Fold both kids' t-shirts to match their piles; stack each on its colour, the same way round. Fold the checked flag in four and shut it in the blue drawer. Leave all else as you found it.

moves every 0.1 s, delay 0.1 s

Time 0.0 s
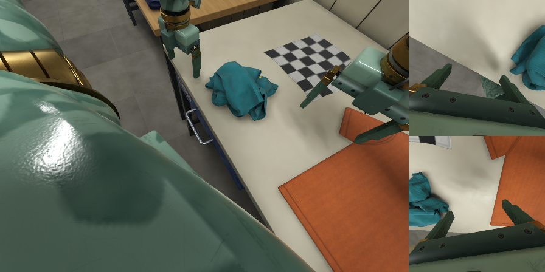C566 R566572287500600500571500429110e605525226 L484591351499600501570501429110e417511337 E545566

hold
E492498
E471494
E441487
E409480
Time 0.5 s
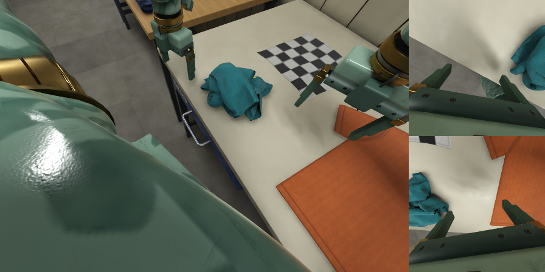C565 R560572293500600500578500437110e606525237 L472591348499600500577501437110e407512327 E539564

R500499499 E382473
E361469
L500499499 E350466
E349466
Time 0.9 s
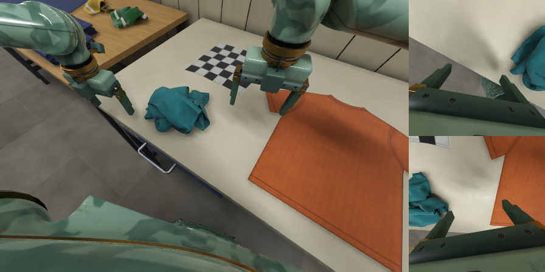C558 R519575314500600500599500488110e587527290 L415594314499600500599501487110e371514261 E507557

E359468
E379473
E406479
E440487
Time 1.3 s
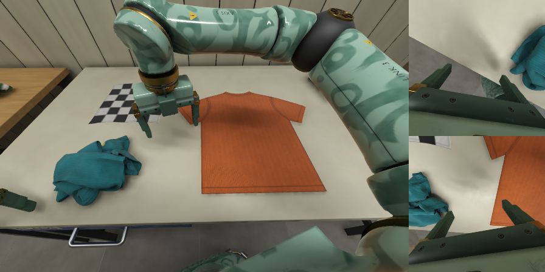C551 R471577310500600500590500543110e542530326 L384596254499600499591501542110e374516186 E475550

hold
hold
hold
hold
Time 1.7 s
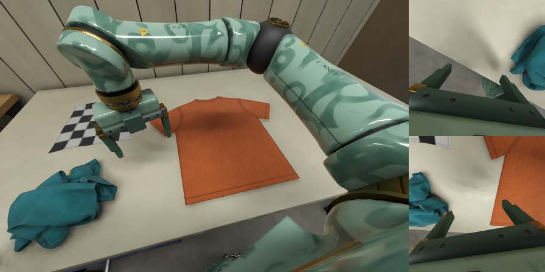C549 R463578306500600500585500552110e531530330 L382597241499600499586501552110e380517173 E468549

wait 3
E508498
E527494
E555488
E584481
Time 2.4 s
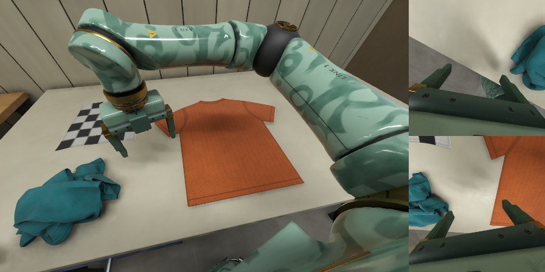C548 R471578309500600500590500543110e541531326 L383597252499600499590501543110e375517185 E474547

E612474
E635469
E652465
E661463
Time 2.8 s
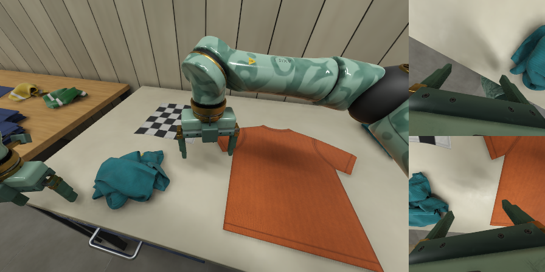C541 R516581312500600500600500491110e585534290 L412600308499600500600501490110e370520255 E505540

E664463
E659464
E647466
E629470
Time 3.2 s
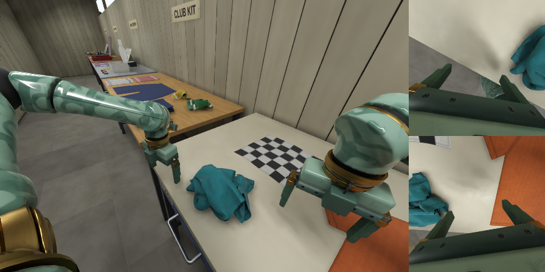C532 R566584281500600500570500429110e605537220 L485603345499600500570501428110e418524332 E545531

E605476
E575483
E544490
hold
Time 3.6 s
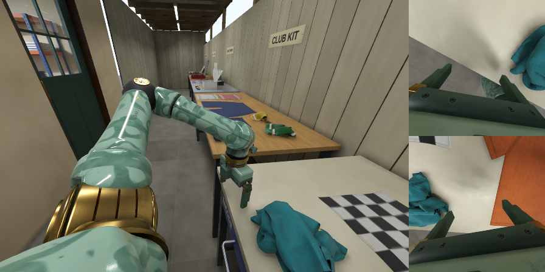C527 R582586252500600500539500408110e595539181 L530605342500600501538501408110e463526355 E567526

hold
hold
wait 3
E499500
E490500
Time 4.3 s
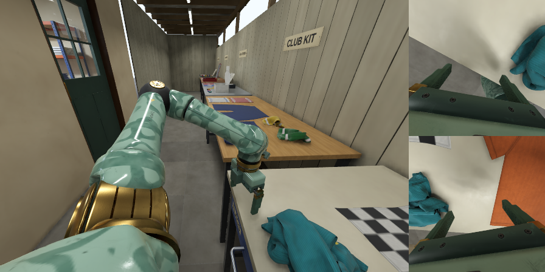C526 R582586250500600500536500407110e594539178 L533605341500600501536501407110e466526356 E569526

E472500
E448500
E423500
E399500
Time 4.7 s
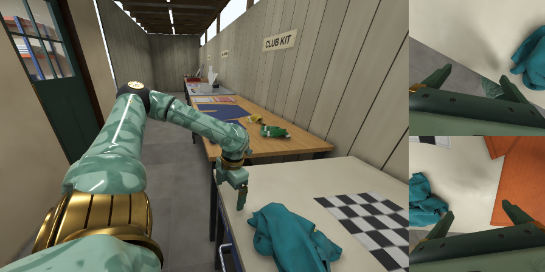C526 R577586265500600500553500415110e601539197 L511605345499600501552501415110e443526347 E558526

E378500
E359500
E343500
E332500
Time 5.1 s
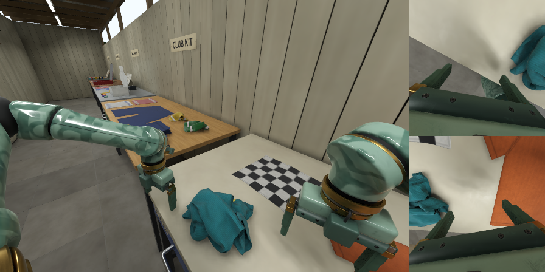C526 R543586301500600500591500458110e601539257 L444605332499600500591501458110e386526296 E525526

E325500
E322500
E324500
E331500
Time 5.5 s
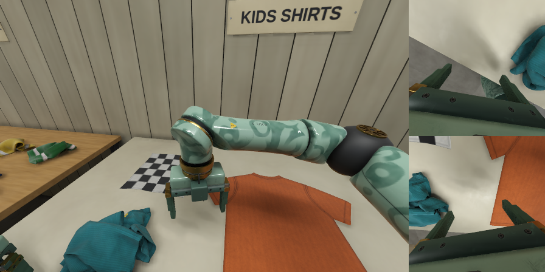C526 R480586310500600500594500533110e551539319 L387605263499600500594501533110e371526197 E480526

E342500
E356500
E374500
E396500
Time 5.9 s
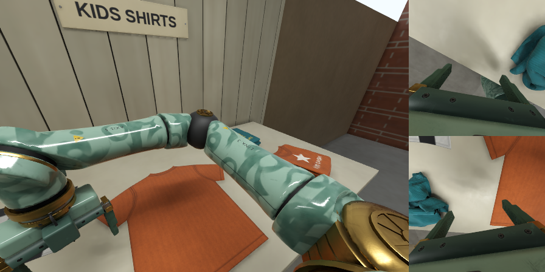C526 R433586280500600500554500584110e484539332 L388605187500600499555501584110e416526124 E443526

E420500
E446500
hold
hold
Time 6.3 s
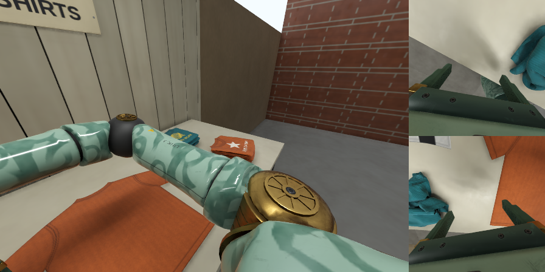C526 R421586259500600500528500596110e455539323 L404605157500600499529501596110e449526105 E426526

hold
hold
hold
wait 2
L498485500
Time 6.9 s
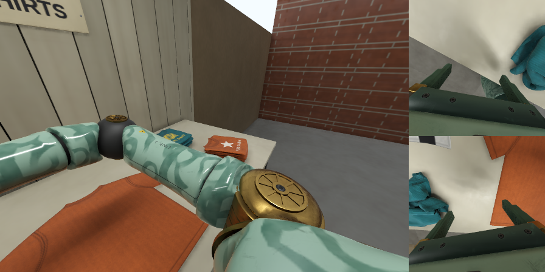C526 R421586258500600500527500596110e454539322 L405605155500600499527501596110e450526104 E426526

L496471501
L495465501
L495466501
L495466501e504484506
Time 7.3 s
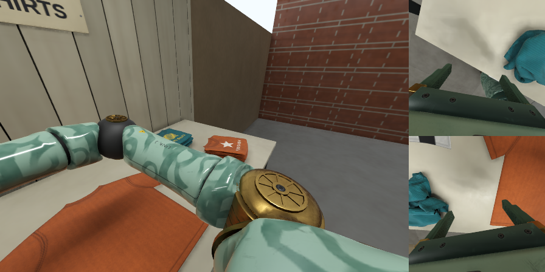C526 R421586258500600500527500596110e454539322 L403592156500600499527501596110e453519106 E426526

L495466501e504485506
L495466501e504484507
L495468501e503484508
L497480501
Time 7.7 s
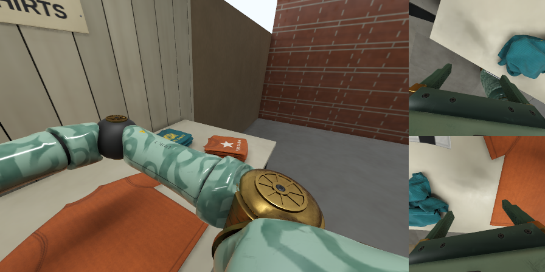C526 R421587258500600500527500596110e454539322 L401577156500600500527500596110e455512108 E426526

hold
R500500499
hold
B500499499
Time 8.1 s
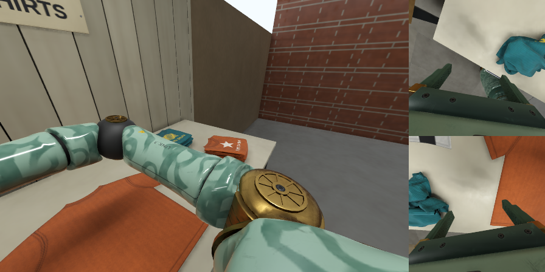C526 R420587258500600500527500596110e454540322 L401576157500600499528501596110e455511109 E426526

B499494490
B497484475
B494473458
L502497504 B492465445
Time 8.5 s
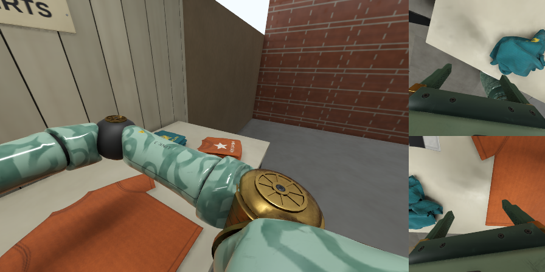C526 R421587258501600500527500596110e454539323 L401576157500600500528500596110e455512110 E426526

B491460437
B491460437
B491463441
B493469451
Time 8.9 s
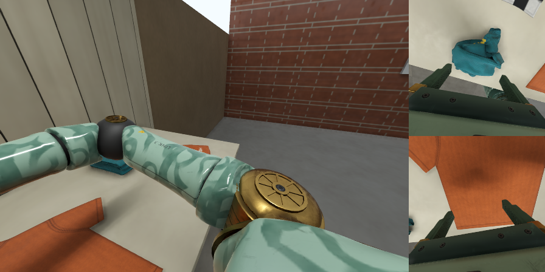C526 R420587258500600499527500596110e454539322 L401576156500600499528501596110e455511108 E426526

B496478466
B498490485
hold
R500499497
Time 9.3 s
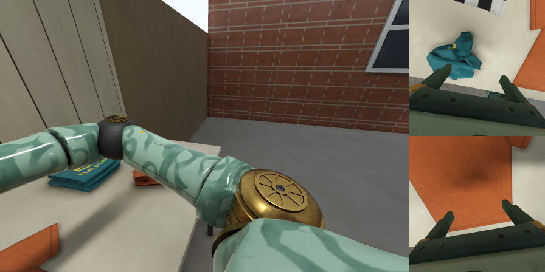C526 R420587258500600499527501596110e454540322 L401576157500600499527501596110e455511109 E426526

hold
hold
hold
hold
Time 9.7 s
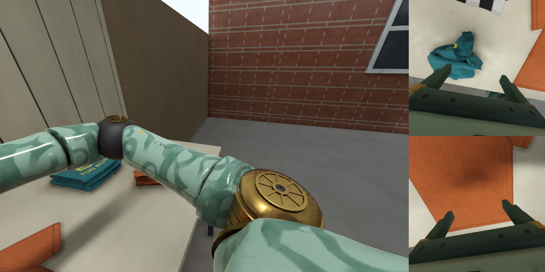C526 R420587258500600500527500596110e454540322 L401576157500600499528501596110e455511109 E426526

hold
hold
hold
E511504
E534511
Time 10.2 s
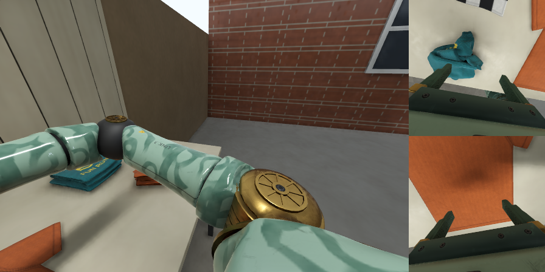C526 R421587259500600500528500596110e455539323 L400576157500600499528501596110e454511109 E426526

E566520
E597530
E624538
E642544
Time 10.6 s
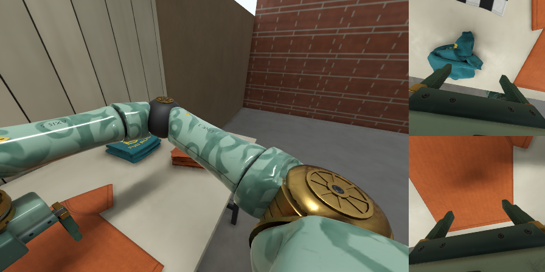C533 R437584285500600500560500580110e492537333 L382573198500600500561501580110e415509134 E447532

E650546
E648545
E635541
E612534
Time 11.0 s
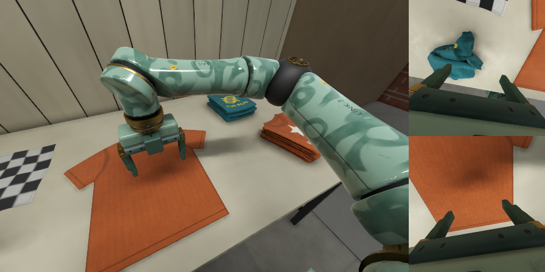C544 R484580312500600500596500528110e556532318 L388569276499600500596501527110e376504205 E484544

E581525
E547515
hold
hold
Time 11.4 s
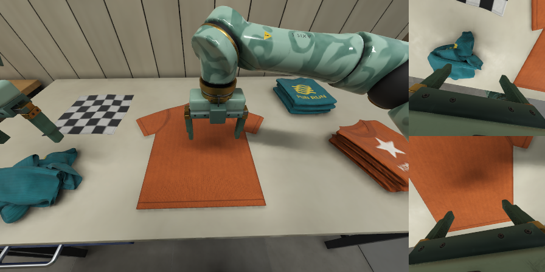C549 R507578314500600500600500501110e578531300 L404567305499600500600501500110e374502240 E499548

hold
hold
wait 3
L498499500
L495498501502498499500
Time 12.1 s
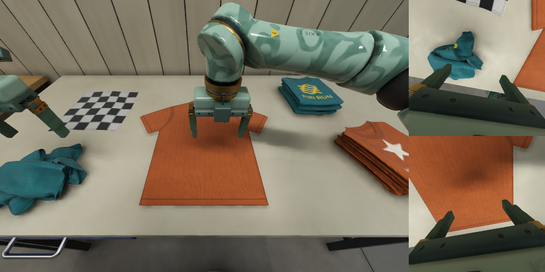C549 R509578314500600500600500500110e579531299 L405567306499600500600501499110e374502242 E500549

L491498503504496498500
L486498505505495497500
L481498506507494495500
L478499507508493494500e487521483
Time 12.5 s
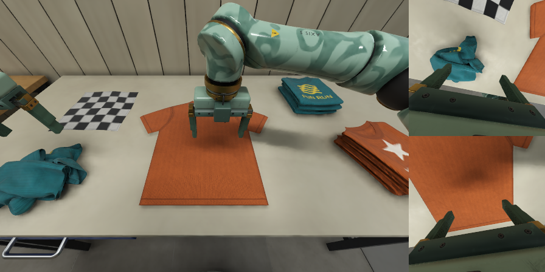C549 R509578314500600500600500500110e579531299 L399566309504600508600495506110e370508237 E500549

L476501509509493494500e488523484
L476504510510493493500e487531485
L478507513510492491500
L481511516510493490500
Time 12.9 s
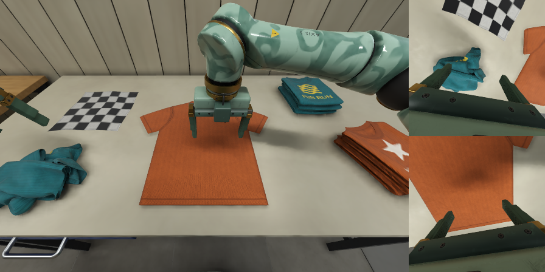C549 R509578314500600500600500500110e579531299 L390567312513597521598484515110e365517231 E500549

L487515520510494490500
L496517526510496490500e495550506
Re500501500 L505518532510498490500e499552517
L516518539510501491500e505550527
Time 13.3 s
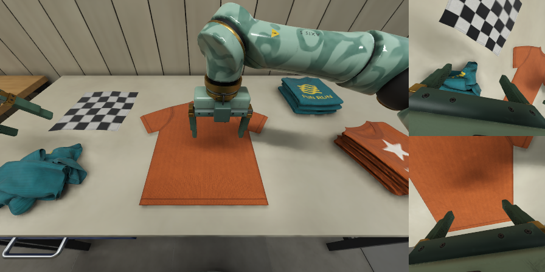C549 R509578314500600500600500500110e580531299 L386575324528588538591463518110e362544233 E500549

L529513545510504492500e510542535
L542508549510506494500e516536544
L552501550509508496500e521527550
L559498544505509497500e525515552
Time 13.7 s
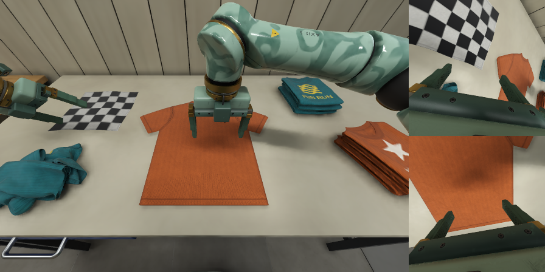C549 R509578314500600500600500500110e579531299 L402580345541579546588452504110e369560252 E500549

L562497533500510500500e526503550
L559498520495509503500e525492545
L551500510491508506500e524483540
L542499504489506509500e523477535
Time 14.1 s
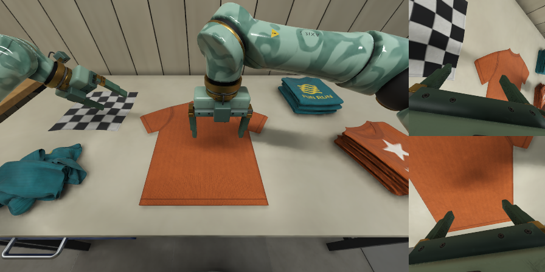C549 R509578314500600500600500500110e579531299 L427580356544583534589455495110e380557273 E500549

L534496501490505511500e522473530
L526493501492503513500e522471526
L518491501494502514500e521469522
L512489501495501514500e519470517
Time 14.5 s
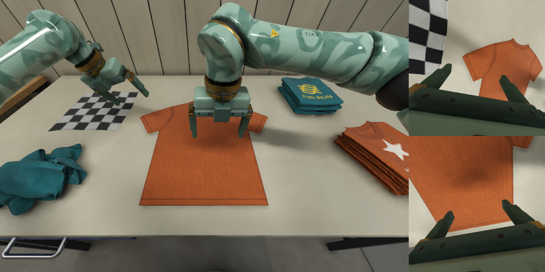C549 R509578314500600500600500500110e579531299 L440578357528594520596472495110e390545285 E500549

L506487501497499514500e518471514
L502487501498498513500e516473510
L500487501499498512500e514476507
L498488501500499510500e512481506
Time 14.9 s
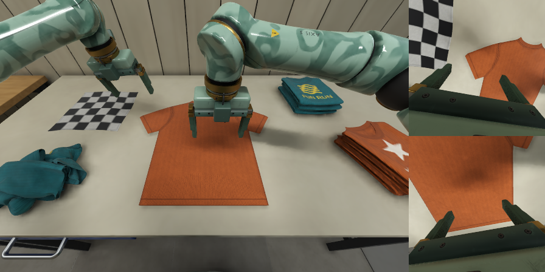C549 R509578314500600500600500500110e579531299 L441572358509598517600491498110e397533290 E500549

L497490502500499508500e509485503
L498492501500499505500e506489501
L499495500500499503500
L500498499
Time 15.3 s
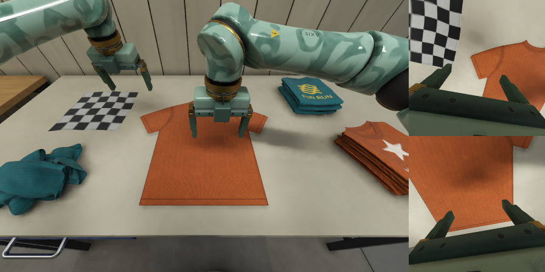C549 R509578314500600500600500500110e579531299 L441569358500599517600500499110e400528291 E500549

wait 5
L500499499
hold
hold
R499500499500500500460 L500500499501500500460
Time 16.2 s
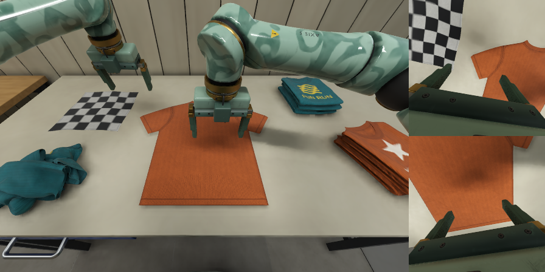C549 R509578314500600500600500500110e579531299 L441569358500599517600500499110e400528291 E500549

R493503495500500500460 L501503500501500500460
R486506490500500500460 L502508500500500499460
R481508486500500500462 L503512500500500499460
R478509485 L502514501500500500468
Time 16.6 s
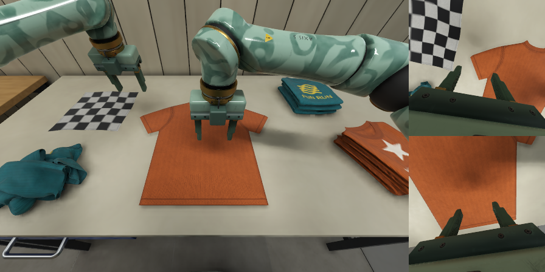C549 R504580311500600499600500499050e575533300 L441572358500598517600500499054e400530291 E500549

R475510483 L503515501
R472512481 L504517501
R470513479 L504519502
R469514479 L504520502
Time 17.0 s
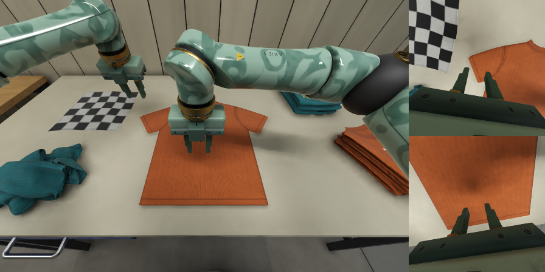C549 R493585304500600499600500499036e564536302 L443579359500598517600500500036e401534292 E500549

R469514479 L504519501
R469514478 L504519501
R470513479e469513497 L504518501
R472512481e471513496 L504518501
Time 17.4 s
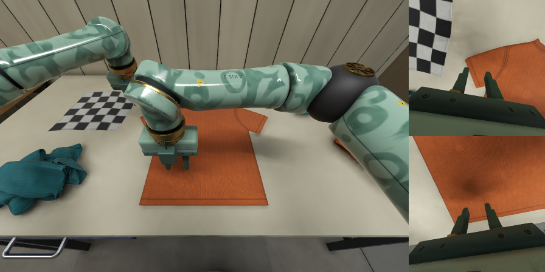C549 R479592295500600499600500499036e550541301 L444588360500599517600500500036e402538293 E500549

R474511482e473510495 L504516502
R477510484e476508495 L503515501
R480508486501500500500e478507494 L502512501
R484507488 L502510500
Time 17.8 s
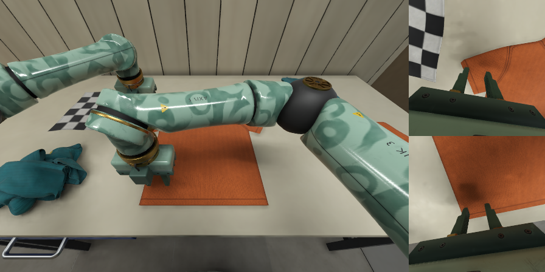C549 R468596287500600499600500499036e539544299 L446595361500599517600500500036e403542293 E500549

R491504493 L502505500
hold
hold
hold
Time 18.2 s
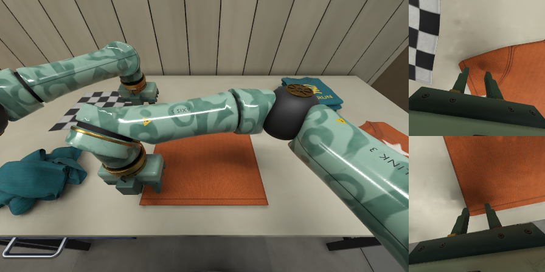C549 R465598285500600500600500499036e536545298 L446598361500598517600500500036e403543294 E500549

hold
hold
R500501499 L500500499
R501502497 L499502497
R501504496 L499504496
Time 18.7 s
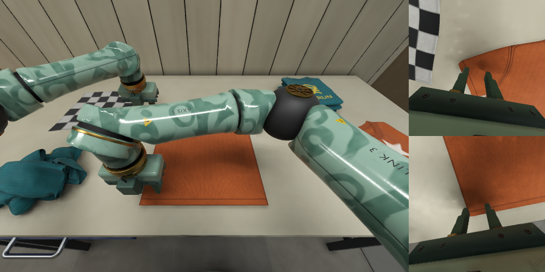C549 R465599285500600500600500499036e536546298 L446598361500598517600500500036e403543293 E500549

R500504496 L499504496
R500504496 L499504496
R501504497 L499504496
R501504497500500501500 L500504497501500499500
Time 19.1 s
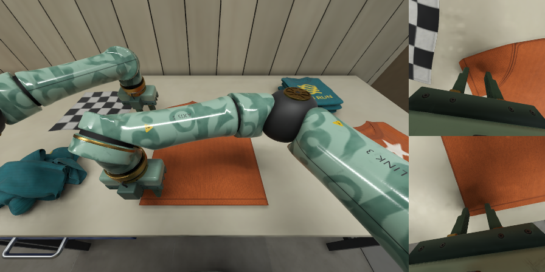C549 R465601283500600500600500499036e536547298 L446600359500598517600500500036e402544293 E500549

R501504497 L500503497
R501504497 L500503497
R500504498 L500504499
R500504499 L500504500
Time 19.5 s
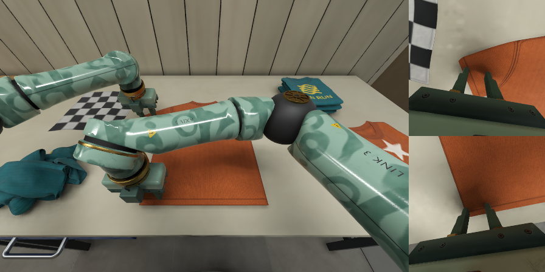C549 R465603283499600500600501499036e537549298 L445602359501598518600499500036e401545292 E500549

R500504500 L500504500
R500504500 L500504499
R500503500 L500503499
R500503499 L500503499
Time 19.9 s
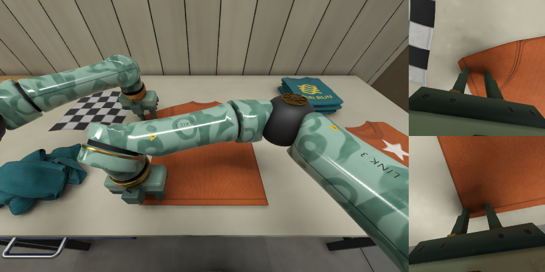C549 R465604283499600500600501499036e537550298 L445604359501598518600499500036e401546292 E500549

R500504499 L500504499
R500499500 L500499500
hold
hold
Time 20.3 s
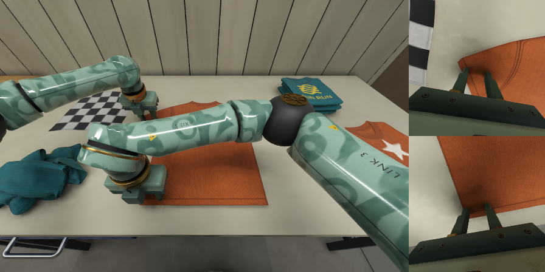C549 R465604283500600500600500499036e537549298 L445604359501598518600499500036e401546292 E500549

R500500499
hold
L500500499
hold
R500501499 L500501500
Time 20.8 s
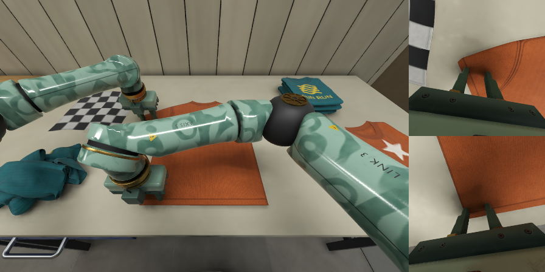C549 R465604283499600500600501499036e537550298 L445604359501598518600499500036e401546292 E500549

hold
R500502500 L500502500
R500502500
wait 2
L500503500
R500502500500500500495 L500503500500501500494
R501502500 L501502500
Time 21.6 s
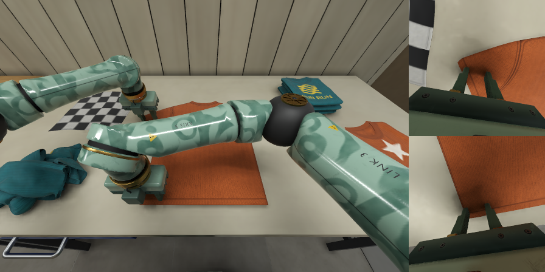C549 R465605283500600500600500499031e537550298 L445604359501598518600500499032e401547292 E500549

R502502500500500500495 L502503500499500500494
R503502500 L503503500
R503503500500500500495 L503502500500500500496
R503502500 L503502499
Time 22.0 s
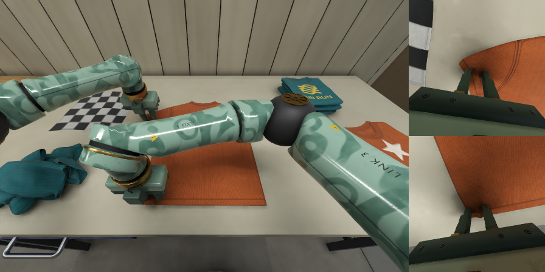C549 R466605283500600500600500499021e537550298 L446604359500598518600500499022e402547293 E500549

R503502500500500500496 L503503499500500499495
L503503500
R503503500500500500495 L503503500500500500495
L503502500
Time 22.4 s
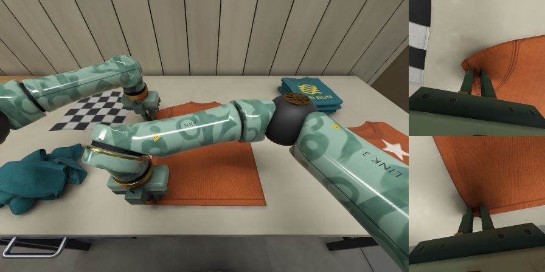C549 R467605283499600500600501500012e538550298 L447604359500598518600500499012e402547293 E500549

R503502500500500500497 L503503500500500500497
R504502500 L503503500
R503503500500500499497 L503503499500500500497
R503502500 L503503499
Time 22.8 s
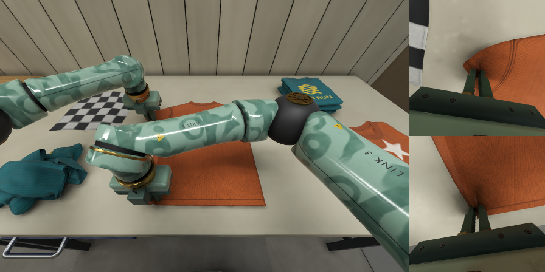C549 R468604283499600500600501500005e539550299 L448604359500598518600500500004e402547293 E500549

R503502500 L503503500
R503503500 L503503500
R503503500 L503503500
hold
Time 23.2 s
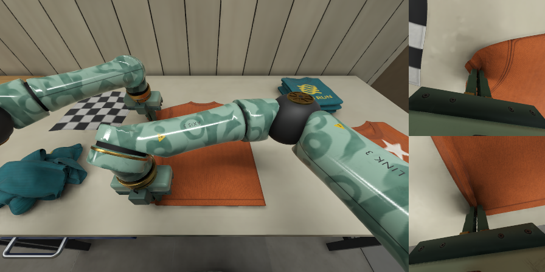C549 R469604283500600500600500500005e540549299 L449604359500598518600500499004e403546294 E500549

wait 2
R502502501
hold
R501502500
hold
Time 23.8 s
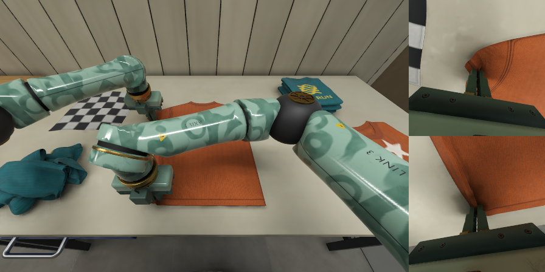C549 R469604283500600500600500500005e540549299 L449604359500598518600500499004e403546294 E500549

hold
R501501500499501501500 L502498499500500501500
R502500500499501502500 L504492499500500502500
R502498500500501503500 L505488500500500502500
R502497499500500503500 L506486500500500503500
R502497499500500503500 L507484500501500504500
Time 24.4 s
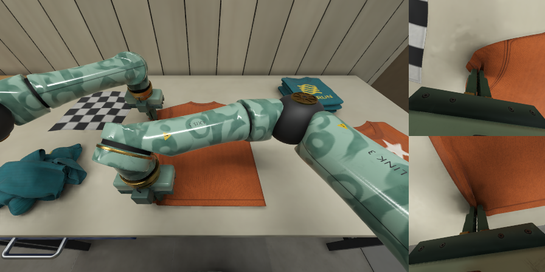C549 R470604282496600500600504499005e543550299 L451601359497598518600503500004e405543295 E500549

R502496500500500504500 L509484499501500504500
R503495500500500504500 L511484499501500504500
R503496499500500504500 L512485500501500504500
R504496500500500504500 L514484500501500504500
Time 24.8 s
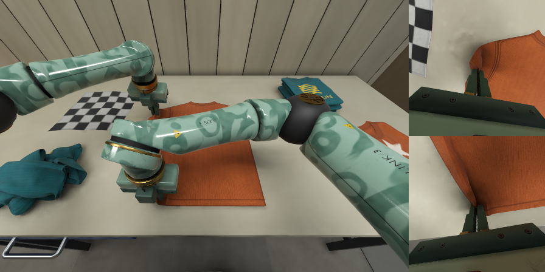C549 R471602283491600500600509499005e547551300 L455594359491598519600509499004e410539297 E500549

R504495499500500504500 L516485499502500504500
R505495499500500504500 L519485499502500504500
R505496499500500505500 L520487499501501505500
R506496500500500505500 L522488500501501505500
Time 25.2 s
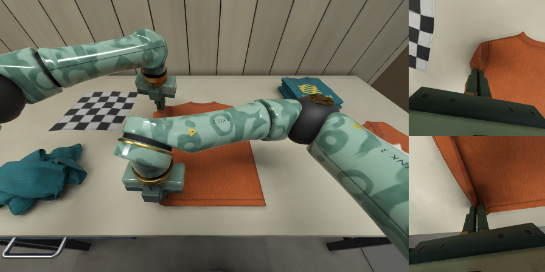C549 R473600282484599500599516499005e552553301 L462588359486597522599515499004e418534299 E500549

R506497500500500504500 L524490500502500505500
R506497499500500504500 L524492499502500505500
R506497499500500505500 L525495499501500505500
R506498499500500505500 L526497499502500505500
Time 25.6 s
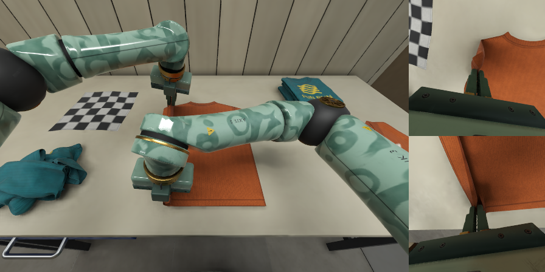C549 R475599282478597500597522499004e558554301 L473584359478595523597523499004e430531301 E500549

R506499500500500505500 L526499499502501505500
R506499499500500505500 L525502499502501504500
R506500499500500505500 L524505500502500504500
R506500499500500504500 L522507500501500505500
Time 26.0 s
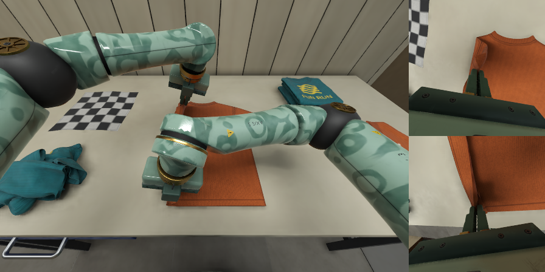C549 R478598282470595500595530499004e565558300 L484584358472592526596529499004e443531302 E500549

R505500499500500504500 L521508499501501505500
R504501499500500505500 L519509499502501504500
R504502500500500505500 L517511499502501504500
R504502500500500504500 L516512499502501504500
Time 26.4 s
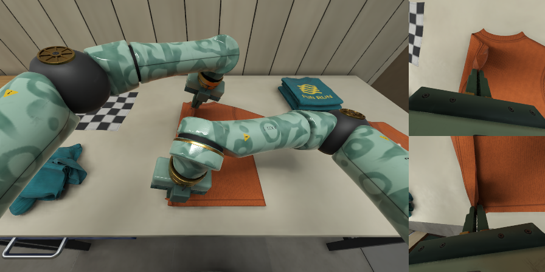C549 R480599282463593500593537499004e570561299 L493589358465590528593536499004e455534301 E500549

R503502499500500504500 L514512500502501504500
R502502499500500504500e509511495 L511513500501500503500
R502503499500500503500 L510513499501500503500
R502503499500500503500 L508513499501501503500
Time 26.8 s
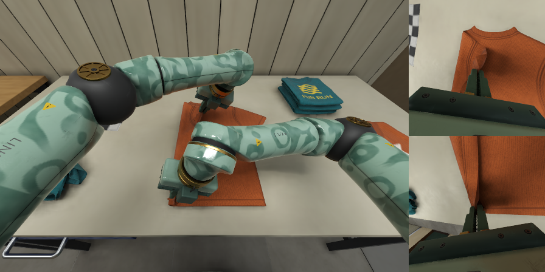C549 R481600282458591500591542499004e574564297 L498594358461587529591541499004e462538299 E500549

R502502499500500503500 L506512500501501503500
R501502500500500503500 L505511500502501503500
R500502500500500503500 L504509499501501503500
R500501499 L502505499
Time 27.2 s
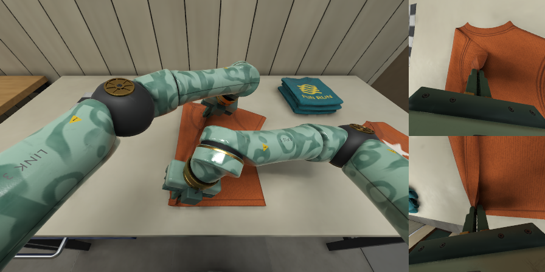C549 R482601283454589500589546499004e577568295 L501600358457585531589546499004e469543297 E500549

hold
hold
hold
R501499500500500500507 L501499500501499500507
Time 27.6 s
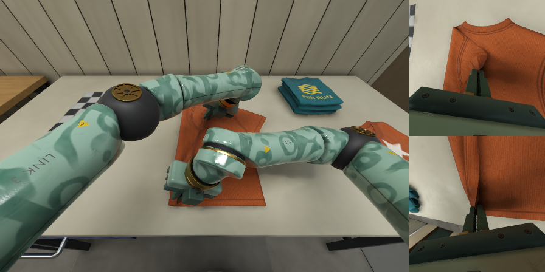C549 R482601282453588500588547499004e578568295 L501601358456584531588547499004e470544296 E500549

R502499500501500500518 L502499500501499500518
R504498499501500498500 L504499499501500498500
R507498499500500496505 L506498499501500494506
R508499499500500493500 L508498500502500491500
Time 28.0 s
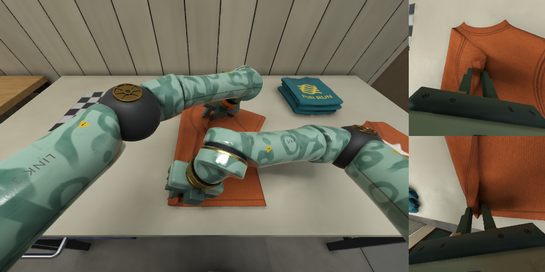C549 R484601282456590501590544499027e578566296 L503601358459586532590543500028e469543297 E500549

R510500500500500491500 L510499500502501488500
R512500500500500490500 L512501499503502486500
R514500499500500489500 L513501499503501485500
R514500499500500488500 L514501499503501484500
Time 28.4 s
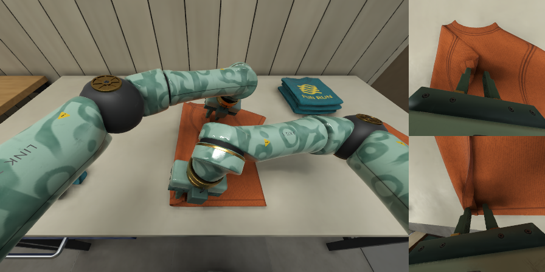C549 R489601282469595501595531499027e576559298 L508601358477590536597524501028e461542300 E500549

R513500499500500489500 L514500499503501483500
R513499500500500490500 L513499498503501485500e480498504
R514497500500500490503 L514497498503501487503
R514494499500500490500 L514493499503501487500
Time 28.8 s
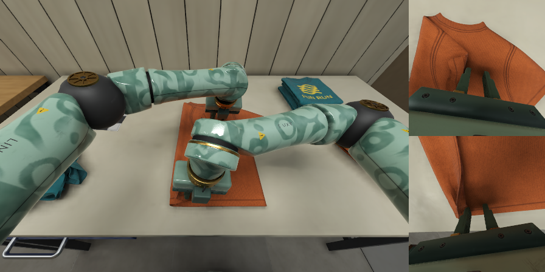C549 R495601283485599501599515499030e574553300 L514601358498591541600502500028e453541301 E500549

R513489499499500491506 L513490500502500487509
R512484500500500491500 L513485499502500487500
R513480499500500491500e496480502 L514481499502500488500
R513478499 L513478499502500492500
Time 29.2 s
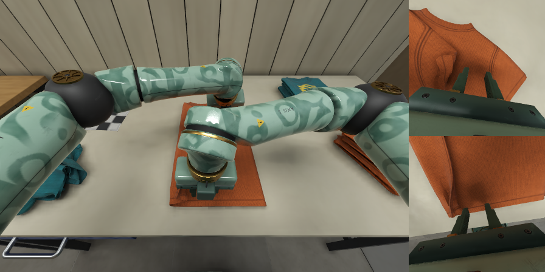C549 R501595282498600500600502499036e572544301 L520595358515588544599483500037e448541302 E500549

R512478500500500498500 L511478499
R510480500 L511479499
R507483499 L508482500
R504490499 L504489500
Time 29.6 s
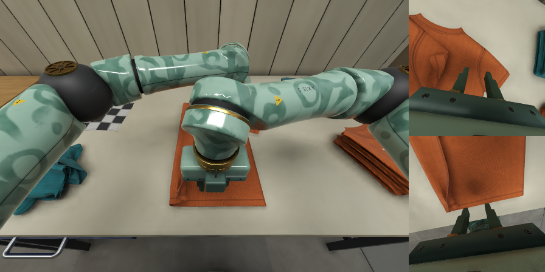C549 R505587282500600500600500499036e574539301 L524587358518588545598480500037e449538302 E500549

hold
L500500499
hold
R503499500 L496499499500500501500
R517497500500503500500 L479497499497503504500
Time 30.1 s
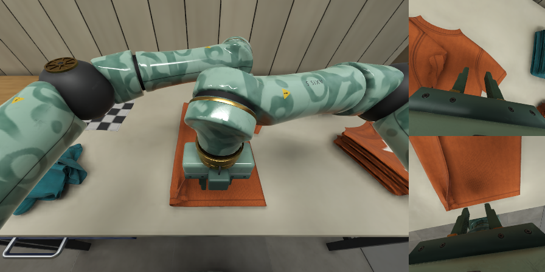C549 R506585282500600500600500499036e576537300 L525585358517588545598481500037e451536302 E500549

R533495501500506500500 L460495499495506507500
R538494503500508500500e542502488 L453495497494508509500
R537494505500508500500 L453495495494509509497
R535495507500509500500 L455495493494509509500
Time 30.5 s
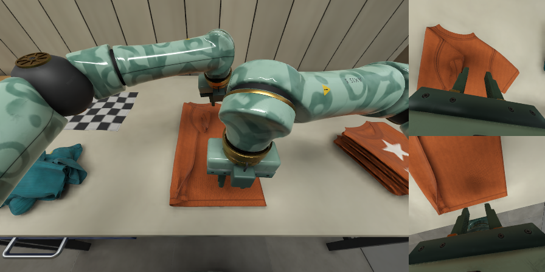C549 R519583283500600500600500490036e593537295 L509583357512592537599490491037e437534302 E500549

R532495508500509500500 L457495491493509509500
R529496509500509499500 L460496490493510508500
R526497510500510499500 L462497490494510507500
R522497512500511499500 L464497488494510507500
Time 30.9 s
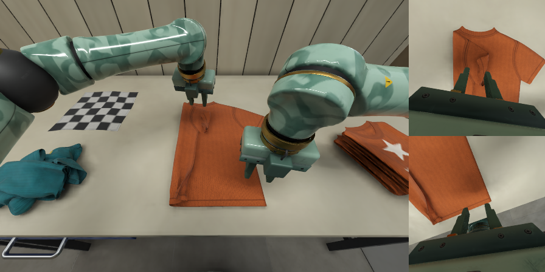C549 R533581287500600500597500476036e606536287 L490581354506596528597500477034e424532301 E500549

R519497513500511500500 L467497487494510507500
R516498514500511500500 L471498486494511506500
R513499515500511499500 L474499486494511505500
R508499516500511499500 L477499485494511504500
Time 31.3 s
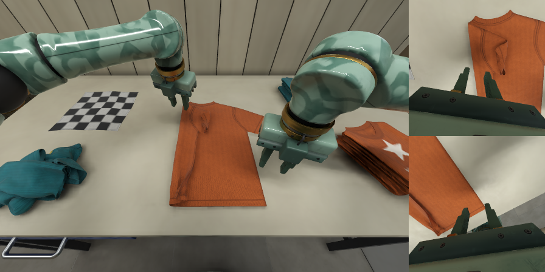C549 R541581293499600500592500460036e612536282 L477581348501598519592506461034e415531298 E500549

R505499517500511500500 L481499484495512503500
R502499520501512500500 L484499481495512502500
R499500525501513500500 L485500478495512502500
R495501532501514500500 L486501473495513502500
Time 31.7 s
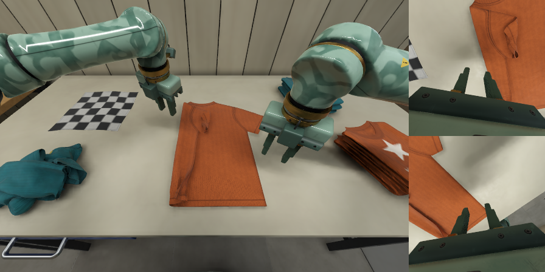C549 R543580302500600500583500445036e611536283 L469580341500599512583506445034e407532295 E500549

R494501538501514500500 L487501468494514502500
R492501541502515500500 L488501465494515502500
R490502543503515500500 L490502463495516501500
R489503543503515500500e477505515 L491502462496516501500
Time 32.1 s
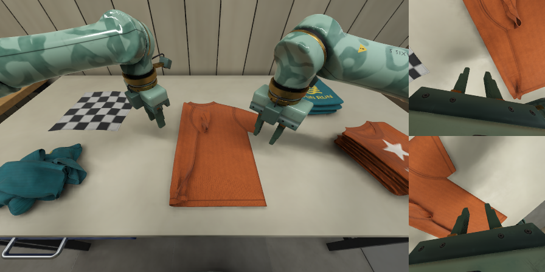C549 R540581317500600501571501429036e606536287 L464581329500600506571504430034e401532292 E500549

R488503541503515500500 L493503462496515501500
R487503535503515500500 L496503465497514500500
R485503530503514501500 L497503468498514500500
R480503524503514501500 L501503470498514500500
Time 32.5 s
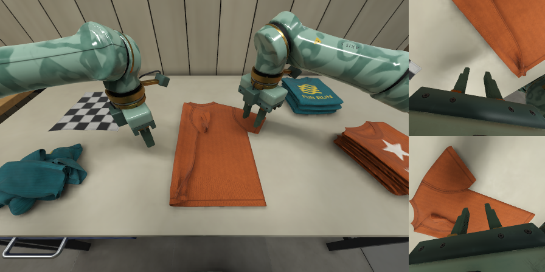C549 R534583336500600504550503414036e593538295 L461583312500600501551501414034e393533286 E500549

R474504520503514501500 L505505472499514500497
R466506517503514501500 L509506473499515500500
R459507516503514501500 L512507474499515500500
R455508516503514501500 L515508475499514500500
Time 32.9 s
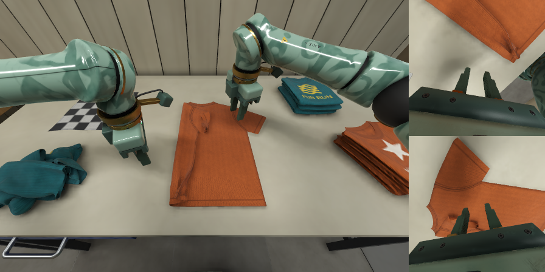C549 R522585345500600507531506405036e578540300 L463585300500600500530500405031e393534287 E500549

R453508514502514501500 L517509476500513500500
R455509511502513502500e453510504 L518510478500513500500
R459510509503511502500 L517510481499511499497
R468511506502508501500 L516510486499508499500
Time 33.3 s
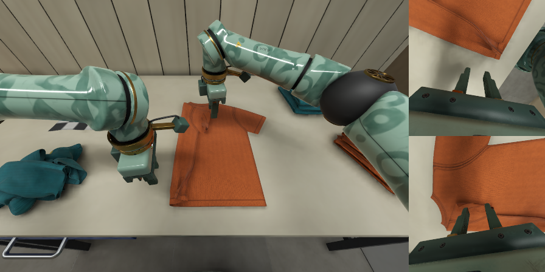C549 R503589351500600508510508401036e557543302 L471589290500600500511500401031e400537292 E500549

R476511503502506501500 L513511490500506500500
R484513501501504501500 L511513494500505500500
R491514500 L509515496500503500497
R494516500500502500500 L508516497500502500500
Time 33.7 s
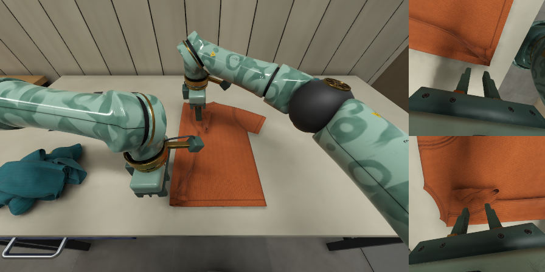C549 R493595353500600509502509400036e549546301 L476595286500600499502499400025e406541295 E500549

R496516500 L507516498
R497513499500501500500 L507513498500501499500
R498509499 L507509499
R499504499499500501500 L505505499501501500497
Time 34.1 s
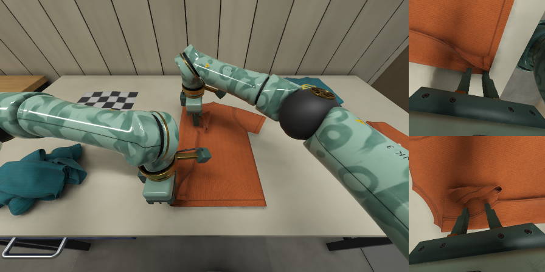C549 R492602353500600509500509400036e547549300 L480602286500600499500499400025e409546296 E500549

L502501499501500500496
R500499500500500500500 L500500499500500500500
L500500500500500500503
hold
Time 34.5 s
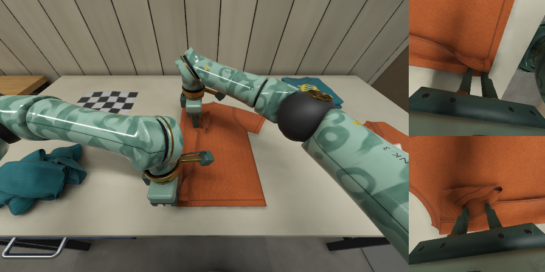C549 R492602353500600508500508400036e546549300 L480603286500600500500500400022e410547296 E500549

L500499500
hold
R500499499
L499499500
R500499499
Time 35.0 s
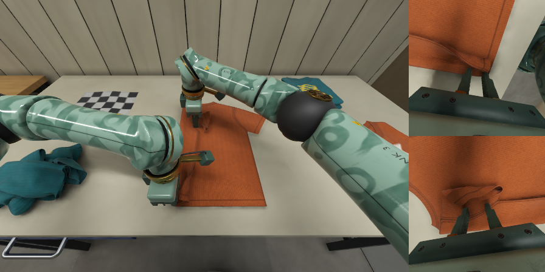C549 R492602353500600508500508400036e546549300 L480602286500600500500500400024e409546296 E500549

hold
hold
R506499499499500500500 L503500499
R511500499498500500500 L505500499
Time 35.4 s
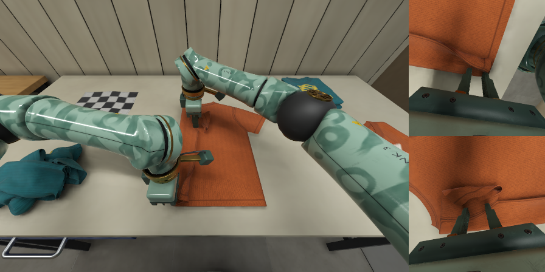C549 R493602352500600508500508400036e547549300 L481602286500600500500500400024e410546296 E500549

R514500500498500500500 L507500500e506504502
R514500499498500500500 L507500500
R514500499498500500500 L508500499
R514500500498500500500 L509500499
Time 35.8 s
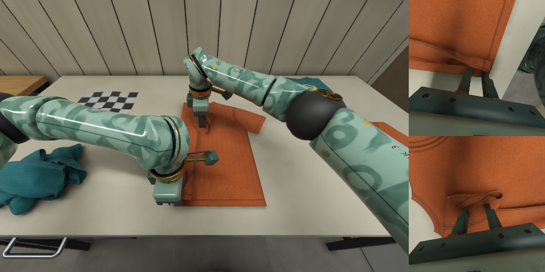C549 R499603353500600505500505400036e552550301 L484603286500600500500500400024e413548298 E500549

R514500500498500500500 L510500499
R515500499 L510500499
R515500499499500500500 L510500499
R515500499498500500500 L511500500
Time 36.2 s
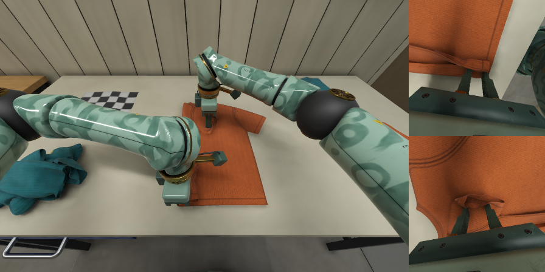C549 R505603353500600503500503400036e558550301 L488603286500600500500500400024e418547299 E500549

R516499499e512503501 L512500500
R516499499499501500500 L512499499
R516500500 L513499499
R517500499499500500500 L513500499
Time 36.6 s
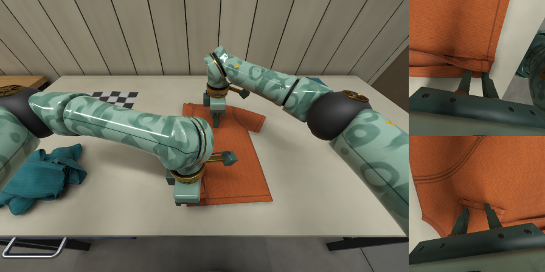C549 R512603353500600501499501400036e564550301 L493603286500600500500500400024e423547301 E500549

R517499499 L513500499
R517499499 L513499500
R517496499500501500500 L514496500
R518492499500502500500 L516492498
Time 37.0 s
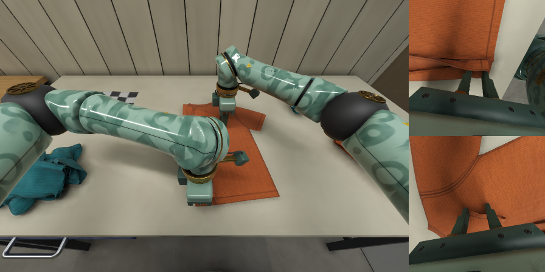C549 R518603352500600500499500400036e569550301 L499603286500600500500500400024e428546302 E500549

R519486500500504500500 L518488498
R519484499500505500497 L518485498e518491502
R519484499500506500500 L518484497e519491501
R519486499499506500500 L519486498
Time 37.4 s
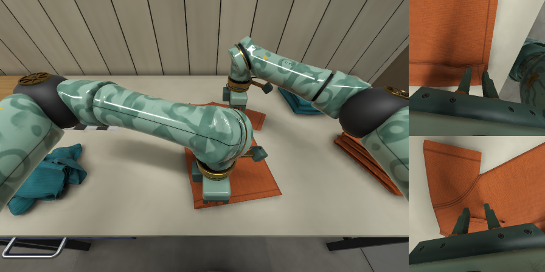C549 R528596352500600501492501400033e578547299 L507596285500600500500500400024e438541302 E500549

R519488500500506500500 L519489498
R518491500500506499500 L519492498
R518493499500507499500 L519493498
R518494499500507500497 L519494498
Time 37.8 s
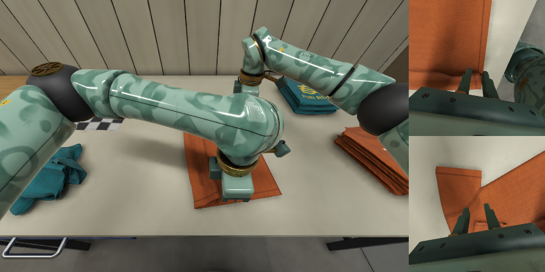C549 R536592352500600500482500402033e584544298 L516592284500600500500500400024e446538302 E500549

R518494499500508500500 L519494498
R518494499500509500500 L519494498500500500503
R518495500500509500500 L519495498
R518496500500509500500e510502496 L519496498
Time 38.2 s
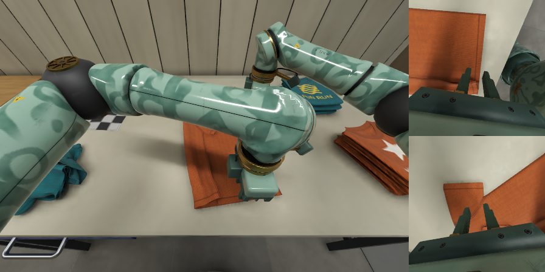C549 R544590352500600500469500405030e590544296 L524590284500600499500499400027e455536301 E500549

R518497499500510500500 L519497498
R516498498500510500500 L518498498501500499500e517503496
R510498499500506500500 L512499499
hold
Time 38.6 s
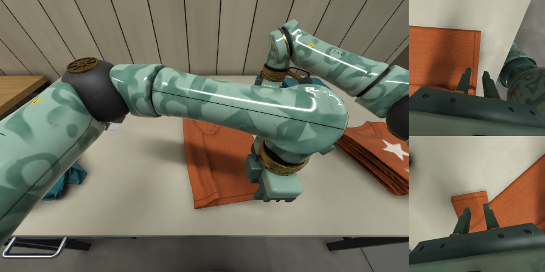C549 R551589352500600500457500410030e594544294 L531589283500600500500500400027e461536299 E500549

hold
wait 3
L500500499
hold
L500500499
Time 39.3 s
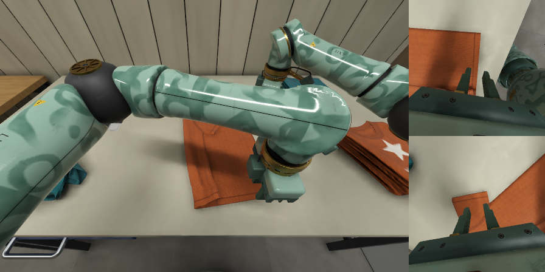C549 R551589352500600500457500410030e594544294 L532589283500600500500500400027e461536299 E500549

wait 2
R501504501 L505503501500499500500
R503508502 L510507504500497500500
R505511503500501500500 L514511506500496500500
R506512503 L516512507500496500500
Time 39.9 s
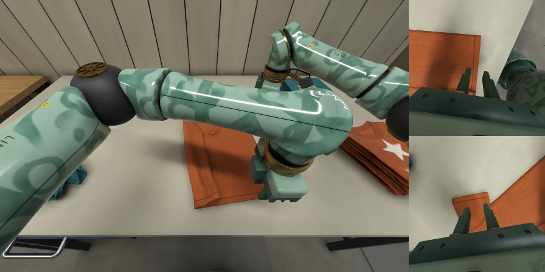C549 R551592353500600500457500410030e594546294 L535592285500600500503500400027e465538298 E500549

R506513504 L518513508501495500500
R507514504500500499500 L519513508501495500500
R506514504 L519513508500495500500
R505513504 L518512508501495499500
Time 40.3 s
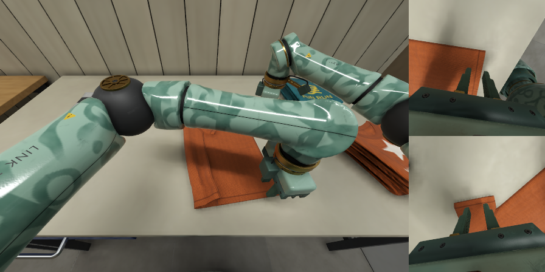C549 R554598355500600500457500410030e593549294 L542598288499600500510500400027e472542295 E500549

R505511503 L515511507501496499500
R504508502 L511508505500497499500
R502504501 L506504502500498500500
hold
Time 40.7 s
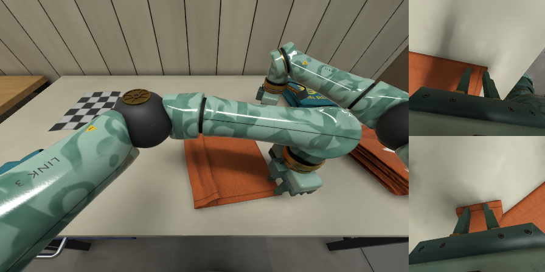C549 R556603356500600500456500410030e593551294 L548602291500600499515499401027e477545293 E500549

hold
hold
L500500500
R500501499 L500501500
R500503499 L500502499
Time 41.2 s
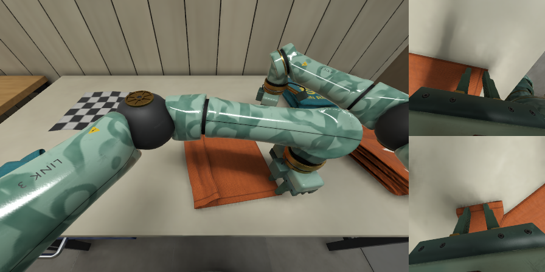C549 R556603356500600500456500410030e593551294 L549603291499600500516500401027e477545293 E500549

R500503500 L500503499501500499500
R500503500500501500497 L500504499
R499503499 L500504500
R500504499 L501503500
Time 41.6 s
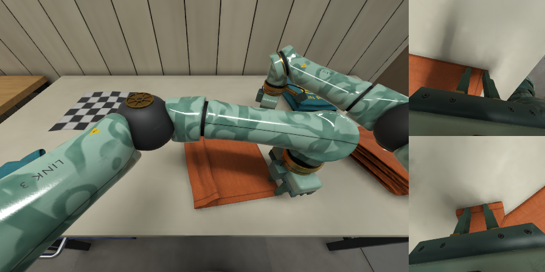C549 R556604357500600500456500410027e593552294 L549604291500600501516501401027e477546293 E500549

R500499500 L500499499
hold
hold
hold
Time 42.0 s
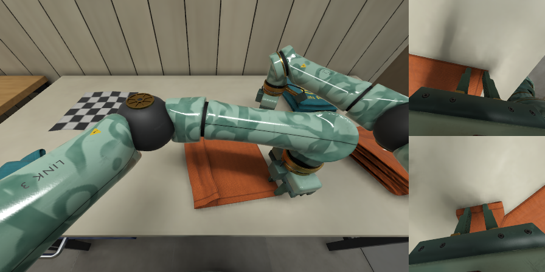C549 R556604357500600500456500410027e593552294 L549604291500600500516500401027e477546293 E500549

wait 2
R500500499 L500500500
R500501499 L500501500
R500502499
L500501500
R500502500 L500502500
R500503500
hold
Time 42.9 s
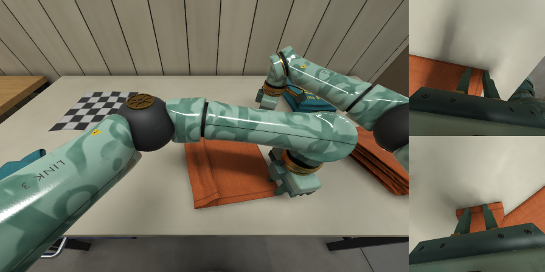C549 R556604357500600500456500410027e593552294 L549605291500600500516500401027e477547293 E500549

hold
R500503499500500500496 L500502501500500500494
hold
R500502500500500500494 L500502502500500500496
L499502503
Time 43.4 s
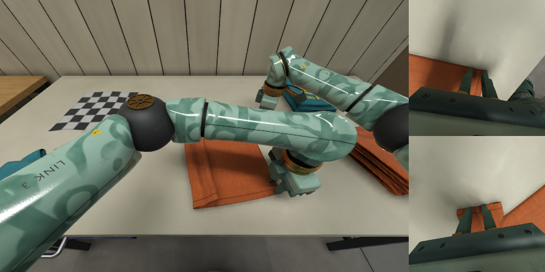C549 R556604357500600500456500410018e593552294 L549605291500600500516500401017e477547293 E500549

R500503500500500500495 L499502503501500500495
L499502503
R500503500500500500496 L500502503501499500497
L500502503
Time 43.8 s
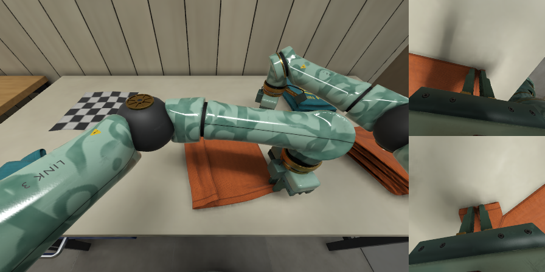C549 R556604357500600500456500410009e593552294 L549605292500600500516500401009e476547293 E500549

R500502500500500500497 L499502503500500500497
L499502504
R501503500
L500502503
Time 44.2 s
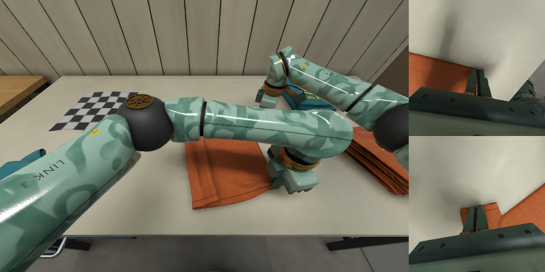C549 R556604357500600500456501410004e593552294 L548605293501600500516500401005e476547293 E500549

hold
hold
hold
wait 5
R499496500499497499500 L499500501501500499500
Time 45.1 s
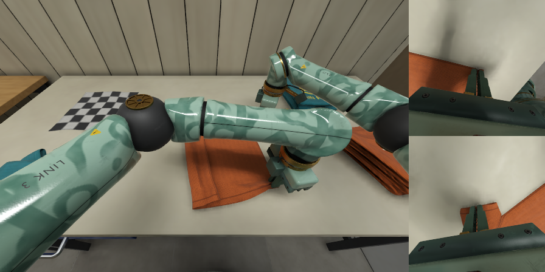C549 R556604357500600501456501410004e593552294 L548605293501600500516500401005e476547293 E500549

R497490499498494498500 L498498501501500498500
R494485499498492497500 L497496500501500497500
R493482499499492497500 L497493498501500496500
R492481499499492496500 L496492499501500496500
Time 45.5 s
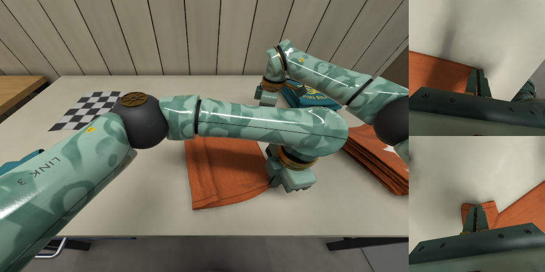C549 R554599356504600498466500406004e591547296 L547603293505600502516501401005e473546295 E500549

R490481499498492496500 L496493499500500496500
R487481498498492496500 L495493499500500495500
R485480498499491496500 L494492498500501495500
R482480498499490496500 L492492498501500495500
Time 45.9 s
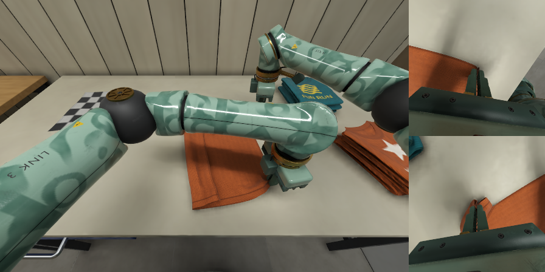C549 R549590356511599497478500402004e585540298 L545600293512599502516500401005e467546297 E500549

R480481497499490495500 L492493498501500495500
R478483497499490495500 L491493498500500495500
R476484497500489495500 L490493497500500495500
R474486497500489495500 L489494498501500494500
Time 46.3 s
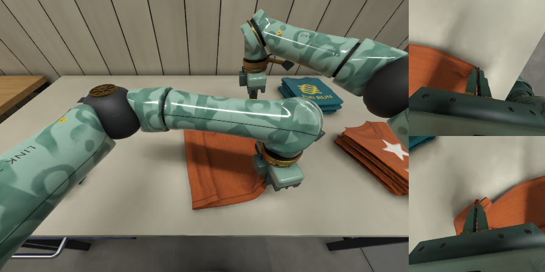C549 R539583355518598498494500400004e576533300 L541596293520598504516500401005e459546300 E500549

R472488496500489494500 L489494498501500494500
R470490496500489494500 L488495498501500494500
R470493497500489495500 L488496497500500494500
R470497496501489495500 L488497497500501494500
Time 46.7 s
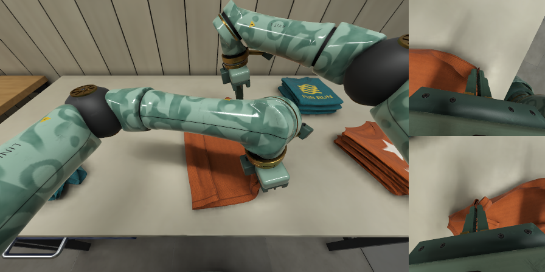C549 R527579353527596502511499401004e563529301 L536594292529596505516500401005e450548302 E500549

R470499496501488495500 L488498498501501494500
R471502496501488495500e474503499 L489499498501500494500
R472505497502489495500 L489501498501500495500
R473509497502489495500 L489502498500500495500
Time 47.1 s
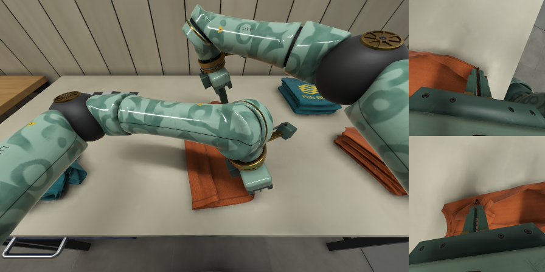C549 R514580352534594509528500404004e551529300 L531594291537593506516501401005e441552302 E500549

R475510497502489495500 L490502498500500494500
R477512496502489495500 L491503497501500494500
R480513497502490496500 L492503497501500495500
R482515498502490496500 L493504498501500495500
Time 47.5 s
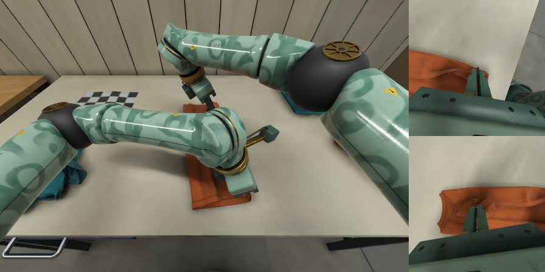C549 R504585351538591518543500410004e542532299 L527596290545589508516500401005e433557301 E500549

R485516498502491496500 L494505499501500495500
R487516498502491497500 L495505499500500495500
R489516498502491497500 L496505498500500496500
R491515498503492497500 L497505498501500496500
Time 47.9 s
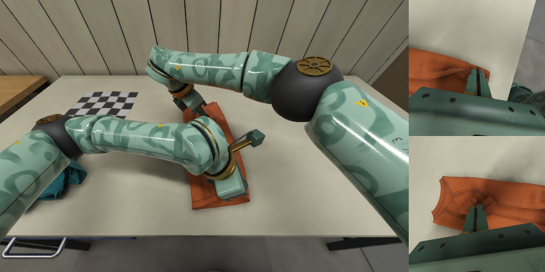C549 R498593350540588526555499417004e537536298 L524598290551585508516500401005e427563298 E500549

R492515498503493497500 L498504499501500496500
R494514499502493498500 L498504500501500496500
R496512499502494498500 L498504500500500497500
R499507499501497499500 L499503499500500498500
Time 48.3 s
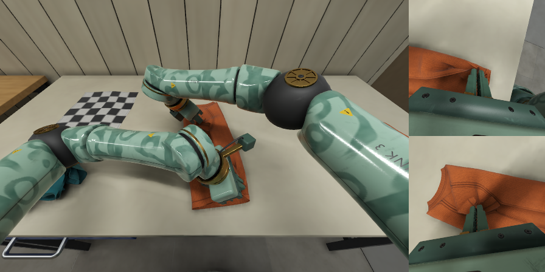C549 R495599350541585533563500423004e536539298 L523600290556582509516500401005e423568296 E500549

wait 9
R500500499
hold
hold
hold
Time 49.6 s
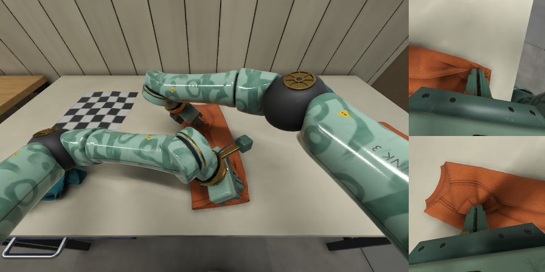C549 R495600350540585533564500423004e536540298 L523600290557582510516500401005e423568296 E500549

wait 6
R499499500501500499504 L500499499500500499504
R499499499501500498509 L499499499500500498509
R499498498501499498500 L498498499501500498500
R498497498502499498511 L498498500501500498518
R497497498502500498500 L497497500500500497500
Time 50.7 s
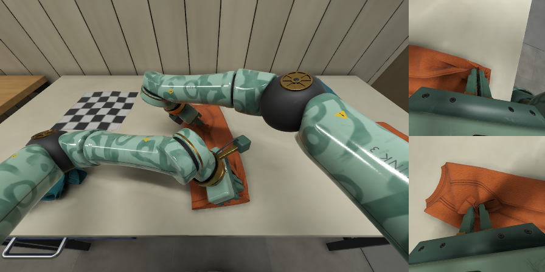C549 R495599349542584535564500423024e534539297 L523600290559580510516501401005e421570295 E500549

R496497497502500498507 L496497499500500497524
R496496497502500498500 L495496498
R496495496 L495495498500500499500
R496493496 L494494498e494501497
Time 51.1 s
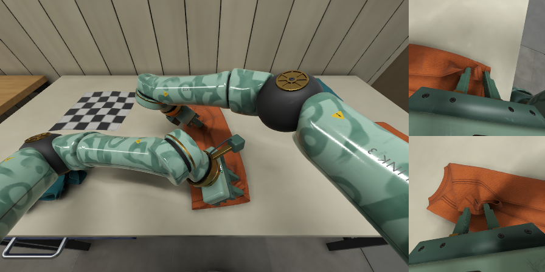C549 R493598348545581537564500423031e532538296 L521599290561578510516500401029e417570294 E500549

R497491497 L494493498
R498488498499500501500 L494491498500500501500
R498485498498500502500 L494489498500500502500
R498484499498500502500 L493488498500500503500
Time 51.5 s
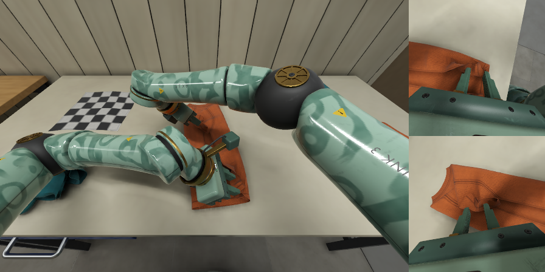C549 R492594347544582537564500423031e532535296 L518595289561579510516500401029e415567294 E500549

R498484499498500502500 L492488498500500503500
R499485498498500502500 L491488499499500503500
R500486499498500502500 L490489500499500503500
R501488500499500502500 L487490500500499504500
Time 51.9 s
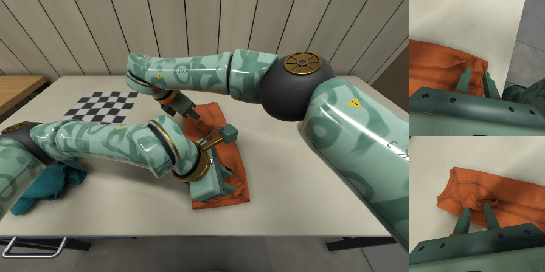C549 R491587347541584534564499424031e533531296 L515590289558581509516500401029e414561296 E500549

R504490500499498502500 L484491501500497505500
R509490501498496503500 L480491503499495505500
R513491502497495503500 L476492504498493506500
R516491503497494502500 L472492505498490507500
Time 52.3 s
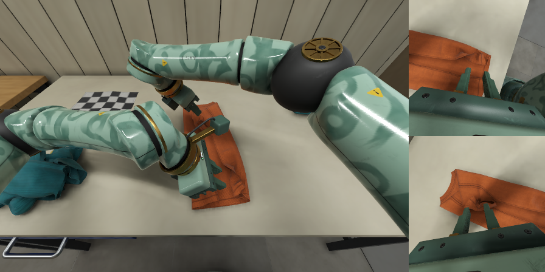C549 R493583348536587533568500426031e540528298 L507586290551585512522500402029e408552295 E500549

R519491503498492502500 L470492507498488507500
R522492504498491502500 L468492508498487507500
R524493504497491502497 L467492509497486507500
R524493504497490502497 L467493511497485507500
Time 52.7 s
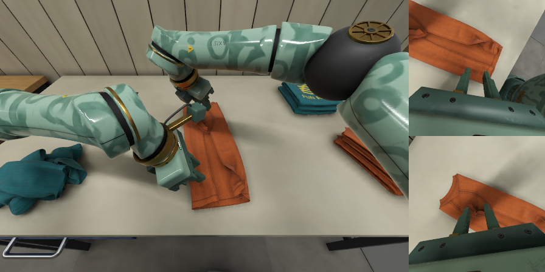C549 R501580349531589534575500434031e550525299 L495583292542589517537500407029e402545293 E500549

R525493503497489502500 L467493511497485506500
R526493502497489502500 L468493511497485505500
R525494502497490502500 L469493511497485505500
R524496502497491501500 L472494512497486504500
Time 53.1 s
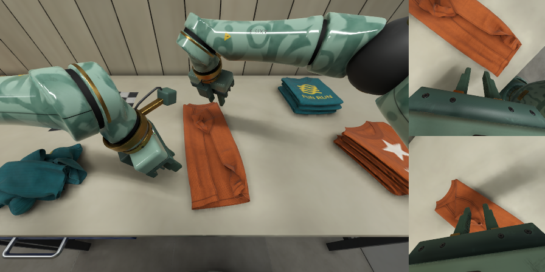C549 R513577351521591535586500449028e569523299 L479579298528594521559500419029e391535285 E500549

R523496501497491501500 L475495513498487503500
R521496500497492501500 L478495513498487503500
R521497499497492501500 L480495513499488502500
R520497499498492501500 L481495514499488501500
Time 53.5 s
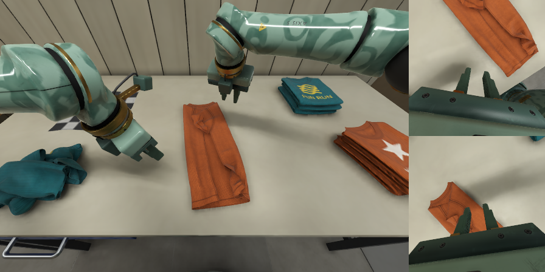C549 R523575351515593533592500461028e580523297 L468577304520595522574500433029e385533280 E500549

R520497499498492501500 L481495515499488501500
R521497499497492500500e521504494 L481495518499488501500
R521497499497492500500e519504494 L482496519499488501500
R521498498498493500500 L483496520499488501500
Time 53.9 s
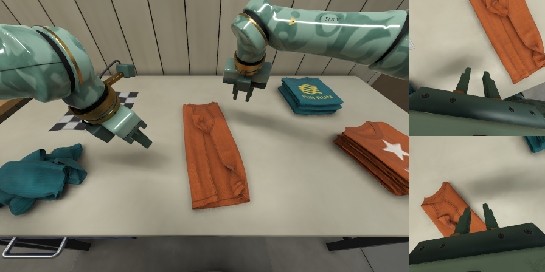C549 R532574351509595531596499473028e589524294 L459575311515596523585499447029e383531277 E500549

R521498498498493501500 L484496521500488501500
R521498497497492501500 L485497522500488501500
R522498498497492500500 L486497524500488501500
R522498497498492500500 L486496524500488501500e503502504
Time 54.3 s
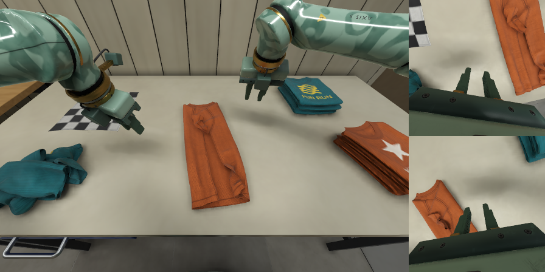C549 R541573350505596529599500485028e598524290 L452574321510597524593500464029e383530277 E500549

R522498496498492500500 L487496525500488501500e504501505
R521499496498492500500 L488497526500488500500
R520499497498493500500 L490498524501488500500
R512499497499496500500 L494499514
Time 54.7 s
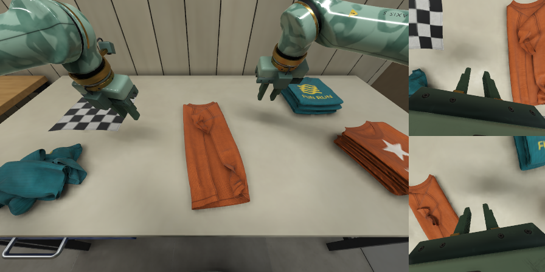C549 R551573349501596527600500497028e605525286 L447573332505597525598500481029e385530279 E500549

L498499504500498500500
L499499500
hold
R498500501500500500495 L502500501501500500495
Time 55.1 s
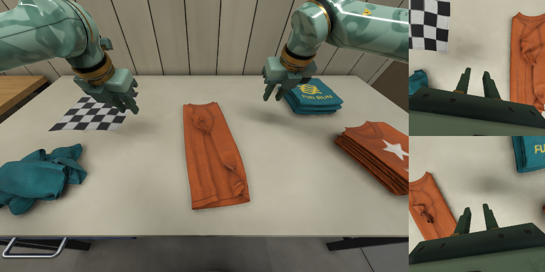C549 R553573349500597526600500499028e606525285 L446573334504597525599500485029e385530280 E500549

R486503505500501502500 L513503511501498498500
R473507510500502504494 L524506523501496496495
R468509513500502505500 L528508528501496496500
R469508512501502506496 L527508527501496495496
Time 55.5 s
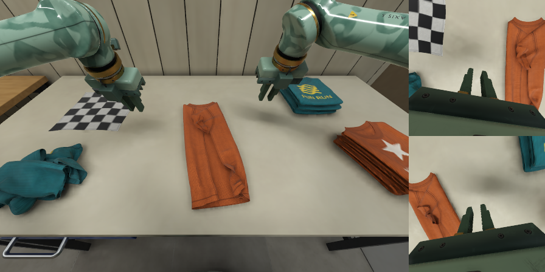C549 R545575352497597526600503498018e599527290 L452575341506596526599497489018e393532286 E500549

R470507511501501506500 L526508525501496495500
R472508511501501505486 L525508524501496495486
R473510511501501504500 L524508522501496495500
R475510510501501504500 L523508521501497496500
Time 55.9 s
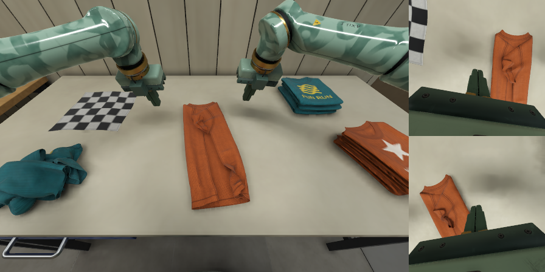C549 R532579357490596526599511495000e591531295 L463579352511596527599490495000e403535293 E500549

R477509510501501505500 L521509519501498496500
R479509510501500505500 L520509517501498496500
R480510509500500504500 L517510514501499496500
R481510509500500503500 L516510512501499496500
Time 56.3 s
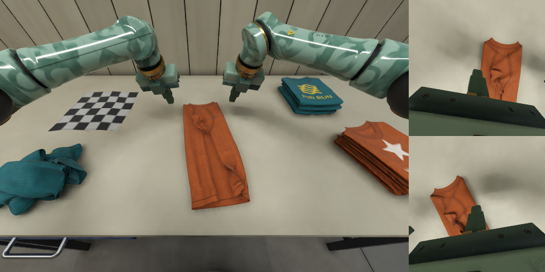C549 R522584362484595527598518495000e583535298 L472583360516595527599484499000e412539297 E500549

R483511508501500503500 L515510511501500496500
R485510508501500504500 L514510510501500497500
R486511508501499503500 L512511509501500497500
R487512508501498503500 L512511508501500497500
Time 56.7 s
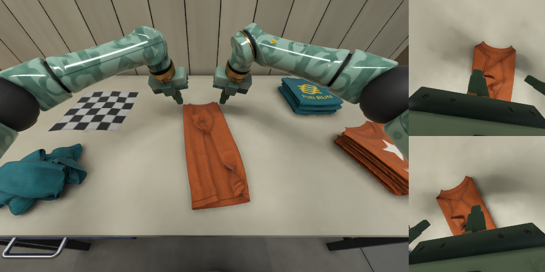C549 R515589366479594527597523495000e577539300 L479588365520594528598479499000e417543299 E500549

R488512507 L510511507500500497500
R489512507501498502500 L510511506500500497500
R490512506501498502500 L508512504500500497500
R492512505501498502500 L507512503501500497500
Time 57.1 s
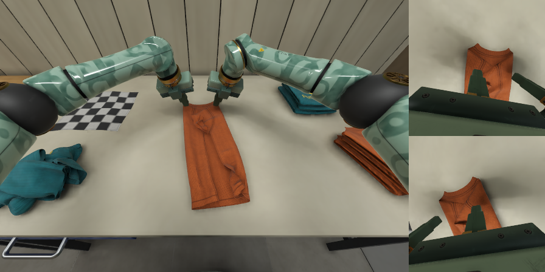C549 R509595369476593527597526498000e571544301 L483594368524593527597475500000e421547300 E500549

R496507503 L504507502
hold
hold
hold
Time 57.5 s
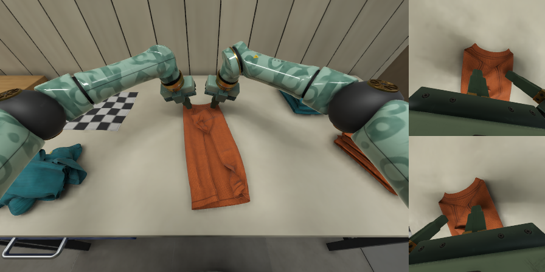C549 R508597371474593527596527499000e570545301 L485597369526592528596473499000e422548300 E500549

R500500500
R500502500 L500501499
R500503499 L500503499
R500504499 L500505499
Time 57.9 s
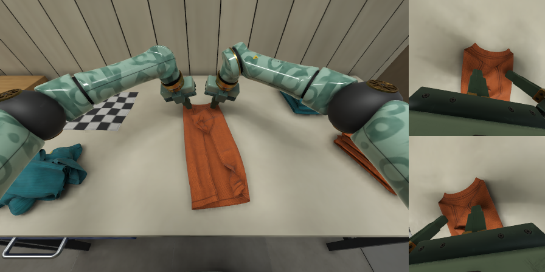C549 R508598371474593527596527499000e570546301 L485598369526592528596473499000e422549300 E500549

R500504499 L500505499
R500504499 L500504499
R500504499 L500504499499500500500
R500505500 L500505499
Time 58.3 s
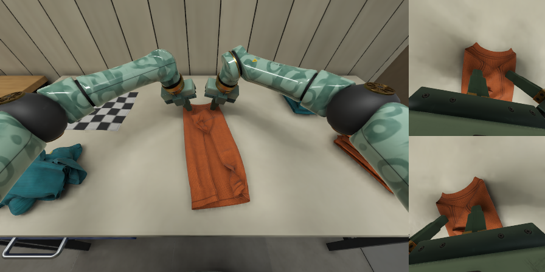C549 R508600371474593527596527499000e570547301 L484600369526592528596473500000e422550300 E500549

R500505500 L500505499
R500504500 L500504499
R500503499 L500504499
R500504499 L500504499
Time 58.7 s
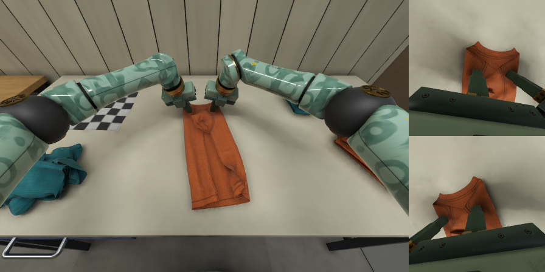C549 R508602371474593527596527499000e570548301 L484602369526593527596473500000e422551300 E500549

R500504499 L500504500
R500499499 L500499499
hold
L500498500
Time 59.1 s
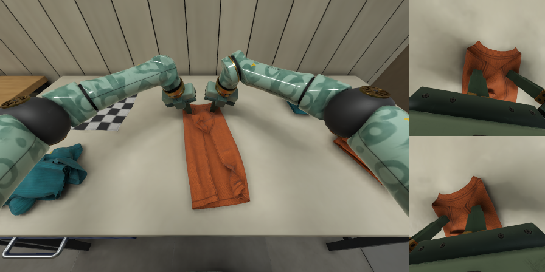C549 R508603371474593528596527499000e570548301 L484603369526593527596473500000e422552300 E500549

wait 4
R500500500
L500500500
L500501500
hold
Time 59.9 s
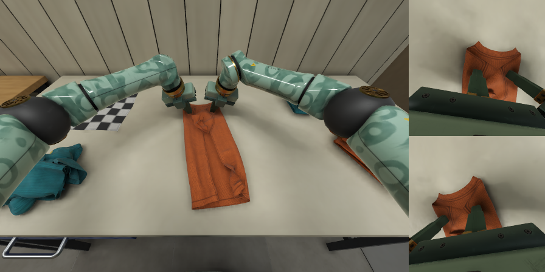C549 R508603371474593527596527499000e570548301 L484603369526593527596473500000e422552300 E500549

R502500500
R504501500 L500501500
R506501501 L499501500
R506501501
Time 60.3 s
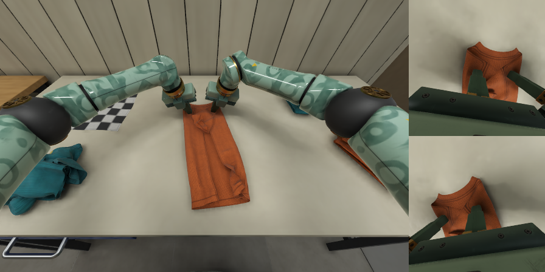C549 R509603371474593528596527499000e571548301 L484603369526592528596473500000e422552300 E500549

R506501501 L499501499
R506501501 L498501499
R507502501
R507502501500500500500 L498501500
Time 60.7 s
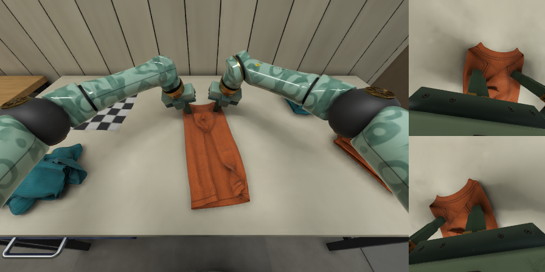C549 R511603372474592528596528499000e572548301 L484603369526592528596473500000e422552300 E500549

R507502501 L498501500
R507502501 L498501500
R507502501 L498501500
R507503501 L498502500
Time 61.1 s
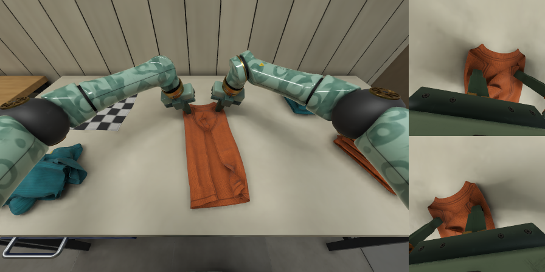C549 R514603372473592528596528499000e574549300 L483603369527592528596472500000e422552300 E500549

R507503501 L498502500
R508503501 L497501500
R508503502
R507503502 L498502500
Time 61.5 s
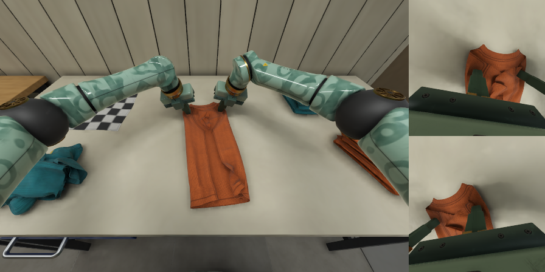C549 R516603373473592528596528500000e576549300 L483604369527592528596472500000e421552300 E500549

R506503501 L498502500
hold
hold
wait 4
R502497500500501499500 L499496500
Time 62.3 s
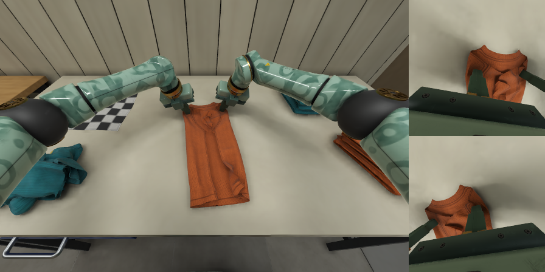C549 R517603373473592528596528500000e576549300 L483604369527592528596472500000e421552300 E500549

R502491500500503499500 L498490500
R501487500500504500500 L499486500
R500486499500505500500 L499486499
R501489499500505500500 L499487499
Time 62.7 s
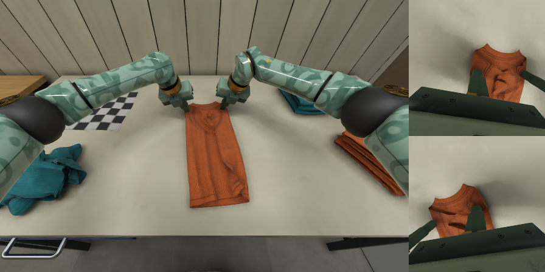C549 R518599373475592529596528495000e577546300 L482599369526592528596473500000e420550300 E500549

R501492500500505500500 L499489499500501500500
R500494499500506499500 L498490499
R500496498499507499500 L496490499500502501500
R501497497498508498500 L493490498500504502500
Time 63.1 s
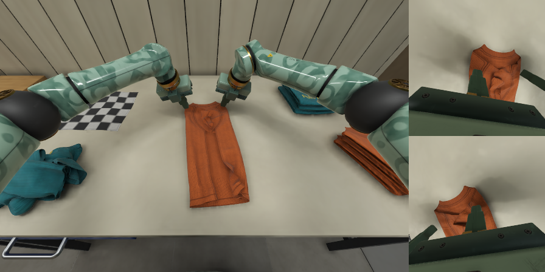C549 R518596373478593530595527486000e577544300 L481595369526593527596473498000e419548300 E500549

R501497495497509496500 L491491497500506503500
R500497493496510495500 L490492496500508504500
R500497492496510495512 L488492495500509505500
R502498492494511495500 L488492494500511506500
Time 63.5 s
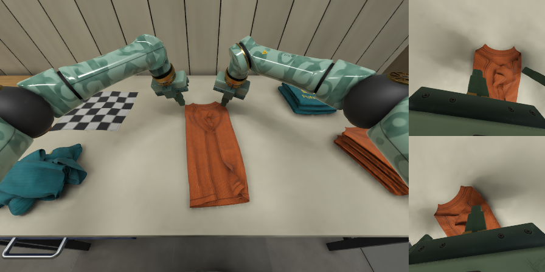C549 R519595370488595528594520472000e573541301 L477591368524594525597478488000e417545299 E500549

R501497491493511495506 L486492494500512506512
R500498490493511495500 L485493494500513506500
R500498490492512495505 L485493494501514506512
R501498490492512495500 L485493494502514506500
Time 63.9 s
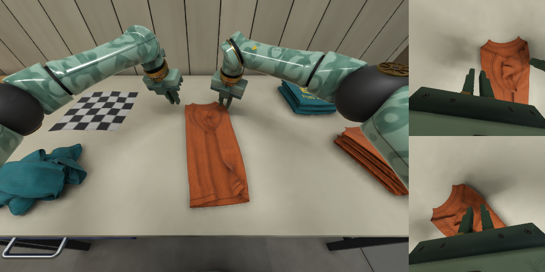C549 R519595367499598519589509455022e566537301 L471588365520596521594486470015e414544298 E500549

R501498490492512496504 L484494494502514506503
R501498490492512497500 L485494494502515505500
R501498490492512498503 L485494494502515504500
R500499491493512498500 L486495494502515504500
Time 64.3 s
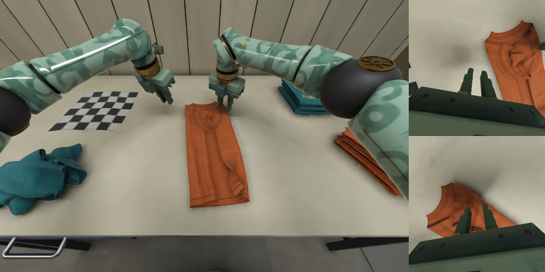C549 R519594363507600506579498438029e559536302 L464585363518596520586495449018e409543296 E500549

R500499492493512499500 L487495495501514503504
R501499493494512501500 L489496496501514502500
R501500494496512502500 L490497496501513502500
R500501495497512503500 L491497496500513501500
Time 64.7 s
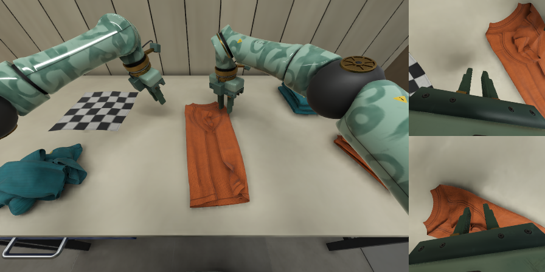C549 R520594359507600495566491425029e556537301 L459584361518597519573500431022e405543295 E500549

R499503495498513504503 L491496497500513500500
R499506496500515505500 L491497497500514500500
R498508496500516505500 L492497497500515500503
R498510496501516506500 L492497498500515500500
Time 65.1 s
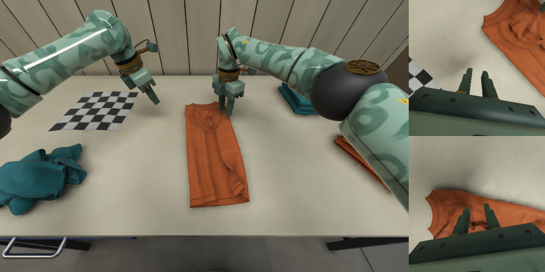C549 R519596358499600492549493413032e560539302 L455583360521597515557500418022e403544293 E500549

R497510497502516506500 L491498498500515501500
R497510497502515505500 L492497497500515501500
R496509497501513504500 L492497497499514500500
R495507497501509503500 L493498498499513500500
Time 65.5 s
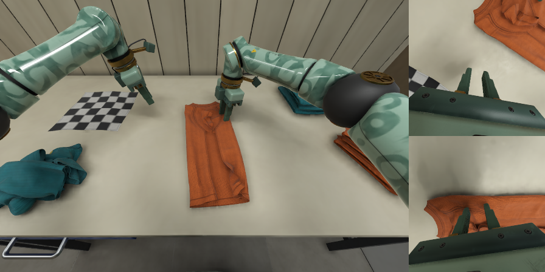C549 R518601357490599495528498404032e568544301 L451582359524597509536500407025e403545293 E500549

R496504498501506502500 L494498498500512500500
R494502497 L495498498500510500500
R492500497 L495499499500508500500
R489500497 L497499499500506500500
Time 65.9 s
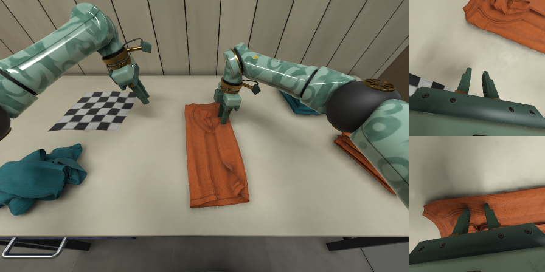C549 R515602356487599497520499402032e568545301 L448581358525597505520500402025e403545293 E500549

R487500497 L499499499500504500500
R485500497
R484500497 L500499499
R482500497
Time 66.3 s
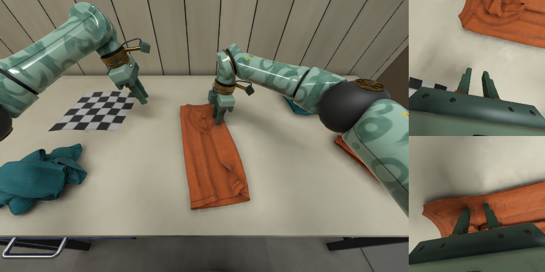C549 R509603355487599497521499402032e563545302 L448581358526597503514499401025e403545294 E500549

R481499497
R481499498
R482500498 L500499499501500499500
R483500498501500500500
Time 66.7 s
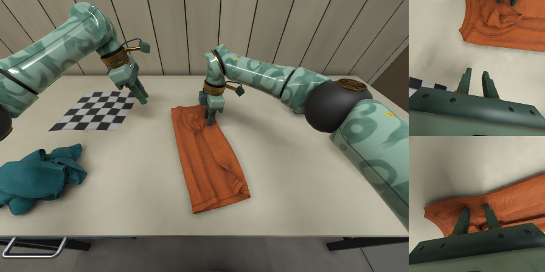C549 R501603354487599496521499402032e556545302 L448581358526597503515500401025e403545293 E500549

R484499498 L499500499500500499500
R486499498 L500500500500500499500
R487500498 L500499500500500499500
R490500499 L500499499500500499500
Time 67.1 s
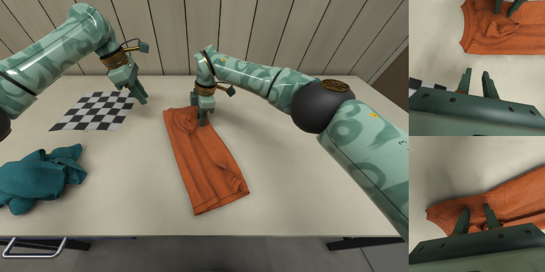C549 R495603353487599497520500402032e550545301 L448581358527596504515500401025e403546293 E500549

R494499499 L500499499500500499500
R496495500500500501500 L500499499500500499500
R497489501500501503497 L501499500500500499500
R498483502499502504500 L500499499501500499500
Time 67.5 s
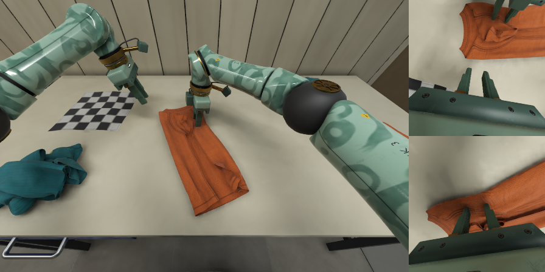C549 R492601353486599497520500402032e548544301 L448581358529596504515499401025e402546293 E500549

R500480503499502505497 L501499499501500499500
R499480503499501506500 L501499499500500499500
R500482504499502506500 L502500500500500499500
R501486504499502505500 L504500500
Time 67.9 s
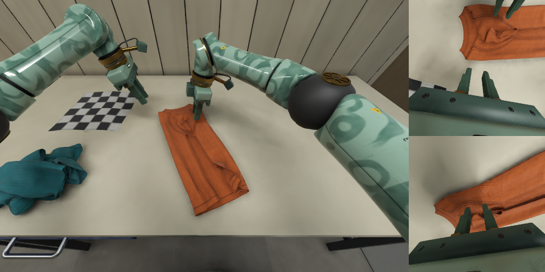C549 R491593355478598496518500402026e550541301 L448581358530595504515500401025e402546293 E500549

R503489504500502504500e505501501 L505500500500501499500
R506491504500502503500 L507500500
R508492503499502503500 L509501500500501499500
R510491503499501503500 L510501500
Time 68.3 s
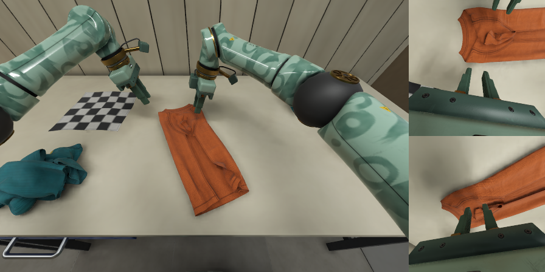C549 R493589357473596496515500401026e553541301 L451581359532595504514500401025e403547294 E500549

R513492504500501503500 L510501500500502499500
R515493504500502503500 L512501500
R518494504500502503500 L513502500501502500500
R519495504499502503500 L514502500501502500500
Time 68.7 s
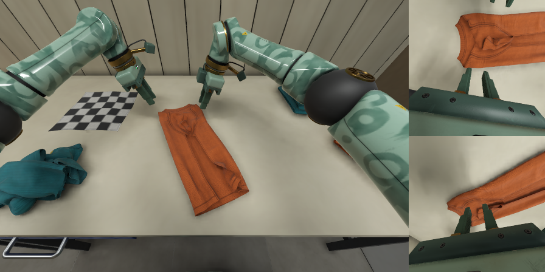C549 R499586359468595496512500401026e560541302 L455582359533594503511499401025e406547295 E500549

R521496504499502503500 L514501500500502499500
R523497504500502503500 L513501500
R522498504500502502500 L513501500500501499500
R513498502 L508501500
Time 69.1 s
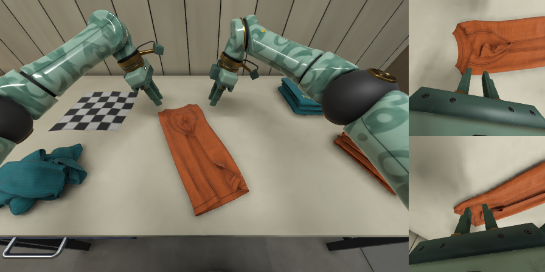C549 R509584361464593497509500400026e568541301 L461583359534594502509500400025e410548296 E500549

R504499501 L502500500500501500500
L500499499
R500499499
hold
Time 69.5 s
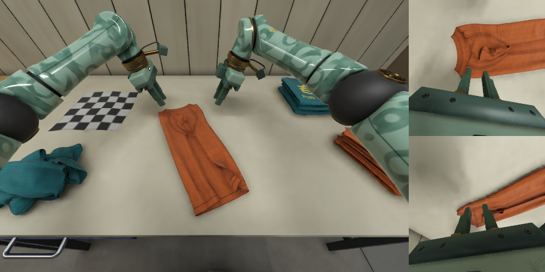C549 R511584362463593497509500400026e568541301 L463584359534594502508499400025e411548297 E500549

B500499501
B501494509
B502485524
B504474540
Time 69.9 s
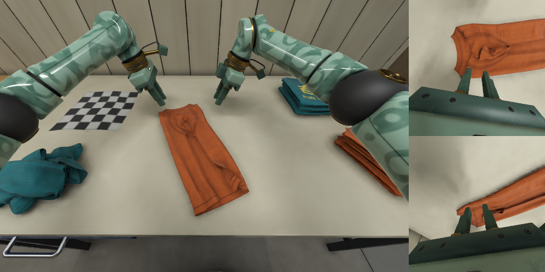C549 R511584362464593497509500400026e568541302 L463584359534594502507499400025e411548296 E500549

B506466552
B508460562
B509457567
B508457566
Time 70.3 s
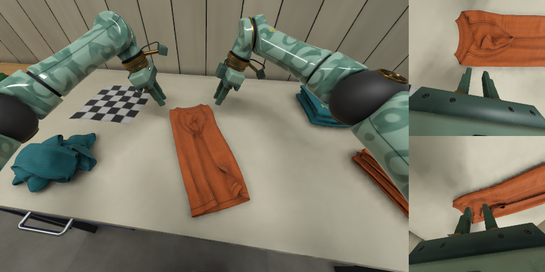C549 R511584362464593497509500400026e568541304 L463584359534594502508499400025e410548295 E500549

B507461561
B506467552
B504475539
B502485523
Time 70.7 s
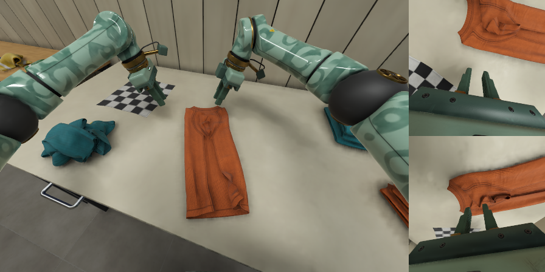C549 R511584362464593497509500400026e568541302 L463584359534594502508499400025e410548296 E500549

hold
hold
hold
hold
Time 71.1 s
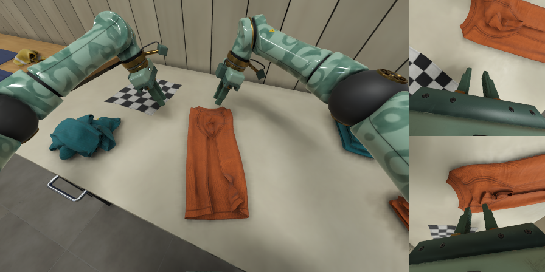C549 R511584362464593497509500400026e568541301 L463584359534594502508499400025e411548297 E500549

hold
R506501494500501502493 L514500493500500499500
R511503488500501504487 L528501488500500498500
R515505486500501505500 L533502486501500497500
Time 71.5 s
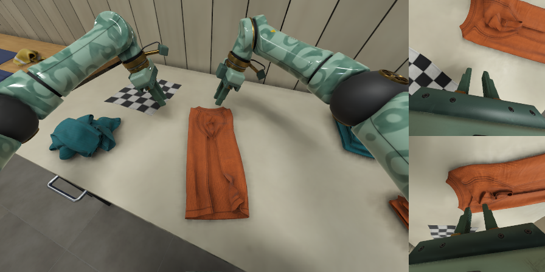C549 R513585360462592497508500400026e575543300 L467584358535594502508499400025e412549297 E500549

R513506487500501504474 L531502486501500497500
R511505488499501504500 L528503487500500497500
R510505488499501504500 L527502488500500497500
R510507489500502503500 L527502489500500497500
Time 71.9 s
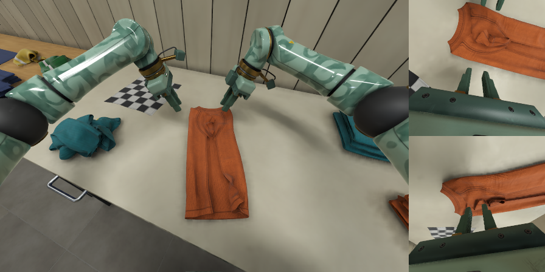C549 R518587355456590497506500400000e586548297 L480585352539592503508500400025e414552298 E500549

R509507490500501503500 L525503489500500497500
R507507491500501503500 L524504490
R506507492500501503500 L523503490501500498500
R505508493 L521503491501500498500
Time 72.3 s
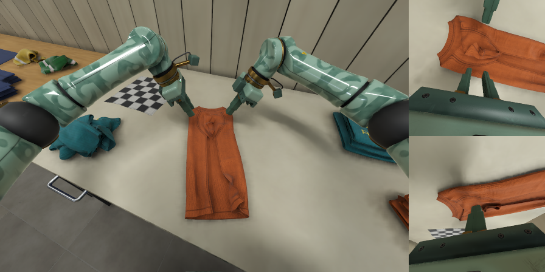C549 R521591351452588499504501400000e593553294 L491587348541591503508500400025e418554298 E500549

R503507494499501501500 L520503492500500498500
R502508495500501501500 L518504493500500498500
R501509495500501502500 L518504494500500498500
R501509495 L517505496500500498500
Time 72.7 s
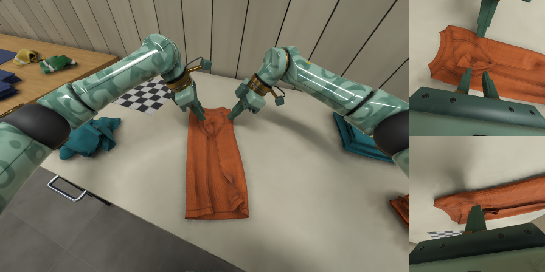C549 R523594348450587499503500400000e596556292 L500589345544590503508500400025e422556299 E500549

R501510496 L517505498500500498500
R501511497500501500500 L516505499501500498500
R500510497 L514505500
R500505498 L508503500500500499500
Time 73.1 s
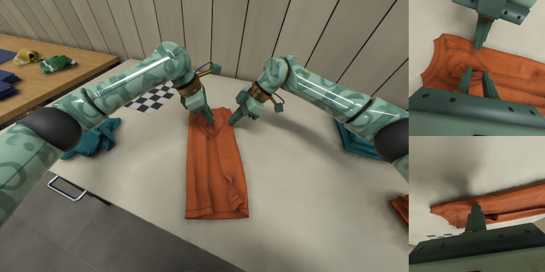C549 R523599347449586499501500400000e597559291 L507591344546589504508500400025e426558300 E500549

L502500500
hold
hold
R500500499
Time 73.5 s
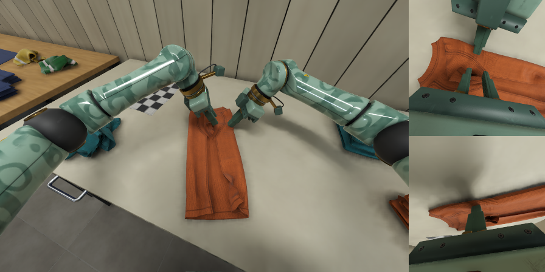C549 R523600347449586499501500400000e597559291 L508592345547588504508500400025e427558300 E500549

R500502499
R500504499
R500504500500500501500
R499504500
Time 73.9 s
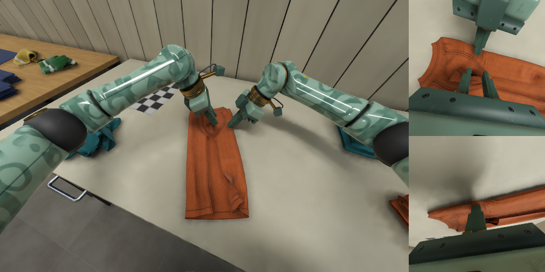C549 R523601347449586499501500400000e597559291 L508592345547588504508500400025e427558300 E500549

R499504500
R500505499
R500506499
R500499500
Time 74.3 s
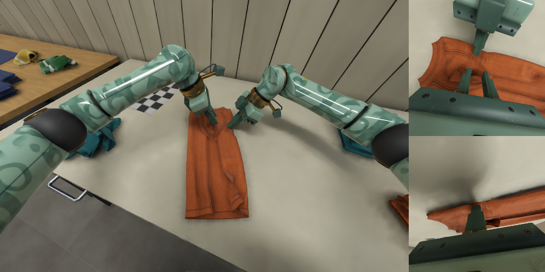C549 R523603347448585500501500400000e597561291 L508592345547588504508500400025e427558300 E500549

hold
hold
hold
hold
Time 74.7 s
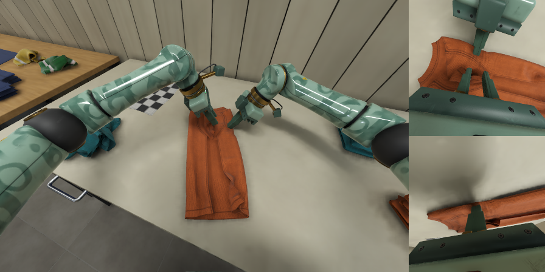C549 R523602347448585499501500400000e597560290 L508592345547588504508500400025e427558300 E500549

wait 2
R500501499 L504503499
L507506500
R500501499 L508507500
L507507500
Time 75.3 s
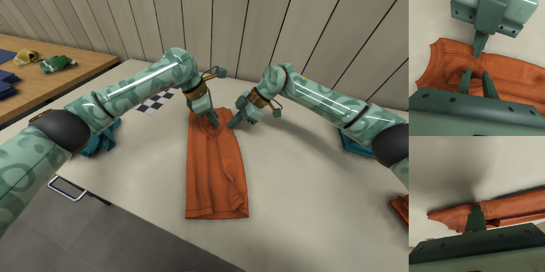C549 R523602347448585499501500400000e597560290 L511594345547588504508500400025e429559300 E500549

L505507500
L503507500
L501507499
L500507499
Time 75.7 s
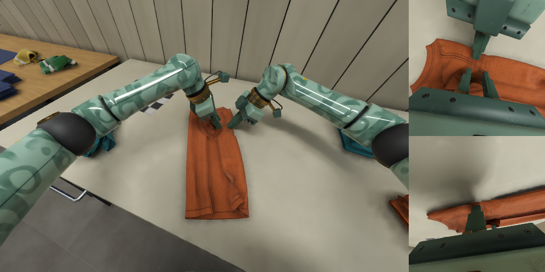C549 R523602347448585499501500400000e597560290 L512598345547588504508500400025e431561300 E500549

L499507500
L498507500
L498506500
L498504500
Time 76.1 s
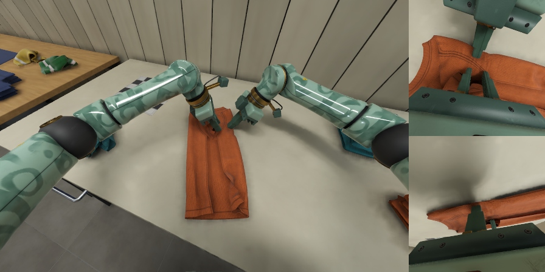C549 R523602347448585499501500400000e597560290 L512601345547588504508500400025e430563299 E500549

L498501499
L497500499
L495499499
L494499499
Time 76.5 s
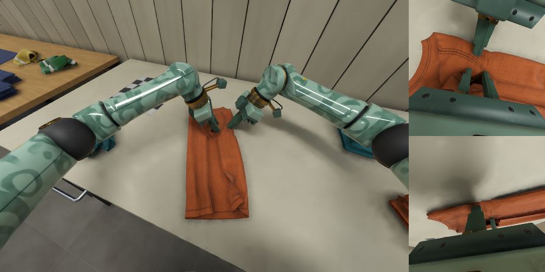C549 R523602347448585499501500400000e597560290 L510601345547588504508500400025e429564299 E500549

L493499499
L491500498
L490500498
L490500498500500501500
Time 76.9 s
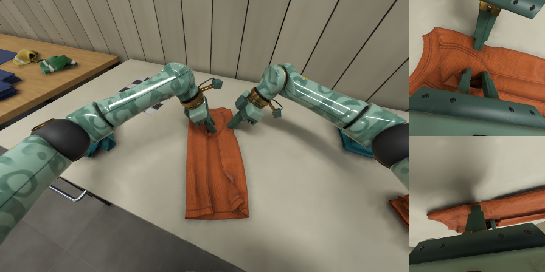C549 R523602347448585499501500400000e597560290 L507601344547588504508500400025e425564298 E500549

L489500498
L489499498
L488499498
L489500498
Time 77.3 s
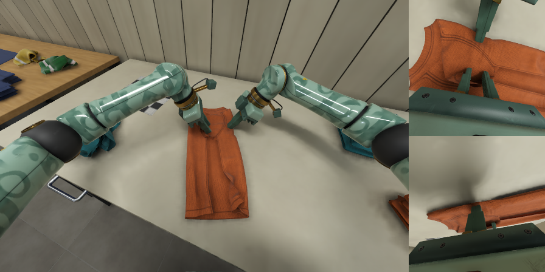C549 R523602347448585499501500400000e597560290 L502601344546589504508500400025e421564297 E500549

L489500498500500501500
L488500499
L489500499
L489500499499500501500
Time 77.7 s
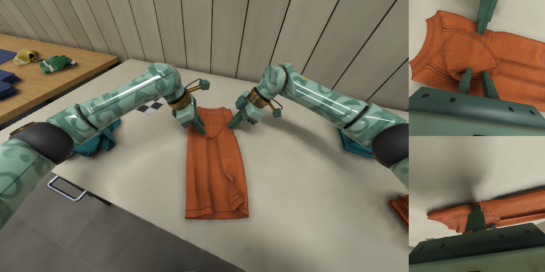C549 R523602347448585499501500400000e597560290 L497601343545589504508500400025e417564296 E500549

L490499499
L491499500500500501500
L492500501
L493500501500500501500
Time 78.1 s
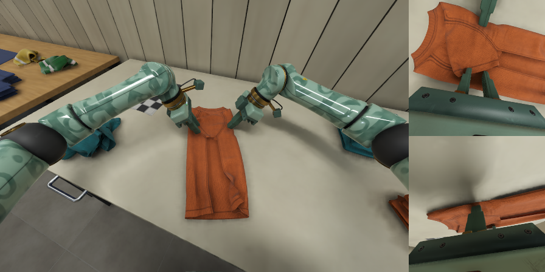C549 R523602347448585499501500400000e597560290 L493601343544590504508500400025e415564295 E500549

L494498502
L495495502500500501500
L495491502
L495489502500500501500
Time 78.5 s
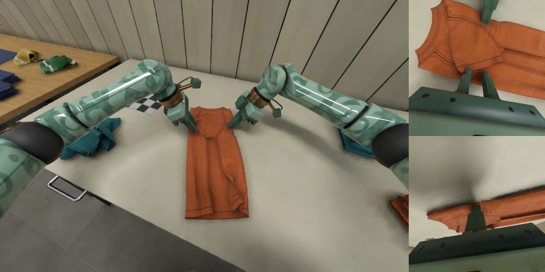C549 R523602347448585499501500400000e597560290 L490599344543590504508500400025e414562295 E500549

L495486502500500501500
L496485502500500502500
L496484502
L497485502500500501500
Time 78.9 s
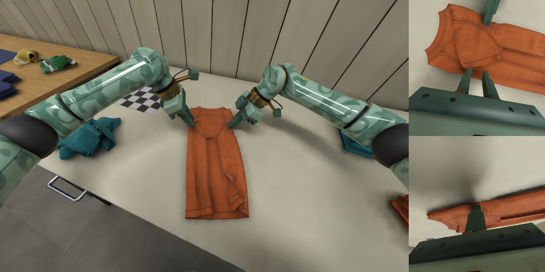C549 R523602347448585499501500400000e597560290 L488593345541591504508500400025e413558296 E500549

L498490501
hold
hold
L500499500
L500499501
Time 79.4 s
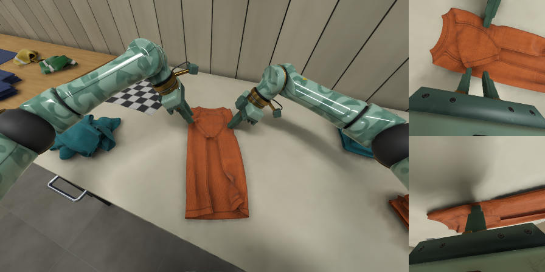C549 R523602347448585499501500400000e597560290 L488591346541591504508500400025e413556297 E500549

R500496499 L501500505500500502500
R500490500 L501501510499501503500
R500487500 L501501512500501504500
R500488500 L502500512500501504500
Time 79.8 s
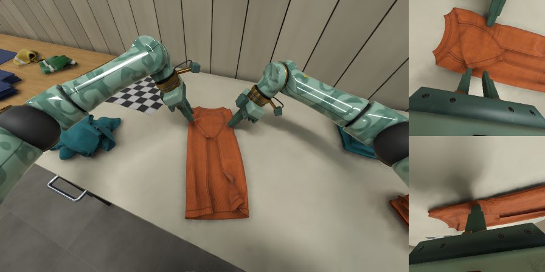C549 R523599347448586499501500400000e597558291 L488591349537593503507500400025e418554298 E500549

R500490500 L502500512500501504500
R500492501 L502500512500501503500
R500494503 L501501511500501504500
R500495504500500499500 L501501511500501504503
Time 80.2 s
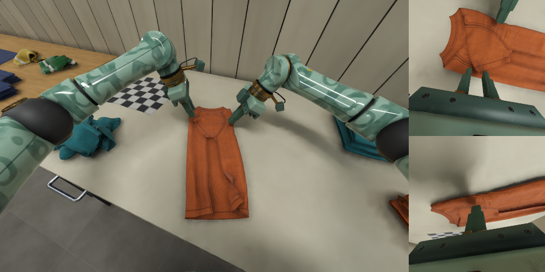C549 R523596348448586499501500400000e597557291 L489592355532595501505499400025e425552300 E500549

R500496506500500497500 L502500512501501504500
R500497509500500496500 L502500512501501503500
R499497512500500496500 L501500512500501503500
R498497515500500495515 L501500512500501504500
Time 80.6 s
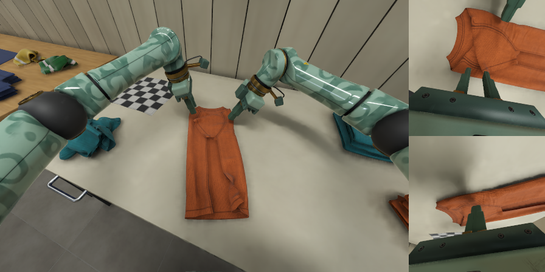C549 R523595352453588499501500400000e592553294 L490592360527596500503499400028e433550302 E500549

R499497517501500494500 L502500513501501504500
R499497519501500493512 L502500512501501504500
R498498521500501492500 L501500512501501504500
R497498523500501491508 L501500512501501504500
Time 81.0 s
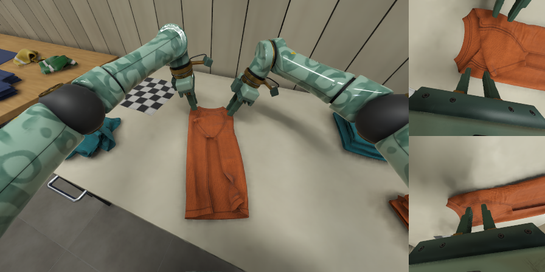C549 R522594360462592499501499400021e581548299 L490593366522598500502500400028e444546302 E500549

R498499525501500491500 L501500511500501503500
R498498524501500491500 L501499508500501503500
R499498514
R499498504501501498500
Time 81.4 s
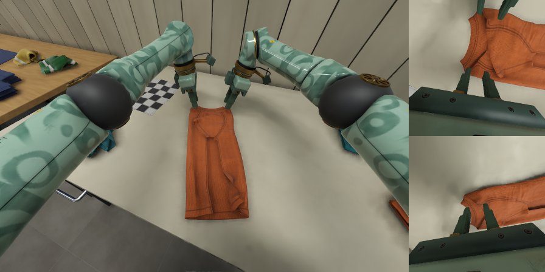C549 R521594369472596499501499400029e562542302 L491593369518598499500499400028e459541300 E500549

hold
hold
R500502500 L499502500501500498500
R500504500500500501500 L498505500501500495500
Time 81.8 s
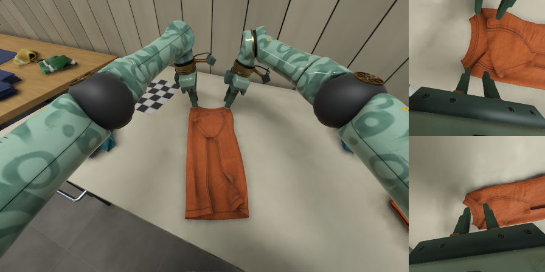C549 R521594370473596500500500400029e561543302 L491593369519598500500500400028e456542301 E500549

R500506500 L497508500500500493500
R501507499500500501500 L498508499500500492500
R501508499501500502500 L499507499500500492500
R500508500 L498508499500500492500
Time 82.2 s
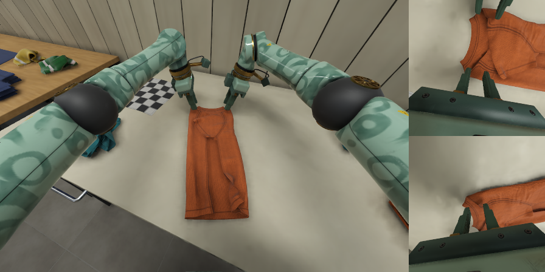C549 R522597370471596500500500400029e563545302 L490597369530596500500500400028e446548302 E500549

R500506500500500501500 L498507500500500493500
R499505499500500501500 L497505500500500494500
L499502499
hold
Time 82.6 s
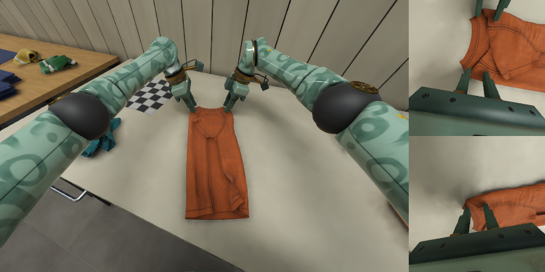C549 R522600370470595500500500400029e564546302 L489600369537593500500500400028e442551302 E500549

hold
R500499500
hold
hold
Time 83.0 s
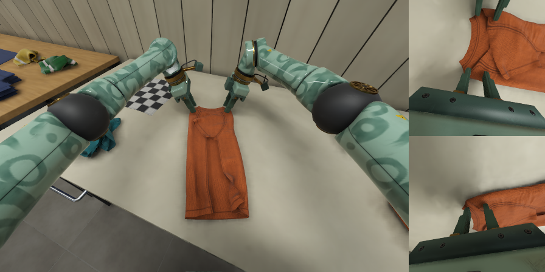C549 R522600370469595500500500400029e563546302 L489600369537593500500500400028e442551302 E500549

hold
R500501499 L500502500
R500504499 L500504500
R500505499 L500505499
R500504499 L500505499
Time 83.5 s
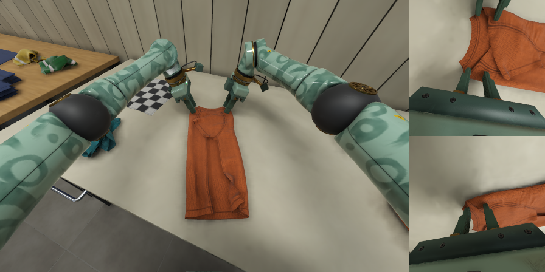C549 R522601370470595500500500400029e563547302 L489601369537593500500500400028e442552302 E500549

R500504499500500501500 L500504499
R500505499 L501504499
R500505499 L500505499
R499505499 L500505499
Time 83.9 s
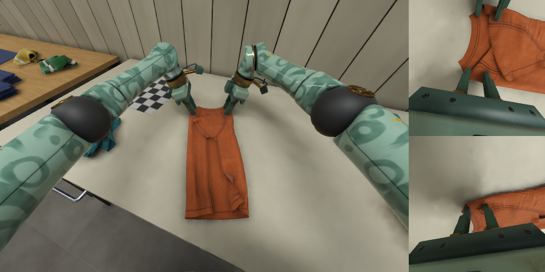C549 R521603370469595500500500400029e563548301 L489603369537593500500500400028e442553302 E500549

R500499499 L500498500
hold
R500500500
hold
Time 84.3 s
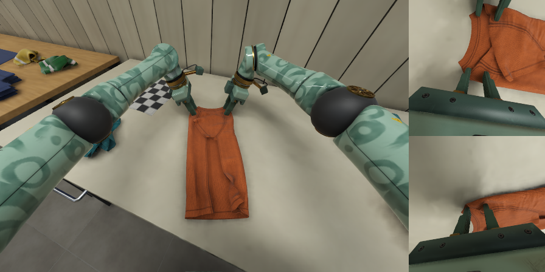C549 R522603370469595500500500400029e563548301 L489603369537593500500500400028e443553302 E500549

hold
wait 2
R499501499 L500501499
L500502499
R499501500 L501502500
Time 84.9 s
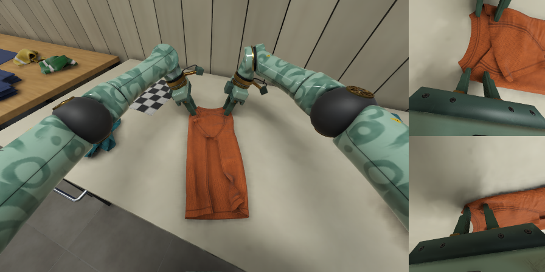C549 R521603370469595500500500400029e563548302 L489604369537593500500500400028e442553302 E500549

R499502500 L501502500500500499503
L501502500500500499503
R500502500 L501502500500500500500
L501502500500500500497
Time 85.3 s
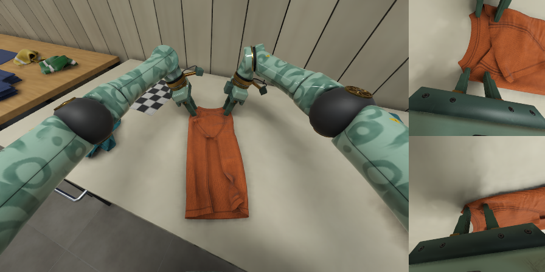C549 R521603370469595500500500400029e563548302 L490604369538593500500500400031e443553302 E500549

R500503500
hold
R500503500500500500494 L500502499500500500496
hold
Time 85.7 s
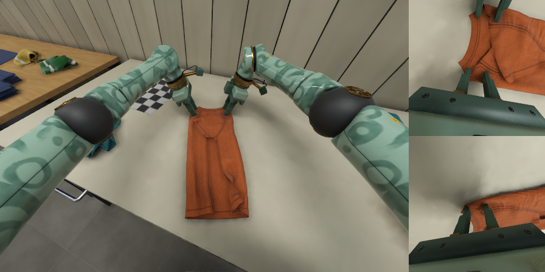C549 R521603370469595500500500400024e563549302 L490604369538592500500500400024e443554302 E500549

L500503500
hold
R500502501500500500496 L500502500500500501495
hold
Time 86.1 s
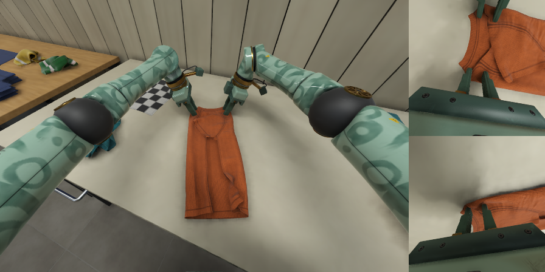C549 R521603370469595500500500400019e562548302 L490604369538593500500500400019e443554302 E500549

R500503501500500500494 L501503500500500500494
hold
R500503500500500499496 L500502500500500500496
hold
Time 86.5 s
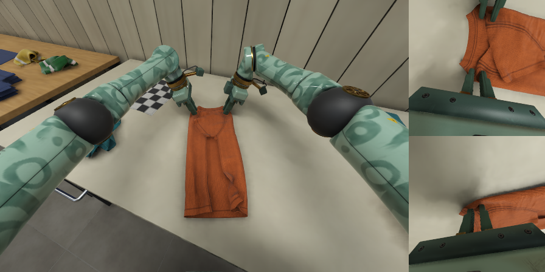C549 R521603370469595499500499400010e562548302 L490604369538593501500501400010e443554302 E500549

R500503501501500500497 L500503500500500500496
hold
hold
hold
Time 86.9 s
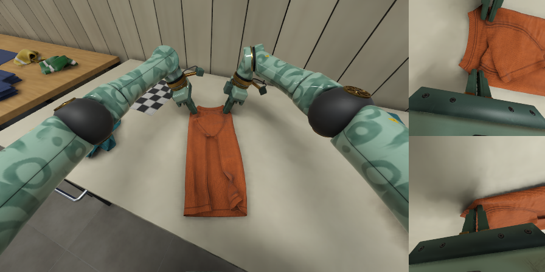C549 R521603370469595500500500400006e562548302 L490604369538592501500501400004e443554302 E500549

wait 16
L500504500
L500503500
hold
hold
hold
hold
hold
hold
hold
hold
hold
hold
hold
hold
hold
hold
L500504500
hold
L500503500
R500504501
hold
hold
R501503500
hold
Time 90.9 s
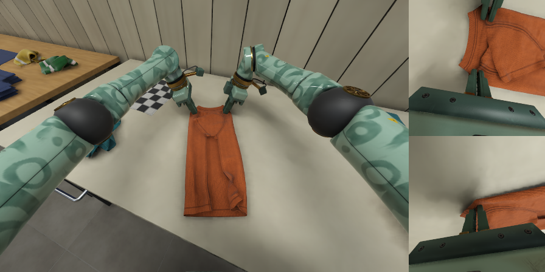C549 R521603370469595500500500400006e562549302 L490604369538592501500501400004e443554302 E500549

hold
hold
R500504501
hold
R501503500
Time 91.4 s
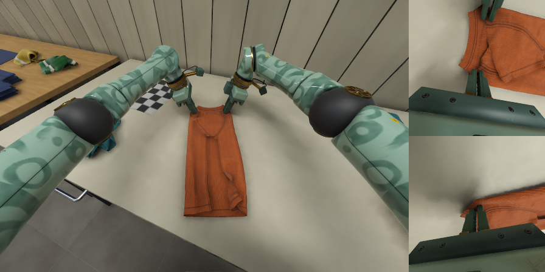C549 R521603370469595500500500400006e562549302 L490604369538593501500501400004e443554302 E500549

hold
hold
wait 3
R500504501
hold
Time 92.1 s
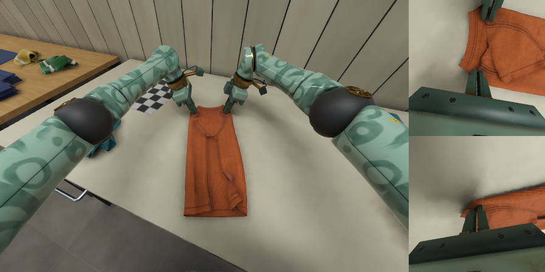C549 R521603370469595500500500400005e563549302 L490604369538592501500501400004e443554302 E500549

R501503500
hold
hold
hold
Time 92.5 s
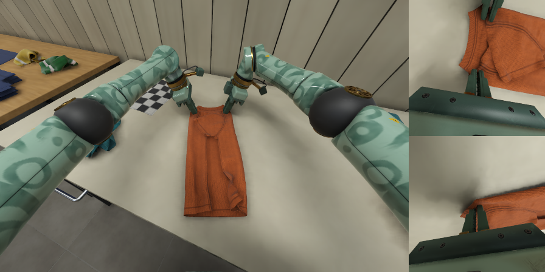C549 R521603370469595500500500400005e563549302 L490604369538592501500501400004e443554302 E500549

R501499500499500500500 L500498499499500501500
R501494498 L500493497498500501500
R500489496499500500495 L500489496
R500486495 L500487495499500500500
R500486495 L500486494
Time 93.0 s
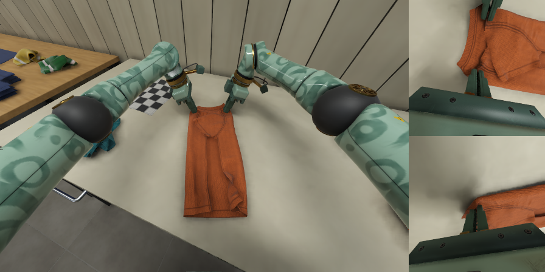C549 R521600369469595499500499400002e565546301 L490601368537593499500499400004e442552302 E500549

R500486494 L500486493499500500500
R500485492499500500500 L500486492499501500495
R500484491 L500485491
R500484491499499500500 L501484490499500500500
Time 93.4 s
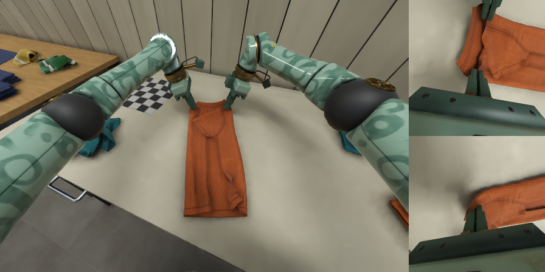C549 R521595366469595498500498400002e569544301 L490596366537593498500498400003e439551302 E500549

R500485490 L500485490
R500485488498499501500 L500485488498501500500
R500483487 L500484486
R500483485 L501484485
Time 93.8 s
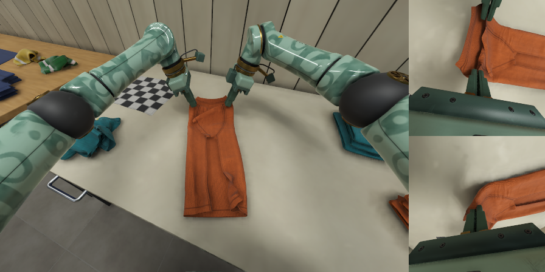C549 R521587362468595496502497400002e575540300 L490588361537593496499496400003e433549302 E500549

R500484484499500500500 L500484484499500501500
R500484483498500500500 L500484483498501501500
R500484482 L500485482498501500500
R500485480498499500500 L500486480
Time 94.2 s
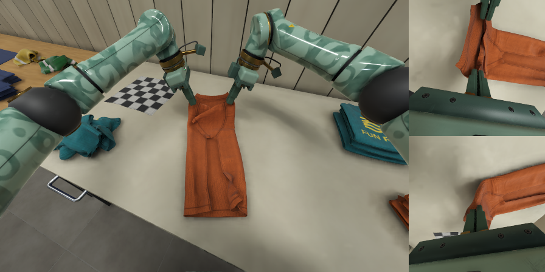C549 R521580355469595495501495400002e582537299 L490581354536593495498495400003e427547301 E500549

R500486479 L500486478498500500500
R500486478498500501500 L500486477
R500487477498500501500 L500487477498501500500
R500488476 L500488476498501500500
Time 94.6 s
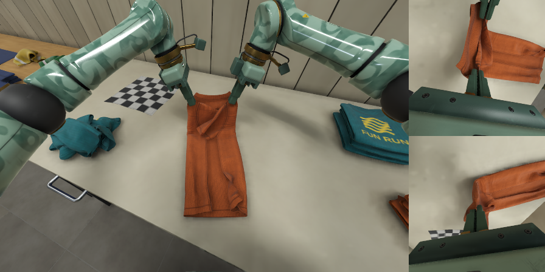C549 R521574346468594493502493400002e588535296 L490575345536593493498494400003e421545300 E500549

R500489476499499500500 L500489475498501500500
R500490475498499500500 L501491474498501500500
R500492474 L501492474
R500493473498499501500 L500494473498501500500
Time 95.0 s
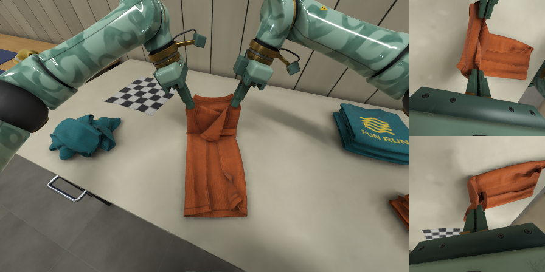C549 R521570335468594491503492400002e594535294 L490570334536593491497492400003e415543299 E500549

R500494473 L500495473
R500496473498500500500 L500496473498501500500
R500498473498499500500e510506495 L500497473
R500500473498499500500e510508495 L500499473498500501500
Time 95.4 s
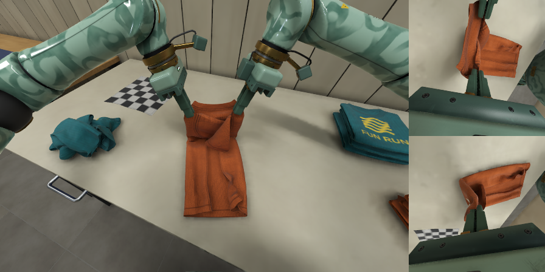C549 R521568323468594489503490401002e599536291 L490569322536593489496490401003e410542297 E500549

R500501474 L500501474498501501500
R500502475498500500500 L500502474498501500500
R500504475 L500504474
R500505476498499501500 L500505476498501500500
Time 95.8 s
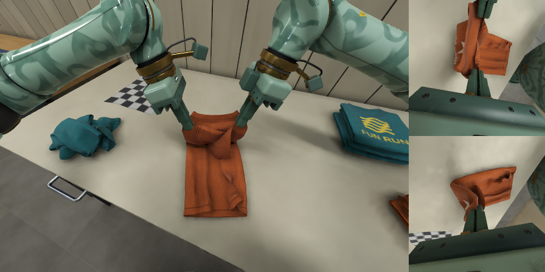C549 R521569312468594487504488401002e603539289 L491569311535593487496488401003e407542295 E500549

R500506476 L500506477
R500508477 L500508478
R500508479499499500500 L500509478499501500500
R500509480498499500500 L500509480498501500500
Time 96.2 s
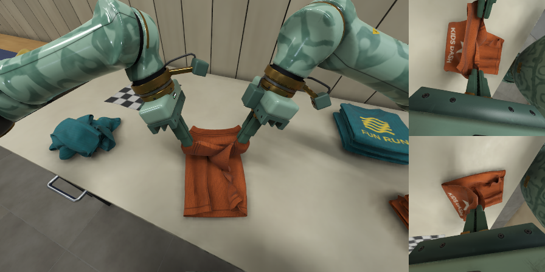C549 R522572302467593486505487401002e606542287 L491573301535593486495487401003e405544294 E500549

R501510481 L500510482
R500511483498500500500 L500511483498500500500
R500512484 L500511483
R500512485499499500500 L500512485499501500500
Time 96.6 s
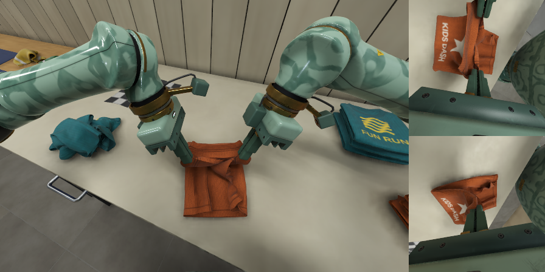C549 R522577294467593483505484401002e608546286 L491577294535592483495484401003e403547293 E500549

R500512487499499500500 L500512486499501501500
R500513488 L500513488
R500513489499500500500 L500513489498500500500
R500512490498500501500 L500512490
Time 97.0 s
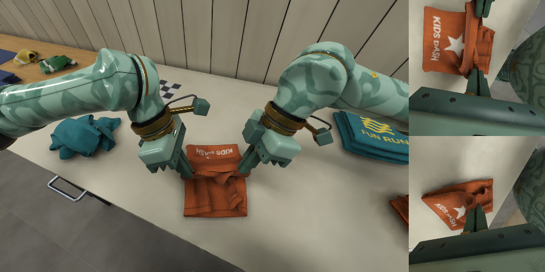C549 R522583289467593482506483402002e609549284 L491583288534592482494483402003e403551293 E500549

R500513491 L500512491499501500500
R501513492499499500500 L500512492
R501512493 L500512492499500500500
R500511494 L500511494499500500500
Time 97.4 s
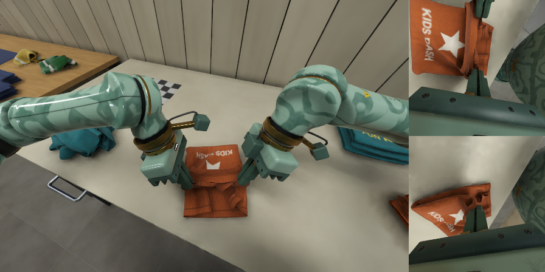C549 R522588285467592480507481402002e610553283 L491589284533592480494481402003e402555292 E500549

R500511495499500500500 L500511495
R500511496 L500510496
R500510497 L500509497499500500500
R500505498 L500505498
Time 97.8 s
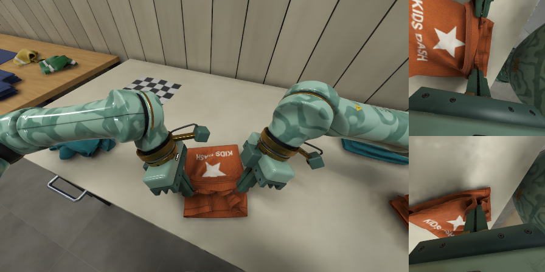C549 R522594283467592479507480402002e611556282 L491594283533592479493480402003e402558291 E500549

hold
L500500499
hold
hold
hold
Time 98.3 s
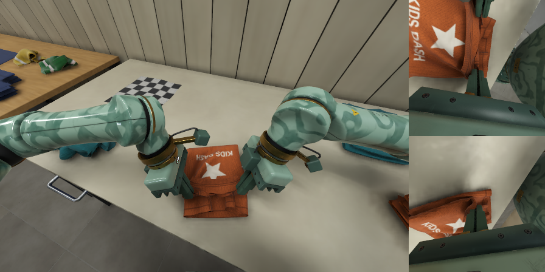C549 R522594283467592479507480402002e611556282 L491595282533592479494480402003e402558291 E500549

hold
hold
hold
R500500499
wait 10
R501502499 L499502499
R502504498 L498505498501501500500
R502505497 L497505497
R502504497 L498504498
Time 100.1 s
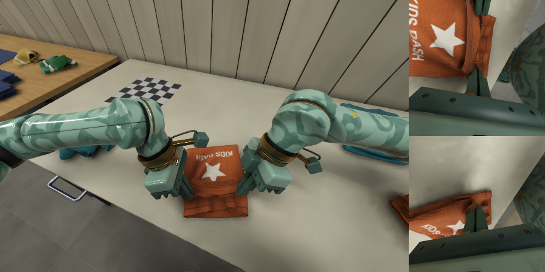C549 R522596283467592479507481402002e611557281 L490597282533592479493481402003e401560290 E500549

R502503498 L498503498
R502502498 L499502498
hold
R500500499500500500514 L499500499500500500514
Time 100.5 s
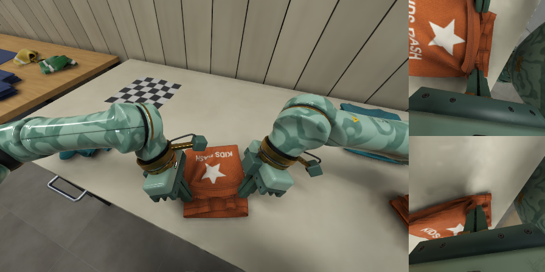C549 R523597282467592479507481402002e612557280 L490598281533592479493481402003e401560290 E500549

R500499499 L499499498
R500499498500500500508 L500499498500500500519
R500498498 L500499499
R500498499 L500498499
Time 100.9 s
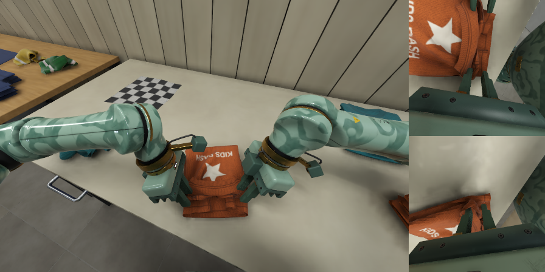C549 R523597282467592479507481402022e612557280 L490597281533592479493481402022e401560290 E500549

R500496500 L500495499
R501492500 L500492499
R501488499 L499488500501500500500e500495502
R501486499501500500500 L499485500
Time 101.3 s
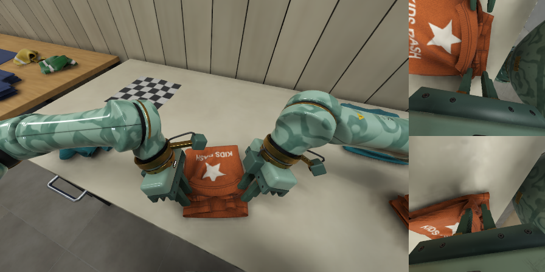C549 R523594282467592479507481402022e612556281 L489594281533592480493481402022e401558290 E500549

R501485500 L499485499501500500500
R501485500501500500500 L499485499501499500500
R500488500502501501500 L499488500501499500500
R500492500 L499492501502500500500
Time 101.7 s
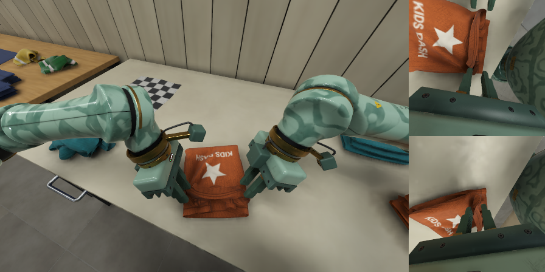C549 R524588282466592482506483402022e613553281 L489588281534592482494483402022e401553291 E500549

R500496502501500500500 L499496502502500500500
R499499504502500500496 L500498504501499500496
R498500507502501501500 L501500507501499500500
R498500511502501501495 L502500510502499499495
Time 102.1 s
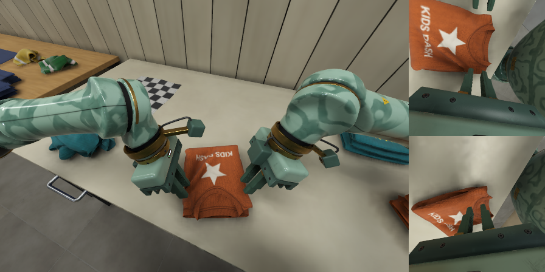C549 R523587284465592484506485401018e613552281 L489587283534593484494485401018e401552291 E500549

R497501515502501501500 L504500514503499499500
R496501517502501502487 L504501518503499499487
R496502519502501503500 L505501520502499499500
R496502521503501503500 L506502522502499499500
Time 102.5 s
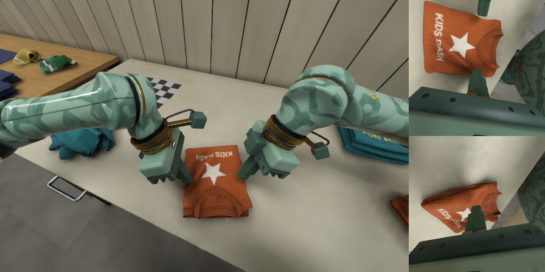C549 R522587291462592487505488401000e612553282 L491587290535593488496488401000e402553292 E500549

R495503523503501502500 L506503523503499499500
R495503523503501502500 L505503522503499498500
R496502514 L503501514
R499500504 L501500504501500500500
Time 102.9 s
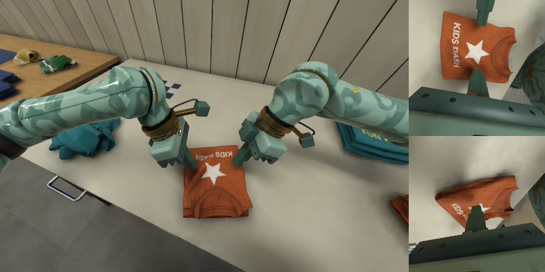C549 R520589300460591490504491400000e610553283 L493589299537592491496491400000e404555292 E500549

hold
hold
R496498498501500497524 L492498500501500500500
R492497495502501493540 L484496500501499501511
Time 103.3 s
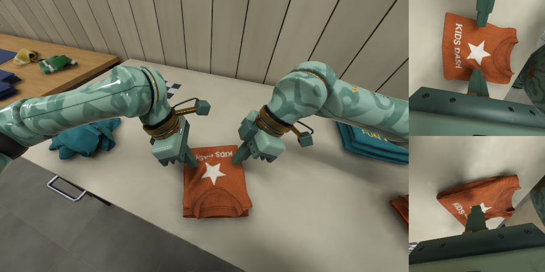C549 R519588300461592491504492400015e609553284 L491588299537593492496492400000e402555292 E500549

R490496494502501491530 L480496500501499501500
R491497495502501491523 L480497500502500501505
R492498496502501492500 L481497501
R493499496502501492514 L481496500501499501506e486499490
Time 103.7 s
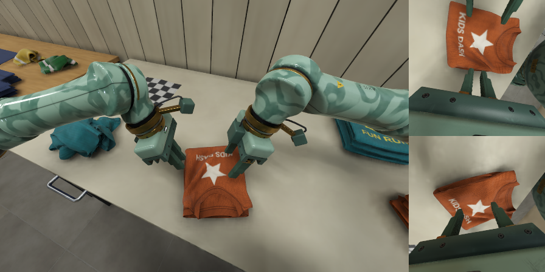C549 R515587298473596495501495400063e601548290 L483587300536593494497495400016e395553288 E500549

R494499496502500493500 L481496500501499501500
R494499497502500493511 L481497500501499501505
R494500498502500493500 L481497501501500502500
R494502497501500494510 L481496501502500502506
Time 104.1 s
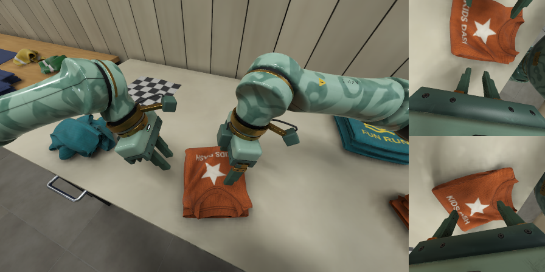C549 R513588297484599498500498400088e593543295 L474586300534594496498496400027e389552283 E500549

R494504498501500494500 L481496500502499501500
R494505498501500494507 L481496500501499501505
R495507498501500494500 L480497500501499501500
R496509499501500495505 L481497501501500501506
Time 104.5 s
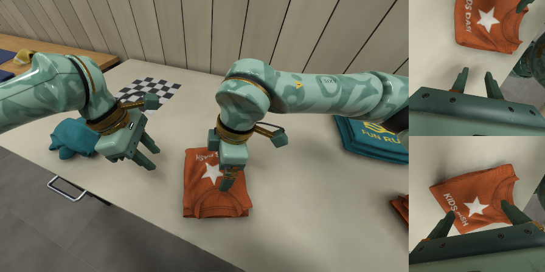C549 R510590296493600499500499400105e586541297 L466584300533594499500499400038e383550277 E500549

R495510499502500495500 L481497501501500502500
R496510499501500495500 L482497501
R498506499 L489497500501499501500
hold
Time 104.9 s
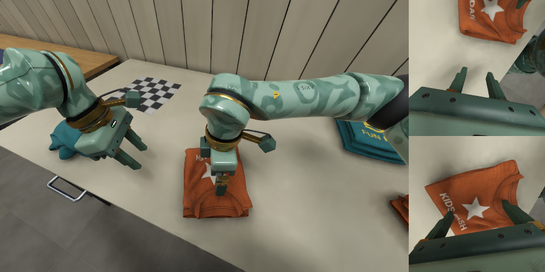C549 R509594296500600500500500400110e582541299 L459583301531595500500500400044e378549272 E500549

hold
hold
L500500499
R500502499
R500504499
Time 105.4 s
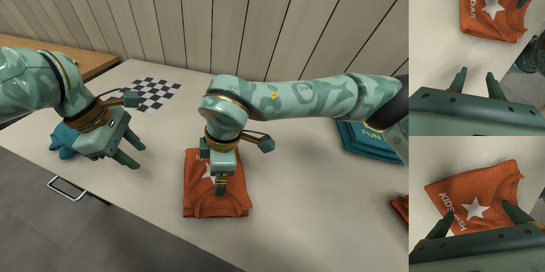C549 R509594296500600500500500400110e582541299 L459583301531595500501500400044e378549272 E500549

R500505500
R500505500
R500505499
R500505499
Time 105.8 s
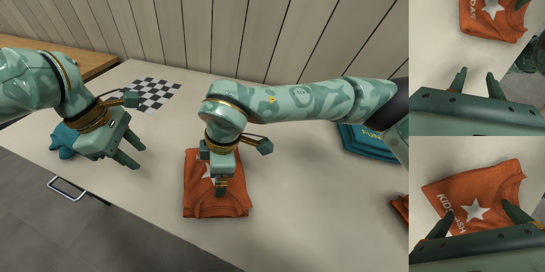C549 R509597296500600500500500400110e581543299 L459583301531595500501500400044e378549272 E500549

R500505500
R500506500
R500506500
R500505499
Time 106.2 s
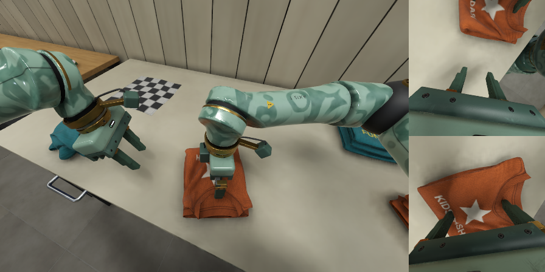C549 R509599296500600500500500400110e581545299 L459583301531595500501500400044e378549272 E500549

R500505499
R500505499
R500505500
R500505500
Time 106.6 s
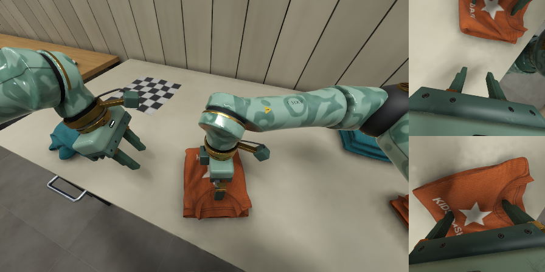C549 R509602296500600500500500400110e581546299 L459583301531595500501500400044e378549272 E500549

R500506499
R500499500
hold
hold
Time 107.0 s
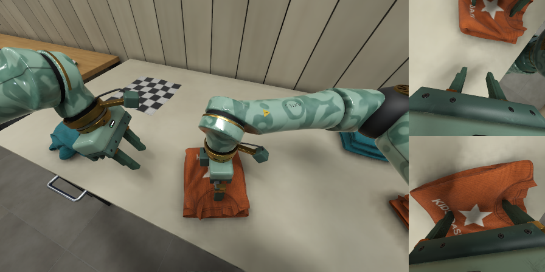C549 R509602296500600500500500400110e581546299 L459583301531595500501500400044e378549273 E500549

hold
R500500499
hold
hold
R501500500500504500500
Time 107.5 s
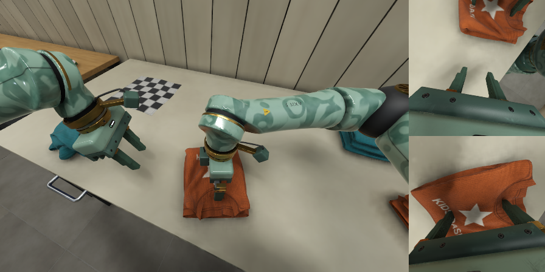C549 R508602296500600500500500400110e581546299 L459583301531595500501500400044e378549272 E500549

R501500500500510499500
R500500501500513499500
R499500502500514500500
R500500502500514500500
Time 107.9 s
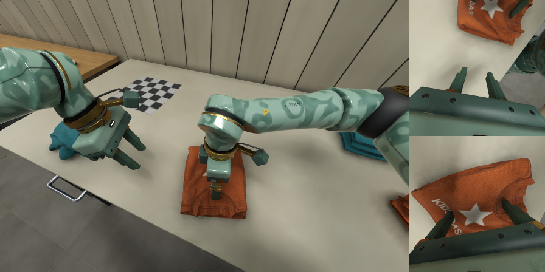C549 R509602297500600500483500402110e581547299 L459583301531595500501500400044e378549272 E500549

R500500502500515500500
R499500502501515500500
R499500502501515500500
R499500502500515500500
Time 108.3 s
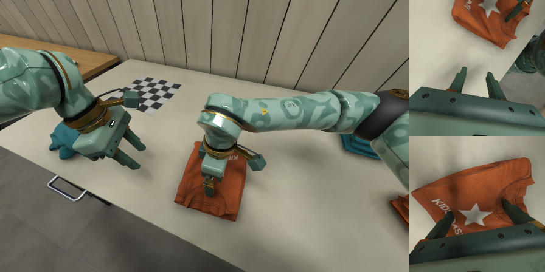C549 R508602298501600501461501408110e581549299 L459583301531595500501500400044e378549272 E500549

R499500503500515500500
R499500503500515500500
R499500503500515500500
R498500504500516500500
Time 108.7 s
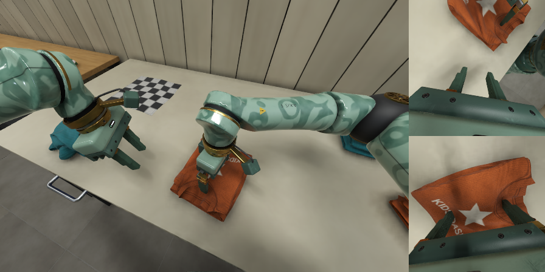C549 R508602299501600500440500420110e580550299 L459583301531595500501500400044e378549272 E500549

R498500504500516501500
R499500504501516500500
R500500504501516500500
R498500504500516500500
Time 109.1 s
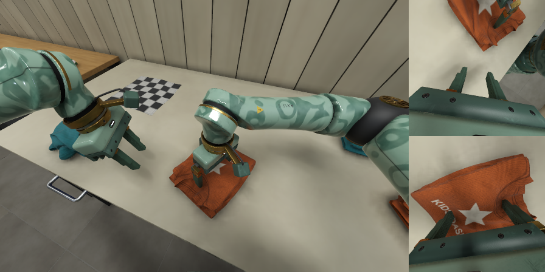C549 R507602301500600500423501437110e579552299 L459583301531595500501500400044e378549272 E500549

R498500504500517500500
R499500503500512500500
hold
hold
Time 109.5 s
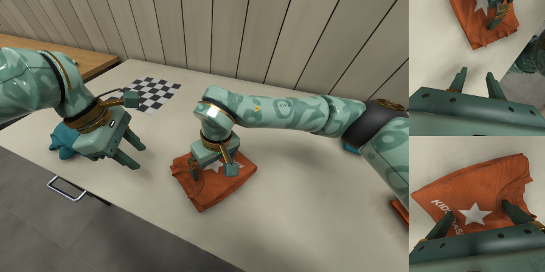C549 R507602303501600500413500451110e579553299 L459583301531595500501500400044e378549272 E500549

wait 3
R500501499
hold
hold
R500500502500508501500
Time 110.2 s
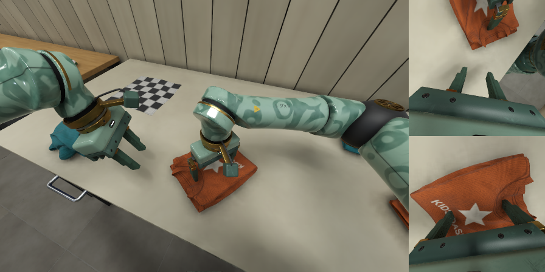C549 R507602302501600500413501450110e579553299 L459583301531595500501500400044e378549272 E500549

R499499505500515501500e499509499
R498499505500517500500
R498500504500517500500
R498500505500517500500
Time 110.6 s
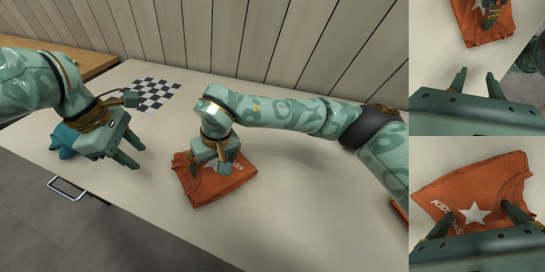C549 R506602304500600500405500470110e578556298 L459583301531595500501500400044e378549272 E500549

R498500505500517501500
R498500505500517501500
R499500505500517500500
R499500504501517500500
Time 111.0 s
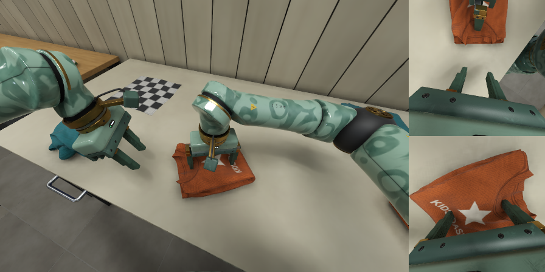C549 R505602307500600500400500495110e577558298 L459583301531595500501500400044e378549272 E500549

R498500505501518500500
R498500505500517500500e498498501
R498500505500517500500e498497501
R498500504500517500500e498501500
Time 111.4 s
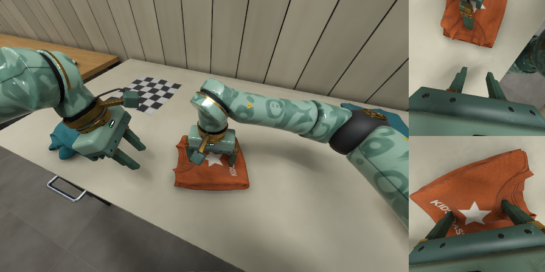C549 R504602309500600500402500522110e576558299 L459583301531595500501500400044e378549272 E500549

R498500504500517501500e498500500
R498500504500517501500e499497501
R499500505500517500500
R499500505500516500500
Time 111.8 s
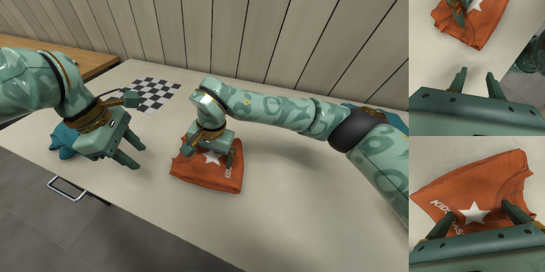C549 R504602311500600500411500546110e575557299 L459583301531595500501500400044e378549272 E500549

R498500504501516500500
R498500504501516500500e499497500
R499500504500516500500e499496500
R499500504500516501500
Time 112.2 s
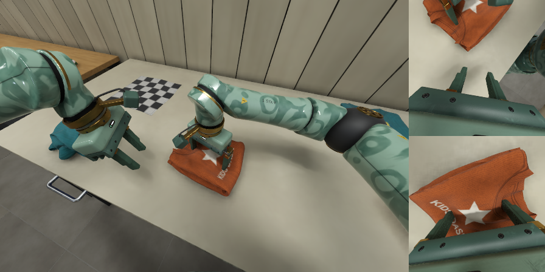C549 R503602313500600500426500567110e574557299 L459583301531595500501500400044e378549272 E500549

R498500504500516501500
R498500504501516500500e498500501
R498500503501516500500e499496502
R499500503500516500500
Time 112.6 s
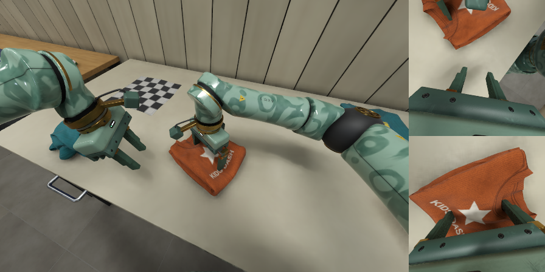C549 R502602315500600500444500583110e573557299 L459583301531595500501500400044e378549272 E500549

R499500503500515500500
R499500503501515500500e499500500
R499500503501515500500
R499500503500515501500e500498500
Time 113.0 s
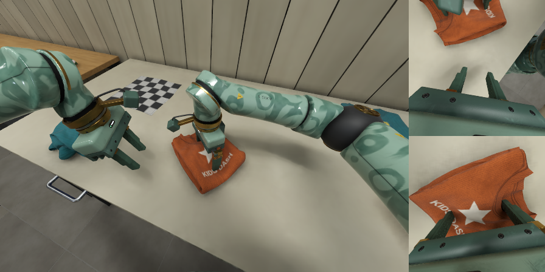C549 R502602317500600500465500594110e572557300 L459583301531595500501500400044e378549272 E500549

R499500502500514501500
R500500502501514500500
R499500502500514500500
R499500502500514500500e499497501
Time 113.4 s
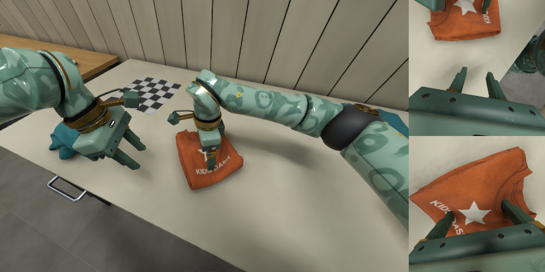C549 R502602318500600500487500599110e571557300 L459583301531595500501500400044e378549272 E500549

R499499501501513500500
R500492501501508500500
R500487500
R500484500
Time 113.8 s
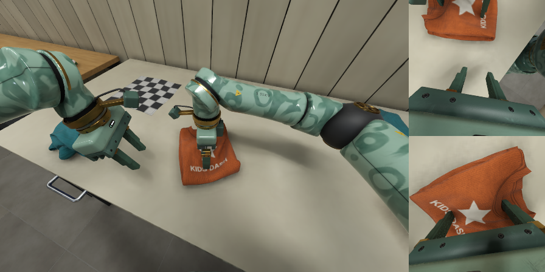C549 R501600318500600500502500600110e571554300 L459583301531595500501500400044e378549272 E500549

R500485499
R500486499
R500488499
R502489498500500501500
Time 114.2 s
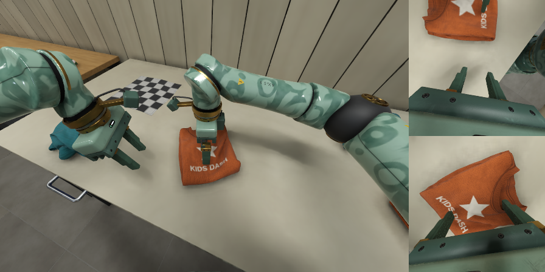C549 R501595318500600500502500600110e571551300 L459583301531595500501500400044e378549272 E500549

R504490496500500501492
R507490494500500502500
R510491491500500503488
R514492488500500504500
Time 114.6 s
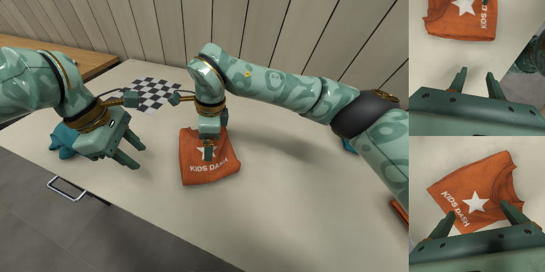C549 R503590317498600500502500600102e574549300 L459583301531595500501500400044e378549272 E500549

R517492485500500505487
R520493482499499506500
R522493481499499507486
R525494479500500507500
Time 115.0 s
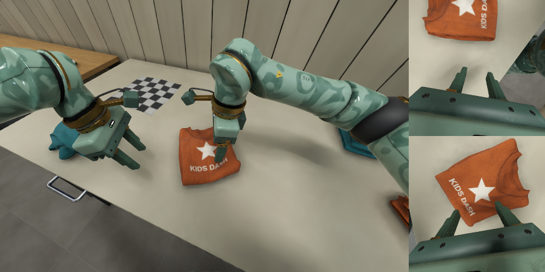C549 R510587311490600500501500600080e585551297 L459583301531595500501500400044e378549272 E500549

R527495477500500508484
R528496475500499508500
R528497475499499508500
R518498484499499505500
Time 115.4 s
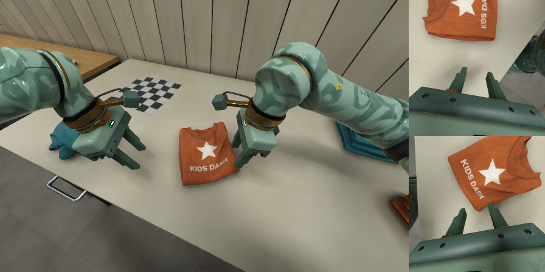C549 R523585300477597501500499600050e605558286 L459583301531595500501500400044e378549272 E500549

hold
hold
hold
R498501500500499499500 L508501498501499501500
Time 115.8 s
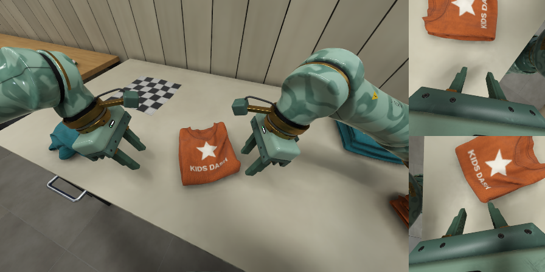C549 R526584297474597500500500600050e607559284 L459583301531595500501500400044e378549272 E500549

R495503501501498499500 L515503497501497502500
R494504502502498499500 L517505497501496502500
R495504502502497499500 L517505496501497502503
R495503502501497498500 L517504495502497502500
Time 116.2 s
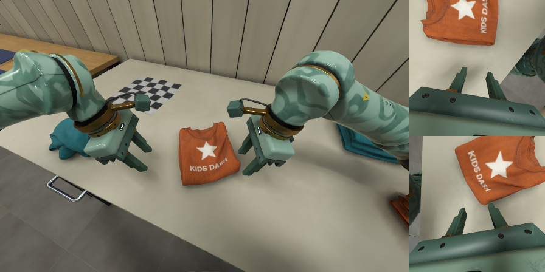C549 R524586298475597501497498600050e604559286 L465585300528596503505501400044e383549278 E500549

R495503502501498498500 L517504496502497502500
R494504501502498499500 L517504497501497502500
R494504501502497499500 L517504496501497503500
R495503501502497499500 L517504496501496503500
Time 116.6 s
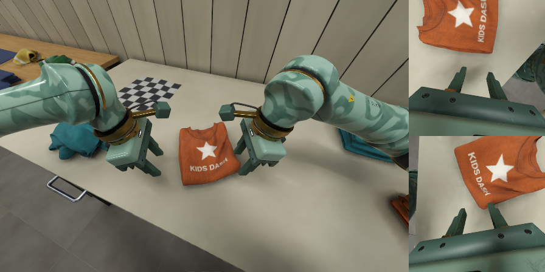C549 R522588299478597502493496600050e602559288 L473587298525597506509504401047e391548285 E500549

R495503501501497499500 L517505496501496502503
R494503501501497499500 L517505497501497502500
R494504502502497499500 L517504496501497502500
R495504502502498499500 L517504496502497502500
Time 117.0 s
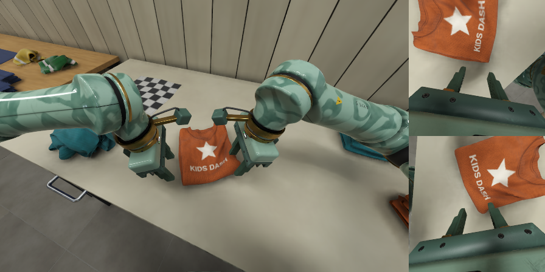C549 R519589299479598503488494599050e599559289 L480589297520598509515506401050e399547291 E500549

R495503502502498499500 L517504496502497502500
R494503501502497499500 L517504497501497502500
R495503501502497499500 L516504497501497502500
R497502501501498499500 L510502497
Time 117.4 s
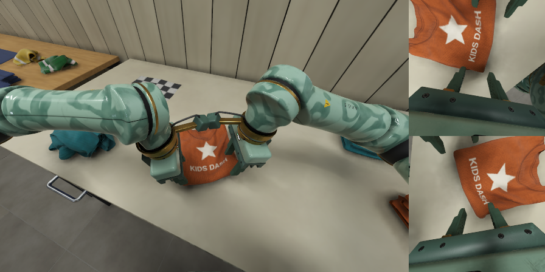C549 R517591300481598505485492599050e597558291 L487591296517598511519508402050e406545295 E500549

hold
L499500500500500500500
hold
R500500499
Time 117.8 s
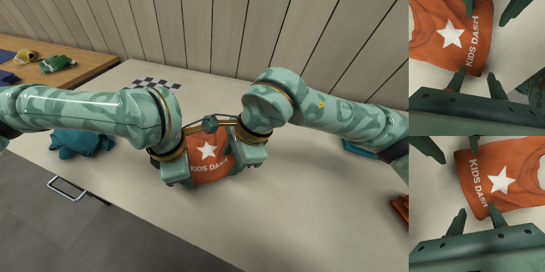C549 R517592301482598505483491598050e596558291 L489592295515598512520509402050e410545297 E500549

R500505499 L500504499
R500510499 L500510499
R500512499 L500512499499500500500
R500512499 L500512500
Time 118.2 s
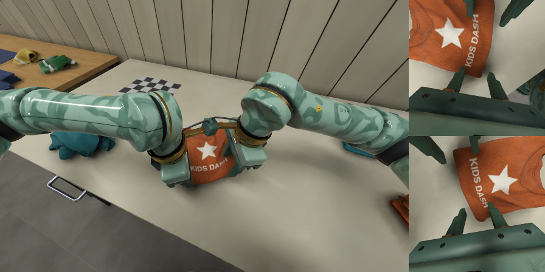C549 R516595301482598505483492598050e596560290 L489595295515598512520509402050e410547296 E500549

R500512499 L500512500e500514498
R500511499 L500511500
R500506499 L500506499
hold
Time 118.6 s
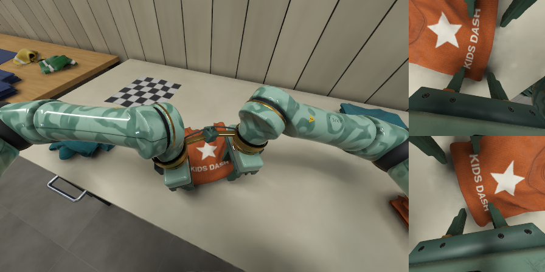C549 R516600301481598505483492598050e597563289 L489600296515598511520508402050e410552296 E500549

hold
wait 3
R499501500 L500501499
R499503500 L501503500
R500504499 L501504500
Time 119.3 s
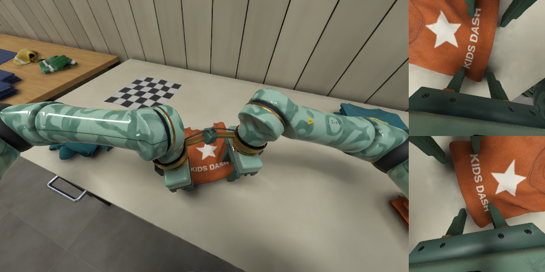C549 R516600301481598505483491598050e597564289 L489600295515598511520508402050e410553296 E500549

R500504499 L500504499
R500504500 L500504499
R500505500 L500505500
R500505500 L500505500
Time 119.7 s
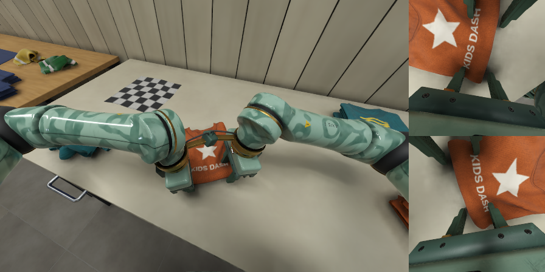C549 R516602301481598505483491598050e597565289 L489602296515598511520508402050e410554296 E500549

R500505500 L500505499
R500499499 L500499499
hold
hold
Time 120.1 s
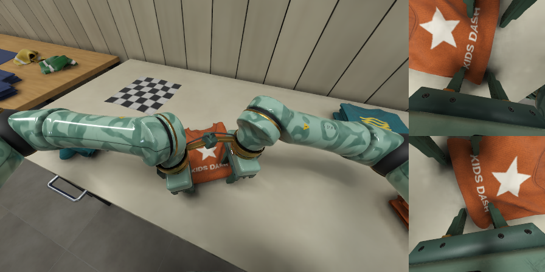C549 R516603301481598506483491598050e597565289 L489603296515598512520509402050e410554296 E500549

hold
R500500500
L500500500
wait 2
R500501499 L500501500
R500502500
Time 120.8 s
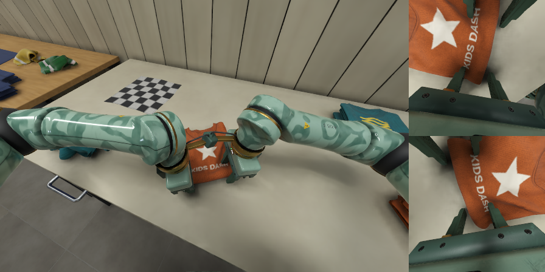C549 R516603301481598505483491598050e597565289 L489603296515598511520508402050e410555296 E500549

L500501499
L500501499
R500501500500500500495 L500501500500499500494
L500501501
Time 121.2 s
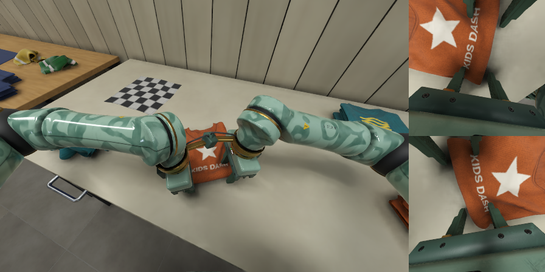C549 R516603301481598506483491598050e597565289 L489604296515598512520509402050e410555296 E500549

R499502501499500500492 L500501501500500500492
R499502502 L500501502
R500501502500500500492 L500501502500500500492
R499501502 L500501502
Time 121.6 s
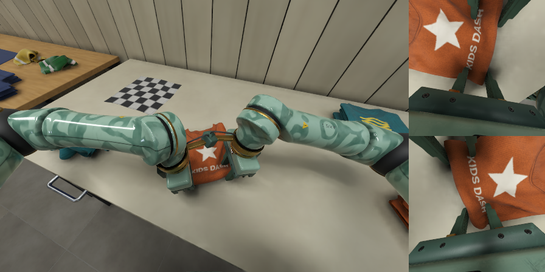C549 R516603302481598506483491598030e597565289 L489604297515598512521509403030e410555296 E500549

R499502501499500500494 L499502502499500500494
R500502502 L499501503
R500501502500500500492 L499501502500500500493
R500501503500500500500 L500502503500500500500
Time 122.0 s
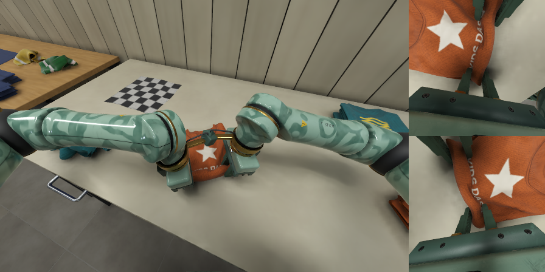C549 R516603303481598506483491598018e596565289 L489603298515598512521509403018e409555295 E500549

R499502502499500500494 L500502502499500500493
R499502502 L499501503
R500502502500500500494 L499501503500500500495
R500501503 L499502503
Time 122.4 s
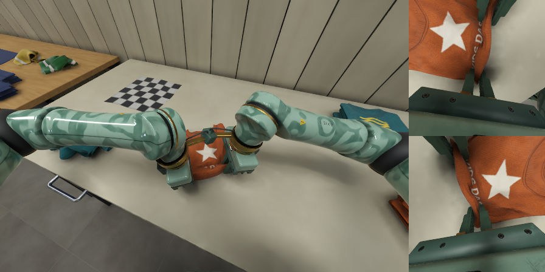C549 R516603304481598505483491598008e596565289 L489603299515598512521508403009e409555295 E500549

R500502503 L500502503
R500502503 L500501503
R500501502
R500501502 L500501502
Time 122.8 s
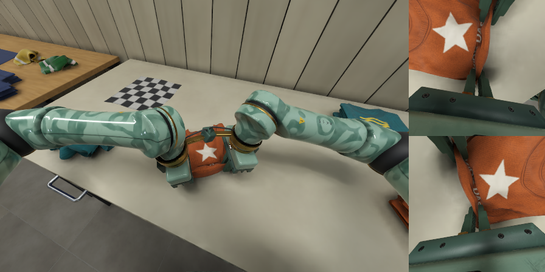C549 R515603305481598505483491598008e596565290 L489603299515598512521508403008e409555295 E500549

R500502501
L500502501
hold
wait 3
R500496502 L499496502
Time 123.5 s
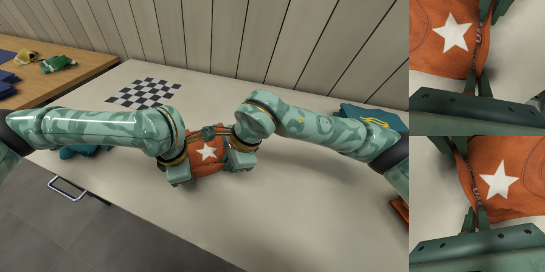C549 R515603305481598506483491598008e596565290 L489603300515598512521508403008e409555295 E500549

R500491504501500500500 L498490504501500501500
R500488505 L498487505502500501500
R500486505502501500500 L499486505502500500500
R499485506502501500500 L499485505502500500500
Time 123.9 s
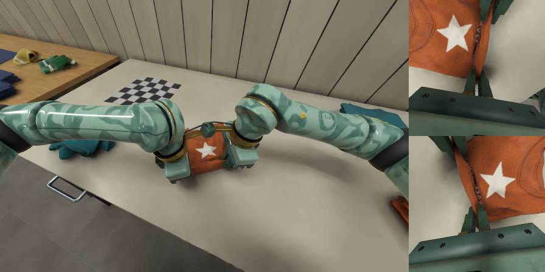C549 R515599306481598507483490598008e595562291 L488599301515598513521510403008e408551295 E500549

R499485506502500500500 L498485506502499501500
R500485506502500500500 L498485506502499501500
R499484507 L498484506
R499484507502501501500 L498483507502500500500
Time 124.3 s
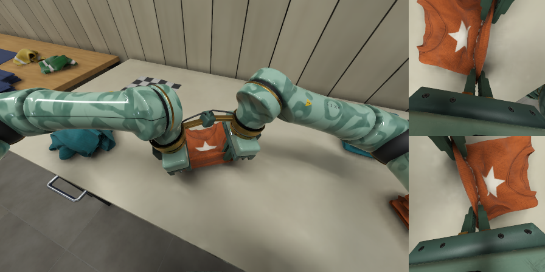C549 R515592309481598510484487598008e594557292 L487592304514598516521513403008e408545296 E500549

R499483508503501501500 L498482508503500501500
R499482509503500500500 L498482509503499501500
R498481511503500500500 L498481510502499500500
R498480512503501500500 L497480511503500501500
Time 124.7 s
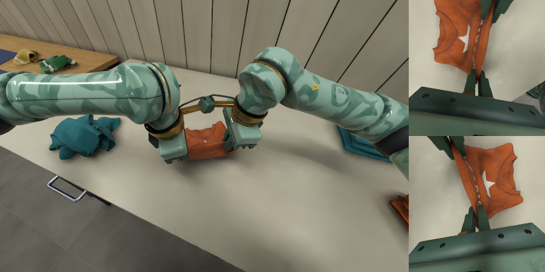C549 R514585313480597513484483597008e593553294 L487585308513597520522517404008e408539296 E500549

R498479512503501501500 L497479512503500501500
R498479512503501501500 L498479512503499501500
R498479512503500500500 L498479512503499501500e501491500
R498479512503500500500 L497480512503500501500e500491499
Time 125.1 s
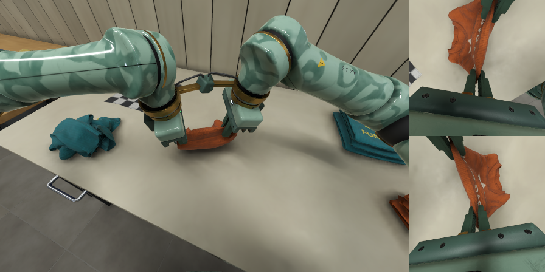C549 R513576319479596518486479597008e592547295 L486575313512596524522521405008e408533296 E500549

R498479512503501501500 L497480512503499500500e499489498
R498479512504501501500 L498479512504499501500e501488499
R498480511504501500500 L498480511504499501500
R498481510503501500500 L498481510503500501500
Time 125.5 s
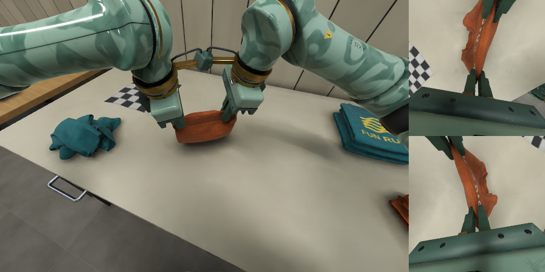C549 R512567324479595522487475596008e590541296 L485567319511595528523525406008e409528295 E500549

R498481509503500501500 L498481509503500501500
R498482509504500501500 L499482508503499500500
R499483508504501500500 L499483507503499500500
R499483507503501500500 L498483507504499501500
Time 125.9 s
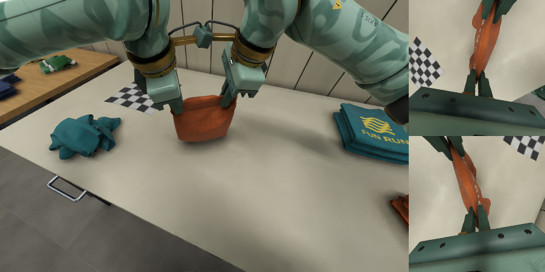C549 R511559328478594527487470595008e588536297 L484559323510594532523529407008e409524294 E500549

R498484506503500501500 L498483507504500501500
R499484507504500501500 L499483507503500501500
R499484507504501500500 L499484506503499501500
R499484506503501500500 L498485506503499501500
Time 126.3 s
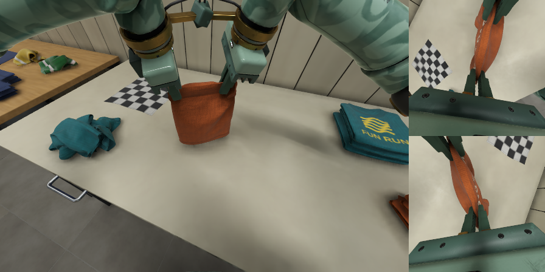C549 R511552332477592531488466593008e587531297 L483551326509593537523534409008e410519293 E500549

R499485505503501501500 L498485506503499500500
R499485506503501501500 L499485505504500500500
R499485505503500501500 L500485505504500501500
R499485504504500500500 L499485505503499501500
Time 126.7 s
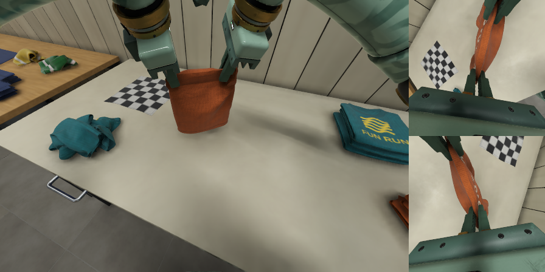C549 R510546334477591535490462592008e585528296 L483545329508591542524539411008e411516293 E500549

R499486504504501500500 L499487504503499501500
R499492502 L499492501
hold
hold
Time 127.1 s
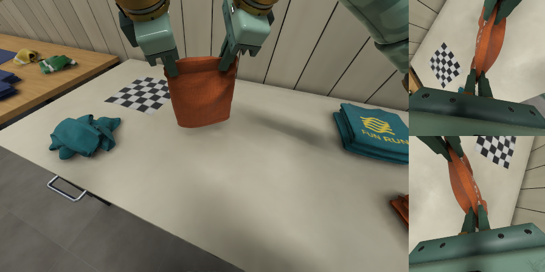C549 R510541336477589539490459590008e585526296 L483541330507589544524542412008e412514292 E500549

hold
hold
hold
hold
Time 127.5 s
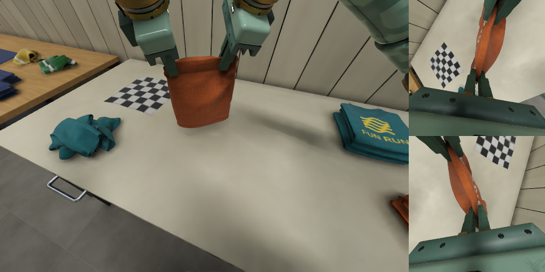C549 R510541336477589539490458590008e585526296 L483541330507589544524542412008e412514292 E500549

hold
hold
hold
hold
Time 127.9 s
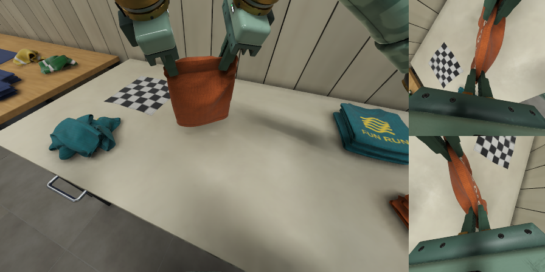C549 R510541336477589539490458590008e585526296 L483541330507589544524542412008e412514292 E500549

hold
hold
hold
hold
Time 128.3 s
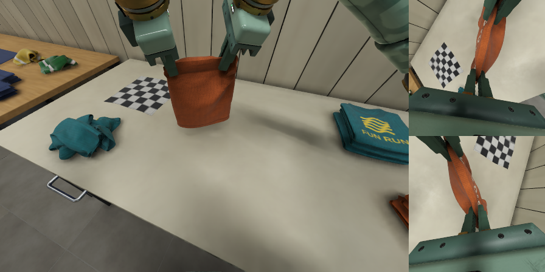C549 R510541336477589539490458590008e585526296 L483541330507589544524542412008e412514292 E500549

hold
hold
hold
hold
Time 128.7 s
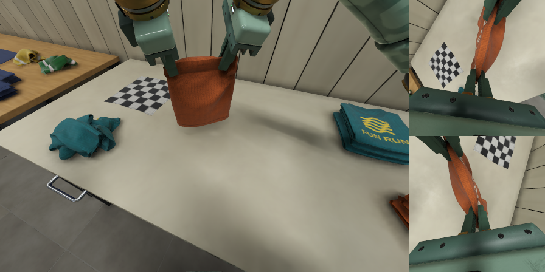C549 R510541336477589539490458590008e585526296 L483541330507589544524542412008e412514292 E500549

hold
hold
B500499500
B498496499
B496491498
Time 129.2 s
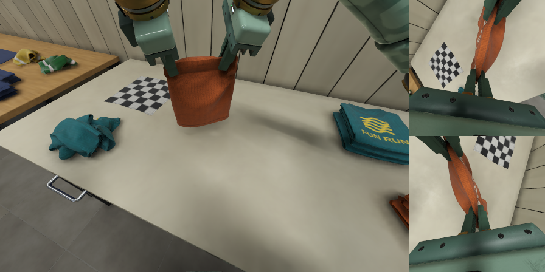C549 R510541336477589538490459590008e585526296 L483541330507589544524541412008e412514292 E500549

B494485496
B492479494
B490474493
B489469492
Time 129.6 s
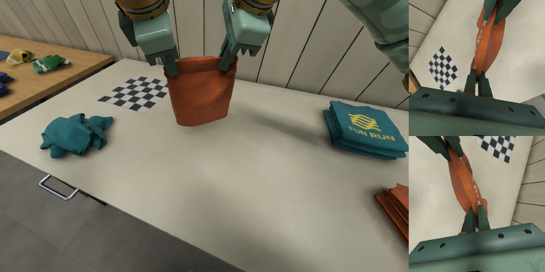C549 R510541336477589539490459590008e585526296 L483541330507589544524541412008e412514292 E500549

B487465491
B485461490
B483457489
B482454489
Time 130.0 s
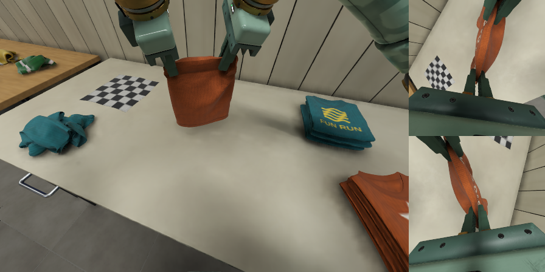C549 R510541336477589539490459590008e585526296 L483541330507589544524541412008e412514292 E500549

B480451488
B479448487
B479446486
B479446486
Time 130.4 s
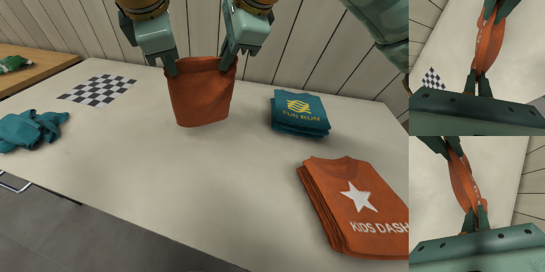C549 R510541336477589539490458590008e585526296 L483541330507589544524542412008e412514292 E500549

B478445486
B478444486
B479445486
B479446486
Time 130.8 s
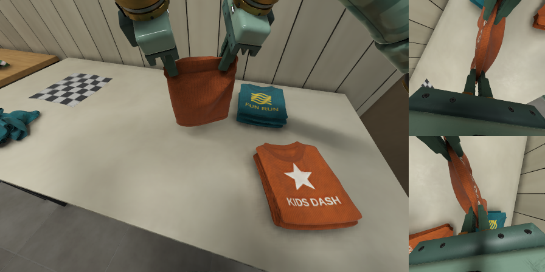C549 R510541336477589539490458590008e585526296 L482541330507589544524542412008e412514292 E500549

B479448486
B480450487
B481452488
B483455488
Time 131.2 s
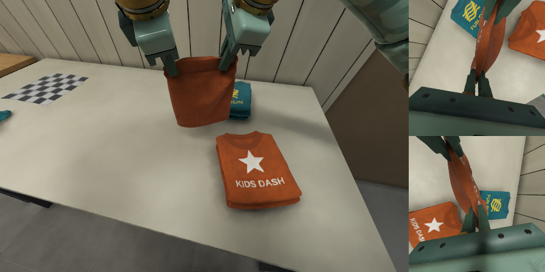C549 R510541336477589539490458590008e585526296 L482541330507589544524542412008e412514292 E500549

B484459489
B485463491
B487467492
B490472493
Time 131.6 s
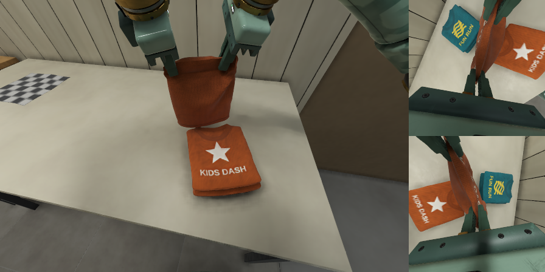C549 R510541336477589539490458590008e585526296 L482541330507589544524542412008e412514292 E500549

B491477494
B493482495
L499499499 B495488497
B498493498
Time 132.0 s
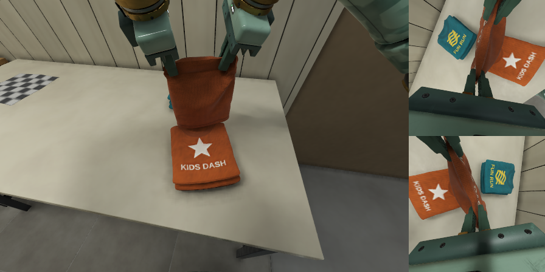C549 R510541336477589539490458590008e584526296 L482541330507589544524542412008e411514292 E500549

hold
hold
hold
hold
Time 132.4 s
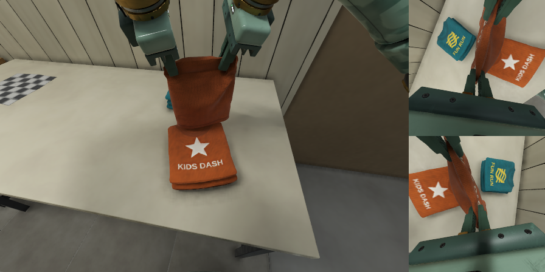C549 R510541336477589539490458590008e585526296 L483541330507589544524542412008e412514292 E500549

hold
hold
hold
hold
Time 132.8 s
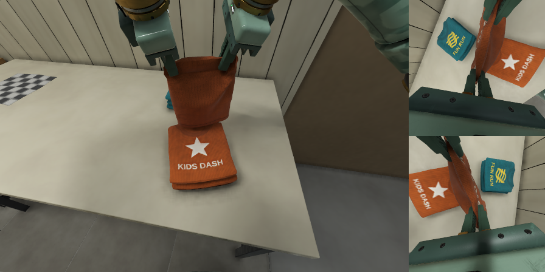C549 R510541336477589539490458590008e585526296 L483541330507589544524542412008e412514292 E500549

hold
hold
hold
hold
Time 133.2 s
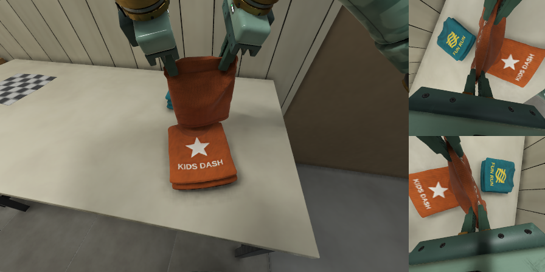C549 R510541336477589539490458590008e585526296 L483541330507589544524542412008e412514292 E500549

hold
hold
hold
hold
hold
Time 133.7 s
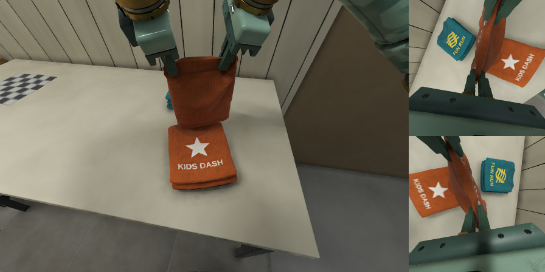C549 R510541336477589539490458590008e585526296 L483541330507589544524542412008e412514292 E500549

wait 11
R496500507500501500500 L496500508500501500500
R492500515 L492500517
R490501518500502500500 L490501520500502500500
R491502516501502500500 L491502518501502500500
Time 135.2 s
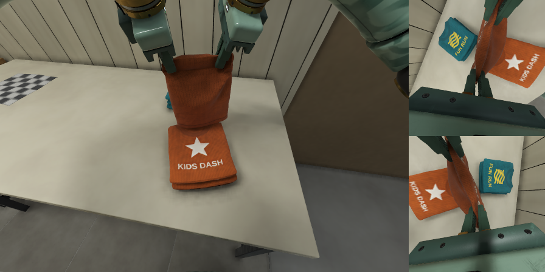C549 R507542341477590538492459591008e581525297 L480541336508590544523541412008e411517293 E500549

R493503512 L492502514501502500500
R494503510501501500500 L493503512
R495504509 L495504510
R496504507500501500500 L496505507501501500500
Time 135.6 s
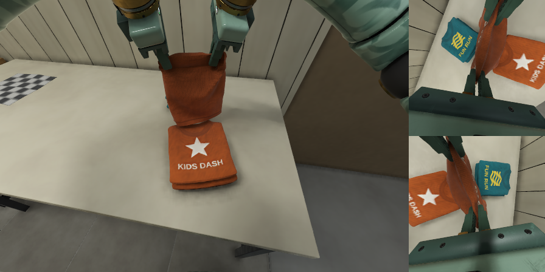C549 R504544346478589539493458591008e577526298 L477543342509589544521541411008e410521294 E500549

R497504504 L497505505
R498505501 L498505502
R500506499 L499506499
R501508497 L500508497
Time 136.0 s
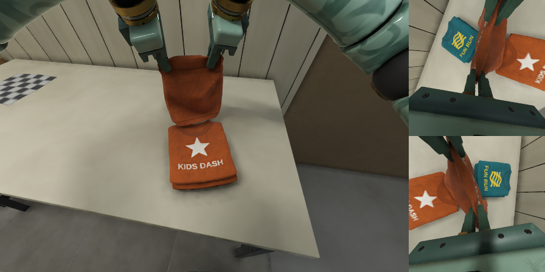C549 R503546348478589539493459591008e576527299 L476546344509589545521542412008e409523294 E500549

R501509495 L501510495
R501510493 L501511493
R501511491 L501510491
R501510491 L501509490
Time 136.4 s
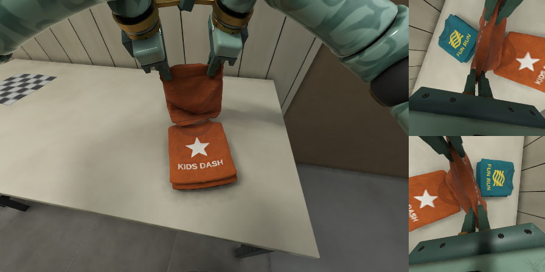C549 R504551345478589539494458591008e578531299 L476551341509589545521542412008e407526294 E500549

R502509490 L501509490
R502508489 L502509489499500499500
R502507488 L502508488
R502506487 L502507486
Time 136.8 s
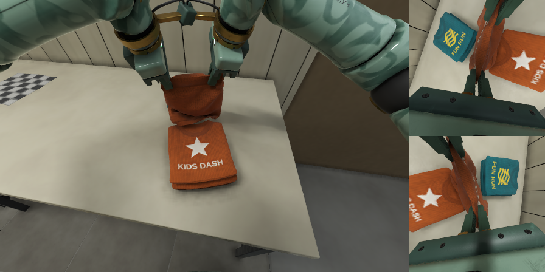C549 R505555341478589540494458591008e581534299 L477555337510589544521542412008e406527293 E500549

R502506485 L502506485
R502507484 L502506485
R502507485 L502506485e499503500
R502507485 L502507485
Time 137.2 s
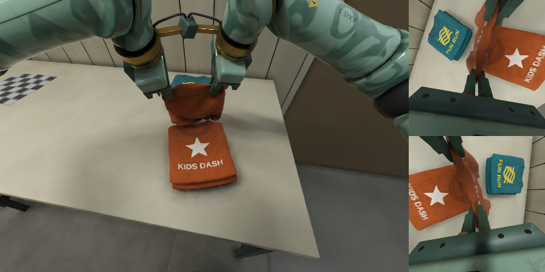C549 R505558334478589540494458591008e583536298 L478558330509589544521542412008e404528293 E500549

R502507485 L502508485
R502508486 L502508485
R502508486 L502508485
R502508485 L502508485499501500500
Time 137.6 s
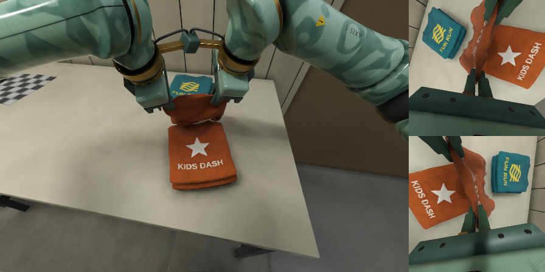C549 R506562328478589540494458591008e586538298 L479562324509589544521542412008e404528292 E500549

R502509484499500500500 L502509485
R502509485 L502509485499500500500
R502509486499500500500 L502509485
R502508487 L501509486499500500500
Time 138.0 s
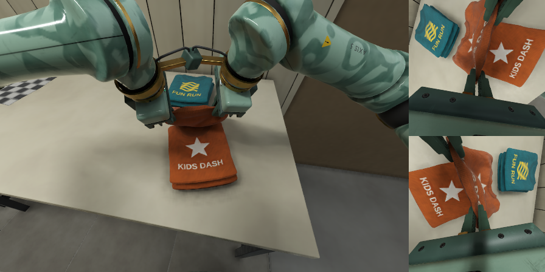C549 R507566322478590539494459591008e588541297 L480566318510589544521541411008e403528292 E500549

R501505492 L501505492
L500501497
R500500499
hold
hold
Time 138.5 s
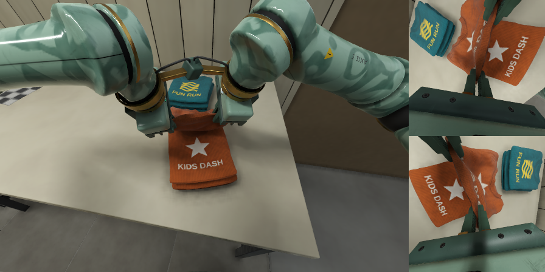C549 R507568320478590538494460591008e588542297 L480567316510590543521540411008e403529292 E500549

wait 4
R502503494499500500500 L501504494499501500500
R503508488498500500500 L502509488498501500500
R503510486498499499500 L503511486
R502510486498499499500 L502511486498500500500
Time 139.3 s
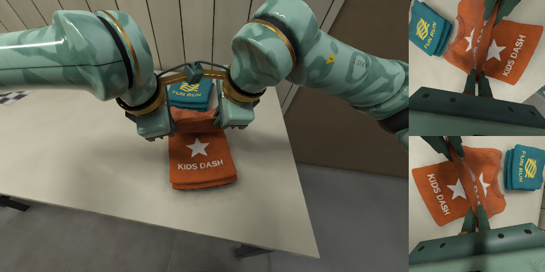C549 R508570317478591536493461592008e589543296 L480570313510590541520539410008e404529293 E500549

R502511487497500500500 L501511486497501500500
R502512488497500500500 L501511487497501500500
R502511488498500499500 L502511488497500500500
R502510488498500499500 L502510489497500500500
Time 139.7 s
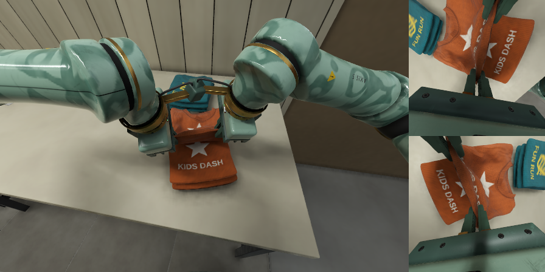C549 R509575311479592533492465593008e590547296 L481575307511592538520535409008e404531293 E500549

R501510490497499500500 L501510490497501500500
R501510491497499500500 L501510491
R501510492 L501510492498500499500e500511501
R501509492498500499500 L501509492498500499500
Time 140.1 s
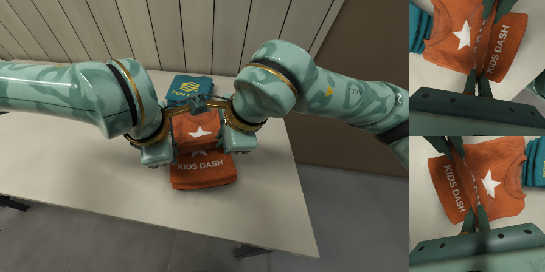C549 R509579308479593529491468594008e591549295 L482579304511593535519532407008e405533294 E500549

R501509492497500499500 L500509492498501500500
R501509493 L501509492497501500500
R502509494498500500500 L501509493
R502508494497500500500 L501507494498500500500
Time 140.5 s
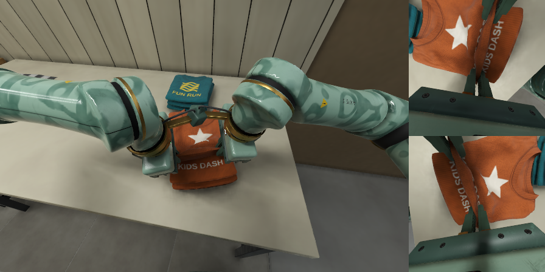C549 R510584304480594526491471595008e591553295 L482584300512594531519528406008e405538294 E500549

R501507495 L501506495497501500500
R501506496498499499500 L500506496
R501505496497499499500 L500506496498500499500
R500505496 L500505496497500499500
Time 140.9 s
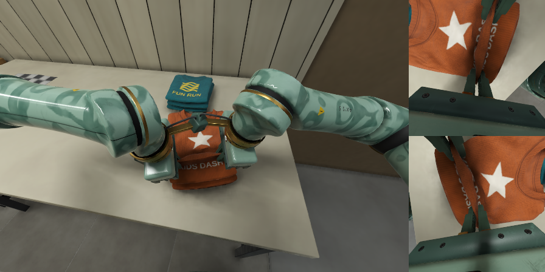C549 R510587303480595523490475596008e591554294 L482587299512595528518526405008e405540294 E500549

R500504497 L500504497
hold
R501503498498500500500
hold
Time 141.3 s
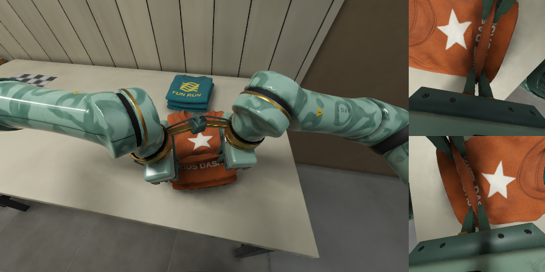C549 R510588302480595522490475596008e591555294 L482588298513595527518524405008e404540294 E500549

hold
hold
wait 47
R500502498499500499504 L500502498499500500504
R500502498499500499505 L500502498499500500505
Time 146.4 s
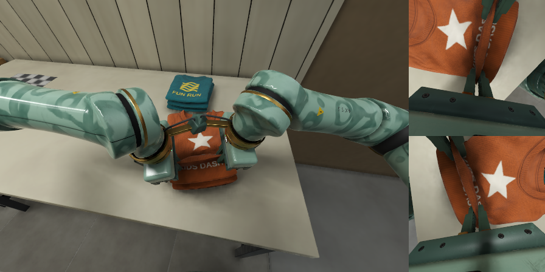C549 R510587302480595522490476596008e591555294 L483588298513595527518525405008e404540294 E500549

R500501498 L500501498
R501500498499500500510 L500499498499500501509
R501499497 L501499497
R500499497499500500512 L501499497499500500513
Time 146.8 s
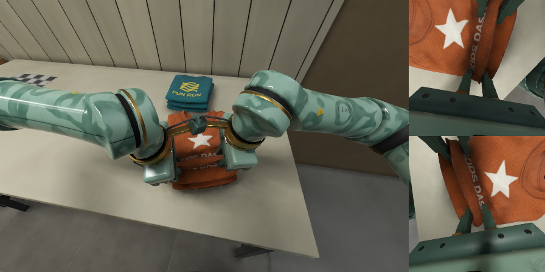C549 R511587301480596521489477597023e591555294 L483588297513596526518524405023e405539295 E500549

R500499496497500500500 L501499496498501499500
R500499495496499500512 L501499495496501499512
R501499493496499499500 L501499494496500499500
R501499493496499499509 L501499493496500500509
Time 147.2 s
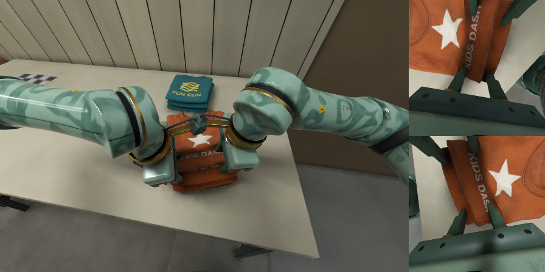C549 R511587299480597517489481597047e591555294 L483587296514597522518520404048e405539294 E500549

R500499494496499499500 L501499493495501500500
R501499494495500499504 L501498494495501499504
R501498495495500500500 L500498495496501499500
R501498495496499500500 L500498496497501499500
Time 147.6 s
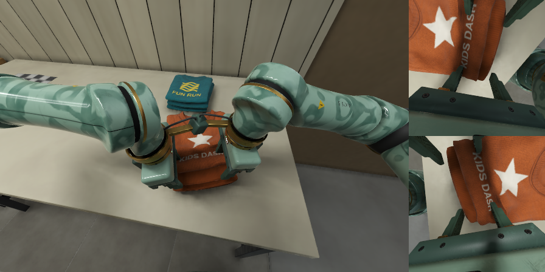C549 R511587297482598510488488598060e591555294 L483587293515598515517513402061e404539294 E500549

R501496496497499499500 L500496496497501500500
R501493497498499499500 L500494496497500500500
R501490498498500500500 L499491497497500500500
R501488498497500500500 L499488497497500500500
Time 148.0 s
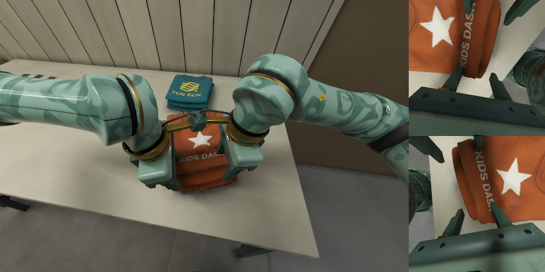C549 R512584295482598505486492599060e590553295 L483585291516598511516508402061e404537294 E500549

R501486498 L499486498498500499500
R501486498498499500500 L499486499498501499500
R501486498498499500500 L499486499498501500500
R502487499498500499500 L499486499
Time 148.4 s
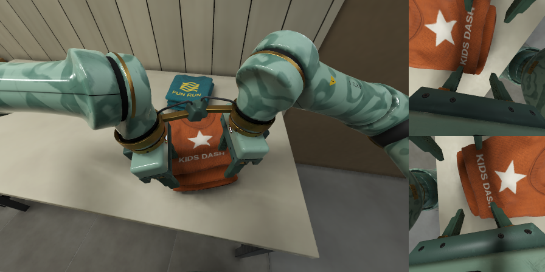C549 R512578295482598502485496599060e590550296 L483579291517598507515504401061e403533293 E500549

R504488500498500500500 L498488499499500500500e498497499
R505488501 L495489500498500499500e495499497
R508489503499500501500 L492490501
R511490504499500501500 L489490501499500498500
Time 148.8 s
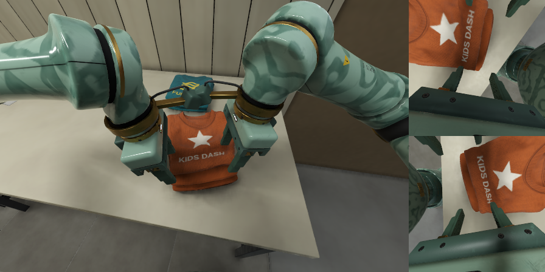C549 R514573295482598500485498599060e591547296 L482574291517598505515502401061e402532292 E500549

R514490505499500502500 L486490501500500497500
R515490507498500503500 L483490502500500497500
R518490509498500503500 L481490503500500497500
R520491510499500503500 L479491503499500497500
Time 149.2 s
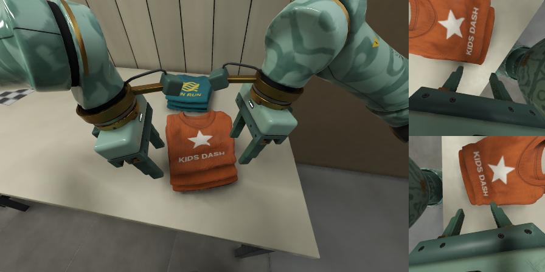C549 R520568298478598497485500599060e599545292 L474569292522598504515501401061e391531285 E500549

R521491510499500503500 L476491503500500497500
R523491511499500504500 L474491504500500496500
R524491512499500504500 L473491504500500496500
R523492512499500504500 L475492504500500496500
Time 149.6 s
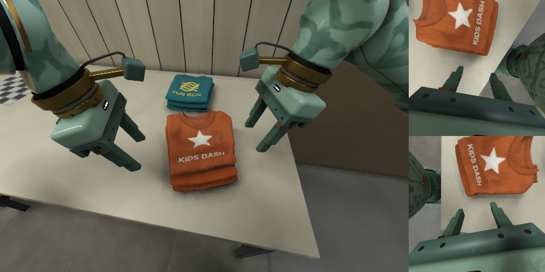C549 R530565303472596496485500599060e608545286 L464565293527596504515500401061e380534275 E500549

R514495507 L484495502
R505499502 L495498501500500499500
hold
L500500500
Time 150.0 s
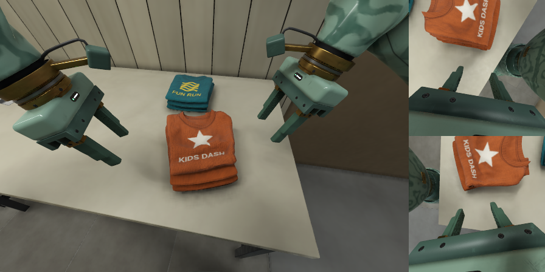C549 R535563306470595495485501599060e611545283 L458563294531595504515500401061e377535271 E500549

L500500499
B500502500
B500506500
B501510499
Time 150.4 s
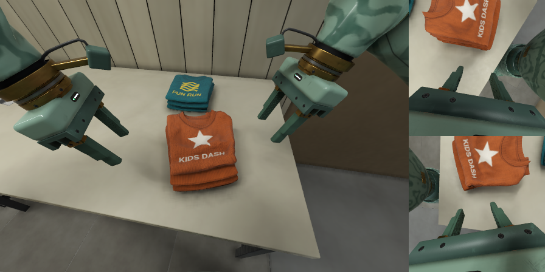C549 R535563306470595495485501599060e610545283 L458563294530595504515500401061e376535271 E500549

B501513499
B501517498
B501522498
B501526498
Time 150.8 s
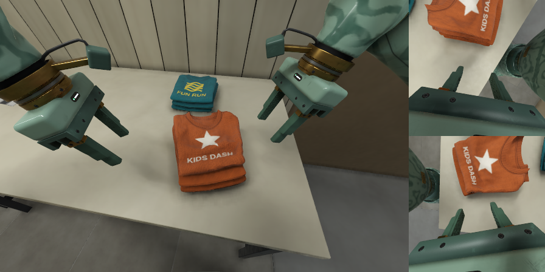C549 R535563306470595495485501599060e610545283 L458563294530595504515500401061e376535271 E500549

B501529498
B502532497
B502536497
B502540497
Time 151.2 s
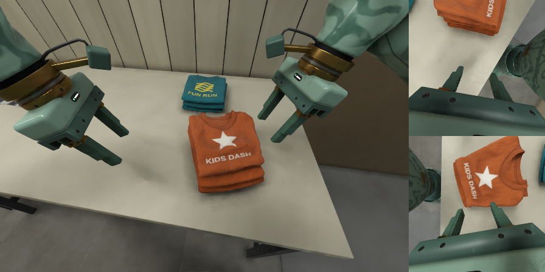C549 R535563306470595495485501599060e610545283 L458563294530595504515500401061e376535271 E500549

B503543497
B503546496
B503549496
B503552496
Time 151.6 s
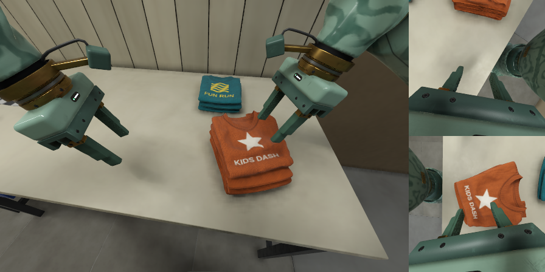C549 R535563306470595495485501599060e611545283 L458563294531595504515500401061e377535271 E500549

B503554496
B503557495
B503559495
B503561495
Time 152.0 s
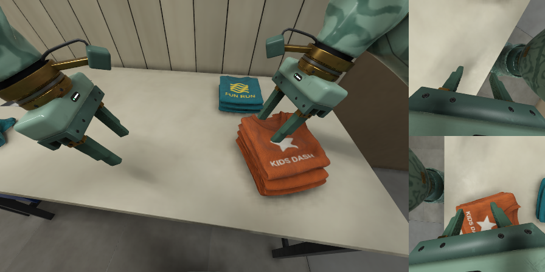C549 R535563306470595495485501599060e611545283 L458563294531595504515500401061e377535271 E500549

B504563495
B504565495
B504567495
B504568495
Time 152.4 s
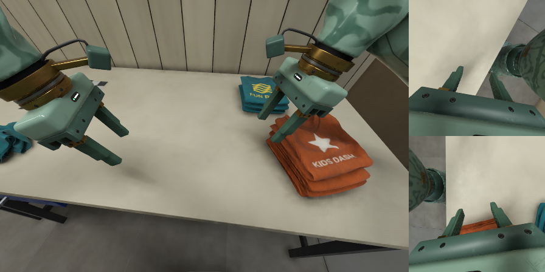C549 R535563306470595495485501599060e611545283 L458563294531595504515500401061e377535271 E500549

B504569494
B504570494
B504571494
B504571495
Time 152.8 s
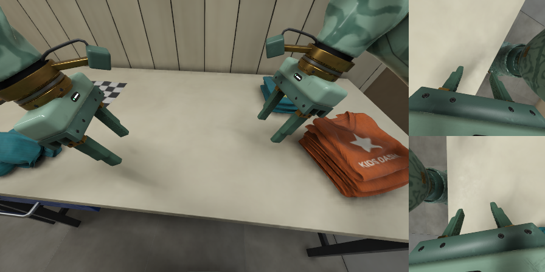C549 R535563306470595495485501599060e611545283 L458563294531595504515500401061e377535271 E500549

B504571495
B504572494
B504572494
B504571494
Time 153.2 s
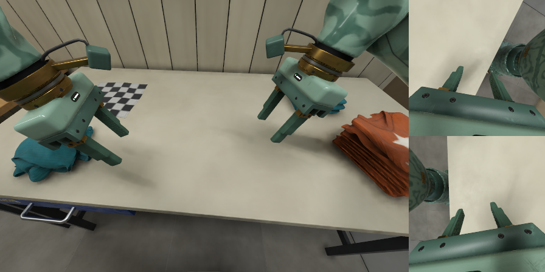C549 R535563306470595495485501599060e611545283 L458563294531595504515500401061e377535271 E500549

B504569495
B504569495
B504568494
B504567494
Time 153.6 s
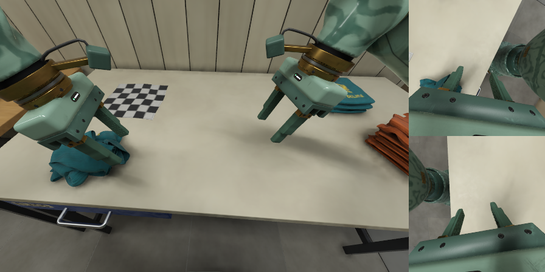C549 R535563306470595495485501599060e611545283 L458563294531595504515500401061e377535271 E500549

B503565495
B503563495
B504561495
B504559495
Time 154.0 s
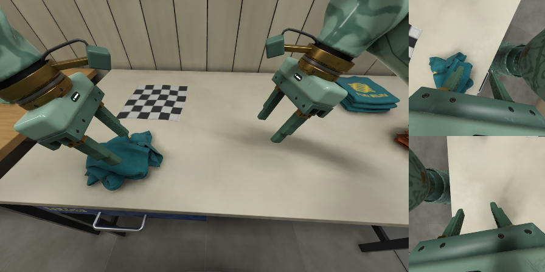C549 R535563306470595495485501599060e611545284 L458563294531595504515500401061e377535271 E500549

B503557496
B503555496
B503552496
B502549496
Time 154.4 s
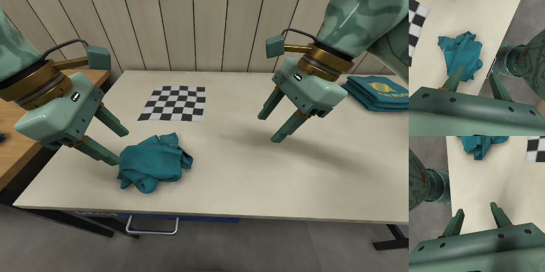C549 R535563306470595495485501599060e611545283 L458563294531595504515500401061e377535271 E500549

B502546496
B502542497
B502539497
B502536497
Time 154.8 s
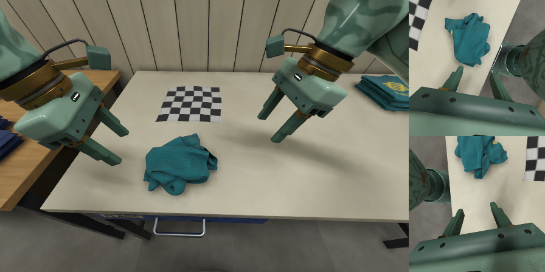C549 R535563306470595495485501599060e611545283 L458563294531595504515500401061e377535271 E500549

B502533497
B502529498
B502525498
B501521498
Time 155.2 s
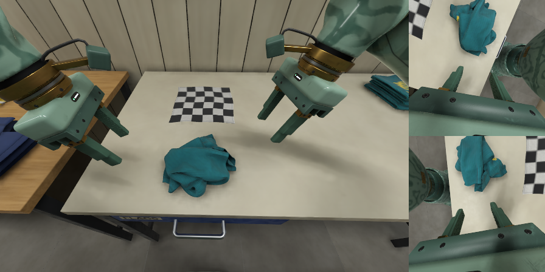C549 R535563306470595495485501599060e611545283 L458563294531595504515500401061e377535271 E500549

B501517499
B501514499
B500510499
B500506499
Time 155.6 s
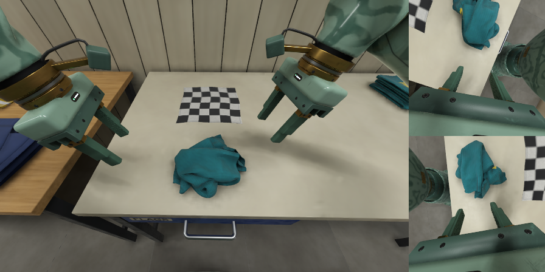C549 R535563306470595495485501599060e611545283 L458563294531595504515500401061e377535270 E500549

R501499499
hold
hold
hold
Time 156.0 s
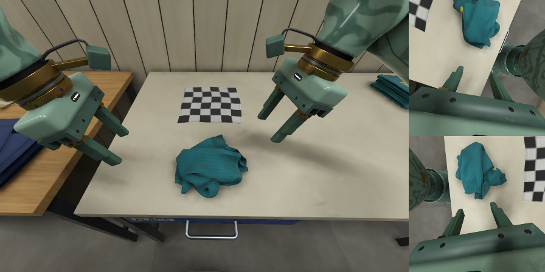C549 R535563306470595495485501599060e611545283 L458563294531595504515500401061e377535271 E500549

R496504501500502499497
R493509503500503498500
R492510504501504498497
R492510504501504498495
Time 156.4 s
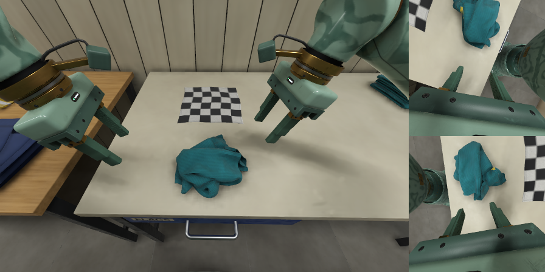C549 R533566307472596496489501599055e609546285 L458563294531595504515500401061e377535271 E500549

R492510504500504498500
R492510505500504498500
R492510504501504498500
R492509504501504498495
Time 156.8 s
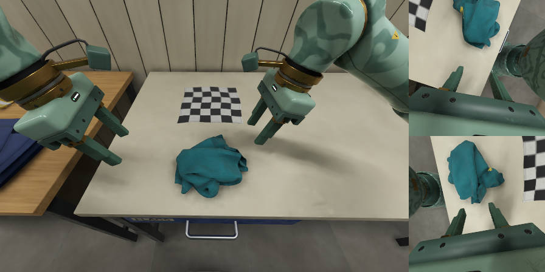C549 R529571309475597498495500600052e605547287 L458563294531595504515500401061e377535271 E500549

R492509504500504498500
R493510504500504498500
R492510504500504498500
R492510504501504498495
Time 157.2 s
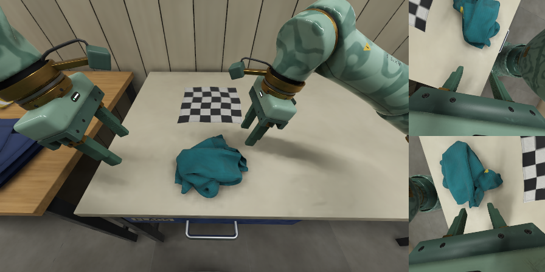C549 R526575311478598500502501600047e602549290 L458563294531595504515500401061e377535271 E500549

R492510504501504498500
R492510504500504498497
R493510505500504497500
R493509504500504498500
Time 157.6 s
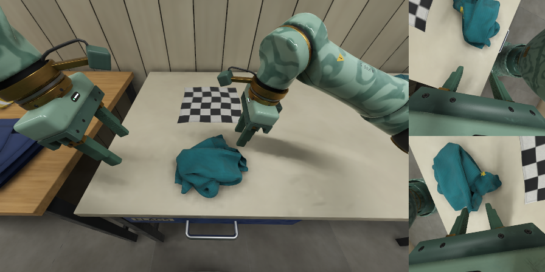C549 R522580314482598501508500600039e598550292 L458563294531595504515500401061e377535271 E500549

R496505502
hold
hold
hold
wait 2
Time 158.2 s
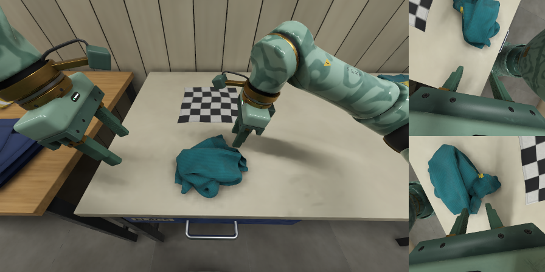C549 R521582314482598501510500600039e597551292 L458563294531595504515500401061e377535271 E500549

R499506499500502499500
R498512500500504498500
R498514500500505498500
R499513499500504499500
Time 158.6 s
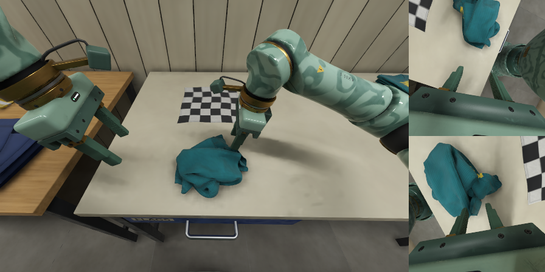C549 R521585314484599502514500599039e596552293 L458563294531595504515500401061e377535271 E500549

R499512499500504499500
R499511499500504499500
R499510499500503499500
R499508500501502499500
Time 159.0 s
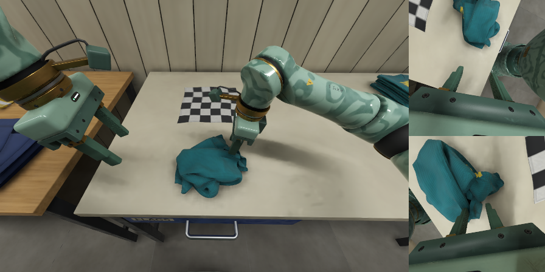C549 R520591314486599503520500598039e595556292 L458563294531595504515500401061e377535271 E500549

R499505500501502499500
R499504499500501500497
hold
R500501499500500500495
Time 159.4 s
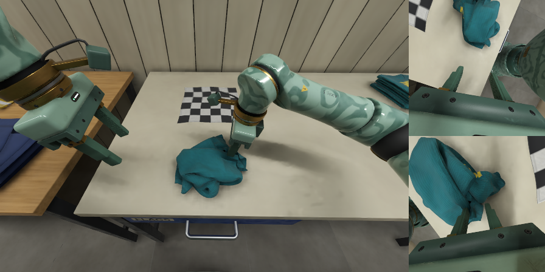C549 R520593314486599503522500598036e595557292 L458563294531595504515500401061e377535271 E500549

hold
R499500499500500500491
R499500498
R500500498500500500489
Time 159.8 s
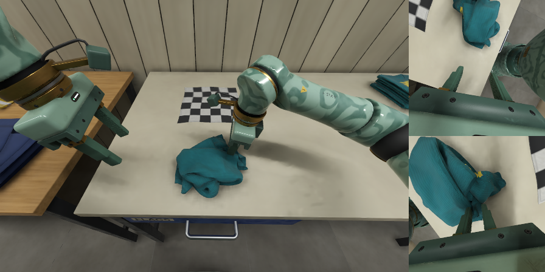C549 R519593314487599503522500598022e594558292 L458563294531595504515500401061e377535271 E500549

R500499497
R500499497500500500494
R500500497500500500494
R500500497
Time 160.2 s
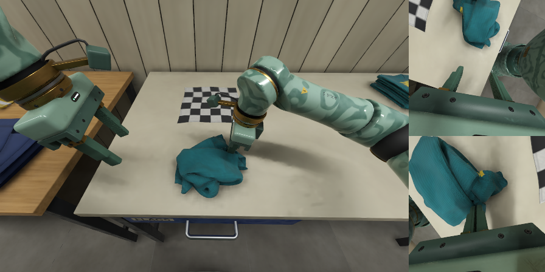C549 R519593313487599503522500598002e595558292 L458563294531595504515500401061e377535271 E500549

hold
hold
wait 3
R500493500
R500486501
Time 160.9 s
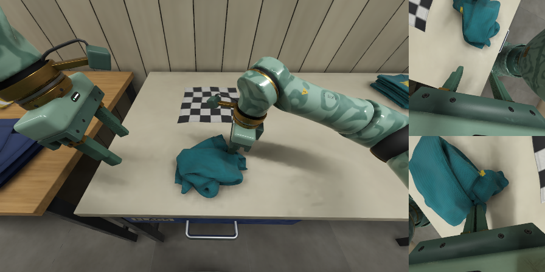C549 R519593312487599503522500598002e594557292 L458563294531595504515500401061e377535271 E500549

R501484501500499501500
R501484500500499502500
R501483501501499502500
R501483501501499502500
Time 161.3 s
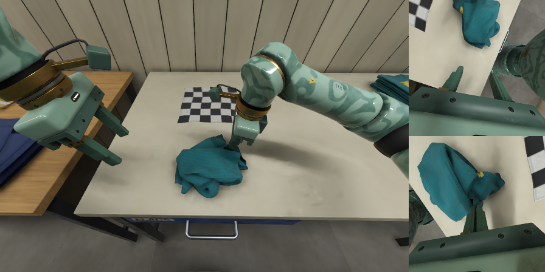C549 R520586313485599503521500598002e595553293 L458563294531595504515500401061e377535271 E500549

R500483501500498502500
R500482501500498502500
R500482501500498502500
R501482501501498503500
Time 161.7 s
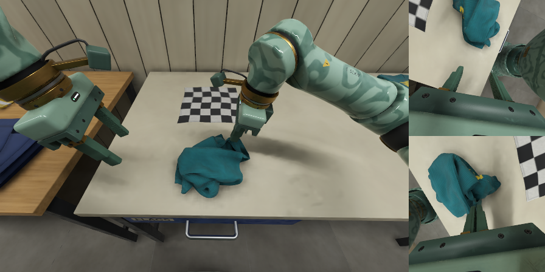C549 R520579314482598503518500598002e595550293 L458563294531595504515500401061e377535271 E500549

R500481501501498503500
R500481501501498503500
R500480502501497504500
R500481502500497504500
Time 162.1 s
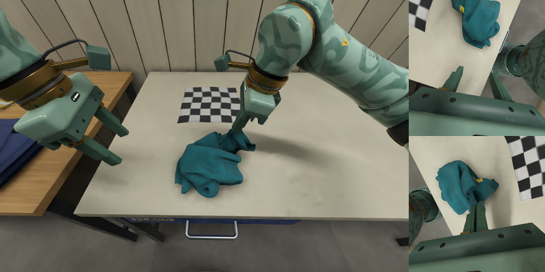C549 R520571314477597504515499599002e596546293 L458563294531595504515500401061e377535271 E500549

R500480502500496504500
R499480501501496505500
R499480501501496505500
R500479502500495505500
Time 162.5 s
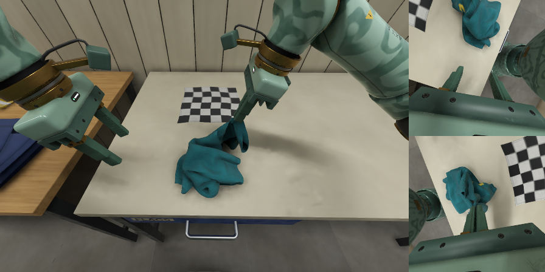C549 R520562315470595503509499600002e597543293 L458563294531595504515500401061e377535271 E500549

R500479502500494506500
R499479502500494506500
R499479502500494507500
R499478501500494507500
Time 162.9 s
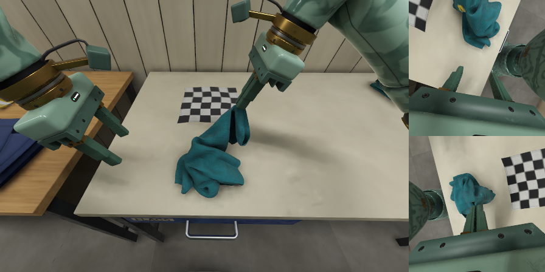C549 R520553316462592500500500600002e597541293 L458563294531595504515500401061e377535271 E500549

R499478502500494507500
R499477502500493508500
R499477502499493508500
R499477502499493508500
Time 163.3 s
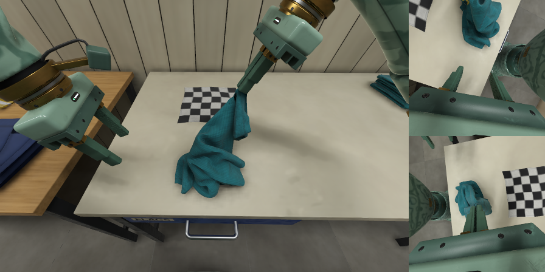C549 R519543317451587495490500599002e597539293 L458563294531595504515500401061e377535271 E500549

R498477502499492508500
R498476503499492509500
R498476503498492509500
R498476502498491509500
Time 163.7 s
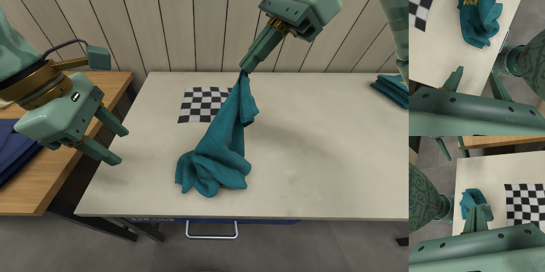C549 R519534319443581488480500598002e596536293 L458563294531595504515500401061e377535271 E500549

R498475502497491510500
R499477502497492509500
R499486501499495505500
R500495500
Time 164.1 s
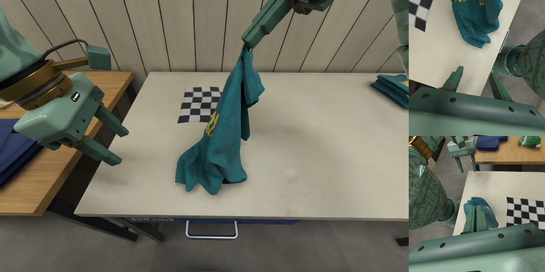C549 R518523320434571476466500594002e592532295 L458563294531595504515500401061e377535271 E500549

hold
hold
hold
hold
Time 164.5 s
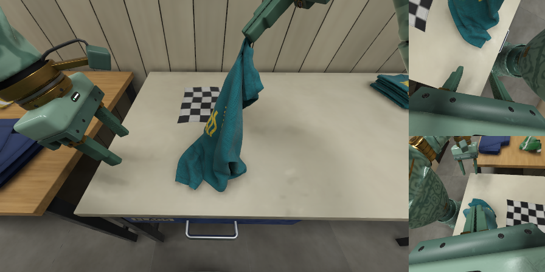C549 R518523320434571476465499594002e592532295 L458563294531595504515500401061e377535271 E500549

hold
hold
hold
hold
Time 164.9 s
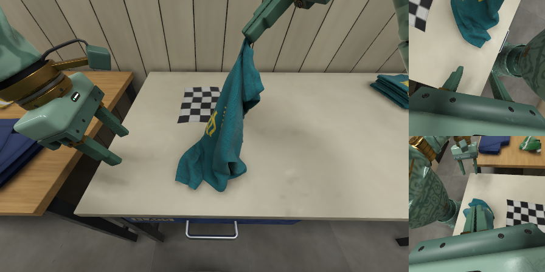C549 R518523320434571476465499594002e592532295 L458563294531595504515500401061e377535271 E500549

hold
hold
hold
hold
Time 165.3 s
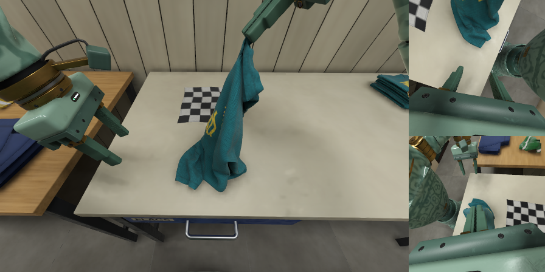C549 R518523320434571476465499594002e592532295 L458563294531595504515500401061e377535271 E500549

hold
hold
hold
hold
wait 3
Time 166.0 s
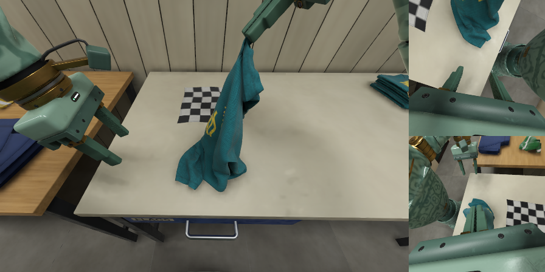C549 R518523320434571476465499594002e592532295 L458563294531595504515500401061e377535271 E500549

hold
hold
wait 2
L502501500500497501500
L505503501500493501497
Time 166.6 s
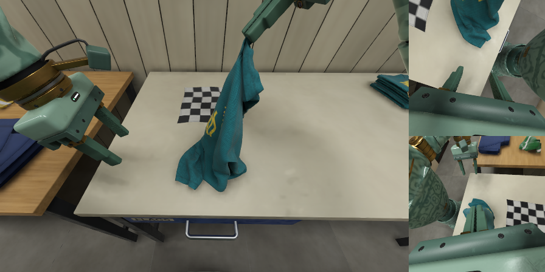C549 R518523320434571476465499594002e592532295 L458563294530595505517500401061e377535271 E500549

L507504501500491501500
L508505501500490502500
L508506501499488502500
L509507501499488502496
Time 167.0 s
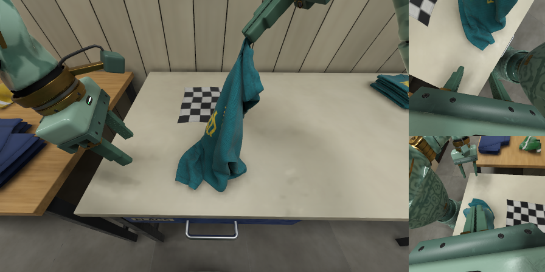C549 R518523320434571476465499594002e592532295 L462566295526596508532499405058e380533274 E500549

L510508502499487503500
L510509502499486503497
L510509502499485503500
L510509501499485502500
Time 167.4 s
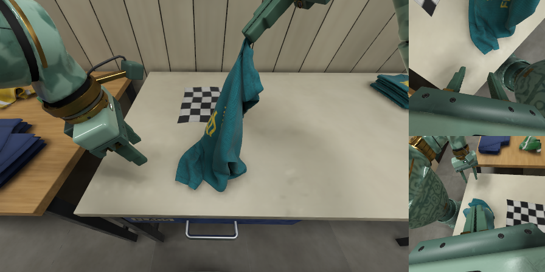C549 R518523320434571476465499594002e592532295 L466570296520597512551500414051e385530280 E500549

L511510502499485502500
L511511502498485503496
L510511502497485503500
L510511501498485502500
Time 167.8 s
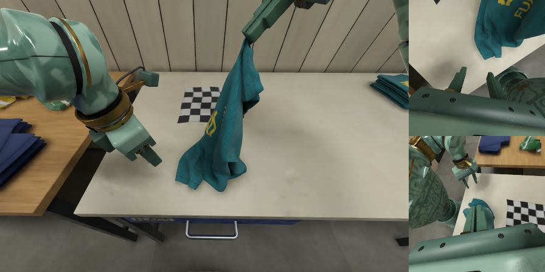C549 R518523320434571476465499594002e592532295 L471575298513598512570500428047e392528285 E500549

L510511501498486502500
L510512502498486502497
L509512501498487502500
L508512501497488502500
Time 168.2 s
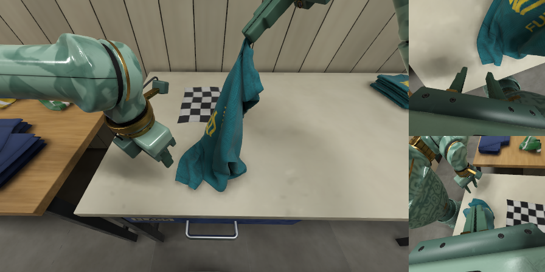C549 R518523320434571476465499594002e592532294 L475580298507599511584500445044e399526290 E500549

L507512501497488501500
L507512500498489501500
L506511500498491501500
L505511500498492501500
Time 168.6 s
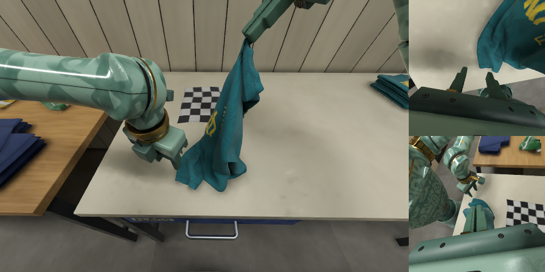C549 R518523320434571476465499594002e592532295 L478586299503600508591500460044e405527293 E500549

L504512499498493501500
L503514499498494501500
L503514500498494502500
L503515500498494502500
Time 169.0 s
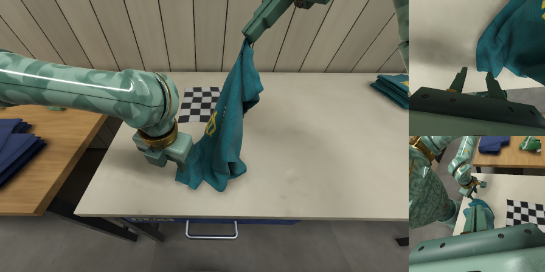C549 R518523320434571476465499594002e592532295 L480592299500600504595501469044e408529295 E500549

L503515499498495502500e506511505
L502514499498496502500
L501511500499497501500
L501508499499498501500
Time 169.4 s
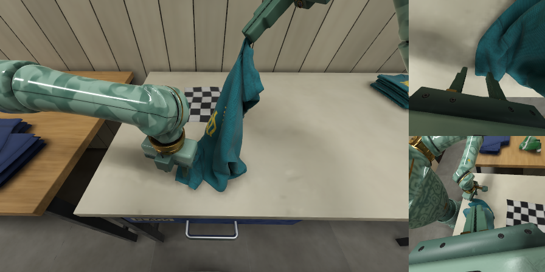C549 R518523320434571476465499594002e592532294 L481598299497600501597503476044e411533297 E500549

L500504499
L500501499
hold
hold
hold
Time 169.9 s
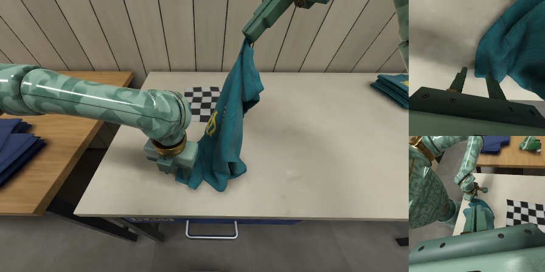C549 R518523320434571476465499594002e592532295 L481600299497600501597503476044e412533297 E500549

hold
L500500500
L500502500
L500504499
L500505499
L500505499
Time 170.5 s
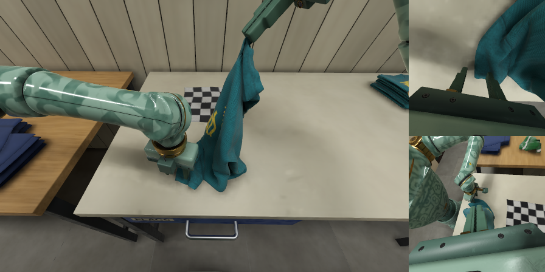C549 R518523320434571476465499594002e592532295 L481601299497600501597503476044e412534297 E500549

L500504500
L500504500
L500505499
L500505499
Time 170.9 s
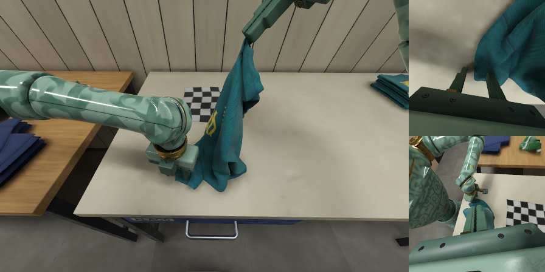C549 R518523320434571476465499594002e592532295 L481604299497600501597503476044e412536297 E500549

L499505499
L500499499
L500499500
L500500500
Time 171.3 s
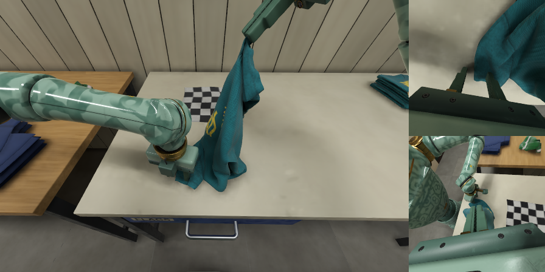C549 R518523320434571476465500594002e592532294 L481604299497600501597503476044e412536297 E500549

hold
hold
hold
hold
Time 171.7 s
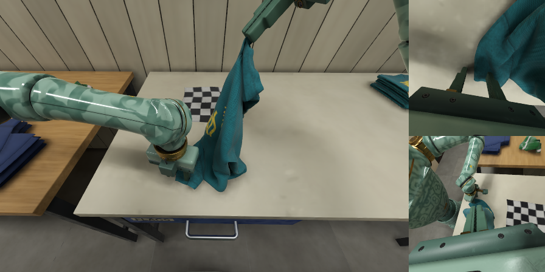C549 R518523320434571476465499594002e592532295 L481604299497600501597503476044e412536297 E500549

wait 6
L499501499
hold
L500501500
L500502500
hold
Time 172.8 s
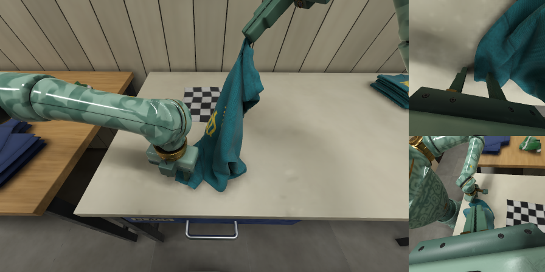C549 R518523320434571476465499594002e592532295 L481604299497600501597503476044e412536297 E500549

L499501500500500500493
hold
hold
L500501499
L500502499500500501494
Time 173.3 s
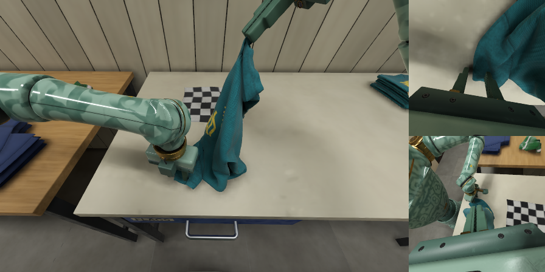C549 R518523320434571476465499594002e592532295 L481604299497600501597503476037e411537297 E500549

hold
L499502500500500501494
hold
L499501500501500500492
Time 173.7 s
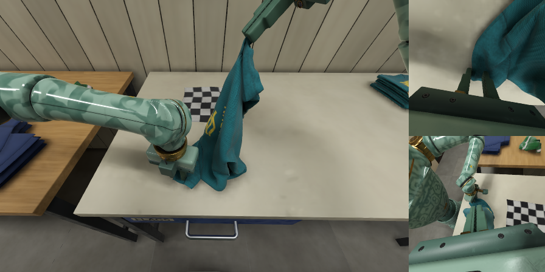C549 R518523320434571476465499594002e592532295 L481604299497600500597503476025e412536297 E500549

hold
L499502500500499501494
hold
L500502500500500500496
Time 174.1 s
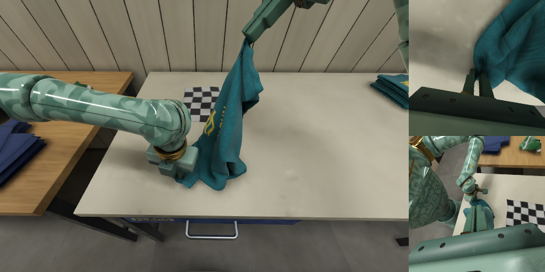C549 R518523320434571476465499594002e592532295 L481604299497600501597503477011e412536297 E500549

hold
L499502499500500500495
hold
hold
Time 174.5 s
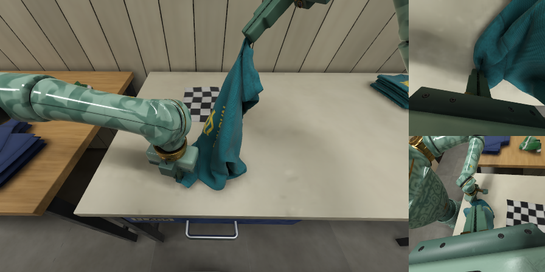C549 R518523320434571476465499594002e592532295 L481604299497600501597503477003e411536297 E500549

L500501500500500501500
L500502500
hold
hold
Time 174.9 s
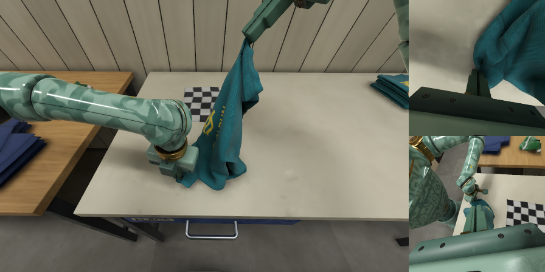C549 R518523320434571476465499594002e592532295 L481604299497600501597503477003e412536297 E500549

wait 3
R501499500 L499496500501501500500
R501498500 L499490501501502499500
R502497500 L499484502502502498500
R502497500500501500500 L499479503502503498500
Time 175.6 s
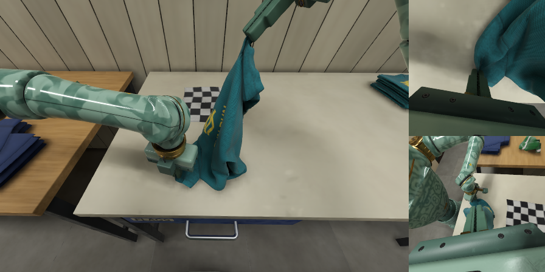C549 R518522320434571476465500594002e592532294 L481600300498600502597502475003e410534296 E500549

R503496501 L498476503503504498500
R504496502499502500500 L498474504503504498500
R504496502 L498474505503505498500
R504496502500502501500 L498475505503505498500
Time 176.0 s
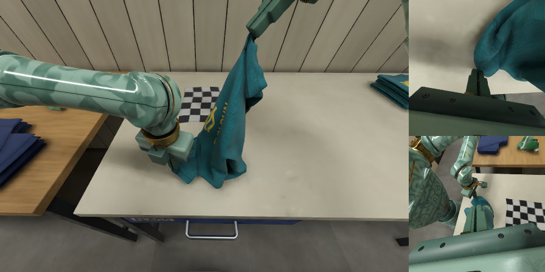C549 R520521321433571477468500595002e593531294 L480589302502600507595500468003e407528294 E500549

R505496502 L497476505503505499500
R505496502500502500500 L496476505504506499500
R505495502500504499500 L495476506505507499500
R506495503500505500500 L495475507505507498500
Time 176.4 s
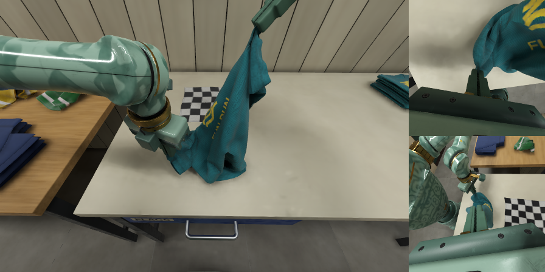C549 R522519323432571480472500596002e594530293 L478579304505599513592500460003e404522291 E500549

R507494504500505500500 L494474508505508498500e490497493
R508494505500505500500 L493474509505509498500e488498492
R509494505501506500500 L492474509505510497500
R509494505501506500500 L493473510505510497500
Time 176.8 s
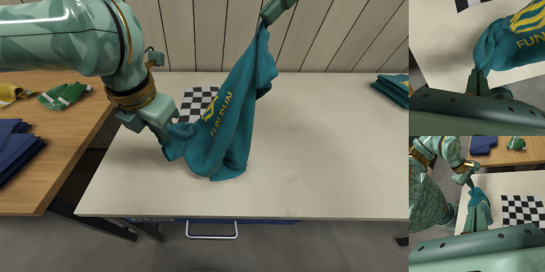C549 R526517325431571486480500598002e596529292 L475567308511598519585500448003e398521287 E500549

R509494506500506499500 L492474510505510497500
R510494506500507499500 L491474511505510496500
R510494506500507500500 L491473511505510496500
R510493505500507500500 L491473511505510496500
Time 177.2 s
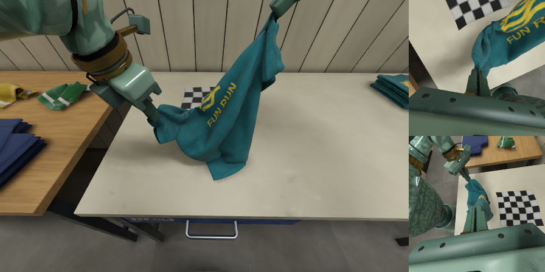C549 R530515328430571493489500599002e598527291 L471556313520595524576500435003e393521283 E500549

R510493506500507500500 L491474511505510496500
R510494506500507500500 L490475511505510495500
R511495506500507499500 L490475511505510495500
R510495506500507499500 L490475511504509496500
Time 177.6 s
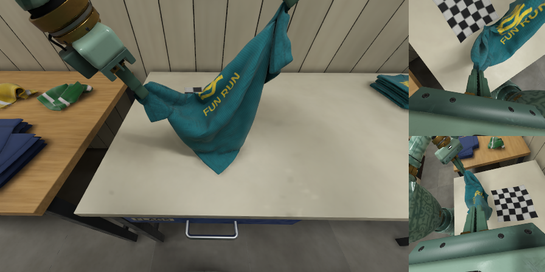C549 R535512331430572500500500600002e600525289 L467545318531591527565500424003e388522280 E500549

R510494505500506500500 L490476511504508496500
R510495505501506500500 L491477510504507496500
R510495505500506499500 L490477510503506496500
R510495504500506499500 L489476511503506495500
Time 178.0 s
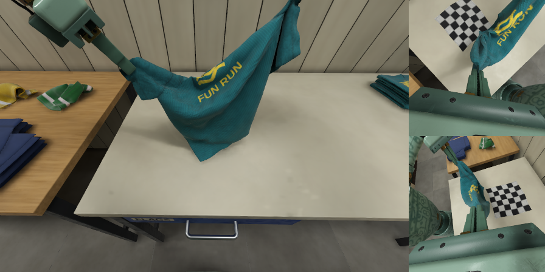C549 R539510334431572507510500600002e602524287 L462534323539588527557500418003e386522278 E500549

R510495505500506500500 L489476512503507495500
R511495505500506500500 L488476513503507496500
R512496505500506499500 L488476513503506496500
R512496505500506499500 L487476513503505495500
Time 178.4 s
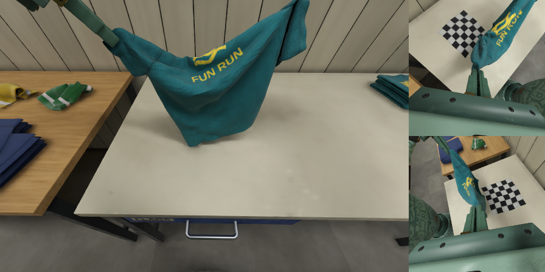C549 R544508336432573513519500598002e604522286 L457524329548583526548500412003e386522278 E500549

R511495505500505499500 L486476513503505495500
R511495505500505499500 L487477512503505495500
R511496504500505499500 L488479511502505496500
R510496504500505499500 L488480511502505496500
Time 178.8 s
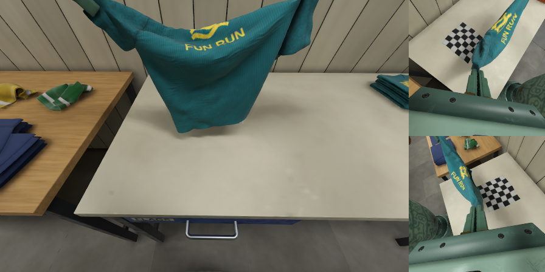C549 R549507338435574518526500596002e605520284 L451514334557579525541500409003e388520279 E500549

R510496504500505499500 L489482510502504496500
R508497503500504499500 L490484509502503497500
R507498502500503500500 L492486507501502498500
R506498501500503500500 L494489505501502498500
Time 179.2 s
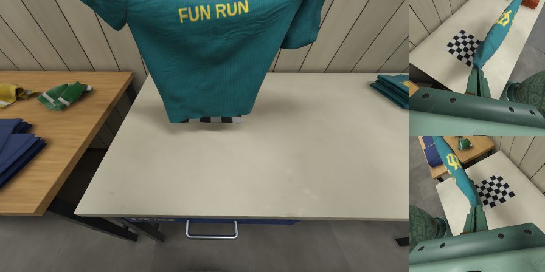C549 R552506340436574521532500595002e606519283 L446507339562575524536500407003e391517280 E500549

R503498500 L497495503
hold
L499499499
hold
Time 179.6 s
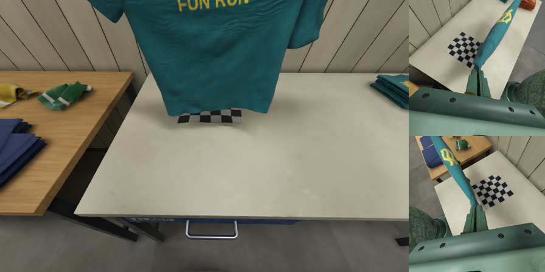C549 R553506341437574522534500594002e606519283 L445506340563574523535500406003e391517281 E500549

L500499499
hold
hold
hold
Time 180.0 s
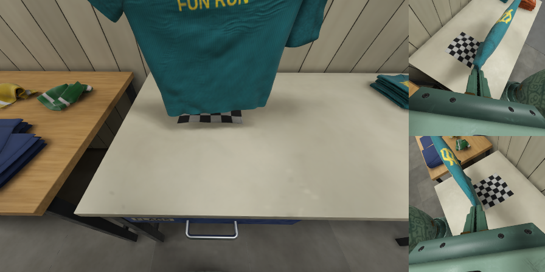C549 R553505341437574522534500594002e606519283 L445506340563574523535500406003e391517281 E500549

hold
hold
hold
hold
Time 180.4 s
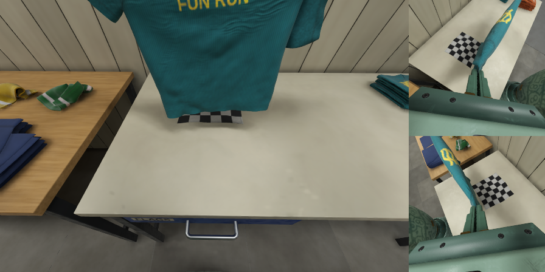C549 R553505341437574522534500594002e606519283 L445506340563574523535500406003e391517281 E500549

hold
hold
hold
hold
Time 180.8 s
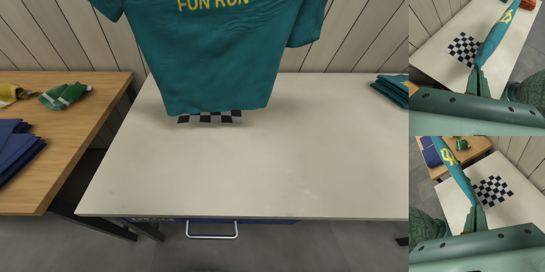C549 R553505341437574522534500594002e606519283 L445506340563574523535500406003e391517281 E500549

hold
hold
hold
hold
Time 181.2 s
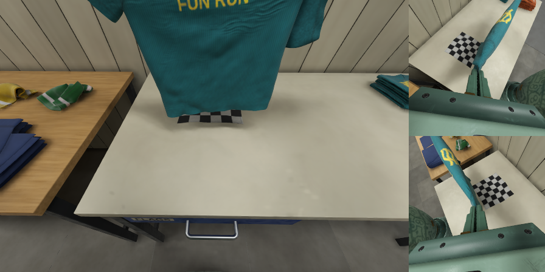C549 R553505341437574522534500594002e606519283 L445506340563574523535500406003e391517281 E500549

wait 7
B501496500
B502488500
R502500500 B503479501
B504472501
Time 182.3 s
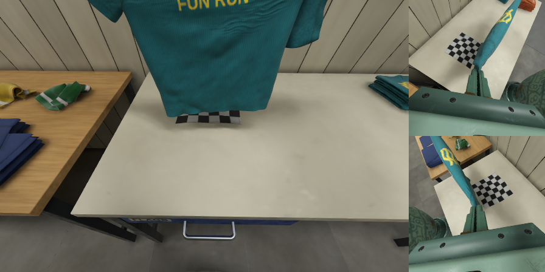C549 R553505341437574522534500594002e606519283 L445506340563574523535500406003e392517281 E500549

B505464501
B506457501
B507451501
B507445501
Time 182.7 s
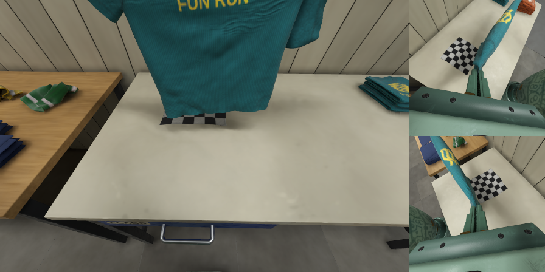C549 R553506341437574522534500594002e606519283 L445506340563574523535500406003e392517281 E500549

B508440501
B509437502
B510434502
B510432502
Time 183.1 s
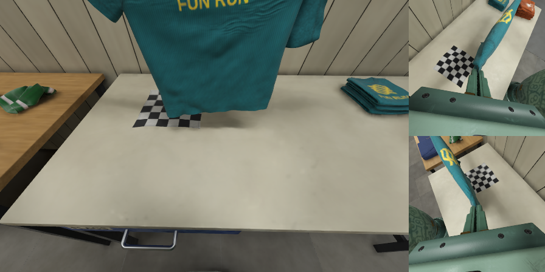C549 R553506341437574522534500594002e606519283 L445506340563574523535500406003e392517281 E500549

B510431501
B509431501
B509433502
B509435502
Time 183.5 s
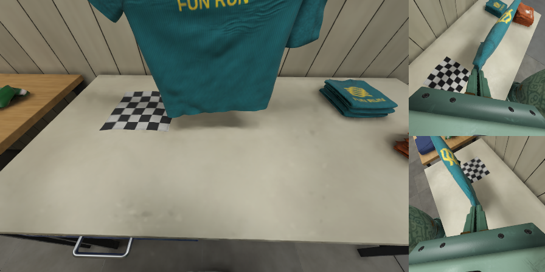C549 R553506341437574522534500594002e605519283 L445506340563574523535500406003e391517281 E500549

B509438501
B508443501
R500499499 B507448501
B506454501
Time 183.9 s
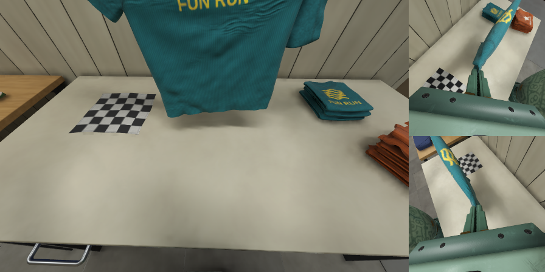C549 R553506341437574522534500594002e605519283 L445506340563574523535500406003e391517281 E500549

B506461501
B505468501
B504476501
B502484501
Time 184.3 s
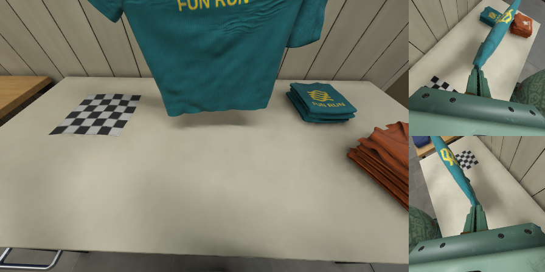C549 R553506341437574522534500594002e605519283 L445506340562574523535500406003e391517281 E500549

B501492500
hold
hold
hold
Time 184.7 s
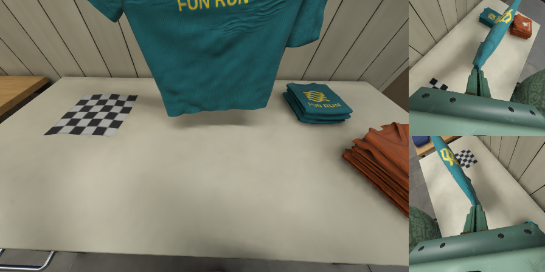C549 R553505341437574522534500594002e606519283 L445506340563574523535500406003e391517281 E500549

hold
hold
hold
hold
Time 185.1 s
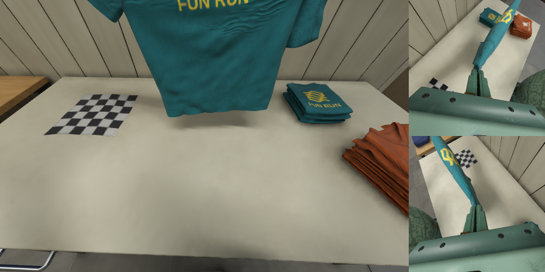C549 R553506341437574522534500594002e606519283 L445506340563574523535500406003e391517281 E500549

E500490
E500465
E500437
E500419
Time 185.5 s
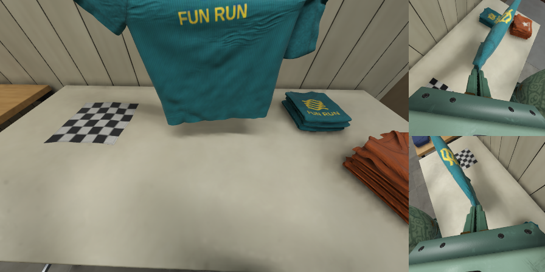C542 R553508340437574522534500594002e606521282 L445509339563574523535500406003e391519280 E500542

E500423
E500447
hold
hold
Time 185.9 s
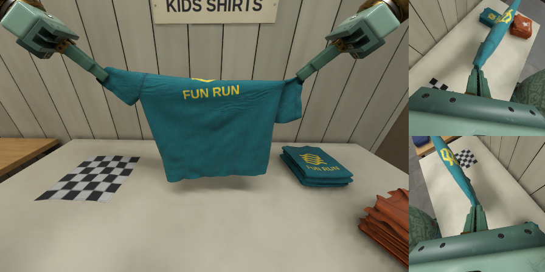C528 R553514339437574522533500594002e606527281 L445514338563574524535500406003e391525279 E500527

hold
hold
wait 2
R501500507502502500500 L500499507502498500500
R501501515504504499500 L500499516504497501500
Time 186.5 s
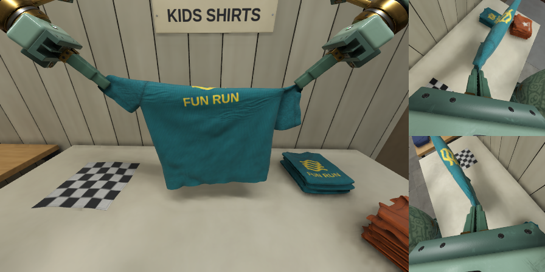C526 R553514339437574523534500594002e605528282 L445515338563574524535501406003e392526279 E500526

R502503521505506499500 L500500523505495501500
R502504525506507499500 L500500527506494501500
R502504529507507499500 L500500530508493501500
R502504530508508499500 L501499532509493501500
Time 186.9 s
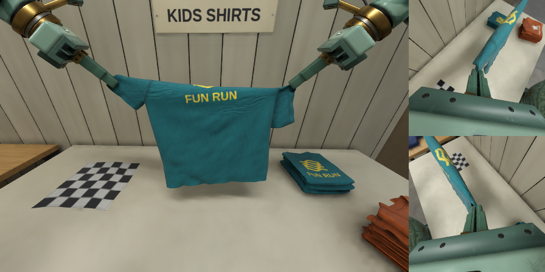C526 R553516349441573534542492590002e603528284 L445515349559573534542508410003e396526283 E500526

R503505531508509499500 L500500533508492501500
R502506530507508499500 L500500533508492501500
R501507528507507499500 L500500531508493501500
R501506526507507499500 L500500528507493500500
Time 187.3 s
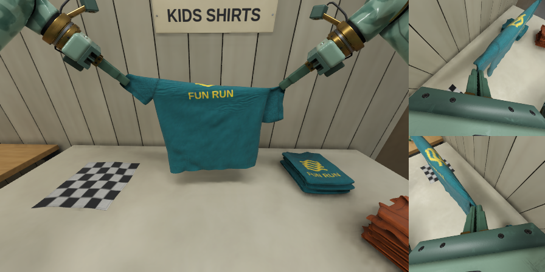C526 R554519363446569548552482584002e600531287 L445516363554569548552518416003e402527287 E500526

R501506524506507499500 L500501525506494500500
R501506523505506500500 L500501523506494500500
R501507523505506500500 L500502523506494500500
R500509523505506500500 L500503523505494500500
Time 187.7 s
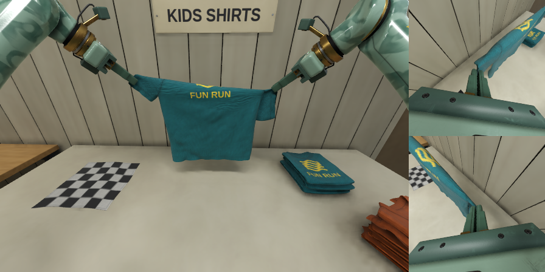C526 R554522374452565559559475577002e596534289 L446517375549565558559525423003e407528289 E500526

R500509522505506500500 L499505522505494500500
R500509520504505500500 L500506521505495500500
R501511517504504500500 L500507518505495500500
R501511515504504500500 L500507515504496500500
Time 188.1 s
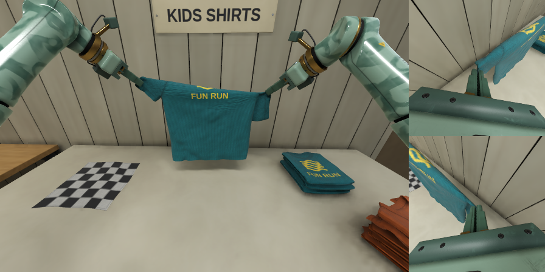C526 R554526384457561566565471570002e593537292 L446520385544561566565529429003e410530292 E500526

R500512511503503500500 L500508510503497500500
R500512506501502500500 L500509506
R500515500 L499512501
R501517496500500499500 L499514496
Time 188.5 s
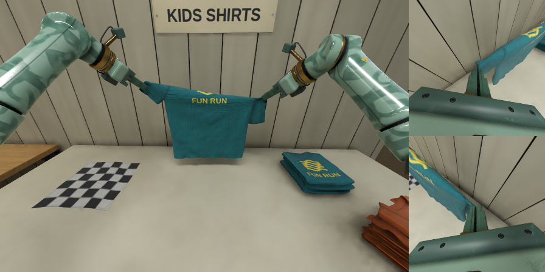C526 R554532389459559569568469567002e593542292 L446524389541559569567532433003e410533292 E500526

R501520493 L499518493499500501500
R501521491499500499500 L499520491
R501522490498499498500 L500521489499501501500e483513494
R500522489 L499522488498501502500
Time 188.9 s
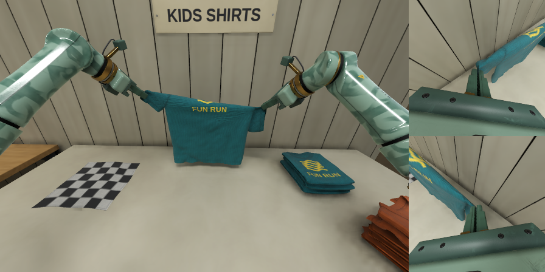C526 R555542386460561569567468567002e598549290 L445533386540560569567532433003e403539290 E500526

R500521487498499499500 L499521487498502501500
R501520487498498499500 L500521486498502501500
R500520486498497499500 L500521484497502501500
R500520484497497499500 L499522482497503501500
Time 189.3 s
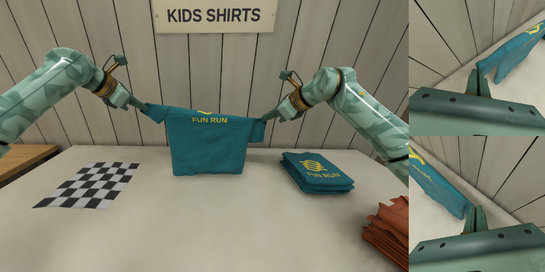C526 R555551381460563566565469569002e603555287 L445543381541563566565531430003e397545287 E500526

R501520482497496499500 L499522480497504501500
R500520481497495499500 L500522478496505501500
R500520480496495499500 L500522477496505501500
R500519479496495499500 L499522477496505501500
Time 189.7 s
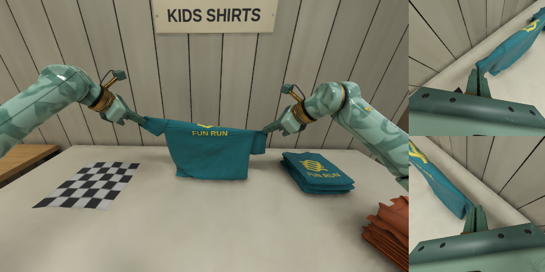C526 R555561373457566561560471574002e608560283 L445553372544567560560529425003e390551283 E500526

R500519479496495499500 L499522476496506501500
R500519479496495499500 L500522475496506501500
R500519478496494499500 L500522475496506501500
R500518479496494499500 L500521475496506501500
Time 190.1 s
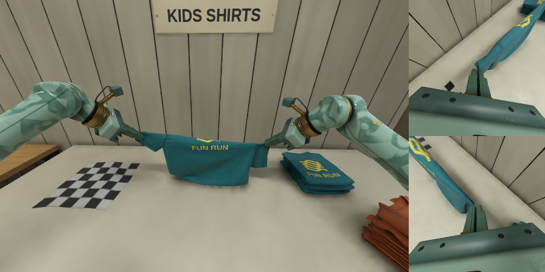C526 R555570364453570554554475580002e613564278 L445563362547570553553525419003e384555277 E500526

R500518479496494500500 L499520476496505500500
R500517480496495500500 L499520477496505500500
R501517481497495499500 L500520478496506501500
R500517481497495499500 L500520478496506501500
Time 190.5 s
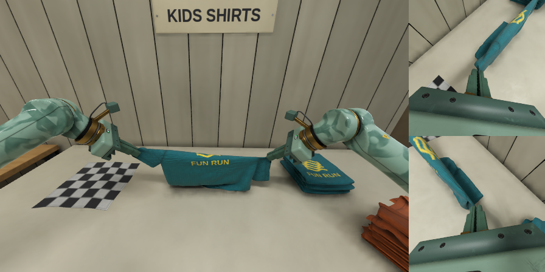C526 R555578356450573546547479586002e617568273 L445572352550574545546521414003e379559271 E500526

R500518481496495500500 L499520478497505501500
R500517481496494499500 L499519478497505500500
R501517481497494499500 L499520478496506500500
R501517481497495500500 L499520478496506501500
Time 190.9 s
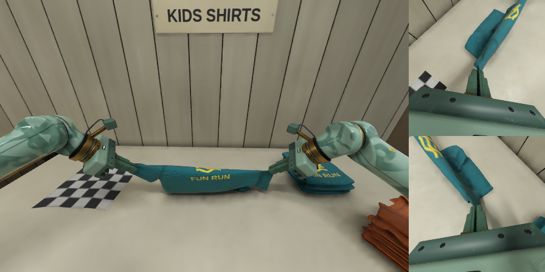C526 R555586347447576538539483590002e620570268 L445581342553576538539517410003e375562265 E500526

R501517481497495500500 L500519478497506501500
R500516481497494499500 L500518479497506501500
R500515481496494499500 L499518479497506500500
R500515481496494499500 L499518478496506500500
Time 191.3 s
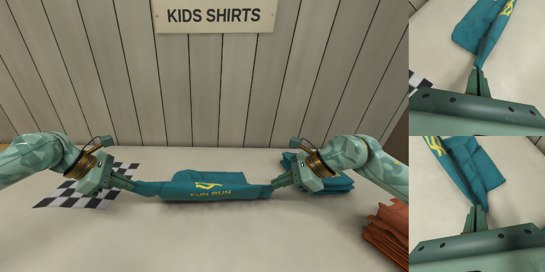C526 R555593339445578530532486594002e623572264 L444590333555578529531514406003e372564260 E500526

R501514482497494499500 L499516478496506501500
R501513481497494500500 L499515479497506501500
R501511482497495500500 L499515480497506501500
R501510482497495499500 L499513480497505501500
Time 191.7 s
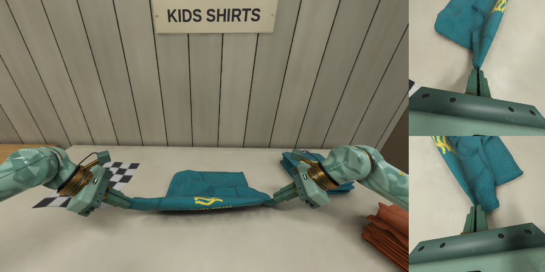C526 R555600331443580521523491597002e625573260 L444597324557580521522509403003e370564255 E500526

R500509482497494499500 L499512480497505501500
R500508482497494499500 L500511480497506501500
R501507482496494498500 L500510481497507501500
R501507483496494498500 L499510482497506501500
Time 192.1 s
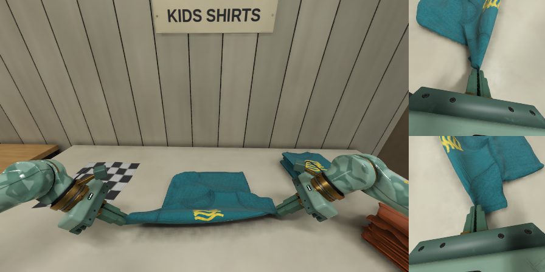C526 R555604324443581513515495599002e627573257 L444602316557581512514505401003e369565252 E500526

R500506483497494499500 L499510482496506501500
R500506483498495499500 L499508482497506501500
R501505484498496499500 L499506482498504501500
R501503484498496500500 L499504483499503501500
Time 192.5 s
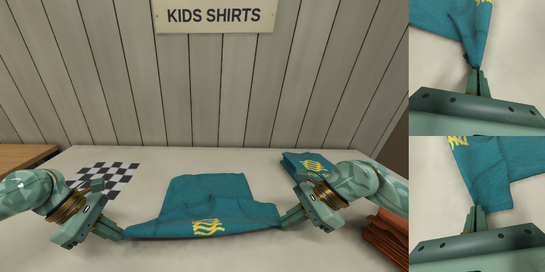C526 R556607316444583505507499600002e628572255 L444607308556583504505501400003e367564249 E500526

R501502484499497500500 L499502484499503501500
R501501484500498500500 L500501484
R500501484500498500500 L500501484500502500500
R500500485 L499501484
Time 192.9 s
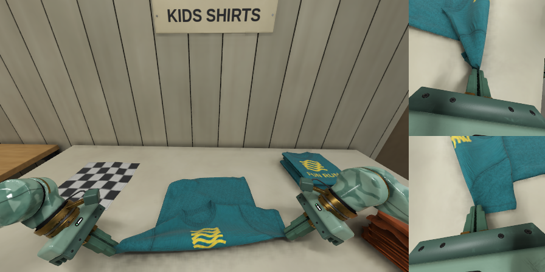C526 R556608309444583502503500600002e630571250 L444608301556583501502500400003e366563245 E500526

R500501486500499500500 L499501485500502500500
R501500486 L500500487
R500500489500499500500 L500500489
R500500492 L499500492
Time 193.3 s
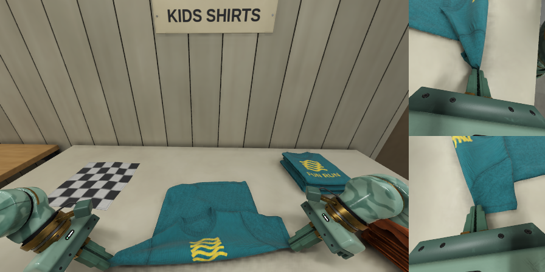C526 R556608304444583501501500600002e632569247 L444608295556583501500501400003e364561241 E500526

R500500495 L499500496
hold
L500499499500501500500
hold
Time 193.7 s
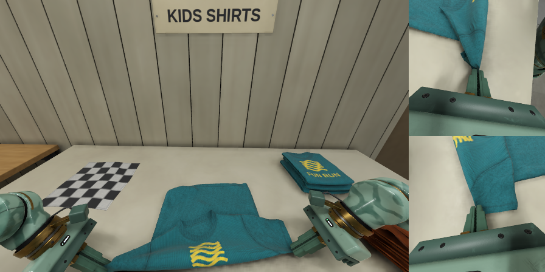C526 R556609302444583501501500600002e633569246 L443609294556583500500500400003e364560240 E500526

hold
hold
E500502
E500518
E500545
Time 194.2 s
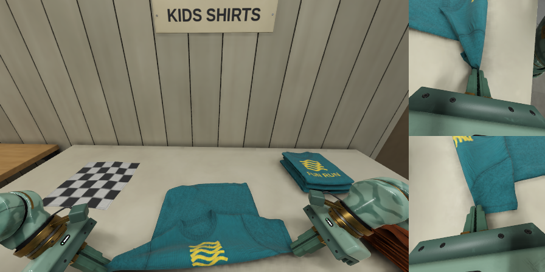C527 R556608302444583501501500600002e633569246 L443608293556583500500500400003e364560240 E500526

E500572
E500582
E500570
hold
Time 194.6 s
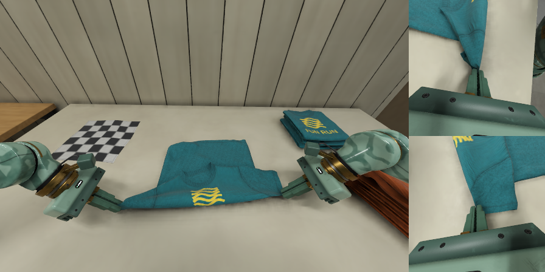C545 R556601303444583501501500600002e633562247 L443601295556583500499500400003e364553242 E500545

hold
hold
hold
hold
hold
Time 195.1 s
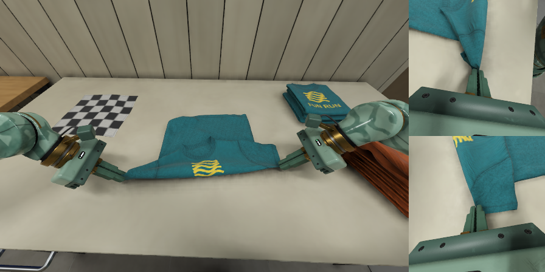C549 R556600304444583501501500600002e633560247 L443600296556583500499500400003e364551243 E500549

hold
R501500500500500500506 L500501499499500500510
R501501500500500500513 L499502499499500500512
R501502499
R501501499500500500507 L499501500500500500507
R501501499
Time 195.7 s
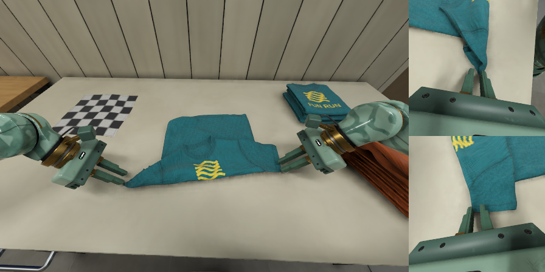C549 R556600304444583501501500600022e633560247 L443600295556583499499500400022e364551243 E500549

R501500500500499499505 L499500500500500500505
R503497500500500498500 L497497499
R505493500500500497504 L494494499500500501505
R508489499500500495500 L492489500500500503500
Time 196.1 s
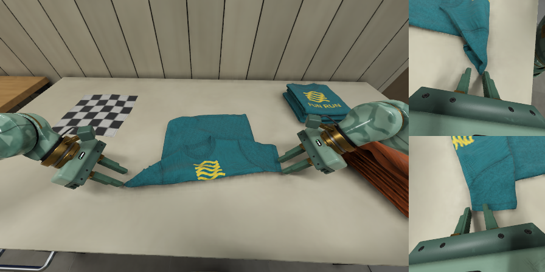C549 R557600304446584501501500600031e633559247 L442600295556583499499499400032e364551242 E500549

R508486500500500493500 L492486500500500504500
R507486500500500493500 L493487500500500504500
R505487499499500493500 L495489500500500504500
R502490501500500493500 L500490502500500503500
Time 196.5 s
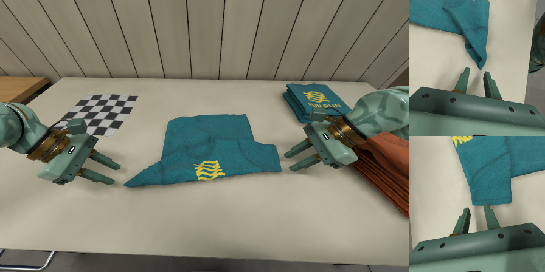C549 R561594304454589500501500600031e633557250 L439595296551586499500500400032e364549242 E500549

R500492503500500494500 L505492504500500503500
R498493504500500494500 L510493507500500503500e505503518
R497493506500500494500 L515493510500501504500
R496493509500500494500 L520493513500501504500
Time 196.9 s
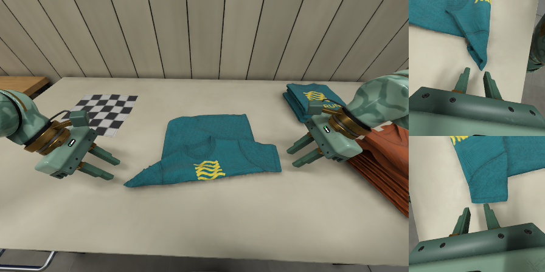C549 R560591305463593500501500600031e630557256 L442591298547589499499500400032e366550250 E500549

R496494511500500494500 L524493516500500504500
R495494512500500494500 L527493519501499504500
R495494512500500494500 L529494520501500503500
R495494513500500494500 L531495521500500503500
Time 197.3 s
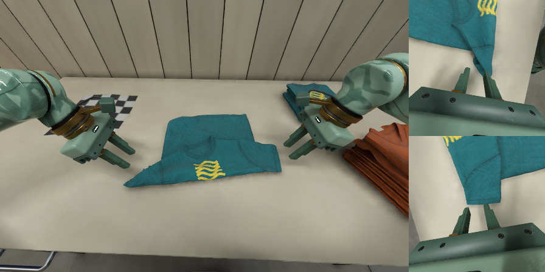C549 R558588310472596500501500600031e625556265 L453588306541591499499500400032e375554267 E500549

R494494514500500494500 L533495522500500504500
R494495514500500494500 L534495523501500503500
R494496514500500495500 L534495523501500503500
R493496514501500495500 L533495522501499503500
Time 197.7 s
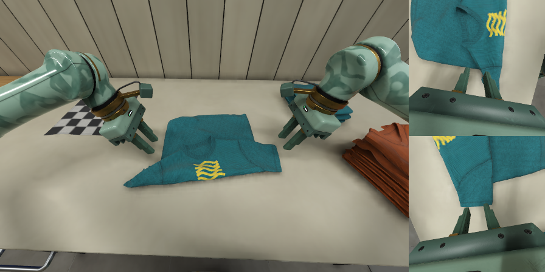C549 R556586316480598499501501600031e620553273 L467586316536593499499499400032e389553283 E500549

R493496513501500495500 L532496521501499503500
R494497512500500496500 L530497520
R494497512500500497500 L528497518500500501500
R494498510501500497500 L525498516500500502500
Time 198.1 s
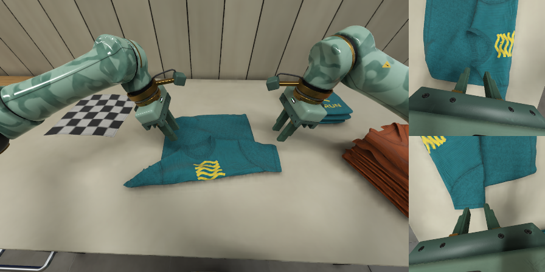C549 R553585322487599499501501600031e614550280 L481585325533594499500499400032e404551293 E500549

R495498508 L521499513
R497499504500500499500 L512500507501500500500
hold
hold
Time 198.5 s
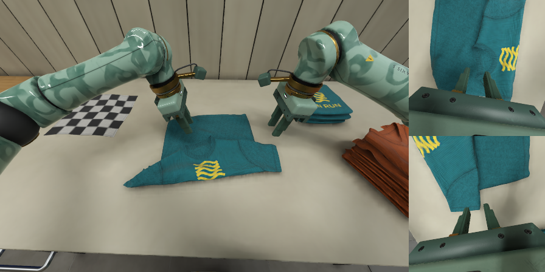C549 R551584326490599500500500600031e612549282 L489585330531595499499499400032e410550296 E500549

hold
R500501500 L502499500500497500500
R500502500500501500500 L504499500499494501500
R500503499500502499500 L505500500499492501500
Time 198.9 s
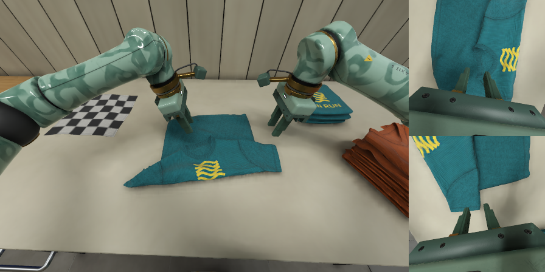C549 R551585326490599500501500600031e612549282 L489585330531595500503499400032e411549297 E500549

R500504498499502499503 L506500500499490501500
R499505498499502499500 L506501500499489502500
R499505499 L507501501499488502500
R499506499499502500500 L508501501499487501500
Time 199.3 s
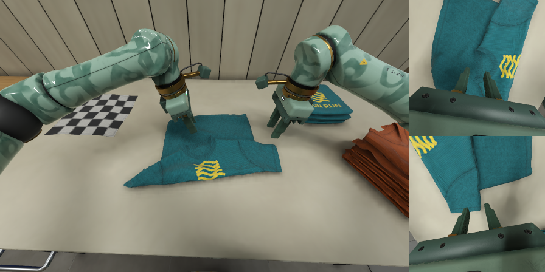C549 R551587325491600499504501600034e611550282 L492585330528596503518498402032e414547298 E500549

R499506499499503499500 L508501500499486501500
R499506499 L508502500499485501500
R499506499500502499500 L509502500498484502500
R500506499499502500500 L508502501498484502500
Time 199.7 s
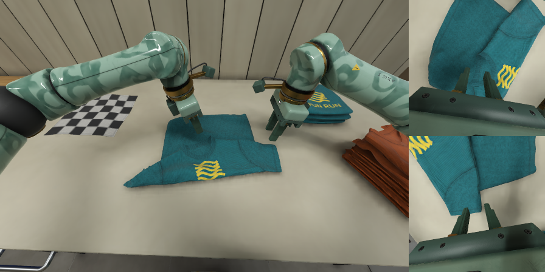C549 R551590325492600498507502600034e611552283 L496586331525597507539496408032e417544299 E500549

R500506499499502500500 L508502501498485501500
R500505499 L508502500498484501500
R499505499500501499500 L507503500498484501500
R500505500 L507503500499485501500
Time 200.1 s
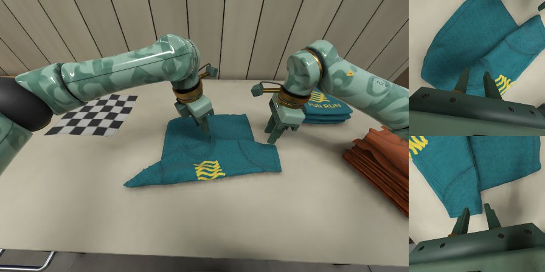C549 R551593325493600497510503599034e611553283 L499587331521597509561494421032e422542300 E500549

R500505500 L506503501499485501500
R500505499500501500500 L506503500498485501500
R500505499 L506503499498485500500
R500505500 L504504500499486500500
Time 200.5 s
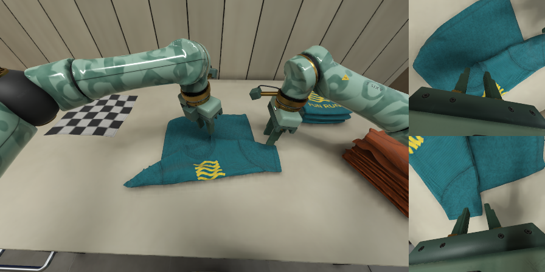C549 R551595325493600497511504599034e610555282 L502589332517598511578493437032e426539301 E500549

R500506500500500499500 L503504500499488501500
R500506499 L502505499499488501500
R500505499 L502507499499488501500
R500505499500501500500 L502509499500488502500
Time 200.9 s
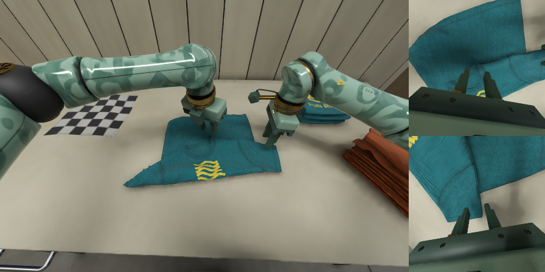C549 R551598325494600497511504599034e610556282 L503591332513598512589493454032e428538302 E500549

R500505499 L502510500500487503500
R500504499 L501510500500488503500
R500503500 L501510499500490503500
R500503500501500499500 L501509499500491503500
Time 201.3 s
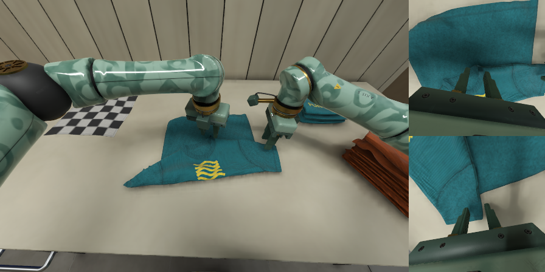C549 R551600325494600497512504599034e610557282 L504596332507599514596497471032e433537302 E500549

R500502499 L501507500500493502500
R500501499500500500500
L500501499
hold
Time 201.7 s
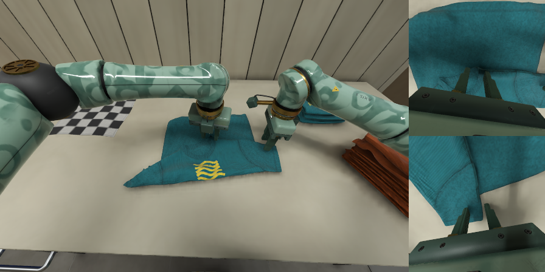C549 R551601325494600497512503599034e610558282 L505599332503599514598500479032e435538302 E500549

hold
hold
R500501499 L500501498
R500504499 L501502498499500501500
R500505499 L501503498498500501500
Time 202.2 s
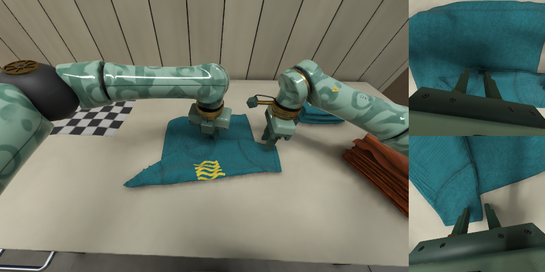C549 R551602325494600497512503599034e610558282 L505600331503599514598500479032e435538302 E500549

R500505500 L501503498
R500505500 L501504498498500500500
R500505499 L501503498
R500505499 L501503498498500501500
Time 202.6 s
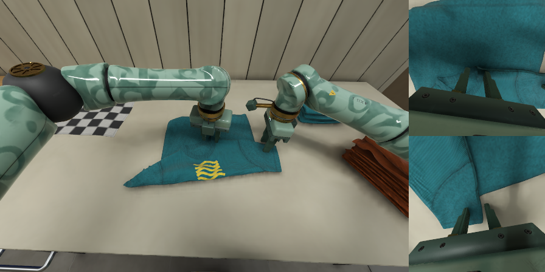C549 R551604325494600497512503599034e610559281 L505601331502599510598500479032e436539302 E500549

R500499499 L500499499500500500500
hold
hold
hold
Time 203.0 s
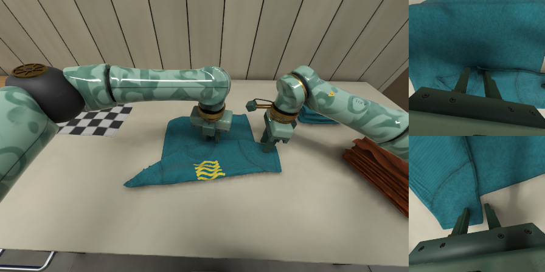C549 R551604325494600497512503599034e610559281 L505601331502599510598500479032e436539302 E500549

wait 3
R500500499
R499501499
hold
R500502500500500500495
R500502499
R500502499500500500492
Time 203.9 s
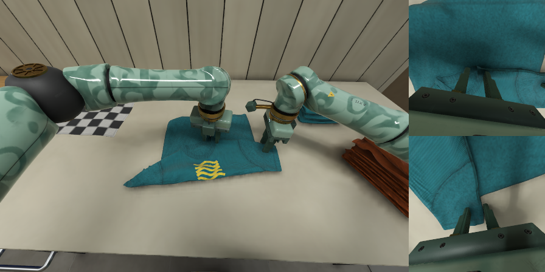C549 R551605325494600497512503599029e610560282 L505601331502599510598500479032e436539303 E500549

R500502498
R500502498500500500496
hold
R500502498500500500492
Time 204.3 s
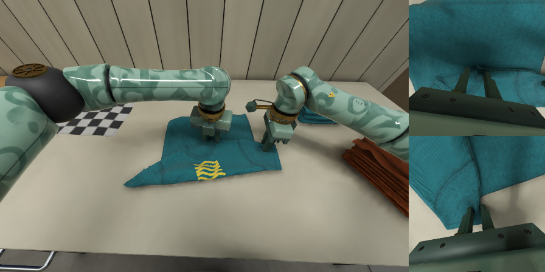C549 R550604325494600497512504599018e610560281 L505601331502599510598500479032e436539303 E500549

hold
R500502498
R500502498500500500497
R500502497500500500495
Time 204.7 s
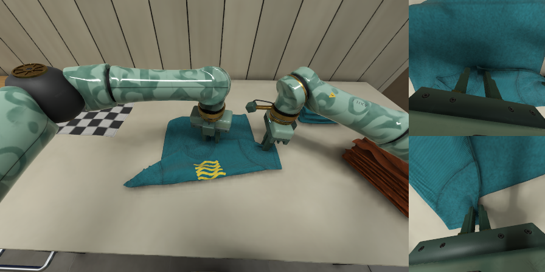C549 R550604324494600497512503599004e610560281 L505601331502599510598500479032e436539303 E500549

hold
R500502498
hold
R500502498500500500490
hold
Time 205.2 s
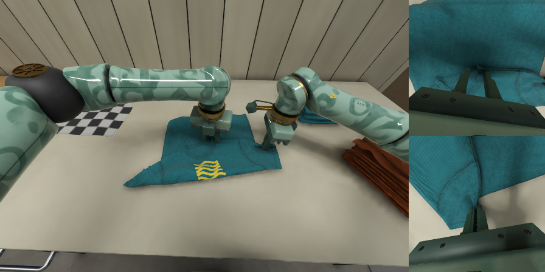C549 R550604324494600497512503599003e611560281 L505601331502599510598500479032e436539302 E500549

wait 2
L500500500
L500501500
L500503499499500501500
L500503499
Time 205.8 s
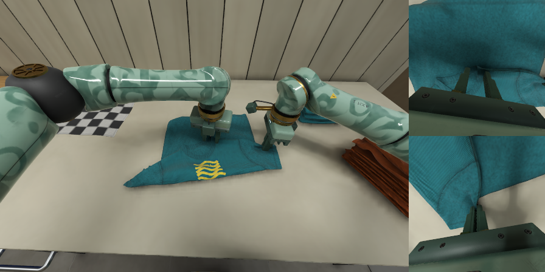C549 R550604323494600498512503599003e611560281 L505602331502599510598500479032e437539303 E500549

L501503499
L501503499
L500503499
L500503499499500500500
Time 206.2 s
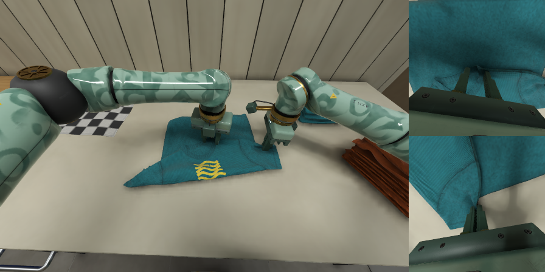C549 R550604323494600498512503599003e611560281 L506603330502600509598500479032e437540303 E500549

L500503500
R500500500 L500499500500500500500
hold
hold
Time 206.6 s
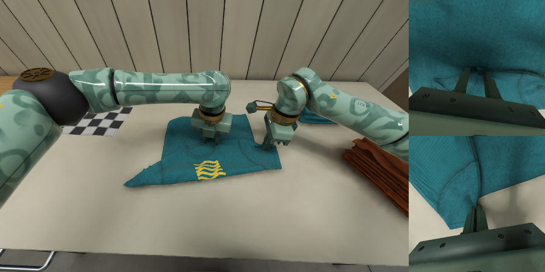C549 R550604324494600497512503599003e611560281 L505604330502600509598500479032e437540303 E500549

R500500499
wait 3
L500499500500500500490
L500499500500500500490
hold
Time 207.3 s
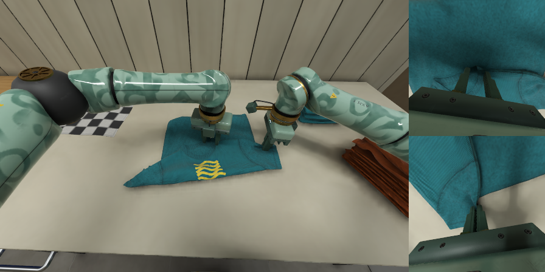C549 R550604323494600497512503599003e611560281 L505603330502600509598500479022e437540303 E500549

hold
L500500499500500500495
hold
hold
hold
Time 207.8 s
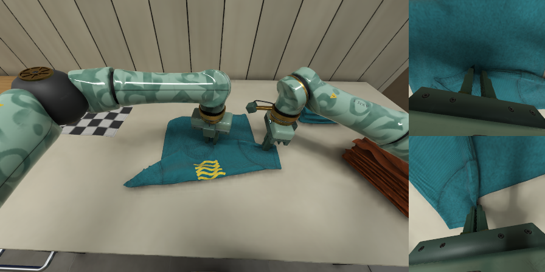C549 R550604323494600497512503599003e611560281 L505604330502600508598500479017e437540303 E500549

L500499500500500500493
hold
hold
L500500499500500500497
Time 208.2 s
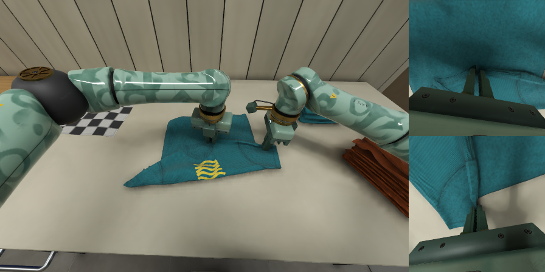C549 R550604323494600497512503599003e611560281 L506603330502600508598500479010e437540303 E500549

hold
L500500499500500500495
hold
hold
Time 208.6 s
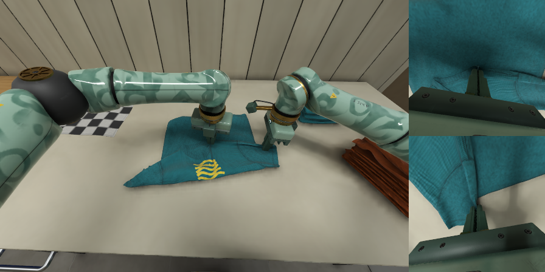C549 R550604323494600497512503599003e611560281 L506603330502600508598500479002e437540303 E500549

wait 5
R500497499 L500495499
R500493498499499501500 L500491497499500500500
R500491497498498501500 L500489495497500500500
R500490496498498501500 L500488495497500500500
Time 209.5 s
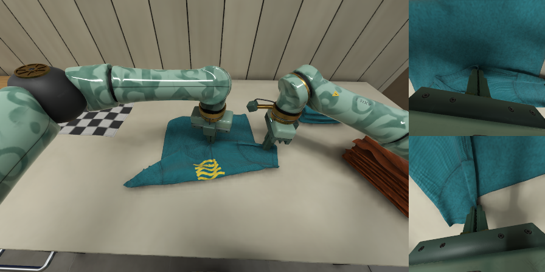C549 R551602323494600496511505599003e611558281 L506601329502600506598499479002e437538302 E500549

R500490495498498501500 L500487494497500500500
R501490495498498501500 L501487492497500500500
R501489494498498501500 L501486491496500501500
R500489493498497501500 L501486490496500501500
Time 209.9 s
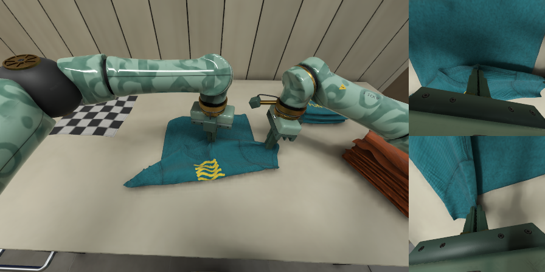C549 R551598321492599492508508599003e612556281 L506595326502600501598499479002e437534302 E500549

R501489491497497501500 L501486488496499500500
R501489490497497501500 L501486486496499500500
R501488490497497501500 L501486485496500500500
R501489490497498500500 L501487484496500500500
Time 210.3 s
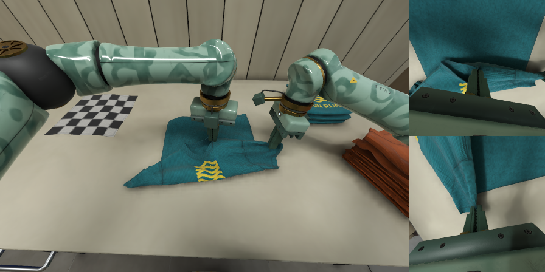C549 R551593317491599488503512599003e613553280 L507589321502600496598497479002e437530302 E500549

R500494493498499500500 L501492490
R500498497 L500497497499500500500
hold
hold
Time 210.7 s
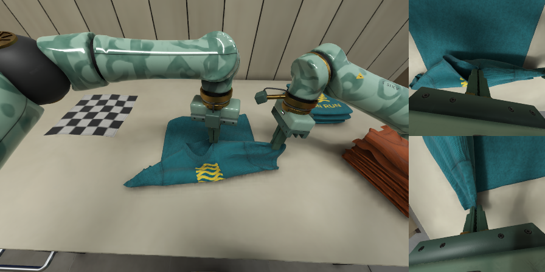C549 R551592315491599486502514599003e613553280 L507587318502600493598497479002e437529301 E500549

hold
L500500499
R500499499500499500500 L500499498
R500495494499498501500 L500495491498500500500
R501491488498497501500 L501490483496500499500
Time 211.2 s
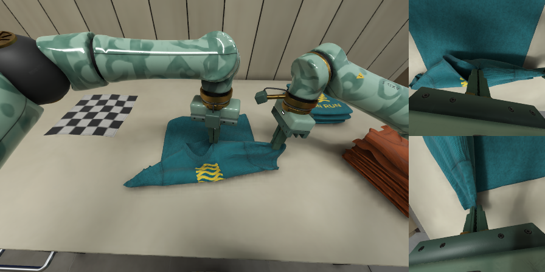C549 R551591314491599486501515599003e614552280 L507586317502600492598497479002e437528301 E500549

R502490485497496501500 L502488478495500499500
R501491484497496501500 L502489476495500500500
R501492483496497501500 L502491476495500500500
R502493482496497500500 L502492475495500500500
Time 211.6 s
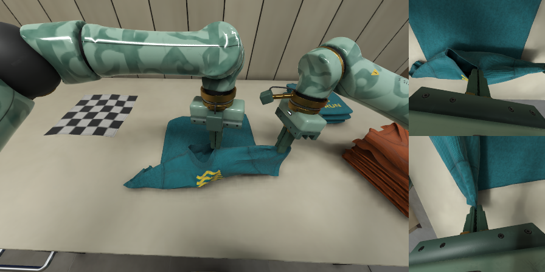C549 R552587307490598481495519598003e616551278 L508581307503599486598494479002e436524301 E500549

R502495482496496500500 L502493474495500500500
R502496482497496501500 L502495474495500500500
R502497482497497501500 L502497474494499500500
R502499482496497501500 L502499474494499500500
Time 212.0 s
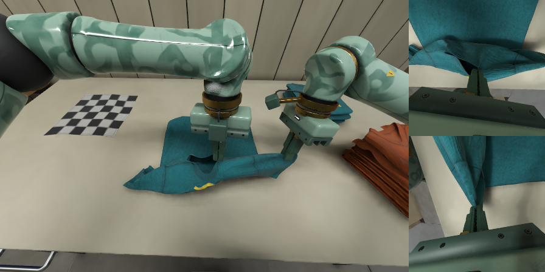C549 R553585300491597476490523597003e618550276 L509579296503598478598493481002e436522300 E500549

R502500482496496501500 L502501474495500500500
R502501482496496501500 L503502475495500500500e501504501
R502503483497497500500 L503503476495500500500e502507502
R501504484497497500500 L502505476495500500500
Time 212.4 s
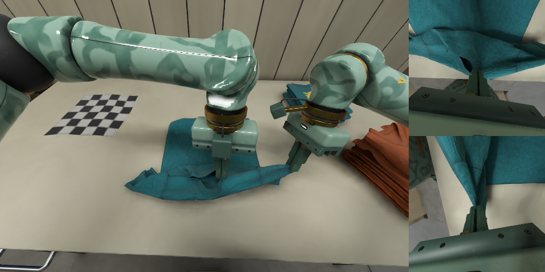C549 R554586292491595471485528595003e620551273 L510580285503596471598492481002e437523300 E500549

R501505485496496500500 L501507478495500500500
R502505486497496501500 L502508479496500500500
R502506487497497501500 L502509481496499499500
R501507488497497500500 L501510483495499499500
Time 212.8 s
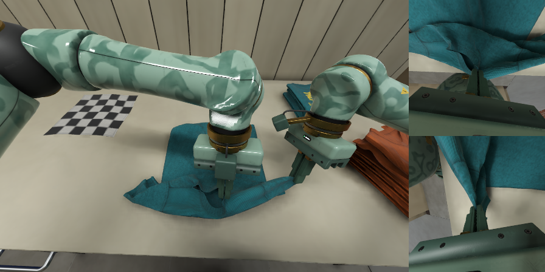C549 R554589286492594466480532592003e621553271 L511584276503594465598490483002e438526301 E500549

R500508489497497500500 L500510485495500500500
R501508490497497500500 L501510485496500500500
R502508491497497500500 L502511487497500500500
R501509492497497500500 L501512489496500500500
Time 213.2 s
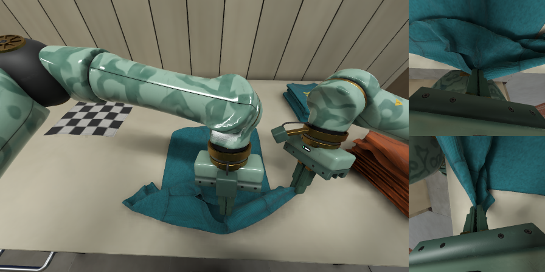C549 R555592282493592461475536590003e622555270 L512589270503591459598489484002e439531302 E500549

R500509494498497500500 L500511491496500500500
R501508495498498500500 L500510492497500500500
R501507495498498500500 L500510493497500500500
R501507496498498500500 L500510494497500500500
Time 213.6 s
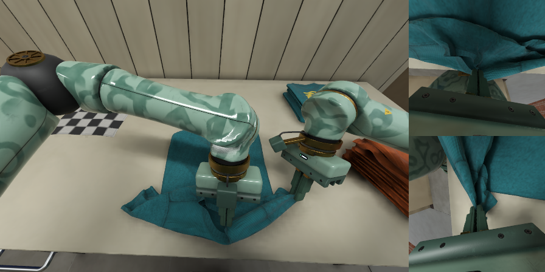C549 R555596279495590458472539588003e622557269 L512594267503589455598488484002e440536302 E500549

R500507497498497500500 L500510495497499500500
R500507497 L500509496
R500504498499499500500 L500505498499500499500
L500501499
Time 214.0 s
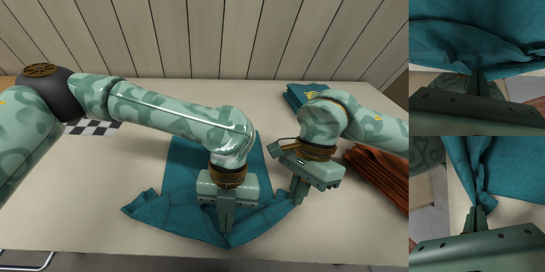C549 R555599278496589455470541586003e622558269 L512598265504588452598488485002e440539302 E500549

hold
hold
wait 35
R500499499500500500510
R501499498500500500517
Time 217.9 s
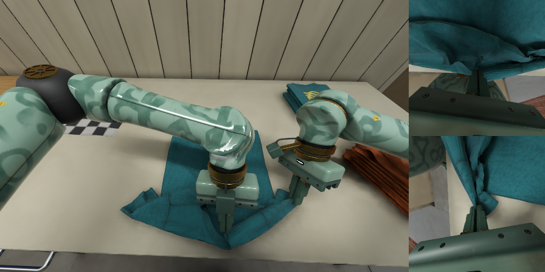C549 R555599278496589455470541586013e622558269 L512598265504588452598487485002e439539302 E500549

hold
R500499498500500500508
R501498498
R501498498
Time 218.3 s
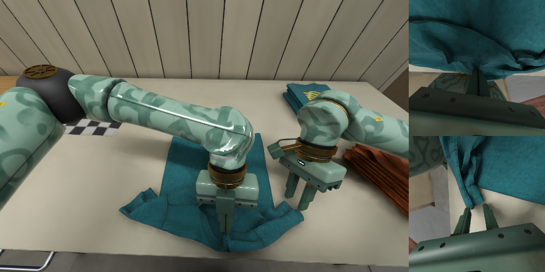C549 R556599278496589455470541586028e622558269 L512598265504588452598487485002e439539302 E500549

R502495499
R503492500501500501503
R504487501502500502500
R504484501502500503500
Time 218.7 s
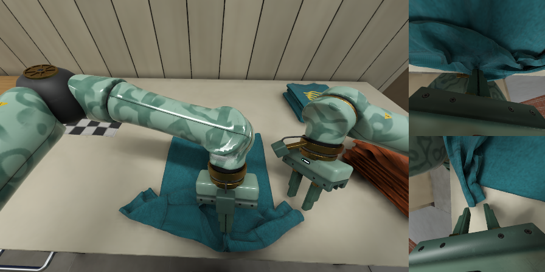C549 R557595278494590457469540586031e624556268 L512598265504588452598487485002e439539302 E500549

R504482502502501503500
R504482503502501504500
R504485503503501504500
R502488504503501504500
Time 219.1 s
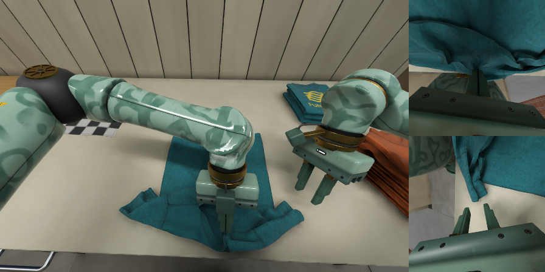C549 R559588279489591460468534588031e626552264 L512598265504588452598487485002e439539302 E500549

R499492508503502504500
R496496513503503504500
R491497520504504504500
R487497526504506504500
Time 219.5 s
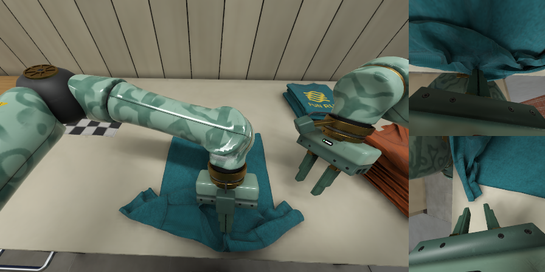C549 R557586285481592465470528591031e626552265 L512598265504588452598487485002e439539303 E500549

R483497532505508504500
R481498535506509505496
R479498537506509505500
R478498537506509504500
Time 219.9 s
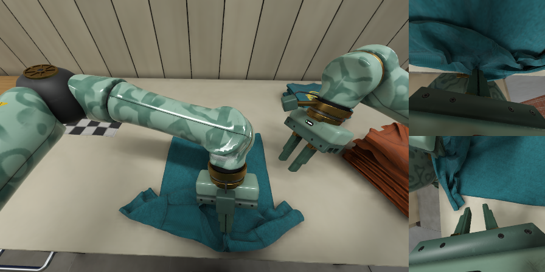C549 R549585300471592475480520596027e620555272 L512598265504588452598487485002e439539303 E500549

R477498536506508503500
R477499533505508503495
R478499528505507503500
R480500523505505503497
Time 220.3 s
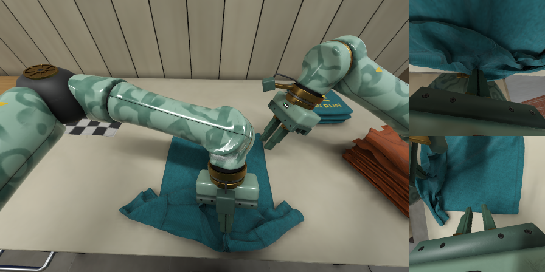C549 R539584315465592485491512599022e612557280 L512598265504588452598487485002e439539302 E500549

R480501519504504502500
R480502515503503501497
R479505513503502501500
R478507512503502501496
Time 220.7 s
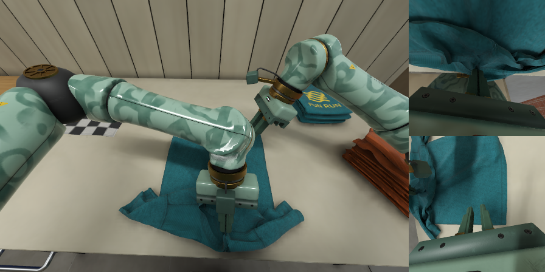C549 R530585322462592491495507600016e606559285 L512598265504588452598487485002e440539302 E500549

R478510511503502501500
R478511511503502501497
R478512510503502501500
R478513509503502501492
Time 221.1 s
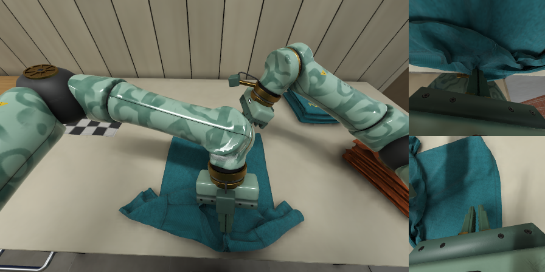C549 R520590327461592496498504600008e598563289 L512598265504588452598487485002e439539302 E500549

R480513509
R481513507502501501500
R483512506
R484511504502501500500
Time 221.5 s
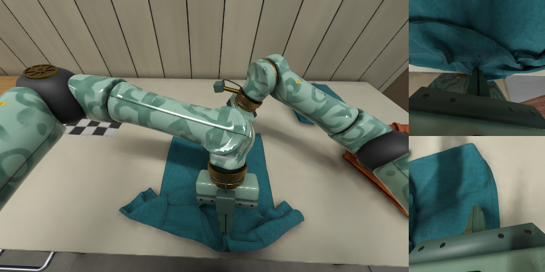C549 R512596331459591499499501600000e591566291 L512598265504588452598487485002e439539302 E500549

R487509503
R490508501
R495505501
R498501500
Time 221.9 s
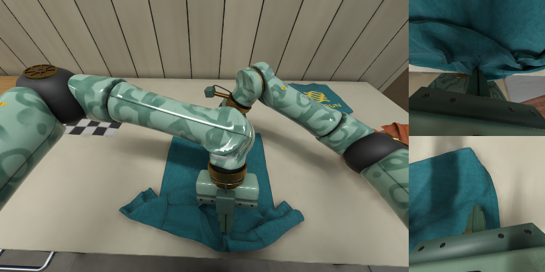C549 R508600332460592500500500600000e588568292 L512598265504588452598487485002e439539302 E500549

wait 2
R500499499
hold
R500501499
R500504499
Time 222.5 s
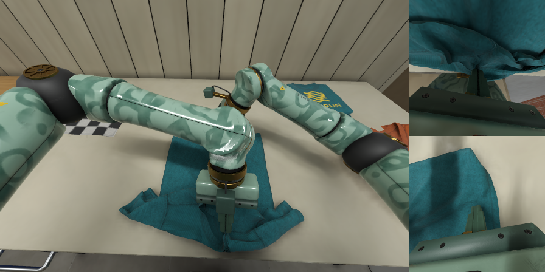C549 R507600332460592500500500600000e588568292 L512598265504588452598487485002e439539302 E500549

R500505499
R500504500
R500504500
R500504499500500501500
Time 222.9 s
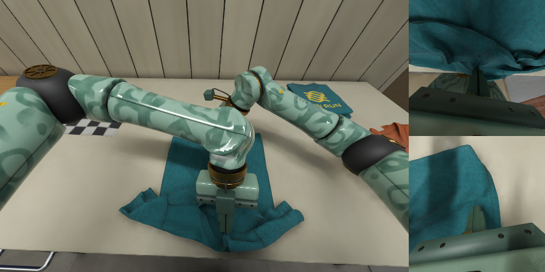C549 R507602332460592500500500600000e588569291 L512598265504588452598487485002e439539302 E500549

R500504499
R500505499
R500499499
hold
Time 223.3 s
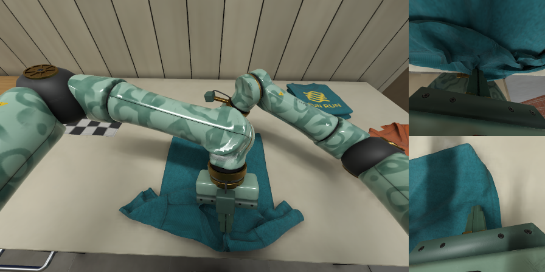C549 R508603332459591500500500600000e588570291 L512598265504588452598487485002e439539303 E500549

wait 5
R500500499
R499501500
R499501502
R499501504501501500500
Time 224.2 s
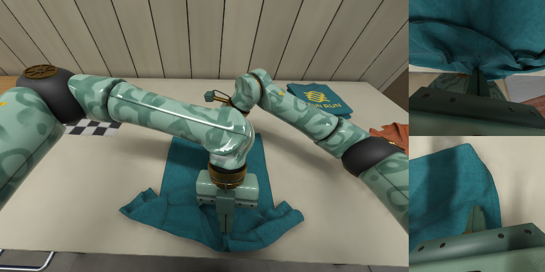C549 R507603332459591500500500600000e587570291 L512598265504588452598487485002e439539303 E500549

R500501506
R500501508
R500501509501500500500
R500501509
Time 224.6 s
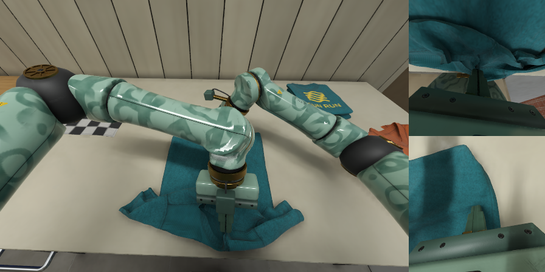C549 R507603335459591501501499600000e587570292 L512598265504588452598487485002e439539303 E500549

R500501510502501499500
R499501511
R499501512502501500500
R500501512
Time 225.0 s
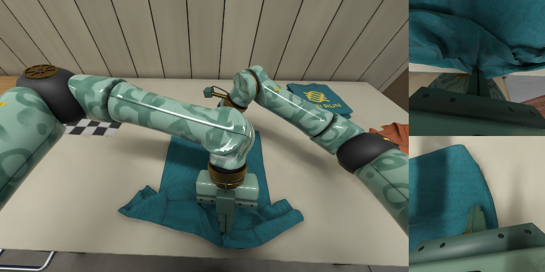C549 R507603339459591503502497600000e584568293 L512598265504588452598487485002e439539303 E500549

R501500512502501500500
R500500512
R499501512502501500500
R499500512
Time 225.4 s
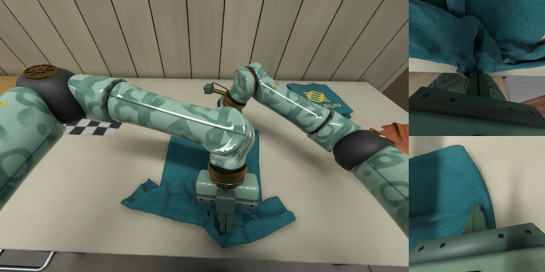C549 R507603344459591505503496600000e582568294 L512598265504588452598487485002e439539303 E500549

R500500513502501499500
R500500512
R500500511502501500500
R500500511
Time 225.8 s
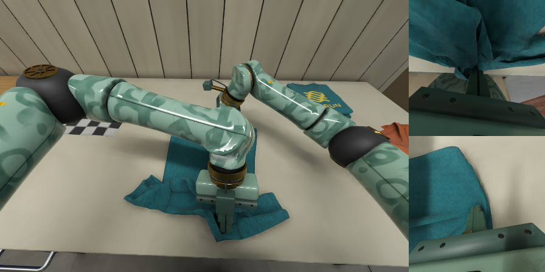C549 R507603349460591507504494600000e580566295 L512598265504588452598487485002e440539303 E500549

R500500510
R500500509502500500500
R500500509
R500500508502501500500
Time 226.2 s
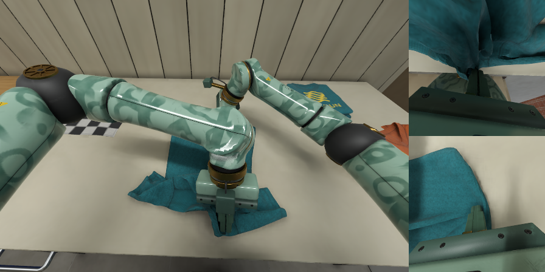C549 R507603353459591509504492600000e578565296 L512598265504588452598487485002e440539303 E500549

R499500507
R500500506
hold
hold
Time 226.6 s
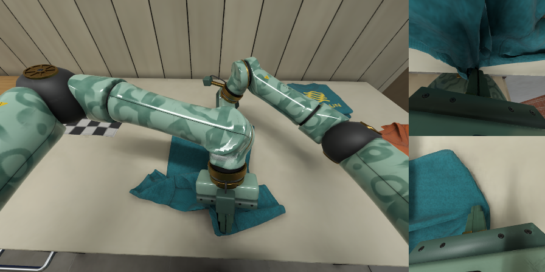C549 R507603356459591510505491599000e576565297 L512597265504588452598487485002e439539303 E500549

hold
L500500499500500500510
L500500499500500500506
L500499499500500500508
L500499499
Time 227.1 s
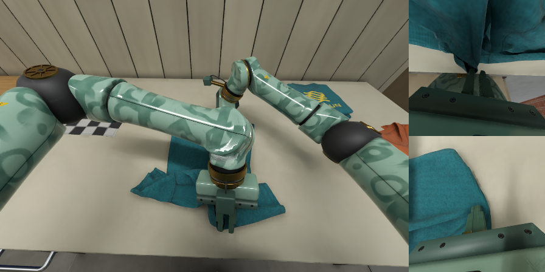C549 R507603356459591511505491599000e576565297 L512598265504588452598487485008e440539303 E500549

L500499499500500500507
L500499499
L500498499500500500503
L500497499
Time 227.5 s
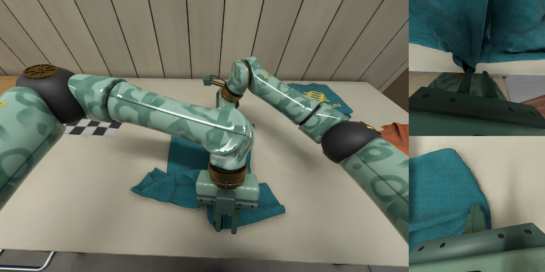C549 R507603356459591511505491599000e576565297 L512597265504588452598487485025e440539303 E500549

L499494500500500500503
L498490500
L498486500
R500498500 L497484500
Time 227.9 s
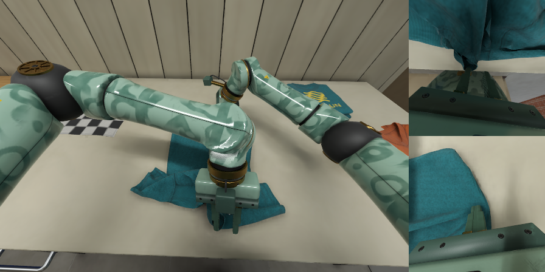C549 R507603356459591511505491599000e576565297 L512594265504588452598487485028e439536302 E500549

R500496499 L497483501500500500503
R500493499 L496484501
R501489499 L496487501
R501486498 L495490502
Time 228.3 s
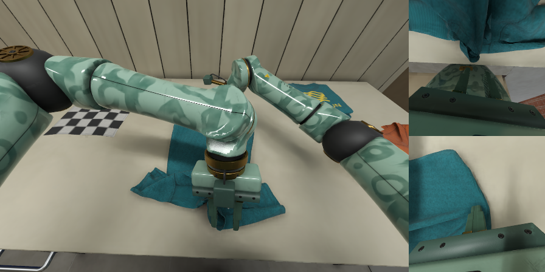C549 R507601356460591511505491599000e577563297 L510587265504588452598487485031e437531302 E500549

R501485498 L493491503501501500500
R502485498 L489493504503503499500
R502486497 L486494505504505498500
R503488496 L483494507505507497500
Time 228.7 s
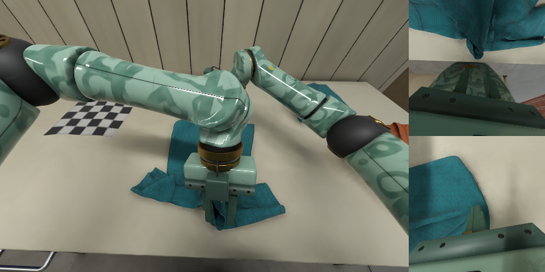C549 R507595355460591511505491599000e578560297 L506584267504589454597486481031e432529301 E500549

R505489495 L480494508506509496500
R509490493 L478495509506510496500
R512490491499500500510 L477495510507511495500
R515491490499500500508 L475495511508512494500
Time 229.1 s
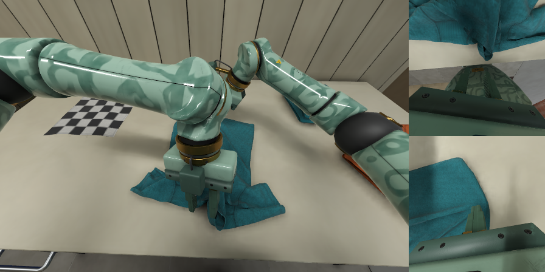C549 R511590353460591511505491599000e583559297 L497581271504592462593482467031e422527299 E500549

R518491488499499500505 L473495511508513494500e470506492
R520491486 L473496511507513494500
R522491485499500500504 L474497512507514493503
R522492484 L474497512507514493500
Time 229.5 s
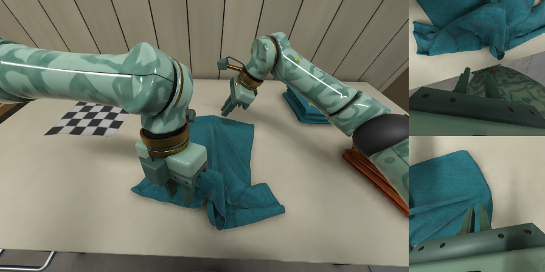C549 R519587348460591510504491600015e592558293 L485580277508596472582478448032e408531295 E500549

R523492483498499500504 L474496512507514493500
R523492483 L475496511506513493500
R523492484499499500503 L477497510505512493500
R521492484499499499500 L478498510505512494500
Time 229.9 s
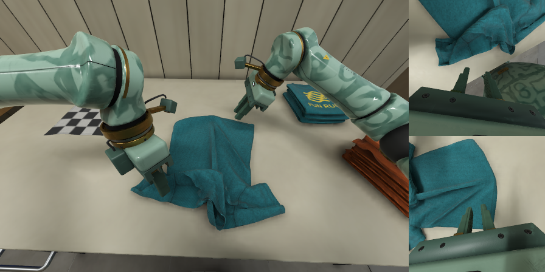C549 R529583341459591508504493600022e602557288 L474578282514597480567476430034e394535287 E500549

R520492485498499499500 L478497510506512495500
R519492485 L478497510506513495500
R518493485498500500504 L478497511506513495500
R517493485 L478498511507513495500
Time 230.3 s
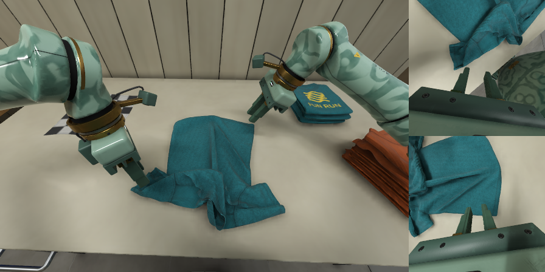C549 R538580334460591506503495600026e610555283 L464577287519597485550477416034e384539279 E500549

R518493485499499499503 L477498511508513494500
R518493484498499498500 L477497511508512494500
R518492483498499498500 L478497511507512494500
R517493484499499498500 L479498511507512494500
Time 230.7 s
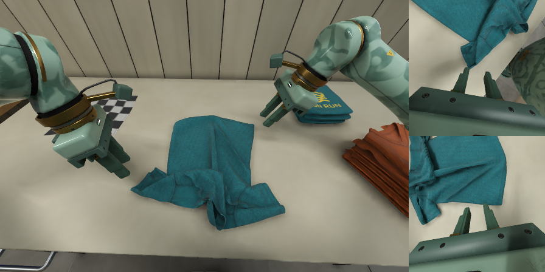C549 R546577328461592504502497600029e616553278 L454576292526596492531484406034e375543268 E500549

R516493485499500498503 L480499510507511494500
R515493485498500498500 L482499509506510495500
R514494487498499498500 L484498508505509495500
R512496489499499498500 L487498507505507496500
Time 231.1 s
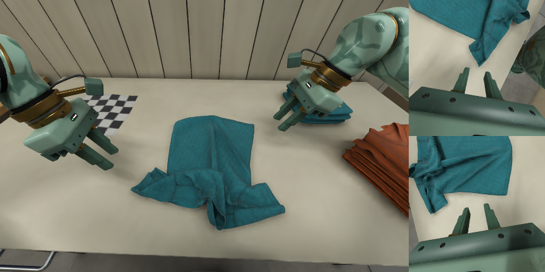C549 R553574321464593502501498600032e621550273 L445576296533594496514491401034e370546259 E500549

R509497491499500498500 L489499505504506497500
R505497494 L493499503502504498500
R502499497 L497500501501501499500
hold
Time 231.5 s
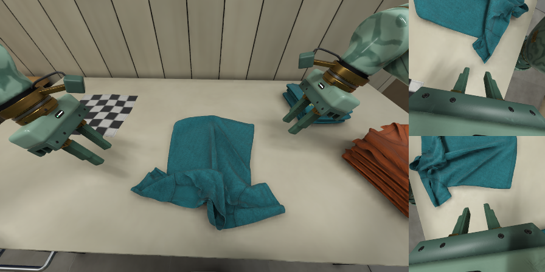C549 R556573318466594501501500600032e623549271 L441575298537593498506495400034e368546255 E500549

hold
R500499500 L501499500
R499500502500498499500 L503500504501502501500
R498502504501496498500 L505500507502505502500
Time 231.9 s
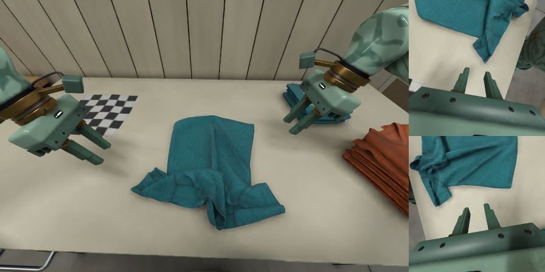C549 R556573318466594500501500600032e622549271 L441576299537593498506495400034e368546257 E500549

R498503506501494498500 L507500510502507503500e509506519
R497503506501493498500 L508500512503508503500
R497503507502492497500 L509501514503509504500
R497503508502491497503 L510501515504510504500
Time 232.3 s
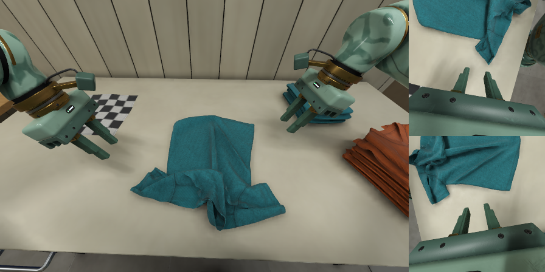C549 R555574320470595499491498600032e620548274 L444575303533594497495499400034e373548265 E500549

R496504509502490497500 L511502516504511504500
R496505509502490497500 L511502518505512504500
R496505510502489497500 L512502519505513504500
R496505510502489496500 L512502518505513504500
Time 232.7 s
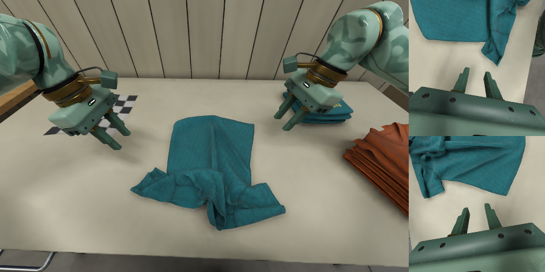C549 R553576325474597497476496597035e616546278 L449576311527596498477504403034e380549275 E500549

R496505510503488496500 L512503519506514504500
R496505510503488497500 L512503519506514504503
R496505510503488497500 L512502519506514504500
R496505510503488497500 L512502518506515503500
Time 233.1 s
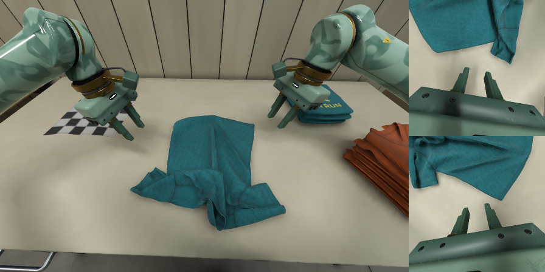C549 R551579329480598497458495591035e612544283 L455578320520598500457509410037e389550283 E500549

R496505509503489497500 L512503518505515503500
R496505509503489497500 L511503517505514503500
R496505508503489497500 L510503516505513503500
R496505507503489497503 L509503514504513503500
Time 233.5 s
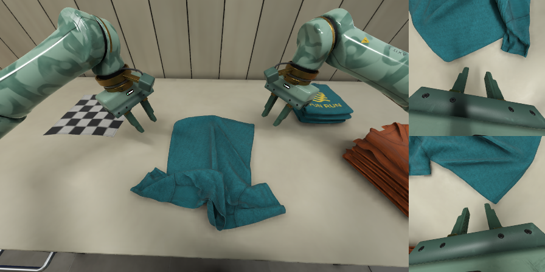C549 R550582334485599498443493582035e608543286 L459579328516599503437513423037e397552289 E500549

R497504507503490497500 L509503513503513503500
R497504507503490497500 L509503513503513503500e517509508
R497505507503489497500 L509504513504514503500
R497505507502489497500 L509505513504515503500
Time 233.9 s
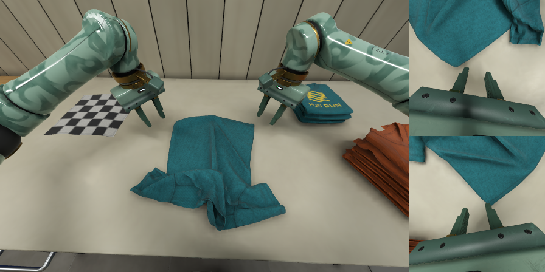C549 R548584337490600500430493571038e605542288 L464581334513599505422513438037e404556293 E500549

R496505507502489497500 L509506513503515503500
R496505507503489496500 L508506513503514504500
R496505507504488496500 L508506513504515504500
R497505507503488497500 L509506513504515503500
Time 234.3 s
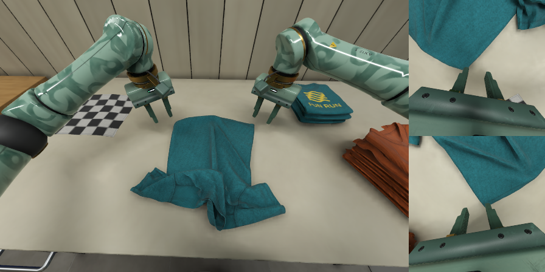C549 R546587341495600502418495557038e601541290 L467584340508599507410510458037e412559295 E500549

R497505506503489497500 L508507513504514504500
R497505506503489497500 L508507512504514504503e513504503
R497505506503489497500 L507506511504514503500
R497505505503490497500 L507506510504513503500
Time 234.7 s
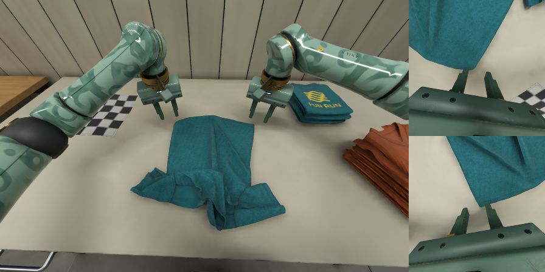C549 R545589344499600506409497542038e599541292 L471588346505599510402507480040e419561297 E500549

R497505505503491498500 L507506510503512503500
R498504505503492498500 L507505509503511503500
R498503504503492498500 L505505508504510503500
R498502503503493498500 L504505507503509502500
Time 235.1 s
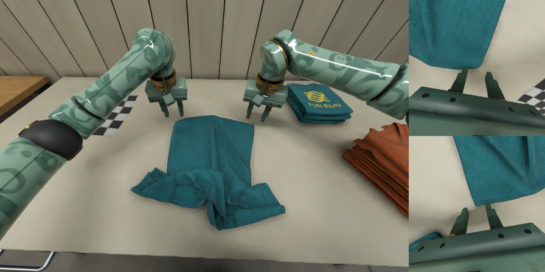C549 R544592346502599510404499529038e597541292 L474591350503599514400503498040e424565297 E500549

R498502502502494498500 L504504505503508501500
R499502502501496499500 L503503503502506502500
R499501501501498500500 L502501502501503501500
hold
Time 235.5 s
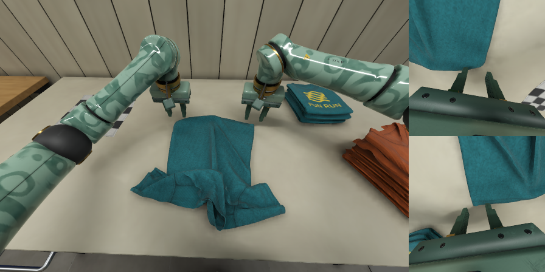C549 R543593348503599513402500521038e597541293 L475593353502599516400500509040e427567297 E500549

R500499499
hold
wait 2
R500502499 L499502498
R500506499 L498506497500499500500
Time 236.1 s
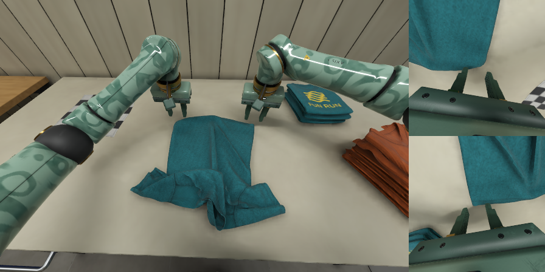C549 R543593348503599514402500521038e597542293 L475593353502599517400500509040e427567297 E500549

R499509499 L498509496499498500500
R499510499 L498510495499498500500
R499511498 L498510495499498501500
R499511498 L498510495499498501500
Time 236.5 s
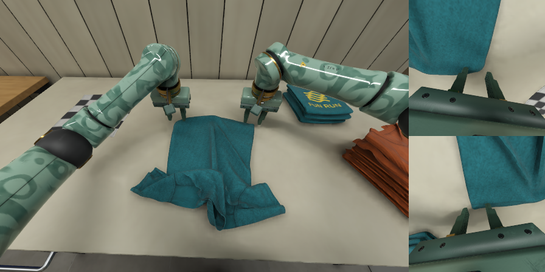C549 R543598347503599513402500521038e597544293 L474598351501599515400500506040e425570296 E500549

R499509499 L498510495499498500500
R499507499 L498508496
R500504499
L499500499
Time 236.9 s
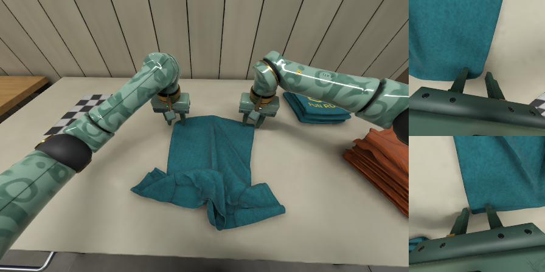C549 R543601347503599513402500521038e597546293 L473601350501599515400500504040e424572295 E500549

hold
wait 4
R500498499
hold
hold
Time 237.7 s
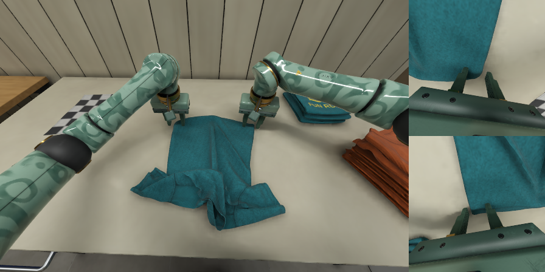C549 R543601347503599514402500521038e597546293 L473601350500599515400500504040e424572295 E500549

hold
R499501500500500499500 L500501499
R499503500 L501503499
R500505499 L500504500
R500505499 L500505500499499500500
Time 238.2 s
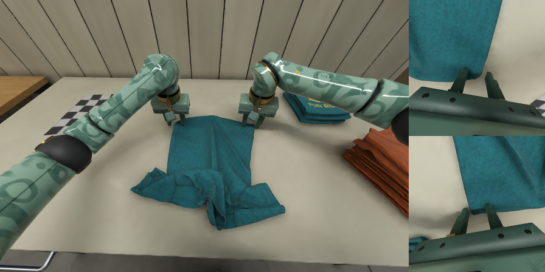C549 R542602347504599514402501521038e596547293 L473602349500599515400500505040e425572295 E500549

R500505499 L501505499
R500505499 L501505499
R500505499 L500505500
R500499499 L500498500
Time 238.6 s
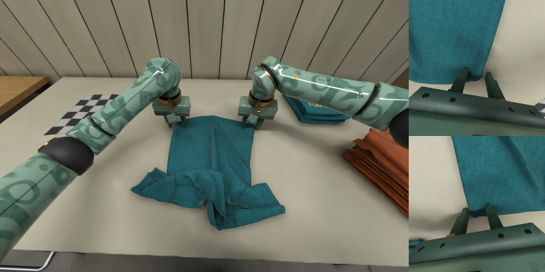C549 R542604347503599514402500521038e596548293 L474605350500599514400500504040e425574294 E500549

hold
R500500500
L499499499
hold
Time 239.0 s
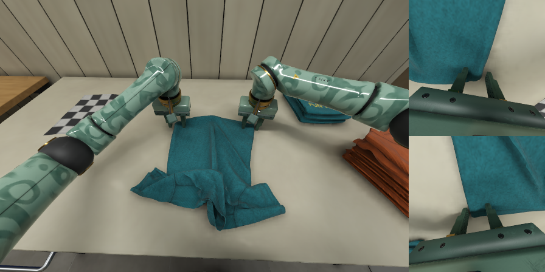C549 R542604347503599514402501521038e596548293 L474604350500599514400500504040e425573294 E500549

hold
hold
R500501500 L500501500
L500502500
L500502500
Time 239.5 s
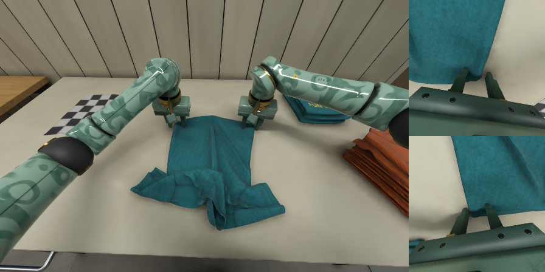C549 R542604347503599514402501521038e596548293 L473604350500599514400500504040e425573294 E500549

R500502499 L500502500
hold
R501502500500500500495 L500502500500500500493
hold
hold
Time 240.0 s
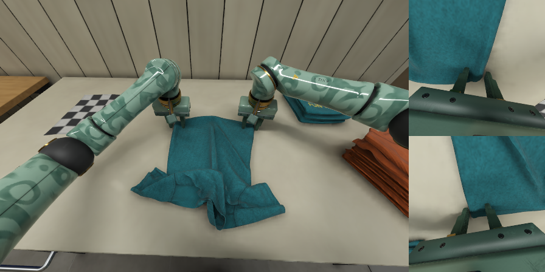C549 R542604347503599514402500521033e596548293 L473605350501599514400500504033e425574294 E500549

hold
hold
hold
R500503500 L499503500
hold
R501502499 L499502500
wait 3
R500503500
L500503500
R501502500
hold
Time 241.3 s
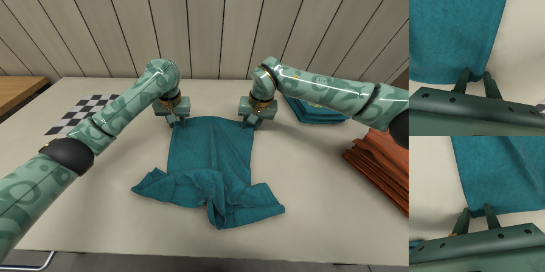C549 R543604347503599514402500521033e597548293 L473605350501599514400500504033e425574294 E500549

L499502500
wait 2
L500503500
hold
R500503500
hold
L499502500
R501502500500500499490 L499502500500500501493
R501502500500500499490
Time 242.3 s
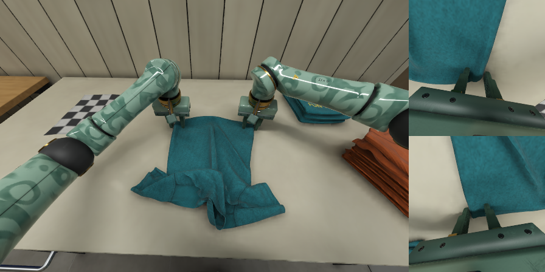C549 R542604347503599514402500521023e596548293 L473605350501599514400500504026e425574294 E500549

R500502500500500500503
hold
R501503499500500499492 L500503500500500500492
hold
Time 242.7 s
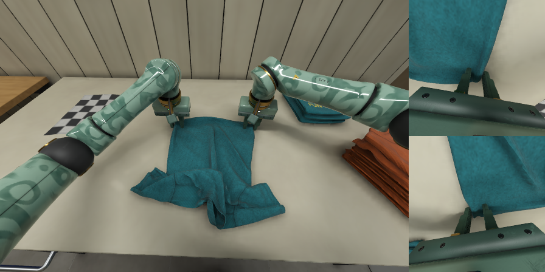C549 R542604347503599514402500521025e596548293 L473605350500599514400500504019e425574294 E500549

R500502500
hold
R500503500499500500494 L499502500500500501493
hold
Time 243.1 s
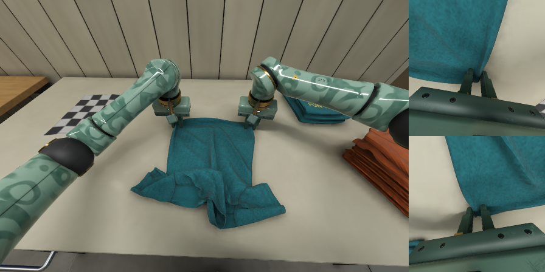C549 R542604347503599514402500521012e596548293 L473605350501599514400500504012e425574294 E500549

R501502499 L499503500
hold
R501503500500500499495 L499503500499500500496
hold
R501502500500500500503
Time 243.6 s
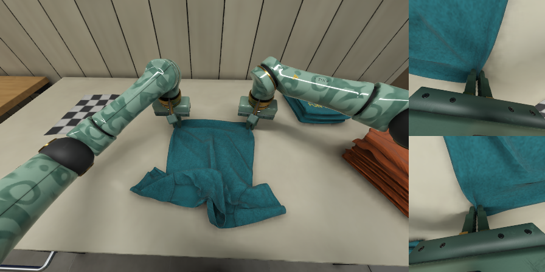C549 R542604347503599514402500521006e596548293 L473605350501599514400500504006e425574295 E500549

hold
R500503500500500500495 L499502499500500501495
hold
L500503500
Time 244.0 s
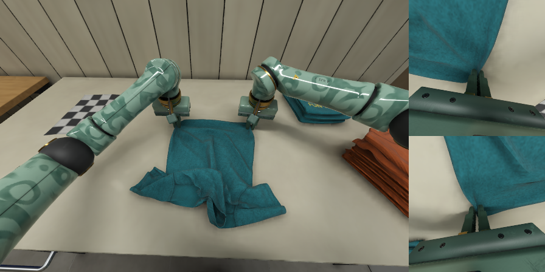C549 R542604347503599514402500521003e596548293 L473605350500599514400500504003e425573295 E500549

R501502500 L500503500500500500500
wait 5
R501503500
hold
hold
hold
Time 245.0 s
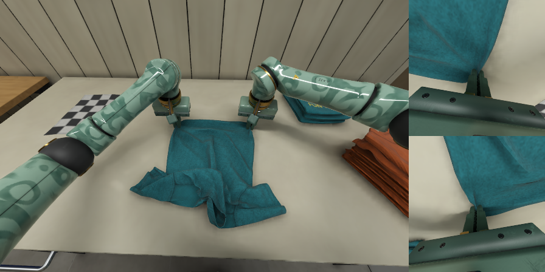C549 R542604347503599514402500521003e597548293 L473605350501599514400500504003e425574295 E500549

R500498499500499499500 L499498499
R498494499500497500500 L499493497500501500500
R497488498501496501500 L498487495501501499500
R496482497502496501500 L498481494501500498500
R496479496501496501500 L499479493501500498500
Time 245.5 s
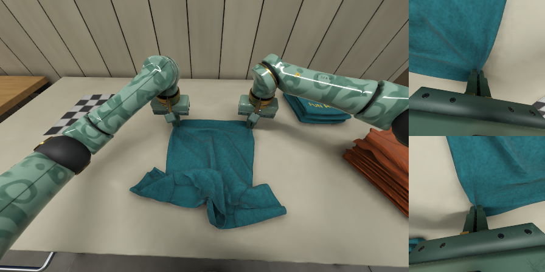C549 R542600346502599515401499517003e597545292 L473600348502599515400501504003e422571295 E500549

R497478496501495502500 L499478493
R498477495502496502500 L499477492501501498500
R498477494502498502500 L499476491501501497500
R498476494501499502500 L499477491501500497500
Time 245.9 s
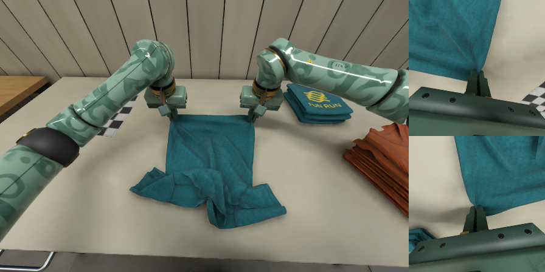C549 R540591345498598518401496511003e599541291 L472591345505598517400504505003e417565296 E500549

R499476493501499503500 L500477491501500497500
R500474491502499504500 L501475489501501497500
R500472489502499504500 L500473487501501497500
R500470488503499504500 L500472486502501496500
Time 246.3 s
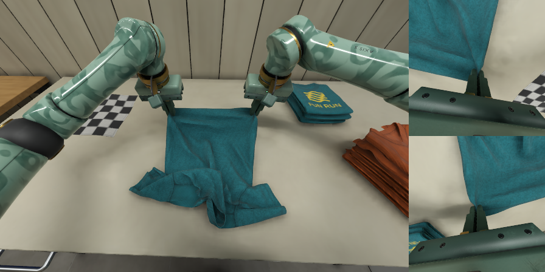C549 R540580341493598520401491509003e603536289 L473580341510598519401509506003e413557296 E500549

R499470486503499504500 L499471486502501495500e490487499
R500468485503499504500 L499470485502501495500
R500468484502498504500 L500470485502501495500
R499467484503498505500 L500470484502502495500
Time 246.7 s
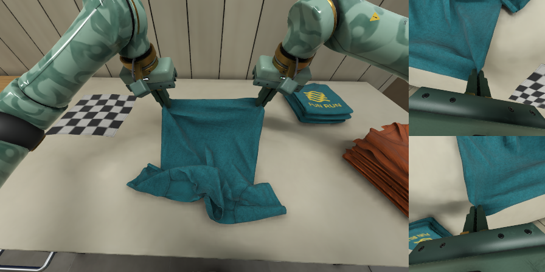C549 R540566335487596525401485507003e608531285 L472567335517596523401515508003e408551295 E500549

R499467484503499505500 L500469484502502495500
R500466484503499505500 L500469484502502494500
R500466483503498506500 L500469484501501494500
R499467484502498506500 L500469485501501494500
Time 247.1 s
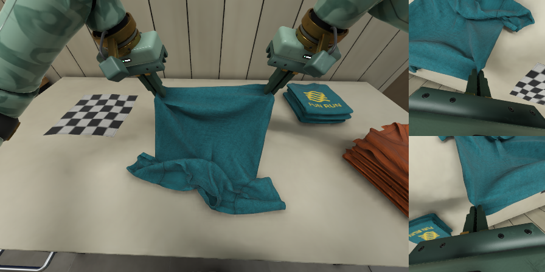C549 R540551328479593529403477504003e612527281 L472553328525593526403523511003e404543294 E500549

R499468485502498505500 L500470486502502495500
R500468486503498505500 L500471486502502495500e496488497
R500469486502499505500 L500471487501502495500
R500469487502499505500 L500471488501502495500
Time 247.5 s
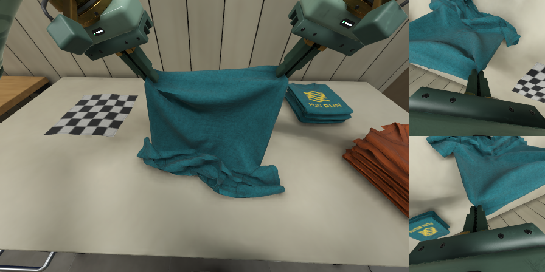C549 R540537322471590532405469500003e614523278 L473540322533590527406531514003e401536292 E500549

R499469488502498505500 L500471488501502495500
R499468488502498505500 L500470488501502494500
R500467488502498505500 L500469487501502494500
R500466487502498506500 L500468487501502494500
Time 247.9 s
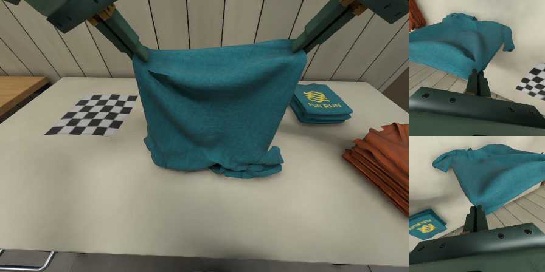C549 R539524317464587534407463497003e614518275 L472527317541587528409538517003e400529290 E500549

R499466487502498506500 L500468487501502494500
R500466488502498506500 L500469488501502494500
R499466488502497506500 L500469488501502494500e502488498
R500468488502498505500 L500469488501502494500
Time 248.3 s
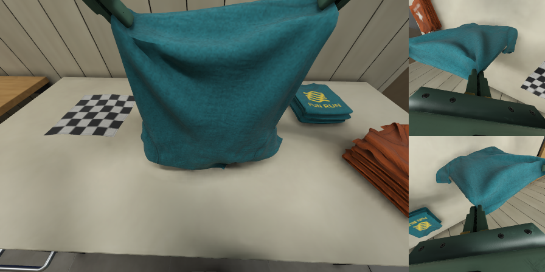C549 R540509311455582535411455493003e614513273 L472513312550582528413545521003e400522289 E500549

R500469489502498505500 L501471489501502494500
R499471490502498505500 L501473490501502495500
R499473490502498505500 L500475490501502495500
R500476492501498505500 L500477491501501495500
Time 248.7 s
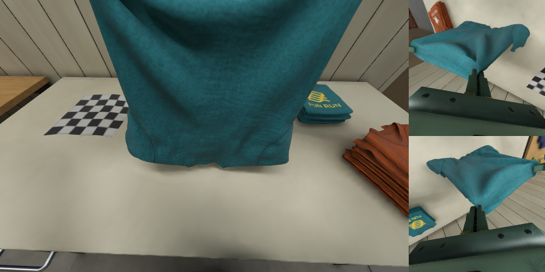C549 R539496307448578536415449489003e612508272 L472501307557578527418552524003e400516287 E500549

R500478493501498504500 L500479492501501496500
R500482493501499503500 L500483494501502497500
R500486494501499503500 L500487495500501497500
R500492497 L500493497
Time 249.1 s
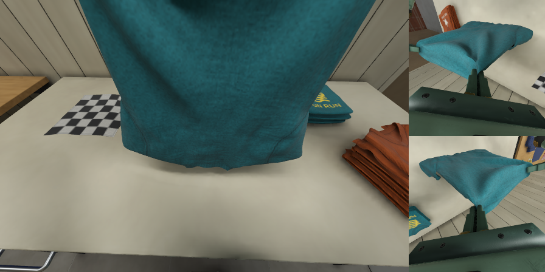C549 R539487304443574536418444486003e611505271 L472493304562574527421556526003e401513286 E500549

R500497499
hold
hold
hold
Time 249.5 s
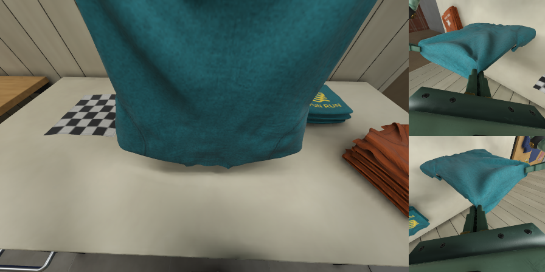C549 R539486303442574536419443486003e611505271 L472492304562573527422557526003e401512285 E500549

hold
hold
hold
hold
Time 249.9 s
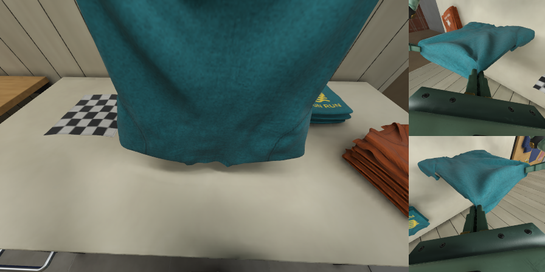C549 R539486303442574536419443486003e611505271 L472492304562573527422557526003e401512286 E500549

hold
hold
hold
hold
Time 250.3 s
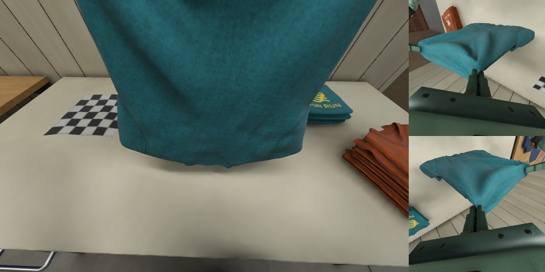C549 R539486303442574536419443486003e611505271 L472492304562573527422557526003e401512286 E500549

hold
hold
hold
hold
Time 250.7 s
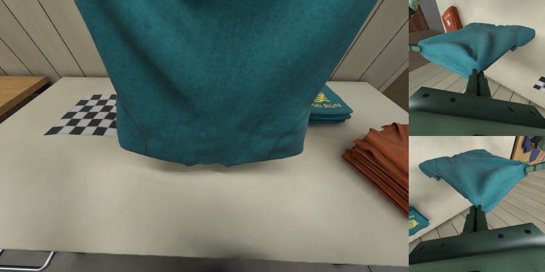C549 R539486303442574536419443486003e611505271 L472492304562573527422557526003e401512286 E500549

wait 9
B492499500
B477497500
B462496500
B454494500
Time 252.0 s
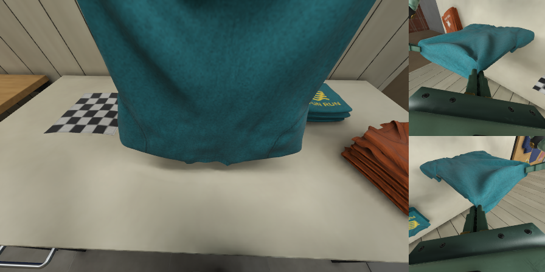C549 R539486303442574535419443486003e611504267 L472492304562574526422557525003e401512282 E500549

B453494500
B460495500
B473497500
hold
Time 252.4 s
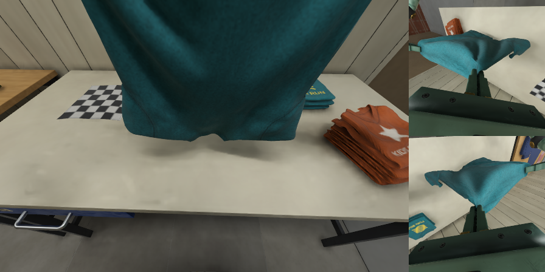C549 R539486303442573536419443485003e611505270 L472492304562573527422557526003e401512285 E500549

L500500502500501500500
L500501503
hold
hold
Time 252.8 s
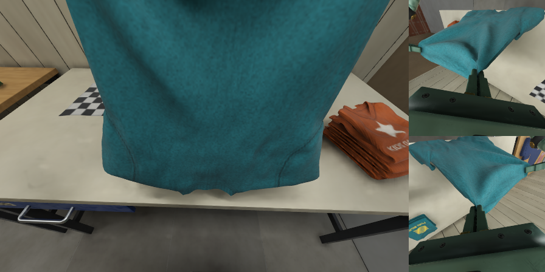C549 R539486303442574536419443486003e611505270 L473492304562574526422557526003e401512285 E500549

hold
hold
hold
hold
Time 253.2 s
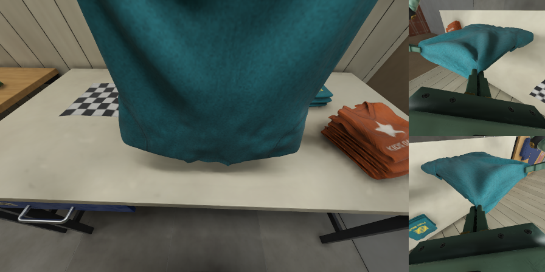C549 R539486303442574536419443486003e611505271 L472492304562574526422557526003e401512285 E500549

hold
hold
hold
hold
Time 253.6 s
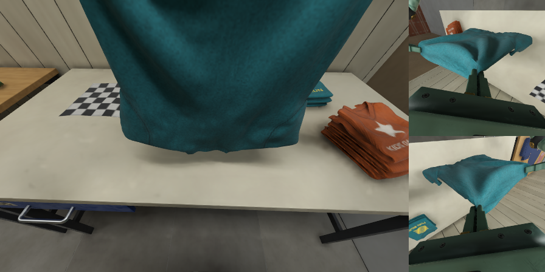C549 R539486303442574536419443486003e611505271 L472492304562574526422557526003e401512286 E500549

hold
hold
hold
hold
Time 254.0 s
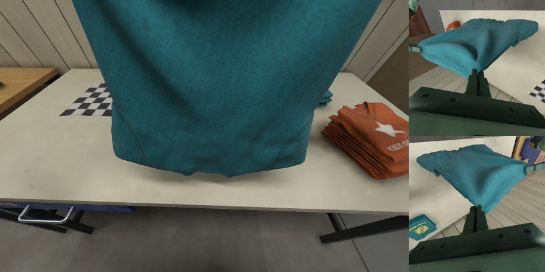C549 R539486303442574536419443486003e611505271 L472492304562574526422557526003e401512286 E500549

hold
hold
hold
hold
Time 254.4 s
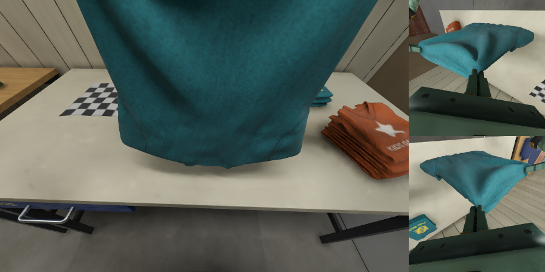C549 R539486303442574536419443486003e611505271 L472492304562574526422557526003e401512286 E500549

hold
hold
hold
hold
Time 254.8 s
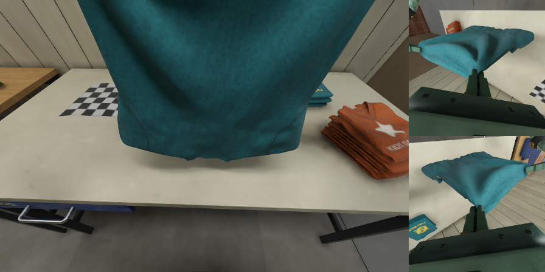C549 R539486303442574536419443486003e611505271 L472492304562574526422557526003e401512286 E500549

hold
hold
hold
hold
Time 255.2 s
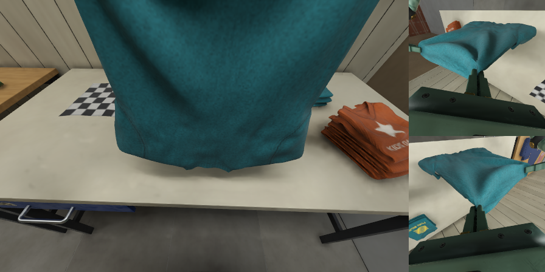C549 R539486303442574536419443486003e611505271 L472492304562574526422557526003e401512286 E500549

hold
hold
hold
hold
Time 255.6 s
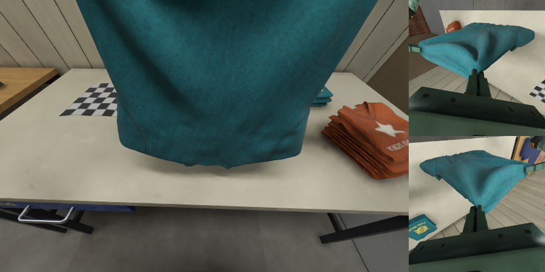C549 R539486303442574536419443486003e611505271 L472492304562574526422557526003e401512286 E500549

hold
hold
hold
hold
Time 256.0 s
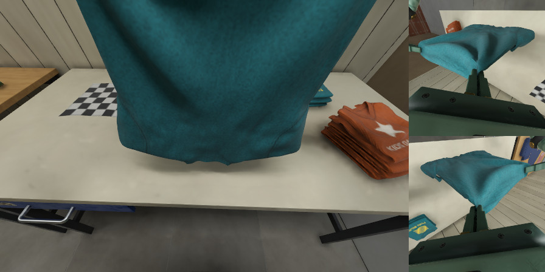C549 R539486303442574536419443486003e611505271 L472492304562574526422557526003e401512286 E500549

hold
hold
hold
hold
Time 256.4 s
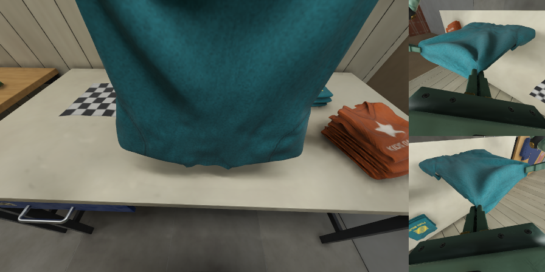C549 R539486303442574536419443486003e611505271 L472492304562574526422557526003e401512286 E500549

hold
hold
hold
hold
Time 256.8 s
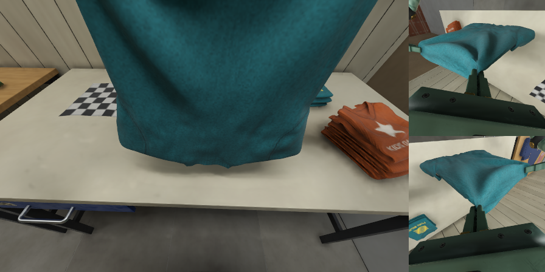C549 R539486303442574536419443486003e611505271 L472492304562574526422557526003e401512286 E500549

hold
hold
R500502496500500499500 L499502496500500501500
R499505493500501498500 L499506493500499502500
R498508490500501498500 L498508490501499502500
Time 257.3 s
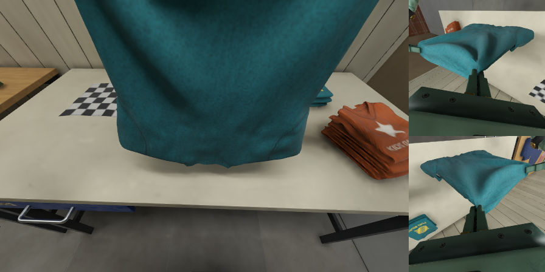C549 R539487302444574536418445486003e611505270 L472493302561574527421556526003e400512285 E500549

R498509488501501497500 L498509488501499503500
R498511487501501496500 L497511487501498504500
R498512485500502496500 L497513486501498504500
R498513484500502496500 L497514484501499504500
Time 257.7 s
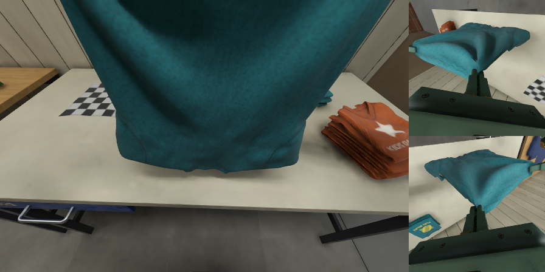C549 R538492297449577538415449488003e613506269 L471498297556577530417551525003e397513283 E500549

R498513485500502495500 L497514484501498505500
R498513485500502495500 L497513485501498505500
R498512485500501496500 L497512486500498504500e488494487
R498511486500501496500 L497512486500498504500e488492485
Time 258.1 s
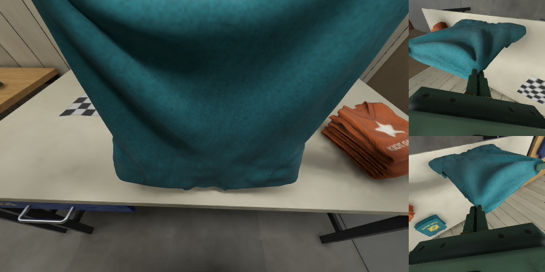C549 R537498290455580540411455490003e614505268 L470504291550580533413545523003e393511279 E500549

R498510487500502496500 L497510487501499504500e489493486
R498508490500501497500 L498508490501499503500e491494488
R499506492500501498500 L498506493e495496492
L499503496500500501500e498498496
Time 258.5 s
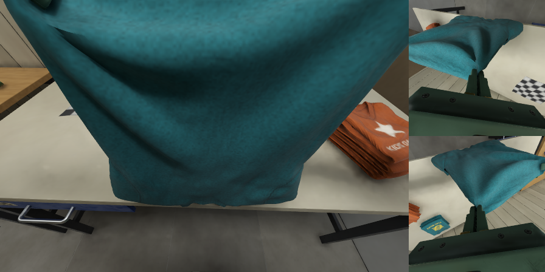C549 R537502286460582541409460492003e613505268 L469508286546582535411541521003e389509274 E500549

R500501499
hold
L500499499
hold
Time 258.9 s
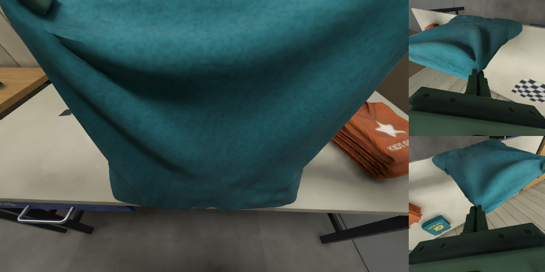C549 R537502286460582541409460492003e613505268 L469508286546582534411540522003e389508273 E500549

R500499499
hold
hold
hold
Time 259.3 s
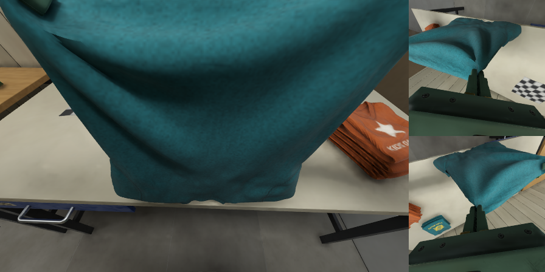C549 R537502286460582541409460492003e613505268 L469508286546582534411540522003e389508273 E500549

hold
hold
hold
hold
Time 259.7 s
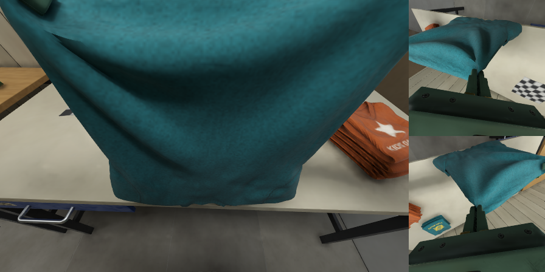C549 R537502286460582541409460492003e613505268 L469508286546582534411540522003e389508273 E500549

hold
hold
hold
hold
hold
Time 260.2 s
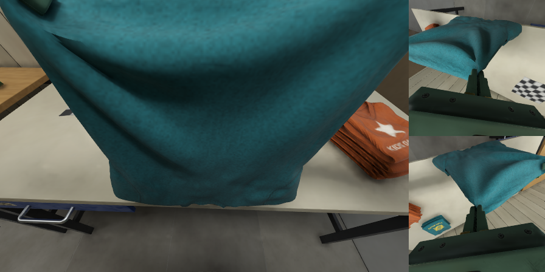C549 R537502286460582541409460492003e613505268 L469508286546582534411540522003e389508273 E500549

hold
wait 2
R500500503500500499500 L500500503
R500500508 L500500508500499501500
R500501513 L500501512
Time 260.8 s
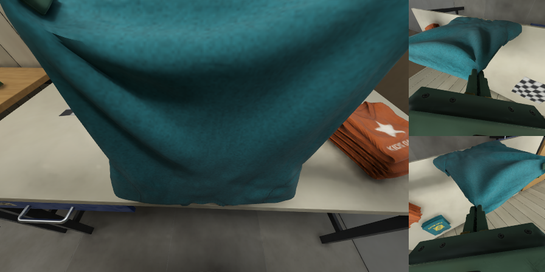C549 R537502287461582541409460492003e613505268 L469508287545582534411540521003e389508274 E500549

R500502515 L500501514
R500502517500500499500 L500502516
R500502518 L500502517501499500500
R500503518 L500503517501499501500
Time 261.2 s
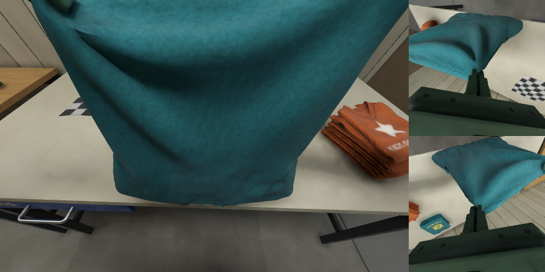C549 R537503294461583541408461492003e612506270 L469509294544583535411540521003e390511277 E500549

R500503518501500499500 L500503517
R500504517 L500504516
R500506516500501499500 L500506516500499501500
R500509516 L500508516
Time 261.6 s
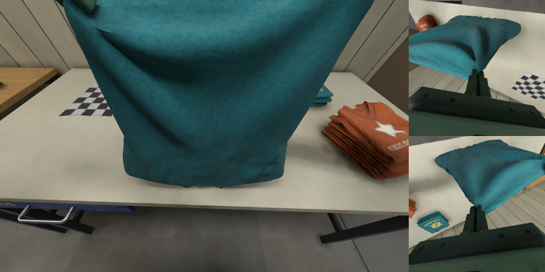C549 R537505302462583541408462492003e612507272 L469511302543583535410539520003e392513279 E500549

R500511516500501499500 L500510516500500501500
R500512516499500499500 L500511515500500501500
R500513516499500499500 L500512515
R501514517499501499500 L500513516500499501500
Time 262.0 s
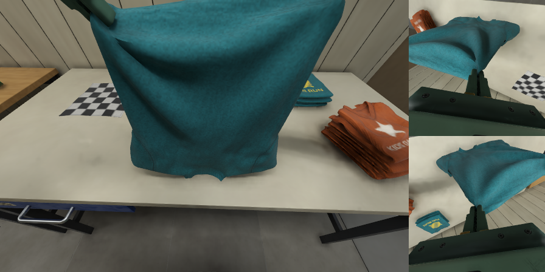C549 R537510310464584540407463493003e611510274 L469516309542584535409537519003e393518282 E500549

R500515517 L500514517499499502500
R500516518500501498500 L500514517
R501517519 L500515518500499501500
R500517520499500498500 L499517520500499502500
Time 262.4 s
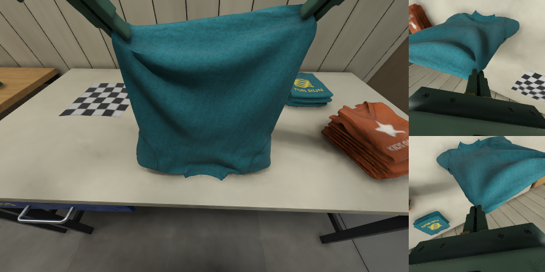C549 R537517318466585540406465495003e611514277 L469523317540585534408536518003e394523285 E500549

R500519522 L500518521
R500521523499501498500 L500520521499499502500
R501522522499501498500 L500521522499499502500
R500522522499501498500 L500520522499499502500
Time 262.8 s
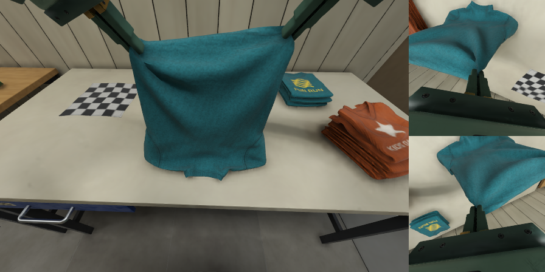C549 R537526328468587538406467496003e609518280 L469531326537587533407533516003e397529289 E500549

R500522522499501498500 L500520521e509518508
R500521522499501498500 L500520520500499502500
R500520520499501499500 L500519518500499502500
R501519518499501499500 L500517517499499502500
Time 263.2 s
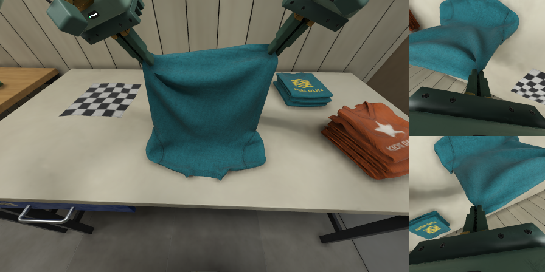C549 R537536338471588536405469498003e607522284 L469541336534588533406531515003e400537292 E500549

R501517516 L500515515
R500514513500501498500 L500513513500500501500
R500511510 L500510510
R500506505 L499505505
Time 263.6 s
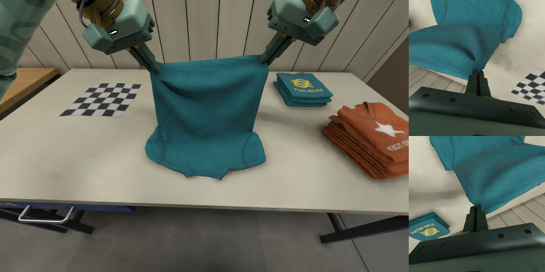C549 R537544345473589536404471499003e605525286 L469548343532589531405529514003e403541293 E500549

R500501501500500500500
L500499499
hold
hold
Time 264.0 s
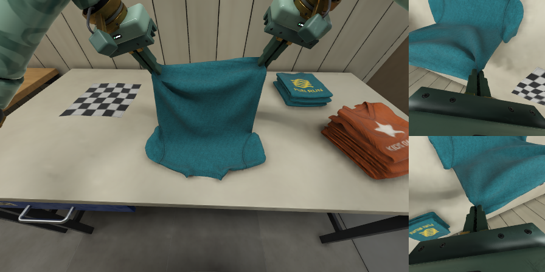C549 R537545346473589536404471499003e604525286 L469549344532589532405529514003e403542294 E500549

L500499499500500501500
hold
hold
hold
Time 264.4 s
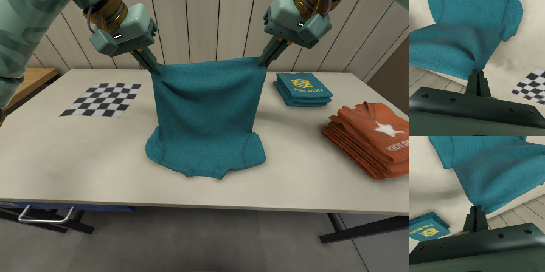C549 R537545346473589536404471499003e604525286 L469549344532589532405529514003e403541294 E500549

hold
hold
hold
hold
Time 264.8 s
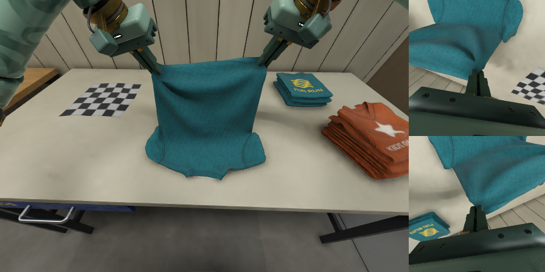C549 R537545346473589536404471499003e604525286 L469549344532589532405529514003e403541294 E500549

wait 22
R501499498 L500499498 B501500500
R501499496 L501499496 B503500500
R501500495 L501500495 B505501500
R501500493 L501500493 B506501500
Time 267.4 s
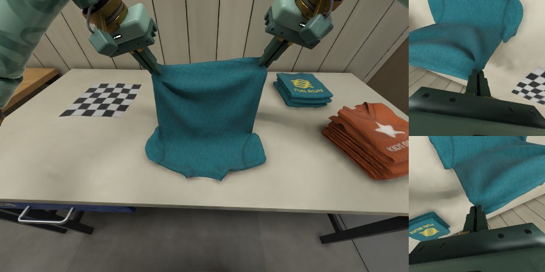C549 R537545345473589536404471499003e605526286 L469549343532589532405529514003e403541293 E500549

R501499491 L501500491 B508501501
R502499490 L501499490 B509502501
R502500489 L501500489499500500500 B511502500
R502499487 L502500487 B512502500
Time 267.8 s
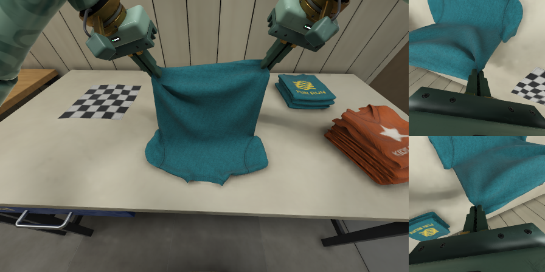C549 R538545341473589536404471499003e608526284 L470549338532589532405529514003e401541292 E500549

R503499486 L503499486 B513502501
R503499485 L503499485 B514502501
R502499484 L502499485 B515502501
R503500484499500500500 L502500485 B516503500
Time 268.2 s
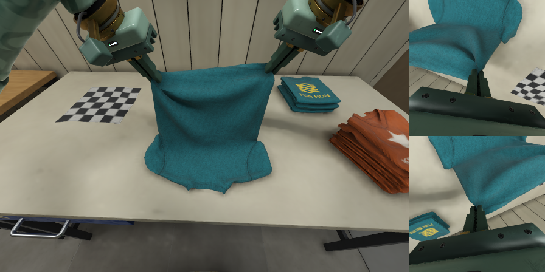C549 R539545335473589536404471499003e611526281 L471549332532589532405529514003e399540291 E500549

R503500484 L503500484 B516503500
R502499484 L503500483 B516502501
R503499483 L503499483 B516502501
R503499483 L502499484 B515503501
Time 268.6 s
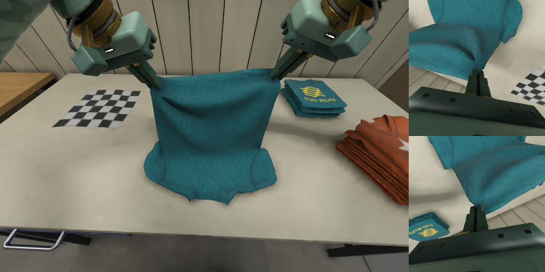C549 R540545328473589536404471499003e614526279 L473549325532589532405529514003e397538290 E500549

R502500485 L502500485 B515503501
R502499485 L502499485 B514502501
R503499486 L503499486 B513502500
R503499487 L503499486 B512502500
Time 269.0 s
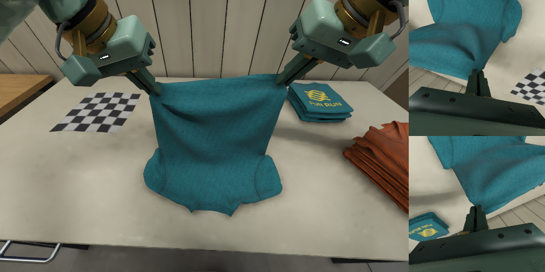C549 R541545321473589536404471500003e617527276 L474549319532589531405529514003e396536289 E500549

R501499488 L501499488 B511502500
R501500490 L500500490e500501500 B510501501
R502500491 L501500491 B509501501
R502499493 L502500493 B507501500
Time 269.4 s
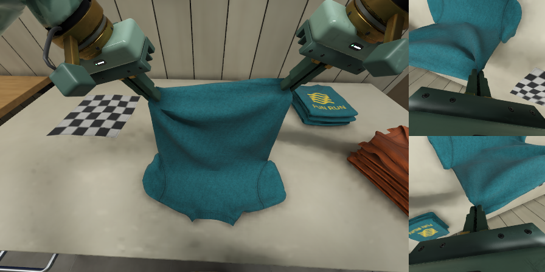C549 R542545317473590536404471500003e618527274 L474549315532589531405529514003e395536289 E500549

R501499494 L501499495 B505501500
R500499495 L500499496 B503501500
hold
hold
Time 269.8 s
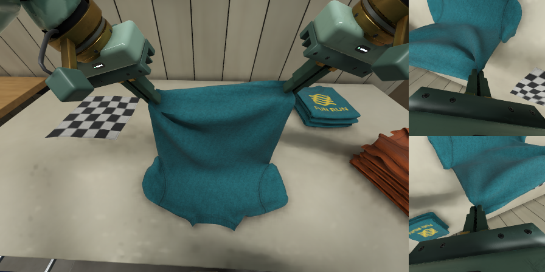C549 R542545315473590535404471500003e619527274 L475549313532589531405529514003e395536289 E500549

L500499499
hold
hold
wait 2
R500504504 L500504504
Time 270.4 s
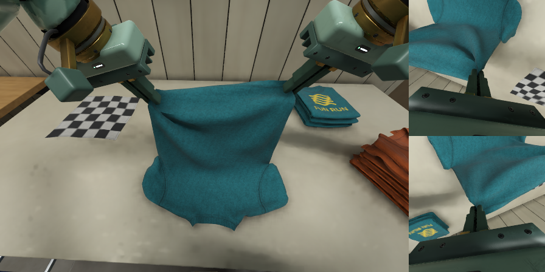C549 R542545315473590535404471500003e619527274 L475549313532589531405529514003e395536289 E500549

R500509509499501499500 L500508508500500501500
R501513513499501498500 L501512512499500502500
R501515514500501498500 L501514514499499502500
R501518516499501498500 L501516516499499502500
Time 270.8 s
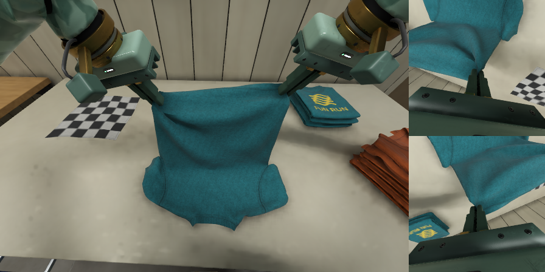C549 R542550321475590535404473501003e618529275 L475554318530590530405527513003e397539290 E500549

R501519519499501498500 L501518518500499502500
R501521521499501497500 L501519519500499503500
R501522521499501497500 L501520520499499503500
R501522521499501497500 L501520521499500503500
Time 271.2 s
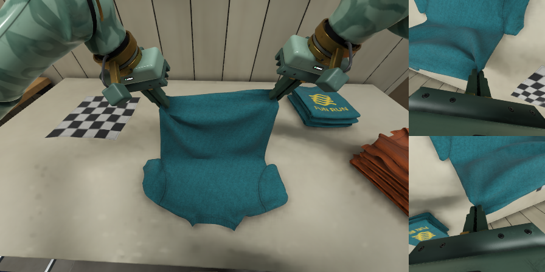C549 R543560330479592533403477503003e615532279 L475563327526592529403523512003e400545292 E500549

R501523522499502497500 L501521521500500503500
R500522522499502497500 L501521520500499503500
R501522521499501497500 L501520520500499503500
R501521520500501497500 L501518519500499503500
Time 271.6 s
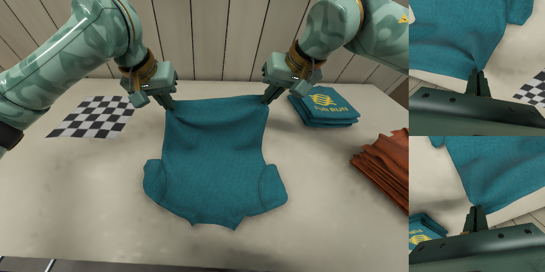C549 R543570340483594531402481505003e611536283 L476572337522594528402519511003e405551294 E500549

R501520519500501497500 L500518518500499503500
R500519518500501497500 L500517517500499503500e512514503
R500519517499501497500 L500517516500499503500
R501519517499501497500 L501517516500499503500
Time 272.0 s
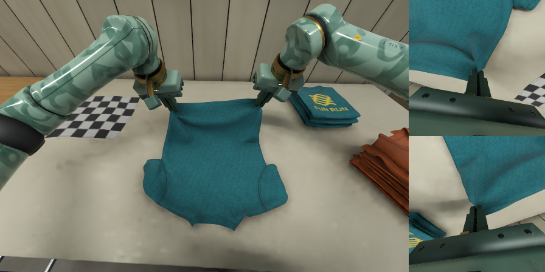C549 R543579348488595530401485507003e606539287 L476581344517595527402515509003e410557295 E500549

R501519518500501497500 L501518516501499503500
R500519518500501496500 L500518516501499504500
R500519517500501496500 L500517516500499504500
R500517516500501497500 L500515515500498503500
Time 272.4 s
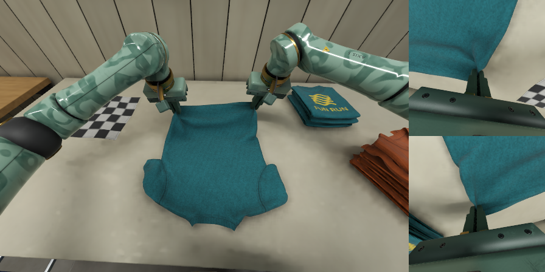C549 R543588356493596529401491508003e600542291 L476589352511596527401510508003e416561296 E500549

R501515515500501497500 L500514514501499503500
R500514513500501497500 L500512512501499503500
R500513511500501497500 L500511511501499503500
R500510510500501497500 L501509510
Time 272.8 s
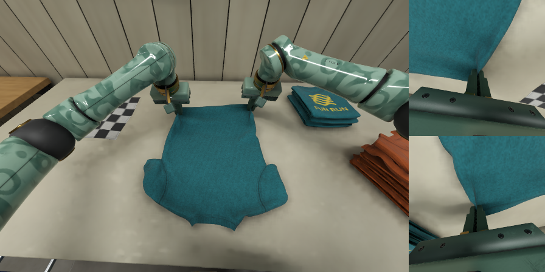C549 R543595363498596528401495510003e594544294 L476595358507596527400505506003e420563297 E500549

R500509509500501498500 L500508508500499502500
R500508508500501498500 L500508508500499503500
R501508507500500498500 L500507508
R501507506500500498500 L500506507501500502500
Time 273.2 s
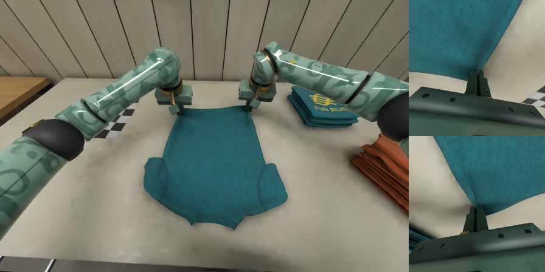C549 R543599367501596527401498511003e590546296 L476599361504596527400502505003e424563298 E500549

R500506505500501498500 L500505505501499502500
R500504504 L500504504
R500502503500500499500 L500502503
hold
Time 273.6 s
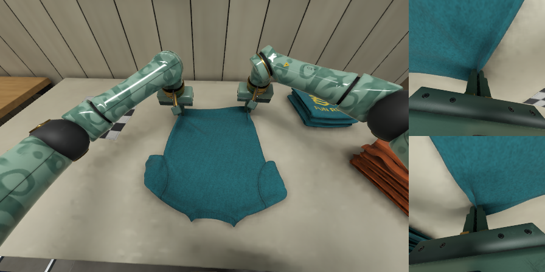C549 R543601369503596527401500511003e587547297 L476601364502596527400501505003e426564298 E500549

L500499500500500501500
hold
hold
R500501499500500500510 L500501499500500500510
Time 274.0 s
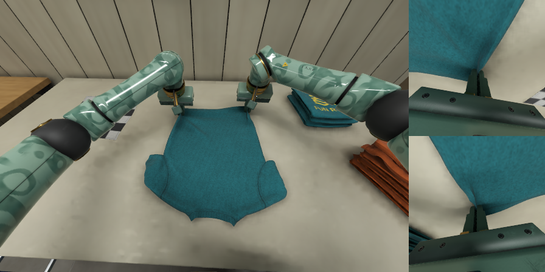C549 R543601369503596527401500511003e587547297 L476601364501596527400500505003e427564298 E500549

R501503499500500500508 L499503499500500500508
R502503500 L499504499
R502502500500500500509 L498503499500500500509
R502501499 L497501499
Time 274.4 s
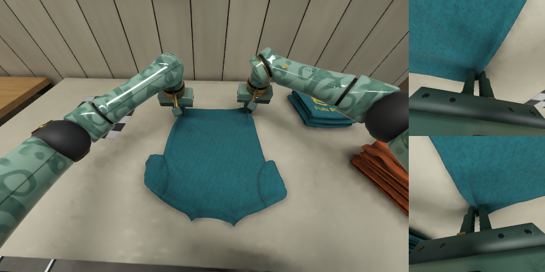C549 R544602369503596527401500511020e587547297 L476603364501596527400500505020e426565298 E500549

R504500499500500499511 L496500500500500500511
R506499499 L495499500
R507499499501500500506 L494499500500500500506
R506499499 L494499499
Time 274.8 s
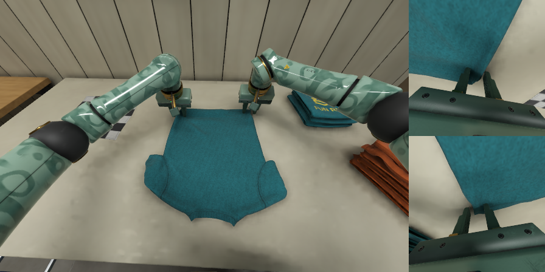C549 R546603369503596528401500511037e589547296 L474603364501596527400500505037e425565298 E500549

R505498499 L495498499
R502493499 L496493499
R500488498 L497488498
R499482498 L497482496
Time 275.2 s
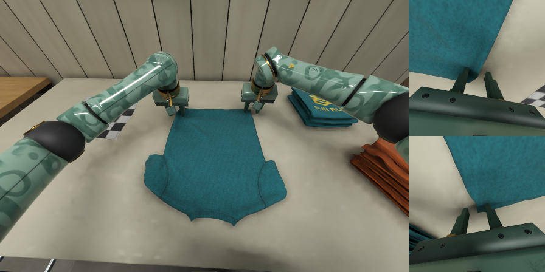C549 R547600369503596528401500511037e590546296 L472600363501596527400500505037e423564297 E500549

R500478497500500500503 L497478495500500500503
R500478497 L497478495
R500482497 L497481493
R498486498 L495486490
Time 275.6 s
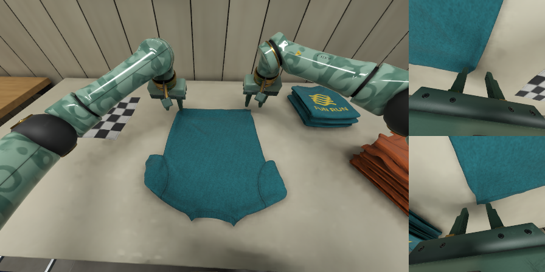C549 R547591368503596528401500511040e591541296 L470591361501596528400500505040e420559298 E500549

R496490498 L493491487
R492492498 L490493481499500500500
R488493498501500500500 L486493476498500500500
R484493499 L484494471498500500500
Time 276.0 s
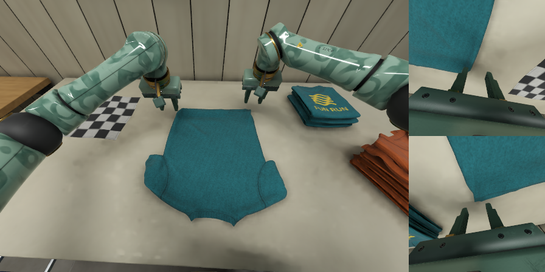C549 R544588367503596528401500511040e589539296 L466588354501596527400500505040e412558296 E500549

R482493499502499500500 L483494468498500500500
R481494498502499500500 L482495466497500500500
R479495498502499500500 L483496465497500500500
R478496499502499500500 L485496465497500500500
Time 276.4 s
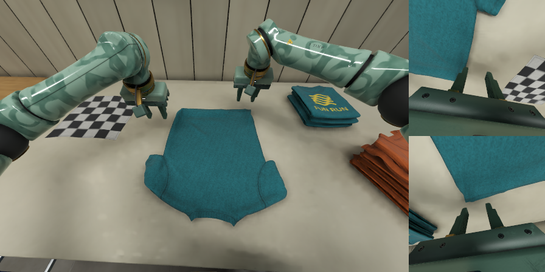C549 R536586367503595531400500510040e585538298 L459586340501597525400500505040e400555290 E500549

R477496499503499500500 L487497466497500500500
R477497500 L490498468497500500500
R477498500502499500500 L493499471497500500500
R477499500503499499500 L497500474
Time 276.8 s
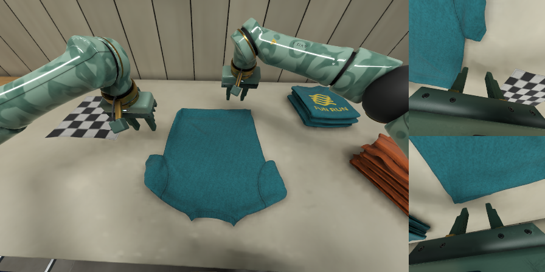C549 R525585367503594534400500509040e578537300 L454585326501598522400500505040e391552285 E500549

R476500500503499499500 L501501475498500500500
R473500500503499500500 L503503475497500500500e496500497
R471501499504499500500 L504505475497500500500
R469502500504499500500 L504506475497500500500
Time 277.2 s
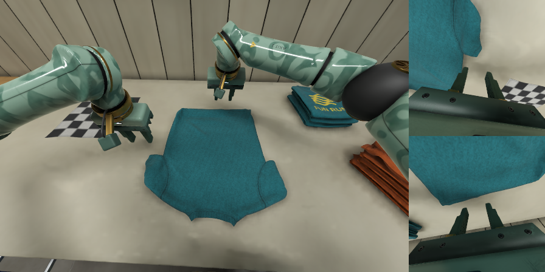C549 R514585367503592538400501507040e569538301 L455586315501598519400500505040e389551283 E500549

R468502500504499500500 L505506475
R468502500504499500500 L505507477498500501500
R468503500504499500500 L506507479498500501500
R470503500504499500500 L506507482498500500500
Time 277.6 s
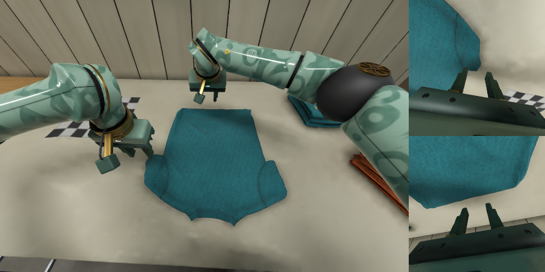C549 R500586367503590543400500506040e558539302 L458589305500599516400500505040e389551283 E500549

R472503499503499500500 L504506485
R474503499503499500500 L503505489498500500500
R477503500e477499496 L502504493
R480503500502500500500e479498496 L502503497
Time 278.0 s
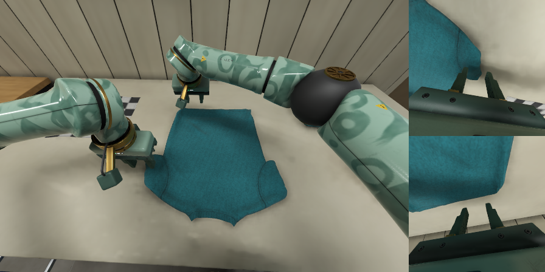C549 R488588367503588547400501505040e547540301 L459592300500599514400500505040e389552283 E500549

R481502500 L501502499
R483504500 L500501499
R484504500 L500501499
R485504500501500500500 L500501499
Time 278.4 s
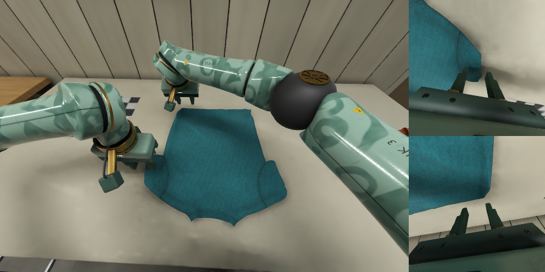C549 R480590367503588547400501505040e537541298 L459593300500599514400500505040e389552283 E500549

R487504501 L500501499
R490503501
R493502499 L500500500
R496501499
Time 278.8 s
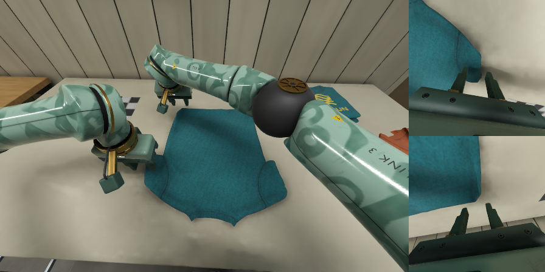C549 R476592368503588548400501505040e532542296 L459593300500599514400500505040e389553283 E500549

hold
hold
hold
R499502498501500500496 L500502499500500499496
R499506497 L501505498
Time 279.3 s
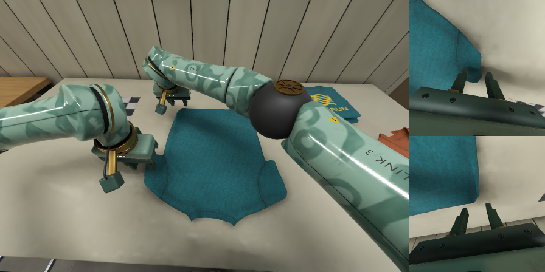C549 R475592368503587548400501505040e531542296 L459593300501599514400500505039e389553283 E500549

R498509496500501500500 L501508498500500499500
R498510495499501500500 L501509498500501498500
R498511494 L500510498
R498511494499501499500 L500509498500500499500
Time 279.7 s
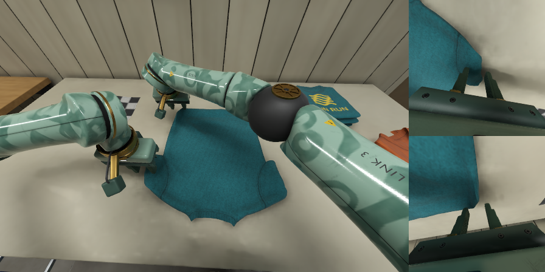C549 R474596366503588548400501506036e531545296 L459597300503599514400502506036e388557281 E500549

R498510496 L501508499500500499500
R498507496 L500506499500500498500
R499503497 L500503499
hold
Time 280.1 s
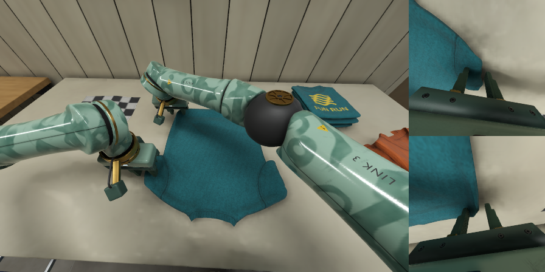C549 R474600364505588547400501507036e529546295 L459601299505599513400504505036e387560279 E500549

hold
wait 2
R500501499 L500501499
R500503499 L500503499
R500505499 L500505499
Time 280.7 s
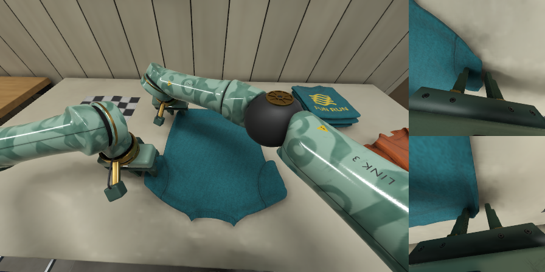C549 R473601364505588547400501507036e529547295 L459601299505599514400504505036e387561279 E500549

R500505500 L500505500501500501500
R500505500 L500505500
R500505499 L500505499
R500499499 L500499499
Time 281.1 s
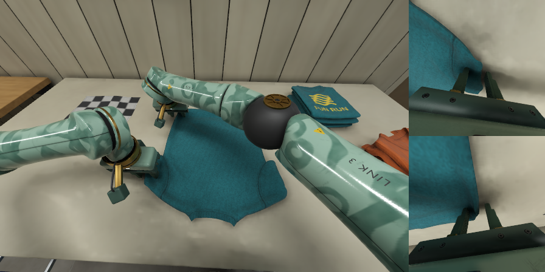C549 R473603364505588547400501507036e529548295 L459604299504599514400503505036e387562279 E500549

L500497500
hold
hold
hold
hold
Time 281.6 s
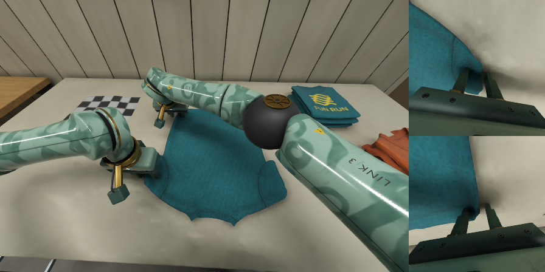C549 R473603364505588547400501507036e529548295 L459603299504599514400503505036e387562279 E500549

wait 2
R500500500 L500500500
R501501500 L500501500
R500501500 L501502500
L501502500
R500501500 L500502500
R501501500500500500494 L500502500500500500494
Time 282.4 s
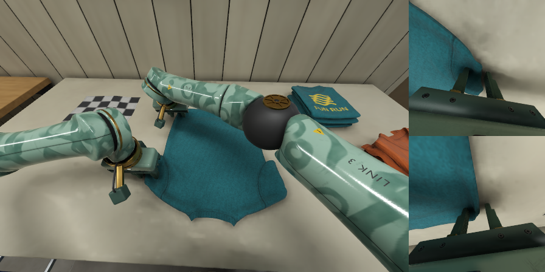C549 R473603364505588547400502507036e529548295 L459604300504599514400503505036e388562279 E500549

L501502500
R502501500500500500488 L502502500500500500494
R502501500 L502502499
R503501500499500501494 L502502499499500500494
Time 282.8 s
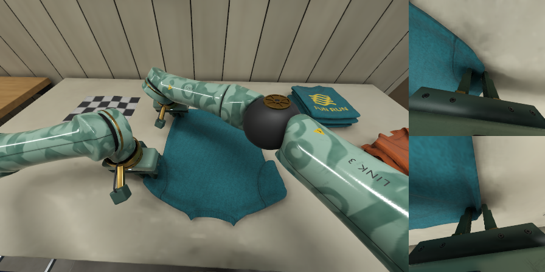C549 R474603364505588547400502507024e529548295 L460604300504599515400504505024e388563279 E500549

R503501500 L503502499
R503502501500500500494 L503502500500500500494
R503501500 L503502500
R503501500500500500496 L503502499500500501495
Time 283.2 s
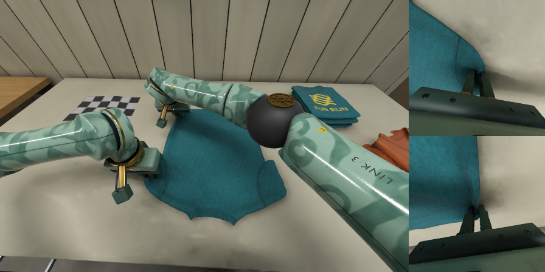C549 R475603365504588547400501507012e531548296 L461604300505599514400504505012e389563280 E500549

R503502500 L503502499
R503502500500501500495 L503502500
R503502500 L503502500
R503502500 L503502499
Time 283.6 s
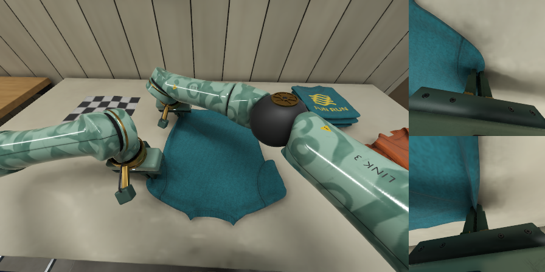C549 R476603365505588547400501508003e533548297 L462604300504599514400503505006e390563282 E500549

R503502500
hold
hold
hold
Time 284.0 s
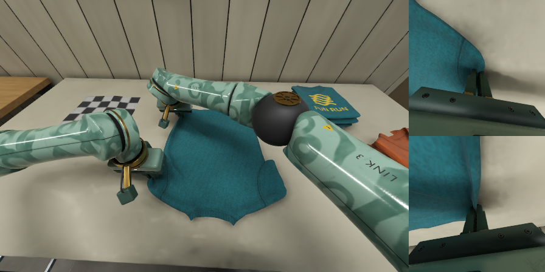C549 R477603364505588547400501507003e533548297 L463604300504599514400503505006e391562282 E500549

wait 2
R502500500499499501500 L501498500
R502499500499498502500 L502494500500499501500
R502497500499498503500 L503492499500499502495
R502496499499499503500 L504490499500500503500
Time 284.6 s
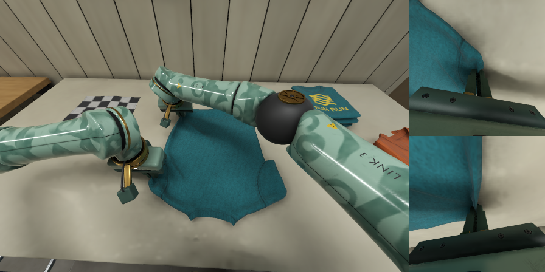C549 R477603364501589546400499505003e536548298 L463602299502599514400502505003e392560283 E500549

R502495500500498503500 L505489499501500503500
R502495500500498504500 L505489499501499503500
R503495499499498504500 L507488499500499503500
R503496499499498504500 L508488499500499504500
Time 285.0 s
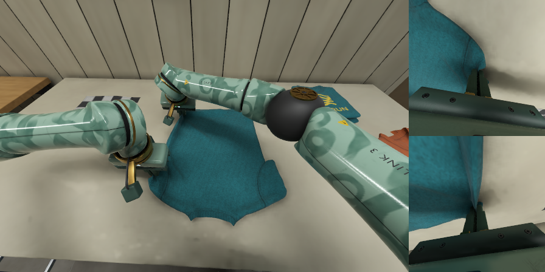C549 R478601364495589546400493503003e541547299 L466597299498599515400497504003e396554288 E500549

R504495500500498505500 L509488499501499504500
R505495499500498505500 L511488499501500504500
R505495499500497505500 L512489499501500504500
R505496499500497505500 L513490499501499504500
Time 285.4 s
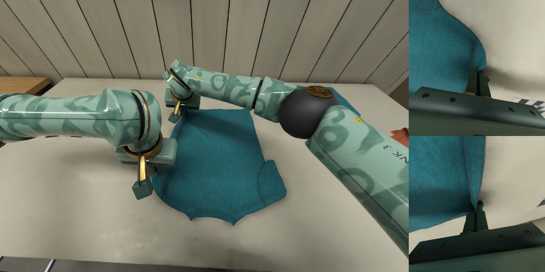C549 R480599364487588545401486499003e549548301 L471592299492598516400491503003e404546294 E500549

R506496499499497505500 L514491499501499504500
R506496499499498505500 L515492499501499504500
R506496499500498505500 L516493499501499504500
R506497499500497505500 L517495499501499504500
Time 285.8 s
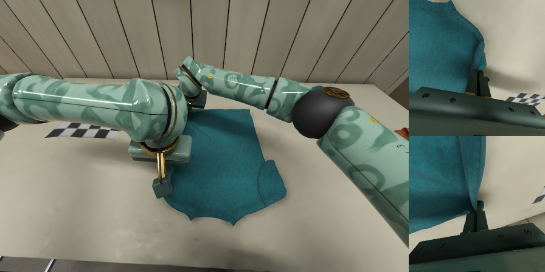C549 R483597364479587544402479496003e556549301 L477589299485597518401485501003e414538298 E500549

R507498499499497506500 L517497498501500504500
R507498499499497506500 L517498499501500503500
R506498499500498505500 L516500499501499503500
R505499499500498505500 L515502499501499504500
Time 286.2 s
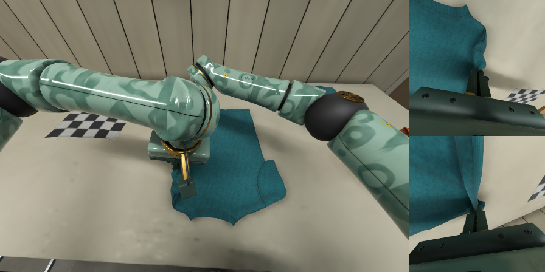C549 R485596364470586543405471492003e563551301 L485588298480596519402479500003e425534301 E500549

R506500500500497505500 L515504499501499504500e523500504
R506501500500497505500 L514505499501499504500
R505502499499498505500 L512506499501500504500
R504501499499498505500 L511507499501500503500
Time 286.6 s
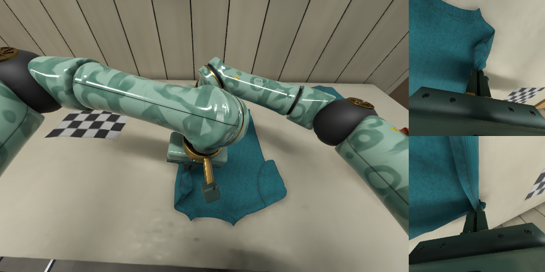C549 R488597364463583541407464489003e568554300 L491590298474594519404473499003e435533302 E500549

R504502499500498505500 L510508499501499503500
R503502499500498505500 L509509499501499503500
R503502499500498504500 L508508499501499503500
R502503499500498504500 L506508499501500503500
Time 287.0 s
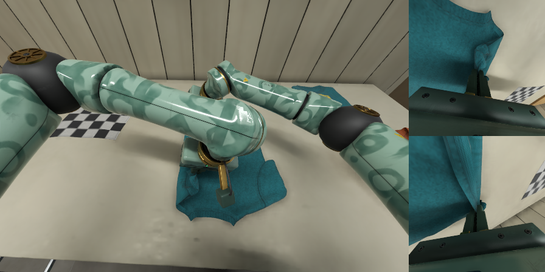C549 R489598364456581539410458486003e572558299 L495594298469593520405469498003e443534302 E500549

R502503499500498504500 L505508499501500503500
R501502499500498504500 L504509499501499503500
R501502499500499503500 L503508499
R501502499500499503500 L502507499500500502500
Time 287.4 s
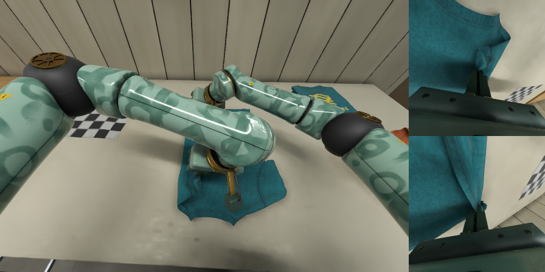C549 R490599364451578538413453484003e575560298 L497598298465591521406465496003e447535302 E500549

L501504499
R500500500
hold
hold
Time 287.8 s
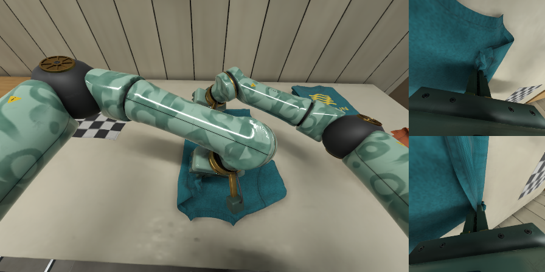C549 R490599364449577538414451484003e575561298 L497599298464591521407464497003e448536302 E500549

hold
hold
R501499499499499502500 L500500500501499504500
R502499499499498505500 L501499500501498507500
R503500499499497507500 L503499500501498510500
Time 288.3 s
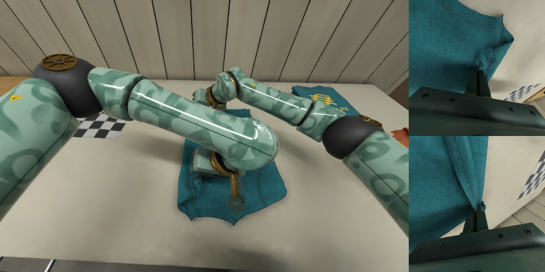C549 R491599364446576536416449483003e576562297 L498599298459589521409459495003e452534301 E500549

R503500499500497507500 L503499500501497511500
R503500499500497507500 L503499500501497512500
R503499499499497508500 L503498500501498512500
R504499499499497508500 L503498499501498511500
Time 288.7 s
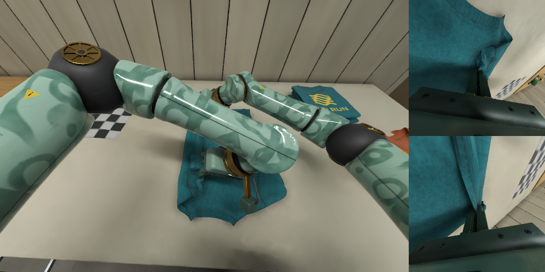C549 R492599363437570533423439480003e579566295 L499599298443580520418444492003e464530298 E500549

R504499500500497507500 L503498499501498509500
R503499500500498505500 L503498500500498507500
R503499500500499503500 L503498500500499505500
R502499499
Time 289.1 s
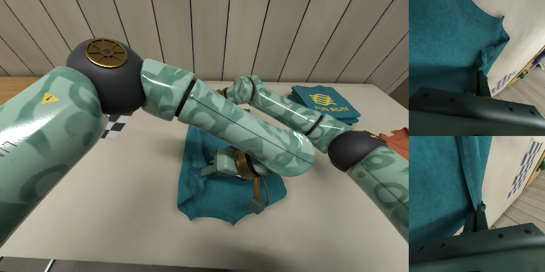C549 R493599364431565531428434478003e581569294 L500598298435573518424435489003e470528295 E500549

R501498499500500500512 L501498499500500501512
R501498499 L501498499
R501498499500500500513 L501498500500500500516
R502497499 L502497500
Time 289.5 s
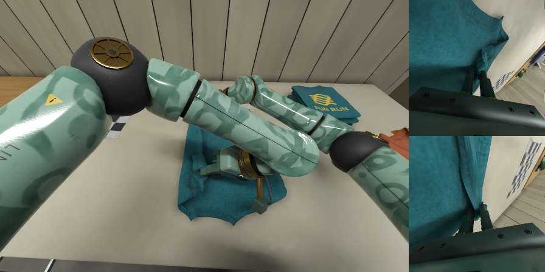C549 R494599363430565531429434478022e582569294 L501598298434573518425434490022e473528294 E500549

R502496500 L502497499
R502495500 L503496499500500499500
R503495500500500500504 L504494499500500498504
R504493499500500499500 L505492500500500497500
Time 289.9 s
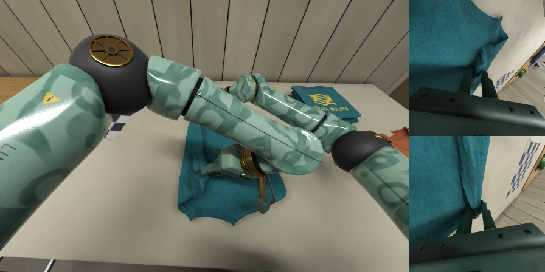C549 R495597364430565531429434478026e583568294 L502596298435574518424435490026e473526293 E500549

R505491499500501498500 L506491499500501496500
R506490499500501498500 L506490499500501495500
R507489499500501497500 L506489499500501495500e494497502
R508489500500501497500 L505489500500501495500e491498503
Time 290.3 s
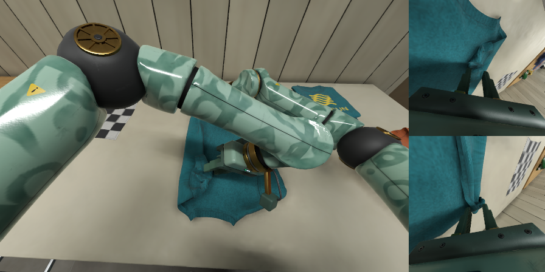C549 R498593363433567532426436479026e585565294 L505592298440578519420441491026e471524294 E500549

R509488500500501497503 L503489500500502494503
R512488498499501496500 L500489499500502492500
R516487498499502494500 L497488499500502491500
R522486497498503493500 L494487500499502490500
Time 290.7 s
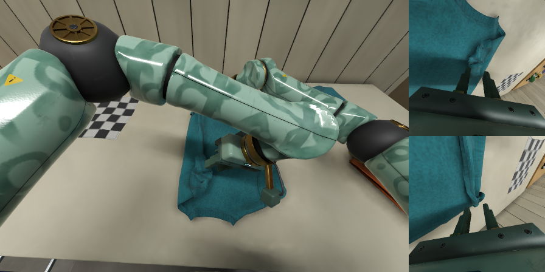C549 R503588363438572532422441481029e588560294 L505587298450584521413451493029e464523296 E500549

R526484495498503492500 L492486500499502489500
R530483494498503491500 L490485501499502488500
R533483493497503490503 L488485501499503487504
R534483492496502490500 L486486501499503487500
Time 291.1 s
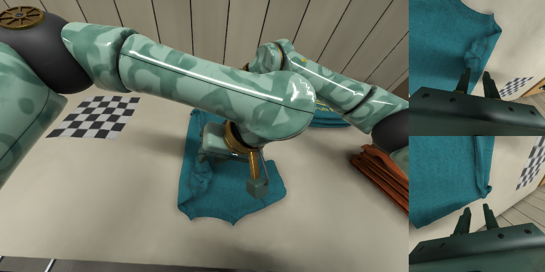C549 R514582361448579533415450486029e593553294 L502582299465591521406465496030e453522299 E500549

R534485491497502490500 L485487501499503488500
R533487490497503490500 L486489501499503489500
R531489490497503491500 L485491502500502489500
R528491489497502493500 L482492503500502490500e464517499
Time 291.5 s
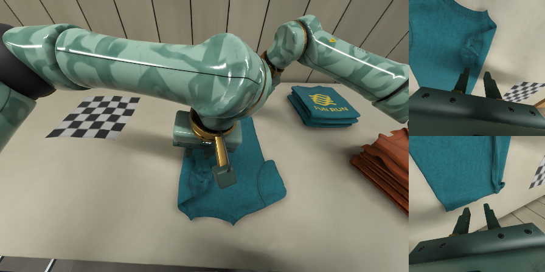C549 R531576357463588531407464493032e602543290 L494576300486597522401485501033e431527301 E500549

R526493486497502493503 L480494504500502491503
R527494483497502493500 L477495506500502491500
R528493480497501493500 L474494508500502491500
R527494478497501494500 L471494510501502491500
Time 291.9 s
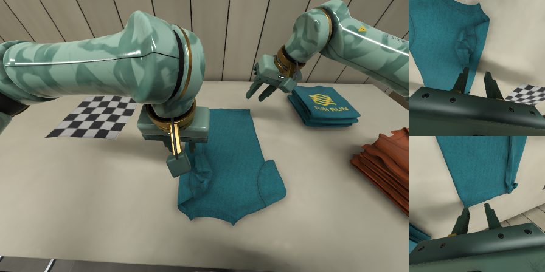C549 R543573350473592528404473496035e609538285 L484573303501598522400500504036e414535298 E500549

R526495476496502494500 L469495511502502491500
R525495476496502494500 L468496511502502492500
R524495476497501494500 L469496511501502493500
R522496477497501495500 L472496512501502494500e471522479
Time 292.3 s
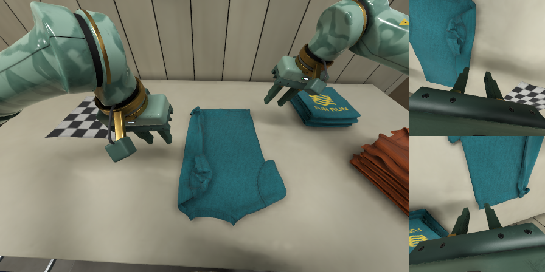C549 R554571339482595524402481500035e616534278 L470571308514596524401513507036e396545289 E500549

R519497479497501496500 L474497511502502494500
R515498483497500497500 L477498509502501495500
R511498486498500498500 L482499507501500497500
R506499491 L490499504501500499500
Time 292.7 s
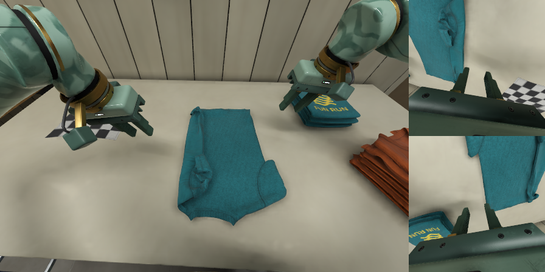C549 R561570332487597521401486501035e621533272 L460571312522594526402520510036e386552281 E500549

hold
hold
hold
hold
R492500496500500499500 L499499501
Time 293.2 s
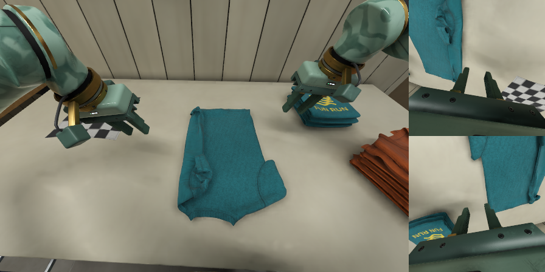C549 R562570331487597521401486502035e621533272 L459571312522594527402520510036e386552280 E500549

R484501492499500499496 L498499503
R477502490498501498500 L496500505
R473503488498501498495 L495500506501500499500
R470504487498500498500 L495500507
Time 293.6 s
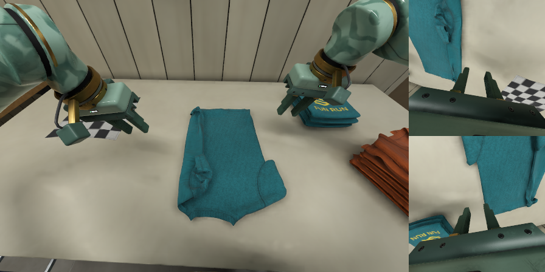C549 R555571329489597519401488502031e619533275 L458571314522594526402520510036e386552280 E500549

R467504486498500498496 L495499508
R465505485498501498500 L494499509501500500500
R464506485497501498497 L493499509502501500500
R463506484497500498500 L493499509
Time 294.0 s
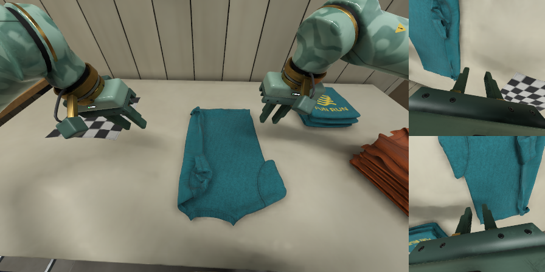C549 R539574322493598516400492504021e607532285 L455571318523593528403520510036e385554278 E500549

R462506484497500498496 L493500510501500499500
R463506485497500498500 L493500511502500499500
R464506486498500498497 L493499511
R465507486498500498500 L493499511502500500500
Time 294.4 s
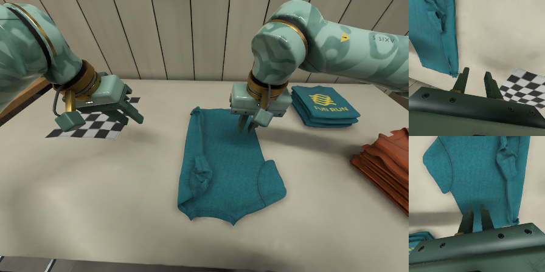C549 R523577315497599512400496504014e593531294 L452571323524593529403521512036e384556278 E500549

R467507487497500498497 L493499511
R470507490497501498500 L492499511501500499500
R473507491498500498500 L492499511502500499500
R476507492498500498500 L493500510
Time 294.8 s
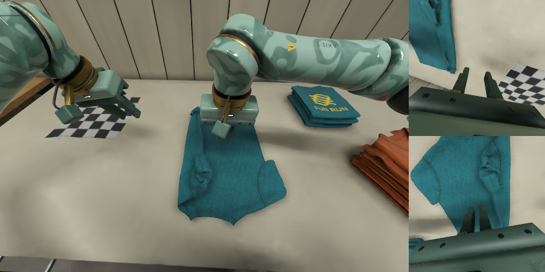C549 R509580310500600507400500505011e579532299 L449571328524592531403522512036e384558277 E500549

R477507493498500498489 L493499510502500500500e502507500
R477507493498500498500 L493499510
R477508494498500498500 L494500509501500499500
R478508494498500498500 L495500509501500499500
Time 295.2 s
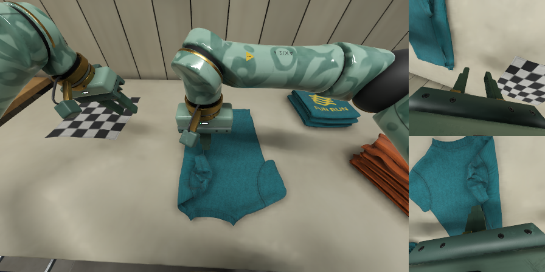C549 R498583307504600504400504505000e567533301 L445571332525591533403522513036e385560277 E500549

R479508494498500497500 L495499508
R482509495498500498500 L495499507501500500500
R485509496498500499500 L495499506502500500500
R489510497499500499500 L497499505
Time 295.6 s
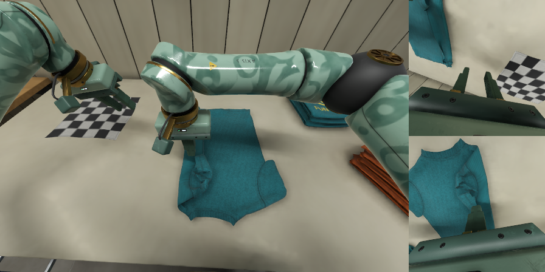C549 R490588305508600500400508505000e557535302 L443571336526591534403522513036e385561277 E500549

R493510498 L498499504
R497511499500500500500
R500513499
R500514499
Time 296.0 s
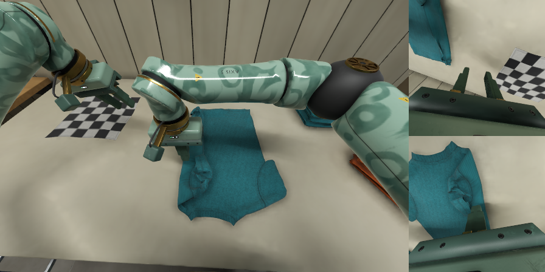C549 R487593305509600500401509505000e555538302 L442571338526590535403522513036e385561277 E500549

R500514500
R500512500
R501510499
hold
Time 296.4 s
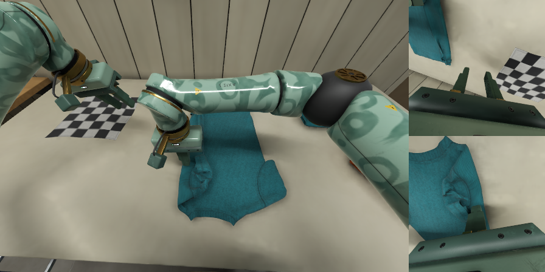C549 R487599305509600500401509505000e555542302 L442571338526590535403522513036e385561277 E500549

R500501499
hold
hold
R500500500
R500502500
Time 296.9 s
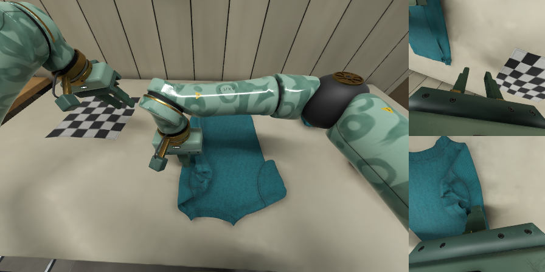C549 R487600305509600500401509505000e555542302 L442571338526590535403522513036e385561277 E500549

R500504499
R501505499
R501505499
R500505499
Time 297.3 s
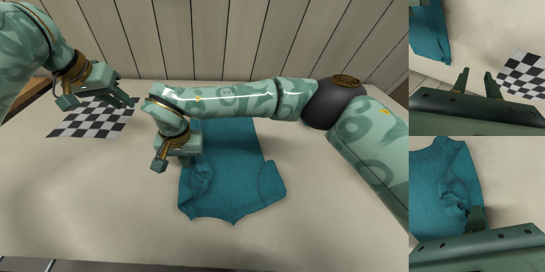C549 R487602305509600500401509505000e555544302 L442571338526590535403522513036e385561277 E500549

R500505500
R500505500
R500505499
R500505499
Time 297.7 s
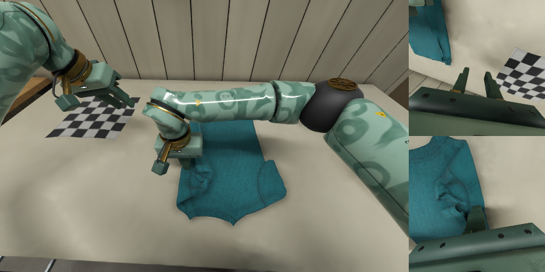C549 R487604305509600500401509505000e555545302 L442571338526590535403522513036e385561277 E500549

R500499499
hold
hold
hold
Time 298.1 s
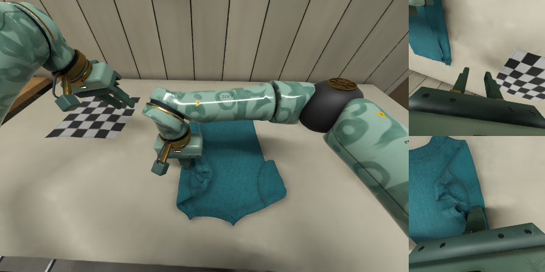C549 R487604305509600500401509505000e555545302 L442571338526590535403522513036e385561277 E500549

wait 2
R500501500
R501501500500500500510
R503501499500500500507
R504500499500500500513
R505500499
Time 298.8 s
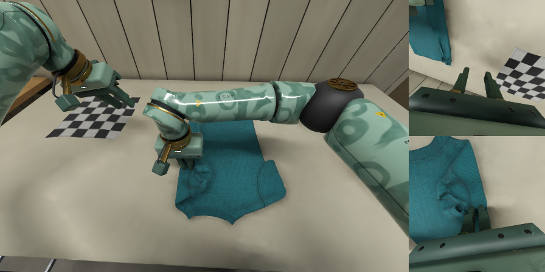C549 R488604305509600500400509505004e556545302 L442571338526590535403522513036e385561277 E500549

R506500500500500499516
R506500500
R506501499500500500509
R506500499
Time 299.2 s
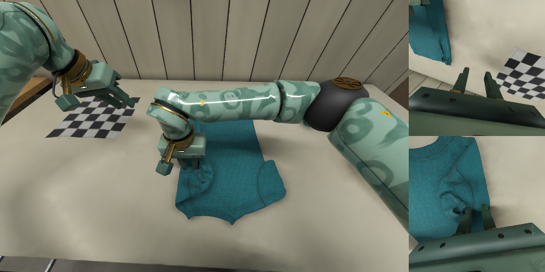C549 R490604305509600500401509505031e558544302 L442571338526590535403522513036e385561277 E500549

R506500499500500500509
R506500499
R506500499500500499509
R506500500
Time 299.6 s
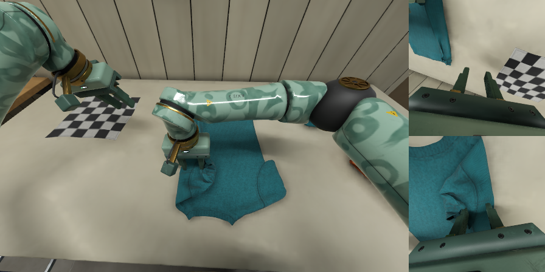C549 R492603304509600500400509505049e560544302 L442571338526590535403522513036e385561277 E500549

R506501500500500500509
R506500499
R506500499499500499510
R506500500
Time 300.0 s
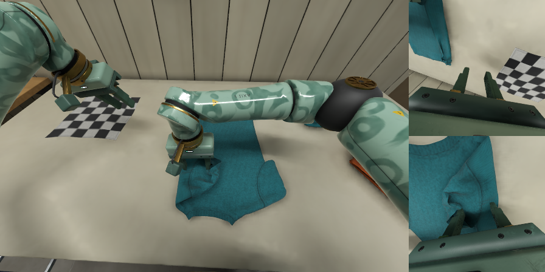C549 R495603304508600500400508505068e563544302 L442571338526590535403522513036e385561277 E500549

R506501500500500500509
R506500499
R506500499500500499509
R506500499
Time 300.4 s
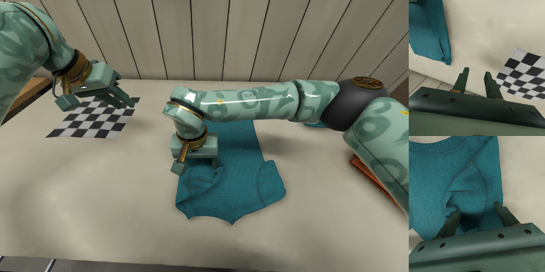C549 R497603304508600500400508505086e565544302 L442571338526590535403522513036e385561277 E500549

R506500499500500499509
R506500499
R506501499500500500509
R506500500
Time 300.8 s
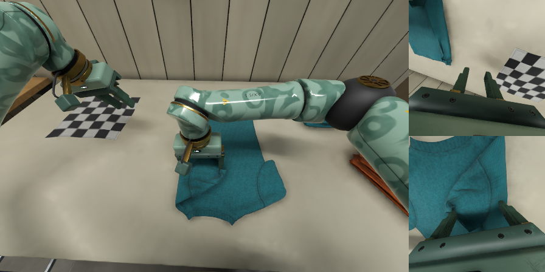C549 R499603304509600500400509505104e567544302 L442571338526590535403522513036e385561277 E500549

R505500500500500499505
R503500499
hold
hold
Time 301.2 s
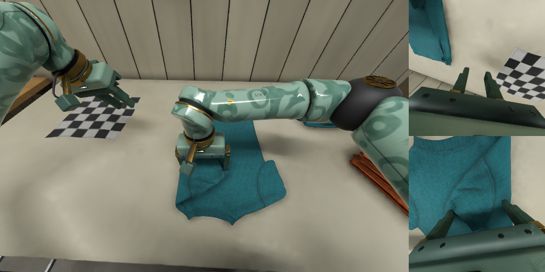C549 R501603304508600500400508505110e569544301 L442571338526590535403522513036e385561277 E500549

R501497500
R501493500
R501488499
R500486499500500500500
R500485500
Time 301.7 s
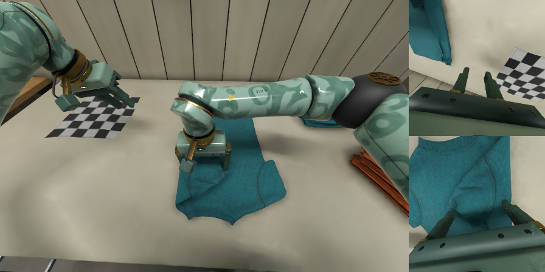C549 R501599304509600500400509504110e569541301 L442571338526590535403522513036e385561277 E500549

R500485500500500501500
R500486499
R500488499
R502490499500500501500 L502500501
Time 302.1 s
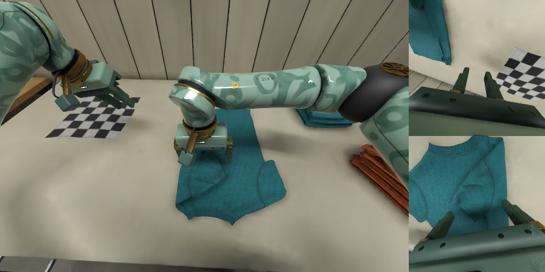C549 R501593304508600500400508504110e569537301 L442571338526590535403522513036e385561277 E500549

R504491499500500501491 L505500503501500501500
R507492498500500501500 L510501506
R510492497501500501491 L514502509502499501500
R513492497502500501500 L517503511503499502500
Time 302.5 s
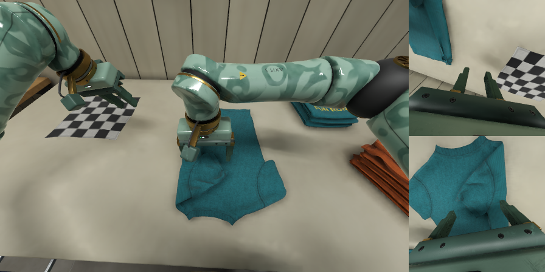C549 R503589303506600500400506504091e573535301 L445571340525590536403521513036e389562280 E500549

R515491496502499501489 L520503513503499503500
R517492495502499502500 L523504515503499503500
R518493495502499502489 L525505516503499502500
R518494496502499501500 L527505516504498502500
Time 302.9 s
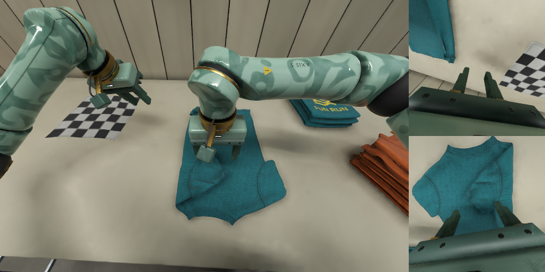C549 R510586302504600504400504503070e582534298 L454574346520590539402517513036e398563287 E500549

R518494496502499501491 L528505516504498503500
R517495495502499501500 L528505515503499503500
R516496495502499501495 L528505514503499503500e529505512
R514497496 L527505513503498502500
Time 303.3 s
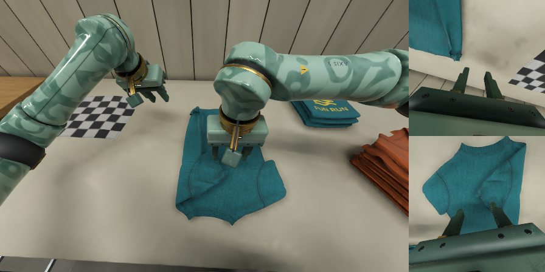C549 R518584300502600507400502502055e590533295 L466576353516589544401512511036e410564293 E500549

R512498497501499501496 L527505511503498502500
R511499497501499501500 L527504509502499502500
R510500497501499501496 L528504508502499502500
R508500498 L530505508502498502500
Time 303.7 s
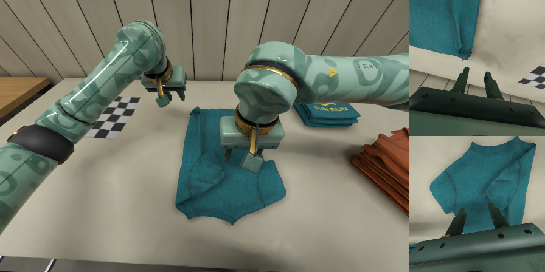C549 R523583299500600509400500501047e596533293 L478579358511588546401508509036e422564297 E500549

R508501498501500501496 L531506507502498502500
R508502497502499501500 L533505507502498502500
R509502497502499500497 L535505507501498502500
R508502498501499500500 L535505507501498502500
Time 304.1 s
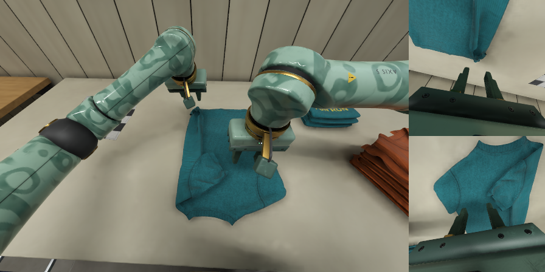C549 R527584298499599511400499499040e600534290 L493582362507587548400505506036e436563300 E500549

R507502498501499501500 L534505506502498502500
R506503498 L533505505502498502500
R506503498501500501496 L532505505501498502500
R505503498501499500500 L529504505501499502500
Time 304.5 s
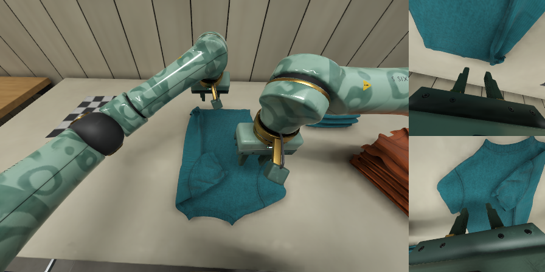C549 R530586298498599512400498498036e604535288 L508585365502587549400501503036e452559300 E500549

R505502499 L526503504501499501500
R503502499 L521502503501499501500
R502502499500500501500 L517502502501499501500
R501501499 L510501500
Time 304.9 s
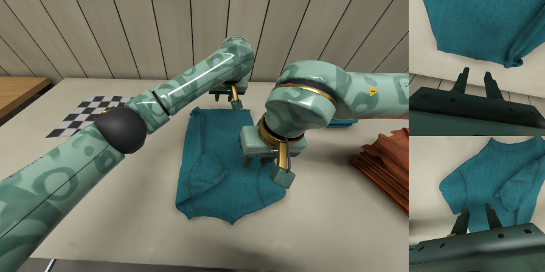C549 R531587297497599513400498498036e606536287 L518587367499587550400498501036e463555298 E500549

hold
hold
hold
B500499500
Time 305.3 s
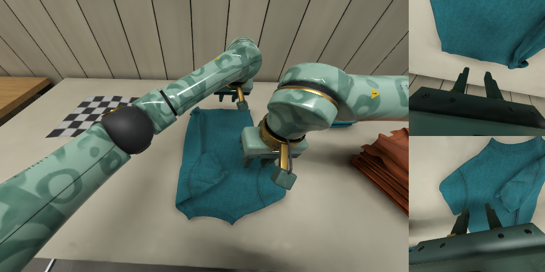C549 R532587297497599513400497498036e606536287 L520587367499586550400498501036e464555297 E500549

B500491500
B501478499
B502465499
B502459498
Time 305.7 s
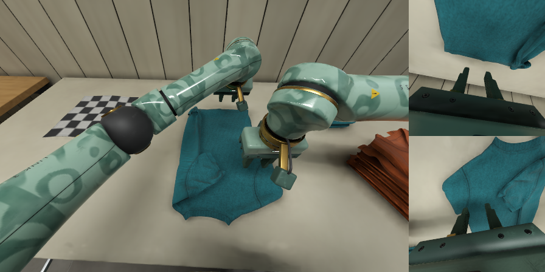C549 R532587297497599513400497498036e609536287 L520587367499586550400499501036e467555298 E500549

B502461499
B501471499
B501486500
hold
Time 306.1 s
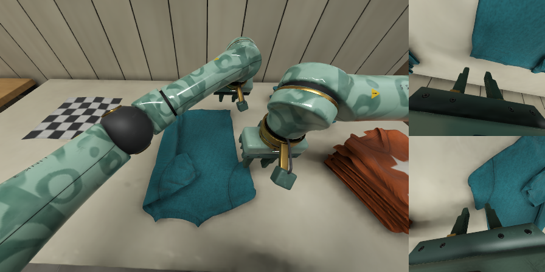C549 R531587297496599513400497498036e605536287 L520587367498586550400498501036e463555297 E500549

hold
hold
hold
hold
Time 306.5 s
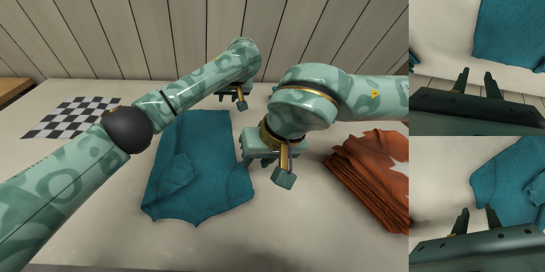C549 R532587297497599513400497498036e606536287 L520587367499586550400498501036e464555297 E500549

hold
hold
hold
R499505497499500500497 L501504499500500500495
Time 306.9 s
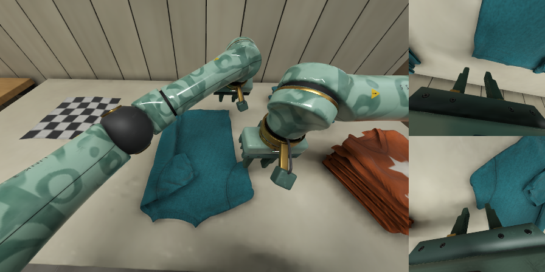C549 R532587297497599513400497498036e606536287 L520587367499586550400498501036e464555297 E500549

R497510494 L501510499
R496514493498501500500 L502515500499500500500
R496517492 L502517500
R496518491498501500500 L502518499
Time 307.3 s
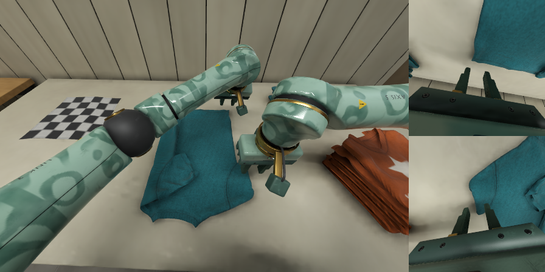C549 R530593295497599511400497499033e605540288 L521593367499587549400498500031e465557297 E500549

R496517490497501500500 L502517499
R496515492 L502515500499499500500
R497512494499501500500 L502512500
R499506495 L501506499
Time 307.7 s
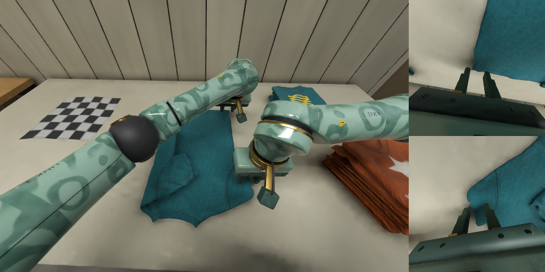C549 R529600291497600507400497500033e603545289 L522600367498588548400498500031e467560295 E500549

hold
hold
R500500500
hold
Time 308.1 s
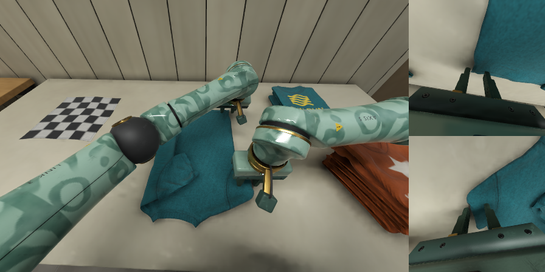C549 R529600291497600507400497501033e603545289 L521601367498587548400498500031e466560295 E500549

R500502500 L500501500
R500504499 L500504500500500499500
R500505499 L501505499
R499505499 L500505499
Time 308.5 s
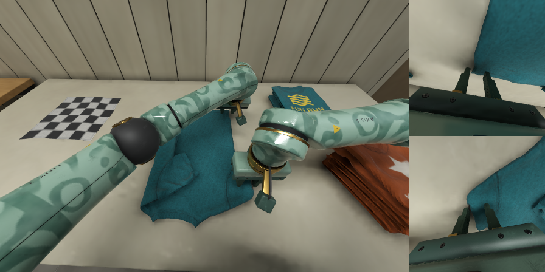C549 R529602291497600507400497501033e603546289 L522602367499588548400499499031e466561295 E500549

R499505500500500501500 L500505499
R500506500 L500505500
R500506500 L500505500
R500505499 L500505499
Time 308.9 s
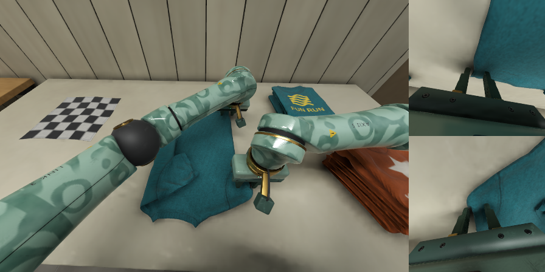C549 R528604291496600507400496500033e603548289 L522605367499588548400499500031e466562295 E500549

R500499499 L500498500
hold
hold
L499499499
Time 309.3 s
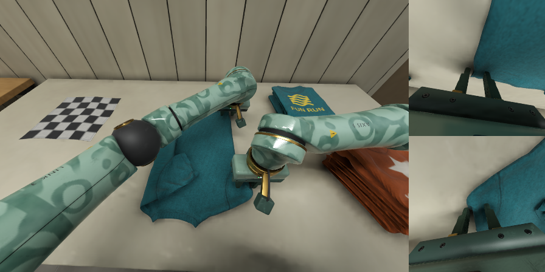C549 R528604291496600507400496501033e603548289 L522604367499588548400499499031e467562295 E500549

hold
hold
hold
R500501500 L500500500
L500501501
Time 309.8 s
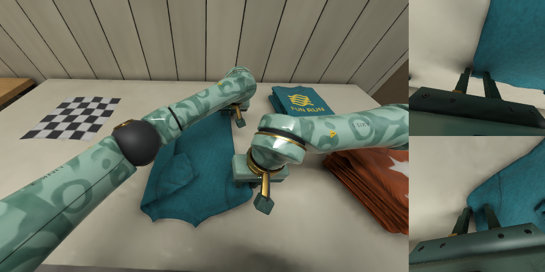C549 R528604291496600507400496501033e603548289 L522604367499588548400499499031e466562295 E500549

L500501501
R500501499 L500501501
L500502501
R500501500499500500493 L500502501501501500495
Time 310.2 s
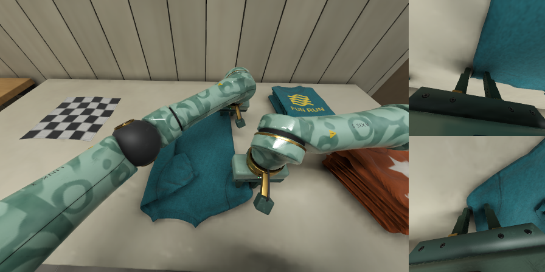C549 R528604291496600507400496501033e603548289 L522605368499588548400499500031e467562295 E500549

R499502500 L499502501
R498502500500500499495 L498503500500500500493
R498501500 L497503500
R498501500500500500494 L497503500499500499496
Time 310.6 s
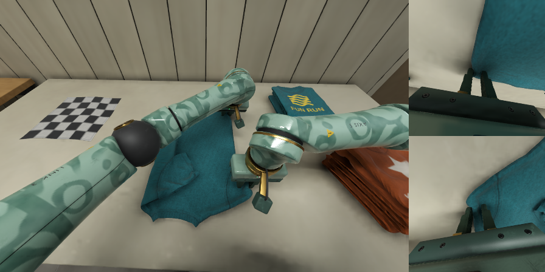C549 R528604291496600507400496500021e602548290 L521605368499587549400499500019e466562295 E500549

R497502500 L497503500
R497502500499500500494 L497503500499500500495
R497501500 L496503500
R498502500500500499497 L497503500500500500497
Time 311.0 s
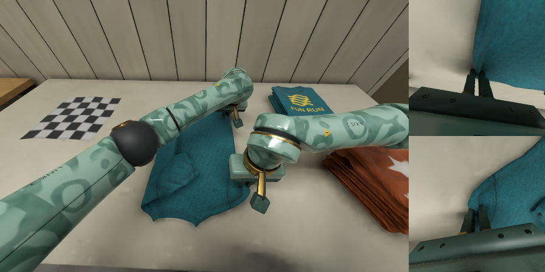C549 R526604291496600507400496500010e601548290 L520605368499587549400499500009e465563296 E500549

R498502500 L497503500
R497501500500500500500 L497503500
R497501500 L496503500
R497502500 L496503500
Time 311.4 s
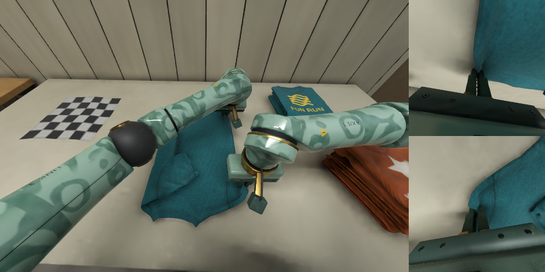C549 R525604291496600507400496500006e600548291 L519605368500587549400499501004e463563296 E500549

hold
hold
R500501500
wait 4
R499498500500500498500 L498501500499500499500
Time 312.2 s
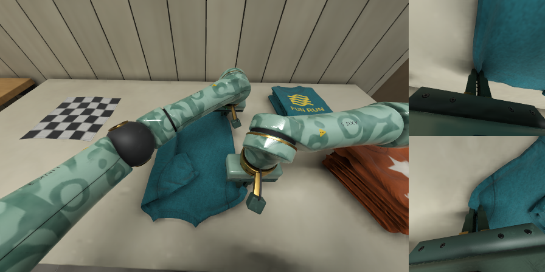C549 R525604291496600507400496500006e600548291 L519605368500587549400499500004e463563296 E500549

R498494500500500497500 L498500500498500498500
R496491500500500496500 L497498500498501497500
R496489500500500496500 L497496499498502496500
R495488500500500495500 L497495499499503496500
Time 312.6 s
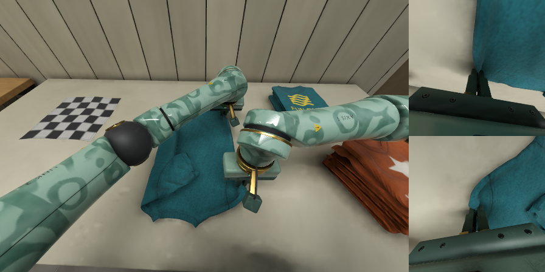C549 R524601291502600507400502500006e595544294 L518604368504588547400504502004e460564296 E500549

R493488500500501495500 L497494499499503495500
R492488500500501495500 L496494499499503495500
R491488499500500494500 L495494499499503495500
R490488499501500494500 L494494499499503494500
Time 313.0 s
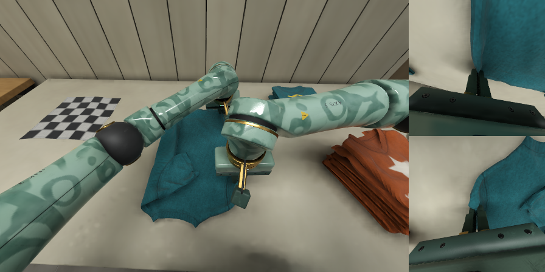C549 R521595291510599507401510501006e587539297 L516602368513588545401511507004e454565297 E500549

R488488500501501494500 L493494500499503494500
R487488500500501494500 L493494500498503494500
R486489500500500494500 L492495499498503494500
R484490500500500493500 L491495499499503494500
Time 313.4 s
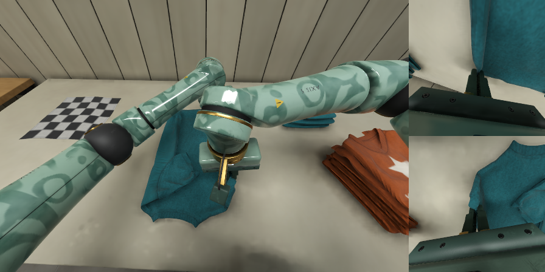C549 R515591292520598507402519502006e576533300 L513599368523588543403520511004e448567298 E500549

R483491500500501493500 L491495499499503493500
R483493500501501493500 L491495499499503493500
R483494500501500493500 L490496499499503493500
R482496500501500494500 L490497499498504493500
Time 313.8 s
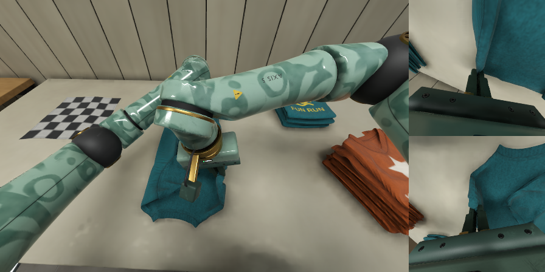C549 R508587292530595508405530503006e562527300 L509597367534585540406531515004e440570297 E500549

R482498500500501494500 L490498499498503493500
R483500500500501493500 L491499499499503493500
R483501500501500493500 L491499499499503494500
R484503500501500494500 L491500499499503494500
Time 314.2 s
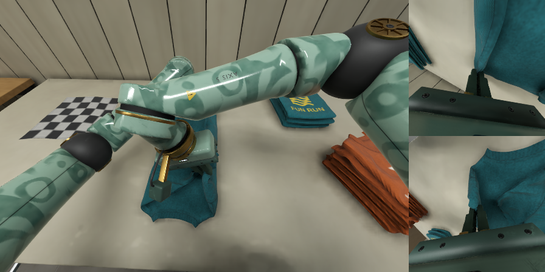C549 R500587292540591508408540504006e549524299 L505597367544582537410540518004e434572296 E500549

R486504500501501494500 L492501499499503493500
R487505500501501494500 L493502500499503494500
R488507499500500494500 L493501500499503494500
R489508499500500495500 L494502499499502494500
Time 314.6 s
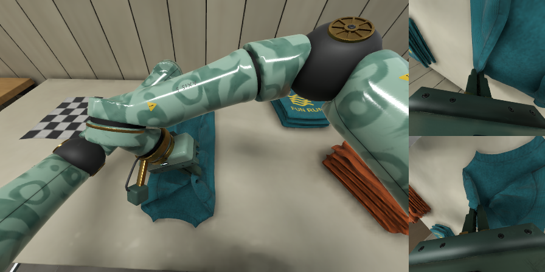C549 R494590292549587508413549505005e537525296 L501598367554578533416549522004e430575294 E500549

R491508499501500495500 L495502499499502494500
R493508500501500495500 L496503499499502495500
R493508500500501495500 L496503500499502495500
R495509499500501495500 L497503499499502495500
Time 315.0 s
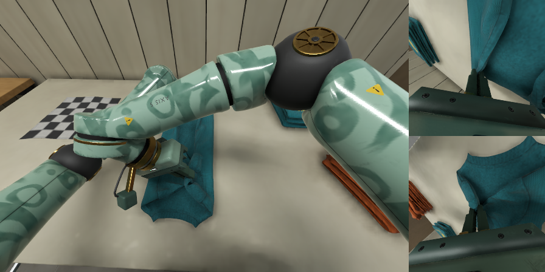C549 R490594292556583508417556506005e529526293 L499599367561573530421556523004e428578293 E500549

R496509499501500496500 L498503499499502496500
R497508500501500496500e490511497 L499503499499502496500
R498507500500500496500e494515499 L499503500500502496500
L499502500500501498500
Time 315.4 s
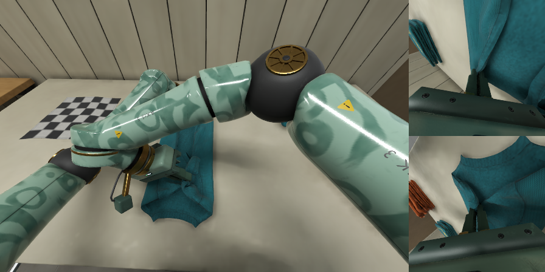C549 R489598292561579508421561506005e524531292 L499601367566570527425562525004e427580291 E500549

hold
hold
R500500499
hold
hold
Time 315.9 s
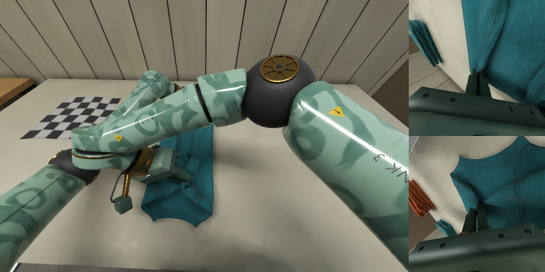C549 R489598292561579508421561506005e524532292 L498601367567569527425562525004e427580291 E500549

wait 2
R500499500500500500503 L500498499500500500505
R500498500500501500510 L500497499500500500512
R499497499501501501500 L499497499
R499497499501500502506 L498496499500501499506
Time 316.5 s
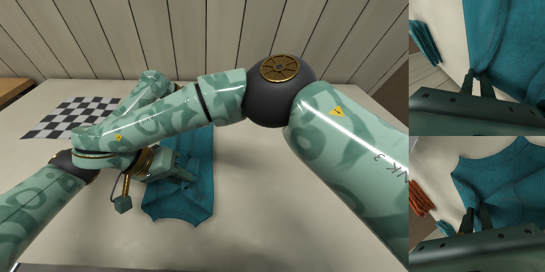C549 R489598292561579507421561507015e524531292 L498600367567569527425562525016e427580292 E500549

R499497499 L498495500
R499496500500500502503 L498495500501500500500
R499494500500500503500 L497494499
R499492499500500503500 L496493499500500500504
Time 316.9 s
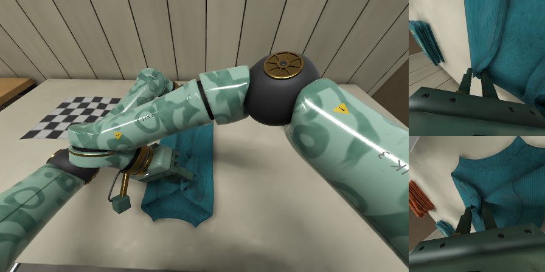C549 R488596292559581508419558507024e526530293 L498599367567569527426562526022e426579292 E500549

R498490499500500503500 L496492500500500501500
R498488499500499504500 L495491500
R498487500500499505500 L494490499500499501500
R498487500500500505503 L492489499500499501500
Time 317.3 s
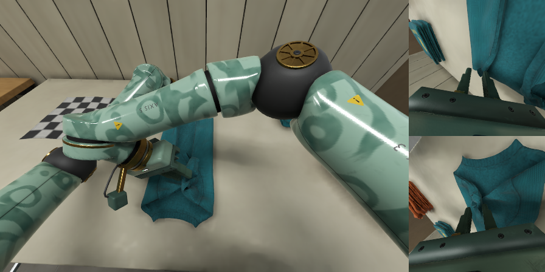C549 R487592292554584509416554506024e528527294 L495595367566569528425561525026e424577292 E500549

R499489499500500505500 L491489499500500501500
R499490499500499505500 L490489499500500502503
R501491500500499506500 L488489498500499503500
R503492501500500507500 L484489496499498503500
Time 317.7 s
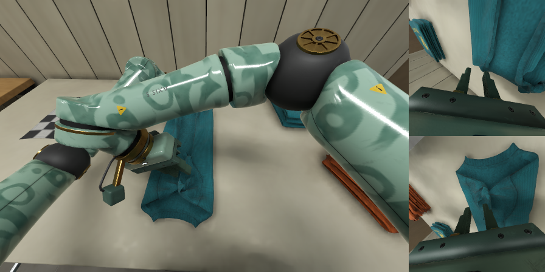C549 R487587292547588509412547506027e533526295 L491590367564571528424559525029e421575293 E500549

R504493501500499508500 L478488494499498504500
R506494501499499508496 L474487492500498505500
R508494502498499509500 L470487489500498505500
R509494503499499509500 L468487487499497506503
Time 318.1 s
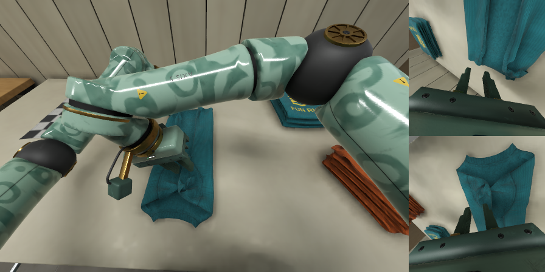C549 R489584293535593509406535504023e543527298 L481585364559575530419554522029e412572291 E500549

R510494503499499509500 L466487485498497506500
R511495503498500509495 L464488484498497506500
R511496503498500509500 L465489484499497506500
R510496503499499508500 L466490483498497506500
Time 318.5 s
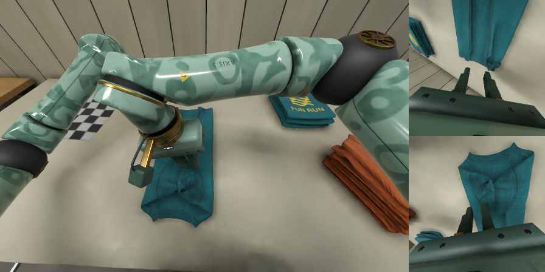C549 R493582295521597507402521503018e555530301 L465580358550580532413547517032e400567287 E500549

R509497502499499507500 L469491483498497506500
R508498502499500507495 L471492483498497506500
R507500501499500506500 L474493483498497505500
R506501501498500505497e515512501 L476494482497497504500
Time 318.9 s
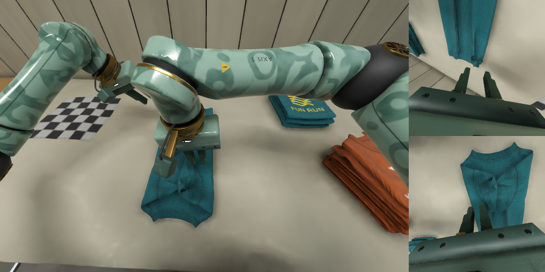C549 R497581296510599506401510502013e564533301 L452576351541585533409540512032e390562281 E500549

R506501501498500505500e515513500 L476495481497496504500
R506502501499500505500 L476495479496496504500
R506502500499500506500 L476494477496496504500
R506503499499499505489 L477495477495495504500
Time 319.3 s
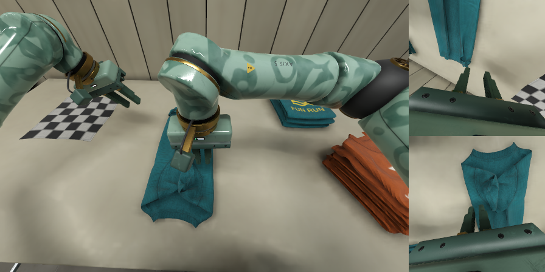C549 R500582297502600503400502501010e571539301 L441573342534589531406535505032e382557275 E500549

R505503500499499504500 L479496478495495504500
R505503501499500504500 L480496478495495503500
R505503500499500504500 L482497479496496502500
R504503500499500503500 L485498482496496502500
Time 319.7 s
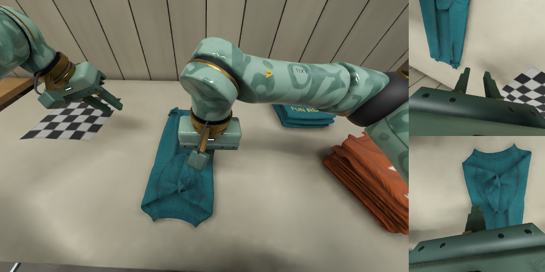C549 R502583297495600502400495501000e577542300 L432572333527592528405530495032e375553267 E500549

R503503500499500502500 L488498485496497502500
R502503500499500502500 L491498487497498501500
L495499492
hold
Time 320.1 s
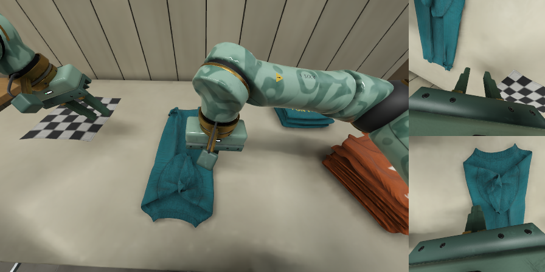C549 R503585297491600500400491501000e579545300 L427571326524594525404528490032e372550263 E500549

hold
R500504499
R498508498
R497512497
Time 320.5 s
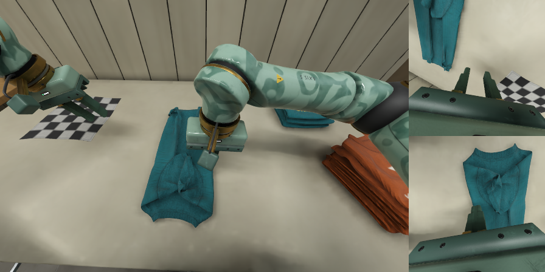C549 R503586297491600500400491501000e579546300 L427571326525594524404528490032e372550263 E500549

R496514497500500501500
R496516497
R496517496
R496516496
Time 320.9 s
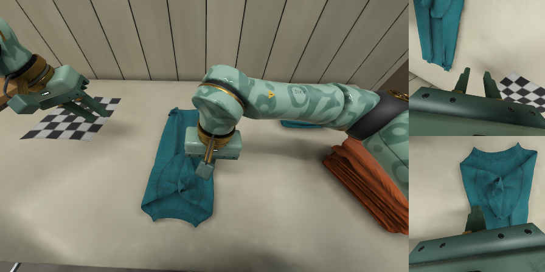C549 R501593296491600500400491501000e578551299 L427571326525594524404528490032e372550263 E500549

R496515497500500501500
R497513497
R498510498
hold
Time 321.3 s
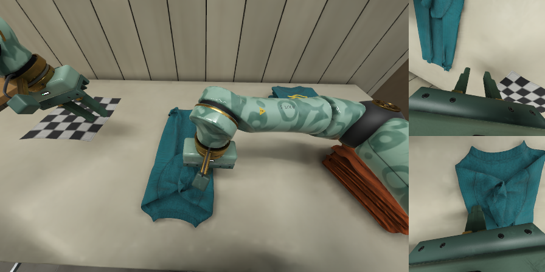C549 R500599295490599500401490501000e577555299 L427571326525594524404528490032e372550263 E500549

R500501499
hold
hold
hold
R500502500
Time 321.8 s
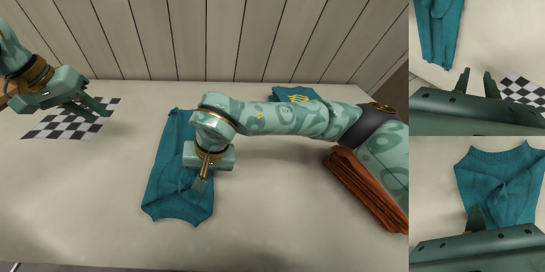C549 R500600295490599500401490501000e577555299 L427571326525594524404528490032e372550263 E500549

R500504500
R500505499
R500505499
R500505500
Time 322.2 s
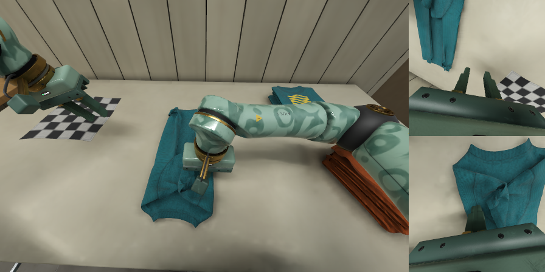C549 R499602295490599500401490501000e577556299 L427571326525594524404528490032e372550263 E500549

R500505500
R500505500
R500505499
R500505499
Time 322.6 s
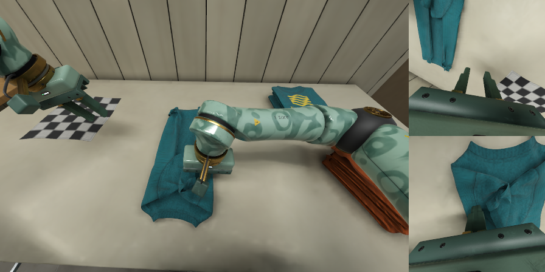C549 R499604295490599500401490501000e577558298 L427571326525594524404528490032e372550263 E500549

R500499500
hold
hold
hold
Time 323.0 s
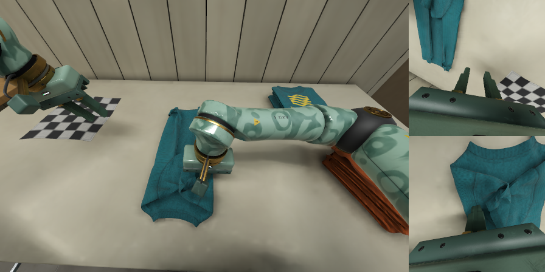C549 R499604295490599500401490501000e577557298 L427571326525594524404528490032e372550263 E500549

R500500499
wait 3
R500501499500500500510
R498501499500500500507
R496501499500500500503
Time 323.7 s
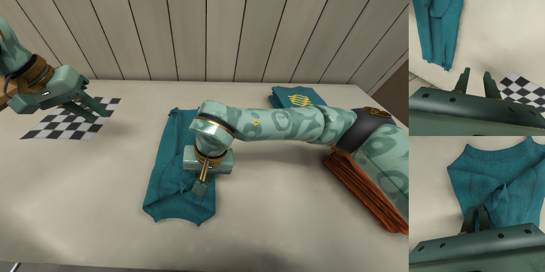C549 R499604295490599500401490501004e577557299 L427571326525594524404528490032e372550263 E500549

R495500500
R495500500500500500511
R495501500
R495501500500500500509
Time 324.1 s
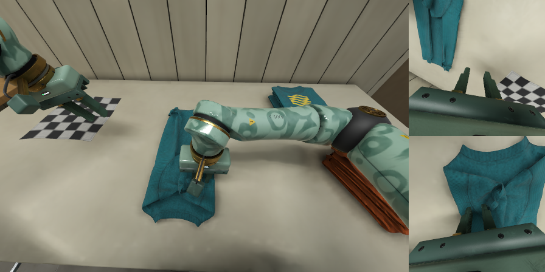C549 R497604295490599500401490501022e575557299 L427571326525594524404528490032e372550263 E500549

R494500500
R494500499500500500509
R494500499
R495501500501500501510
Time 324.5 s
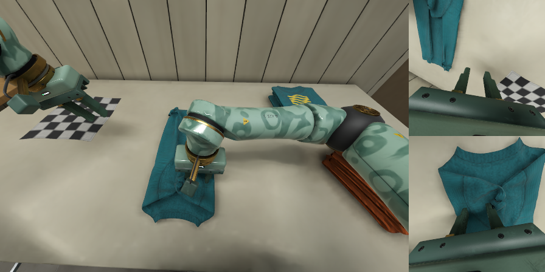C549 R494604295490600500400490501040e572557300 L427571326525594524404528490032e372550263 E500549

R495500500
R495500500500500500509
R494500500
R494500500500499501509
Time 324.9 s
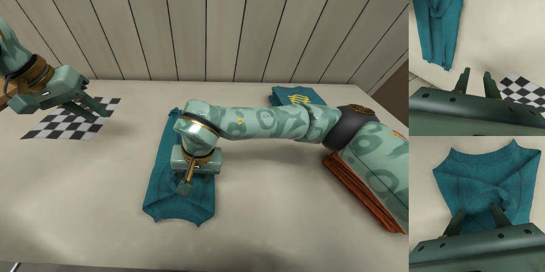C549 R492603295490600500400490501059e570557300 L427571326525594524404528490032e372550263 E500549

R494500500
R495500500500500500509
R495500500
R494500500500500501509
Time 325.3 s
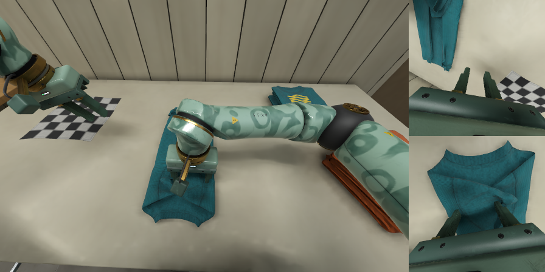C549 R490603295490600500400490501077e568557300 L427571326525594524404528490032e372550263 E500549

R494500500
R495500500501500501509
R494500500
R494500500500500500509
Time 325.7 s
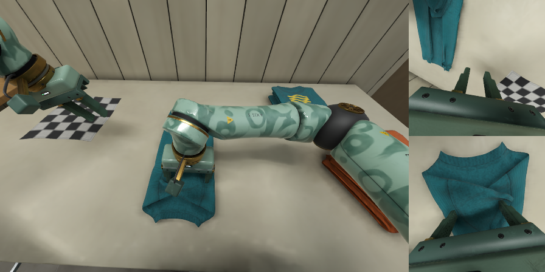C549 R488603295490599500401490501095e565556300 L427571326525594524404528490032e372550263 E500549

R494500500
R495500500500500501506
hold
hold
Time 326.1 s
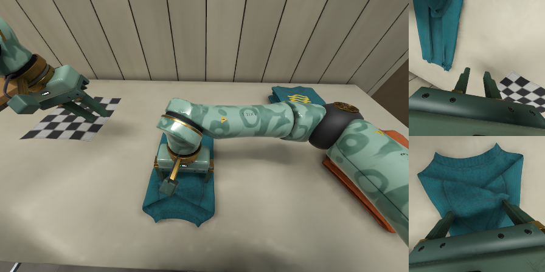C549 R486603295490600500400490501110e563556300 L427571326525594524404528490032e372550263 E500549

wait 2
R500496499
R500491499
R500487500500501500500
R500484500500502500500
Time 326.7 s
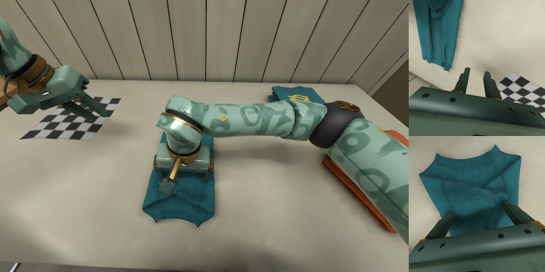C549 R486600295490599500401490501110e563554301 L427571326525594524404528490032e372550263 E500549

R501483500500502499500
R502484499500502499497
R504484499500504499500
R506485499499506499491
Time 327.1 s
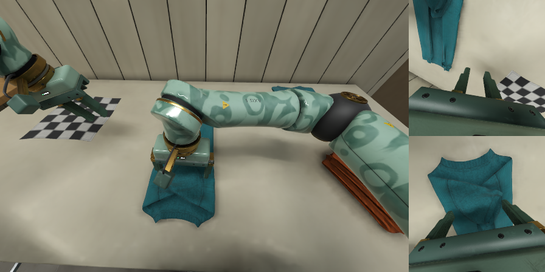C549 R486593295491600500401491504107e563549301 L427571326525594524404528490032e372550263 E500549

R510485499499509499500
R514484499498512499488
R517484498497514499500
R519484498497515500488
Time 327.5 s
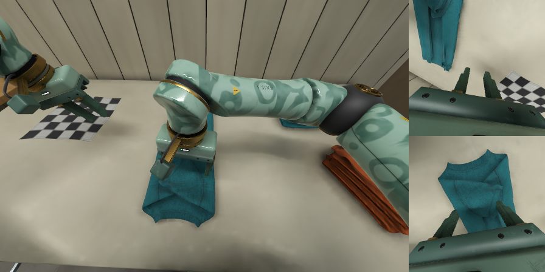C549 R491587294492600499402493520086e567546301 L427571326525594524404528490032e372550263 E500549

R520484498498515500500
R521485498497516499489
R520487498497515499500
R519489499497514500492
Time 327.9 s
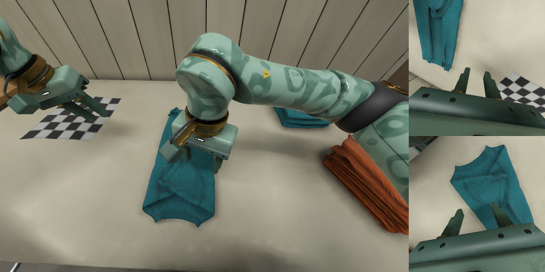C549 R500580294492600497410494543063e575545300 L427571326525594524404528490032e372550263 E500549

R517491499497512500500
R513493498498510500500
R507495498499506500500
hold
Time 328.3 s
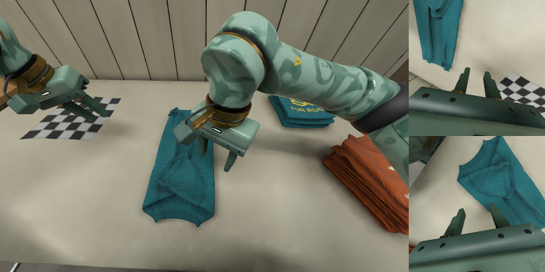C549 R507576293491599495418495558055e581545299 L427571326525594524404528490032e372550263 E500549

hold
hold
R501500500 L501499500
R502500501 L502499500 B499502500
R504500501 L504500501 B498504500
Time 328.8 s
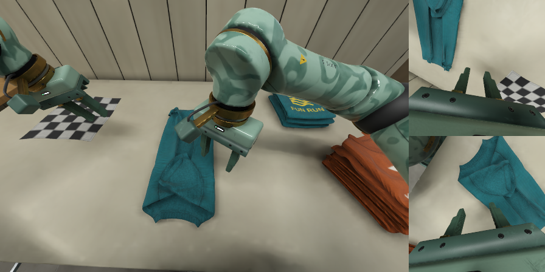C549 R507576294491599495419496558055e581545299 L428571326525594524404528490032e372550263 E500549

R506499501 L506500501 B497506500
R508499503 L508499502 B497508500
R510499504e508502497 L510499504 B496510499
R511500504 L511499505 B496511499
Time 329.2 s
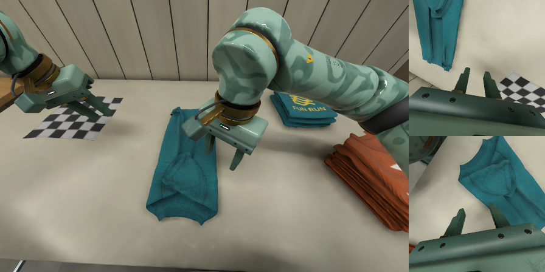C549 R510576295491599495419496558055e584545298 L431571328524594524404527490032e374551266 E500549

R512500504 L512499504 B495513499
R513500505 L513499504 B494514500
R513499505 L513500504 B494514500
R514499505 L513499505 B494514500
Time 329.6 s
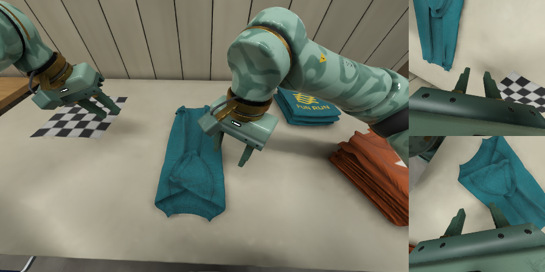C549 R516576297491599495419496558055e589545296 L436571330524594524404528490032e377551271 E500549

R514500505 L514499506 B494514499
R514500505 L514499505 B495514499
R513499505 L512500504 B495513499
R511499505 L511500504 B495512499
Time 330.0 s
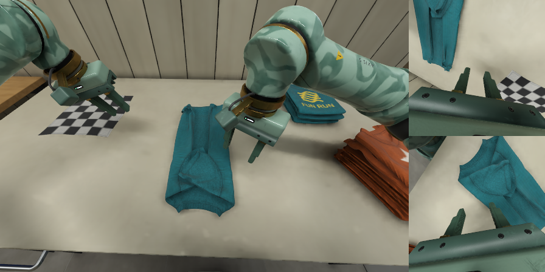C549 R522576300491599495419496558055e595545293 L442571332525594524404528490032e381551276 E500549

R510499503 L511499503 B495510500
R509499503 L509499503 B496509500
R508500502 L507499502 B497508500
R505500502 L505499502 B498506500
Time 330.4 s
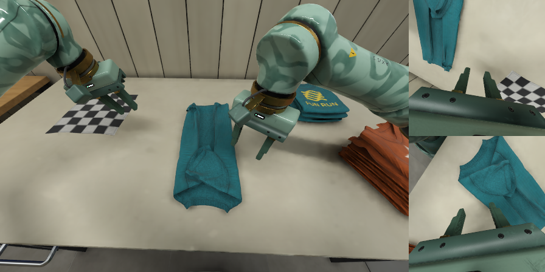C549 R526576302491599495419496558055e599544292 L446571334525594524404528490032e384551279 E500549

R503500501 L503499501
hold
hold
hold
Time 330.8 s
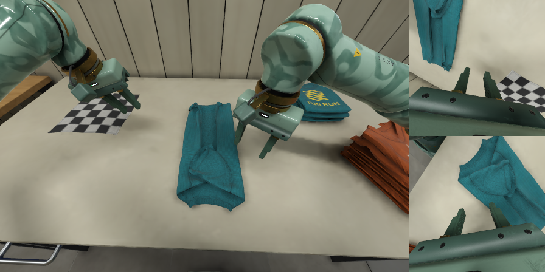C549 R527577302491599495419496558055e600544291 L447571335525594524404528490032e385551279 E500549

L500500499
hold
hold
hold
L503500502499497500500
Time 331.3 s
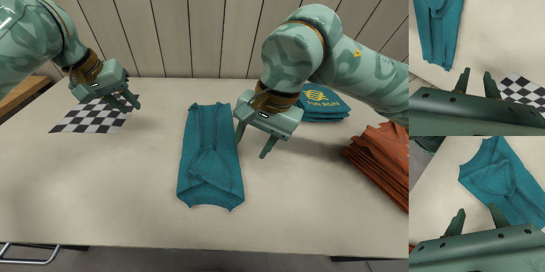C549 R527576302491599495419496558055e600544291 L447571335525594524404528490032e385551279 E500549

L506501504498494501496
L508501505497492501500
L508501506496490500495
L509502507496489500500
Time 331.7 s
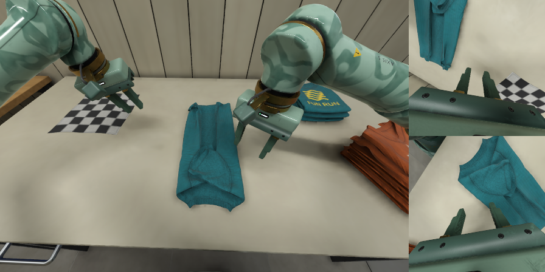C549 R527577302491599495419496558055e600544291 L450572337522595523406526480025e388549283 E500549

L511503509496488501497
L513504509495488501500
L513504509495487500497
L513505510495486499500
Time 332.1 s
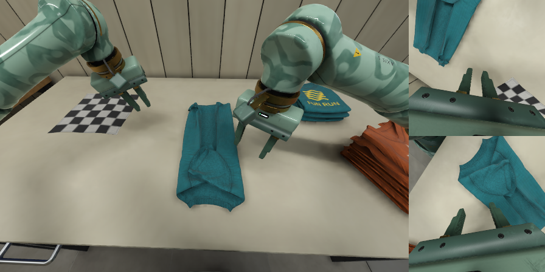C549 R527577302491599495419496558055e600544291 L455574341517597519411523461019e395547288 E500549

L513505511495485499496
L514505511495485499500
L515505510496485499497
L515506510496485499500
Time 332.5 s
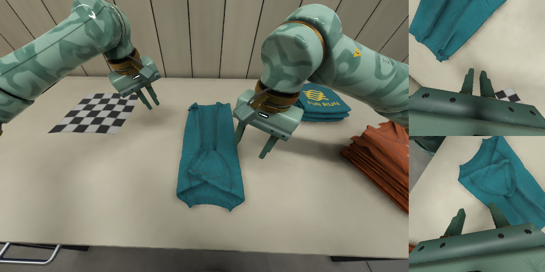C549 R527576302491599495419496558055e600544291 L461576346515598515423520440012e403545293 E500549

L515506511495485498500
L515506511496485498500
L514506510496486498497
L513507510497487498500
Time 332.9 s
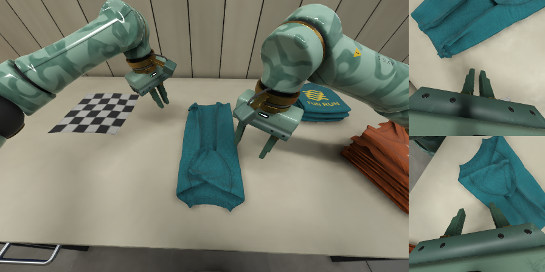C549 R527577302491599495419496558055e600544291 L468579350514598510439517423008e411544297 E500549

L513507510497487498500
L513507509497487498500
L513507508498488498500
L512508507499489498500
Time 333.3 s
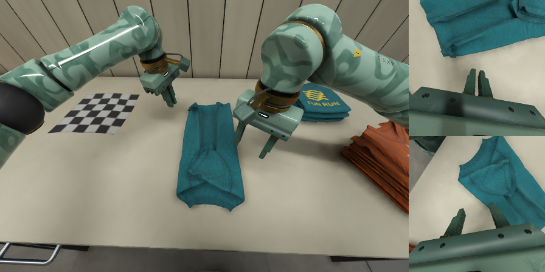C549 R527576302491599495419496558055e600544291 L474583355515599508456514411008e418544300 E500549

L511508507499489498503
L512509508499489498503
L513511508499489498491
L512512507499489498500
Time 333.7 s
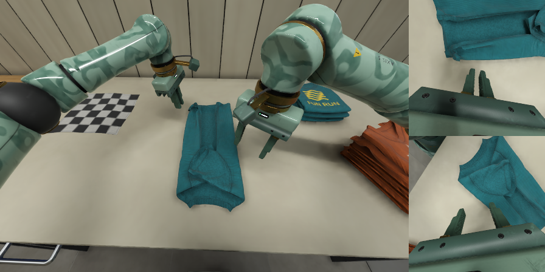C549 R527576302491599495419496558055e600544291 L479587359516598508472512405000e424546301 E500549

L511513507499489499500
L512513507499489499500
L511512507499490498500
L510511506499491498500
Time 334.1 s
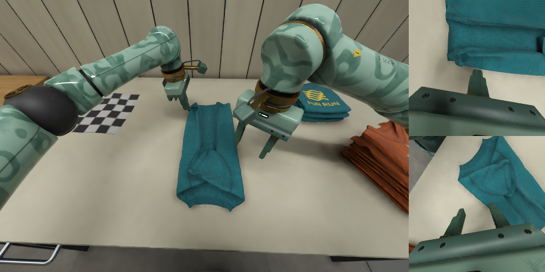C549 R527576302491599495419496558055e600544291 L484593362517598508489510401000e430548302 E500549

L509510505500492499500
L507508503500494499500
L505506502500496499500
L503503502500497500500
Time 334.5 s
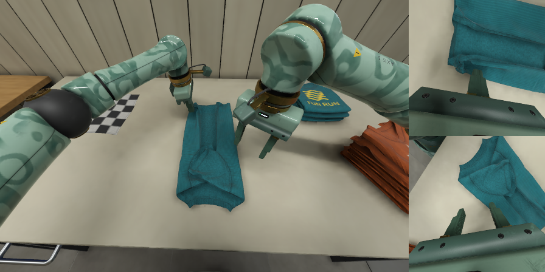C549 R527576302491599495419496558055e600544291 L488598364518598509500509400000e434550302 E500549

hold
L500499499
hold
L500500499
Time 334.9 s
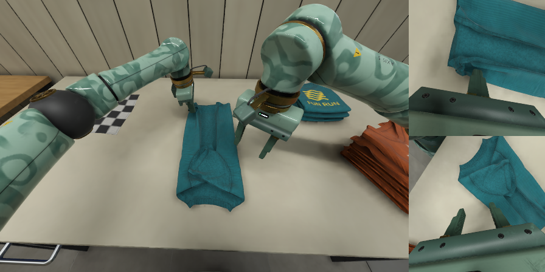C549 R527576302491599495419496558055e600544291 L488598364517598509502509400000e435550302 E500549

L501502500
L500504500
L500505499
L499505499
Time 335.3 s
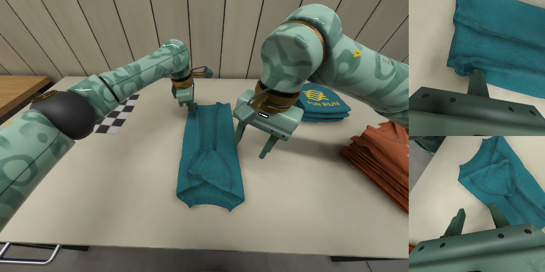C549 R527577302491599495419496558055e600544291 L488600364517598509502509400000e435551302 E500549

L500505499
L500505500
L500505500
L500505499
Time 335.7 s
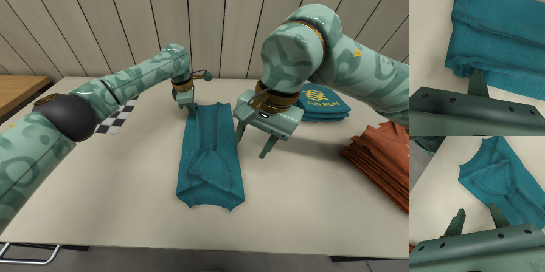C549 R527576302491599495419496558055e600544291 L488602364517598509502509400000e435552302 E500549

L500505499501501500500
L500505500
L500504500
L500504499
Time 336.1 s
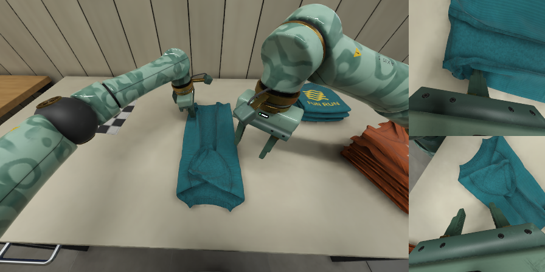C549 R527576302491599495419496558055e600544291 L488605364517598510501510401000e435553302 E500549

L500499499
hold
L500500500
hold
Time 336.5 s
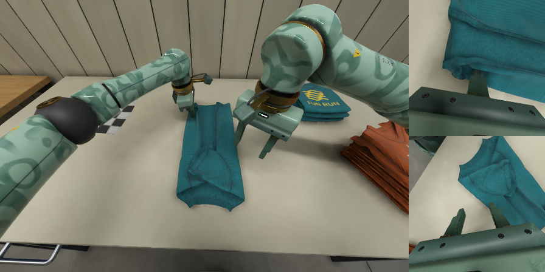C549 R527577302491599495419496558055e600544291 L488605364517598510501510400000e435553302 E500549

hold
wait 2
L500501500500500500510
L500501502500500500507
L500500503500500500503
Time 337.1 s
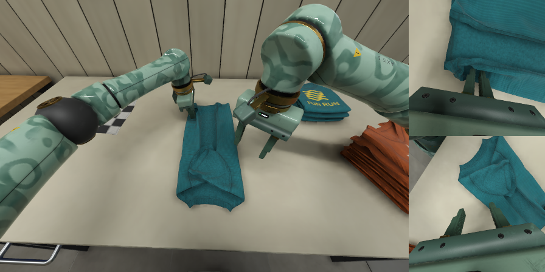C549 R527576302491599495419496558055e600544291 L488605365517598510501510400004e436553302 E500549

L500500505
L500500505500500500510
L500500505
L499500505500499500509
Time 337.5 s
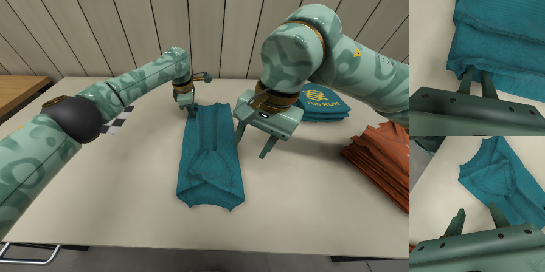C549 R527577302491599495419496558055e600544291 L488604367517598509501509400022e438553302 E500549

L499500505
L500500505501500500509
L500500506
L500500505500500500509
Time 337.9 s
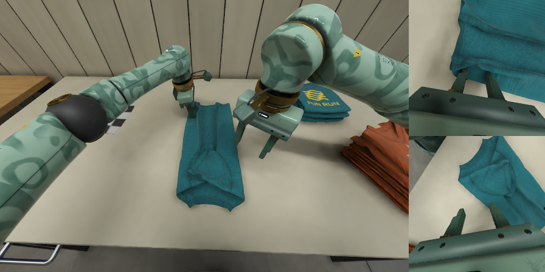C549 R527576302491599495419496558055e600544291 L488604369517598510501510400040e441552302 E500549

L499500505
L500500505501500500509
L500499506
L500500506501500500509
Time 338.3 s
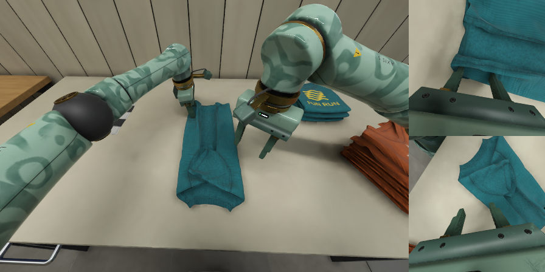C549 R527576302491599495419496558055e600544291 L488604371518598510501509400058e445551302 E500549

L500500506
L499499505500500500509
L499499506
L500499506501500501509
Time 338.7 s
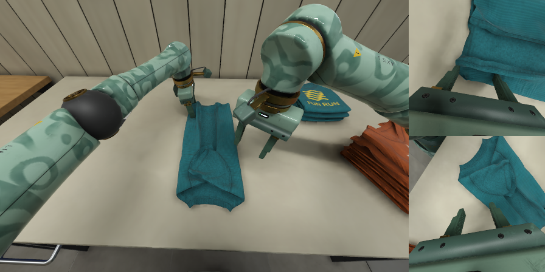C549 R527576302491599495419496558055e600544291 L488604374518598509501509400076e451549301 E500549

L500499506
L499499505501500500506e529490494
Le520493496
hold
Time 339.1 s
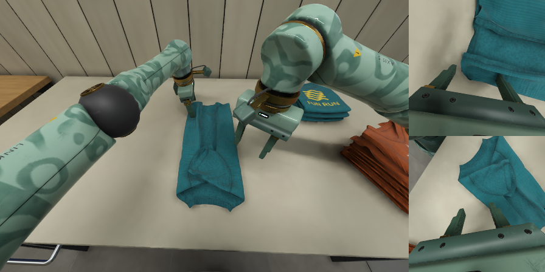C549 R527576302491599495419496558055e600544291 L488604375518598509501509400091e461545300 E500549

hold
R500499499500501500500 L500496500e487503503
R500500498500502500500 L500493499501499500500e475505506
R500500497500503500500 L499490498501499500500e472505505
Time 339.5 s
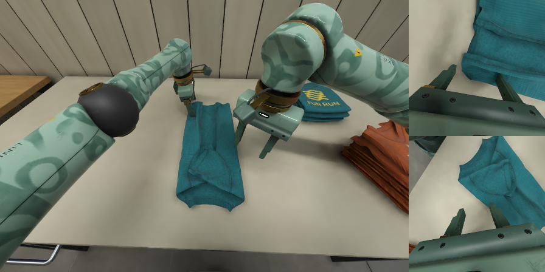C549 R527577302491599495420496559055e600544291 L488602375517598510502510401091e456546301 E500549

R500500497500503500500 L499488496501500500500e474503504
R500500497499504500500 L499486495501500500500e477501503
R500500496499505500497 L498486494501499500497e480498502
R500500495499505500500 L498487493e484498501
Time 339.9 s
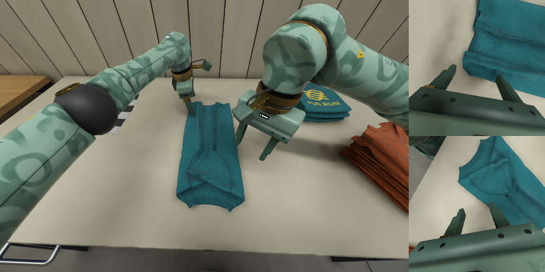C549 R527576300491599495423496564054e600545291 L487596374517598512503512401088e446546302 E500549

R500500495499505501500 L499488493
R500500496500506501500 L499489492
R500500496500506500500 L498490489500500500495
R499500495499506500500 L497490485
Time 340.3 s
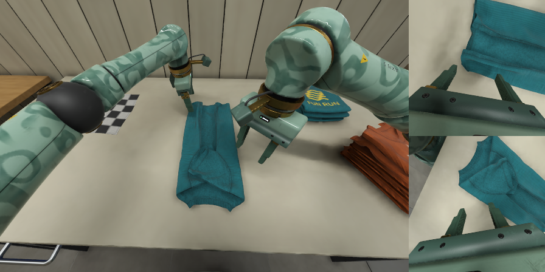C549 R527577299489599495429496571052e600547291 L486592370517598513503513401083e439546302 E500549

R499500495499505500500 L497491482499500499496
R500500495500505500497 L497491479
R500500495500506500500 L497491476499501499495
R500501495499506501500 L496491473498501499500
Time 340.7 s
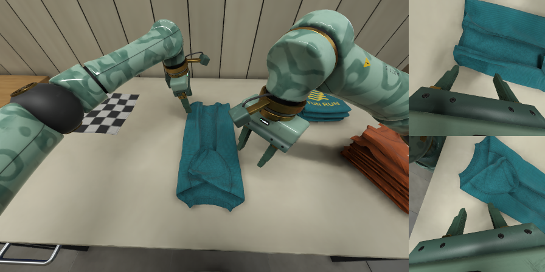C549 R527577297489599495436497576049e601548290 L485587362518598513503513401074e428546302 E500549

R500501495499506501500 L496492471498500499494
R499502495500506500500 L497492471498500499500
R499502495500506500500 L497492470498501499495
R499503495499506500497 L497493469498501499500
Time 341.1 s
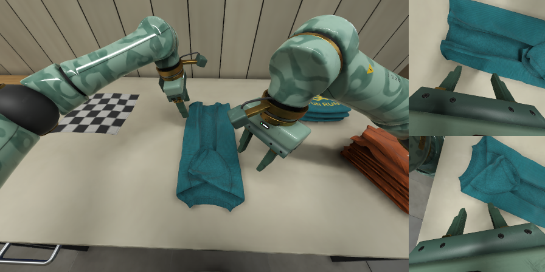C549 R527578295487599495443497582049e601550290 L484584349519598511502511401063e418545299 E500549

R499503495499507500500 L497494469498500499496
R498504494499507500500 L498494470498500499500
R498505494500507500500 L498495470498500499496
R498505494500508501500 L499497472498501500500
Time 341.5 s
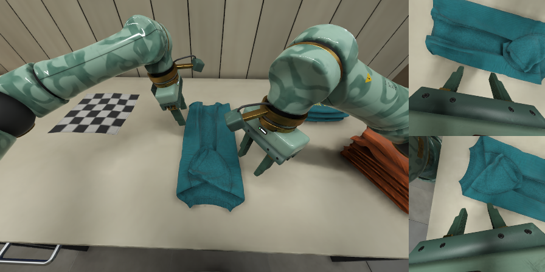C549 R526580293487599496452497588046e600553290 L482582336521597509503509400055e410544297 E500549

R497505493499508501497 L500499473498501500500
R497505494499507500500 L500500475
R497506494499507500500 L500500475498500500495
R498506494500508500500 L501502474
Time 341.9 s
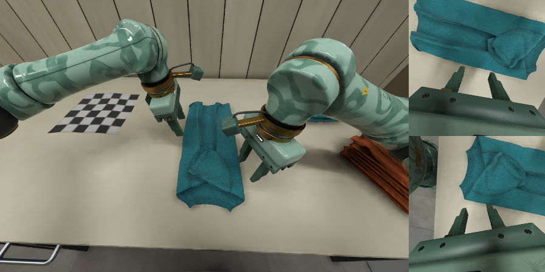C549 R525582291486599496461498592043e600556290 L482581327521598508502508400050e407543295 E500549

R498506494500508501500 L502503474498501500497
R497507493499507501500 L501504474
R497507494499507500497 L501505473498500500500
R497506494500507500500 L502507472
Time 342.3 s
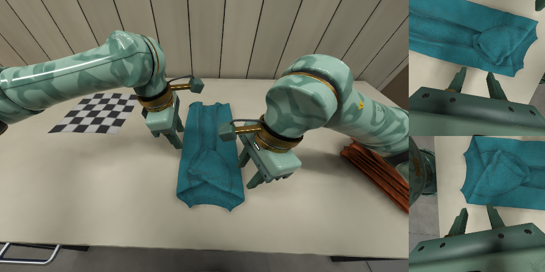C549 R524586288485599497474499597042e599560289 L483584314520598506501505400047e403542294 E500549

R497506494500507500500 L502507473498500500496
R497506494500507500500 L502507474
R497506494499507501500 L503508474498501500500
R497506495499506501500 L503508475
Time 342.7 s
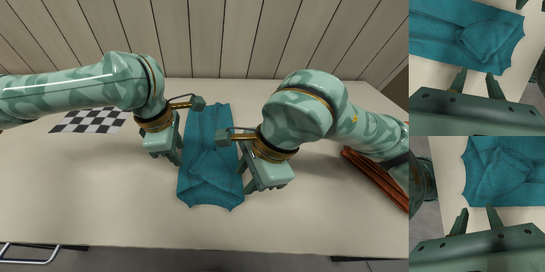C549 R522589286484599498485499599040e598564289 L484587302520598503501503400043e402543293 E500549

R498506495500506500500 L502508477499501500496
R498506496500506500497 L502508478
R498505496500505500500 L502508479499500500500
R498504496500505500500 L503507481498500500500
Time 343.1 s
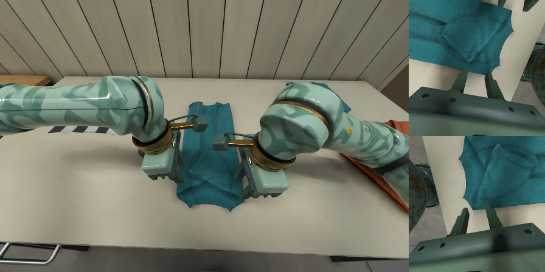C549 R521591284483599499494500600037e597567288 L485591293520598502501502400039e403545293 E500549

R498504496500504501500 L502506484
R498504496500504501500 L502506487
R498503497500503500500 L502505489499500500500
L501503493
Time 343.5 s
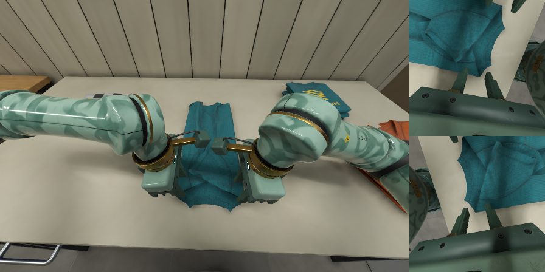C549 R520593283483598500500500600037e596569288 L486594287520598501501501400039e404546294 E500549

R500500499
hold
hold
hold
Re504491501
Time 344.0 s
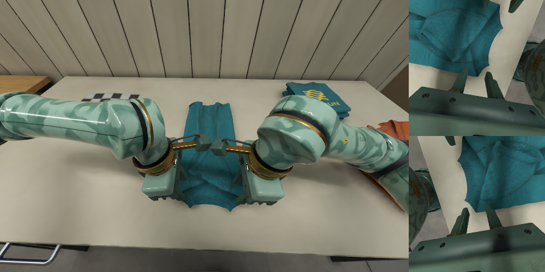C549 R521593282483598500500500600037e596569288 L486594286520598501501500400039e404546294 E500549

Re508480503
Re509474504
Re509472503
R500499500e508473502
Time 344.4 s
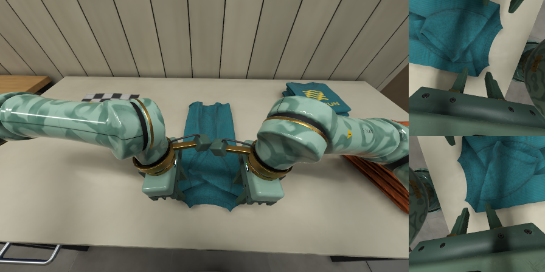C549 R521594282483599500499500600037e600559289 L486594286520598501501500400039e404546294 E500549

Re505482501
hold
hold
R500502499 L500502499
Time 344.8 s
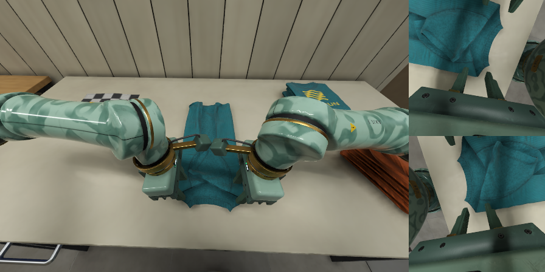C549 R521594283483599500500500600037e601554290 L486594286520598501501500400039e404546294 E500549

R500505499 L500504499
R500508499500501500500 L500506498
R500509499 L499508498500501499500
R500509498 L499508498
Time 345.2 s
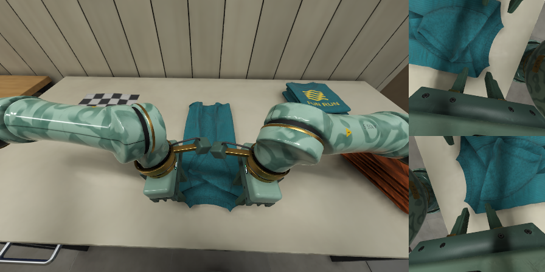C549 R520597282483599500501500600037e601556289 L486597286521598500500500400039e403549293 E500549

R500509498 L499508498
R500508499 L500507498e500510499
R500506499500500501500 L500505499
R500503499 L500503500
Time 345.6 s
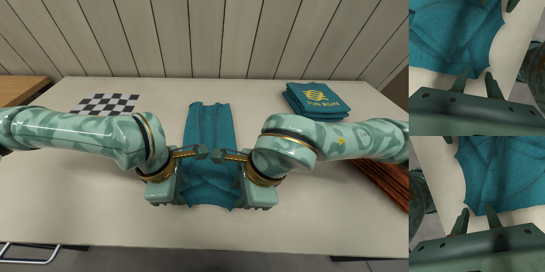C549 R520600282483598500500500600037e601558288 L486600285521598500500500400039e403552293 E500549

hold
hold
hold
R500502500 L500502499
R501505499 L500504499
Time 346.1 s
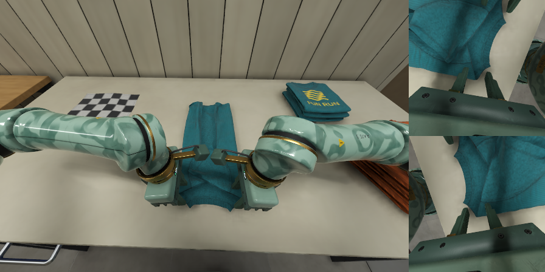C549 R520601282482598500500500600037e602559288 L486601285521598500500500400039e403553293 E500549

R501506499 L500505499
R500505500500500499500 L500505500
R500505500 L500505500
R500505499 L499505499
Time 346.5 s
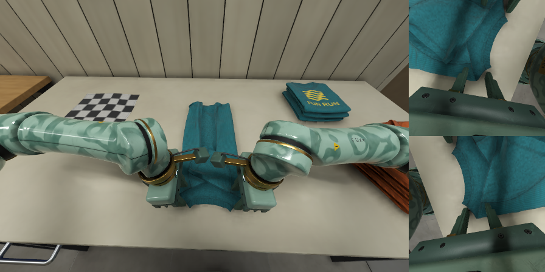C549 R521604282483599500500500600037e602560287 L486603286521598500500500400039e403555292 E500549

R500505499 L500505499
R500500499 L500499499
hold
R500500500
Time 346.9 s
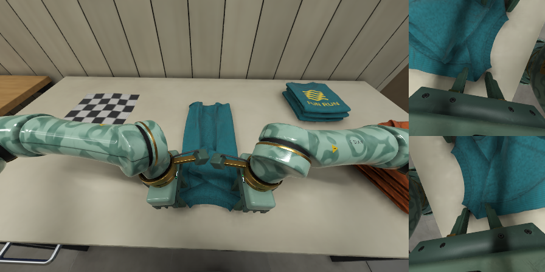C549 R521604282483599500500500600037e602561287 L486604285521598500500500400039e403555292 E500549

L500500500
hold
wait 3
R500501499 L501501499
L501502499
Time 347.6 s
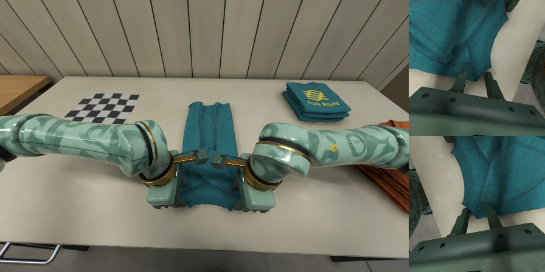C549 R521604282483599500500500600037e602561287 L486604285521598500500500400039e403555292 E500549

R500501500 L500502500
L500502500
R500501499500500500494 L500502499499500500492
R500502500 L500502500
R500501502500500500487 L500501502500500500486
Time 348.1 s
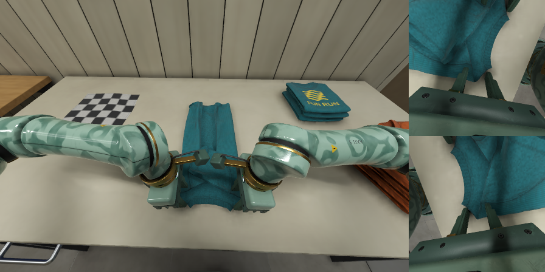C549 R521604282483599500500500600031e602561287 L486605286521598500500500400039e403556292 E500549

R500501502 L500501502
R500502502499500500494 L500502503499500500480
R500501503 L500502502499500500500
R500501503500500500494 L500502502500500500492
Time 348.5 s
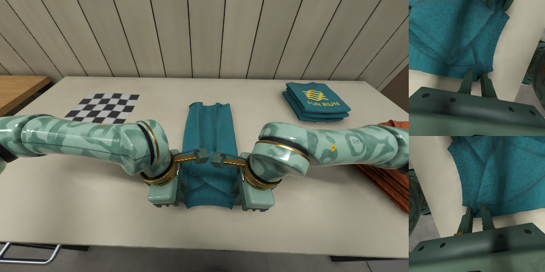C549 R521604283483599500500500600018e602561287 L486605287521598500500500400019e403556292 E500549

R500502503 L500502503
R500502503500500500495 L500501503
R500501504 L500502503500500500497
R500502504 L501502503500500500495
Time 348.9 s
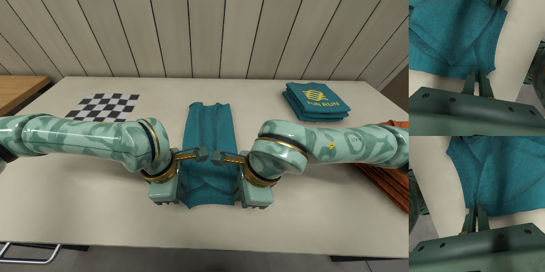C549 R521604284483599500500500600006e602560287 L486604288521598500500500400006e403556292 E500549

R500502503500500500495 L500502503
R500501503 L500502503
L500502503
hold
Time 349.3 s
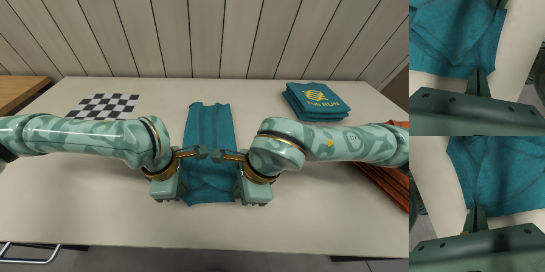C549 R521604285483599500500500600003e602560288 L486604289521598500500500400003e403556292 E500549

hold
hold
L500501500
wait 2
R499498502 L500498501
R499494503 L500494502499500500500
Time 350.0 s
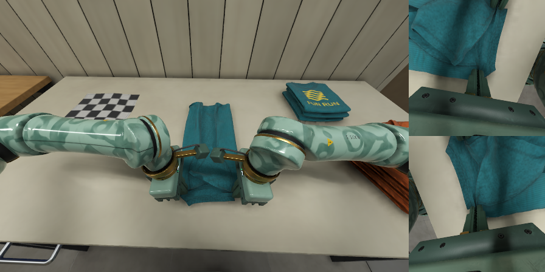C549 R521604286483599500500500600003e602560288 L486604289521598500500500400003e403555292 E500549

R500490503499500500500 L500491503
R500487503 L500488503
R500486504 L500486504499500501500
R500485506499499500500 L500485505
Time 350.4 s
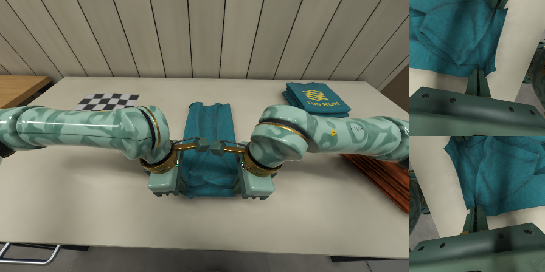C549 R521599287483599499500501600003e602557288 L486599291521598499500499400003e403551293 E500549

R500484507 L500484506499500500500
R500484507499500501500 L500484506499500500500
R500484507499500500500 L500485506499500500500
R500485507499500500500 L501486507499500500500
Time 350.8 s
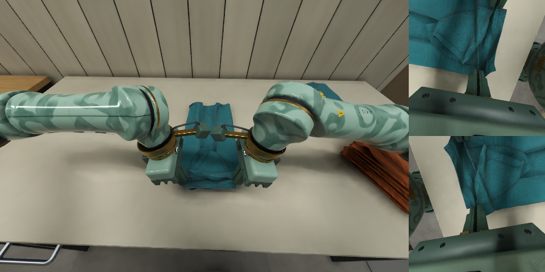C549 R521592291483598497499503600003e601553289 L486592293521598497500497400003e403546294 E500549

R500486508499500500500 L500487508498500500500
R500486510498500500500 L500487509
R500486511 L500486511499500501500
R500486513498499500500 L500486512498500501500
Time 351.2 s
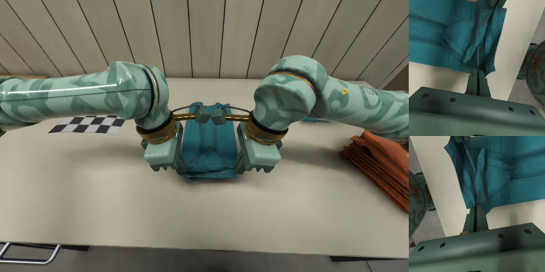C549 R521586295482598495499505600003e601549290 L486586298520598495500495400003e404542294 E500549

R500486515498499500500 L501486513498501500500
R500485516498500500500 L500486515498501500500
R500485516498500500500 L500487516498500501500
R501486516498500500500 L500487516498500501500
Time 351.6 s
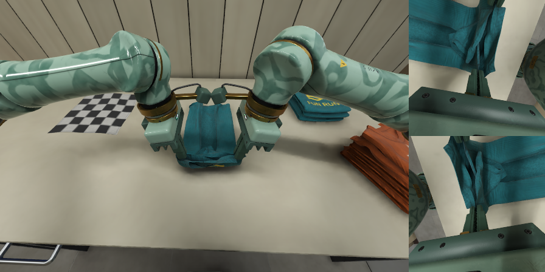C549 R521579302483598491499509600003e599544292 L486580304520598491499491400003e406538295 E500549

R501488517498500500500 L500488515498500500500
R500488516498499500500 L500489514498500500500
R500489514 L500490514498501501500
R500491513499500500500 L500491513
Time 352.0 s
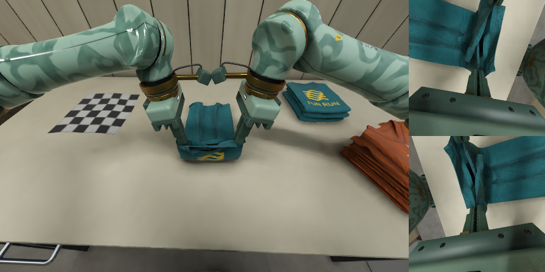C549 R521575308483598488498512599003e597541293 L486576310519597488498488401003e408536296 E500549

R500492511498500500500 L501492510499500500500
R500493509 L500493508
hold
L500499501
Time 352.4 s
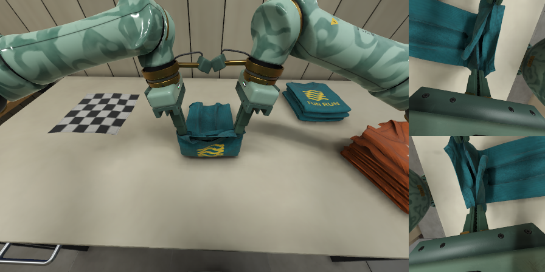C549 R521572313483598486498514599003e595538294 L486573315519597486498486401003e410533296 E500549

hold
hold
R500499500
hold
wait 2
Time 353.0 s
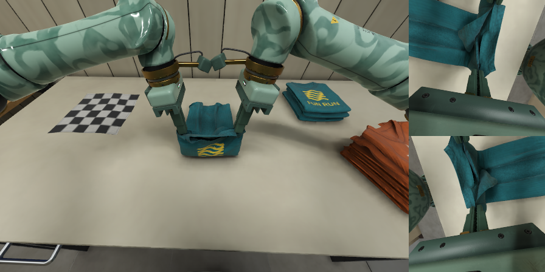C549 R521572313483598486498513599003e595538294 L486573315519597486498486401003e410533296 E500549

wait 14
B502500500
B507500500
R500500500499500500500 B511500500
B514500500
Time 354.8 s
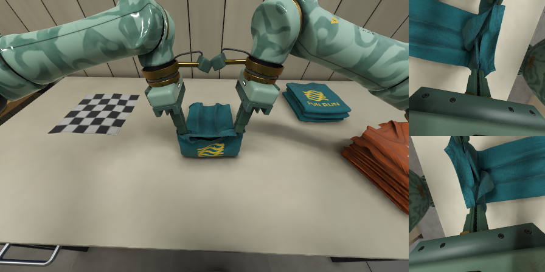C549 R521571313483598487498513599003e595538295 L486573315519597486498487401003e410533297 E500549

B515500500
B516500500
B514500500
B511500500
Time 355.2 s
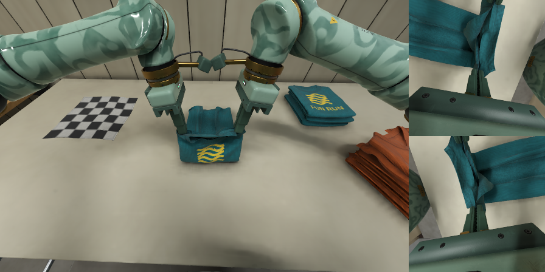C549 R521572313483597486498514599003e595538294 L486573315519597486498486401003e410533297 E500549

B508500500
hold
hold
hold
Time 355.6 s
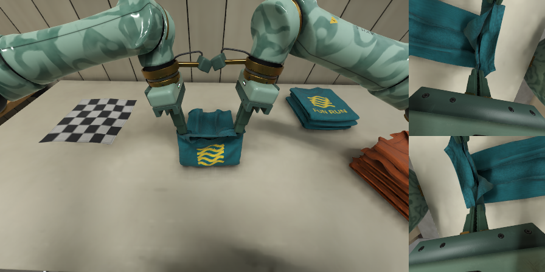C549 R521572313483597486498514599003e595538293 L486573315519597486498486401003e410533296 E500549

hold
hold
hold
hold
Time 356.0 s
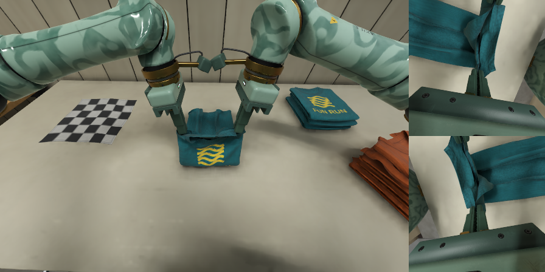C549 R521572313483597486498514599003e595538294 L486573315519597486498486401003e410533296 E500549

hold
R500499503 L500499503
R500500508 L500500507
R500500511499500500500 L501500511499500501500
R501501514 L501500513
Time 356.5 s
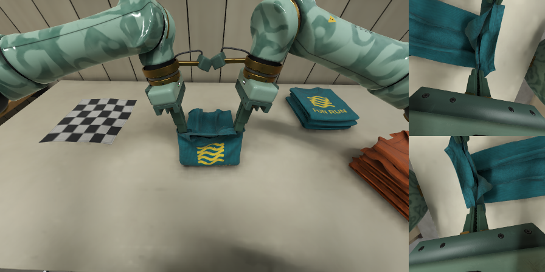C549 R521572316483597485498514599003e594537294 L486573317519597486498486401003e412533297 E500549

R501501516 L500500515
R501501517500499500500 L500501516499500500500
R500501518499499500500 L501501517
R501502519 L501501518499501501500
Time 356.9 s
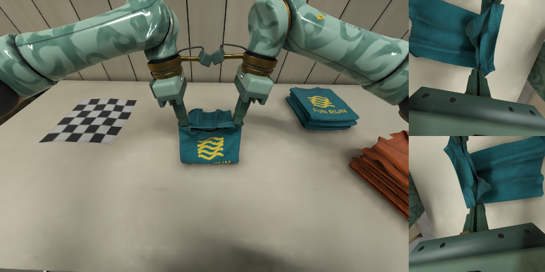C549 R521572323483597484497516599003e591536296 L487574324518597484498484401003e416534298 E500549

R501502520 L501501519
R501502519500500500500 L500501518
R500502518 L500501517
R500502518 L501501517
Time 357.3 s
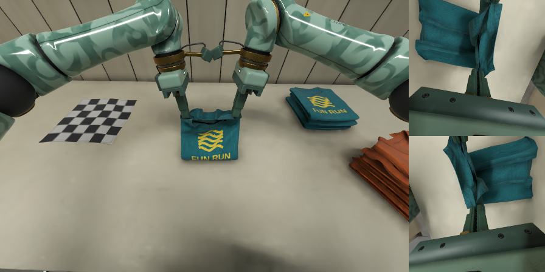C549 R521573332482597483497517598003e586535297 L487575332517597482497483402003e421534300 E500549

R501504517 L501502516
R501505517 L501504516
R501506517 L500506516
R501508517 L500507517
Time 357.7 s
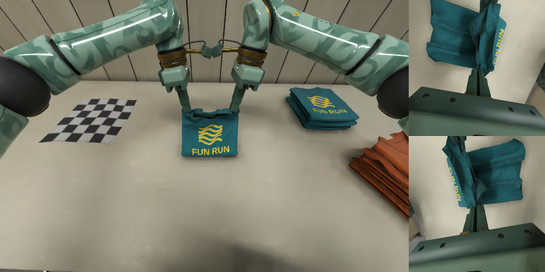C549 R522576340482597483497517598003e581534299 L487576340517597482497483402003e426536301 E500549

R501510517501500499500 L501508517
R501510517 L501509516
R501510516 L500510515502500501500
R501511514 L500510514
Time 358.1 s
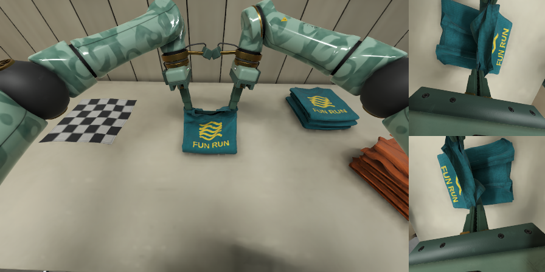C549 R522580348483597483497517599003e575536300 L487580347517597482497483402003e432538302 E500549

R501511513501500500500 L501510512
R501510511 L501509511501499500500
R500509509501500500500 L500508510
R500509509 L500508509
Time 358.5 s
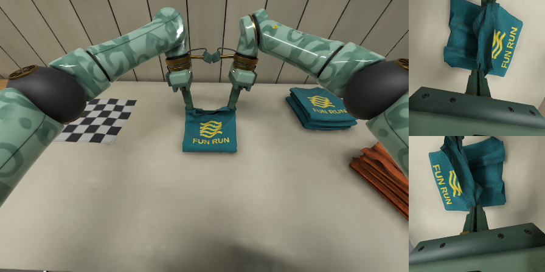C549 R522585353483597484497516599003e570538301 L487585352517597484497484401003e438540302 E500549

R500510508502501500500 L501509508502500500500
R501510508 L501510508
R500510507501500500500 L500510507
R500509507 L500509507501500500500
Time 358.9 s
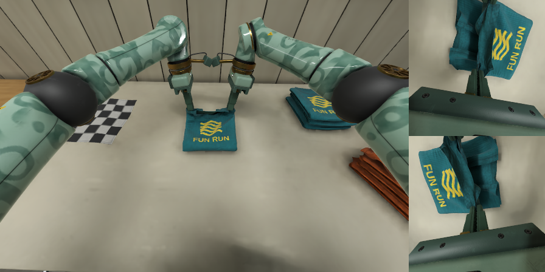C549 R522590357483597486498514599003e566540302 L488590356517597485497485401003e442542303 E500549

R500509506501500500500 L500509506
R500509505 L500509505501500500500
R501508505501500499500 L500508505
R500507504501500499500 L500506504501500500500
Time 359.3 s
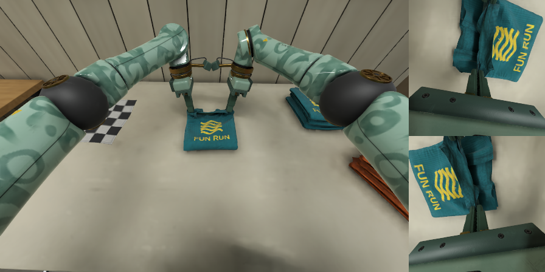C549 R523594360483598486498513599003e562542302 L488594359517597486497486401003e446544302 E500549

R500505503501500500500 L500505503
R500504501 L501504502501500500500
R500502500501500500500
hold
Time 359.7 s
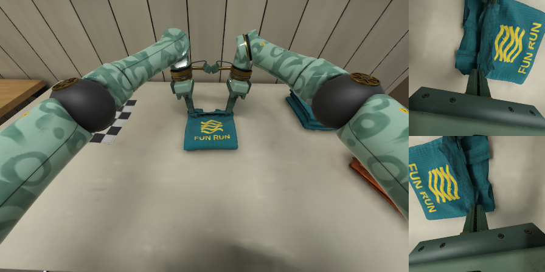C549 R522597361483598487498512599003e561543302 L488597360517598487497487401003e448545302 E500549

L499500499
hold
hold
hold
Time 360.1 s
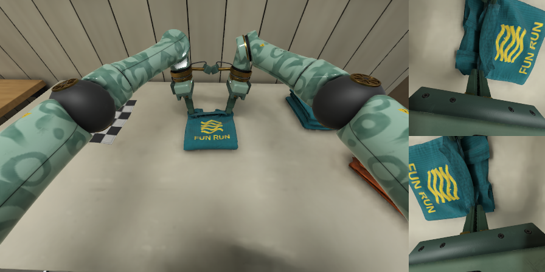C549 R522597361483598488498512599003e562543302 L488597360517598487498487401003e448545302 E500549

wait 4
R500500500500500500510 L500499500501500500505
R500500501501500500511 L500499501501499500512
R500500502 L500500502502499500500
R500500503502501500509 L501500502502500500509
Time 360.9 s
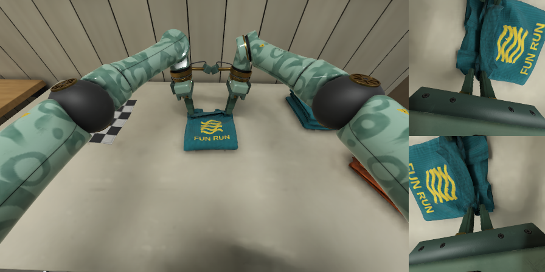C549 R523597362483598489498511599014e561543302 L488597361517598489499489401015e447545302 E500549

R500500503503501500500 L501500503503500500500
R500500503503500500504 L501500504503499500504
R500500504503500500500 L500500504503499500500
R500500505503501500500 L500500504504500499500
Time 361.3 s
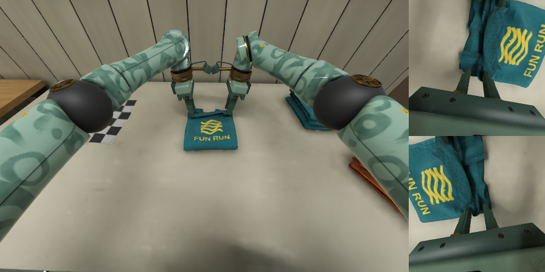C549 R522597364483598493499507600027e562543302 L488597363517598493499493400028e446545302 E500549

R500500505503501500500 L500499505504500500500
R500499506504501500500 L499499506504499500500
R500499507505500500500 L500499507505499500500
R501499508505500500500 L500499509505499500500
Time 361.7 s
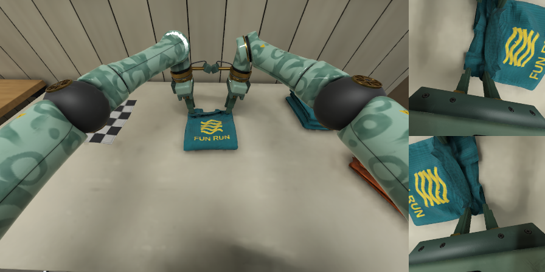C549 R523597367483599499500501600027e563544302 L488597366517598499500499400028e444545302 E500549

R500499509505501500500 L500498509505499500500
R500498509506501500503 L500498509506499500503
R499498508506501500500 L500498508506499500500
R500498507506501501500 L501498507505499500500
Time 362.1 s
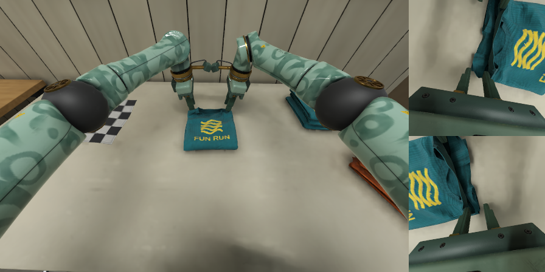C549 R523597371483598507501493600030e564544302 L488597370517598507502507400031e444545302 E500549

R500498505505501500500 L500498505505500500500
R500497503505501500500 L500498503505500500500
R500494501505501500500 L499495501505499499500
R501491500505501500500 L500491500505499499500
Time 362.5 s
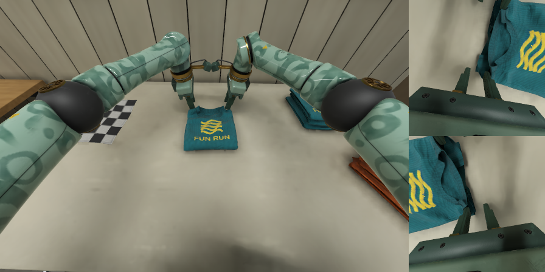C549 R523596373483597515503485599030e568544301 L488596372517597515503515401031e440546302 E500549

R502487499505501500500 L499486499505499500500
R502484499504501500503 L498484499504499500503
R502483500503500500500 L498483499503499500500
R502484499502500500500 L497484499502500500500
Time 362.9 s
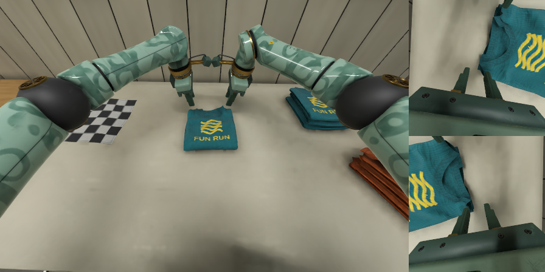C549 R523590373483596521504479598033e573542301 L487590372517596521504521402034e435543302 E500549

R503485497 L497486497501500500500
R503487494500500500503 L497488494500500500503
R503489490 L497488490e489491499
R503489487 L496488487499500500500
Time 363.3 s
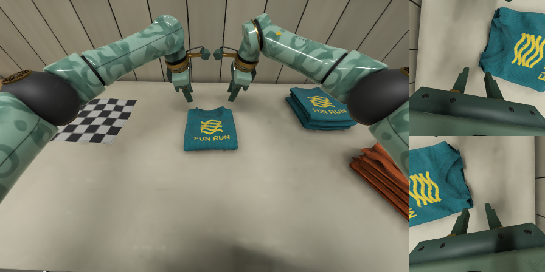C549 R525584370483596522504479598036e577539300 L486584370517596522504522403037e431540302 E500549

R504488484499500500500 L496489484
R504489481498500500504 L496490482498500500504
R504490480 L495490481
R504490480498499501500 L496491480498501500500
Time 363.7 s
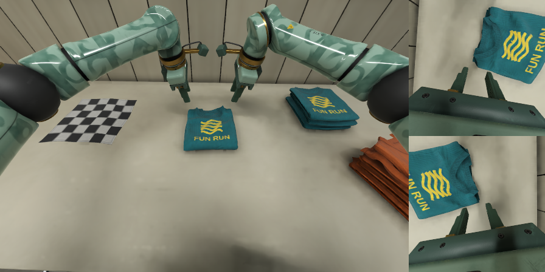C549 R527580363484596521504480598040e584537298 L484579362517596521504520402041e424537301 E500549

R503491480 L497492480498501500500
R503493481498500500504 L497493482498500500504
R503494483 L496495485498500500500
R503496486498500500500 L497496487
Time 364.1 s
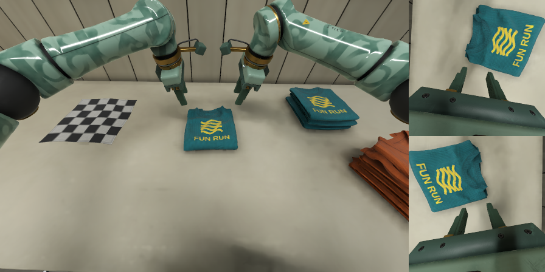C549 R528577355483597518504482598044e590536296 L482577355517597518504518402045e418535299 E500549

R501498492 L499498492
L500499497
hold
hold
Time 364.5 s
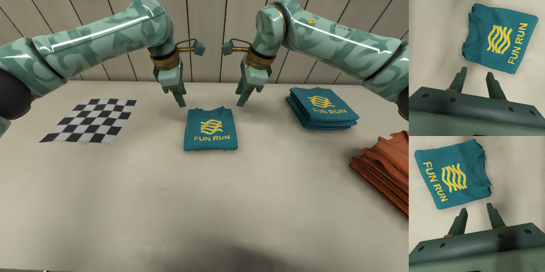C549 R528576353483597517504483599044e591535295 L482576353517597518504518402045e417535299 E500549

R498500494 L502500494499500500500
R496501489499499500503 L503501488498501499503
R495502485499499501500 L504502485
R493503482499500501500 L504503483499500499500
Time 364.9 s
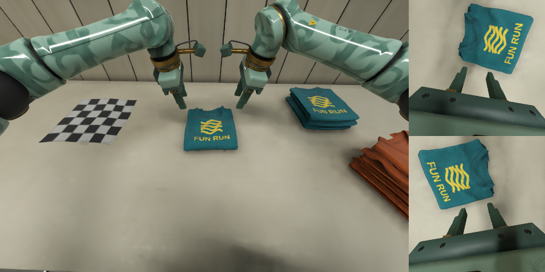C549 R527577349482597516503484599047e592536295 L483577349518597516503516401048e416535299 E500549

R492504480498500501500 L505504480498500499500
R492504479498499501500 L505505479498501499500
R492505479498499501500 L505506479498501499500
R492506479498499501503 L506506478497501499503
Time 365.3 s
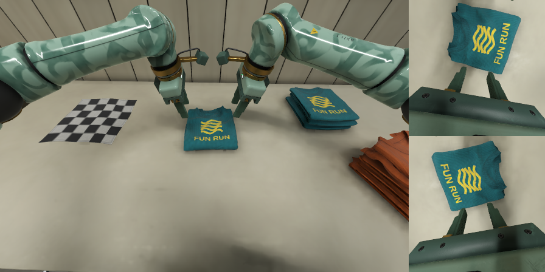C549 R523579340481597514502486599047e594538294 L485579341520597514503514401048e413536298 E500549

R492507479498500501500 L506506479
R493507481498500501500 L505507481498500499500
R494507484 L504507483498500499500
R495507486499499500500 L503507486498501500500
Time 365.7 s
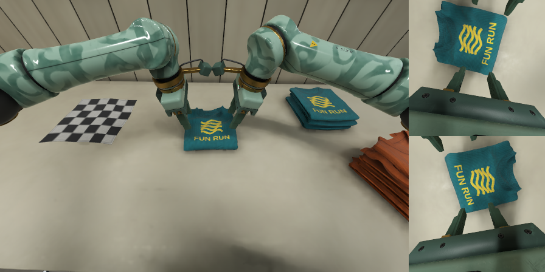C549 R520582332480597511502489599050e595541294 L488582332521597511502510401051e411537297 E500549

R497508488499499500500 L503508488
R497510489 L503510489
R497511491499500500500 L503511490499500500500
R497512492 L503512491
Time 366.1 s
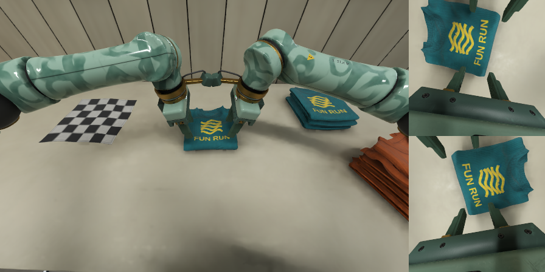C549 R519587328480597510502490599050e596544293 L489587328521597509502509400051e411539297 E500549

R498513492499500500500 L502512492
R499513492 L502512492
R499510495 L501510494499500500500
R499508496 L501508496
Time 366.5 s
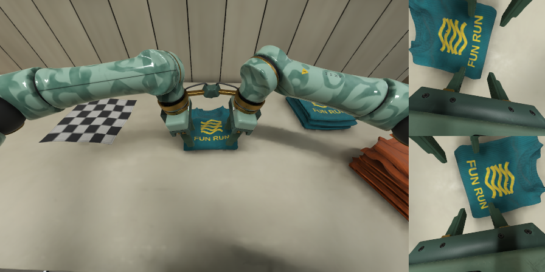C549 R518592325480597509502491600050e596547293 L490592325520598508502508400051e411542297 E500549

L501504498
hold
L500499499
hold
R500500500
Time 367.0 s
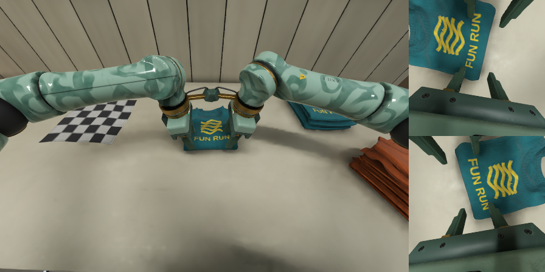C549 R518593325480597509502491600050e596548293 L490593324520598508502508400051e411543297 E500549

R500502500 L500502500
R499504500 L500505500
R499506501 L500507500
R500508501 L500507501
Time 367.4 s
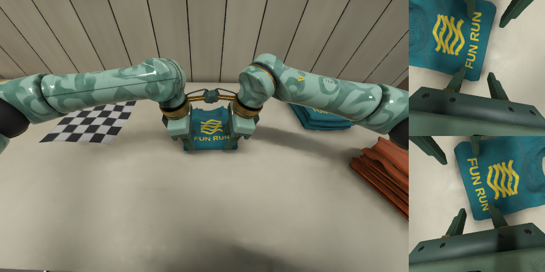C549 R518595325480597509502491600050e596549293 L490595325520598508502508400051e411544297 E500549

R500508501 L500507501501500499500
R500507501499500501500 L500507500
R499506500 L500507500
R500505500 L500505501
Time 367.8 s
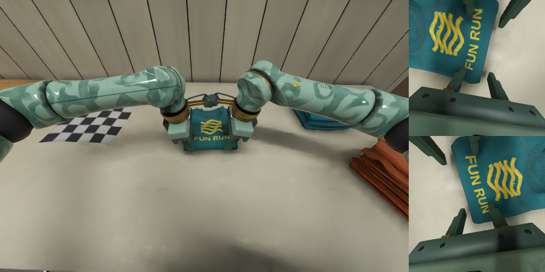C549 R518599326479597508502492600050e596551293 L490599325521597509502509400051e410547297 E500549

R500503500 L500502500
hold
L500500499
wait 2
R500502499 L500502499
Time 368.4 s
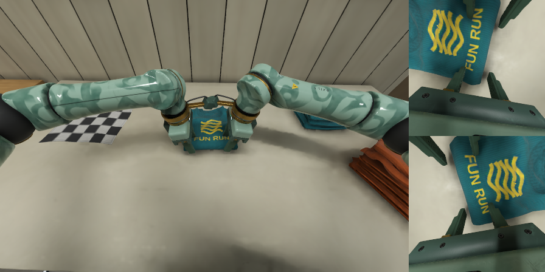C549 R518600326479597508502492600050e596552293 L490600325521597509502509400051e410547297 E500549

R500504499 L500504499
R500505500 L500505500
R500505500501500500500 L500505500
R500505499 L500505499
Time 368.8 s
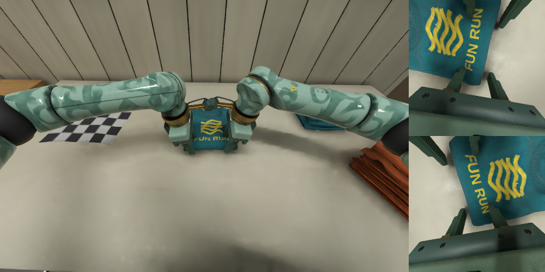C549 R518602326479597508502492600050e596553292 L490602325521597509502508400051e411549297 E500549

R501505499 L500505499
R500505500500500499500 L500505500
R500505500 L500505500
R500499500500500500500 L500499500
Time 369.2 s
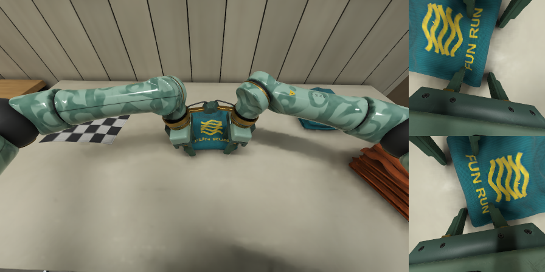C549 R518604326479597509502491600050e596554293 L490604325521597509502509400050e411550297 E500549

hold
hold
R500500499 L500500499
hold
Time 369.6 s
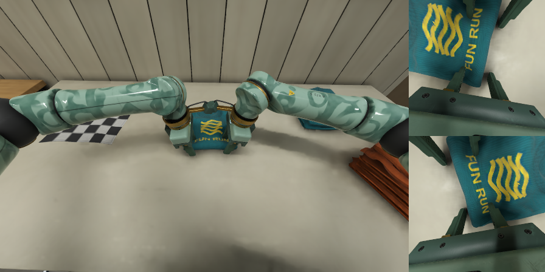C549 R518603326479597509502491600050e596554292 L490603325521597509502509400051e411550297 E500549

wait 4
R500501499 L500501500
hold
R500501500 L500501499
R500501500 L500501499
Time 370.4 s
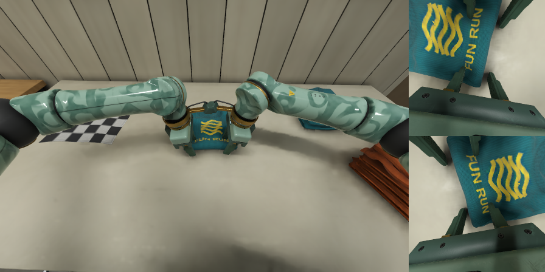C549 R518604326479597509502491600050e596554292 L490604325521597509502509400051e411550297 E500549

R500502499 L500502500
R500502499500500500492 L500501500500500500492
R500501501 L500501501
R500501502499500500483 L500501502499500500490
R500501503 L500501502
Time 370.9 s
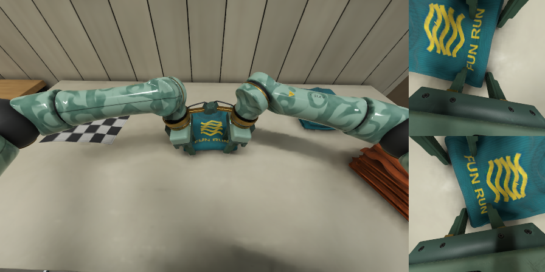C549 R518604327479597510502490600034e596554293 L490604326521597509502509400034e411550297 E500549

R500501503499500500490 L500501503500500501490
R500502503 L500501503500500501490
R500502503500500500490 L501502503500500500490
R500502503500500499490 L500502504500500500490
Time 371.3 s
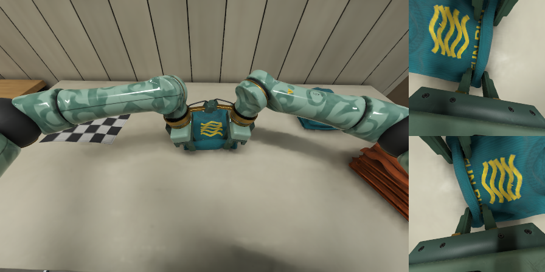C549 R518603328479597509502491600024e595554293 L490604327520597509502509400024e411550297 E500549

R500502503500500499492 L500502504499500500492
R500502504500500500492 L500501504500500500493
R500501504 L499502503500500500500
R500501504 L499502503500500500495
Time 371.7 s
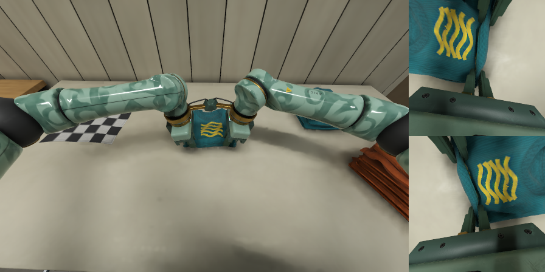C549 R518603329479597509501491600009e595553293 L490604328521597509502509400009e412550297 E500549

R500502504 L499502504500500500495
hold
hold
hold
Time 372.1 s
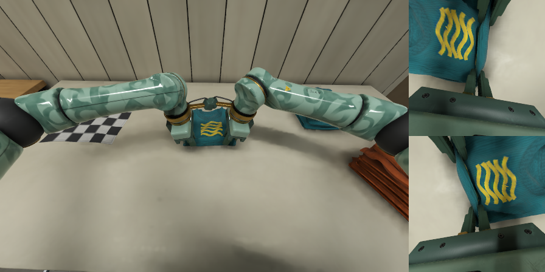C549 R518603330479597509501491600008e594553294 L490603329521597509502509400007e412550297 E500549

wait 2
R501499501 L499500501
R501496502 L499497502
R500493502 L500493503
R500489502501501500500 L500490503501499501500
R500487503 L500487503
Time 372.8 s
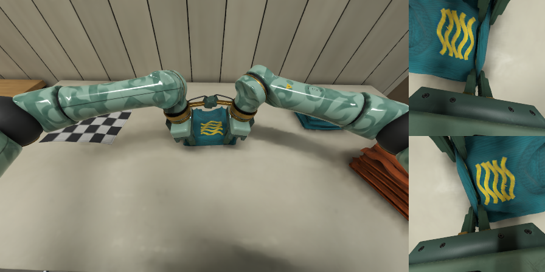C549 R518601330479597509502491600008e594552293 L490601330521597509502509400007e412548297 E500549

R500486503501500500500 L500486503501500500500
R500485504502500500500 L500485504501500500500
R500484505 L499484504
R500484504501501500500 L500484504502500500500
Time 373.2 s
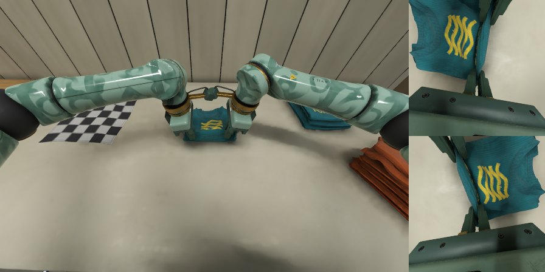C549 R518596332479597511502489599008e594549294 L490596332520597510502510401007e413545298 E500549

R500483505502501500500 L500484505
R500484505 L500484505502499501500
R500484505502500500500 L500484505502499501500
R500484506502500500500 L500484506502500500500
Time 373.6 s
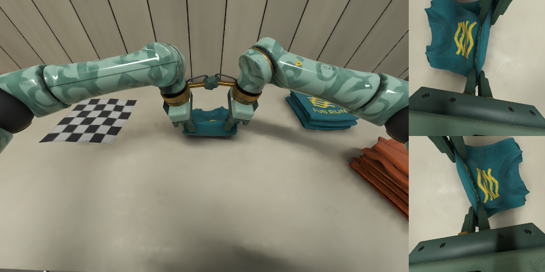C549 R518588335479597513503487599008e593544295 L490588334520597513503513401007e414540298 E500549

R500484507502500500500 L500484507502500500500
R500483509502501500500 L500483509502500500500
R501482509503501500500 L500482510503499500500
R500481510503501500500 L500481511504499500500
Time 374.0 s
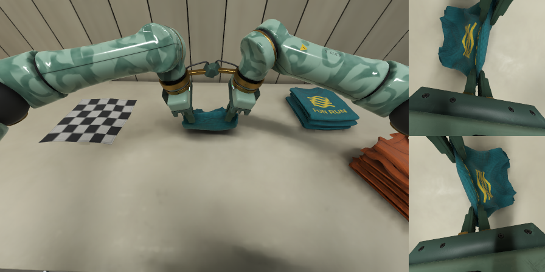C549 R518581338479596516504484599008e592540295 L490581338520597516503516401007e415536298 E500549

R500481512503501500500 L500481512504499500500
R500481513504500499500 L500482513503499500500
R500482513504500499500 L500481514504499500500
R500482513504501500500 L500481514504500500500
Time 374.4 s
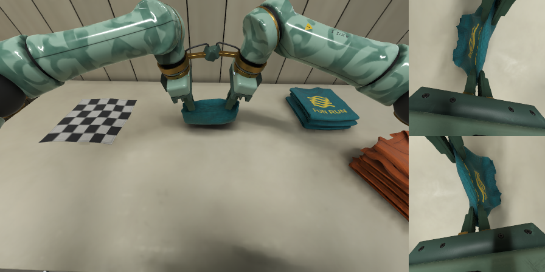C549 R518573344480596522504479598008e590535296 L490573343520596521505520402007e417532299 E500549

R500482513504501500500 L500481514504500500500
R501481513504501500500 L500482513504499500500
R501482512504501500500 L500483513504499500500
R500484511504501500500 L500484512504499500500
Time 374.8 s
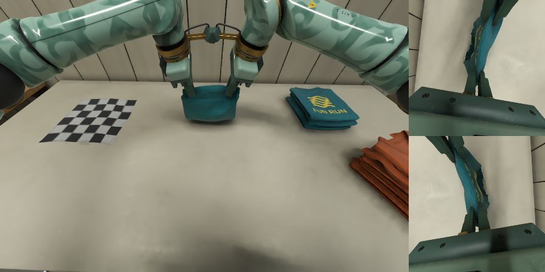C549 R518565350481594527506474596008e587531296 L490565350520594526506526404007e420529299 E500549

R500485511504501500500 L500485511504499500500
R500485511504501500500 L500485510504499500500
R500485510504501500500 L500485510505499500500
R500486509504501500500 L500486510505499500500
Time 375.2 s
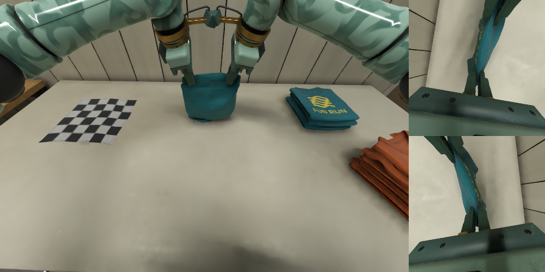C549 R518559354481593532507469595008e586528296 L490560354519593531507530405007e421527299 E500549

R500486510505501500500 L500486510504499500500
R500486510505501500500 L501486510504499500500
R500486510504501500500 L501485510505499500500
R500486509504500500500 L500485510505499500500
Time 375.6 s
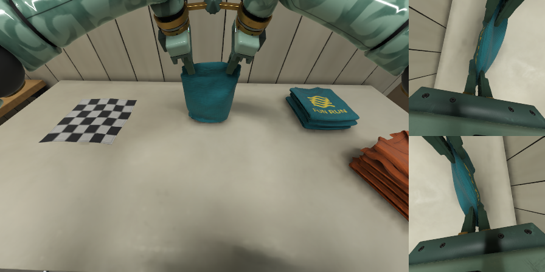C549 R518553359481591538508463592008e583525297 L490553360519591537508537407007e424524299 E500549

R500486509505500500500 L500486509504500500500
R500487509505501500500 L500488509504500500500
R500488509504501500500 L500488509505499500500
R500489508504501500500 L500489508504499500500
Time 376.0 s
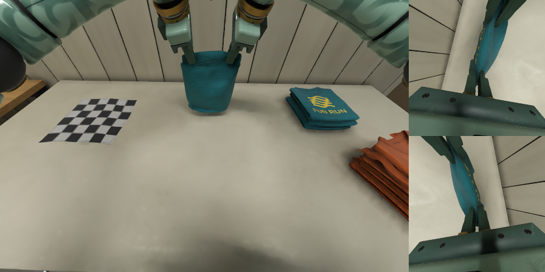C549 R518547364482588544509457590008e581522297 L490548364518588543509542410007e426522299 E500549

R500489507504501500500 L500489507504499500500
R500490506503501500500 L500490506504499500500
R500492505503501500500 L500492505503499500500
R500494504 L500494504503500500500
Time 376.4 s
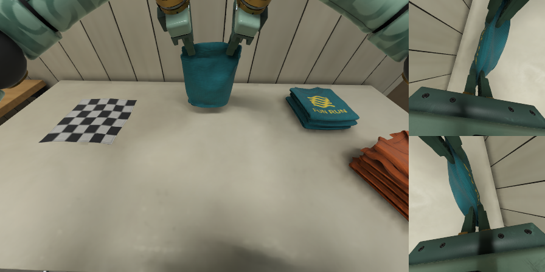C549 R518543367482586548510453588008e580521297 L490543367518586548510547412007e428521299 E500549

R500495503502500500500 L500495503
R500496501 L500497501501500500500
hold
L500499499
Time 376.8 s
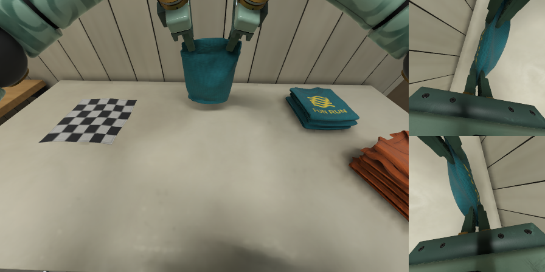C549 R518542368482585550510451587008e579520296 L490542369518585550510548413007e428520299 E500549

hold
hold
hold
hold
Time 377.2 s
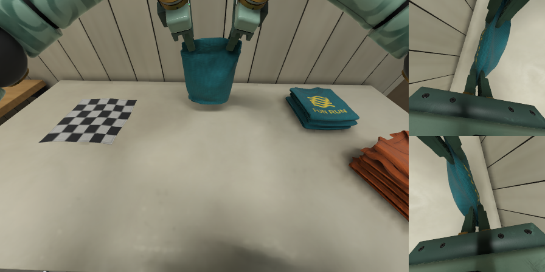C549 R518542368482585550510451587008e579520296 L490542369518585550510549413007e428520299 E500549

hold
hold
hold
hold
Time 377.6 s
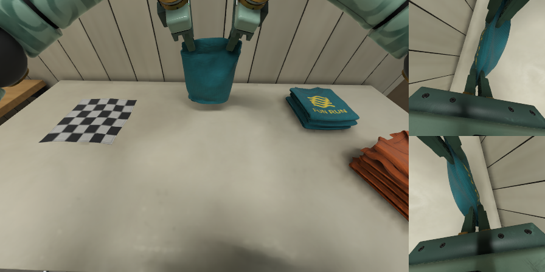C549 R518542368482585550510451587008e579520296 L490542369518585550510548413007e428520299 E500549

hold
hold
hold
hold
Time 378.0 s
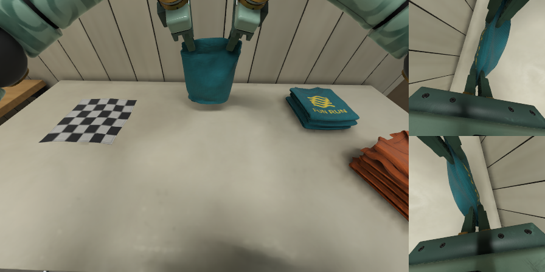C549 R518542368482585550510451587008e579520296 L490542369518585550510548413007e428520299 E500549

R500498501501500500500 L500498501502499500500
R500497503502501500500 L500496503
R500495504503501500500 L500495504503500500500
R500494505504500500500 L500494505504500500500
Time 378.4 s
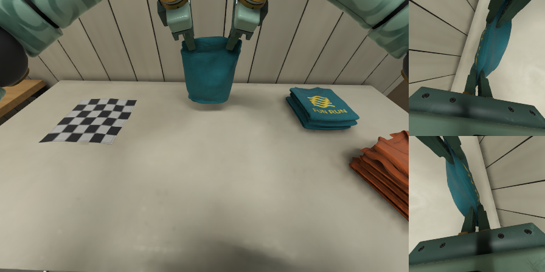C549 R518541370483584552511449585008e579520297 L490541370518584552511551415007e429520299 E500549

R500493506505501500500 L499493505505499500500
R500493507505501500500 L500492506506499500500
R500493507505501500500 L500492507506499500500
R500493507505501500500 L500493507505499500500
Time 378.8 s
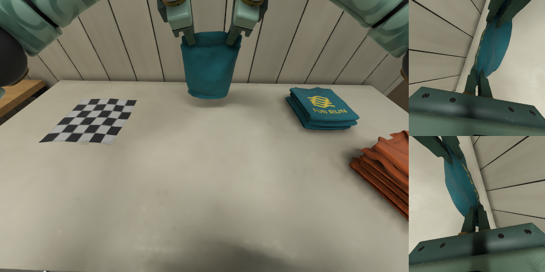C549 R518538373483580558512443581008e579520297 L490538373517580558512557419007e429520299 E500549

R499493507505501500500 L500493507505499500500
R499493507506501500500 L500492507506499500500
R500493506505501500500 L500493506505499500500
R501494505504501500500 L500494505504499500500
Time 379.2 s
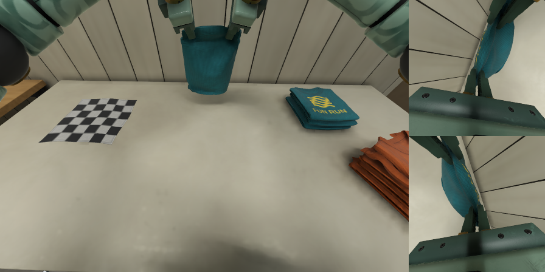C549 R518535376484575564513437577008e578520297 L490536376516575564513563423007e429520299 E500549

R500495504504501500500 L500495504504499500500
R500496503 L500495503503499500500
hold
R500498500501500500500 L500498500501500500500
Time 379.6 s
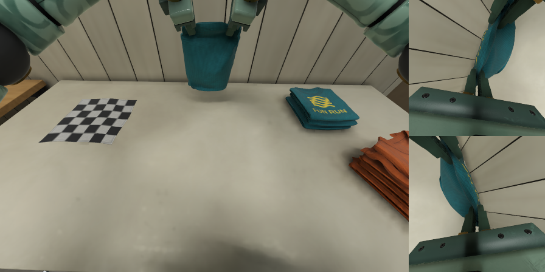C549 R518534378485573567514435575008e578520297 L490534378515573567514565426007e430520299 E500549

hold
hold
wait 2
B500499500
B500494500
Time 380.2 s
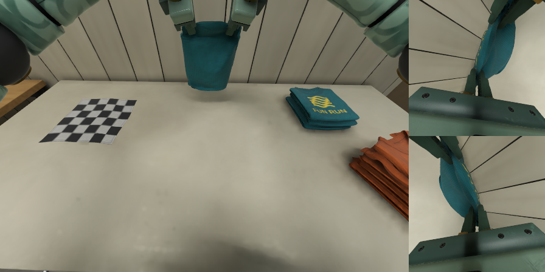C549 R518534378485573567514434574008e578520297 L490534378515573567514566426007e430520299 E500549

B499486500
B498477500
B498470500
B498463501
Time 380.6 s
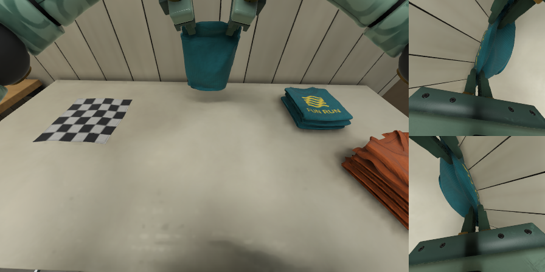C549 R518534378485573567514434574008e578520297 L490534378515573567514566426007e430520299 E500549

B497456501
B496450501
B496445501
R501499499 B496442501
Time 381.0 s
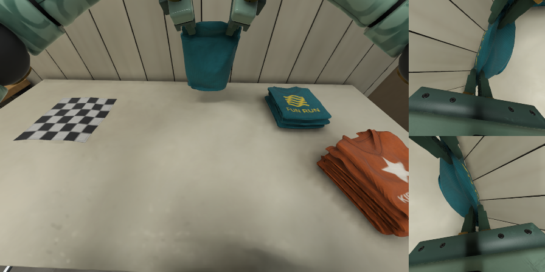C549 R518534378485573567514434574008e578520297 L490534378515573567514566426007e430520299 E500549

B496439501
B496437500
B496436500
B496436501
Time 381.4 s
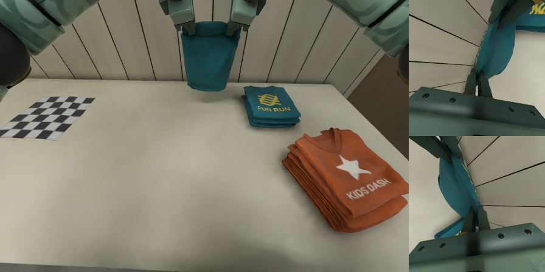C549 R518534378485573567514434574008e577520297 L490534378515573567514566426007e430520299 E500549

B496438501
B496441501
B496444501
B496448501
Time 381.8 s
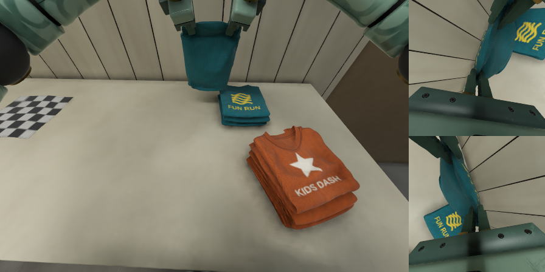C549 R518534378485573567514434574008e578520297 L490534378515573567514566426007e430520299 E500549

B497454500
B497460500
B498467501
B498475501
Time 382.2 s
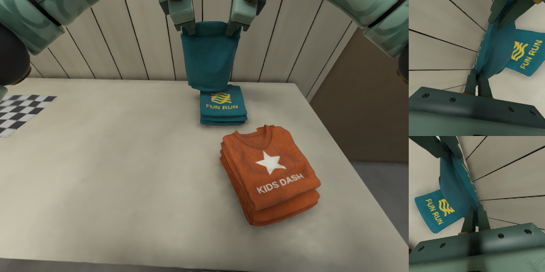C549 R518534378485573567514434574008e577520297 L490534378515573567514566426007e429520299 E500549

B499483500
B499491500
hold
hold
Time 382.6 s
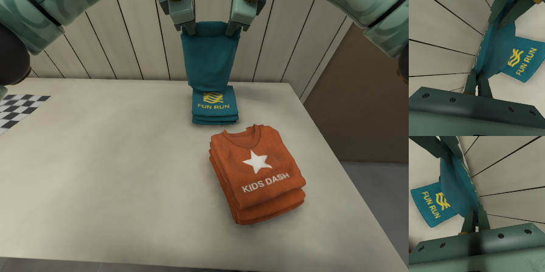C549 R518534378485573567514434574008e577520297 L490534378515573567514566426007e430520299 E500549

hold
hold
hold
hold
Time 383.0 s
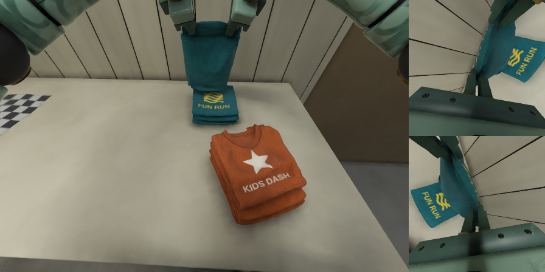C549 R518534378485573567514434574008e578520297 L490534378515573567514566426007e430520299 E500549

hold
hold
hold
hold
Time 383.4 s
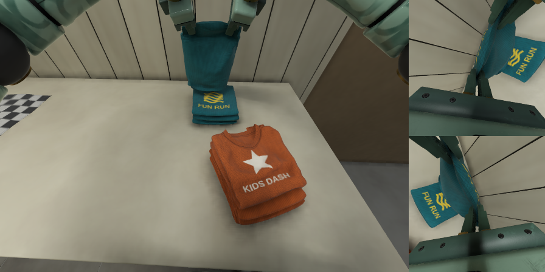C549 R518534378485573567514434574008e578520297 L490534378515573567514566426007e430520299 E500549

hold
hold
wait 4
R501499504502500500500 L501499504502500500500
R501499509504501500500 L502499509504499500500
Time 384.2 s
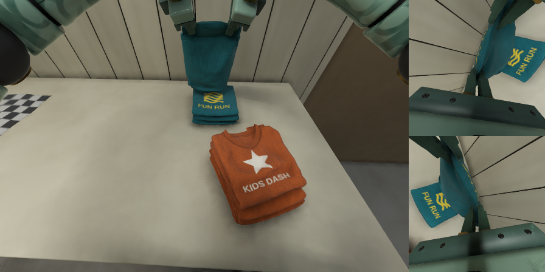C549 R518534379485572568514434574008e578520297 L490534379515572568514566427007e430520299 E500549

R502500512505501500500 L502500512505499500500
R502501513505501499500 L502500513506499500500
R503501514506501499500 L503500515506499499500
R503500515507502500500 L503500516506499499500
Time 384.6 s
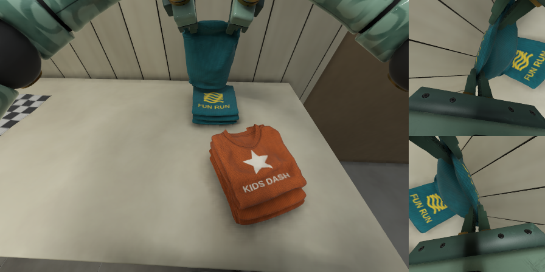C549 R519535385487567573514428568008e576523298 L491535385514567573516572432007e433522300 E500549

R503500516507502500500 L503500516507499500500
R503501517506501500500 L503501516507499500500
R503501517506501500500 L504501517507499499500
R503502517507501499500 L504501517507499499500
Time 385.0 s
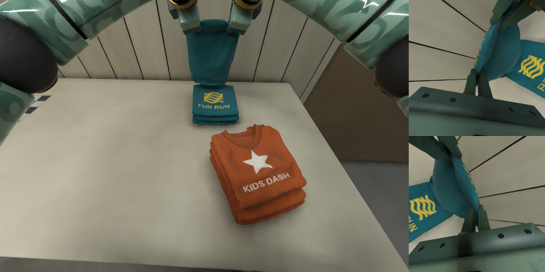C549 R520535393488560579516422561008e574526299 L493536393513560579517577439007e437524301 E500549

R503502517507501499500 L503501517507499500500
R502502516507501500500e495504502 L503501516507499500500
R503502515506502500500e495501501 L503502515506499499500
R503502514506501500500e496502501 L503502514506499499500
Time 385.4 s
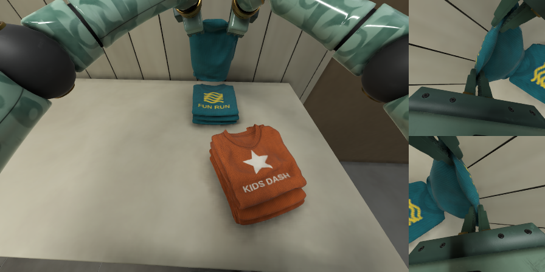C549 R522537400490552585517417553008e571527300 L494537401512552585519582447007e442527301 E500549

R502502513505501500500e495505501 L503502513506499500500
R502503511504501500500 L503502512505499500500
R502503509504501499500 L502503510504500500500
R502502507504501499500 L501503507503500500500
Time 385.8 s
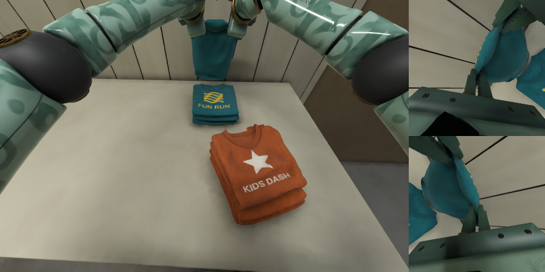C549 R522538406492547588517414548008e569529300 L495538406511546588519586452007e447528301 E500549

R501503505503500500500e499499500 L501503504503499500500
R500503502 L501503503
R501503500 L500504500
R500506498499500500500 L499505498499501500500
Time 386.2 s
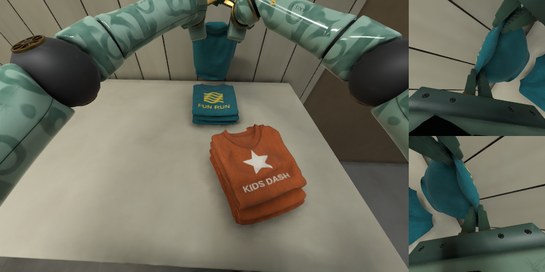C549 R523540408492545589517413545008e569530300 L495540408510544589520587455007e449530301 E500549

R500508497498500500500 L499507497498501500500
R500509495497500500500 L500509495497500500500
R500509494496499500500 L501510494497501500500
R500510493496499500500 L500510493496501500500
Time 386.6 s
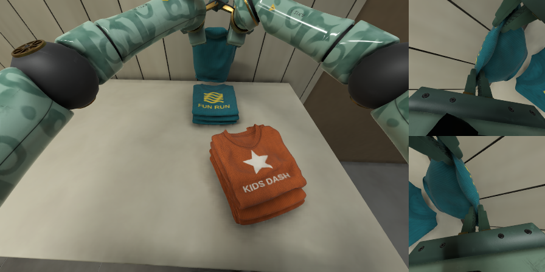C549 R523545406491549587517415550008e570531301 L495545406512548587519585451007e446531302 E500549

R500510493496499500500 L499509493496501500500
R500509493496499500500 L500508493496501500500
R500508492495499500500 L500508492495501500500
R500507491495499500500 L500508491495501500500
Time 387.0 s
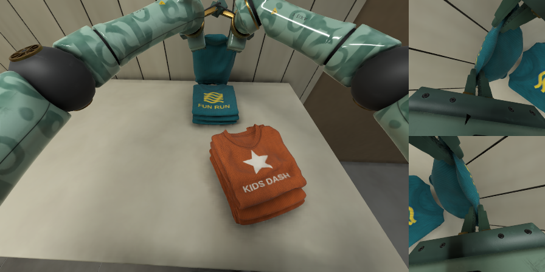C549 R523549403490555583516418555008e572532300 L495549403513554583518581445007e444533302 E500549

R500506490495499500500 L500507490495501500500
R500506489495499500500 L499506489495501500500
R500506487494499500500 L499506488494501500500
R500505487494499500500 L500506487494501500500
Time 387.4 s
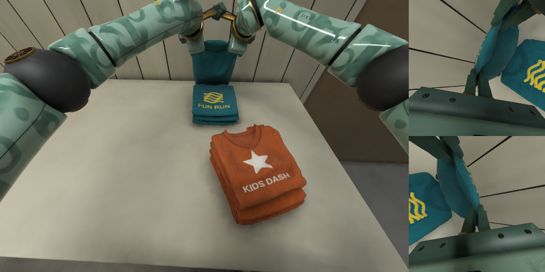C549 R523553399488561578515423562008e574532300 L495552399514561578517576438007e441533302 E500549

R500505487494499500500 L500506487494501500500e494497500
R500506486493499500500 L499506486494502500500
R500507486493499500500 L499506486494502500500
R500507487494499500500 L500507487493501500500
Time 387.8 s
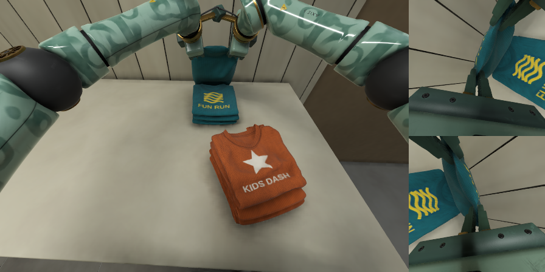C549 R523555393487568572514430570008e577531299 L495555393516567572516571431007e438533302 E500549

R500507488494499500500 L500507488493501500500
R500507488494499500500 L500507487494501500500
R500507487494499500500 L499508487494501500500
R500507487494499500500 L500508488494502500500
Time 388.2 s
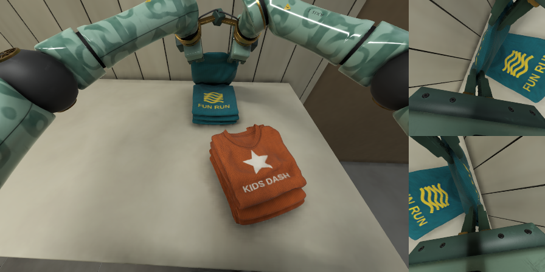C549 R523559388486574565513436576008e579531299 L495559388517574565515564424007e436534302 E500549

R500508487494499500500 L500508488494502501500
R500508487494499500500 L500508487494501500500
R500508487494498500500 L500508487494501500500
R500508487494499500500 L500508487494501500500
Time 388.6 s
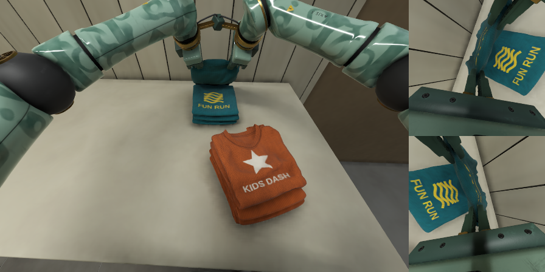C549 R523563382485580558511443581008e581531298 L495563383519579558513557419007e434535302 E500549

R500508488494499500500 L499508488494501500500
R500508488494499500500 L499508488494501500500
R500508488494499500500 L500509488494502500500
R500509488494499500500 L500509488494502500500
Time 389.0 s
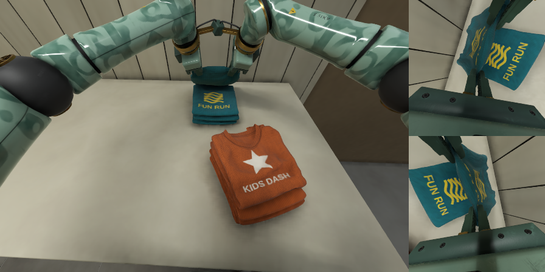C549 R523567377484585551510450586008e582532298 L495567378520584551511550414007e432536302 E500549

R500509489495499500500 L500509488494501500500
R500509488495499500500 L500509488495501501500
R500509488494499500500 L500509488495501500500
R500508489494499500500 L499509489494501500500
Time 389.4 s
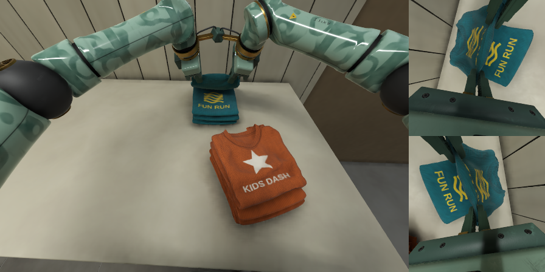C549 R523571373483589543509458590008e583533298 L495571373521588544509543410007e431537302 E500549

R500509489495499500500 L499510489494501500500
R500509489495499500500 L500509489495501500500
R500509490495499500500 L500509490496501500500
R500509490496499500500 L500509491496501500500
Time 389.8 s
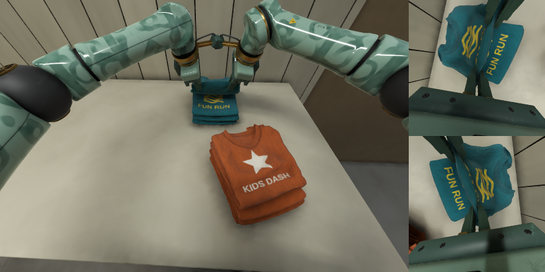C549 R523575368483592536507464593008e584534298 L495576369521590537508536407007e430539302 E500549

R500509491496499500500 L500509491495501500500
R500509491496499500500 L500509491495501500500
R500509491496500500500 L500509491496501500500
R500509491496500500500 L500509491496501501500
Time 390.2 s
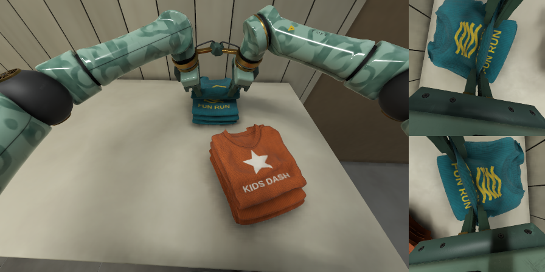C549 R523580365482594531506470595008e585536298 L495580365522593531507530405007e429541302 E500549

R500509492496499500500 L499509492496501501500
R500509492496499500500 L500509492496501500500
R500508493496499500500 L500508493496501500500
R500506493497499500500 L500507493497501500500
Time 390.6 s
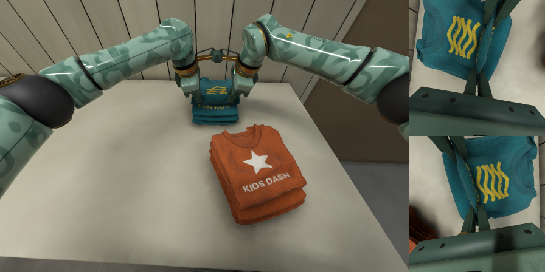C549 R523584362482595525505476597008e585538298 L495584362522594525505524403007e429543302 E500549

R500505495498500500500 L500506494498501500500
R500504496498500500500 L499504496498500500500
R500503497
hold
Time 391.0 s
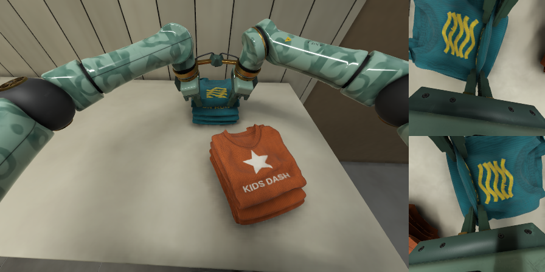C549 R523586360482596523505478597008e585538298 L495586360522595523505522403007e429544302 E500549

L500500499
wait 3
R500501498499500500500 L500501498499500500500
R499503497498500500500 L500503496498501500500
R499505496497500500500 L500505495497501500500
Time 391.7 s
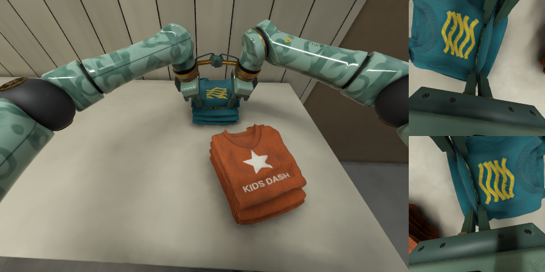C549 R523586360482596522505479598008e585539298 L495587360522595522504521402007e429544302 E500549

R500507495497499500500 L500506495496501500500
R500507495497499500500 L500507495
R500507496497500500500 L500507496497500500500
hold
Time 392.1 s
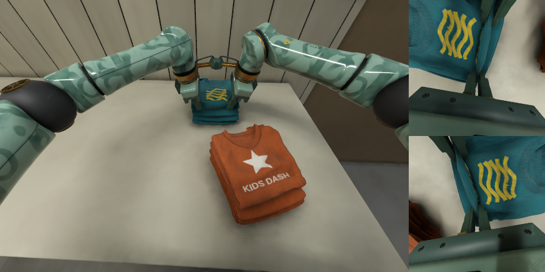C549 R523588359481596519504481598009e585540298 L495588359523596518503518402007e429545302 E500549

R500506497498500500495
R500505498498500500495
hold
hold
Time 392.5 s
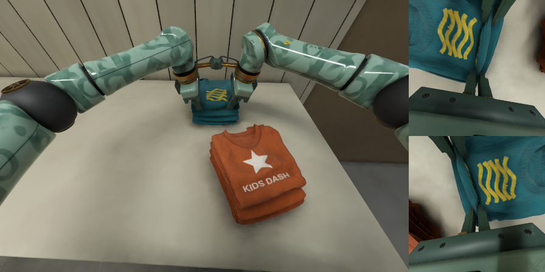C549 R522588359481596519504481598007e585540298 L495588359523596518503518402007e429545302 E500549

R500506497
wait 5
R500506496498500500510 L500505497498500500505
R500506495497500499511 L500505496498500500512
R500506494 L500503495
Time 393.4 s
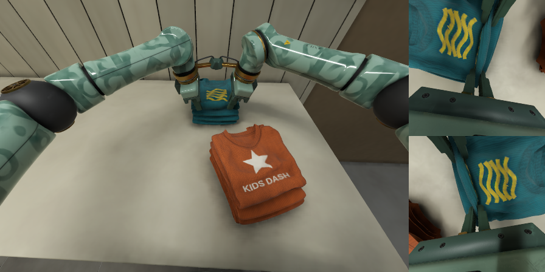C549 R522588358481596518504482598018e586540298 L495589358523596517503517402019e428545302 E500549

R500505495497500500512 L500503496498500500512
R500505494 L500503494497501501500
R500505495498500500512 L500503495498501501512
R500505493497500500500 L501503495498500500500
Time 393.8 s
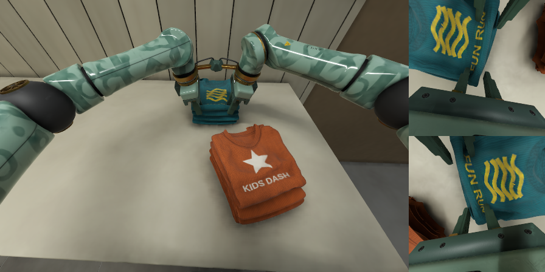C549 R522589356481597516504484599042e586540298 L495589356522596515502515401043e428545302 E500549

R501504494497500500509 L500502495498500500509
R501504493 L500502494498500500500
R501504495498500499504 L501502495498500500504
R500504495497500499500 L501502495
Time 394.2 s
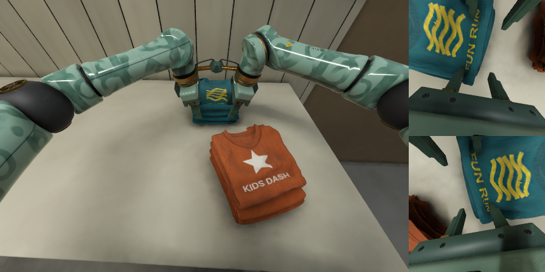C549 R522589353481597515504486599057e587540297 L495589354522597514502514401057e427545302 E500549

R500504495 L501501496
R500502495498500500500 L500499496e498496500
R501499496 L500496497499500500503
R501494498499500500503 L500492498
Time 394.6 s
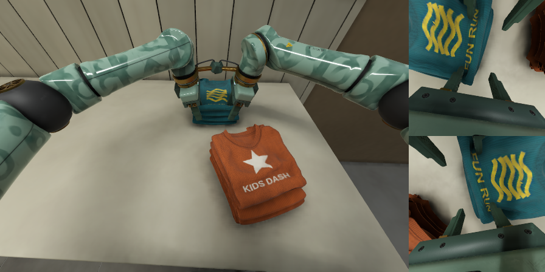C549 R523588352482597514503487599057e588539297 L495588352522597513502513401060e426544302 E500549

R501489498 L499488499501500500500
R501486498500501500500 L499486499
R501485498501501500500 L499486498
R501485499 L498486498501499500500
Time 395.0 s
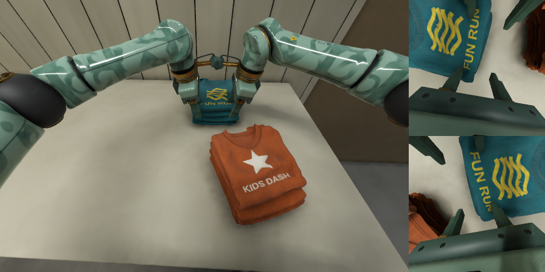C549 R523584351482597514504487599060e588536297 L495583352522597514502514401060e426540301 E500549

R502485499501500500500 L498485498
R503484498502500500500 L497485498501500500500
R504484498502500500500 L496484498502500500500
R505484498502500500500 L496483498
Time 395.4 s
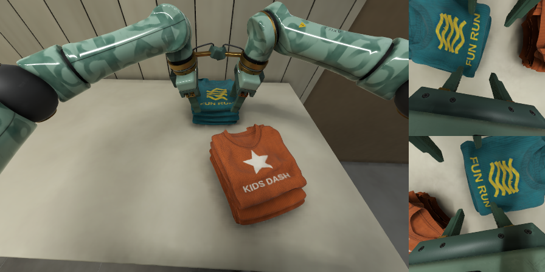C549 R524577351482597516504484599060e590533296 L494577351522596516503516401060e424537301 E500549

R505482498502500500500 L495482498502499500500
R505482498e504487496 L494482498
R505482498502501500500 L494483498502500500500
R506484498502501500500 L494483498502500500500
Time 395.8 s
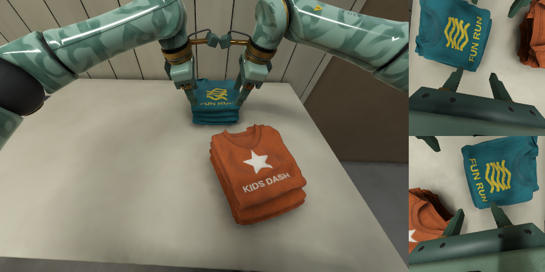C549 R526570350482597519504482598060e592528294 L491569351522596519504519402060e422532300 E500549

R506484498502500500500 L495484498
R505485498 L495485498501499500500
R505486498501500500500 L495487498502499500500
R504489499501501500500 L495489499502500500500
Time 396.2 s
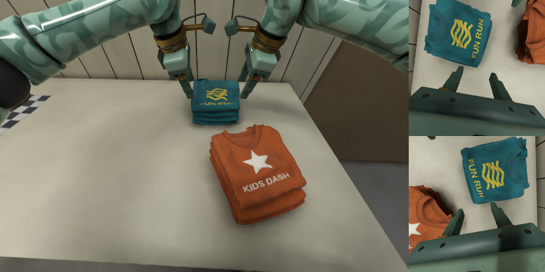C549 R529563350482596521505479598060e594525292 L489563350522595522504521402060e419529299 E500549

R503491499501501500500 L496491499
R502495499501500500500 L498495499
hold
hold
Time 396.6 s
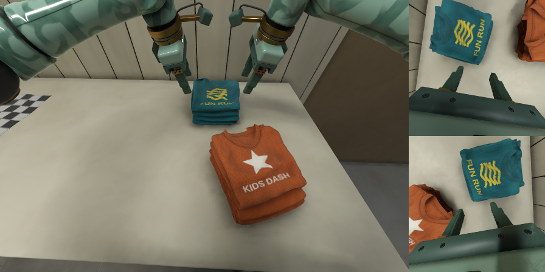C549 R530560349482596523505478597060e595524292 L488560350522595523504522403060e419528299 E500549

hold
hold
B500501500
B500505500
B500510500
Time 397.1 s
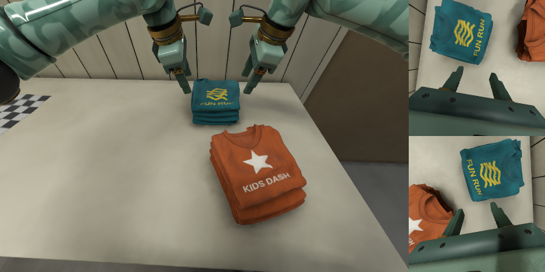C549 R530560349482596523505478597060e594524292 L488560350522595523504522403060e418528298 E500549

B500516500
B500521500
B500526500
B500530500
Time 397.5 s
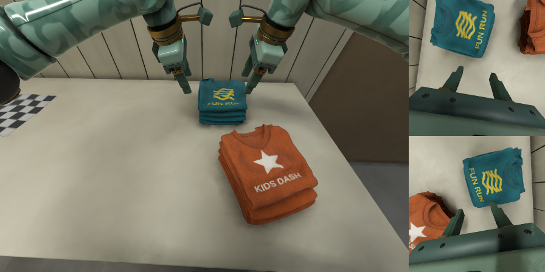C549 R530560349482596523505478597060e594524292 L488560350522595523504522403060e419528298 E500549

B500535500
B500540500
B501545500
B501549500
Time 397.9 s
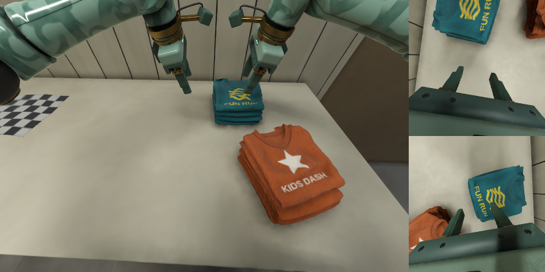C549 R530560349482596523505478597060e594524292 L488560350522595523504522403060e419528299 E500549

B500552500
B500556501
B500559501
B500562500
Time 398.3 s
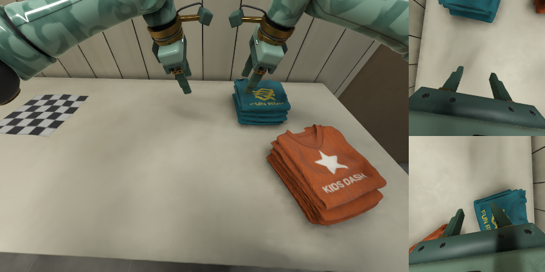C549 R530560349482596523505478597060e594524292 L488560350522595523504522403060e419528299 E500549

B500565500
B501568500
B501569500
B500570501
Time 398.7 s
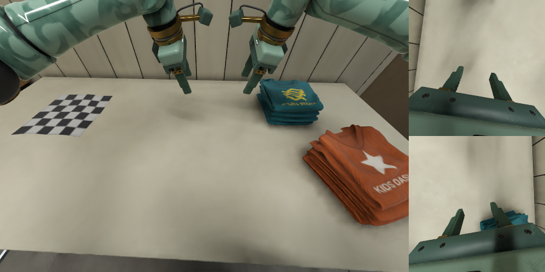C549 R530560349482596523505478597060e595524292 L488560350522595523504522403060e419528298 E500549

B500572501
B500573500
B501573500
B501572500
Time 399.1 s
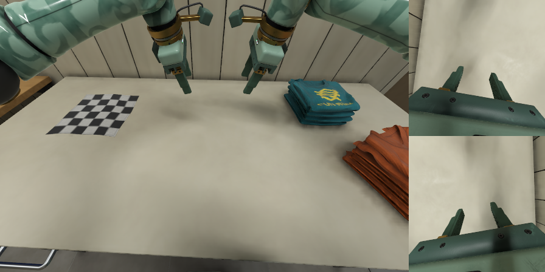C549 R530560349482596523505478597060e595524292 L488560350522595523504522403060e419528299 E500549

B500572500
B500571500
B500570501
B500569501
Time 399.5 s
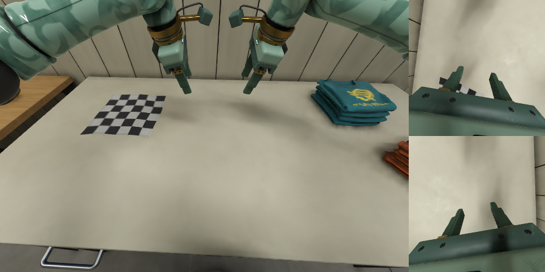C549 R530560350482596523505478597060e599524292 L488560350522595523504522403060e423528299 E500549

B501567500
B501564500
B500561500
B500558500
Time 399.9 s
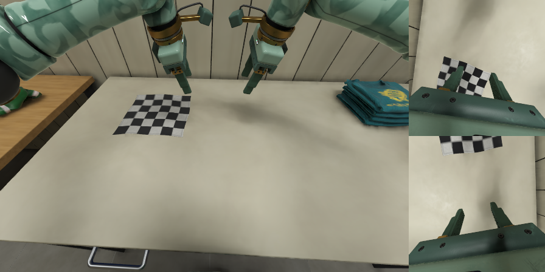C549 R530560349482596523505478597060e595524292 L488560350522595523504522403060e419528298 E500549

B500555500
B500552501
B500548501
B501543500
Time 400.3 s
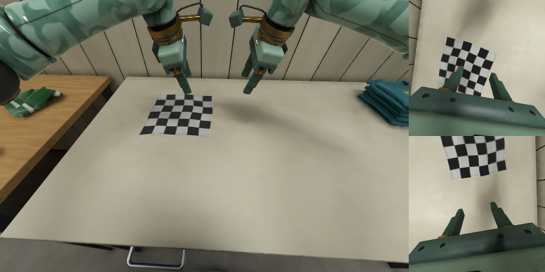C549 R530560349482596523505478597060e595524292 L488560350522595523504522403060e419528298 E500549

B501539500
B500535500
B500530500
B500524500
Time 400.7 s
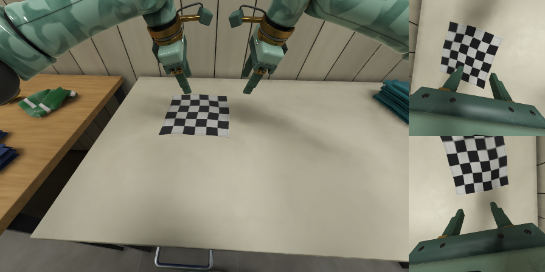C549 R530560349482596523505478597060e595524292 L488560350522595523504522403060e419528299 E500549

B500519500
B500514500
B500509500
B500504500
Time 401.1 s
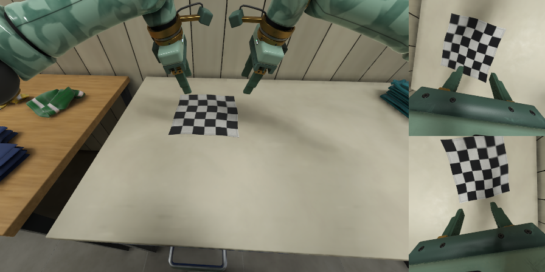C549 R530560349482596523505478597060e595524292 L488560350522595523504522403060e419528298 E500549

hold
hold
hold
hold
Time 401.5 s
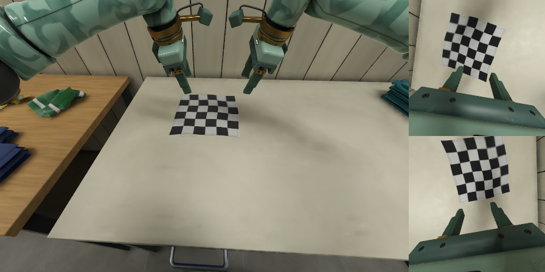C549 R530560349482596523505478597060e595524292 L488560350522595523504522403060e419528298 E500549

B501500499
B504500497
B508501495
B511501493
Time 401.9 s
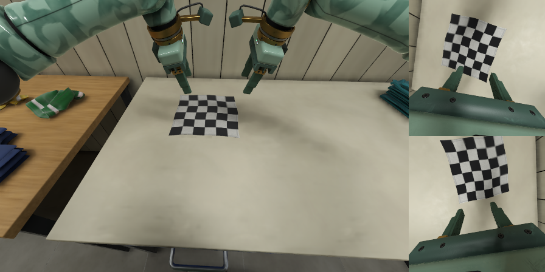C549 R530560350482596523505478597060e594524292 L488560350522595523504522403060e419528298 E500549

B513501492
B512501493
B510501494
B506501496
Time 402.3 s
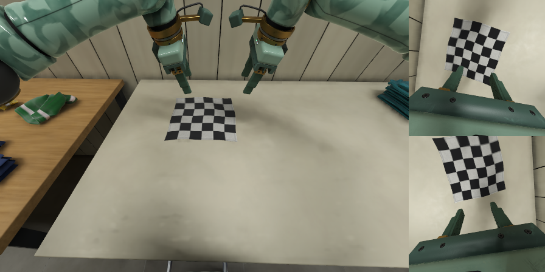C549 R530560349482596523505478597060e595524292 L488560350522595523504522403060e419528298 E500549

hold
hold
R499502500499500500497 L497502500499500500497
R498506503 L494506503
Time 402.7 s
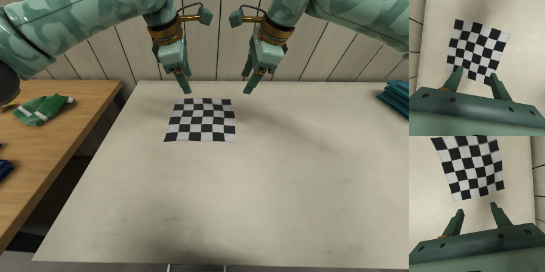C549 R530561350482596522505478598057e594524292 L487560350522595522504522402057e419528299 E500549

R497509505498500501497 L491509506498500499500
R497510505498500501493 L490510506498500499493
R497511506497500501500 L489512506497500499500
R497513506497500501496 L488513506497501499496
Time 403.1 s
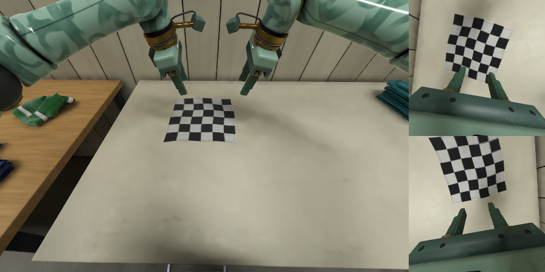C549 R529565352481596519506482598050e592526294 L483565353523596518504518402050e417532299 E500549

R496514507497500502500 L487514507497501499500
R496515507497500502496 L487515507497500499496
R497515507497500501500 L488515507497500499500
R497515507497500501496 L489515507497500499496
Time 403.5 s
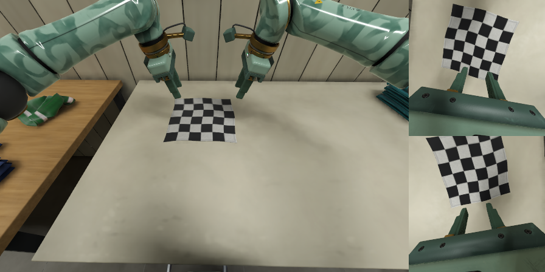C549 R527572356478597514506487599042e588530296 L477572356525596513504513401042e415536298 E500549

R496515506497500501500 L490515507497500499500
R496515505497500501500 L491515507497501500500
R498514505498500501500 L493514506497501500500
R498513505498500501496 L495514505498500500497
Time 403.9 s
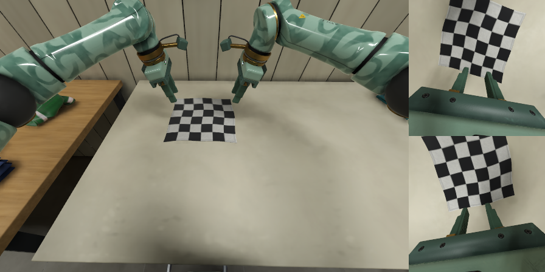C549 R526579358477597509506492600038e584534298 L473579359526596508503508400038e416540299 E500549

R498513504498500501500 L496513504498500500500
R498513503498500501500 L496513504498501500500
R498514503498500501500 L497514504498501500500
R499515503 L498514504498500500497
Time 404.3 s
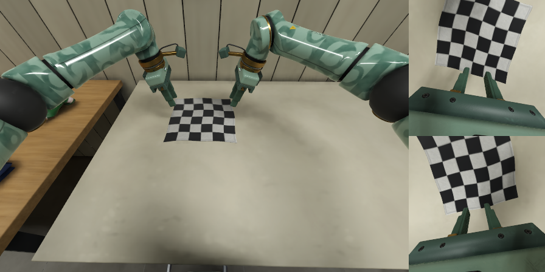C549 R525585360475597506506496600034e581538299 L472585361526596505502504400035e418544300 E500549

R499514503498500500500 L499513503498500500500
R499513502498500501497 L499513503
R499512502499500501500 L498512503499501500500
R499510502499500500500 L499511502498501500500
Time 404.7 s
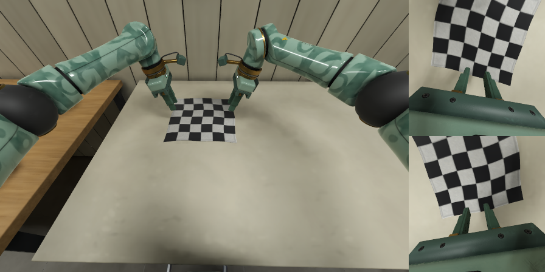C549 R524591362474597503506498600031e579541300 L471592363526597502501502400032e421546300 E500549

R499509501499500500500 L499509501
R499507501499500500500 L499506501
R500503500 L499502501
L500500500
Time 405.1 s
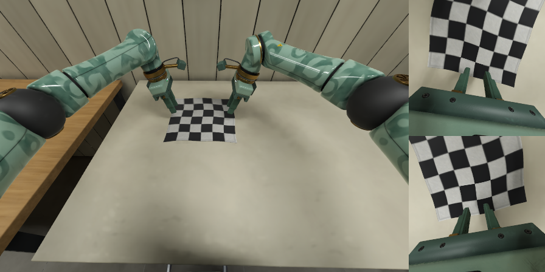C549 R524595363474597501506500600031e577542300 L471595364526597501501500400032e422548300 E500549

hold
hold
R500502500 L500502499
R500505500 L500505500
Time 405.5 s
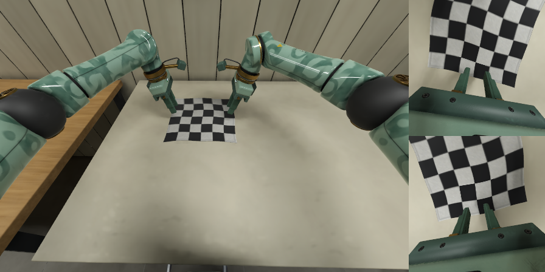C549 R524595363474597502506500600031e577543300 L471595364526597501501500400032e422548300 E500549

R500507500 L500507500
R500508500 L500508500
R500508500 L500508500
R500508500 L500508500
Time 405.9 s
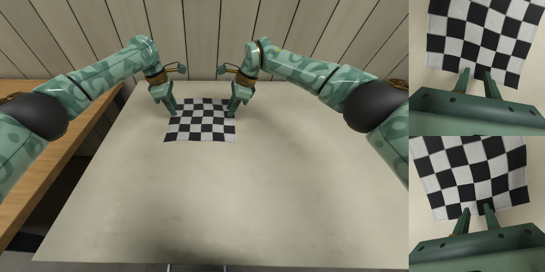C549 R524599363474597501506500600031e576545300 L471599364526597501501500400032e423550300 E500549

R500507500 L500507500
R500506500 L500506500
hold
hold
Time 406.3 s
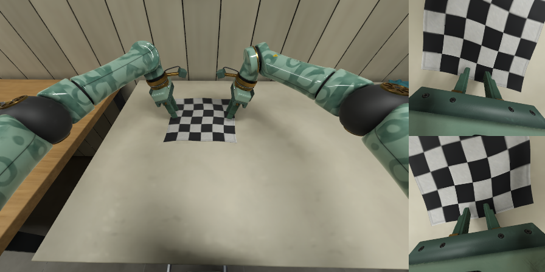C549 R524602363474597501506500600031e576546300 L471602364526597501501500400032e423551300 E500549

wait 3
L500499500
hold
L500499500499500500500
hold
hold
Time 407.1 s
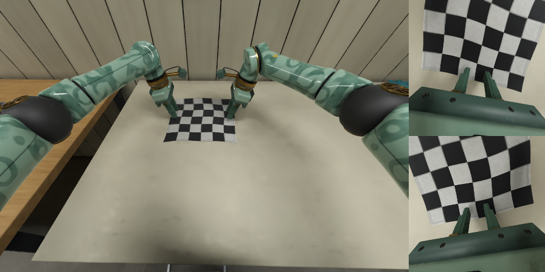C549 R524601363474597502506500600031e576546300 L471602365526597500501499400032e424551300 E500549

R500500499
R500502499 L500501499
R500504499 L500504499
R500505499 L500505499
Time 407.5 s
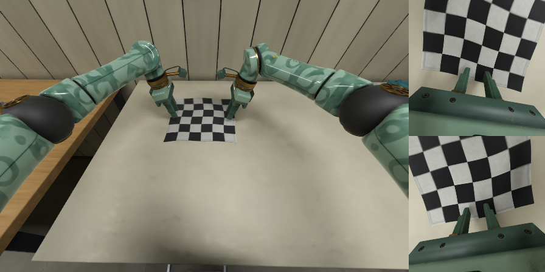C549 R524602363474597502506500600031e576547300 L471602365526597500501499400032e424552300 E500549

R500504499 L500505499501500500500
R500504499500499501500 L500505499
R500505499 L500504499
R500505500500500500500 L501504499
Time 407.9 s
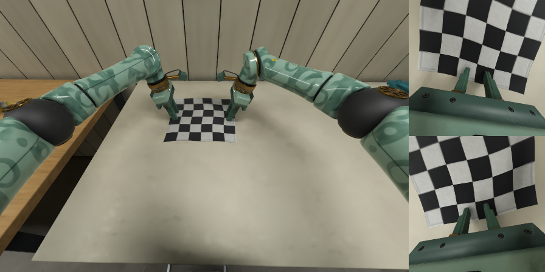C549 R524604363473596501505500600031e576548300 L471605364526597500501500400032e424553300 E500549

R500499500 L500499500
hold
L500498500
hold
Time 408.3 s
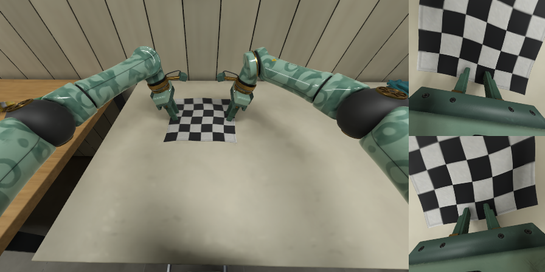C549 R524604363474596501505500600031e576548300 L471605364526597500501500400032e424553300 E500549

hold
hold
R500500499
R500501499 L501500500
L501502500
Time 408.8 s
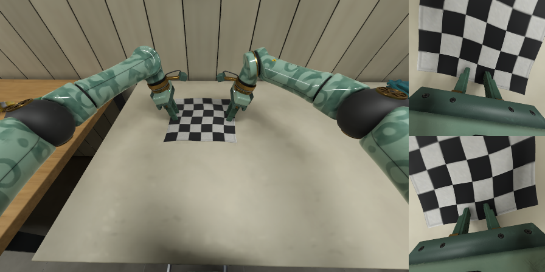C549 R524604363474596501505500600031e576548300 L471605365526597500501500400032e424553300 E500549

L501503499
R499502500 L501502499
L501502500500499500497
R500502499500500500492 L501503500500499500492
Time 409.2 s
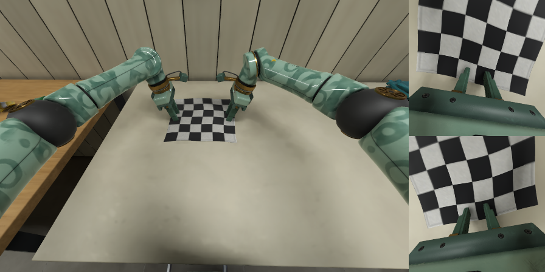C549 R524605364474596501505500600031e575548300 L471605365526597501502500400029e424554300 E500549

hold
R500502500
hold
R500503500500500500496 L500502500500500500496
hold
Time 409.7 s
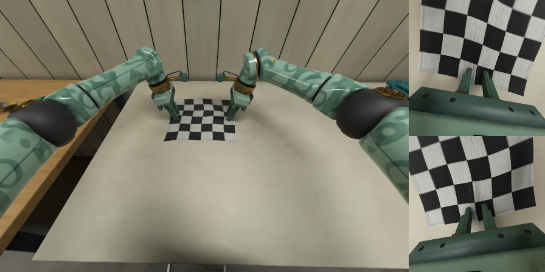C549 R524605363474596501505500600020e576548300 L471605365526597501502500400020e424554300 E500549

R500502500500500500494 L500503500500500500494
hold
hold
hold
R500502500500500500496 L500502500500500501495
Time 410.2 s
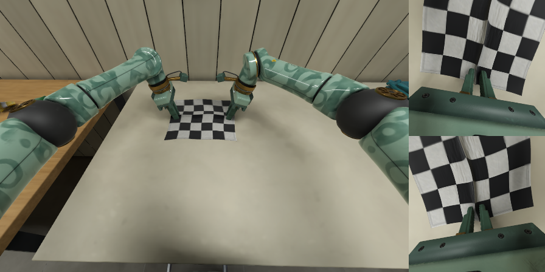C549 R524605363473596502505500600014e576548300 L471605365526597500502500400014e424554300 E500549

hold
R500503500 L500503500
hold
R500502500500500500497 L500503500500500500497
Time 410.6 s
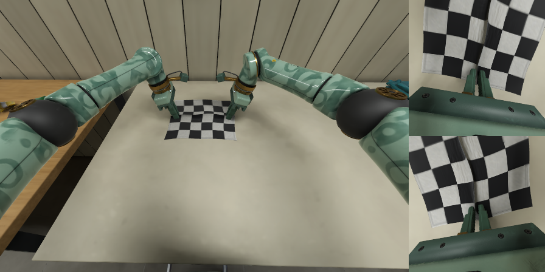C549 R524605363473596502505500600010e576548300 L471605365525597500502500400009e424554301 E500549

hold
R500502500500500500495
R500503500
hold
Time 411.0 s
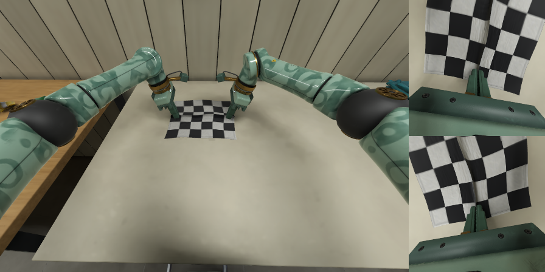C549 R524605363473596502505500600002e576548300 L471605365526597500502500400002e424554300 E500549

hold
R500502500
hold
hold
R500503500
hold
R500502500
hold
R500503500
hold
hold
R500502500
hold
R500503500
hold
hold
R500502500
hold
R500503500
hold
hold
R500502500
hold
R500503500
hold
hold
hold
R500502500
hold
R500503500
hold
hold
hold
R500502500
L500504500
R500503500
L500503500
hold
hold
hold
R500502500
hold
R500503500
hold
hold
hold
R500502500
hold
R500503500
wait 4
R500500500 L500501500
R500498500 L500498500
R500494500500500499500 L499495500
R500490500 L499491499501500500500
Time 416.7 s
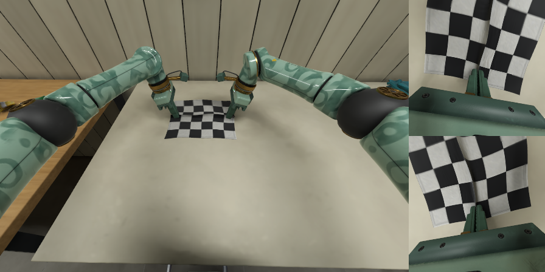C549 R524604363474596501505500600002e576548300 L471605364525597500502500400002e424553300 E500549

R500488499 L500488499
R500488500 L500487499
R500488500501499500500 L500487499
R500487499 L499487499501500499500
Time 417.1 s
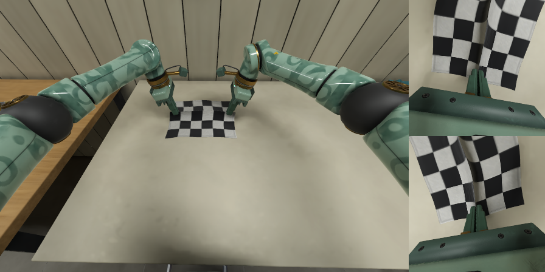C549 R524599363474597502505499600002e576545300 L471599364525597501502501400002e423551300 E500549

R500486499 L499487499
R500486499 L500486499
R501487500 L500486500
R501486500501500500500 L500486499501500501500
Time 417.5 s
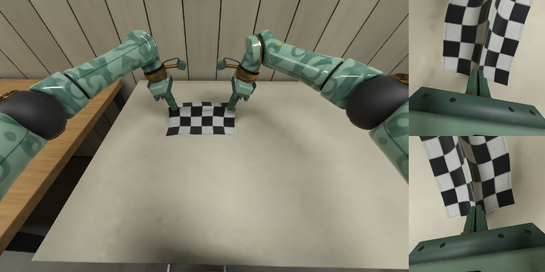C549 R524593363474597502504499600002e576541300 L471593364526596502502502400002e422548300 E500549

R500485499 L500486499
R500484499 L499485499501500500500
R500484499501500500500 L500484499
R500485499 L500484499501501500500
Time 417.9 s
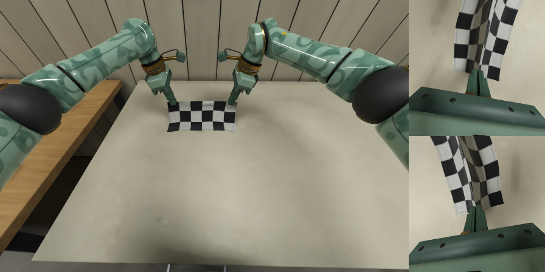C549 R524587363474597503504498600002e577539300 L471588364526597503502503400002e422546300 E500549

R501484499501499499500 L500484499
R500484499501499500500 L499484498501500500500
R500486499501500500500 L499485499
R500486498 L500486499501500500500
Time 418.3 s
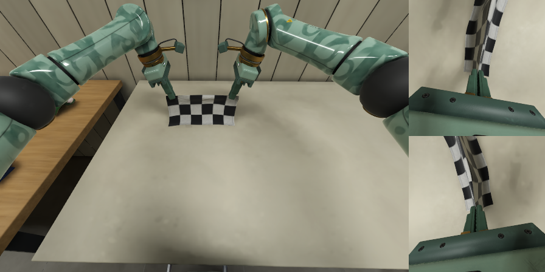C549 R524580363474597505504496600002e577534300 L471580364526596505501505400002e421541300 E500549

R500487498501500500500 L500487497
R500488497 L499487496
R500487496501500500500 L499487496501500500500
R500488495 L500488495
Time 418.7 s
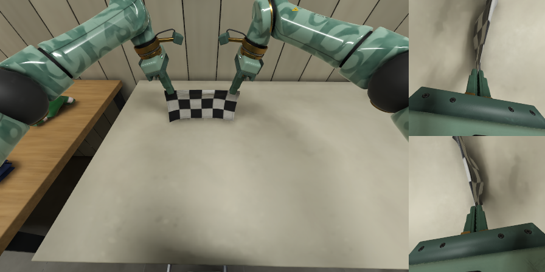C549 R524574362474596506504494600002e578531299 L471575363526596506501506400002e420539300 E500549

R500489494 L500489494
R501490495 L500490494
R501491496501499500500 L499491495
R500493496 L499494496
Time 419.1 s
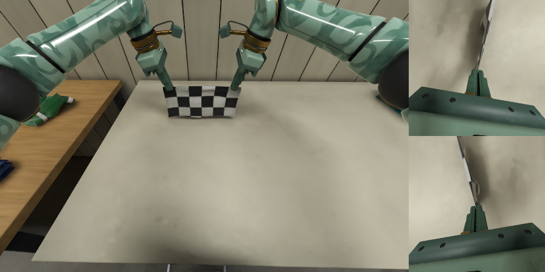C549 R524570360474596507503494600002e580529298 L471570361526596506501506400002e418537299 E500549

L500497497
hold
hold
hold
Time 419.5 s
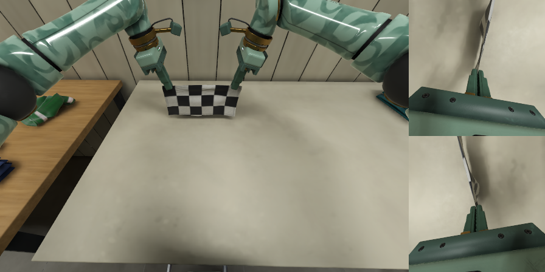C549 R524569360474596507503493600002e580529298 L471570360526596506501506400002e418536299 E500549

L499499500501501500500
hold
L500499499
hold
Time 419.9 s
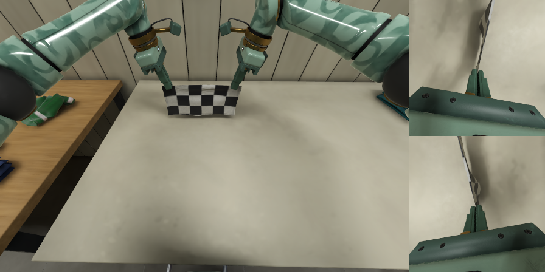C549 R524569360474596507503493600002e580529298 L471570360527596507500507400002e418536299 E500549

hold
hold
hold
hold
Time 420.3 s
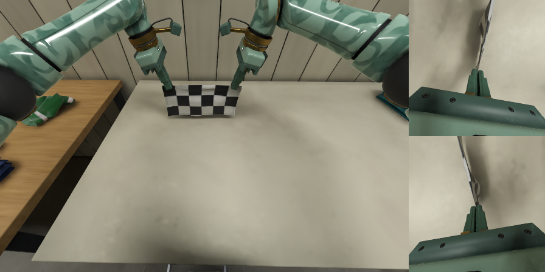C549 R524569360474596507503493600002e580529298 L471570360526596507500507400002e418536299 E500549

hold
hold
hold
hold
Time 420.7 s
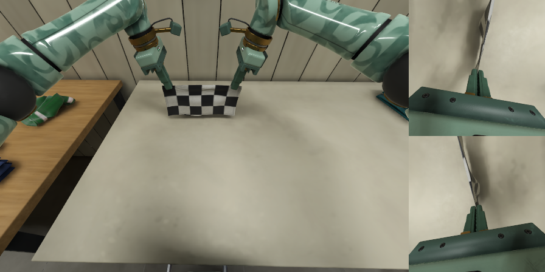C549 R524569360474596507503493600002e580529298 L471570360526596507500507400002e418536299 E500549

hold
B497500500
B486501499
B470502498
B456503497
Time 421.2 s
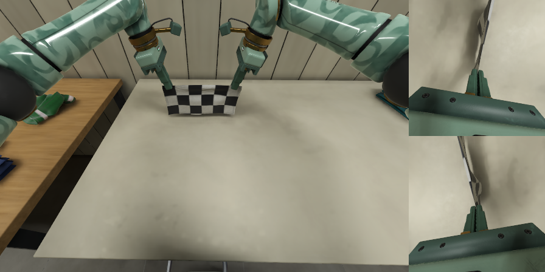C550 R524570359474596506503494600002e581528296 L471570360526596506500506400002e417536297 E500549

B449504496
B449505495
B456506495
B468503499
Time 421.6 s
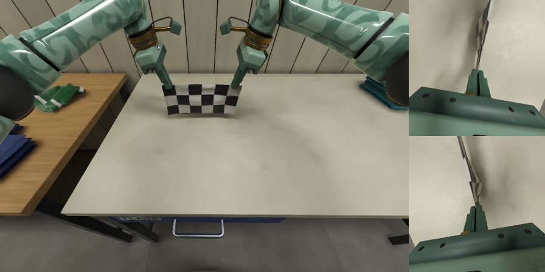C549 R524569360474596508503493600002e581529299 L471569361526596507500508400002e417537300 E500549

B484500501
hold
hold
hold
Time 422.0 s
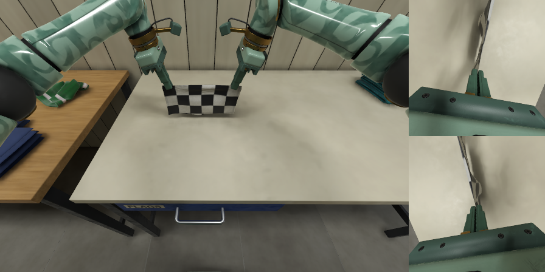C549 R524569360474596507503493600002e580529298 L471570360526596507500507400002e417536299 E500549

hold
hold
hold
hold
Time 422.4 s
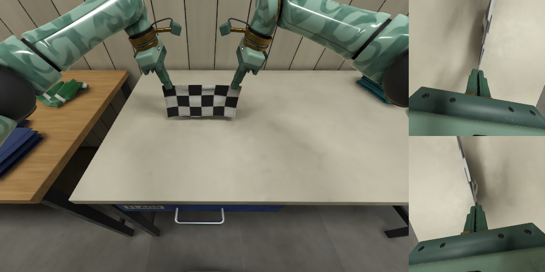C549 R524569360474596507503493600002e580529298 L471570360526596507500507400002e418536299 E500549

hold
hold
hold
hold
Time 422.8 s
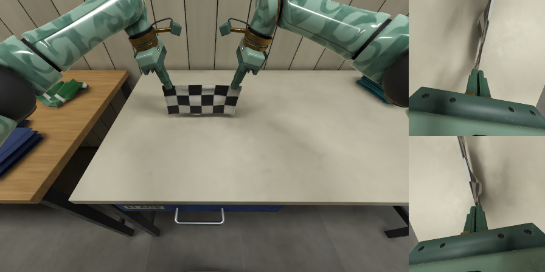C549 R524569360474596507503493600002e580529298 L471570360526596507500507400002e418536299 E500549

hold
hold
hold
hold
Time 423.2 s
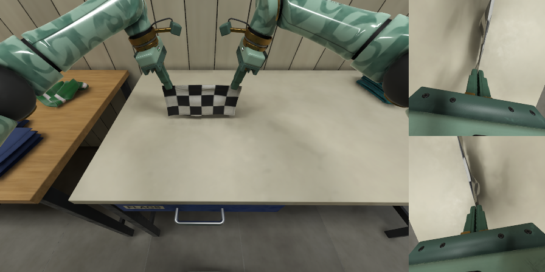C549 R524569360474596507503493600002e580529298 L471570360526596507500507400002e418536299 E500549

hold
hold
hold
hold
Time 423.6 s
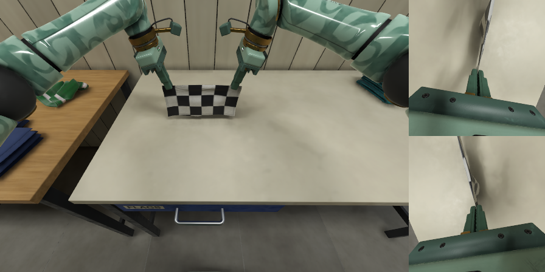C549 R524569360474596507503493600002e580529298 L471570360526596507500507400002e418536299 E500549

hold
hold
hold
hold
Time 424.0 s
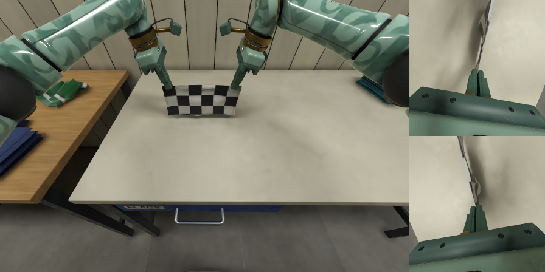C549 R524569360474596507503493600002e580529298 L471570360526596507500507400002e418536299 E500549

hold
hold
R499499497500498500500 L500499494500497500500
R498499496500495500500 L500499487500494501500
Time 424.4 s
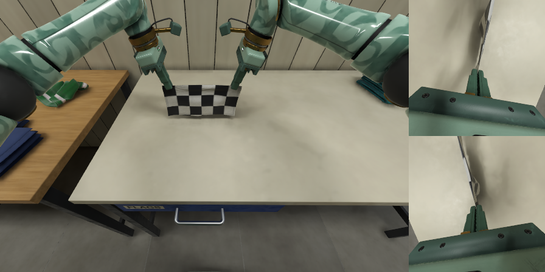C549 R524569359474596507502493600002e580529298 L471570359526596507502507400002e416536299 E500549

R498499494500493499500 L499499483500493501500
R498499493501493499500 L499500480500493500500
R497500493501492500500 L498500477500492500500
R497499493501491500500 L499499476500490500500
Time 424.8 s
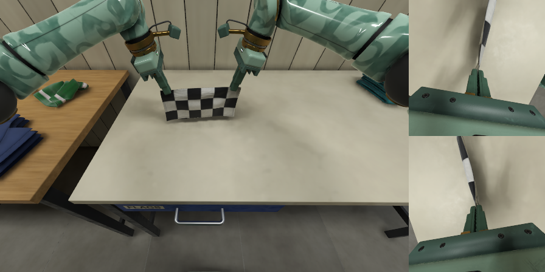C549 R522569357474597505491493599002e581528298 L470570351524596511513508401002e409536296 E500549

R497499493501490499500 L499499474500489500500
R496499493501489499500 L499500472500489500500
R494500492501488499500 L499500471500489500500
R494500492501488499500 L500500471500488500500
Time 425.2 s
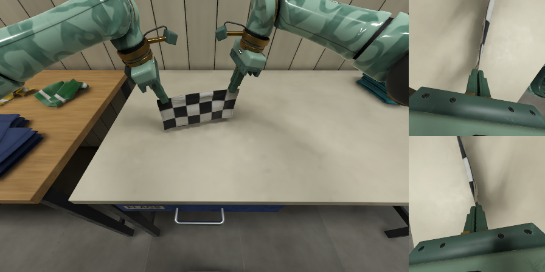C549 R521570354475597502474491596002e581528298 L470570340522596516530509405002e401534292 E500549

R494500493501488500500 L501500470500487501495
R493500493501487500500 L501500470500487501500
R492500493501487499500 L501500471500487501500
R492499494501487499500 L501500473500487501500
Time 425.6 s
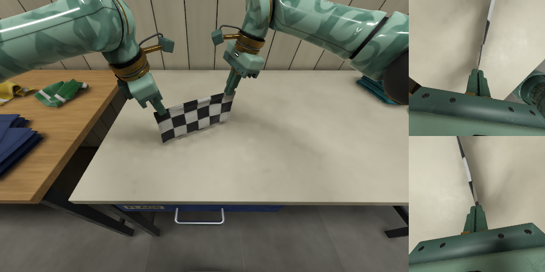C549 R517570351476597499456490589002e579527298 L471570327517596521548510413002e396530288 E500549

R492499494501487500500 L502500474500487501500
R491500495501488500500 L503500475500487501500
R491500496502488500500 L503500477500488501500
R491500497502488500500 L503500479500488501500
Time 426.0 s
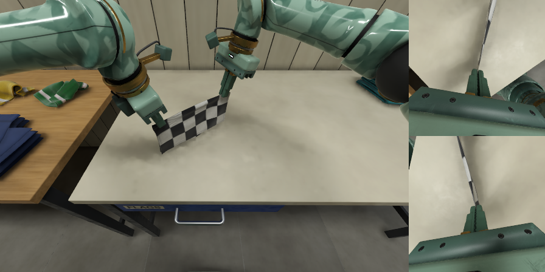C549 R513570349476597496440489579002e576527299 L472570317511596525564512424002e396524287 E500549

R490500498501488500500 L503500481500487501500
R489500499501488500500 L503500482500487501500
R488500500502488500500 L504501482500487501500
R488500500502487500500 L505501482500486501500
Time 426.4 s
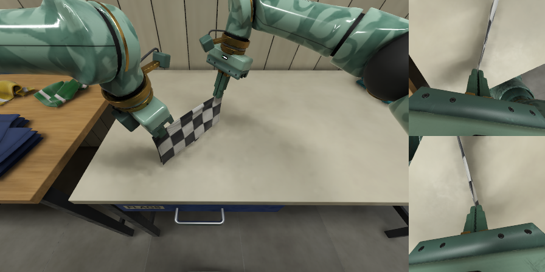C549 R508570348477597493426487566002e570526300 L474571309505596527578513438002e400518287 E500549

R487501499502486500500 L505501482500486501500
R485501499502486501500 L506501483500486502500
R485500499502487501500 L506500484500485502500
R485500499502487501500 L506500485500485502500
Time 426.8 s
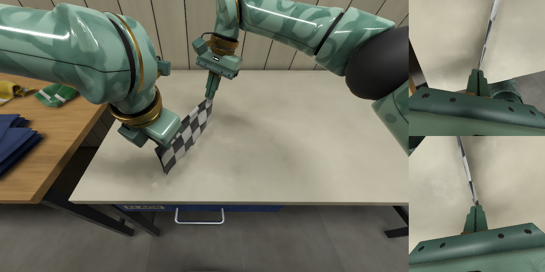C549 R502571348478597489414485549002e563526300 L477571302497596528589515457002e407509288 E500549

R484500499502486501500 L507501486499486501500
R485501499502487501500 L507501487499486501500
R486501499502488501500 L507501488499487501500
R487500498502488501500 L507501490500488501500
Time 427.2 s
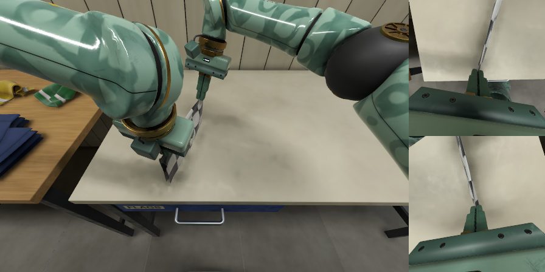C549 R495572347478597487406483530002e555526300 L480572297490596527596517476002e416502287 E500549

R487500498502489501500 L506501491499489501500
R488500498501491500500 L506500493499490501500
R490500499501493500500 L505500494499491501500e513496501
R492500500501494501500 L504500496500493501500e509497501
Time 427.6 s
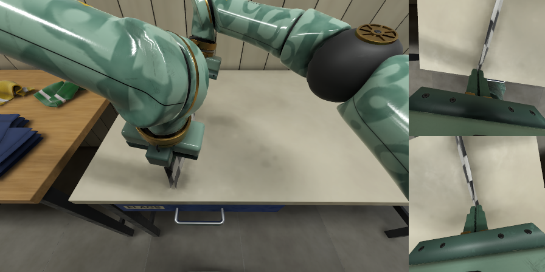C549 R490572346479597485403482516002e548526299 L482572294484596525598518491002e422498287 E500549

R496500500
hold
R500499500501500500500 L501499498
hold
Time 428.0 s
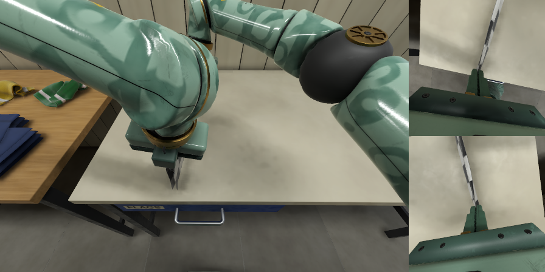C549 R488572345479597484403481513002e547527299 L482572294483595524598519494002e424497287 E500549

R501499501
hold
hold
hold
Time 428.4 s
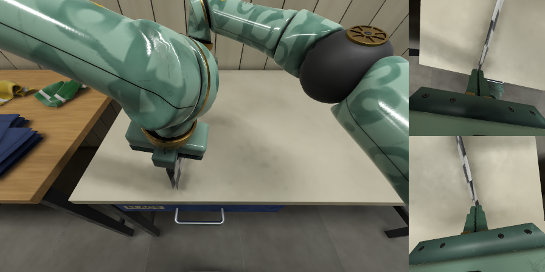C549 R488572346479597484403481513002e547527299 L482572294483595525598519494002e424497287 E500549

hold
hold
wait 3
R500501500501500500500 L502501499499499500500
R500502500501499500500 L504503499499498500500
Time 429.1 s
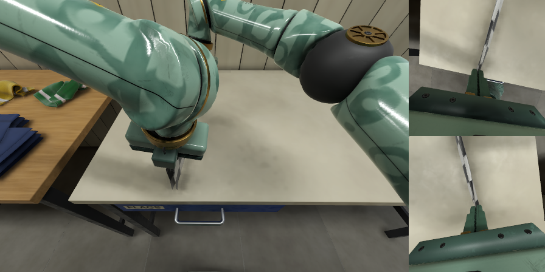C549 R488572345479597484403481513002e547527299 L483573294483595524598519495002e424497287 E500549

R500504501500498501500 L505505499499497500500
R499506500499497501500 L506506498500496501500
R500507500499497501500 L507507498501496501500
R501508500499497501500 L507508498501497501500
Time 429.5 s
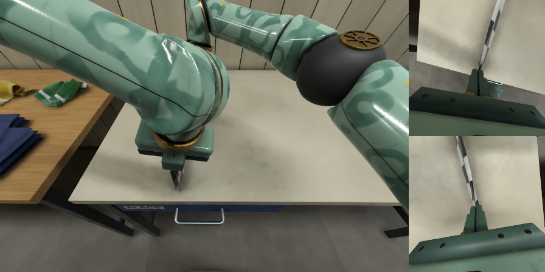C549 R488575345479596482402480509002e546529299 L485575293480595524598520501002e429497288 E500549

R501507500 L507508498500498501500
R502507500500499501500 L507507499500498501500
R504506500500499502500 L507506499
R505506500499499502500 L507506499500499500500
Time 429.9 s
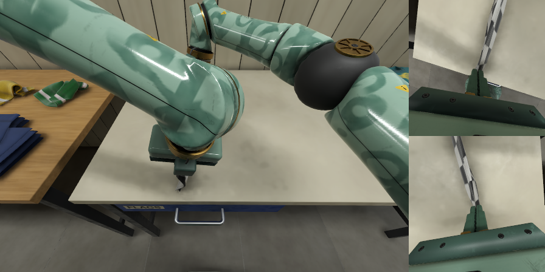C549 R489578345477595481403478506002e547531300 L488579293478595524597522504002e434498289 E500549

R506505500 L508505499500499501500
R508505500499500501500 L510505499
R510505499 L512505498500499500500
R510505499 L512506499500499500500
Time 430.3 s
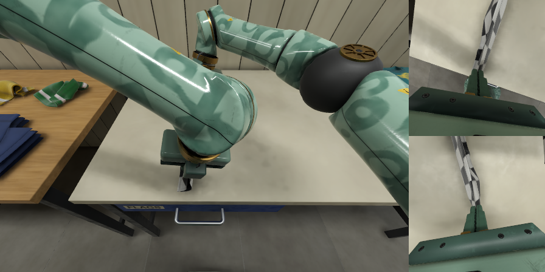C549 R492581345476595479403477506002e551532301 L491581293476594524597523506002e440499290 E500549

R510505500499499501500 L512506499500500501500
R511505500 L512506499
R511506500 L512506499500500501500
R511506500500501501500 L511506499
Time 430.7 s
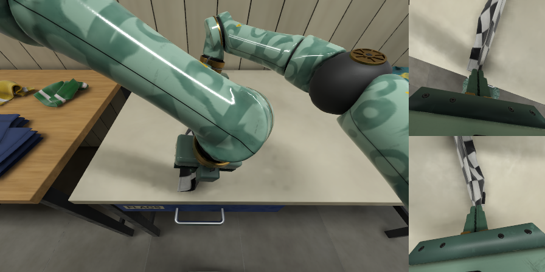C549 R497584345475594477403476506002e556534301 L496584293474594524597525507002e447500290 E500549

R510506499 L511506499
R510506500499500501500 L511506499500500501500
R510506500499500501500 L511506499
R511507500500500502500 L511507499500499501500
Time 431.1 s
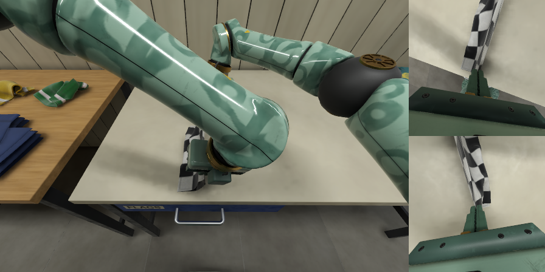C549 R501587345473593476404474507002e561536302 L501587293473593524596526507002e453502291 E500549

R511507499500500502500 L511507499500499501500e514509502
R511507499 L511507499500500501500
R510507500500501501500 L510508499500500501500
R510507500 L509508499
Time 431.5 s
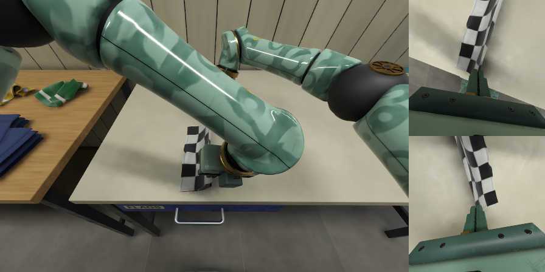C549 R506590346471593476404472508002e567539302 L506591293471593524596528508002e459506291 E500549

R510507499500500502500 L510507499500500501500
R509508499 L509507499
R508508500500500501500 L509507499500499501500
R508507500 L508507499500499501500
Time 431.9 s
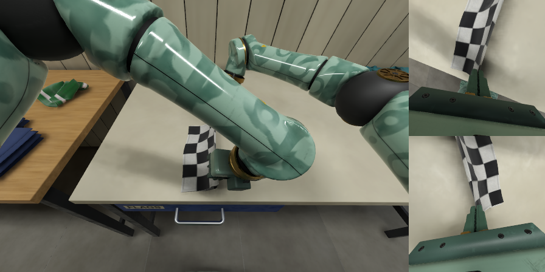C549 R510594346469592476405470508002e571541301 L510594293469592524595530508002e465509291 E500549

R509507499500501501500 L508508499500500501500
R509508499 L509509499500500501500
R508509500500500501500 L509509499500500501500
R508508500500500501500 L508508499500500501500
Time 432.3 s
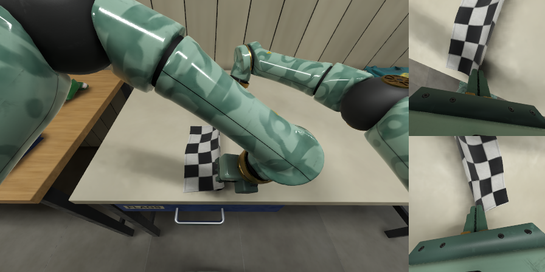C549 R514598346468592476405469509002e575544300 L513598293467592524595531508002e470512290 E500549

R507507500500500501500 L507507499
R506507499500500501500 L506506499500500501500
R505506500 L505505499
R504503500 L504504499
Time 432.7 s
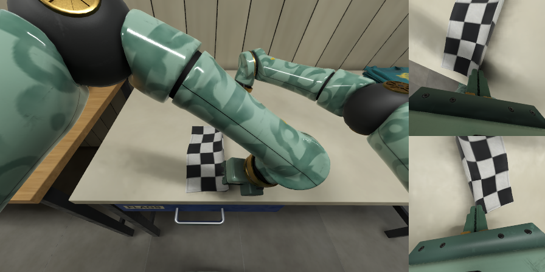C549 R517601346466591476406468509002e577546300 L516601293466591523594533508002e473515290 E500549

R502501500 L502502499
L500500499500499500500
hold
hold
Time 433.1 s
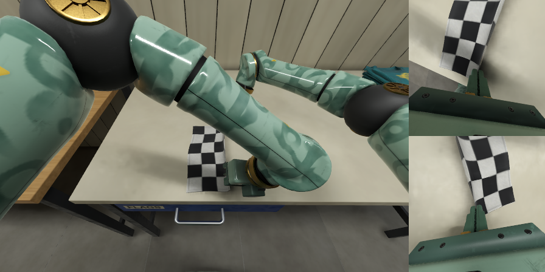C549 R517602346467591476406468509002e578546300 L517602293466591523594533509002e474515290 E500549

R501500499501500501510 L502500499500500500510
R503500499501500501513 L503500499500500500513
R504500499 L504500499e501506502
R504500500500500500508 L505500499500500500508e500508503
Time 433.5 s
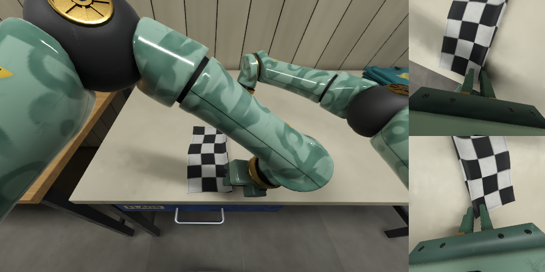C549 R518602345466591477406467509015e579546300 L518602293466591523594533509015e475516290 E500549

R505500500 L505501500
R506499499500500500505 L505500500501500500505
R505500499 L505500499e503505500
R504500499 L505499500500500500500e501508502
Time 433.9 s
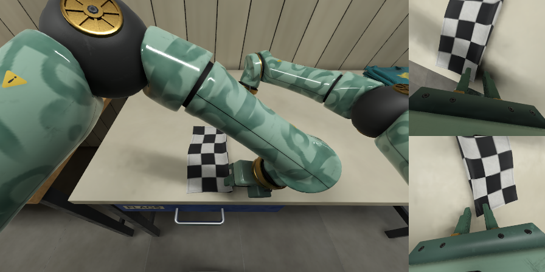C549 R520602346466591476406467509028e581546299 L520602293466591524594533509028e476518290 E500549

R503497499 L504497500e501505501
R503494499 L504495499e502497498
R503491500 L504491499e502494497
R503488500500500500503 L503488500500500500503
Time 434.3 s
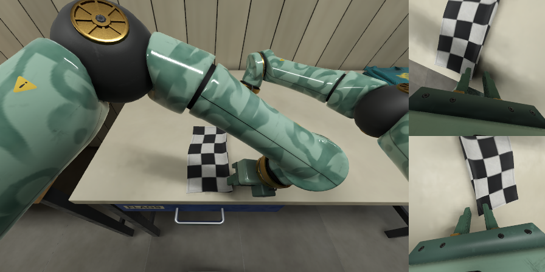C549 R522600345466591476406467509028e582545299 L522600293466591523594533509028e477518289 E500549

R503485499 L502487499
R503488498 L502488499
R504489500500501500500 L500488500500501500500
R504489500500502499500 L497489501500503499500
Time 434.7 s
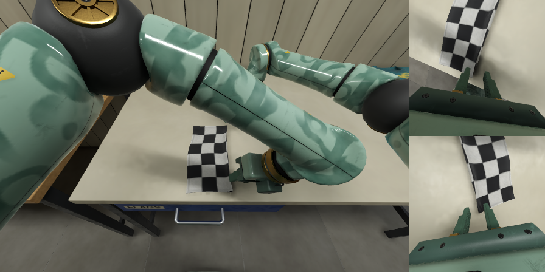C549 R523595345466591477406467509031e583543298 L523596293466591523594533509031e476516288 E500549

R505490498500503499500 L494489500500505498500
R505490498500505499500 L493489500501506498500
R506490498500506498500 L491489502500508498500
R506490498499507497500 L489489502500510498500
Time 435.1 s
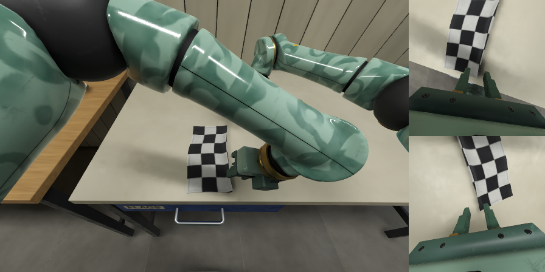C549 R526590345466592479406469516031e587540297 L520590294472592527596529499031e470512290 E500549

R505491498499508498500 L488490502500510497500
R505491497500508498500 L488491502499511497500
R506492498500509497500 L487492502499512498500e474504510
R505493498499510497503 L487493502500512498503e474505510
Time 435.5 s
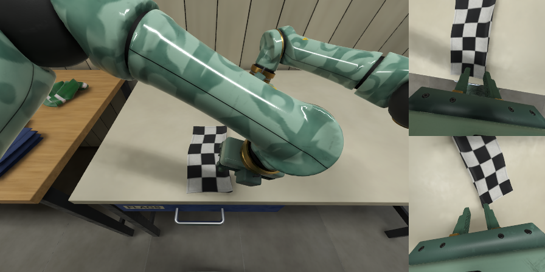C549 R528587344467593483408473528031e590537296 L514586295481593531595525483031e459511294 E500549

R504494498499510498500 L487496502500511498500e476503507
R503495497499509498500 L488497502499511499500
R502496497499509498500 L488498502499512500500
R502496498499511498500 L488499503500512501500
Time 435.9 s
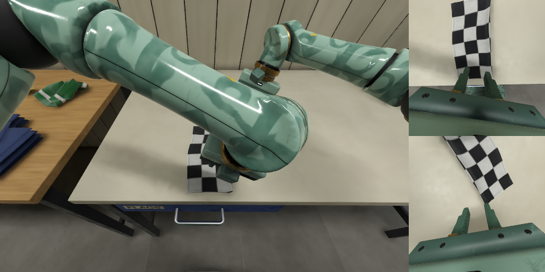C549 R530585343468594486412476542034e593536294 L509585296489594533591523466034e448513297 E500549

R502496498499512498500 L488499503500512501500
R502497497499512499500 L488500503500513500503
R501497497498513499500 L487500503500514500500
R501497497497515498500 L486499503499515501500
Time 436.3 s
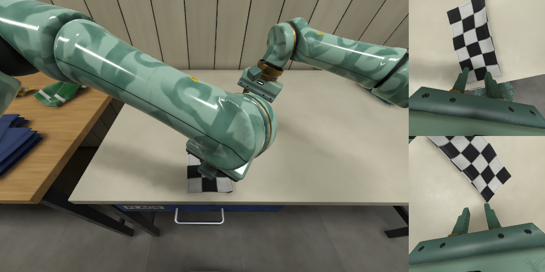C549 R531583342468594490421479558034e596536293 L503585298495594535582523448037e439517298 E500549

R501497497498516499500 L486499504499516501500e473516503
R501497497498516499500 L486500504500517501500e470519503
R501498497497516499500 L485500504500517501500
R501498497497516500500 L485500504500516501503
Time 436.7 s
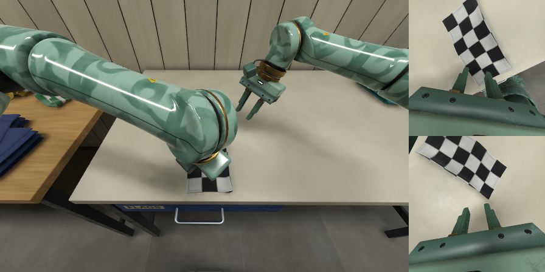C549 R531583342468594494438484577034e599537292 L497585300502594534566524429037e426524300 E500549

R501498497497516500500 L486499505500516501500
R502498497497517500500 L486499504500517501500
R501498497498517500500 L486499504500517501500
R500498497498516500500 L487500504499516501500
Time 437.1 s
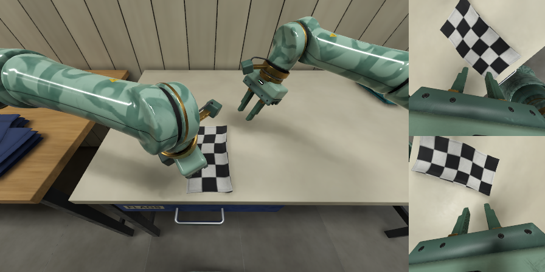C549 R532582340467594499460487591034e602538290 L490585302510594532546525415040e414531298 E500549

R501498497497515501500 L488499504500515501500
R501498497497515501500 L488499504500515501503e479517493
R501498497498514501500 L489499504500514501500
R500499497498513501500 L489500504500513501500
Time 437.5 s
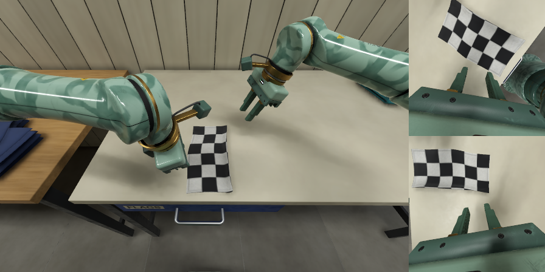C549 R532581339466594503482490598034e604539288 L485585304516594529525525406043e405538294 E500549

R500499498499512501500 L490499503501512501500
R500499498499511501500 L491500502501511500500
R500499498499510501500 L493500502500509500500
R500499498499508501500 L494500502500507501500
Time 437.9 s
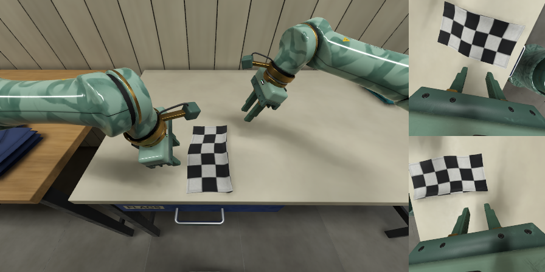C549 R532581339465594507499492600034e606540287 L481585306520594526508525404043e399542291 E500549

R501499499499505500500 L497499501500504501500
L499499500
hold
hold
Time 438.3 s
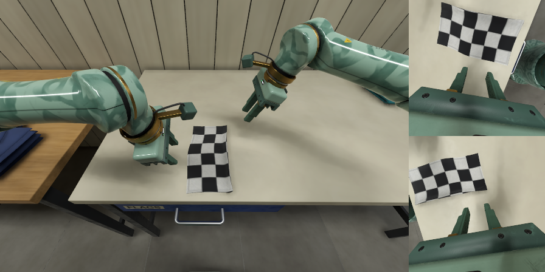C549 R532581338466594508504493600034e606540287 L480585306520595526505525403043e398542290 E500549

hold
hold
L500500499
L500500498
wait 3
B498500500
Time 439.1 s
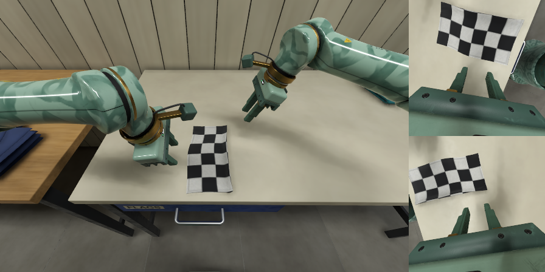C549 R532581338466594508503493600034e606540287 L480585306520595526505525403043e398542290 E500549

B491500500
B481500500
B470499500
B461499500
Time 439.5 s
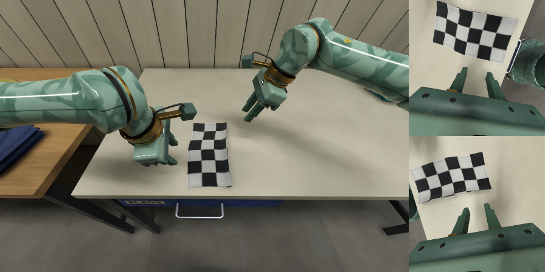C549 R532581338466594507503493600034e606540287 L480585306520595525505525403043e398542290 E500549

B453499500
B447499500
B441498500
B437498500
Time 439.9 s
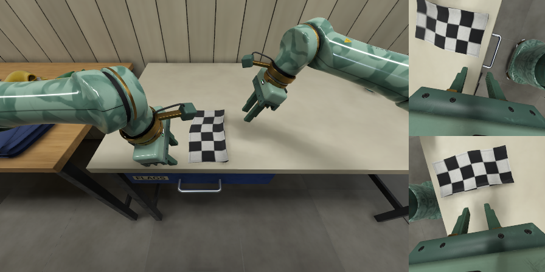C549 R532581338466594508503493600034e606540290 L480585306520595525505525403043e398542293 E500549

B434498500
B432498500
B433499500
B436499500
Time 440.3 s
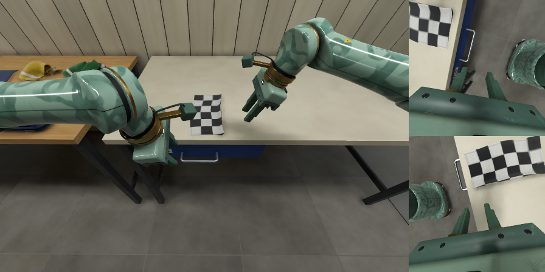C549 R532581338466594508503493600034e606540287 L480585306520595526505525403043e398542291 E500549

B440498500
R500500500 B445498501
B451499500
B459499500
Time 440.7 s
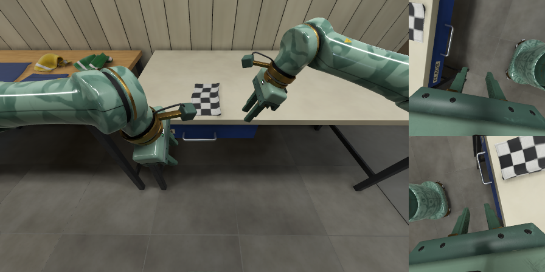C549 R532581338466594508503493600034e606540288 L480585306520595526505525403043e397542291 E500549

B468499500
B478500500
B488500500
hold
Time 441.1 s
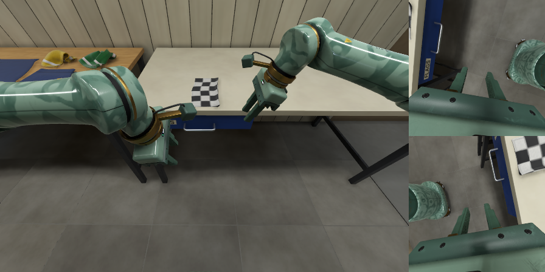C549 R532581338466594508503493600034e606540288 L480585306520595526505525403043e398542291 E500549

hold
hold
hold
hold
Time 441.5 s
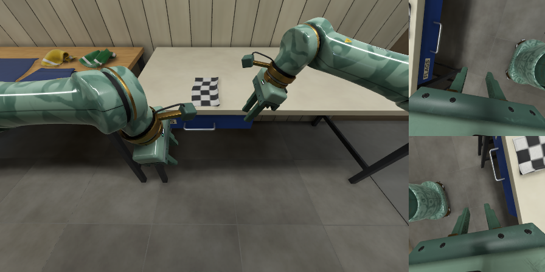C549 R532581338466594508503493600034e606540287 L480585306520595526505525403043e398542290 E500549

hold
L501503505502500500492
L502507510504500500500
L503509514505500500500
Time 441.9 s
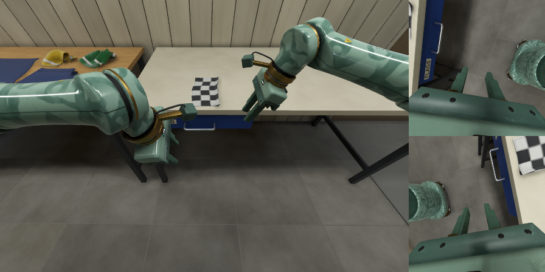C549 R532581338466594508503493600034e606540287 L480586308520594528505528404035e398544291 E500549

L504510516506500500500
L504511517507501501500
L504511519508501501500
L505513521509500500500
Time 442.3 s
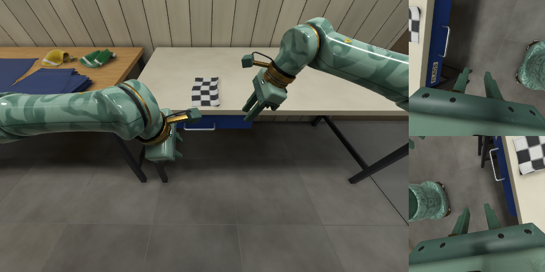C549 R532581338466594508503493600034e606540287 L482591316519591537504537407035e400549292 E500549

L505514523509500500500
L505515524509500500500
L506515524510501500500
L506515525510501500500
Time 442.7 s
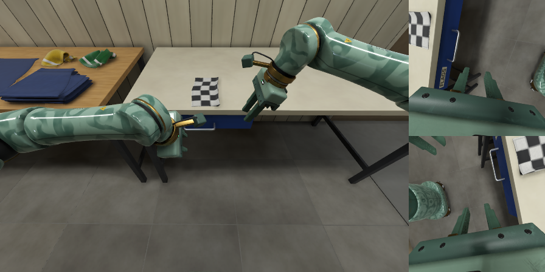C549 R532581338466594508503493600034e606540287 L484599327518585549503549413035e403557292 E500549

L506515526511500500500
L506516526511500500500
L506516525510501500500
L505516525510501501500
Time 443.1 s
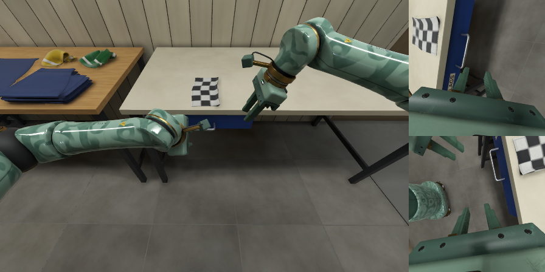C549 R532581338466594508503493600034e606540287 L486606338518577561502562421035e406565291 E500549

L506515525510500500500
L506514524510500500500
L505513522510501500500
L505512521509501500500
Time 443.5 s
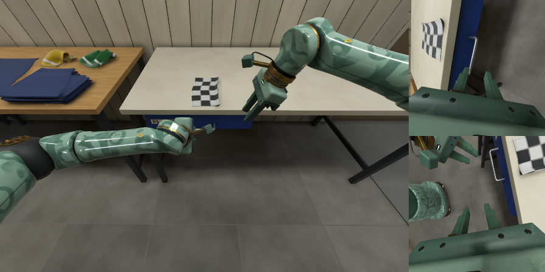C549 R532581338466594508503493600034e606540287 L489613349518568571501572431035e410571291 E500549

L504512520508500500500
L504511518507500500500
L504509516506500500500
L504507514506500500500
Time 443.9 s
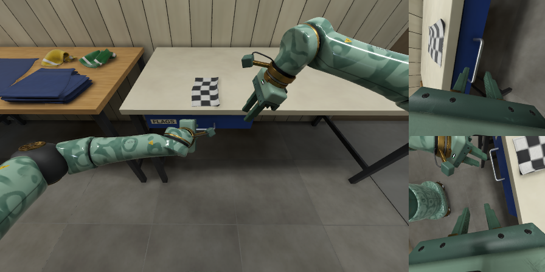C549 R532581338466594508503493600034e606540287 L490618358517560578500579439035e414574291 E500549

L503507511505500500500
L501504506503500500500
hold
hold
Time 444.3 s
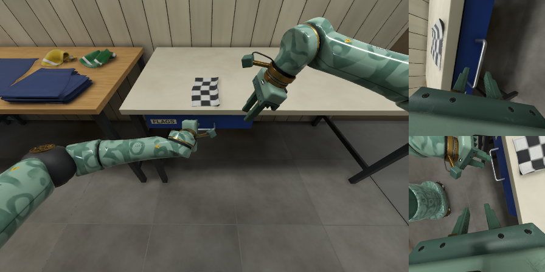C549 R532581338466594508503493600034e606540287 L491620361517557581500582443035e416576290 E500549

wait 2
L500500500
L500502502
L501503503
L501504503
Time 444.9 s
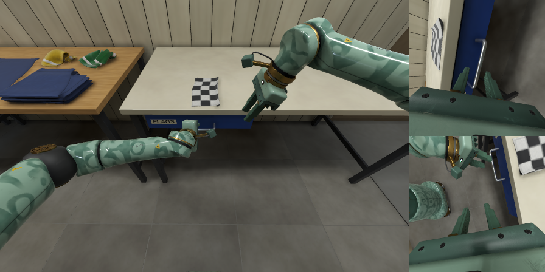C549 R532581338466594508503493600034e606540287 L491621362517557581500582443035e416576291 E500549

L500504503
L500504503
L500504503
L500504503500501500500
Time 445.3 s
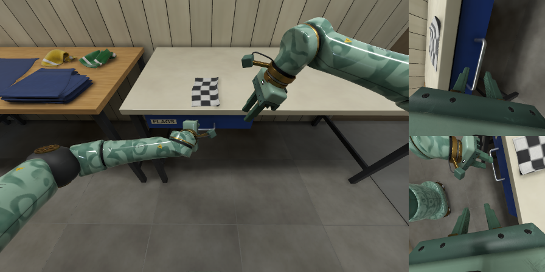C549 R532581338466594508503493600034e606540287 L491623363517557581500582443035e417577291 E500549

L501503503
L500503503
L501503503e503498502
L501504503
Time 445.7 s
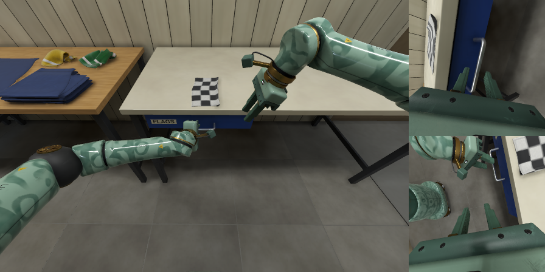C549 R532581338466594508503493600034e606540287 L492625365518557581500582443035e418577291 E500549

L500503503
L500504502
L500503503
L501503504
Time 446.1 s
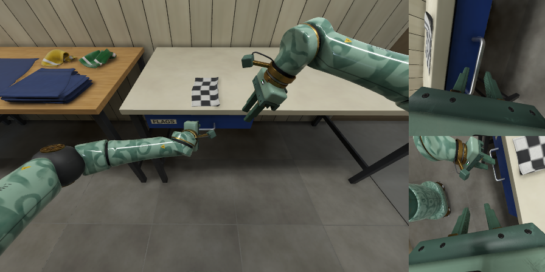C549 R532581338466594508503493600034e606540287 L492627366518557581500582443035e420577291 E500549

L501502504
L501502504
L501502504
L501502504
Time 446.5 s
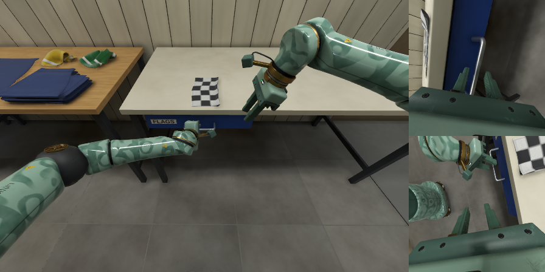C549 R532581338466594508503493600034e606540287 L492628368518557581500582443035e421577292 E500549

L501502504
L501502504
L501503504
L501503504
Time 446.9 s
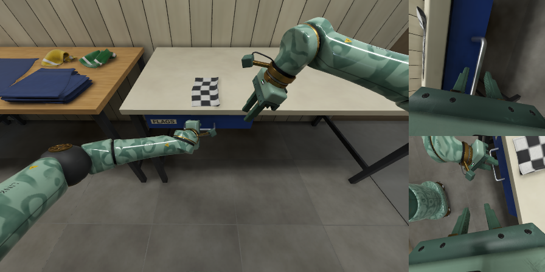C549 R532581338466594508503493600034e606540287 L493630370518557581500582443035e423577292 E500549

L501502504
L501502504
L501502504
L501502503
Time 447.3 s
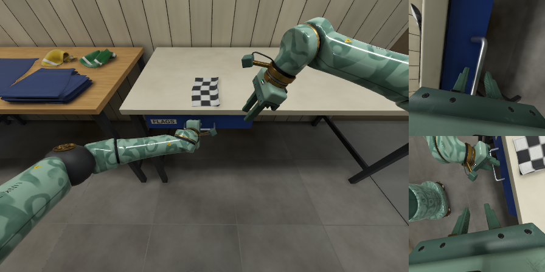C549 R532581338466594508503493600034e606540287 L493631372518557581500582443035e425578292 E500549

hold
hold
hold
L500499500500500500465
hold
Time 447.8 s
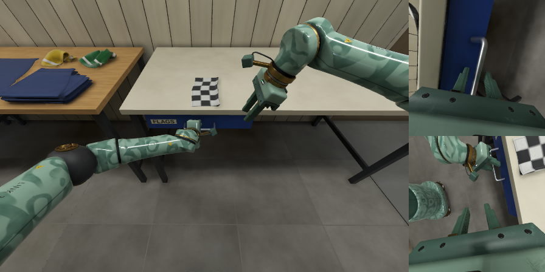C549 R532581338466594508503493600034e606540287 L493632373518557580500582442030e425578292 E500549

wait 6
L500500498
L500500497
L500500495
L500500492
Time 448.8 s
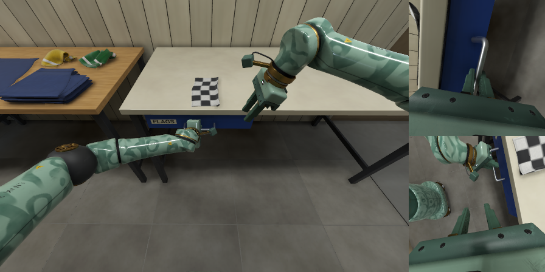C549 R532581338466594508503493600034e606540287 L493631373518556581500582443012e425578292 E500549

L500500489
L500500487
L500500486
L500500485
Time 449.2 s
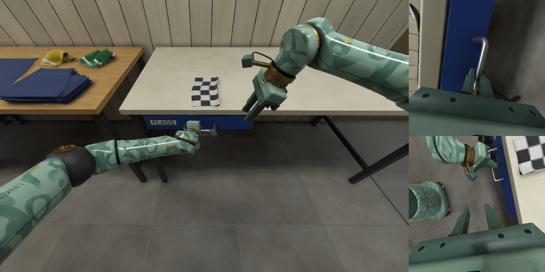C549 R532581338466594508503493600034e606540287 L493631371517556581500582443012e424579291 E500549

L500500483
L500500482
L499500481
L499500480
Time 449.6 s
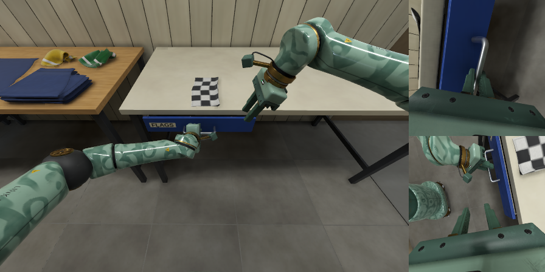C549 R532581338466594508503493600034e606540287 L493631366517556581500582443012e421580289 E500549

L499500480
L499500481
L499500481
L499500480
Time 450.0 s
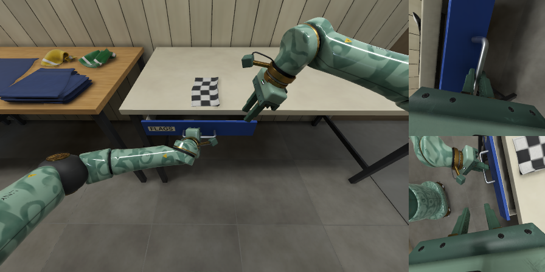C549 R532581338466594508503493600034e606540287 L493631360517556581500582443012e419582287 E500549

L499500480
L499500480
L499500480
L499500480
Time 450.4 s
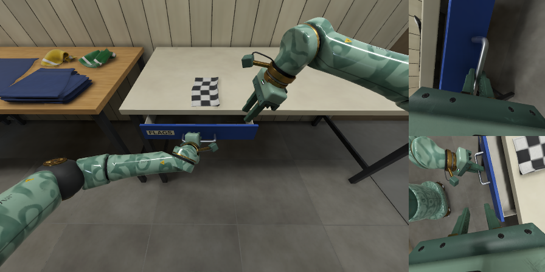C549 R532581338466594508503493600034e606540287 L493631354517556581500582443012e417585285 E500549

L499500481
L499500481
L499500480
L499500480
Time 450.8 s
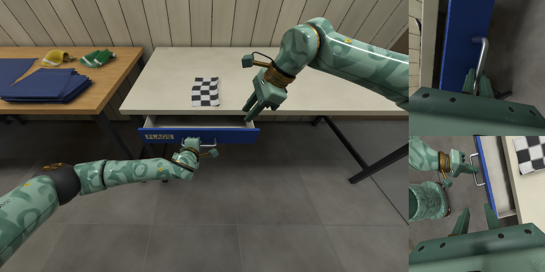C549 R532581338466594508503493600034e606540287 L493631348517556581500582443012e415587283 E500549

L499500480
L499500480
L499500480
L499500480
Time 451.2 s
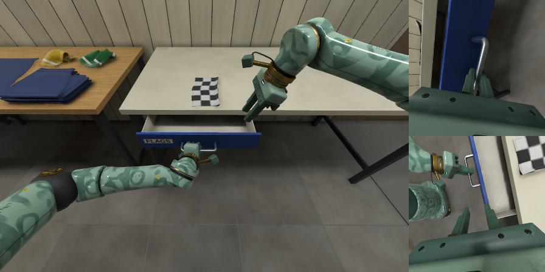C549 R532581338466594508503493600034e606540287 L493631342517556581500582443012e414589281 E500549

L498500480
L498500481499500499500
L498500481
L499500480
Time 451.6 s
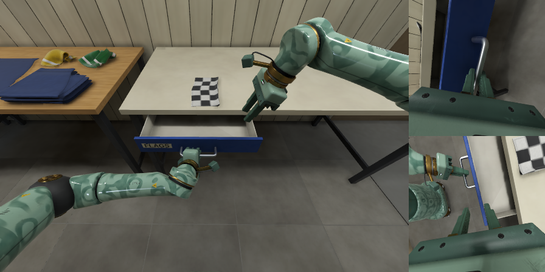C549 R532581338465594508503493600034e606540287 L493631336517556581500582443012e413591278 E500549

L499500481
L498499483
L498499485
L498499487
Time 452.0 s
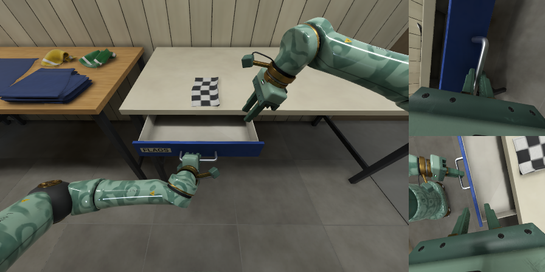C549 R532581338465594507503493600034e606540287 L493631331517556581500582443012e412593276 E500549

L498499489
hold
hold
hold
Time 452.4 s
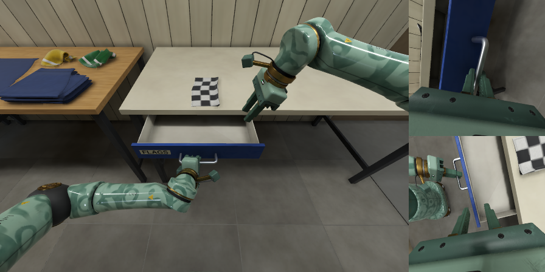C549 R532581338466594508503493600034e606540287 L493631329517556581500582443012e412594275 E500549

L498499492
L498499489
L499499488
L499499488
L499499488500499500500
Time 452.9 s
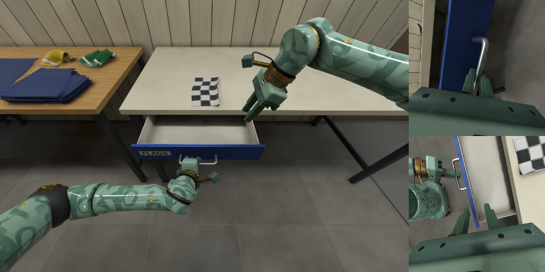C549 R532581338466594508503493600034e606540287 L493631327517556581500582443012e412595274 E500549

L498499488
L498499488
L499499488
L499499488
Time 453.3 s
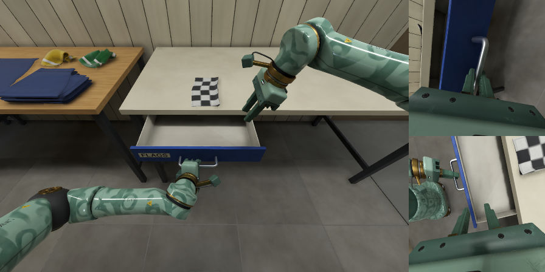C549 R532581338466594508503493600034e606540287 L493631325517556581500582443012e412596273 E500549

L499499488
L499499488
L499499488
L499499488
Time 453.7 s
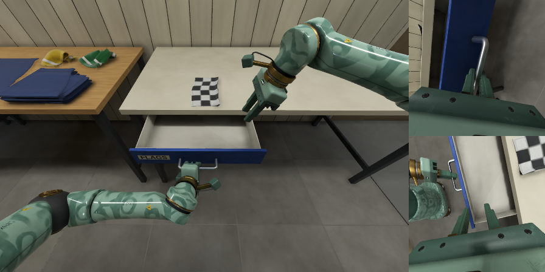C549 R532581338466594508503493600034e606540287 L493631322517556581500582443012e412597272 E500549

L499500488
L499500487
L499500487499500499500
L499500488
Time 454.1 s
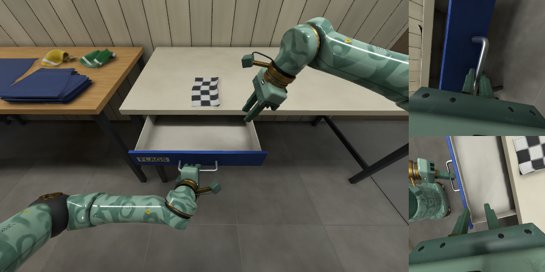C549 R532581338466594508503493600034e606540287 L493631320517556581500582443012e412598270 E500549

L499500488
L499500488
L499500488
L499500488
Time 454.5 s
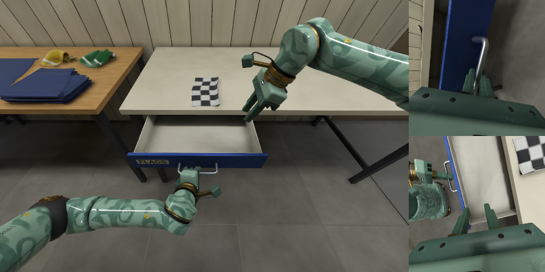C549 R532581338466594508503493600034e606540287 L493631317517556581500582443012e412599269 E500549

L499500487
L499500487
L499500488
L499500488
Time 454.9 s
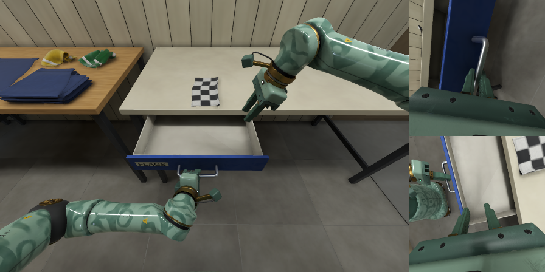C549 R532581338466594508503493600034e606540287 L493632315517556581500582443012e412600268 E500549

L499500488
L499500490
hold
hold
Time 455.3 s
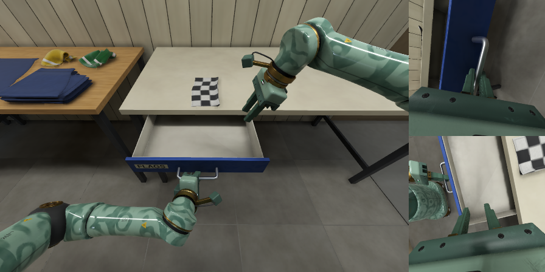C549 R532581338466594508503493600034e606540287 L493632313517556581500582443012e412601267 E500549

L500499499500500500500
hold
hold
hold
L500499500
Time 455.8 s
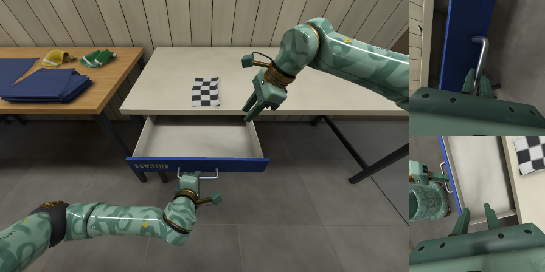C549 R532581338466594508503493600034e606540287 L493632313517556581500582443012e412601267 E500549

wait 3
L500499500500500500510
hold
hold
L500500499
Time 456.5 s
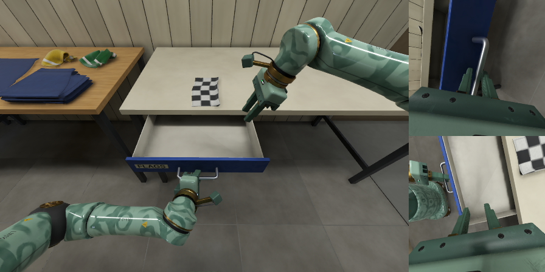C549 R532581338466594508503493600034e606540287 L493631313517556581500582443022e412601267 E500549

L500500499500500500514
L499499496
L499498492499500499500
L498495490
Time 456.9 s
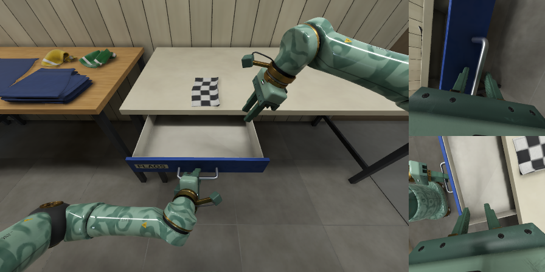C549 R532581338466594508503493600034e606540287 L493631313517556581500582443036e412601267 E500549

L498492489
L498490489
L498490489
L498490489
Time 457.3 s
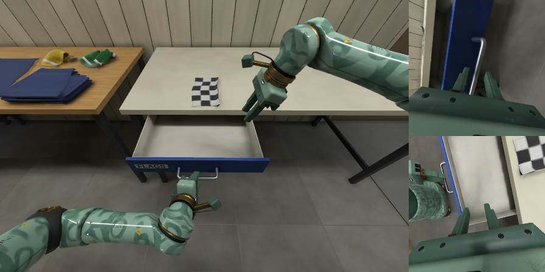C549 R532581338466594508503493600034e606540287 L492628308517557580500582442036e411603264 E500549

L497489491
L496487496497499499500
L494485500493499497500e496497502
L493484502491499496500e495495504
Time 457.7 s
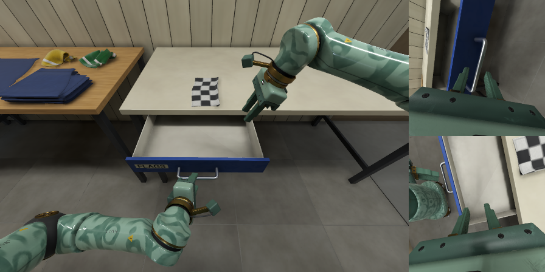C549 R532581338466594508503493600034e606540287 L490623305517559579502580439036e410603263 E500549

L493484503491499496500e497496504
L494484503491499496500e499497504
L493483503491498497500e500497504
L493483503491498497500
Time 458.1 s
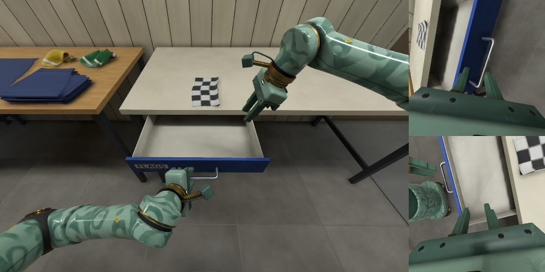C549 R532581338466594508503493600034e606540287 L488616306520569570507570429036e409601264 E500549

L494483503491499496500
L494484503491499496500
L493484503491499497500
L493483502491499497500
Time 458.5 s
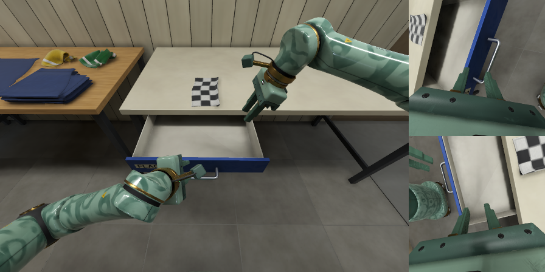C549 R532581338466594508503493600034e606540287 L485609307523577560513559420036e408599268 E500549

L494484503491499497500
L494487508492500498500
L494489514493501499500
L494489516494502499500
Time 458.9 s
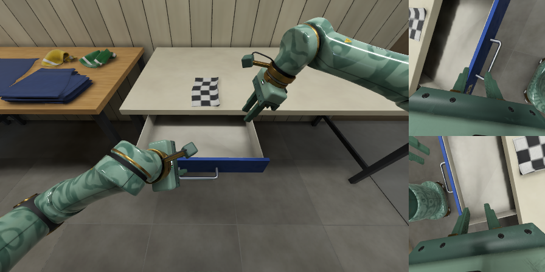C549 R532581338466594508503493600034e606540287 L482602311526583550515548413036e407593273 E500549

L495489516494502499500
L494489516494502499500
L494488516494502499500
L494488516494503499500
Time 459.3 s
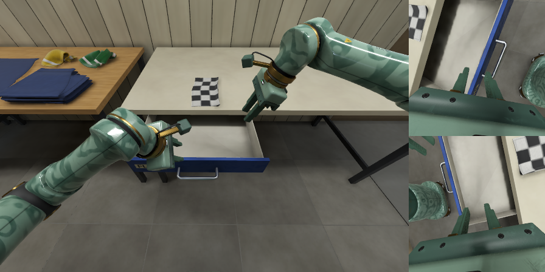C549 R532581338466594508503493600034e606540287 L479597318529587541513538409036e405587278 E500549

L494488516494503499500
L494489516494502498500
L495489516495502498500e503491508
L494488516495502499500e504490509
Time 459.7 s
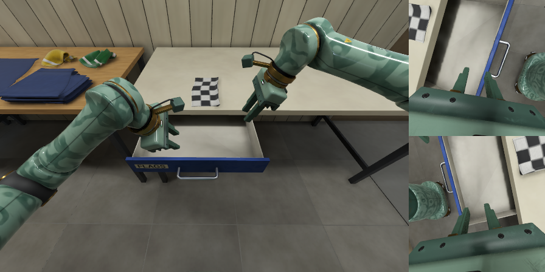C549 R532581338466594508503493600034e606540287 L477592325533589531511529405036e405582282 E500549

L494488516494502500500
L494488516494502499500
L494489516494502499500
L494489516494502499500
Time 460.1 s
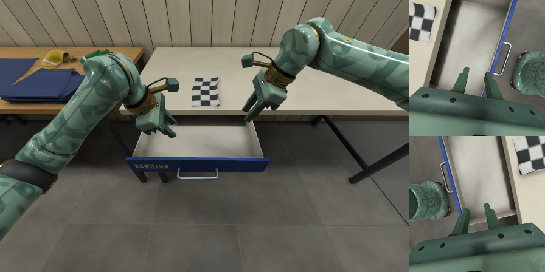C549 R532581338466594508503493600034e606540287 L474587332535591521508520402036e406576286 E500549

L495488516495502499500
L495489514495501499500
L496492511496501499500
L497494508497501500500
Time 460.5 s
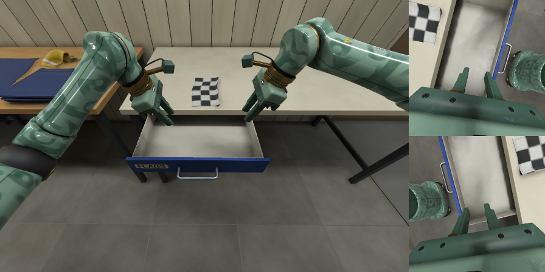C549 R532581338466594508503493600034e606540287 L472583339537592512505511401036e408570290 E500549

L497495505498501500500
L498497502
hold
L500499500
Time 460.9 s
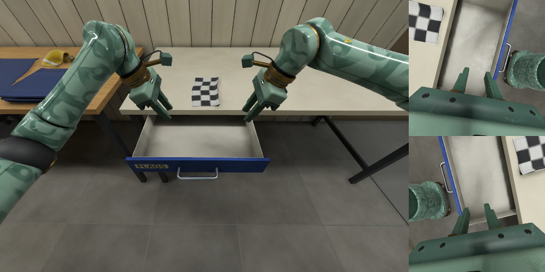C549 R532581338466594508503493600034e606540287 L471581341538592510504509400036e408568291 E500549

hold
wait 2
B502500500
B504500500
B506500500
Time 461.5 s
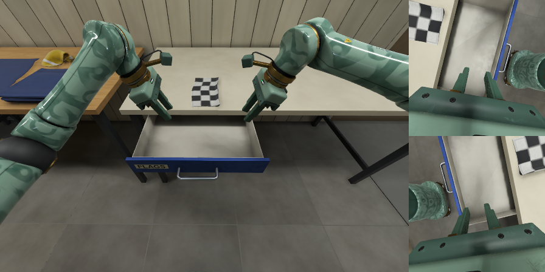C549 R532581338466594508503493600034e606540287 L471581341538592510504509400036e408568291 E500549

B508500500
B509501500
B511501500
B512500500
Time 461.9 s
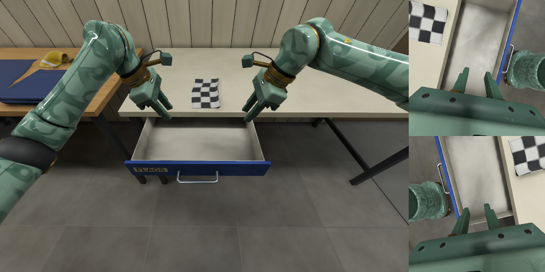C549 R532581338466594508503493600034e606540287 L471581341538592510504509400036e408568291 E500549

B513500500
B514500500
B516500500
B517501501
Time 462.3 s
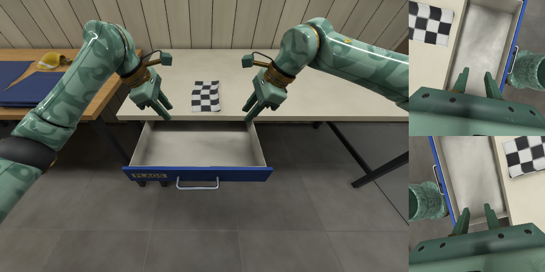C549 R532581338466594508503493600034e606540287 L471581341538592510504509400036e408568291 E500549

B518501500
B518500500
B519500500
B519501500
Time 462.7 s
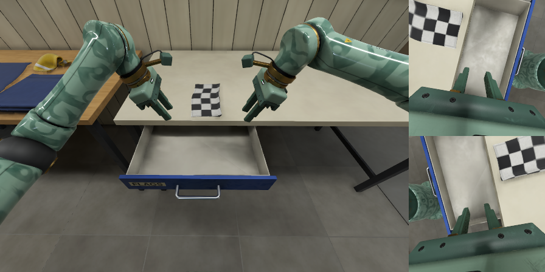C549 R532581338466594508503493600034e606540287 L471581341538592510504509400036e408568291 E500549

B520501500
B520500500
B520500500
B520501500
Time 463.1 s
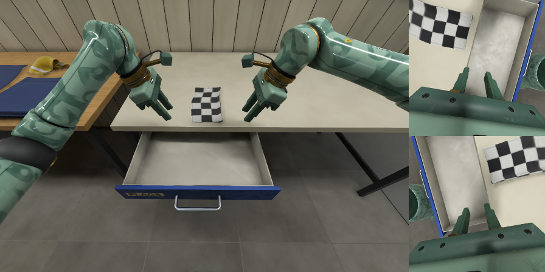C549 R532581338466594508503493600034e606540287 L471581341538592510504509400036e408568291 E500549

B520501500
B520501500
B519500500
B518500500
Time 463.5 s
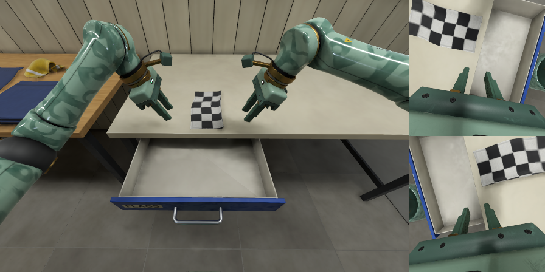C549 R532581338466594508503493600034e606540287 L471581341538592510504509400036e408568291 E500549

B517500500
B517501500
B516501500
B514500500
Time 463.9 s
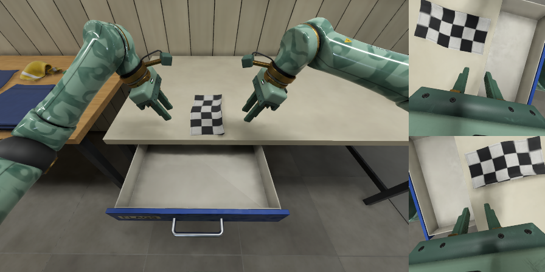C549 R532581338466594508503493600034e606540287 L471581341538592510504509400036e408568291 E500549

B513500500
B512500500
B511500500
B509501500
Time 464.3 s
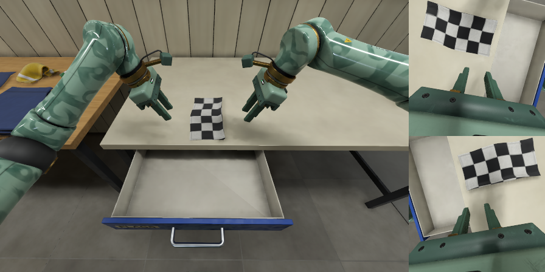C549 R532581338466594508503493600034e606540287 L471581341538592510504509400036e408568291 E500549

B507501500
B505500500
B504500500
hold
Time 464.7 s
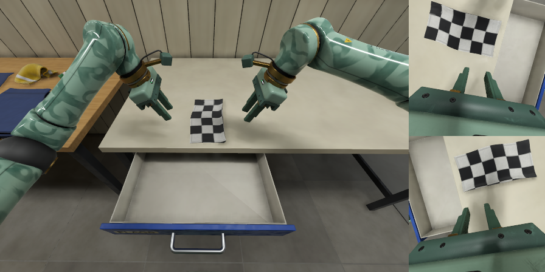C549 R532581338466594508503493600034e606540287 L471581341538592510504509400036e408568291 E500549

hold
hold
hold
hold
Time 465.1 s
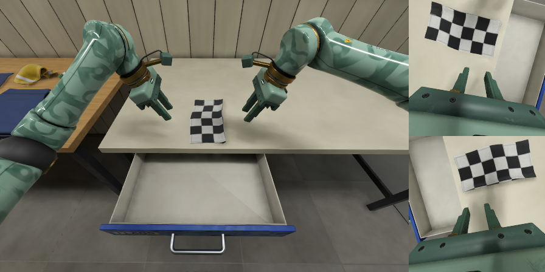C549 R532581338466594508503493600034e606540287 L471581341538592510504509400036e408568291 E500549

R498501502 L501500502
R496501505 L503501504
R494503508499500500500 L505503506499501500500
R492504509 L506504508
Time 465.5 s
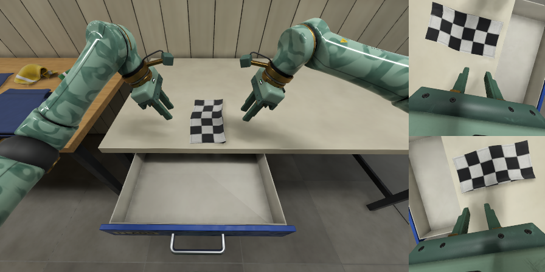C549 R531582341466594507503494600034e604540289 L473582343538592509503508400036e410568292 E500549

R491504510499499501500 L506504510499500500500
R491504512 L507503511499500500500
R490505513 L508504511499500500500
R489506513499500500500 L508505512499501500500
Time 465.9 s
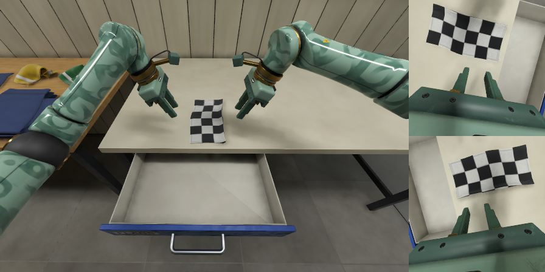C549 R527584346465593505502495600034e598541292 L476584348538592507503506400036e416568294 E500549

R489506514499499501500 L508505512499501500500
R489505515499499501500 L509505513498500501500
R489505514 L509505513499500501500
R489505513499500500500 L508504512499501500497
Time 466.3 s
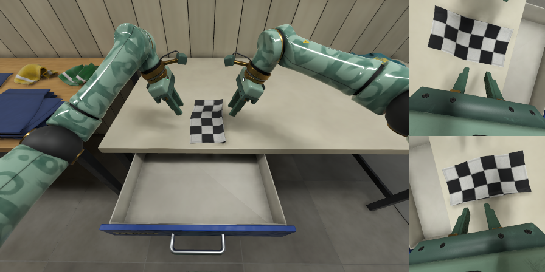C549 R522587352464593503501497600034e589542296 L479587353537593503502503400036e423566297 E500549

R489505513 L507504511
R490504513499500501500 L507504511499500500500
R491504511 L507504510
R492503510500499500500 L506503509500500500500
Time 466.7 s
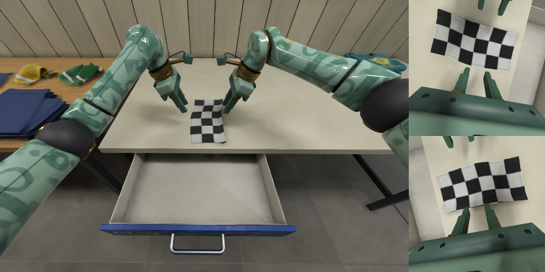C549 R517589358463593501501500600034e581543299 L483589358538593501501501400033e430564299 E500549

R494503508500499500500 L504502507500500500500
R495502505 L503501505
R497501502
L501500500500500500500
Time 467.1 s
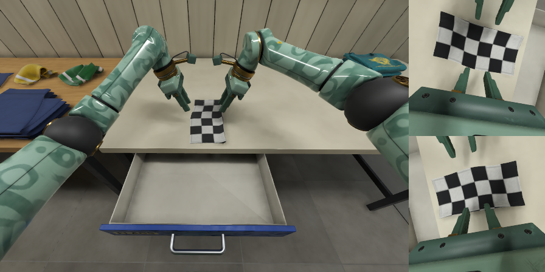C549 R515590361463593500500500600034e576543300 L484590361538593500500500400033e433563299 E500549

hold
hold
R499503500 L502503500
R497508501 L504508500
R495512501 L506511499
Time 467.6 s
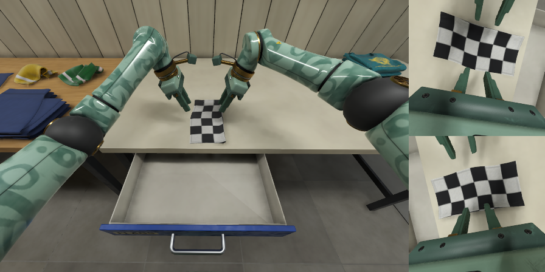C549 R515592361463593500500500600034e575544300 L485592361538593500501500400033e434563299 E500549

R494513501 L507513499500501500500
R493513501 L508514500
R493514501 L507514500
R495512501 L506512500
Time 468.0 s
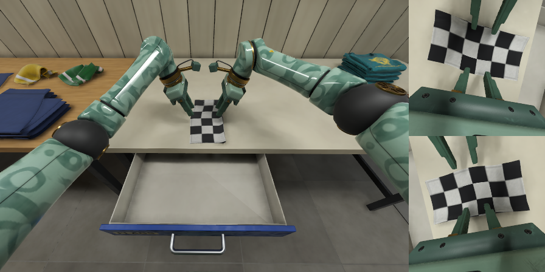C549 R512598362463593500500500600034e571547301 L488598361538593500500500400033e437566299 E500549

R496509501 L505509499
L503504499
R499501499
hold
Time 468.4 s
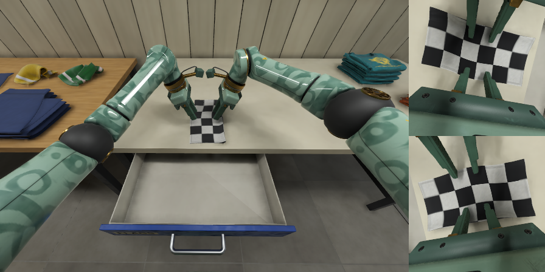C549 R510601362463593500500500600034e570549301 L490601361538593500500500400033e438567298 E500549

hold
hold
R500501500 L500502499
R500504500 L500504499
R500505499499500500500 L499505500
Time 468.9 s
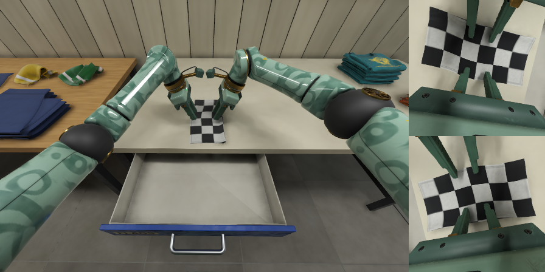C549 R510602362463593500500500600034e570549301 L490602361538593500500500400033e438568298 E500549

R500505499 L499505500
R500505499 L500505499
R500505499500500500497 L500504499
R500499499 L500498500
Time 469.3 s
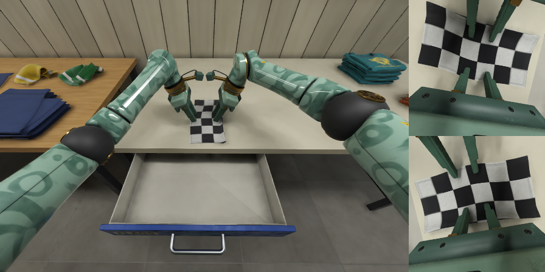C549 R510604363463593500500500600032e569550301 L489605361538593500500500400033e438569298 E500549

hold
hold
hold
L500499499
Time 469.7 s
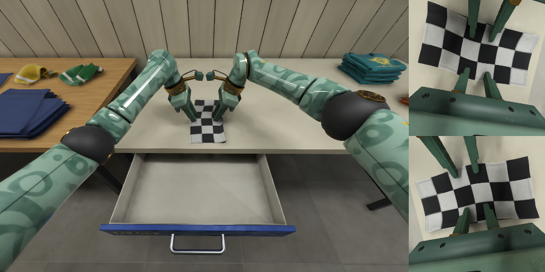C549 R510604362463593499500501600031e569550301 L489604361538593500500500400033e438568298 E500549

hold
R500500500500500500503
L501500499
R499501499 L501501499
R499501499501500500497 L501502499
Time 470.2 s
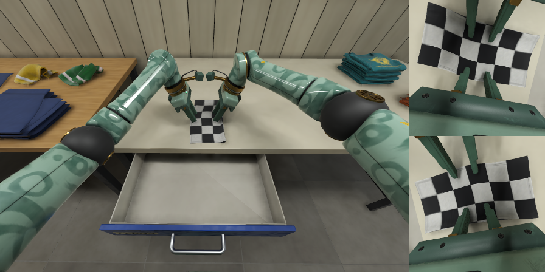C549 R510604363463593499500501600034e569550301 L490604361538593500500500400033e438569298 E500549

L501502500
R499502499 L501502500
R500502499499500500492 L501502500500500501495
L501502500
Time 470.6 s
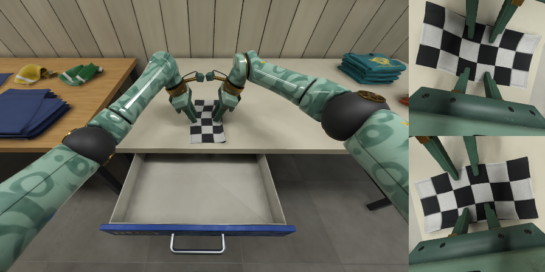C549 R510604362463593500500500600029e569550301 L490605361537593500500500400033e439569298 E500549

L501503500500500500493
R499502500 L500503500501500500504
hold
L500502500
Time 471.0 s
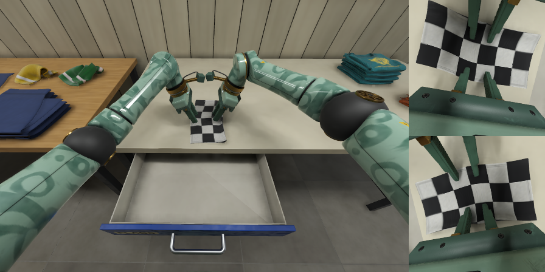C549 R510604363463593500500501600026e569550301 L490605361537593500500500400027e439569298 E500549

hold
L500503500
R500502500500500500495 L500503500500500500494
L500502500
hold
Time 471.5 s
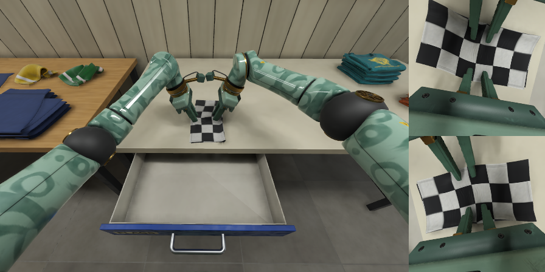C549 R510604363462593500500500600021e569550301 L490605361537593500499500400021e439569298 E500549

hold
R500503499500500500494 L500503500500500500494
hold
R500502500500500500495 L500502500500500500495
hold
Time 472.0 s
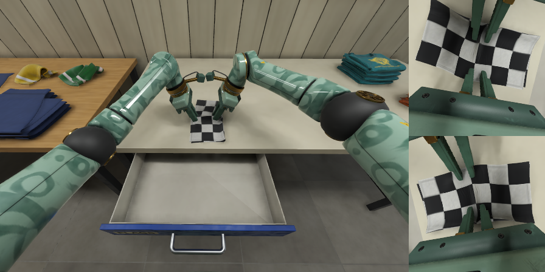C549 R510604363462593500500500600011e569550301 L490605361537593500499500400010e439569298 E500549

R500503500500500500497 L500503500500499500497
hold
R500502500500500500495 L499502500500500500495
hold
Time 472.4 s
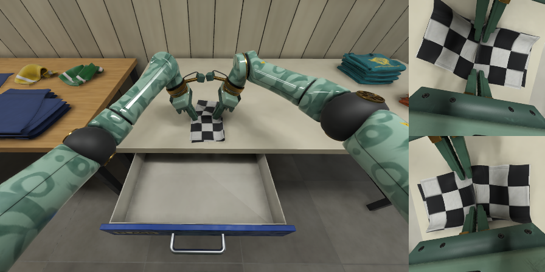C549 R510604363462593500500500600002e569550301 L490605361537593500500500400000e439569298 E500549

R500503500 L500503500
hold
hold
R500502500
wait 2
R500500500 L500500500
hold
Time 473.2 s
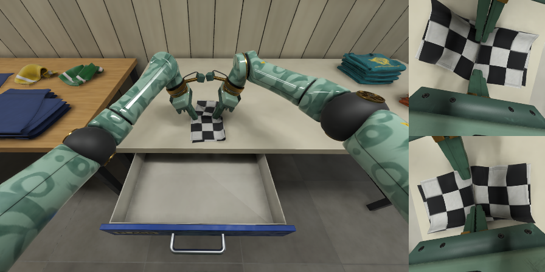C549 R510604363462593500500500600002e569550301 L490605361537593500500500400000e439569298 E500549

hold
hold
R500500500500500500510 L500500500500500500510
R500500500500500500506 L500500500500500500508
hold
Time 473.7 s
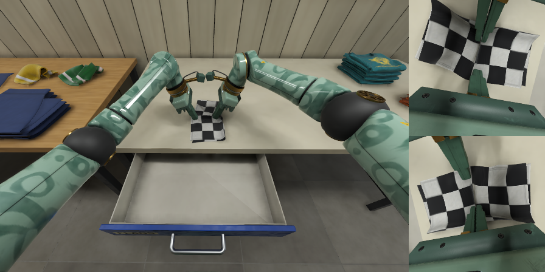C549 R510604363462593500500500600002e569550301 L491605361537593500500500400009e439569298 E500549

L500500499500500500497
hold
L500500500500500500508
hold
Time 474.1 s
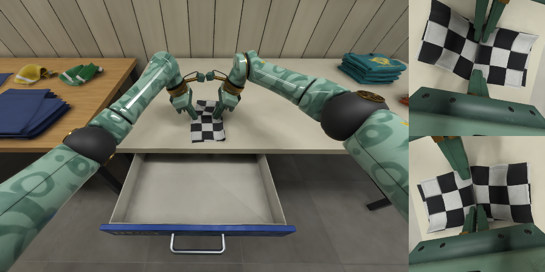C549 R510604363462593500500500600005e569550301 L491605361537593500500500400000e439569298 E500549

hold
L500500499
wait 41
R500500499500500500506 L500500499500500500505
hold
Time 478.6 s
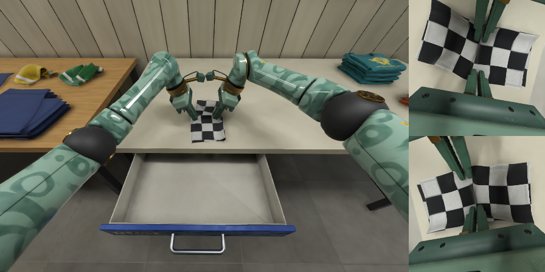C549 R510604363462593500500500600005e569550301 L491605361537593500500500400006e439569298 E500549

hold
L500500500
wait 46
R500500500500500500505 L500500500500500500506
hold
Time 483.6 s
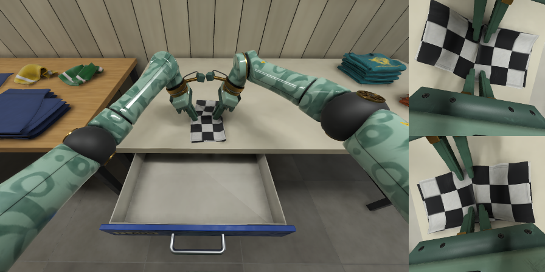C549 R510604363462593500500500600015e569550301 L490605361537593500500500400015e439569298 E500549

hold
L500500499
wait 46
R500500499500500500506 L500500500500500500505
hold
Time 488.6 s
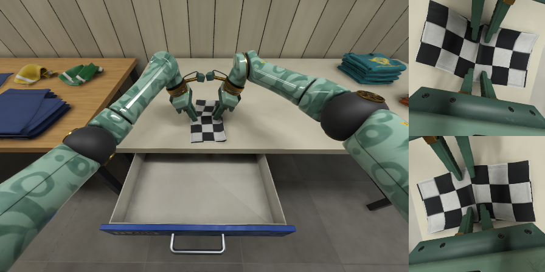C549 R510604363462593500500500600022e569550301 L490605361538593500500500400017e439569298 E500549

hold
hold
R500500500500500500505 L500500499501500500506
hold
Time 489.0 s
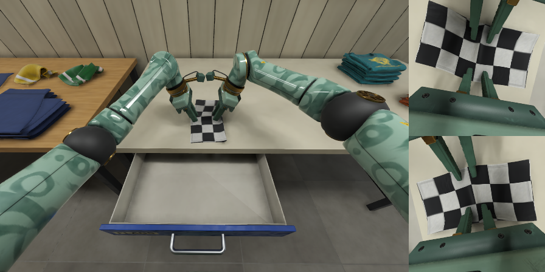C549 R510604363462593500500500600027e569550301 L490605361538593500500500400028e439569298 E500549

R500500499500500500506 L500500499500500500504
hold
R500500500
hold
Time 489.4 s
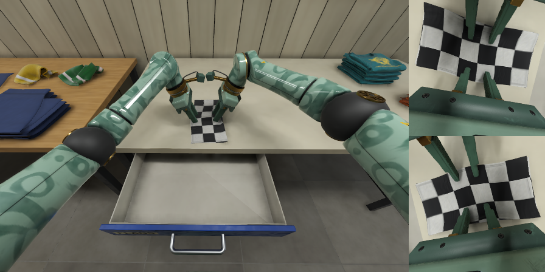C549 R510604363462593500500500600033e569550301 L490605361538593500500500400032e439569298 E500549

hold
hold
L499497500
L499495500
L498491500
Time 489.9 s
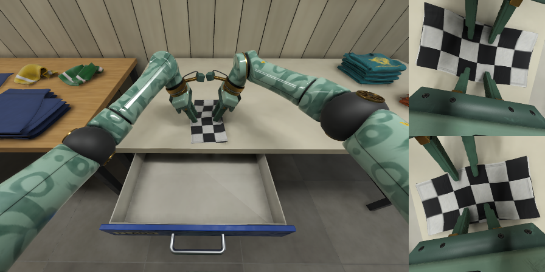C549 R510604363462593500500500600033e569550301 L490604361537593500500500400032e438568298 E500549

L498487499
L497486497
L495486496501499501504
L493486493502499501500
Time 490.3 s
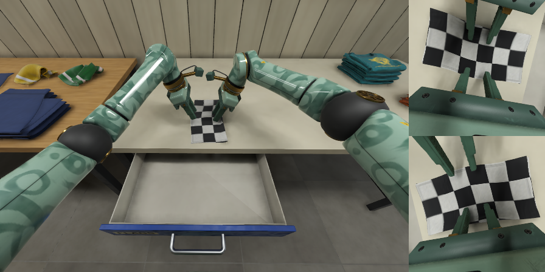C549 R510604363462593500500500600033e569550301 L489599360537593501500501400036e436567298 E500549

L492486490503499501503
L491486488504499501500
L490486488504498501503
L490487487504498501500
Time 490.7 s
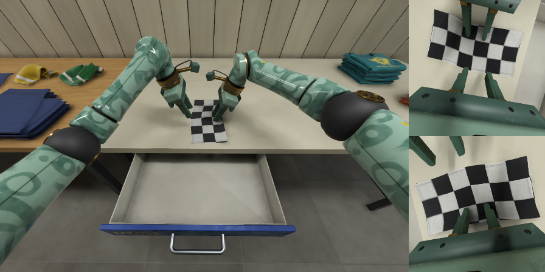C549 R510604363462593500500500600033e569550301 L485593356535593508503507400042e428569297 E500549

L490489487504499501500
L492491489503499501500
L493493492502499501500
L496495495
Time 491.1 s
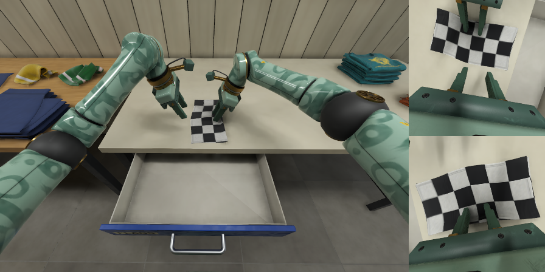C549 R510604363462593500500500600033e569550301 L481588352533593514505513401042e421570295 E500549

L499498498500500500503
hold
hold
hold
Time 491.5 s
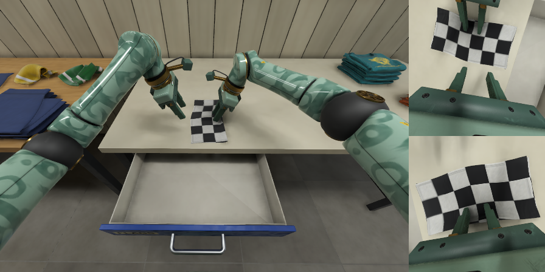C549 R510604363462593500500500600033e569550301 L481588351533593514505513401045e420569295 E500549

hold
R500500499
R500500498
R500500497
R500500495
R500500494
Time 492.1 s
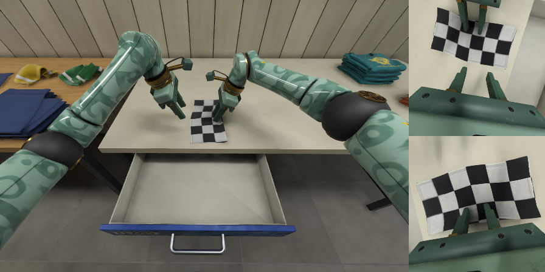C549 R510604362462593500500500600033e571550301 L481588351533593514505513401045e420569295 E500549

R499500493
R499500493
R500500492
R500500491
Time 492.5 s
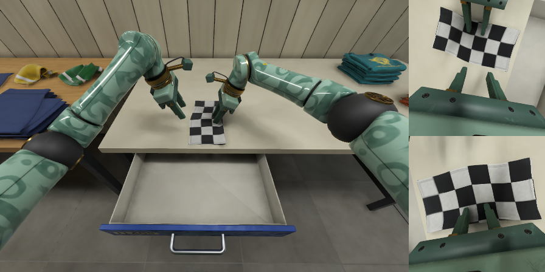C549 R510604359462593500500500600033e573551300 L481588351533593514505513401045e421569295 E500549

R500500491
R500500492
R500500492
R500500492
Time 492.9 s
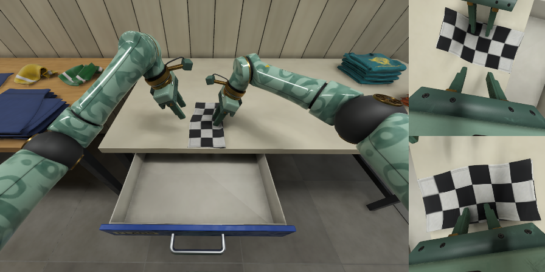C549 R510604355462593500500500600033e578551299 L481588351533593514505513401045e421569295 E500549

R500500492
R500500492
R500500493
R500500494
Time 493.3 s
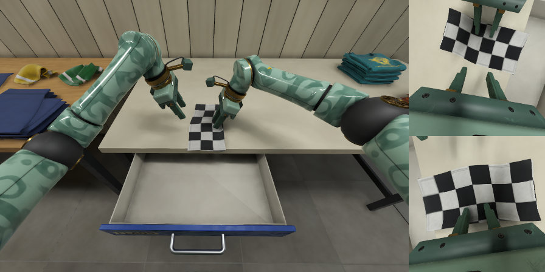C549 R510604352462593500500500600033e580552299 L481588351533593514505513401045e421569295 E500549

R500500495
R500500496
hold
hold
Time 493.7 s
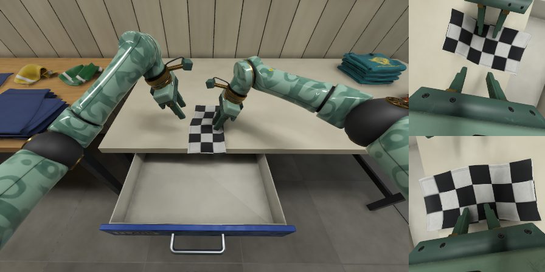C549 R510604351462593500500500600033e581552298 L481588351533593514505513401045e420569295 E500549

hold
R500500498
R500500497
R500500496
R500500496
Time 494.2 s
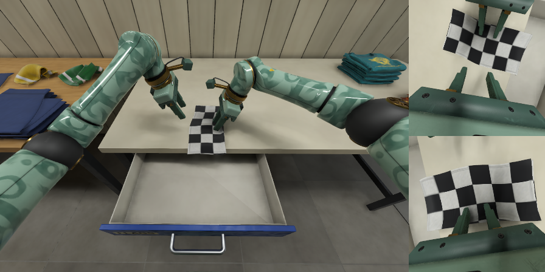C549 R510604350462593500500500600033e582552298 L481588351533593514505513401045e420569295 E500549

R500500495
R500500495
hold
R499500498
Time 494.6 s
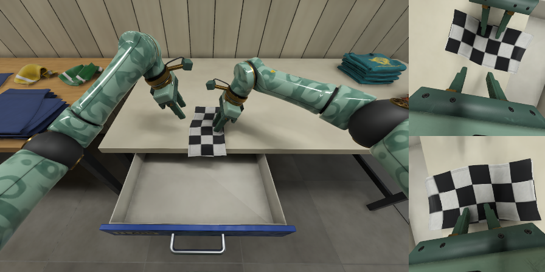C549 R510604348462593500500500600033e583552298 L481588351533593514505513401045e420569295 E500549

hold
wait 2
R500495500
R500491500
R500488499 L500499499
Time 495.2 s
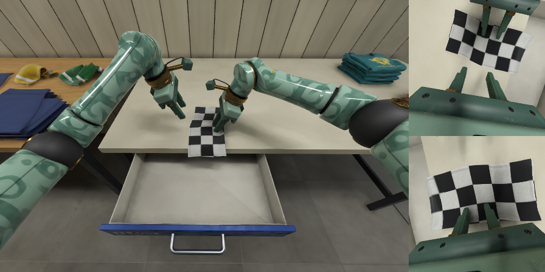C549 R510603348462593500500500600033e583551298 L481588351533593514505513401045e420569295 E500549

R500486499
R501486499501500500500
R503487498502501500503
R505487496504502499500
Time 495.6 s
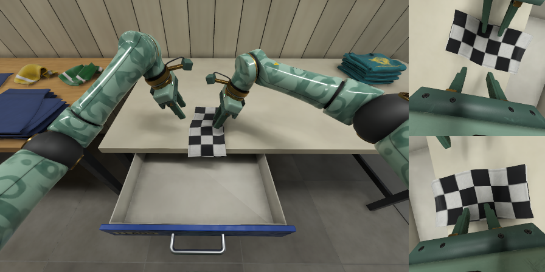C549 R510597348462593501500499600033e585548298 L481588351533593514505513401045e421569295 E500549

R507487494505502499506
R508487493506502499500
R509487493507502499509
R510488493507502499500
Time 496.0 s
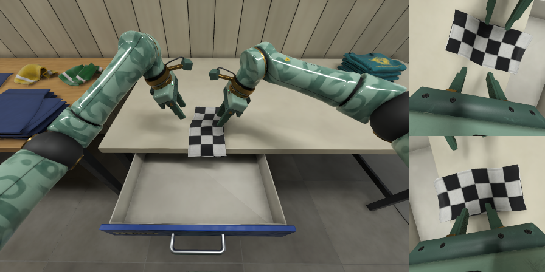C549 R514592345464593510503491600042e592546295 L481588351533593514505513401045e420569295 E500549

R509489493506502499500
R508491493505502499500
R506493494505502499500
R504496496
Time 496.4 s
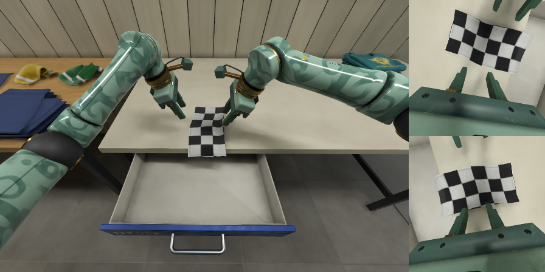C549 R517588343466592519506482598042e598544292 L481588351533593514505513401045e420569295 E500549

R501499499500500500503
R500500500500500500500
hold
hold
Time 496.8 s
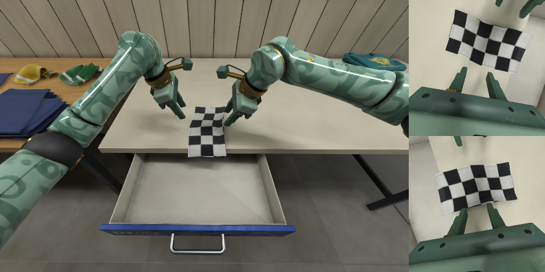C549 R518587342466592521507480598045e598544292 L481588351533593514505513401045e420569295 E500549

hold
B496500500
B484499500
B469499500
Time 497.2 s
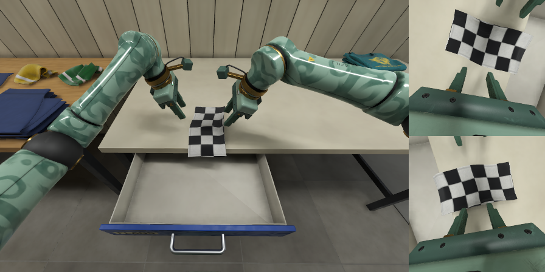C549 R518587342466592521507480598045e598544292 L481588351533593514505513401045e420569294 E500549

B456498500
B449498499
R500499499 B448498499
B455498499
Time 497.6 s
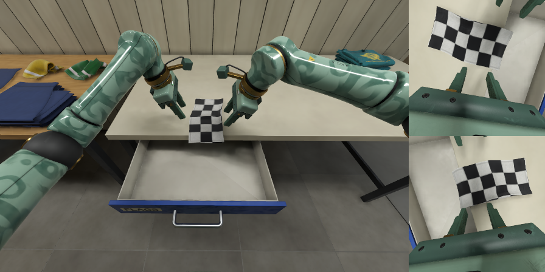C549 R518587342466592521507480598045e598544290 L481588351533593514505513401045e421569293 E500549

B467499500
B482500500
hold
hold
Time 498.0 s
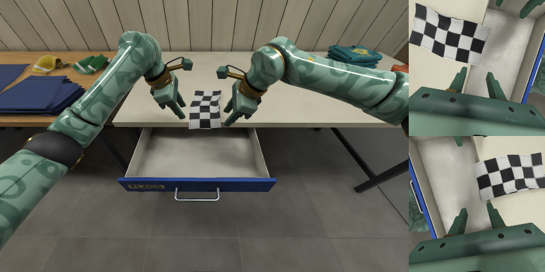C549 R518587342466592522507480598045e598544293 L481588351533593514505513401045e420570296 E500549

hold
hold
hold
hold
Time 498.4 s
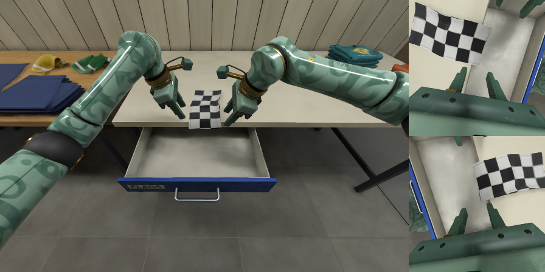C549 R518587342466592521507480598045e598544292 L481588351533593514505513401045e420569295 E500549

hold
Re499508500
Re497520500
Re495528500
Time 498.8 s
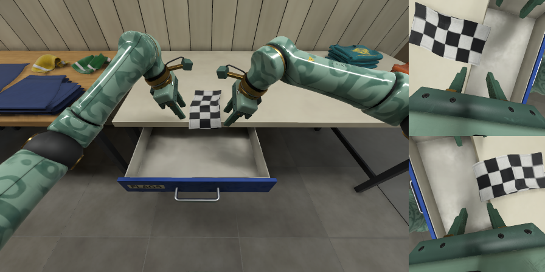C549 R518587342466592521507480598045e598548292 L481588351533593514505513401045e420569295 E500549

Re492529500
Re490529499
Re489528499
Re488526499
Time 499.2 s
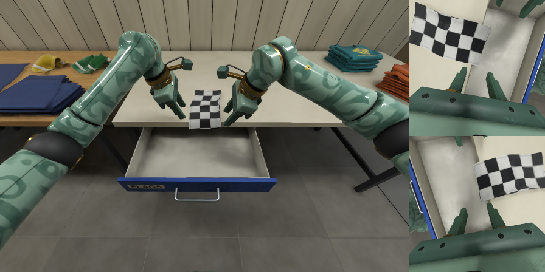C549 R518587342466592521507480598045e594561292 L481588351533593514505513401045e420570295 E500549

hold
hold
hold
hold
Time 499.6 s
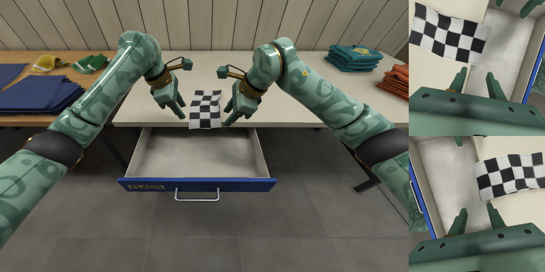C549 R518587342466592521507480598045e592564292 L481588351533593514505513401045e420569295 E500549

hold
Le495494501
Le488485502
Le485480502
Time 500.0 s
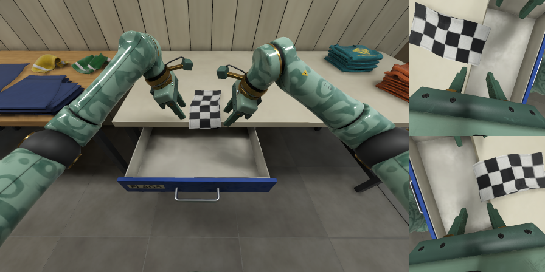C549 R518587342466592521507480598045e592564292 L481588351533593514505513401045e418566295 E500549

L499500499e485478502
Le486478501
Le490482501
hold
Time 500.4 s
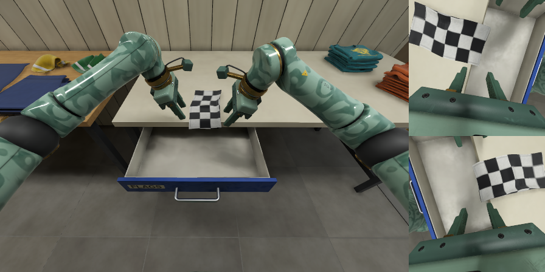C549 R518587342466592521507480598045e592564292 L481588351533593514505513401045e412557296 E500549

hold
hold
R499501500502500499505 L500501500502500500505
R498502502503500499509 L501502500504500501510
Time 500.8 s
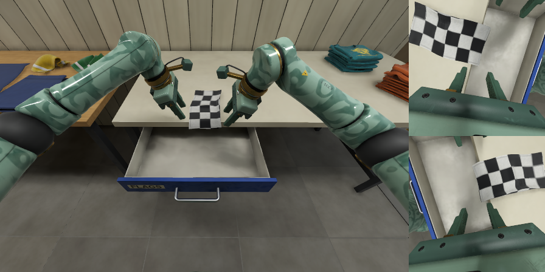C549 R518587342467592522507479597050e592564292 L481588351533593515505514401050e412557296 E500549

R497504503504500499500 L502503500505500501500
R497504504505500499505 L503504501505500501505
R497504504506499499500 L503505501506500501500
R497505505506499499505e502499499 L502505501507500501505
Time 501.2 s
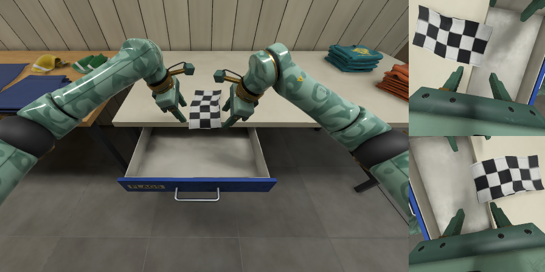C549 R517589344468590529506472596059e591566291 L482590352532592522505522403060e411560295 E500549

R497506506507500498500e502497500 L502505501508500501500
R497506506507500498505e501498500 L503505502508500501505
R496506506507500498500 L504506502508500502500
R496506506508500498505e500500500 L504506501509501502505
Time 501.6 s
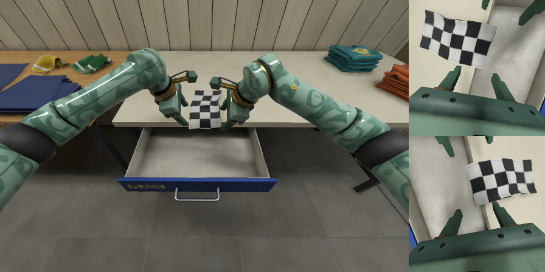C549 R515592347470588536505463593069e592565291 L483593353530590532504532405070e411562294 E500549

R496507505508499498500e501500500 L504506501509501501500
R496506506508499499505e501500500 L503505502509500501505
R496506507508500499500e499500500 L504506502509500502500
R496506506507500498505e498500500 L504505501509500501505
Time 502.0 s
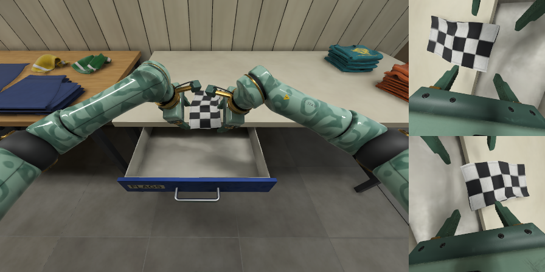C549 R513596350472583548504451587079e592565291 L484596354527585545502546411080e410567292 E500549

R495505505507499498500e498500501 L503505501508500501500
R496505505507499498505e499500501 L503505501508500501504
R497505505507500499500e499499501 L504505501507500501500
R496504505507500499505e499499501 L504504501507500501505
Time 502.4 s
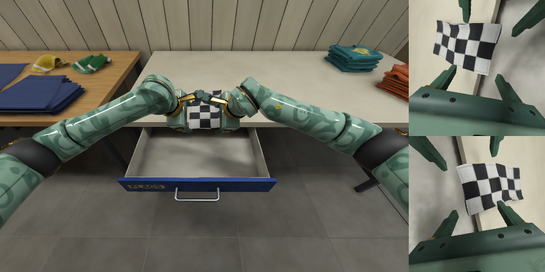C549 R511598353474579556501442582089e591565292 L486599355526580555502556417089e410571291 E500549

R497504504506499499500e499499501 L503504500507500501500
R497504504505499499505e499498501 L502504500506500501505
R498503503504500499500e499496501 L502502501505500501500
R498503502504500499500e499496502 L502502500504500501500
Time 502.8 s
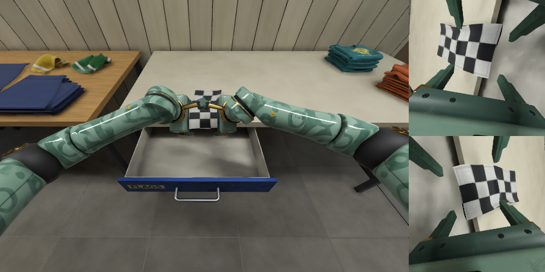C549 R510600355475575562500436577099e591564292 L487600355524575562501564423099e411574290 E500549

hold
L500500500501500500500
hold
L500499499
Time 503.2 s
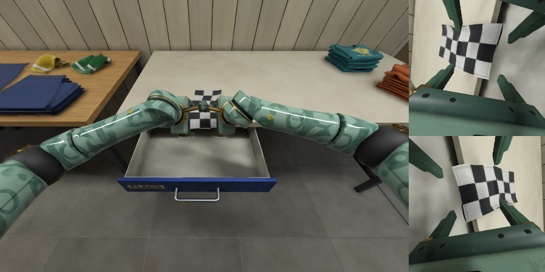C549 R510601355475573563499434575099e591563293 L487601355524573564500566424099e411574289 E500549

R500500500 L500500500
R500502505 L501502504
R500503509 L501504507
R500506510 L500506509
R500507510 L500507510
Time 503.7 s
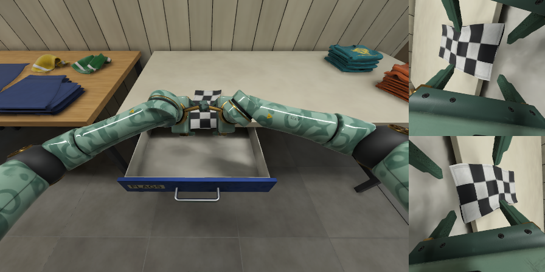C549 R510602358475573563500435576099e589564293 L487602358524573564500565424099e412575290 E500549

R500508509 L500508510
R500509509 L500509509
R500508508 L500508508
R500506506 L500506506
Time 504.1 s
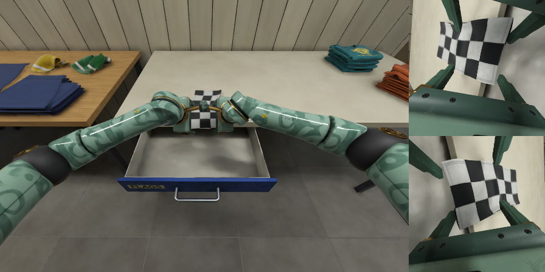C549 R510606362475573563500435576099e587567293 L487606362524573563500565424099e414576290 E500549

R500503504 L500503504
R500501502500500500491 L500501502501500500491
R500498499 L499498499
R500495496500500500486 L500496496500500500483
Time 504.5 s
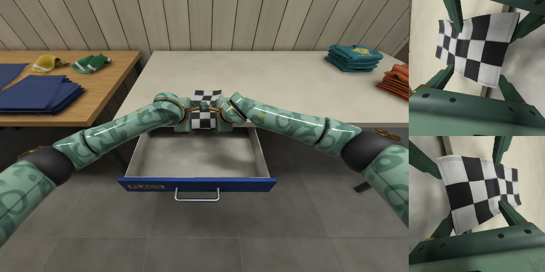C549 R510608364475573563500435576090e586567293 L487608364524573564500566425090e414576290 E500549

R500494495 L500494495
R500494494501500500487 L500494494500500500486
R500494494 L500494493
R500493494500500500487 L500494493500500500488
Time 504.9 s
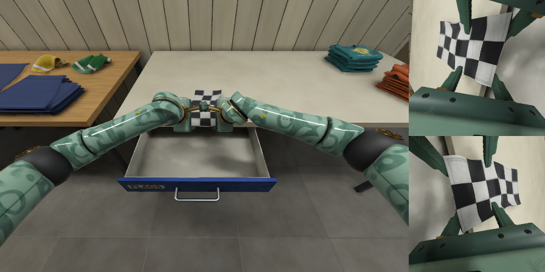C549 R510605362475573564500434575063e588566293 L487606362524573564500566425063e413576290 E500549

R500495494 L500494494
R500494495500500500490 L500495495500500500489
R500495494 L500495495
R500495495500500500491 L500495495500500500491
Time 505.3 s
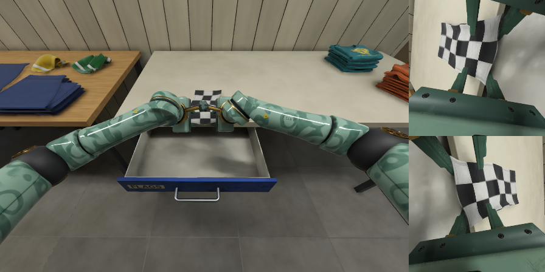C549 R510603360475573564499434575040e589565293 L487604359524573564500566425040e412575289 E500549

R500496495 L500495495
R500496496500500500495 L500496495500500500495
R500497496 L500497496
R500498497500500500488 L500498497500500500488
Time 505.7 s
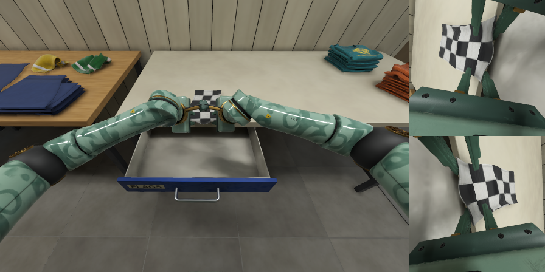C549 R510602358475573564499434575026e590564293 L487602357524573564500566425026e411575289 E500549

R500499497 L500499497
R500500496500500500493e501497500 L500501497500500500493
R500501496e501496500 L500501496
R500501497500500500495e501497500 L500501496500500500495
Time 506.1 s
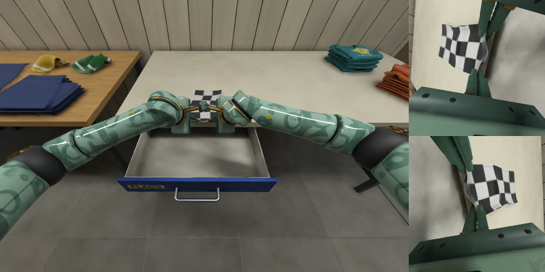C549 R510602357475573563500434575004e590564292 L487602356524573564500566425003e411575289 E500549

R500501497e501499500
Re501499501 L500501499
R500500499 L500500499
hold
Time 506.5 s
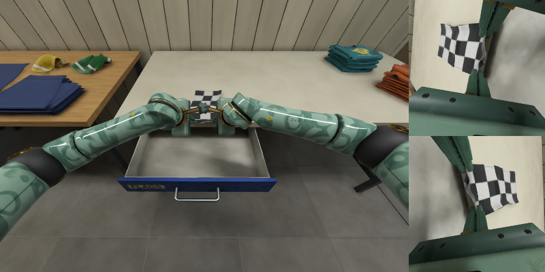C549 R510602356475573563500434576002e590563293 L487603355524573564500566425002e411575289 E500549

hold
L500499499
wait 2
R500496499 L500496499499500500500
R500492498499500500500 L500492499498500500500
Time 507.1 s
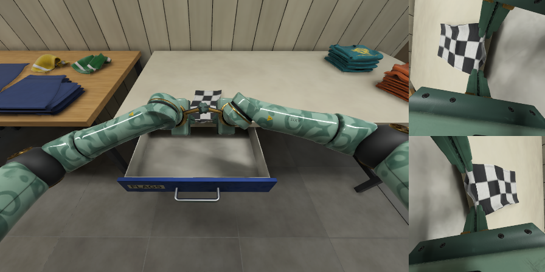C549 R510602356476573563500435576002e591563293 L487602355524573564500565424002e411575289 E500549

R500489498497500500500 L500488499497500500500
R500486499497500500500 L500486499497500500500
R500484499497501500500 L500485499497500500500
R500483499496500500500 L500483499497500500500
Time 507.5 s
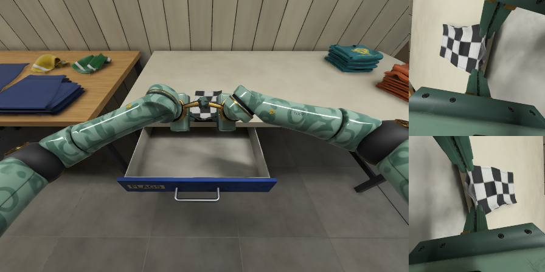C549 R510597355476576561500437578002e590559294 L487597355524576561500562422002e411571291 E500549

R500481499496500500500 L500482499496499500500
R499481499496500500500 L500481499496499501500
R499481498497500500500 L500481499496500501500
R500481498497500500500 L500482498496500500500
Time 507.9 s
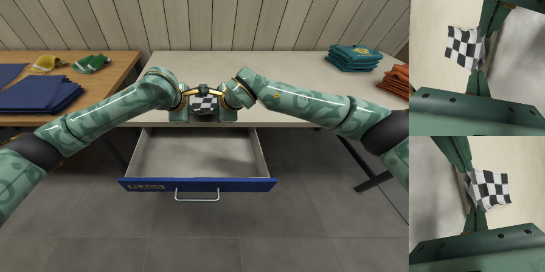C549 R510589355476579556500442582002e589554295 L487589355523579556500558418002e413565294 E500549

R500481499496500500500 L500482498497500500500
R500481499496500500500 L499482499497500500500
R500481498497500500500 L499481499496500500500
R500480498497500500500 L500480498497500500500
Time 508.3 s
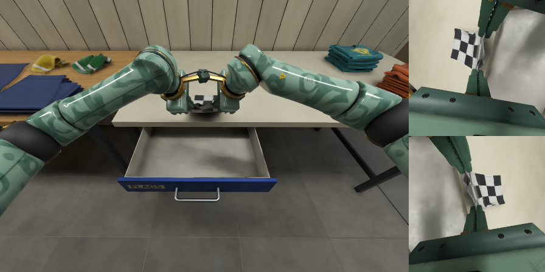C549 R510581354476582552500446584002e588548296 L487582354524582552501553416002e414559296 E500549

R500480498497500500500 L500479498497500500500
R500479498497500500500 L500479498497500500500
R500479498497500500500 L500480498497500500500
R500479498497500500500 L500480498497500500500
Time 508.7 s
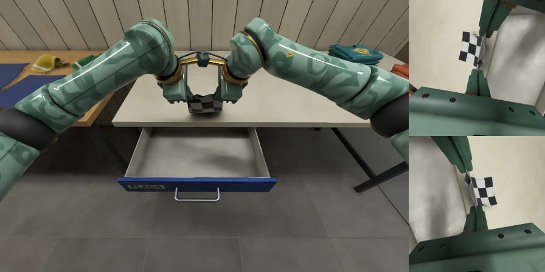C549 R510572354475584548500450587002e587542297 L487572354524584548500550413002e415553298 E500549

R500480498497500500500 L500480498497500500500
R500481498497500500500 L500481498497500500500
R500481498497500500500 L499482497497500501500
R500482497497500500500 L500482497497500501500
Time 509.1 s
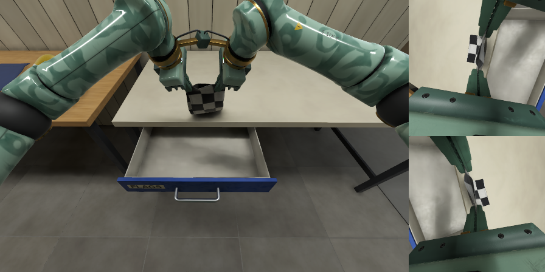C549 R510564353475586544500454589002e585537298 L487564353524586544500545411002e416546299 E500549

R500483497497500500500 L500483497497500500500
R500483497 L500484497497500500500
R500484496498500500500 L500484497498500500500
R500483496497500500500 L500483496498500500500
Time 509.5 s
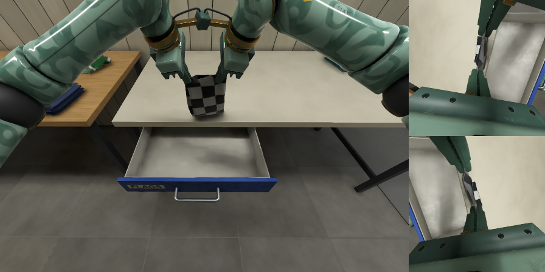C549 R510558352475588541500457590002e584533298 L487558352524588541500542409002e417541299 E500549

R500483496497501500500 L500483495497500500500
R500483496498500500500 L500483495
R500484495498500500500 L499484496498499500500
R500486494498500500500 L500486495497499500500
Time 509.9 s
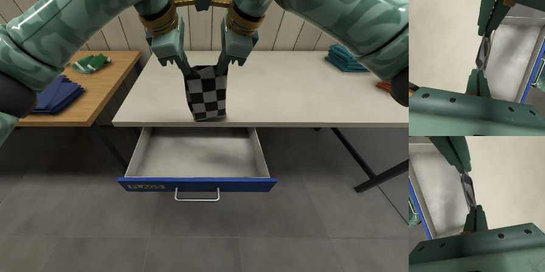C549 R510550350475589538500461592002e583527297 L487550350524589538500539408002e419533299 E500549

R500488495498500500500 L500488495
R500489495498500500500 L500490494498500500500
R500493494497500500500 L500493494498500500500
R500495494 L500495494498500500500
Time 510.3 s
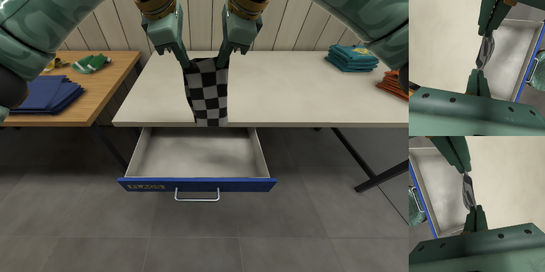C549 R510545348475591535500464593002e582524297 L487545348524591534501535406002e419529299 E500549

R501498493498500500500 L500499493498500500500
R501501491 L499502492498500500500
R500504491498500500500 L499504491498500500500
R500506491 L500506490498500500500
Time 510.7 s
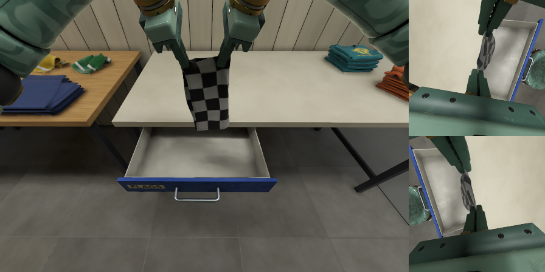C549 R510545345475591532500467594002e583524296 L487545345524592532501533406002e418529298 E500549

R500507492498500499500 L500507491
R500508493 L500508493498500501500
R500509495499500500500 L500509496
R500511497499500500500 L500510498499500500500
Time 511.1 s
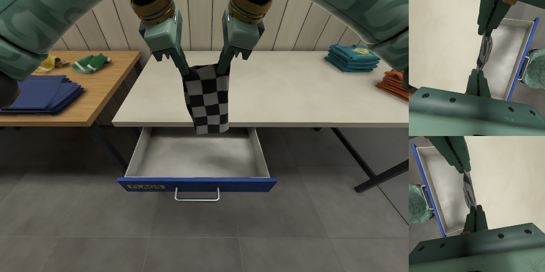C549 R510548342476592530500469595002e584526297 L487548342524593530501530405002e417530298 E500549

R500513498499500500500 L500512498
R500515499499500500500 L500515498499500500500
R500516499499500500500 L500516498
R500517499499500500500 L500517499499500500500
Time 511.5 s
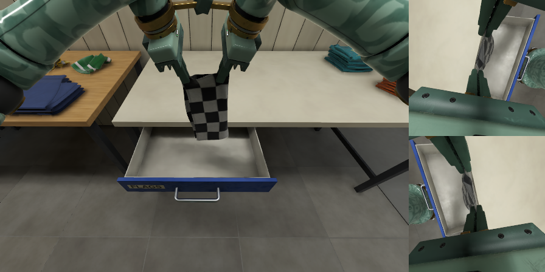C549 R510554342476593529500470595002e585529297 L487554342524593529501530404002e416533298 E500549

R500518498499500500500 L500518499
R500517498499500500500 L500517499499501500500
R500516499 L500516498
R500515499 L500515498499500500500
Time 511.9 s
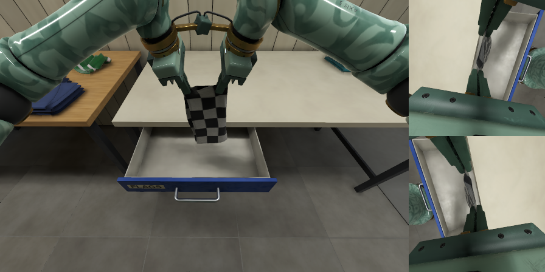C549 R510563341476593527500472596002e586535297 L487562342524593527500528404002e414540298 E500549

R500513499499500500500 L500513499
R500510499 L500510500
R500506499 L500505499
hold
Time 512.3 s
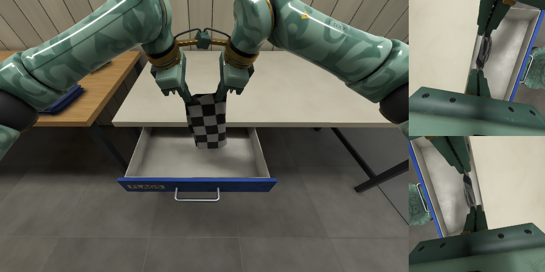C549 R510568341476593527500473596002e586538297 L487568341524593527500527404002e414543298 E500549

hold
hold
hold
hold
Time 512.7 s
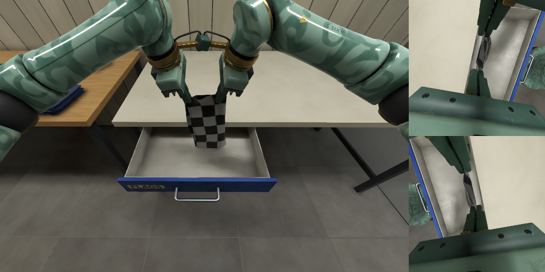C549 R510568341476593527500473596002e586538297 L487568341524593527500528404002e414543298 E500549

hold
hold
hold
R501501499 L500501499500500499500
R501503498 L500504498
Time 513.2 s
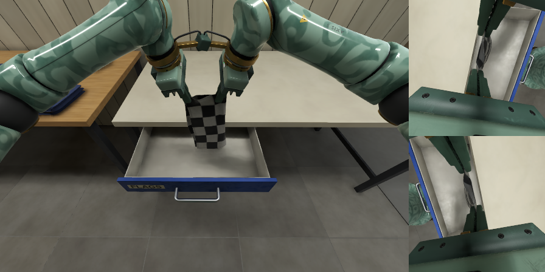C549 R510568341476593527500473596002e586538297 L487568341524593527500528404002e414543298 E500549

R501505497 L500506497
R501507496 L500507496499500500500
R500508495499500500500 L500508495
R500509495 L500509495e499509499
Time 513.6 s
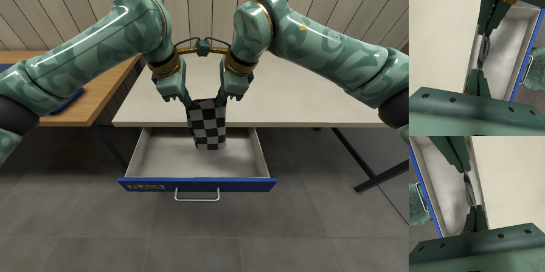C549 R510572340476593526500473596002e587540297 L487572340525593526501527404002e413546298 E500549

R500509495 L500509495499500500500e499509499
R500509494499500499500 L500508494e499507499
R500509493 L500509493
R500509493 L499509492
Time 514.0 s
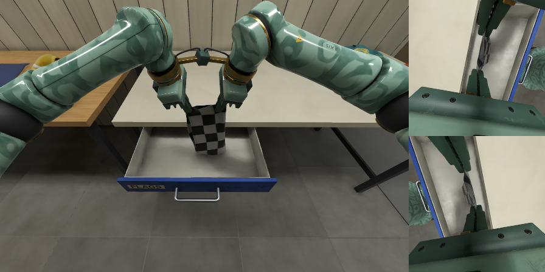C549 R510576338476594525500474597002e588542297 L488576338525594525501526403002e412549297 E500549

R500509492 L500510491499500500500
R500509490 L500510491
R500510489499499500500 L500510490
R501510489 L500510489
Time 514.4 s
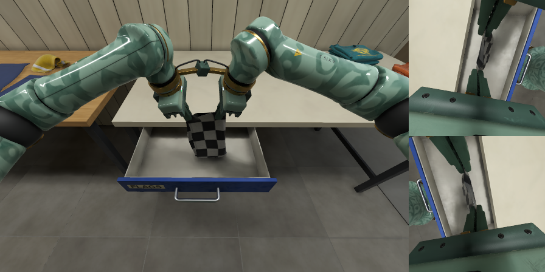C549 R510581334476594525499475597002e590545296 L487581334525594525501525403002e410552296 E500549

R501510489 L500510488
R500511488 L500510488499500500500
R500510488499500500500 L500510489
R500509489 L500509489499500500500
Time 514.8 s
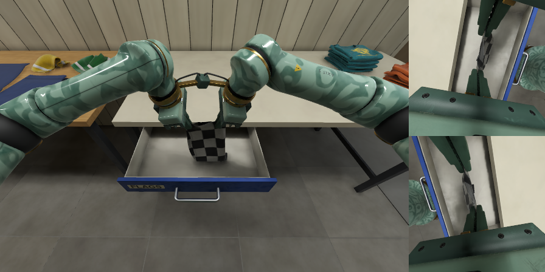C549 R510585330476594524499475597002e591548295 L488585330525594524501525403002e409554295 E500549

R500509490499500500500 L500509489
R500509490 L500509490499500500500
R500508490499500500500e503502498 L500508490
R500508490 L500508490499500500500
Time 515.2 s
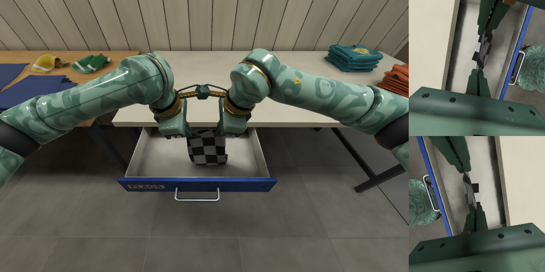C549 R510590325476594523499476597002e593551294 L488590325525594523501524403002e407557294 E500549

R500508490499500500500 L500508490498501500500
R500509490 L500508490
R500508491499500500500 L500508490499500500500
R500507490498500500500 L500508490
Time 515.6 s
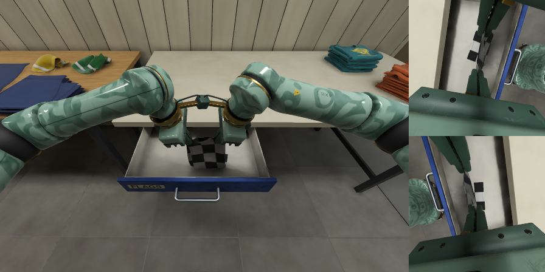C549 R510594321476595522499477597002e593553294 L488594321525594521500522402002e406559293 E500549

R501507490 L500507491499500500500
R501507491 L500507491
R500507491499500500500 L500508491498500500500
R500508491 L500508491
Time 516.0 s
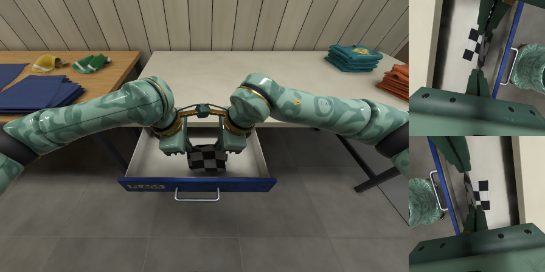C549 R510597317476595520499479598002e594556293 L488597317525595520501520402002e406561292 E500549

R500508491499500500500 L500508491
R500508491 L500508491499500501500
R500508491499500500500 L500508490
R500508491498500500500 L500507491499500500500
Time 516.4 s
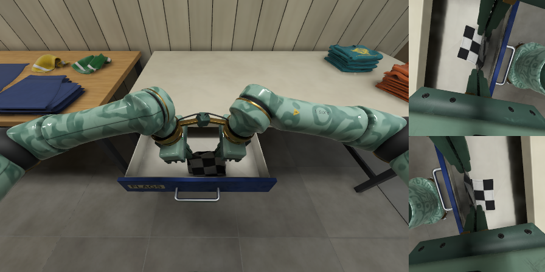C549 R510601314476595519499480598002e595558292 L488601313524595519500519402002e405563291 E500549

R500507492 L499507492
R500506493 L500506493499500500500
R500505494499500500500 L500505494
R501504495 L500504495499500500500
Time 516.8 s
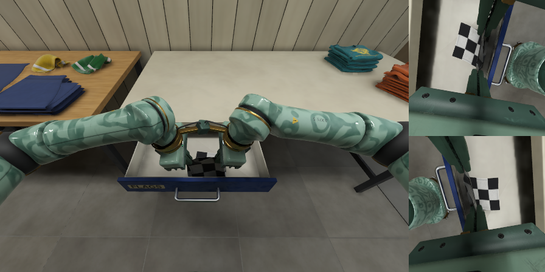C549 R510604311476595517499482598002e595560291 L488604311524595518500518402002e405565290 E500549

R500502497
hold
hold
hold
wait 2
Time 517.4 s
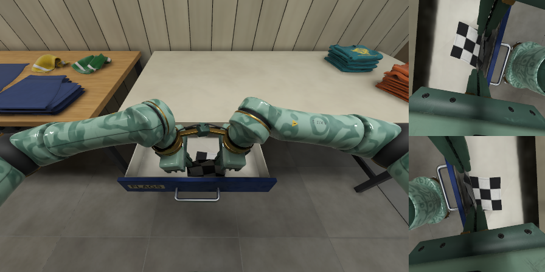C549 R510604310476596517499483598002e595561291 L488604310524595517501517402002e404566290 E500549

R501500502 L501500501
R502501504500501500500 L501501504500501500500
R503502506 L502502507
R503502507499501500500 L503502509499501500500e506505501
R504502509499502500500 L504502510499502500500
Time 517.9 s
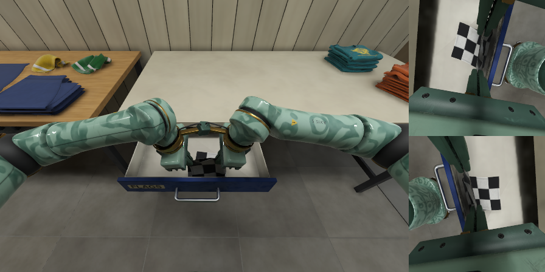C549 R511605312476596517500483599002e596561291 L488605312525596516499517401002e406567290 E500549

R504503510 L504503511
R504504510500502500500 L504504511500501500500
R504504510 L503504511500502500500
R504504510500502499500 L503504511
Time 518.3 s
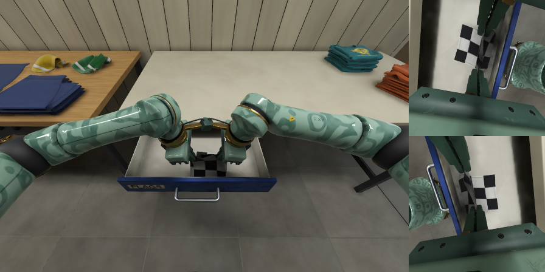C549 R513607317476596517503484599002e596562290 L490607317525596515497516401002e409568291 E500549

R503505509 L503504511500501500500
R503505508500501500500 L503504510500501501500
R503505508500501500500 L503505509500501500500
R503506508500501500500 L503506509500501500500
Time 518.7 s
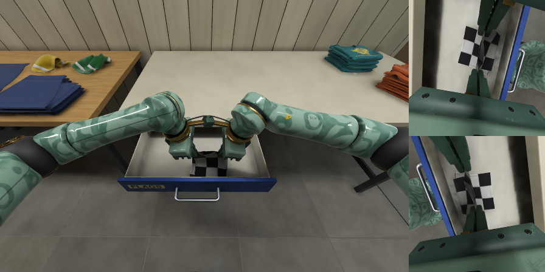C549 R514609321477596517505484599002e596563290 L491609322525596514495515401002e411570292 E500549

R502507508500501500500 L502506509500501500500
R503507508500502500500 L502507509501501500500
R503507507 L503508508501501500500
R502508507500501500500 L503508508500501500500
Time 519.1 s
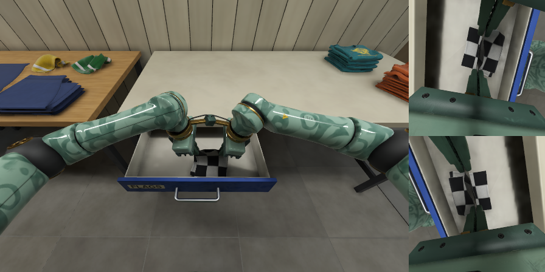C549 R515612325477596517507484599002e596564290 L492613326525596514493516401002e414572292 E500549

R502508508500501500500 L502507509500501500500
R502508507 L502508508500501500500
R502508506501501500500 L502508507
R502508506 L502507506501501500500
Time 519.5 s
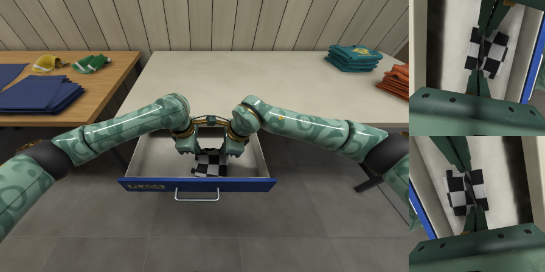C549 R516616328477596517508484598002e595566289 L494617330525596513492515401002e416574292 E500549

R502507505500501500500 L502507506
R502507505 L501507506
R501508505 L501507505
R501508504 L502508504
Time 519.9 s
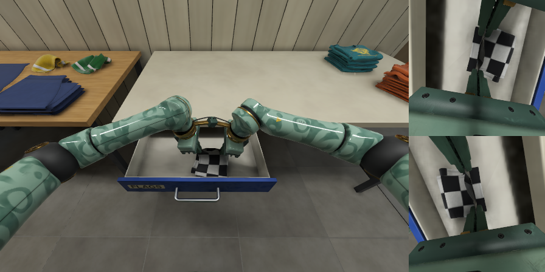C549 R517620331478596518509484598002e594568289 L494620333526596513491516402002e418575291 E500549

R501508504 L502509504
R501508504 L501508505500501500500
R501508504 L501508505
R501508503 L501508504
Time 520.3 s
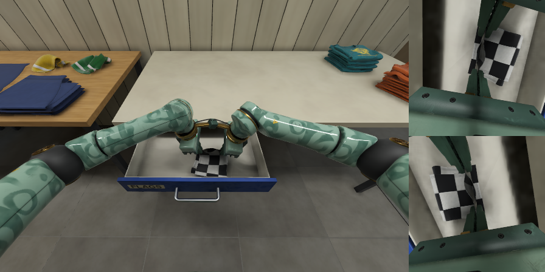C549 R517624333478596518509484598002e594570289 L495624335526596513490516402002e420577291 E500549

R501507503 L501507503
R501507503500501500500 L501506502
R501506502 L501506502
R501505502 L500505502
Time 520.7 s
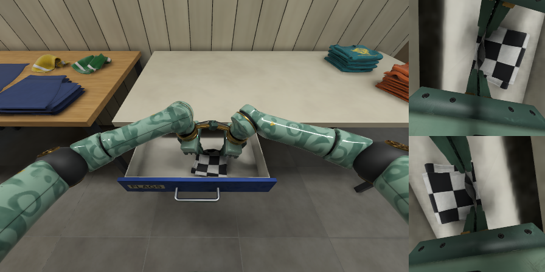C549 R518627334478596518510484598002e593571288 L495627336526596513490516402002e421578291 E500549

R501503501 L500503502
R500501500
hold
hold
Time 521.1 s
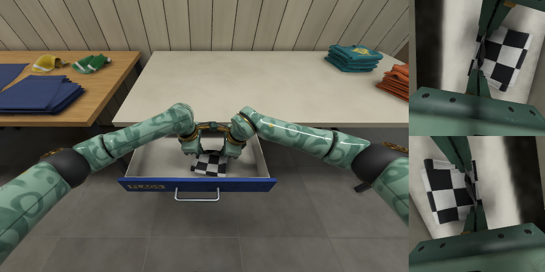C549 R518629335478596518510484598002e593572288 L495629337526596513490516402002e421579291 E500549

hold
R499496498 L499496497
R498492496499500500500 L499493495499500500500
R498489494 L499490494
R499487493499500500500 L498487493499500500500
R499486492498500501500 L498486492498500500500
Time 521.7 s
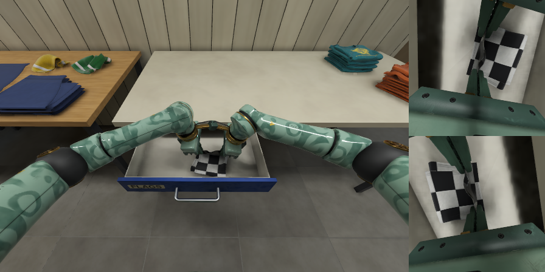C549 R517625333478596517510485598002e593570289 L495626335526596512490515402002e419577291 E500549

R498486491 L498486491
R498488491498500500500e503491503 L498488490498500501500
R498489491 L498490490
R499491490498500500500 L499491490498501500500
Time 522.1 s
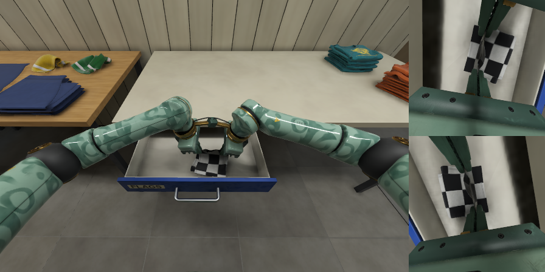C549 R517620329477596515510487599002e595567289 L494620332525596510490513401002e417574292 E500549

R499492489 L499491489
R498492488498500500500 L498493488498500500500
R498492487498500500500 L498494487
R498493487498500500500 L498494487498500501500
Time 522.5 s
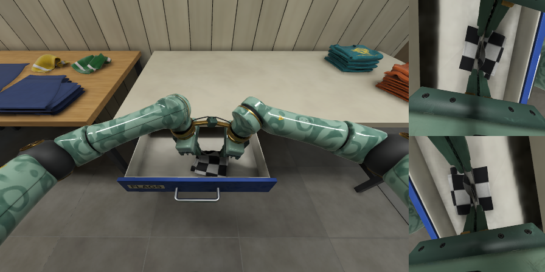C549 R516616325477597512510490599002e596565289 L493616327525596508490510401002e415573292 E500549

R499494488498500500500 L498494487497500501500
R499495489498500500500 L498494489e497500499
R498495490498500501500 L499495490498500500500e498500498
R499496492498500501500 L499497492498500500500
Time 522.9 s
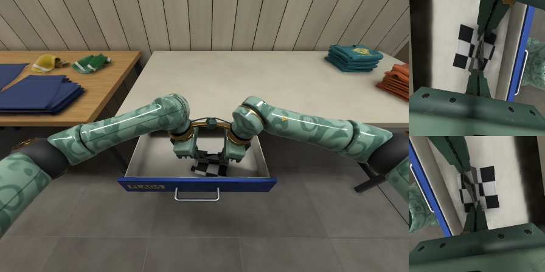C549 R515614320477597510510492599002e596565289 L493614322525597505490508401002e414572291 E500549

R500498495498500500500 L499498495498500500500
R500501499498500500500 L500501499498500500500
R500503502498500500500 L501503502498500501500
R501506504498500500500 L501506504498500501500
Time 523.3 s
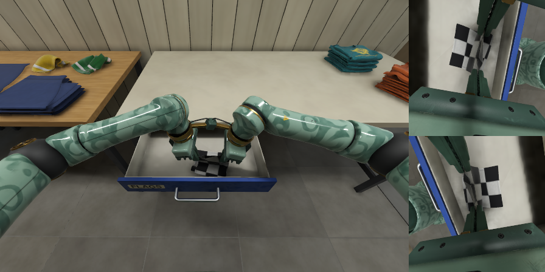C549 R515614319476597507510495599002e596565289 L493614321525597502490504401002e414572292 E500549

R502509505498500500500 L501508506498500500500
R502511507498500500500 L502510508
R502511508 L502511508499500500500
R502511508499500500500 L502511508499500500500
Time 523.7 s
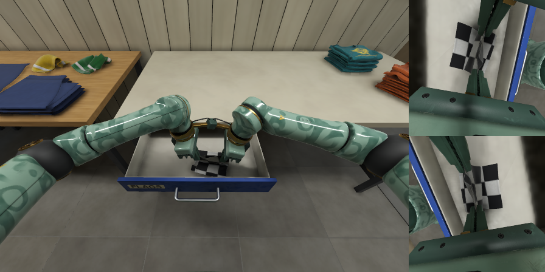C549 R516618321476597504510499599002e595567289 L493618324525597499490502401002e417574292 E500549

R502510507498500500500 L501509507499500500500
R501508505 L501508506499500500500
R501507505499500500500 L502508505499500500500
R502508505 L502508505499500501500
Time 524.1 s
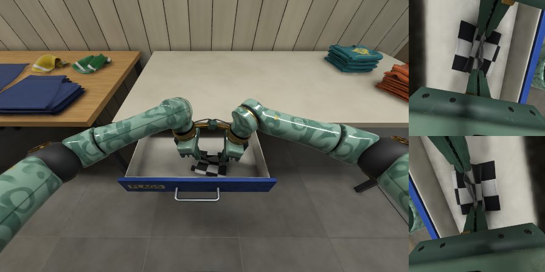C549 R516623324476597502510501600002e593569289 L494623327524597497490500401002e419576292 E500549

R502508505499500500500 L501507505499500501500
R501507505 L501507505499500500500
R501507505499500500500 L501507505
R501506504 L501506505
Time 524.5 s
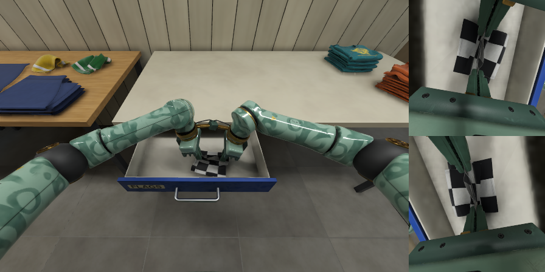C549 R517626327476597500510502599002e592570289 L495626329524597495490497401002e422577292 E500549

R501505503 L501505504499500500500
R501504502 L501504503
R501504502499500500500 L501503502
hold
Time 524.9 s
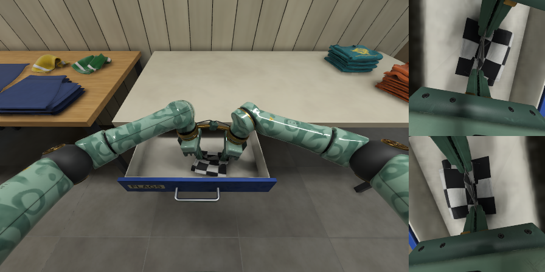C549 R517629329476597499510503599002e591571289 L495629331524597494490496401002e424578292 E500549

hold
hold
hold
R500494499501500500500 L499495499501500500500
R500489499502501500500 L499489498
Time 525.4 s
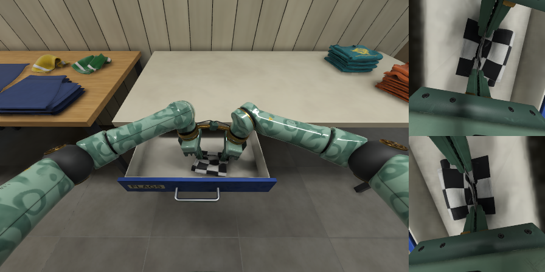C549 R517629329476597499510504599002e592571289 L495629331524597494490497401002e423577292 E500549

R499485498502500500500 L499485497502500500500
R498483497502500500500 L498483497502500501500
R498482496502500500500 L498482497502500500500
R498482496502500500500 L498482496502500500500
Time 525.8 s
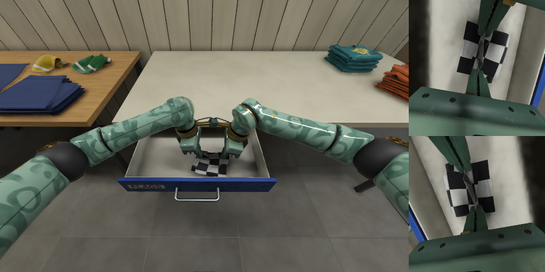C549 R517622328476597503510500599002e593568290 L494622330524597498490500401002e421574293 E500549

R498483496503500500500 L498483495502500500500
R499484496 L499485495502500500500
R499486495502500500500 L499487494502500500500
R498488494502500500500 L498488493502500500500
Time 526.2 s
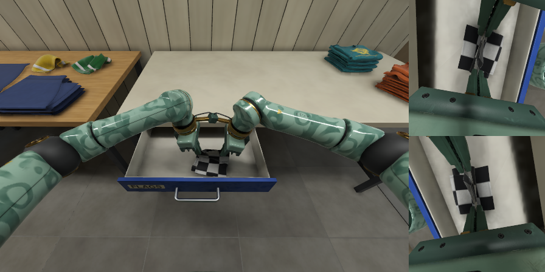C549 R516615326476597506510496599002e595565290 L494615328524597501490504401002e418571294 E500549

R498489492502500500500 L497489492502500500500
R498489491502500499500 L498489491502500500500
R498489491502499499500 L498490491
R498490491502499500500 L498491490501500500500
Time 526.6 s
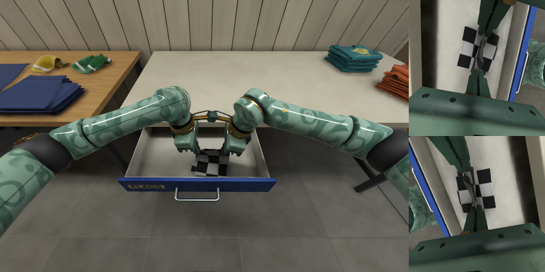C549 R516611323477597509510493599002e596563290 L493611325524597504490507401002e415569294 E500549

R498491490 L498491489502500499500
R498492490501499500500 L497492489502499500500
R497493490502499500500 L497493490501499500500
R497494490 L498494490501500500500
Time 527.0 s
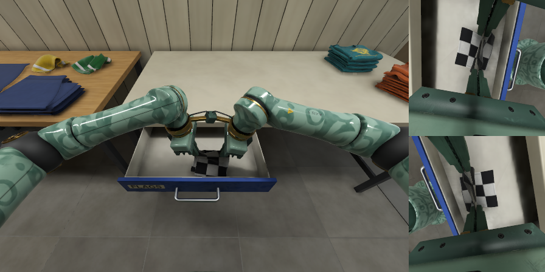C549 R515607319476596511509490599002e597562290 L492607321525597507491510401002e412567293 E500549

R498495490501500500500 L498495490501500500500
R498496490 L498496490501499500500
R497496490501499499500 L498496489501499500500
R497496490 L497497489501500500500
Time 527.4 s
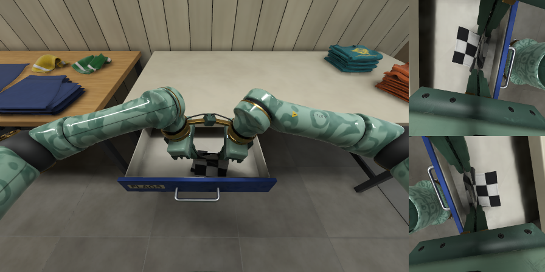C549 R514605315476596513508489599002e596561290 L491605316525596509492511401002e409566292 E500549

R497497490501499500500 L496497489501500500500
R497497490 L497497489e495502497
R498497490501500500500 L498497490501499500500
R498498491501500500500 L498498491
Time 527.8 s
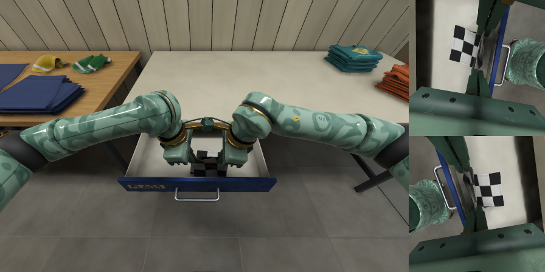C549 R512604310477596514507487599002e596561291 L490604312525596511493513401002e407566291 E500549

R498498493501499500500 L498499492
R499499494 L499499494
L499499497
hold
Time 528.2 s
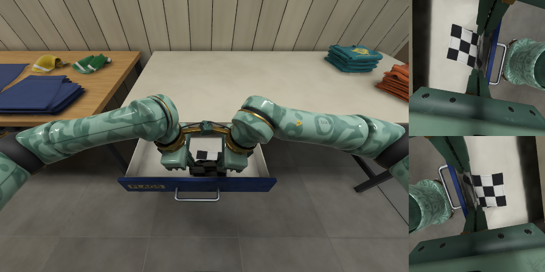C549 R512604308477596515506486599002e596561291 L489604309525596512493514401002e406566291 E500549

hold
hold
hold
L500499499501500500500
L500500499
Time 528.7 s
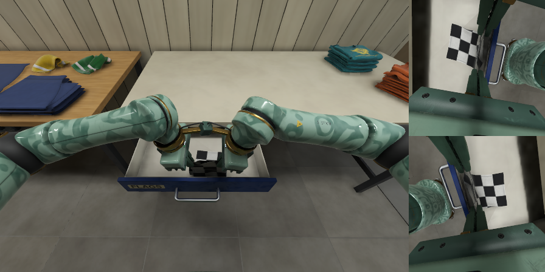C549 R512604308476596515506486599002e596561291 L489604309525596512493514401002e406566291 E500549

R500502499500501500500 L500503499500500500500
R499506498499501500500 L500506498499500500500
R500508498498501500500 L501508498498501500500
R501509497498501500500 L501509498498501500500
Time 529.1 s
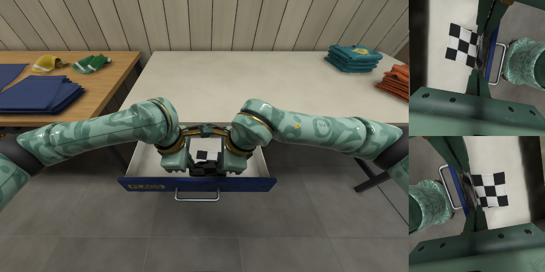C549 R512606307477596514508488599002e596562290 L489606309525596510493513401002e406567290 E500549

R501509497498501500500 L501508498498501500500
R501507498498501500500 L501507499498501500500
R501504501498500500500 L502505501498501500500
R502502503498500500500 L502502504498500500500
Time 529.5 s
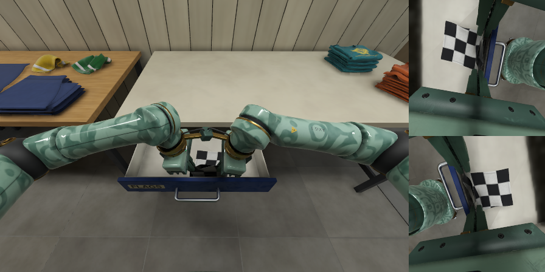C549 R512609307477597511509491599002e596564289 L490609309525597507491509401002e407569290 E500549

R502501506498501500500 L502501507498500500500
R502501509498501500500 L502501510498501500500
R502501511 L502501512
R503501512499501501500 L503500513499501500500
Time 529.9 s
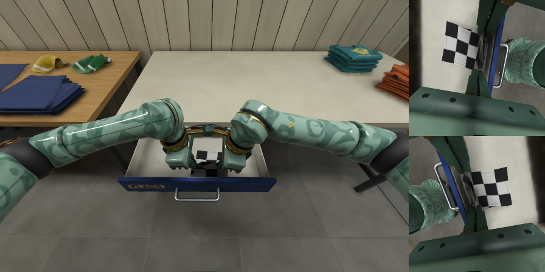C549 R513610311477597508510494599002e596564289 L491610313525597504490506401002e409569291 E500549

R503501512499501501500 L503500512499500500500
R503501512498501500500 L502501512499500500500
R502502511 L502502511499500500500
R502503510499500500500 L502503510499500500500
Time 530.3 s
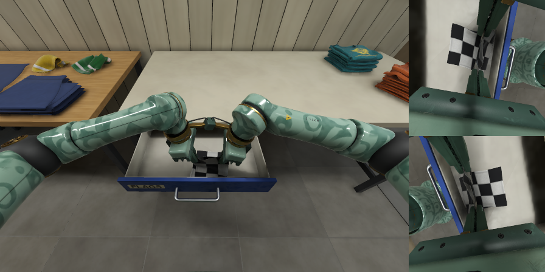C549 R514611316476597506511497599002e596565290 L492611318525597501490504401002e412569292 E500549

R502504509 L502504510499500501500
R502504510499500500500 L502505510
R502506510 L502505510499500500500
R502507509499500500500 L502506510
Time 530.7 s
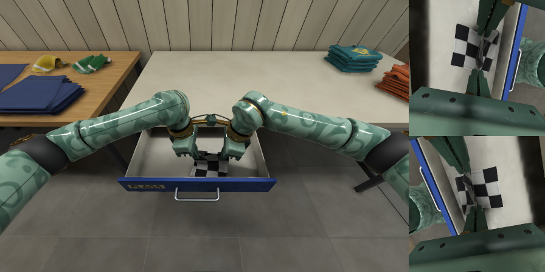C549 R515613321476597504511498599002e595565290 L493613323524597499490502401002e415570293 E500549

R502507509 L502507509
R502507509499500500500 L502507508499500500500
R502508508499500500500 L502508508
R502509507499500500500 L502509508499500500500
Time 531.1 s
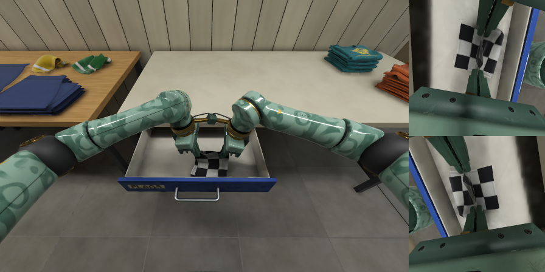C549 R516617325476597503510500599002e594566290 L493617327524597498490500401002e418572293 E500549

R502510507498500500500 L502510508498500500500
R502511508 L501510508
R502510507499500500500 L501510507499500501500
R501509505499500500500 L501509505
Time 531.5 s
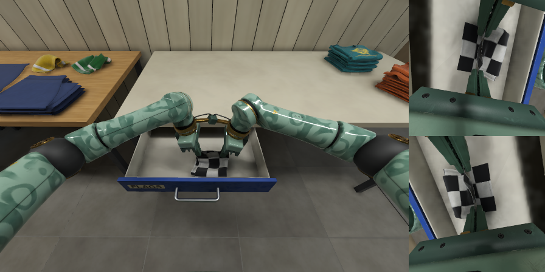C549 R517622328476597500510502599002e592568290 L494622330524597495490498401002e421573293 E500549

R501508503 L501508503
R501507502 L501507502
R501507502 L501506502
R501506502 L501506502
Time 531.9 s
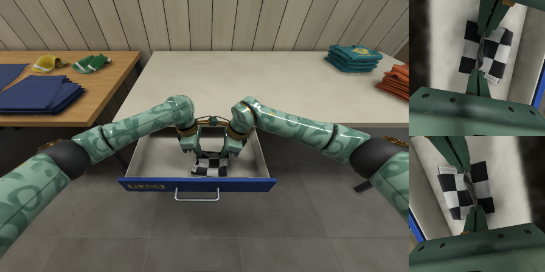C549 R517625330476597500510503599002e591570290 L495625332524597495490497401002e423575293 E500549

R501505501 L500506502
R501505501 L500505501
R500504500 L501503500
R500503500 L501502500
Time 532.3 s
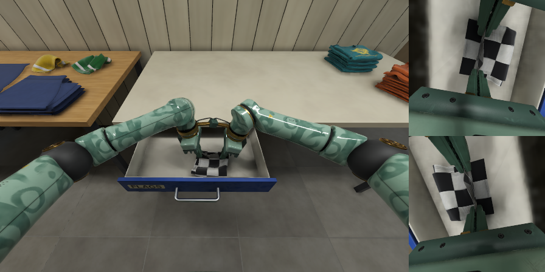C549 R517628330476597500510503599002e591571290 L495628332524597495490497401002e424576293 E500549

L500501500
hold
hold
R500500500500500501510 L500500500500499500510
R500500501501500501511 L499501502500499499511
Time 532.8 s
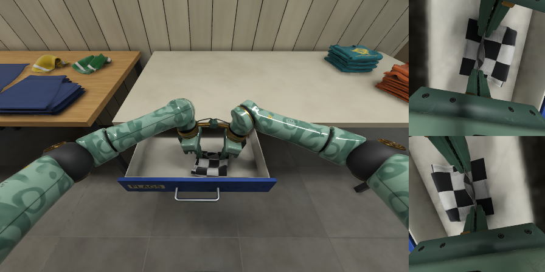C549 R517628331475597500510503599012e591571289 L495628333524597495490497401010e424576293 E500549

R500500502502500500500 L500501503501500499500
R500500503503500500505 L500500503503500500506
R500500503503500500500 L500499503504500500500
R500499504504500499504 L500500503504500499503
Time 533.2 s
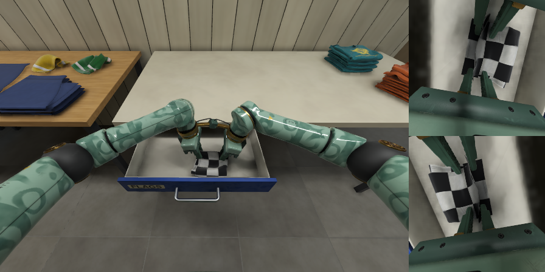C549 R517629332475597503510499599018e591572289 L495629334524597499490501400019e424577292 E500549

R500499504505500499500 L501500504504500499500
R500500504505500500500e503497501 L500499505505500500500
R501500504505500500500e503498501 L501499504506500500500
R501499505505500499500 L501499505506500499500
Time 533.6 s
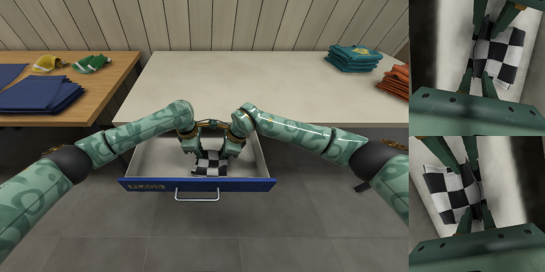C549 R517628334476597510510492599022e592571289 L495628336525597506490508401022e423578292 E500549

R500499506506500499500 L501499506506500499500
R500499507508500499500 L501499506507500499500
R501500507508500499500 L501500507508500499500
R501499507508500499500 L501499507509500499500
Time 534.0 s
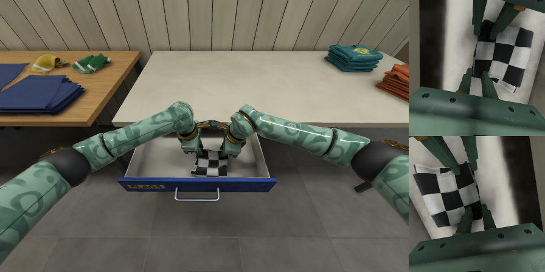C549 R518628337478595521510481598022e592571289 L495628339526595516491519402022e421579291 E500549

R501499506508499500500 L500499507508500499500
R501499506508500500500 L500499506508500499500
R500499506507500499500 L501498506507500499500
R500498505506500499500 L501498505506500499500
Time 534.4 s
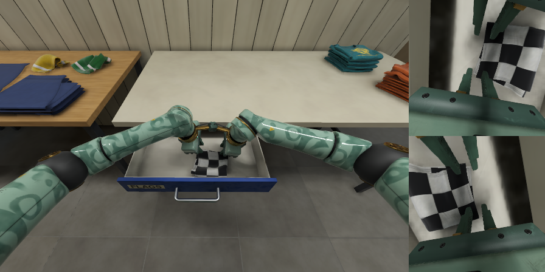C549 R518628340479593531510470595022e593572288 L495628342527592527491530405022e420581289 E500549

R500498503505500500500 L501498503505500499500
R501498502504500500500 L500498501504500500500
R500495501503500500500 L500496500503500500500
R500492499 L500492499
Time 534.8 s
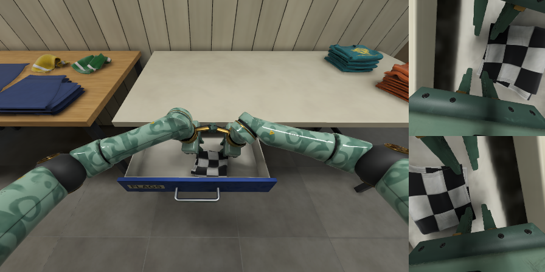C549 R518627341479590537510464593022e594572287 L496627343528590532491536407022e419581288 E500549

R500488498501500500500 L500488499501500500500
R500484499 L500485499
R500484499 L499485498e499497501
R500487498500500499503 L499487498500500500503
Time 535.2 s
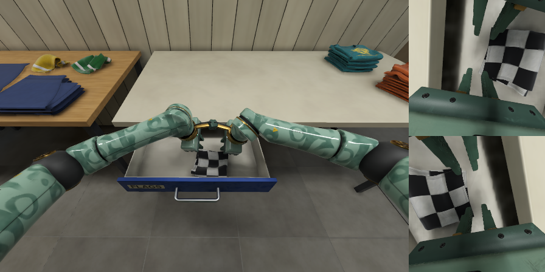C549 R518621341479590538510463593022e595569288 L496621343528590533491537407022e418580289 E500549

R501489497 L498489496499499500500
R502490496499499500500 L497489495498498500500
R504488495497499501500 L496488494498498500500
R505486494496499501503 L495487493497498500503
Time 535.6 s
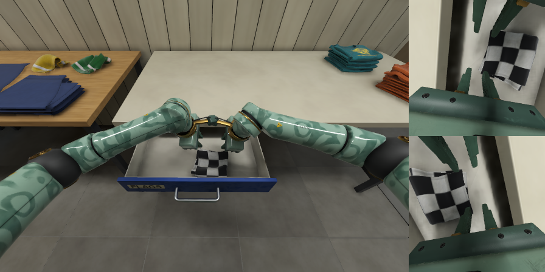C549 R519617339479591536509465593025e597567288 L494617341527591532493535407025e417577290 E500549

R505485493496499500500 L493485492496497500500
R505484493496499500500 L492484491496496500503
R506482493496499501500 L493483490496496500500
R506482493496499501505 L493483490495497501500
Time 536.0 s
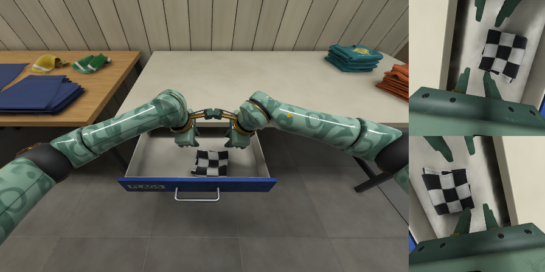C549 R522609336477593530507471595028e600563288 L491610337526592528498530405031e414573291 E500549

R506483493496499500500 L492483491495497501500
R506483493496499500500 L493484491496497500504
R505484493496499500500 L494485491496497500500
R504485494496499500500 L494486492496497500500
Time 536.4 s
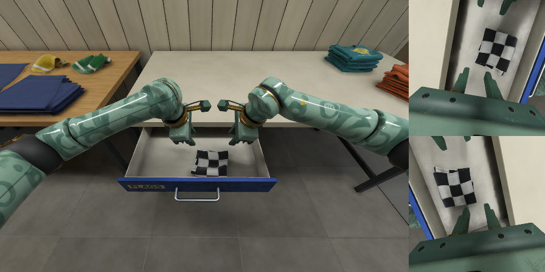C549 R524602333477594524506476597033e602558288 L488603334524594523503523403035e411567293 E500549

R504488495497499500500 L494488494497497500500
R503490496498499500503 L496490495498498500500
R502494497 L498494496498499500500
hold
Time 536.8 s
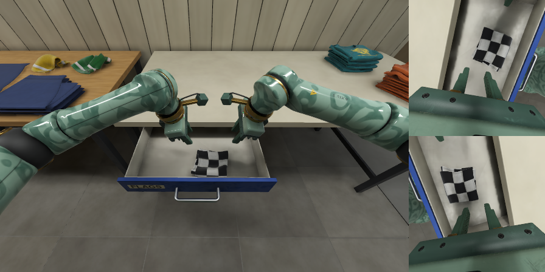C549 R526598332476595521505480598036e603556288 L487599332524595521506520402035e409564293 E500549

hold
hold
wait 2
B496500500
B483500500
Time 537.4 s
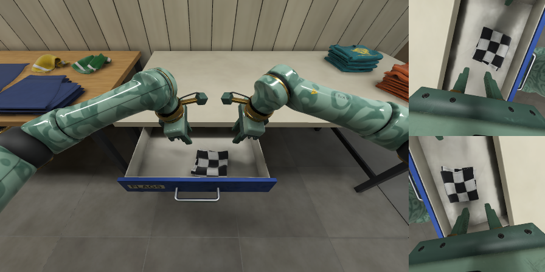C549 R526598332476595521505480598036e603556287 L487599332524595520506519402035e409564292 E500549

B468500500
B458500499
B456500499
B464500500
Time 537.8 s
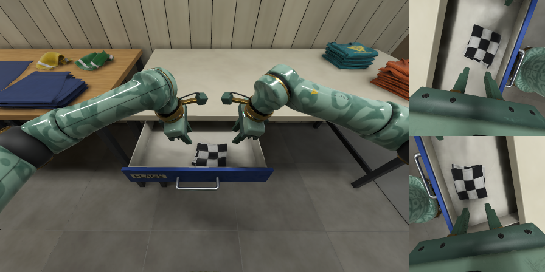C549 R526598332476595521505480598036e603556286 L487598332524595521506520402035e409564291 E500549

B481500500
hold
hold
hold
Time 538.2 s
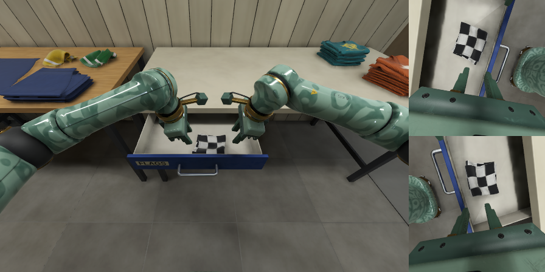C549 R526598332476595521505480598036e603556288 L487599332524595520506519402035e409564293 E500549

hold
hold
hold
L500500494502500500500
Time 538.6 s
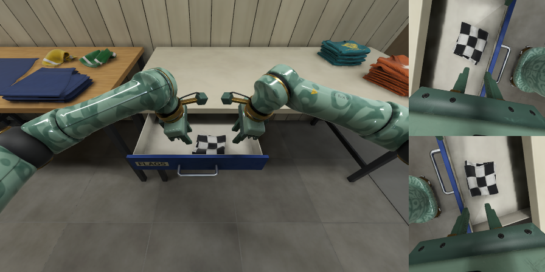C549 R526598332476595521505480598036e603556288 L487599332524595520506520402035e409564293 E500549

L501499489503499500500
L501500487504499500500
L501501486505499500500
L501501485505499500500
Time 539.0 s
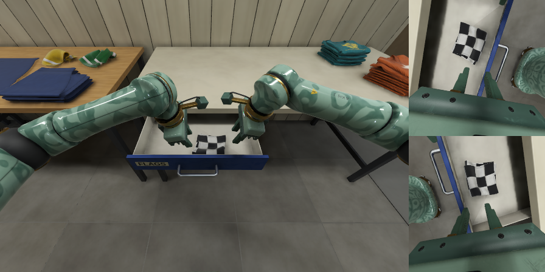C549 R526598332476595521505480598036e603556288 L487599327524594526507525403035e407565292 E500549

L501501485505499501500
L501502485506499501500
L501503485506500501500
L501504484506500500500
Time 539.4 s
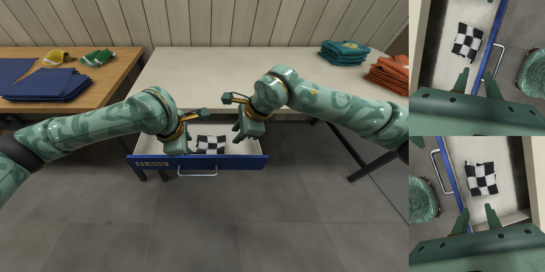C549 R526598332476595521505480598036e603556288 L487600321522591534508533406035e406566291 E500549

L501505484506499500500
L501506485506499501500
L502507486507500501500
L502508487508500501500
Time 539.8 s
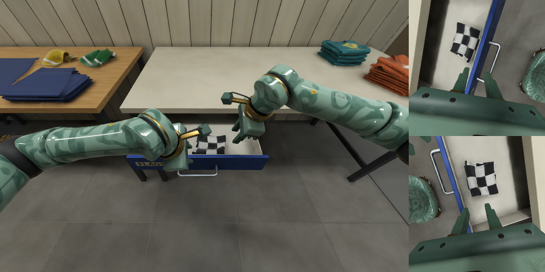C549 R526598332476595521505480598036e603556288 L488602315521588542509541409035e406568290 E500549

L502508488507500501500
L502509489507500501500
L502510490508500501500
L502511491508500501500
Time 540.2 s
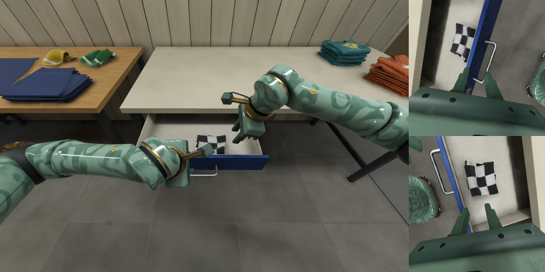C549 R526598332476595521505480598036e603556288 L489606310519582553508553415035e408574288 E500549

L502511491507501501500
L502512492507501502500
L502513494507501502500
L501513495507501501500
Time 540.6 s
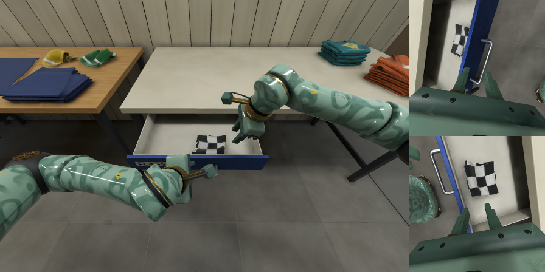C549 R526598332476595521505480598036e603556288 L490612306518576562505562422035e410580286 E500549

L501513496507501501500
L502513497507500501500
L502512498506500501500
L502512498505501501500
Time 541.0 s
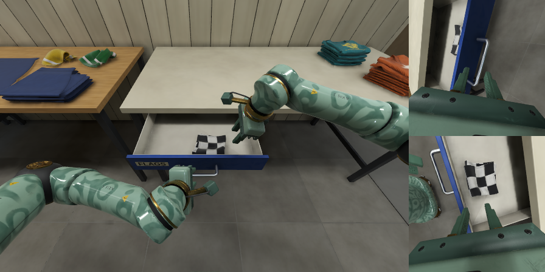C549 R526598332476595521505480598036e603556288 L490618305517570570504570429035e411585283 E500549

L501512499505501501500
L501511499505501501500
L501509499505501501500
L501505499503501501500
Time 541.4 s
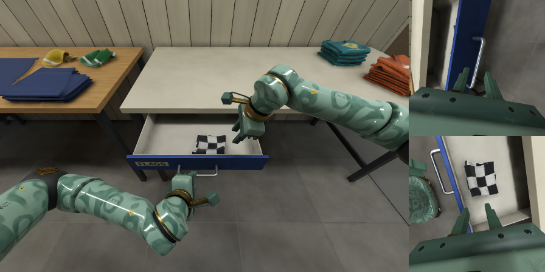C549 R526598332476595521505480598036e603556288 L491623305517564575501576434035e412587282 E500549

hold
hold
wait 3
L499500501
hold
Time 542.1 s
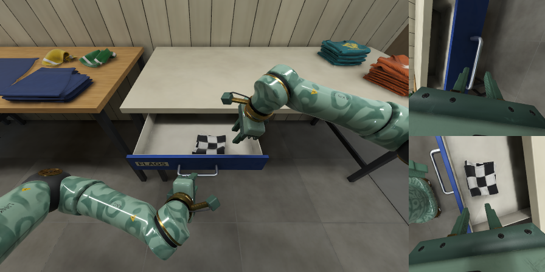C549 R526598332476595521505480598036e603556288 L491624305517563575500577436035e412587282 E500549

hold
hold
L501501502
L501503504
L502504506
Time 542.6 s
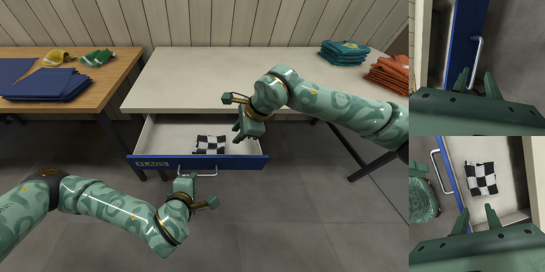C549 R526598332476595521505480598036e603556288 L491625306517563576500577436035e412587282 E500549

L502505508
L502506509
L502506509
L502506509e503495505
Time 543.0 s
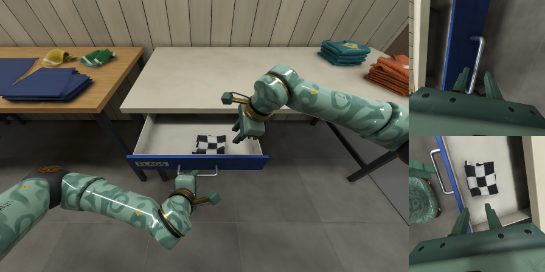C549 R526598332476595521505480598036e603556288 L492627310517563576500577436035e412586283 E500549

L502506509e503495505
L502506508e503496504
L502506507
L502504507
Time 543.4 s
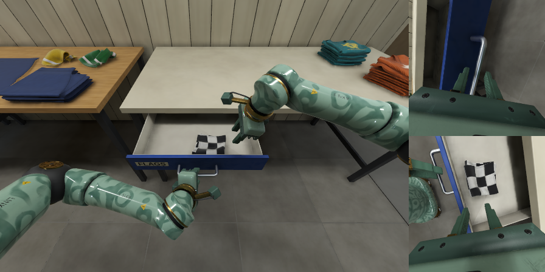C549 R526598332476595521505480598036e603556288 L493630314517563576500577436035e414584285 E500549

L501503506
L501502503
hold
hold
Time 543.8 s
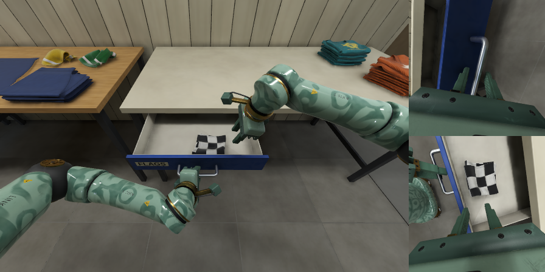C549 R526598332476595521505480598036e603556288 L493632316517563575500577436035e414583285 E500549

L499499499500500500465
hold
hold
hold
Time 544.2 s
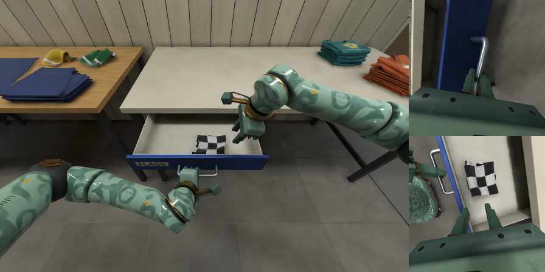C549 R526598332476595521505480598036e603556288 L493631316517563576500577436012e414583285 E500549

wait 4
L500500500
L500500501
L500500503
L500500506
L500500510
L500500514
L500500518
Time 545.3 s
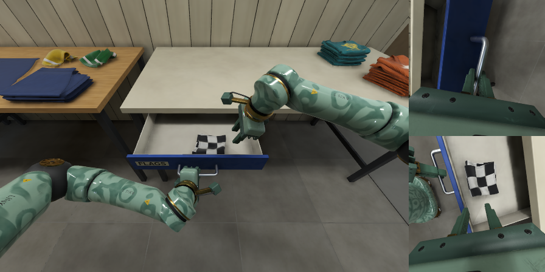C549 R526598332476595521505480598036e603556288 L493631317517564575500576435012e414582287 E500549

L500500519
L500500520
L500501520
L500501520
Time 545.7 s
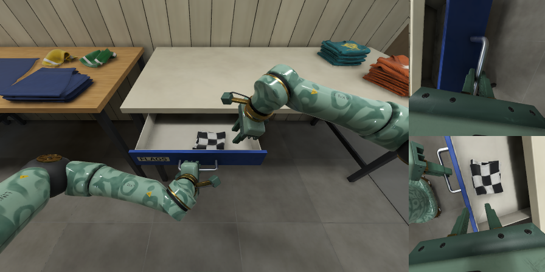C549 R526598332476595521505480598036e603556288 L493631323517564575500576435012e414580288 E500549

L500501519
L500501520
L500501520
L500501520
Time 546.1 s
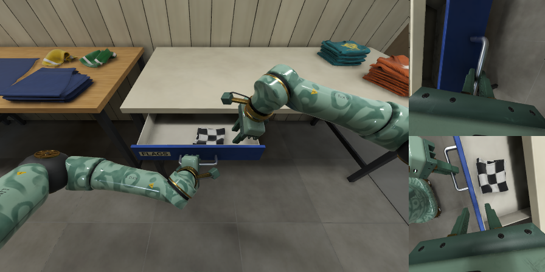C549 R526598332476595521505480598036e603556288 L493631329518564575500576435012e414578289 E500549

L500501520
L500501520501499501500
L500501520
L500501520
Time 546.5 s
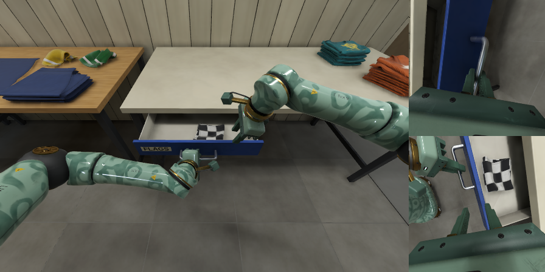C549 R526598332476595521505480598036e603556288 L493631335517564575500576435012e415576290 E500549

L500501520
L500501520
L500501520
L500501520
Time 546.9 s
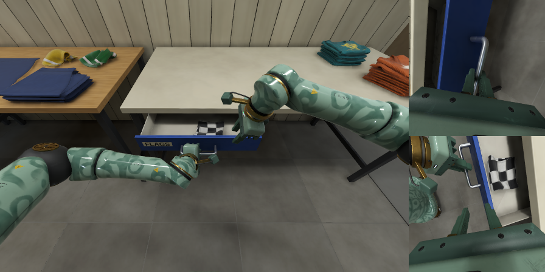C549 R526598332476595521505480598036e603556288 L493631341517564575501576435012e416575292 E500549

L500501520
L500501519
L500501519
L500501520
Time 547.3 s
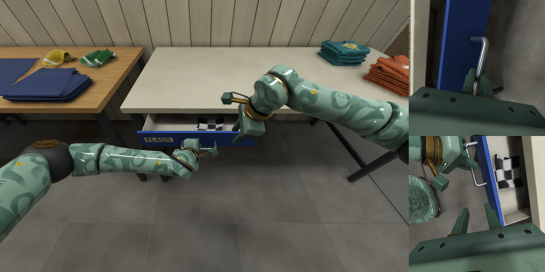C549 R526598332476595521505480598036e603556288 L493631347517564575501576435012e417573293 E500549

L500501520
L500501520
L500502520
L500502520
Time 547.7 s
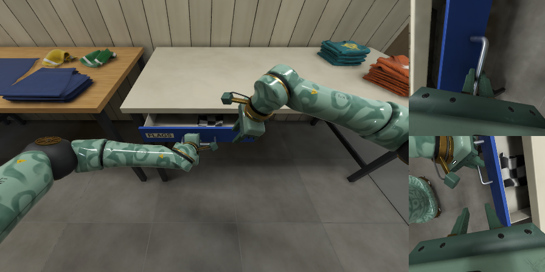C549 R526598332476595521505480598036e603556288 L493631353517564575501576435012e419572294 E500549

L499501519
L499502519
L499501520
L500501520
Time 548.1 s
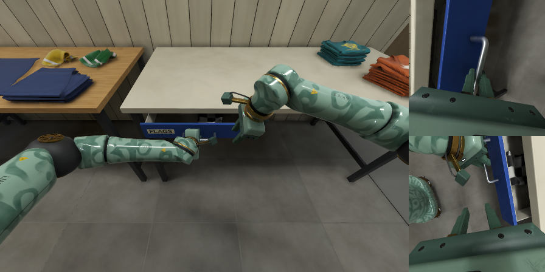C549 R526598332476595521505480598036e603556288 L493631359517564575501576435012e420571295 E500549

L500501520
L499501518
L499501517
L499501516
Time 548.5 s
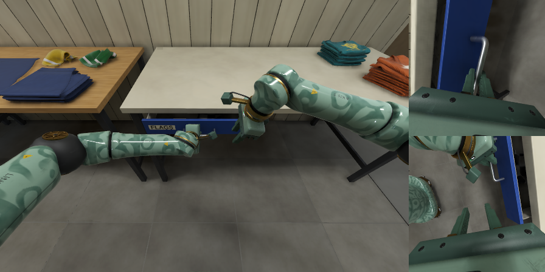C549 R526598332476595521505480598036e603556288 L493631365518564575501576435012e423570296 E500549

L499501514
L499501513
L499501513
L499501511
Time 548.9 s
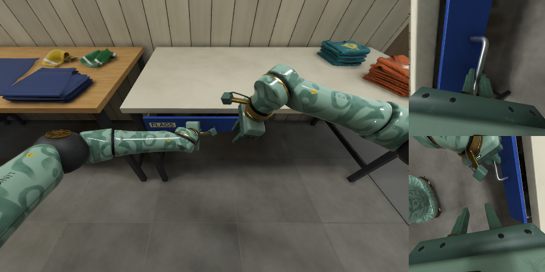C549 R526598332476595521505480598036e603556288 L493631369518564575501576435012e424570296 E500549

hold
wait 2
L499501506
L499501508
L499501509
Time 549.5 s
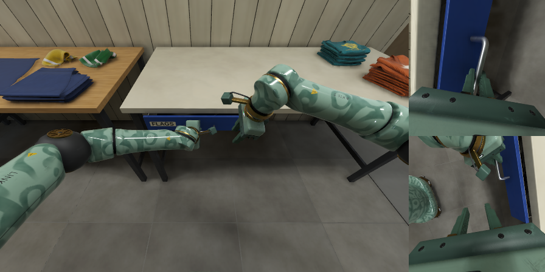C549 R526598332476595521505480598036e603556288 L493631370518564575501576435012e425570296 E500549

L499501509
L499501509
L499501510
L499501510
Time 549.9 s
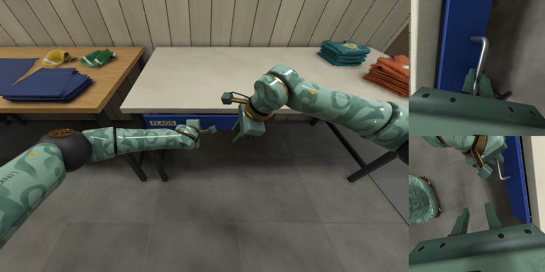C549 R526598332476595521505480598036e603556288 L493631371518564575501576435012e426569297 E500549

L499501509
L499501509
L499501509
L499501509
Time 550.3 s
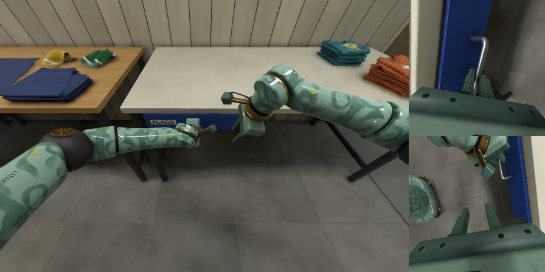C549 R526598332476595521505480598036e603556288 L493631373518564575501576435012e427569297 E500549

L499501509
L499501509
L499501509501500501500
L499500509
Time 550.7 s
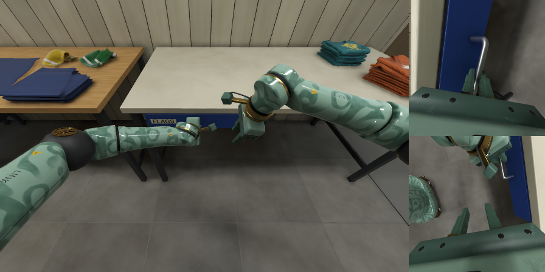C549 R526598332476595521505480598036e603556288 L493631374517564575501576435012e427569297 E500549

L499500509
L499500509
L499500509
L499500509
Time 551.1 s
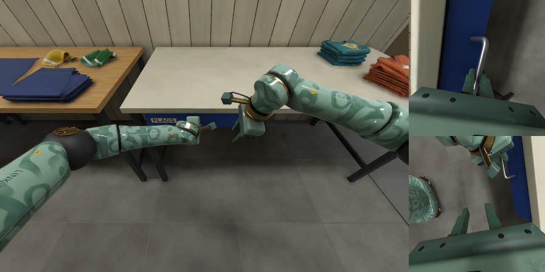C549 R526598332476595521505480598036e603556288 L493631376518564575501576435012e428569297 E500549

L499500509
L499500511
L499500512
L499500514
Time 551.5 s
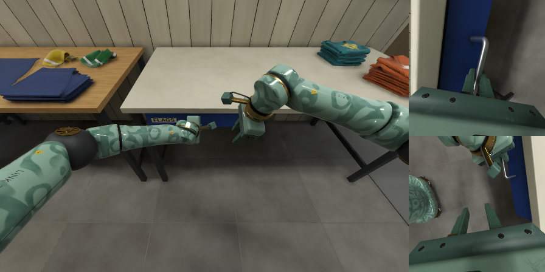C549 R526598332476595521505480598036e603556289 L493631376518564575501576435012e429569298 E500549

L498500515
L500502501500500500500
L500501502501500501500
hold
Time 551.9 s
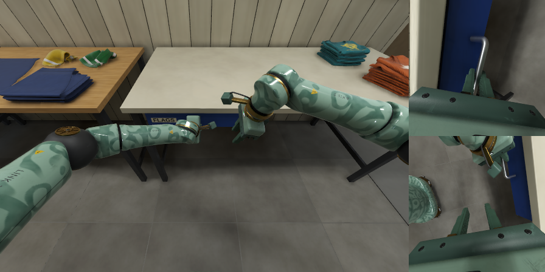C549 R526598332476595521505480598036e603556288 L493631375517564574501575434012e428569297 E500549

hold
hold
hold
L500500500500500500500
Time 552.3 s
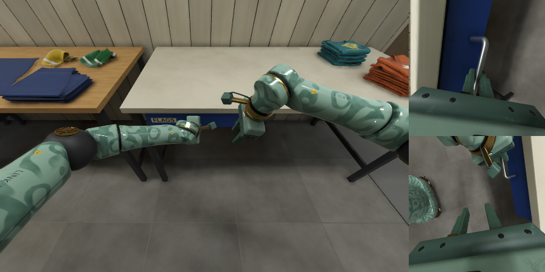C549 R526598332476595521505480598036e603556288 L493631376517564575501576435012e428569297 E500549

hold
hold
hold
hold
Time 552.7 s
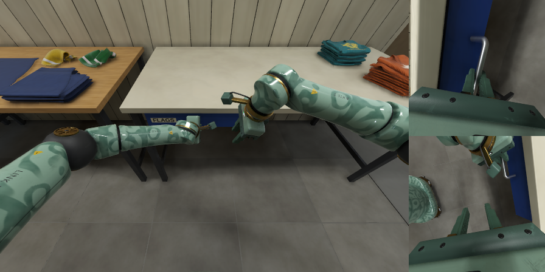C549 R526598332476595521505480598036e603556288 L493631376517564575501576435012e428569297 E500549

R502499499500500500503 L500500500500500500510
R504498498500500500508 L500500500500500500524
R506498497 L500499500501500500500
R506498497501500500505 L499498499502500501500
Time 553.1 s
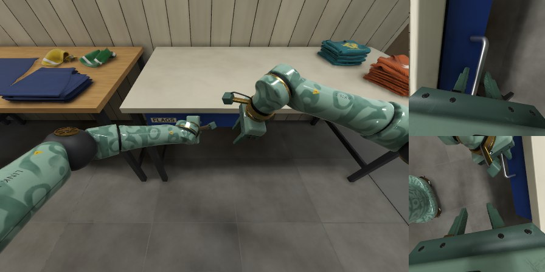C549 R527598331476595521505480598044e604555287 L493631375517564575501576435036e428569297 E500549

R507498497 L498494494
R508498497500500500505 L497491489
R508497497500500500500 L497489487
R508497496501500500506 L497489487500500500504
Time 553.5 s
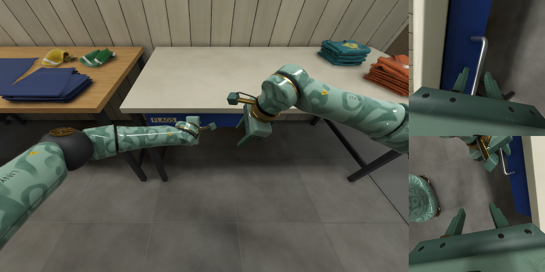C549 R530597330476595521505479598054e607555285 L492629372517563576500577436036e424568296 E500549

R509497496 L497489488
R510497497500500500505 L497490488500500500510
R510497497500500500500 L498491489
R511497496501500500505 L497491490499500500507
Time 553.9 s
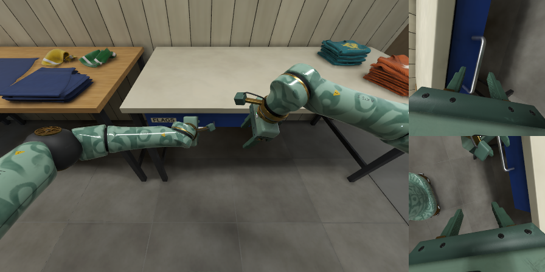C549 R534596329476595522505478598065e611554282 L491624367517563576500577436050e419567295 E500549

R511497495 L497491489
R511497496500501500505 L496490487499499500506
R510497496 L494489486498499499500
R511497496500500499505 L492488485498500499507e486490498
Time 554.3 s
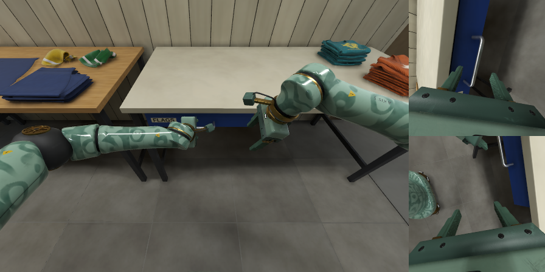C549 R539595327476594523506478597075e615554278 L489620362516564575501576435063e415565295 E500549

R511496496501500499500 L491487482497500499500
R511496496501500500505 L490486481496499499507
R511497496 L488486480495499499500
R511497496500500500505 L486486479494499499506
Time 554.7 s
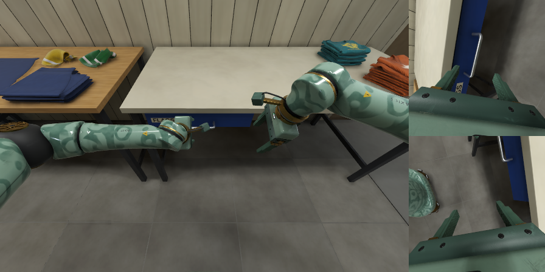C549 R544594326476594524505477597085e619553275 L485615354517568572503572431077e408561293 E500549

R510497496501500500500 L484485478493499499500
R510497496501500500505 L482484477492499499507
R509497496 L481484477491499498500
R508497497500500500505 L481485477491499498507
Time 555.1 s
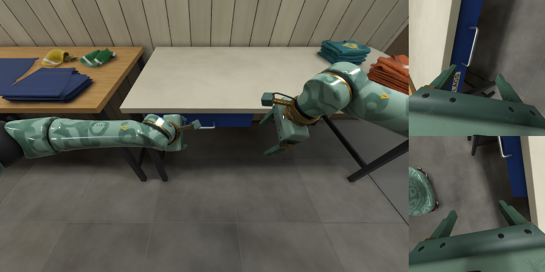C549 R548593324476594525505476597095e622552271 L478608345518574564505565424090e398555289 E500549

R508497497 L480485477491499498500
R508497497501500500505 L480485477490499498507
R507497497 L481486478490498498500
R507498497500501500505 L482487479491498499506
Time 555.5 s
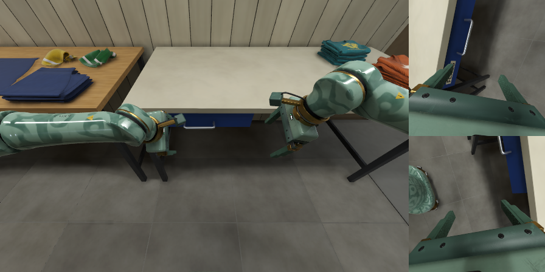C549 R552591323476594526505475597105e624551268 L469601335520582554508553416104e389549284 E500549

R506499498 L483488481491499499500
R505498498 L485490484492499498500
L491494491
L497498497498500500500
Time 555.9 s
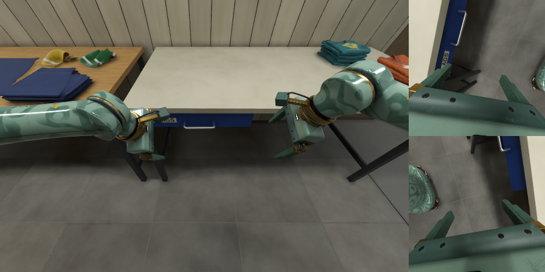C549 R554591322476594526506475597110e625551266 L462597327521587545511543410110e383545278 E500549

R500500500
L500499500
hold
hold
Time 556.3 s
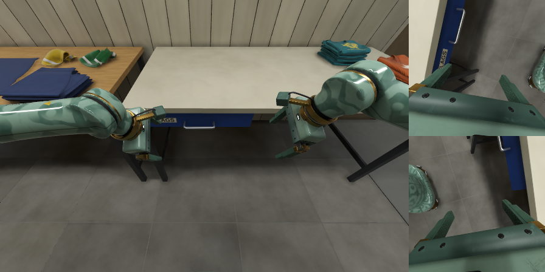C549 R554591322476594526506475597110e625551266 L462596327521588543511542410110e383544278 E500549

hold
hold
hold
hold
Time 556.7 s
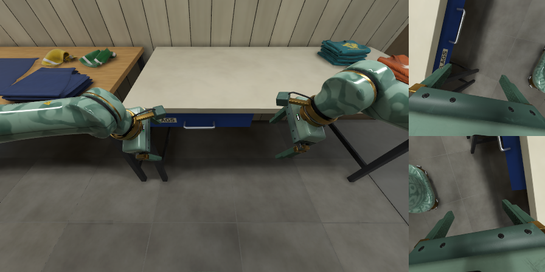C549 R554591322476594526506475597110e625551266 L462596327521588543511542410110e383544278 E500549

hold
hold
hold
hold
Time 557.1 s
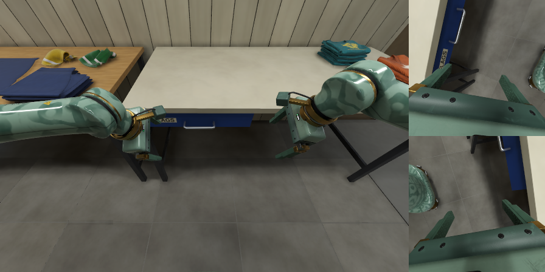C549 R554591322476594526506475597110e625551266 L462596327521588543511542410110e383544278 E500549

done
